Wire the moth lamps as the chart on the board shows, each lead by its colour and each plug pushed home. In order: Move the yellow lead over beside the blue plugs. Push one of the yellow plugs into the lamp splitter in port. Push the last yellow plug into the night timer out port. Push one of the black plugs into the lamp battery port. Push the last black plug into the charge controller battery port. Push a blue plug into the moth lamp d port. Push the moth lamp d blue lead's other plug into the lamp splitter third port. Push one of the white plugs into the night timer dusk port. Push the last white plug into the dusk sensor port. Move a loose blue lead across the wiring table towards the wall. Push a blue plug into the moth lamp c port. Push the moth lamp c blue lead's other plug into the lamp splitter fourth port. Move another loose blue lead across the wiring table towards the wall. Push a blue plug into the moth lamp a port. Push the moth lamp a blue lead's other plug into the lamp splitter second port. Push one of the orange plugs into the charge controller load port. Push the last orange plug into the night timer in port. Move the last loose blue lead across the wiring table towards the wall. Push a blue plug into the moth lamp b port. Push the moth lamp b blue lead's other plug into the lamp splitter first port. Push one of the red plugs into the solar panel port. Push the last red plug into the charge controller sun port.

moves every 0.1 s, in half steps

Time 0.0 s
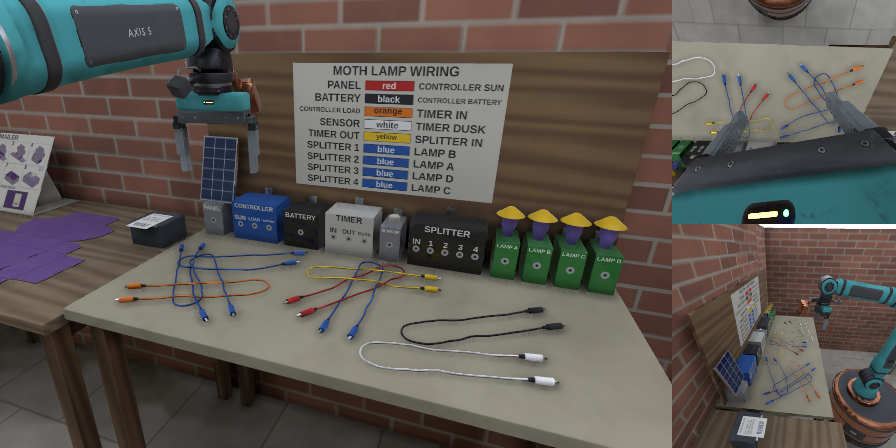C521 R452541425500600500400500507110

R500500498
B499496496
B498484485
B495469471
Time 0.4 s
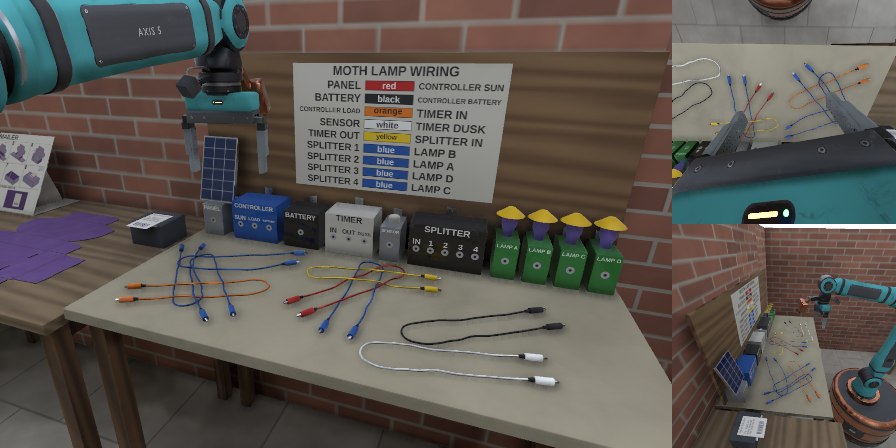C521 R459541423500600500400500509110

B492455458
B490447449
B489443445
R500502498 B490444447
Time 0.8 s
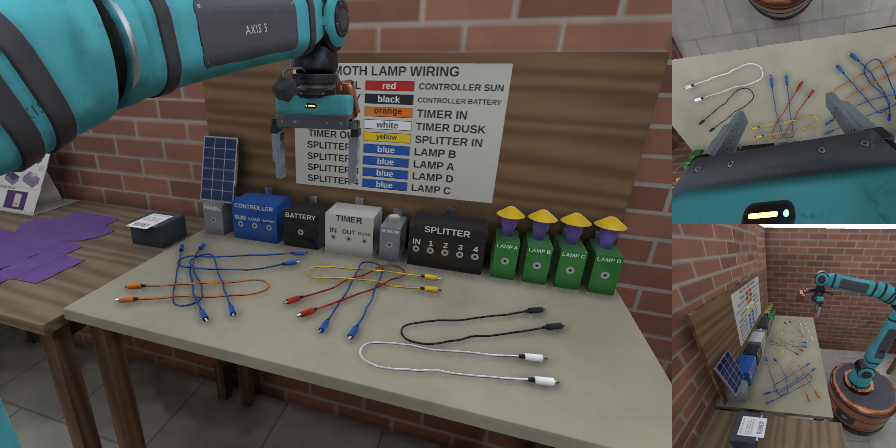C521 R495541412500600500402500522110

B491451453
B494462464
B496477478
hold
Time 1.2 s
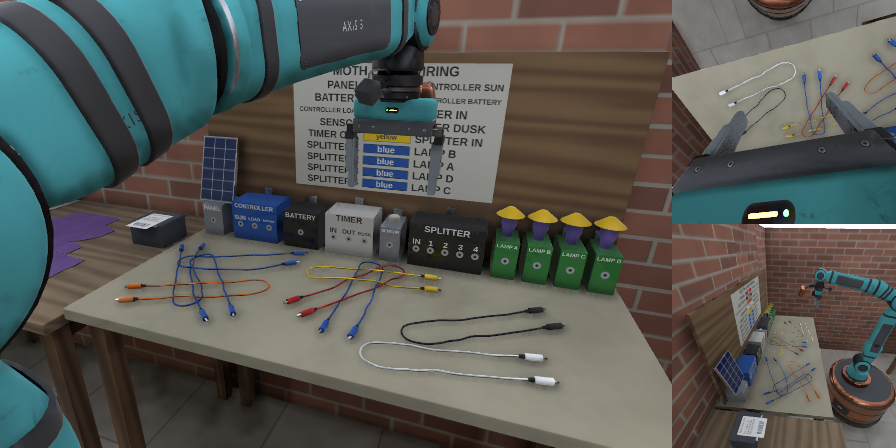C521 R524541399499600500405500532110

hold
hold
hold
R488488496506500498500
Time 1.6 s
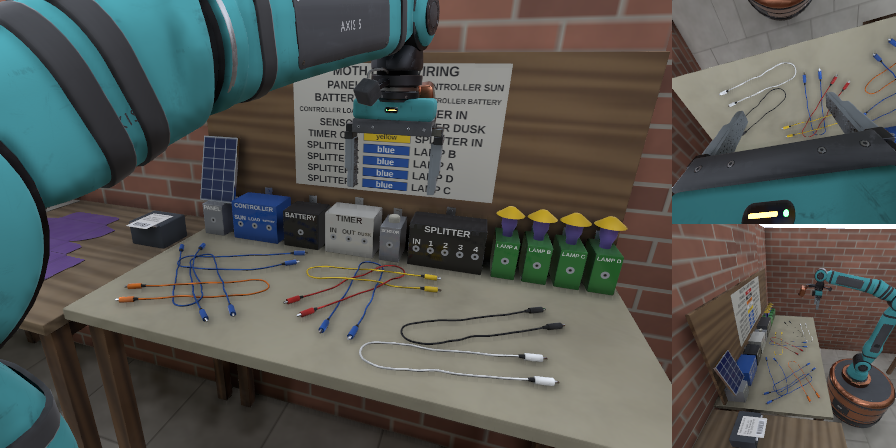C521 R524541398500600500405500533110

R475472494515500495500
R452444491528500490500
R432420488542500485500
R416398485551498482500
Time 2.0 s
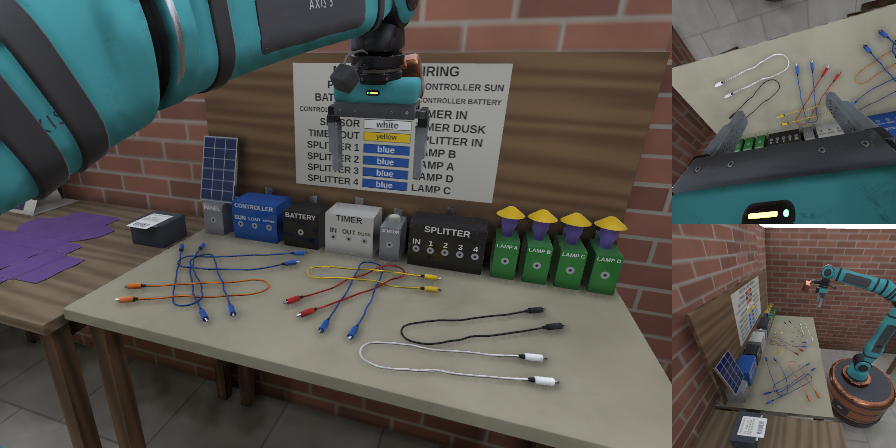C521 R516532398505599515405500533110

R405384484559498480500
R402380484561498481500
R407386483557498482500
R422408484548498485500
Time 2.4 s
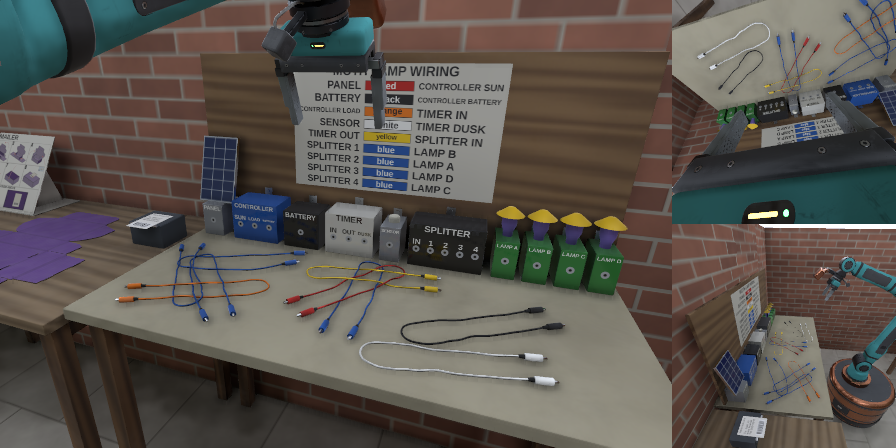C521 R502514395515589544405501532110

R443432489535500490500
R466460493522500495500
hold
hold
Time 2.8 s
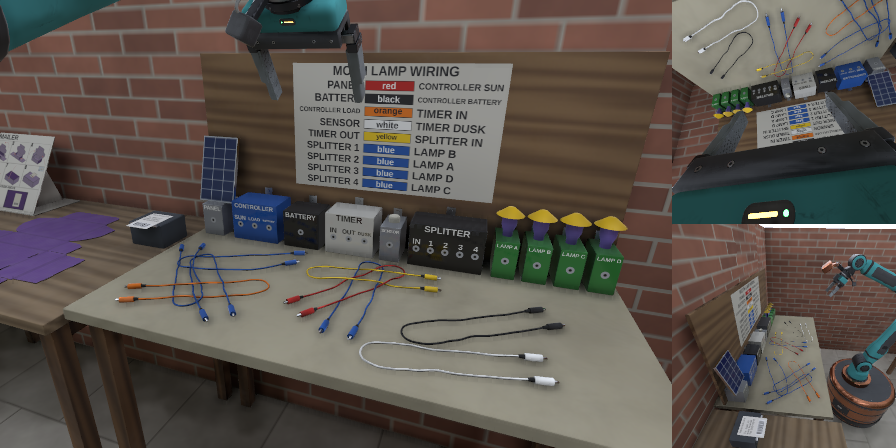C521 R496507394518582554405500532110

R497500499
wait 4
R499504498
hold
hold
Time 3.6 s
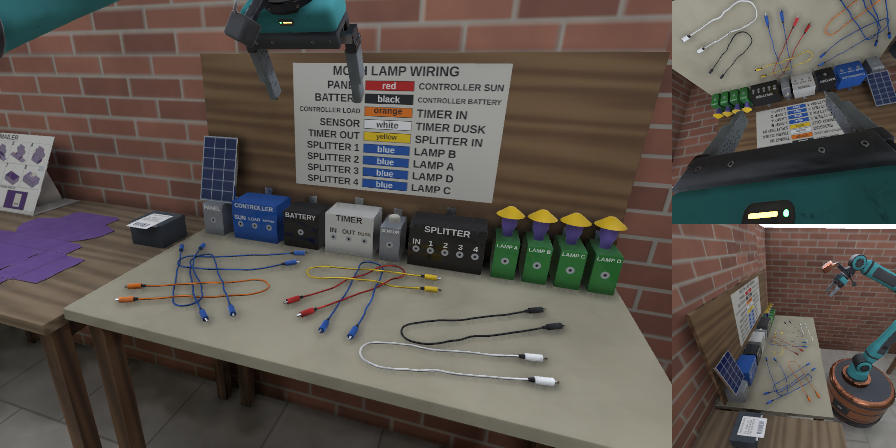C521 R496507394518582554405500532110

hold
E500502
E504518
E511547
E520583
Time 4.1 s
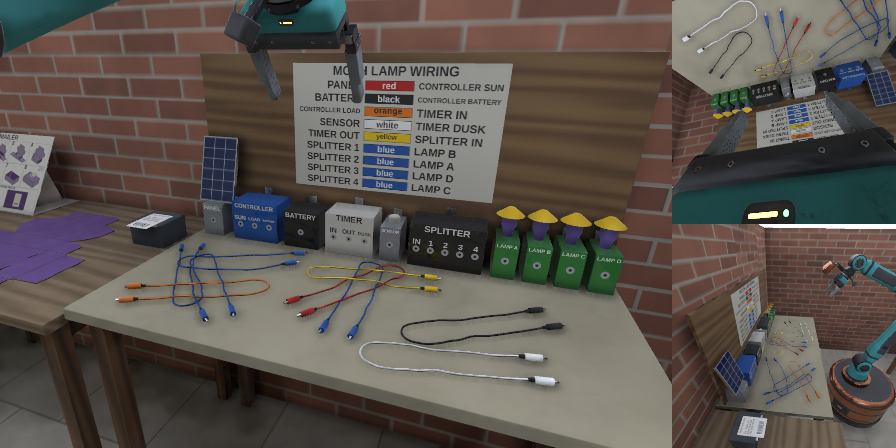C521 R496508394518582554405500532110

E527612
E530627
E529623
E524603
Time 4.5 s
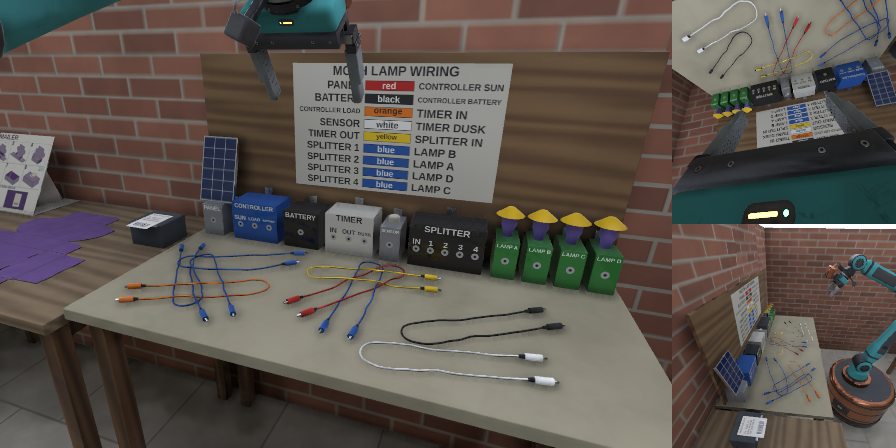C521 R496508394518582554405500532110

E516568
hold
hold
hold
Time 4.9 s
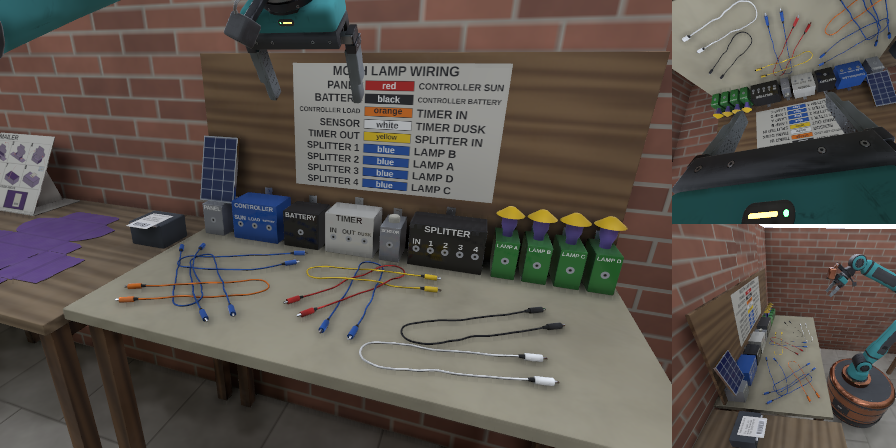C521 R496507394518582554405500532110

hold
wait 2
R507514508500498500500
R514528523
R528556547500494500500
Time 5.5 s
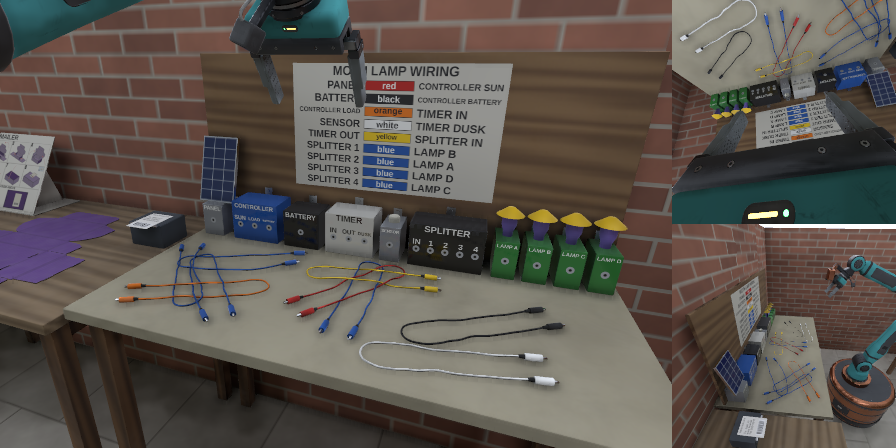C521 R497509395518582554405500531110

R539578569502492499500
R551598587500490500500
R557610598500488500490
R561616603500488500500
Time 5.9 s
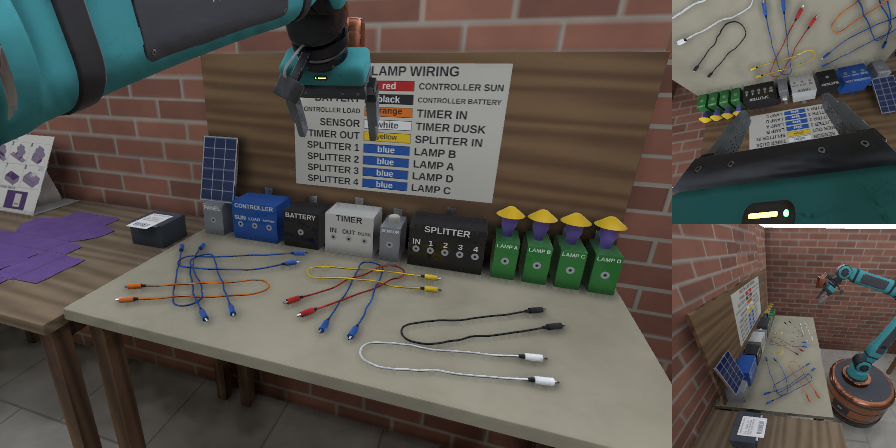C521 R504522407515582555404500526100

R564618605502488499485
R562618604502488500500
R562618605501488498485
R562620605500488498500
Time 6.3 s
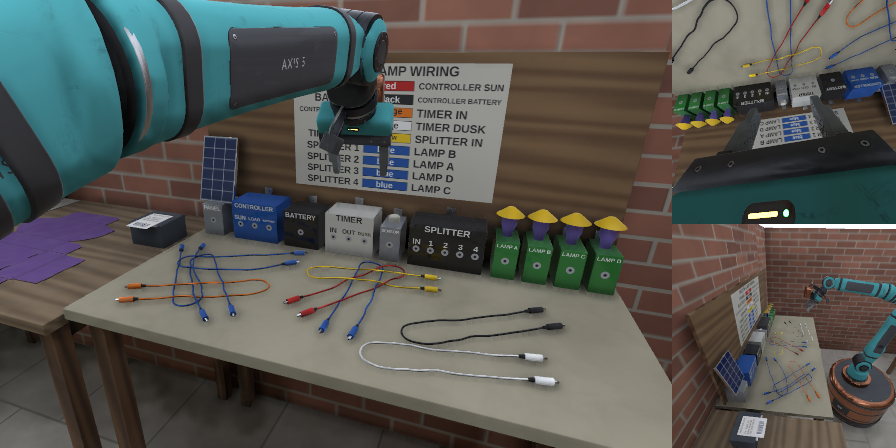C521 R514540424511582556402500520070

R562618606500488500484
R562620604500488500500
R562618603502488500486
R562618604502488500500
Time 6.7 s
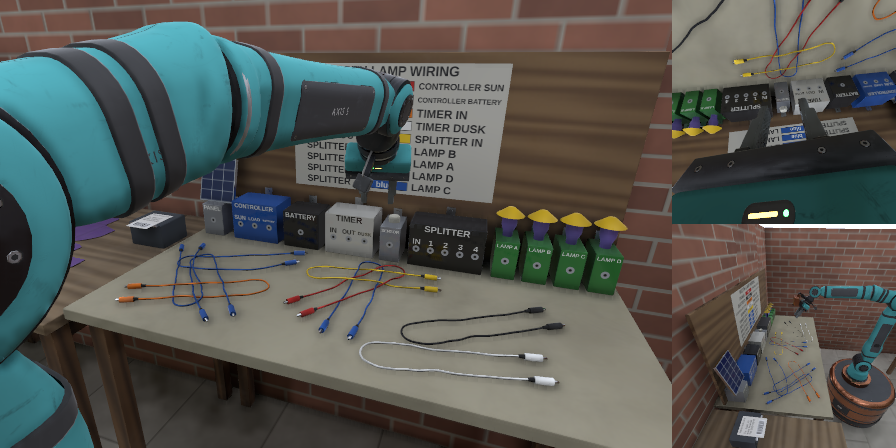C521 R524561443507582557401500512040

R562618605502488500491
R563618605500488500500
R563618604500488500500
R563618605502488500500
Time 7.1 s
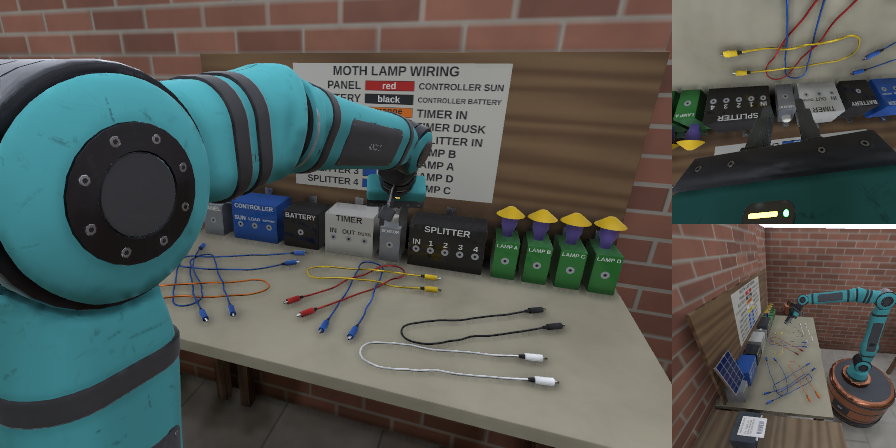C521 R534579459503582557400500506031

R561618604502488500500
R559614599502490500500
R555606594502490498500
R545586575502492498500
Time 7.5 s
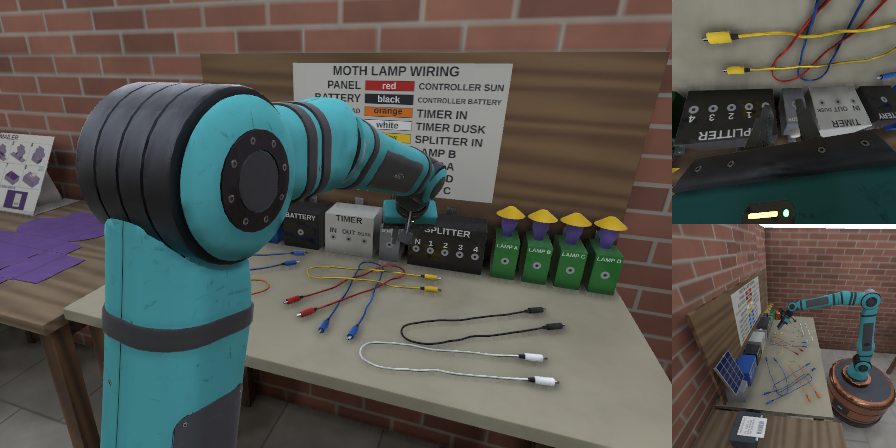C521 R543596475500582557400500500031

R532566556
R520538532500496500500
hold
hold
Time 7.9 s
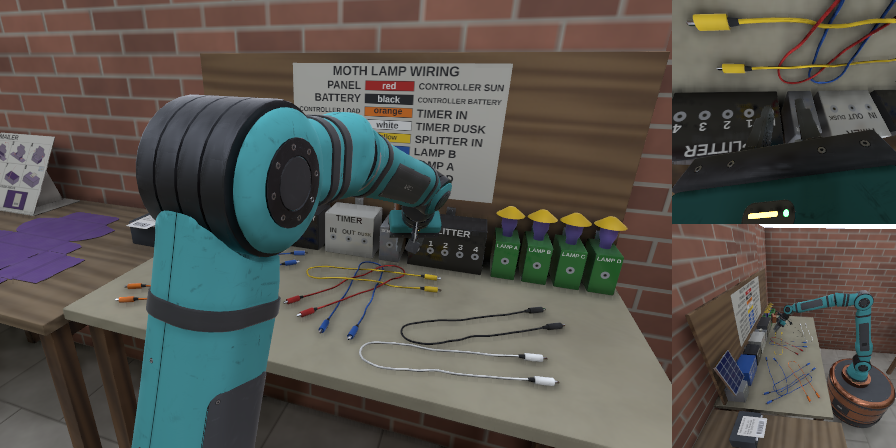C521 R547603481499582557400500498031

hold
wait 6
R498518508500496500494
R498540520502490500489
R497570532500486500500
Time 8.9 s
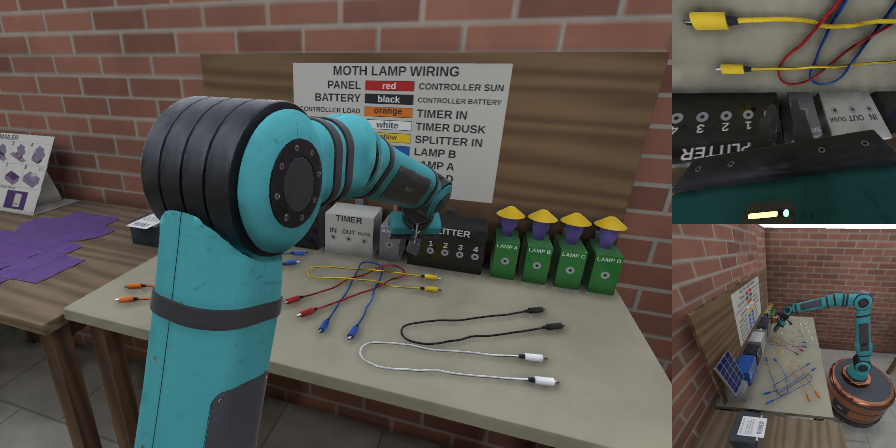C521 R547605482498582557400500496020

R498588536500486500500
R498588528500488500500
R499572518
R499548508
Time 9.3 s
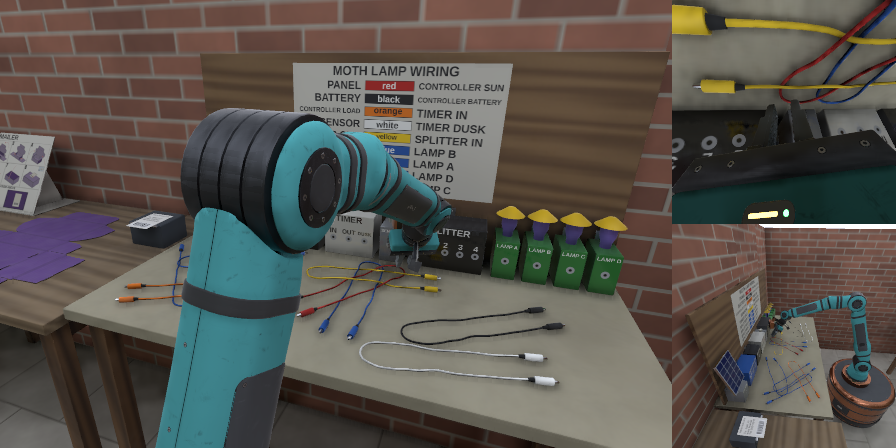C521 R547617487494582557401500489020

hold
hold
R498506500500500500480
hold
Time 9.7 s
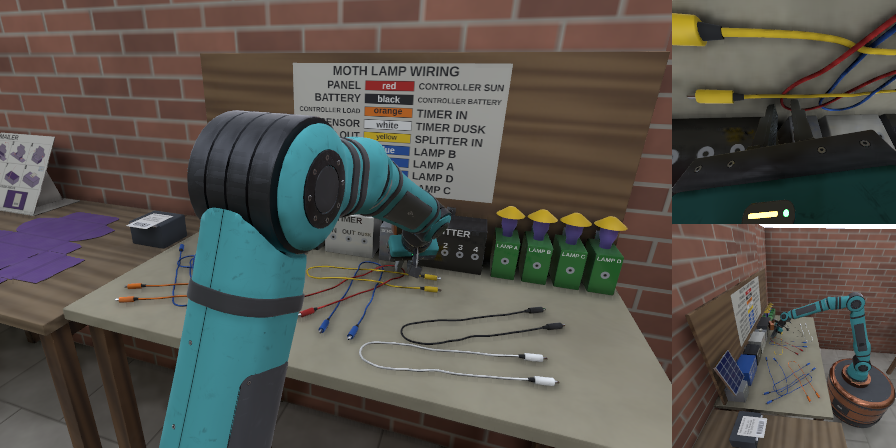C521 R547620487493582557401500488015

hold
hold
hold
hold
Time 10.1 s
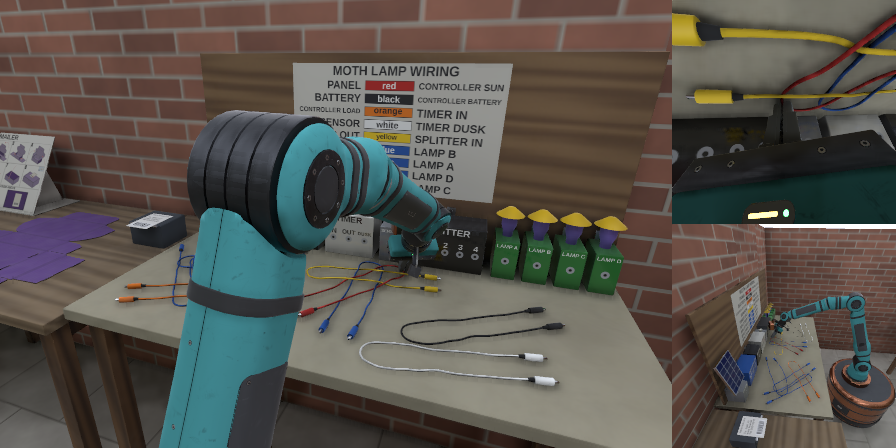C521 R547620487493582557401500488001

R498500498
R496492496
R493478493
R489462487500502500500
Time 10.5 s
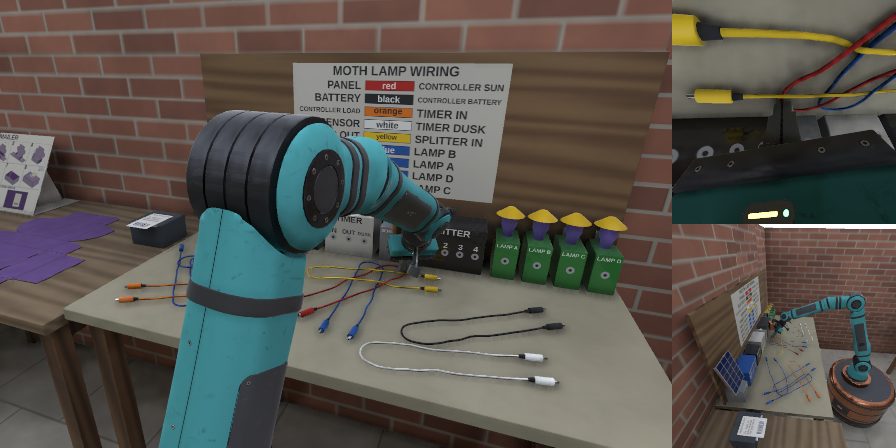C521 R546620487493582557401500488001

R486446480
R484436478
R484422484500502500500
R485412492500502500500
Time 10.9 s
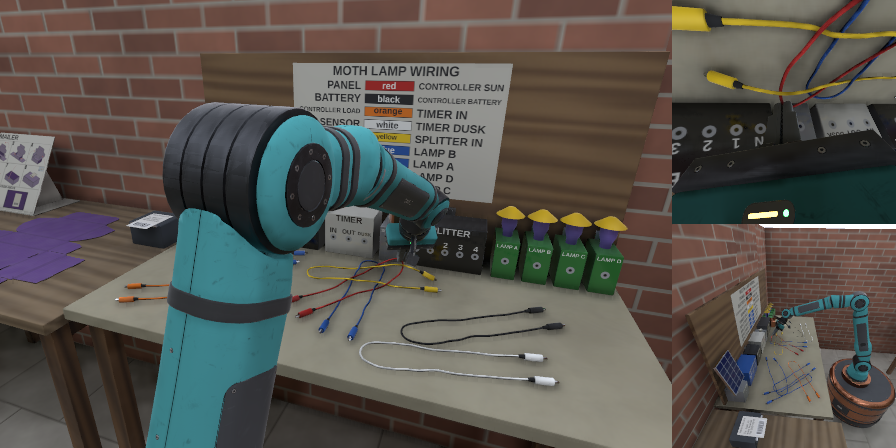C521 R544610484494582557401500489001

R483396494500504500500
R481384492
R477372488500504500500
R473360483500504500500
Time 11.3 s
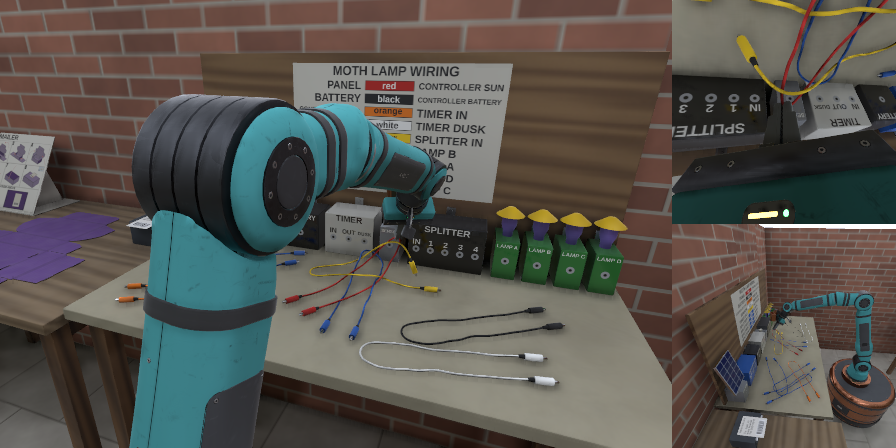C521 R542596484495582557400500491001

R472352479500506500500
R472346478500506500500
R472342476500506500500
R469344476500506500500
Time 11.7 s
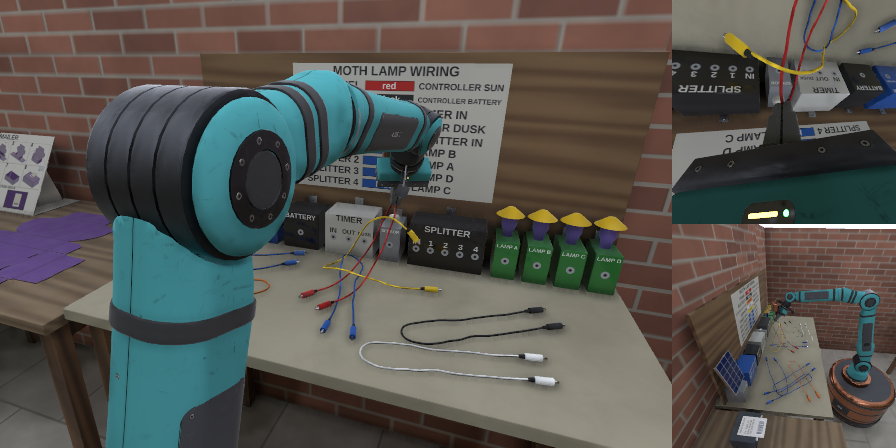C521 R537570480497582557400500494001

R467346474500506500500
R463350472500508500500
R459360466500508500500
R451370458502510500500
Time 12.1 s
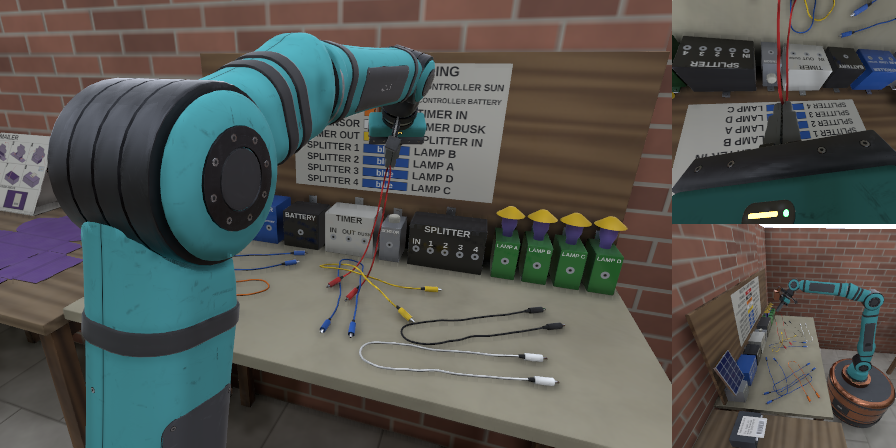C521 R533549477498582557400500498001

R443384449502510500500
R434396444500512500500
R425408435500512500500
R418420426500514500500
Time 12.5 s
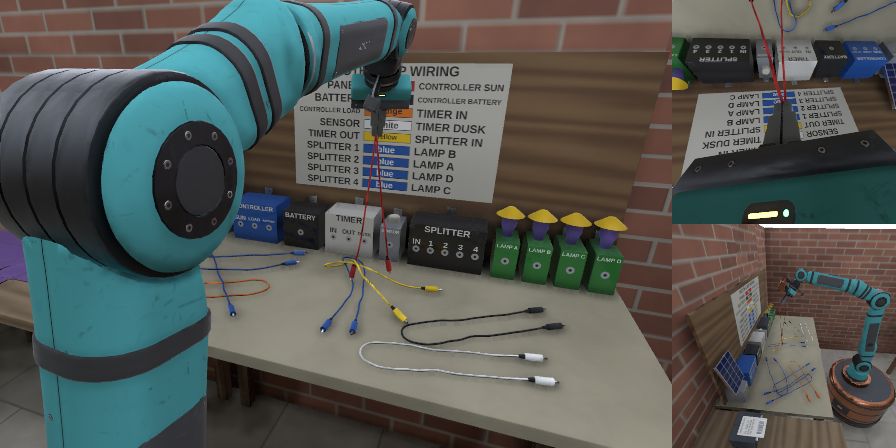C521 R523529469502582557400500504001

R408434418500516500500
R402448410500516500500
R396460402500518500500
R390472397500518500500
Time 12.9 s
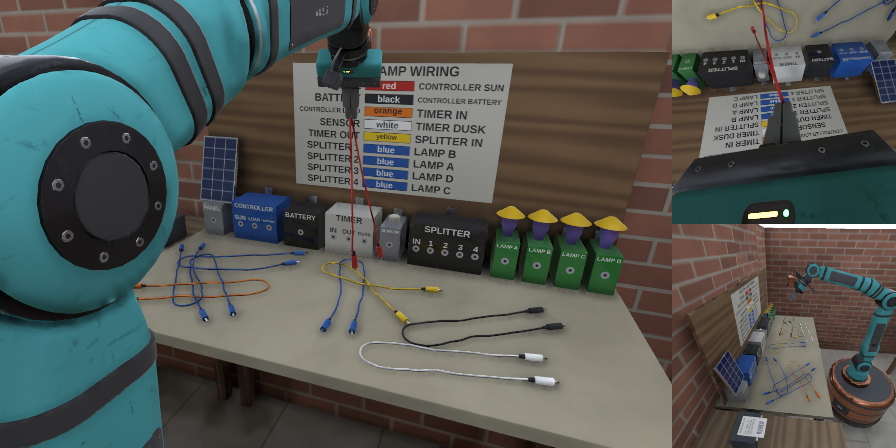C521 R508520456508582557401500513001

R390484395500518500500
R391494398500518500500
R399498405500516500500
R408500413500514500500
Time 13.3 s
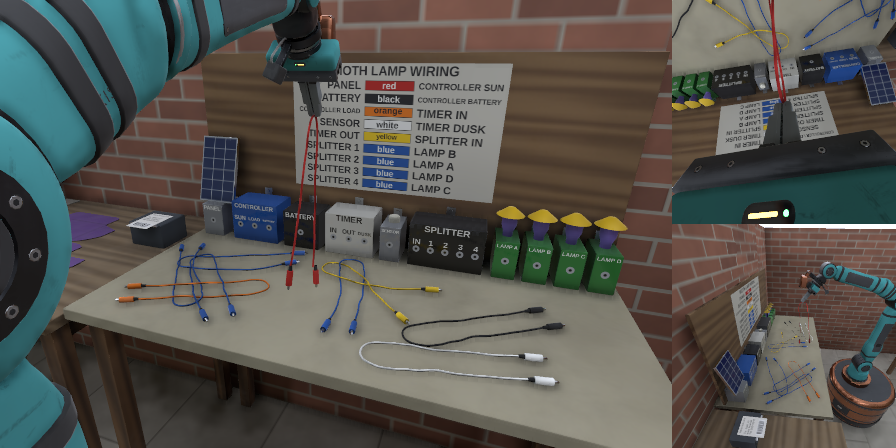C521 R491518440513581556403500523001

R420500422500512500500
R429500431500512500500
R441500443498510501500
R451500454499508502500
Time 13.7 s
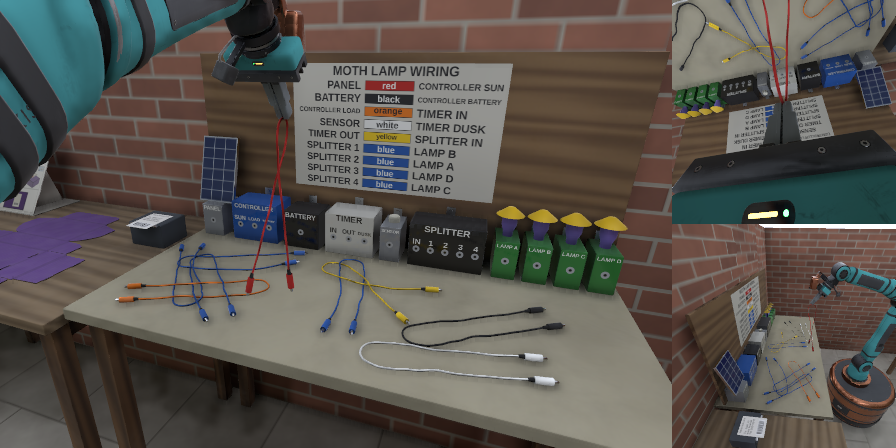C521 R480517429517581555404501529001

R462502464
R470502472500504500500
hold
R491500490500502500500
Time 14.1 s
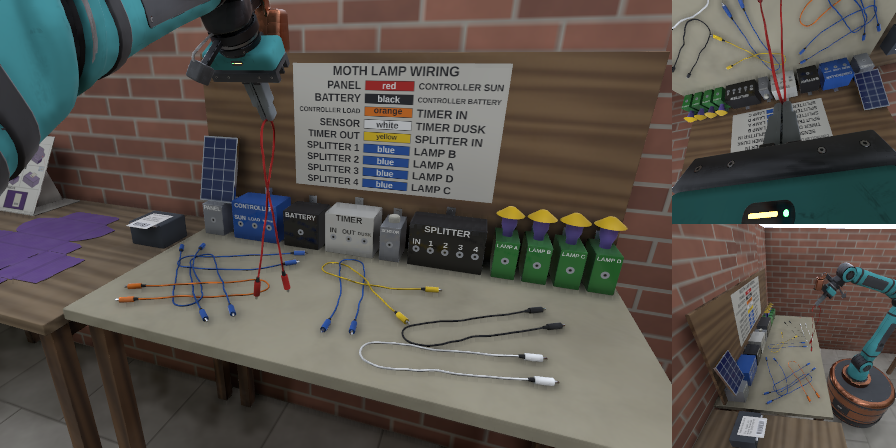C521 R475517425519582555405500532001

hold
hold
hold
hold
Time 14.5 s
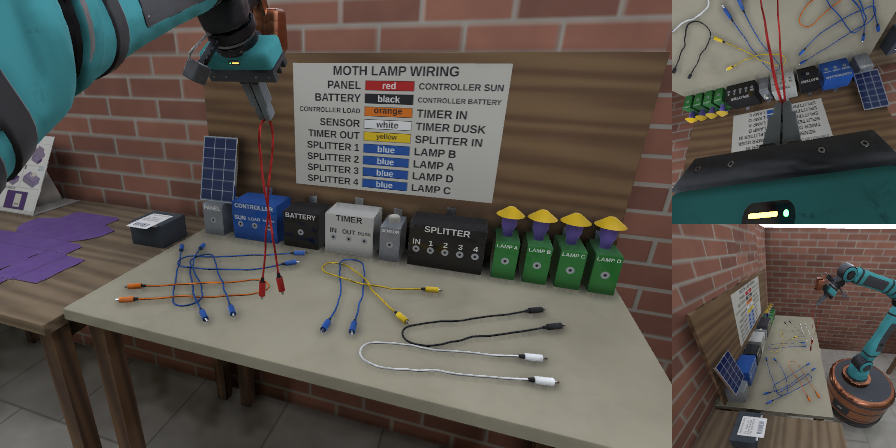C521 R474517424519582554405500532001

hold
hold
hold
hold
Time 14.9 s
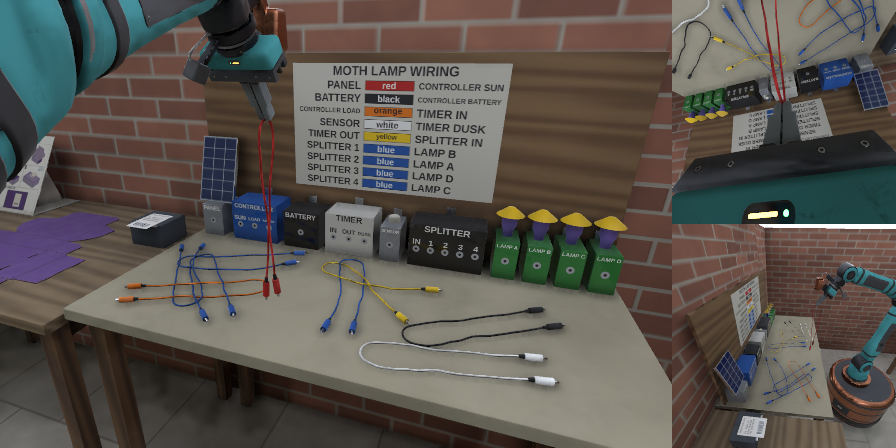C521 R474517424519582554405500532001

hold
hold
hold
hold
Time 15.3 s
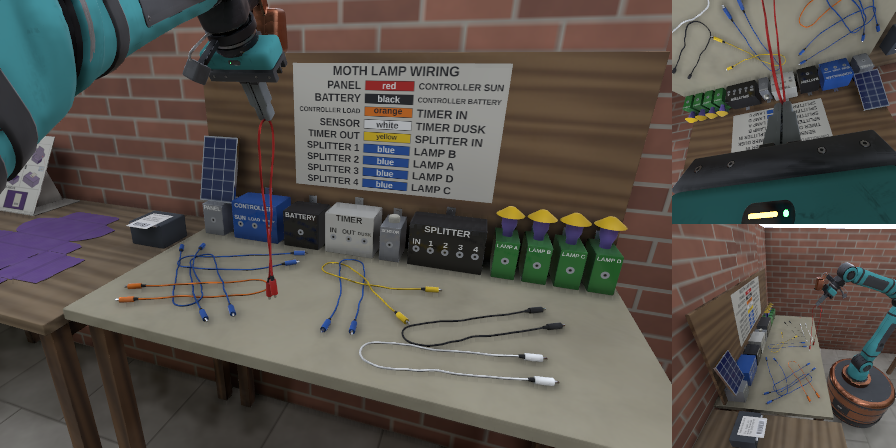C521 R474517424519582554405500532001

hold
hold
hold
hold
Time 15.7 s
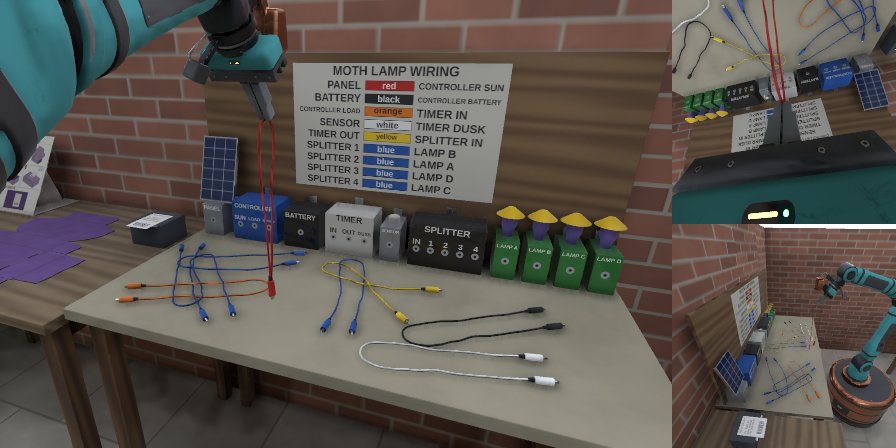C521 R474517424519582554405500532001

hold
hold
hold
hold
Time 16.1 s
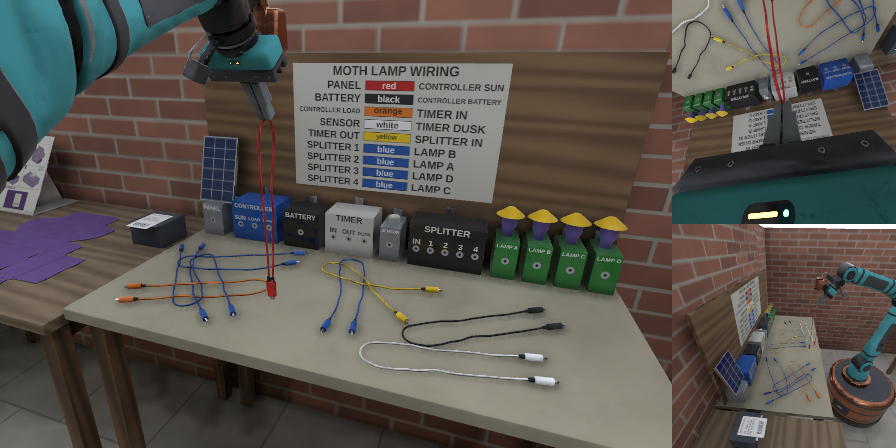C521 R474517424519582554405500532001

hold
hold
hold
hold
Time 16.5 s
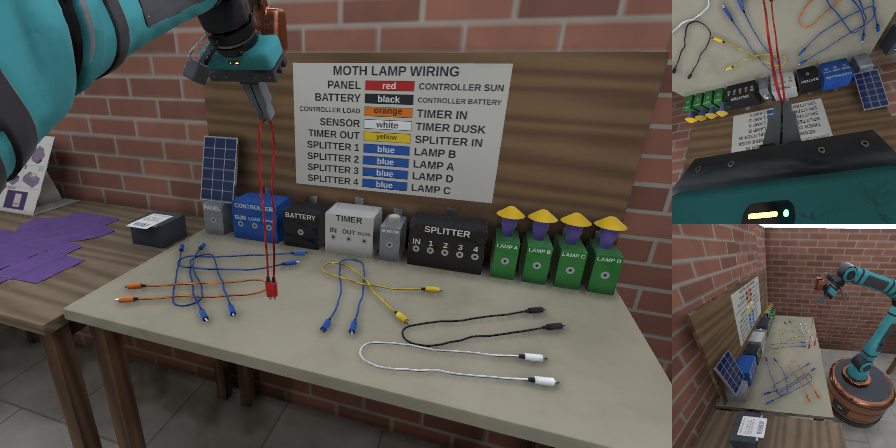C521 R474517424519582554405500532001

hold
hold
R503516508
R506534519
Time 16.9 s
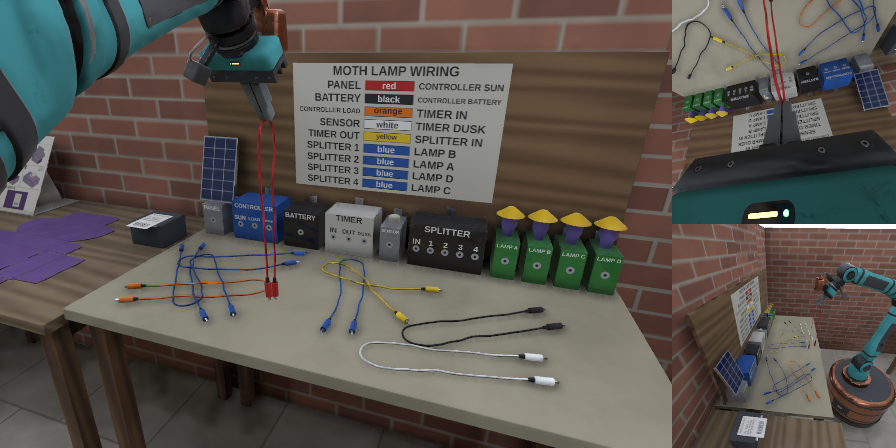C521 R474518425519582554405500532001

R511566539
R515594556
R518616572
R521630581
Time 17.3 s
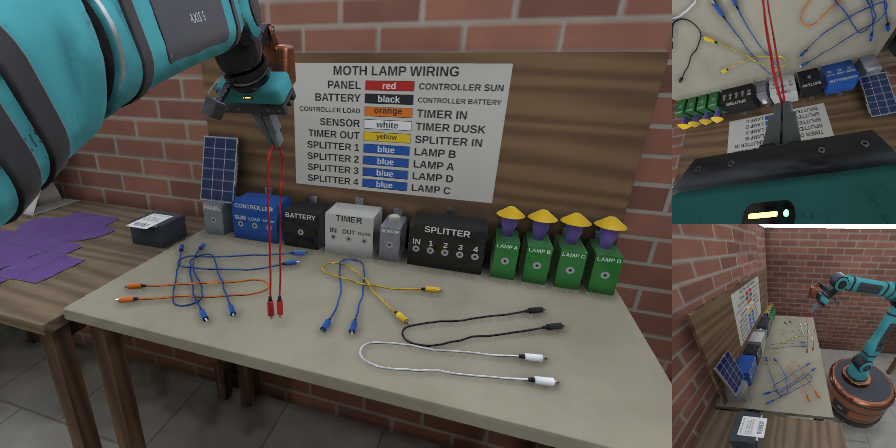C521 R477532434519582554405500532001

R523634587
R524634591
R525634593
R526632595
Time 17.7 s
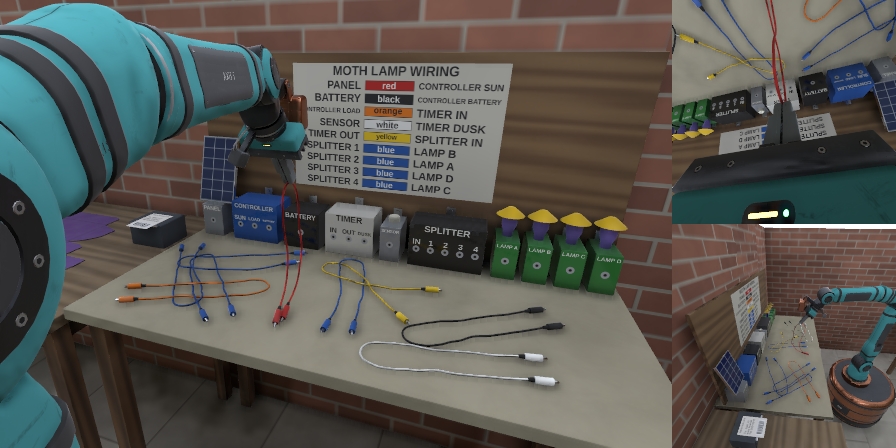C521 R480553448518582554405500532001

R526632595
R526634597
R528634594
R525634593
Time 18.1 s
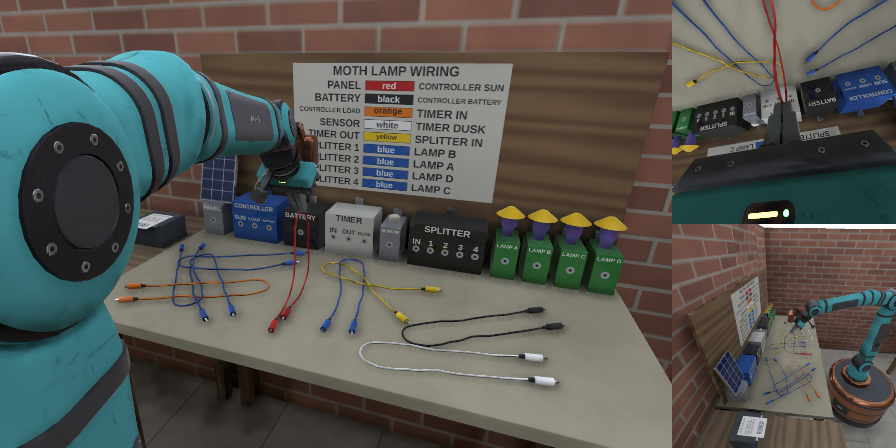C521 R484571461519582554405500532001

R524632591
R523628587
R523624581
R521618573
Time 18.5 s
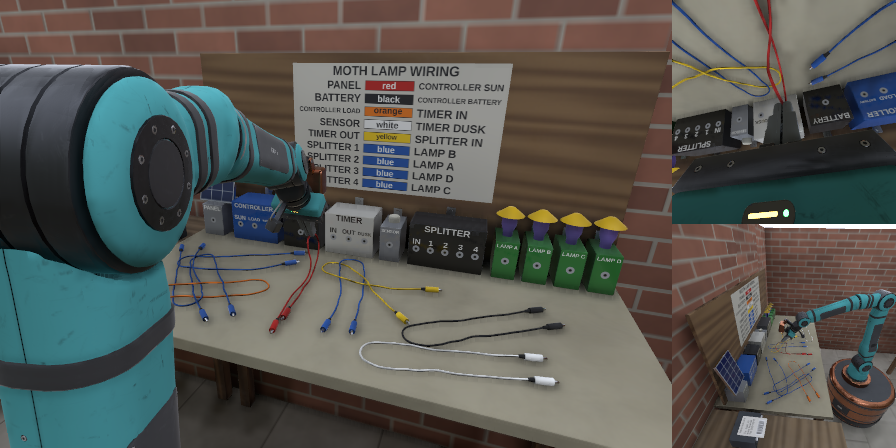C521 R488591476518582554405500532001

R518610566
R516604560
R516598554
R515590550
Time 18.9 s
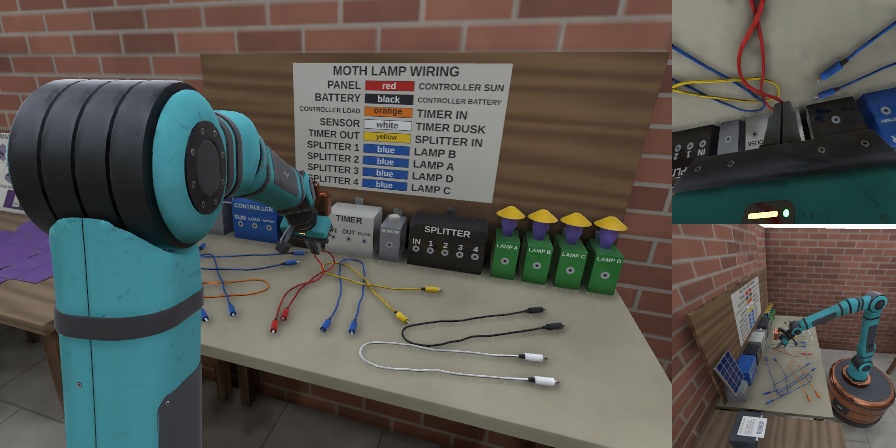C521 R491609487518582554405500532001

R512574540
R508556529
R503532516
R503516508
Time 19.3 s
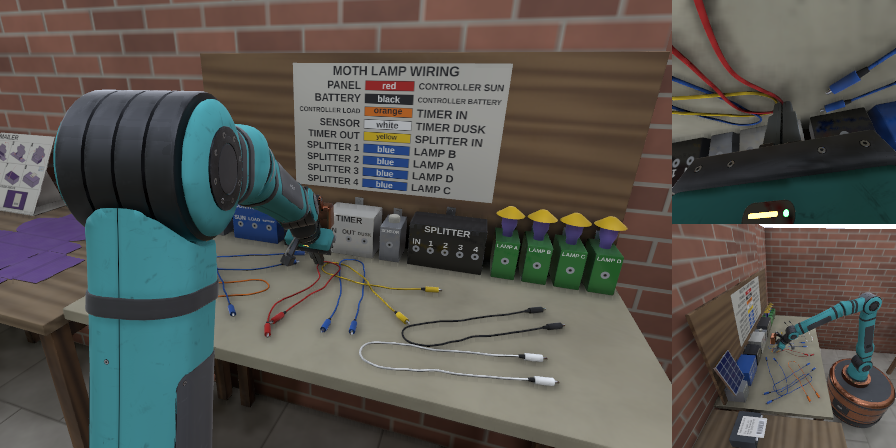C521 R492618492519582554405500532001

R501506502
hold
hold
hold
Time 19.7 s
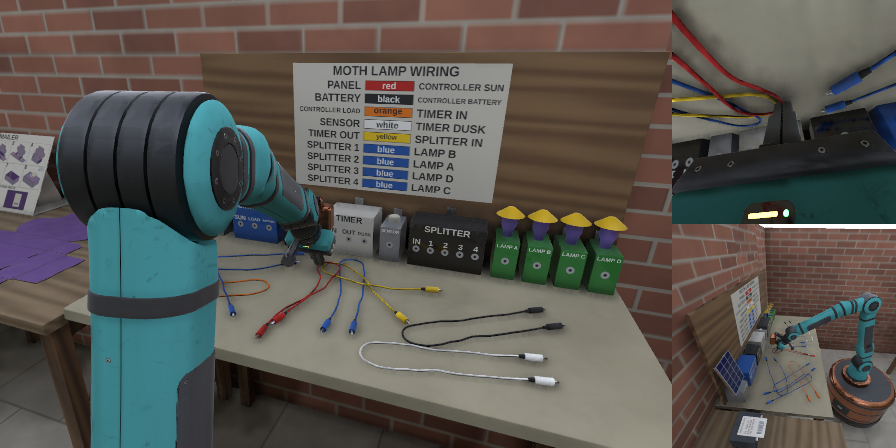C521 R492618492519582554405500532001

R499500498500500500521
hold
hold
hold
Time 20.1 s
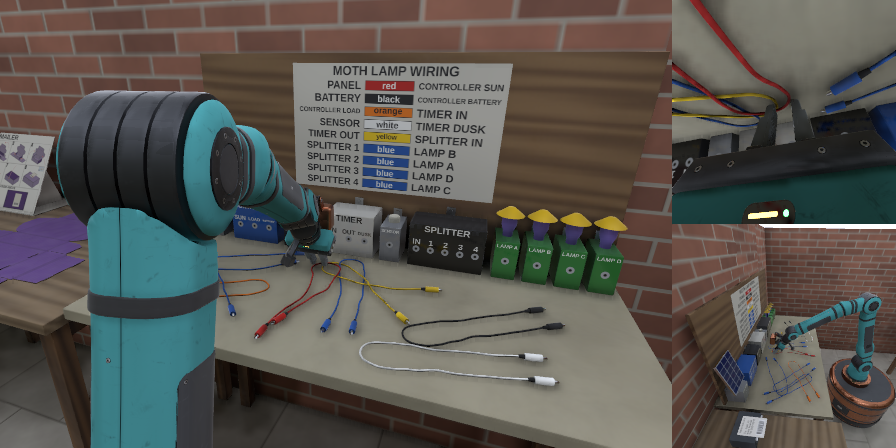C521 R492618492519582554405500532021

hold
R499492498
R499480498
R507454496500504500500
R516430490500510500500
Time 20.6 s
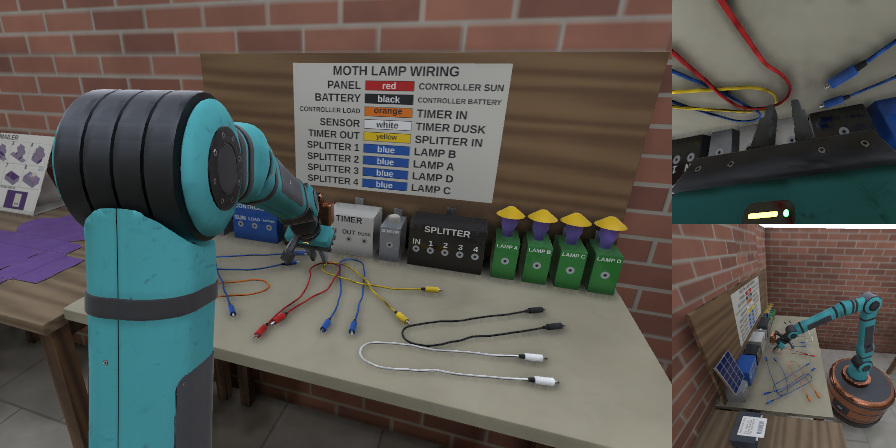C521 R493614492519582554406500533021

R537408479500524500500
R562398465500542500503
R590404450500562500500
R614422437500578500500
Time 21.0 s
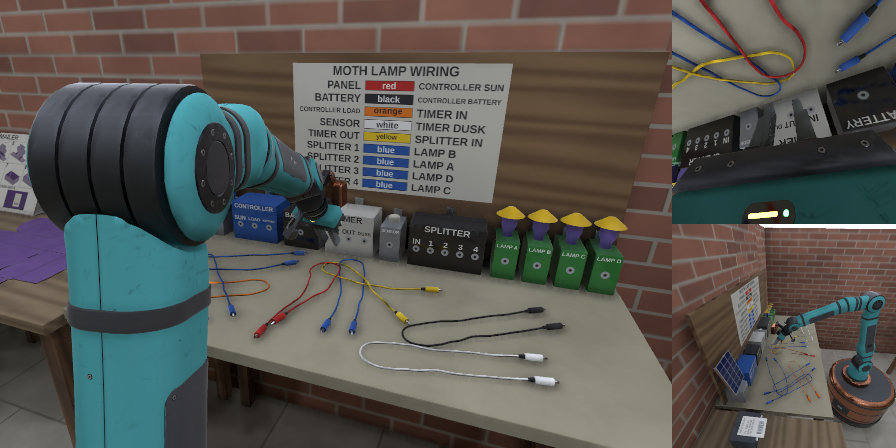C521 R500601488528582550413500549024

R634444428500590500503
R647468421499598498505
R652490417500604497500
R652508417500606497500
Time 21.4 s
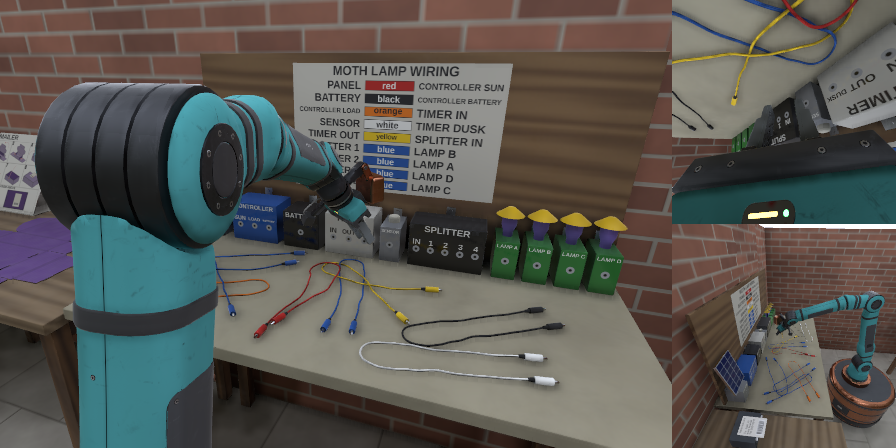C521 R524595475549583528452499588029

R646526420499602497500
R638544424499594497500
R616554434499580498500
R588550450498562498500
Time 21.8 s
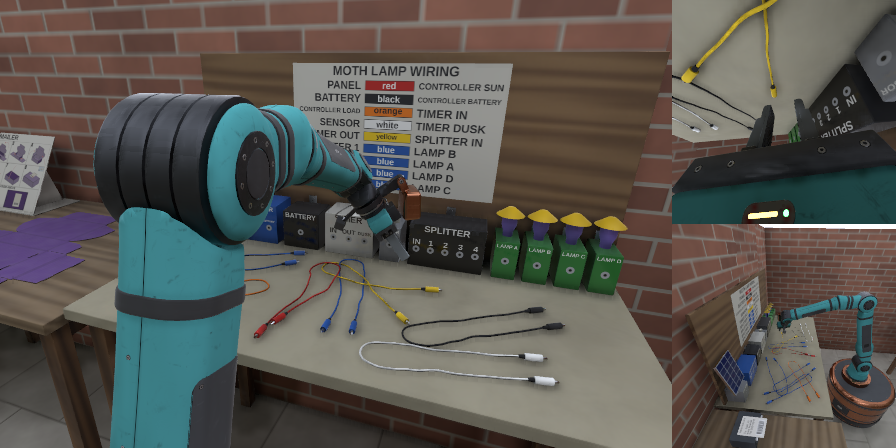C521 R544601464557582502499499600029

R556536467498540498500
R532520481498522498500
hold
hold
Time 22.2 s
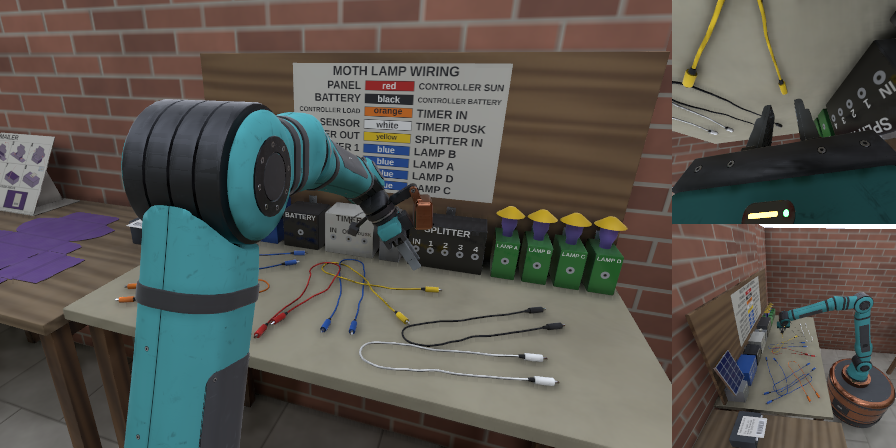C521 R550604461557582493512500599029

hold
hold
R514520496
R528538495500502500497
R547564492
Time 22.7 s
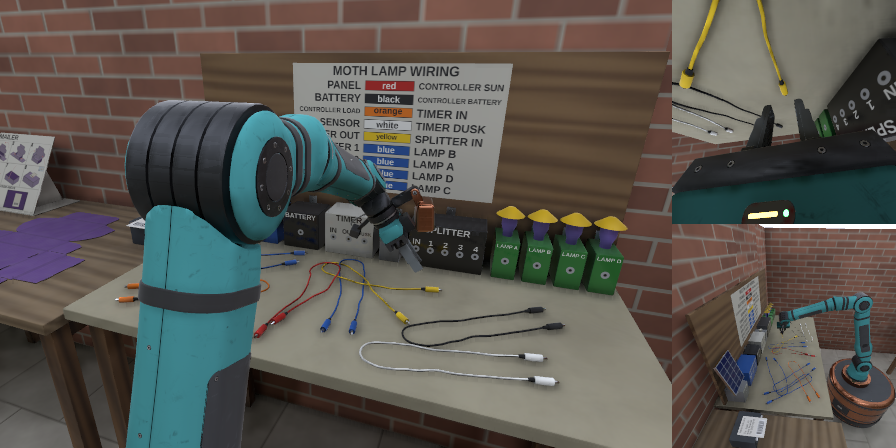C521 R551605461557582493512500599029

R555578491500504500500
R549578492
R533564494
R518540496
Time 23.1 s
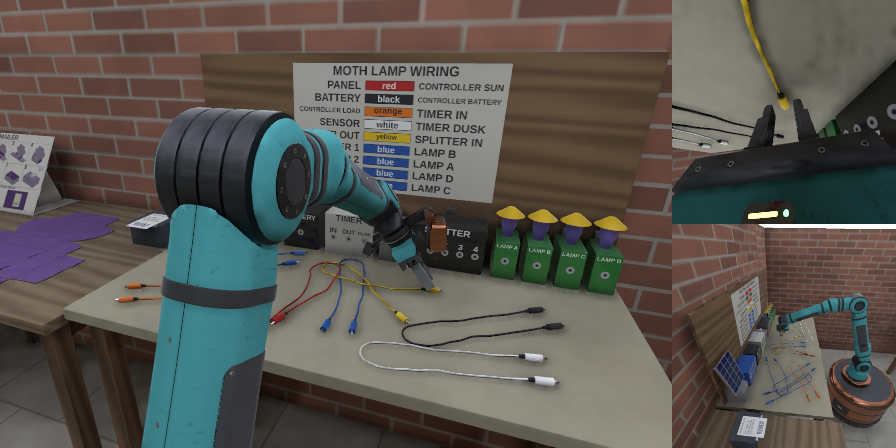C521 R559617460557582492514500599026

R508522497
R502510498
hold
hold
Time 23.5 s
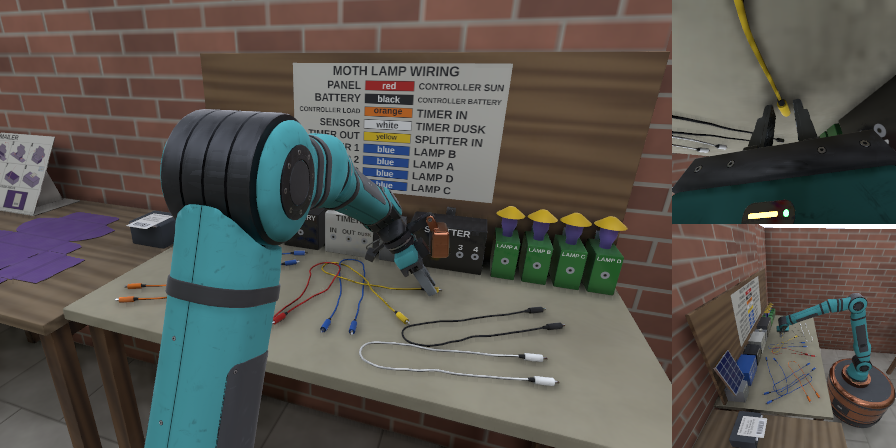C521 R560620460557582492514500599026

R500502498500500500474
hold
hold
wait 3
R500486498
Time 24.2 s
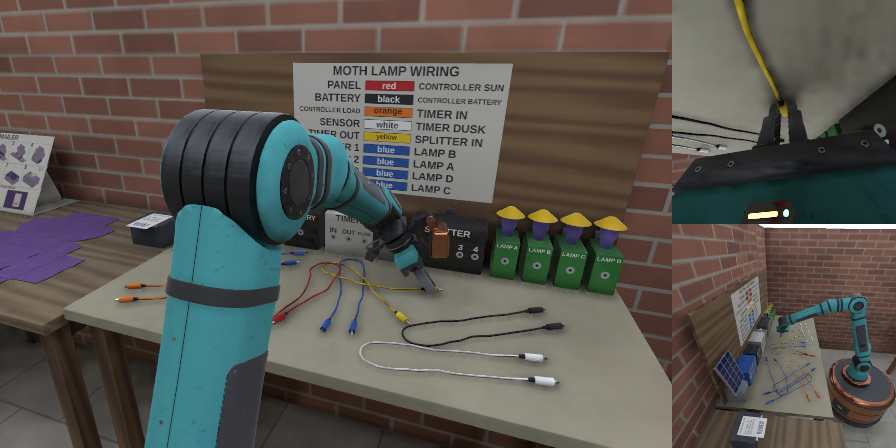C521 R560620460557582492514500599011

R498468500500498500500
R494444503500486500500
R489428510500468500500
R482430518500440500500
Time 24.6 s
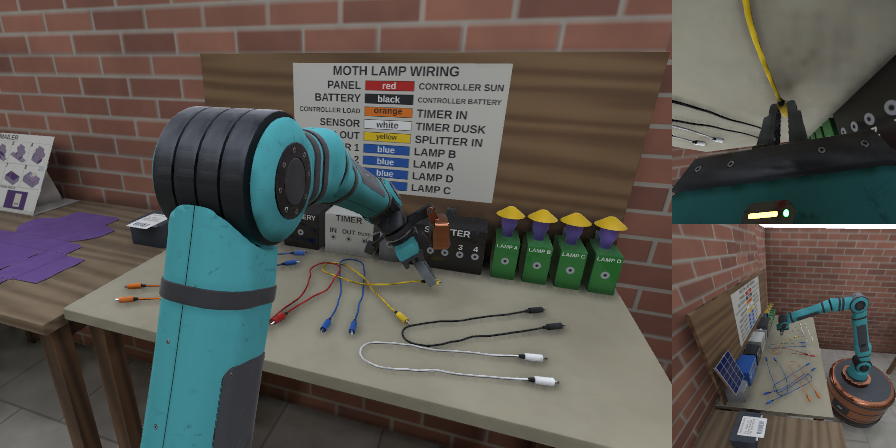C521 R560615460557582494511500599011

R474442526500414500500
R468458530502398500500
R466466532502390500500
R467472533502394499500
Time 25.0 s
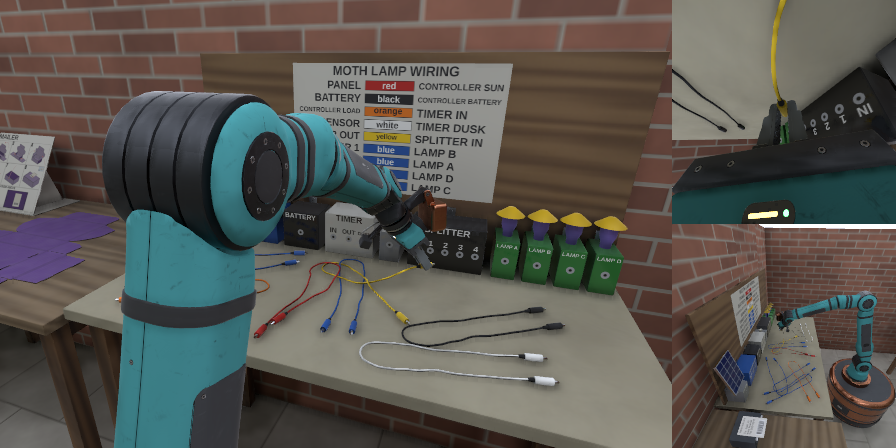C521 R555606465552582521461501592011

R470476531503402499500
R473478528503410499500
R476484532503414500500
R481492541503416500500
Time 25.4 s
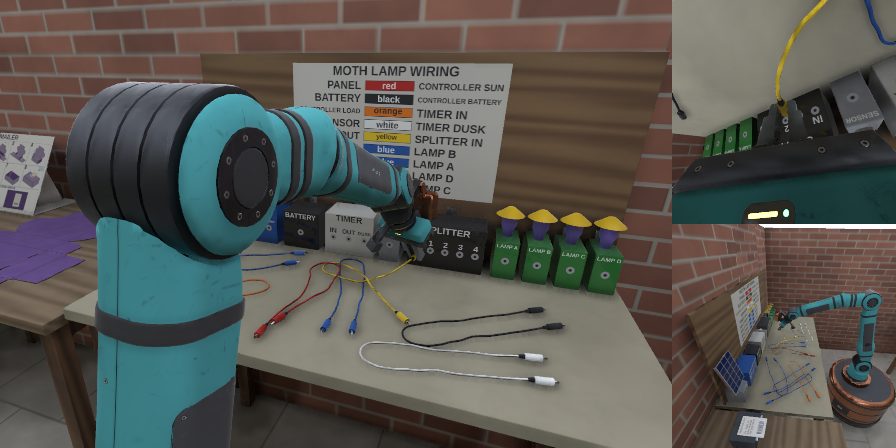C521 R551602469538582542425501566011

R492512555503430500500
R504532568503452501500
R513542569503472501500
R513542559
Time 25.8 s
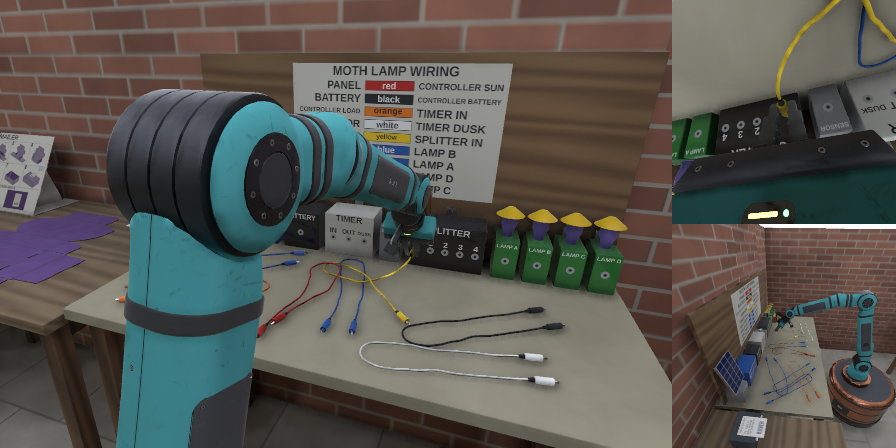C521 R551605479520582553406501534011

R511530541
hold
hold
hold
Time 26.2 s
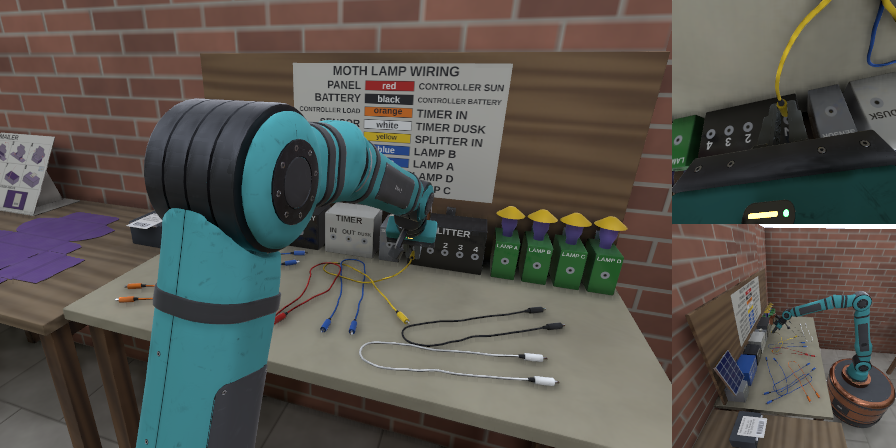C521 R552609484519582554405500532011

hold
hold
R504502511
R508502523498500501500
R511502532
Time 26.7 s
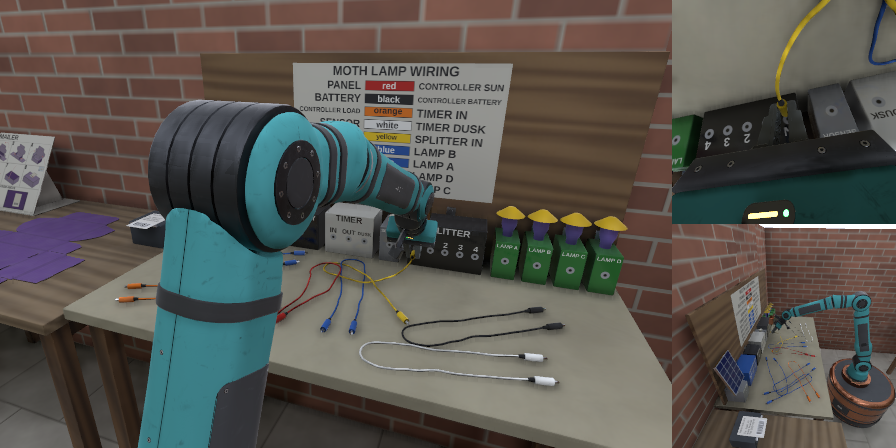C521 R552609485519582554405500532011

R511500532
R510500530
R509500527
R507502521
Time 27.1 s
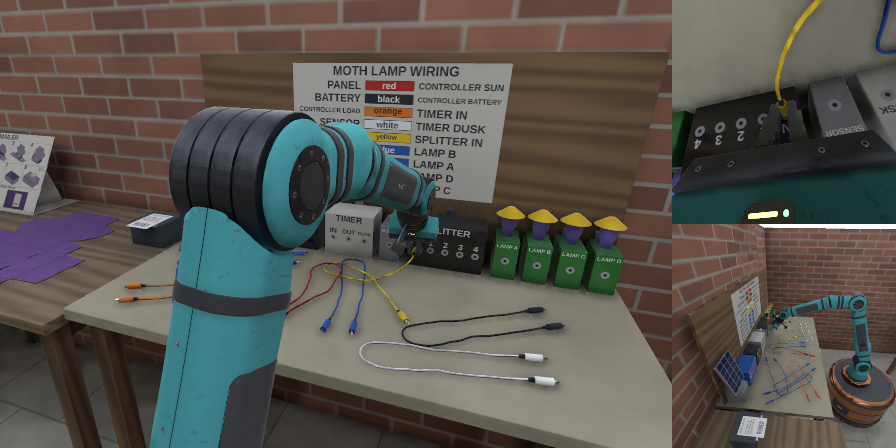C521 R554609490518583553405500532011

hold
R502502506
R499502496
hold
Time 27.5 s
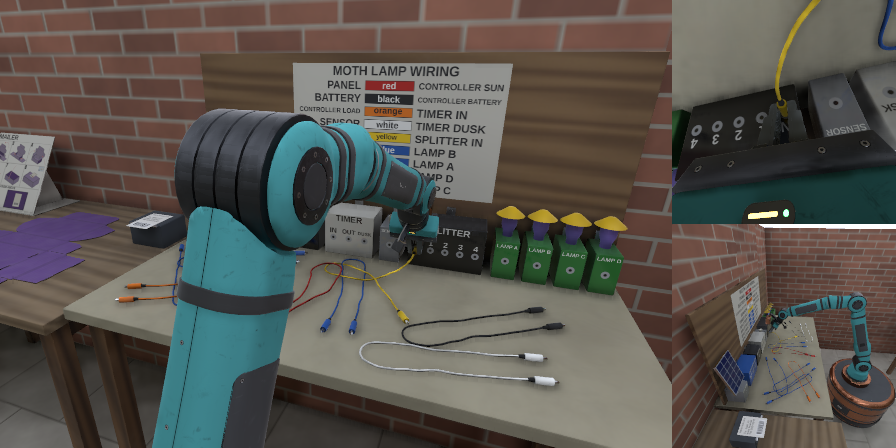C521 R554609491518583553405500532011

hold
hold
R497502497500500500511
hold
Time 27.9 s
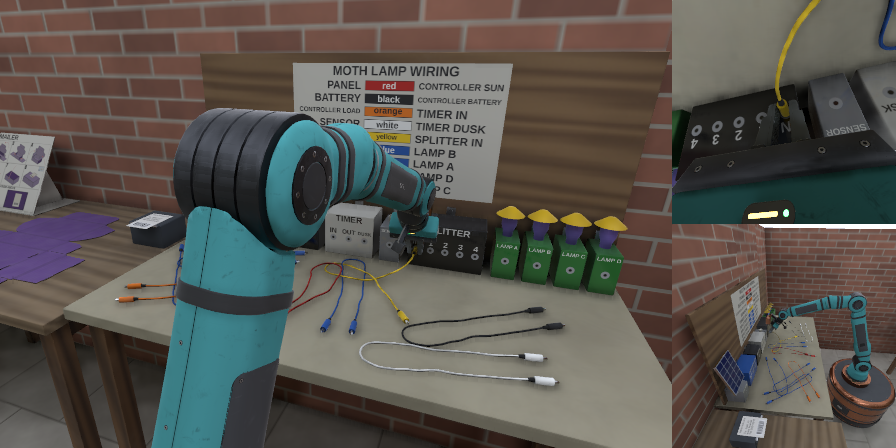C521 R554609491519582554405500532015

hold
R499498498
R499498496
R497488492
R495476485500502500500
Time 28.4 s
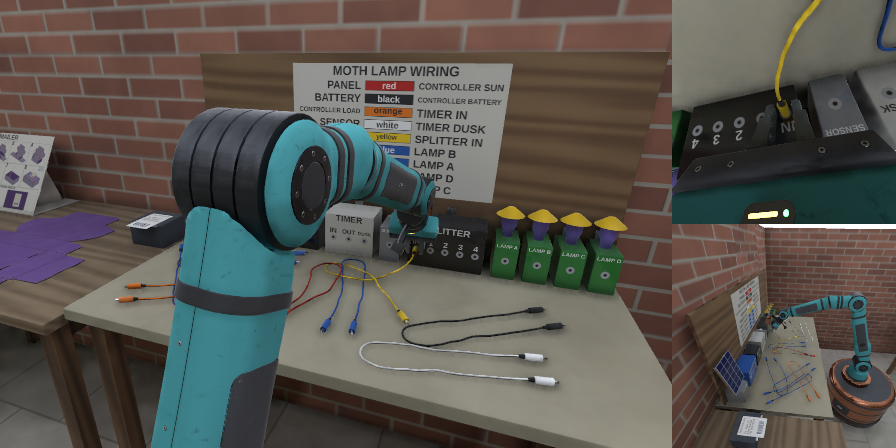C521 R554609491518582554405500532022

R490456472500510500500
R486442458500520500500
R481440447500540500500
R477446440500560500500
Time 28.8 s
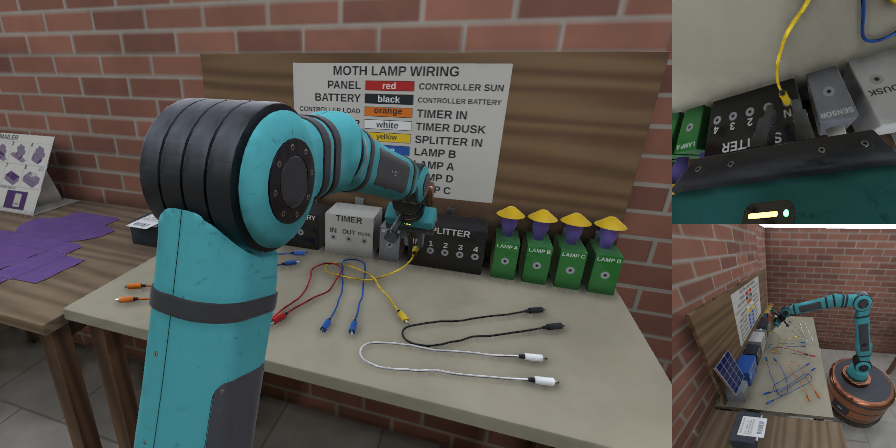C521 R552600484525582551410500544022

R476456436500576500500
R474466435500584500500
R474472433502590499503
R472480429500600497500
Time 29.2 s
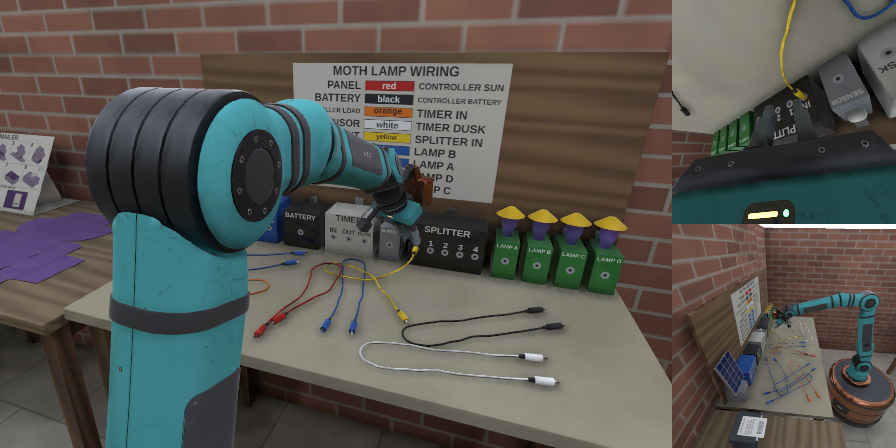C521 R548595475544583536438499578025

R471488422500610497500
R469494418498618499500
R468498415498622499504
R468500415498622499500
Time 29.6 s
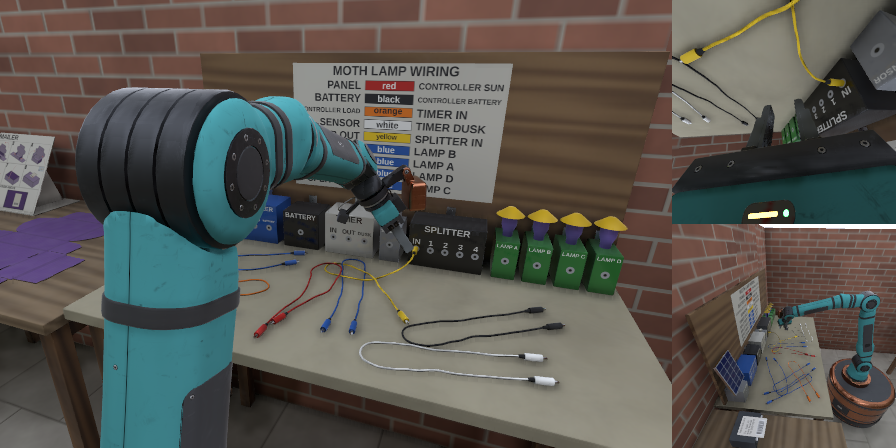C521 R543594462556583504494499600029

R466504414498622498500
R464516413496622498500
R464528413496622499500
R466542417496618501500
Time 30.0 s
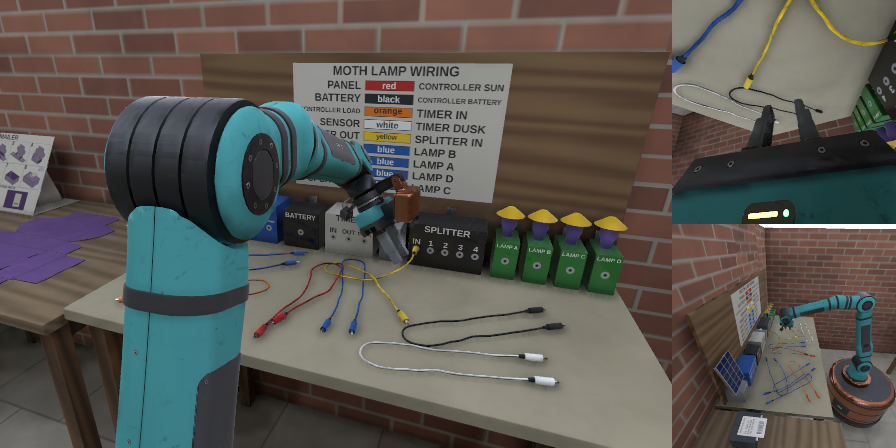C521 R538596449548582470556499583029

R468548422497610502500
R473546437497590502500
R479538452496568502500
R487524471497542500500
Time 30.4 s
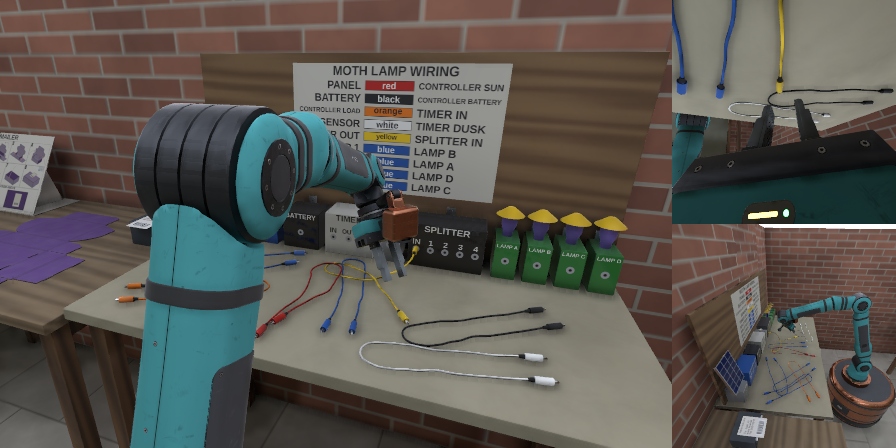C521 R535603440528582451587499549029

hold
hold
hold
hold
hold
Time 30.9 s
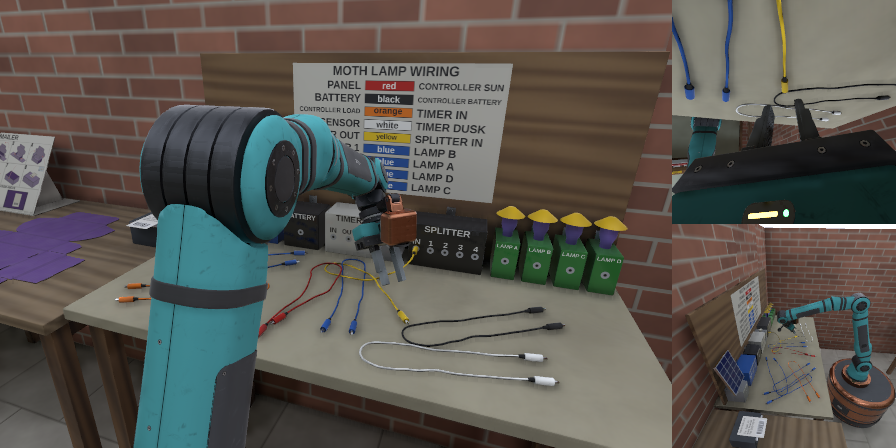C521 R534604439525582449590500543029

R506520487499506502500
R514540476499514502497
R523566462499522502500
R527580455500526500500
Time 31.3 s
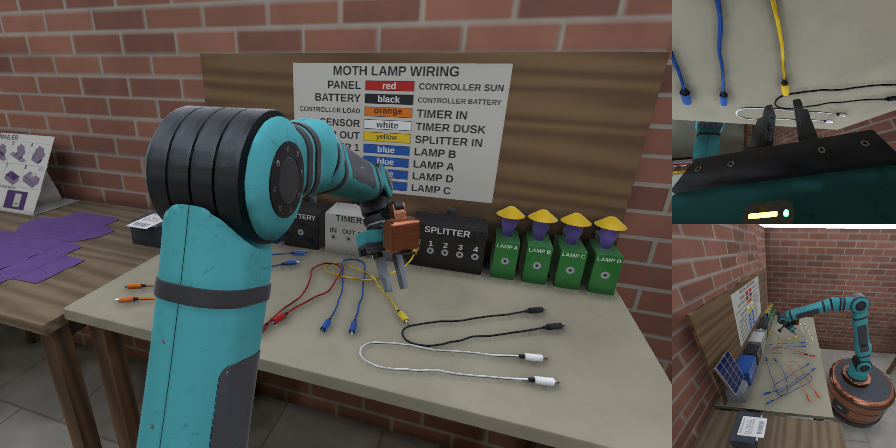C521 R536608436522582447592501538026

R522576462500522500500
R515564471
R508540484
R502522492
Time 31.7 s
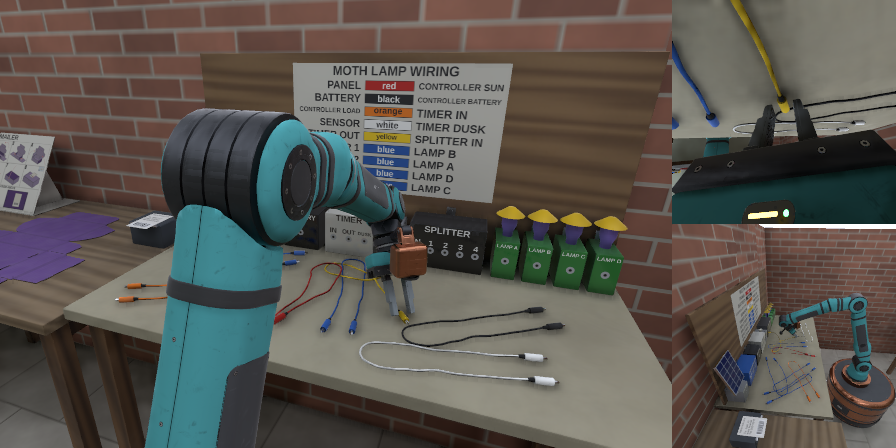C521 R539619431516582445596501529026

hold
R499504498
R499502498500500500474
hold
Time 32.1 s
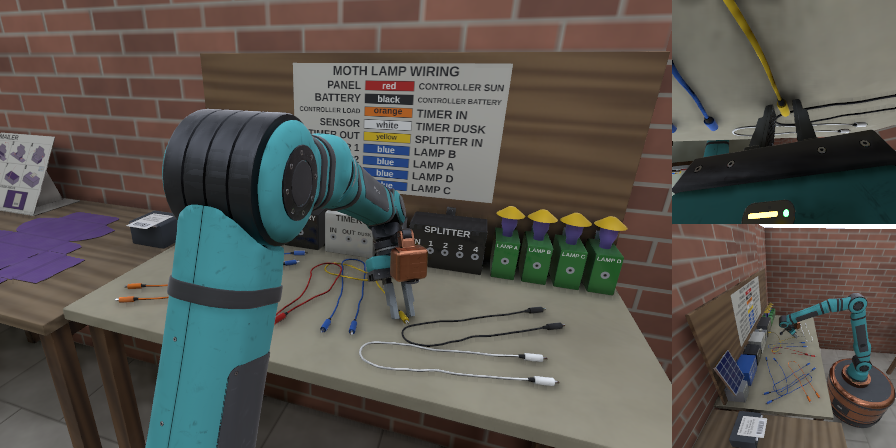C521 R539620431516582445596501529014

hold
hold
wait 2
R501488498
R498470499
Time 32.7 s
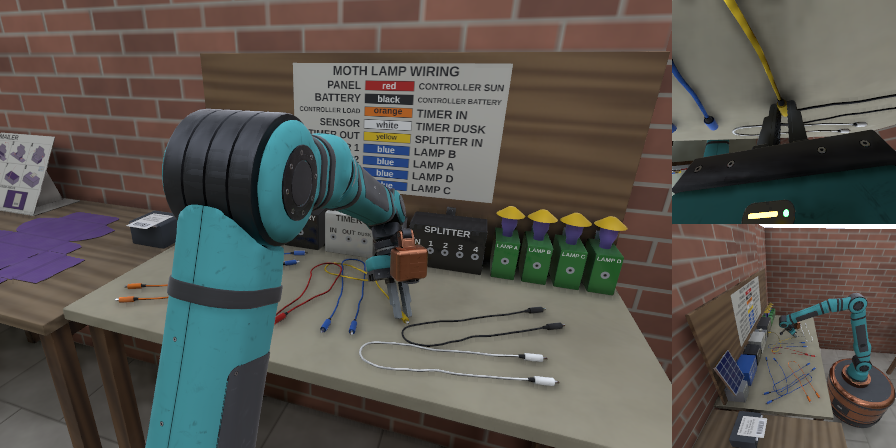C521 R539619431516582445596501529011

R494442506500490500500
R488418519500476500500
R475404538500448500500
R463400557500424500500
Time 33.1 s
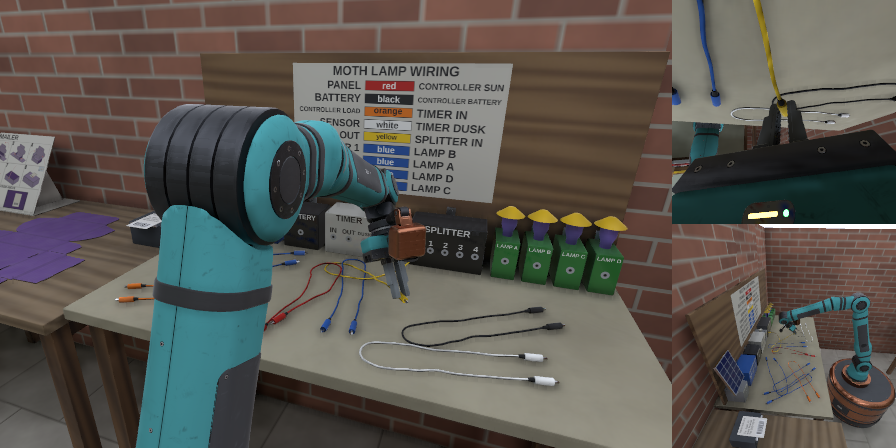C521 R537607434524582448590501544011

R453408574500402500500
R446422584501390498500
R444444591503382500500
R441466594501378499500
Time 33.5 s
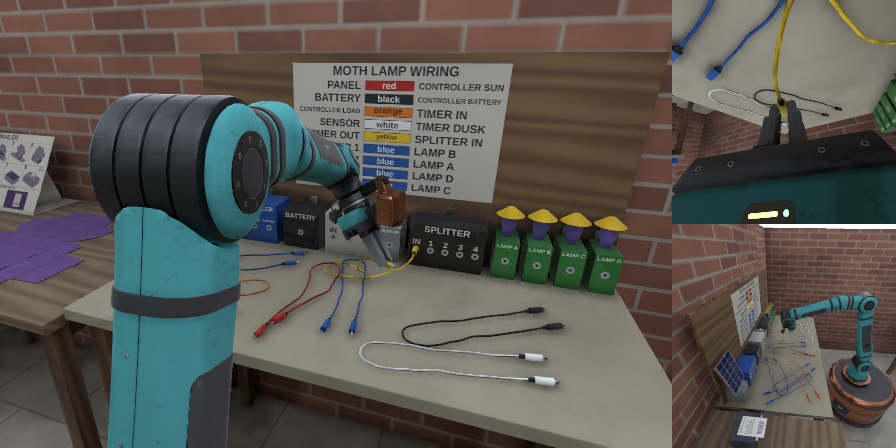C521 R529595447548582470551501586011

R440482595502376499500
R439494594502376499500
R441498595502376501500
R439502594502376502500
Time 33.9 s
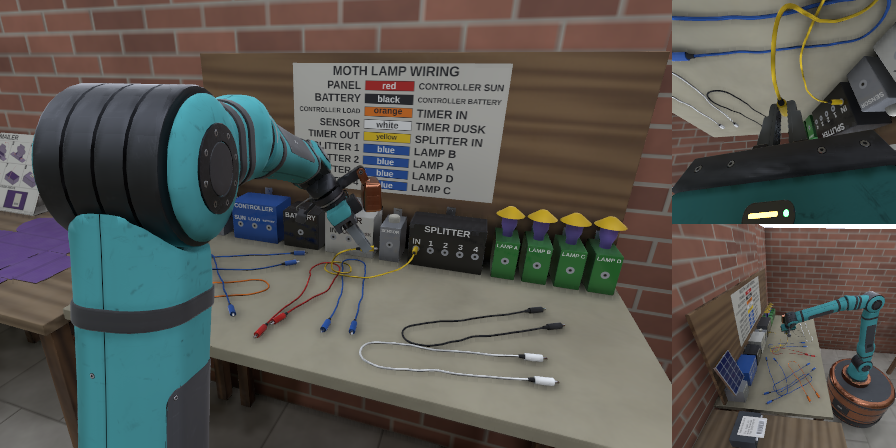C521 R520594462557582505488502599011

R440506596504376500500
R440512594504378501500
R444520590504384501500
R446526587503390502500
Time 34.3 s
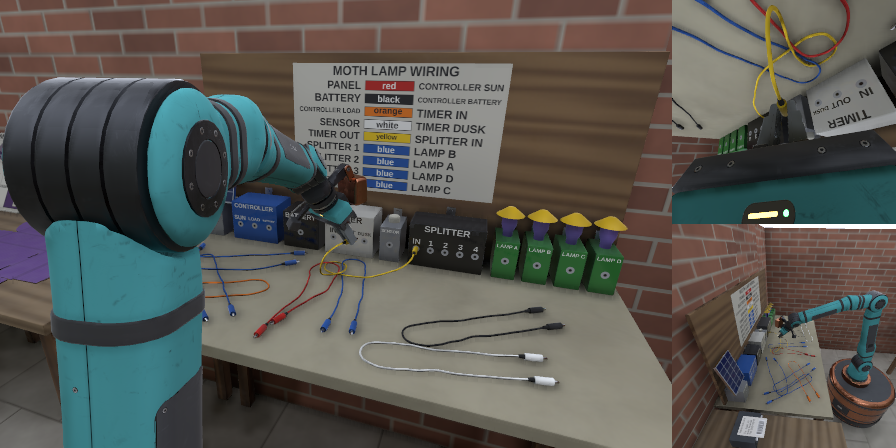C521 R512595475545583535436502577011

R456534585504402501500
R467542586504416502500
R488550586504440502500
R504558584503464501500
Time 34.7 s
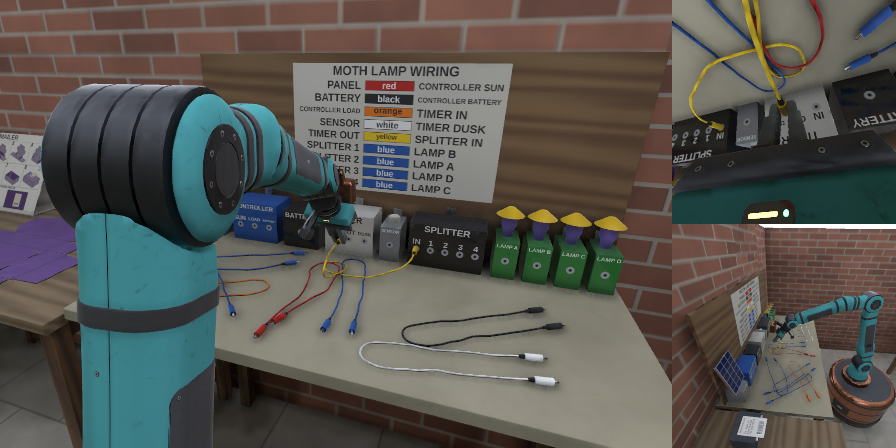C521 R506601489523582552408501539011

R513554571503482501500
R514544555
R511528532
hold
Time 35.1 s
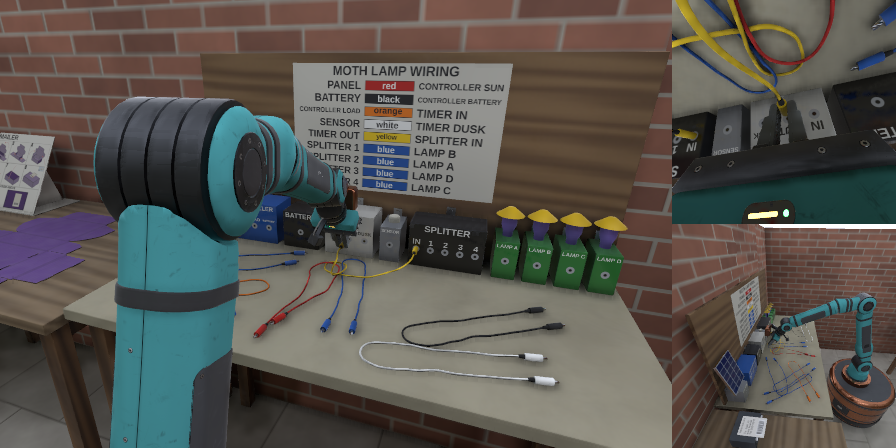C521 R508609499519582554405501532011

hold
hold
R500502500
hold
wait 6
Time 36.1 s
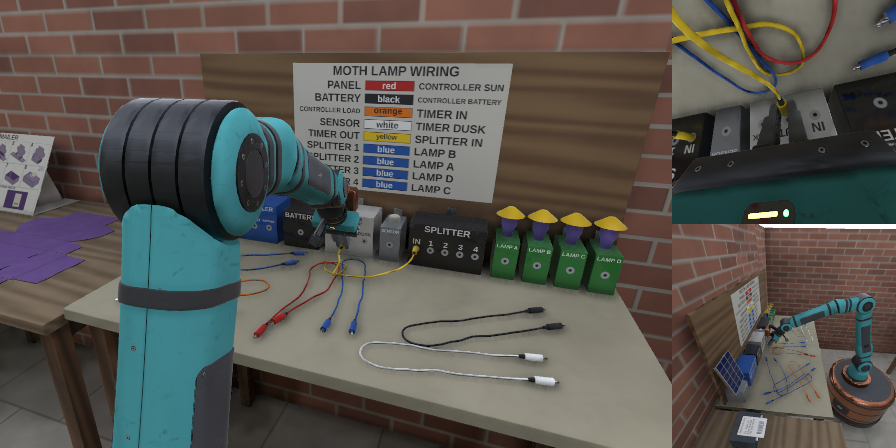C521 R508609499519582554405501532011

R505498509
R509498520
R512498530
R513500532
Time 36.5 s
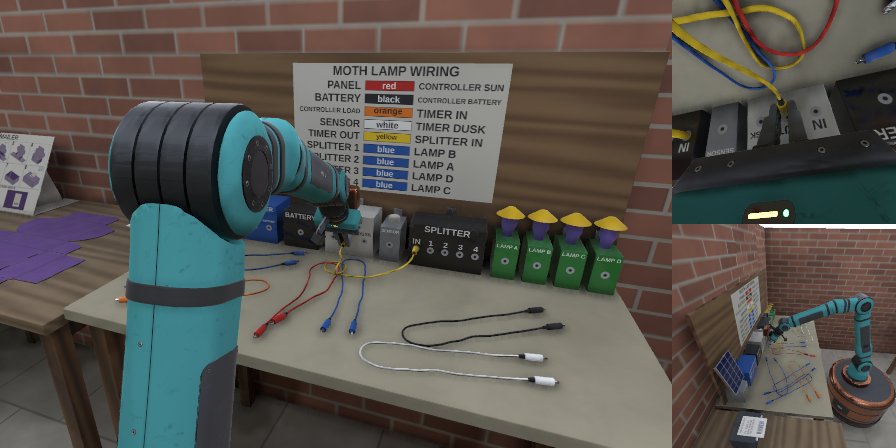C521 R509609502519582554405501532011

R512500530
R509500527
R506500519
hold
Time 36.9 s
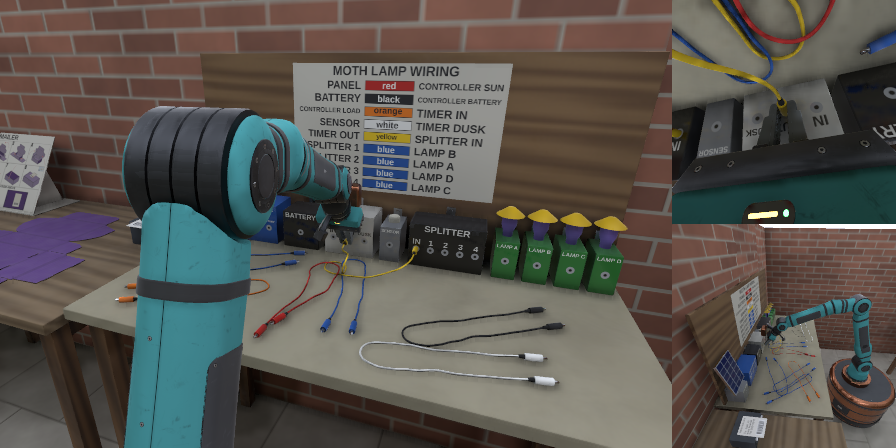C521 R510609505518583553405501532011

R502500506
R499500496
hold
hold
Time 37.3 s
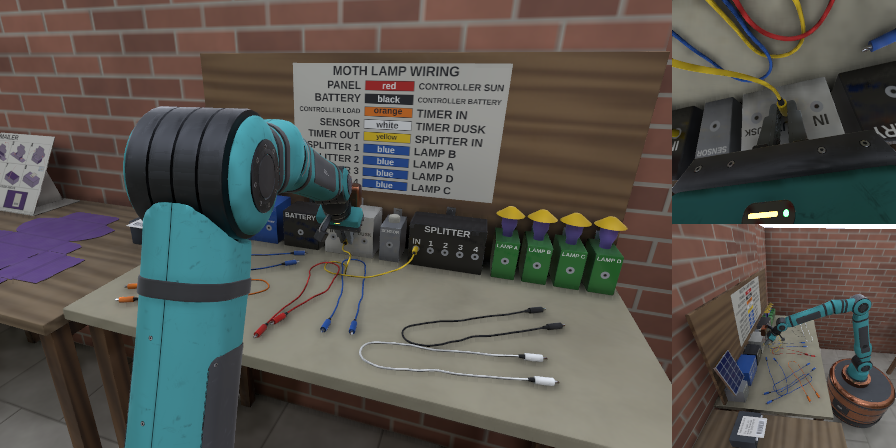C521 R510609506519582554405501532011

hold
R500500494501500502512
hold
hold
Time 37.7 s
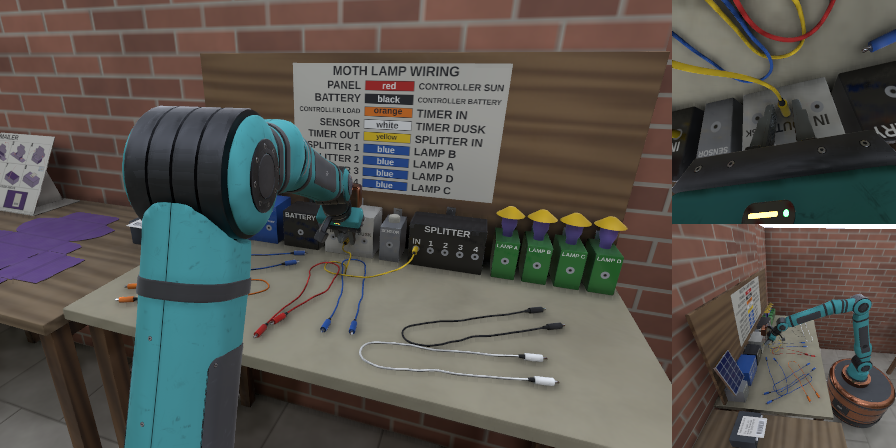C521 R510609506518582554405500532023

R499500498500500500500
R499498498
R497488492
R497476484
R502456470500504500500
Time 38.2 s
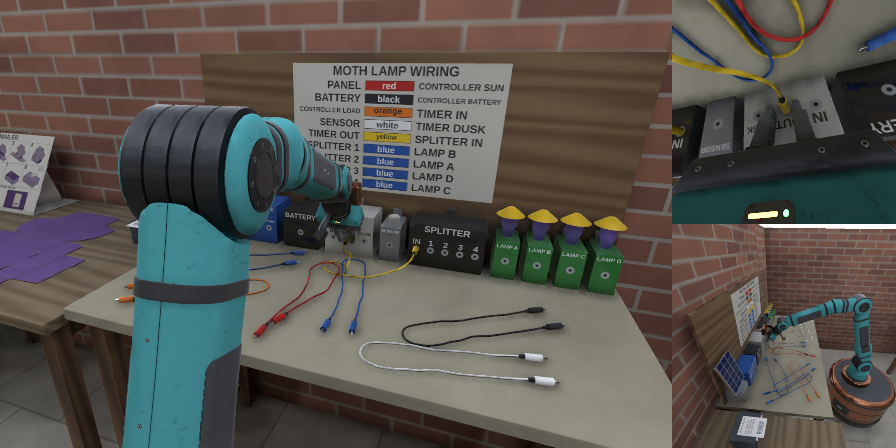C521 R510607505518582554405500532023

R516444454500508500500
R545442434500518500500
R575446417500526500500
R600456403500534500500
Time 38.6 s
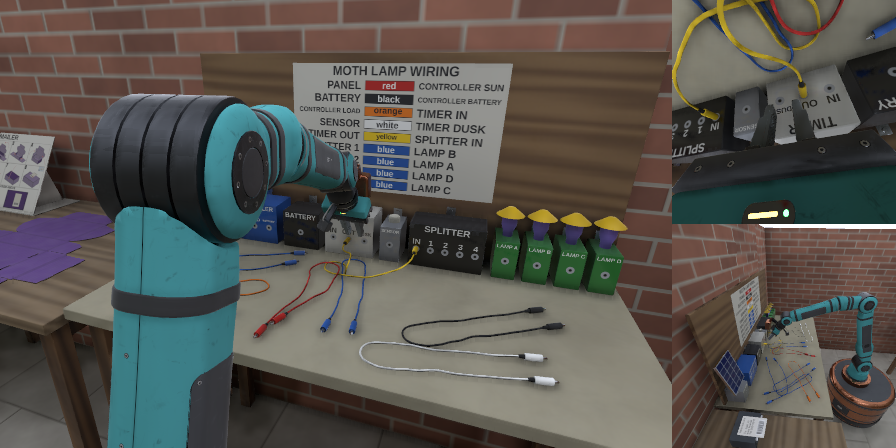C521 R517598495523582553409500541023

R619466396500538500500
R628474391500542500500
R632482391499542498503
R633490388499544498500
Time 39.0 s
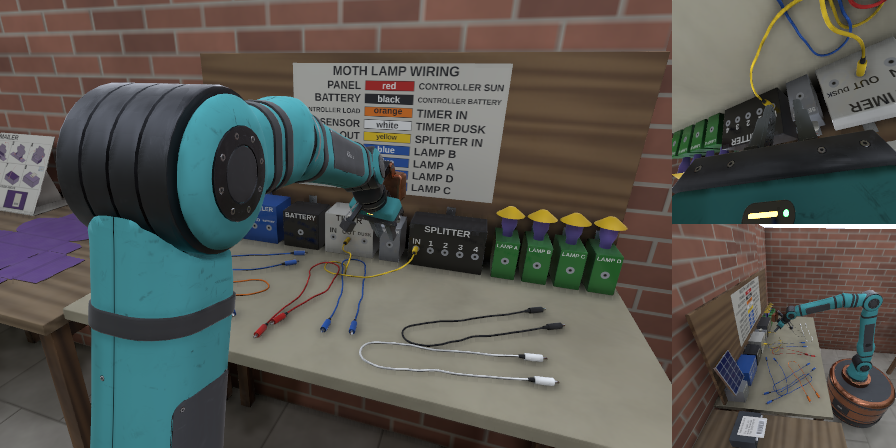C521 R537594478533582547419499559026

R634496388499544498500
R635500387499544498500
R636500389499544498500
R635500387499544499500
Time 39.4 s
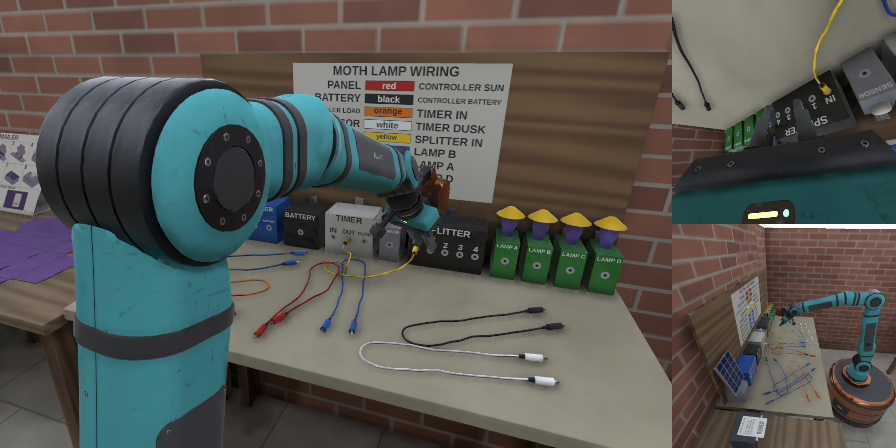C521 R558593462543582538435499576026

R635502387499546499504
R634508387498544499500
R633512389498544499500
R633524390498544499500
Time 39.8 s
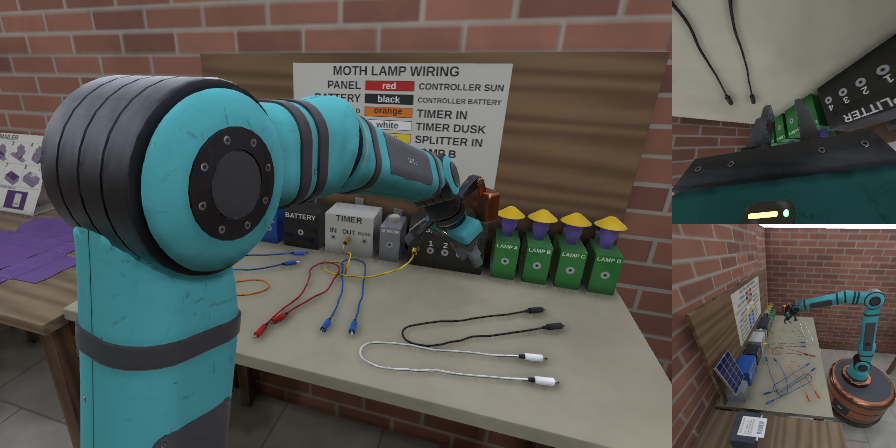C521 R578594444550582526454500589030

R631534392498544499500
R627544397499542497500
R617546403499538497500
R595540421501532498500
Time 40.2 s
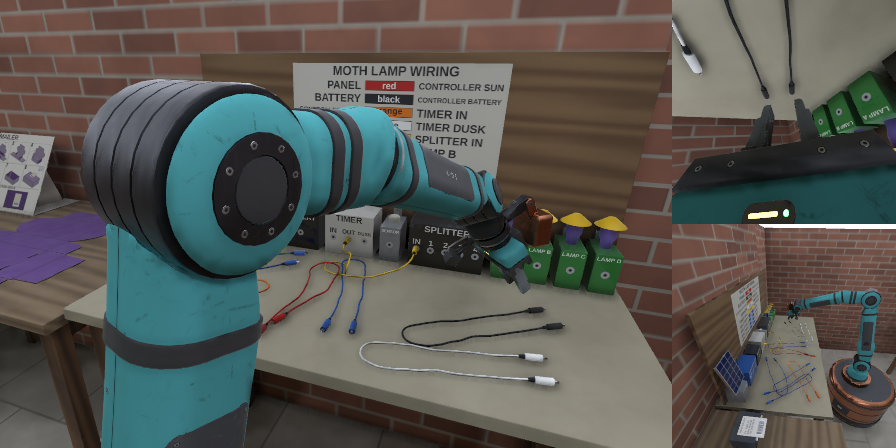C521 R595600431555582516472500596030

R572530439501524498500
R542518463
hold
hold
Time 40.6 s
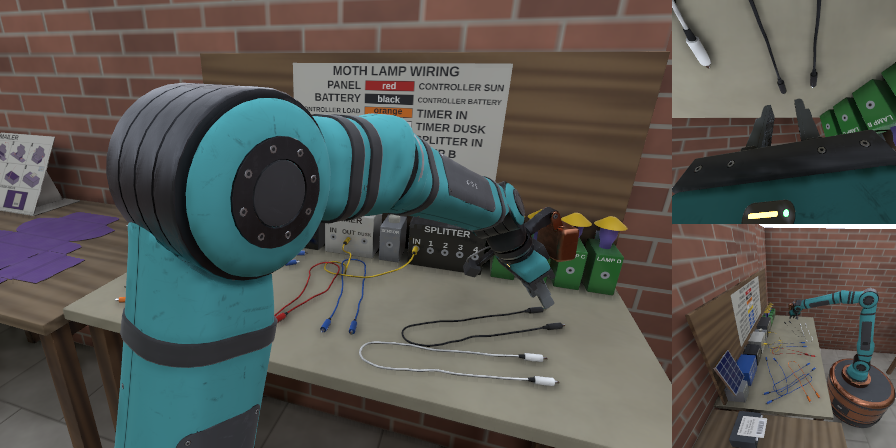C521 R605603423556582511482500598030

hold
R500502498
hold
R502504498
R512518500
R526538503498500500496
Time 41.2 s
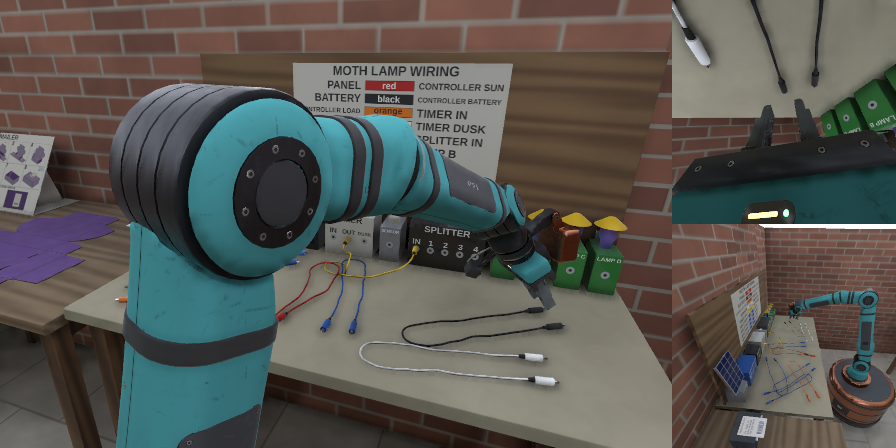C521 R605604423557582510483500598030

R544564506
R554580508498498500500
R546578506500498500500
R530564505
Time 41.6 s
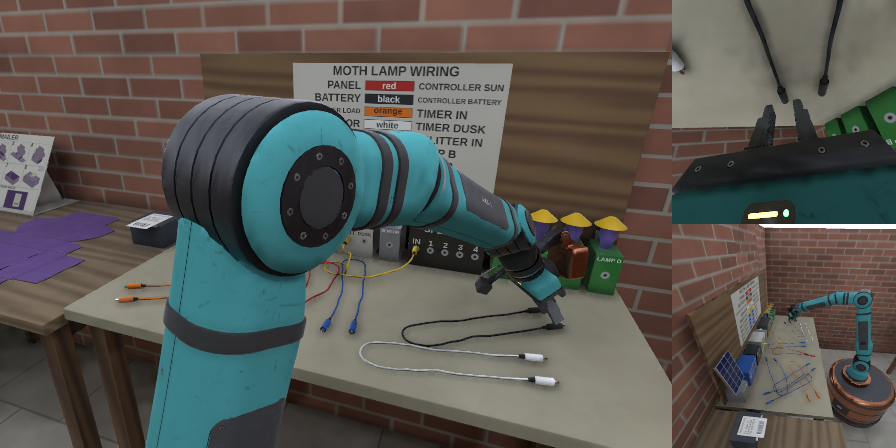C521 R612613424557582510482501598026

R514540503
R506522499
hold
hold
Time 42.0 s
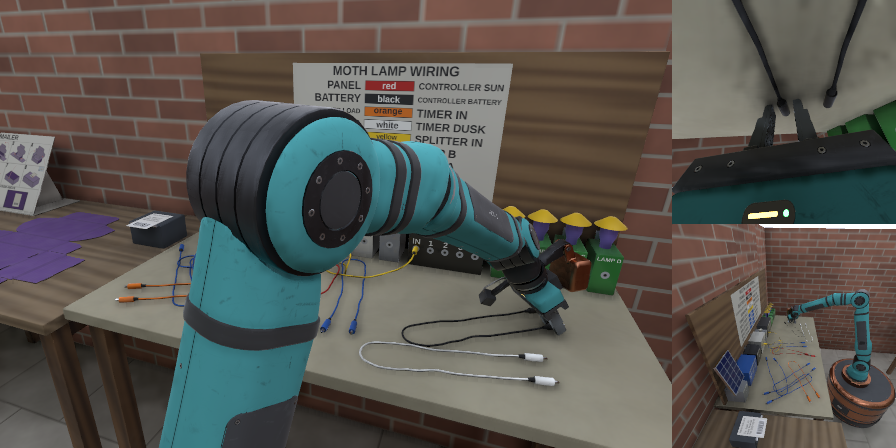C521 R615620424556582510482500598026

hold
R498502500500500500474
hold
hold
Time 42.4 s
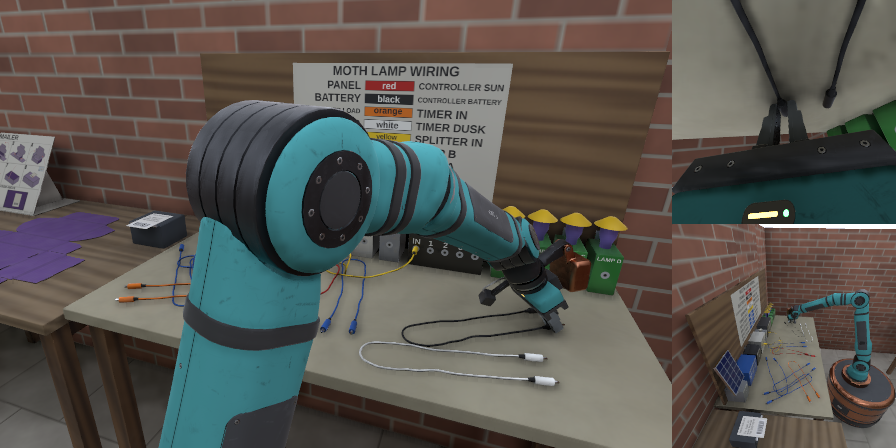C521 R614620425556582511482500598012

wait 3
R500486498
R498468500
R485442505500496500500
R463422515500492500500
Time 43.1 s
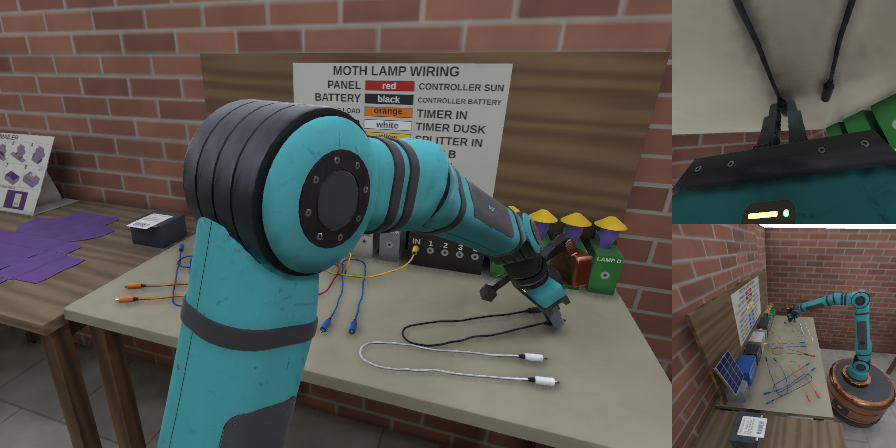C521 R614616425556582510481500598011

R429416533500486500500
R398418551500480500500
R373428564500474500500
R359434570500470500500
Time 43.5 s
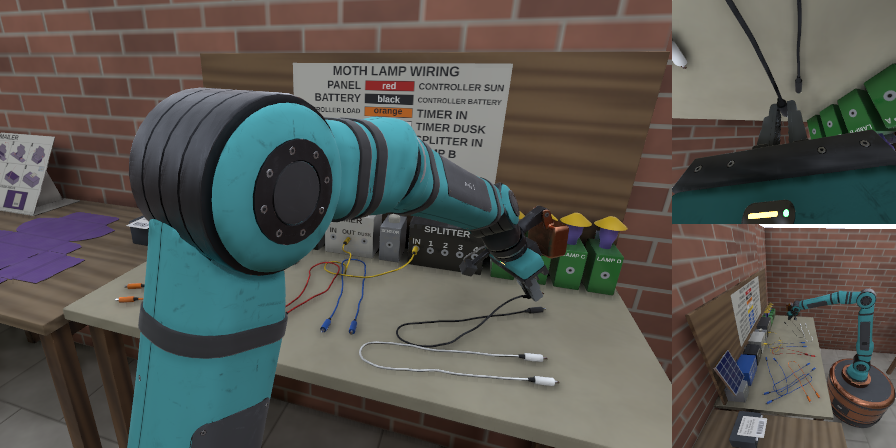C521 R601604431555582515472501596011

R352442574500468500500
R346450577501468503500
R344464580501468503500
R342476580501466503500
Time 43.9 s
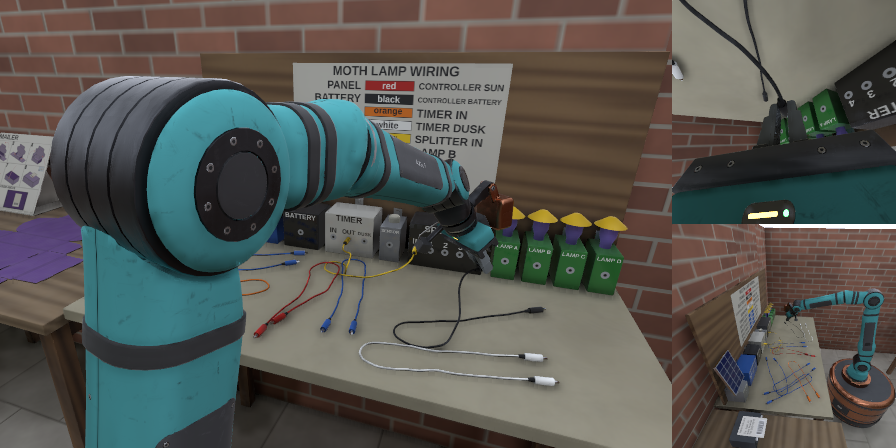C521 R578595443552582524457501590011

R339488581502466501500
R337496581502466501500
R335500581502466501500
R336502582501466503500
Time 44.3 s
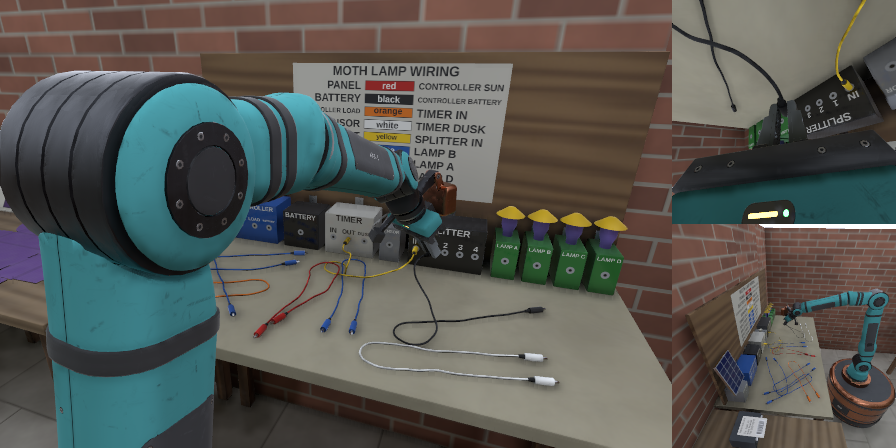C521 R554593456547582533442501581011

R337502582500464503500
R337502583500464503500
R337502581502464501500
R336504581500466500500
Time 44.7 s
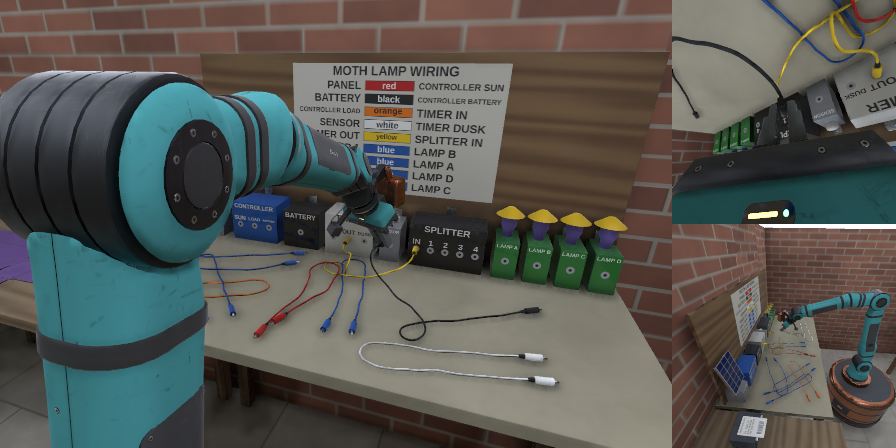C521 R532593467541582540429501571011

R337506580501466501500
R338510582501466502500
R338514582501466502500
R338520583501466502500
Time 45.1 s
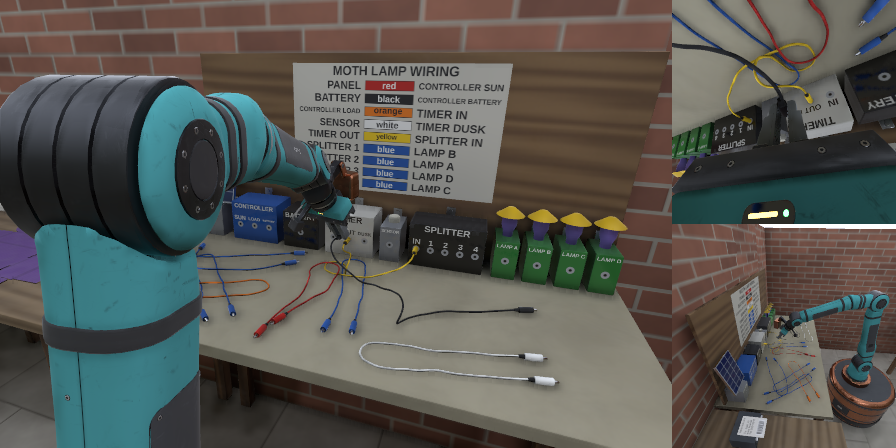C521 R504594481532582548416501555011

R339526582501466502500
R344530581501466502500
R365534582501470502500
R394542584501474502500
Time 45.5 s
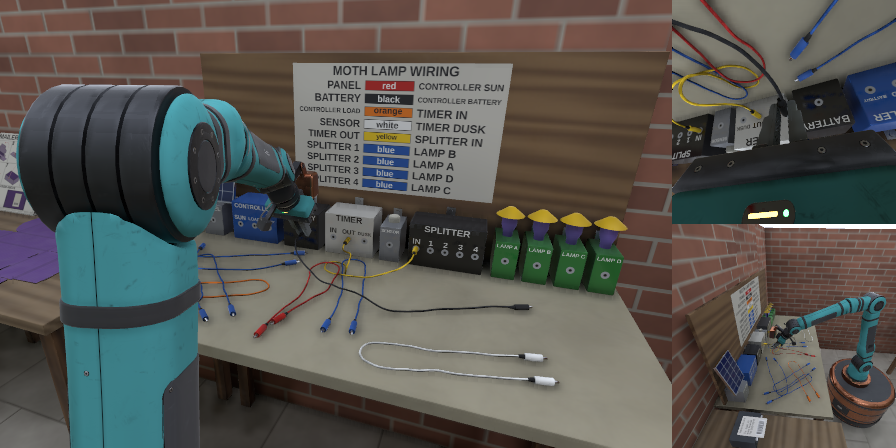C521 R480598494523582552408501539011

R438550583
R476556580501490502500
R499552568
R508542552
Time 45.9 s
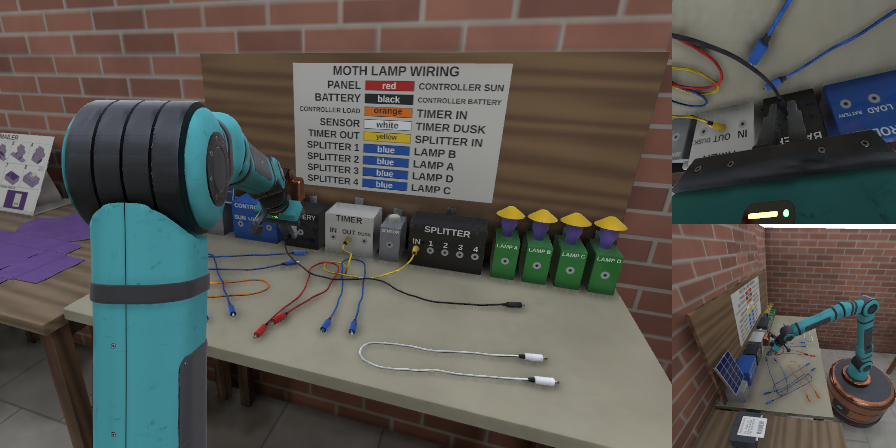C521 R473605506519582554406500533011

R508526529
hold
hold
hold
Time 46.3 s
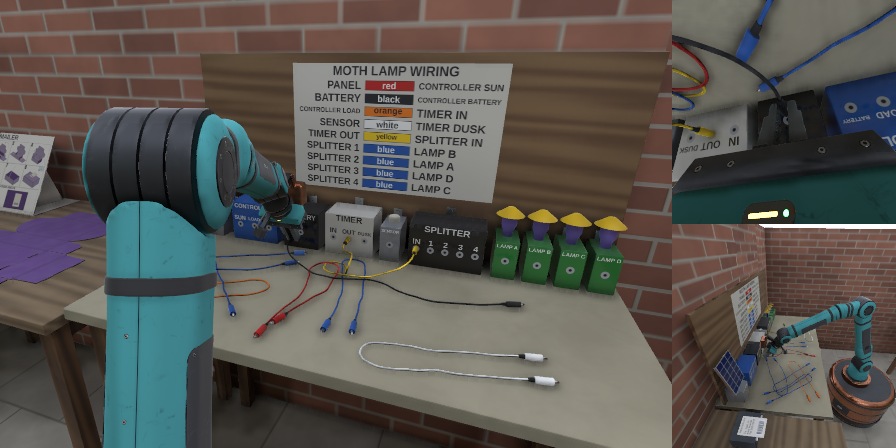C521 R474609511519582554405500532011

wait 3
R502500499
hold
hold
R506498511
R510498522
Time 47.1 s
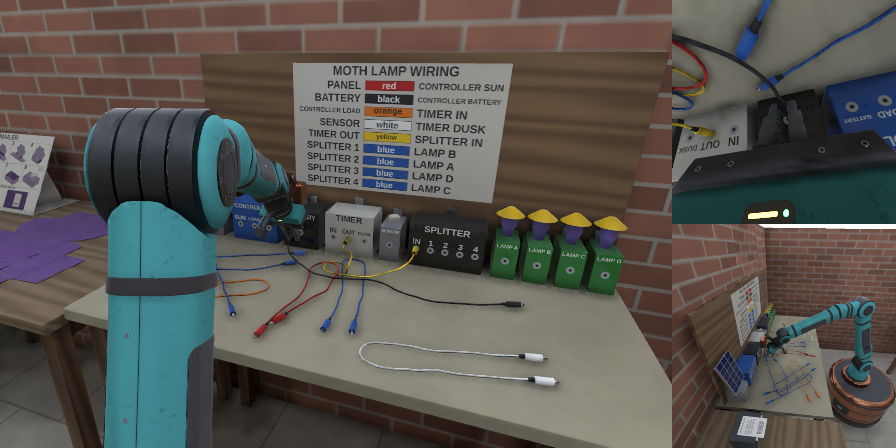C521 R474609512519582554405500532011

R513498532
R513500532
R512498530
R511500526
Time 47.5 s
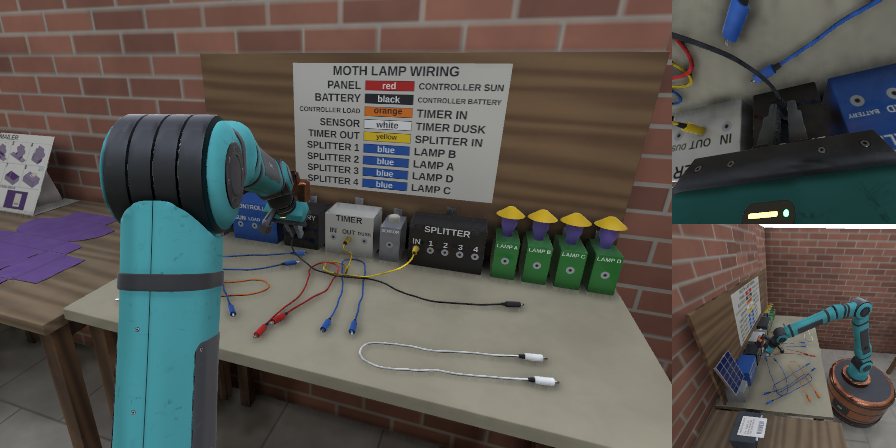C521 R476609516518582554405500532011

R509500520
hold
R502500506
R501500497
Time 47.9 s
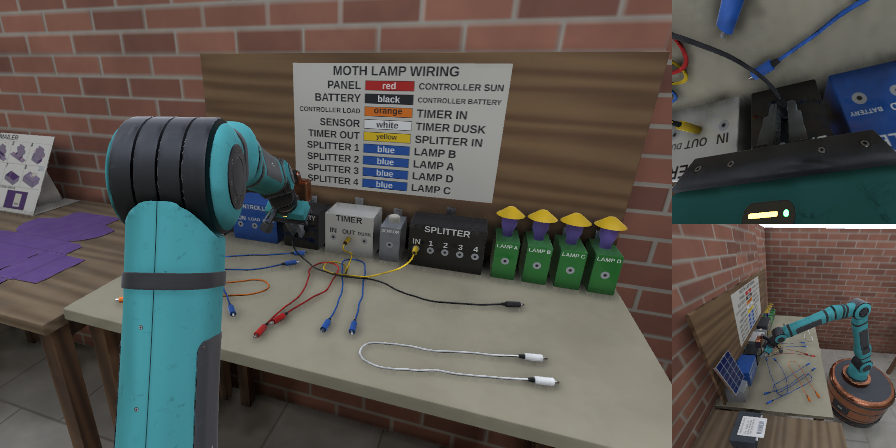C521 R476609518518583553405500532011

hold
hold
R501498497
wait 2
R501498497502500499511
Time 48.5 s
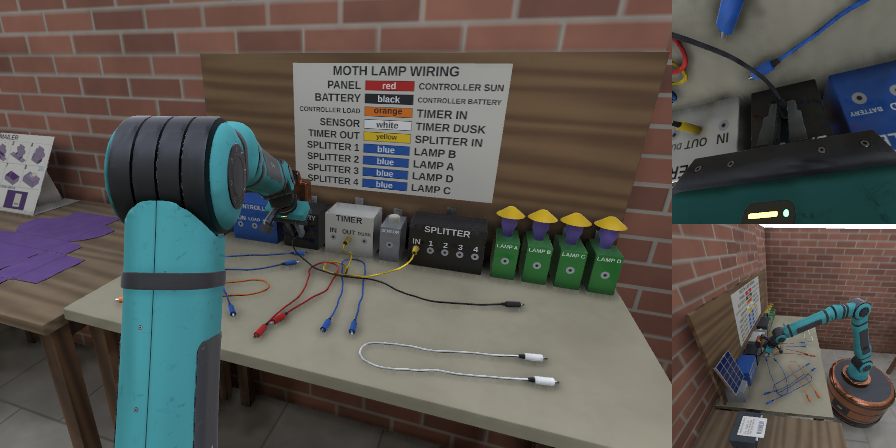C521 R476609518518582554405500532011

hold
hold
hold
R498496494
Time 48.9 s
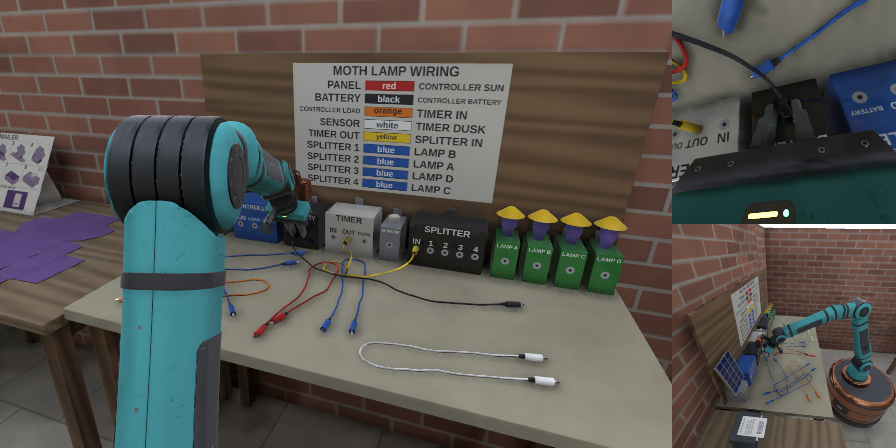C521 R476609518518582554405500532022

R497484491
R501468478500502500500
R509450465500506500500
R533442449500514500500
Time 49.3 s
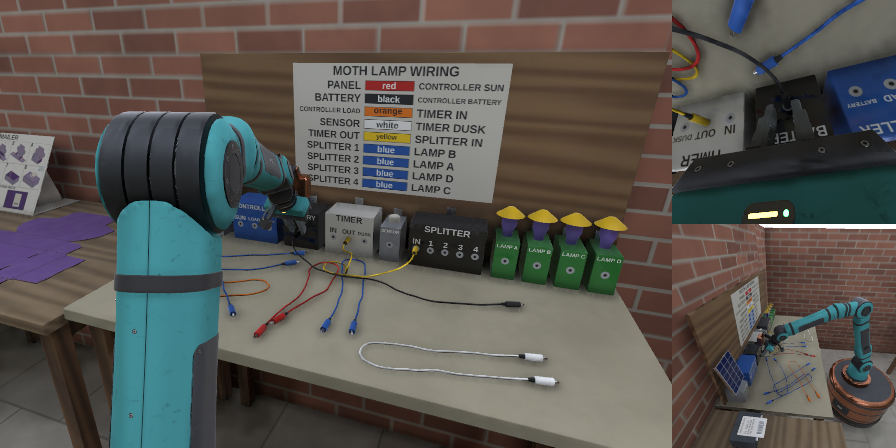C521 R477604514519582554406500534022

R564442435500524500500
R598452425500534500500
R623460420500542500500
R637470415500546500504
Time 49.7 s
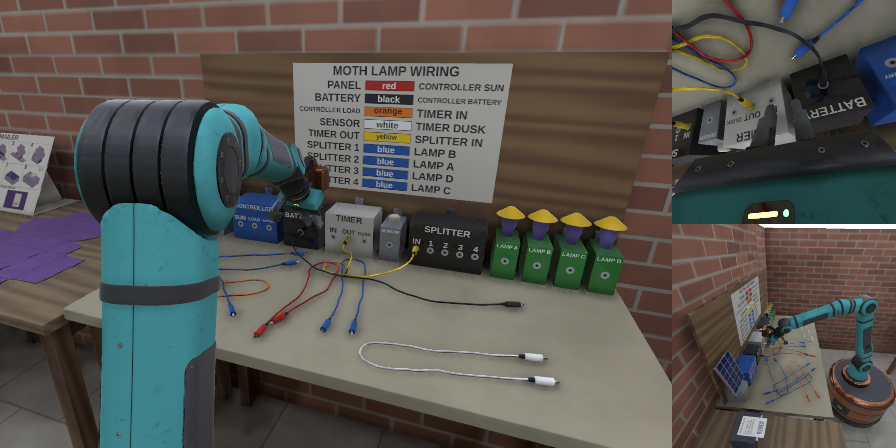C521 R491596504528582550413500550022

R642474413499550498500
R648480412499552498507
R649486412499552498500
R650490411499552498507
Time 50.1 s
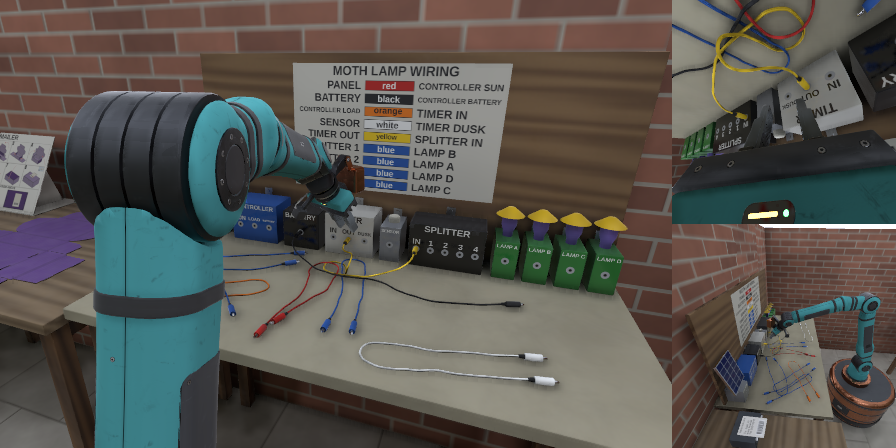C521 R514593490540582541429500571041

R650494411499552499500
R650494410499552499508
R650494410500552500500
R648494411498552499507
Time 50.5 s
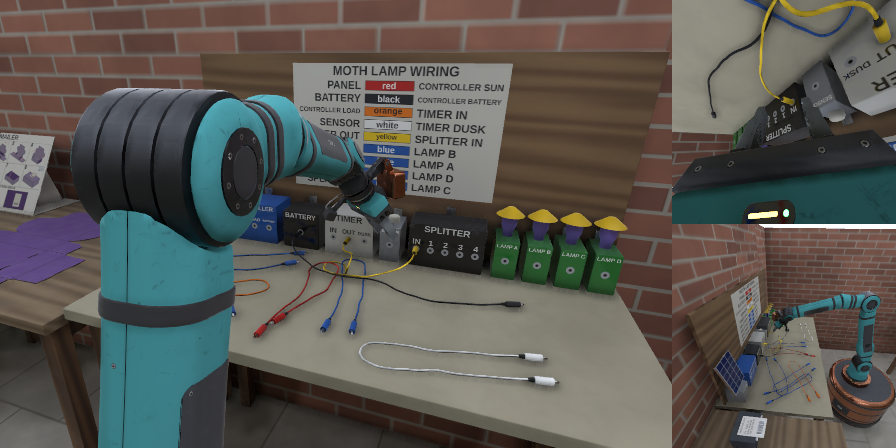C521 R537592477549582528451499587056

R649496412498552499500
R649496412499552497504
R650494410499552497500
R648492410501552498500
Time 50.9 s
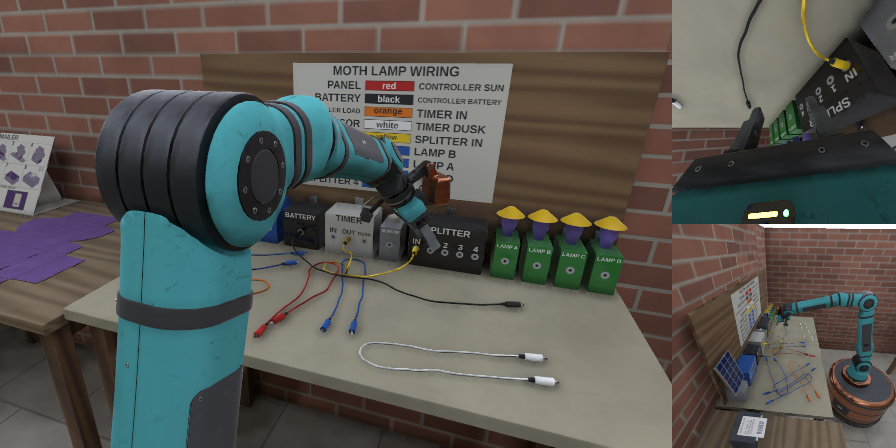C521 R557591465555582515473500596060

R649488410501552498500
R646488413498552500500
R640490416498550500500
R623490428498542500500
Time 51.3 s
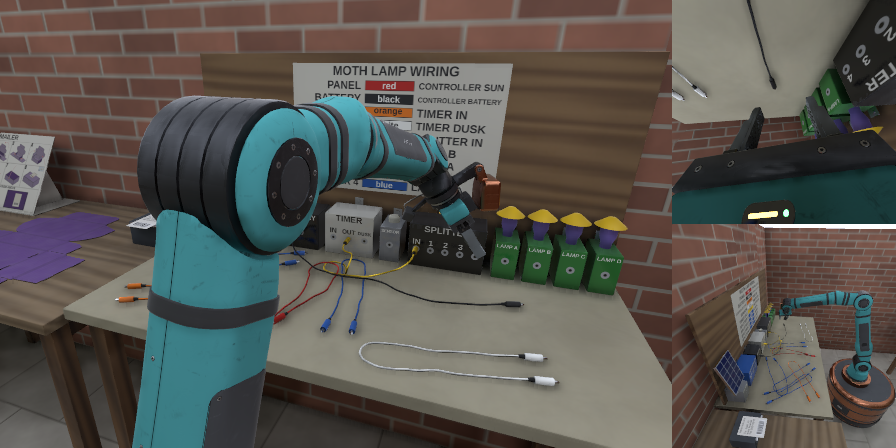C521 R579590452557582500500500600060

R596492442500534498500
R564494460500522498500
R534498478
hold
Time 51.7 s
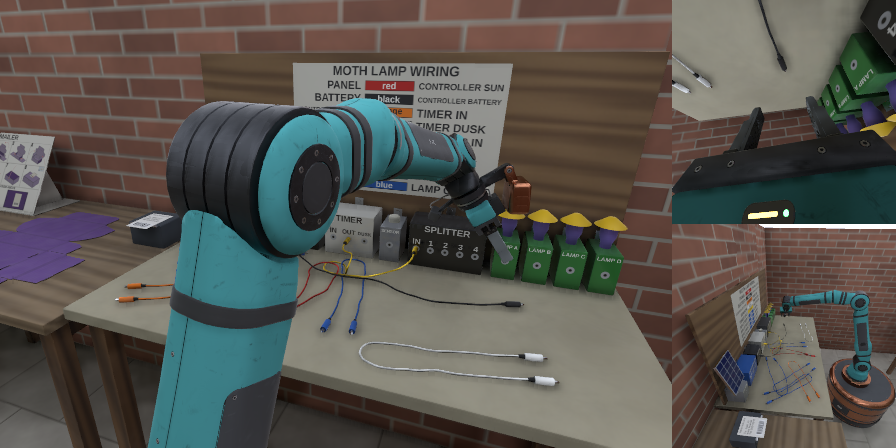C521 R592589445556582492515500599060

hold
hold
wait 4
R496500499
hold
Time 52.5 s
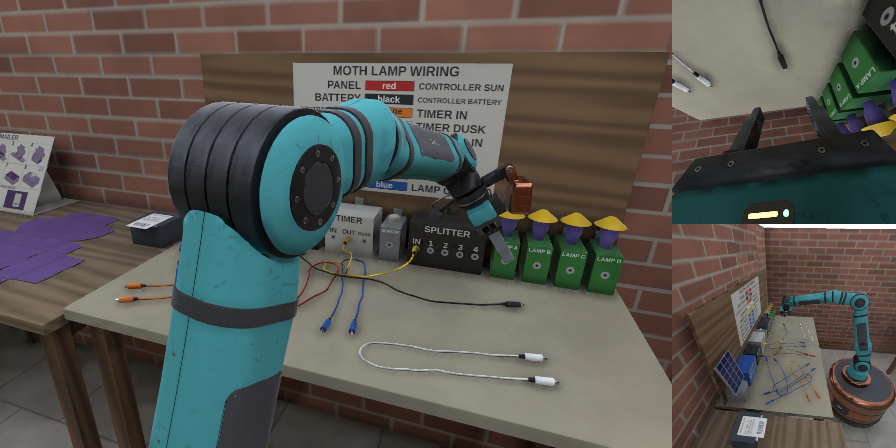C521 R592588444557582491516500599060

hold
hold
hold
R508526499500496500489
R518554499500492500469
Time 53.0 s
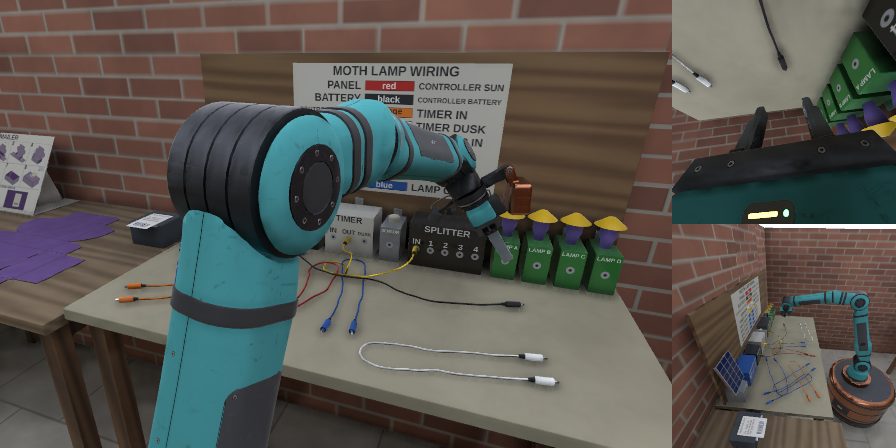C521 R592589444557582491516500599049

R533596501498486500500
R541624502500482500497
R542636501500484500500
R536628498
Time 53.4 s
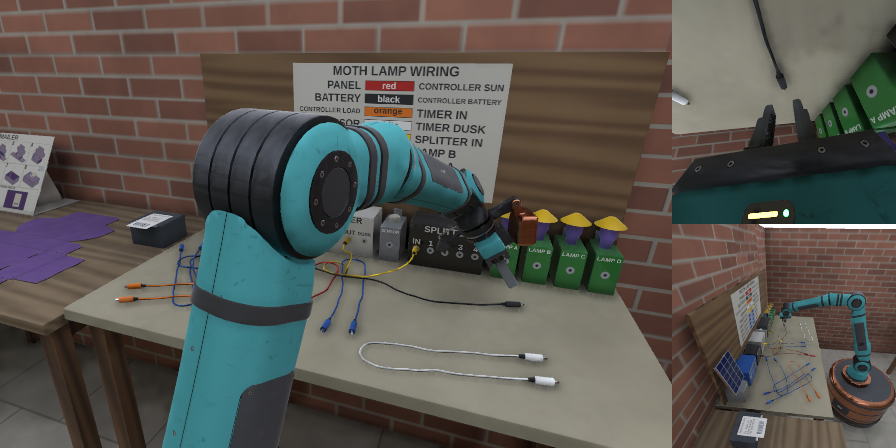C521 R599608445557582496507501600026

R526600498
R514572497
R508542498500498500500
R502520498500498500474
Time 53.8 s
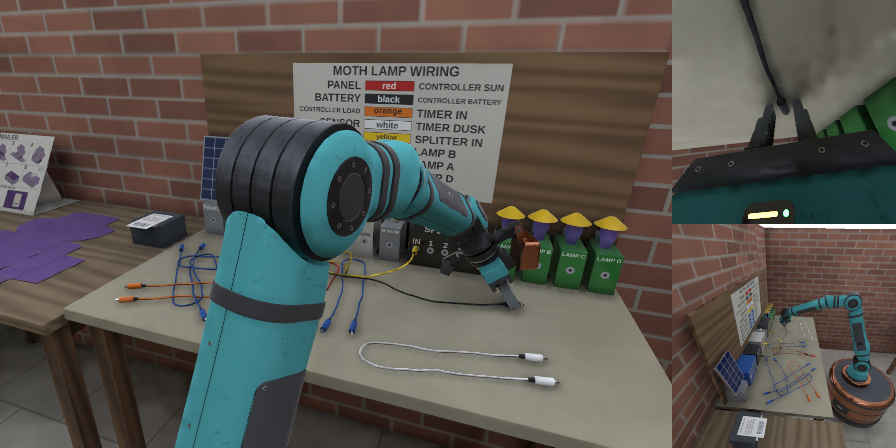C521 R602619445557582497505501600025

hold
hold
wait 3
R500488498
R496472500
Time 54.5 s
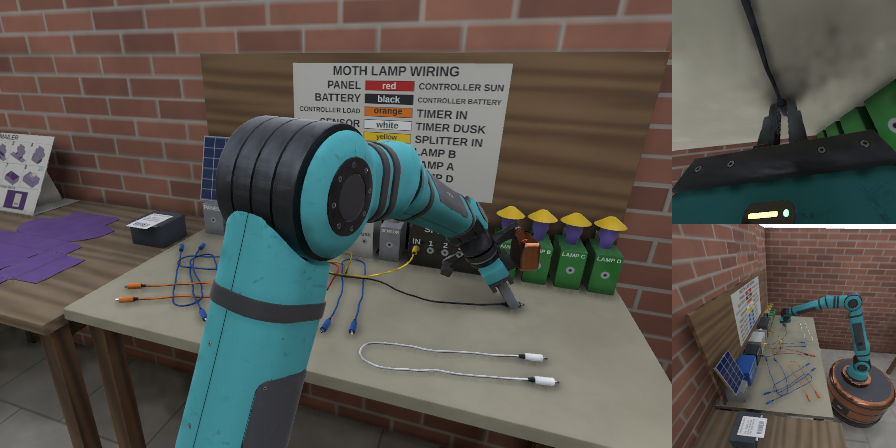C521 R602620445557582497505501600011

R484446505500498500500
R467426512500494500500
R435420525500486500500
R403424536500478500500
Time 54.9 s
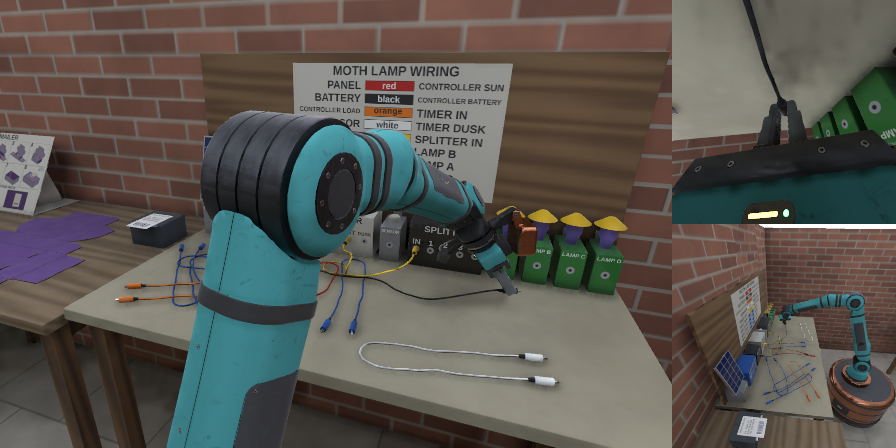C521 R598610446557582498502501600011

R375430549500470500500
R359436555502466500500
R351442559502464500500
R348450560502464500500
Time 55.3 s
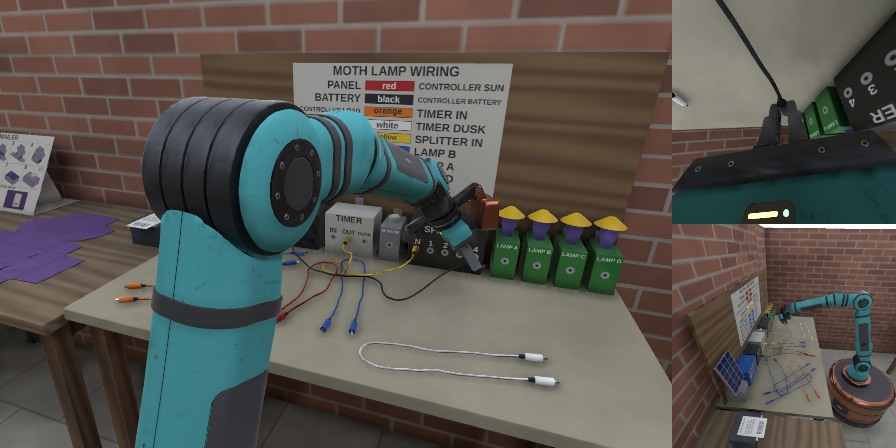C521 R581601453557582506488501599011

R344460560500462500500
R341472561500462502500
R338484563500462502500
R337492563501462502500
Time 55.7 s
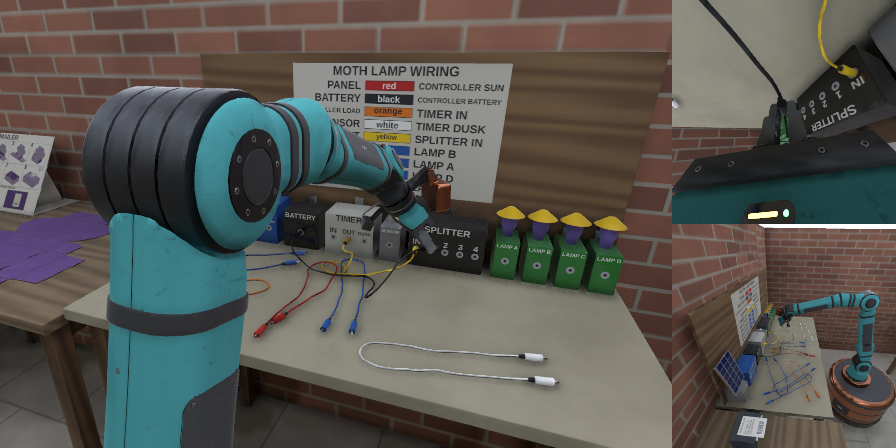C521 R554594464555582519466501594011

R337498563502462501500
R338500562502460501500
R337500564502460501500
R336502564501460503500
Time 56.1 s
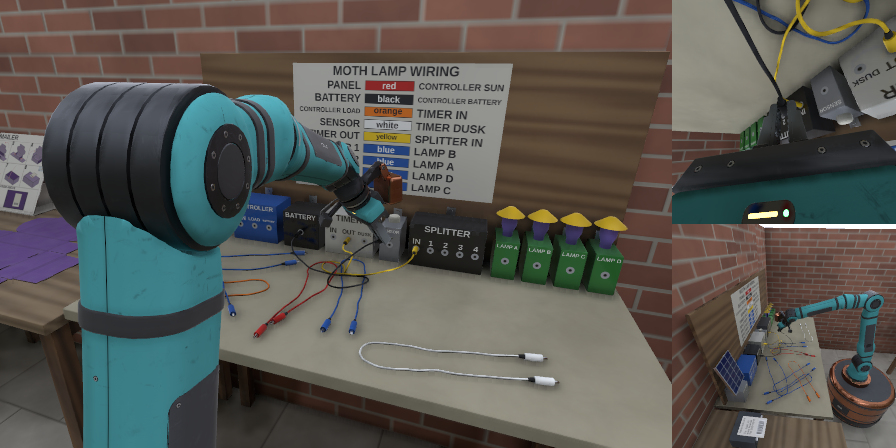C521 R529593474550582530448501585011

R336502564501460503500
R337502565501462503500
R337502564502462501500
R336504563502462501500
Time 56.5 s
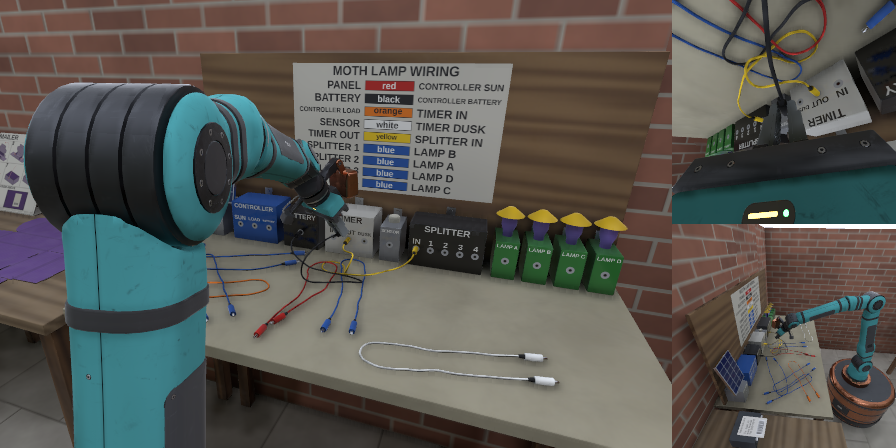C521 R504594484542582539432501573011

R336506563501460501500
R336512563501460501500
R338518564498460501500
R337522564500460500500
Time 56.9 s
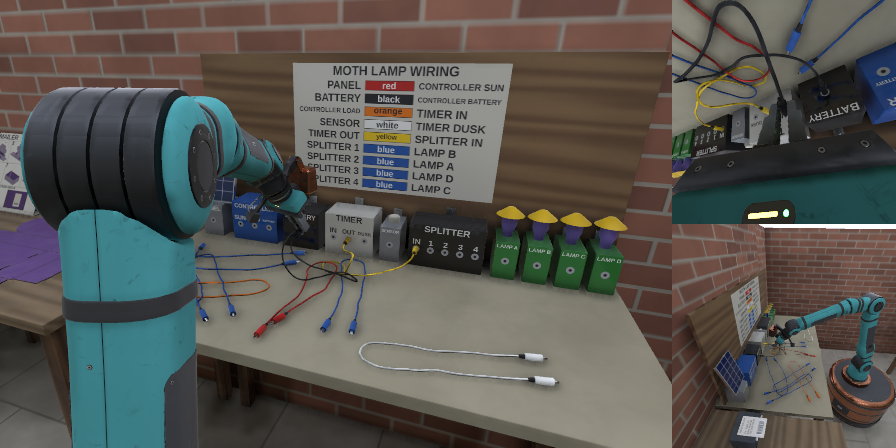C521 R479595494534582547418501557011

R340524565501462502500
R347526564501462502500
R370534567501468502500
R401540571501474502500
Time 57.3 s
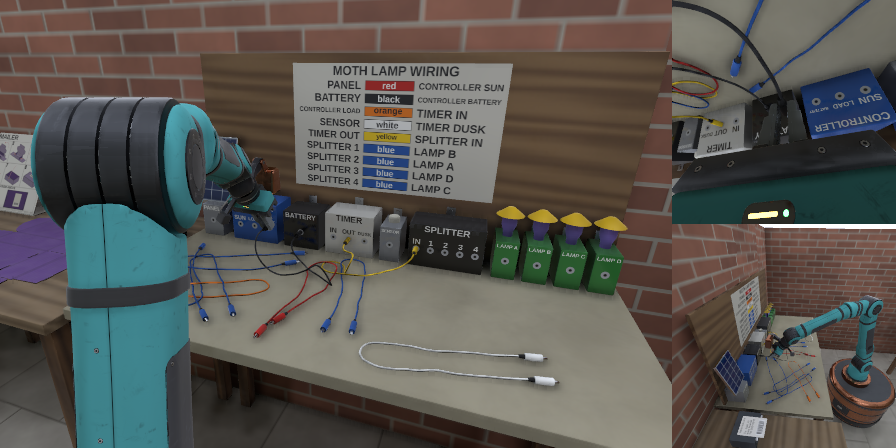C521 R455598504524582552408501540011

R445550574501482502500
R480554575
R501550561
R508538546
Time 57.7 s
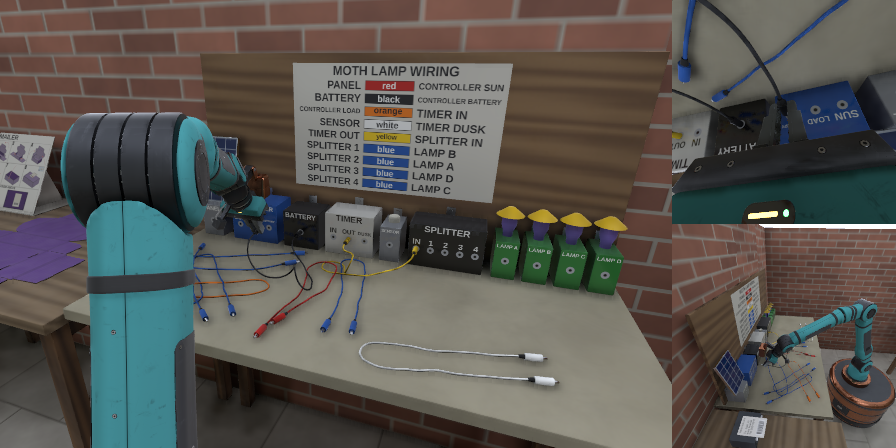C521 R448606516519582554406501533011

R509522526
R506512513
hold
hold
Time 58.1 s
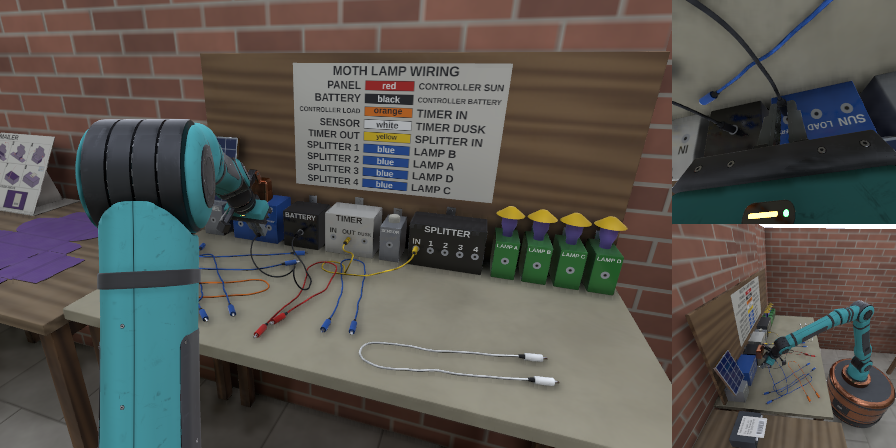C521 R449609519519582554405500533011

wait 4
R503498497
hold
hold
hold
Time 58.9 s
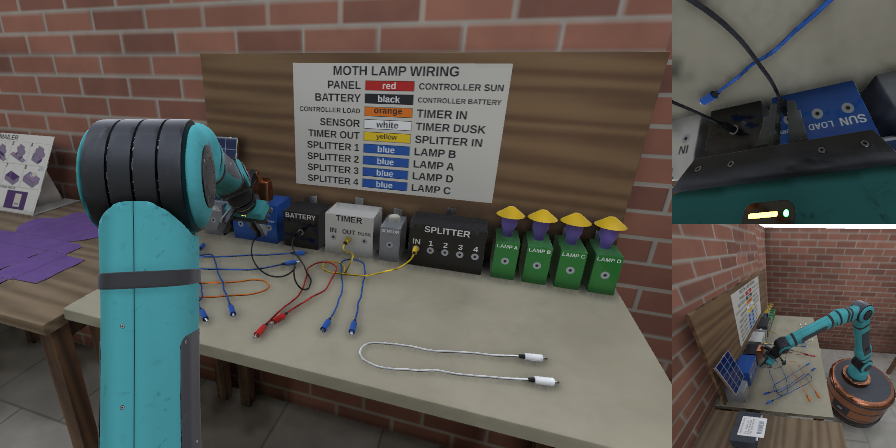C521 R450609519519582554405500533011

hold
R506498511
R510498522501498502500
R512498530
R513500532
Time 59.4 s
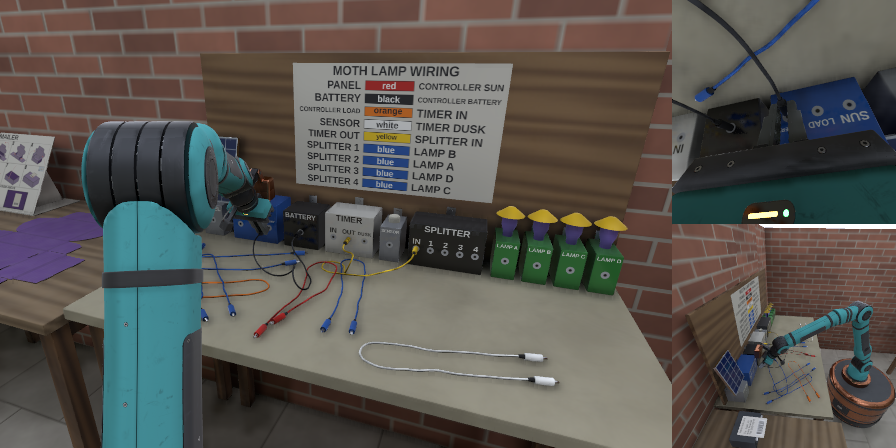C521 R451609522518582554405500532011

R512498530
R511498526500500500500
R508500518
R507500515
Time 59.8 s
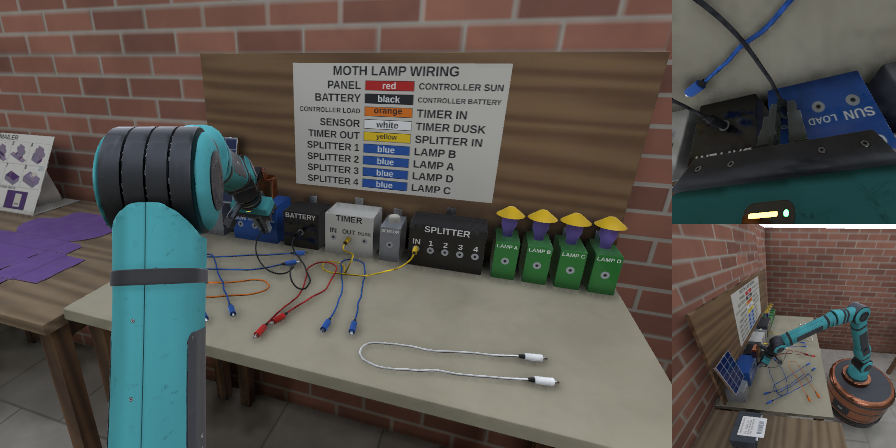C521 R452609525518583553405500532011

R504500505
R501500496
hold
hold
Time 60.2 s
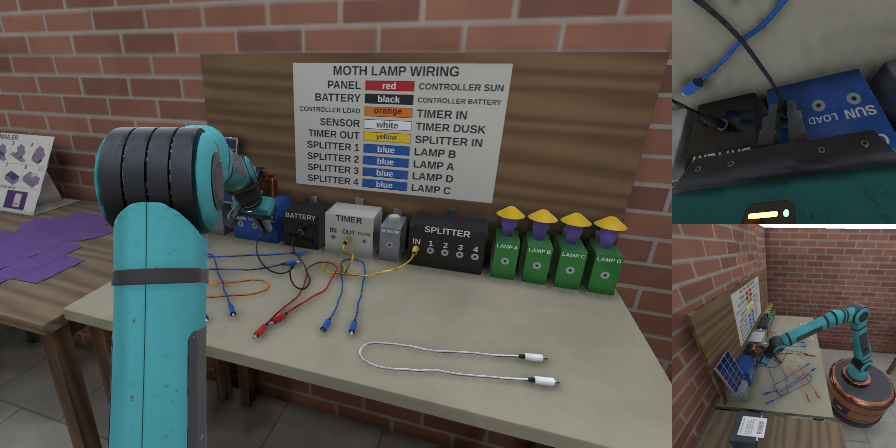C521 R452609526518582554405500532011

hold
R501500496500500500512
hold
hold
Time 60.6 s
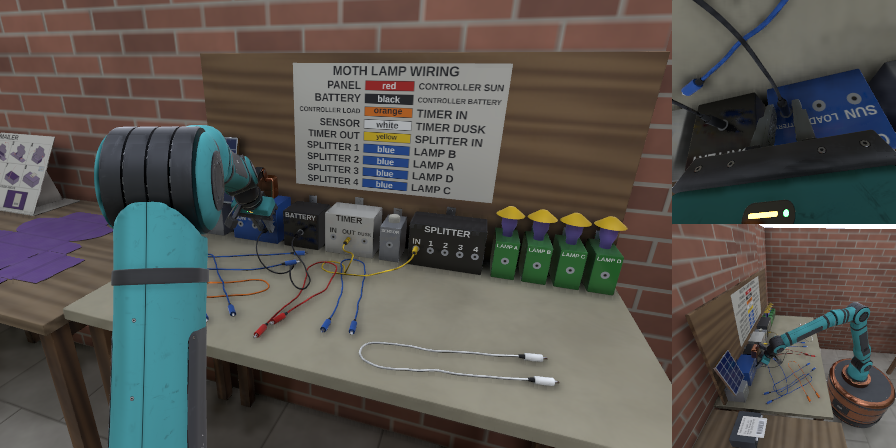C521 R452609526518582554405500532023

hold
R501498497
R499486492
R499472484500502500500
R503452463500512500500
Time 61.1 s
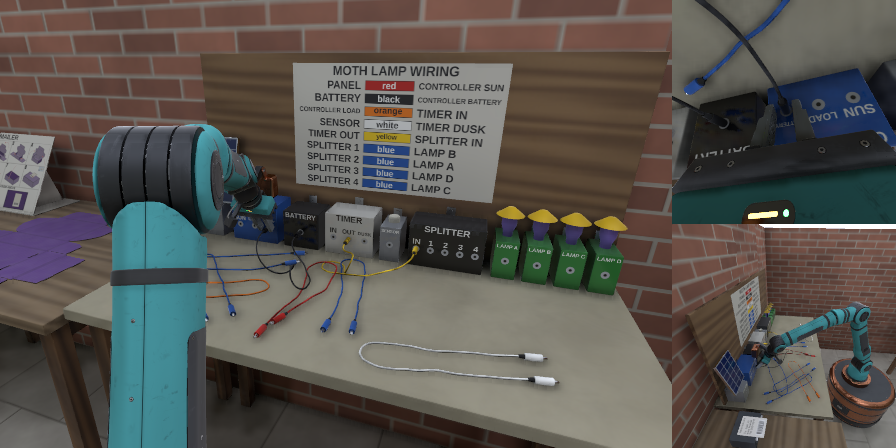C521 R452608525518582554405500532023

R513440443500528500500
R536438415500556500500
R557444394500582500500
R580456378500604500500
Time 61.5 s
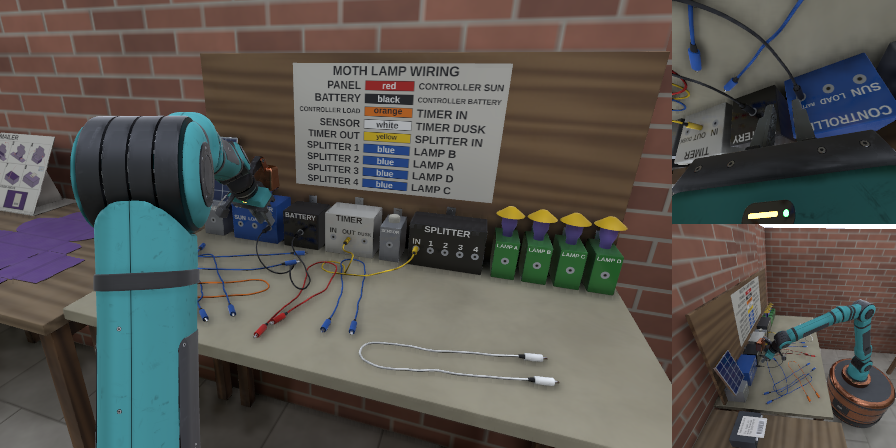C521 R456598514529582548415499553023

R591466369499618498500
R597476363500626497500
R599484360500630497503
R599492359499630497500
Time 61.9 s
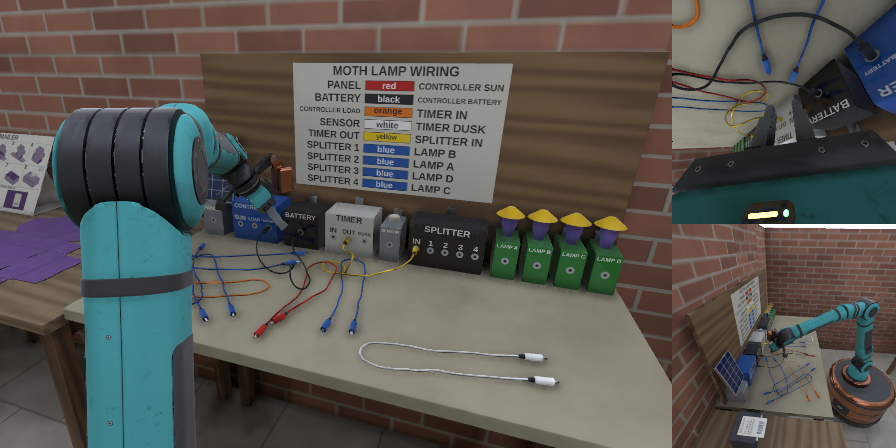C521 R469594494552583522463499593026

R600496359497630497500
R597498359496630499500
R597500360496630500503
R596502360496632501500
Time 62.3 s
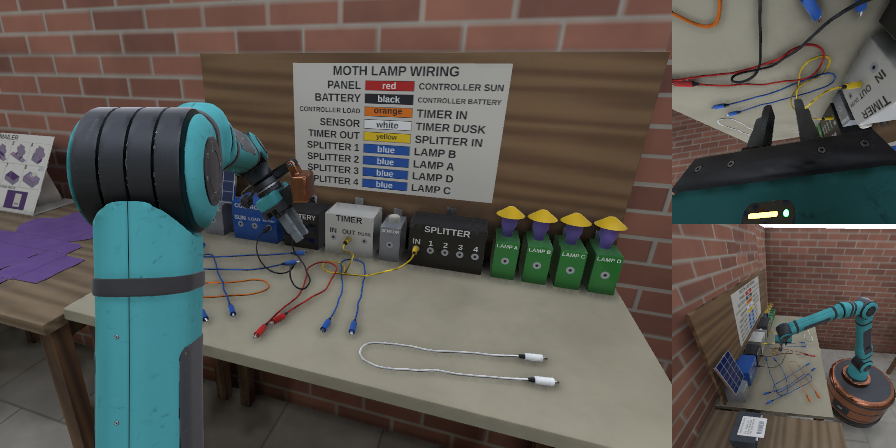C521 R485594473554583484530499595029

R596506360497632499500
R596516360498630501500
R595528361502630503500
R593542363506626505500
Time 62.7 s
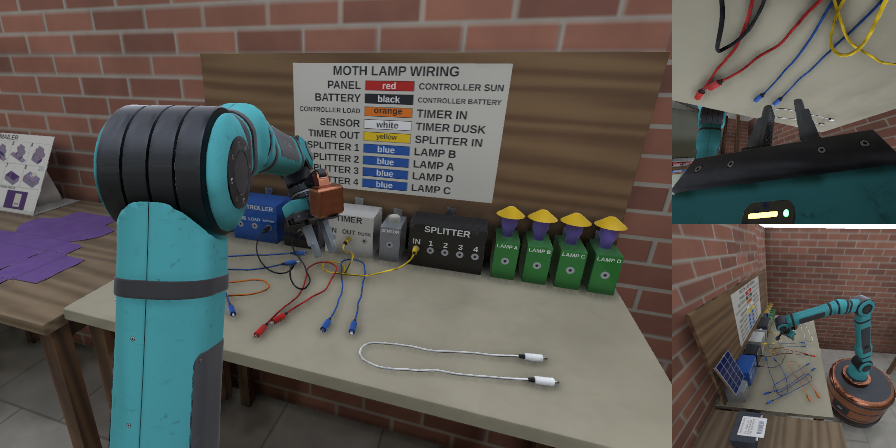C521 R497595454535583456579499561029

R587546373508620505500
R572544396511598505500
R554534421512574503500
R531522453508544501500
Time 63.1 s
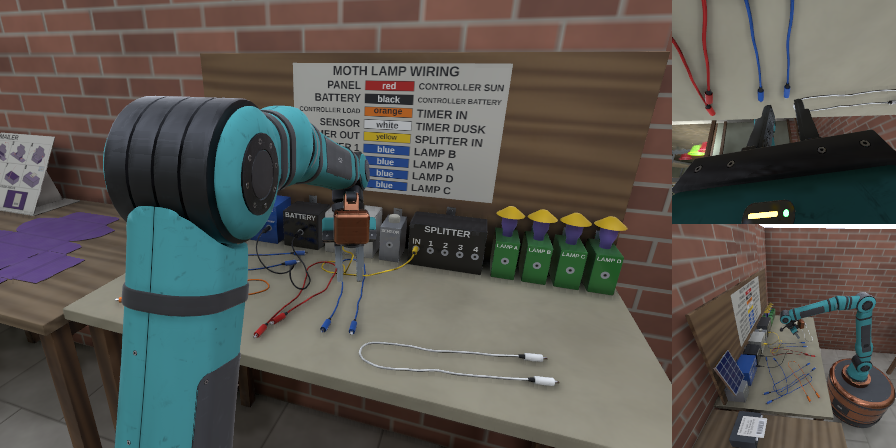C521 R511602434500587450600500500029

R516512474504524500500
R505504490
R502502496
hold
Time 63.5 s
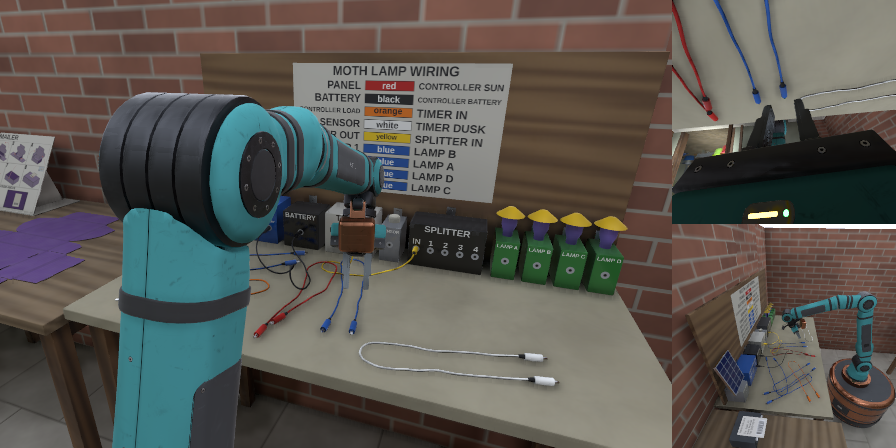C521 R513603431495587452599500490029

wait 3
R498502498
hold
hold
R496520484496500500500
R495538470492500501497
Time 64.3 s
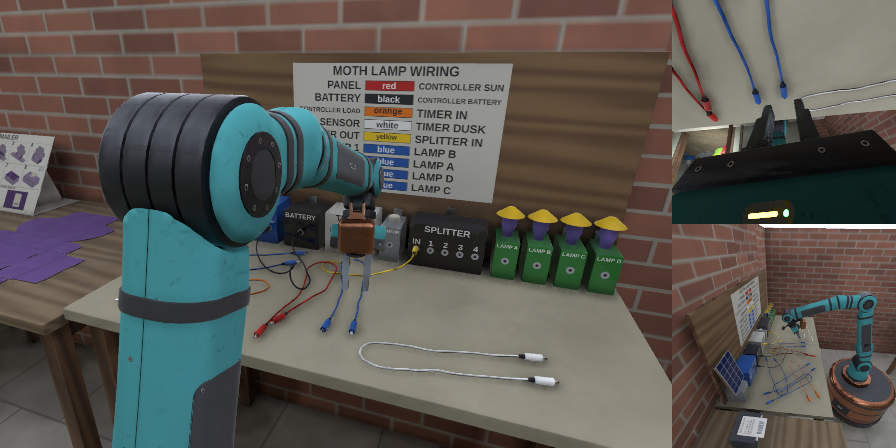C521 R513605431495587451599500490028

R493566452486500501500
R492580443482500502500
R493578448
R496564464490500501500
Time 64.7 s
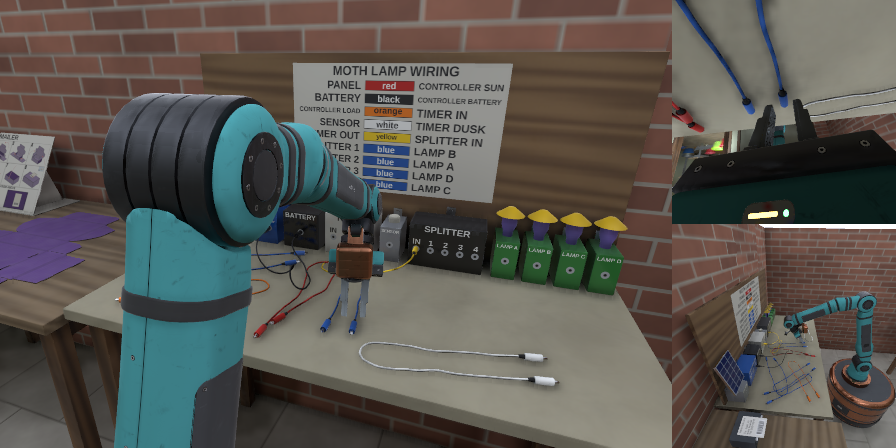C521 R512616423494583444599500490026

R498540480
R499522492
hold
hold
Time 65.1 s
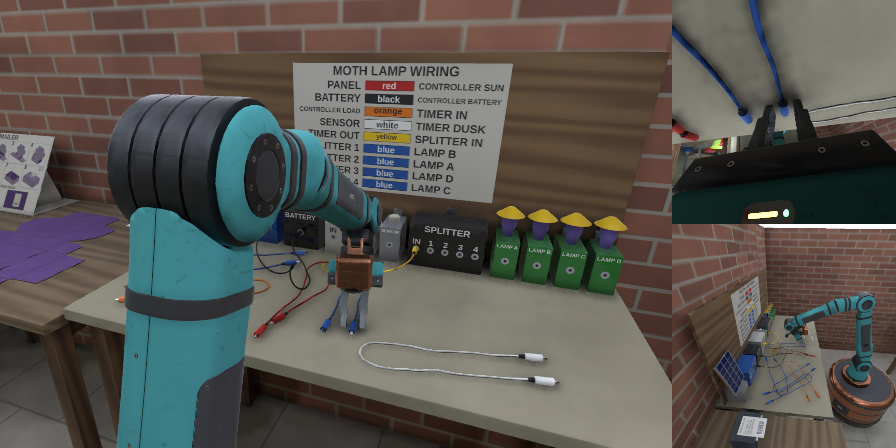C521 R512620422494582443599500490026

R500502498500500500474
hold
hold
hold
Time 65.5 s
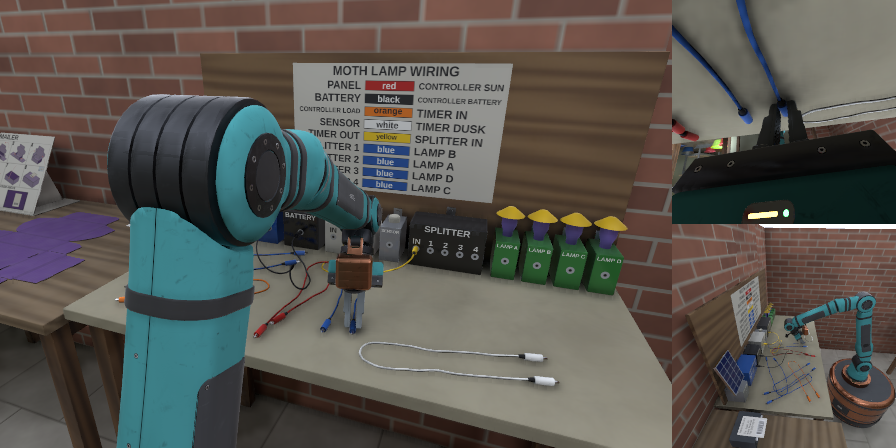C521 R512620422494582443599500490011

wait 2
R500486498
R502470498
R518448496502500500500
R540438496504500500500
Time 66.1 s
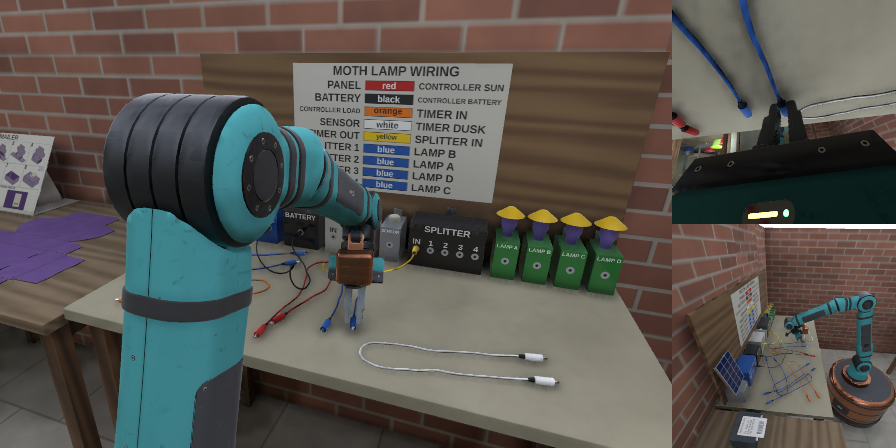C521 R512616421494582443599500490011

R580444494502500500500
R618458490498500500500
R649474487
R667484485
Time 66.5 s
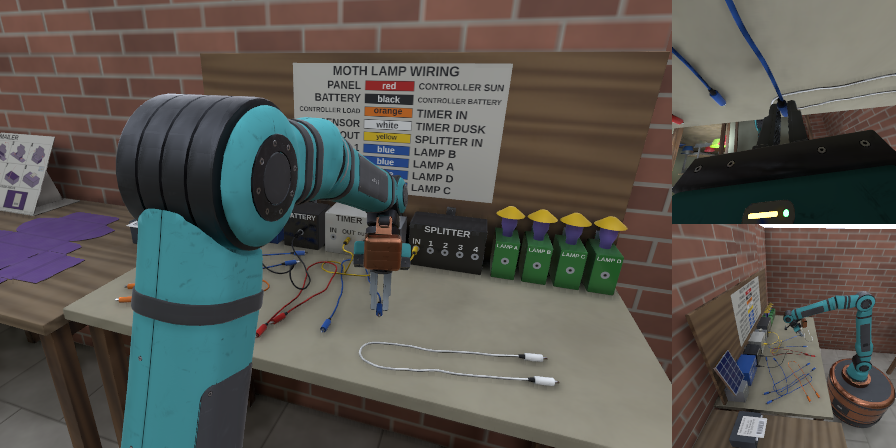C521 R525609421494582444599500490011

R675490485
R677492485
R678492487500492498500
R672486490500482498500
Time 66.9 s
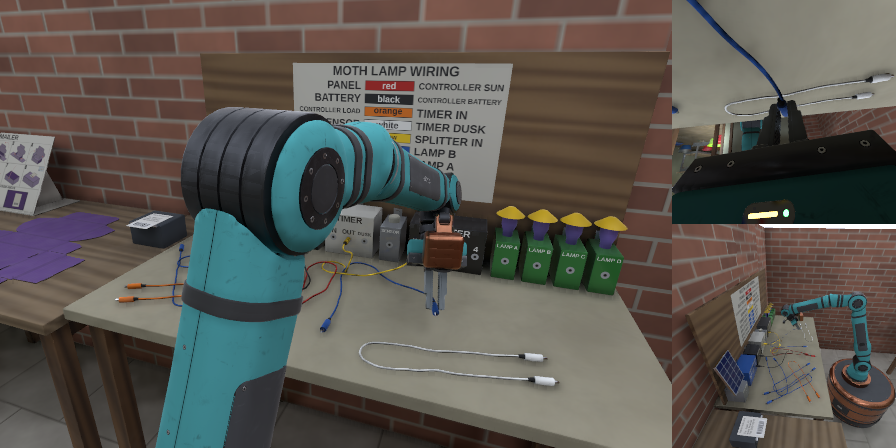C521 R551607419493582443599501489011

R663472498500458498500
R649458508500432498500
R637446518500406498500
R627440524500388498500
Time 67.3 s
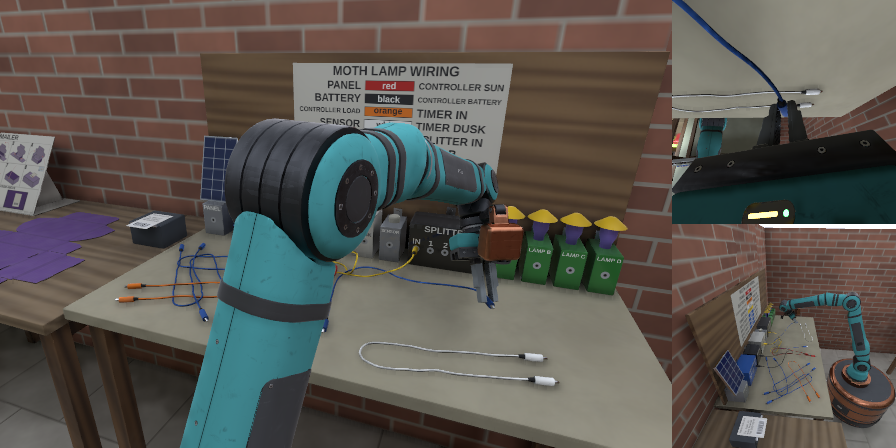C521 R579602419509582444598501519011

R623448527501378496500
R621458530501374496500
R620474531500370496500
R617486533501370496500
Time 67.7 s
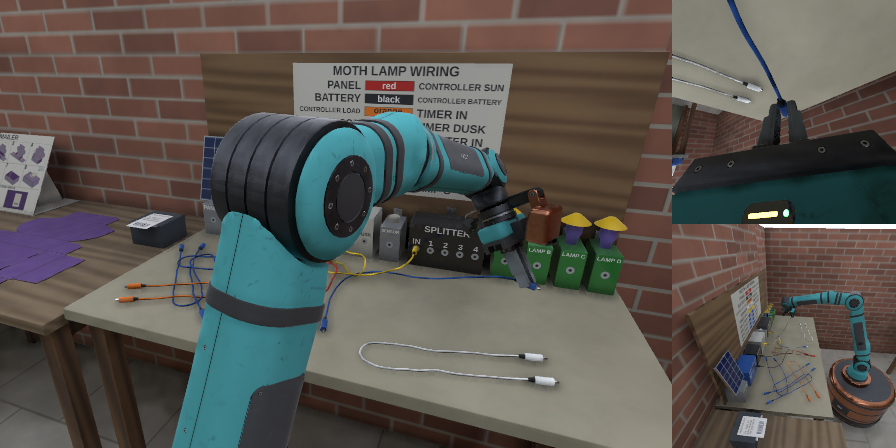C521 R596595423537583458573501568011

R617494534502370496500
R615496532502372496500
R608496531503380497500
R598498527503390497500
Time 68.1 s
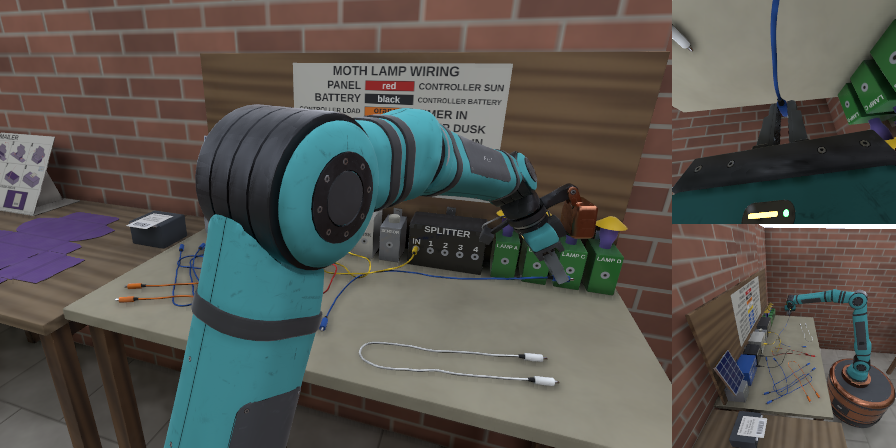C521 R616594428556583495506501600011

R590498525504398498500
R584500523502406496500
R579504522503412497500
R577510521503414497500
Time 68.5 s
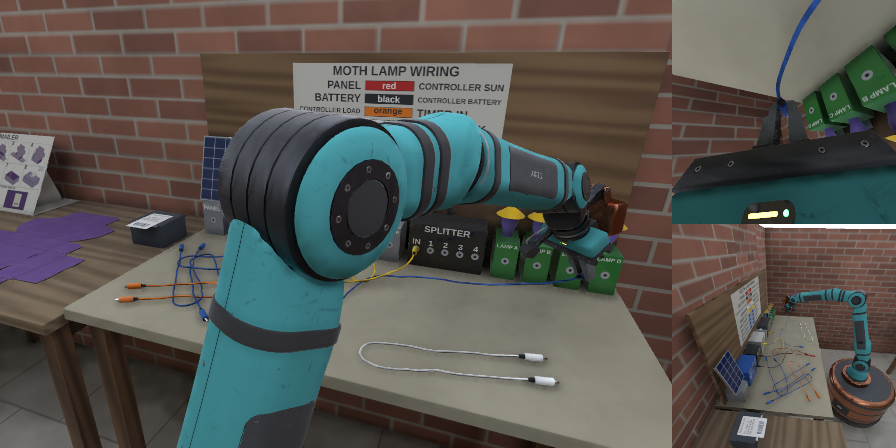C521 R630595432551583524456501590011

R577514520503416499500
R578518519503416499500
R578524525503416500500
R577532536504420499500
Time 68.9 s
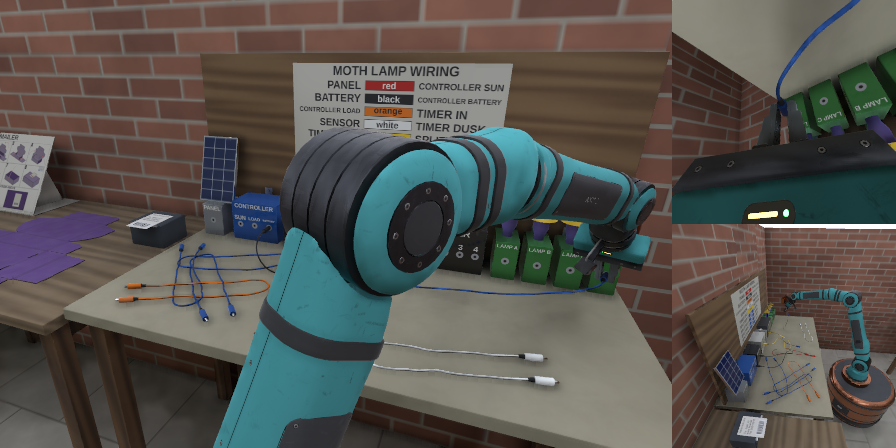C521 R642597435535583544421501562011

R573542547504428499500
R561552561503448498500
R546554566502468499500
R528548560
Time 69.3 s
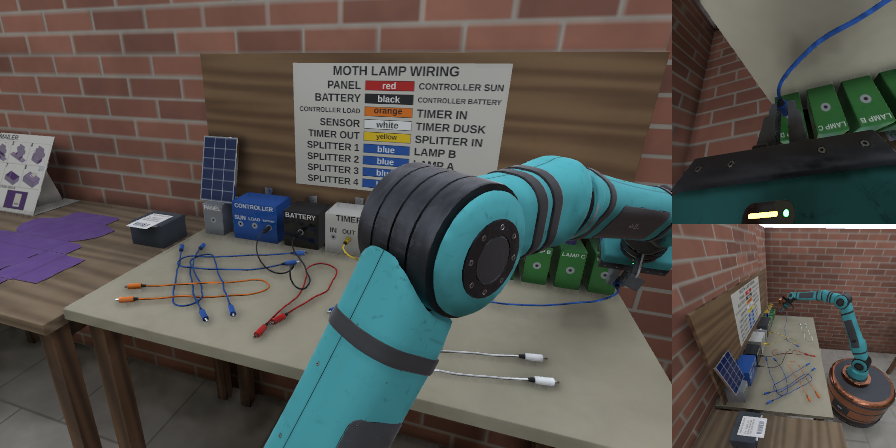C521 R653605444519582554406500534011

R516536545
hold
R502510512
hold
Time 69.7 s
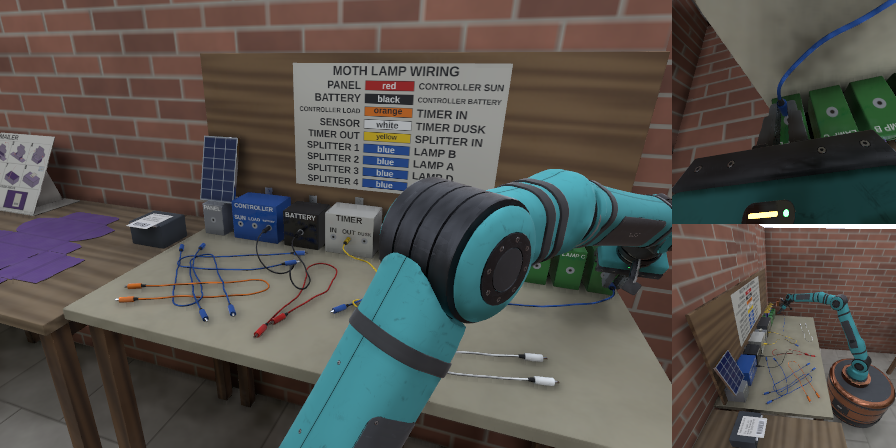C521 R655609449518582554405500531011

hold
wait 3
R497498499
R496496499
hold
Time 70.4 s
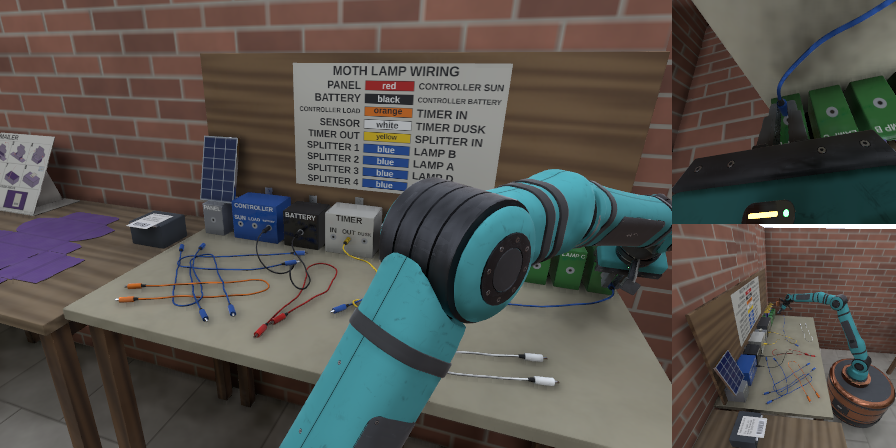C521 R655609450518582554405500531011

hold
hold
R503500509
R507498521502502499500
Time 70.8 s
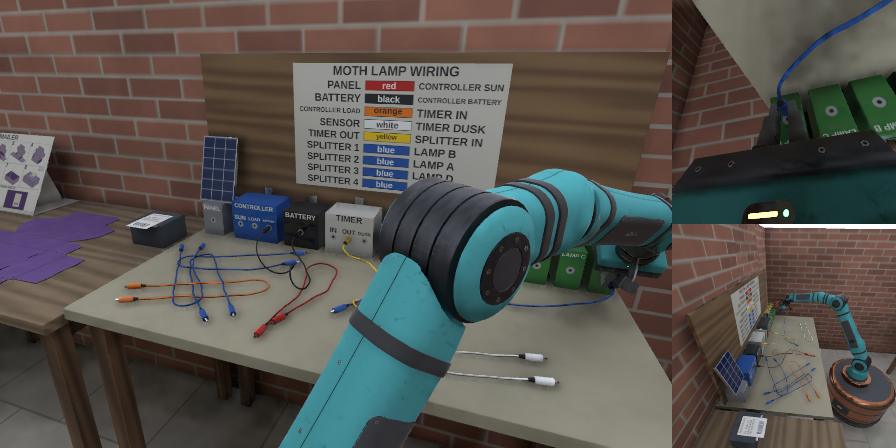C521 R655609450518582554405500531011

R510498530
R509498533
R508500531
R507500527
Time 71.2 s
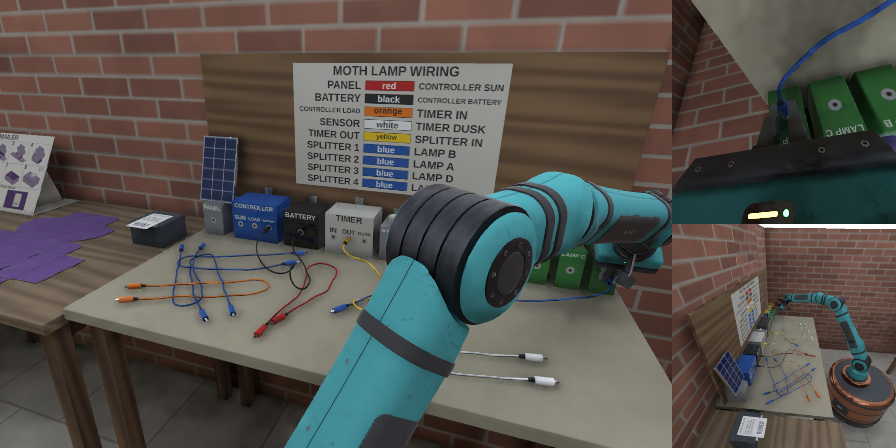C521 R657609455518582554405500532011

R505500520
hold
R502500506
R499500496
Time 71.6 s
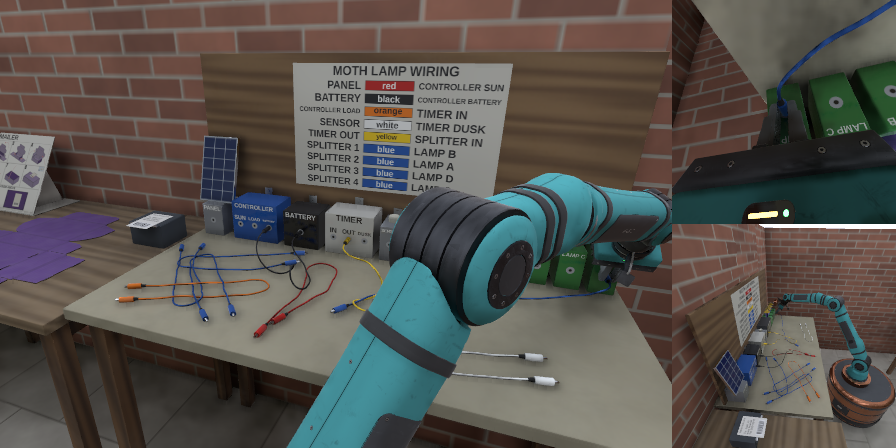C521 R657609456518582554405500532011

hold
hold
hold
R497500497500500500511
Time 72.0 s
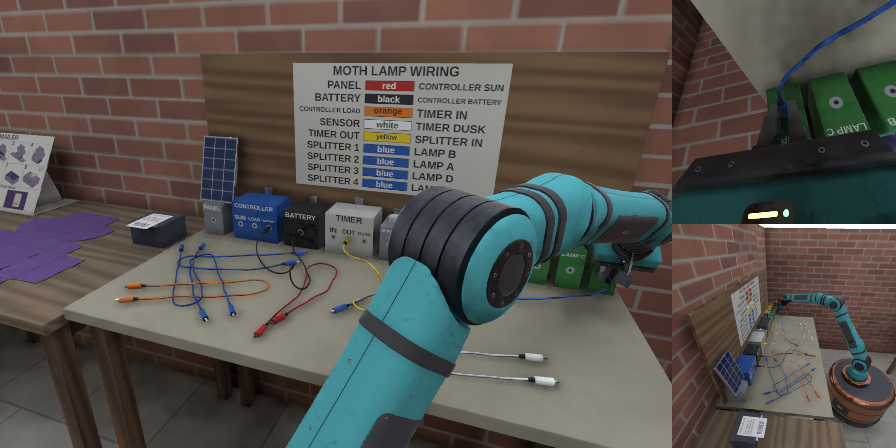C521 R657609456519582555405500532015

hold
R497498497
hold
R497496497
R496488493
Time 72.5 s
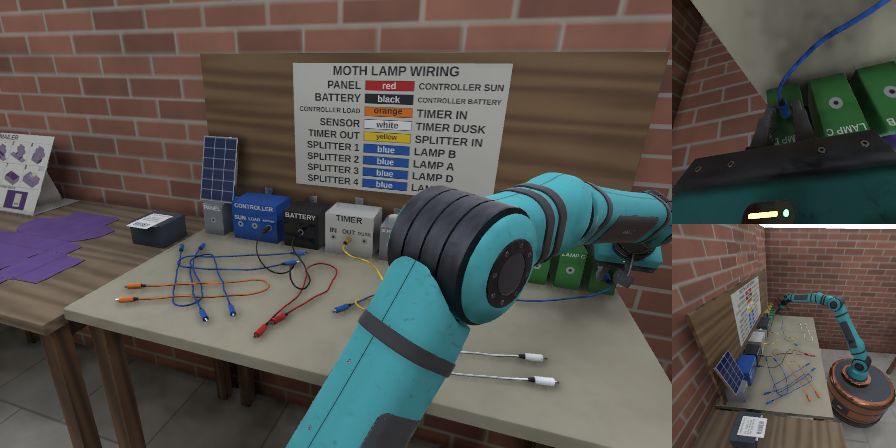C521 R657609456519582555405500532022

R491476486500498500500
R478458478500492500500
R458444470500484500500
R426442468500468500500
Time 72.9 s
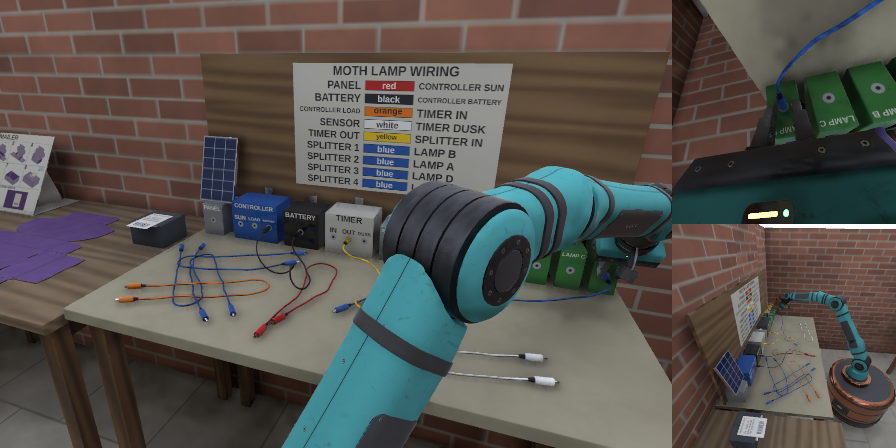C521 R655604453517582555404500529022

R392446468500452500500
R364454470500434500500
R344464471500424500504
R334472473500418502500
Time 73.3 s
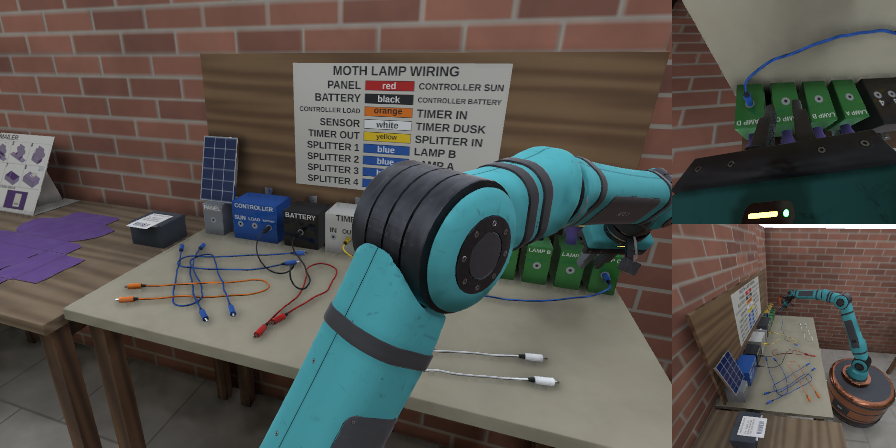C521 R637596449501582558400501500026

R328478474500414502507
R326484475500414502500
R326488474500412502507
R325490473499412502500
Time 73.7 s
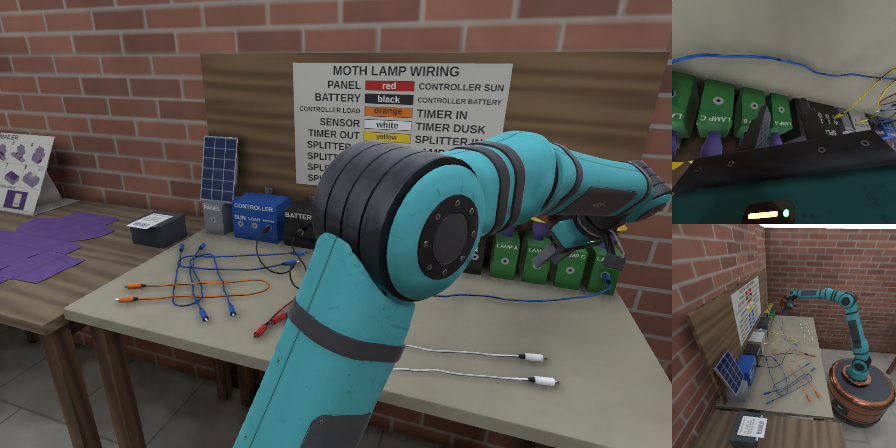C521 R611593445476582552410501457040

R326492474499412502508
R326492472499412502500
R327494473499412502507
R326494471499412501500
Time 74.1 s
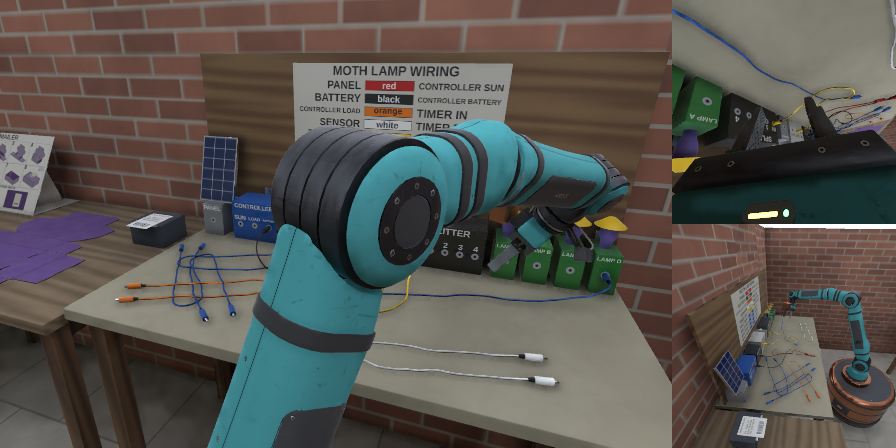C521 R588592442457582538434501424056

R325494473498414501504
R327494473499414503500
R327492473499414503500
R328492474499412503500
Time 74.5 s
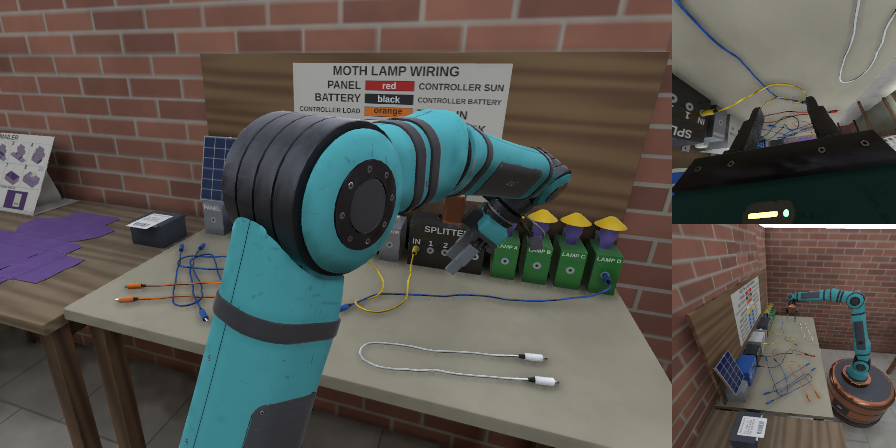C521 R558591437444582512480501402059

R329488473498412500500
R333488474498416500500
R345488474498422502500
R372490479498436502500
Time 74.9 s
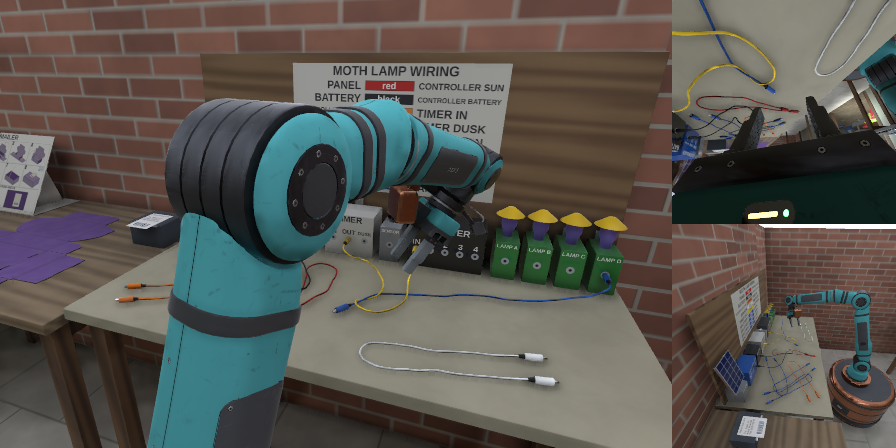C521 R532589433445582486525501403059

R405494484498452501500
R444496491
R470498494499486502500
hold
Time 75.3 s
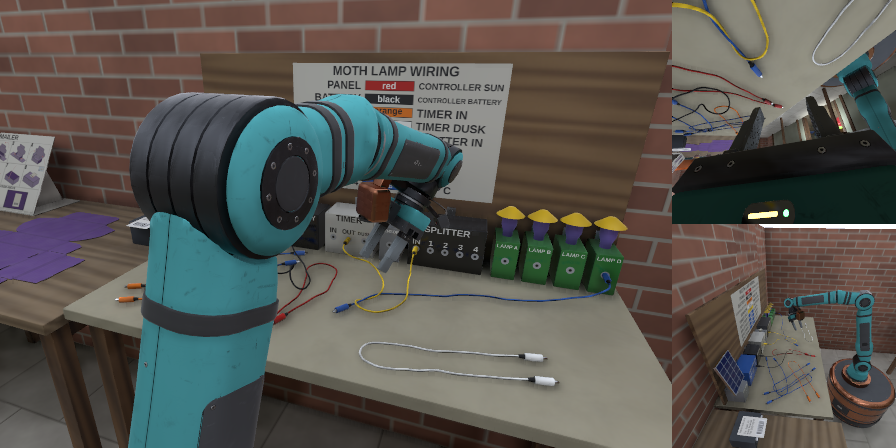C521 R521589431448582475544500410059

R496500498500498500500
hold
R498502499
R496506500500498500490
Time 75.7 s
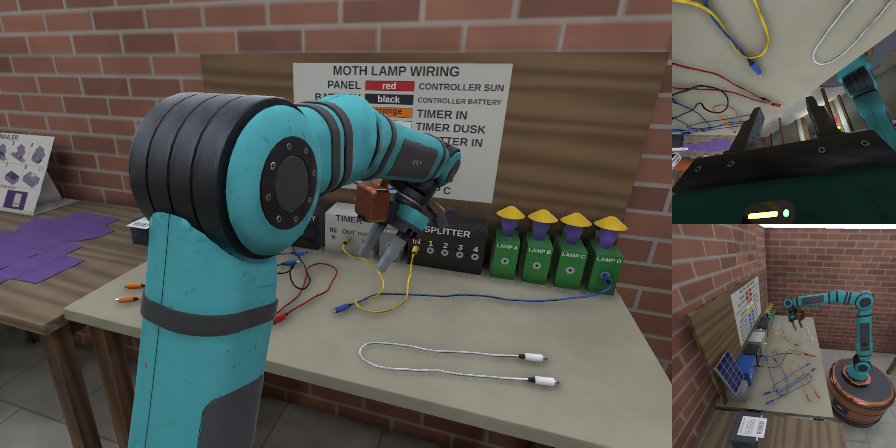C521 R520588431449582474545500411059

R484524510500494500500
R469550522500490500481
R448586540500484500500
R435614549500478500496
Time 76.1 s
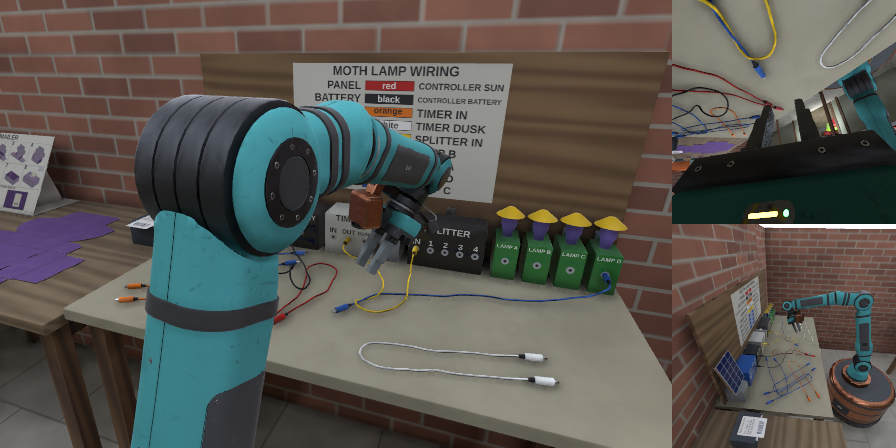C521 R517594434450582472549500413030

R434628541500480500500
R444628522500486500500
R462606507
R477580499
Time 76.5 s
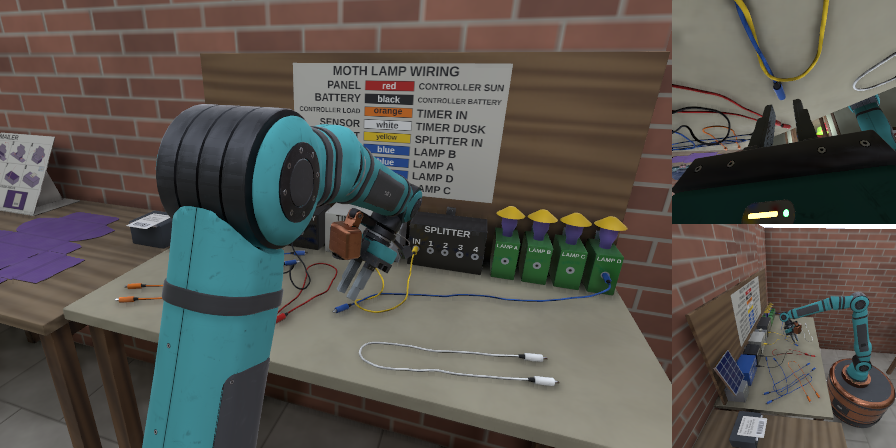C521 R508612439452582467556499417026

R488550496503498499500
R495526497503500499474
hold
hold
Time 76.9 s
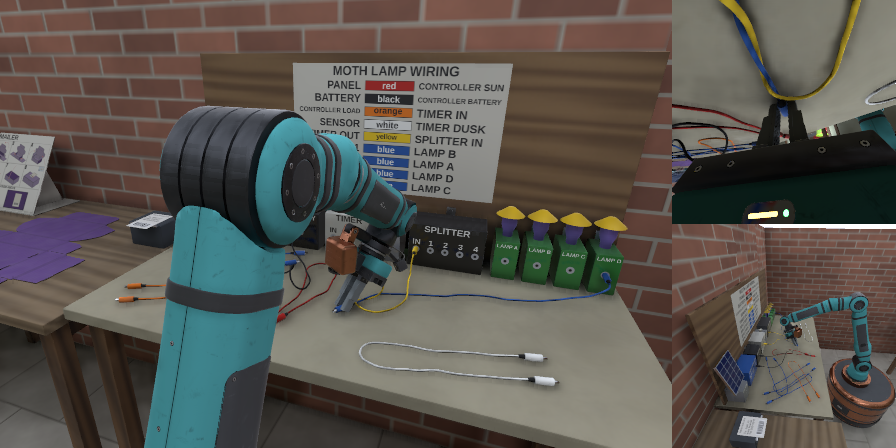C521 R506620439453582467557500418011

R498502499500500500500
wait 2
R500488497
R501470498500502500500
R510442502500510500500
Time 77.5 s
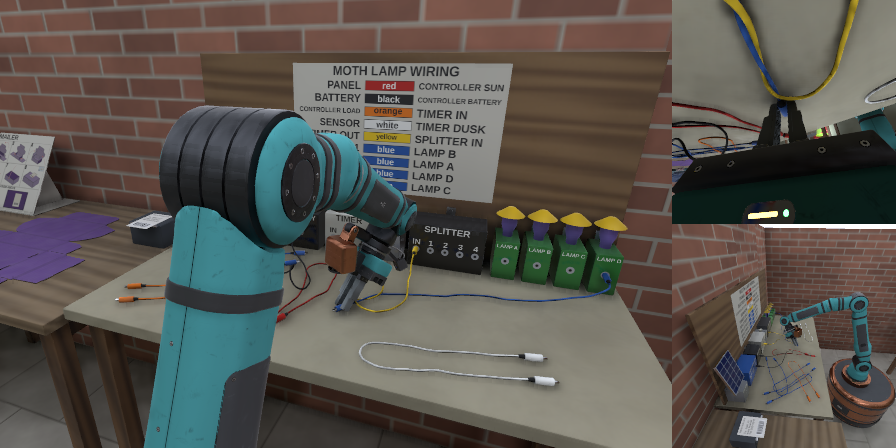C521 R506618439453582467557500418011

R523418506500524500500
R546404517500550500500
R569400525500574500500
R589408533500596500500
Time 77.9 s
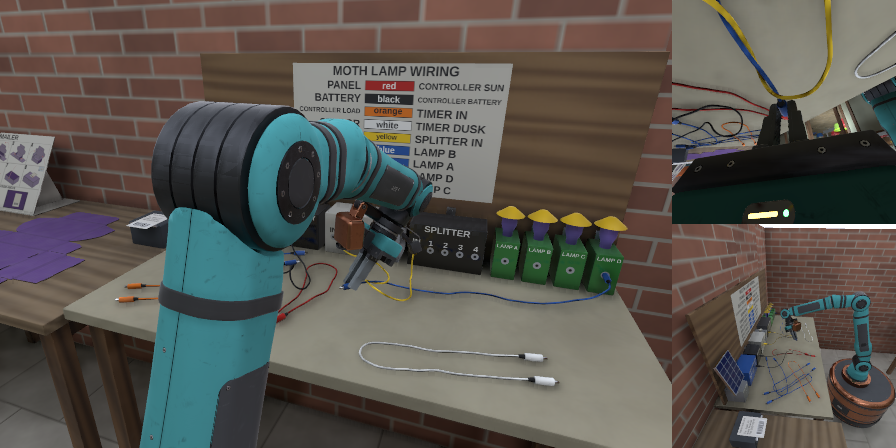C521 R512605441447582478539500408011

R602422536502610501500
R610444538502618501500
R614466540502622500500
R616482541502622500500
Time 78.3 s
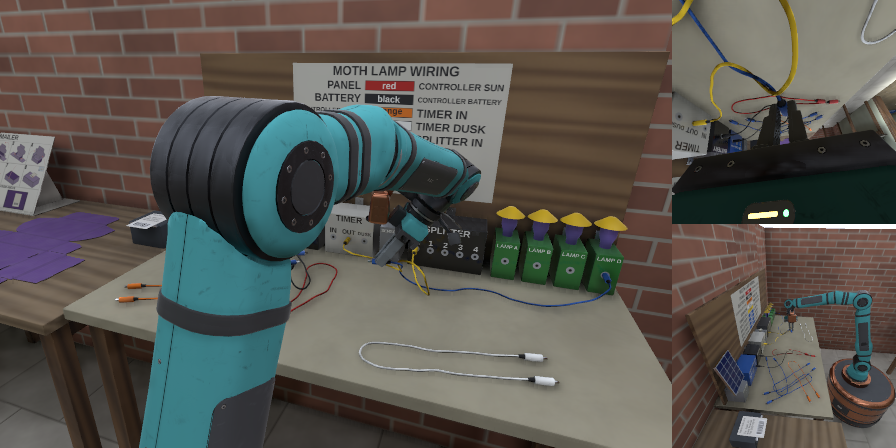C521 R528595447444582511480499402011

R614492540502622500500
R616498541501622497500
R616502541501624497500
R616508539500624497500
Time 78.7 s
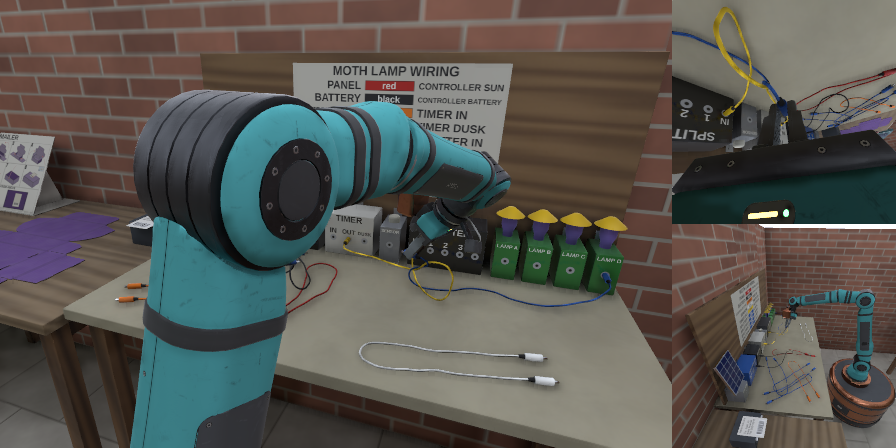C521 R544594453458582539430499428011

R615514539503624497500
R614522540502622497500
R610532542502618496500
R600540549503602497500
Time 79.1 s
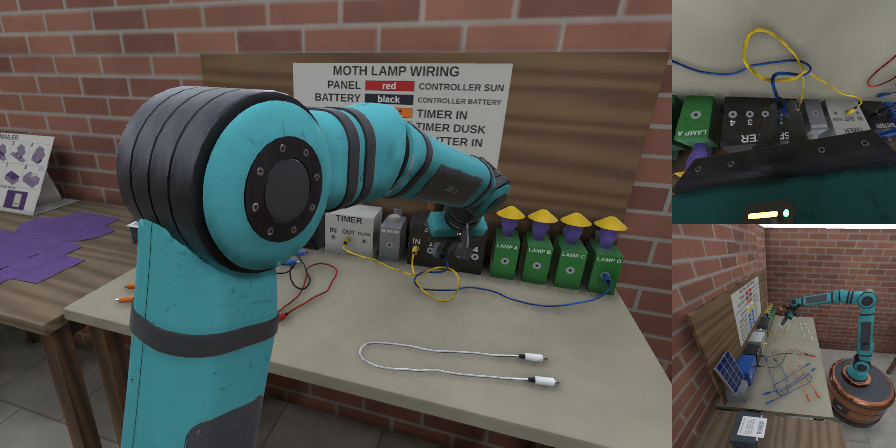C521 R564597460495583556400499494011

R587548558502582496500
R565554565502554496500
R546556569502530498500
R529550561501514498500
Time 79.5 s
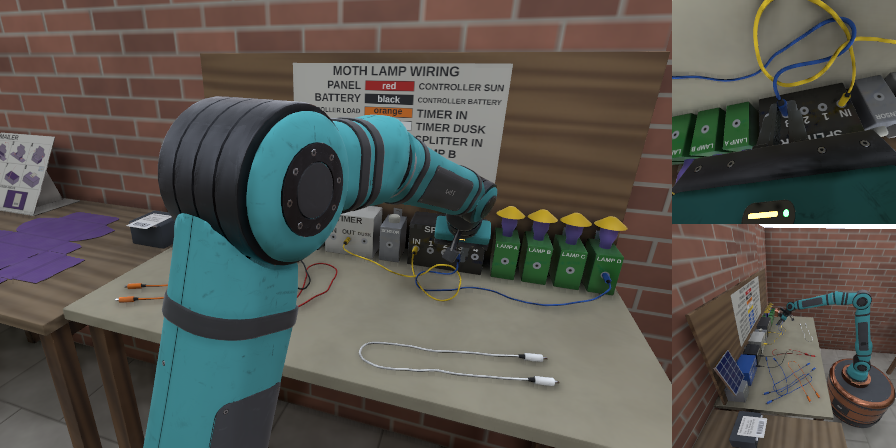C521 R575603468515582555404499528011

R519540547
R509524529
hold
R499506504
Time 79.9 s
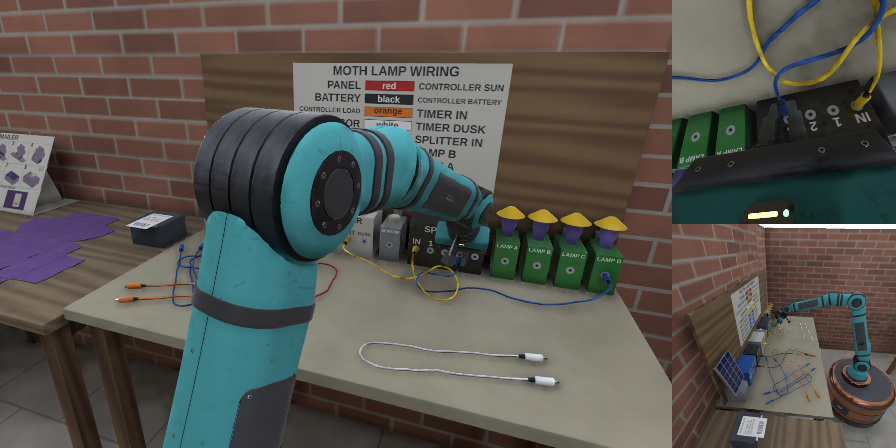C521 R578609476518582554405500532011

hold
hold
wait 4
R503500509
R509498520
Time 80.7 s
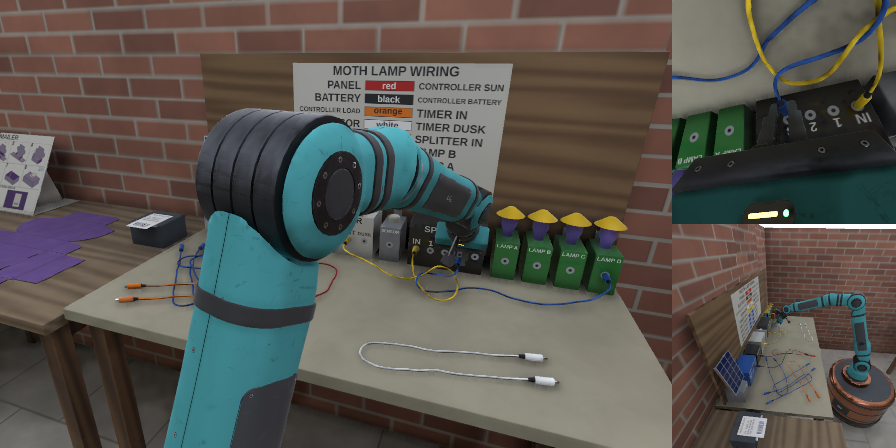C521 R579609476518582554405500532011

R512498530
R511498532
R510500528
R509500527
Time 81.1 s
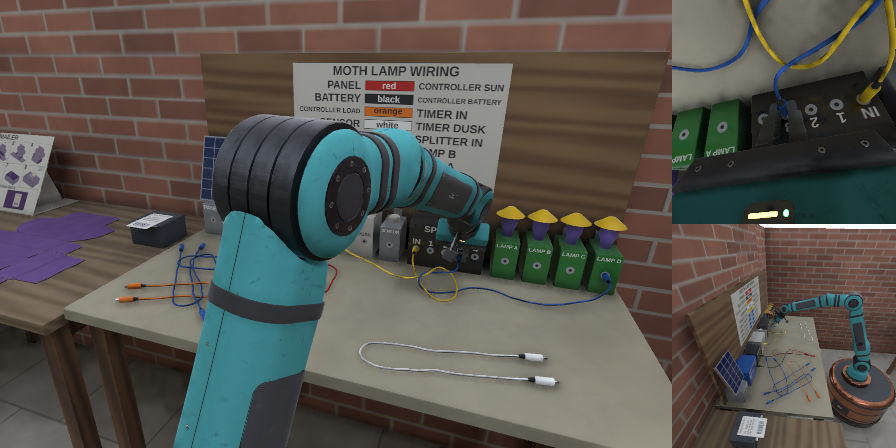C521 R580609481518582554405500532011

R506500519
hold
R502500506
R499500496
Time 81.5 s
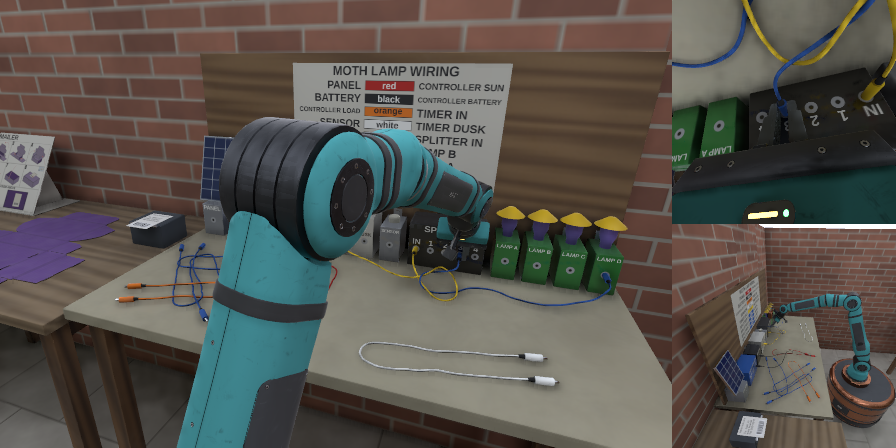C521 R581609482518582554405500532011

hold
hold
hold
R499500496
hold
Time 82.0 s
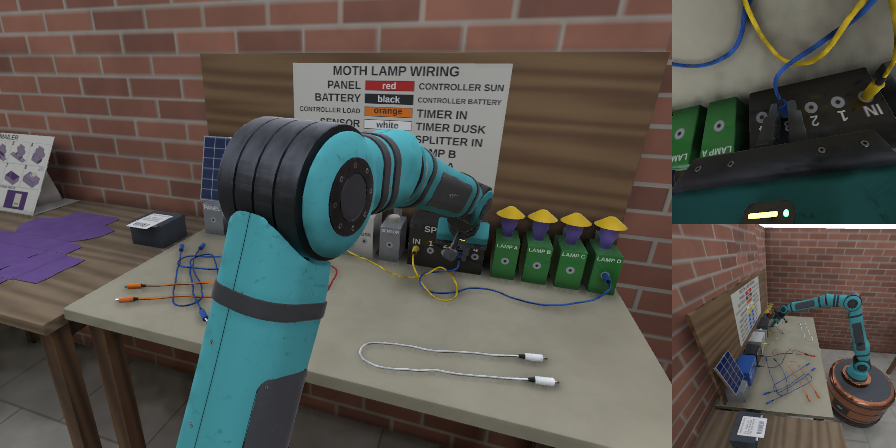C521 R581609482518582555405500532011

R499500496500500500511
hold
hold
hold
R496494495
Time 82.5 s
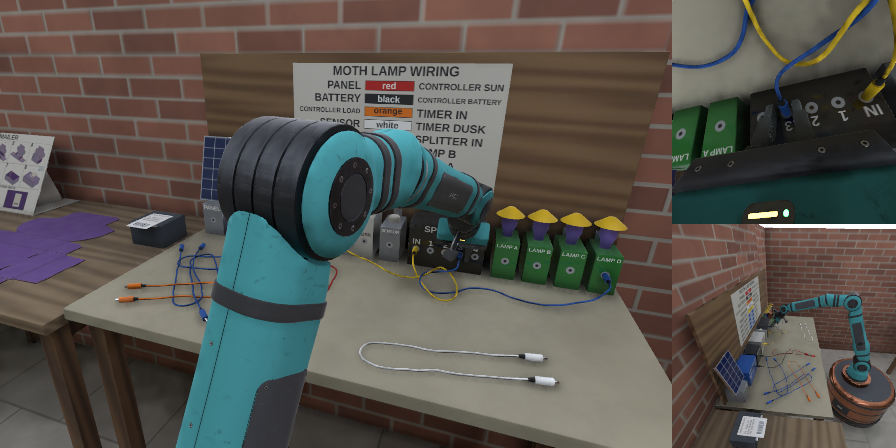C521 R581609482518582554405500532022

R494482489
R492462471500504500500
R493442448500514500500
R494432415500532500500
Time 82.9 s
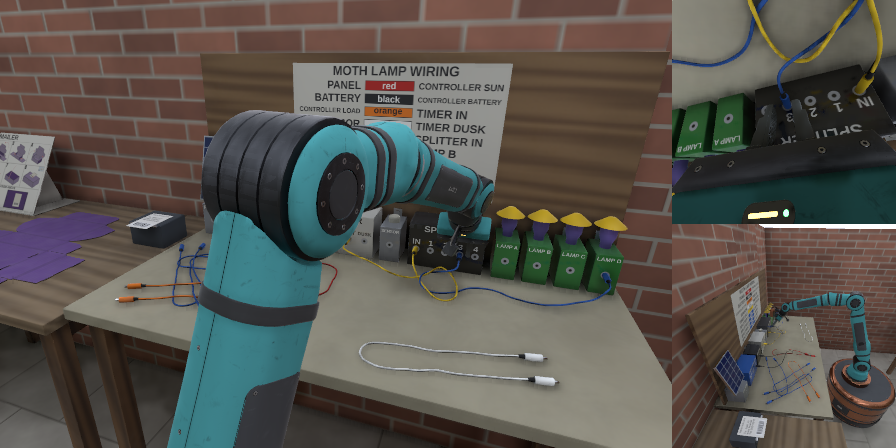C521 R580603477520582554406500535022

R496434382500552500500
R501444353499572498503
R505460333499586498500
R507476322499594498500
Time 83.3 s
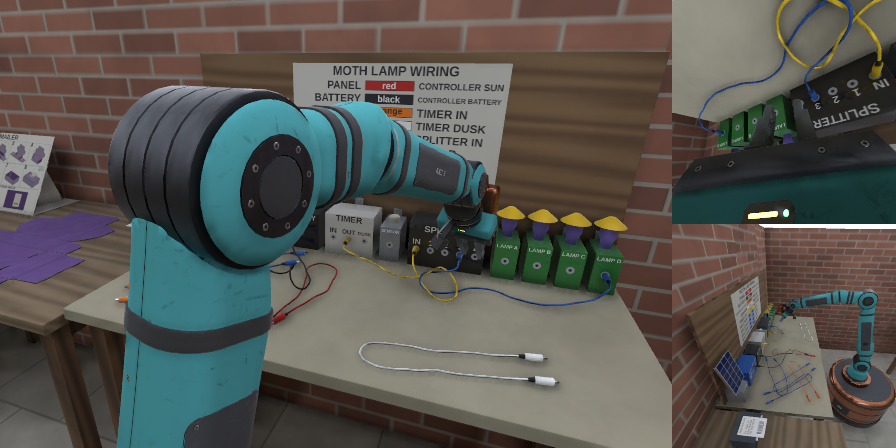C521 R580595455538582543426500567025

R509488317499598498500
R510500316499600499504
R509510316498600499500
R509526321498596499500
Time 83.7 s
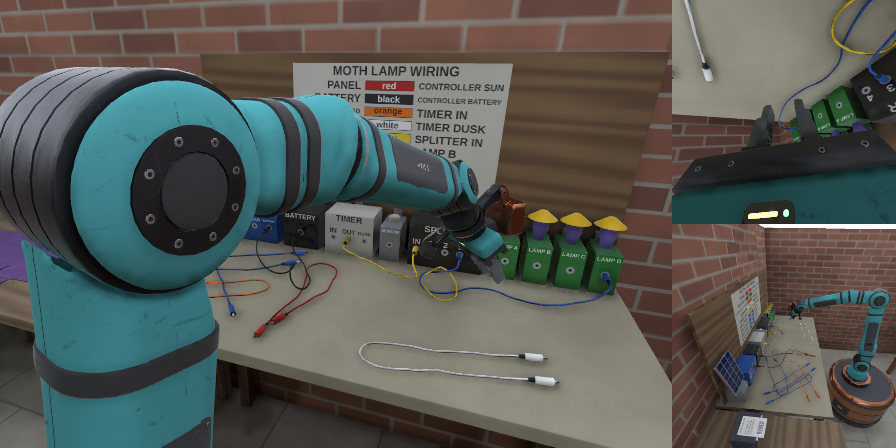C521 R582595427554582518469499595029

R508542331498592499500
R507552353498580499500
R505548386498564500500
R502538422498542500500
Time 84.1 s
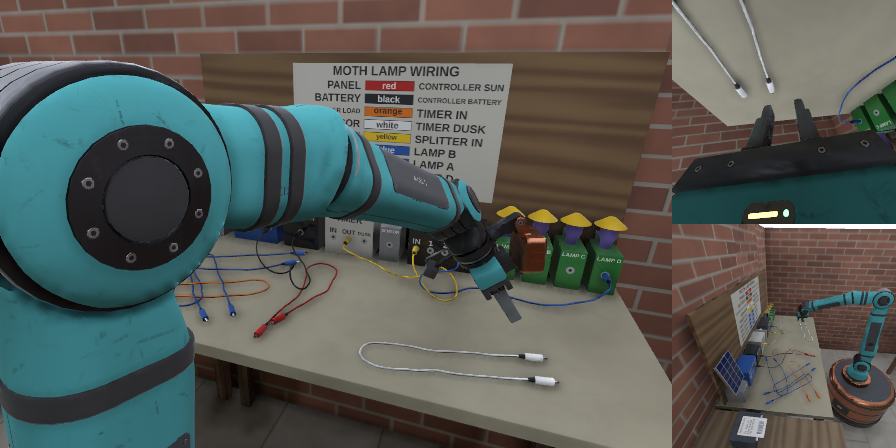C521 R583602405557582496509499600029

R499522456498524500500
hold
hold
hold
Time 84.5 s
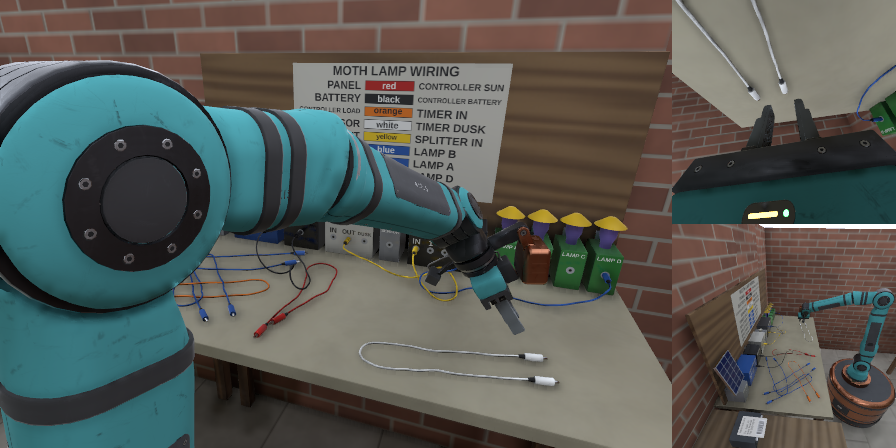C521 R583603402556582491516500599029

R500502498
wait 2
R514520498
R528540495498498498497
R545566492
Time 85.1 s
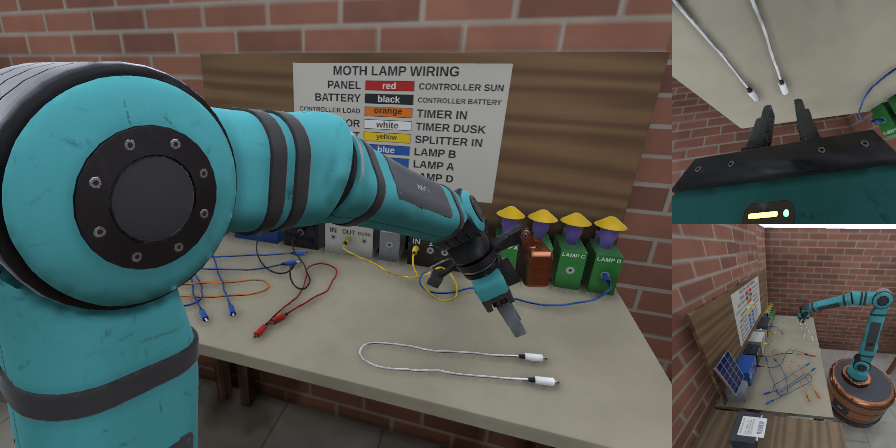C521 R584605402556582491517500599029

R555580491500498498500
R547576492
R534564495
R515542496500498500500
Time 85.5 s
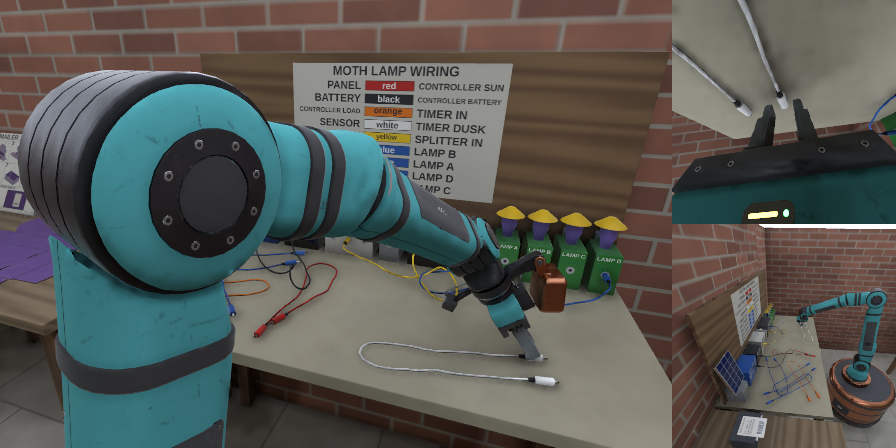C521 R592617401557582491516500599026

R506524497
hold
hold
hold
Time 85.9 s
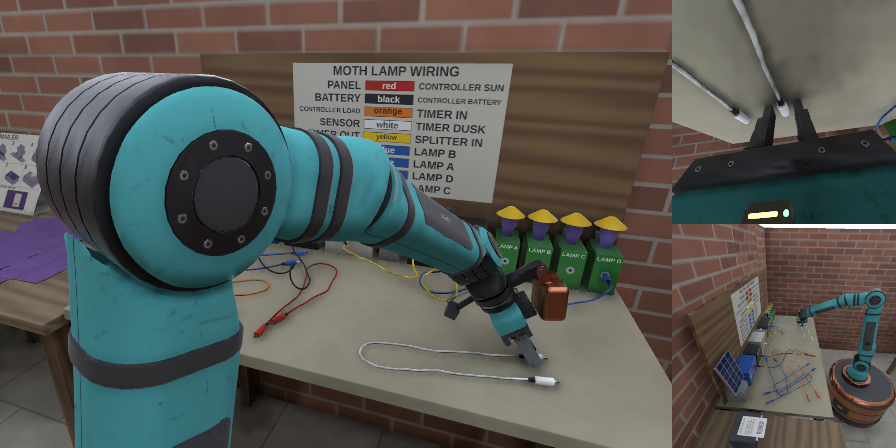C521 R593620400557582491515501599026

R500502498500500500474
hold
R500502498
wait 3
R500488498
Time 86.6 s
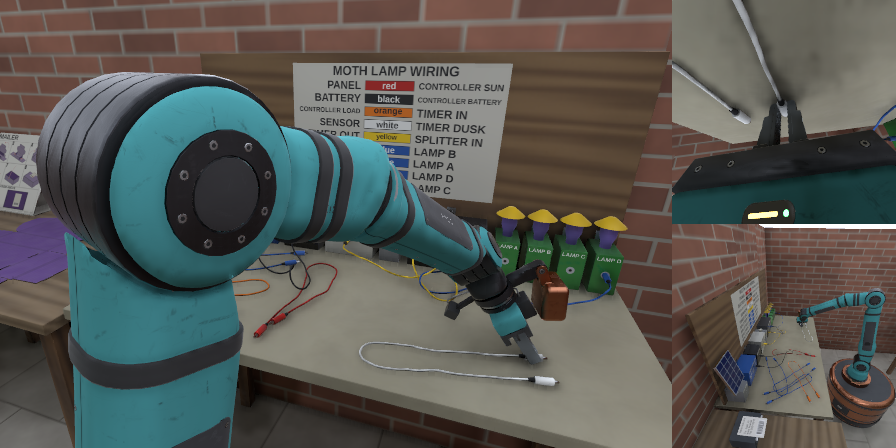C521 R593620400557582491515501599011

R498470500
R489442510500496500500
R475420524500488498500
R452410547500476500500
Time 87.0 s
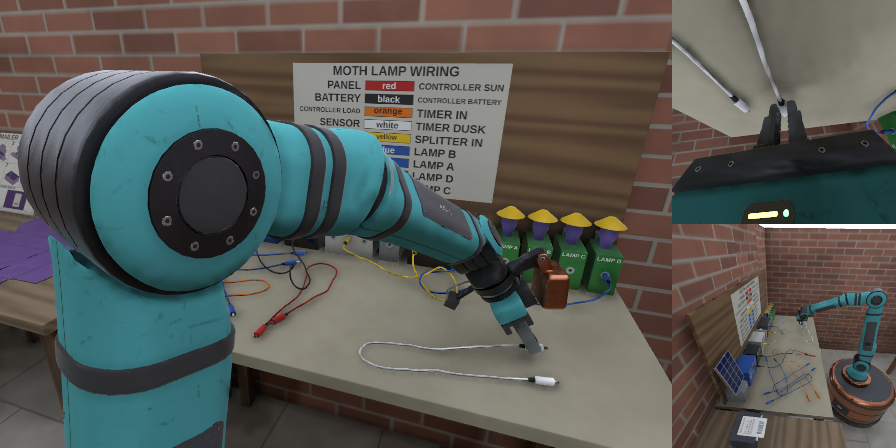C521 R593615401557582491514501599011

R430408570500466500500
R413414591502456500500
R399426605502450500500
R391440613502444500500
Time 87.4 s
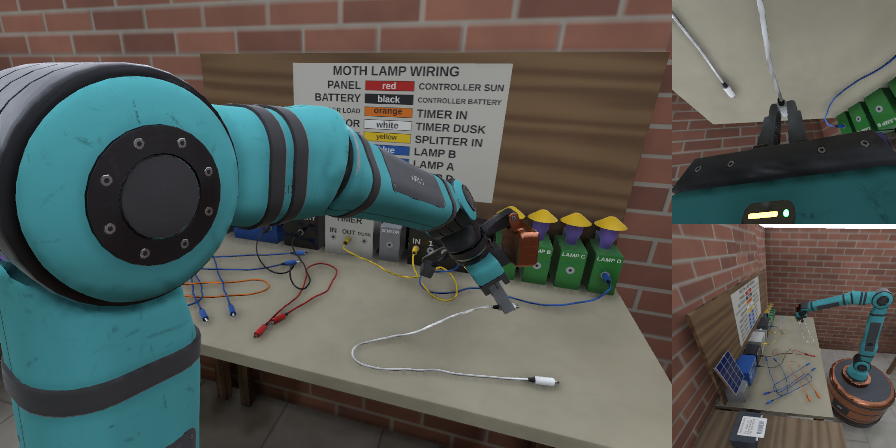C521 R581599414558582503493501600011

R387458618502442500500
R383476622502440500500
R379488624502438500500
R378496627502438501500
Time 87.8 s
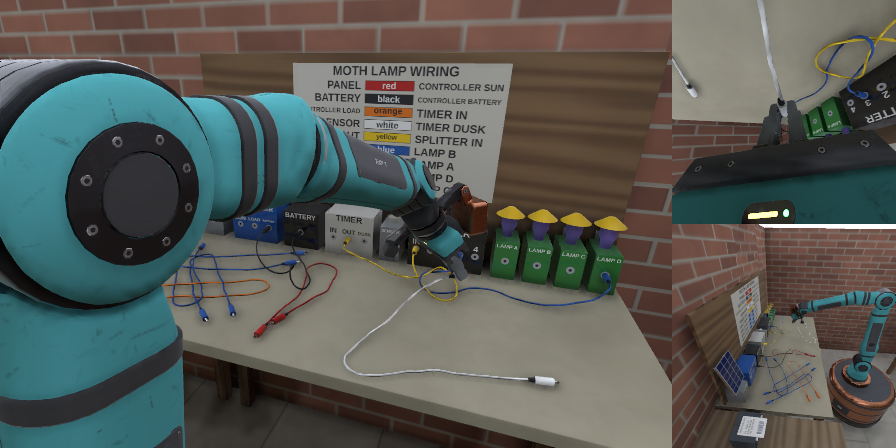C521 R563594433554582521463501593011

R377498627502436501500
R377502628502436501500
R378504627501436503500
R379510627500438503500
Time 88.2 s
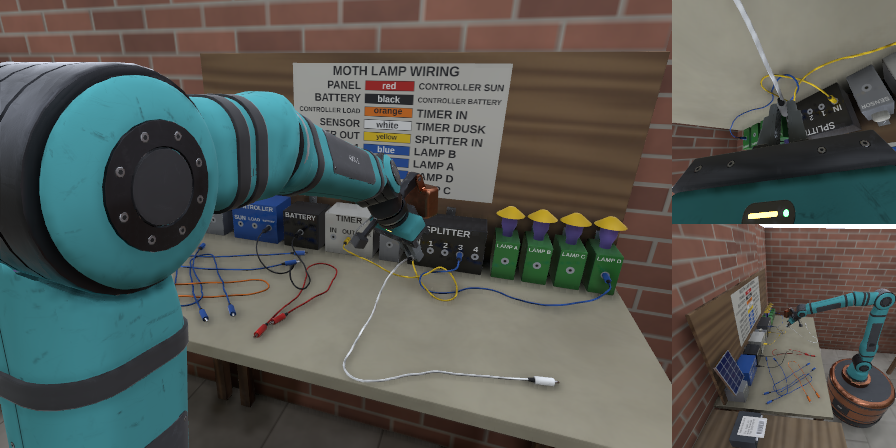C521 R544594453544582537434501575011

R378514627502438501500
R379524625501438501500
R385532625501440502500
R403540620501448502500
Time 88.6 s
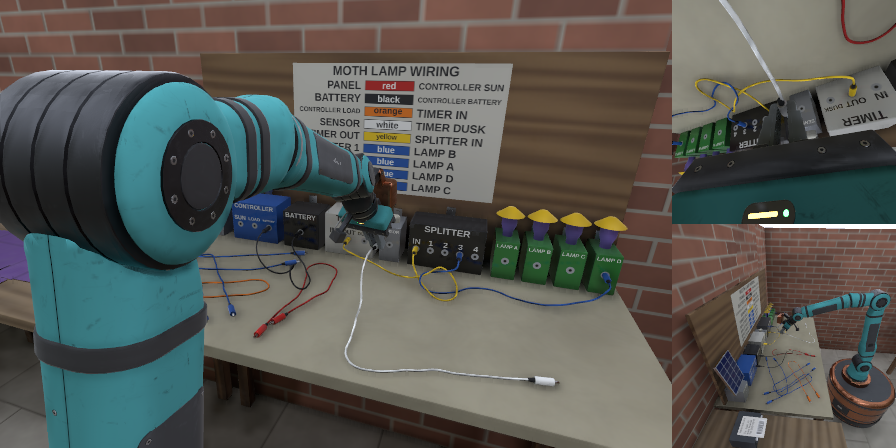C521 R526596472530582549413501550011

R427548614501458502500
R461554603503472501500
R488558590503484501500
R505552571
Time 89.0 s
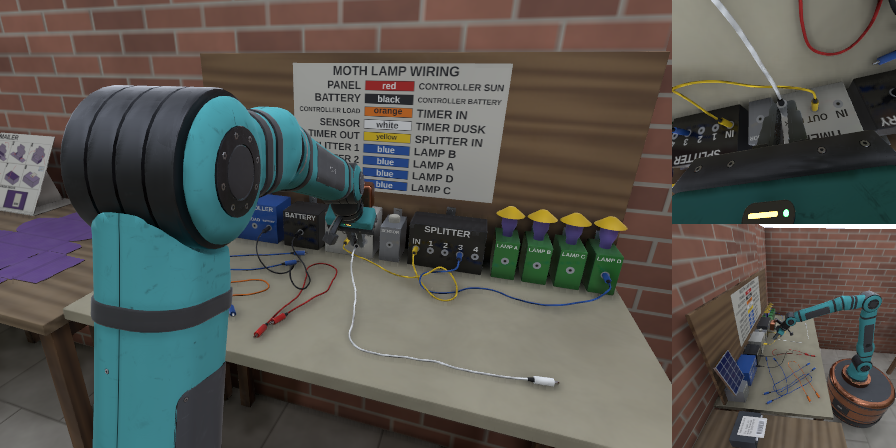C521 R517603487520582553406501534011

R511540549
R508524529
hold
hold
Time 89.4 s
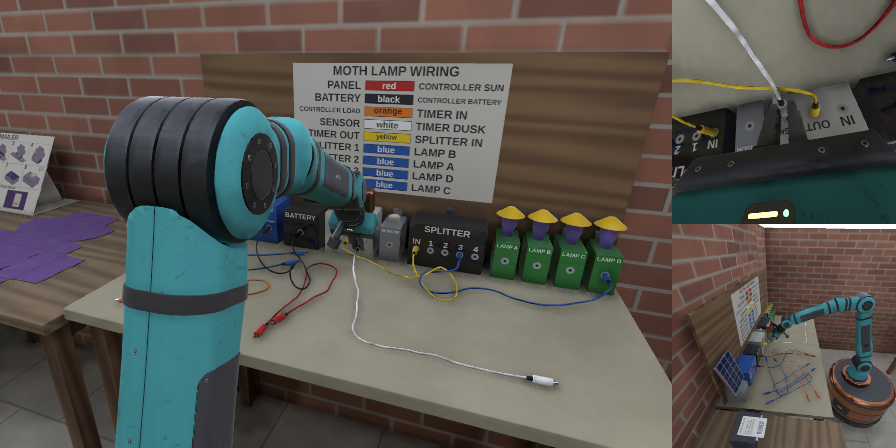C521 R518609496519582554405500532011

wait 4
R501500497
hold
hold
R506500511
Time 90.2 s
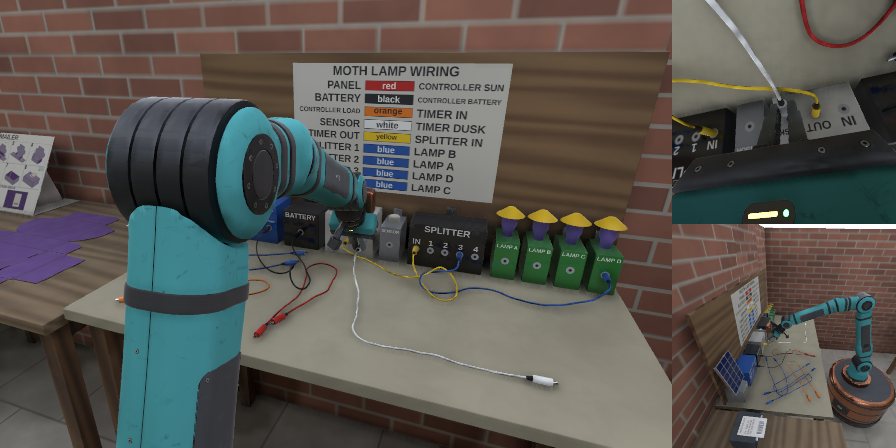C521 R519609496519582554405500532011

R512500521
R514500529
R513500532501500502500
R510498528
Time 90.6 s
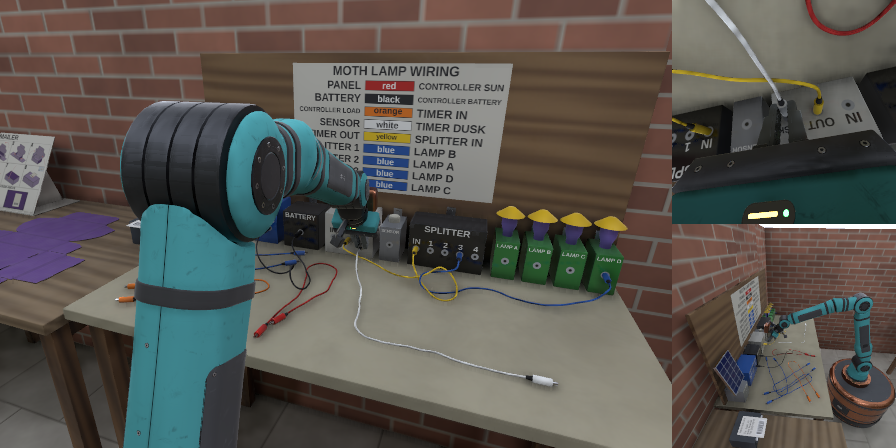C521 R521609500519582554405500532011

R509500527
R509500520
hold
R504500505
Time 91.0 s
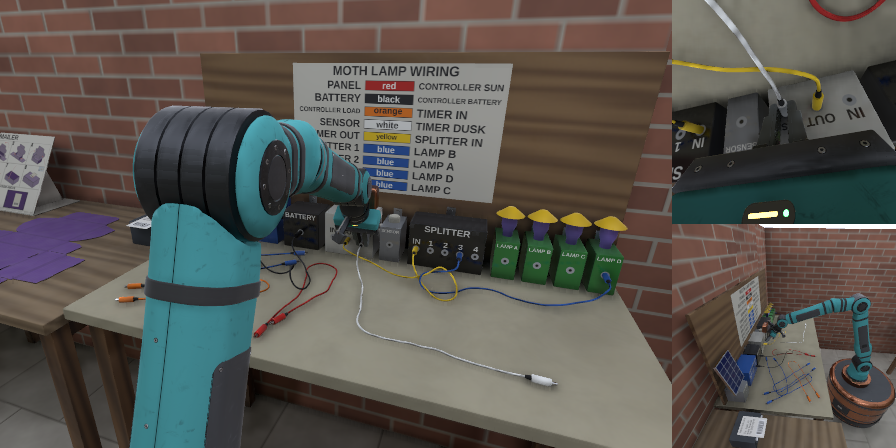C521 R521609502518582554405499532011

R501500496
hold
hold
hold
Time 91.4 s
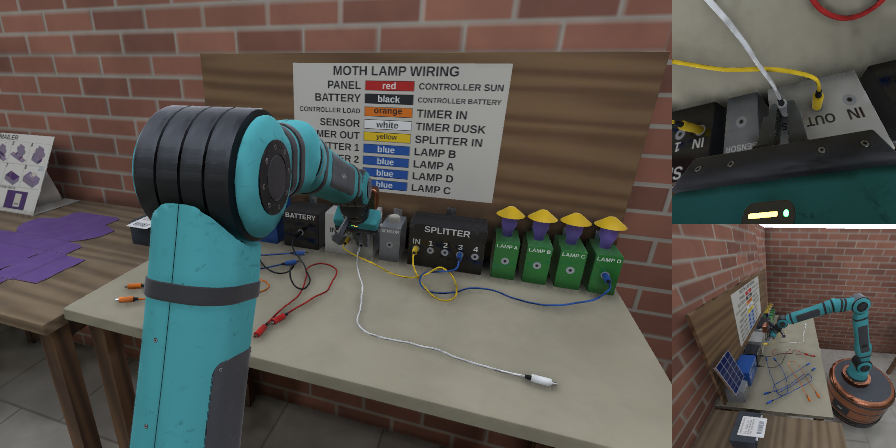C521 R521609502518582555405499532011

R501500496499500498512
hold
hold
hold
R499498496
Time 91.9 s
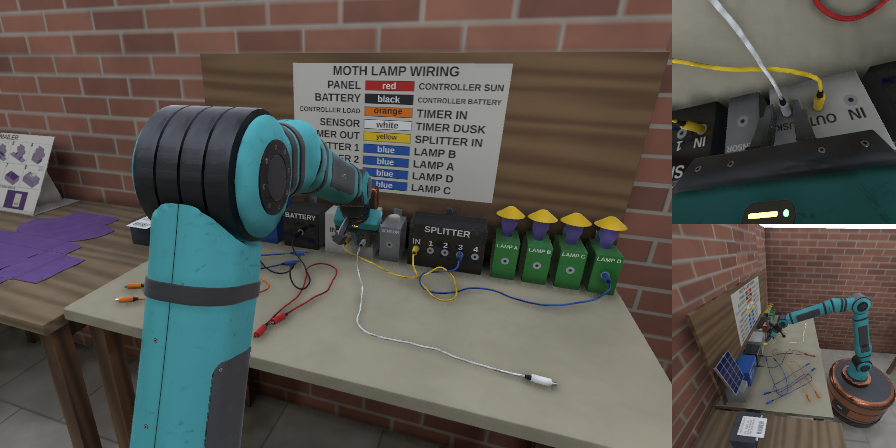C521 R521609502518582554405500532023

R497490492
R497476484
R501456464500506500500
R508442442500512500500
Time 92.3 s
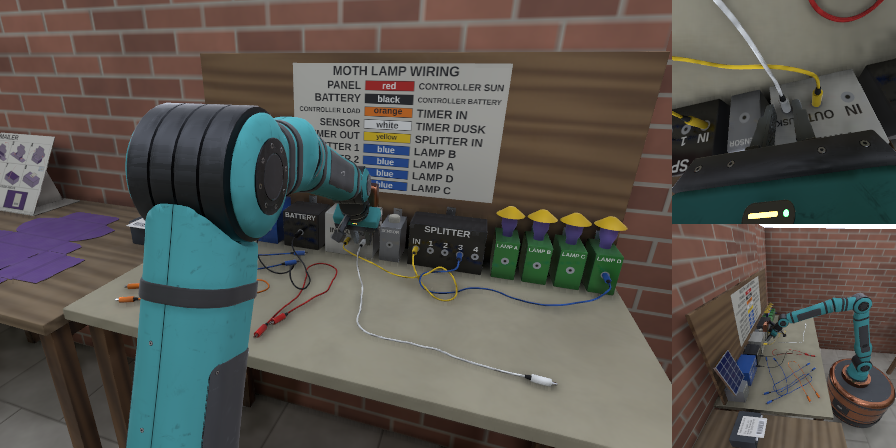C521 R521606500519582554405500532023

R527440413500524500500
R545446388500534500500
R565456369500544500500
R576466356500550500500
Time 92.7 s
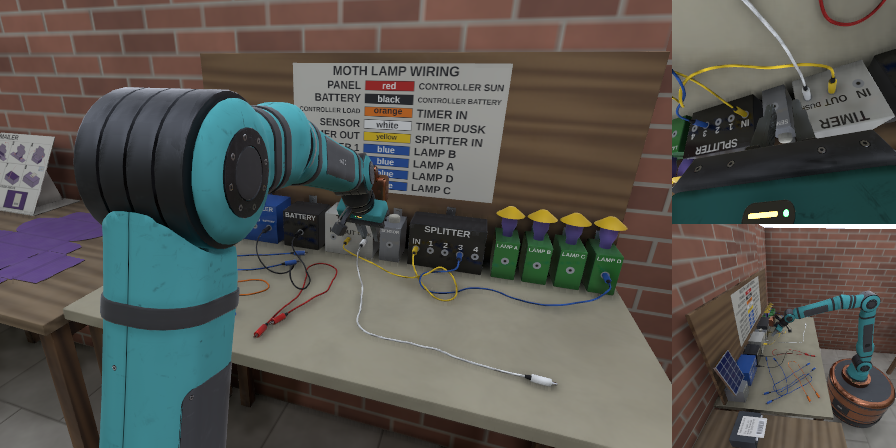C521 R526597485526582551411500546023

R584474350500554500500
R584482346500558500503
R586490345499558498500
R585496343499558498500
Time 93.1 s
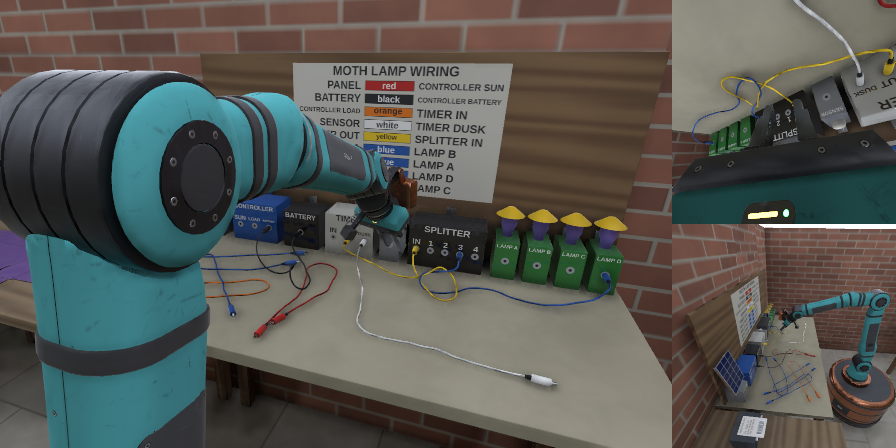C521 R539594462539582542428499570026

R587500343499558499500
R588500343498558499503
R586500342498560499500
R587502342498560499500
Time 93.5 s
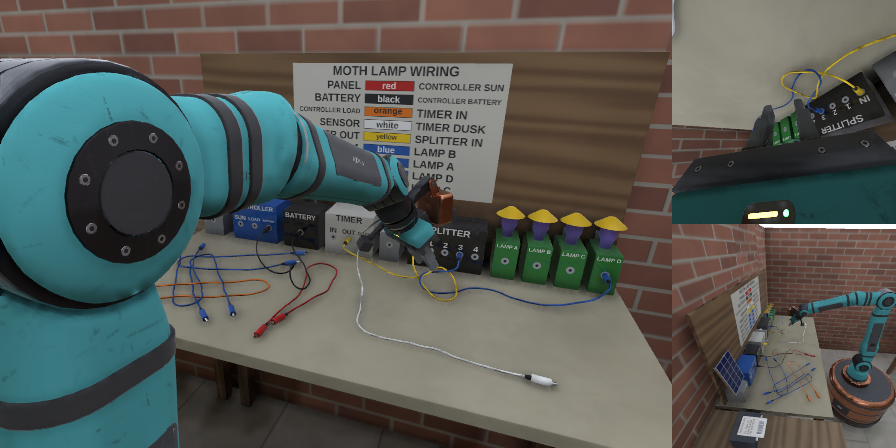C521 R553594438550582528453499588029

R586506344498560499500
R586512343498558499500
R585524345498558499500
R583536348498556499500
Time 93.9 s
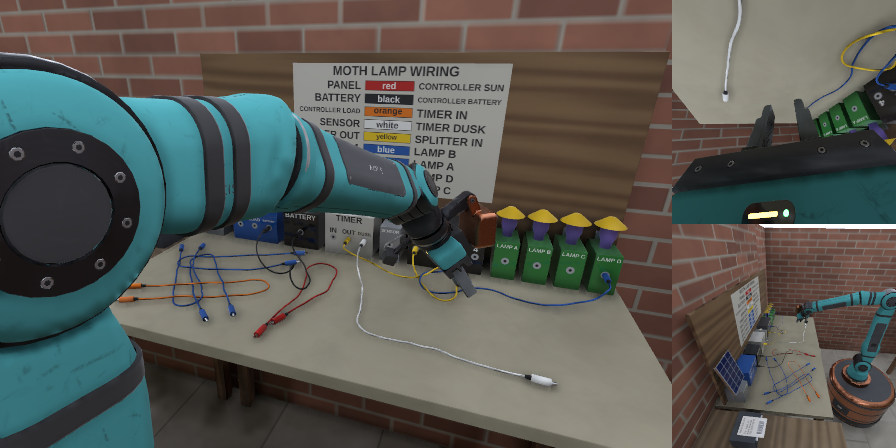C521 R566595415556582511482499598029

R580542354498554500500
R575544363498550498500
R560538388498542498500
R545530415498532498500
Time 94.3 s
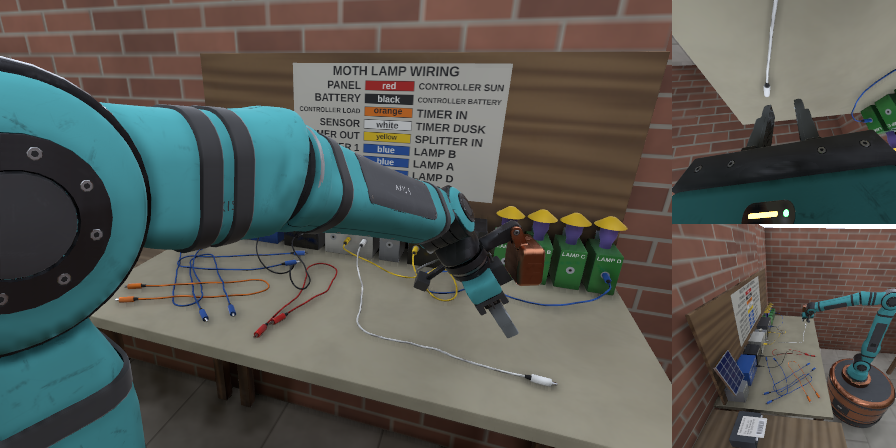C521 R578601394557582496509499600029

R527520447
hold
hold
R499502496500502500500
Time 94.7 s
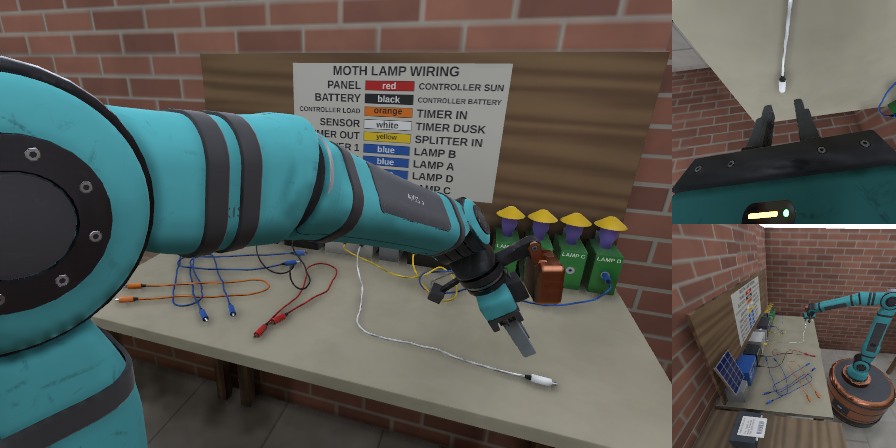C521 R582604387557582491517500599029

hold
hold
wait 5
R510520498498510500500
R522540496498522500497
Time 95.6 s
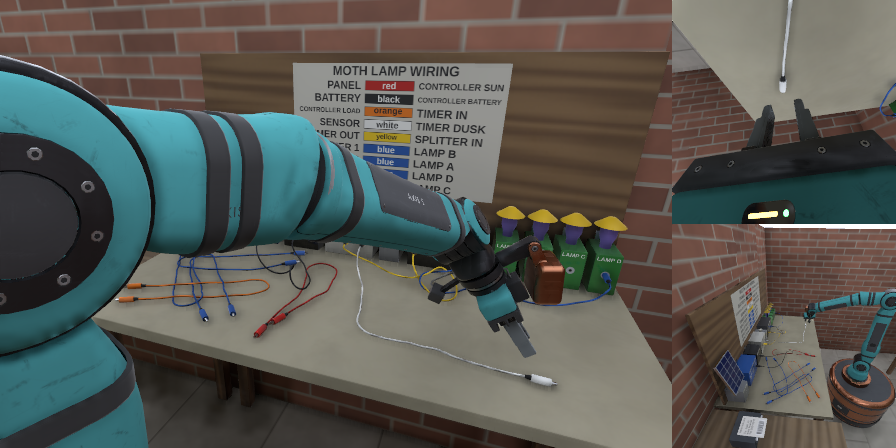C521 R582604387557582490518500598029

R539566493498534500500
R547582492500540500500
R541578491500534500500
R527564493500522500500
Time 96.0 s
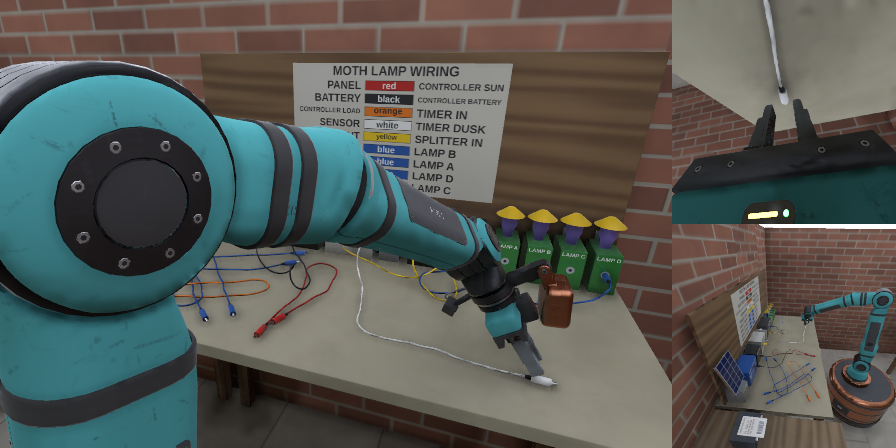C521 R588615386553582479536500593026

R513540495
hold
hold
hold
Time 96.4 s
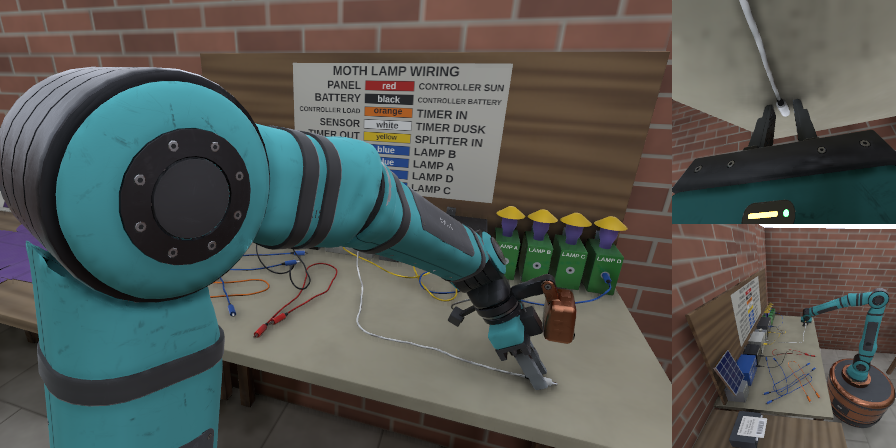C521 R590620386552582477540500592026

hold
R499502498500500500474
hold
hold
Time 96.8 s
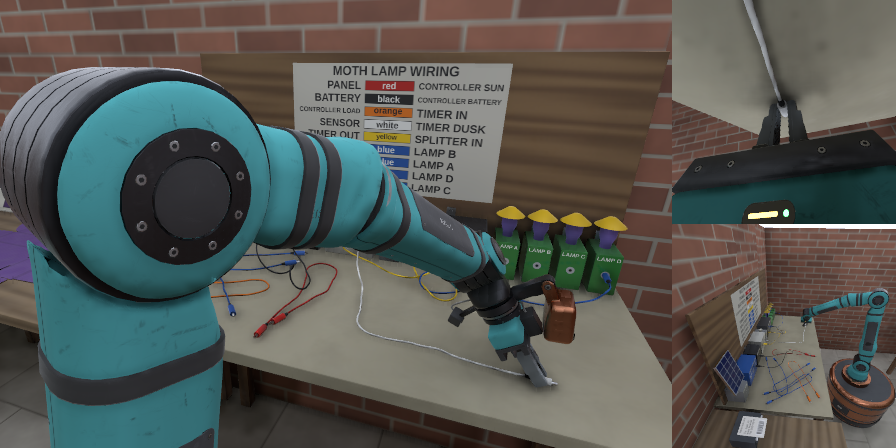C521 R590620386552582477540500592011

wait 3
R497486499
R496466502
R489436514500494500500
R479414531500484500500
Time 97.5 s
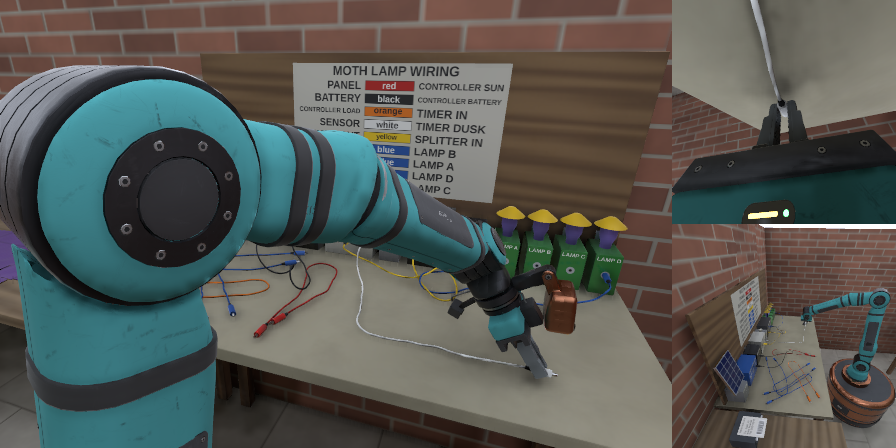C521 R589614387553582477539500592011

R459404561500468500500
R442404591500452500500
R425414616502440499500
R417426630502432499500
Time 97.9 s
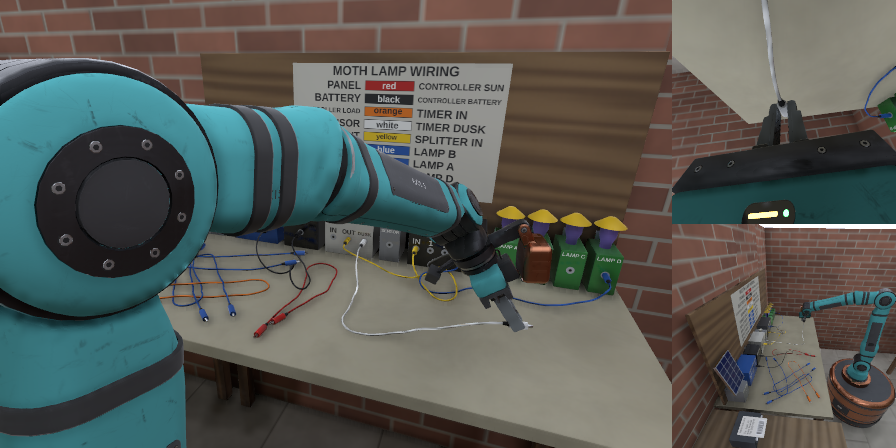C521 R582601398556582488520501598011

R408444641502426500500
R403464647502422500500
R402482653502420500500
R401492653502418500500
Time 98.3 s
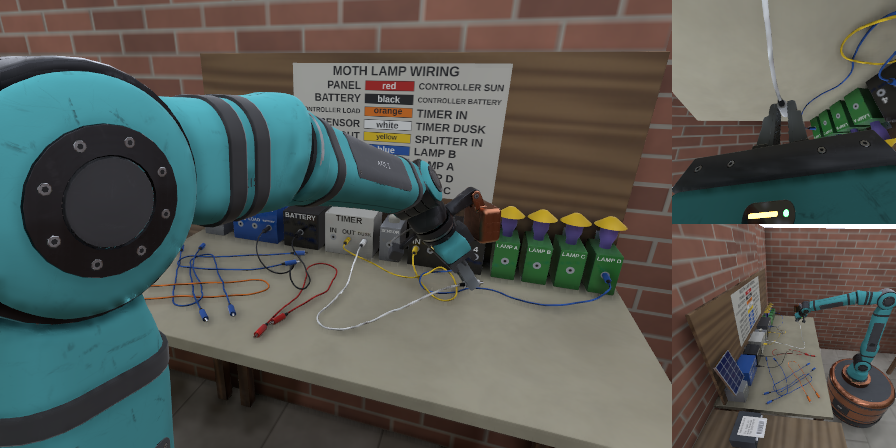C521 R568594421557582510480501598011

R399500655502418500500
R398502656502418501500
R398506656502418501500
R398510656502418501500
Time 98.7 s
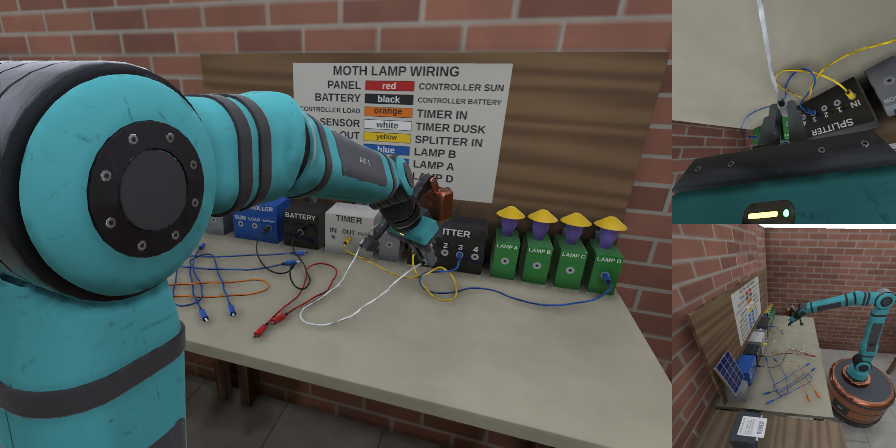C521 R551594448545582535437502577011

R401520655503418502500
R403530653503420503500
R418540646503430503500
R436548638503442500500
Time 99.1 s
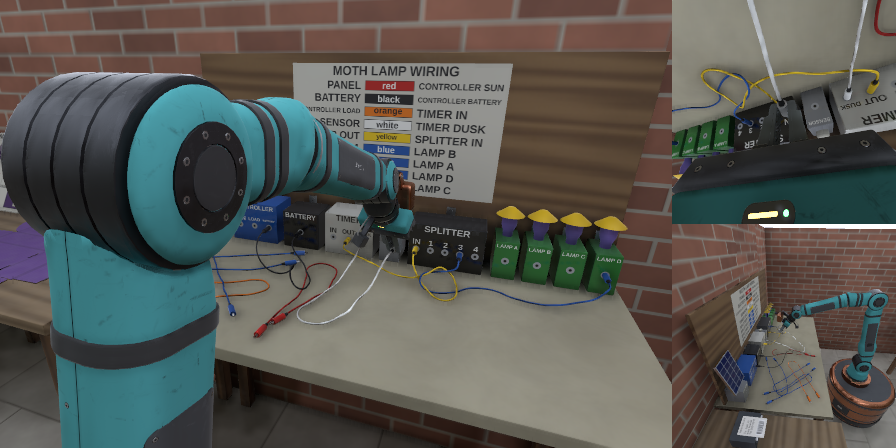C521 R536598471527582550411501546011

R465556621503460501500
R490560604503474501500
R506554579
R510544556
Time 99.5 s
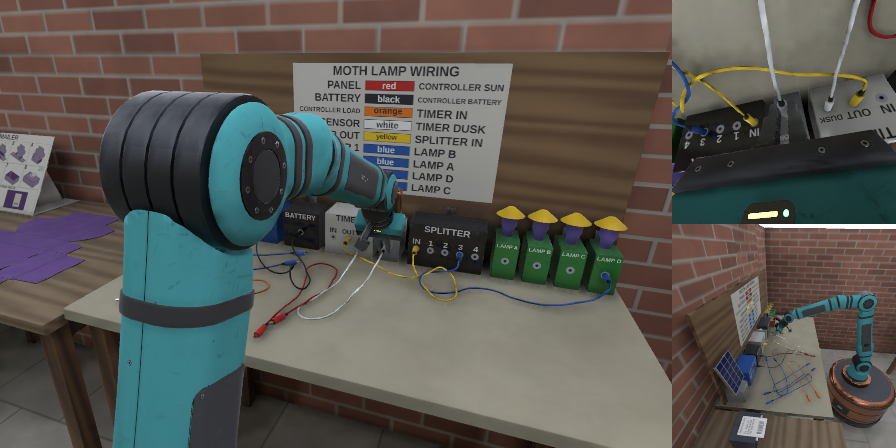C521 R534607487519582554405500533011

R509528533
hold
hold
R500502500
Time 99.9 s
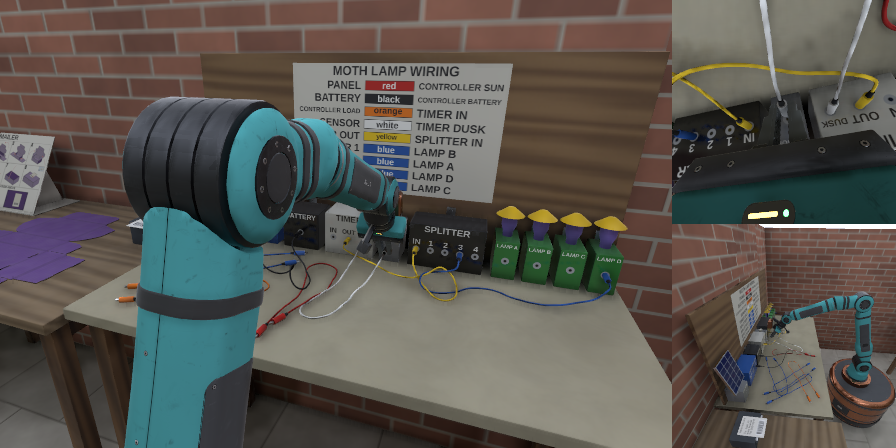C521 R535609490519582554405500532011

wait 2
R503500509
R509500520
R512502528
R512502530
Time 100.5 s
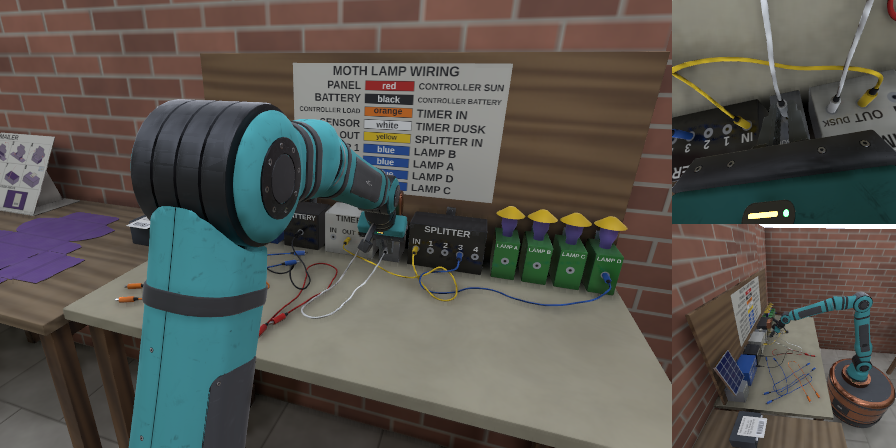C521 R536609492519582554405500532011

R510500528500500500500
R509500527
R507500521
hold
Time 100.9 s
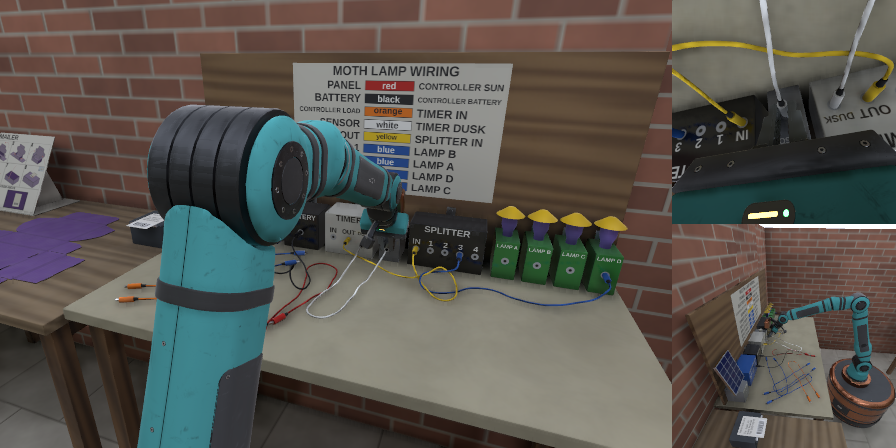C521 R537609496518583553405500532011

R502500506
R499500496
R498500494
hold
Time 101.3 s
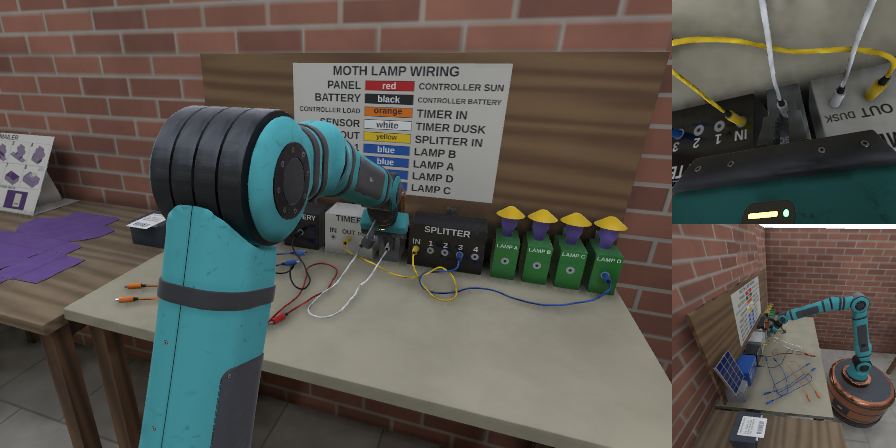C521 R538609497518582554405500532011

hold
hold
R499500496500500500511
hold
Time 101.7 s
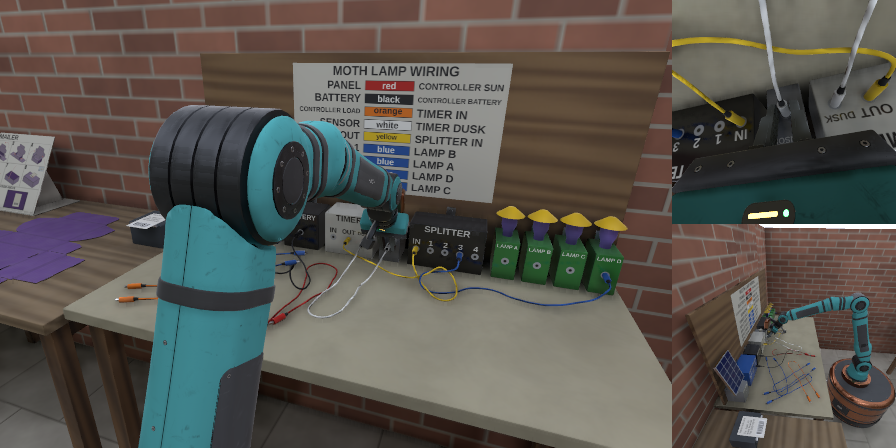C521 R538609497519582554405500532017

R499500496
hold
R498494494
R496484489
R487466479500498500500
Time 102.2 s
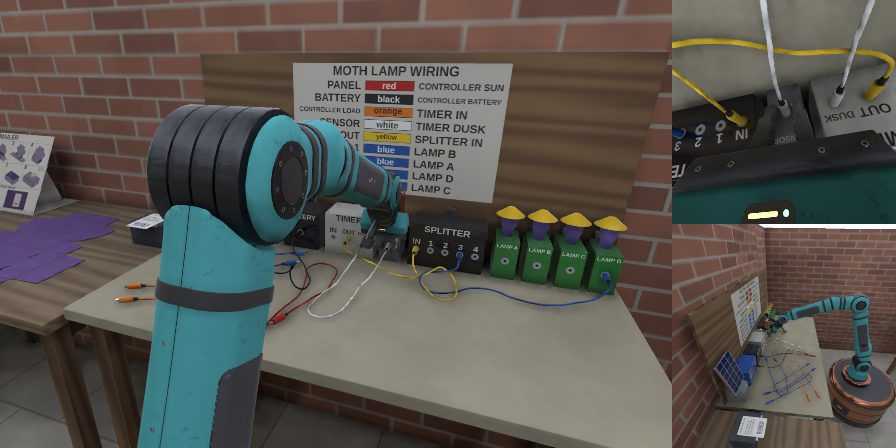C521 R537608496519582554405500532022

R471448465500492500500
R444440453500482500500
R412440442500468500500
R382450435500456500500
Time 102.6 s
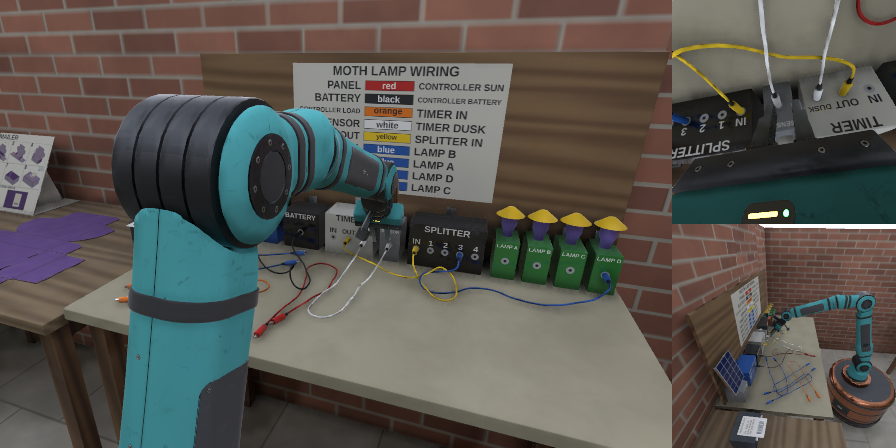C521 R530600490514582556403500525022

R360460430500446500500
R348470429500442500500
R340480428500438500500
R339488428500436502503
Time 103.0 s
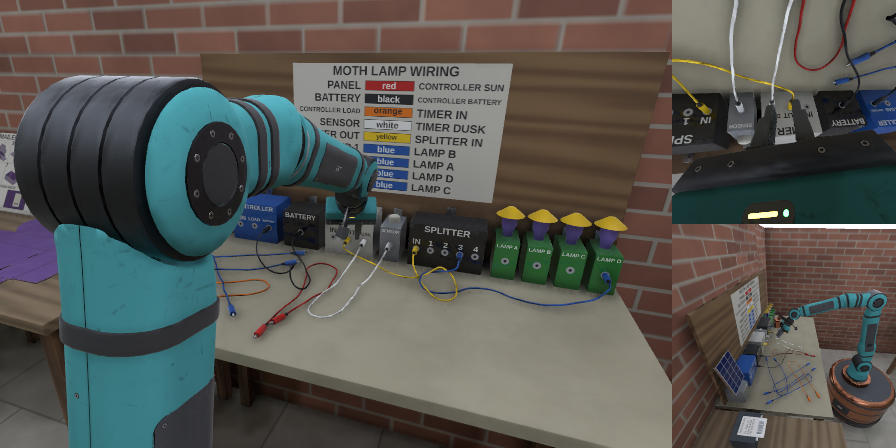C521 R508595479499582557400501496022

R337494427500436502500
R336496427500436502500
R336498426500436502500
R337500425499436502503
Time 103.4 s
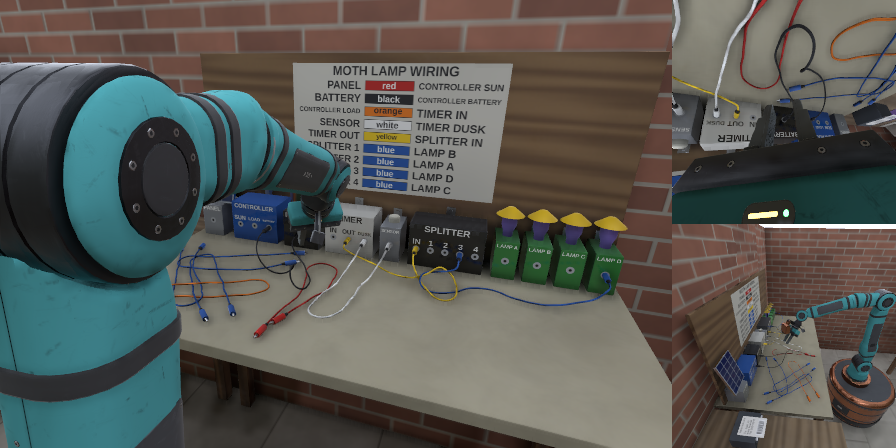C521 R487594470482582554406501467025

R336500426499436502500
R335504427499436502500
R337508426499436502500
R338516426499436502500
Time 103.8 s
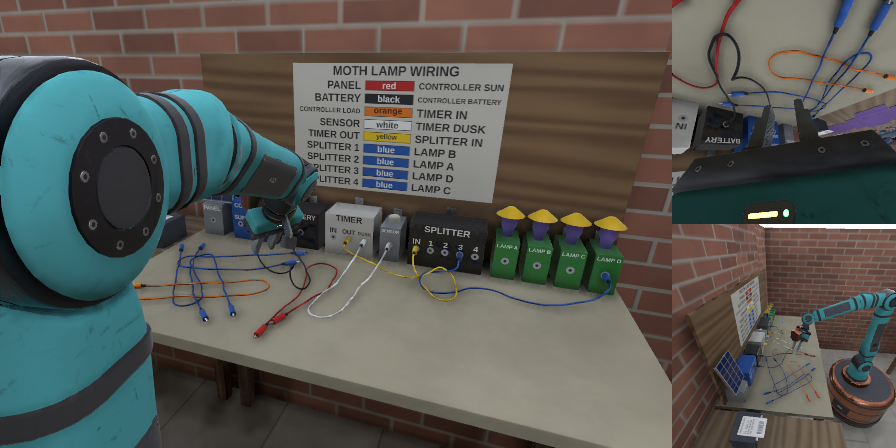C521 R458594458463582544424501434028

R339524426499436502500
R344534429499438501500
R350540431498440501500
R370538439498448501500
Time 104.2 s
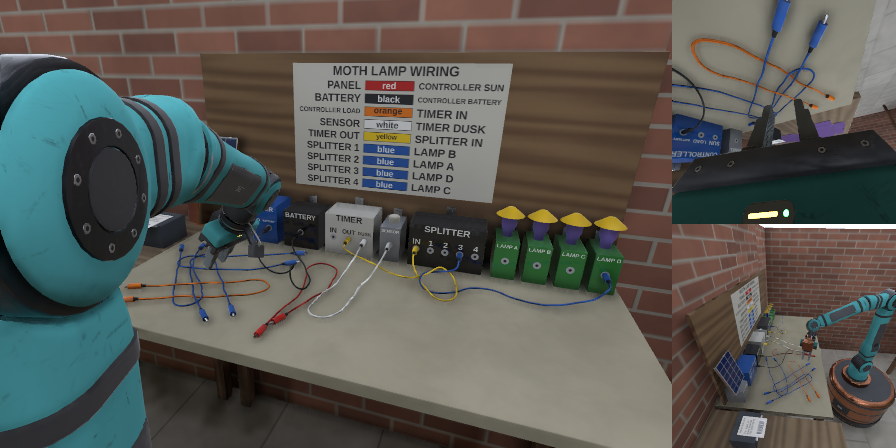C521 R434598447452582529450501414028

R397532451499458503500
R431522467499472503500
R460512482
R482506492
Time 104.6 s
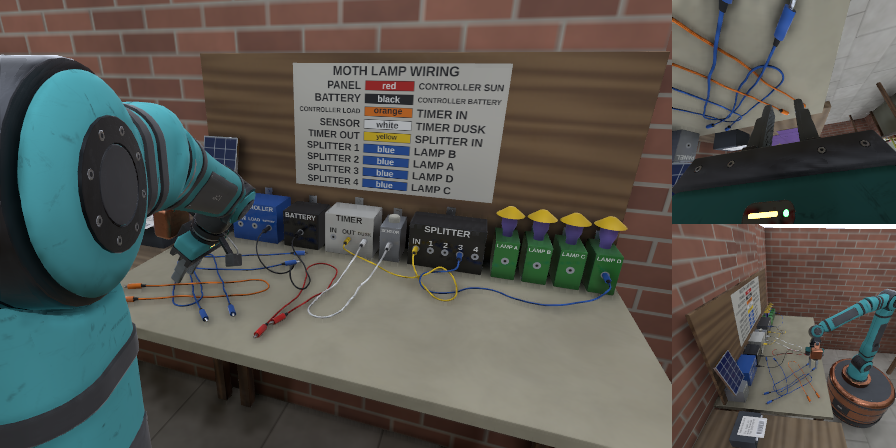C521 R421602441446582520466501406028

hold
hold
hold
R490520501500504500497
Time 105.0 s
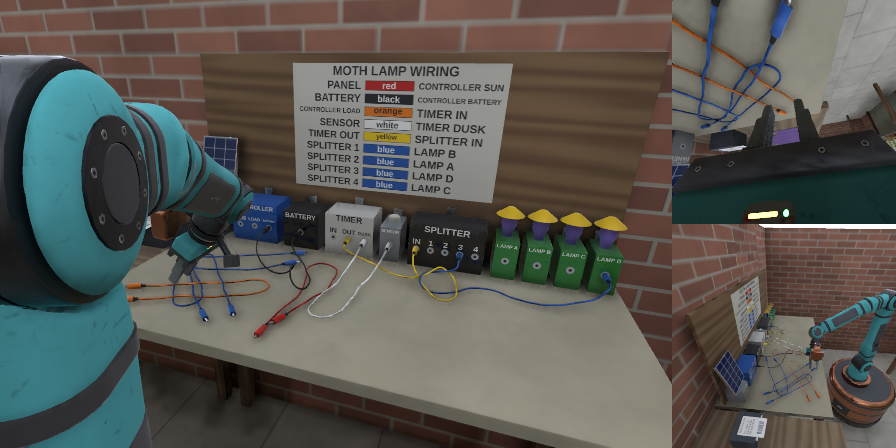C521 R420602440446582519467500405028

R479542505498508501492
R468570511498512501500
R466588512500512500500
R473586508500510500500
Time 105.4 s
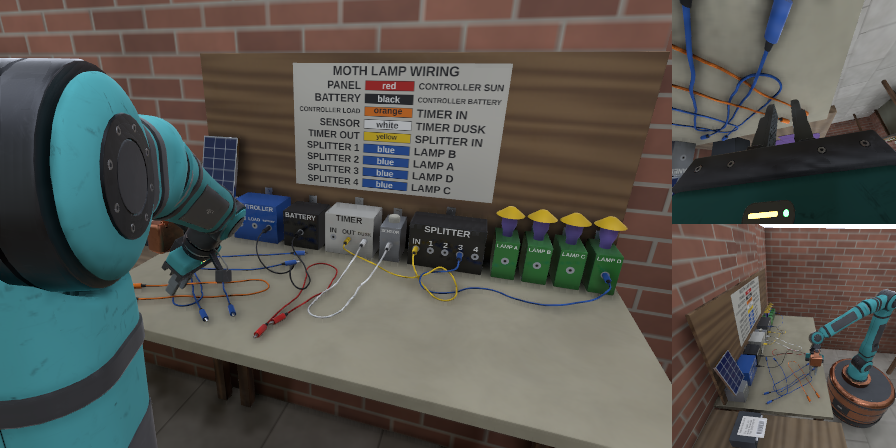C521 R416611442447582521463500407020

R483572505
R494548500
R497526499
hold
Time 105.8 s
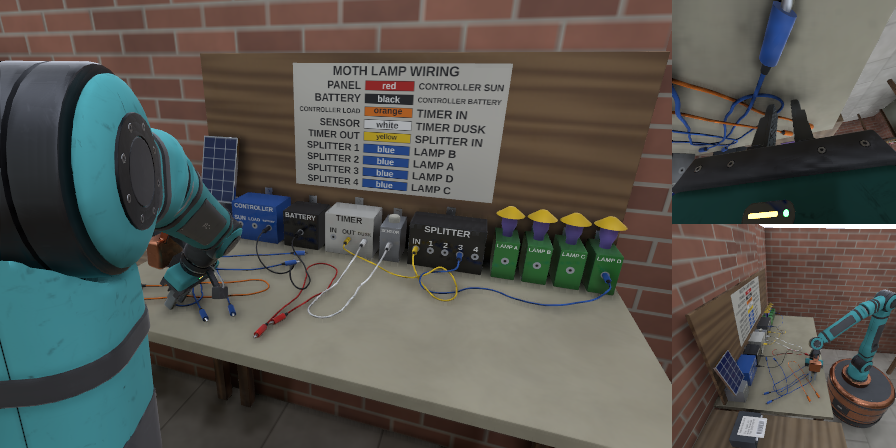C521 R414620443447582522460500408020

hold
R499504498500500500479
hold
hold
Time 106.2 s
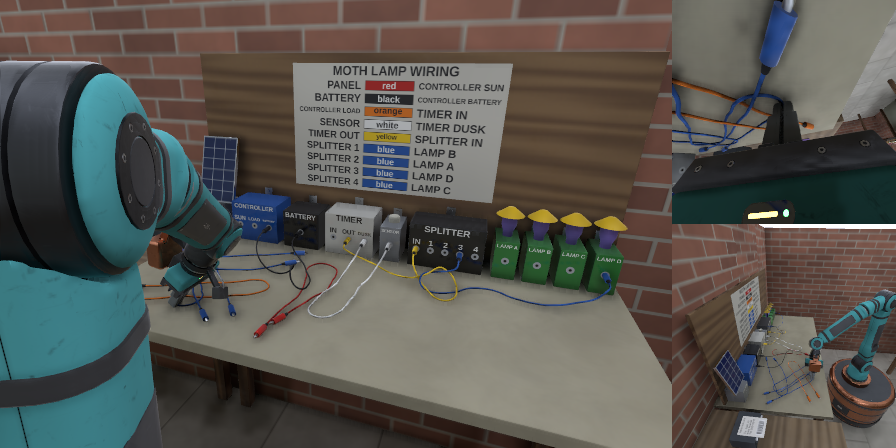C521 R414620443447582522460500408002

hold
hold
hold
hold
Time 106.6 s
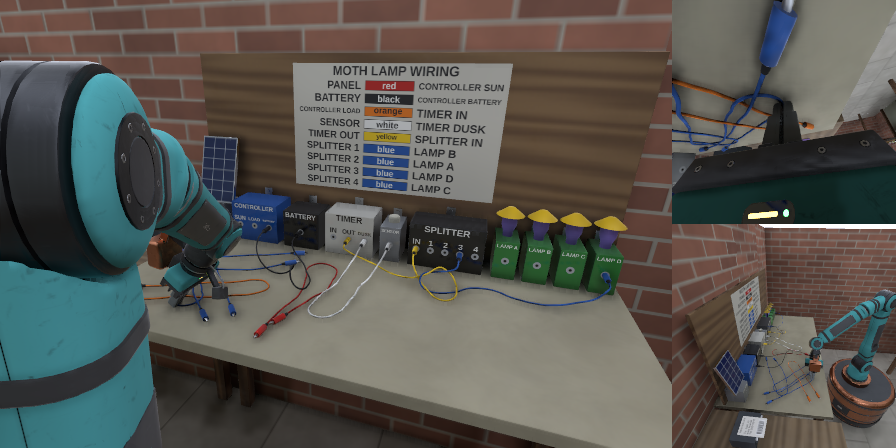C521 R414620443447582523460500408002

R499496498
R498488501
R497474503
R499460507500502500500
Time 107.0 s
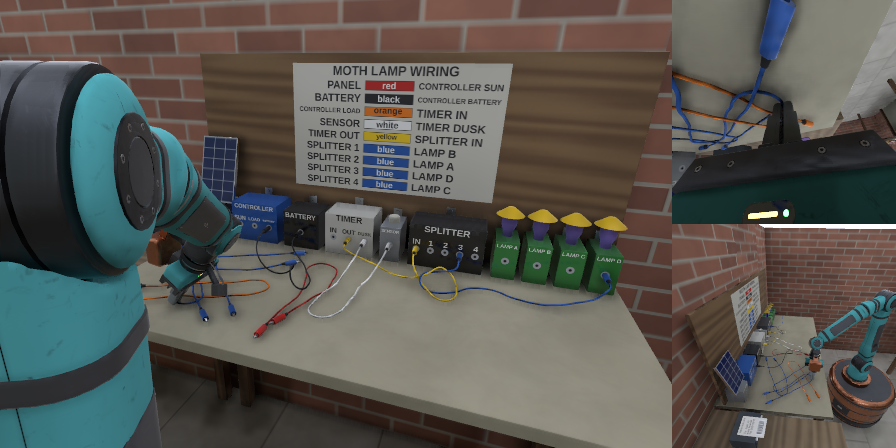C521 R414618443447582522460500408002

R498444510500504500500
R497430514500506500500
R496416517500508500500
R496404520502510499500
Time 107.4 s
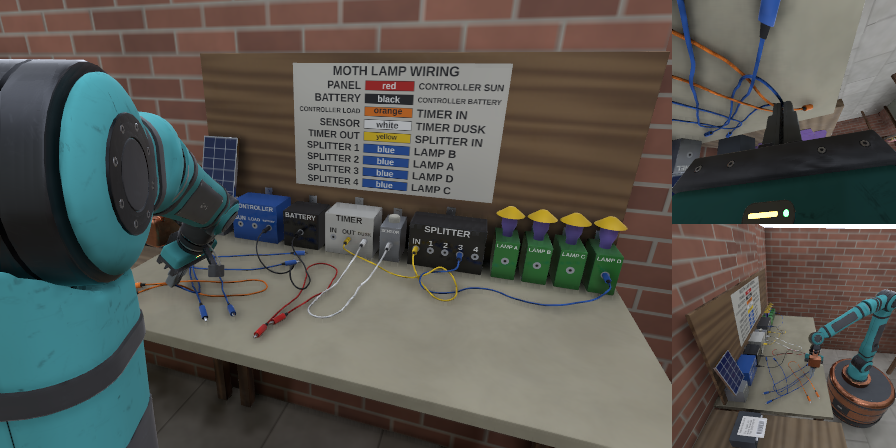C521 R413607446448582524457499410002

R495388522503512501500
R494376525501514502500
R494362528501516502500
R493350529500518500500
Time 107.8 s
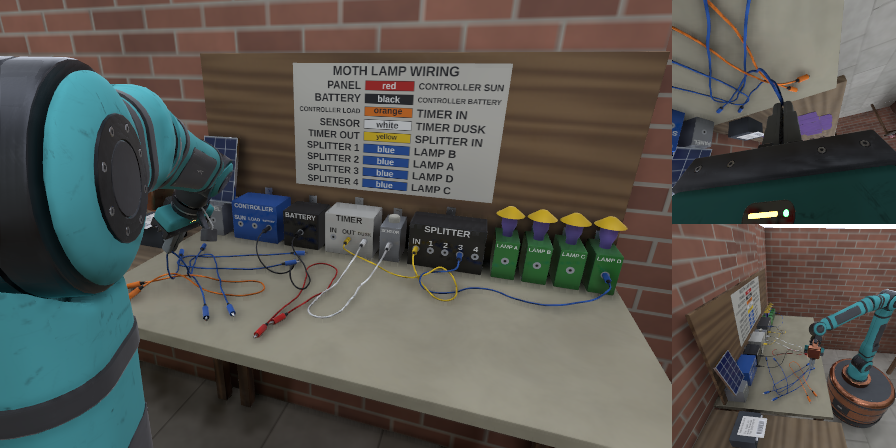C521 R412588450450582528451500413002

R492342532500520500500
R493338532500522500500
R492336533500522500500
R495336532503522501500
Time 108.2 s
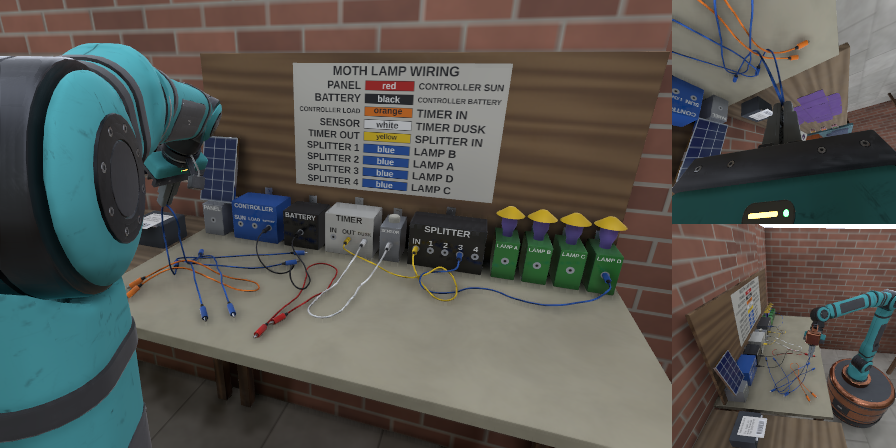C521 R411562455454582533441499419002

R500342527503524500500
R508350521503526500500
R519364511500530500500
R533376501500532500500
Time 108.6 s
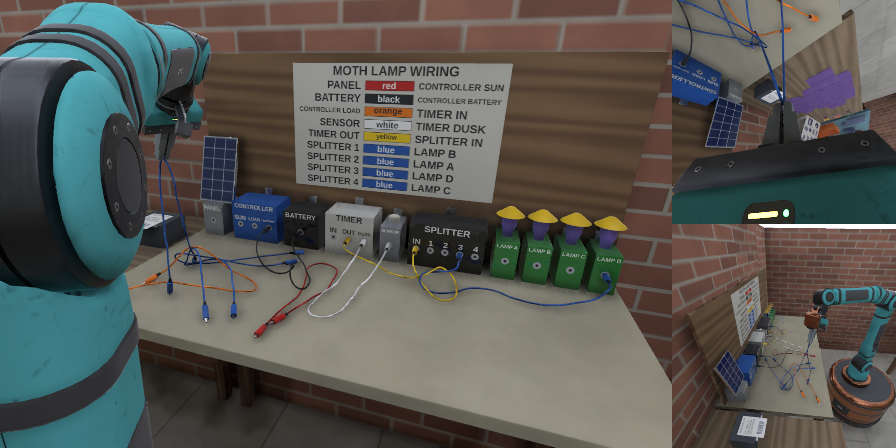C521 R413539459459582540430500428002

R548390490500534500500
R563402478501536501500
R579418466501540501500
R591430455500544500500
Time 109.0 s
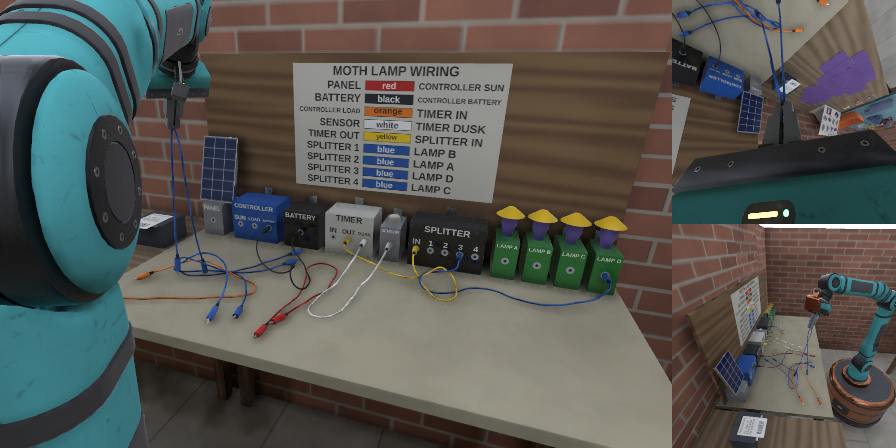C521 R422524456467582547418499443002

R607446445501546498500
R620460435501548498500
R635474422501552498500
R647486411501554498500
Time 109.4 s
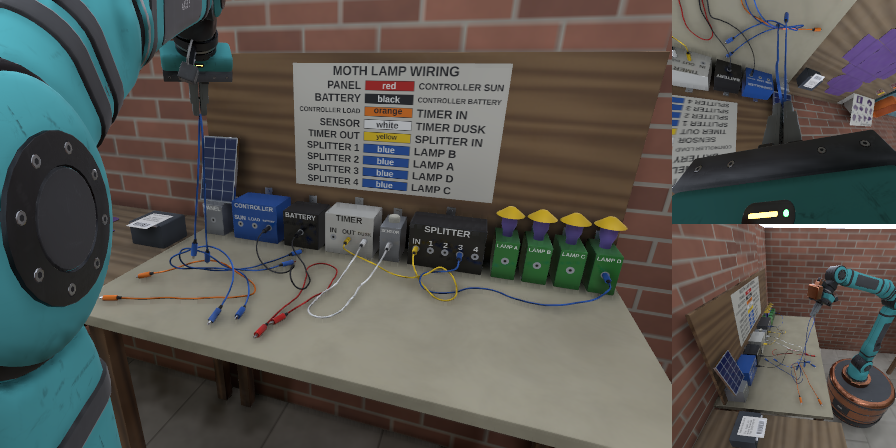C521 R441518446480582554406499467002

R653494406501556498500
R656498402499556497500
R651500406499554498500
R643502411498552498500
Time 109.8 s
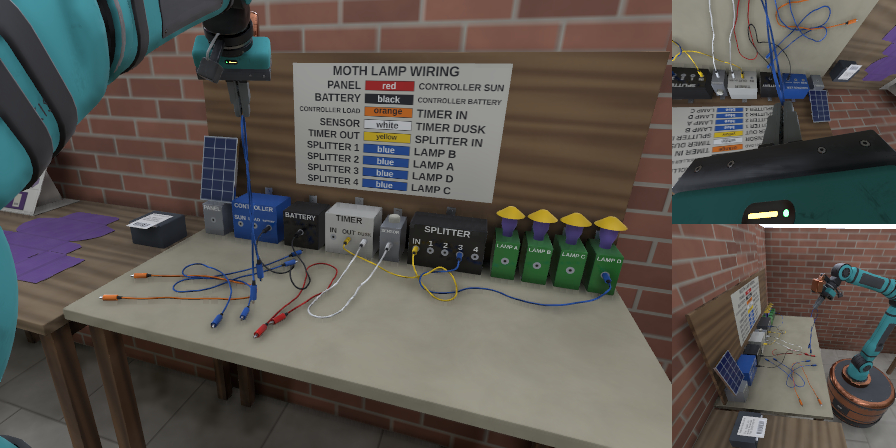C521 R462517434494582557400499492002

R629502418500546498500
R617502426500542498500
R603504435500536498500
R591502442498532498500
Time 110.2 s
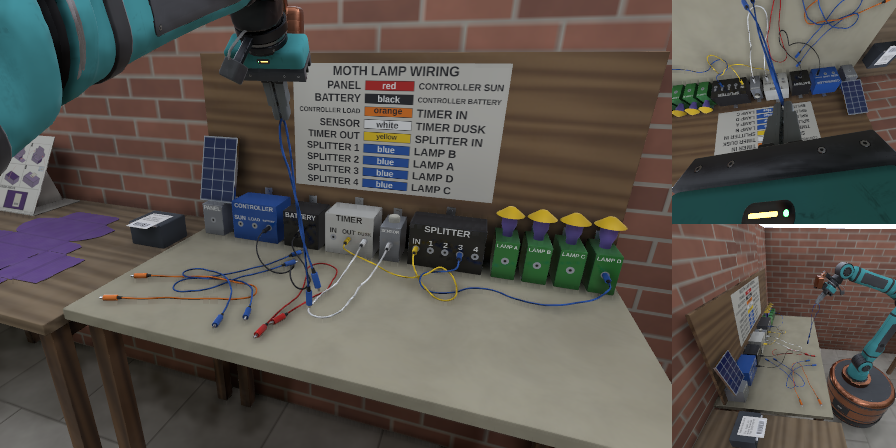C521 R483517421509582557402499517002

R576504452498528498500
R562504461498522498500
R546502471500518498500
R534502479500512500500
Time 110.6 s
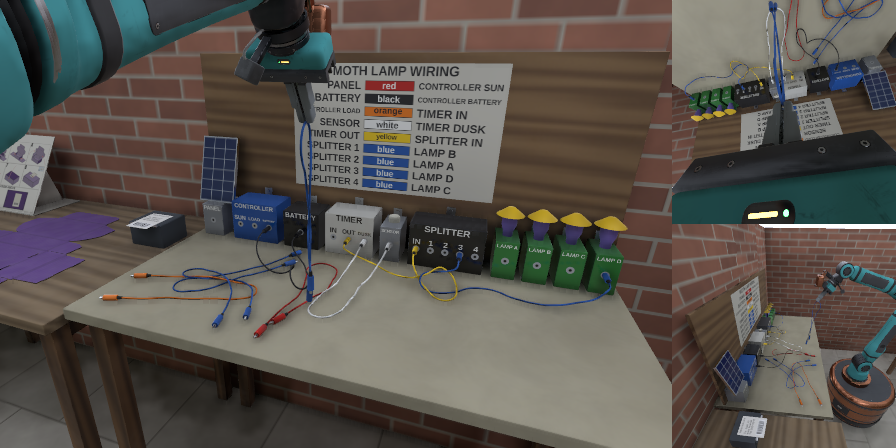C521 R492517415516582555404500529002

R521502486500508500500
hold
hold
hold
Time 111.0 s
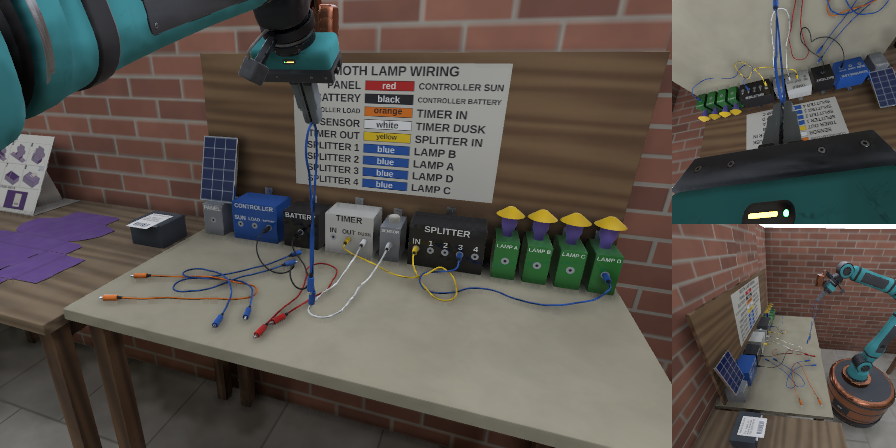C521 R494517414518582554405500531002

hold
hold
hold
hold
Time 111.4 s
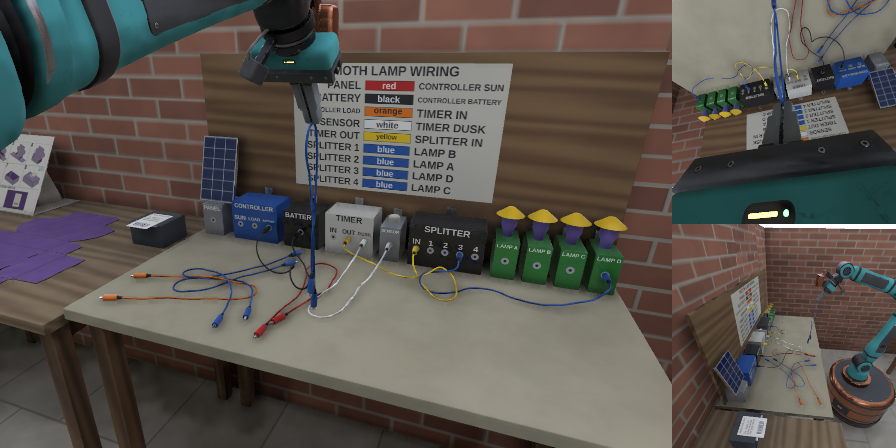C521 R494517414518582554405500531002

hold
hold
hold
hold
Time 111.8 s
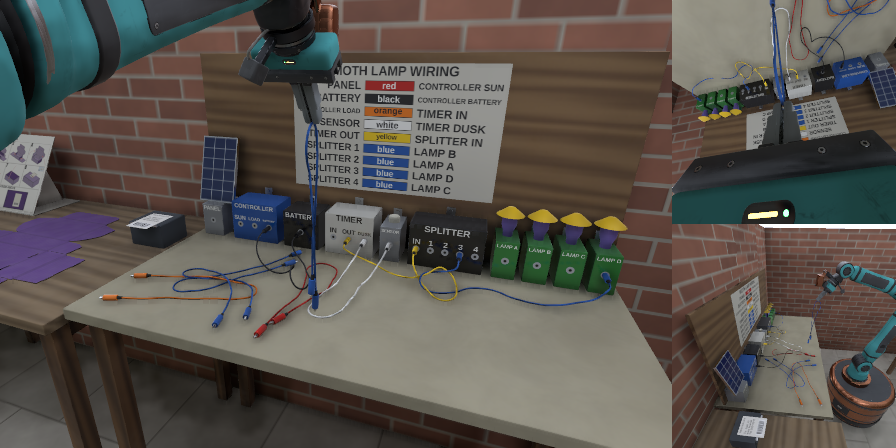C521 R494517414518582554405500531002

hold
hold
hold
hold
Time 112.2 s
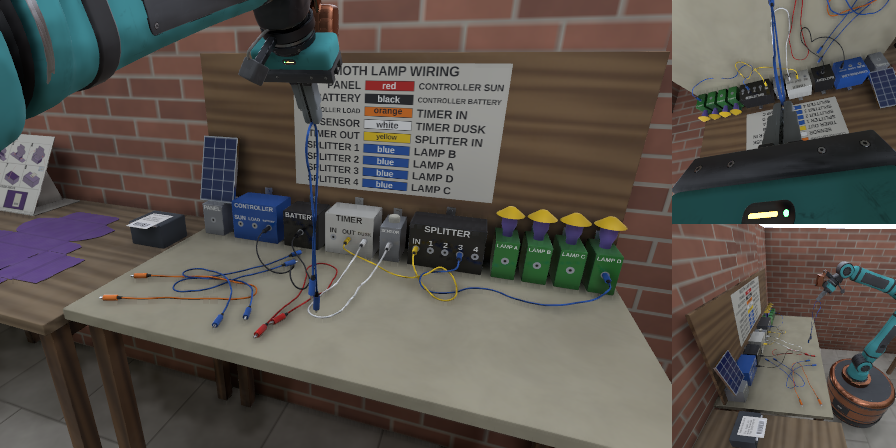C521 R494517414518582554405500531002

hold
hold
hold
hold
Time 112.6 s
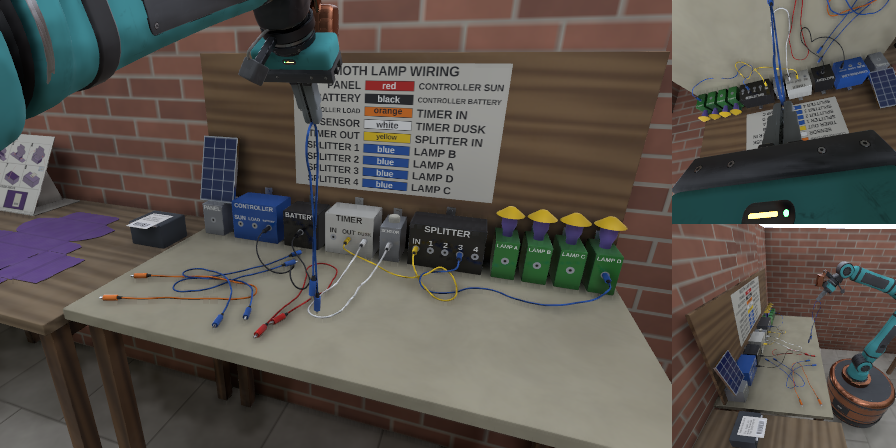C521 R494517414518582554405500531002

hold
hold
hold
hold
hold
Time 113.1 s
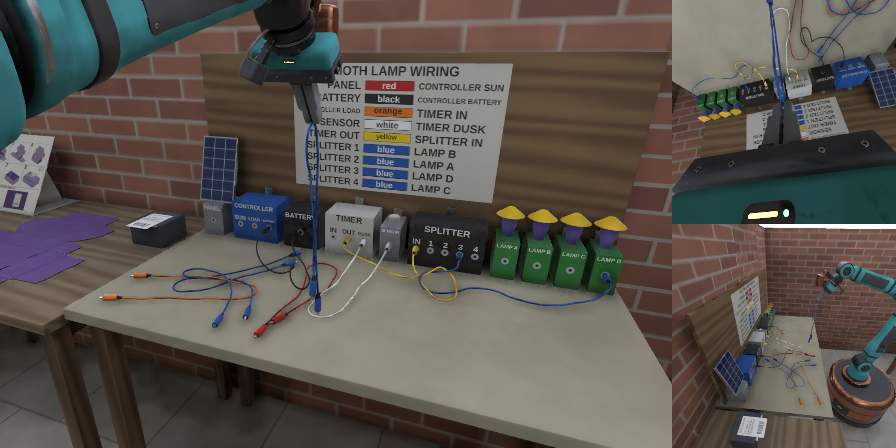C521 R494517414518582554405500531002

hold
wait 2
R513512494
R528526489499500498500
R553552481
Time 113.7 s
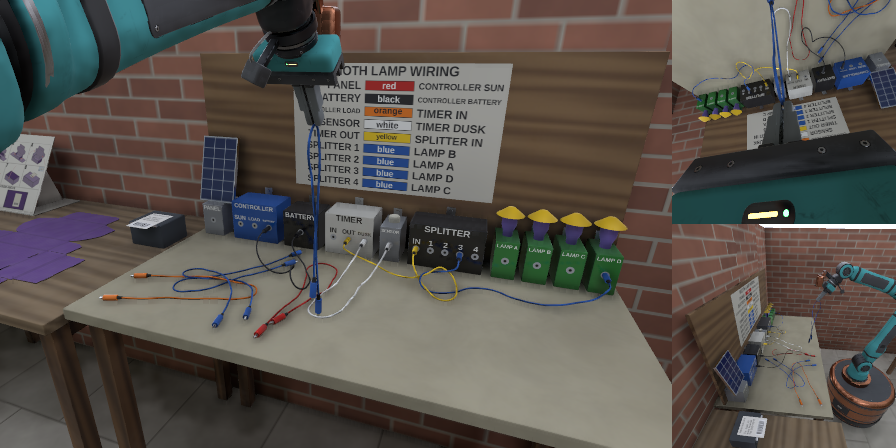C521 R496519413518582554405500531002

R575574473
R594590467
R605600461
R611604460
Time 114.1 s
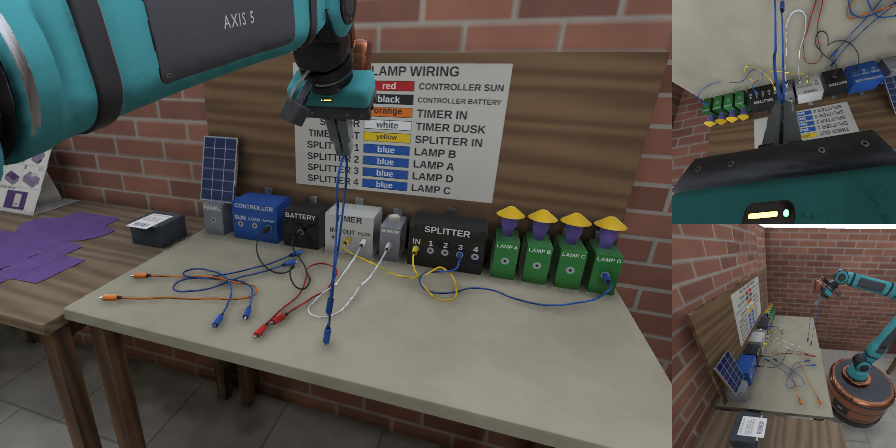C521 R509531409518582554405500531002

R615608458
R619606457499502498500
R620604457
R622602456
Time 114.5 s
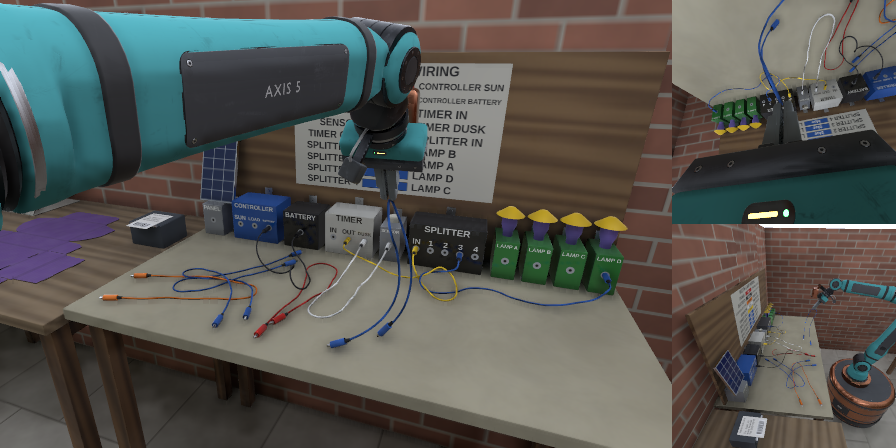C521 R524545404518582555405500531002

R623600458
R622600456
R622600456
R623602457
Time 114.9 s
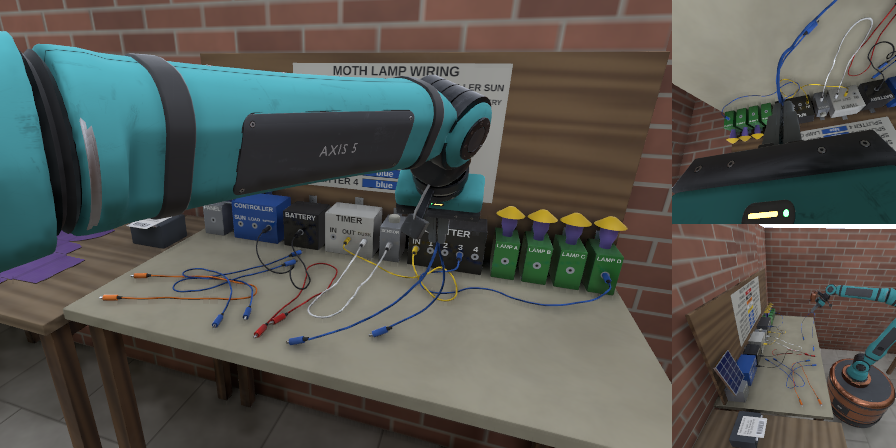C521 R543560397518582554405500531002

R623602457
R621602458
R620604456
R619604459
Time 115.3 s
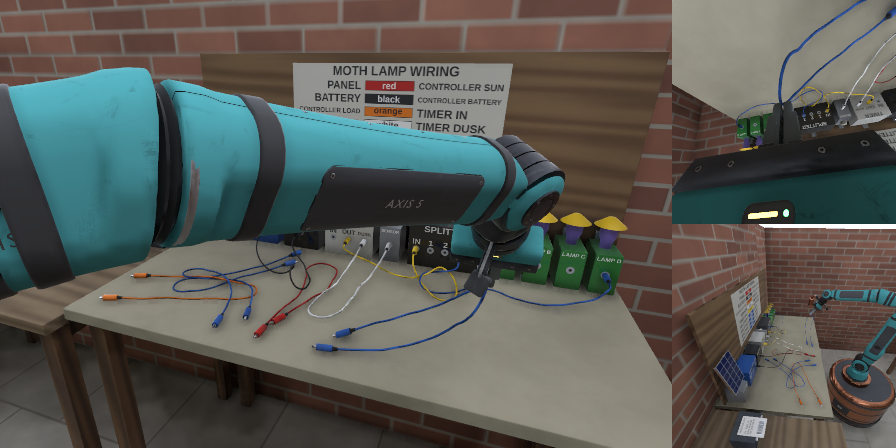C521 R564578390518582554405500531002

R617602459
R611600461
R603596462
R592590465
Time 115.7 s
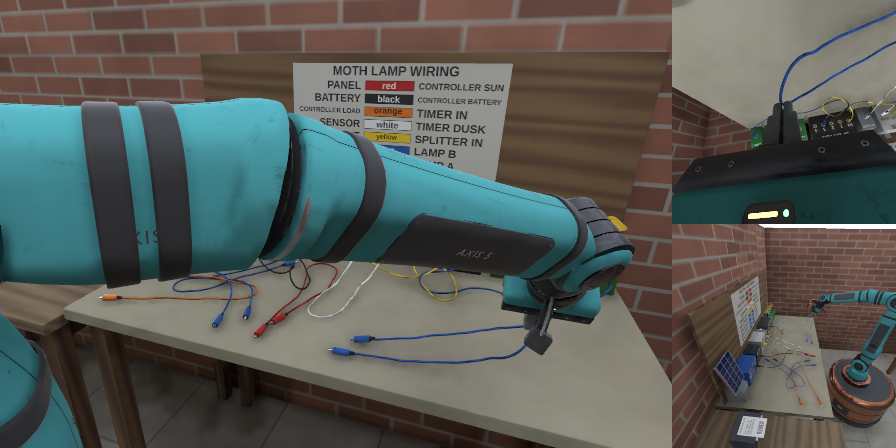C521 R580591385518582554405500531002

R584586468
R577582472
R575582473
R572578474
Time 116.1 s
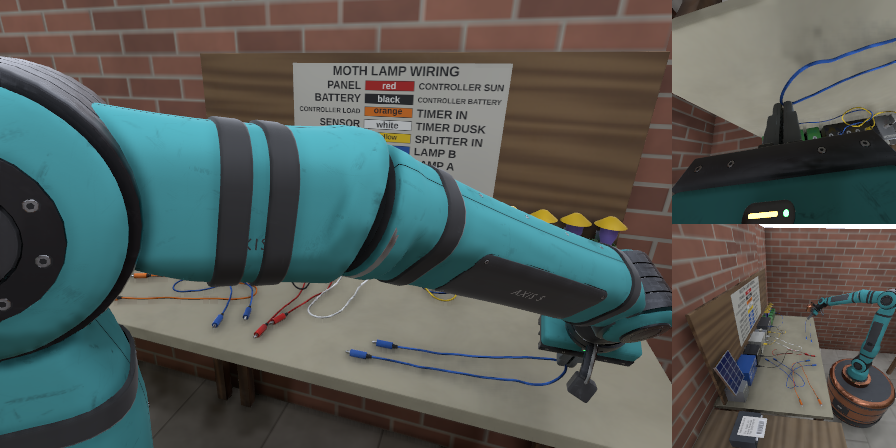C521 R595606380518582554405500532002

R565574474
R554560480
R539544485
R522526491
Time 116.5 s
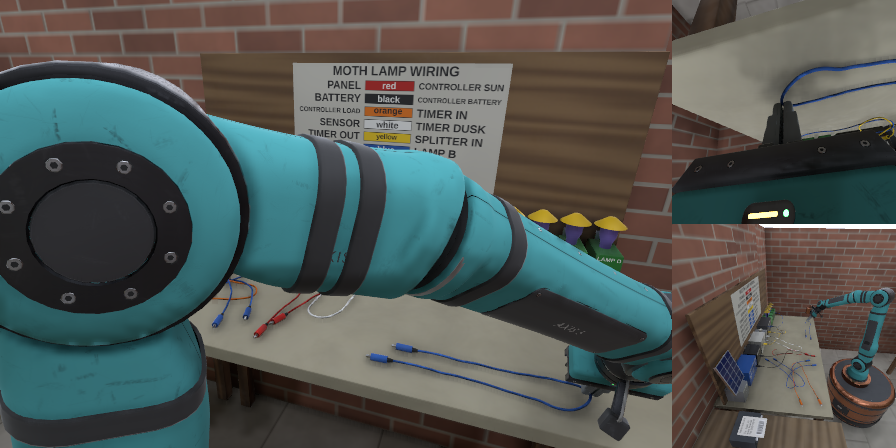C521 R604616377518582554405500532002

hold
hold
hold
hold
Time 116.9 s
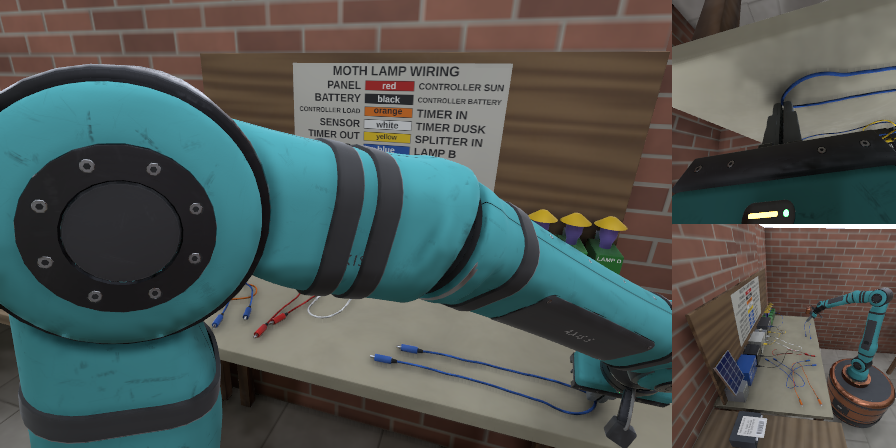C521 R606618376519582554405501532002

R499500498500500500520
hold
hold
hold
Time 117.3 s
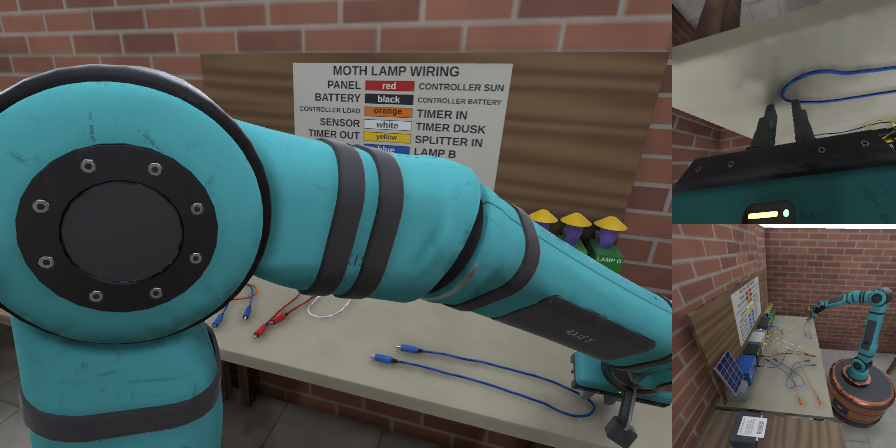C521 R606618376518582554405500532022

R497494499
R497482499
R494462502502498499500
R487436504502492499500
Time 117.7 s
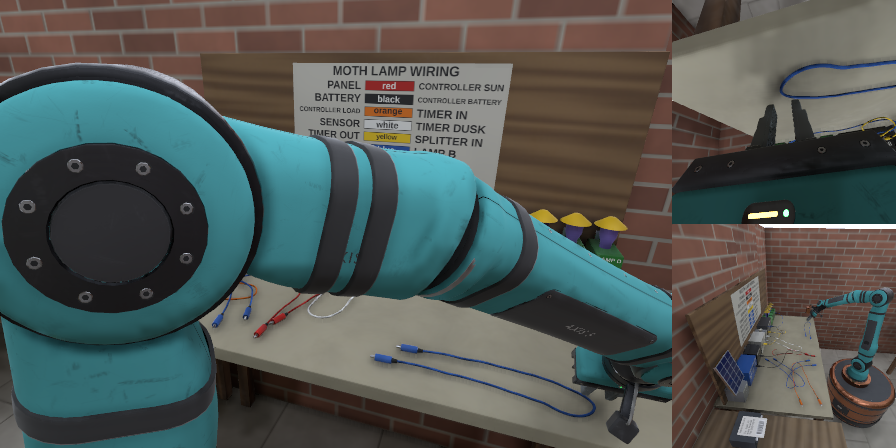C521 R606616376518582554405500532022

R468414511500476500500
R443400518500456500500
R414404527500436500508
R389416536500416500500
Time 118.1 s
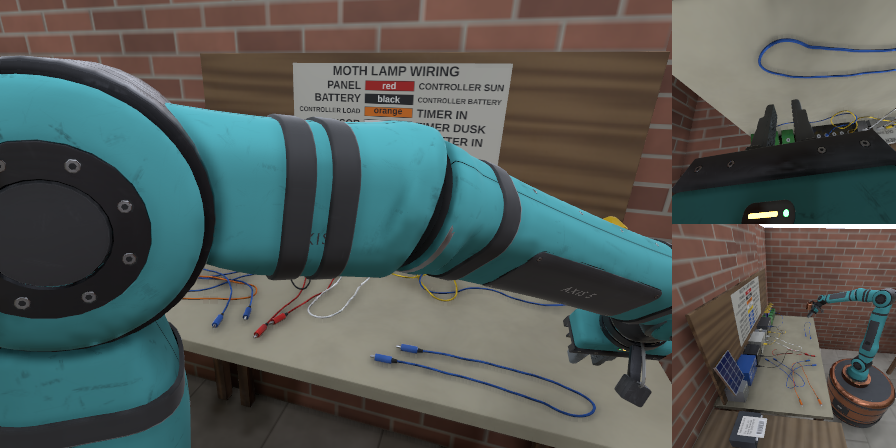C521 R597600379506582557400501509030

R370436540500402500523
R357460546500390502500
R350476547500384502512
R348486548501380504500
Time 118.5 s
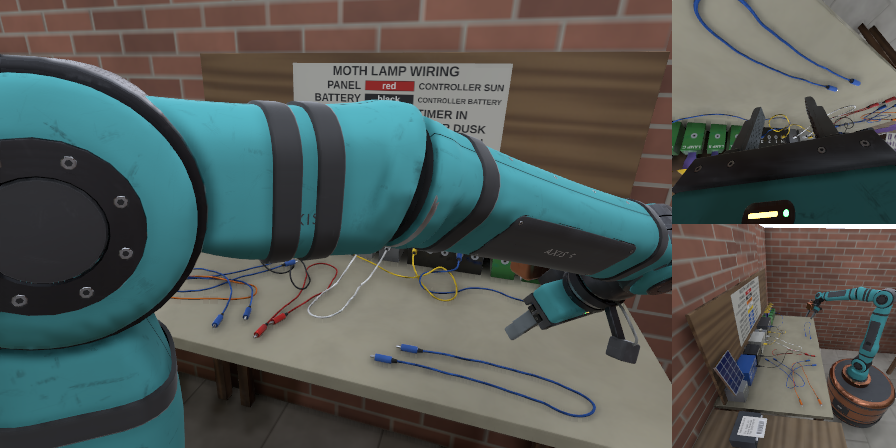C521 R576594386475583550411501454057

R350484547501382503503
R354480545501386503500
R372476539500400503500
R398478531500422503500
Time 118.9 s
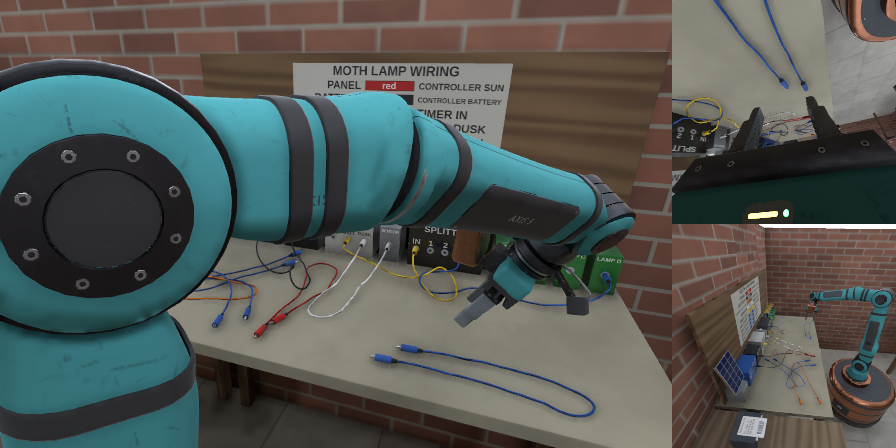C521 R556591393453583531447501415060

R432484519500448504500
R461492510500470504500
hold
hold
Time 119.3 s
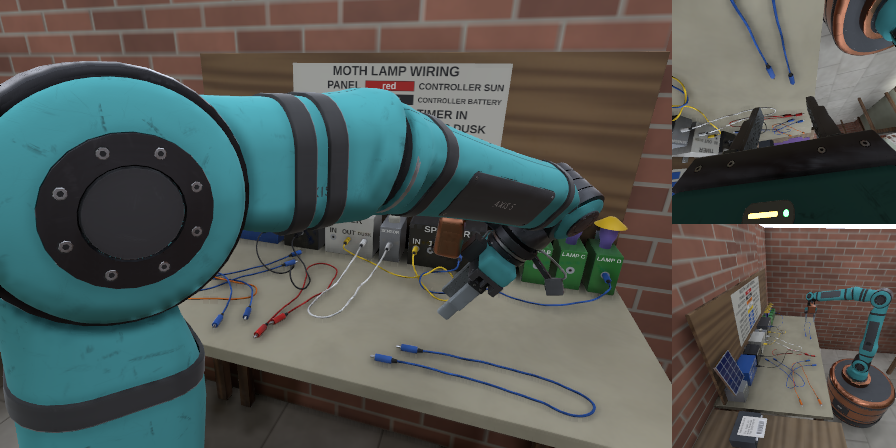C521 R548589395446582519468500405060

hold
hold
R487524511500498500489
R477550525499496498470
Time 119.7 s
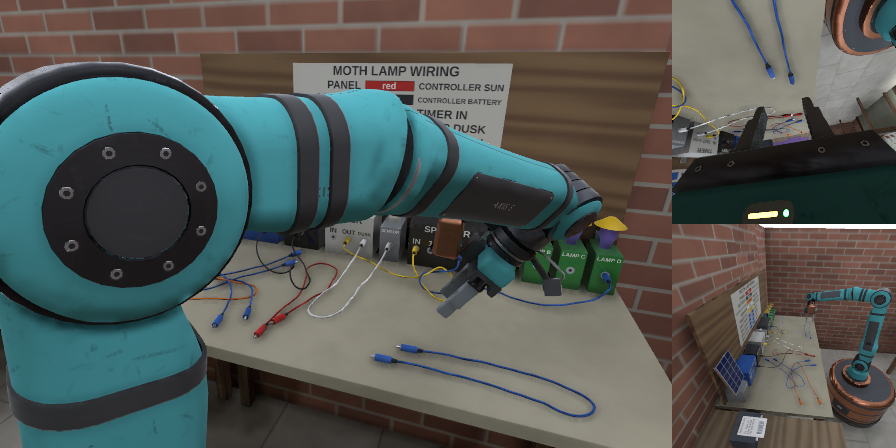C521 R547590396445582518468500405039

R460590543499494498500
R450616552499492498496
R448630548500492500500
R452626536
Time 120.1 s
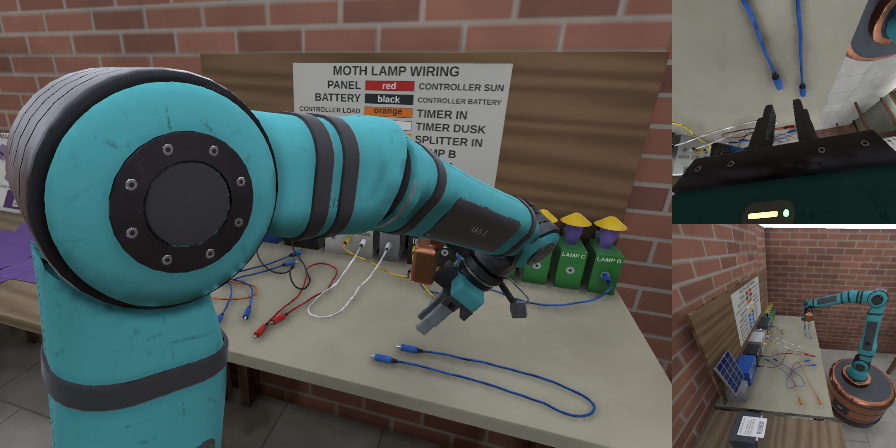C521 R540607404445582515472500404026

R466604520
R477576508
R488546503
R494524500502500499474
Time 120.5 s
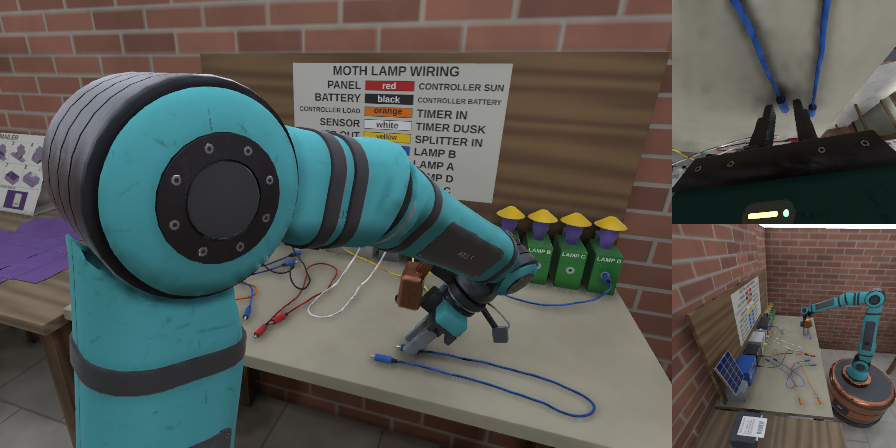C521 R537619406445582515473500404026

hold
hold
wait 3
R500488500
R502470499
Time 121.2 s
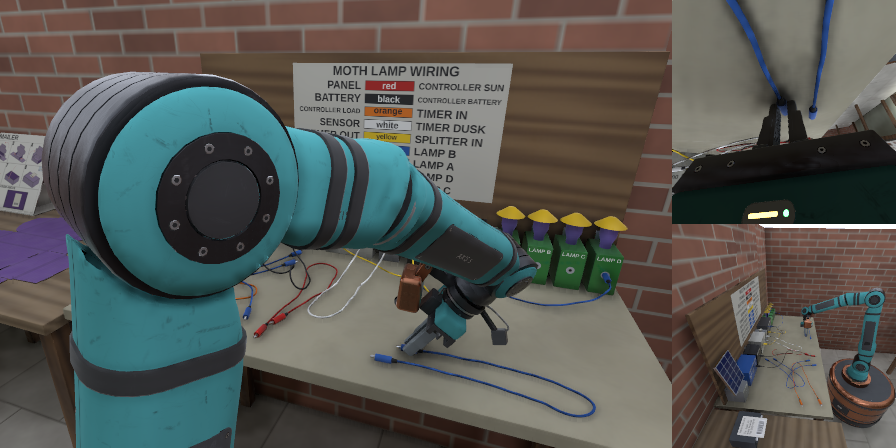C521 R537619406445582516473500404011

R514440504500506500500
R530418512500516500500
R561406524500532500500
R593404536500546500500
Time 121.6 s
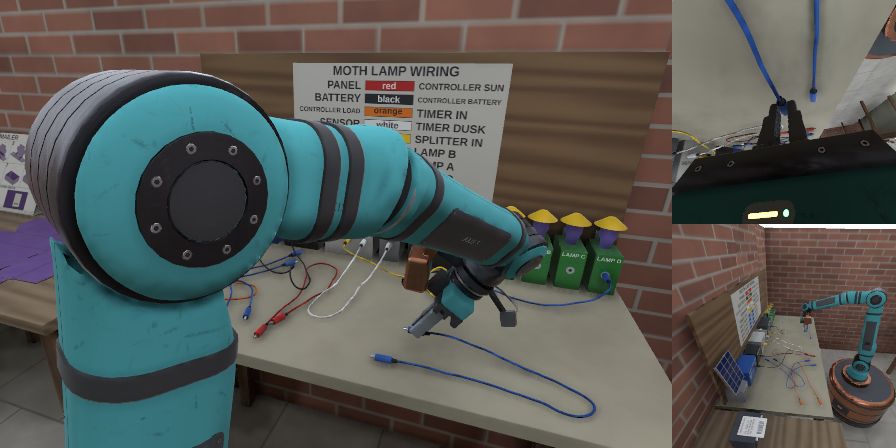C521 R541609407446582519467500406011

R619412547500558500500
R636424553500566500500
R648444558500572500500
R657464559502576499500
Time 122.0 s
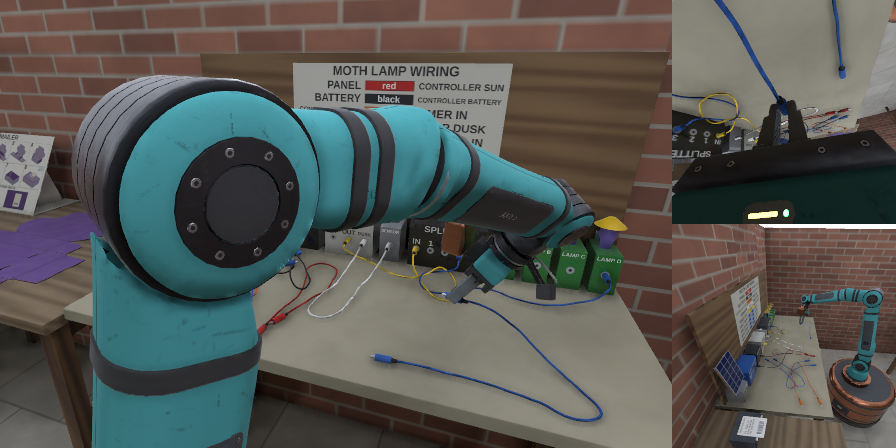C521 R558597414453582533442499419011

R662482561502578499500
R664492564501580499500
R667498565501582498500
R667500564501582498500
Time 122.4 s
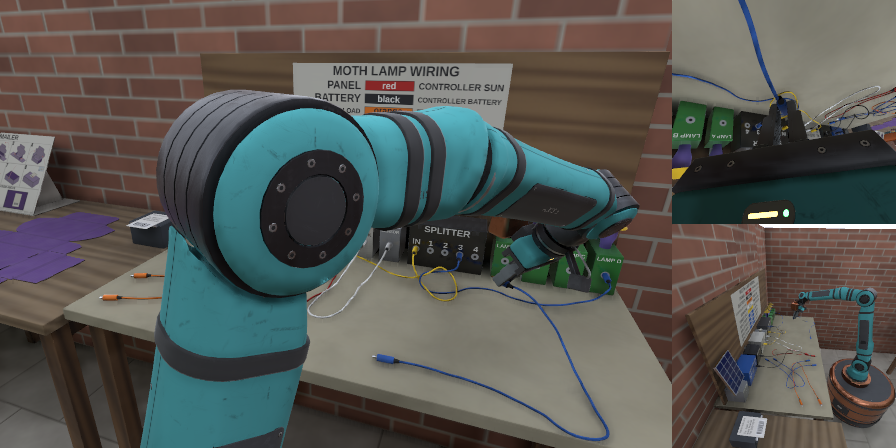C521 R583593424470582548414499449011

R667506565502582496500
R666512564501582496500
R665520564501582496500
R662528565501578496500
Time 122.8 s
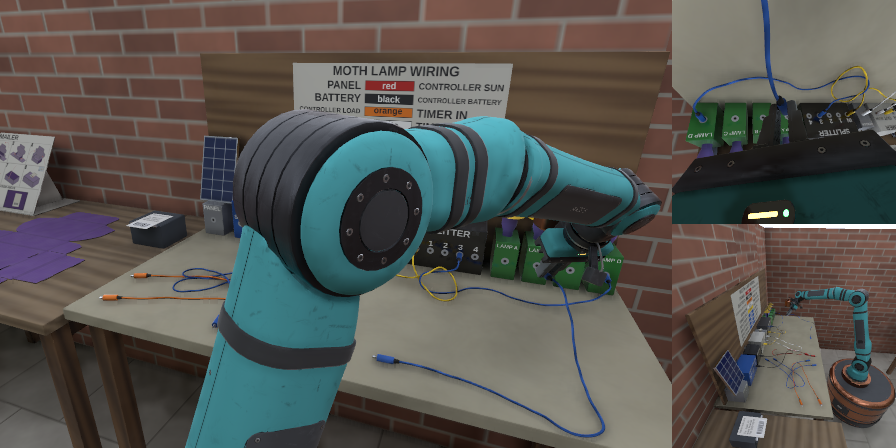C521 R612595435496582556400499495011

R645538568502570498500
R624546571502556498500
R592554575502538498500
R562558576502522498500
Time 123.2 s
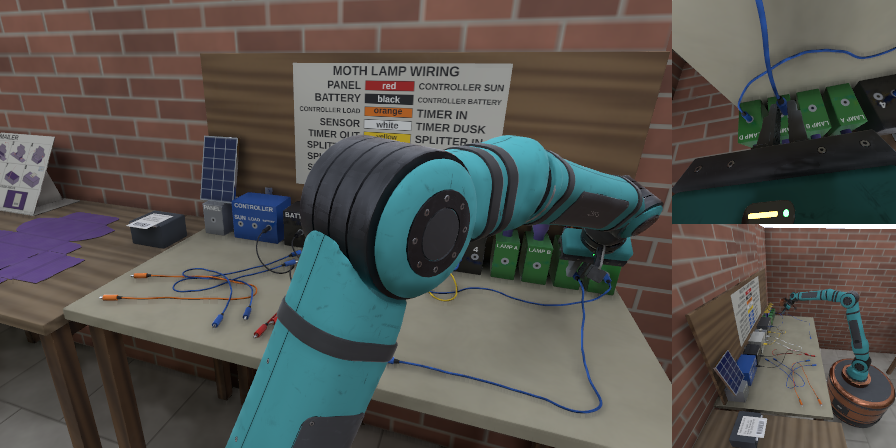C521 R633601446515582555404499527011

R537552566
R520542550501506497500
R509526529
R503512514
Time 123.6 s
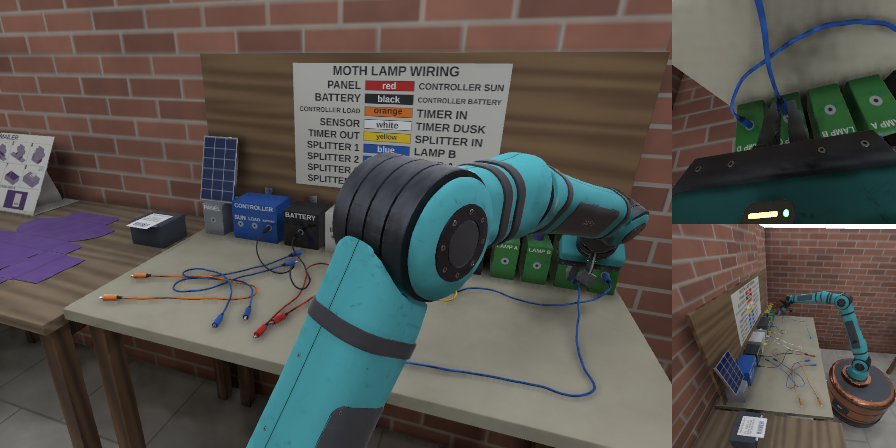C521 R638608455518582554405500532011

hold
hold
hold
hold
R502500512
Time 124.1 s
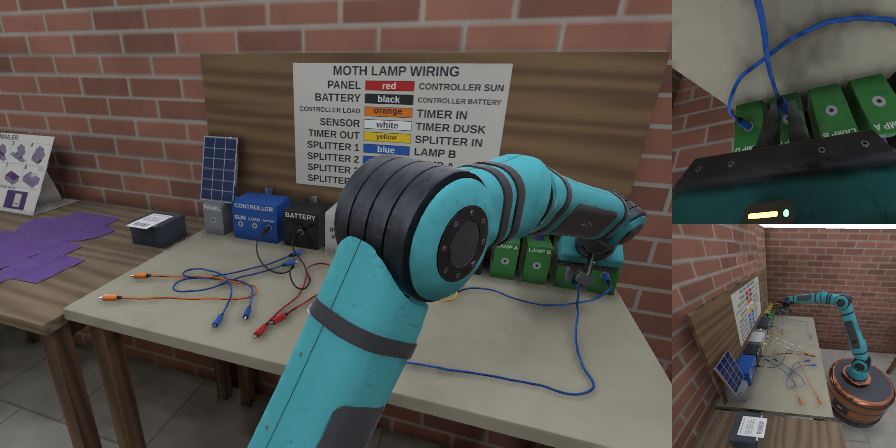C521 R638609455518582554405500532011

R508500525
R511500532
R510500535
R508498531
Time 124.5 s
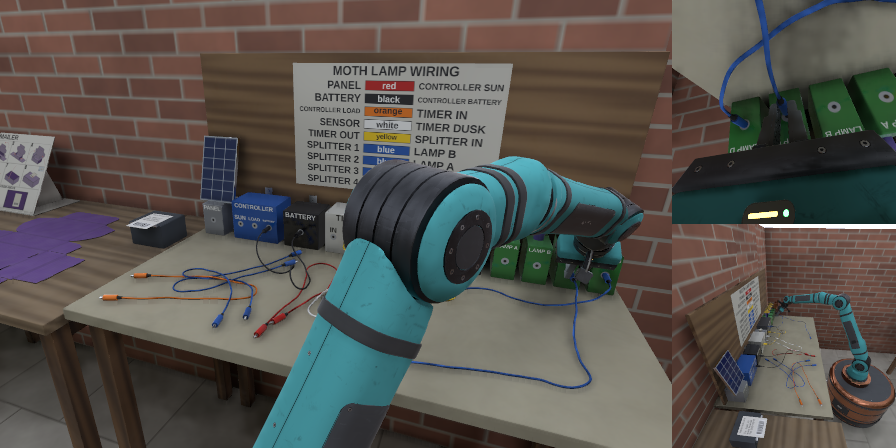C521 R639609459518582554405500532011

R507498527
R505500521499498498500
hold
R501500508
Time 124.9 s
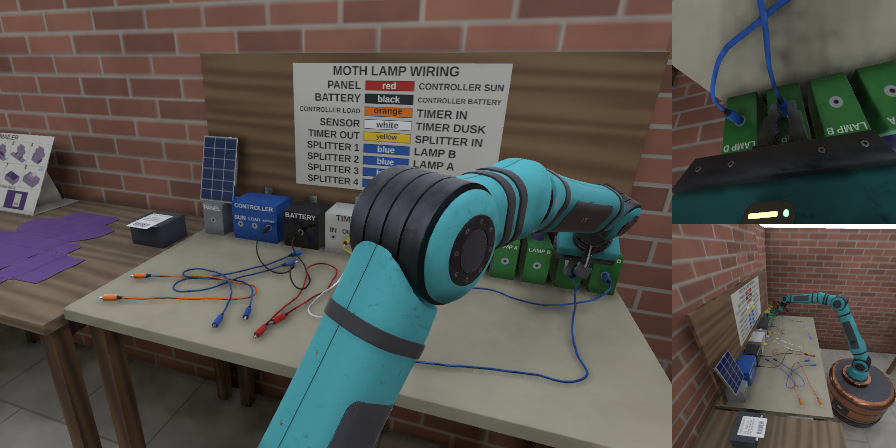C521 R641609463518583553405500532011

R497500497
hold
hold
R497500497
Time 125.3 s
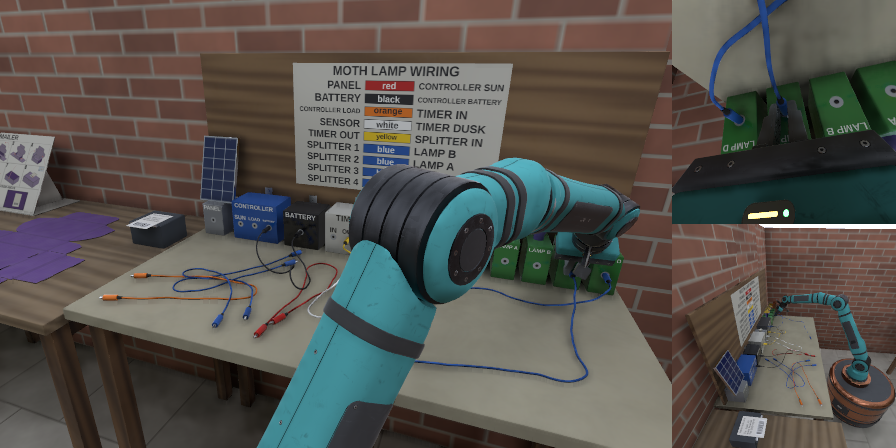C521 R641609463519582554405501532011

hold
hold
R497500497501500502511
hold
hold
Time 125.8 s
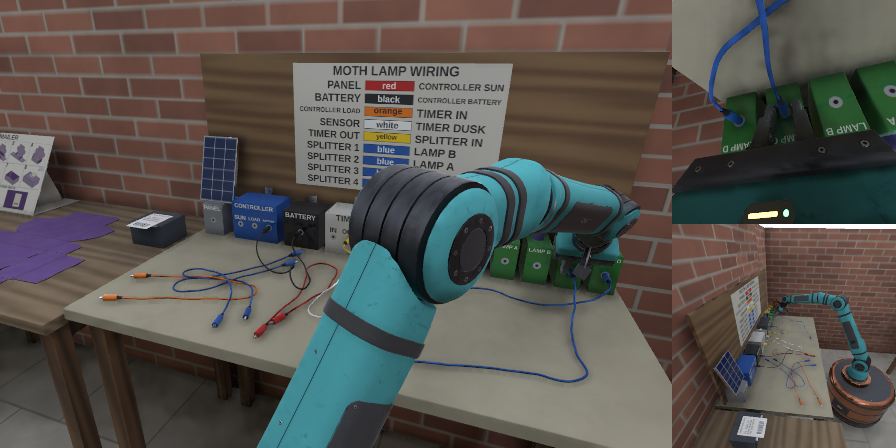C521 R640609462518582554405500532022

hold
R497492497
R495482491
R487466479500496500500
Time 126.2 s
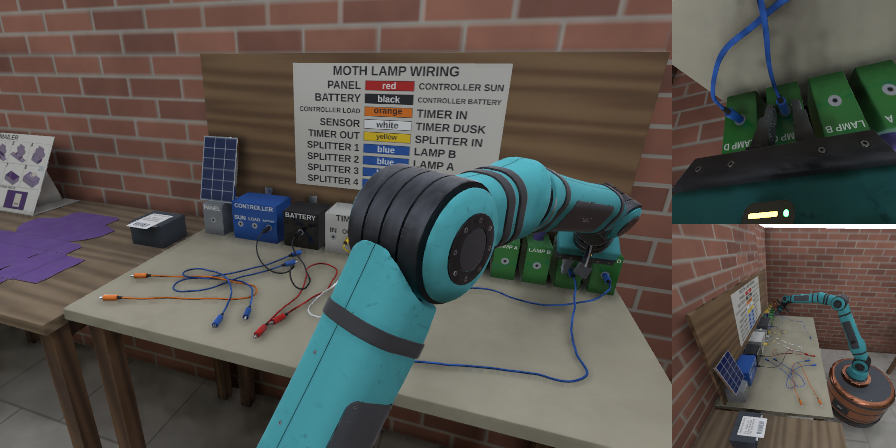C521 R640608462518582554405500532022

R473450465500492500500
R449442449500482500500
R419442438500468500500
R393448427500456500500
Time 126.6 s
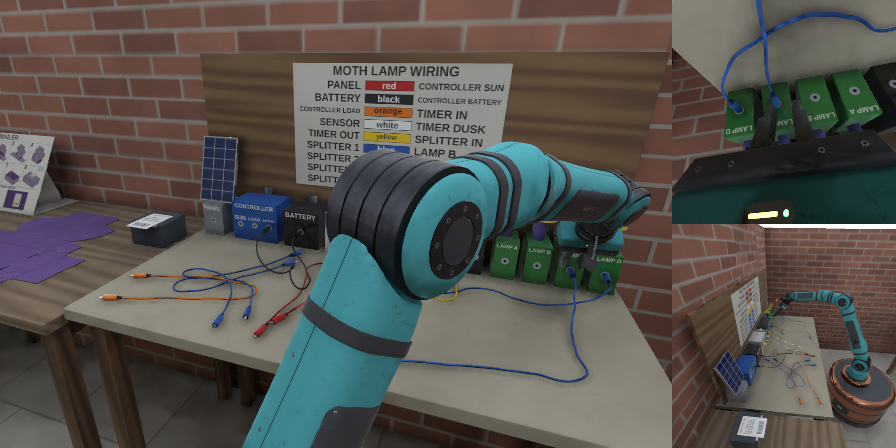C521 R632599454512582556402500522022

R371460421500446500500
R360470416500440500500
R353478414500436500500
R351486411500434500503
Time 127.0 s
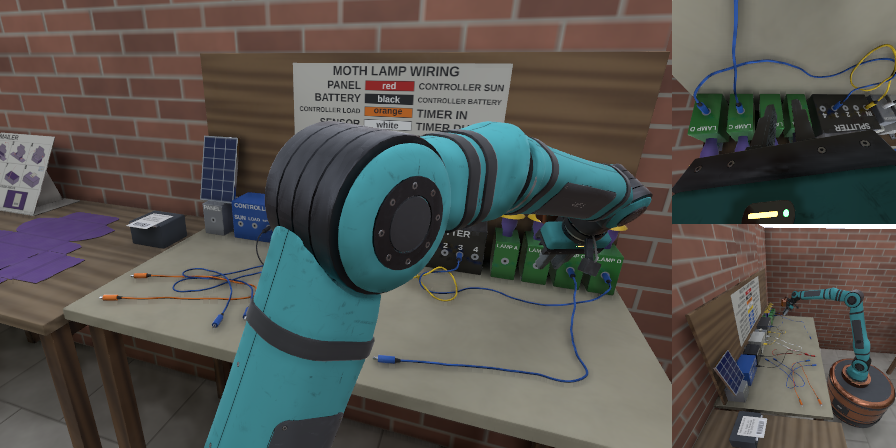C521 R612594442495582557400501491022

R348492412500432502500
R349498412500432502505
R348500411500432502500
R349500410499432502500
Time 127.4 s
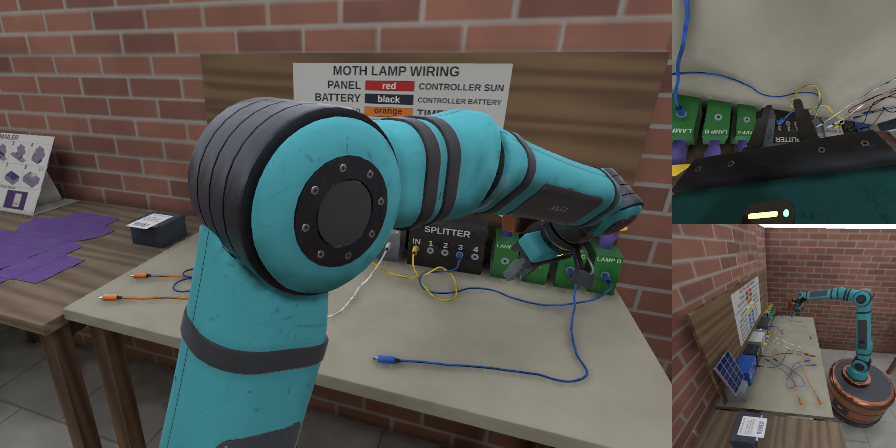C521 R589594428476582552410501456027

R347500410499432502500
R348504411499432502500
R349510412499434502500
R351518411499434502503
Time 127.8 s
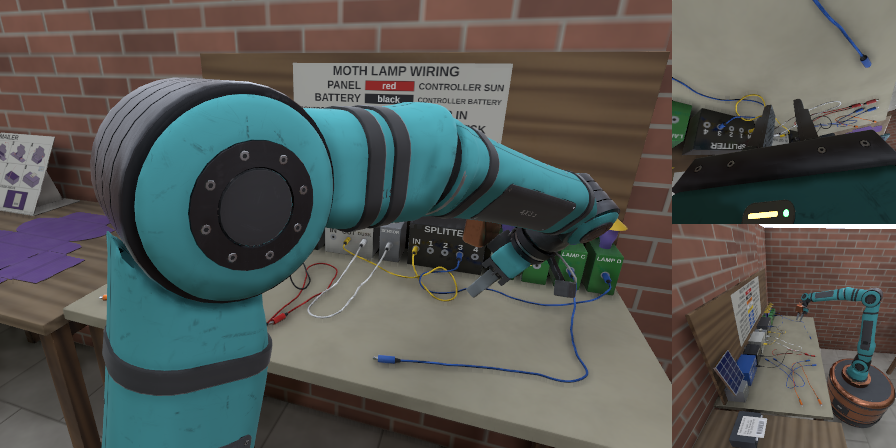C521 R566594415460582541431502428027

R354530413499434501500
R358538415498436501500
R363544419498438501500
R382542429498446501500
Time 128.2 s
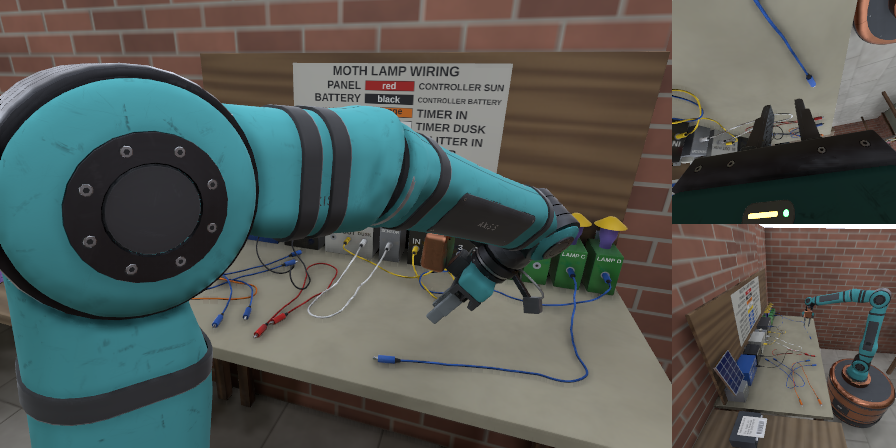C521 R544600402449582525458501409030

R407536444498458501500
R436526462498472501500
R464514477
hold
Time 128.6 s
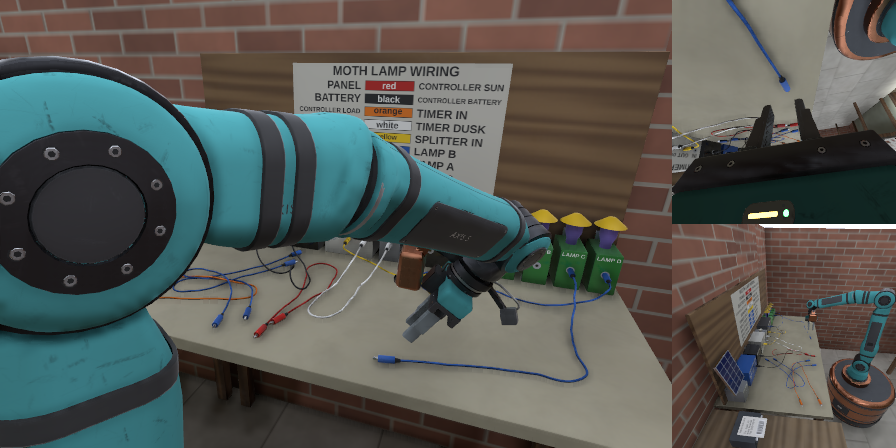C521 R534603396445582517472501404030

hold
hold
hold
R486520502498492501497
R474540505498486501496
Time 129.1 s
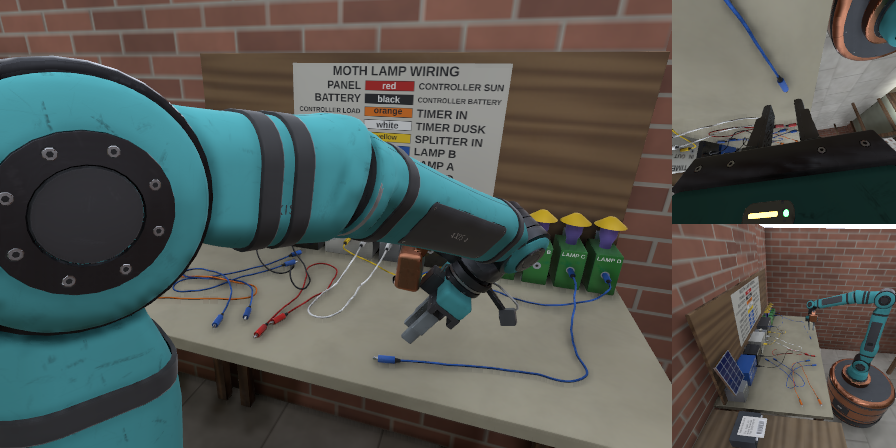C521 R534604396445582515474501404027

R459568509498478501500
R453582512499476502500
R459578509500480502500
R470564505500486500500
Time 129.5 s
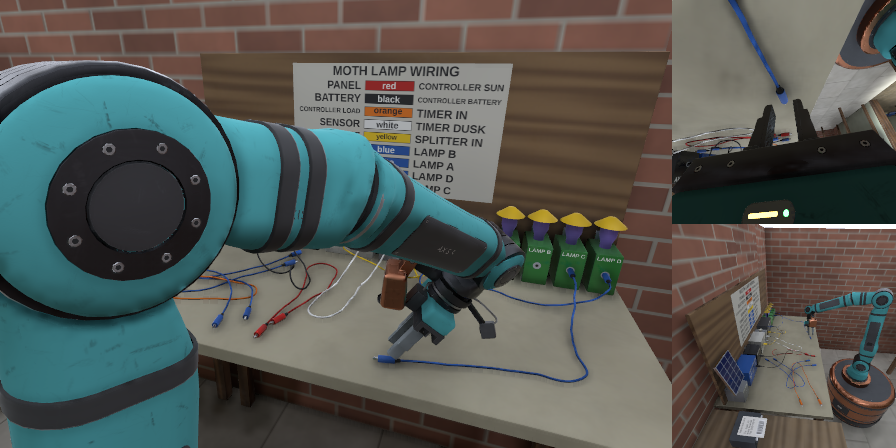C521 R528615398443582508485499401026

R484540500
R492522499
hold
hold
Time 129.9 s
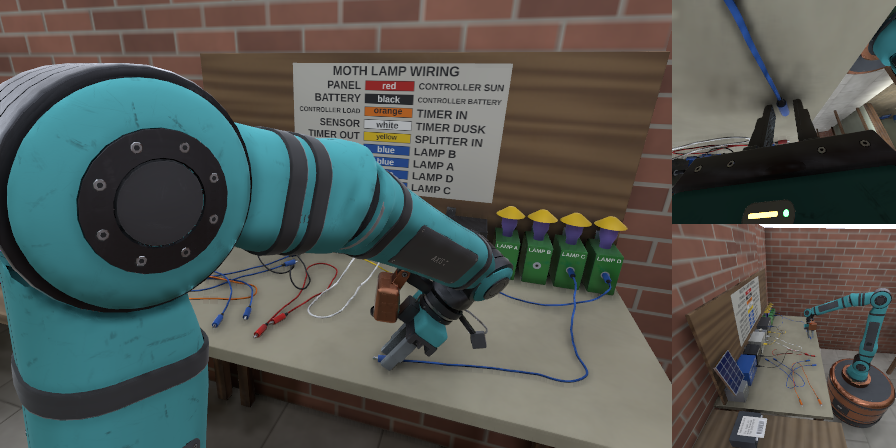C521 R526620398443582506488500401026

hold
R498502498500500500474
hold
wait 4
R500488500
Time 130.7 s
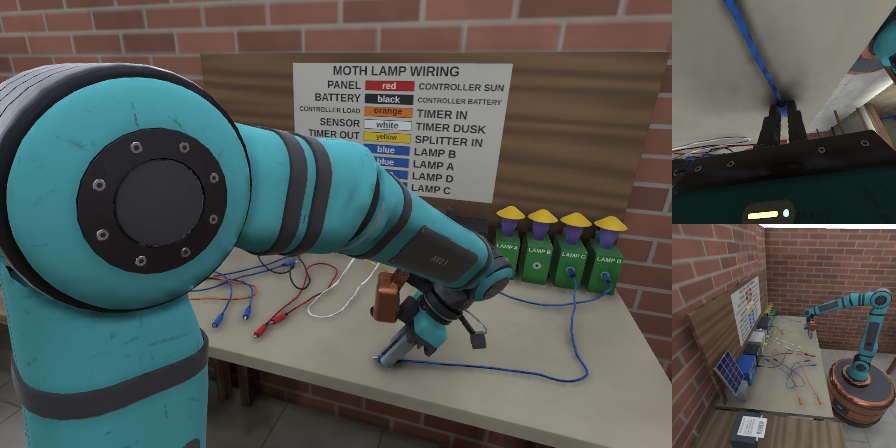C521 R526620398443582506488499401011

R500470502500502500500
R507442509500508500500
R519418520500518500500
R540404543500536500500
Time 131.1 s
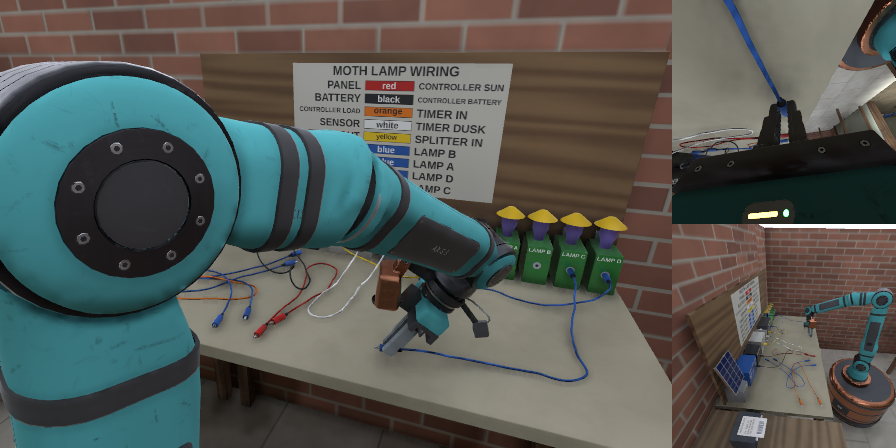C521 R527613399443582508485499401011

R559400566500554500500
R577408586500570502500
R591422601502582501500
R603446612503592501500
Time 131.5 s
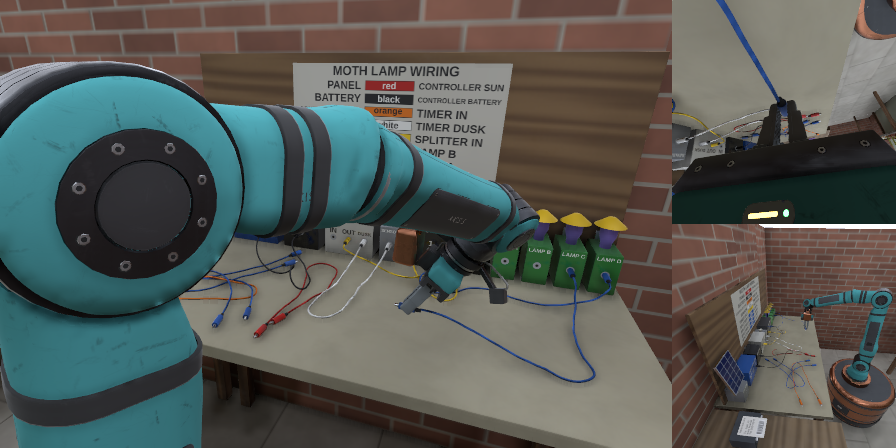C521 R535600409447582522459498409011

R609466619502598499500
R615484625502602499500
R616494627503606497500
R618502630503606497500
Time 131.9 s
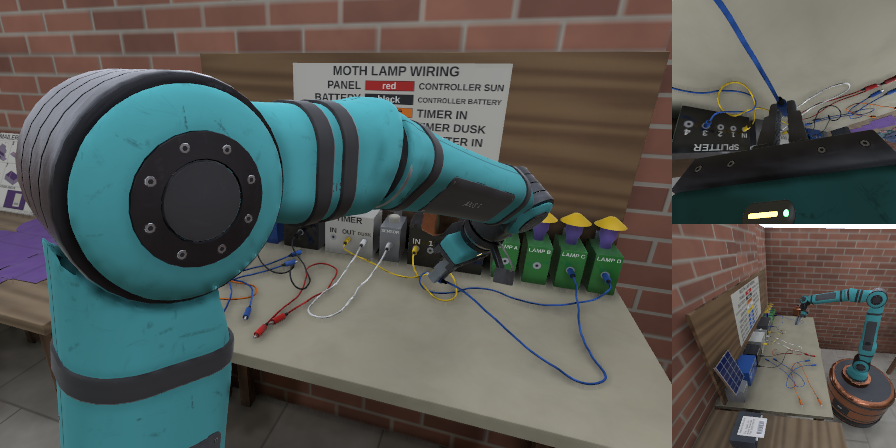C521 R554594430468582547416498446011

R618508627502606497500
R616518627503604497500
R612528624503600497500
R600540620503586496500
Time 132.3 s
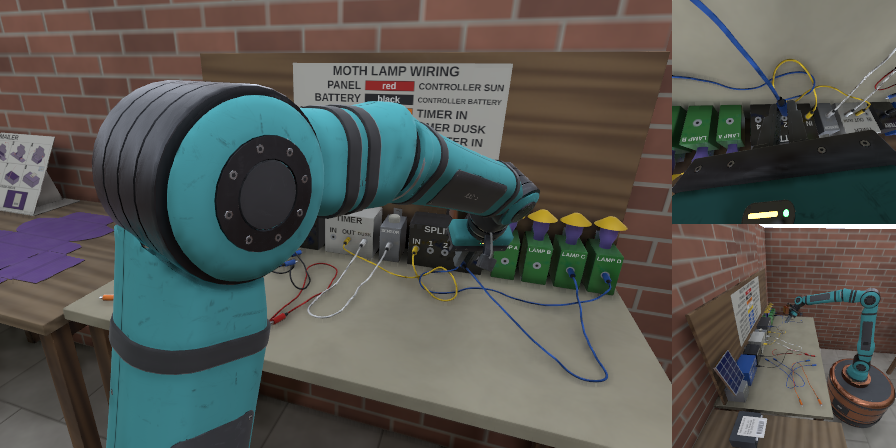C521 R573596449498583556400498499011

R585550613504570496500
R565558602504546498500
R547558591504528497500
R531552570
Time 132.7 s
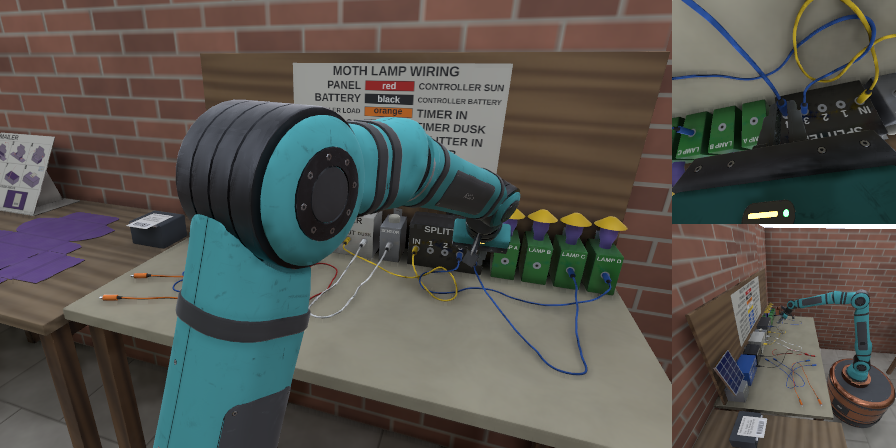C521 R585604466516582555404499529011

R518540551
R510524530
hold
R499506504500500500500
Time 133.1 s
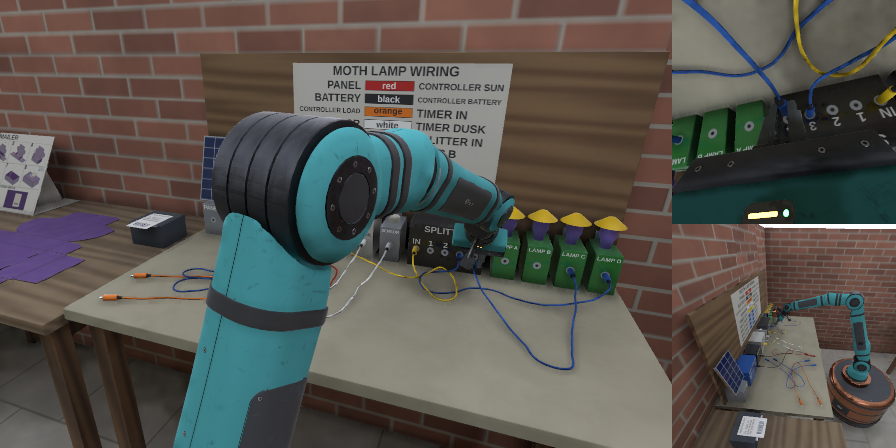C521 R587609473518582555405499532011

hold
hold
hold
R504500511
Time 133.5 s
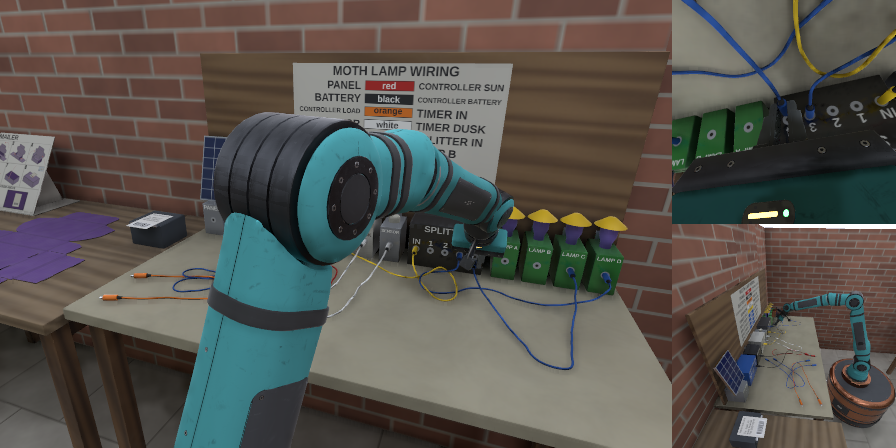C521 R587609473518582555405499532011

R509498522499500498500
R512500530
R511500532
R508498529
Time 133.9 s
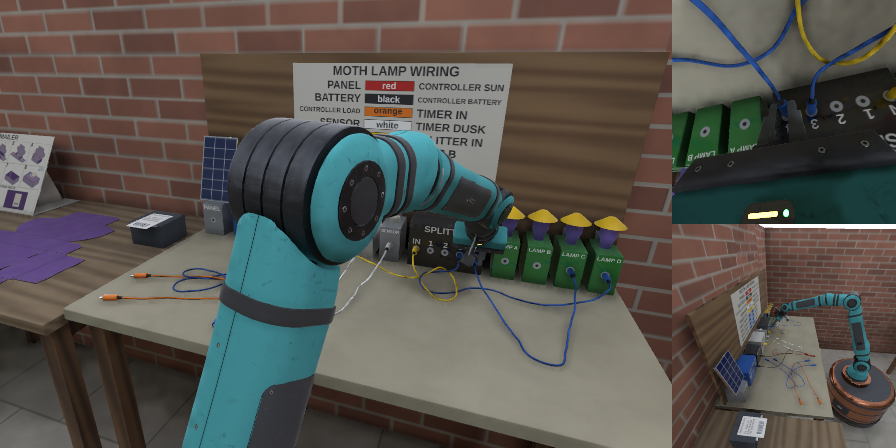C521 R589609477518582554405500532011

R507500527
R505500522
R505500515
R502500506
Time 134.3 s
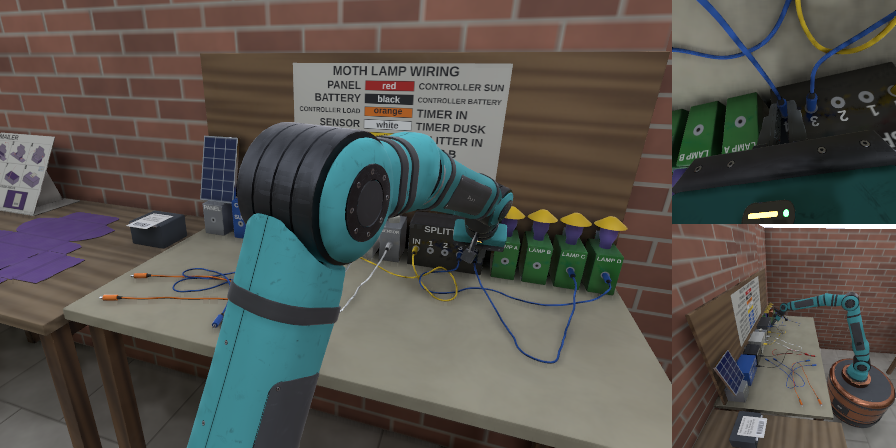C521 R590609480518582554405500531011

R499500496
hold
R496500495
hold
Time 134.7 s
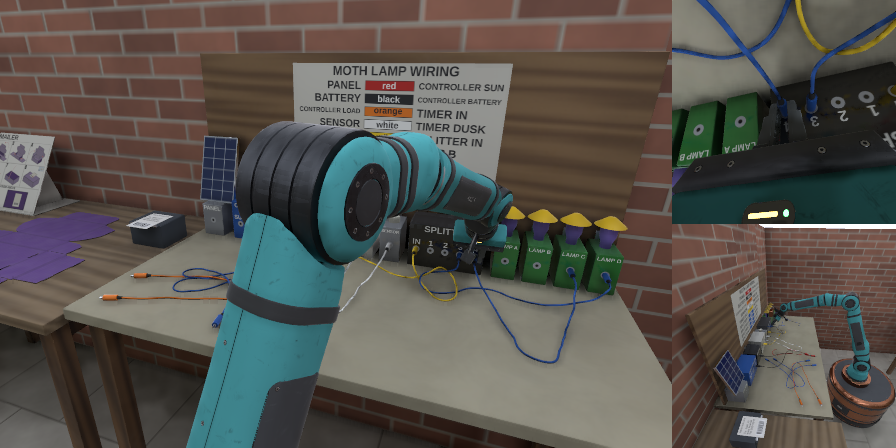C521 R590609480518582555405500532011

R497500497
hold
hold
R497500497498500501512
hold
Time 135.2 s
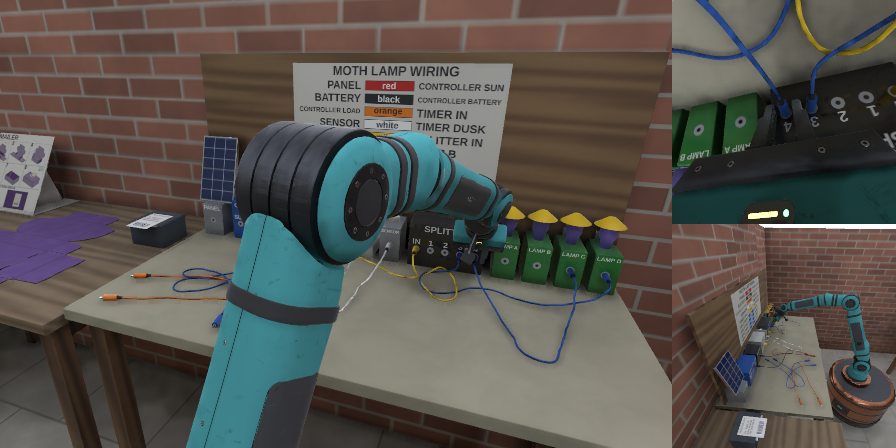C521 R590609479518582554405500532023

hold
hold
R498494494
R496482489
R485466482
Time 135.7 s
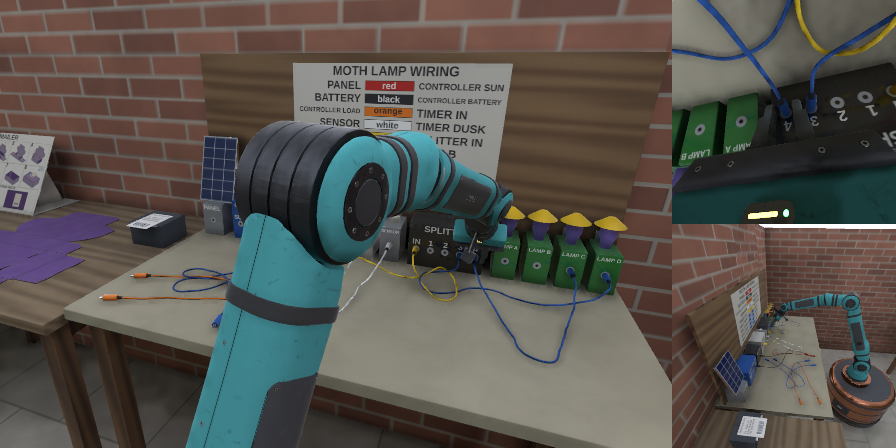C521 R589608479518582554405500532023

R466448475502502499500
R435442475500504500500
R399446481500506500500
R368456490500506500500
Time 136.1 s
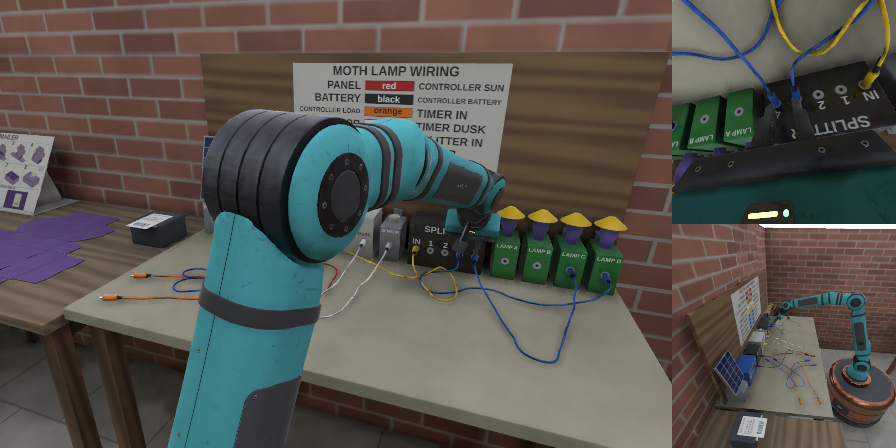C521 R582600475519582554406500533023

R346468495500508500500
R332474499500508500500
R325478501500510500500
R323480502500510500500
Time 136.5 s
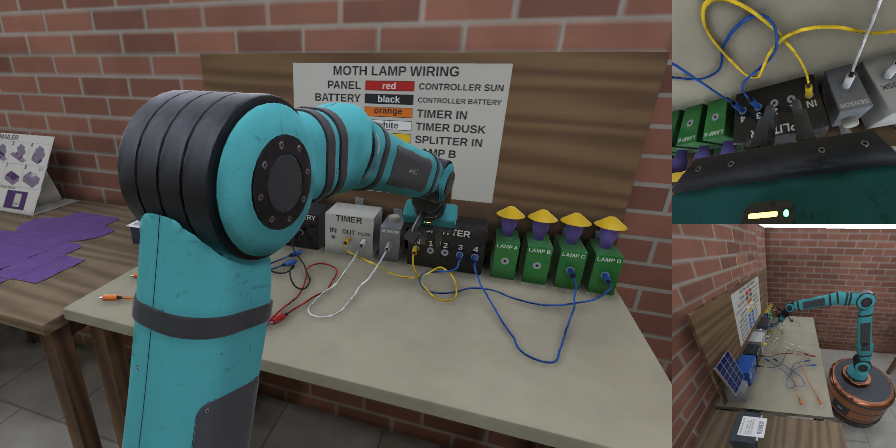C521 R560596475521582553407500537023

R322484503500510500500
R323490503500508500500
R322496502501508502500
R323498501501508502503
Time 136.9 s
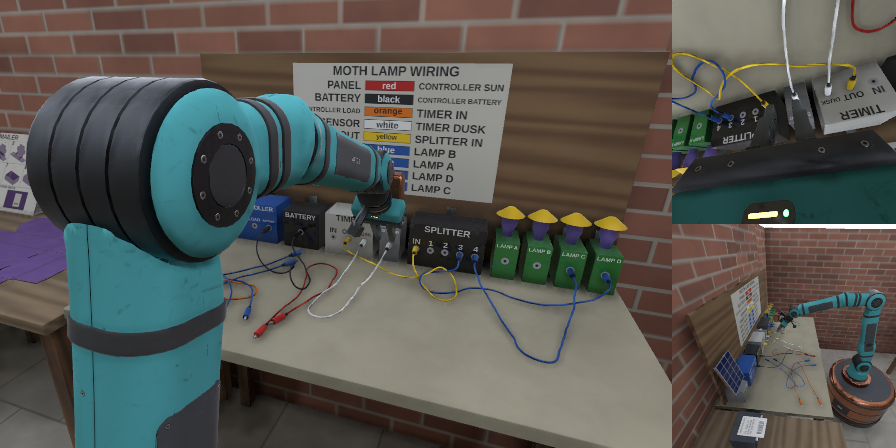C521 R530594476525582552409501542023

R322500501501510502500
R322500504500510500500
R323500503500510500500
R322502504500508500500
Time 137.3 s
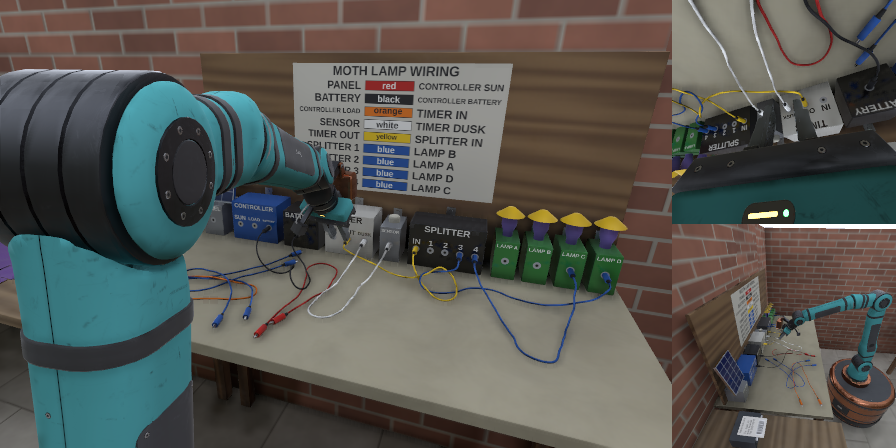C521 R502594477528582551412501547026

R322500502501508502500
R323500502501508502503
R322500502499510503500
R323502502498510501500
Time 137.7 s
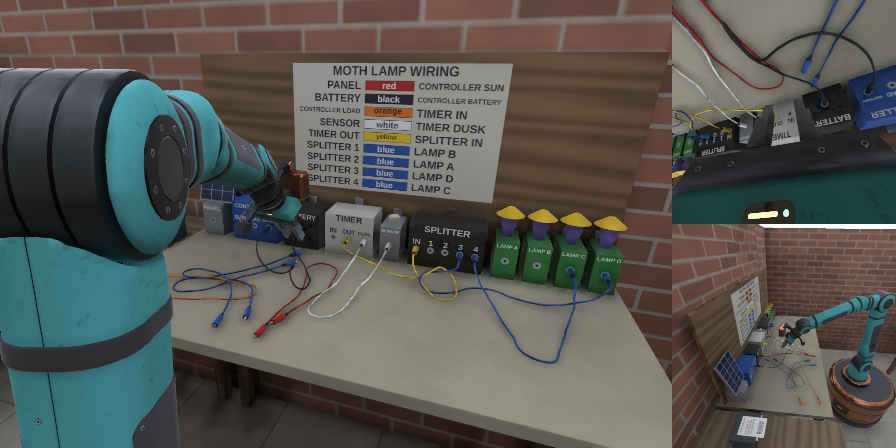C521 R475593477530582549414500552029

R322506502498510501500
R323512504500508500500
R324518504501508502500
R325524503501508502500
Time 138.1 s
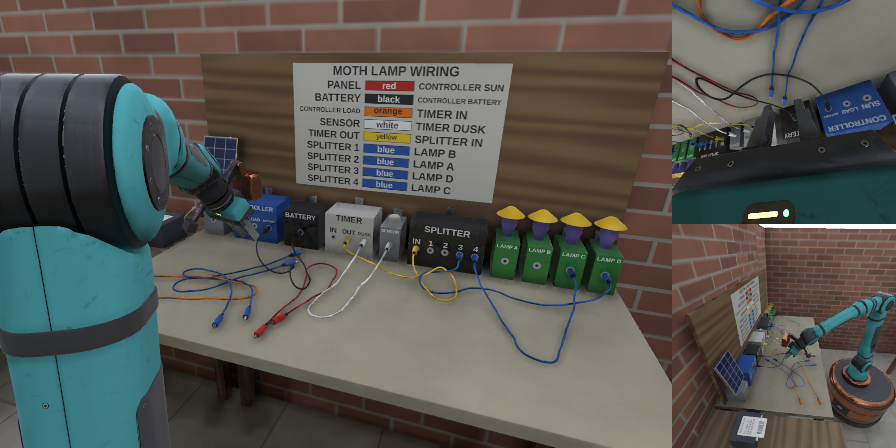C521 R447595478533582547417501556029

R325528502501508502500
R329532502500508500500
R335532502498508501500
R355528502498508501500
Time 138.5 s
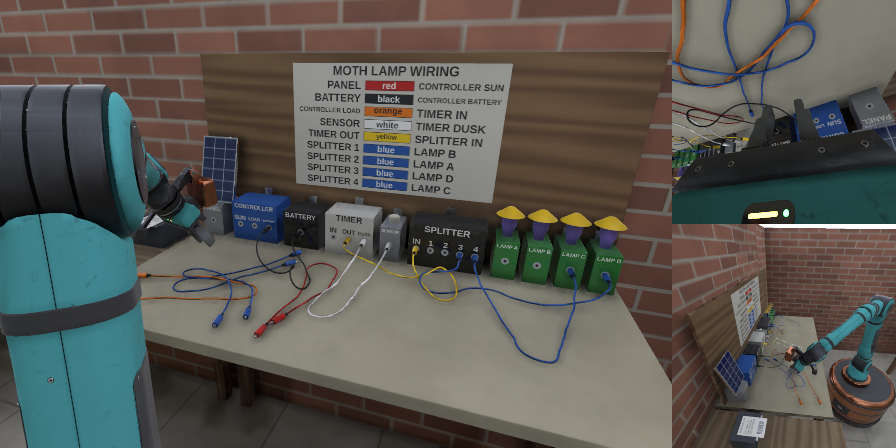C521 R420599479535582546420501560029

R386524501
R424516500501504502500
R459510499
hold
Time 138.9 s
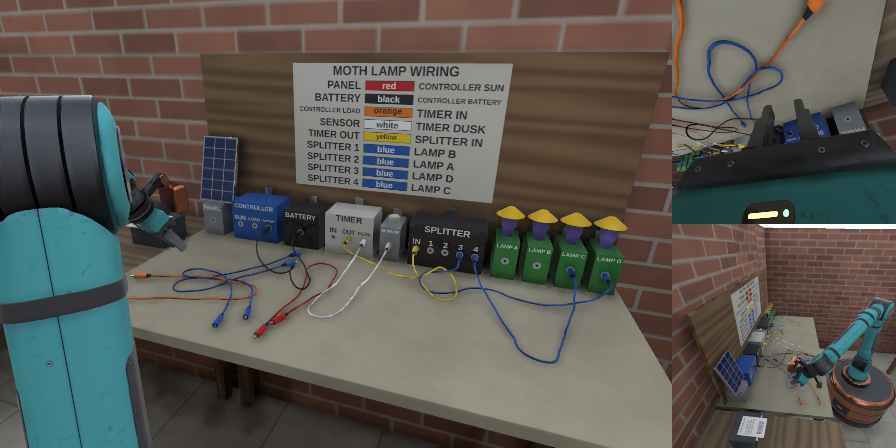C521 R406602479536582545422501562029

hold
hold
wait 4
R503498498
hold
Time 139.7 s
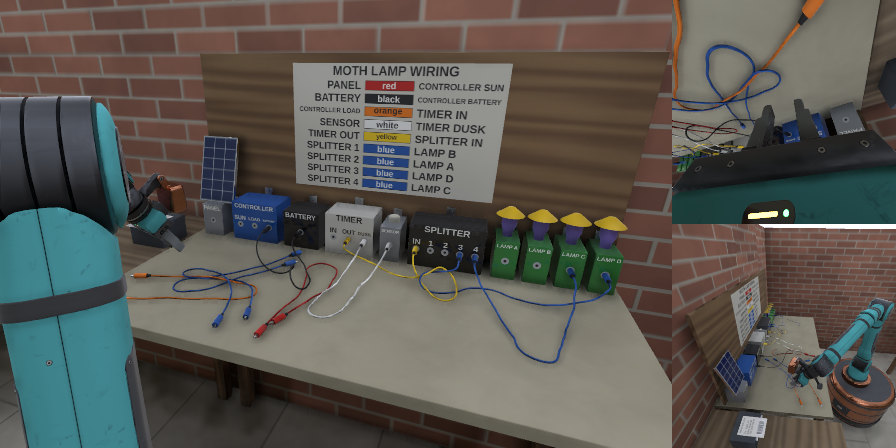C521 R405602479536582545422500562029

hold
R511518507500500500496
R518540514500500500491
R526568523
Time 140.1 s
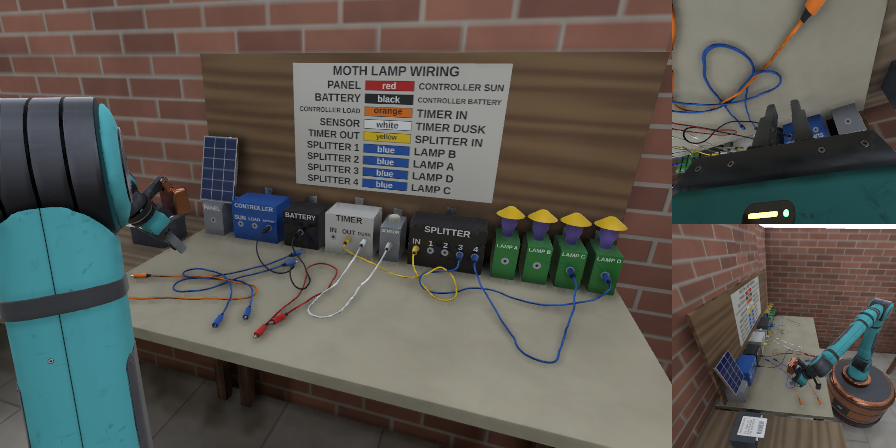C521 R406605481536582545422500562020

R528586526
R523586520
R516572513
R508546504
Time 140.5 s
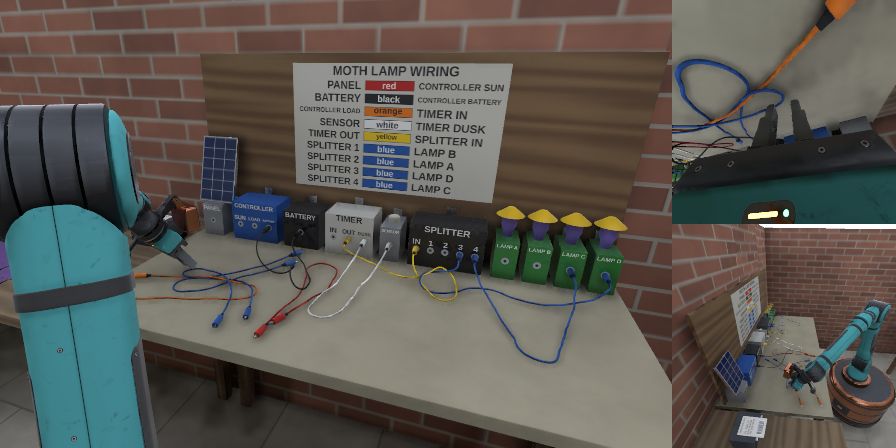C521 R409617484536582545422500562020

R503526500500500500500
hold
hold
R500502497500500500480
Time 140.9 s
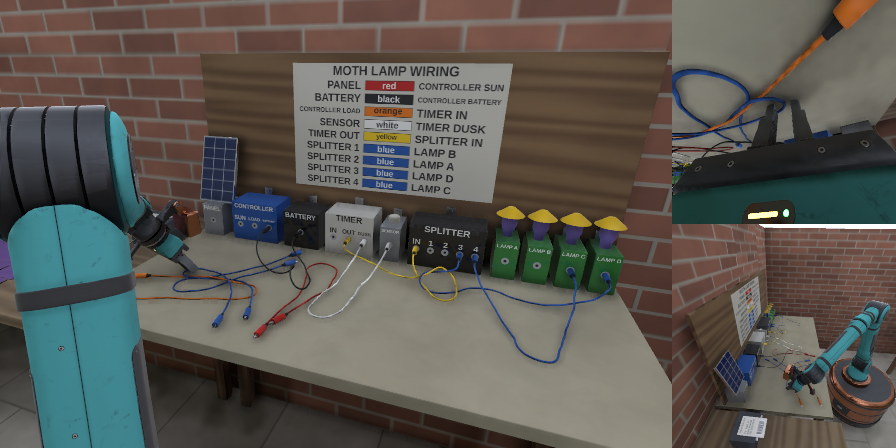C521 R410620484536582545422500562020

hold
hold
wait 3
R503494498
R503486495
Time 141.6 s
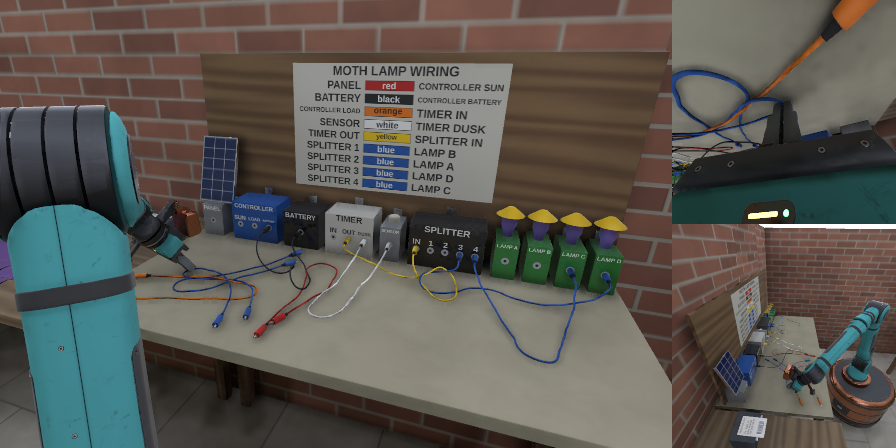C521 R410620484536582545422500562002

R505472493
R505460491
R507446489
R508436488
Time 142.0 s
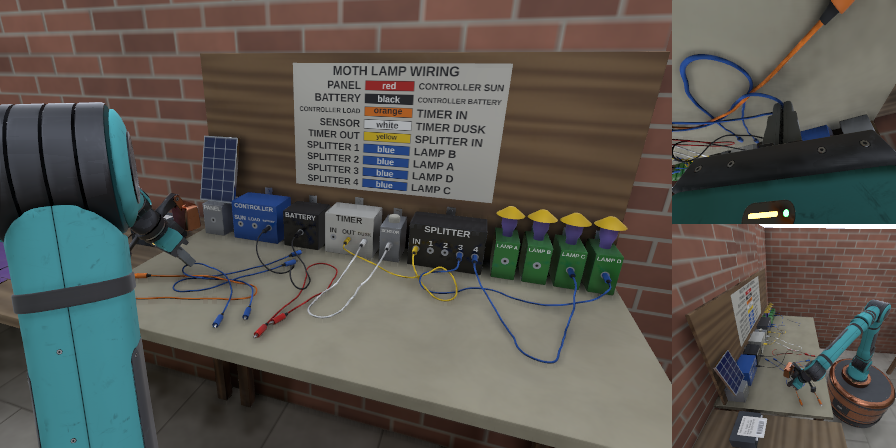C521 R410616484536582545422500562002

R512420486500498500500
R512408483
R514392482
R514382479500498500500
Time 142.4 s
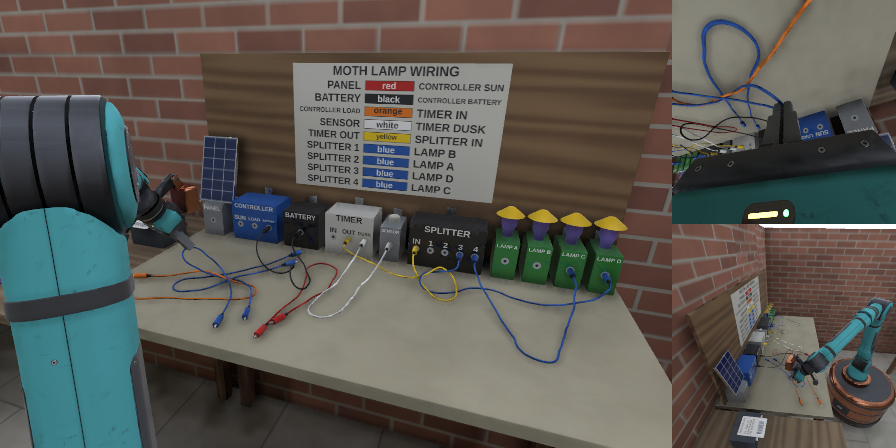C521 R412603482535582545421500562002

R517366476500496500500
R519356475500496500500
R521348474500496500500
R520344473500496500500
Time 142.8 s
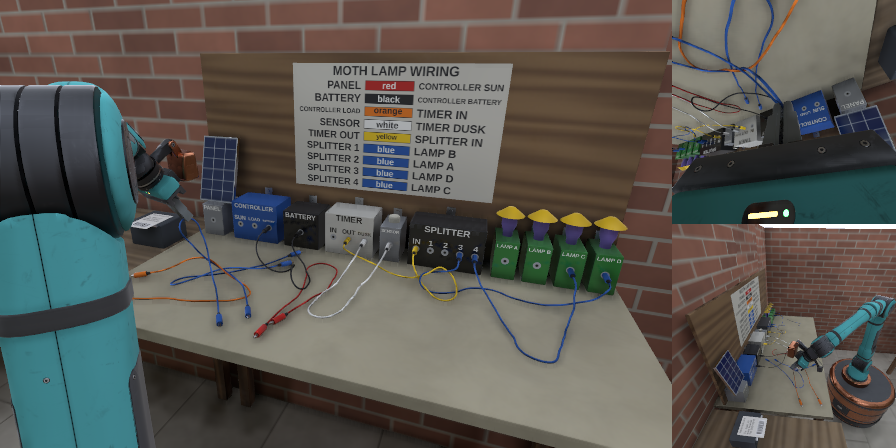C521 R414580478534582546420500560002

R521340472500496500500
R521338472500494500500
R525344470500494500500
R530350466500494500500
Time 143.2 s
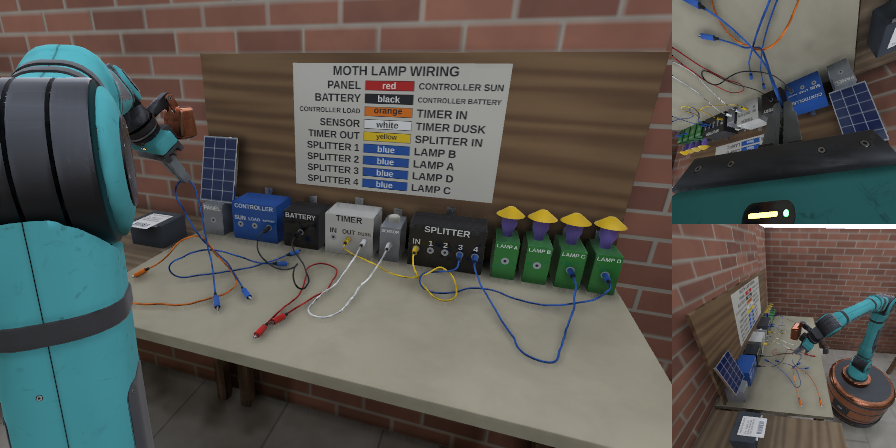C521 R417555474533582546418500558002

R537360459500494500500
R546372454502494499500
R556386447502492499500
R567398438502492499500
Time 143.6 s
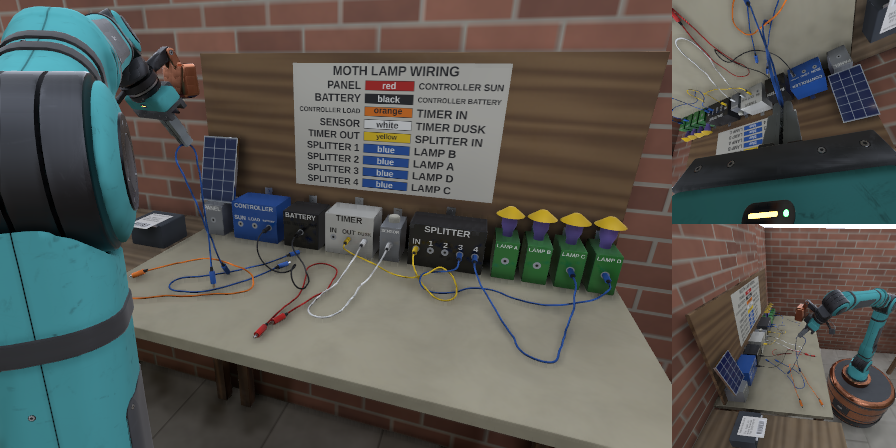C521 R424534468531582548416500555002

R578412433500490500500
R588424425500490500500
R598438419500490500500
R608452412500490500500
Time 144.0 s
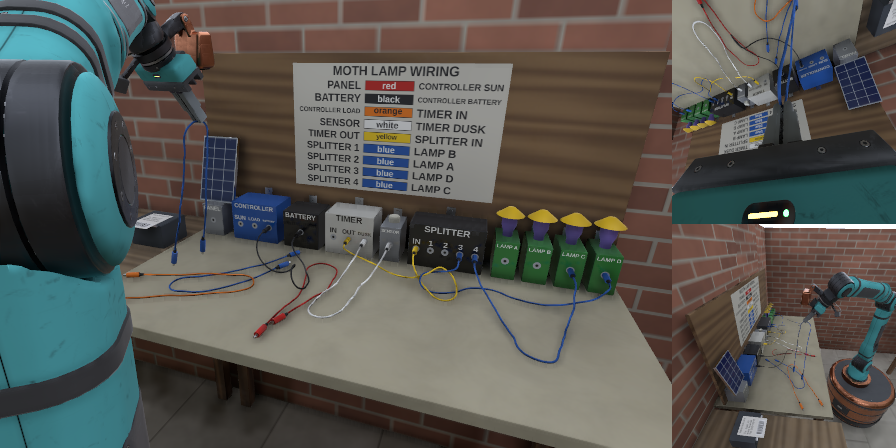C521 R436522457529582549413500550002

R620466403500488500500
R629478398500488500500
R636488393500488500500
R636494392502488499500
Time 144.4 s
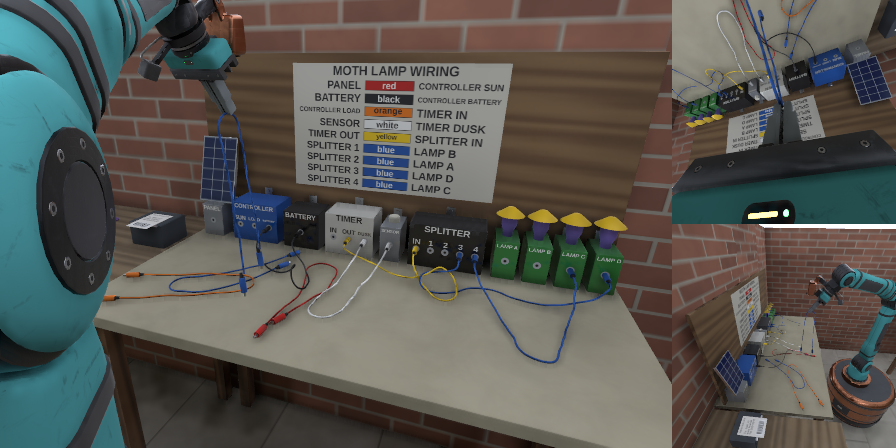C521 R456517443525582551410500544002

R631498395499488498500
R623500400499488498500
R613500410499490498500
R602500417500490500500
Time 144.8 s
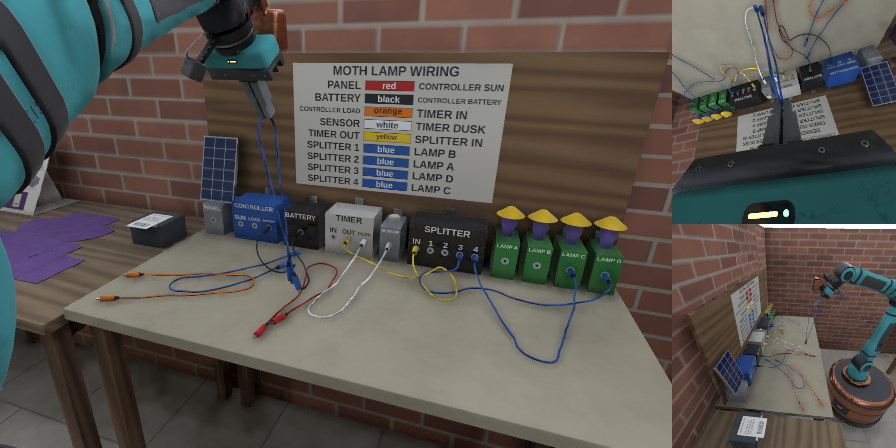C521 R476517427522582553407500538002

R590500429502492499500
R578502437500494500500
R564500448499494498500
R552502457499496498500
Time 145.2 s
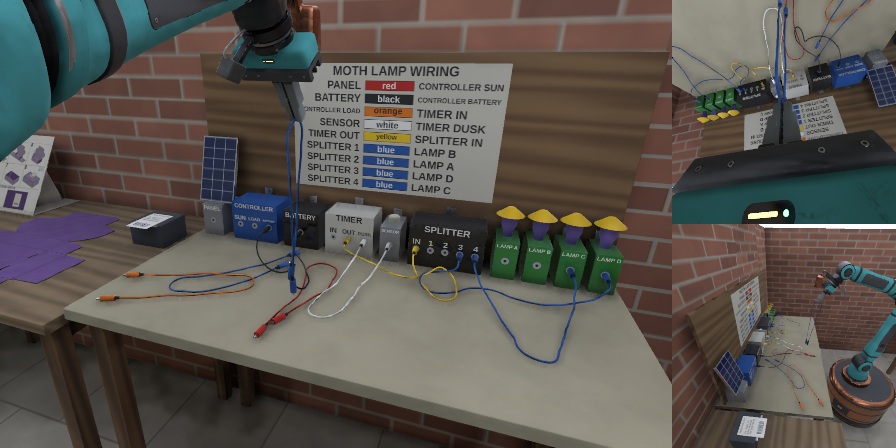C521 R489517417519582554406500534002

R539500467
R529500475500498500500
R518500485
hold
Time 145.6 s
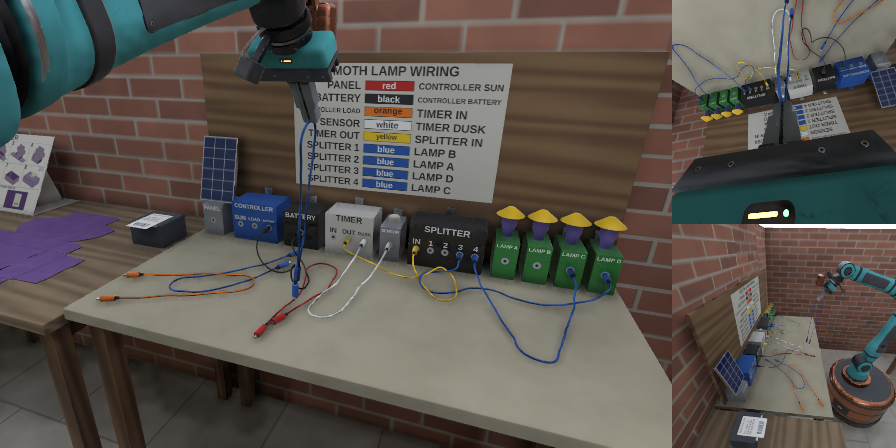C521 R494517413519582554405500533002

hold
R501502497
hold
hold
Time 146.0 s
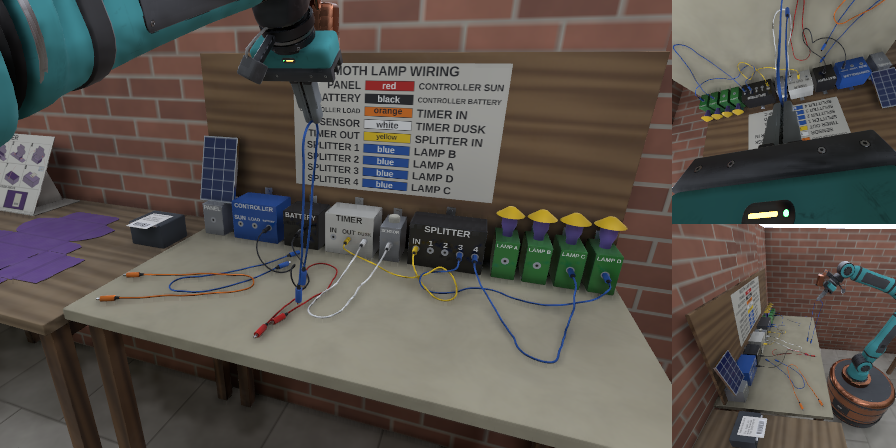C521 R495517412518582554405500532002

hold
hold
R497502499
hold
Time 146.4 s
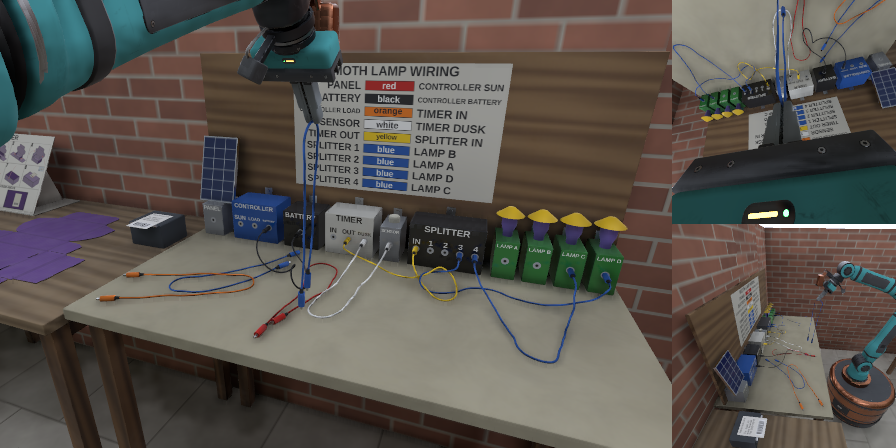C521 R495517412518582554405500532002

hold
hold
R499502498
hold
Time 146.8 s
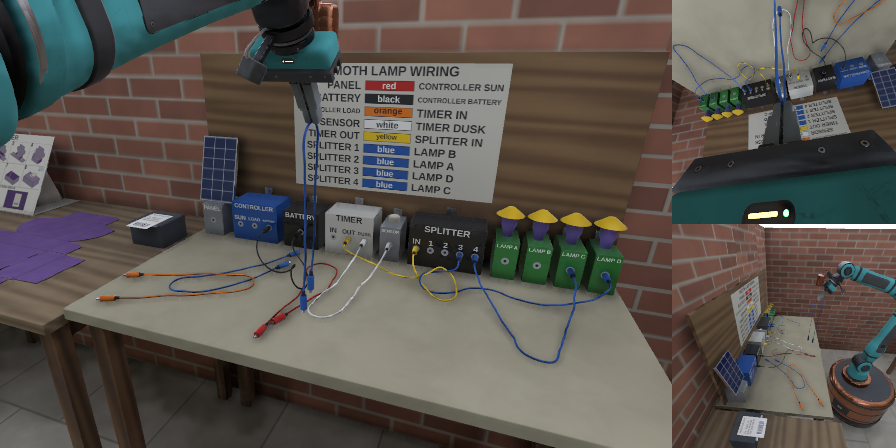C521 R494517413518582554405500532002

hold
hold
hold
hold
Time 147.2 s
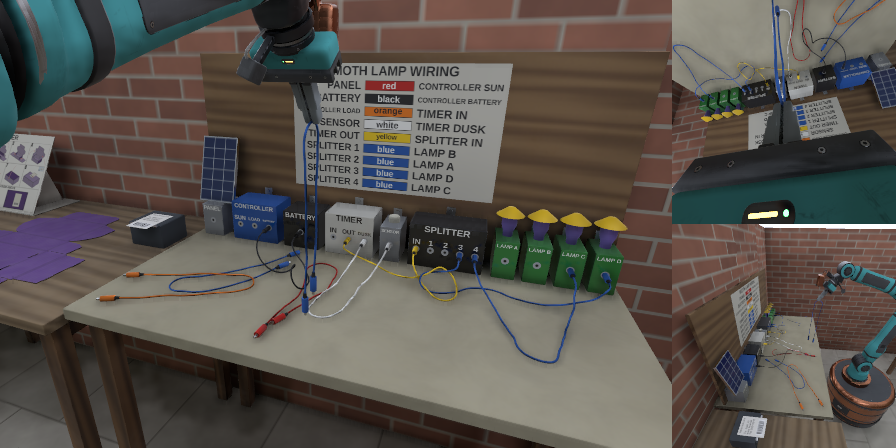C521 R494517412518582554405500532002

hold
hold
hold
hold
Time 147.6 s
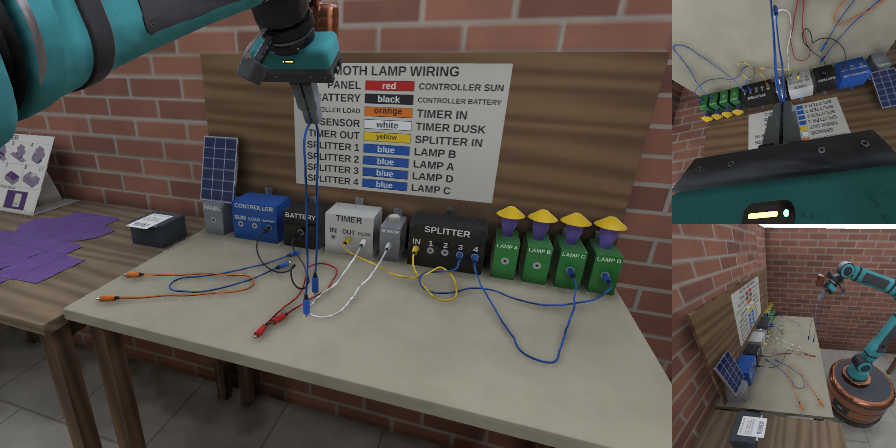C521 R494517412518582554405500532002

hold
hold
hold
hold
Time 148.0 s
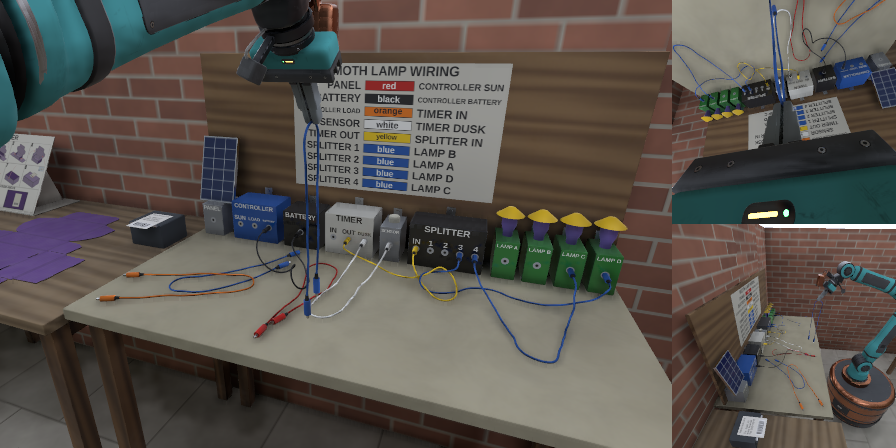C521 R494517412518582554405500532002

hold
hold
hold
hold
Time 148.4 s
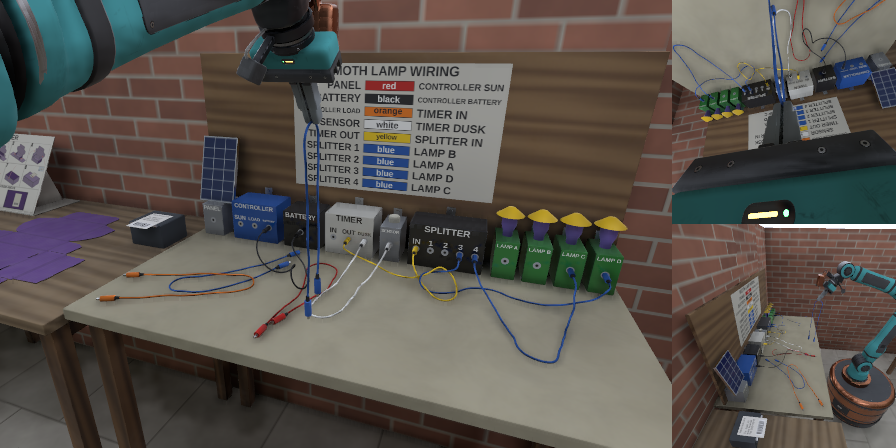C521 R494517412518582554405500532002

hold
hold
hold
hold
hold
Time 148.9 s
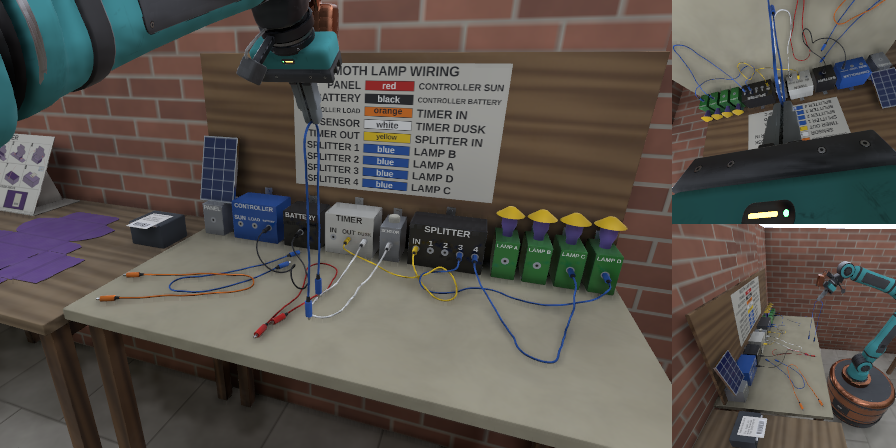C521 R494517412518582554405500532002

hold
R511512494
R524526490
R550552481
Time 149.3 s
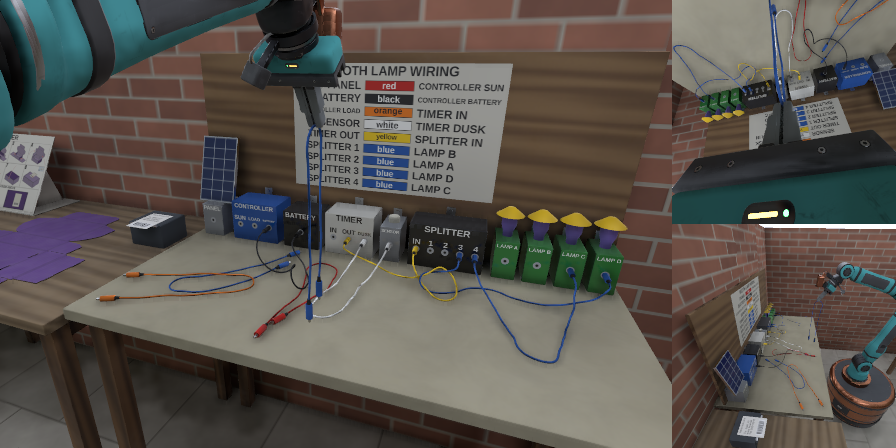C521 R496519412518582554405500532002

R573572473
R590590465
R601600461
R609606461
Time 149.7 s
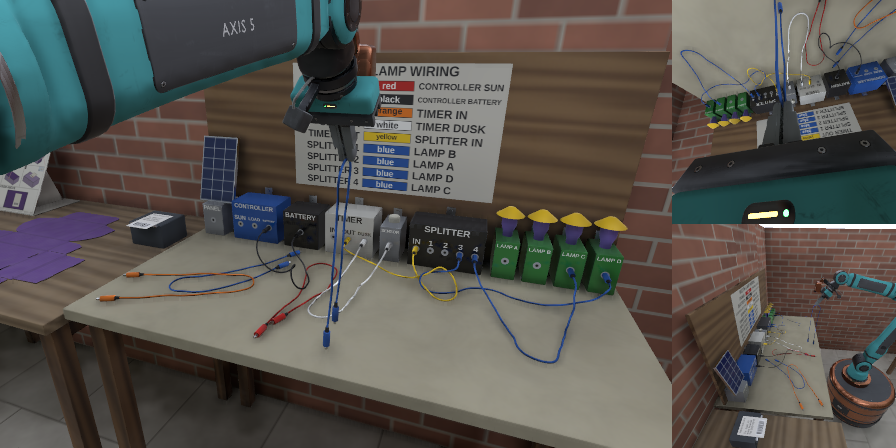C521 R510533407518582554405499532002

R613608460
R615606459
R616604456
R618602456
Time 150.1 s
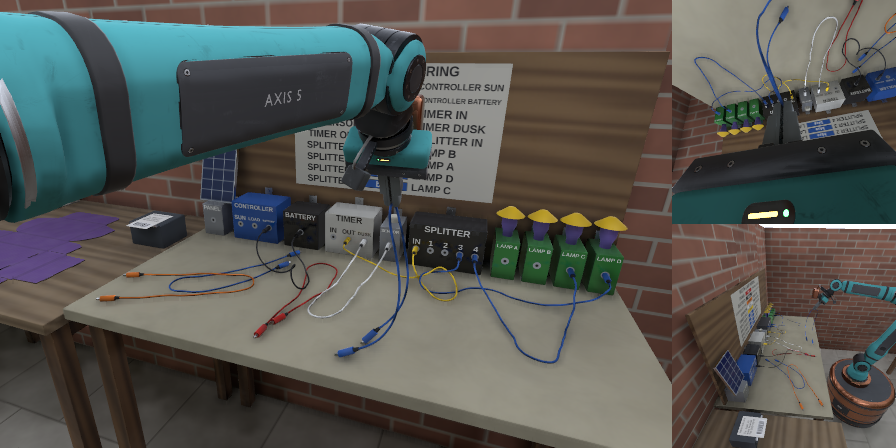C521 R528549401518582554405499532002

R621600457
R621602457499500498500
R621602457
R621602457
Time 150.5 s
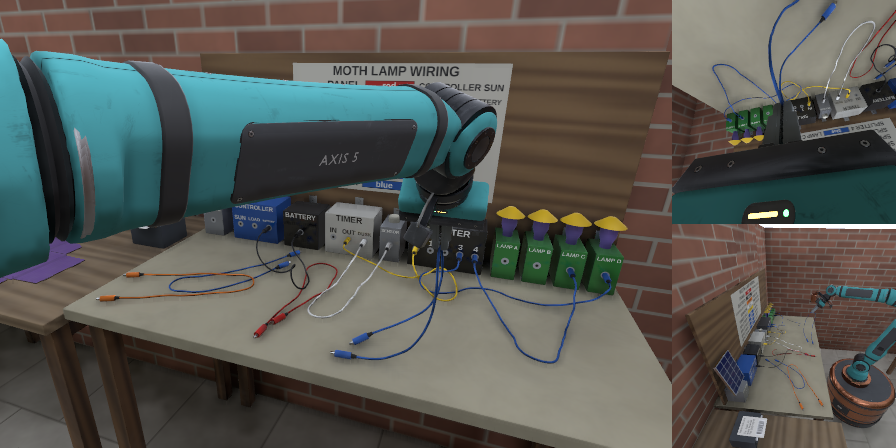C521 R544562395518582554405500532002

R619602458
R619604458
R616604457
R616604457
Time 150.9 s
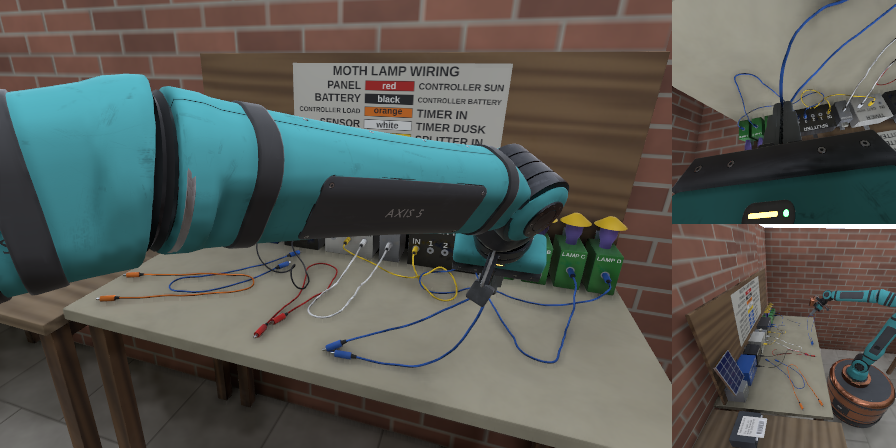C521 R565580388518582554405500532002

R614604458
R607598462
R600594465
R590590466
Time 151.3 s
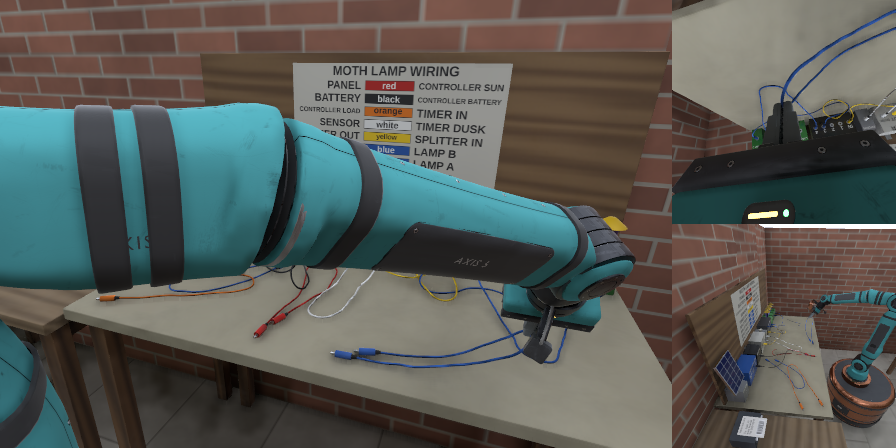C521 R582595383518582554405500532002

R582586468
R575584471
R573582473
R570578475
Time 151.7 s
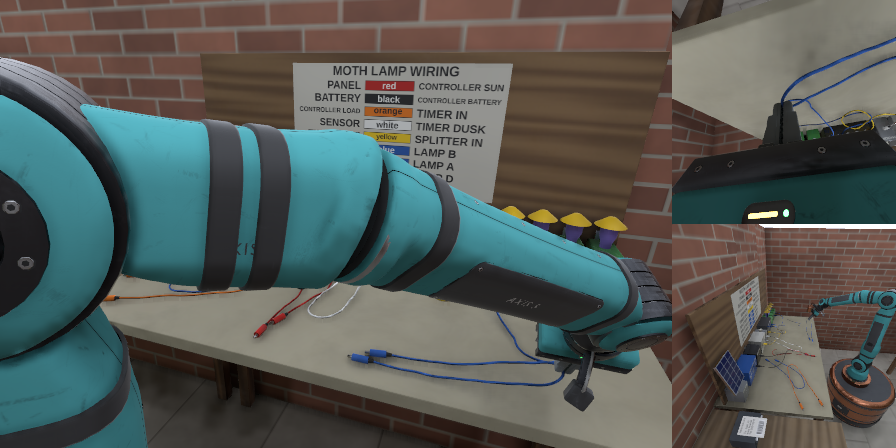C521 R594608378518582554405500532002

R564574476
R552558480
R539544485
R522526490
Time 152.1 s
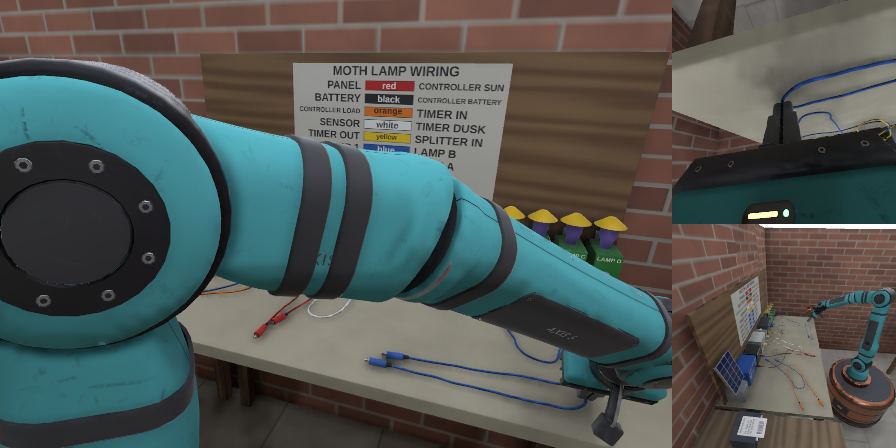C521 R601616376518582554405500532002

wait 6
R497500499
hold
hold
R497500499502500499520
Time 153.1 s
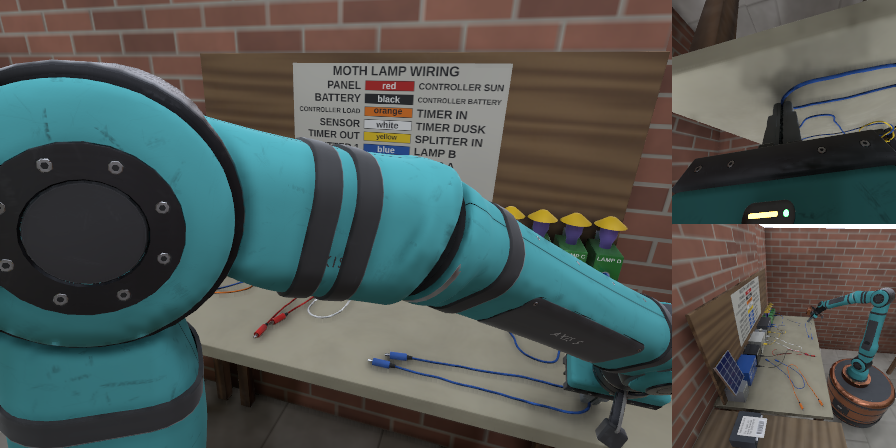C521 R603618375518582554405500532002

hold
hold
hold
R497494499
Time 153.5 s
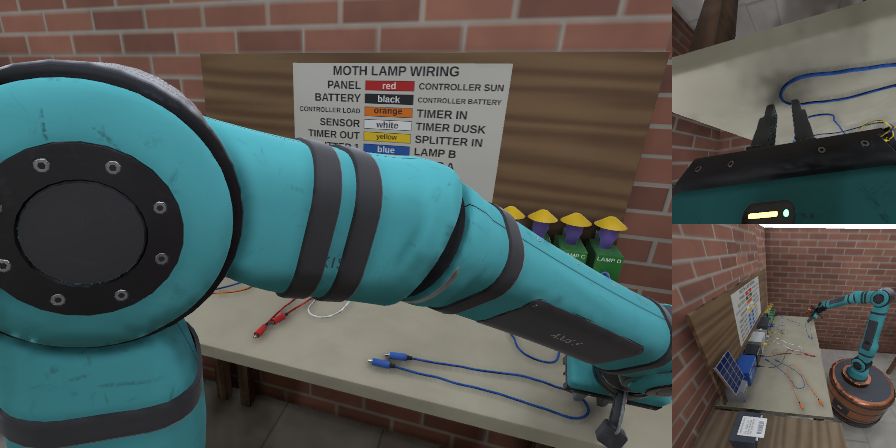C521 R603618375519582555405500532022

R497482499
R494460500500496500500
R486436503500490500500
R468414511500476500500
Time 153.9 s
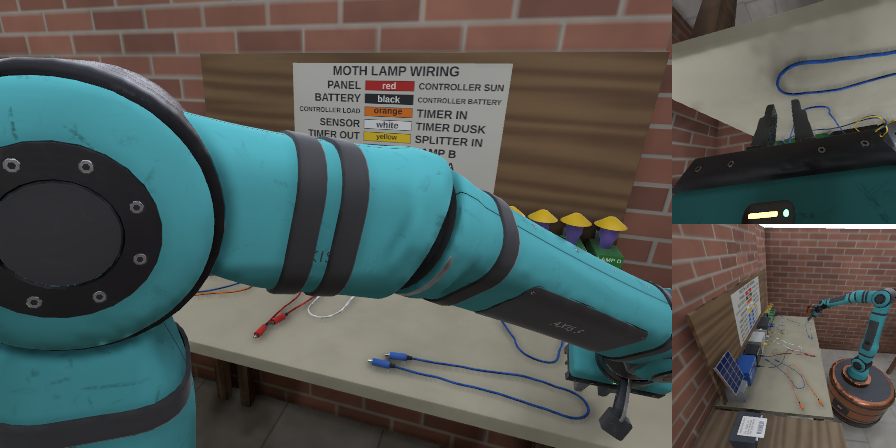C521 R602613375518582555405500530022

R443402518500458500500
R417402528500436500508
R391416535500416500500
R371438543500400500517
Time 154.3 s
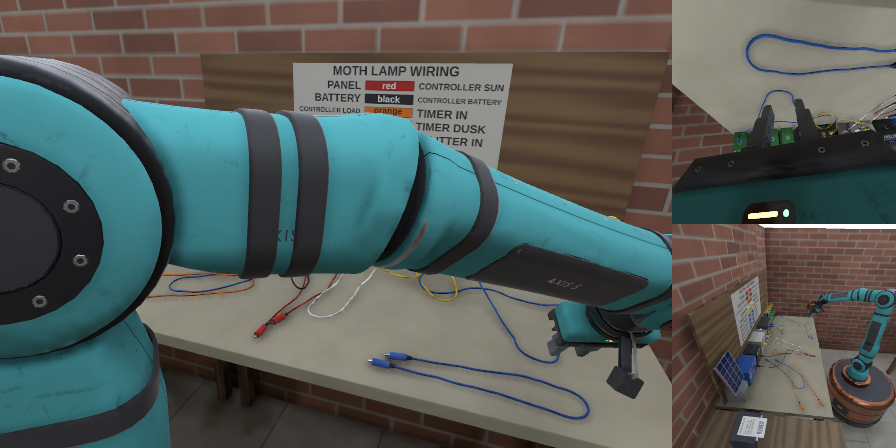C521 R589597380499582557400501496040

R357460546500390500500
R350476548500384502512
R347484549501382502500
R349484548500382504503
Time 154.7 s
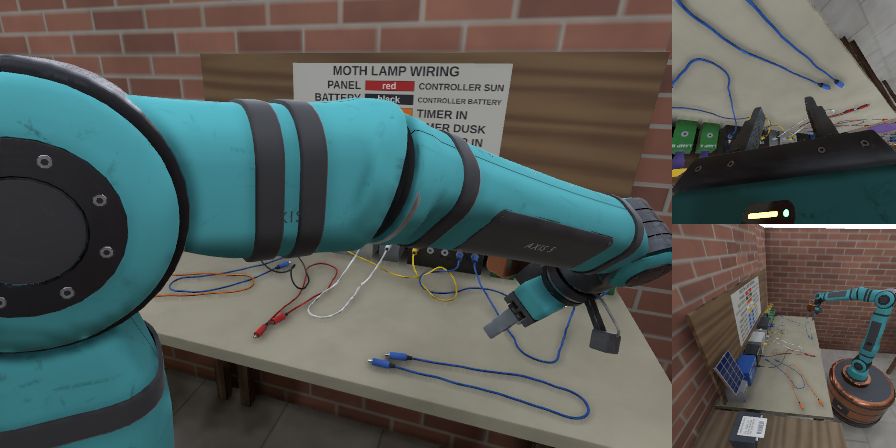C521 R570593387471583548415501447057

R354480545501386503500
R372476540500400503500
R399478530500422503500
R432484519499448503500
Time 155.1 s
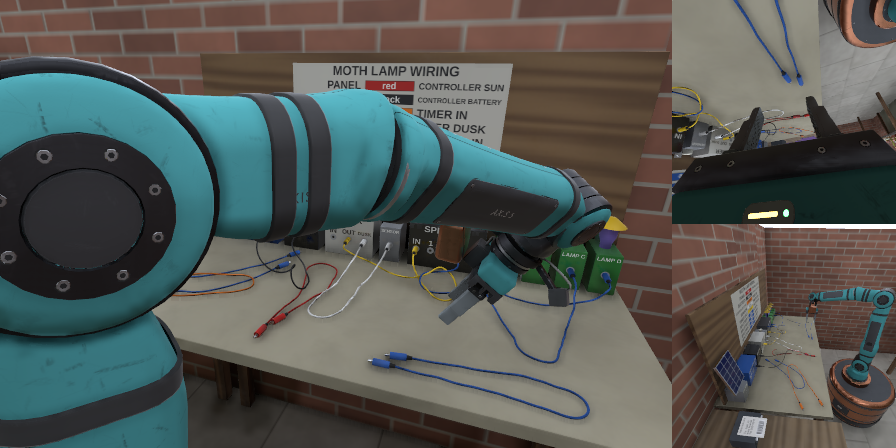C521 R548589394449582524459501409060

R462492510499470503500
hold
R492500501
R496500499501498502500
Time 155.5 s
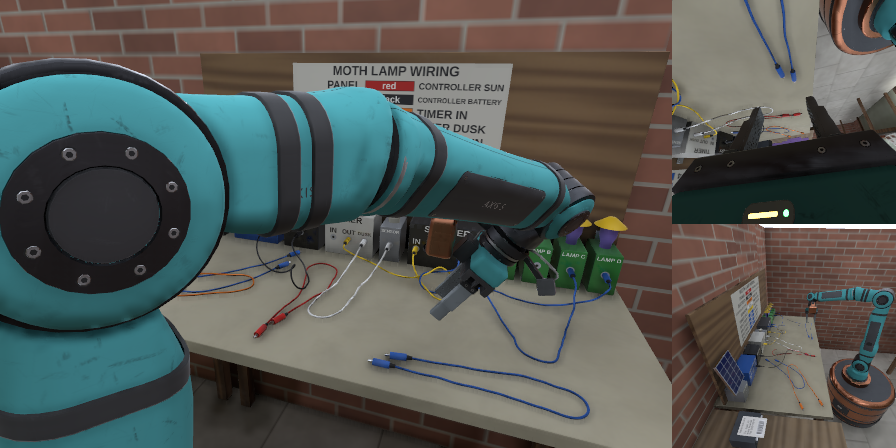C521 R545589395446582518468500405060

hold
hold
R485524505500494500487
R468550513500488500464
R447590524500480500500
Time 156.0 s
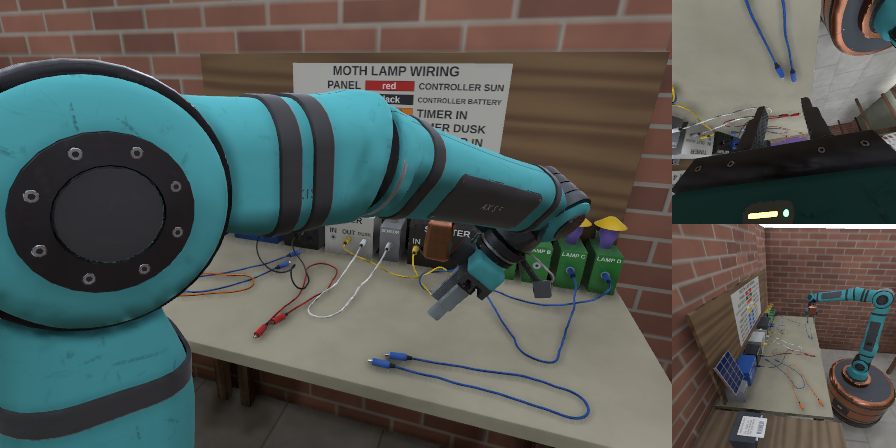C521 R543591395445582517470500405036

R434616529500474500484
R435630527500478500500
R445626520500484500500
R463602510
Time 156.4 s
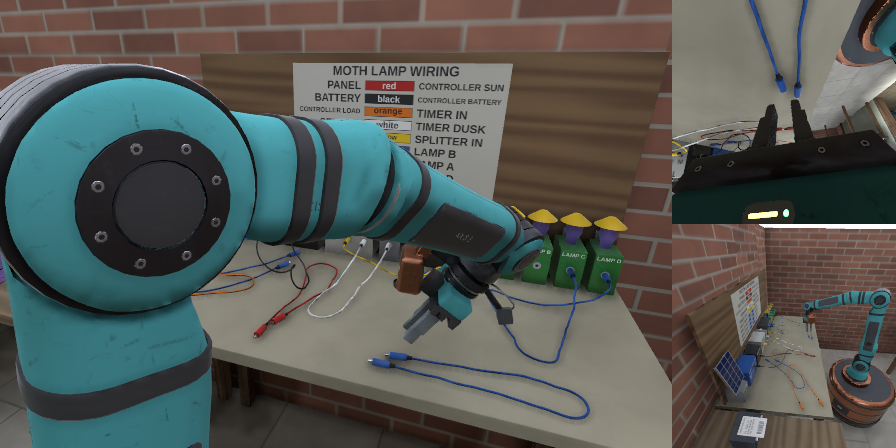C521 R534610400443582510482500402020

R476574504
R488544500
R494524499502500500480
hold
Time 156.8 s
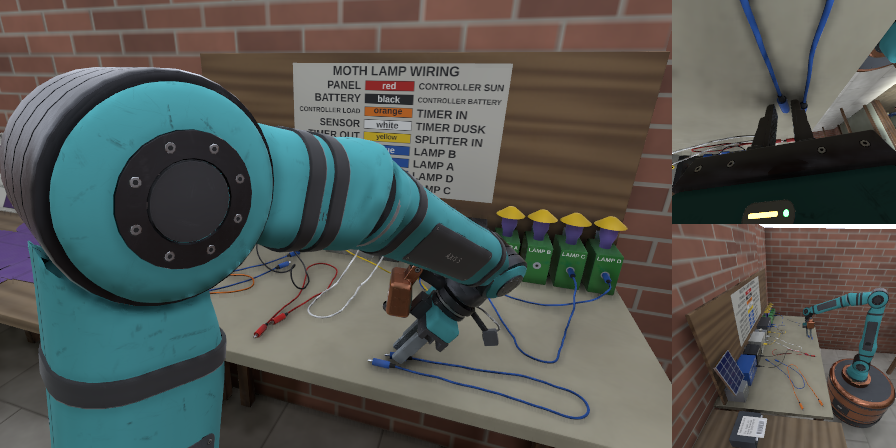C521 R531619400443582510483500401014

hold
R500502498500500500500
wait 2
R500488498
R500470500
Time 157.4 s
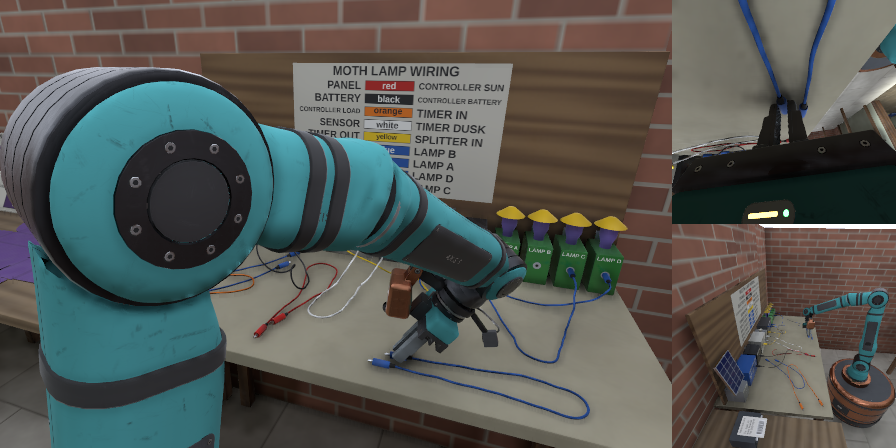C521 R531619400443582510483500401011

R510442509500508500500
R524418520500518500500
R549404538500536500500
R573400559500554500500
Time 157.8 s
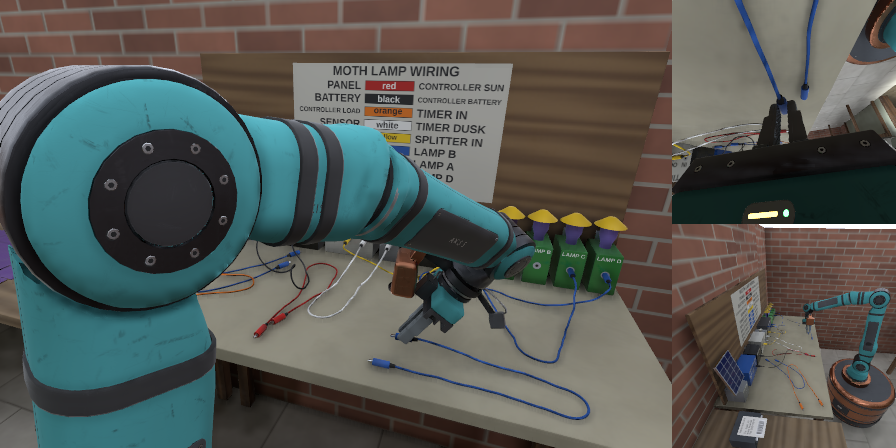C521 R533610402444582513478500402011

R595410575500570500500
R609426588502582499500
R622448597502590499500
R629468603502594499500
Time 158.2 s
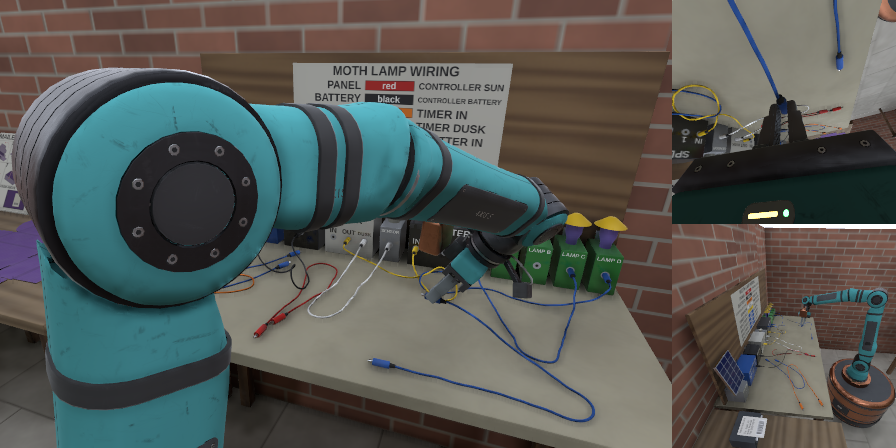C521 R550596416454582534440499420011

R635484609502598499500
R638494608501600499500
R639502611502602497500
R640508609504602498500
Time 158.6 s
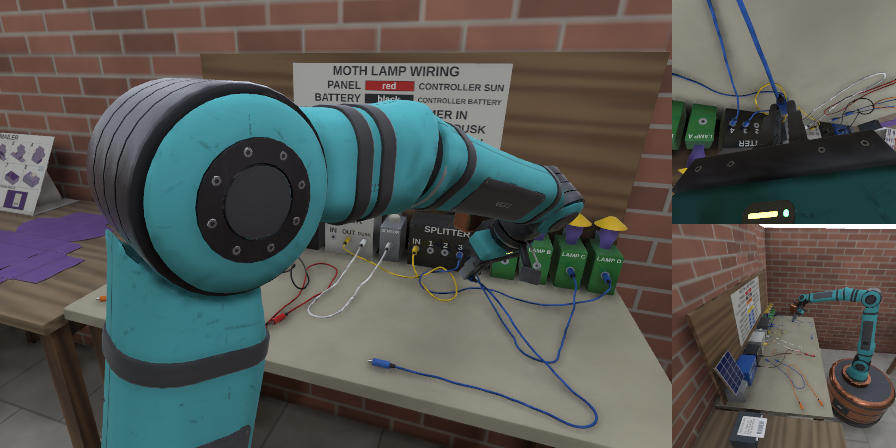C521 R571594432477582552408499461011

R636516608503600497500
R632526607503598497500
R619536605503586496500
R601546603502570496500
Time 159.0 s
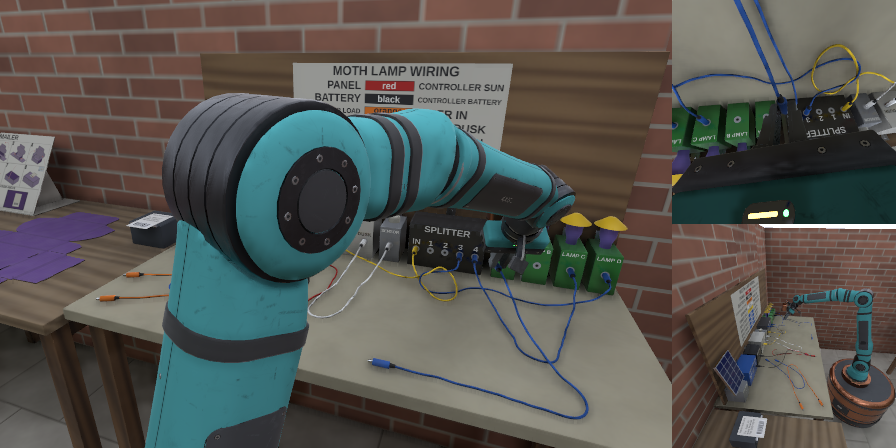C521 R592597449506582556401499511011

R575554596502546496500
R553558587502526498500
R534552570501512498500
R520540552
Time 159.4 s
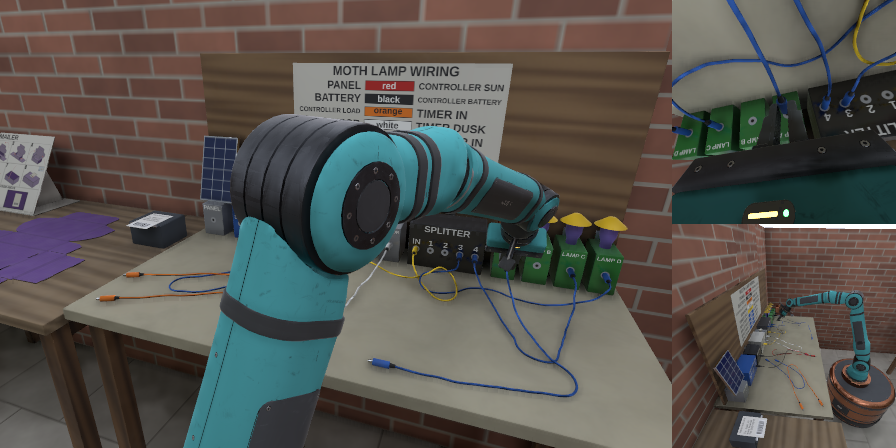C521 R602605463518582554405500531011

R510524530
hold
hold
hold
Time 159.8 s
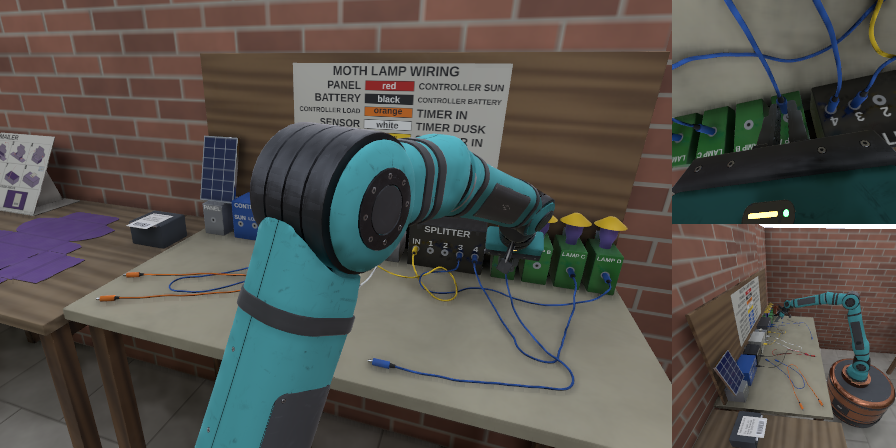C521 R604608467519582555405500532011

hold
R502502512
R506502523
R509502533
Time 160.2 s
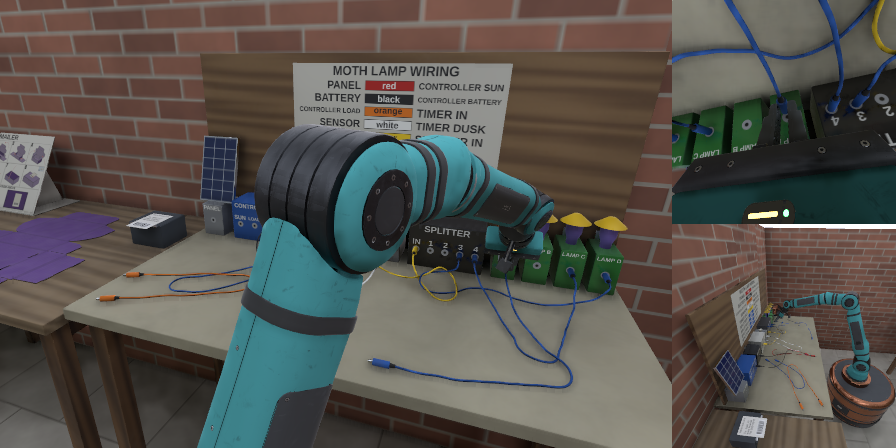C521 R605609469518582554405500532011

R511500534
R510498530
R510500528
hold
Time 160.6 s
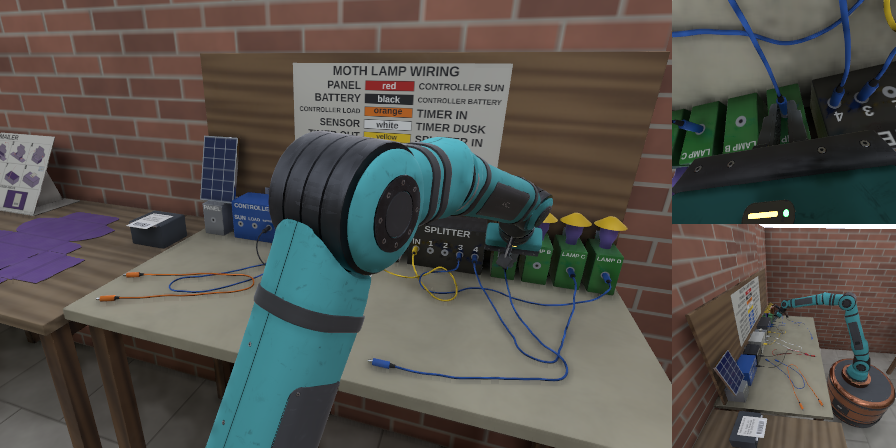C521 R606608473518582554405500532011

hold
R502500506
R499500496502502499500
hold
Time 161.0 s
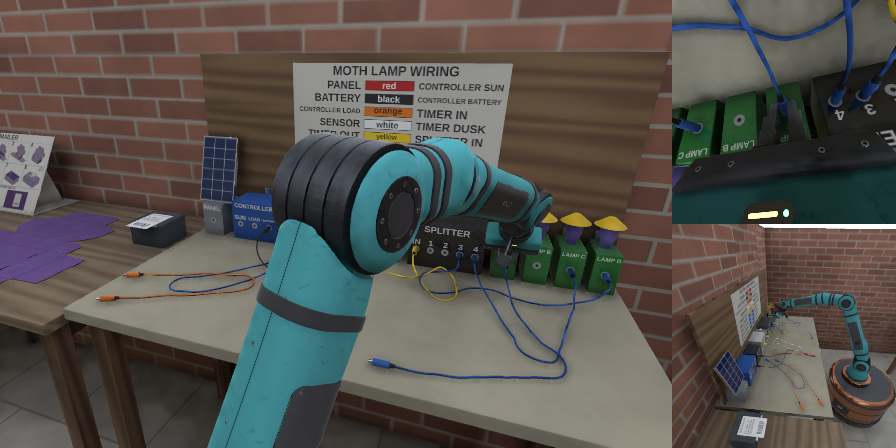C521 R606608474518582554405500532011

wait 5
R499498496
hold
R499498496500500500500
hold
hold
R499498496500500500512
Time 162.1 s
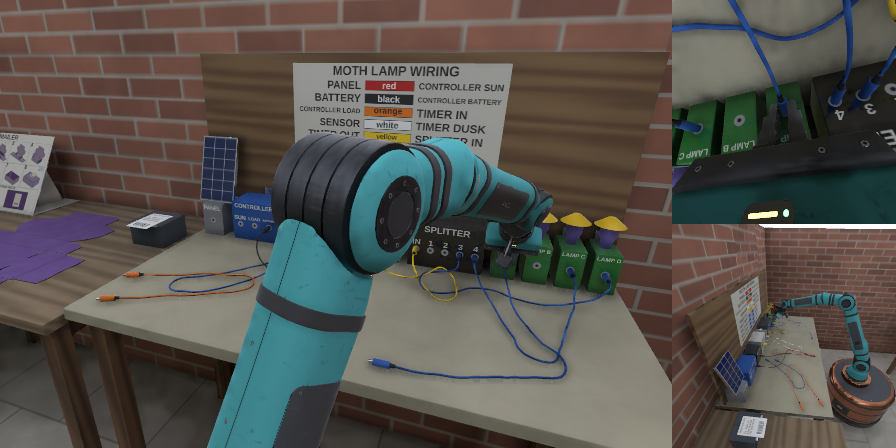C521 R606608474518582554405500532011

hold
hold
hold
R497498497
R495488491
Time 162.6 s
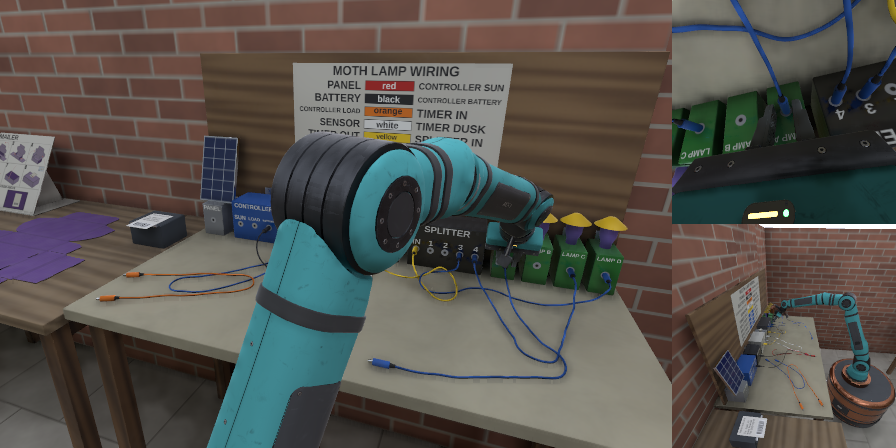C521 R607608474518582554405500532023

R490474484
R478454465500492500500
R462440443500482500500
R436438416500464500500
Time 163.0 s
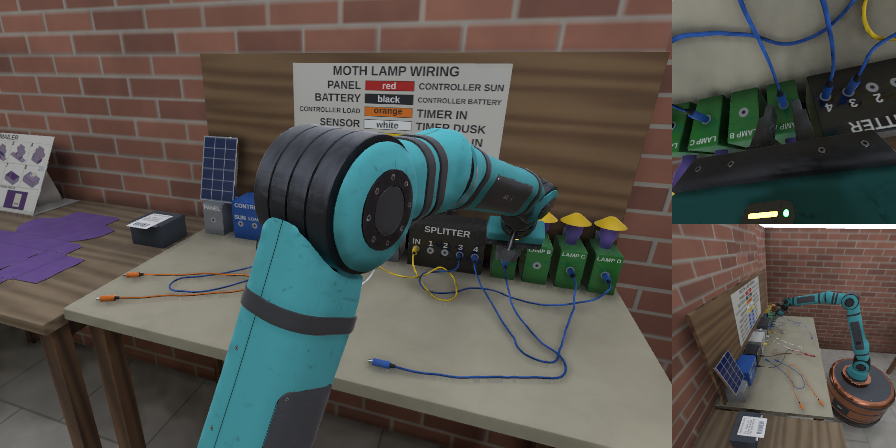C521 R603602468515582555404500527023

R412444397500448500500
R391456381500434500500
R380468373500426500503
R374480369500420500500
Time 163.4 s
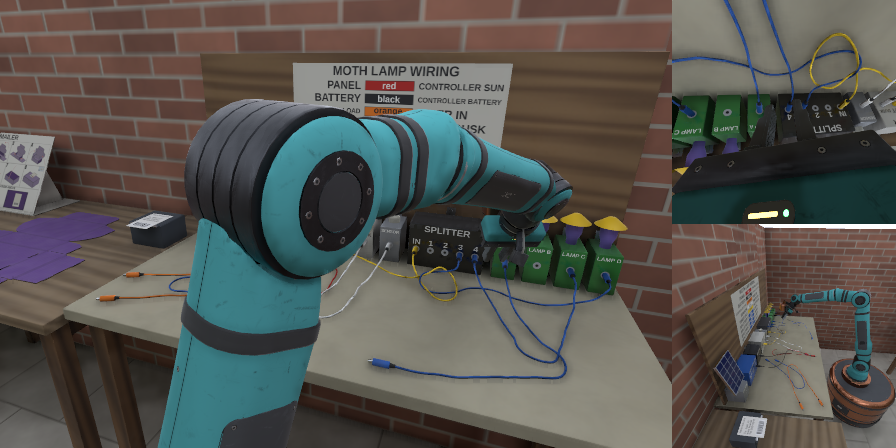C521 R587595450497582557400501494026

R371488367500418502503
R371494364500418502500
R369498364500418502500
R369500364499418502500
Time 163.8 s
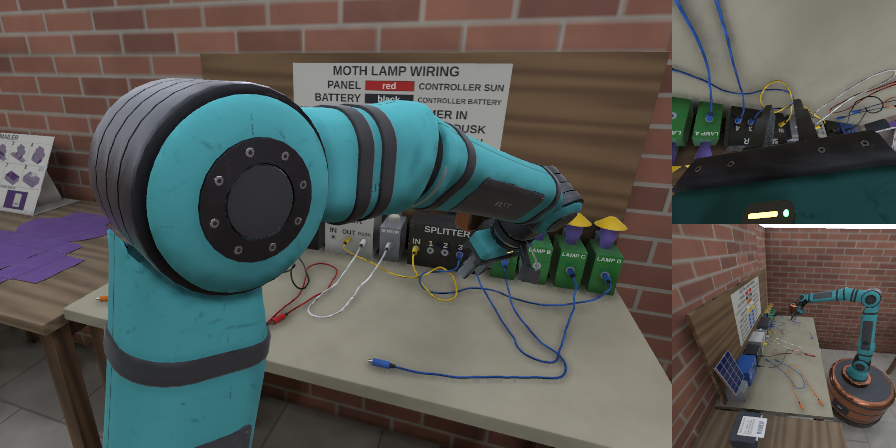C521 R568594430474582551412501453027

R370506364499416502500
R372516363499418502500
R376528366499420502503
R379540372499422501500
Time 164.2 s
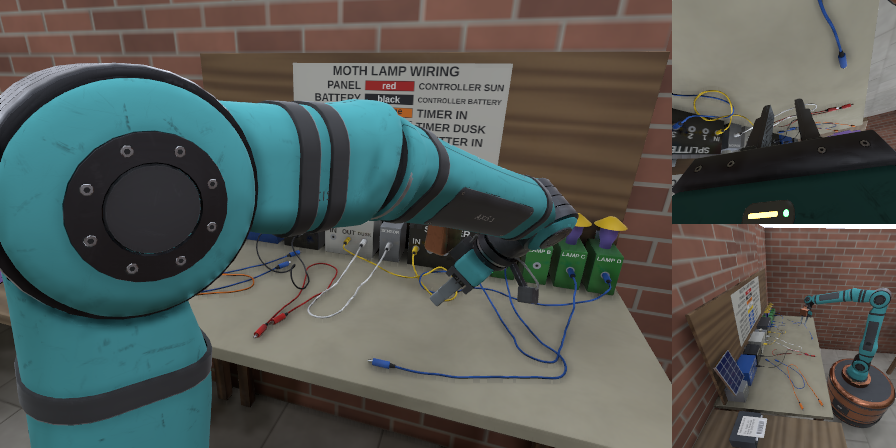C521 R548596409455582535440501420030

R387550381497426503500
R407546401497440502500
R429538425496454502500
R458524453498472501500
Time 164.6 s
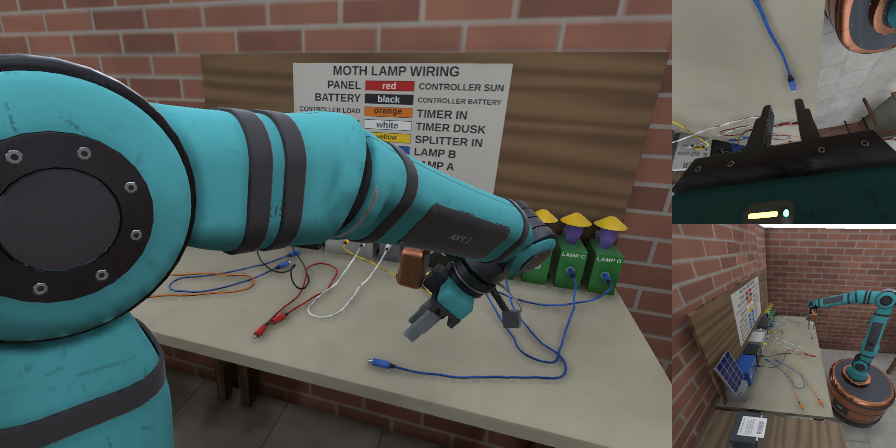C521 R534603394446582519467501406030

hold
hold
hold
hold
hold
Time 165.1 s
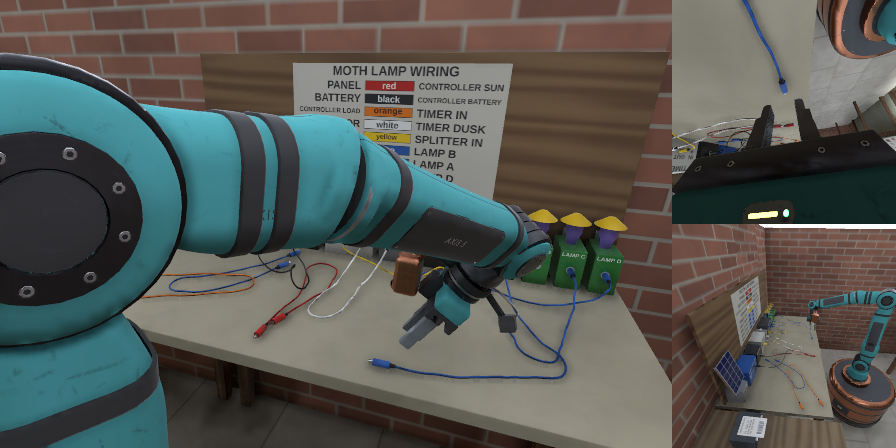C521 R533604392445582517471500404030

hold
hold
R498502501
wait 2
R486518502500500500497
R471538507500500500496
R453564512
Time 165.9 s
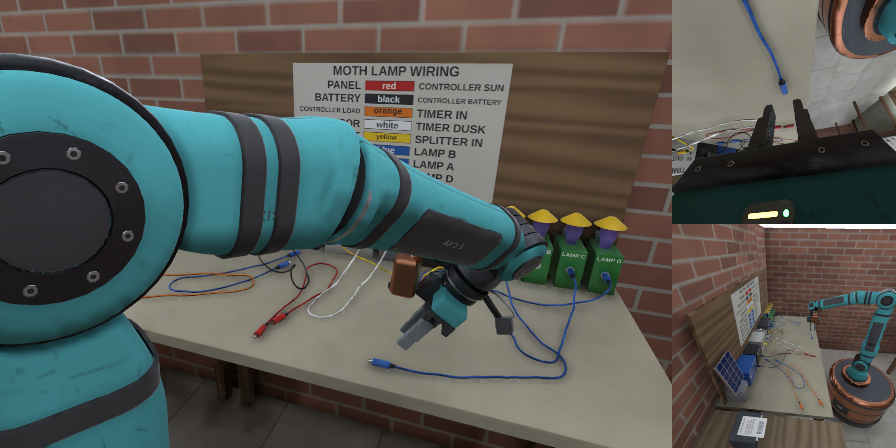C521 R531606393445582516471500404026

R446580514500502500500
R453578512
R469564507
R482542503
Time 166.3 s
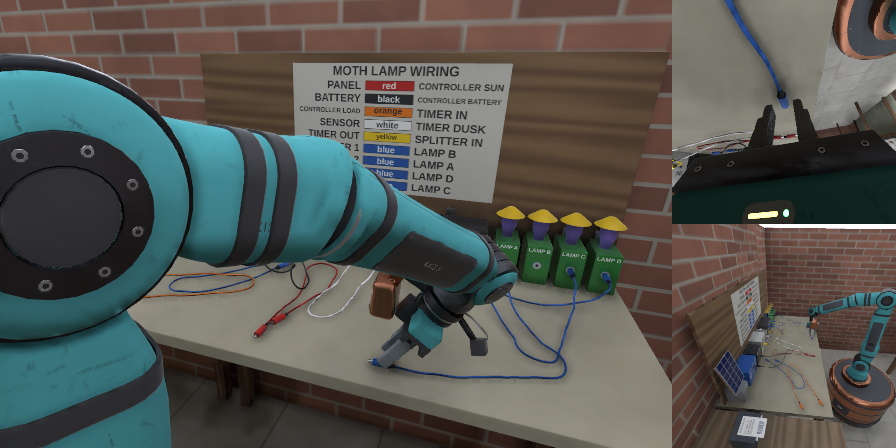C521 R524617395445582517471500404026

hold
hold
hold
hold
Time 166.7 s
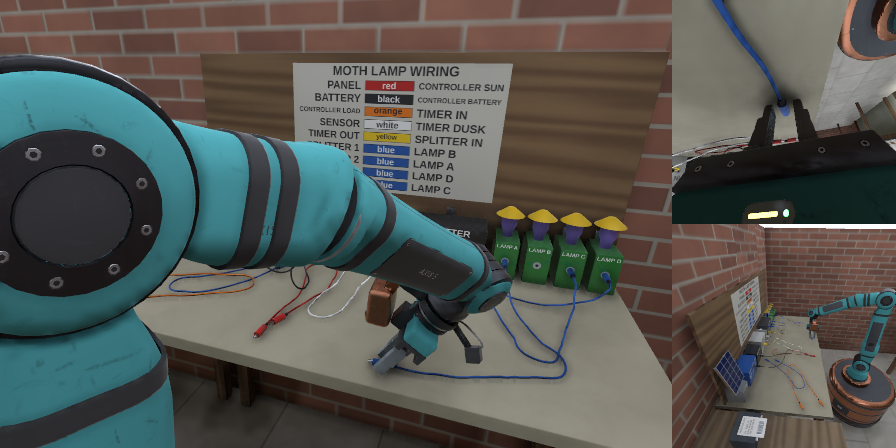C521 R523620395445582517470500404026

R499502498500500500474
hold
hold
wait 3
R497488499
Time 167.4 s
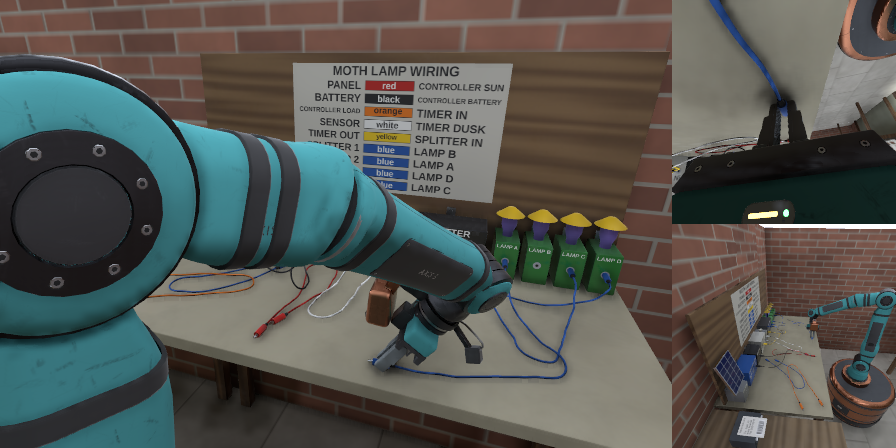C521 R523620395445582517470500404011

R500472500
R505442509500506500500
R513420523500516500500
R528404548500532500500
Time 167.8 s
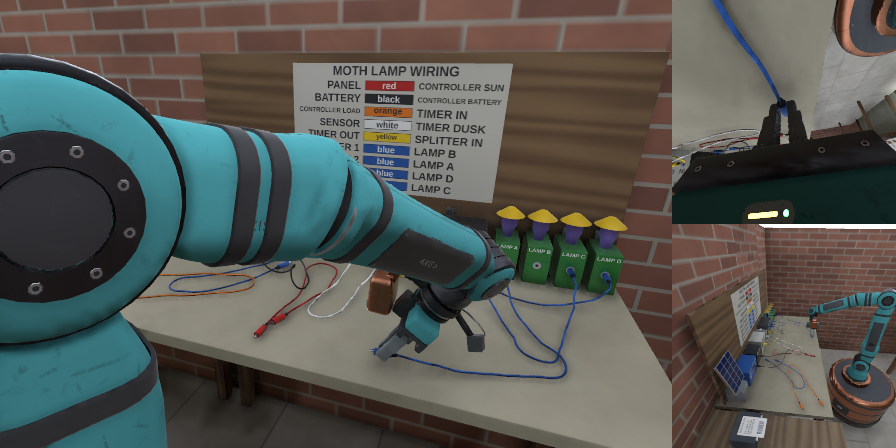C521 R524613397445582518468500405011

R542400574500548500500
R557408598500562500500
R566422615502574499500
R575444628502584499500
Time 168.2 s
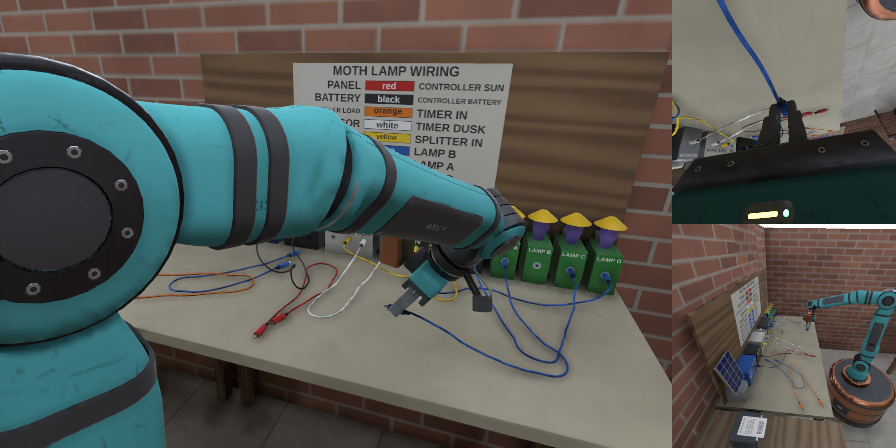C521 R532598410453582532442499418011

R580464637503590500500
R584482642503594500500
R587494646503596500500
R588502647504596498500
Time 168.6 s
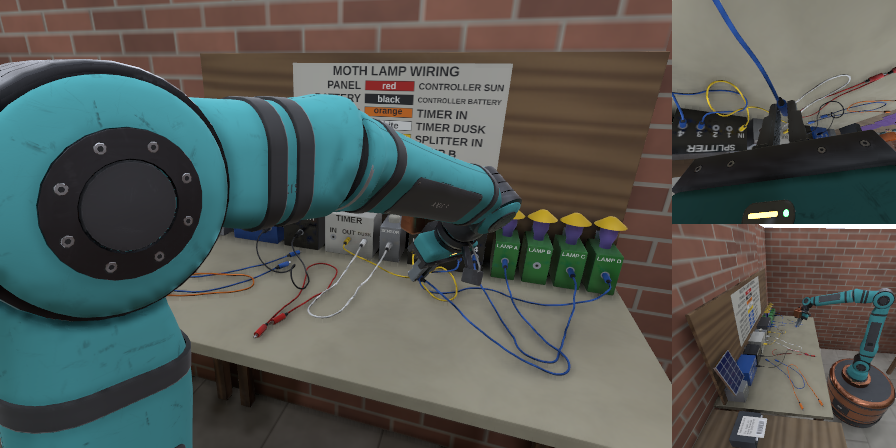C521 R545594431473582550411498455011

R586508647504596497500
R586518646503594497500
R581530643503590497500
R574542635502578496500
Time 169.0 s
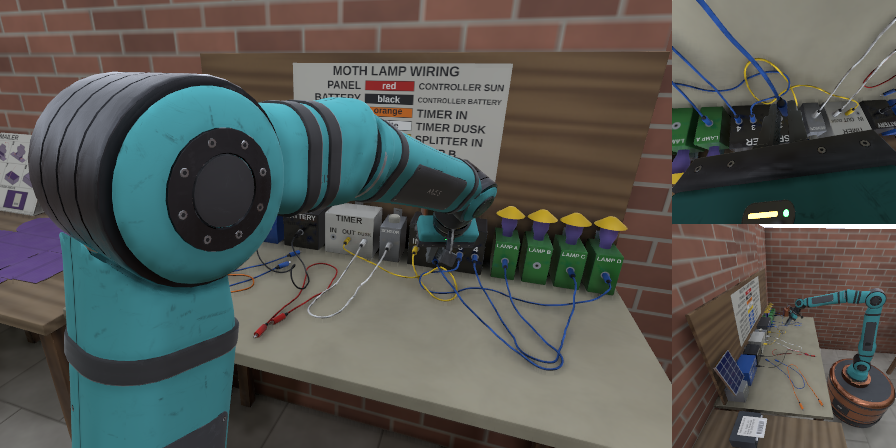C521 R558596454501583556400499503011

R564550626504562498500
R550556610504542497500
R538558594
R525552572
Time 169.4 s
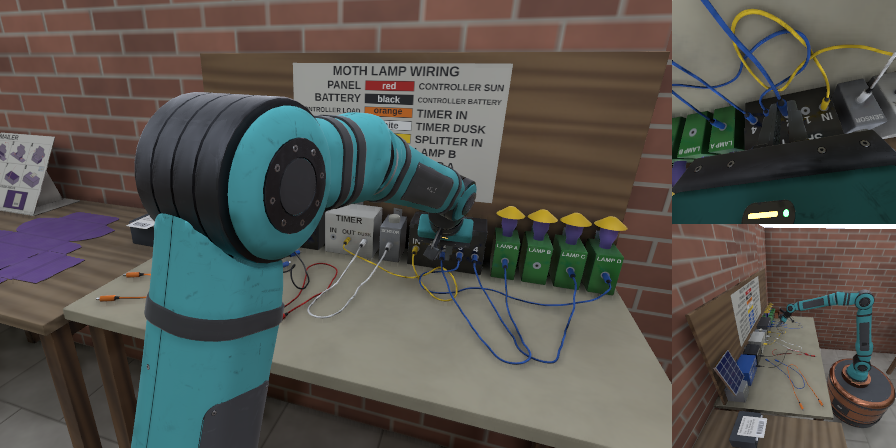C521 R567604472517582555405499530011

R518540549
R509524528
hold
hold
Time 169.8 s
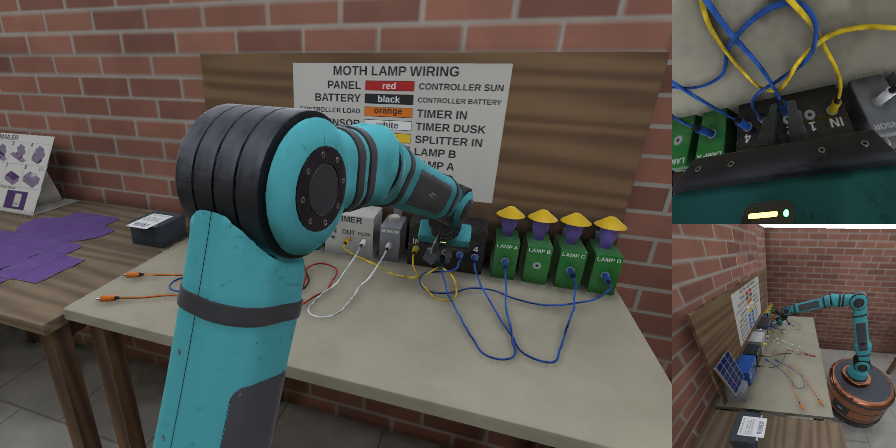C521 R569609478518582555405500532011

hold
hold
R504502511
R509500522
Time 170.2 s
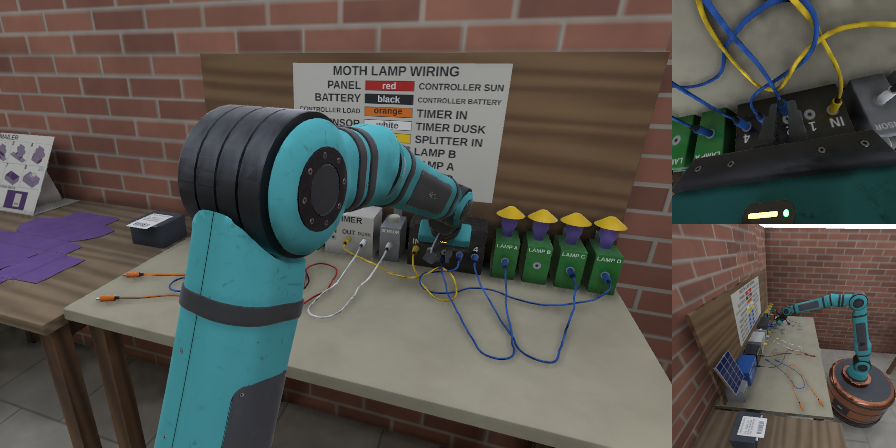C521 R570609479518582555405500532011

R512502530
R510500530500502500500
R509500528
R509498527
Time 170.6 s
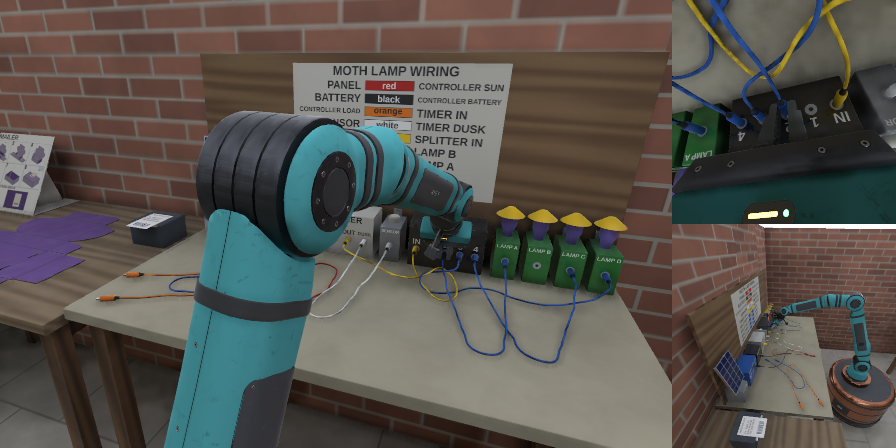C521 R572609484518582554405500532011

R507502521
hold
R503502508
R499502496
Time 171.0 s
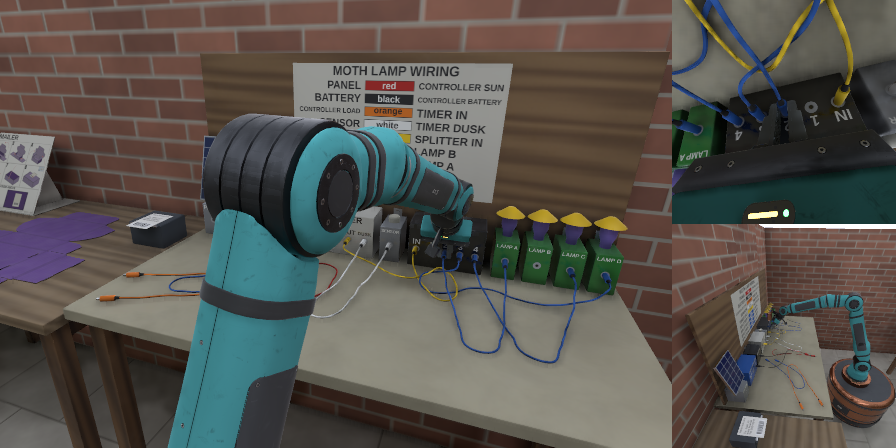C521 R572609485518582554405499532011

hold
hold
hold
R499500496498500501511
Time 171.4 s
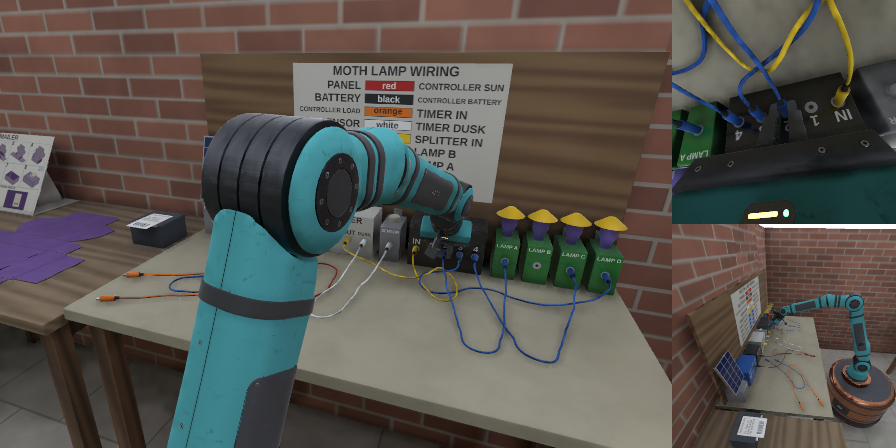C521 R572609485518582555405500532011

hold
hold
R497500499
R497498499
R496488493
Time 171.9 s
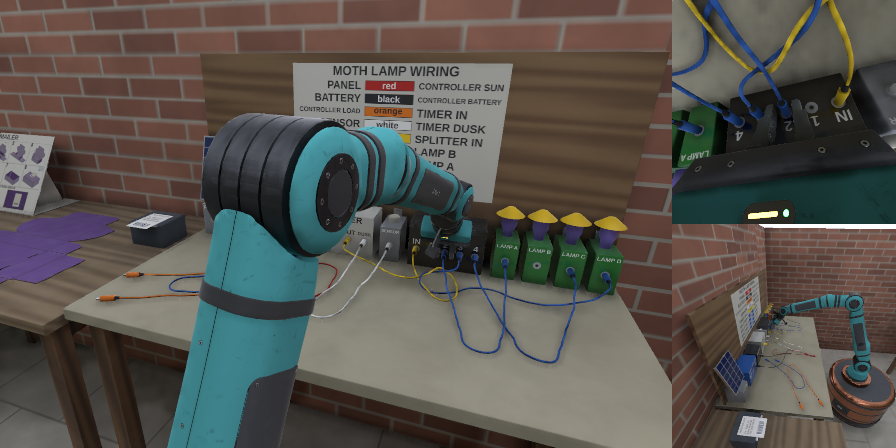C521 R572609485518582554405500532022

R491474486
R474456475499494498500
R452444466499488498500
R415444461500476500500
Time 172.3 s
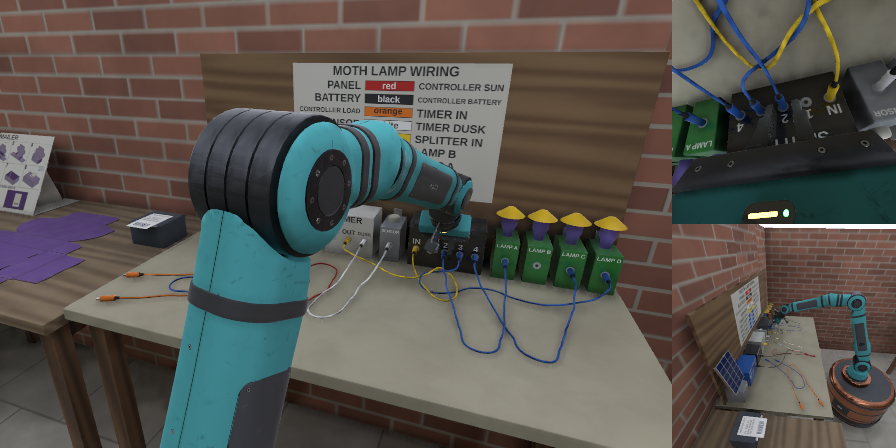C521 R569604482517582554405500530022

R380452460500464500500
R350464464500454500500
R334472467500448500500
R324476467500446500500
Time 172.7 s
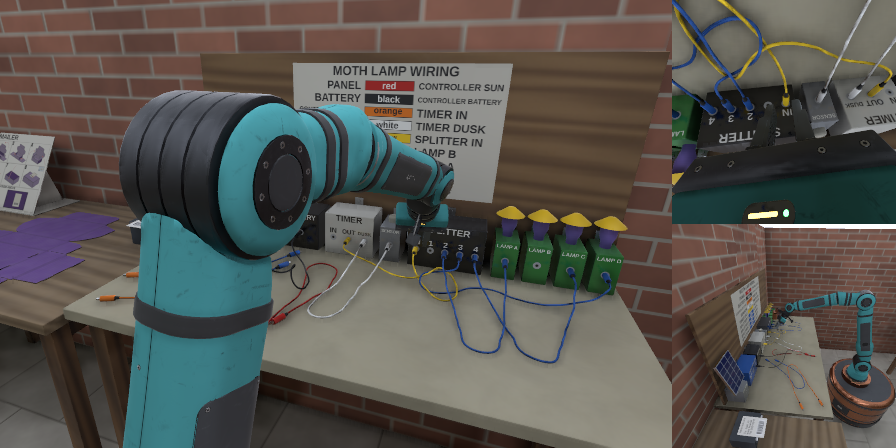C521 R549597477506582557400501510022

R322480467500444502500
R319484467500444502500
R319490465500444502503
R319494466500442502500
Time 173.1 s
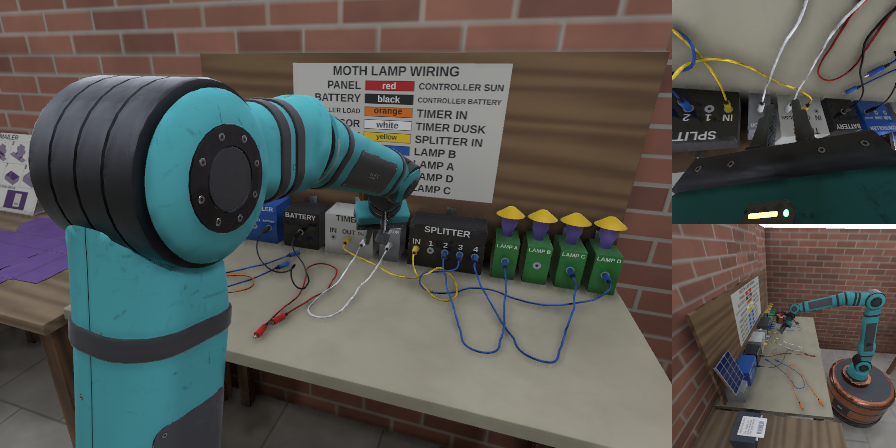C521 R522594472490582556402501481025

R319498466500442502500
R318500466499442502500
R319500466499442502500
R318500466499444502500
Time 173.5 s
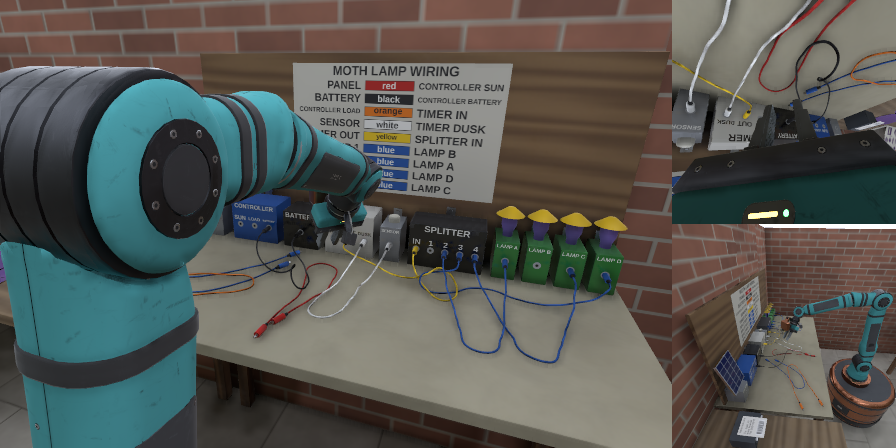C521 R494594467473582550412501452025

R318502467499442502503
R318502465501442503500
R318502465500442503500
R319500465500444503500
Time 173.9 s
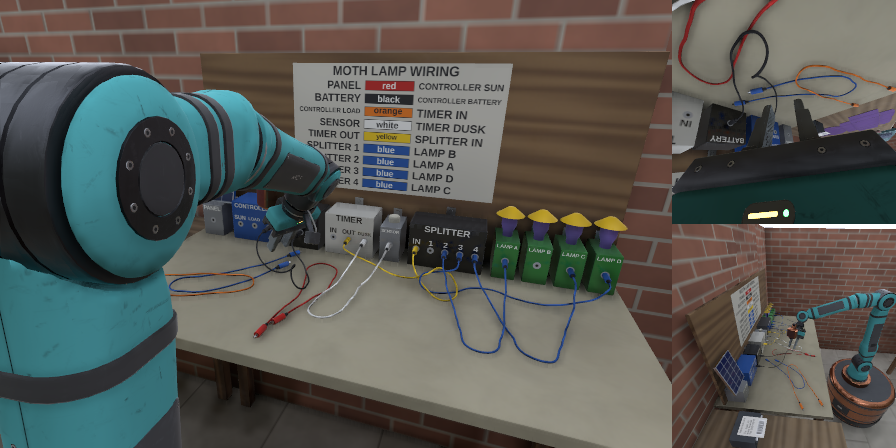C521 R466594462460582540431501428028

R318500467499444501500
R320504468498444501500
R319508467498442501500
R320518466499442503500
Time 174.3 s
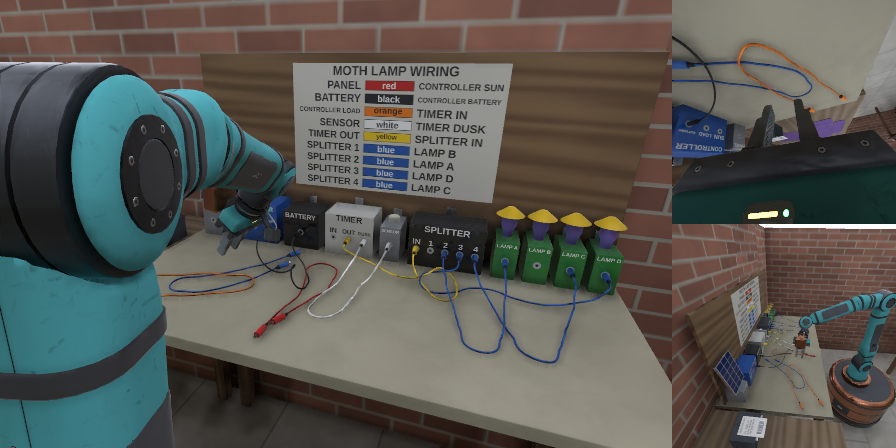C521 R438594457450583526455501411028

R322524467499444503500
R322532467499444503500
R325536467499444503500
R329538466499446502500
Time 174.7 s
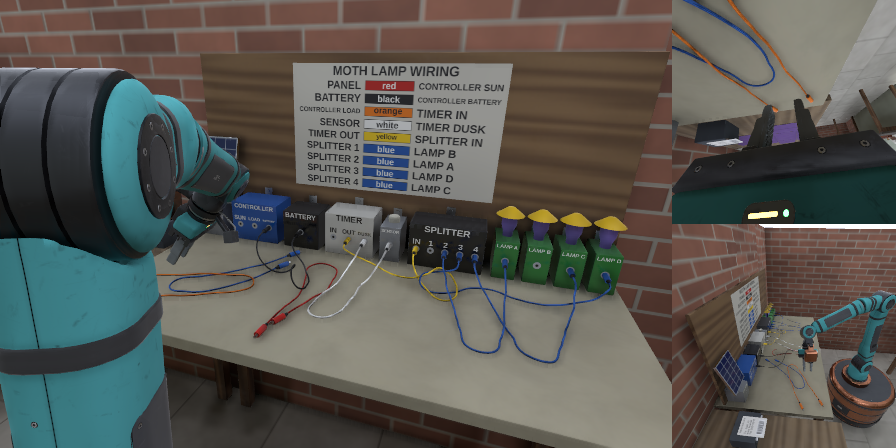C521 R411598453444582510483500401028

R338536469500448502500
R367530475500458502500
R399522481500468502500
R438514486
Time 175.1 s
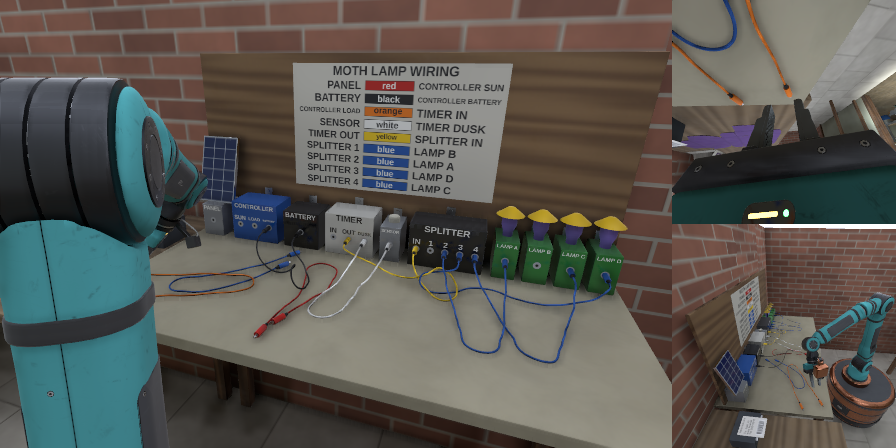C521 R389603448443582496507500400028

R469506492500490502500
hold
hold
hold
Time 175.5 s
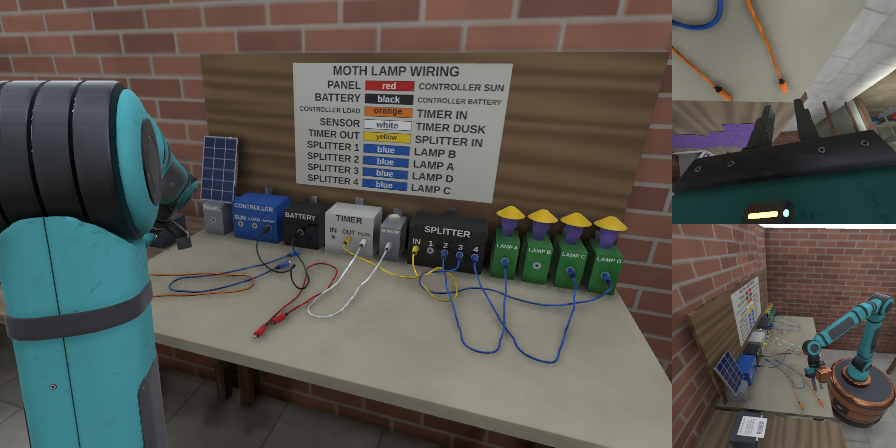C521 R385604448443582493512500401028

hold
hold
hold
R504500498
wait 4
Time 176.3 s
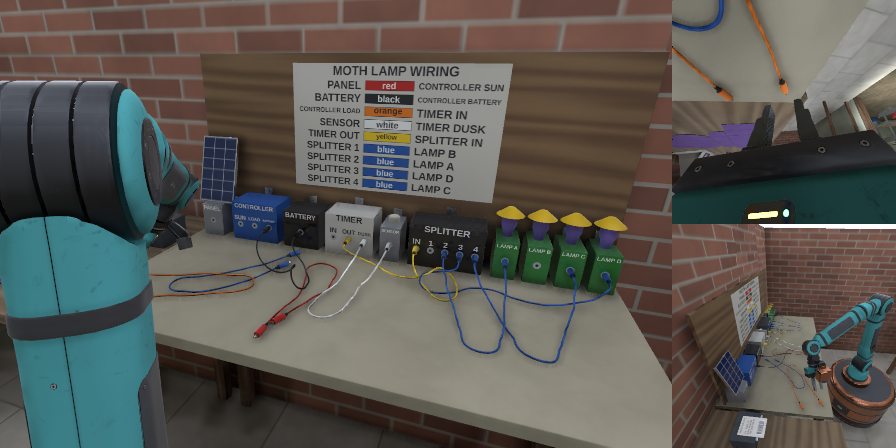C521 R385604448443582493512500401028

R486518496
R470538495500498500497
R453564492500496500500
R445580491500494500500
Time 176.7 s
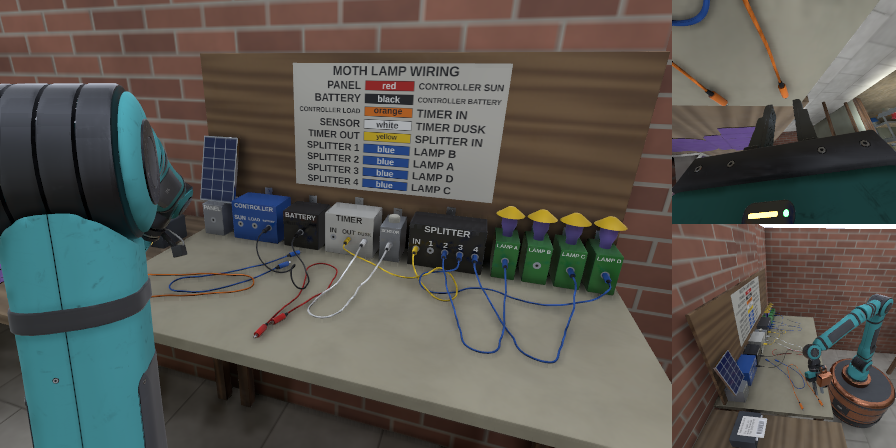C521 R380610447443582493513500401025

R453576490
R467564492
R484540496
R492520497500500500500
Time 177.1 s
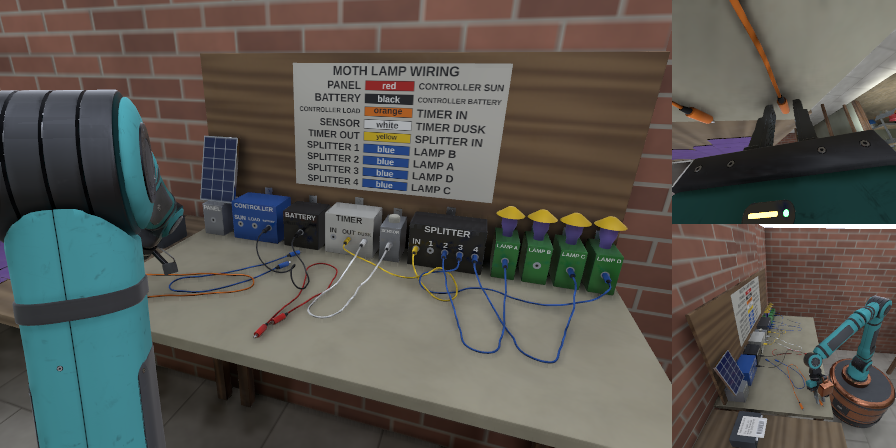C521 R375619447443582492514500401025

hold
R500504498
hold
R502500498500500500474
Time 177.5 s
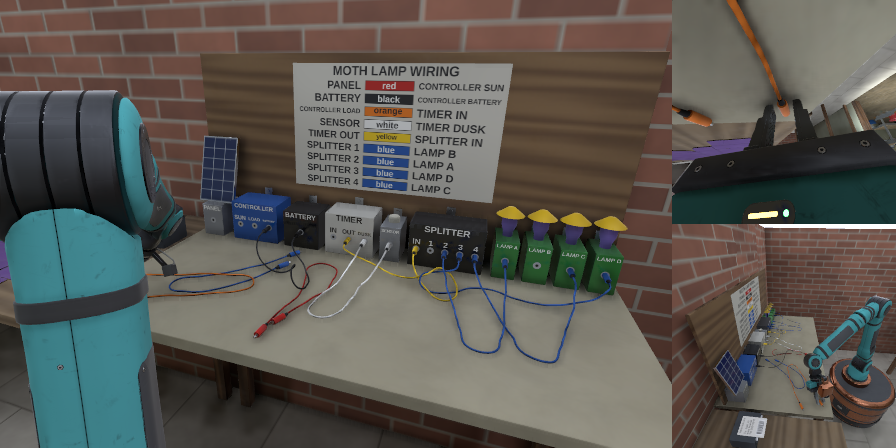C521 R375620446443582492514500401024

hold
R500500498
hold
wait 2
R502486498
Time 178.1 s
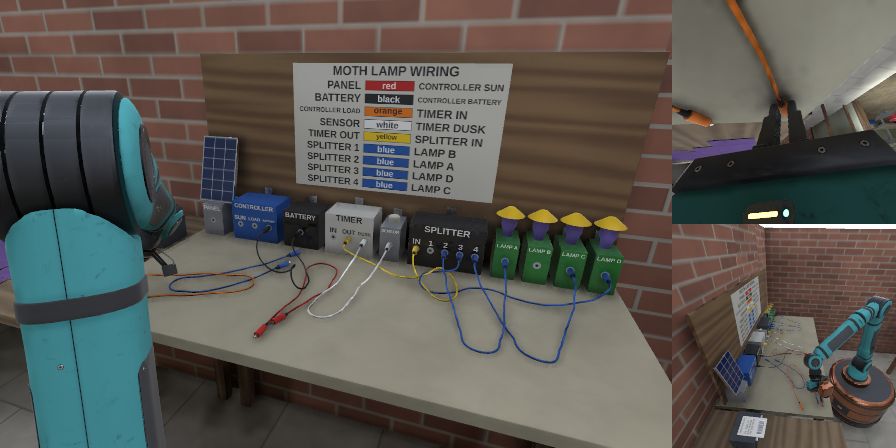C521 R375620447443582491514500401011

R502468498
R511440508500510500500
R523416522500522500500
R544400544500542500500
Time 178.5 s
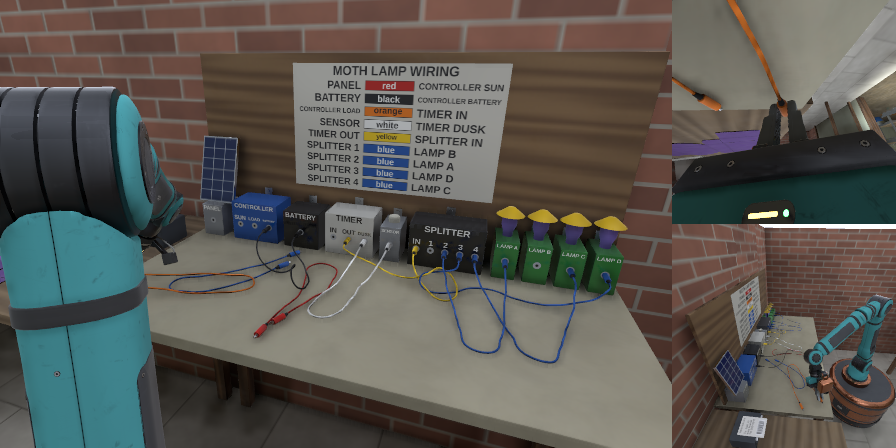C521 R376613448443582494510499401011

R565398567502562500500
R584408590502582500500
R595422603502596500500
R605446614502606500500
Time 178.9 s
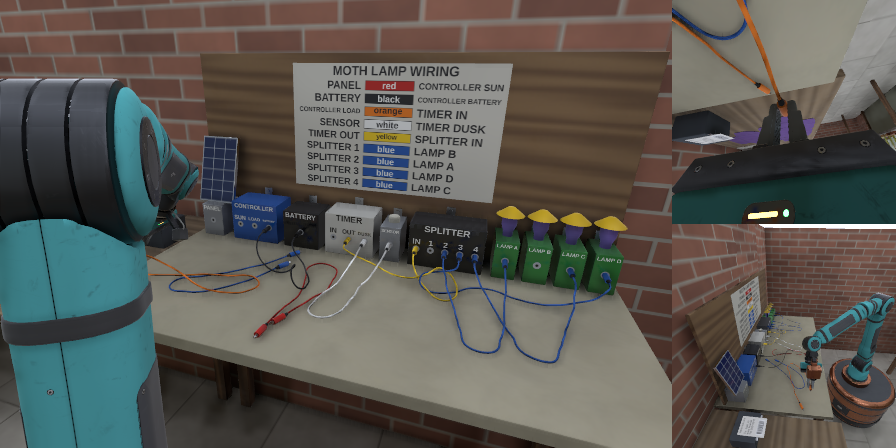C521 R389597462446582518466499406011

R613466622502612499500
R616482624502614499500
R615492622502612499500
R610498617504608499500
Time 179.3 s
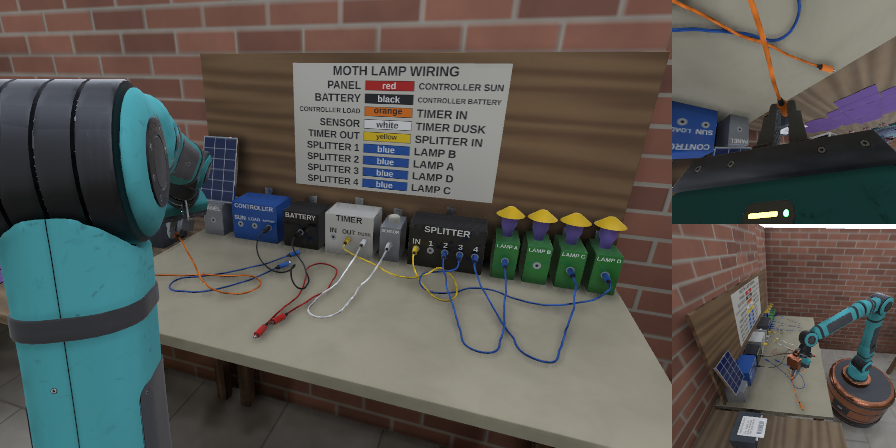C521 R406594481466583544419498441011

R606502613504604498500
R603510610504602498500
R601518611503602497500
R599528609502598499500
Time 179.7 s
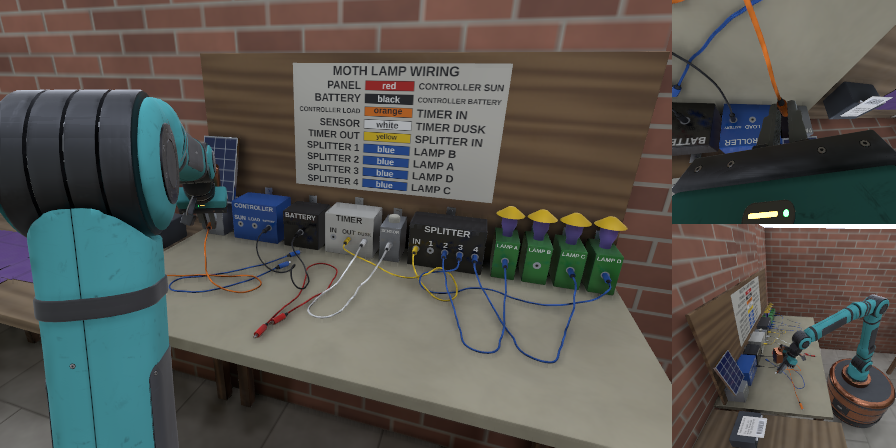C521 R420595496490583555401499485011

R592540609502588498500
R584550608502572498500
R566558600502550498500
R550560588502530498500
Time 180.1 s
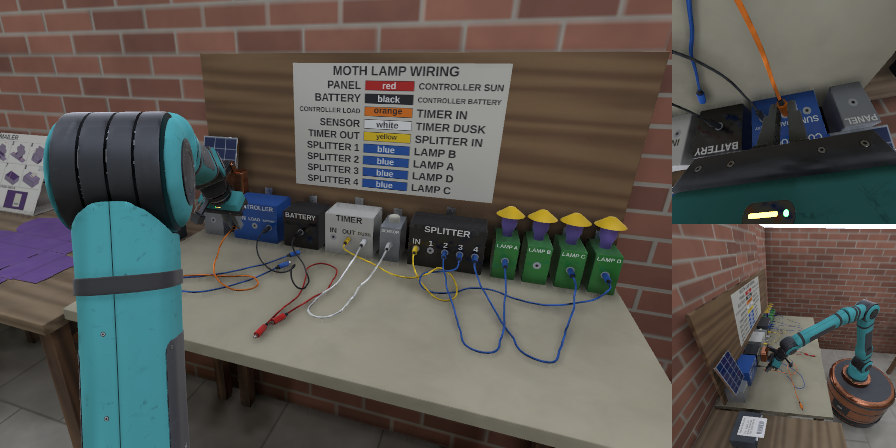C521 R435603515515583554404499528011

R533552568
R524540549
R513522527
R506512513502500499500
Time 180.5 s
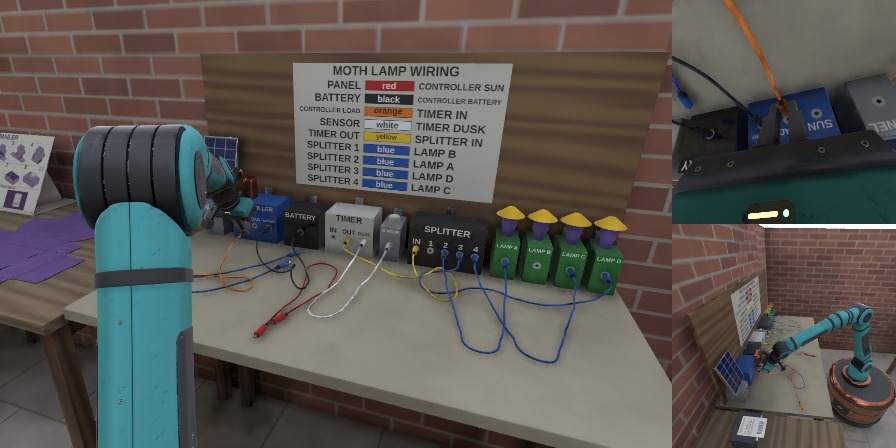C521 R438609523518582554405500532011

hold
hold
hold
hold
R505498509
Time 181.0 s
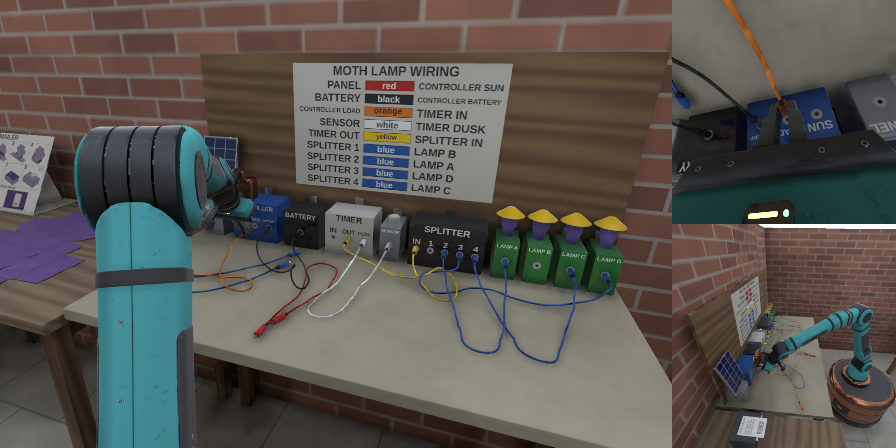C521 R438609523518582554405500532011

R511498521
R514498529
R515500531
R511498528
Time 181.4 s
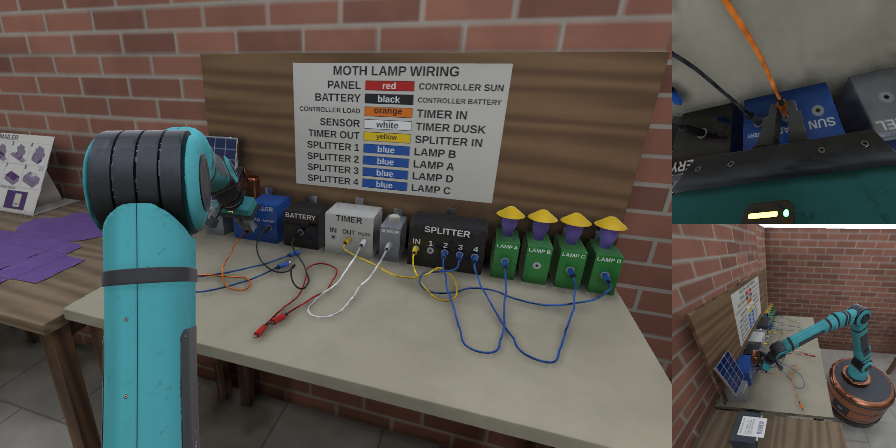C521 R439609526518582554405500532011

R511498526
R509500520502500499500
hold
R502500506504500499500
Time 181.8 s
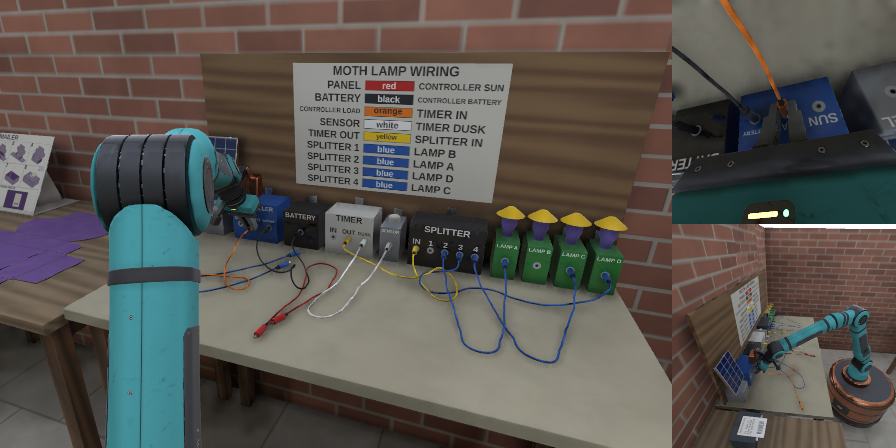C521 R440609529518583553405500532011

R499500496
hold
hold
R501500496
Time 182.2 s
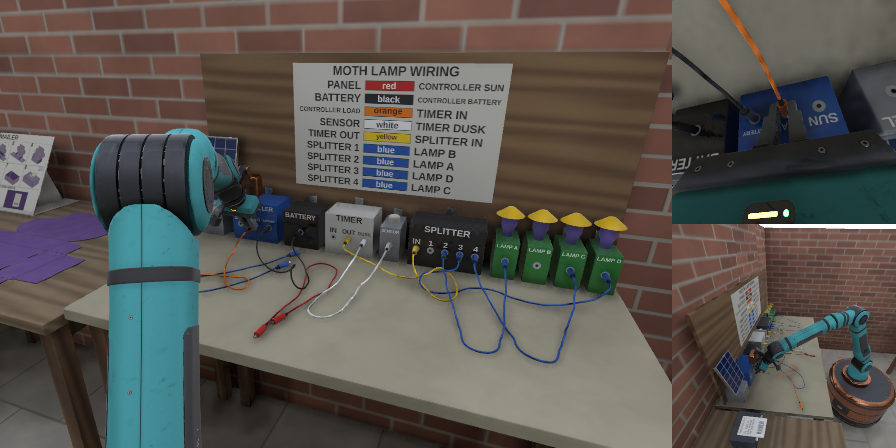C521 R441609530519582554405500532011

hold
hold
R501500496500500500511
hold
hold
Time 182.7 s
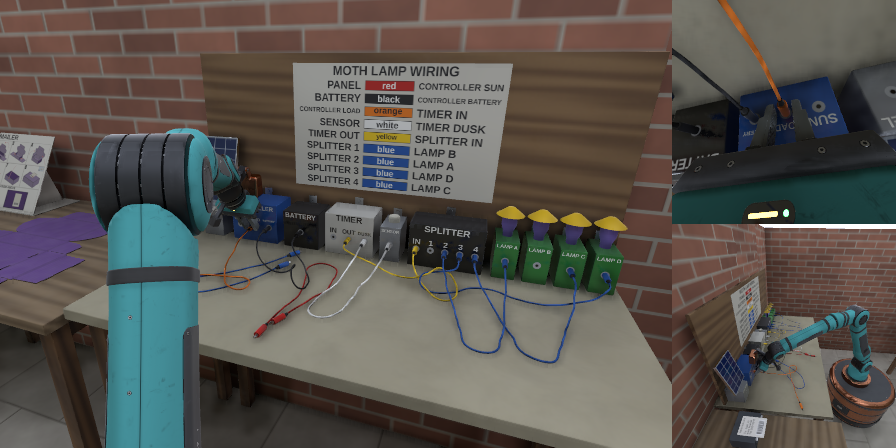C521 R440609529519582554405500532022

hold
R501494496
R499482490
R490466478500496500500
R481446462500486500500
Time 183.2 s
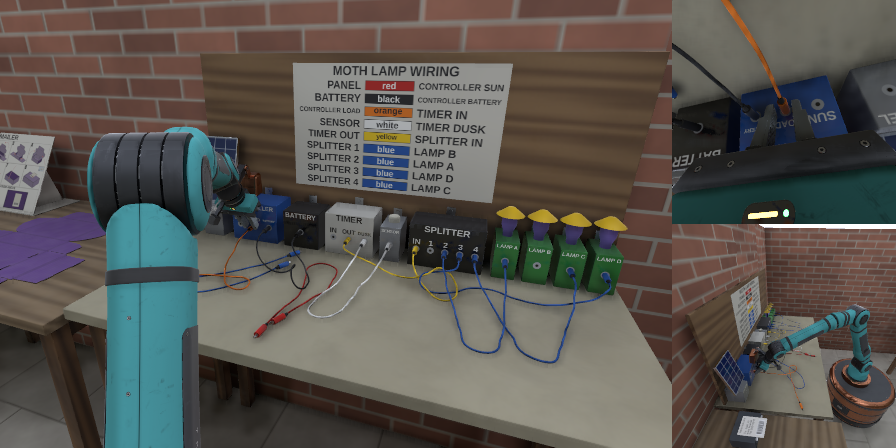C521 R440607528519582554405500532022

R463436445500466500500
R442434428500442500500
R426444418500422500500
R415458414500410502500
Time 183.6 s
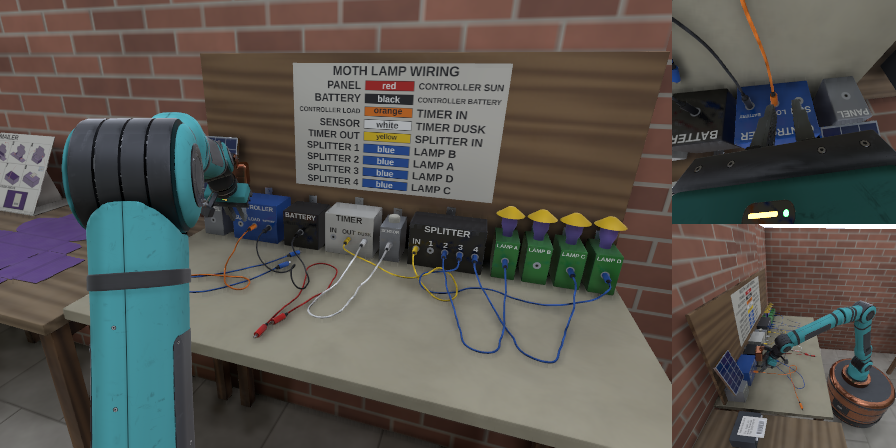C521 R432598519505582557400501508022

R411470413500402502504
R410482412500398502500
R408488411500396502500
R403494408501392503500
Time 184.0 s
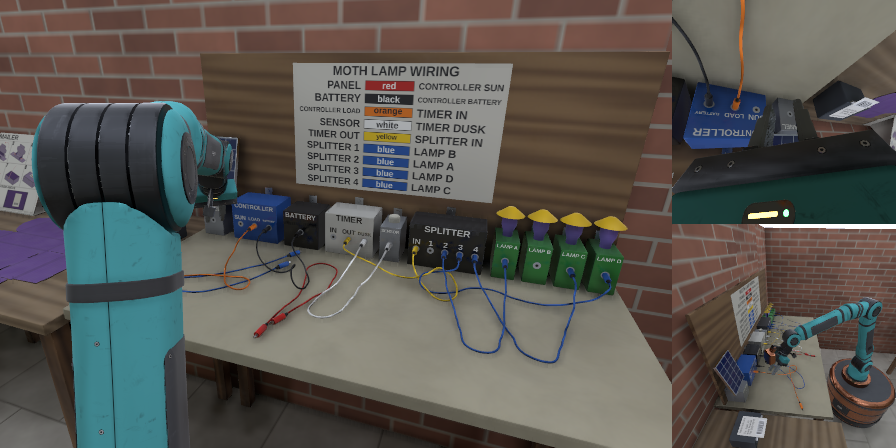C521 R420594507480582553407501463026

R398498403501386503503
R393508400501382503500
R393518398499378504500
R394534400498382504500
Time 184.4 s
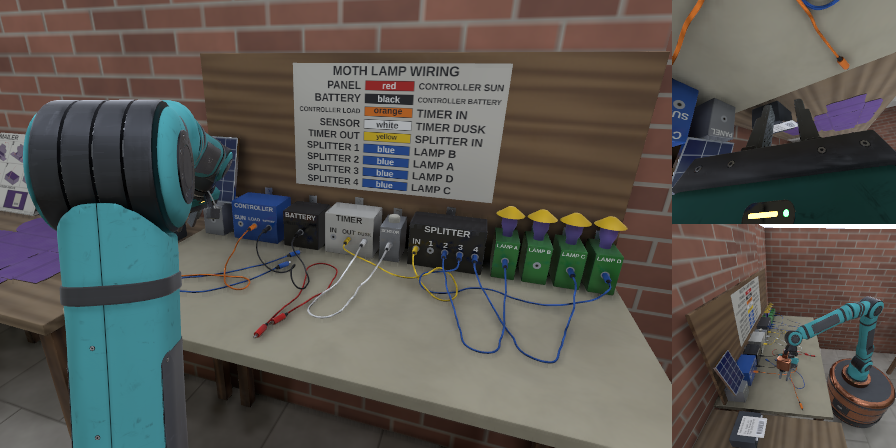C521 R403595491451583529451501413029

R399546403498386504500
R416548418499406503500
R438542438498428502500
R463528459498454502500
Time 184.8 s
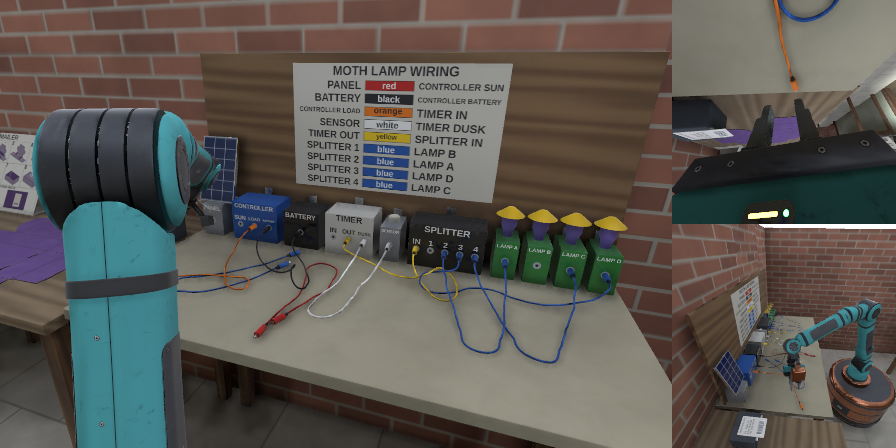C521 R389601478443582500502501400029

hold
R493508489
R499502494498496500500
hold
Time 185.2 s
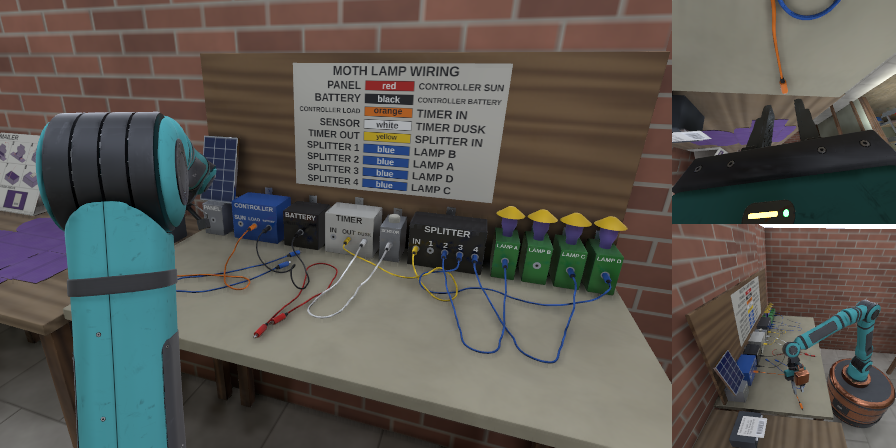C521 R386603476443582493512500401029

hold
R486518496500502500500
R472538494500504500497
R453564492500506500500
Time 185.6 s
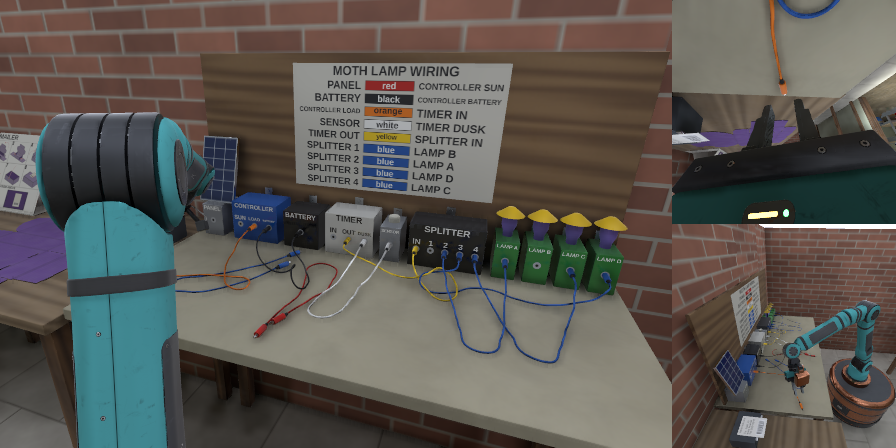C521 R386605475443582493512500401029

R445580489500508500500
R453578491
R469564493
R484540495
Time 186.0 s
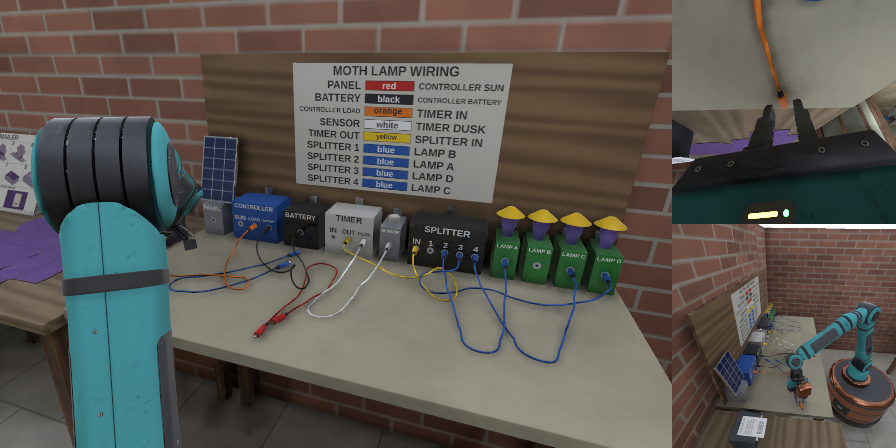C521 R378616474443582495509499400026

hold
R500508498
hold
R500502498500500500473
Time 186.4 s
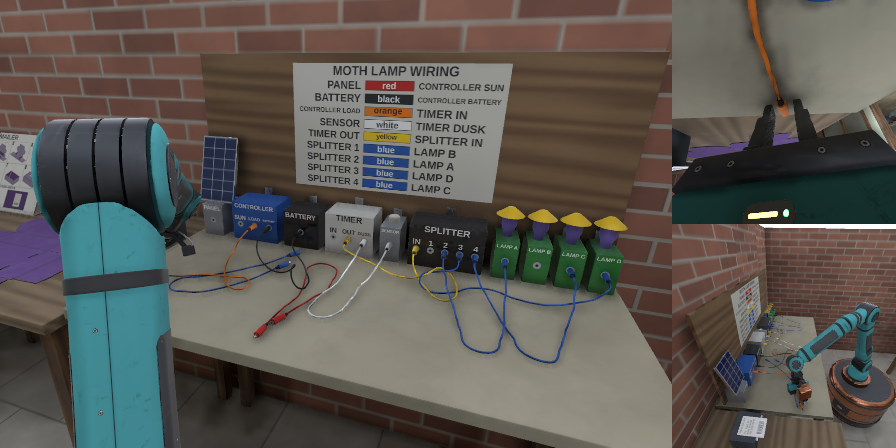C521 R376620474443582495508500400026

hold
hold
hold
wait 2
R502486498
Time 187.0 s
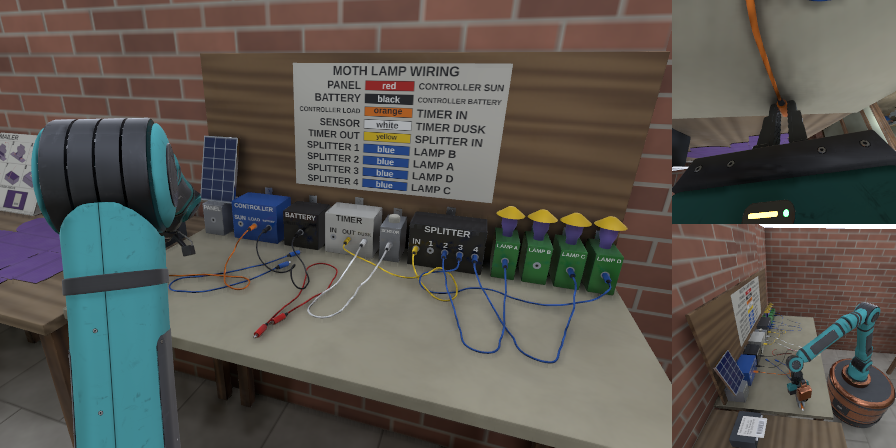C521 R376620474443582495508500400011

R504468498500502500500
R516440501502508500500
R536418503502518500500
R570408507502534500500
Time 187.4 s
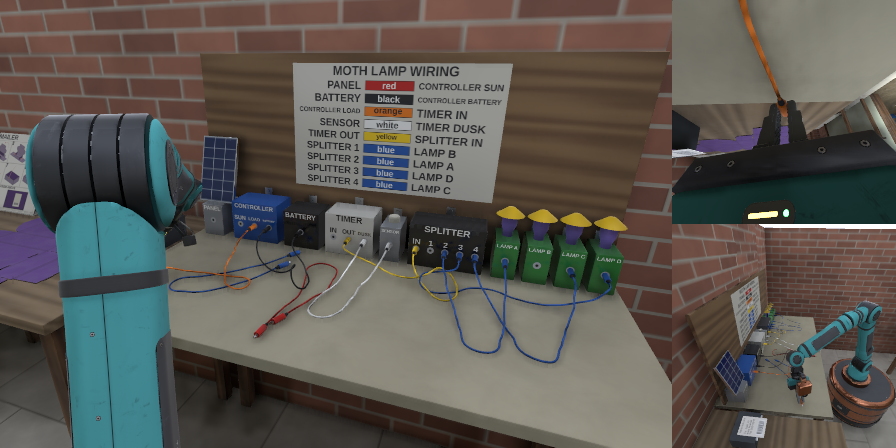C521 R378613475443582497505500400011

R603408513500550500500
R632414517500562500500
R650424520500572500500
R661442520502578500500
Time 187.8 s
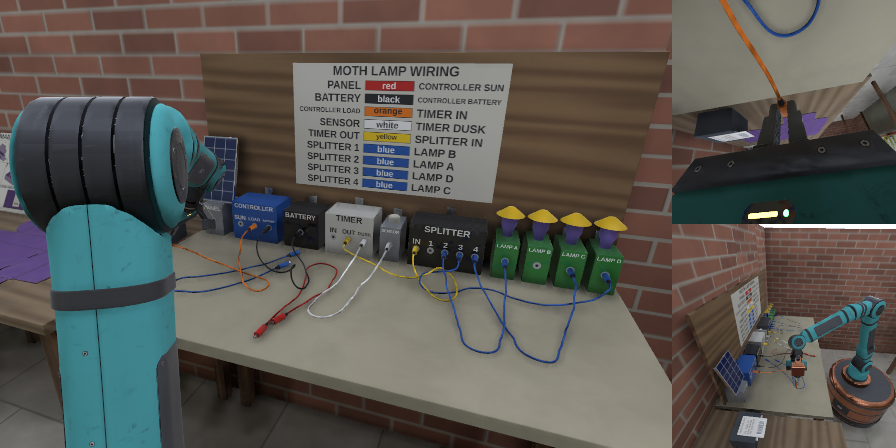C521 R399598478445582516471499404011

R666458522502582500500
R672476522502584499500
R677488524502584499500
R679496523501586497500
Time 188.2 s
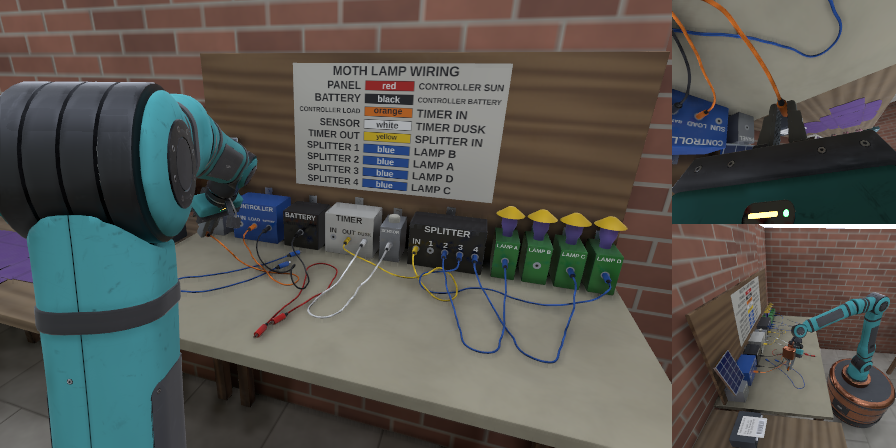C521 R425594482457582538433499426011

R680498524500586497500
R678502523500588497500
R678502524501588498500
R679508524501588498500
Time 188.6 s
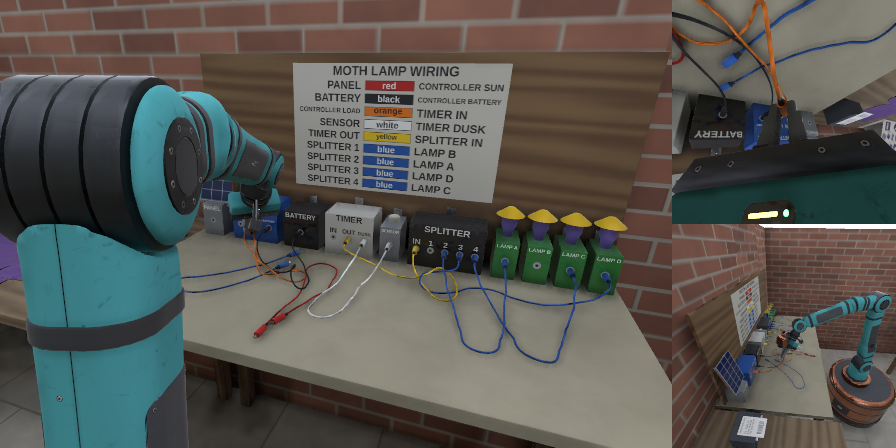C521 R453594485479582553407499464011

R678514524501586498500
R677522525501586498500
R672530526501584496500
R656540533502574496500
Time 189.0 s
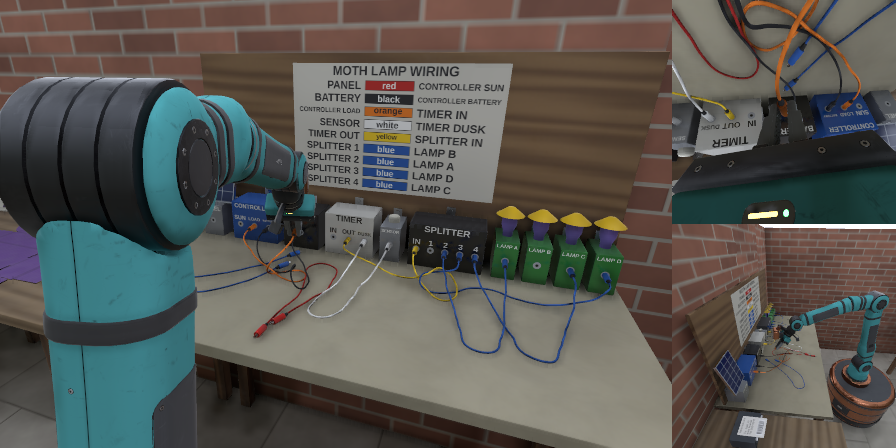C521 R480597489504582557400499509011

R632546544502560496500
R598554555502540498500
R567560565500524498500
R541552559
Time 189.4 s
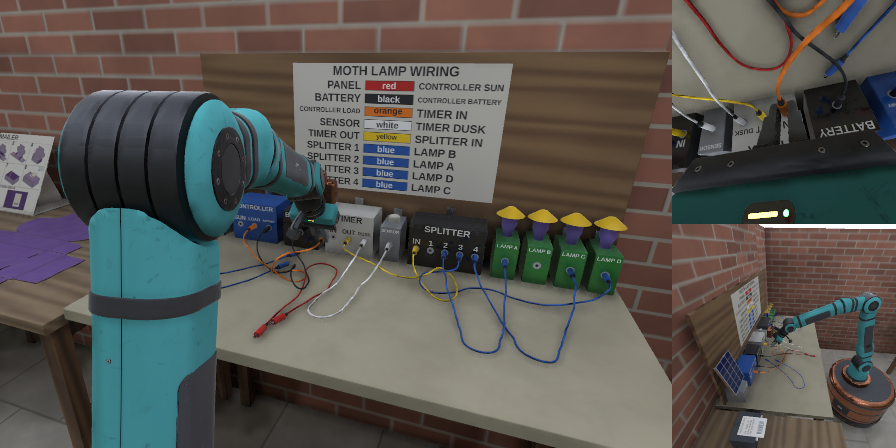C521 R495605498517582554405500530011

R525542547
R514524529
hold
hold
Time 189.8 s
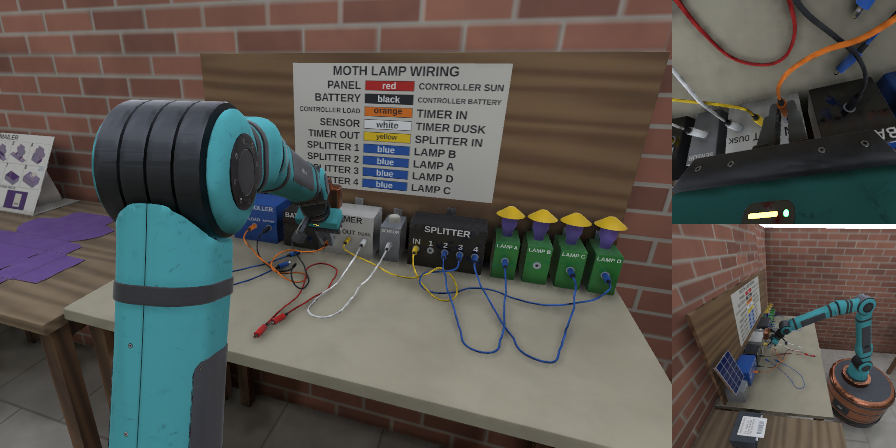C521 R497609503518582554405500531011

R500502500
hold
hold
hold
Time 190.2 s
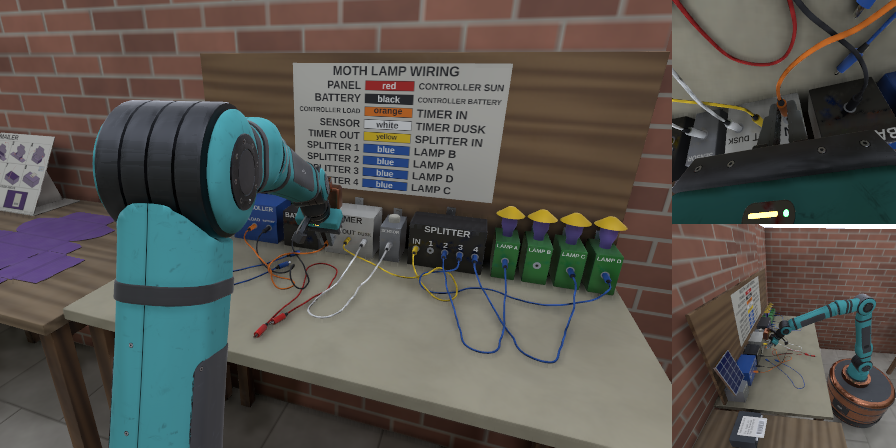C521 R497609503518582554405500531011

hold
R505500509
R509502520500502500500
R512502530
R511502532
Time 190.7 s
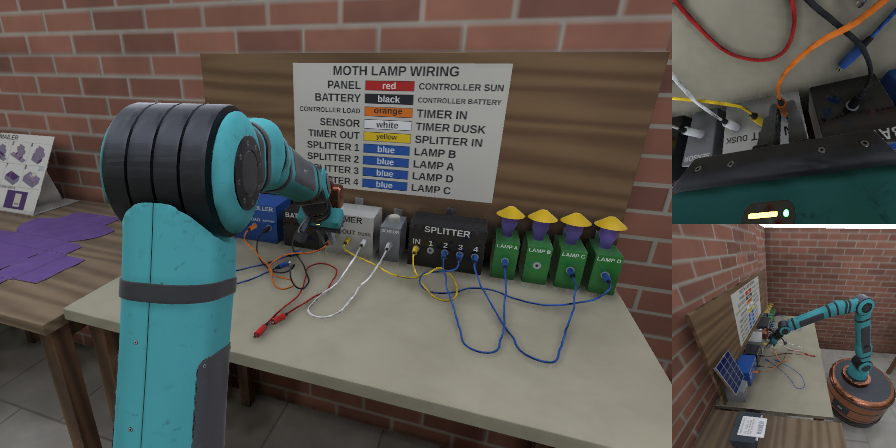C521 R498609505518582554405500532011

R510500530502500499500
R508500525
R506498519
hold
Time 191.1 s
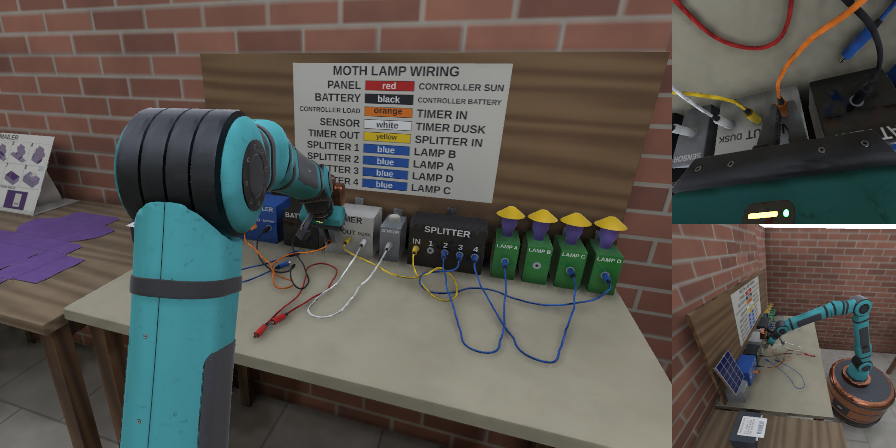C521 R499609509518583553405500532011

R502500506
R499500496
R498500494
hold
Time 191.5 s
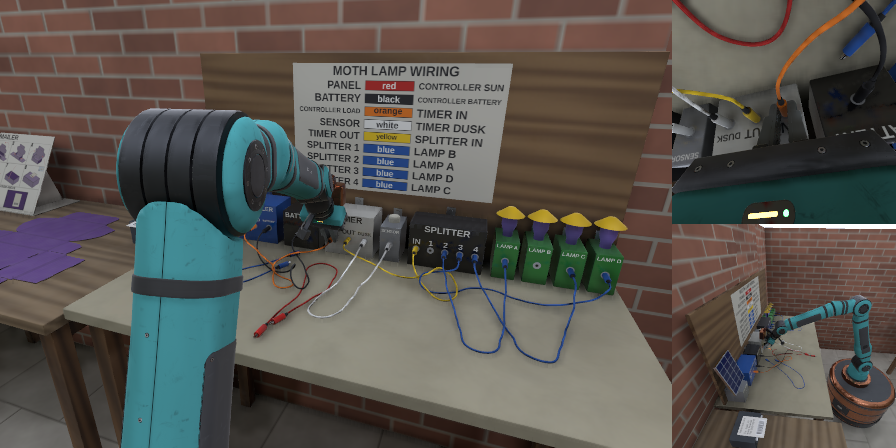C521 R500609510518582554405500532011

hold
R498500494500500500512
hold
hold
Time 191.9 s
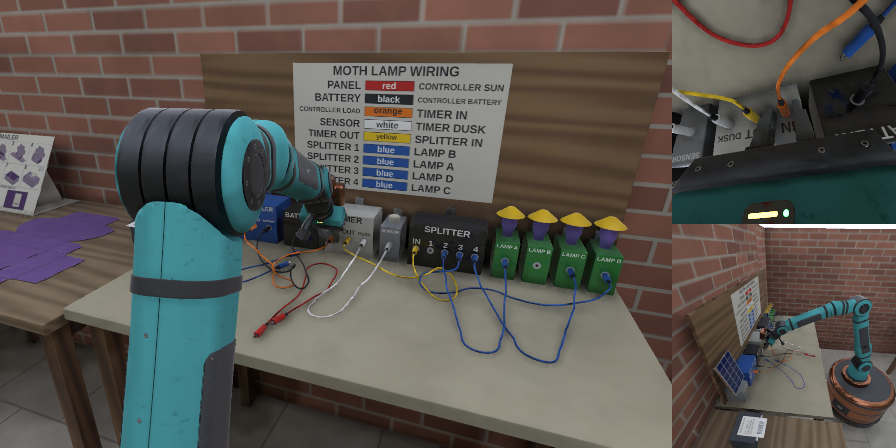C521 R500609509519582555405500532023

R501500497
R501498497
R499486492
R493472485
R477452470500498500500
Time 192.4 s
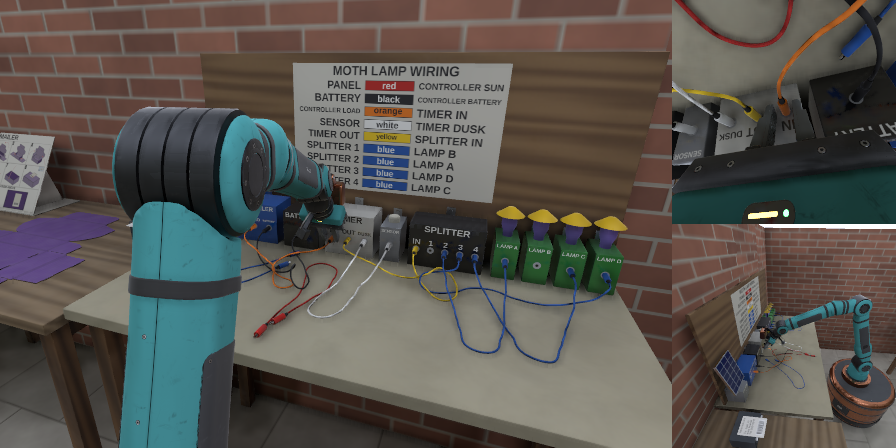C521 R499608509519582555405500532023

R456438456500494500500
R423436439500488500500
R393442430500480500500
R367454424500474500500
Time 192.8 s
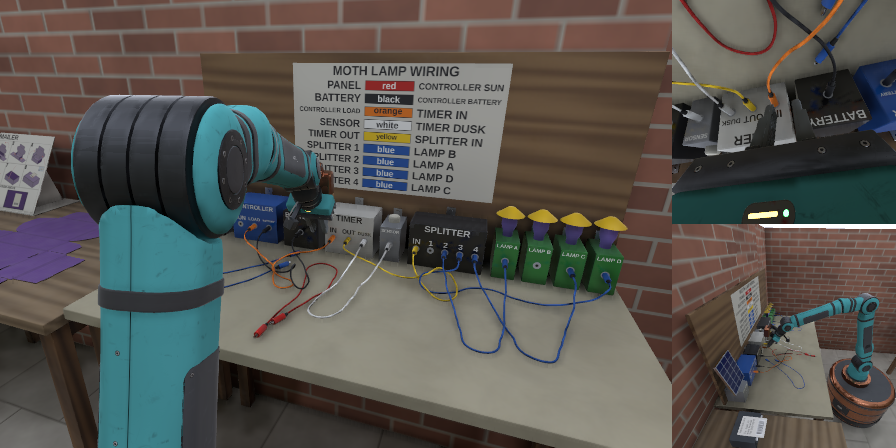C521 R490598501516582556404500527023

R351466421500472500503
R342478419499470502500
R338488417498470502504
R338496415498468502500
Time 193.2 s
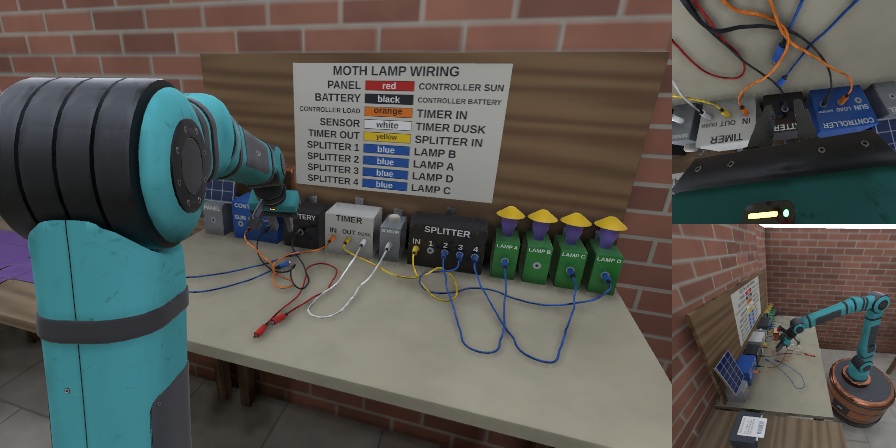C521 R466594489507582557401500512027

R336500415500468502500
R337502417500468500500
R337506416500468500503
R338514418500468502500
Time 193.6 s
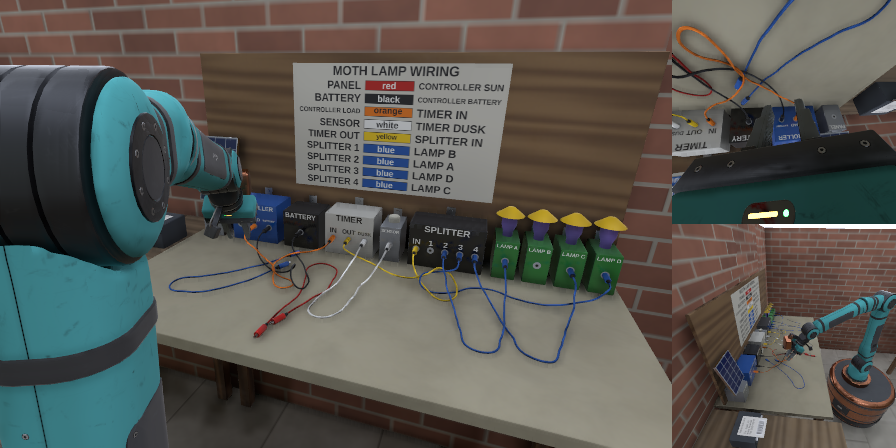C521 R441594476498582558400501496030

R340524417500470502500
R346536421500470502500
R356544425498472502500
R381540438498476502500
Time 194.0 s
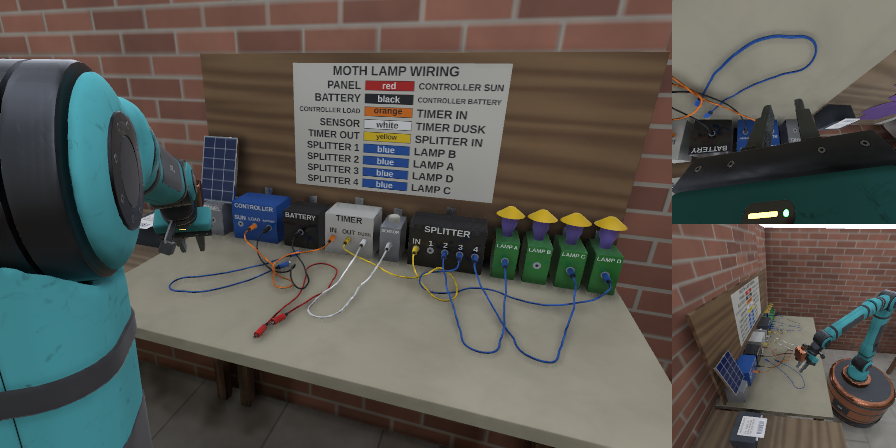C521 R417598464489582557402501480030

R410532453500482502500
R445522471
R473512485499494502500
hold
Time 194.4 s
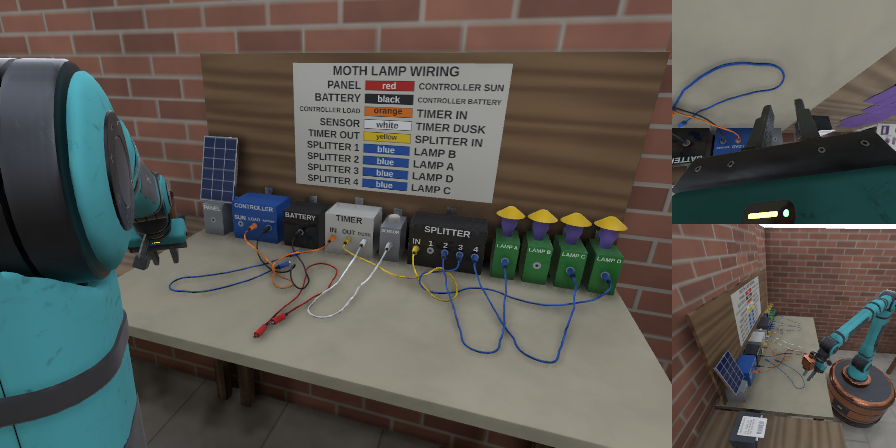C521 R406602459485582556404500473030

hold
hold
R495520509500500500495
R491542518500500500490
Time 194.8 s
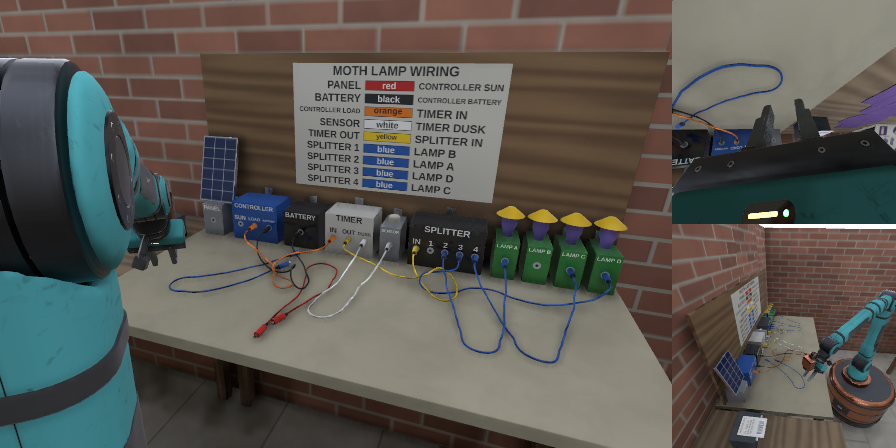C521 R405602458484582555404500472030

R487570530
R486588533500498500500
R488586526
R493574517
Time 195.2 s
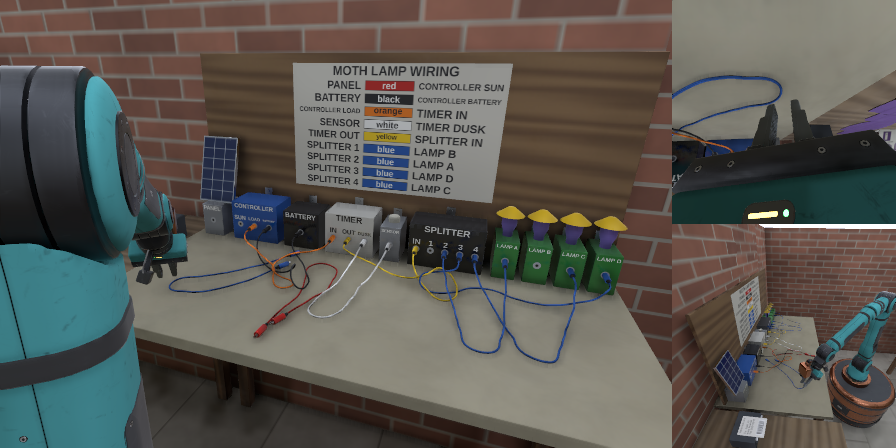C521 R403614464484582555404500472020

R496548505
hold
hold
hold
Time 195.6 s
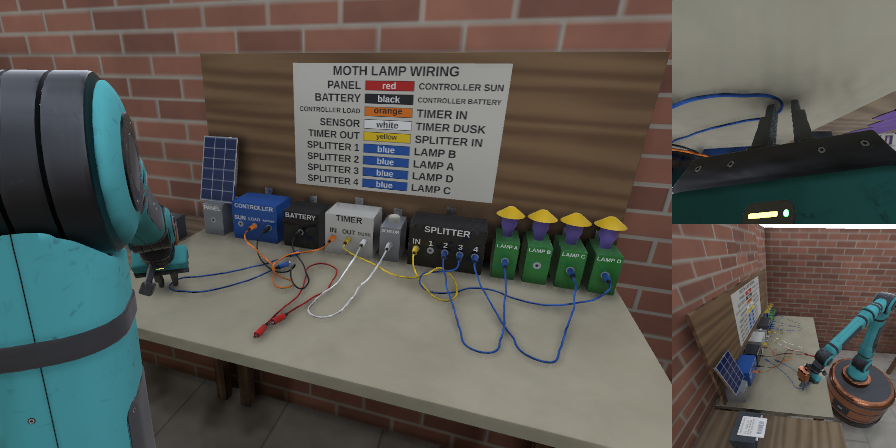C521 R403620464483582555404500471020

hold
R501504498500500500480
hold
hold
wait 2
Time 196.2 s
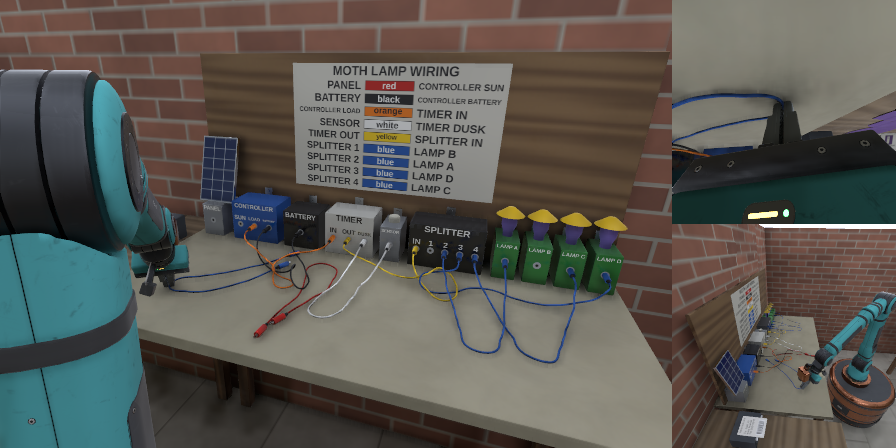C521 R403620465483582555404500471002

hold
R499496498
R499488498
R499472498
R499458498500502500500
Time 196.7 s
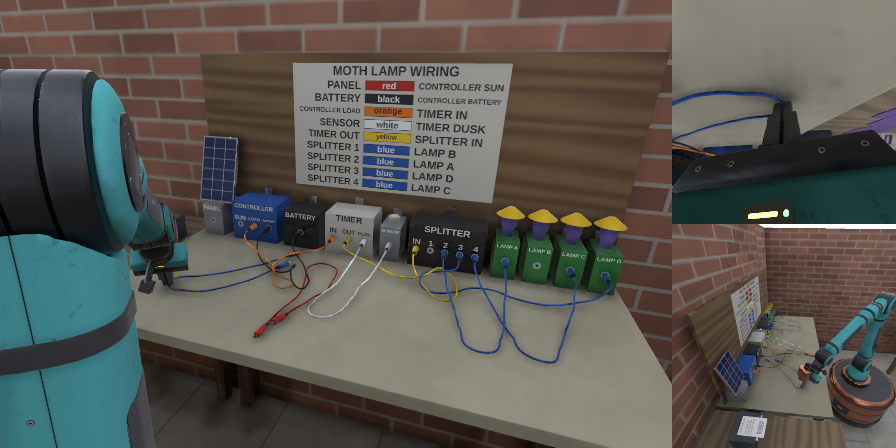C521 R403618464483582555404500471002

R499442498
R499428498500504500500
R499414498
R497400495500504500500
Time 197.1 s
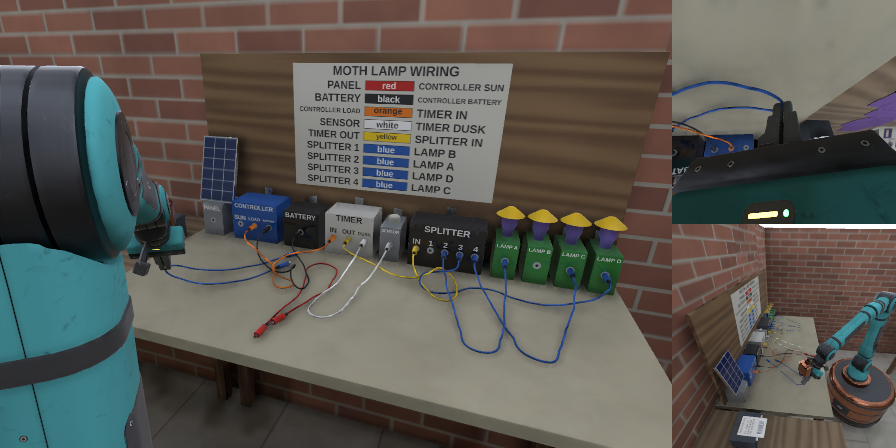C521 R402607464484582555404500473002

R497386497500504500500
R497372495500506500500
R495358495500508500500
R495348495500508500500
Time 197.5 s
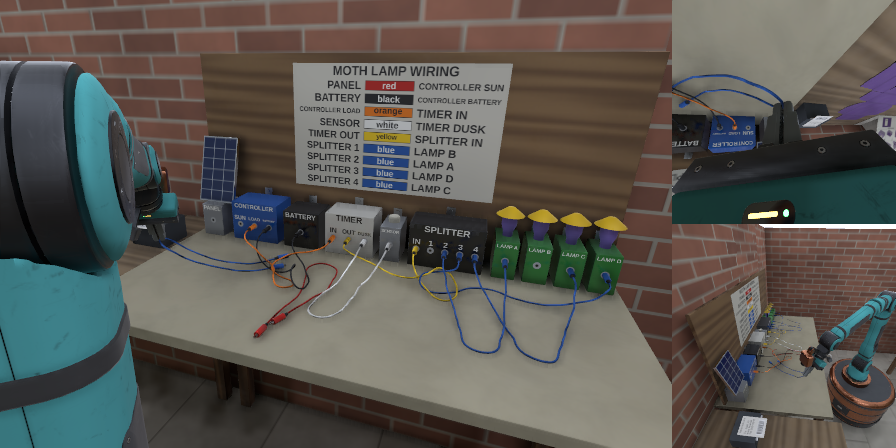C521 R402587464486582555403500476002

R495340495500508500500
R495334495500508500500
R497332495502510500500
R499334494502510500500
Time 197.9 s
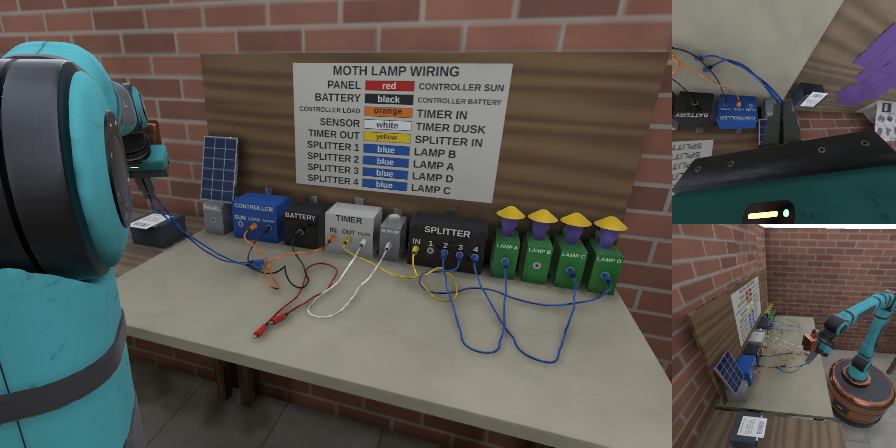C521 R401561464489582556402500481002

R506342489502510500500
R515350485500512500500
R528364477500512500500
R541378472500514500500
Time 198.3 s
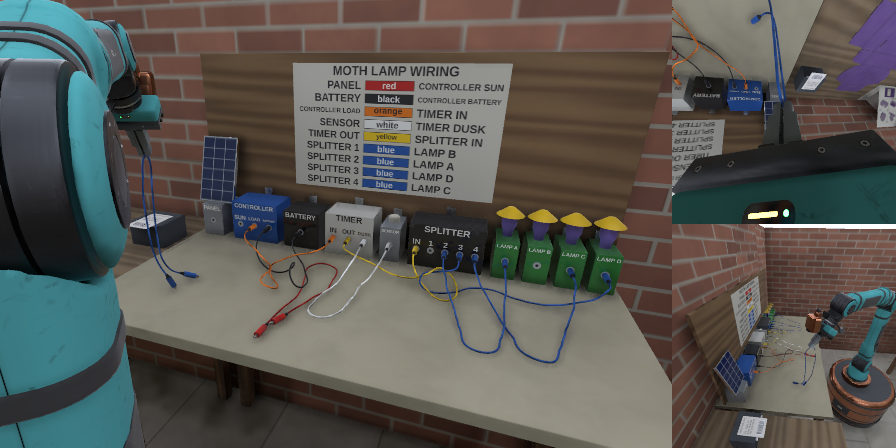C521 R403538461492582557401499487002

R556392464500514500500
R570406456500516498500
R586420449500518498500
R601434440500518498500
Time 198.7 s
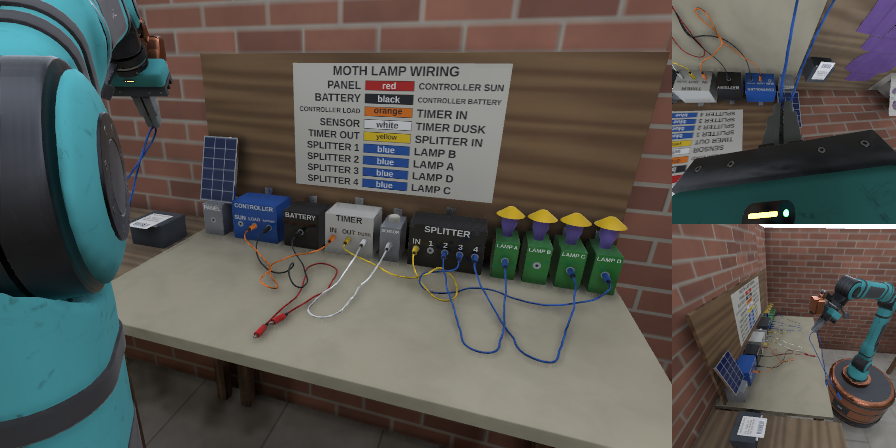C521 R414524455497582557400500495002

R616450431500520500500
R629464425500520500500
R643478418500522500500
R653488414500522498500
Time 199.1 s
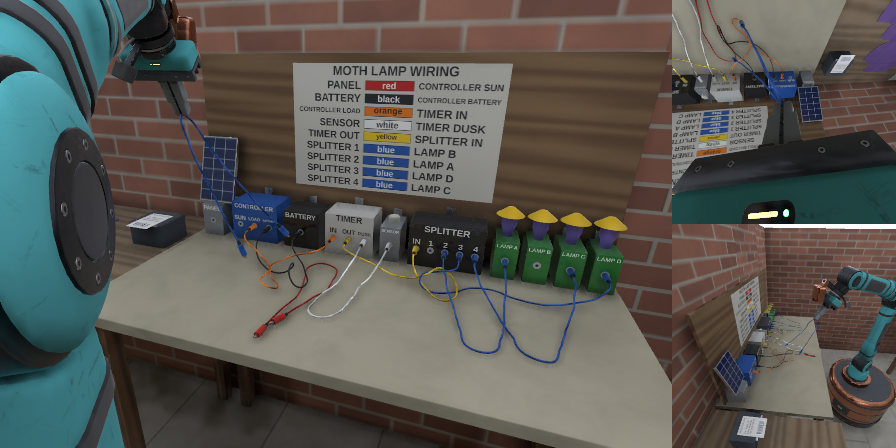C521 R434518444503582557400499506002

R660496409500522498500
R662500408500522498500
R656502412500522498500
R646502416500522498500
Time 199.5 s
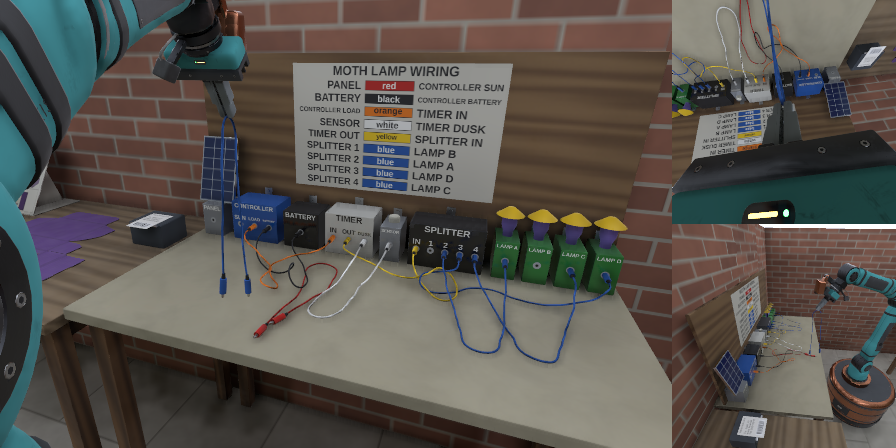C521 R459517431509582557401499517002

R632502425500520498500
R619502431500518498500
R606502440500516498500
R592502447500514498500
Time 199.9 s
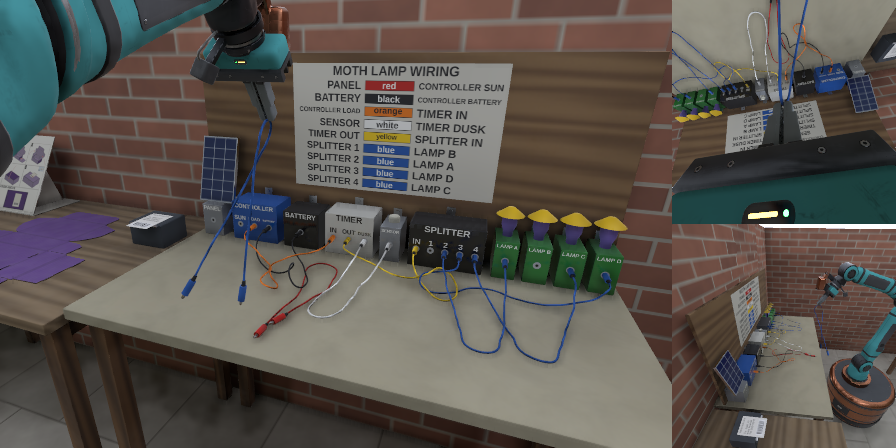C521 R477517420515582556403499526002

R576502458499512498500
R563500464
R548500471500506500500
R535502479500506500500
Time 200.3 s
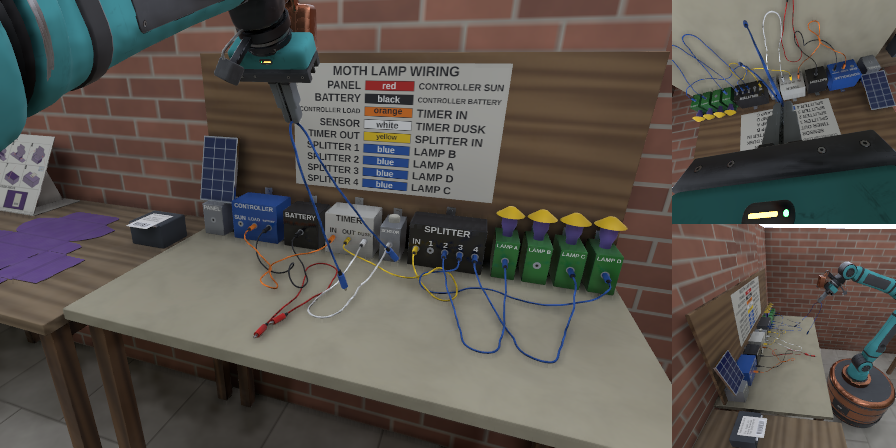C521 R487517415517582555405500530002

R521502487
hold
hold
R501502497
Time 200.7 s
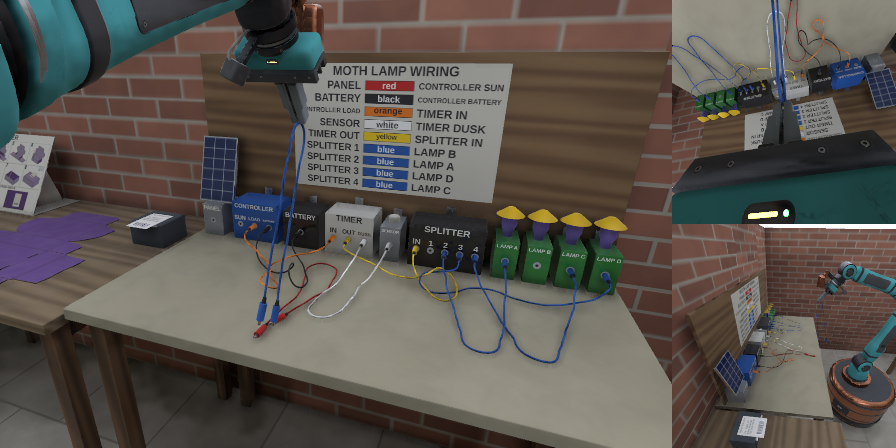C521 R489517414518582554405500532002

hold
hold
hold
hold
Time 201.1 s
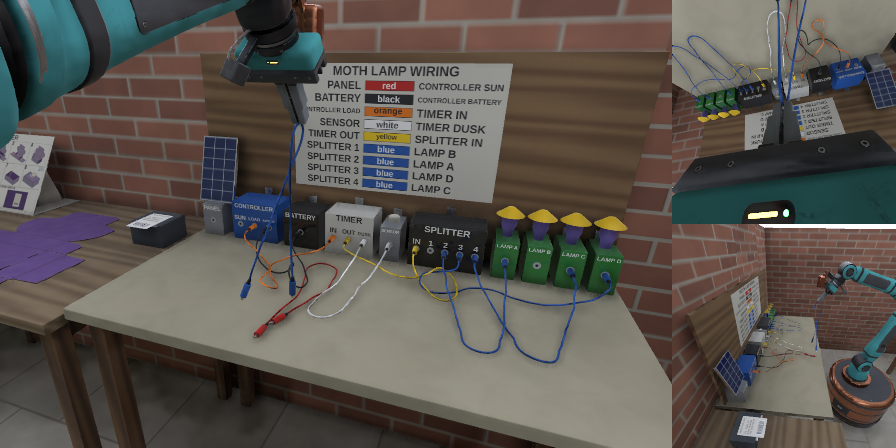C521 R489517414518582555405500532002

hold
R497502499
hold
hold
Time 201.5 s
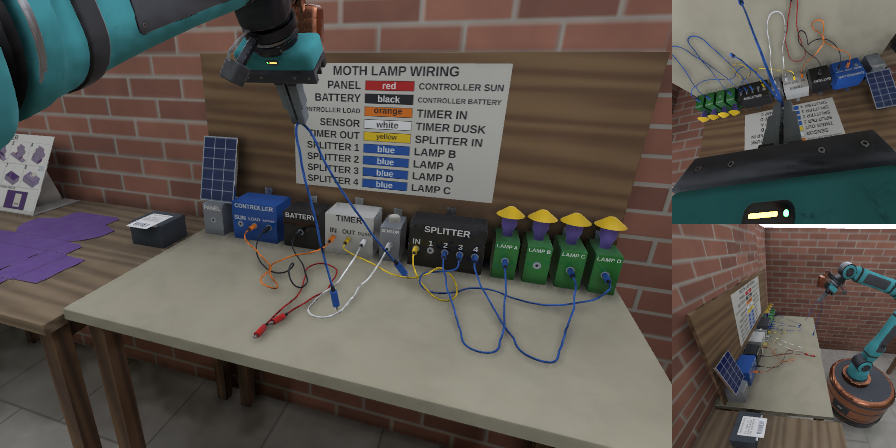C521 R489517414518582555405500532002

hold
hold
hold
hold
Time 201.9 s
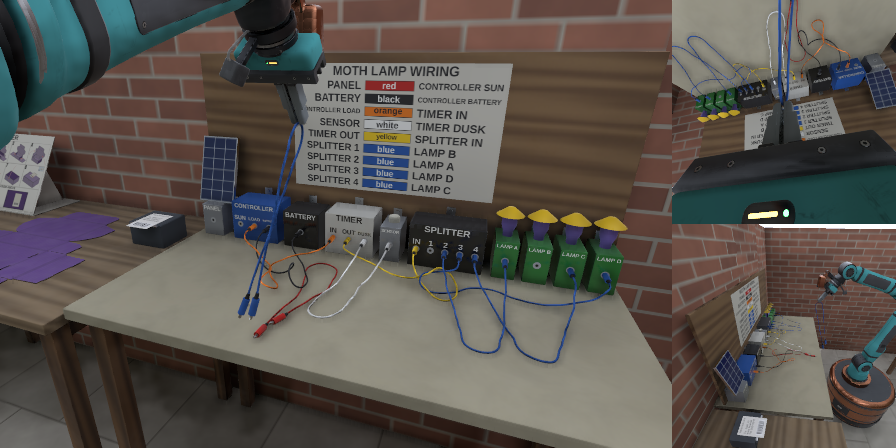C521 R489517414518582554405500532002

hold
hold
hold
hold
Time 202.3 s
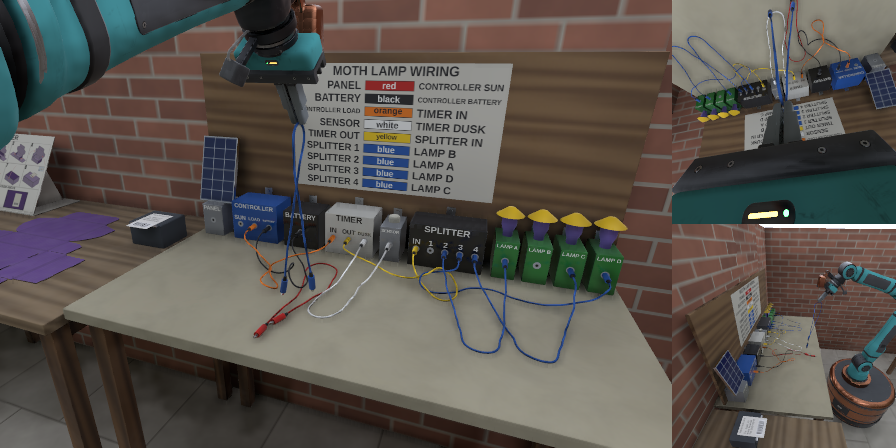C521 R489517414518582555405500532002

hold
hold
hold
hold
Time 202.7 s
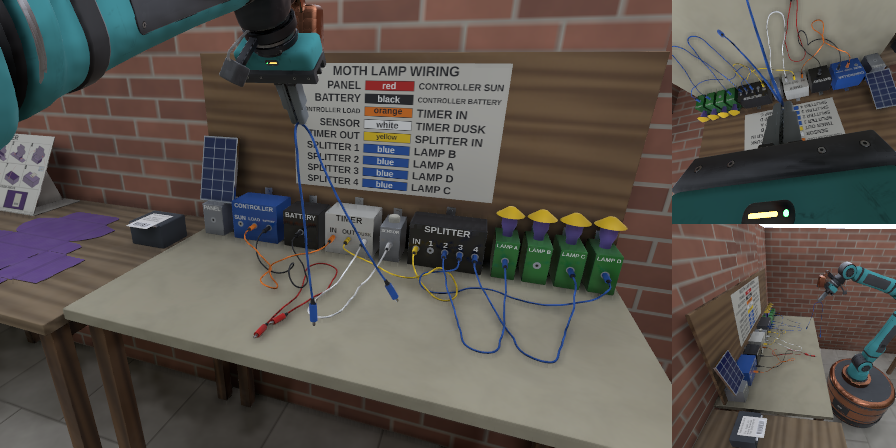C521 R489517414518582555405500532002

hold
hold
hold
hold
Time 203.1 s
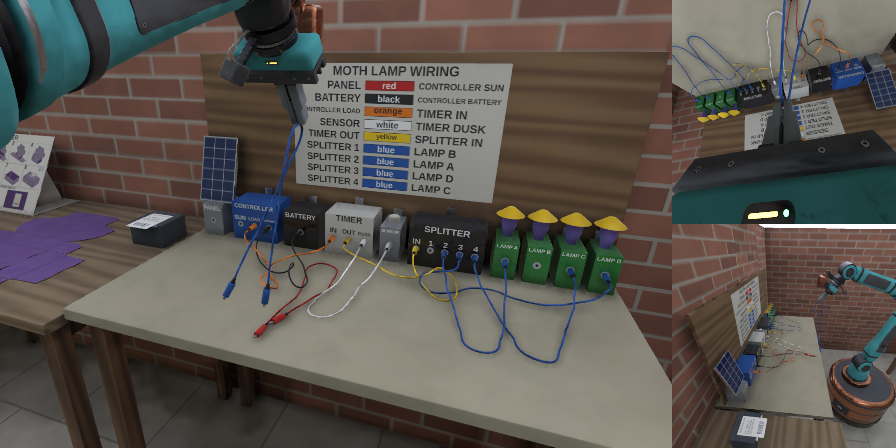C521 R489517414518582555405500532002

hold
hold
hold
hold
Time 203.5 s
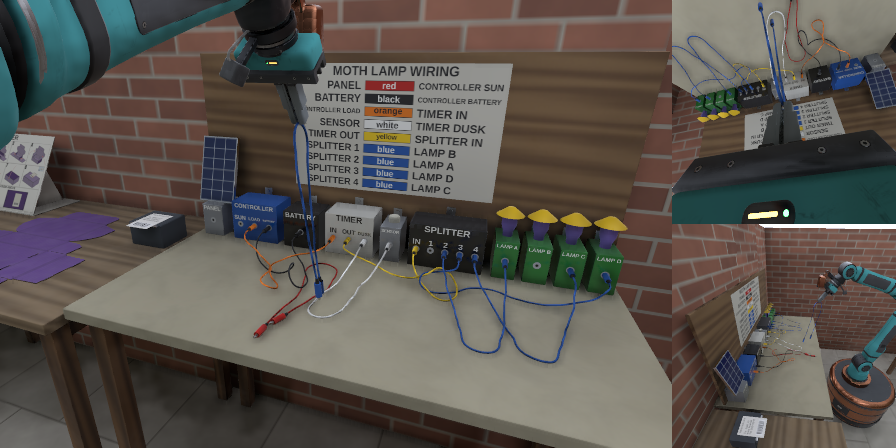C521 R489517414518582555405500532002

hold
hold
hold
hold
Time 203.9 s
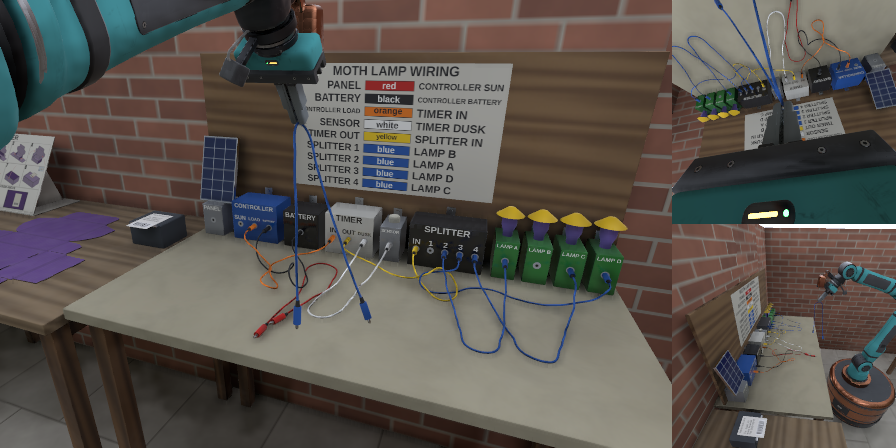C521 R489517414518582555405500532002

hold
hold
hold
hold
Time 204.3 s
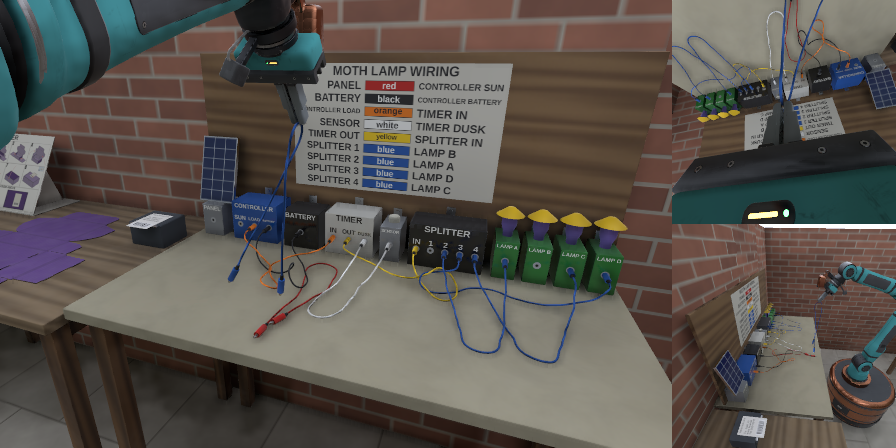C521 R489517414518582555405500532002

hold
hold
hold
hold
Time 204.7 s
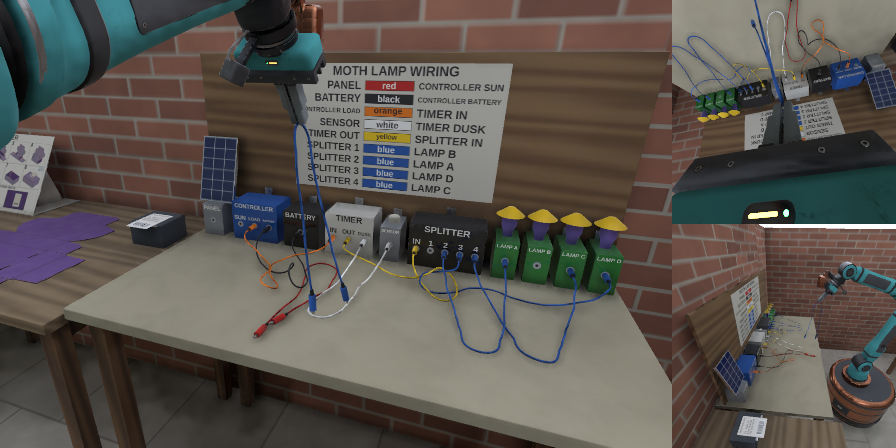C521 R489517414518582555405500532002

hold
hold
hold
hold
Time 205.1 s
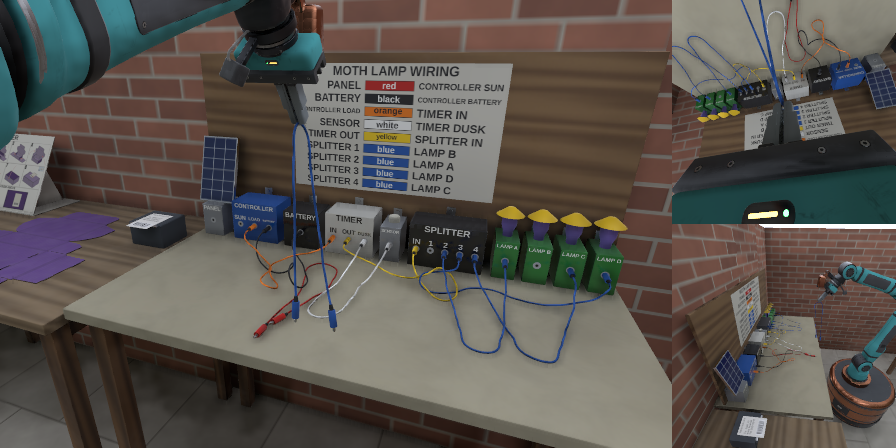C521 R489517414518582555405500532002

hold
hold
hold
hold
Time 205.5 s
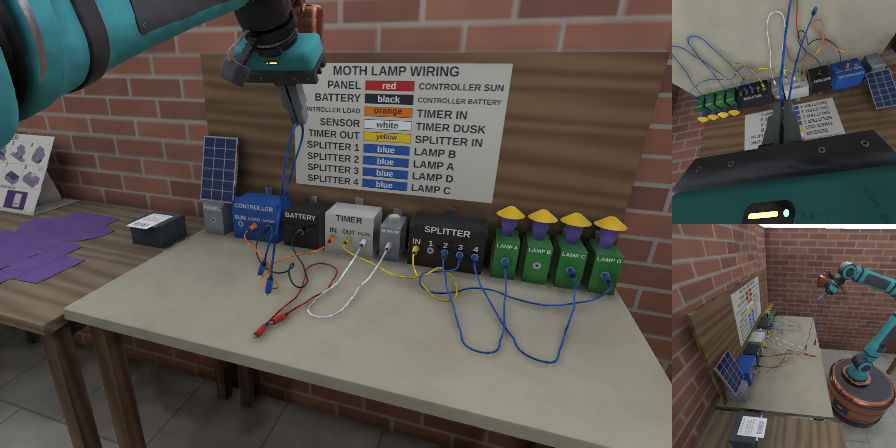C521 R489517414518582555405500532002

hold
hold
hold
hold
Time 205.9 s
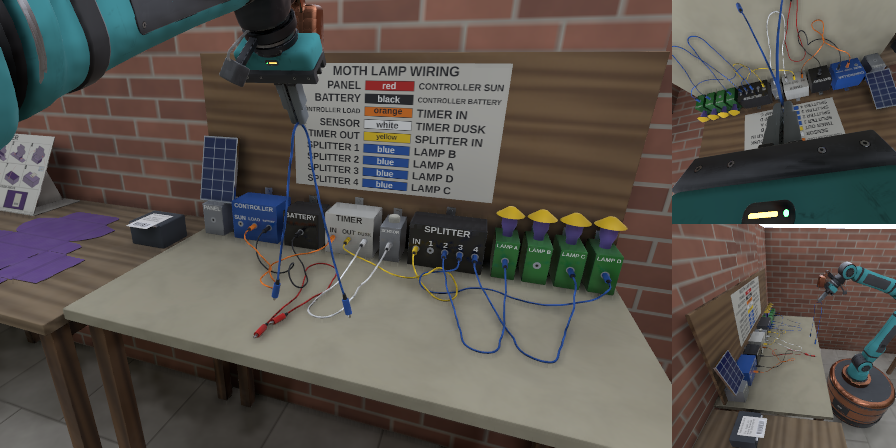C521 R489517414518582555405500532002

hold
hold
hold
hold
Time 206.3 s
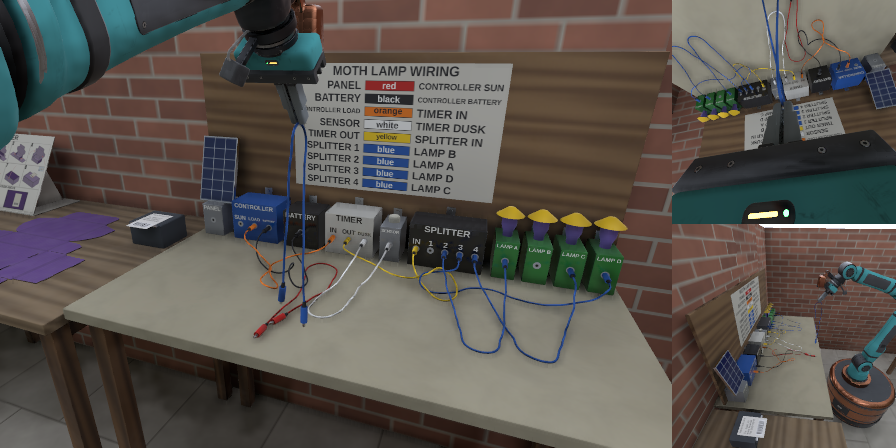C521 R489517414518582555405500532002

hold
hold
hold
hold
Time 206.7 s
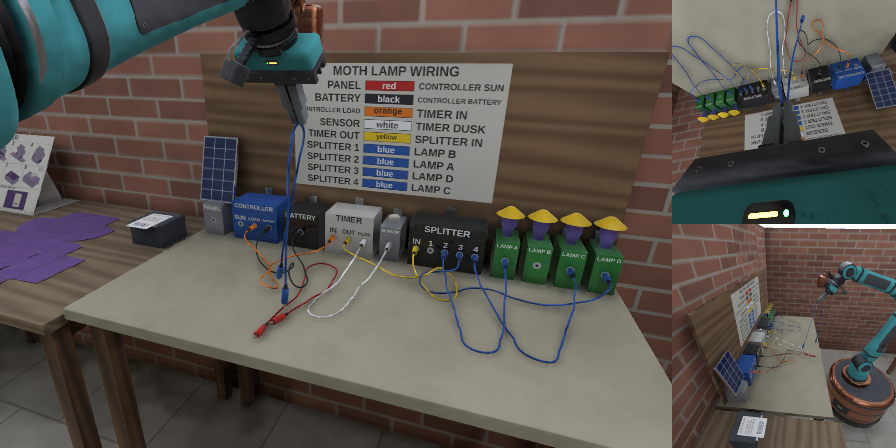C521 R489517414518582555405500532002

hold
hold
hold
hold
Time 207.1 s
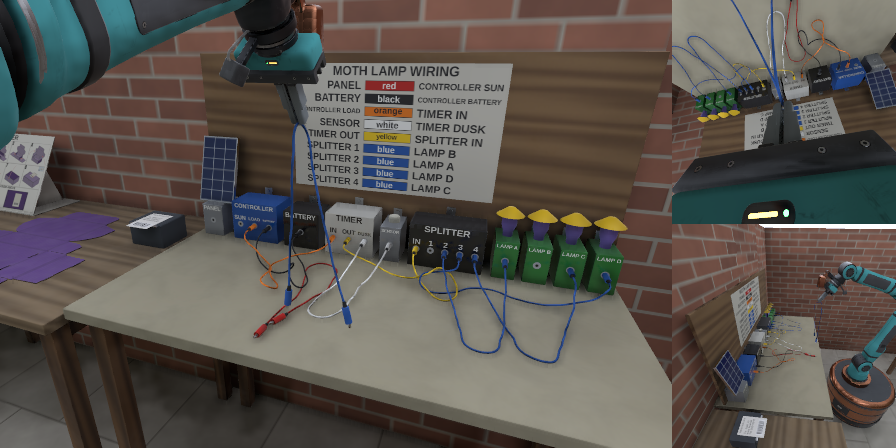C521 R489517414518582555405500532002

hold
hold
hold
hold
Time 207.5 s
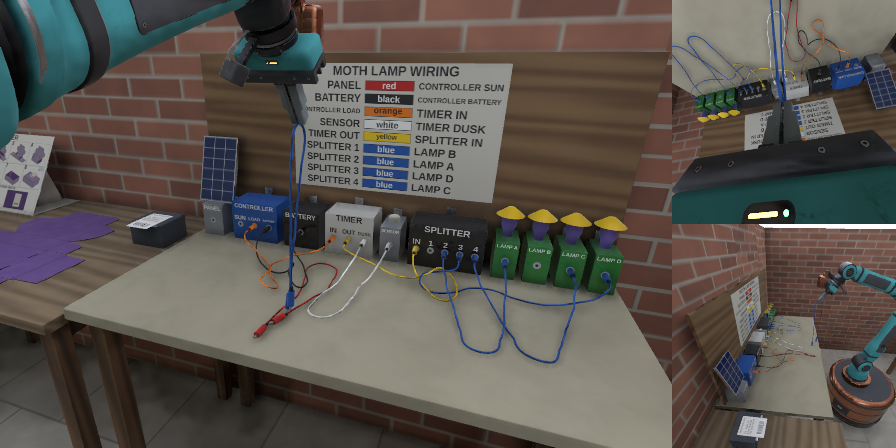C521 R489517414518582555405500532002

hold
hold
hold
hold
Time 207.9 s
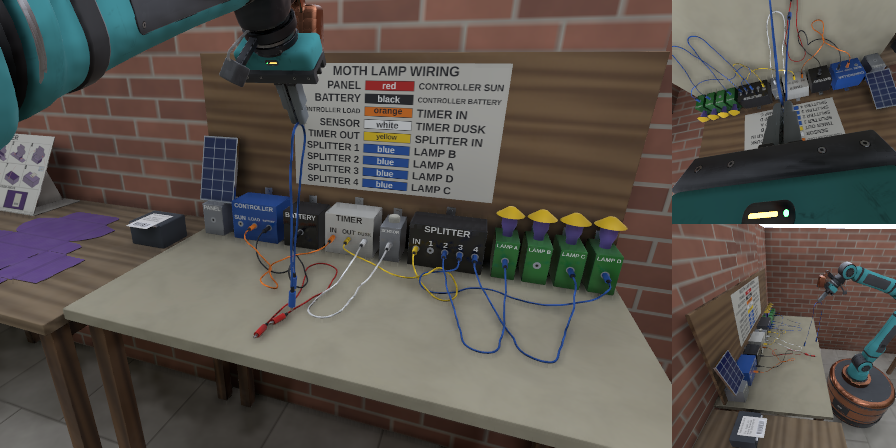C521 R489517414518582555405500532002

hold
hold
hold
hold
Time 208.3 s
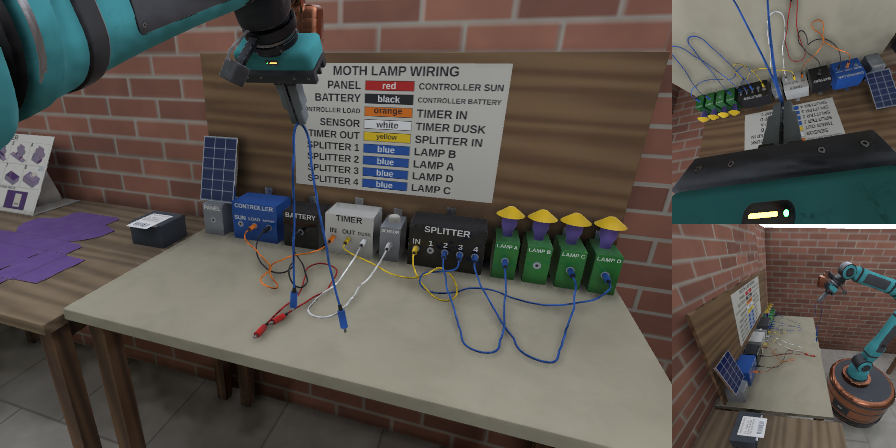C521 R489517414518582555405500532002

hold
hold
hold
hold
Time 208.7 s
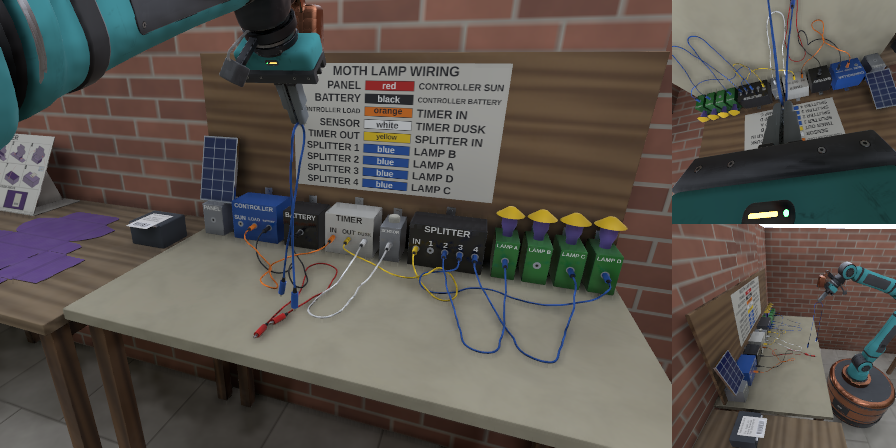C521 R489517414518582555405500532002

hold
hold
hold
hold
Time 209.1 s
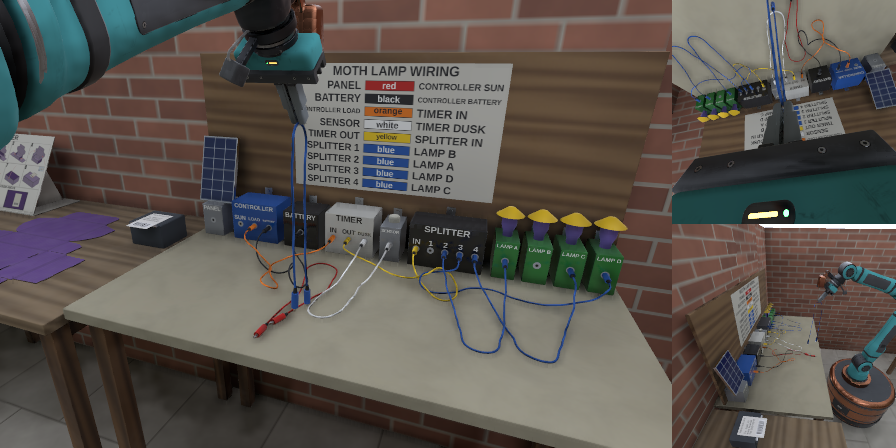C521 R489517414518582555405500532002

hold
hold
hold
hold
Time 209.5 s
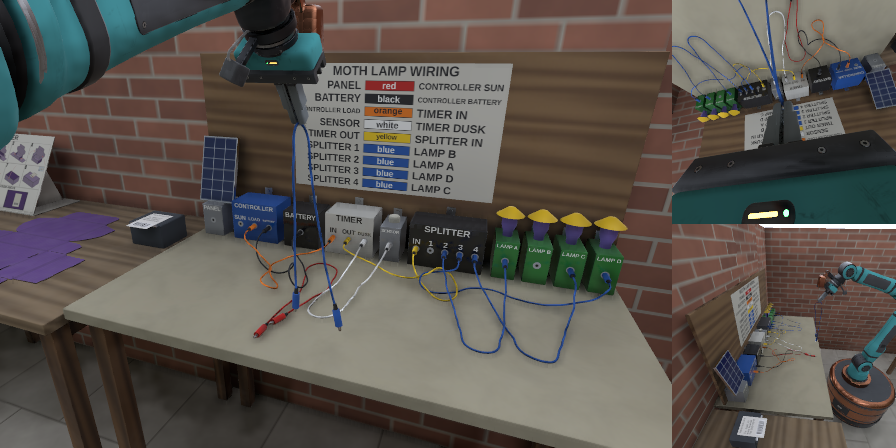C521 R489517414518582555405500532002

hold
hold
hold
hold
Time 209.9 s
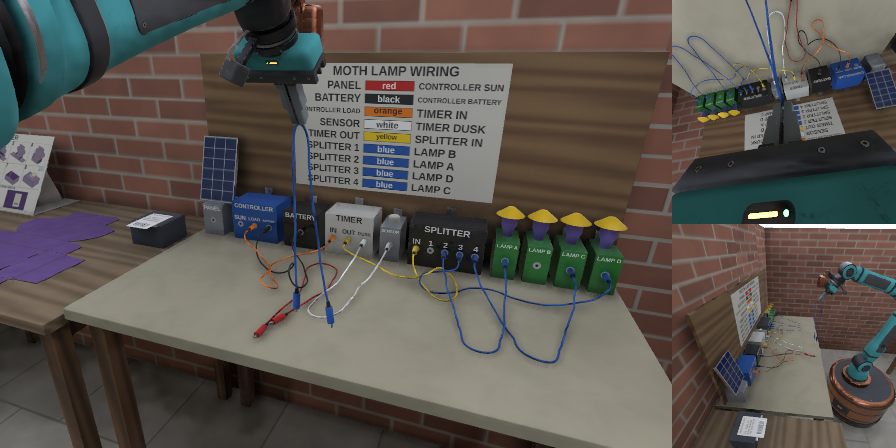C521 R489517414518582555405500532002

hold
hold
hold
hold
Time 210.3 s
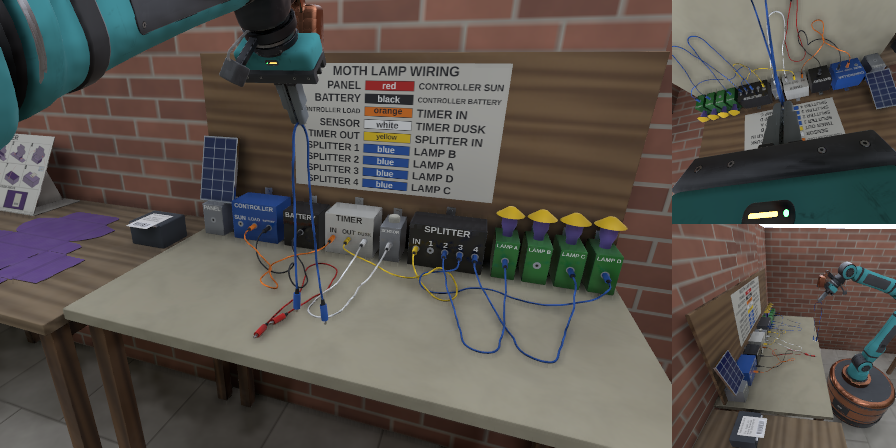C521 R489517414518582555405500532002

hold
hold
hold
R513512494
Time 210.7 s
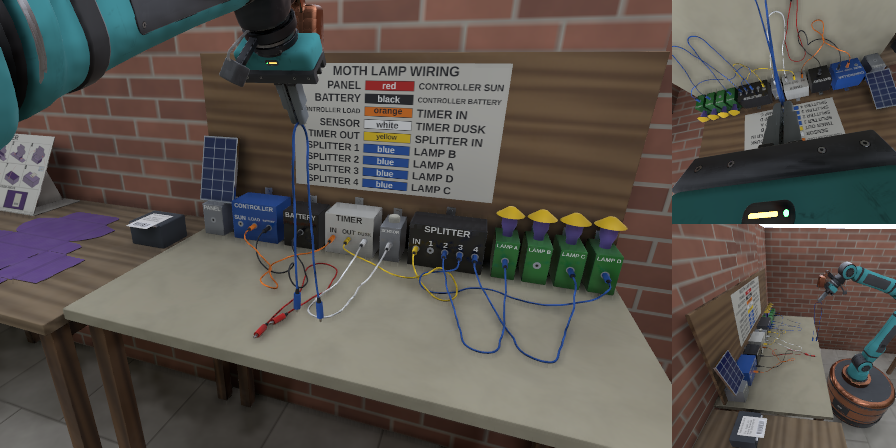C521 R489517414518582555405500532002

R528526488
R552550480
R575572473
R594590466
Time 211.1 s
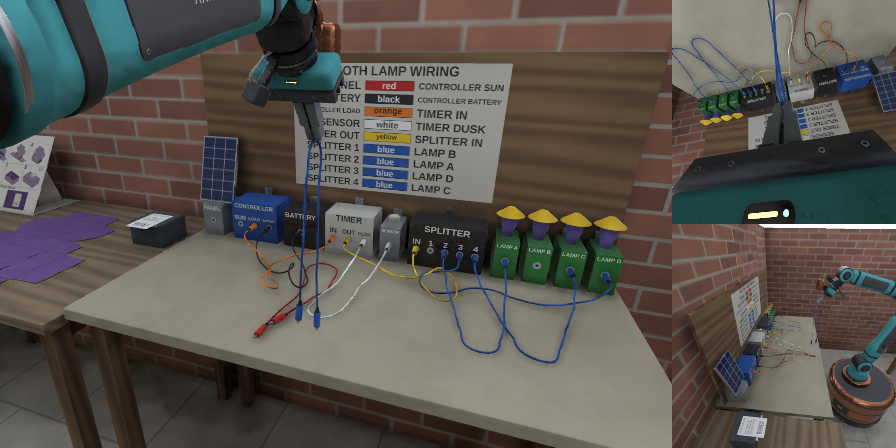C521 R497525411518582555405500532002

R606602463
R613606460499500498500
R615606460
R619604458
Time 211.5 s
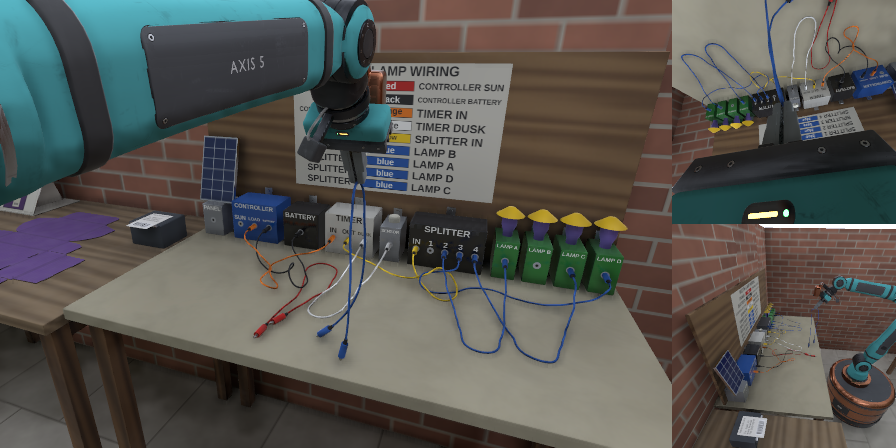C521 R514541405518582555405499531002

R621604458
R623602457
R623600457
R624600455
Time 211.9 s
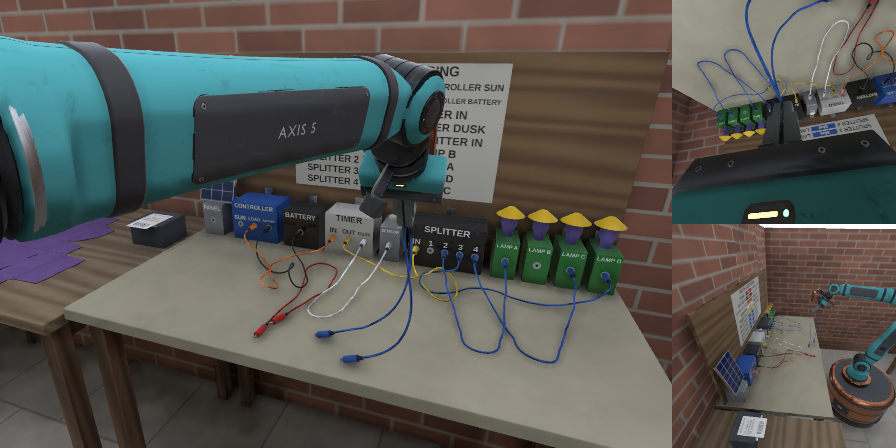C521 R533557399518582555405500531002

R624600455
R623602457
R621602458
R621604458
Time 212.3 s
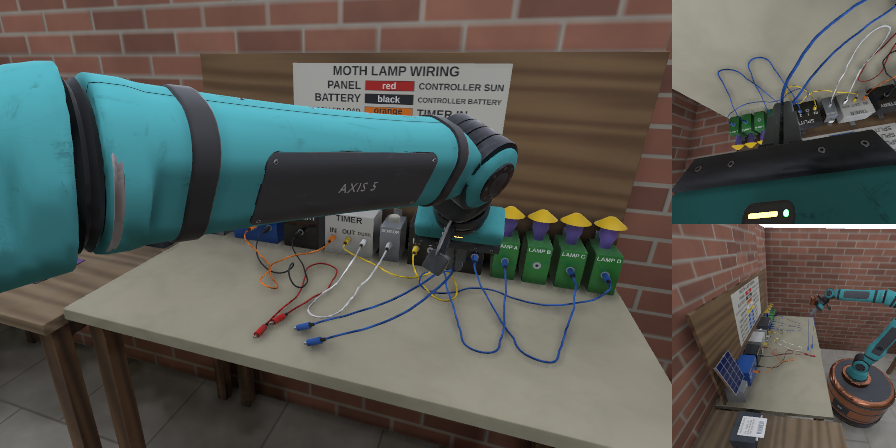C521 R552572393518582555405500531002

R621604458
R621604458
R619602459
R611598461
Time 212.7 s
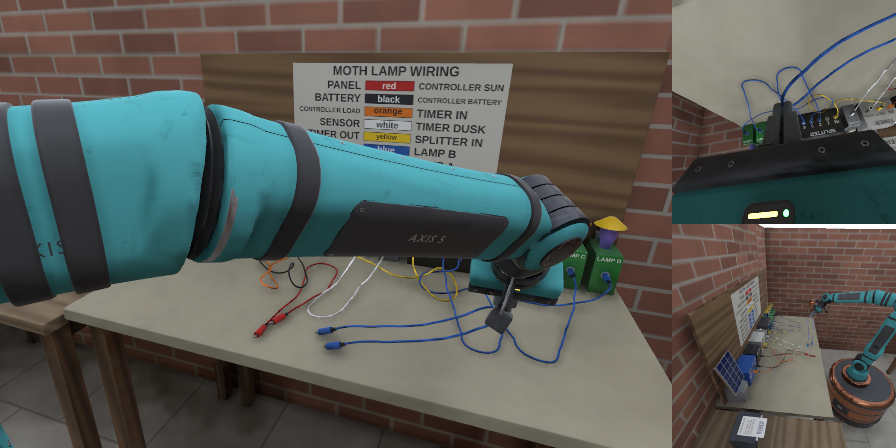C521 R571588387518582555405500531002

R602596464
R592590467
R585586470
R579582470
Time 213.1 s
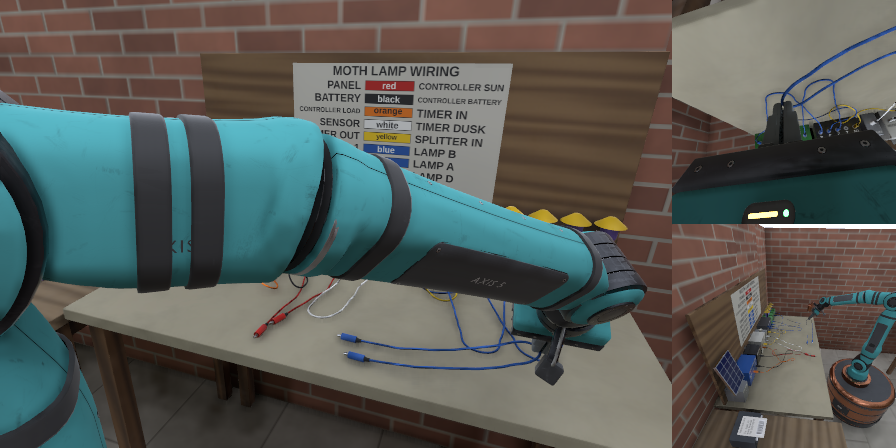C521 R584600382518582555405500531002

R575582473
R571578472
R566574476
R554560480
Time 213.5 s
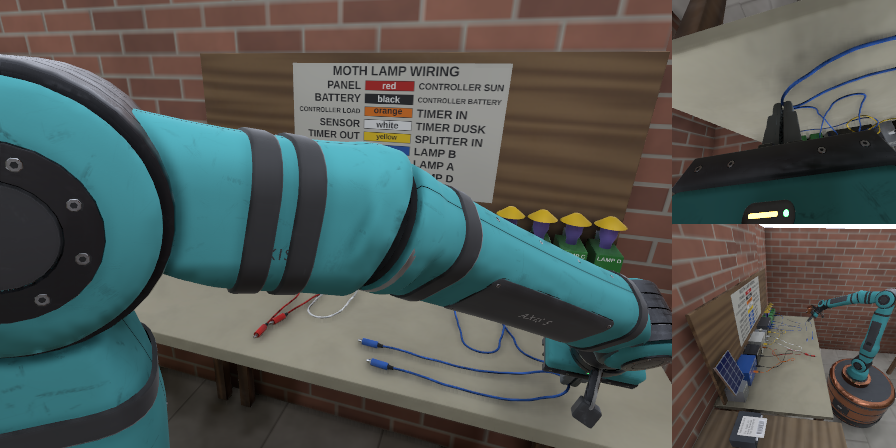C521 R595612378518582555405500531002

R539546485
R524526490
R511514494
hold
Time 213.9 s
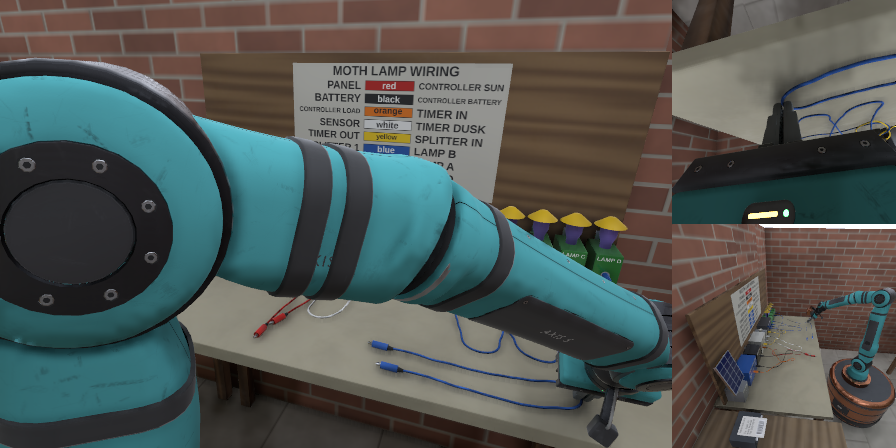C521 R601618377518582554405500532002

R499502498
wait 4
R497498499
hold
hold
R497500499500500500520
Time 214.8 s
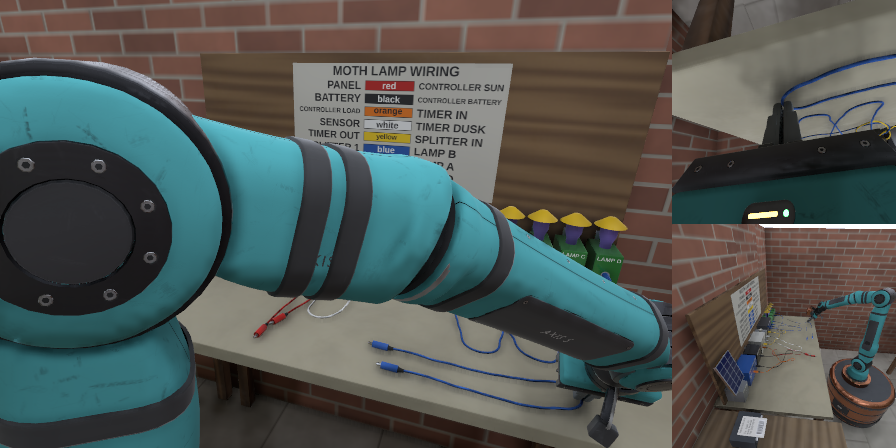C521 R601618376518582554405500532002

hold
hold
hold
R497494499
R497482499
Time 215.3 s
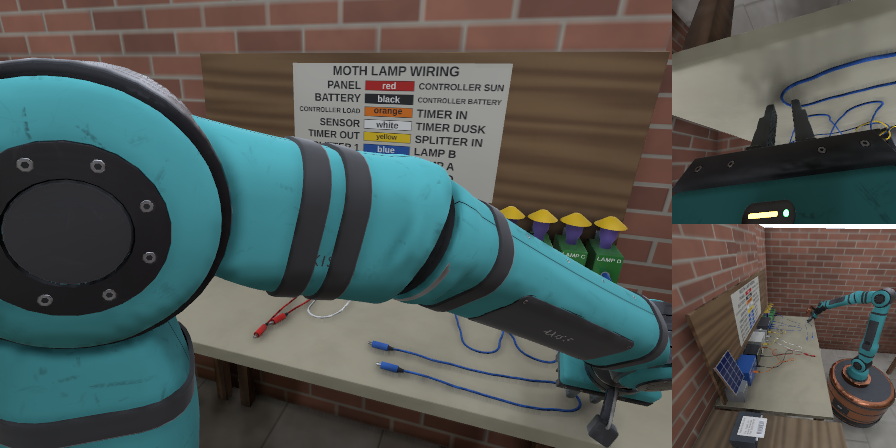C521 R601617376518582554405500532022

R494460500500496500500
R487436504500490500500
R468414511500476500500
R443402518500456500500
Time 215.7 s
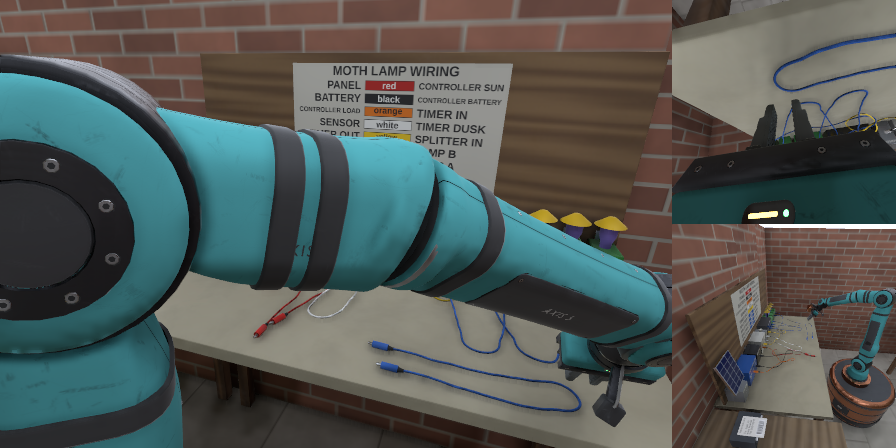C521 R598608377514582555403500525022

R414404527500434500508
R391416535500416500500
R370436541500402500515
R359460545500392502500
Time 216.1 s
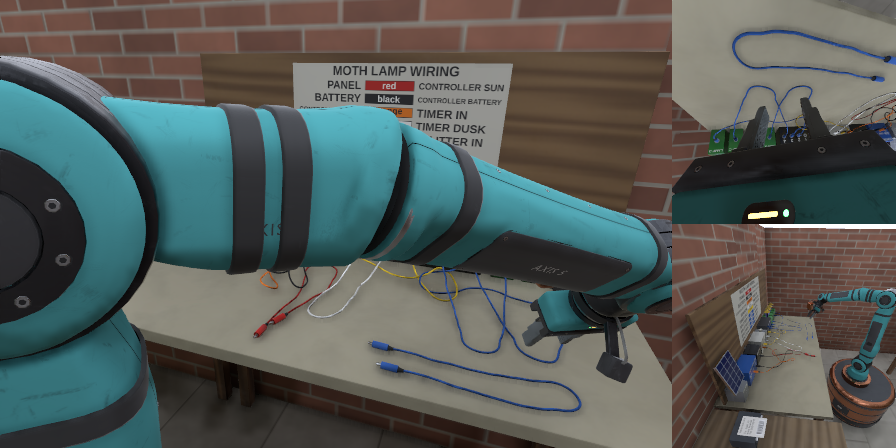C521 R584596382494582556401501489045

R350478546500384502511
R347486547501380502500
R349484546501382503504
R353478544501386503500
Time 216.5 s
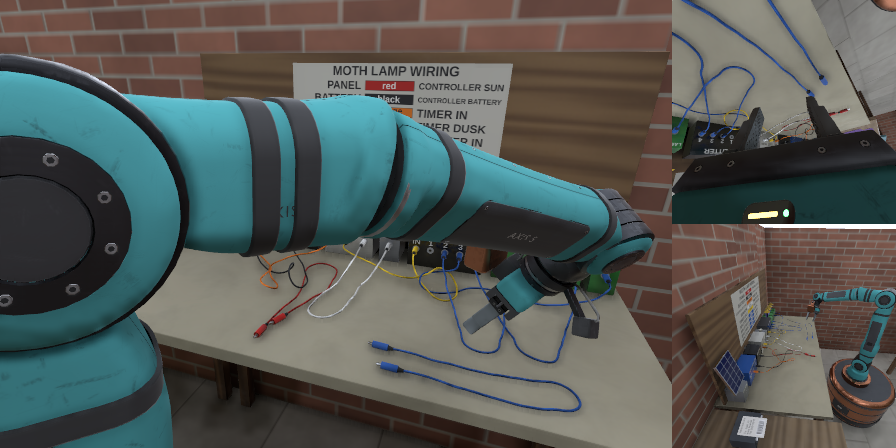C521 R559592390460583540431501428060

R372476538500400503500
R399478529500422503500
R432484519499448503500
R462492509500470504500
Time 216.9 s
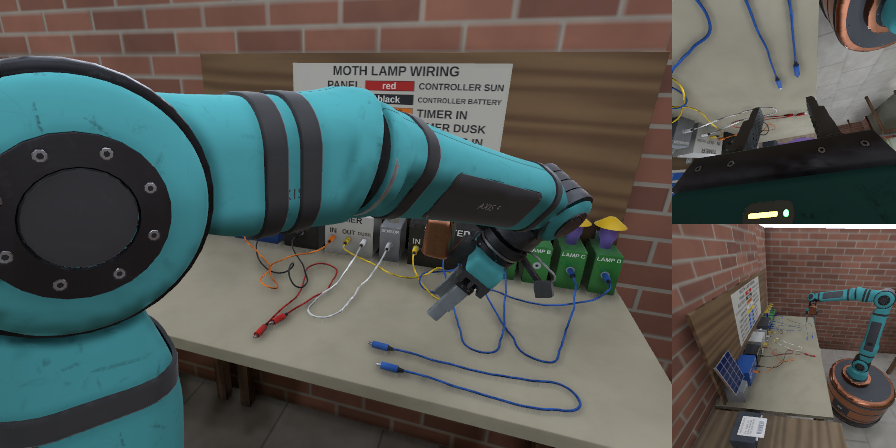C521 R545589395448583521463500407060

hold
hold
hold
hold
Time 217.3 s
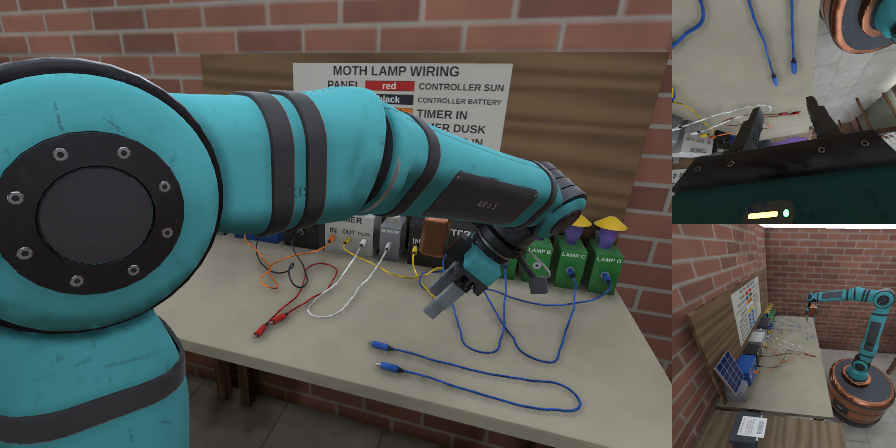C521 R543589395445582518469500405060

R484516508500502500492
R468534519500504500477
R444564535500506500500
R426586548500506500487
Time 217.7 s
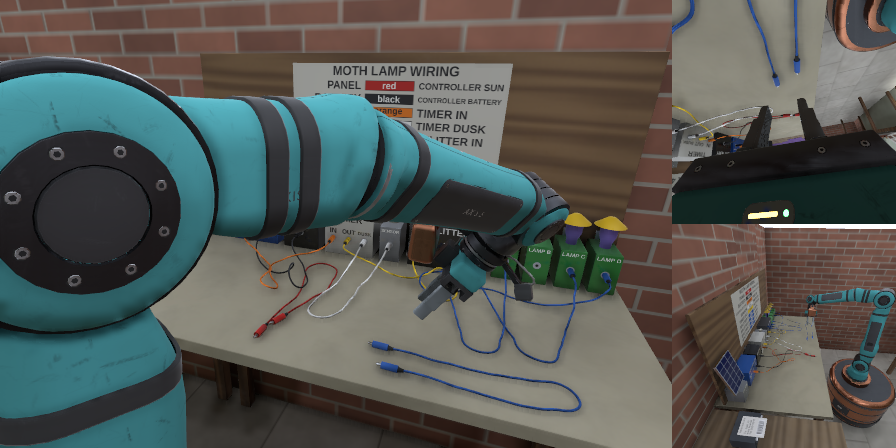C521 R538594399446582519467500406027

R416604552500508500500
R420610550
R436608536502506499500
R453598524
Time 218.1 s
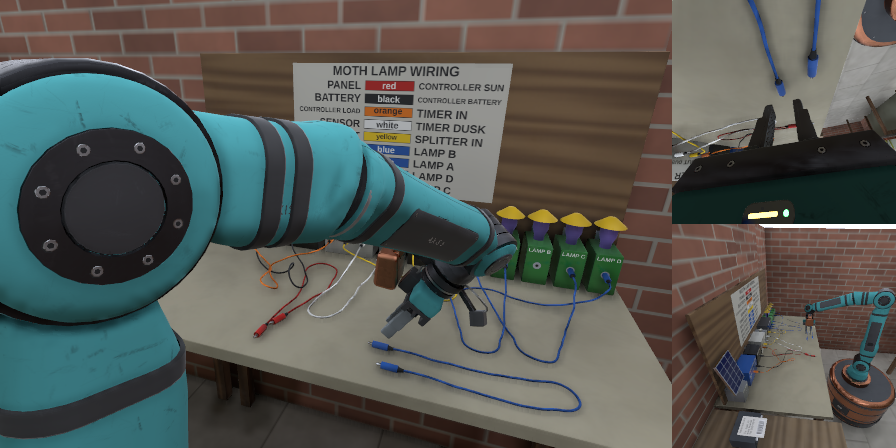C521 R526611406446582520464500407026

R473578513
R485554506
R492532501
R496516500500500500474
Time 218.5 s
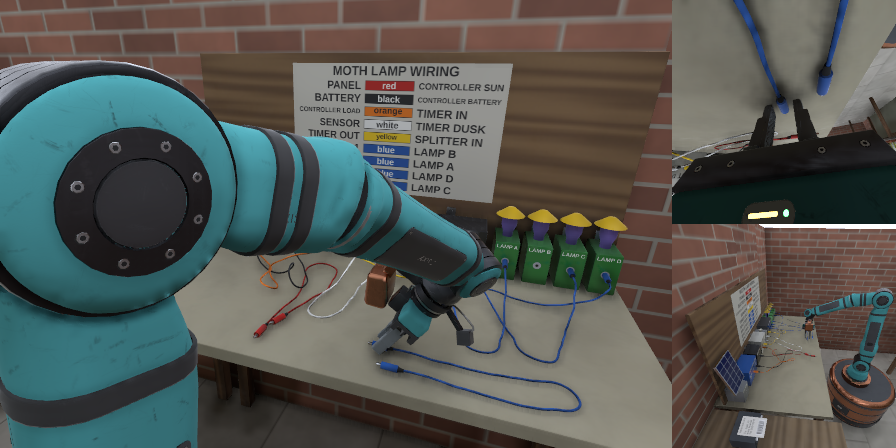C521 R524619408446582521463500407026

hold
hold
hold
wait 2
R499488498
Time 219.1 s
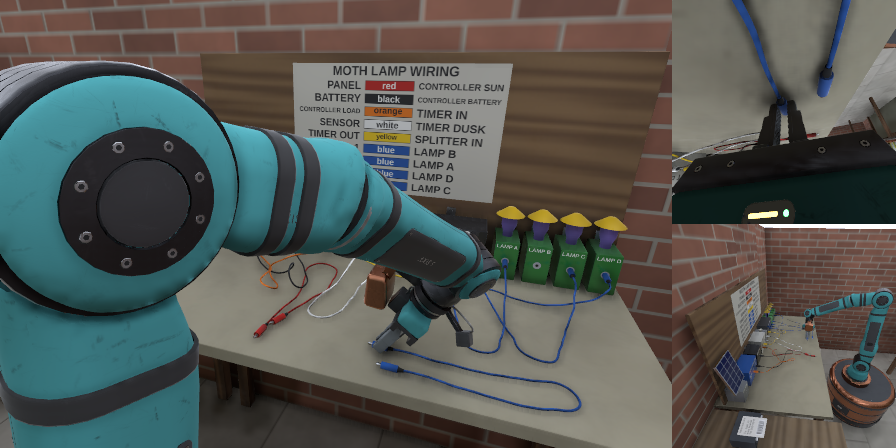C521 R523619408446582521463500407011

R502470499
R513442506500506500500
R529420512500514500500
R560406526500530500500
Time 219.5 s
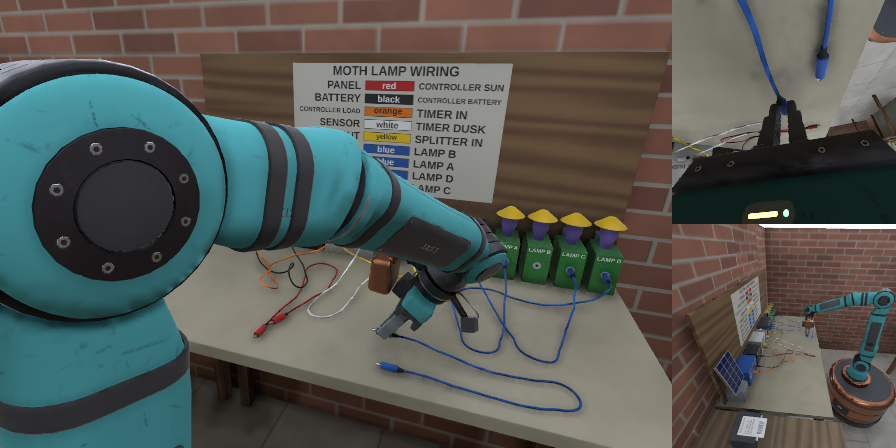C521 R526611409447582523460500409011

R588404539500542500500
R614412550500554500500
R630424559502562499500
R642444563502568499500
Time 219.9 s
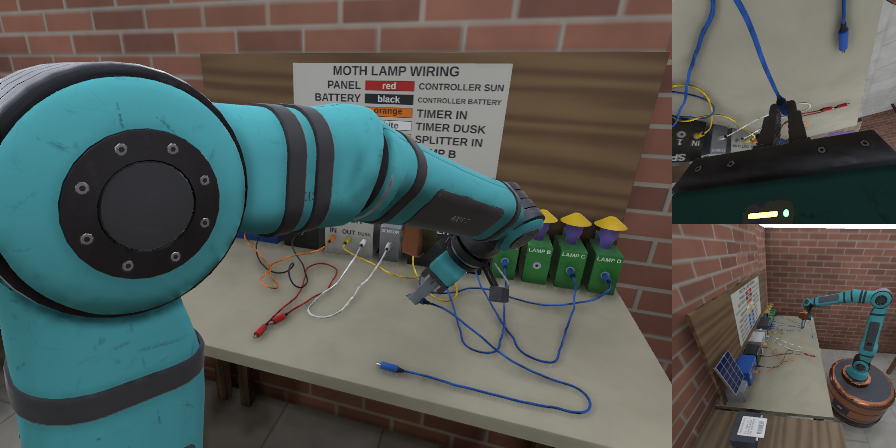C521 R543597417455582536436499423011

R651462566502572499500
R656480569501574499500
R660492571501576499500
R661498571501576498500
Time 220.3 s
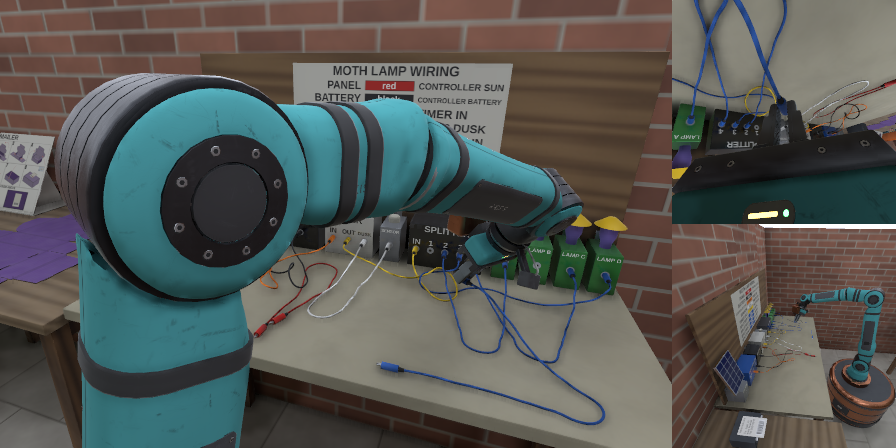C521 R567593427472582550411499453011

R664502572501578498500
R663506571501578498500
R661512572501578496500
R660520572501576496500
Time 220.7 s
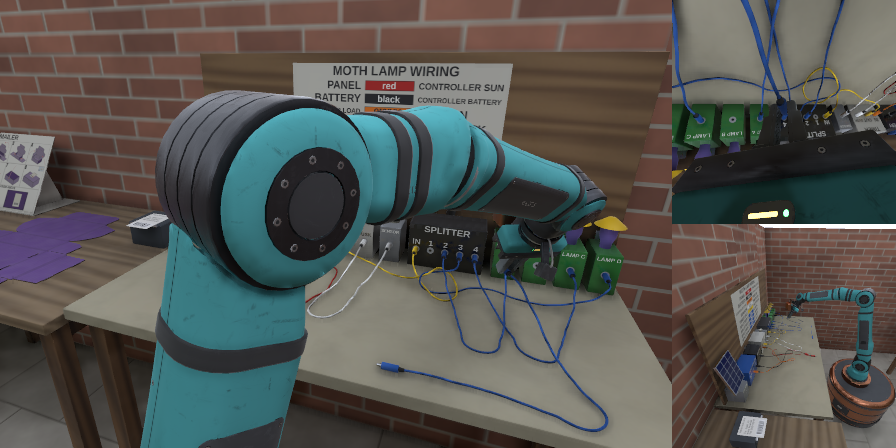C521 R590594437492582556401499488011

R654530572500572496500
R638540575502564496500
R618548577502552498500
R586554579502536498500
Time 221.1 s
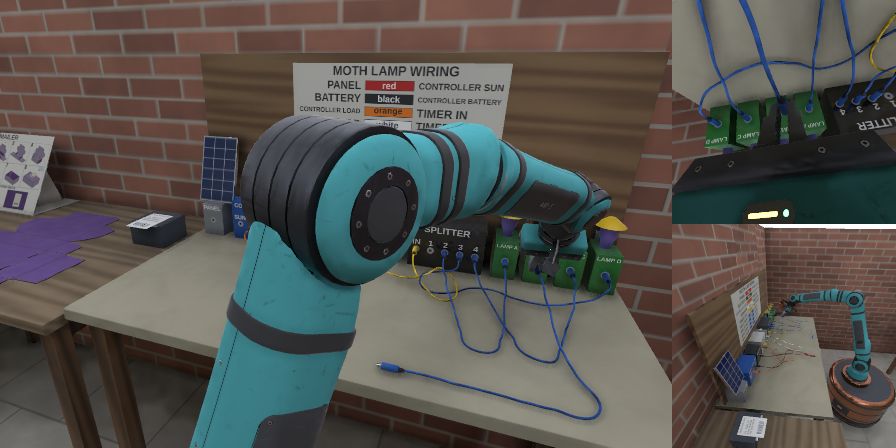C521 R614600450514582555403499526011

R559558577
R535552565501510498500
R520540550
R510524530
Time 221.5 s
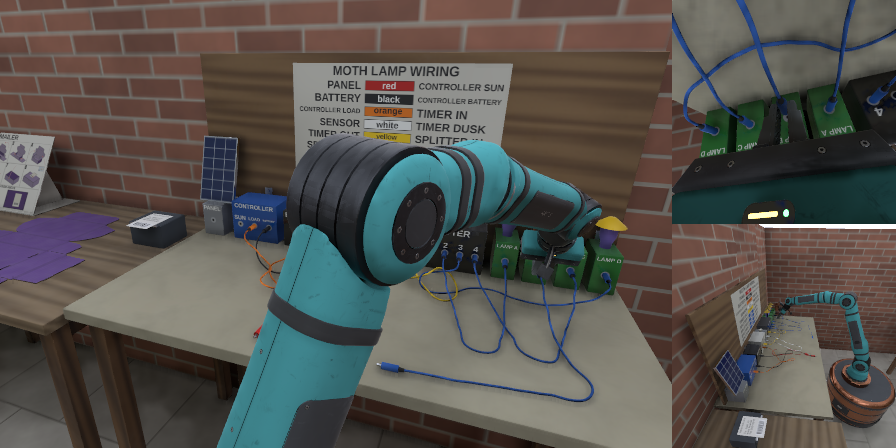C521 R620607459518582554405500532011

hold
hold
hold
hold
R504502511
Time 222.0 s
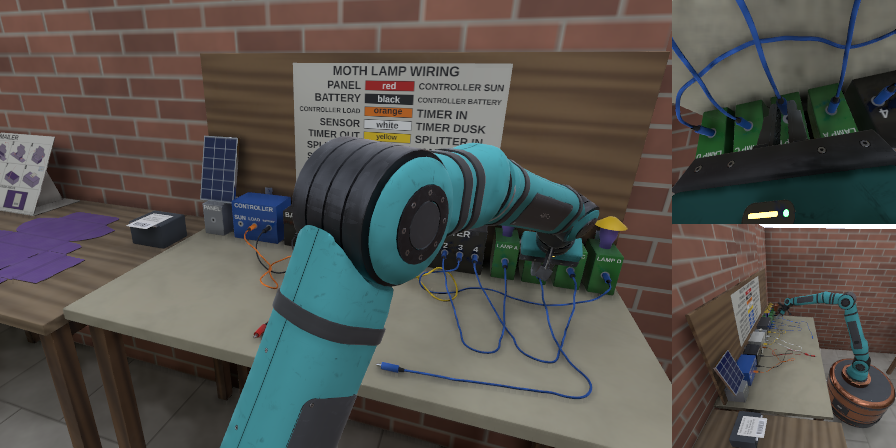C521 R621609461518582555405500532011

R508500523
R511502532
R510500535
R509500533
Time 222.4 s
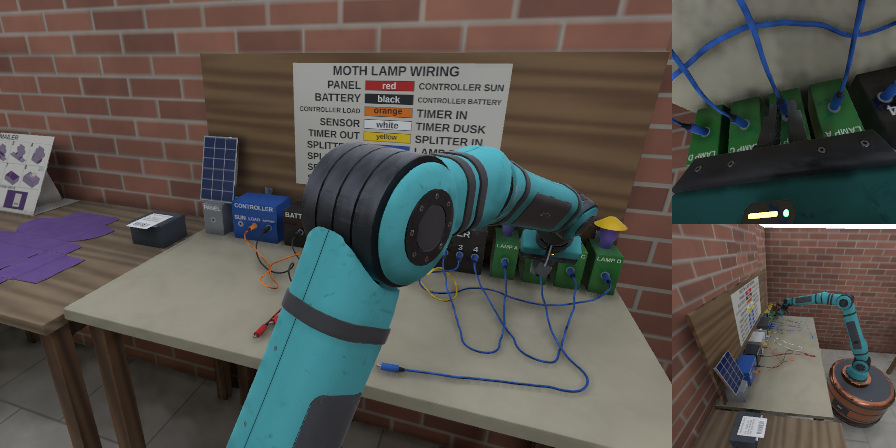C521 R622609465518582554405500532011

R508498529
R505500521
hold
R503500508
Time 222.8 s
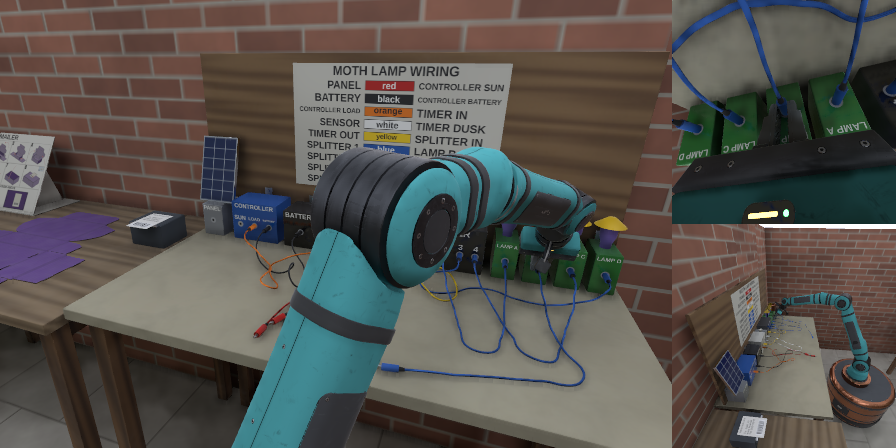C521 R624609468518582554405500532011

R497500497
hold
hold
R497500497
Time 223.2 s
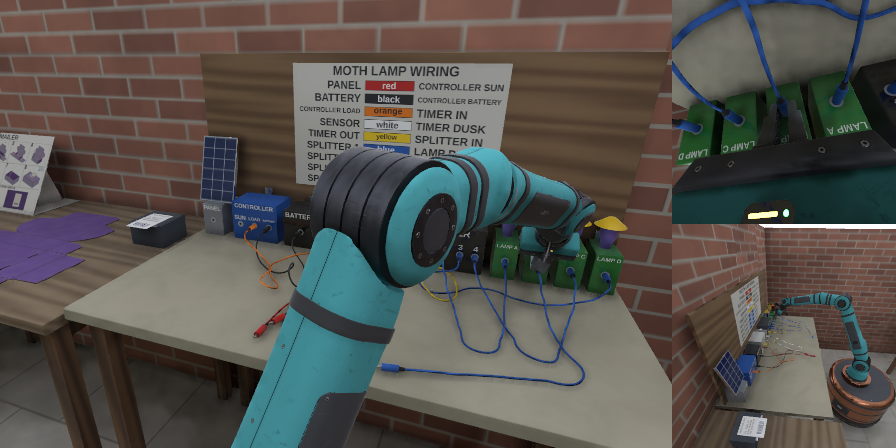C521 R624609468518582555405500532011

hold
hold
R497500497498500501512
hold
hold
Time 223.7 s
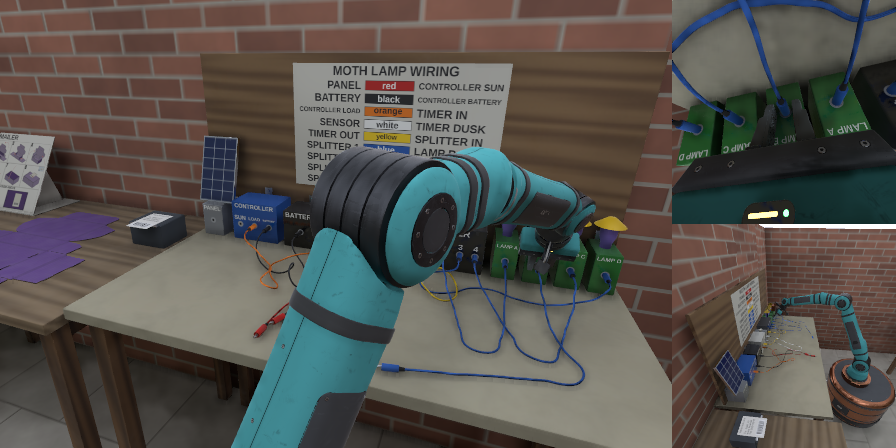C521 R623609468518582554405500532023

hold
R497494497
R495482491
R486464477500496500500
R473446458500492500500
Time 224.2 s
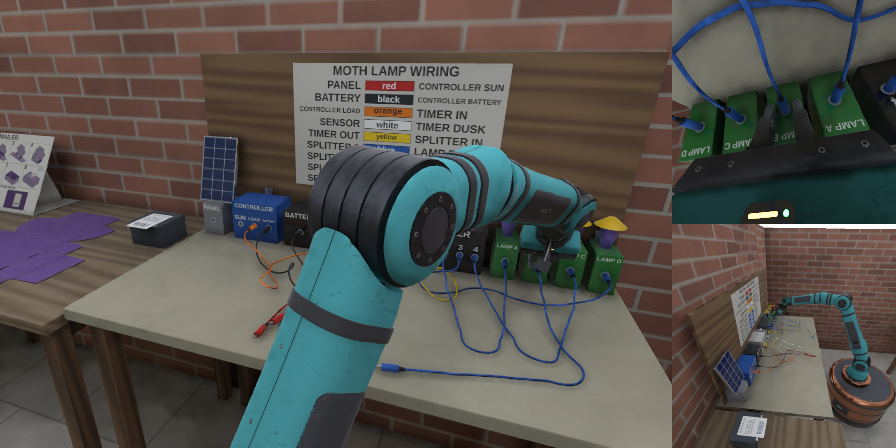C521 R623608468518582554405500532023

R450438439500480500500
R424440419500466500500
R399450405500452500500
R382460395500440500500
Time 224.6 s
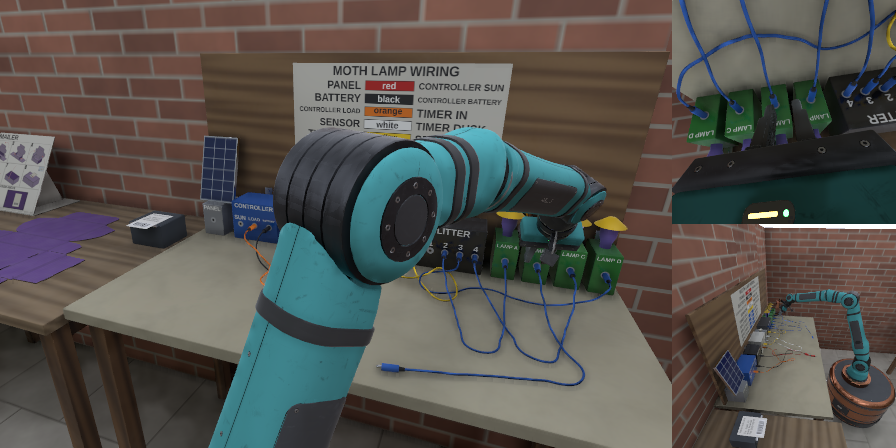C521 R614598456510582556402500518023

R371472389500434500500
R364480385500430500500
R363488383500430500503
R361494384500430502500
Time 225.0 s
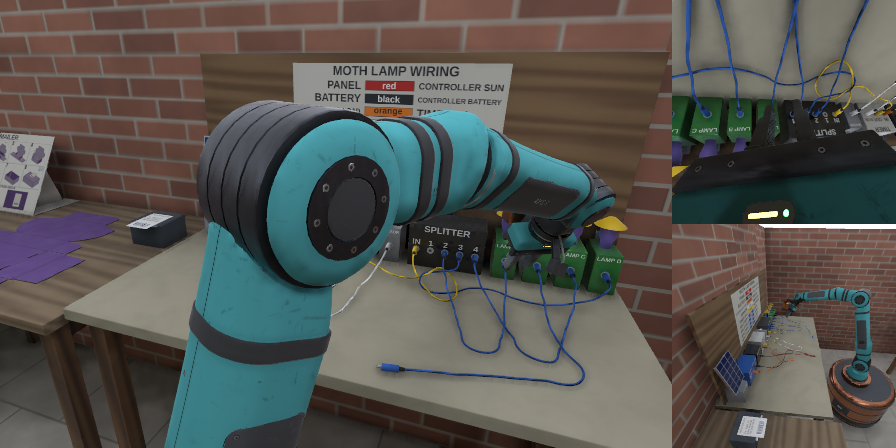C521 R596594441493582557401501487024

R360498383500430502500
R360500382499428502500
R361504381499428502503
R362506381499428502500
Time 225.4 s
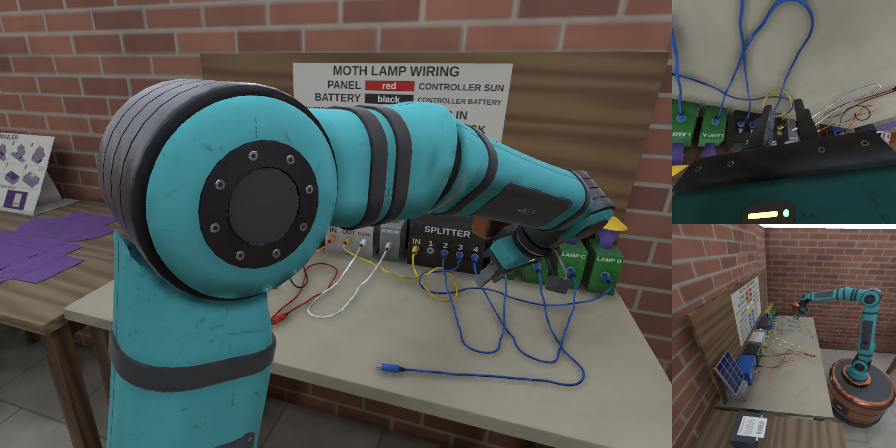C521 R573594421471582549415501448029

R363516383499430502500
R365526383499430502500
R370538387497432503500
R376546391497434503500
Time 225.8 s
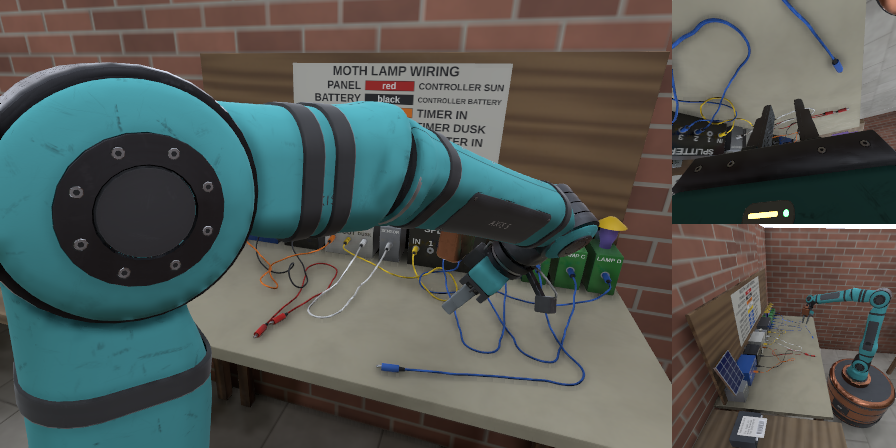C521 R552597404455582536439502420029

R393546405497444502500
R414538424498456501500
R442528449498470501500
R467516471498482501500
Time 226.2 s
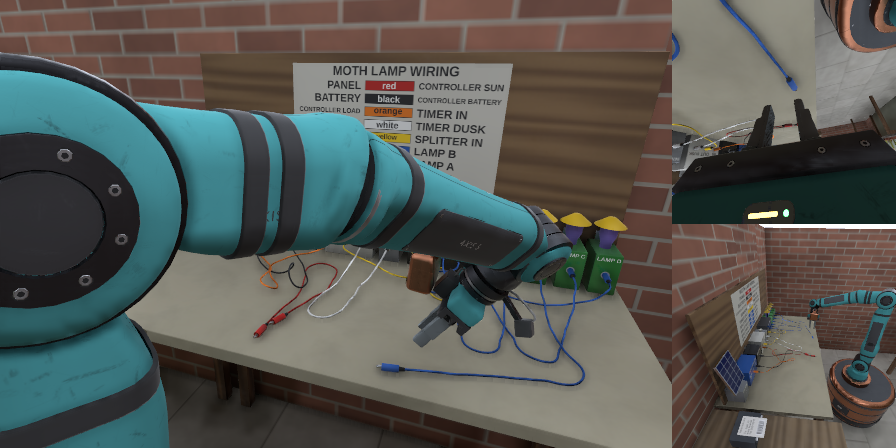C521 R538603391447582523462501408029

hold
R493504494
hold
hold
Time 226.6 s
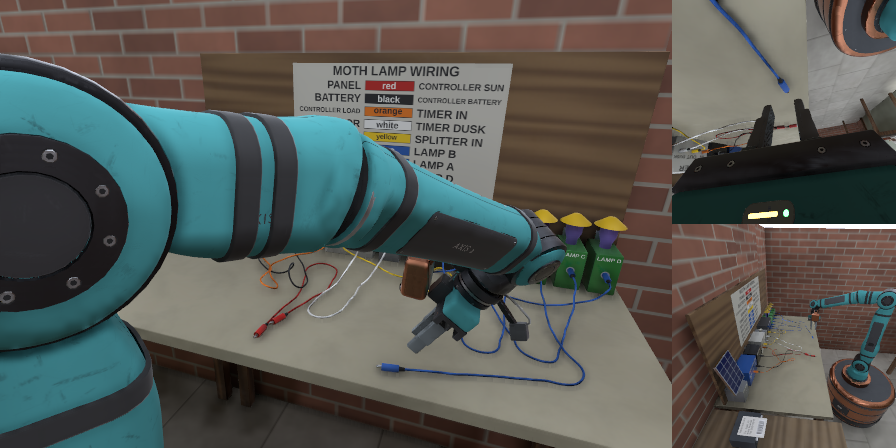C521 R536604390446582520466500406029

hold
R486520503500492500500
R472540506500482500497
R455566512500472500500
R447580513500466500500
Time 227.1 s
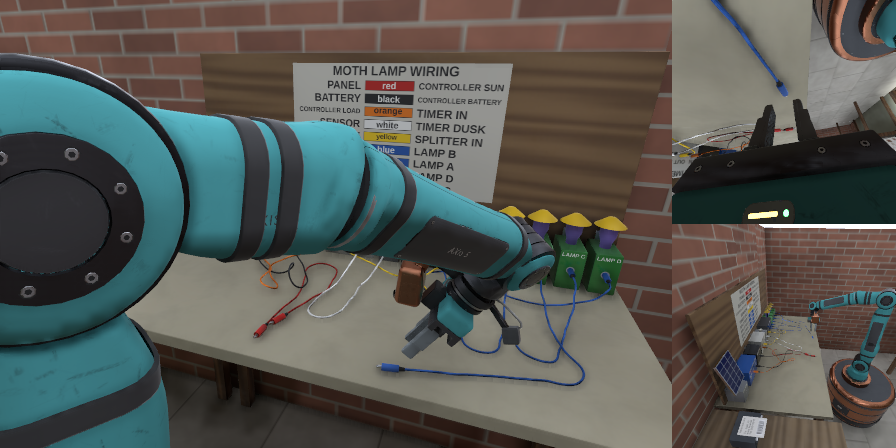C521 R534607390445582517470500404026

R453578511500472500500
R469564507500482500500
R484542503
hold
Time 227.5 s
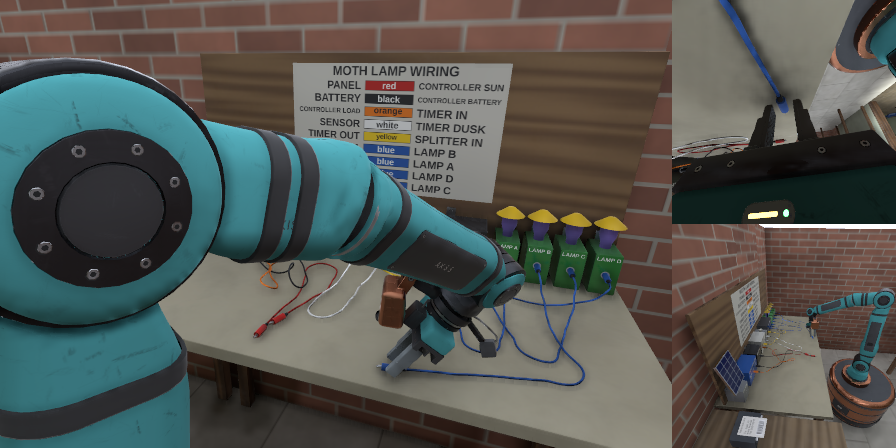C521 R527619392443582509484500401026

hold
hold
R498502498500500500474
hold
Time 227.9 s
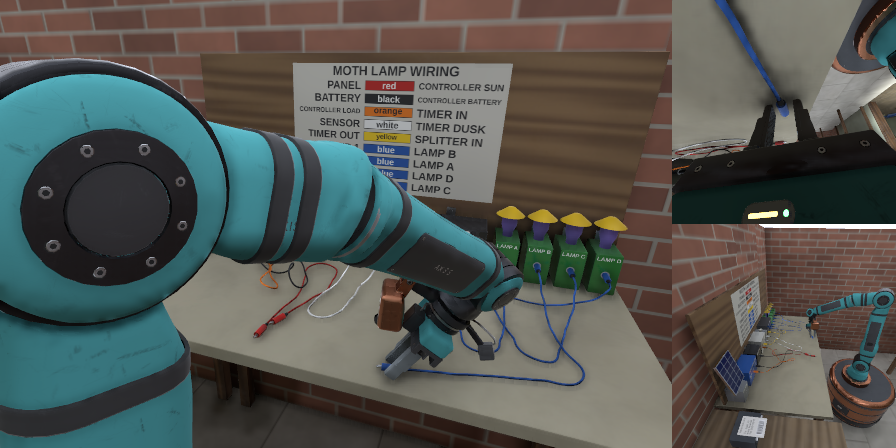C521 R527620392443582509485500401018

hold
hold
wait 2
R498488498
R500472500
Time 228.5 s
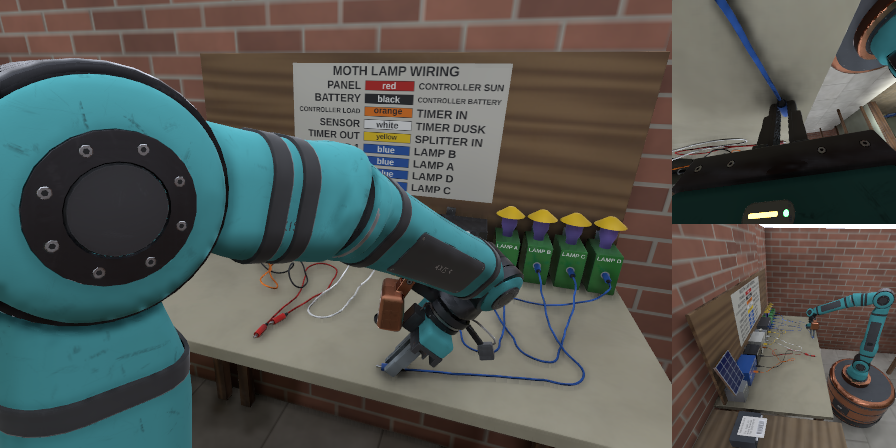C521 R527620392443582509485500401011

R504442512500508500500
R510420527500516500500
R519404554500534500500
R529400580500552500500
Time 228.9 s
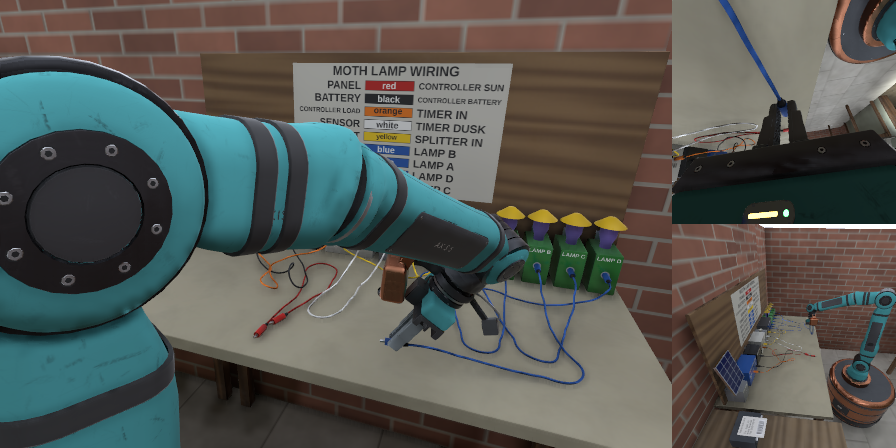C521 R529607397445582514474499403011

R539408606502570500500
R546422624502582499500
R553444638502592499500
R557464646503598501500
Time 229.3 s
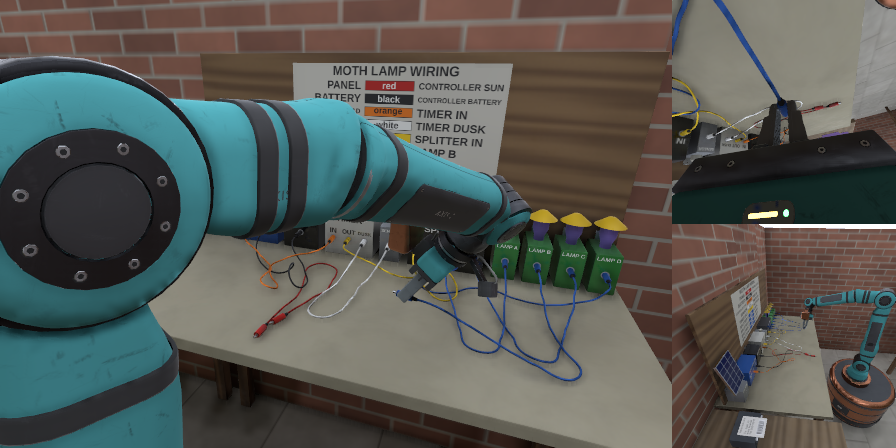C521 R536595416456583535437499423011

R559482655504602499500
R563492658504604499500
R563500660504604498500
R563508658504604498500
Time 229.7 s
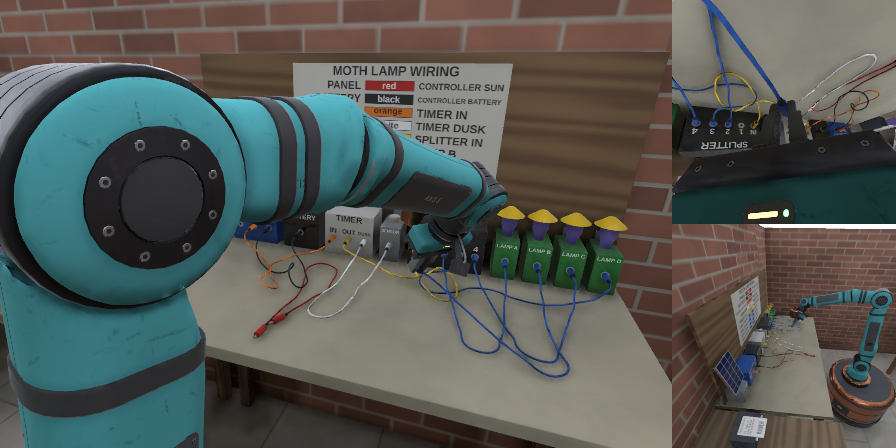C521 R546594441480583553406499467011

R560518654503600497500
R555526646503596497500
R550538638504584499500
R547548630504568498500
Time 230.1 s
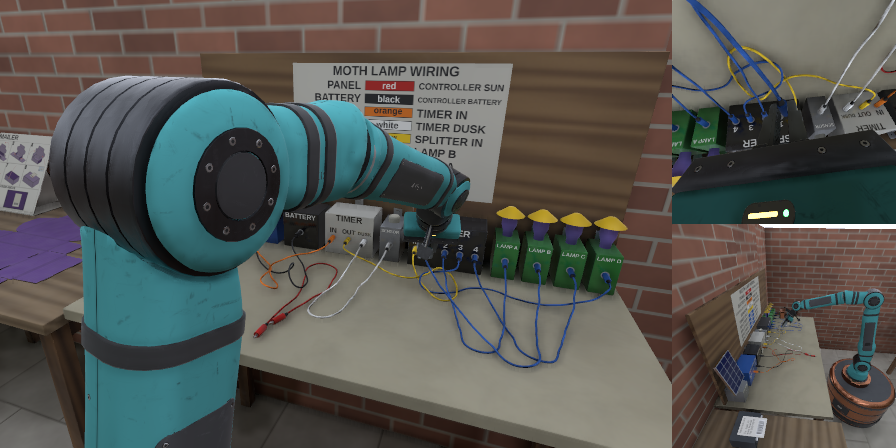C521 R554598463508583555401499516011

R541554616504548498500
R534558599
R525552576
R517542553
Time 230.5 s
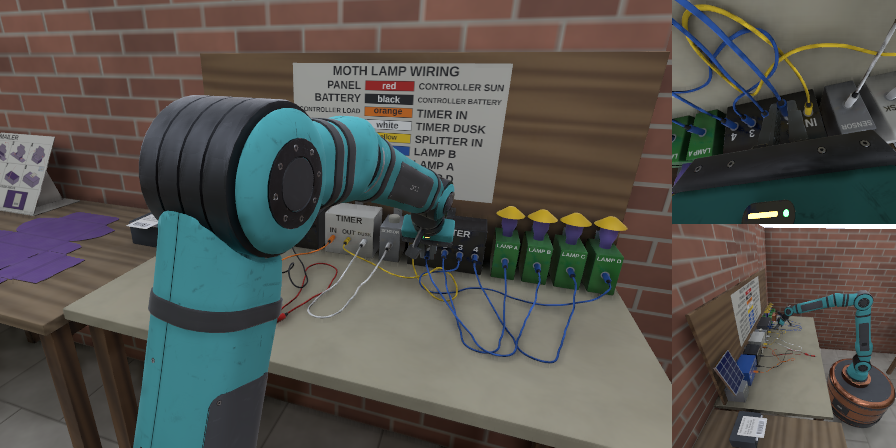C521 R560607478518582554405500531011

R511528532
hold
hold
hold
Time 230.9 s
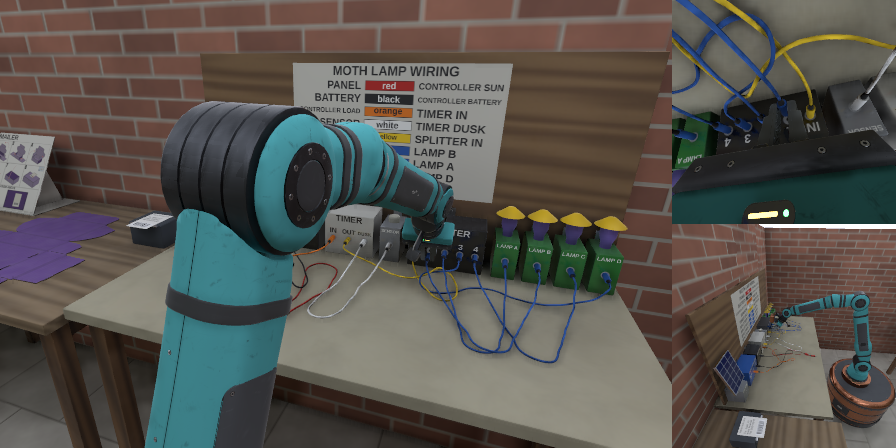C521 R561609481518582554405500531011

hold
R504500511500502500500
R508500523
R511500532
R511500532
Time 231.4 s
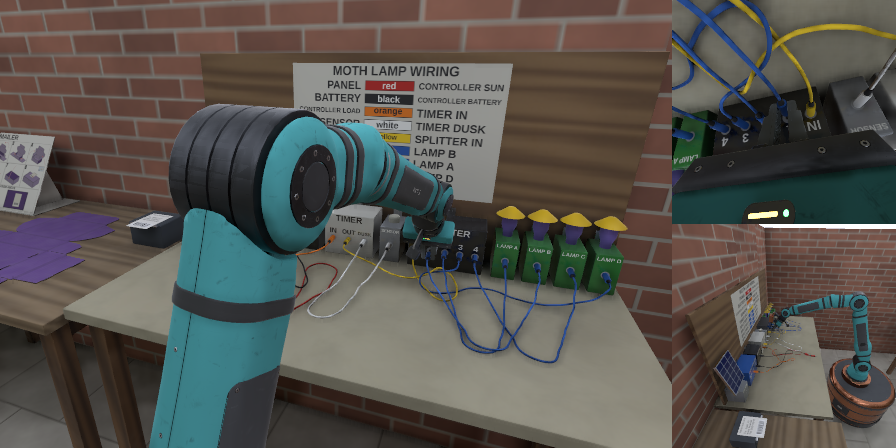C521 R562609484518582554405500532011

R510500530
R509500527
R507500521
hold
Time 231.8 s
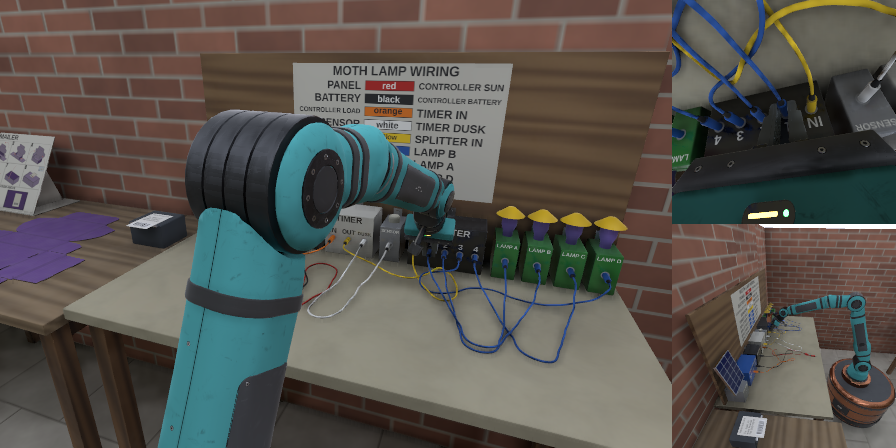C521 R563609488518583553405500532011

R502502506
R499500498
R499500496
hold
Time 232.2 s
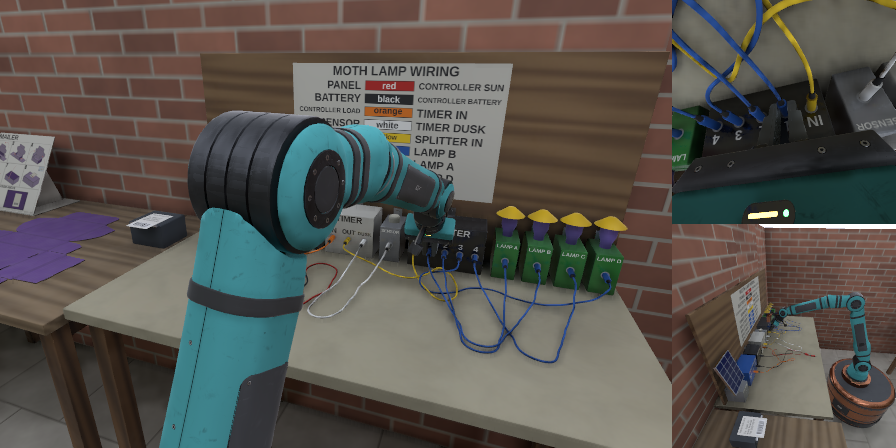C521 R563609488518582554405500532011

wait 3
R499500496
hold
hold
R498500494500500500511
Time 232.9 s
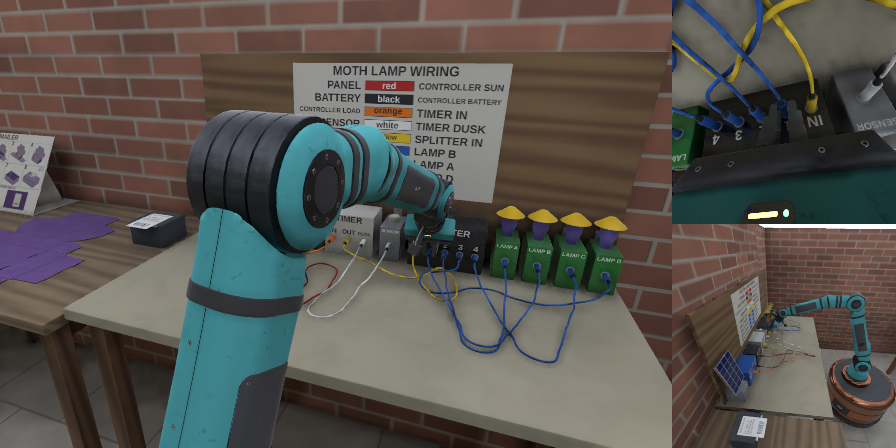C521 R563609488519582554405500532015

hold
R499500496
hold
R499494496
R497482491
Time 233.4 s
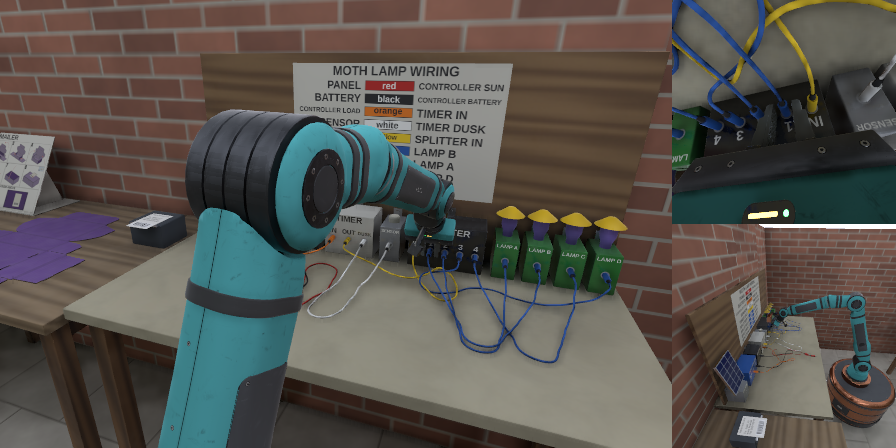C521 R563609488518582554405500532022

R488466479500496500500
R475448464500486500500
R452440451500466500500
R429442441500440500500
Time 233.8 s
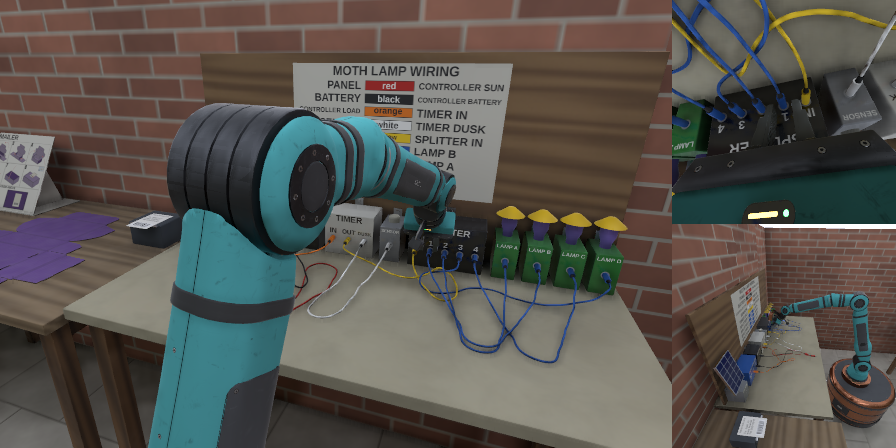C521 R560603483515582555404500526022

R407452434500416500500
R389462429500396500500
R378468427500384502500
R373476424502378502500
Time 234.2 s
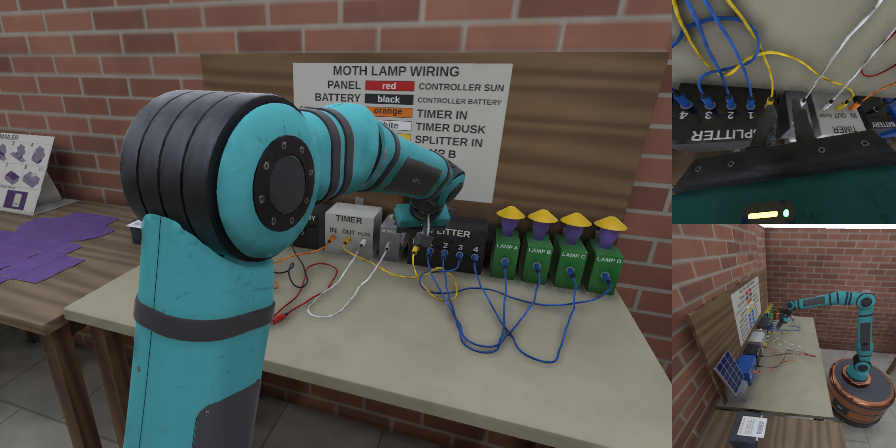C521 R545596473488583555402501478022

R372482422502376502503
R370490422501374503500
R370496421499374502500
R369500422497374503500
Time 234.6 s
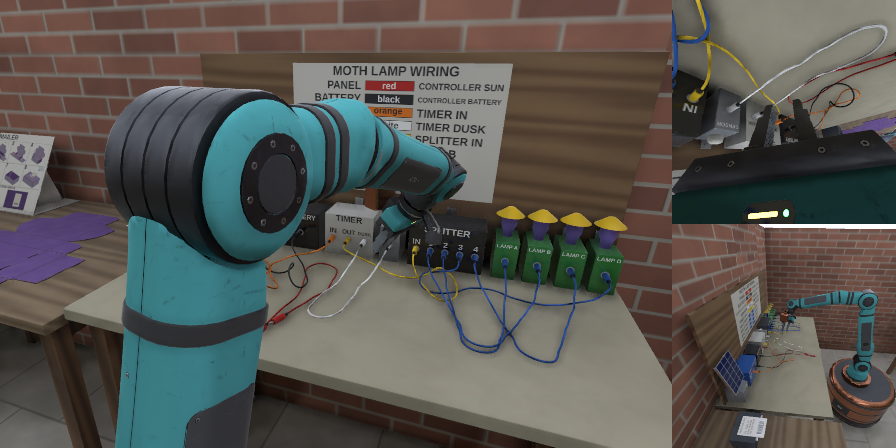C521 R528594463460582541430501429025

R371500420497374503503
R370500420498374504500
R371502418497374503500
R372506419496374503500
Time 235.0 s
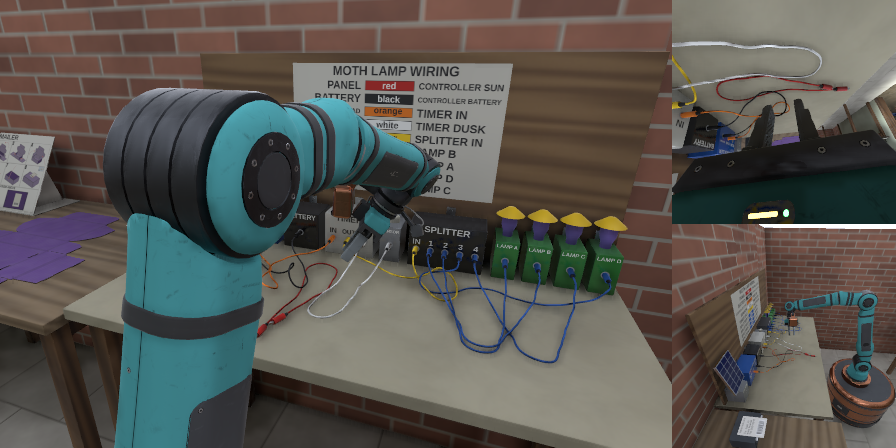C521 R506594449444583502497501400028

R372516419498374502500
R372528419498374502500
R374538422498376499500
R379544424500380496500
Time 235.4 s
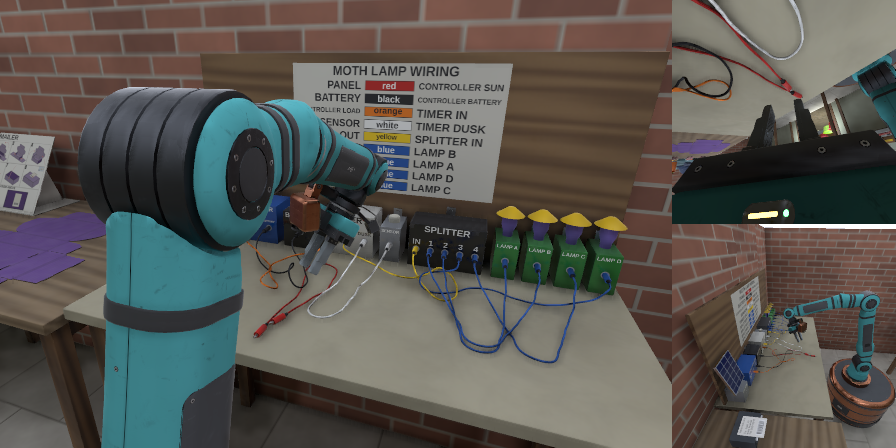C521 R486597437454583467560501420028

R393544433504394495500
R416536445504414496500
R443524462505442497500
R468514479504466498500
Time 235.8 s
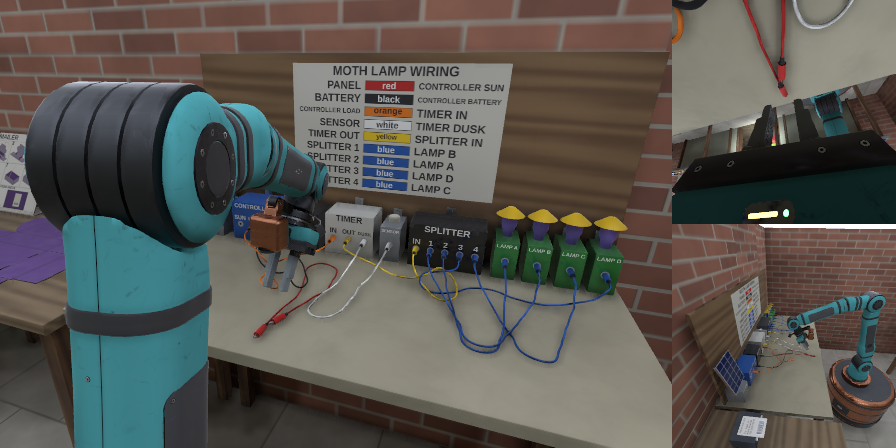C521 R472603428478584451591500459028

hold
R494504496500494500500
hold
hold
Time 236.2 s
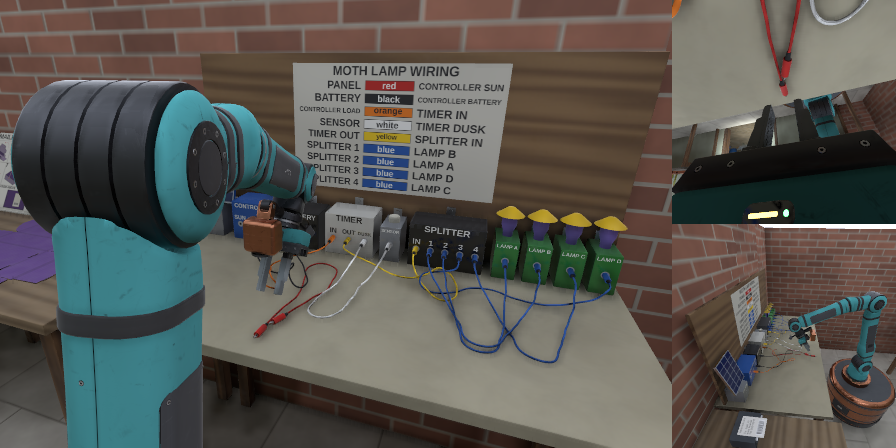C521 R470604427481585450594500465028

hold
hold
hold
R502502499
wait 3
R494518485498500501500
R490538472496500501497
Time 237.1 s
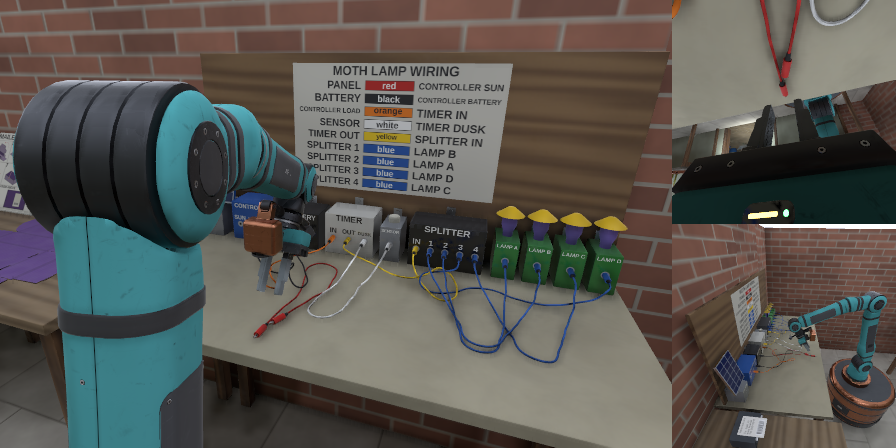C521 R470604427481585450594500465028

R483564453492500501500
R480578446493500503500
R484578451493500503500
R489564466
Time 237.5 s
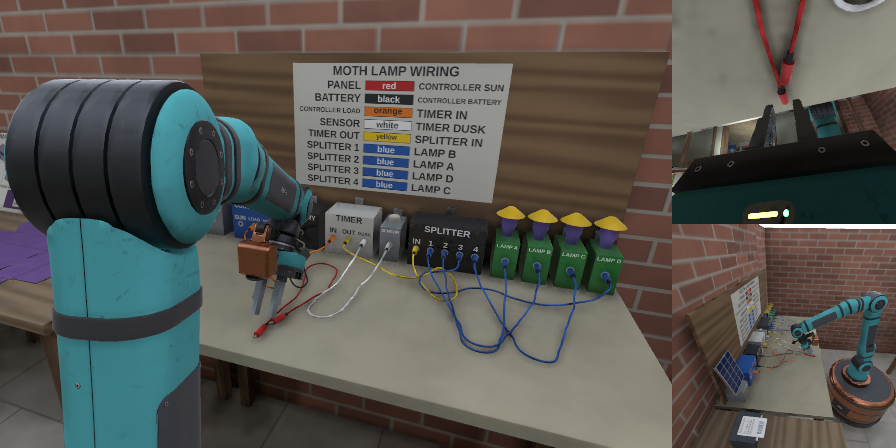C521 R467615420480582447594500465025

R495542481
hold
hold
hold
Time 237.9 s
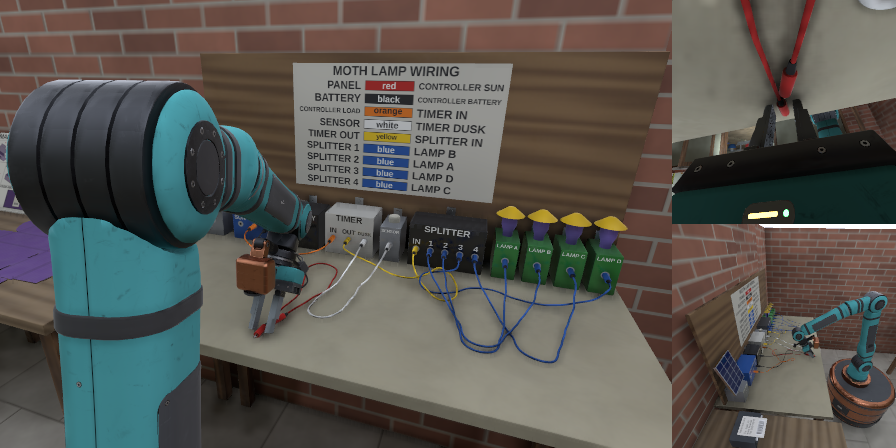C521 R466620418480582446594500465025

R500502500500500500474
hold
hold
hold
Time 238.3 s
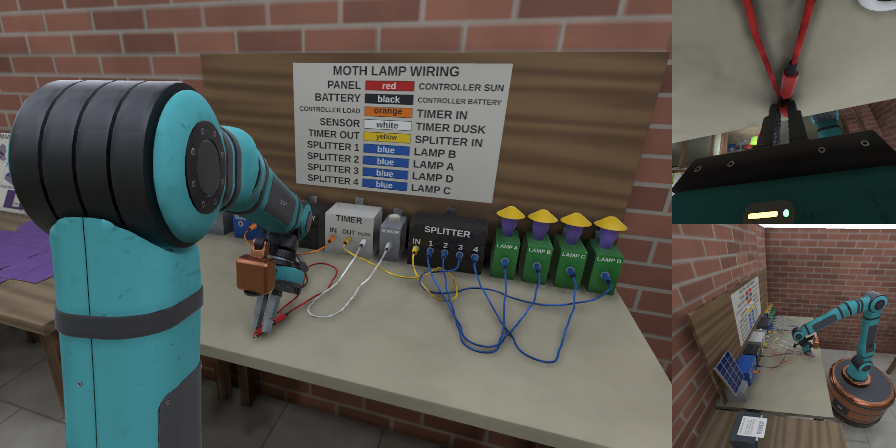C521 R466620418480582446594500465012

hold
hold
R499486498
R497470499
R484450504500510500500
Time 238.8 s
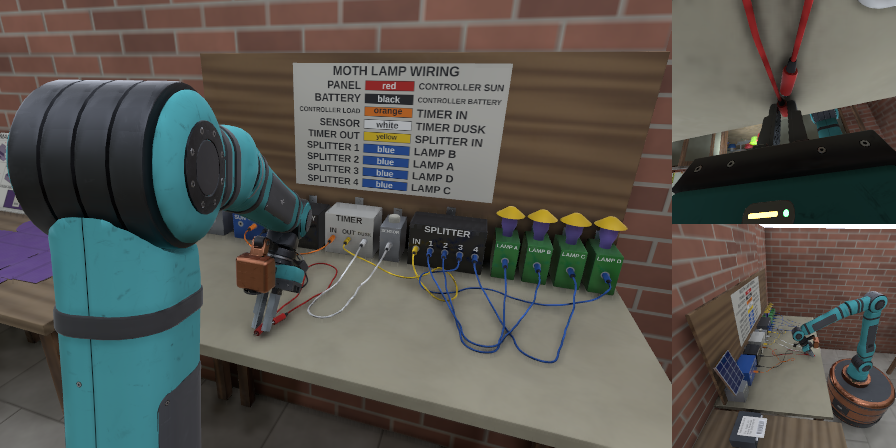C521 R466618418480582446594500465011

R466438513500522500500
R433444527500544500500
R401456544500564500500
R372474557500584500500
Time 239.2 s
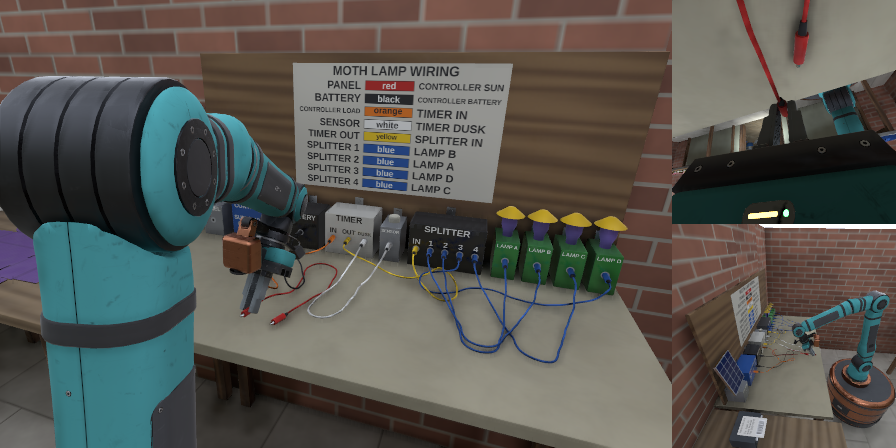C521 R458610422471582450586499449011

R352486565501596502500
R344492568501602502500
R340494571503606503500
R340494573503606502500
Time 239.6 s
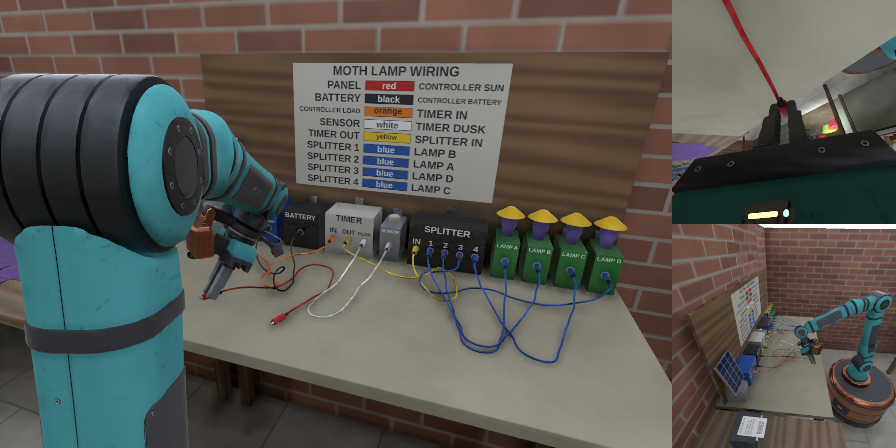C521 R435608432452582471550498413011

R339494572502608504500
R340494572503608503500
R342492573503608503500
R354486577504606502500
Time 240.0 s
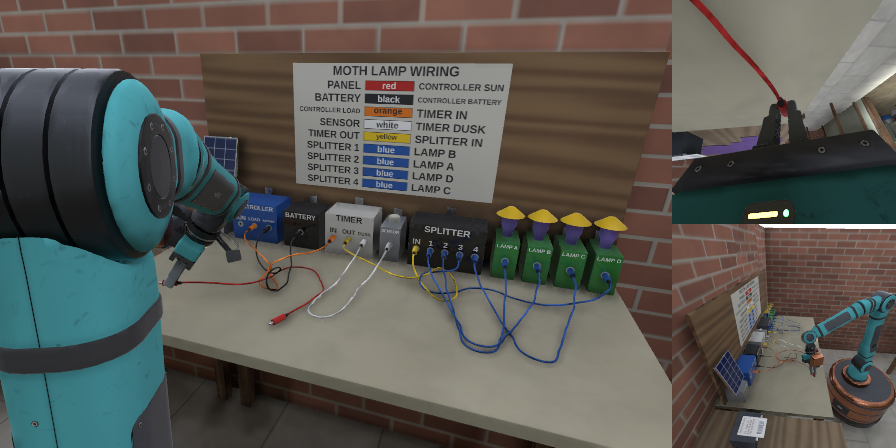C521 R411607444444583502495499400011

R372476582504602502500
R407458597503598504500
R443442612503592503500
R478436631504590503500
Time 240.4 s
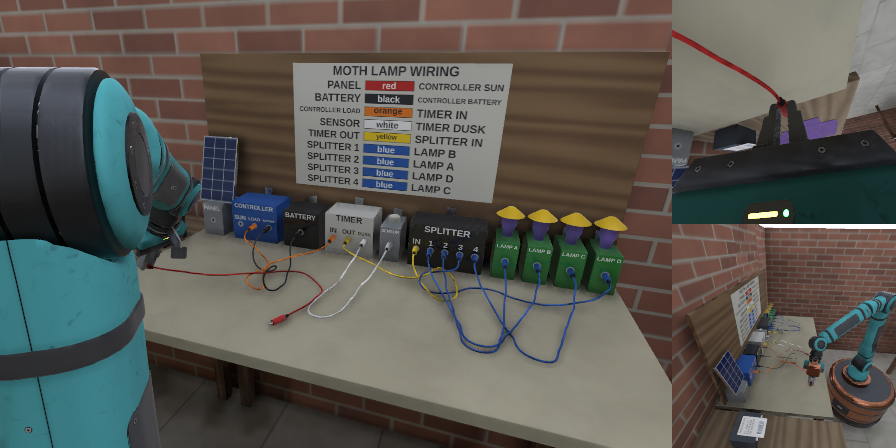C521 R394602458453583530445499416011

R499440644504590502500
R510456653503590500500
R516474655503592500500
R517488659504592498500
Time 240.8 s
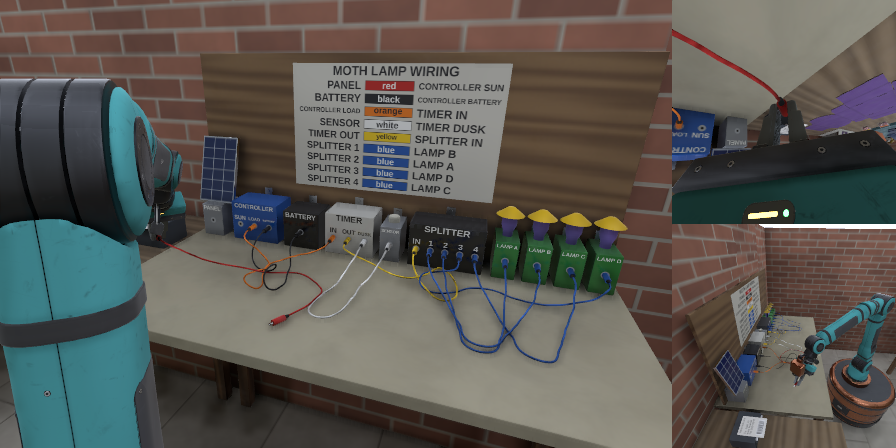C521 R394594480471583548413499451011

R521498661505594498500
R521510664505594498500
R521522665504594499500
R524538657504584499500
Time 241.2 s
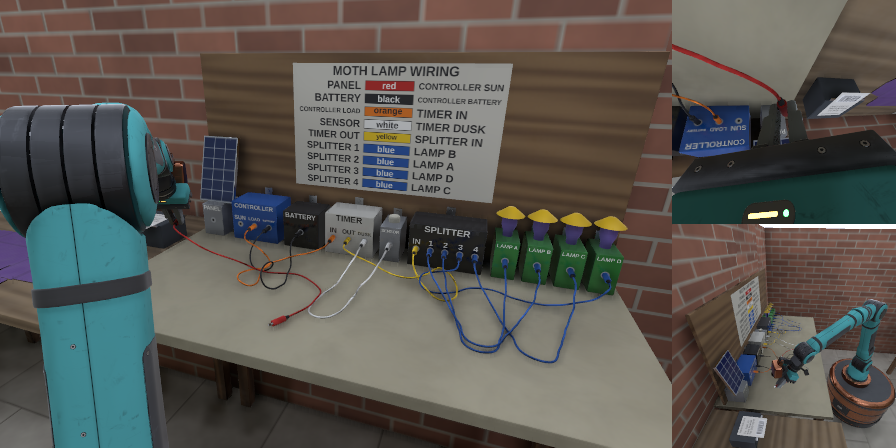C521 R397595505498583556400499498011

R527550647504572498500
R528558626504550498500
R529562607502532498500
R526556582
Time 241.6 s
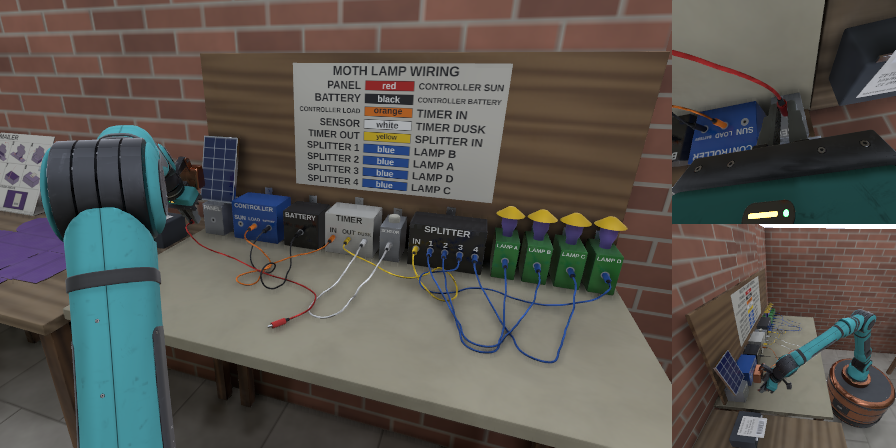C521 R401603527517582554404500530011

R520544559
R514528535
hold
hold
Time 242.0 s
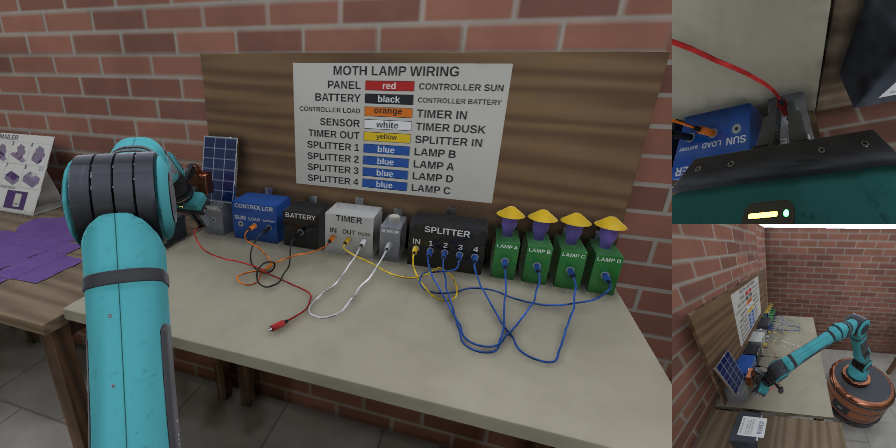C521 R404609534519582554405500532011

hold
hold
hold
hold
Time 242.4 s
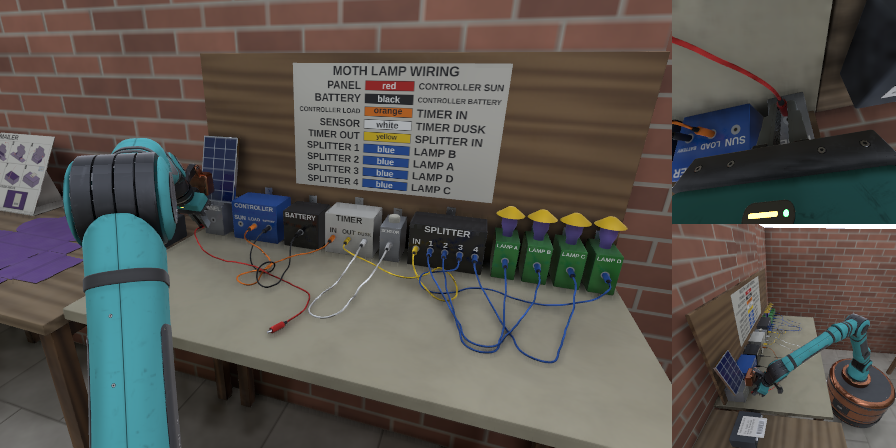C521 R404609535519582554405500532011

R501498497
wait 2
R508498510
R512498521503500501500
R515498531
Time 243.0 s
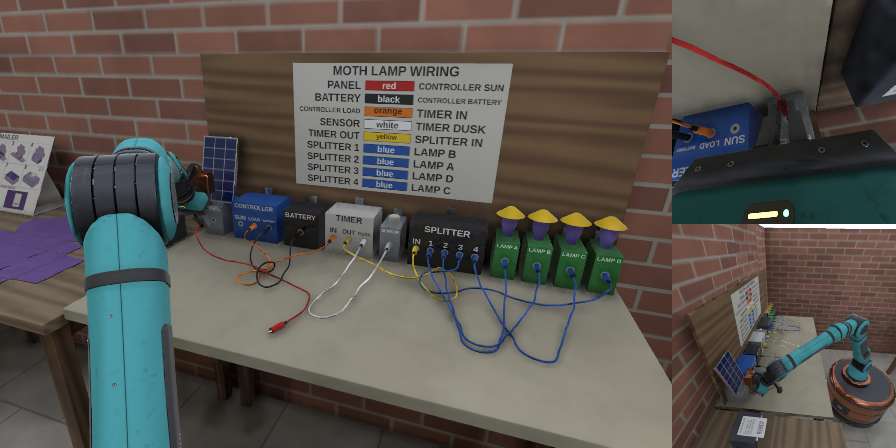C521 R404609535519582554405500532011

R513498532
R512498530
R511500526
R509498520
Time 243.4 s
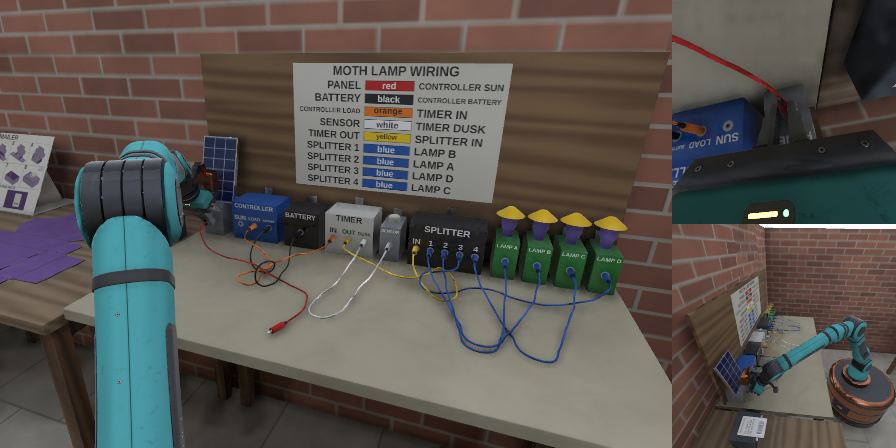C521 R406609540518582554405500532011

hold
R504498505
R501498496
R500498494
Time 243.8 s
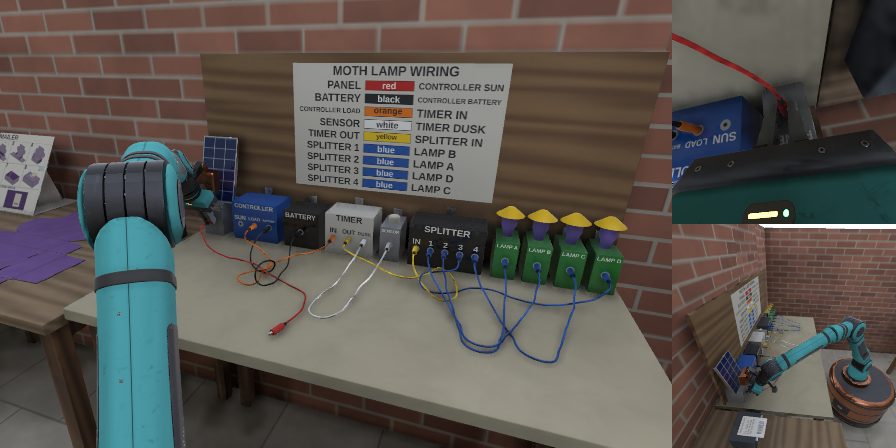C521 R406609541518582554405499532011

hold
hold
hold
R503498495499500498511
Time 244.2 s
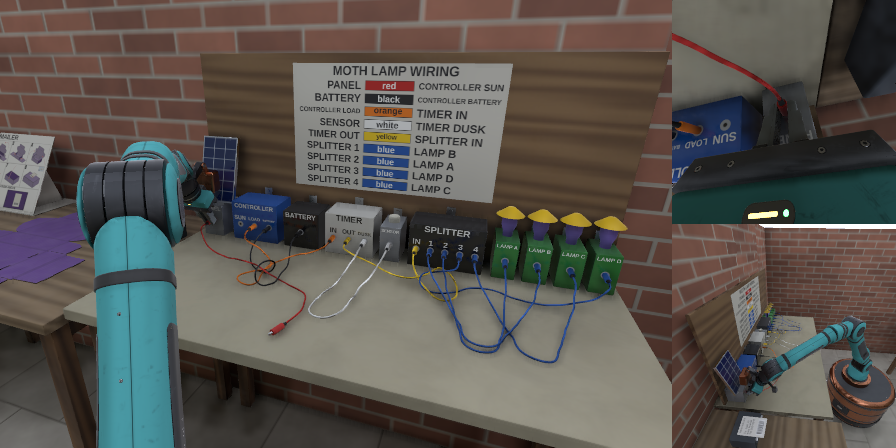C521 R406609541518582555405499532011

hold
hold
hold
R499494496
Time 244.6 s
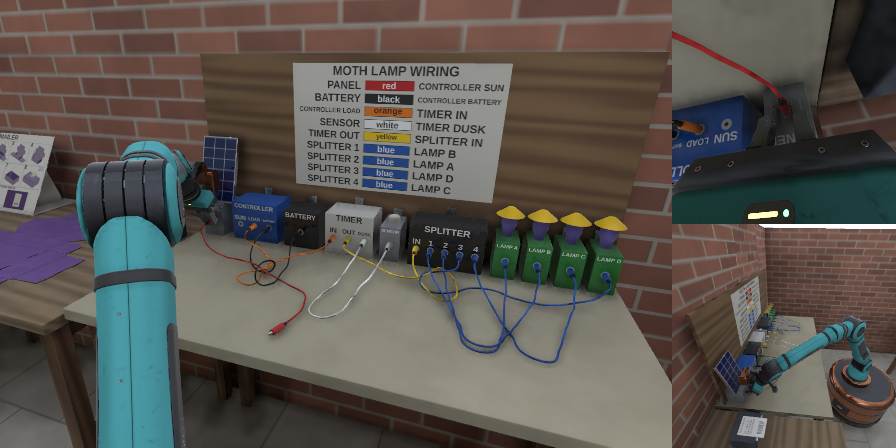C521 R406609541519582555405500532022

R497482491
R500464475501496502500
R506446456501486502500
R524438433500468500500
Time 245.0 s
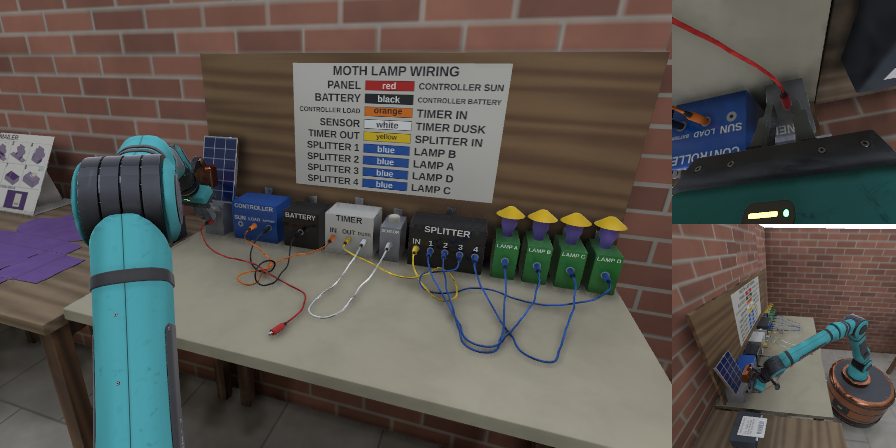C521 R406604537516582555404500529022

R545442410500446500500
R563452396500430500500
R573462392500422502500
R575472395502420502500
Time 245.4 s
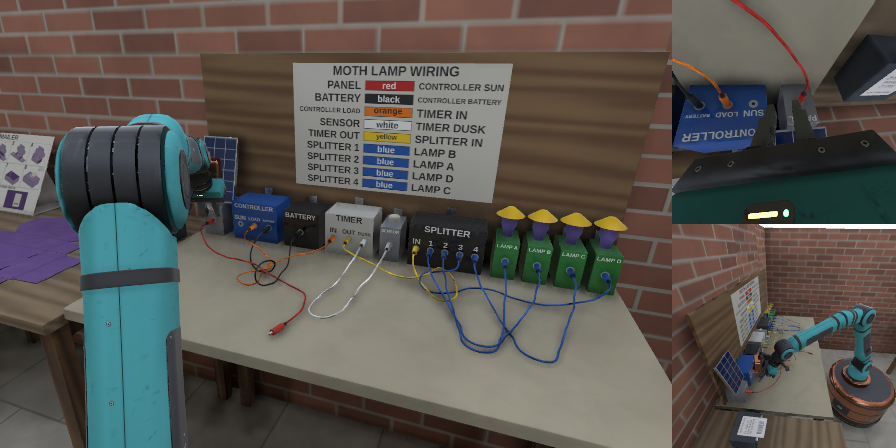C521 R414597524499582557400500498022

R576478397502420502500
R575484399500420500500
R577488399500418500503
R579492394500414500500
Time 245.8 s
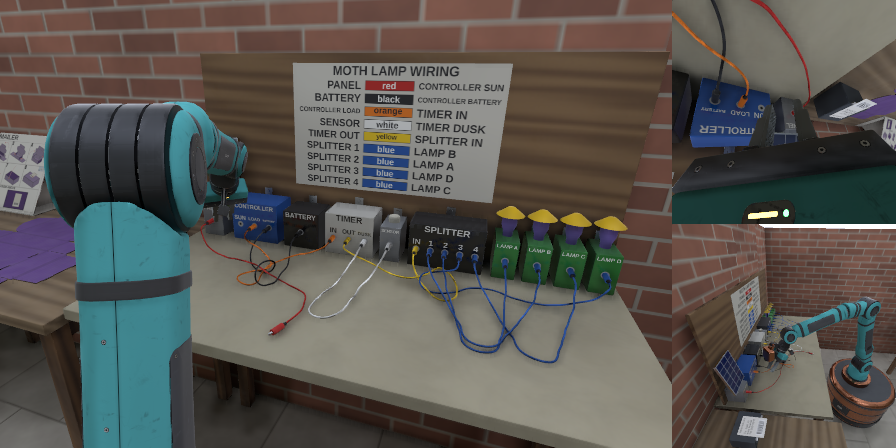C521 R425594509475582552410500457026

R585494388499408502500
R591498377499402502500
R597498370499396502500
R601500362499390501503
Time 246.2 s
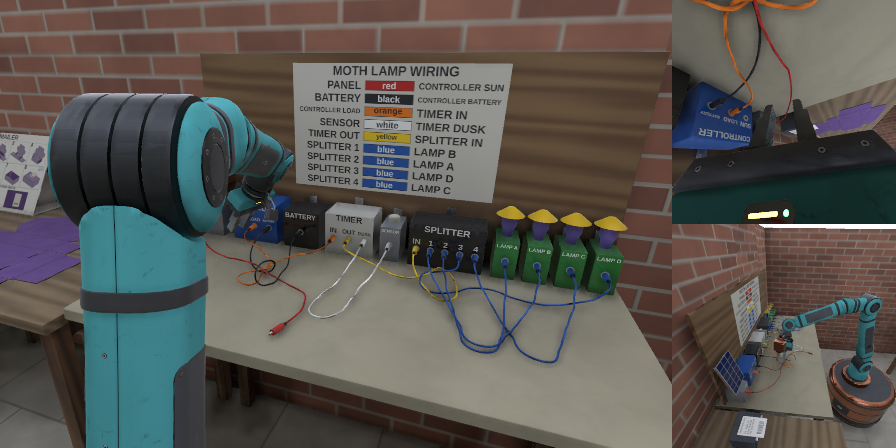C521 R441593488452582530448501415028

R605498358498388501500
R606502357498386501500
R606508357496386501500
R606518357496386501500
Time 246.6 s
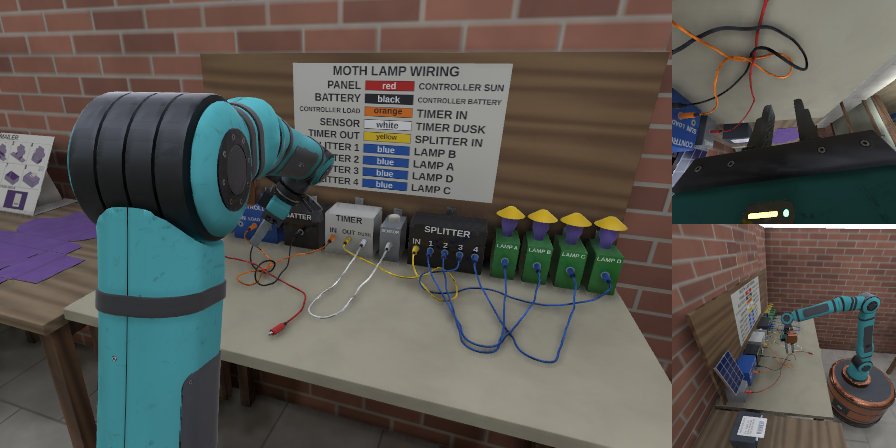C521 R455594469443582503497502400028

R606530359496388500500
R604538364496390499500
R599544370496396499500
R588542386495408498500
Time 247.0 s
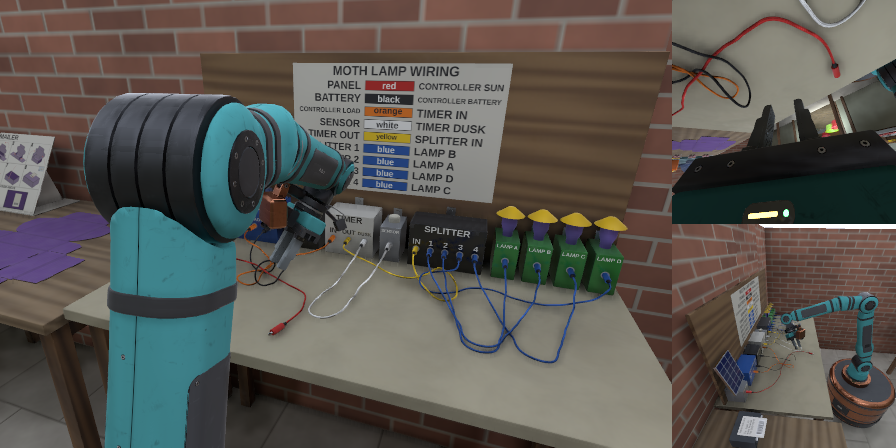C521 R473600446453582468558502419028

R569534409495428497500
R548522438494450498500
R528514466
hold
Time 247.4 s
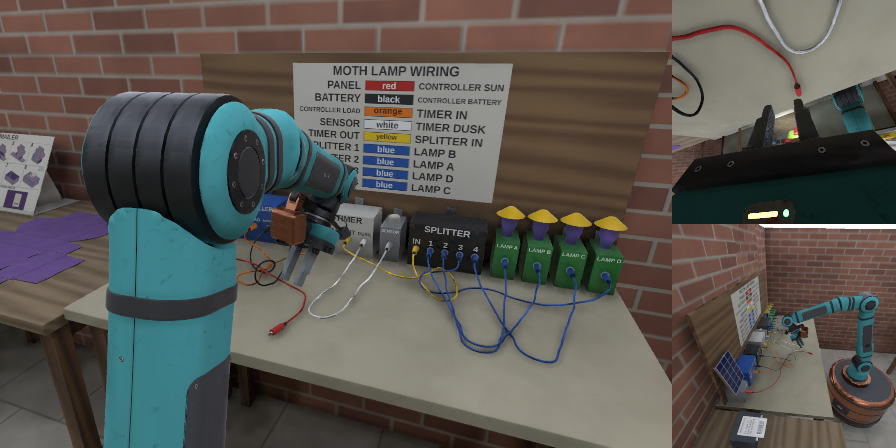C521 R480603436463581455578501437028

R506504495499494498500
hold
hold
hold
R495512484
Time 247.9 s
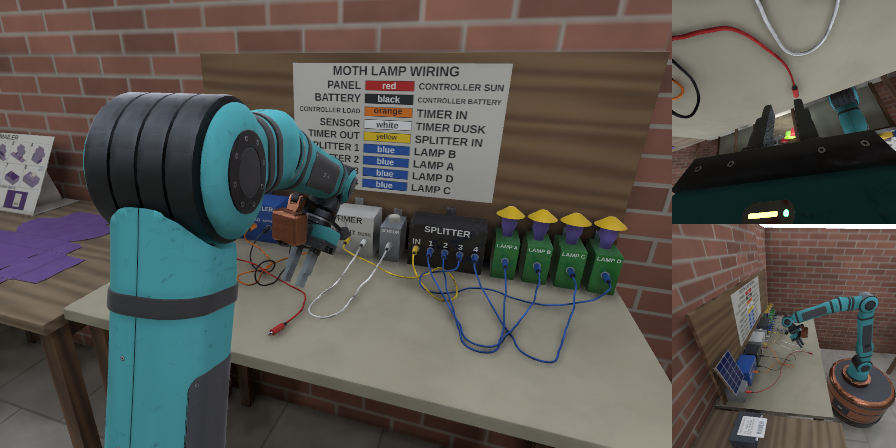C521 R480603436464582454579500438028

R489524466502498499500
R479544440502496499500
R473558422502494499497
R471566419
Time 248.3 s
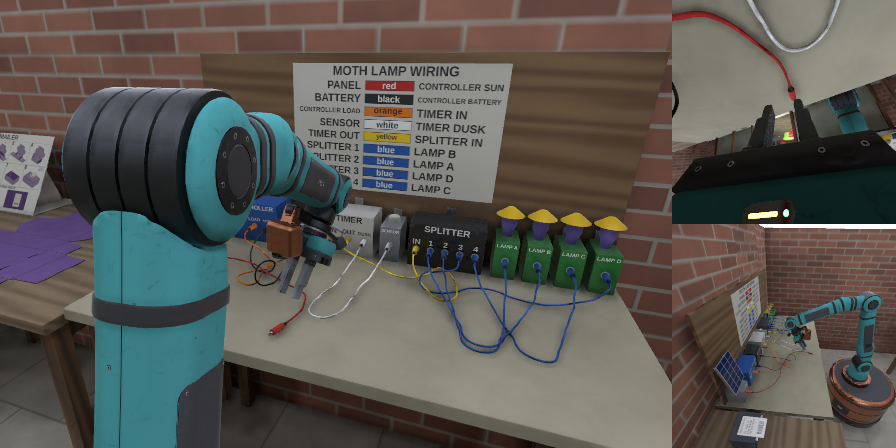C521 R478608429465582454580500440025

R473568425500494500500
R481558447
R488546467
R494530485
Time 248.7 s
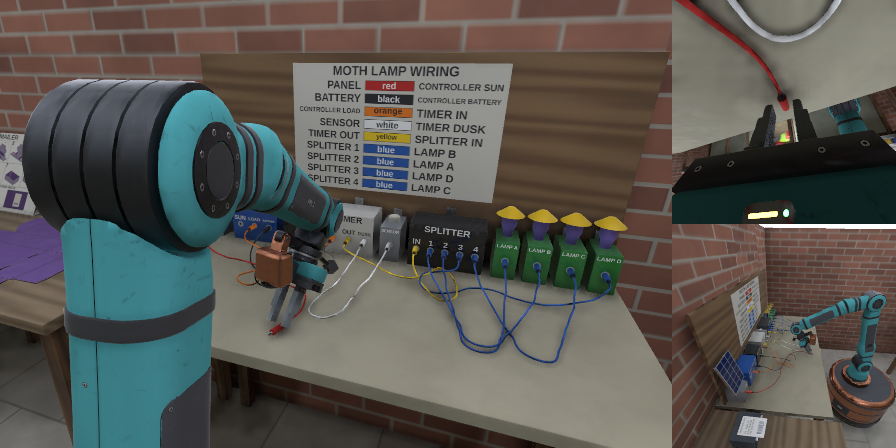C521 R474618420466582453581500442025

hold
hold
hold
R499502498502500499474
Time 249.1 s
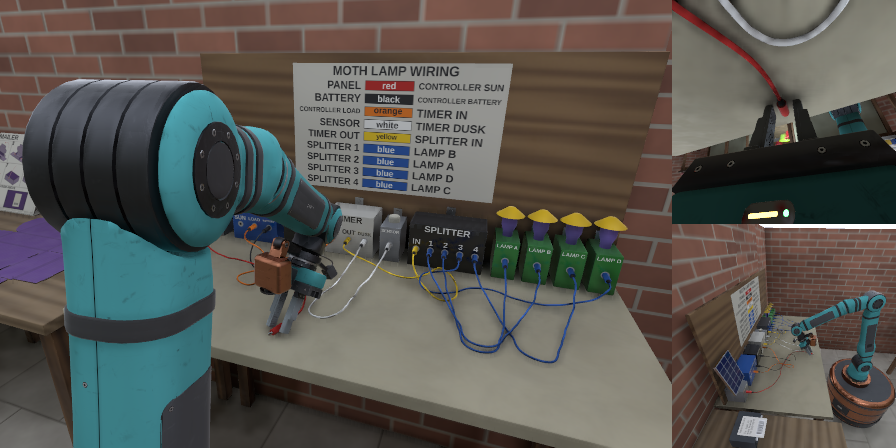C521 R474620419467582453581500442025

hold
hold
R500502497
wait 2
R500486497
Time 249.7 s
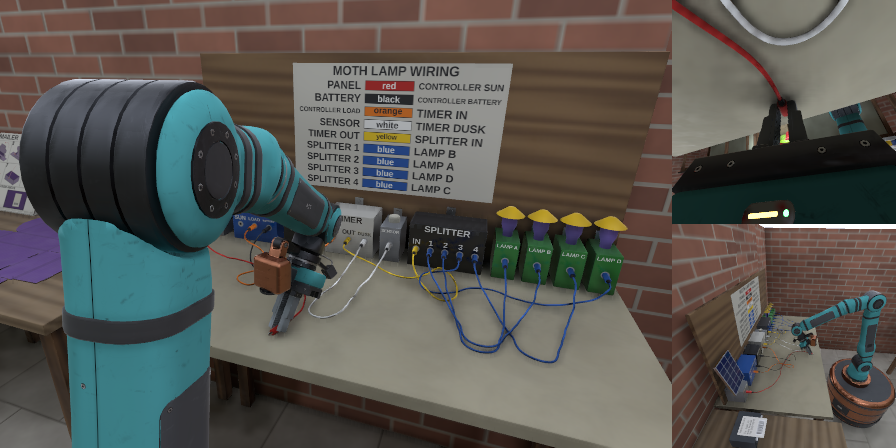C521 R474620419467582454581500442011

R497470500500502500500
R485448506500512500500
R464436518500528500500
R430442537500554500500
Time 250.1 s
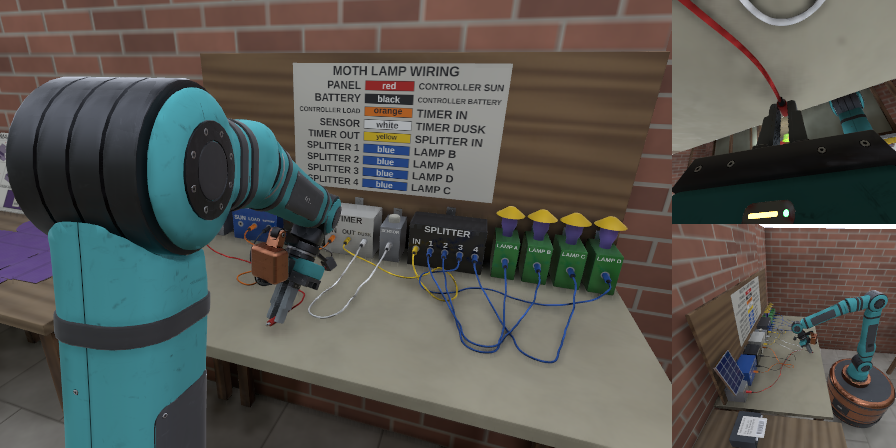C521 R472613420465582456578500438011

R397458554500580500500
R370474571499602501500
R353484579500614503500
R346490585502622504500
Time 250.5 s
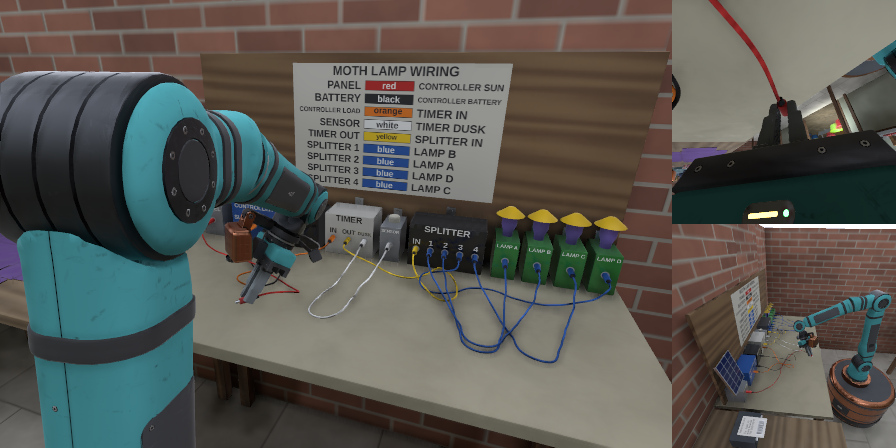C521 R455608430450583475542498409011

R343492586503624503500
R343492587503626503500
R348488588504624502500
R365480590504620502500
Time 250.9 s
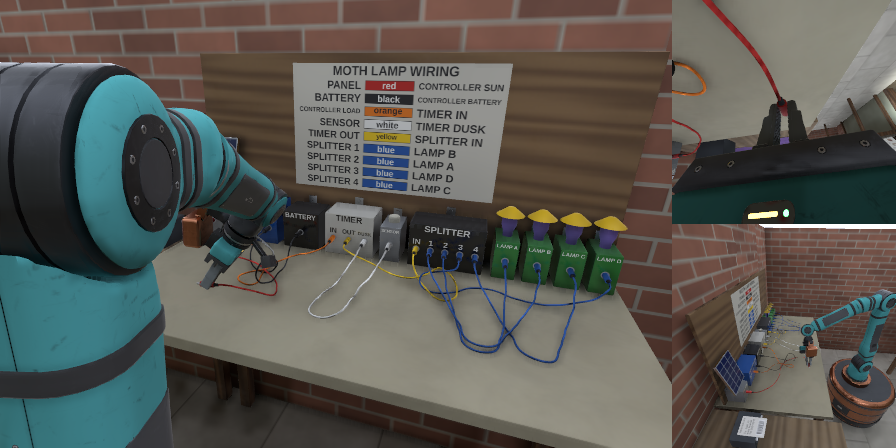C521 R434607442445583506486498401011

R391466597504612501500
R428448609505602502500
R461432623505594501500
R490434638504590502500
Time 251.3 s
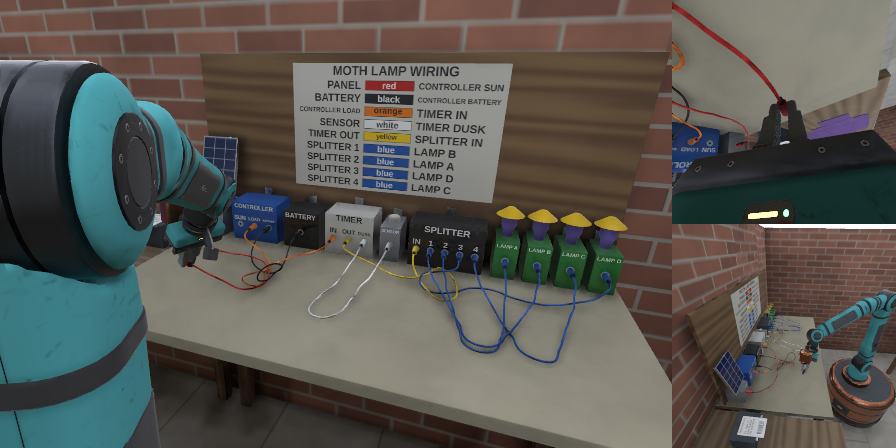C521 R417601460460583539429499430011

R507446650504590501500
R516468656504590501500
R518484657504590500500
R519500659503590499500
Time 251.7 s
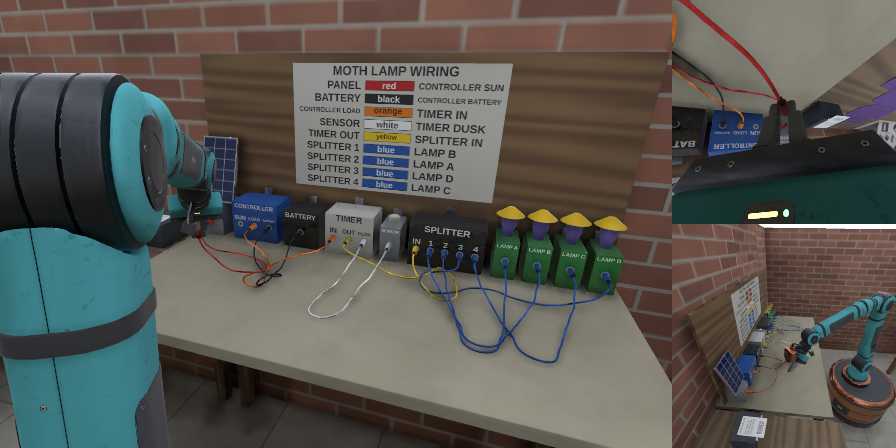C521 R419594483482583553404499471011

R521514663503592499500
R523532661503586496500
R525548654504576496500
R526558637504558498500
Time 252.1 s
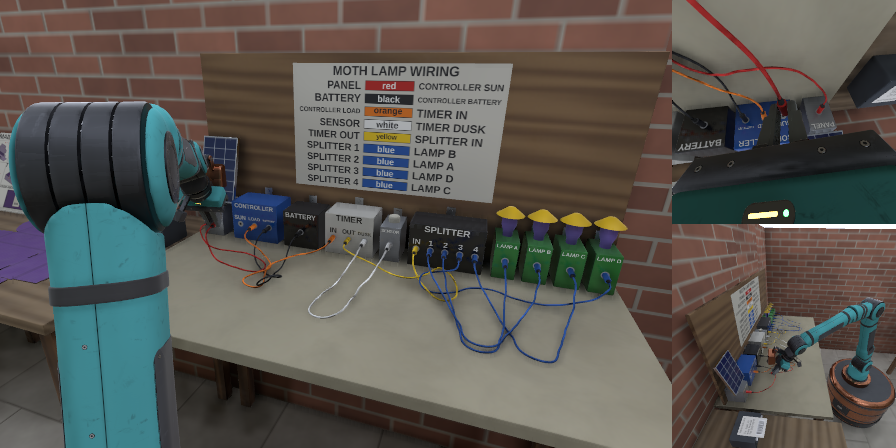C521 R421597505505583555401499511011

R529564617504536497500
R528558592502520500500
R524548566
R515532541502504499500
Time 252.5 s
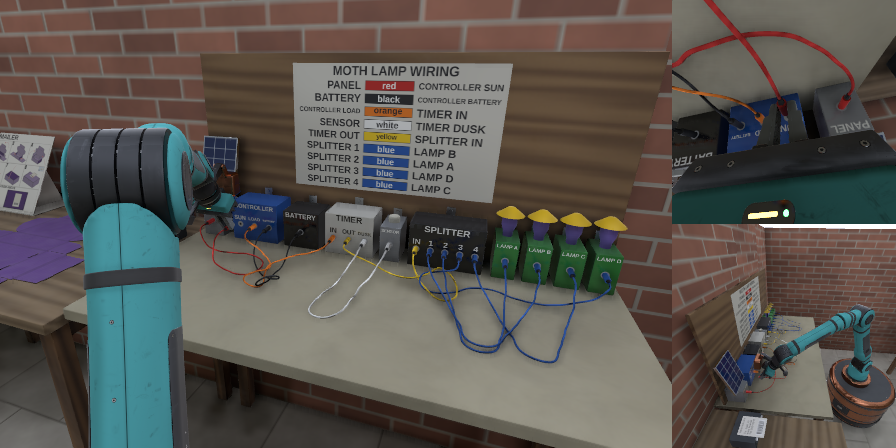C521 R426607524517583554405500532011

hold
hold
hold
hold
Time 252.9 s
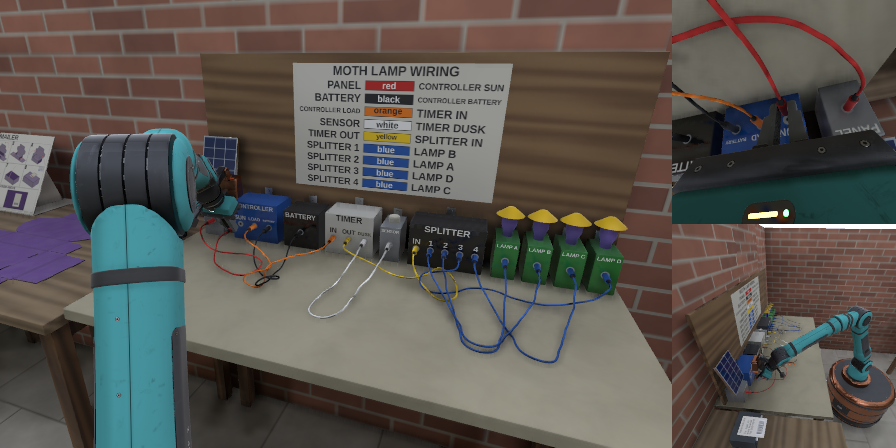C521 R427609527518582554405500532011

R502500499
hold
hold
R506498511
R510498522
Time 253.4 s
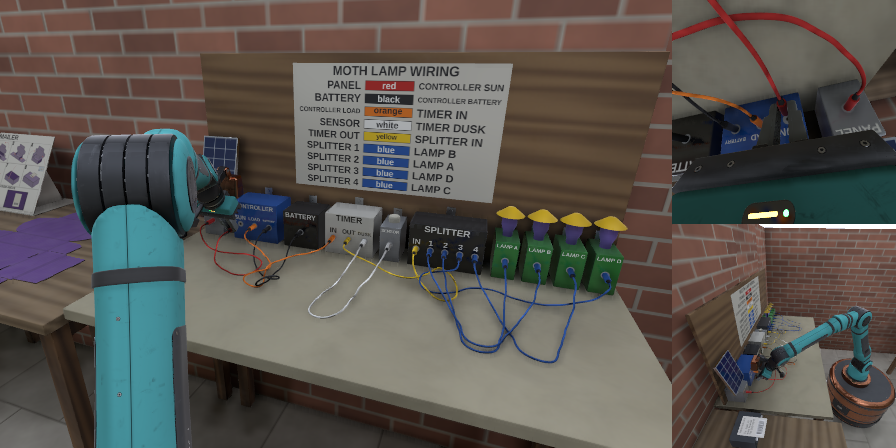C521 R427609528518582554405500532011

R515498531
R515498531502498499500
R514498529
R511500526
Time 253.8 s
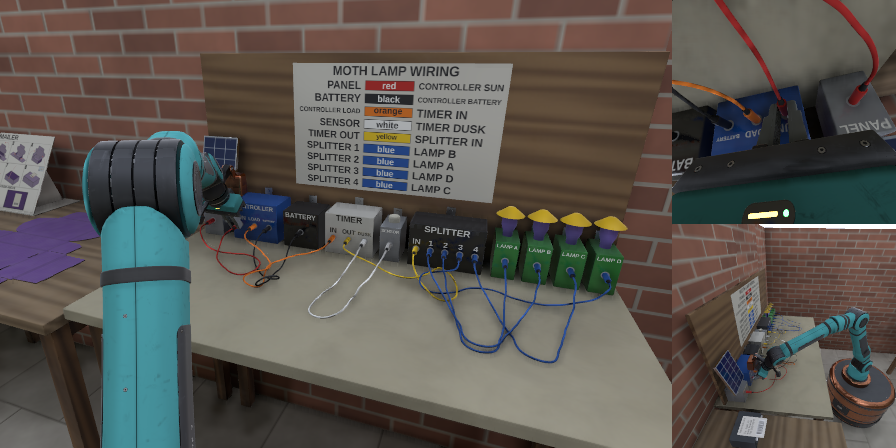C521 R429609532518582554405500532011

R509500520502500499500
hold
R503500508
R499500496
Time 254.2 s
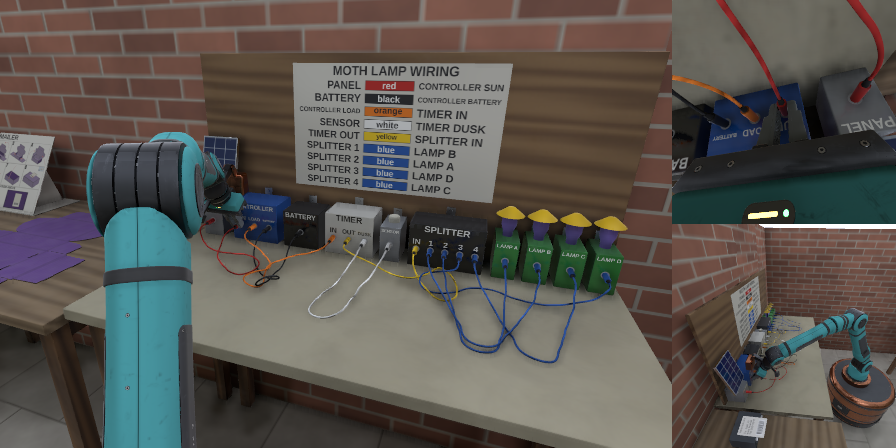C521 R429609534518582554405500532011

hold
hold
hold
R501500496500500500511
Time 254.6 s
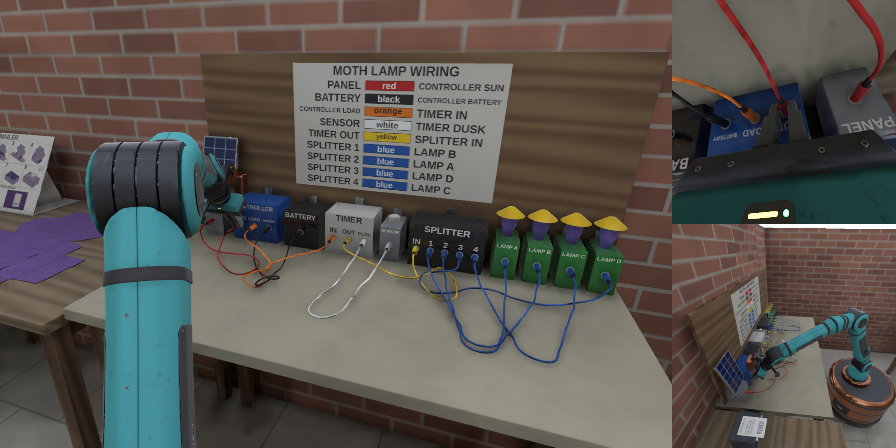C521 R429609534518582555405500532011

hold
hold
R501498497
R501496497
R499486492
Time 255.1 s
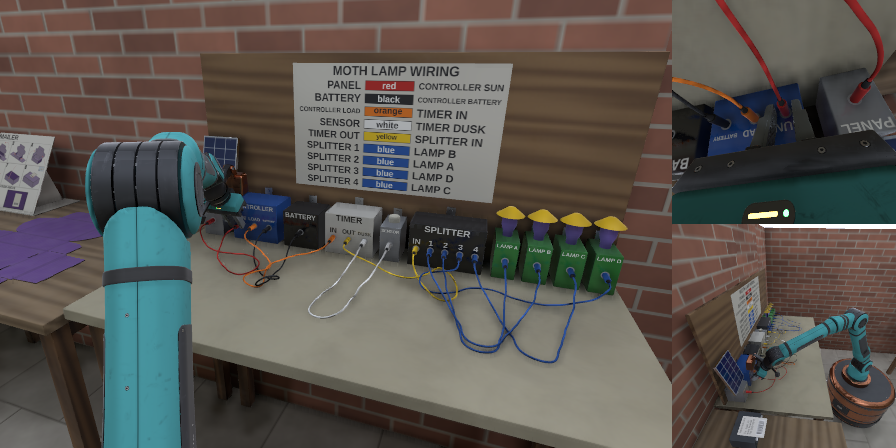C521 R429609533518582554405500532022

R497474484
R497448465
R498428444
R506410416
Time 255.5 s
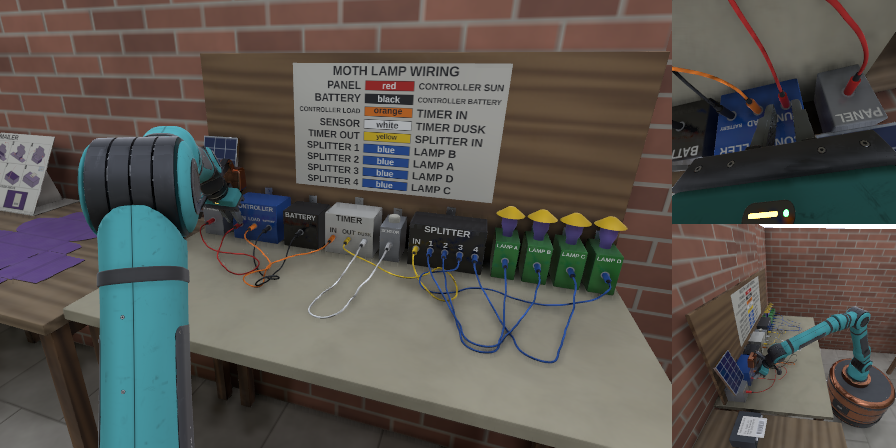C521 R429603530518582555405500532022

R513402392500500500503
R521398375
R526398363500500500512
R528398358
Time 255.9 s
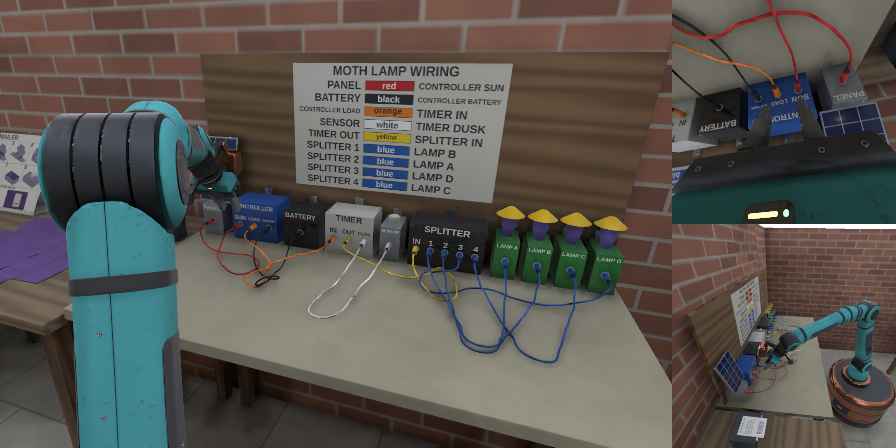C521 R430589515518582555405500532035

R528398356498500501519
R528398356
R528398356498500501518
R530398355
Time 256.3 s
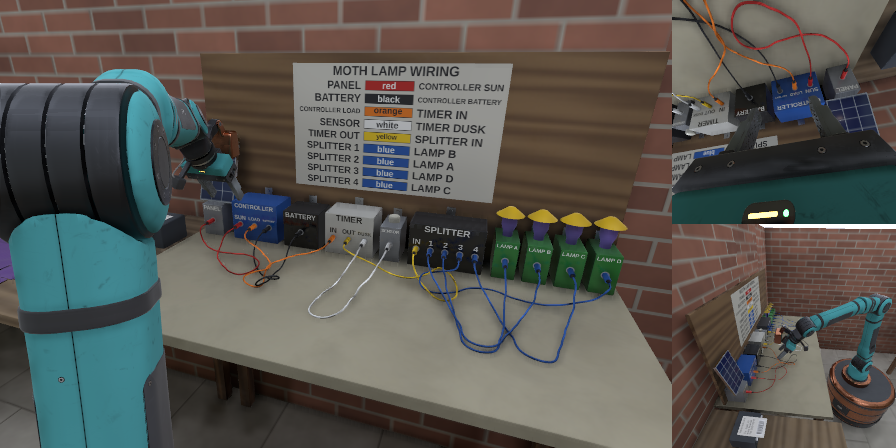C521 R435573493518582555405500532067

R530398355500500500519
R530398355
R528398356500500500513
R528398356
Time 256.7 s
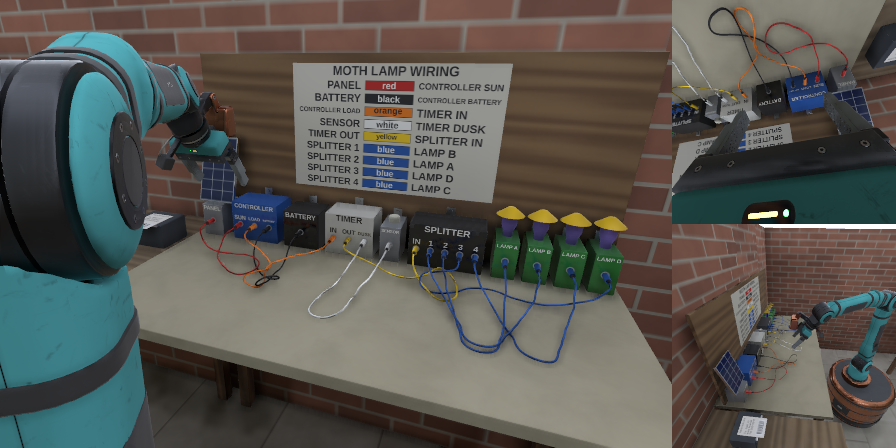C521 R440555468518582555405500531107

R528398356498500501503
R530400355
R529398358
R528402360
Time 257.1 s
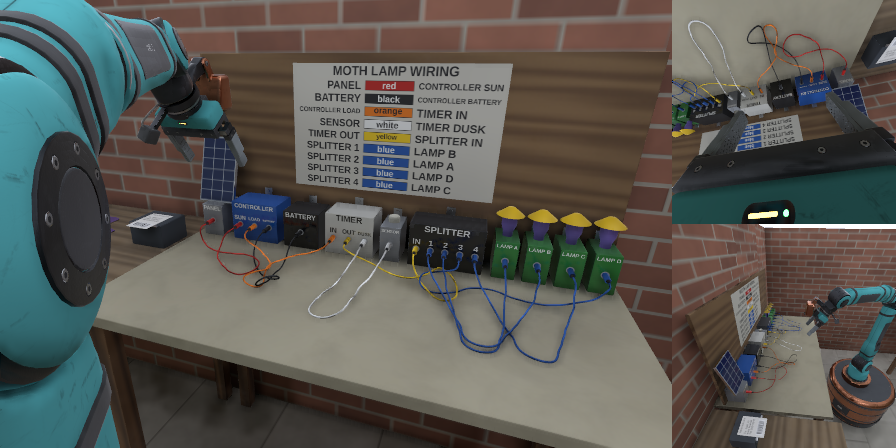C521 R444540446518582555405500531110

R526408369
R521426392
R515444419
R510468453
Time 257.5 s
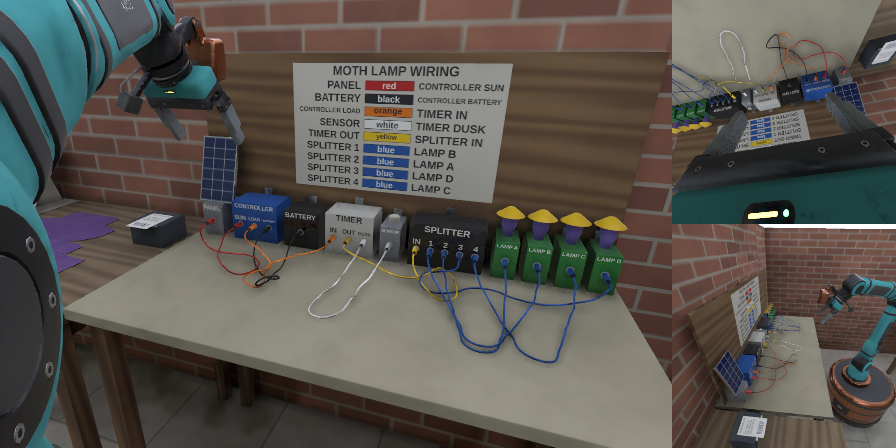C521 R448527428518582555405499531110

R505484475
hold
hold
hold
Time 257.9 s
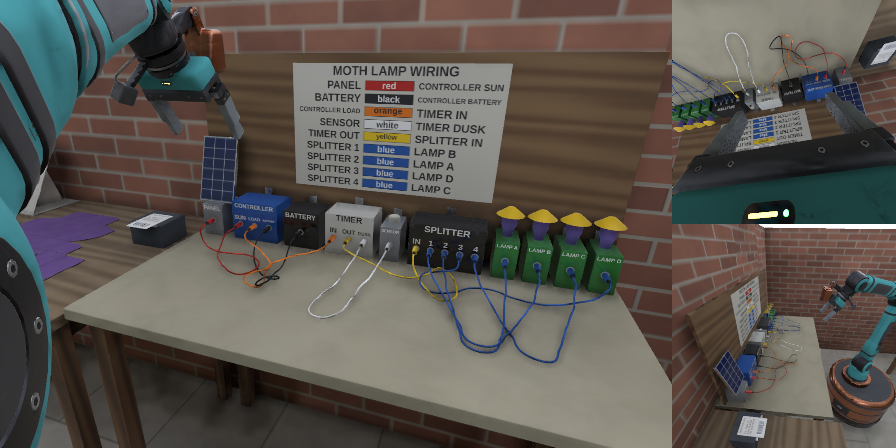C521 R448525425518582554405500531110

hold
hold
R499502498
R497502499
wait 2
R499502498
hold
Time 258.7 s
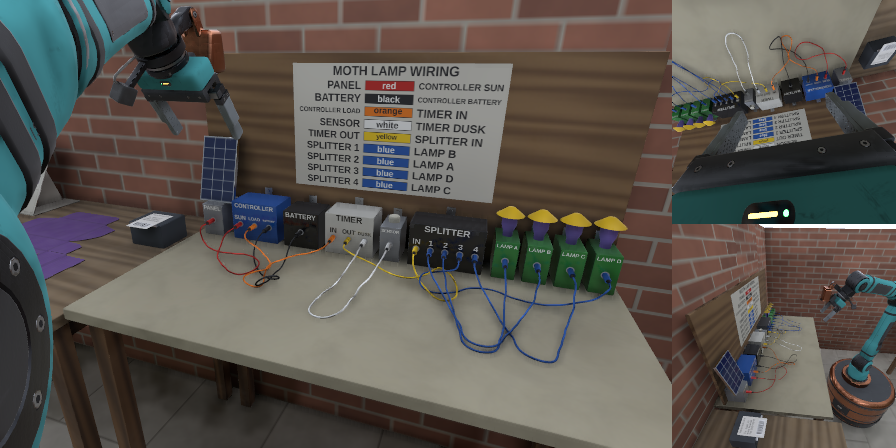C521 R448525425518582554405500531110

hold
hold
hold
hold
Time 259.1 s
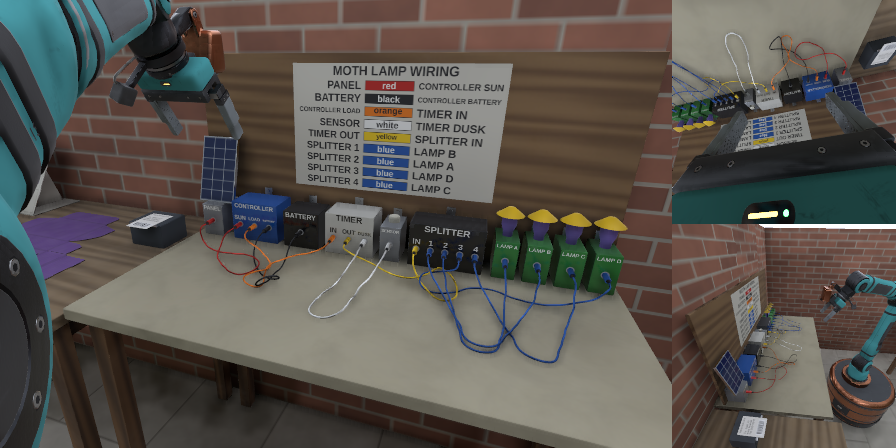C521 R448525425518582554405500531110

hold
hold
hold
hold
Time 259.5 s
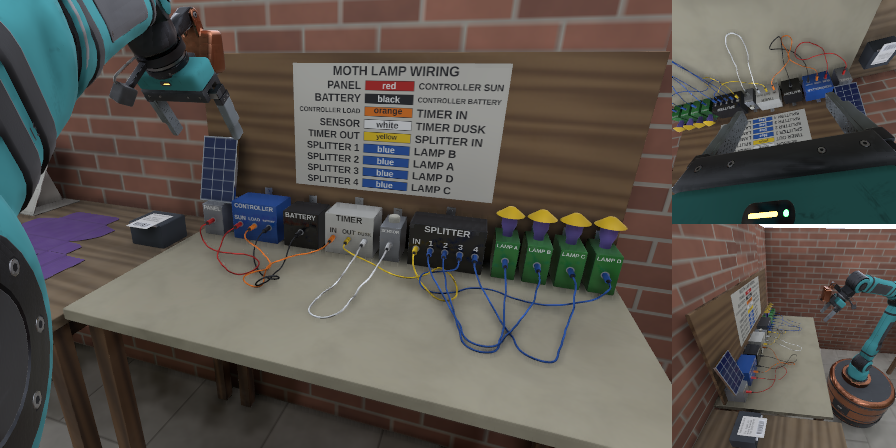C521 R448525425518582554405500531110

done
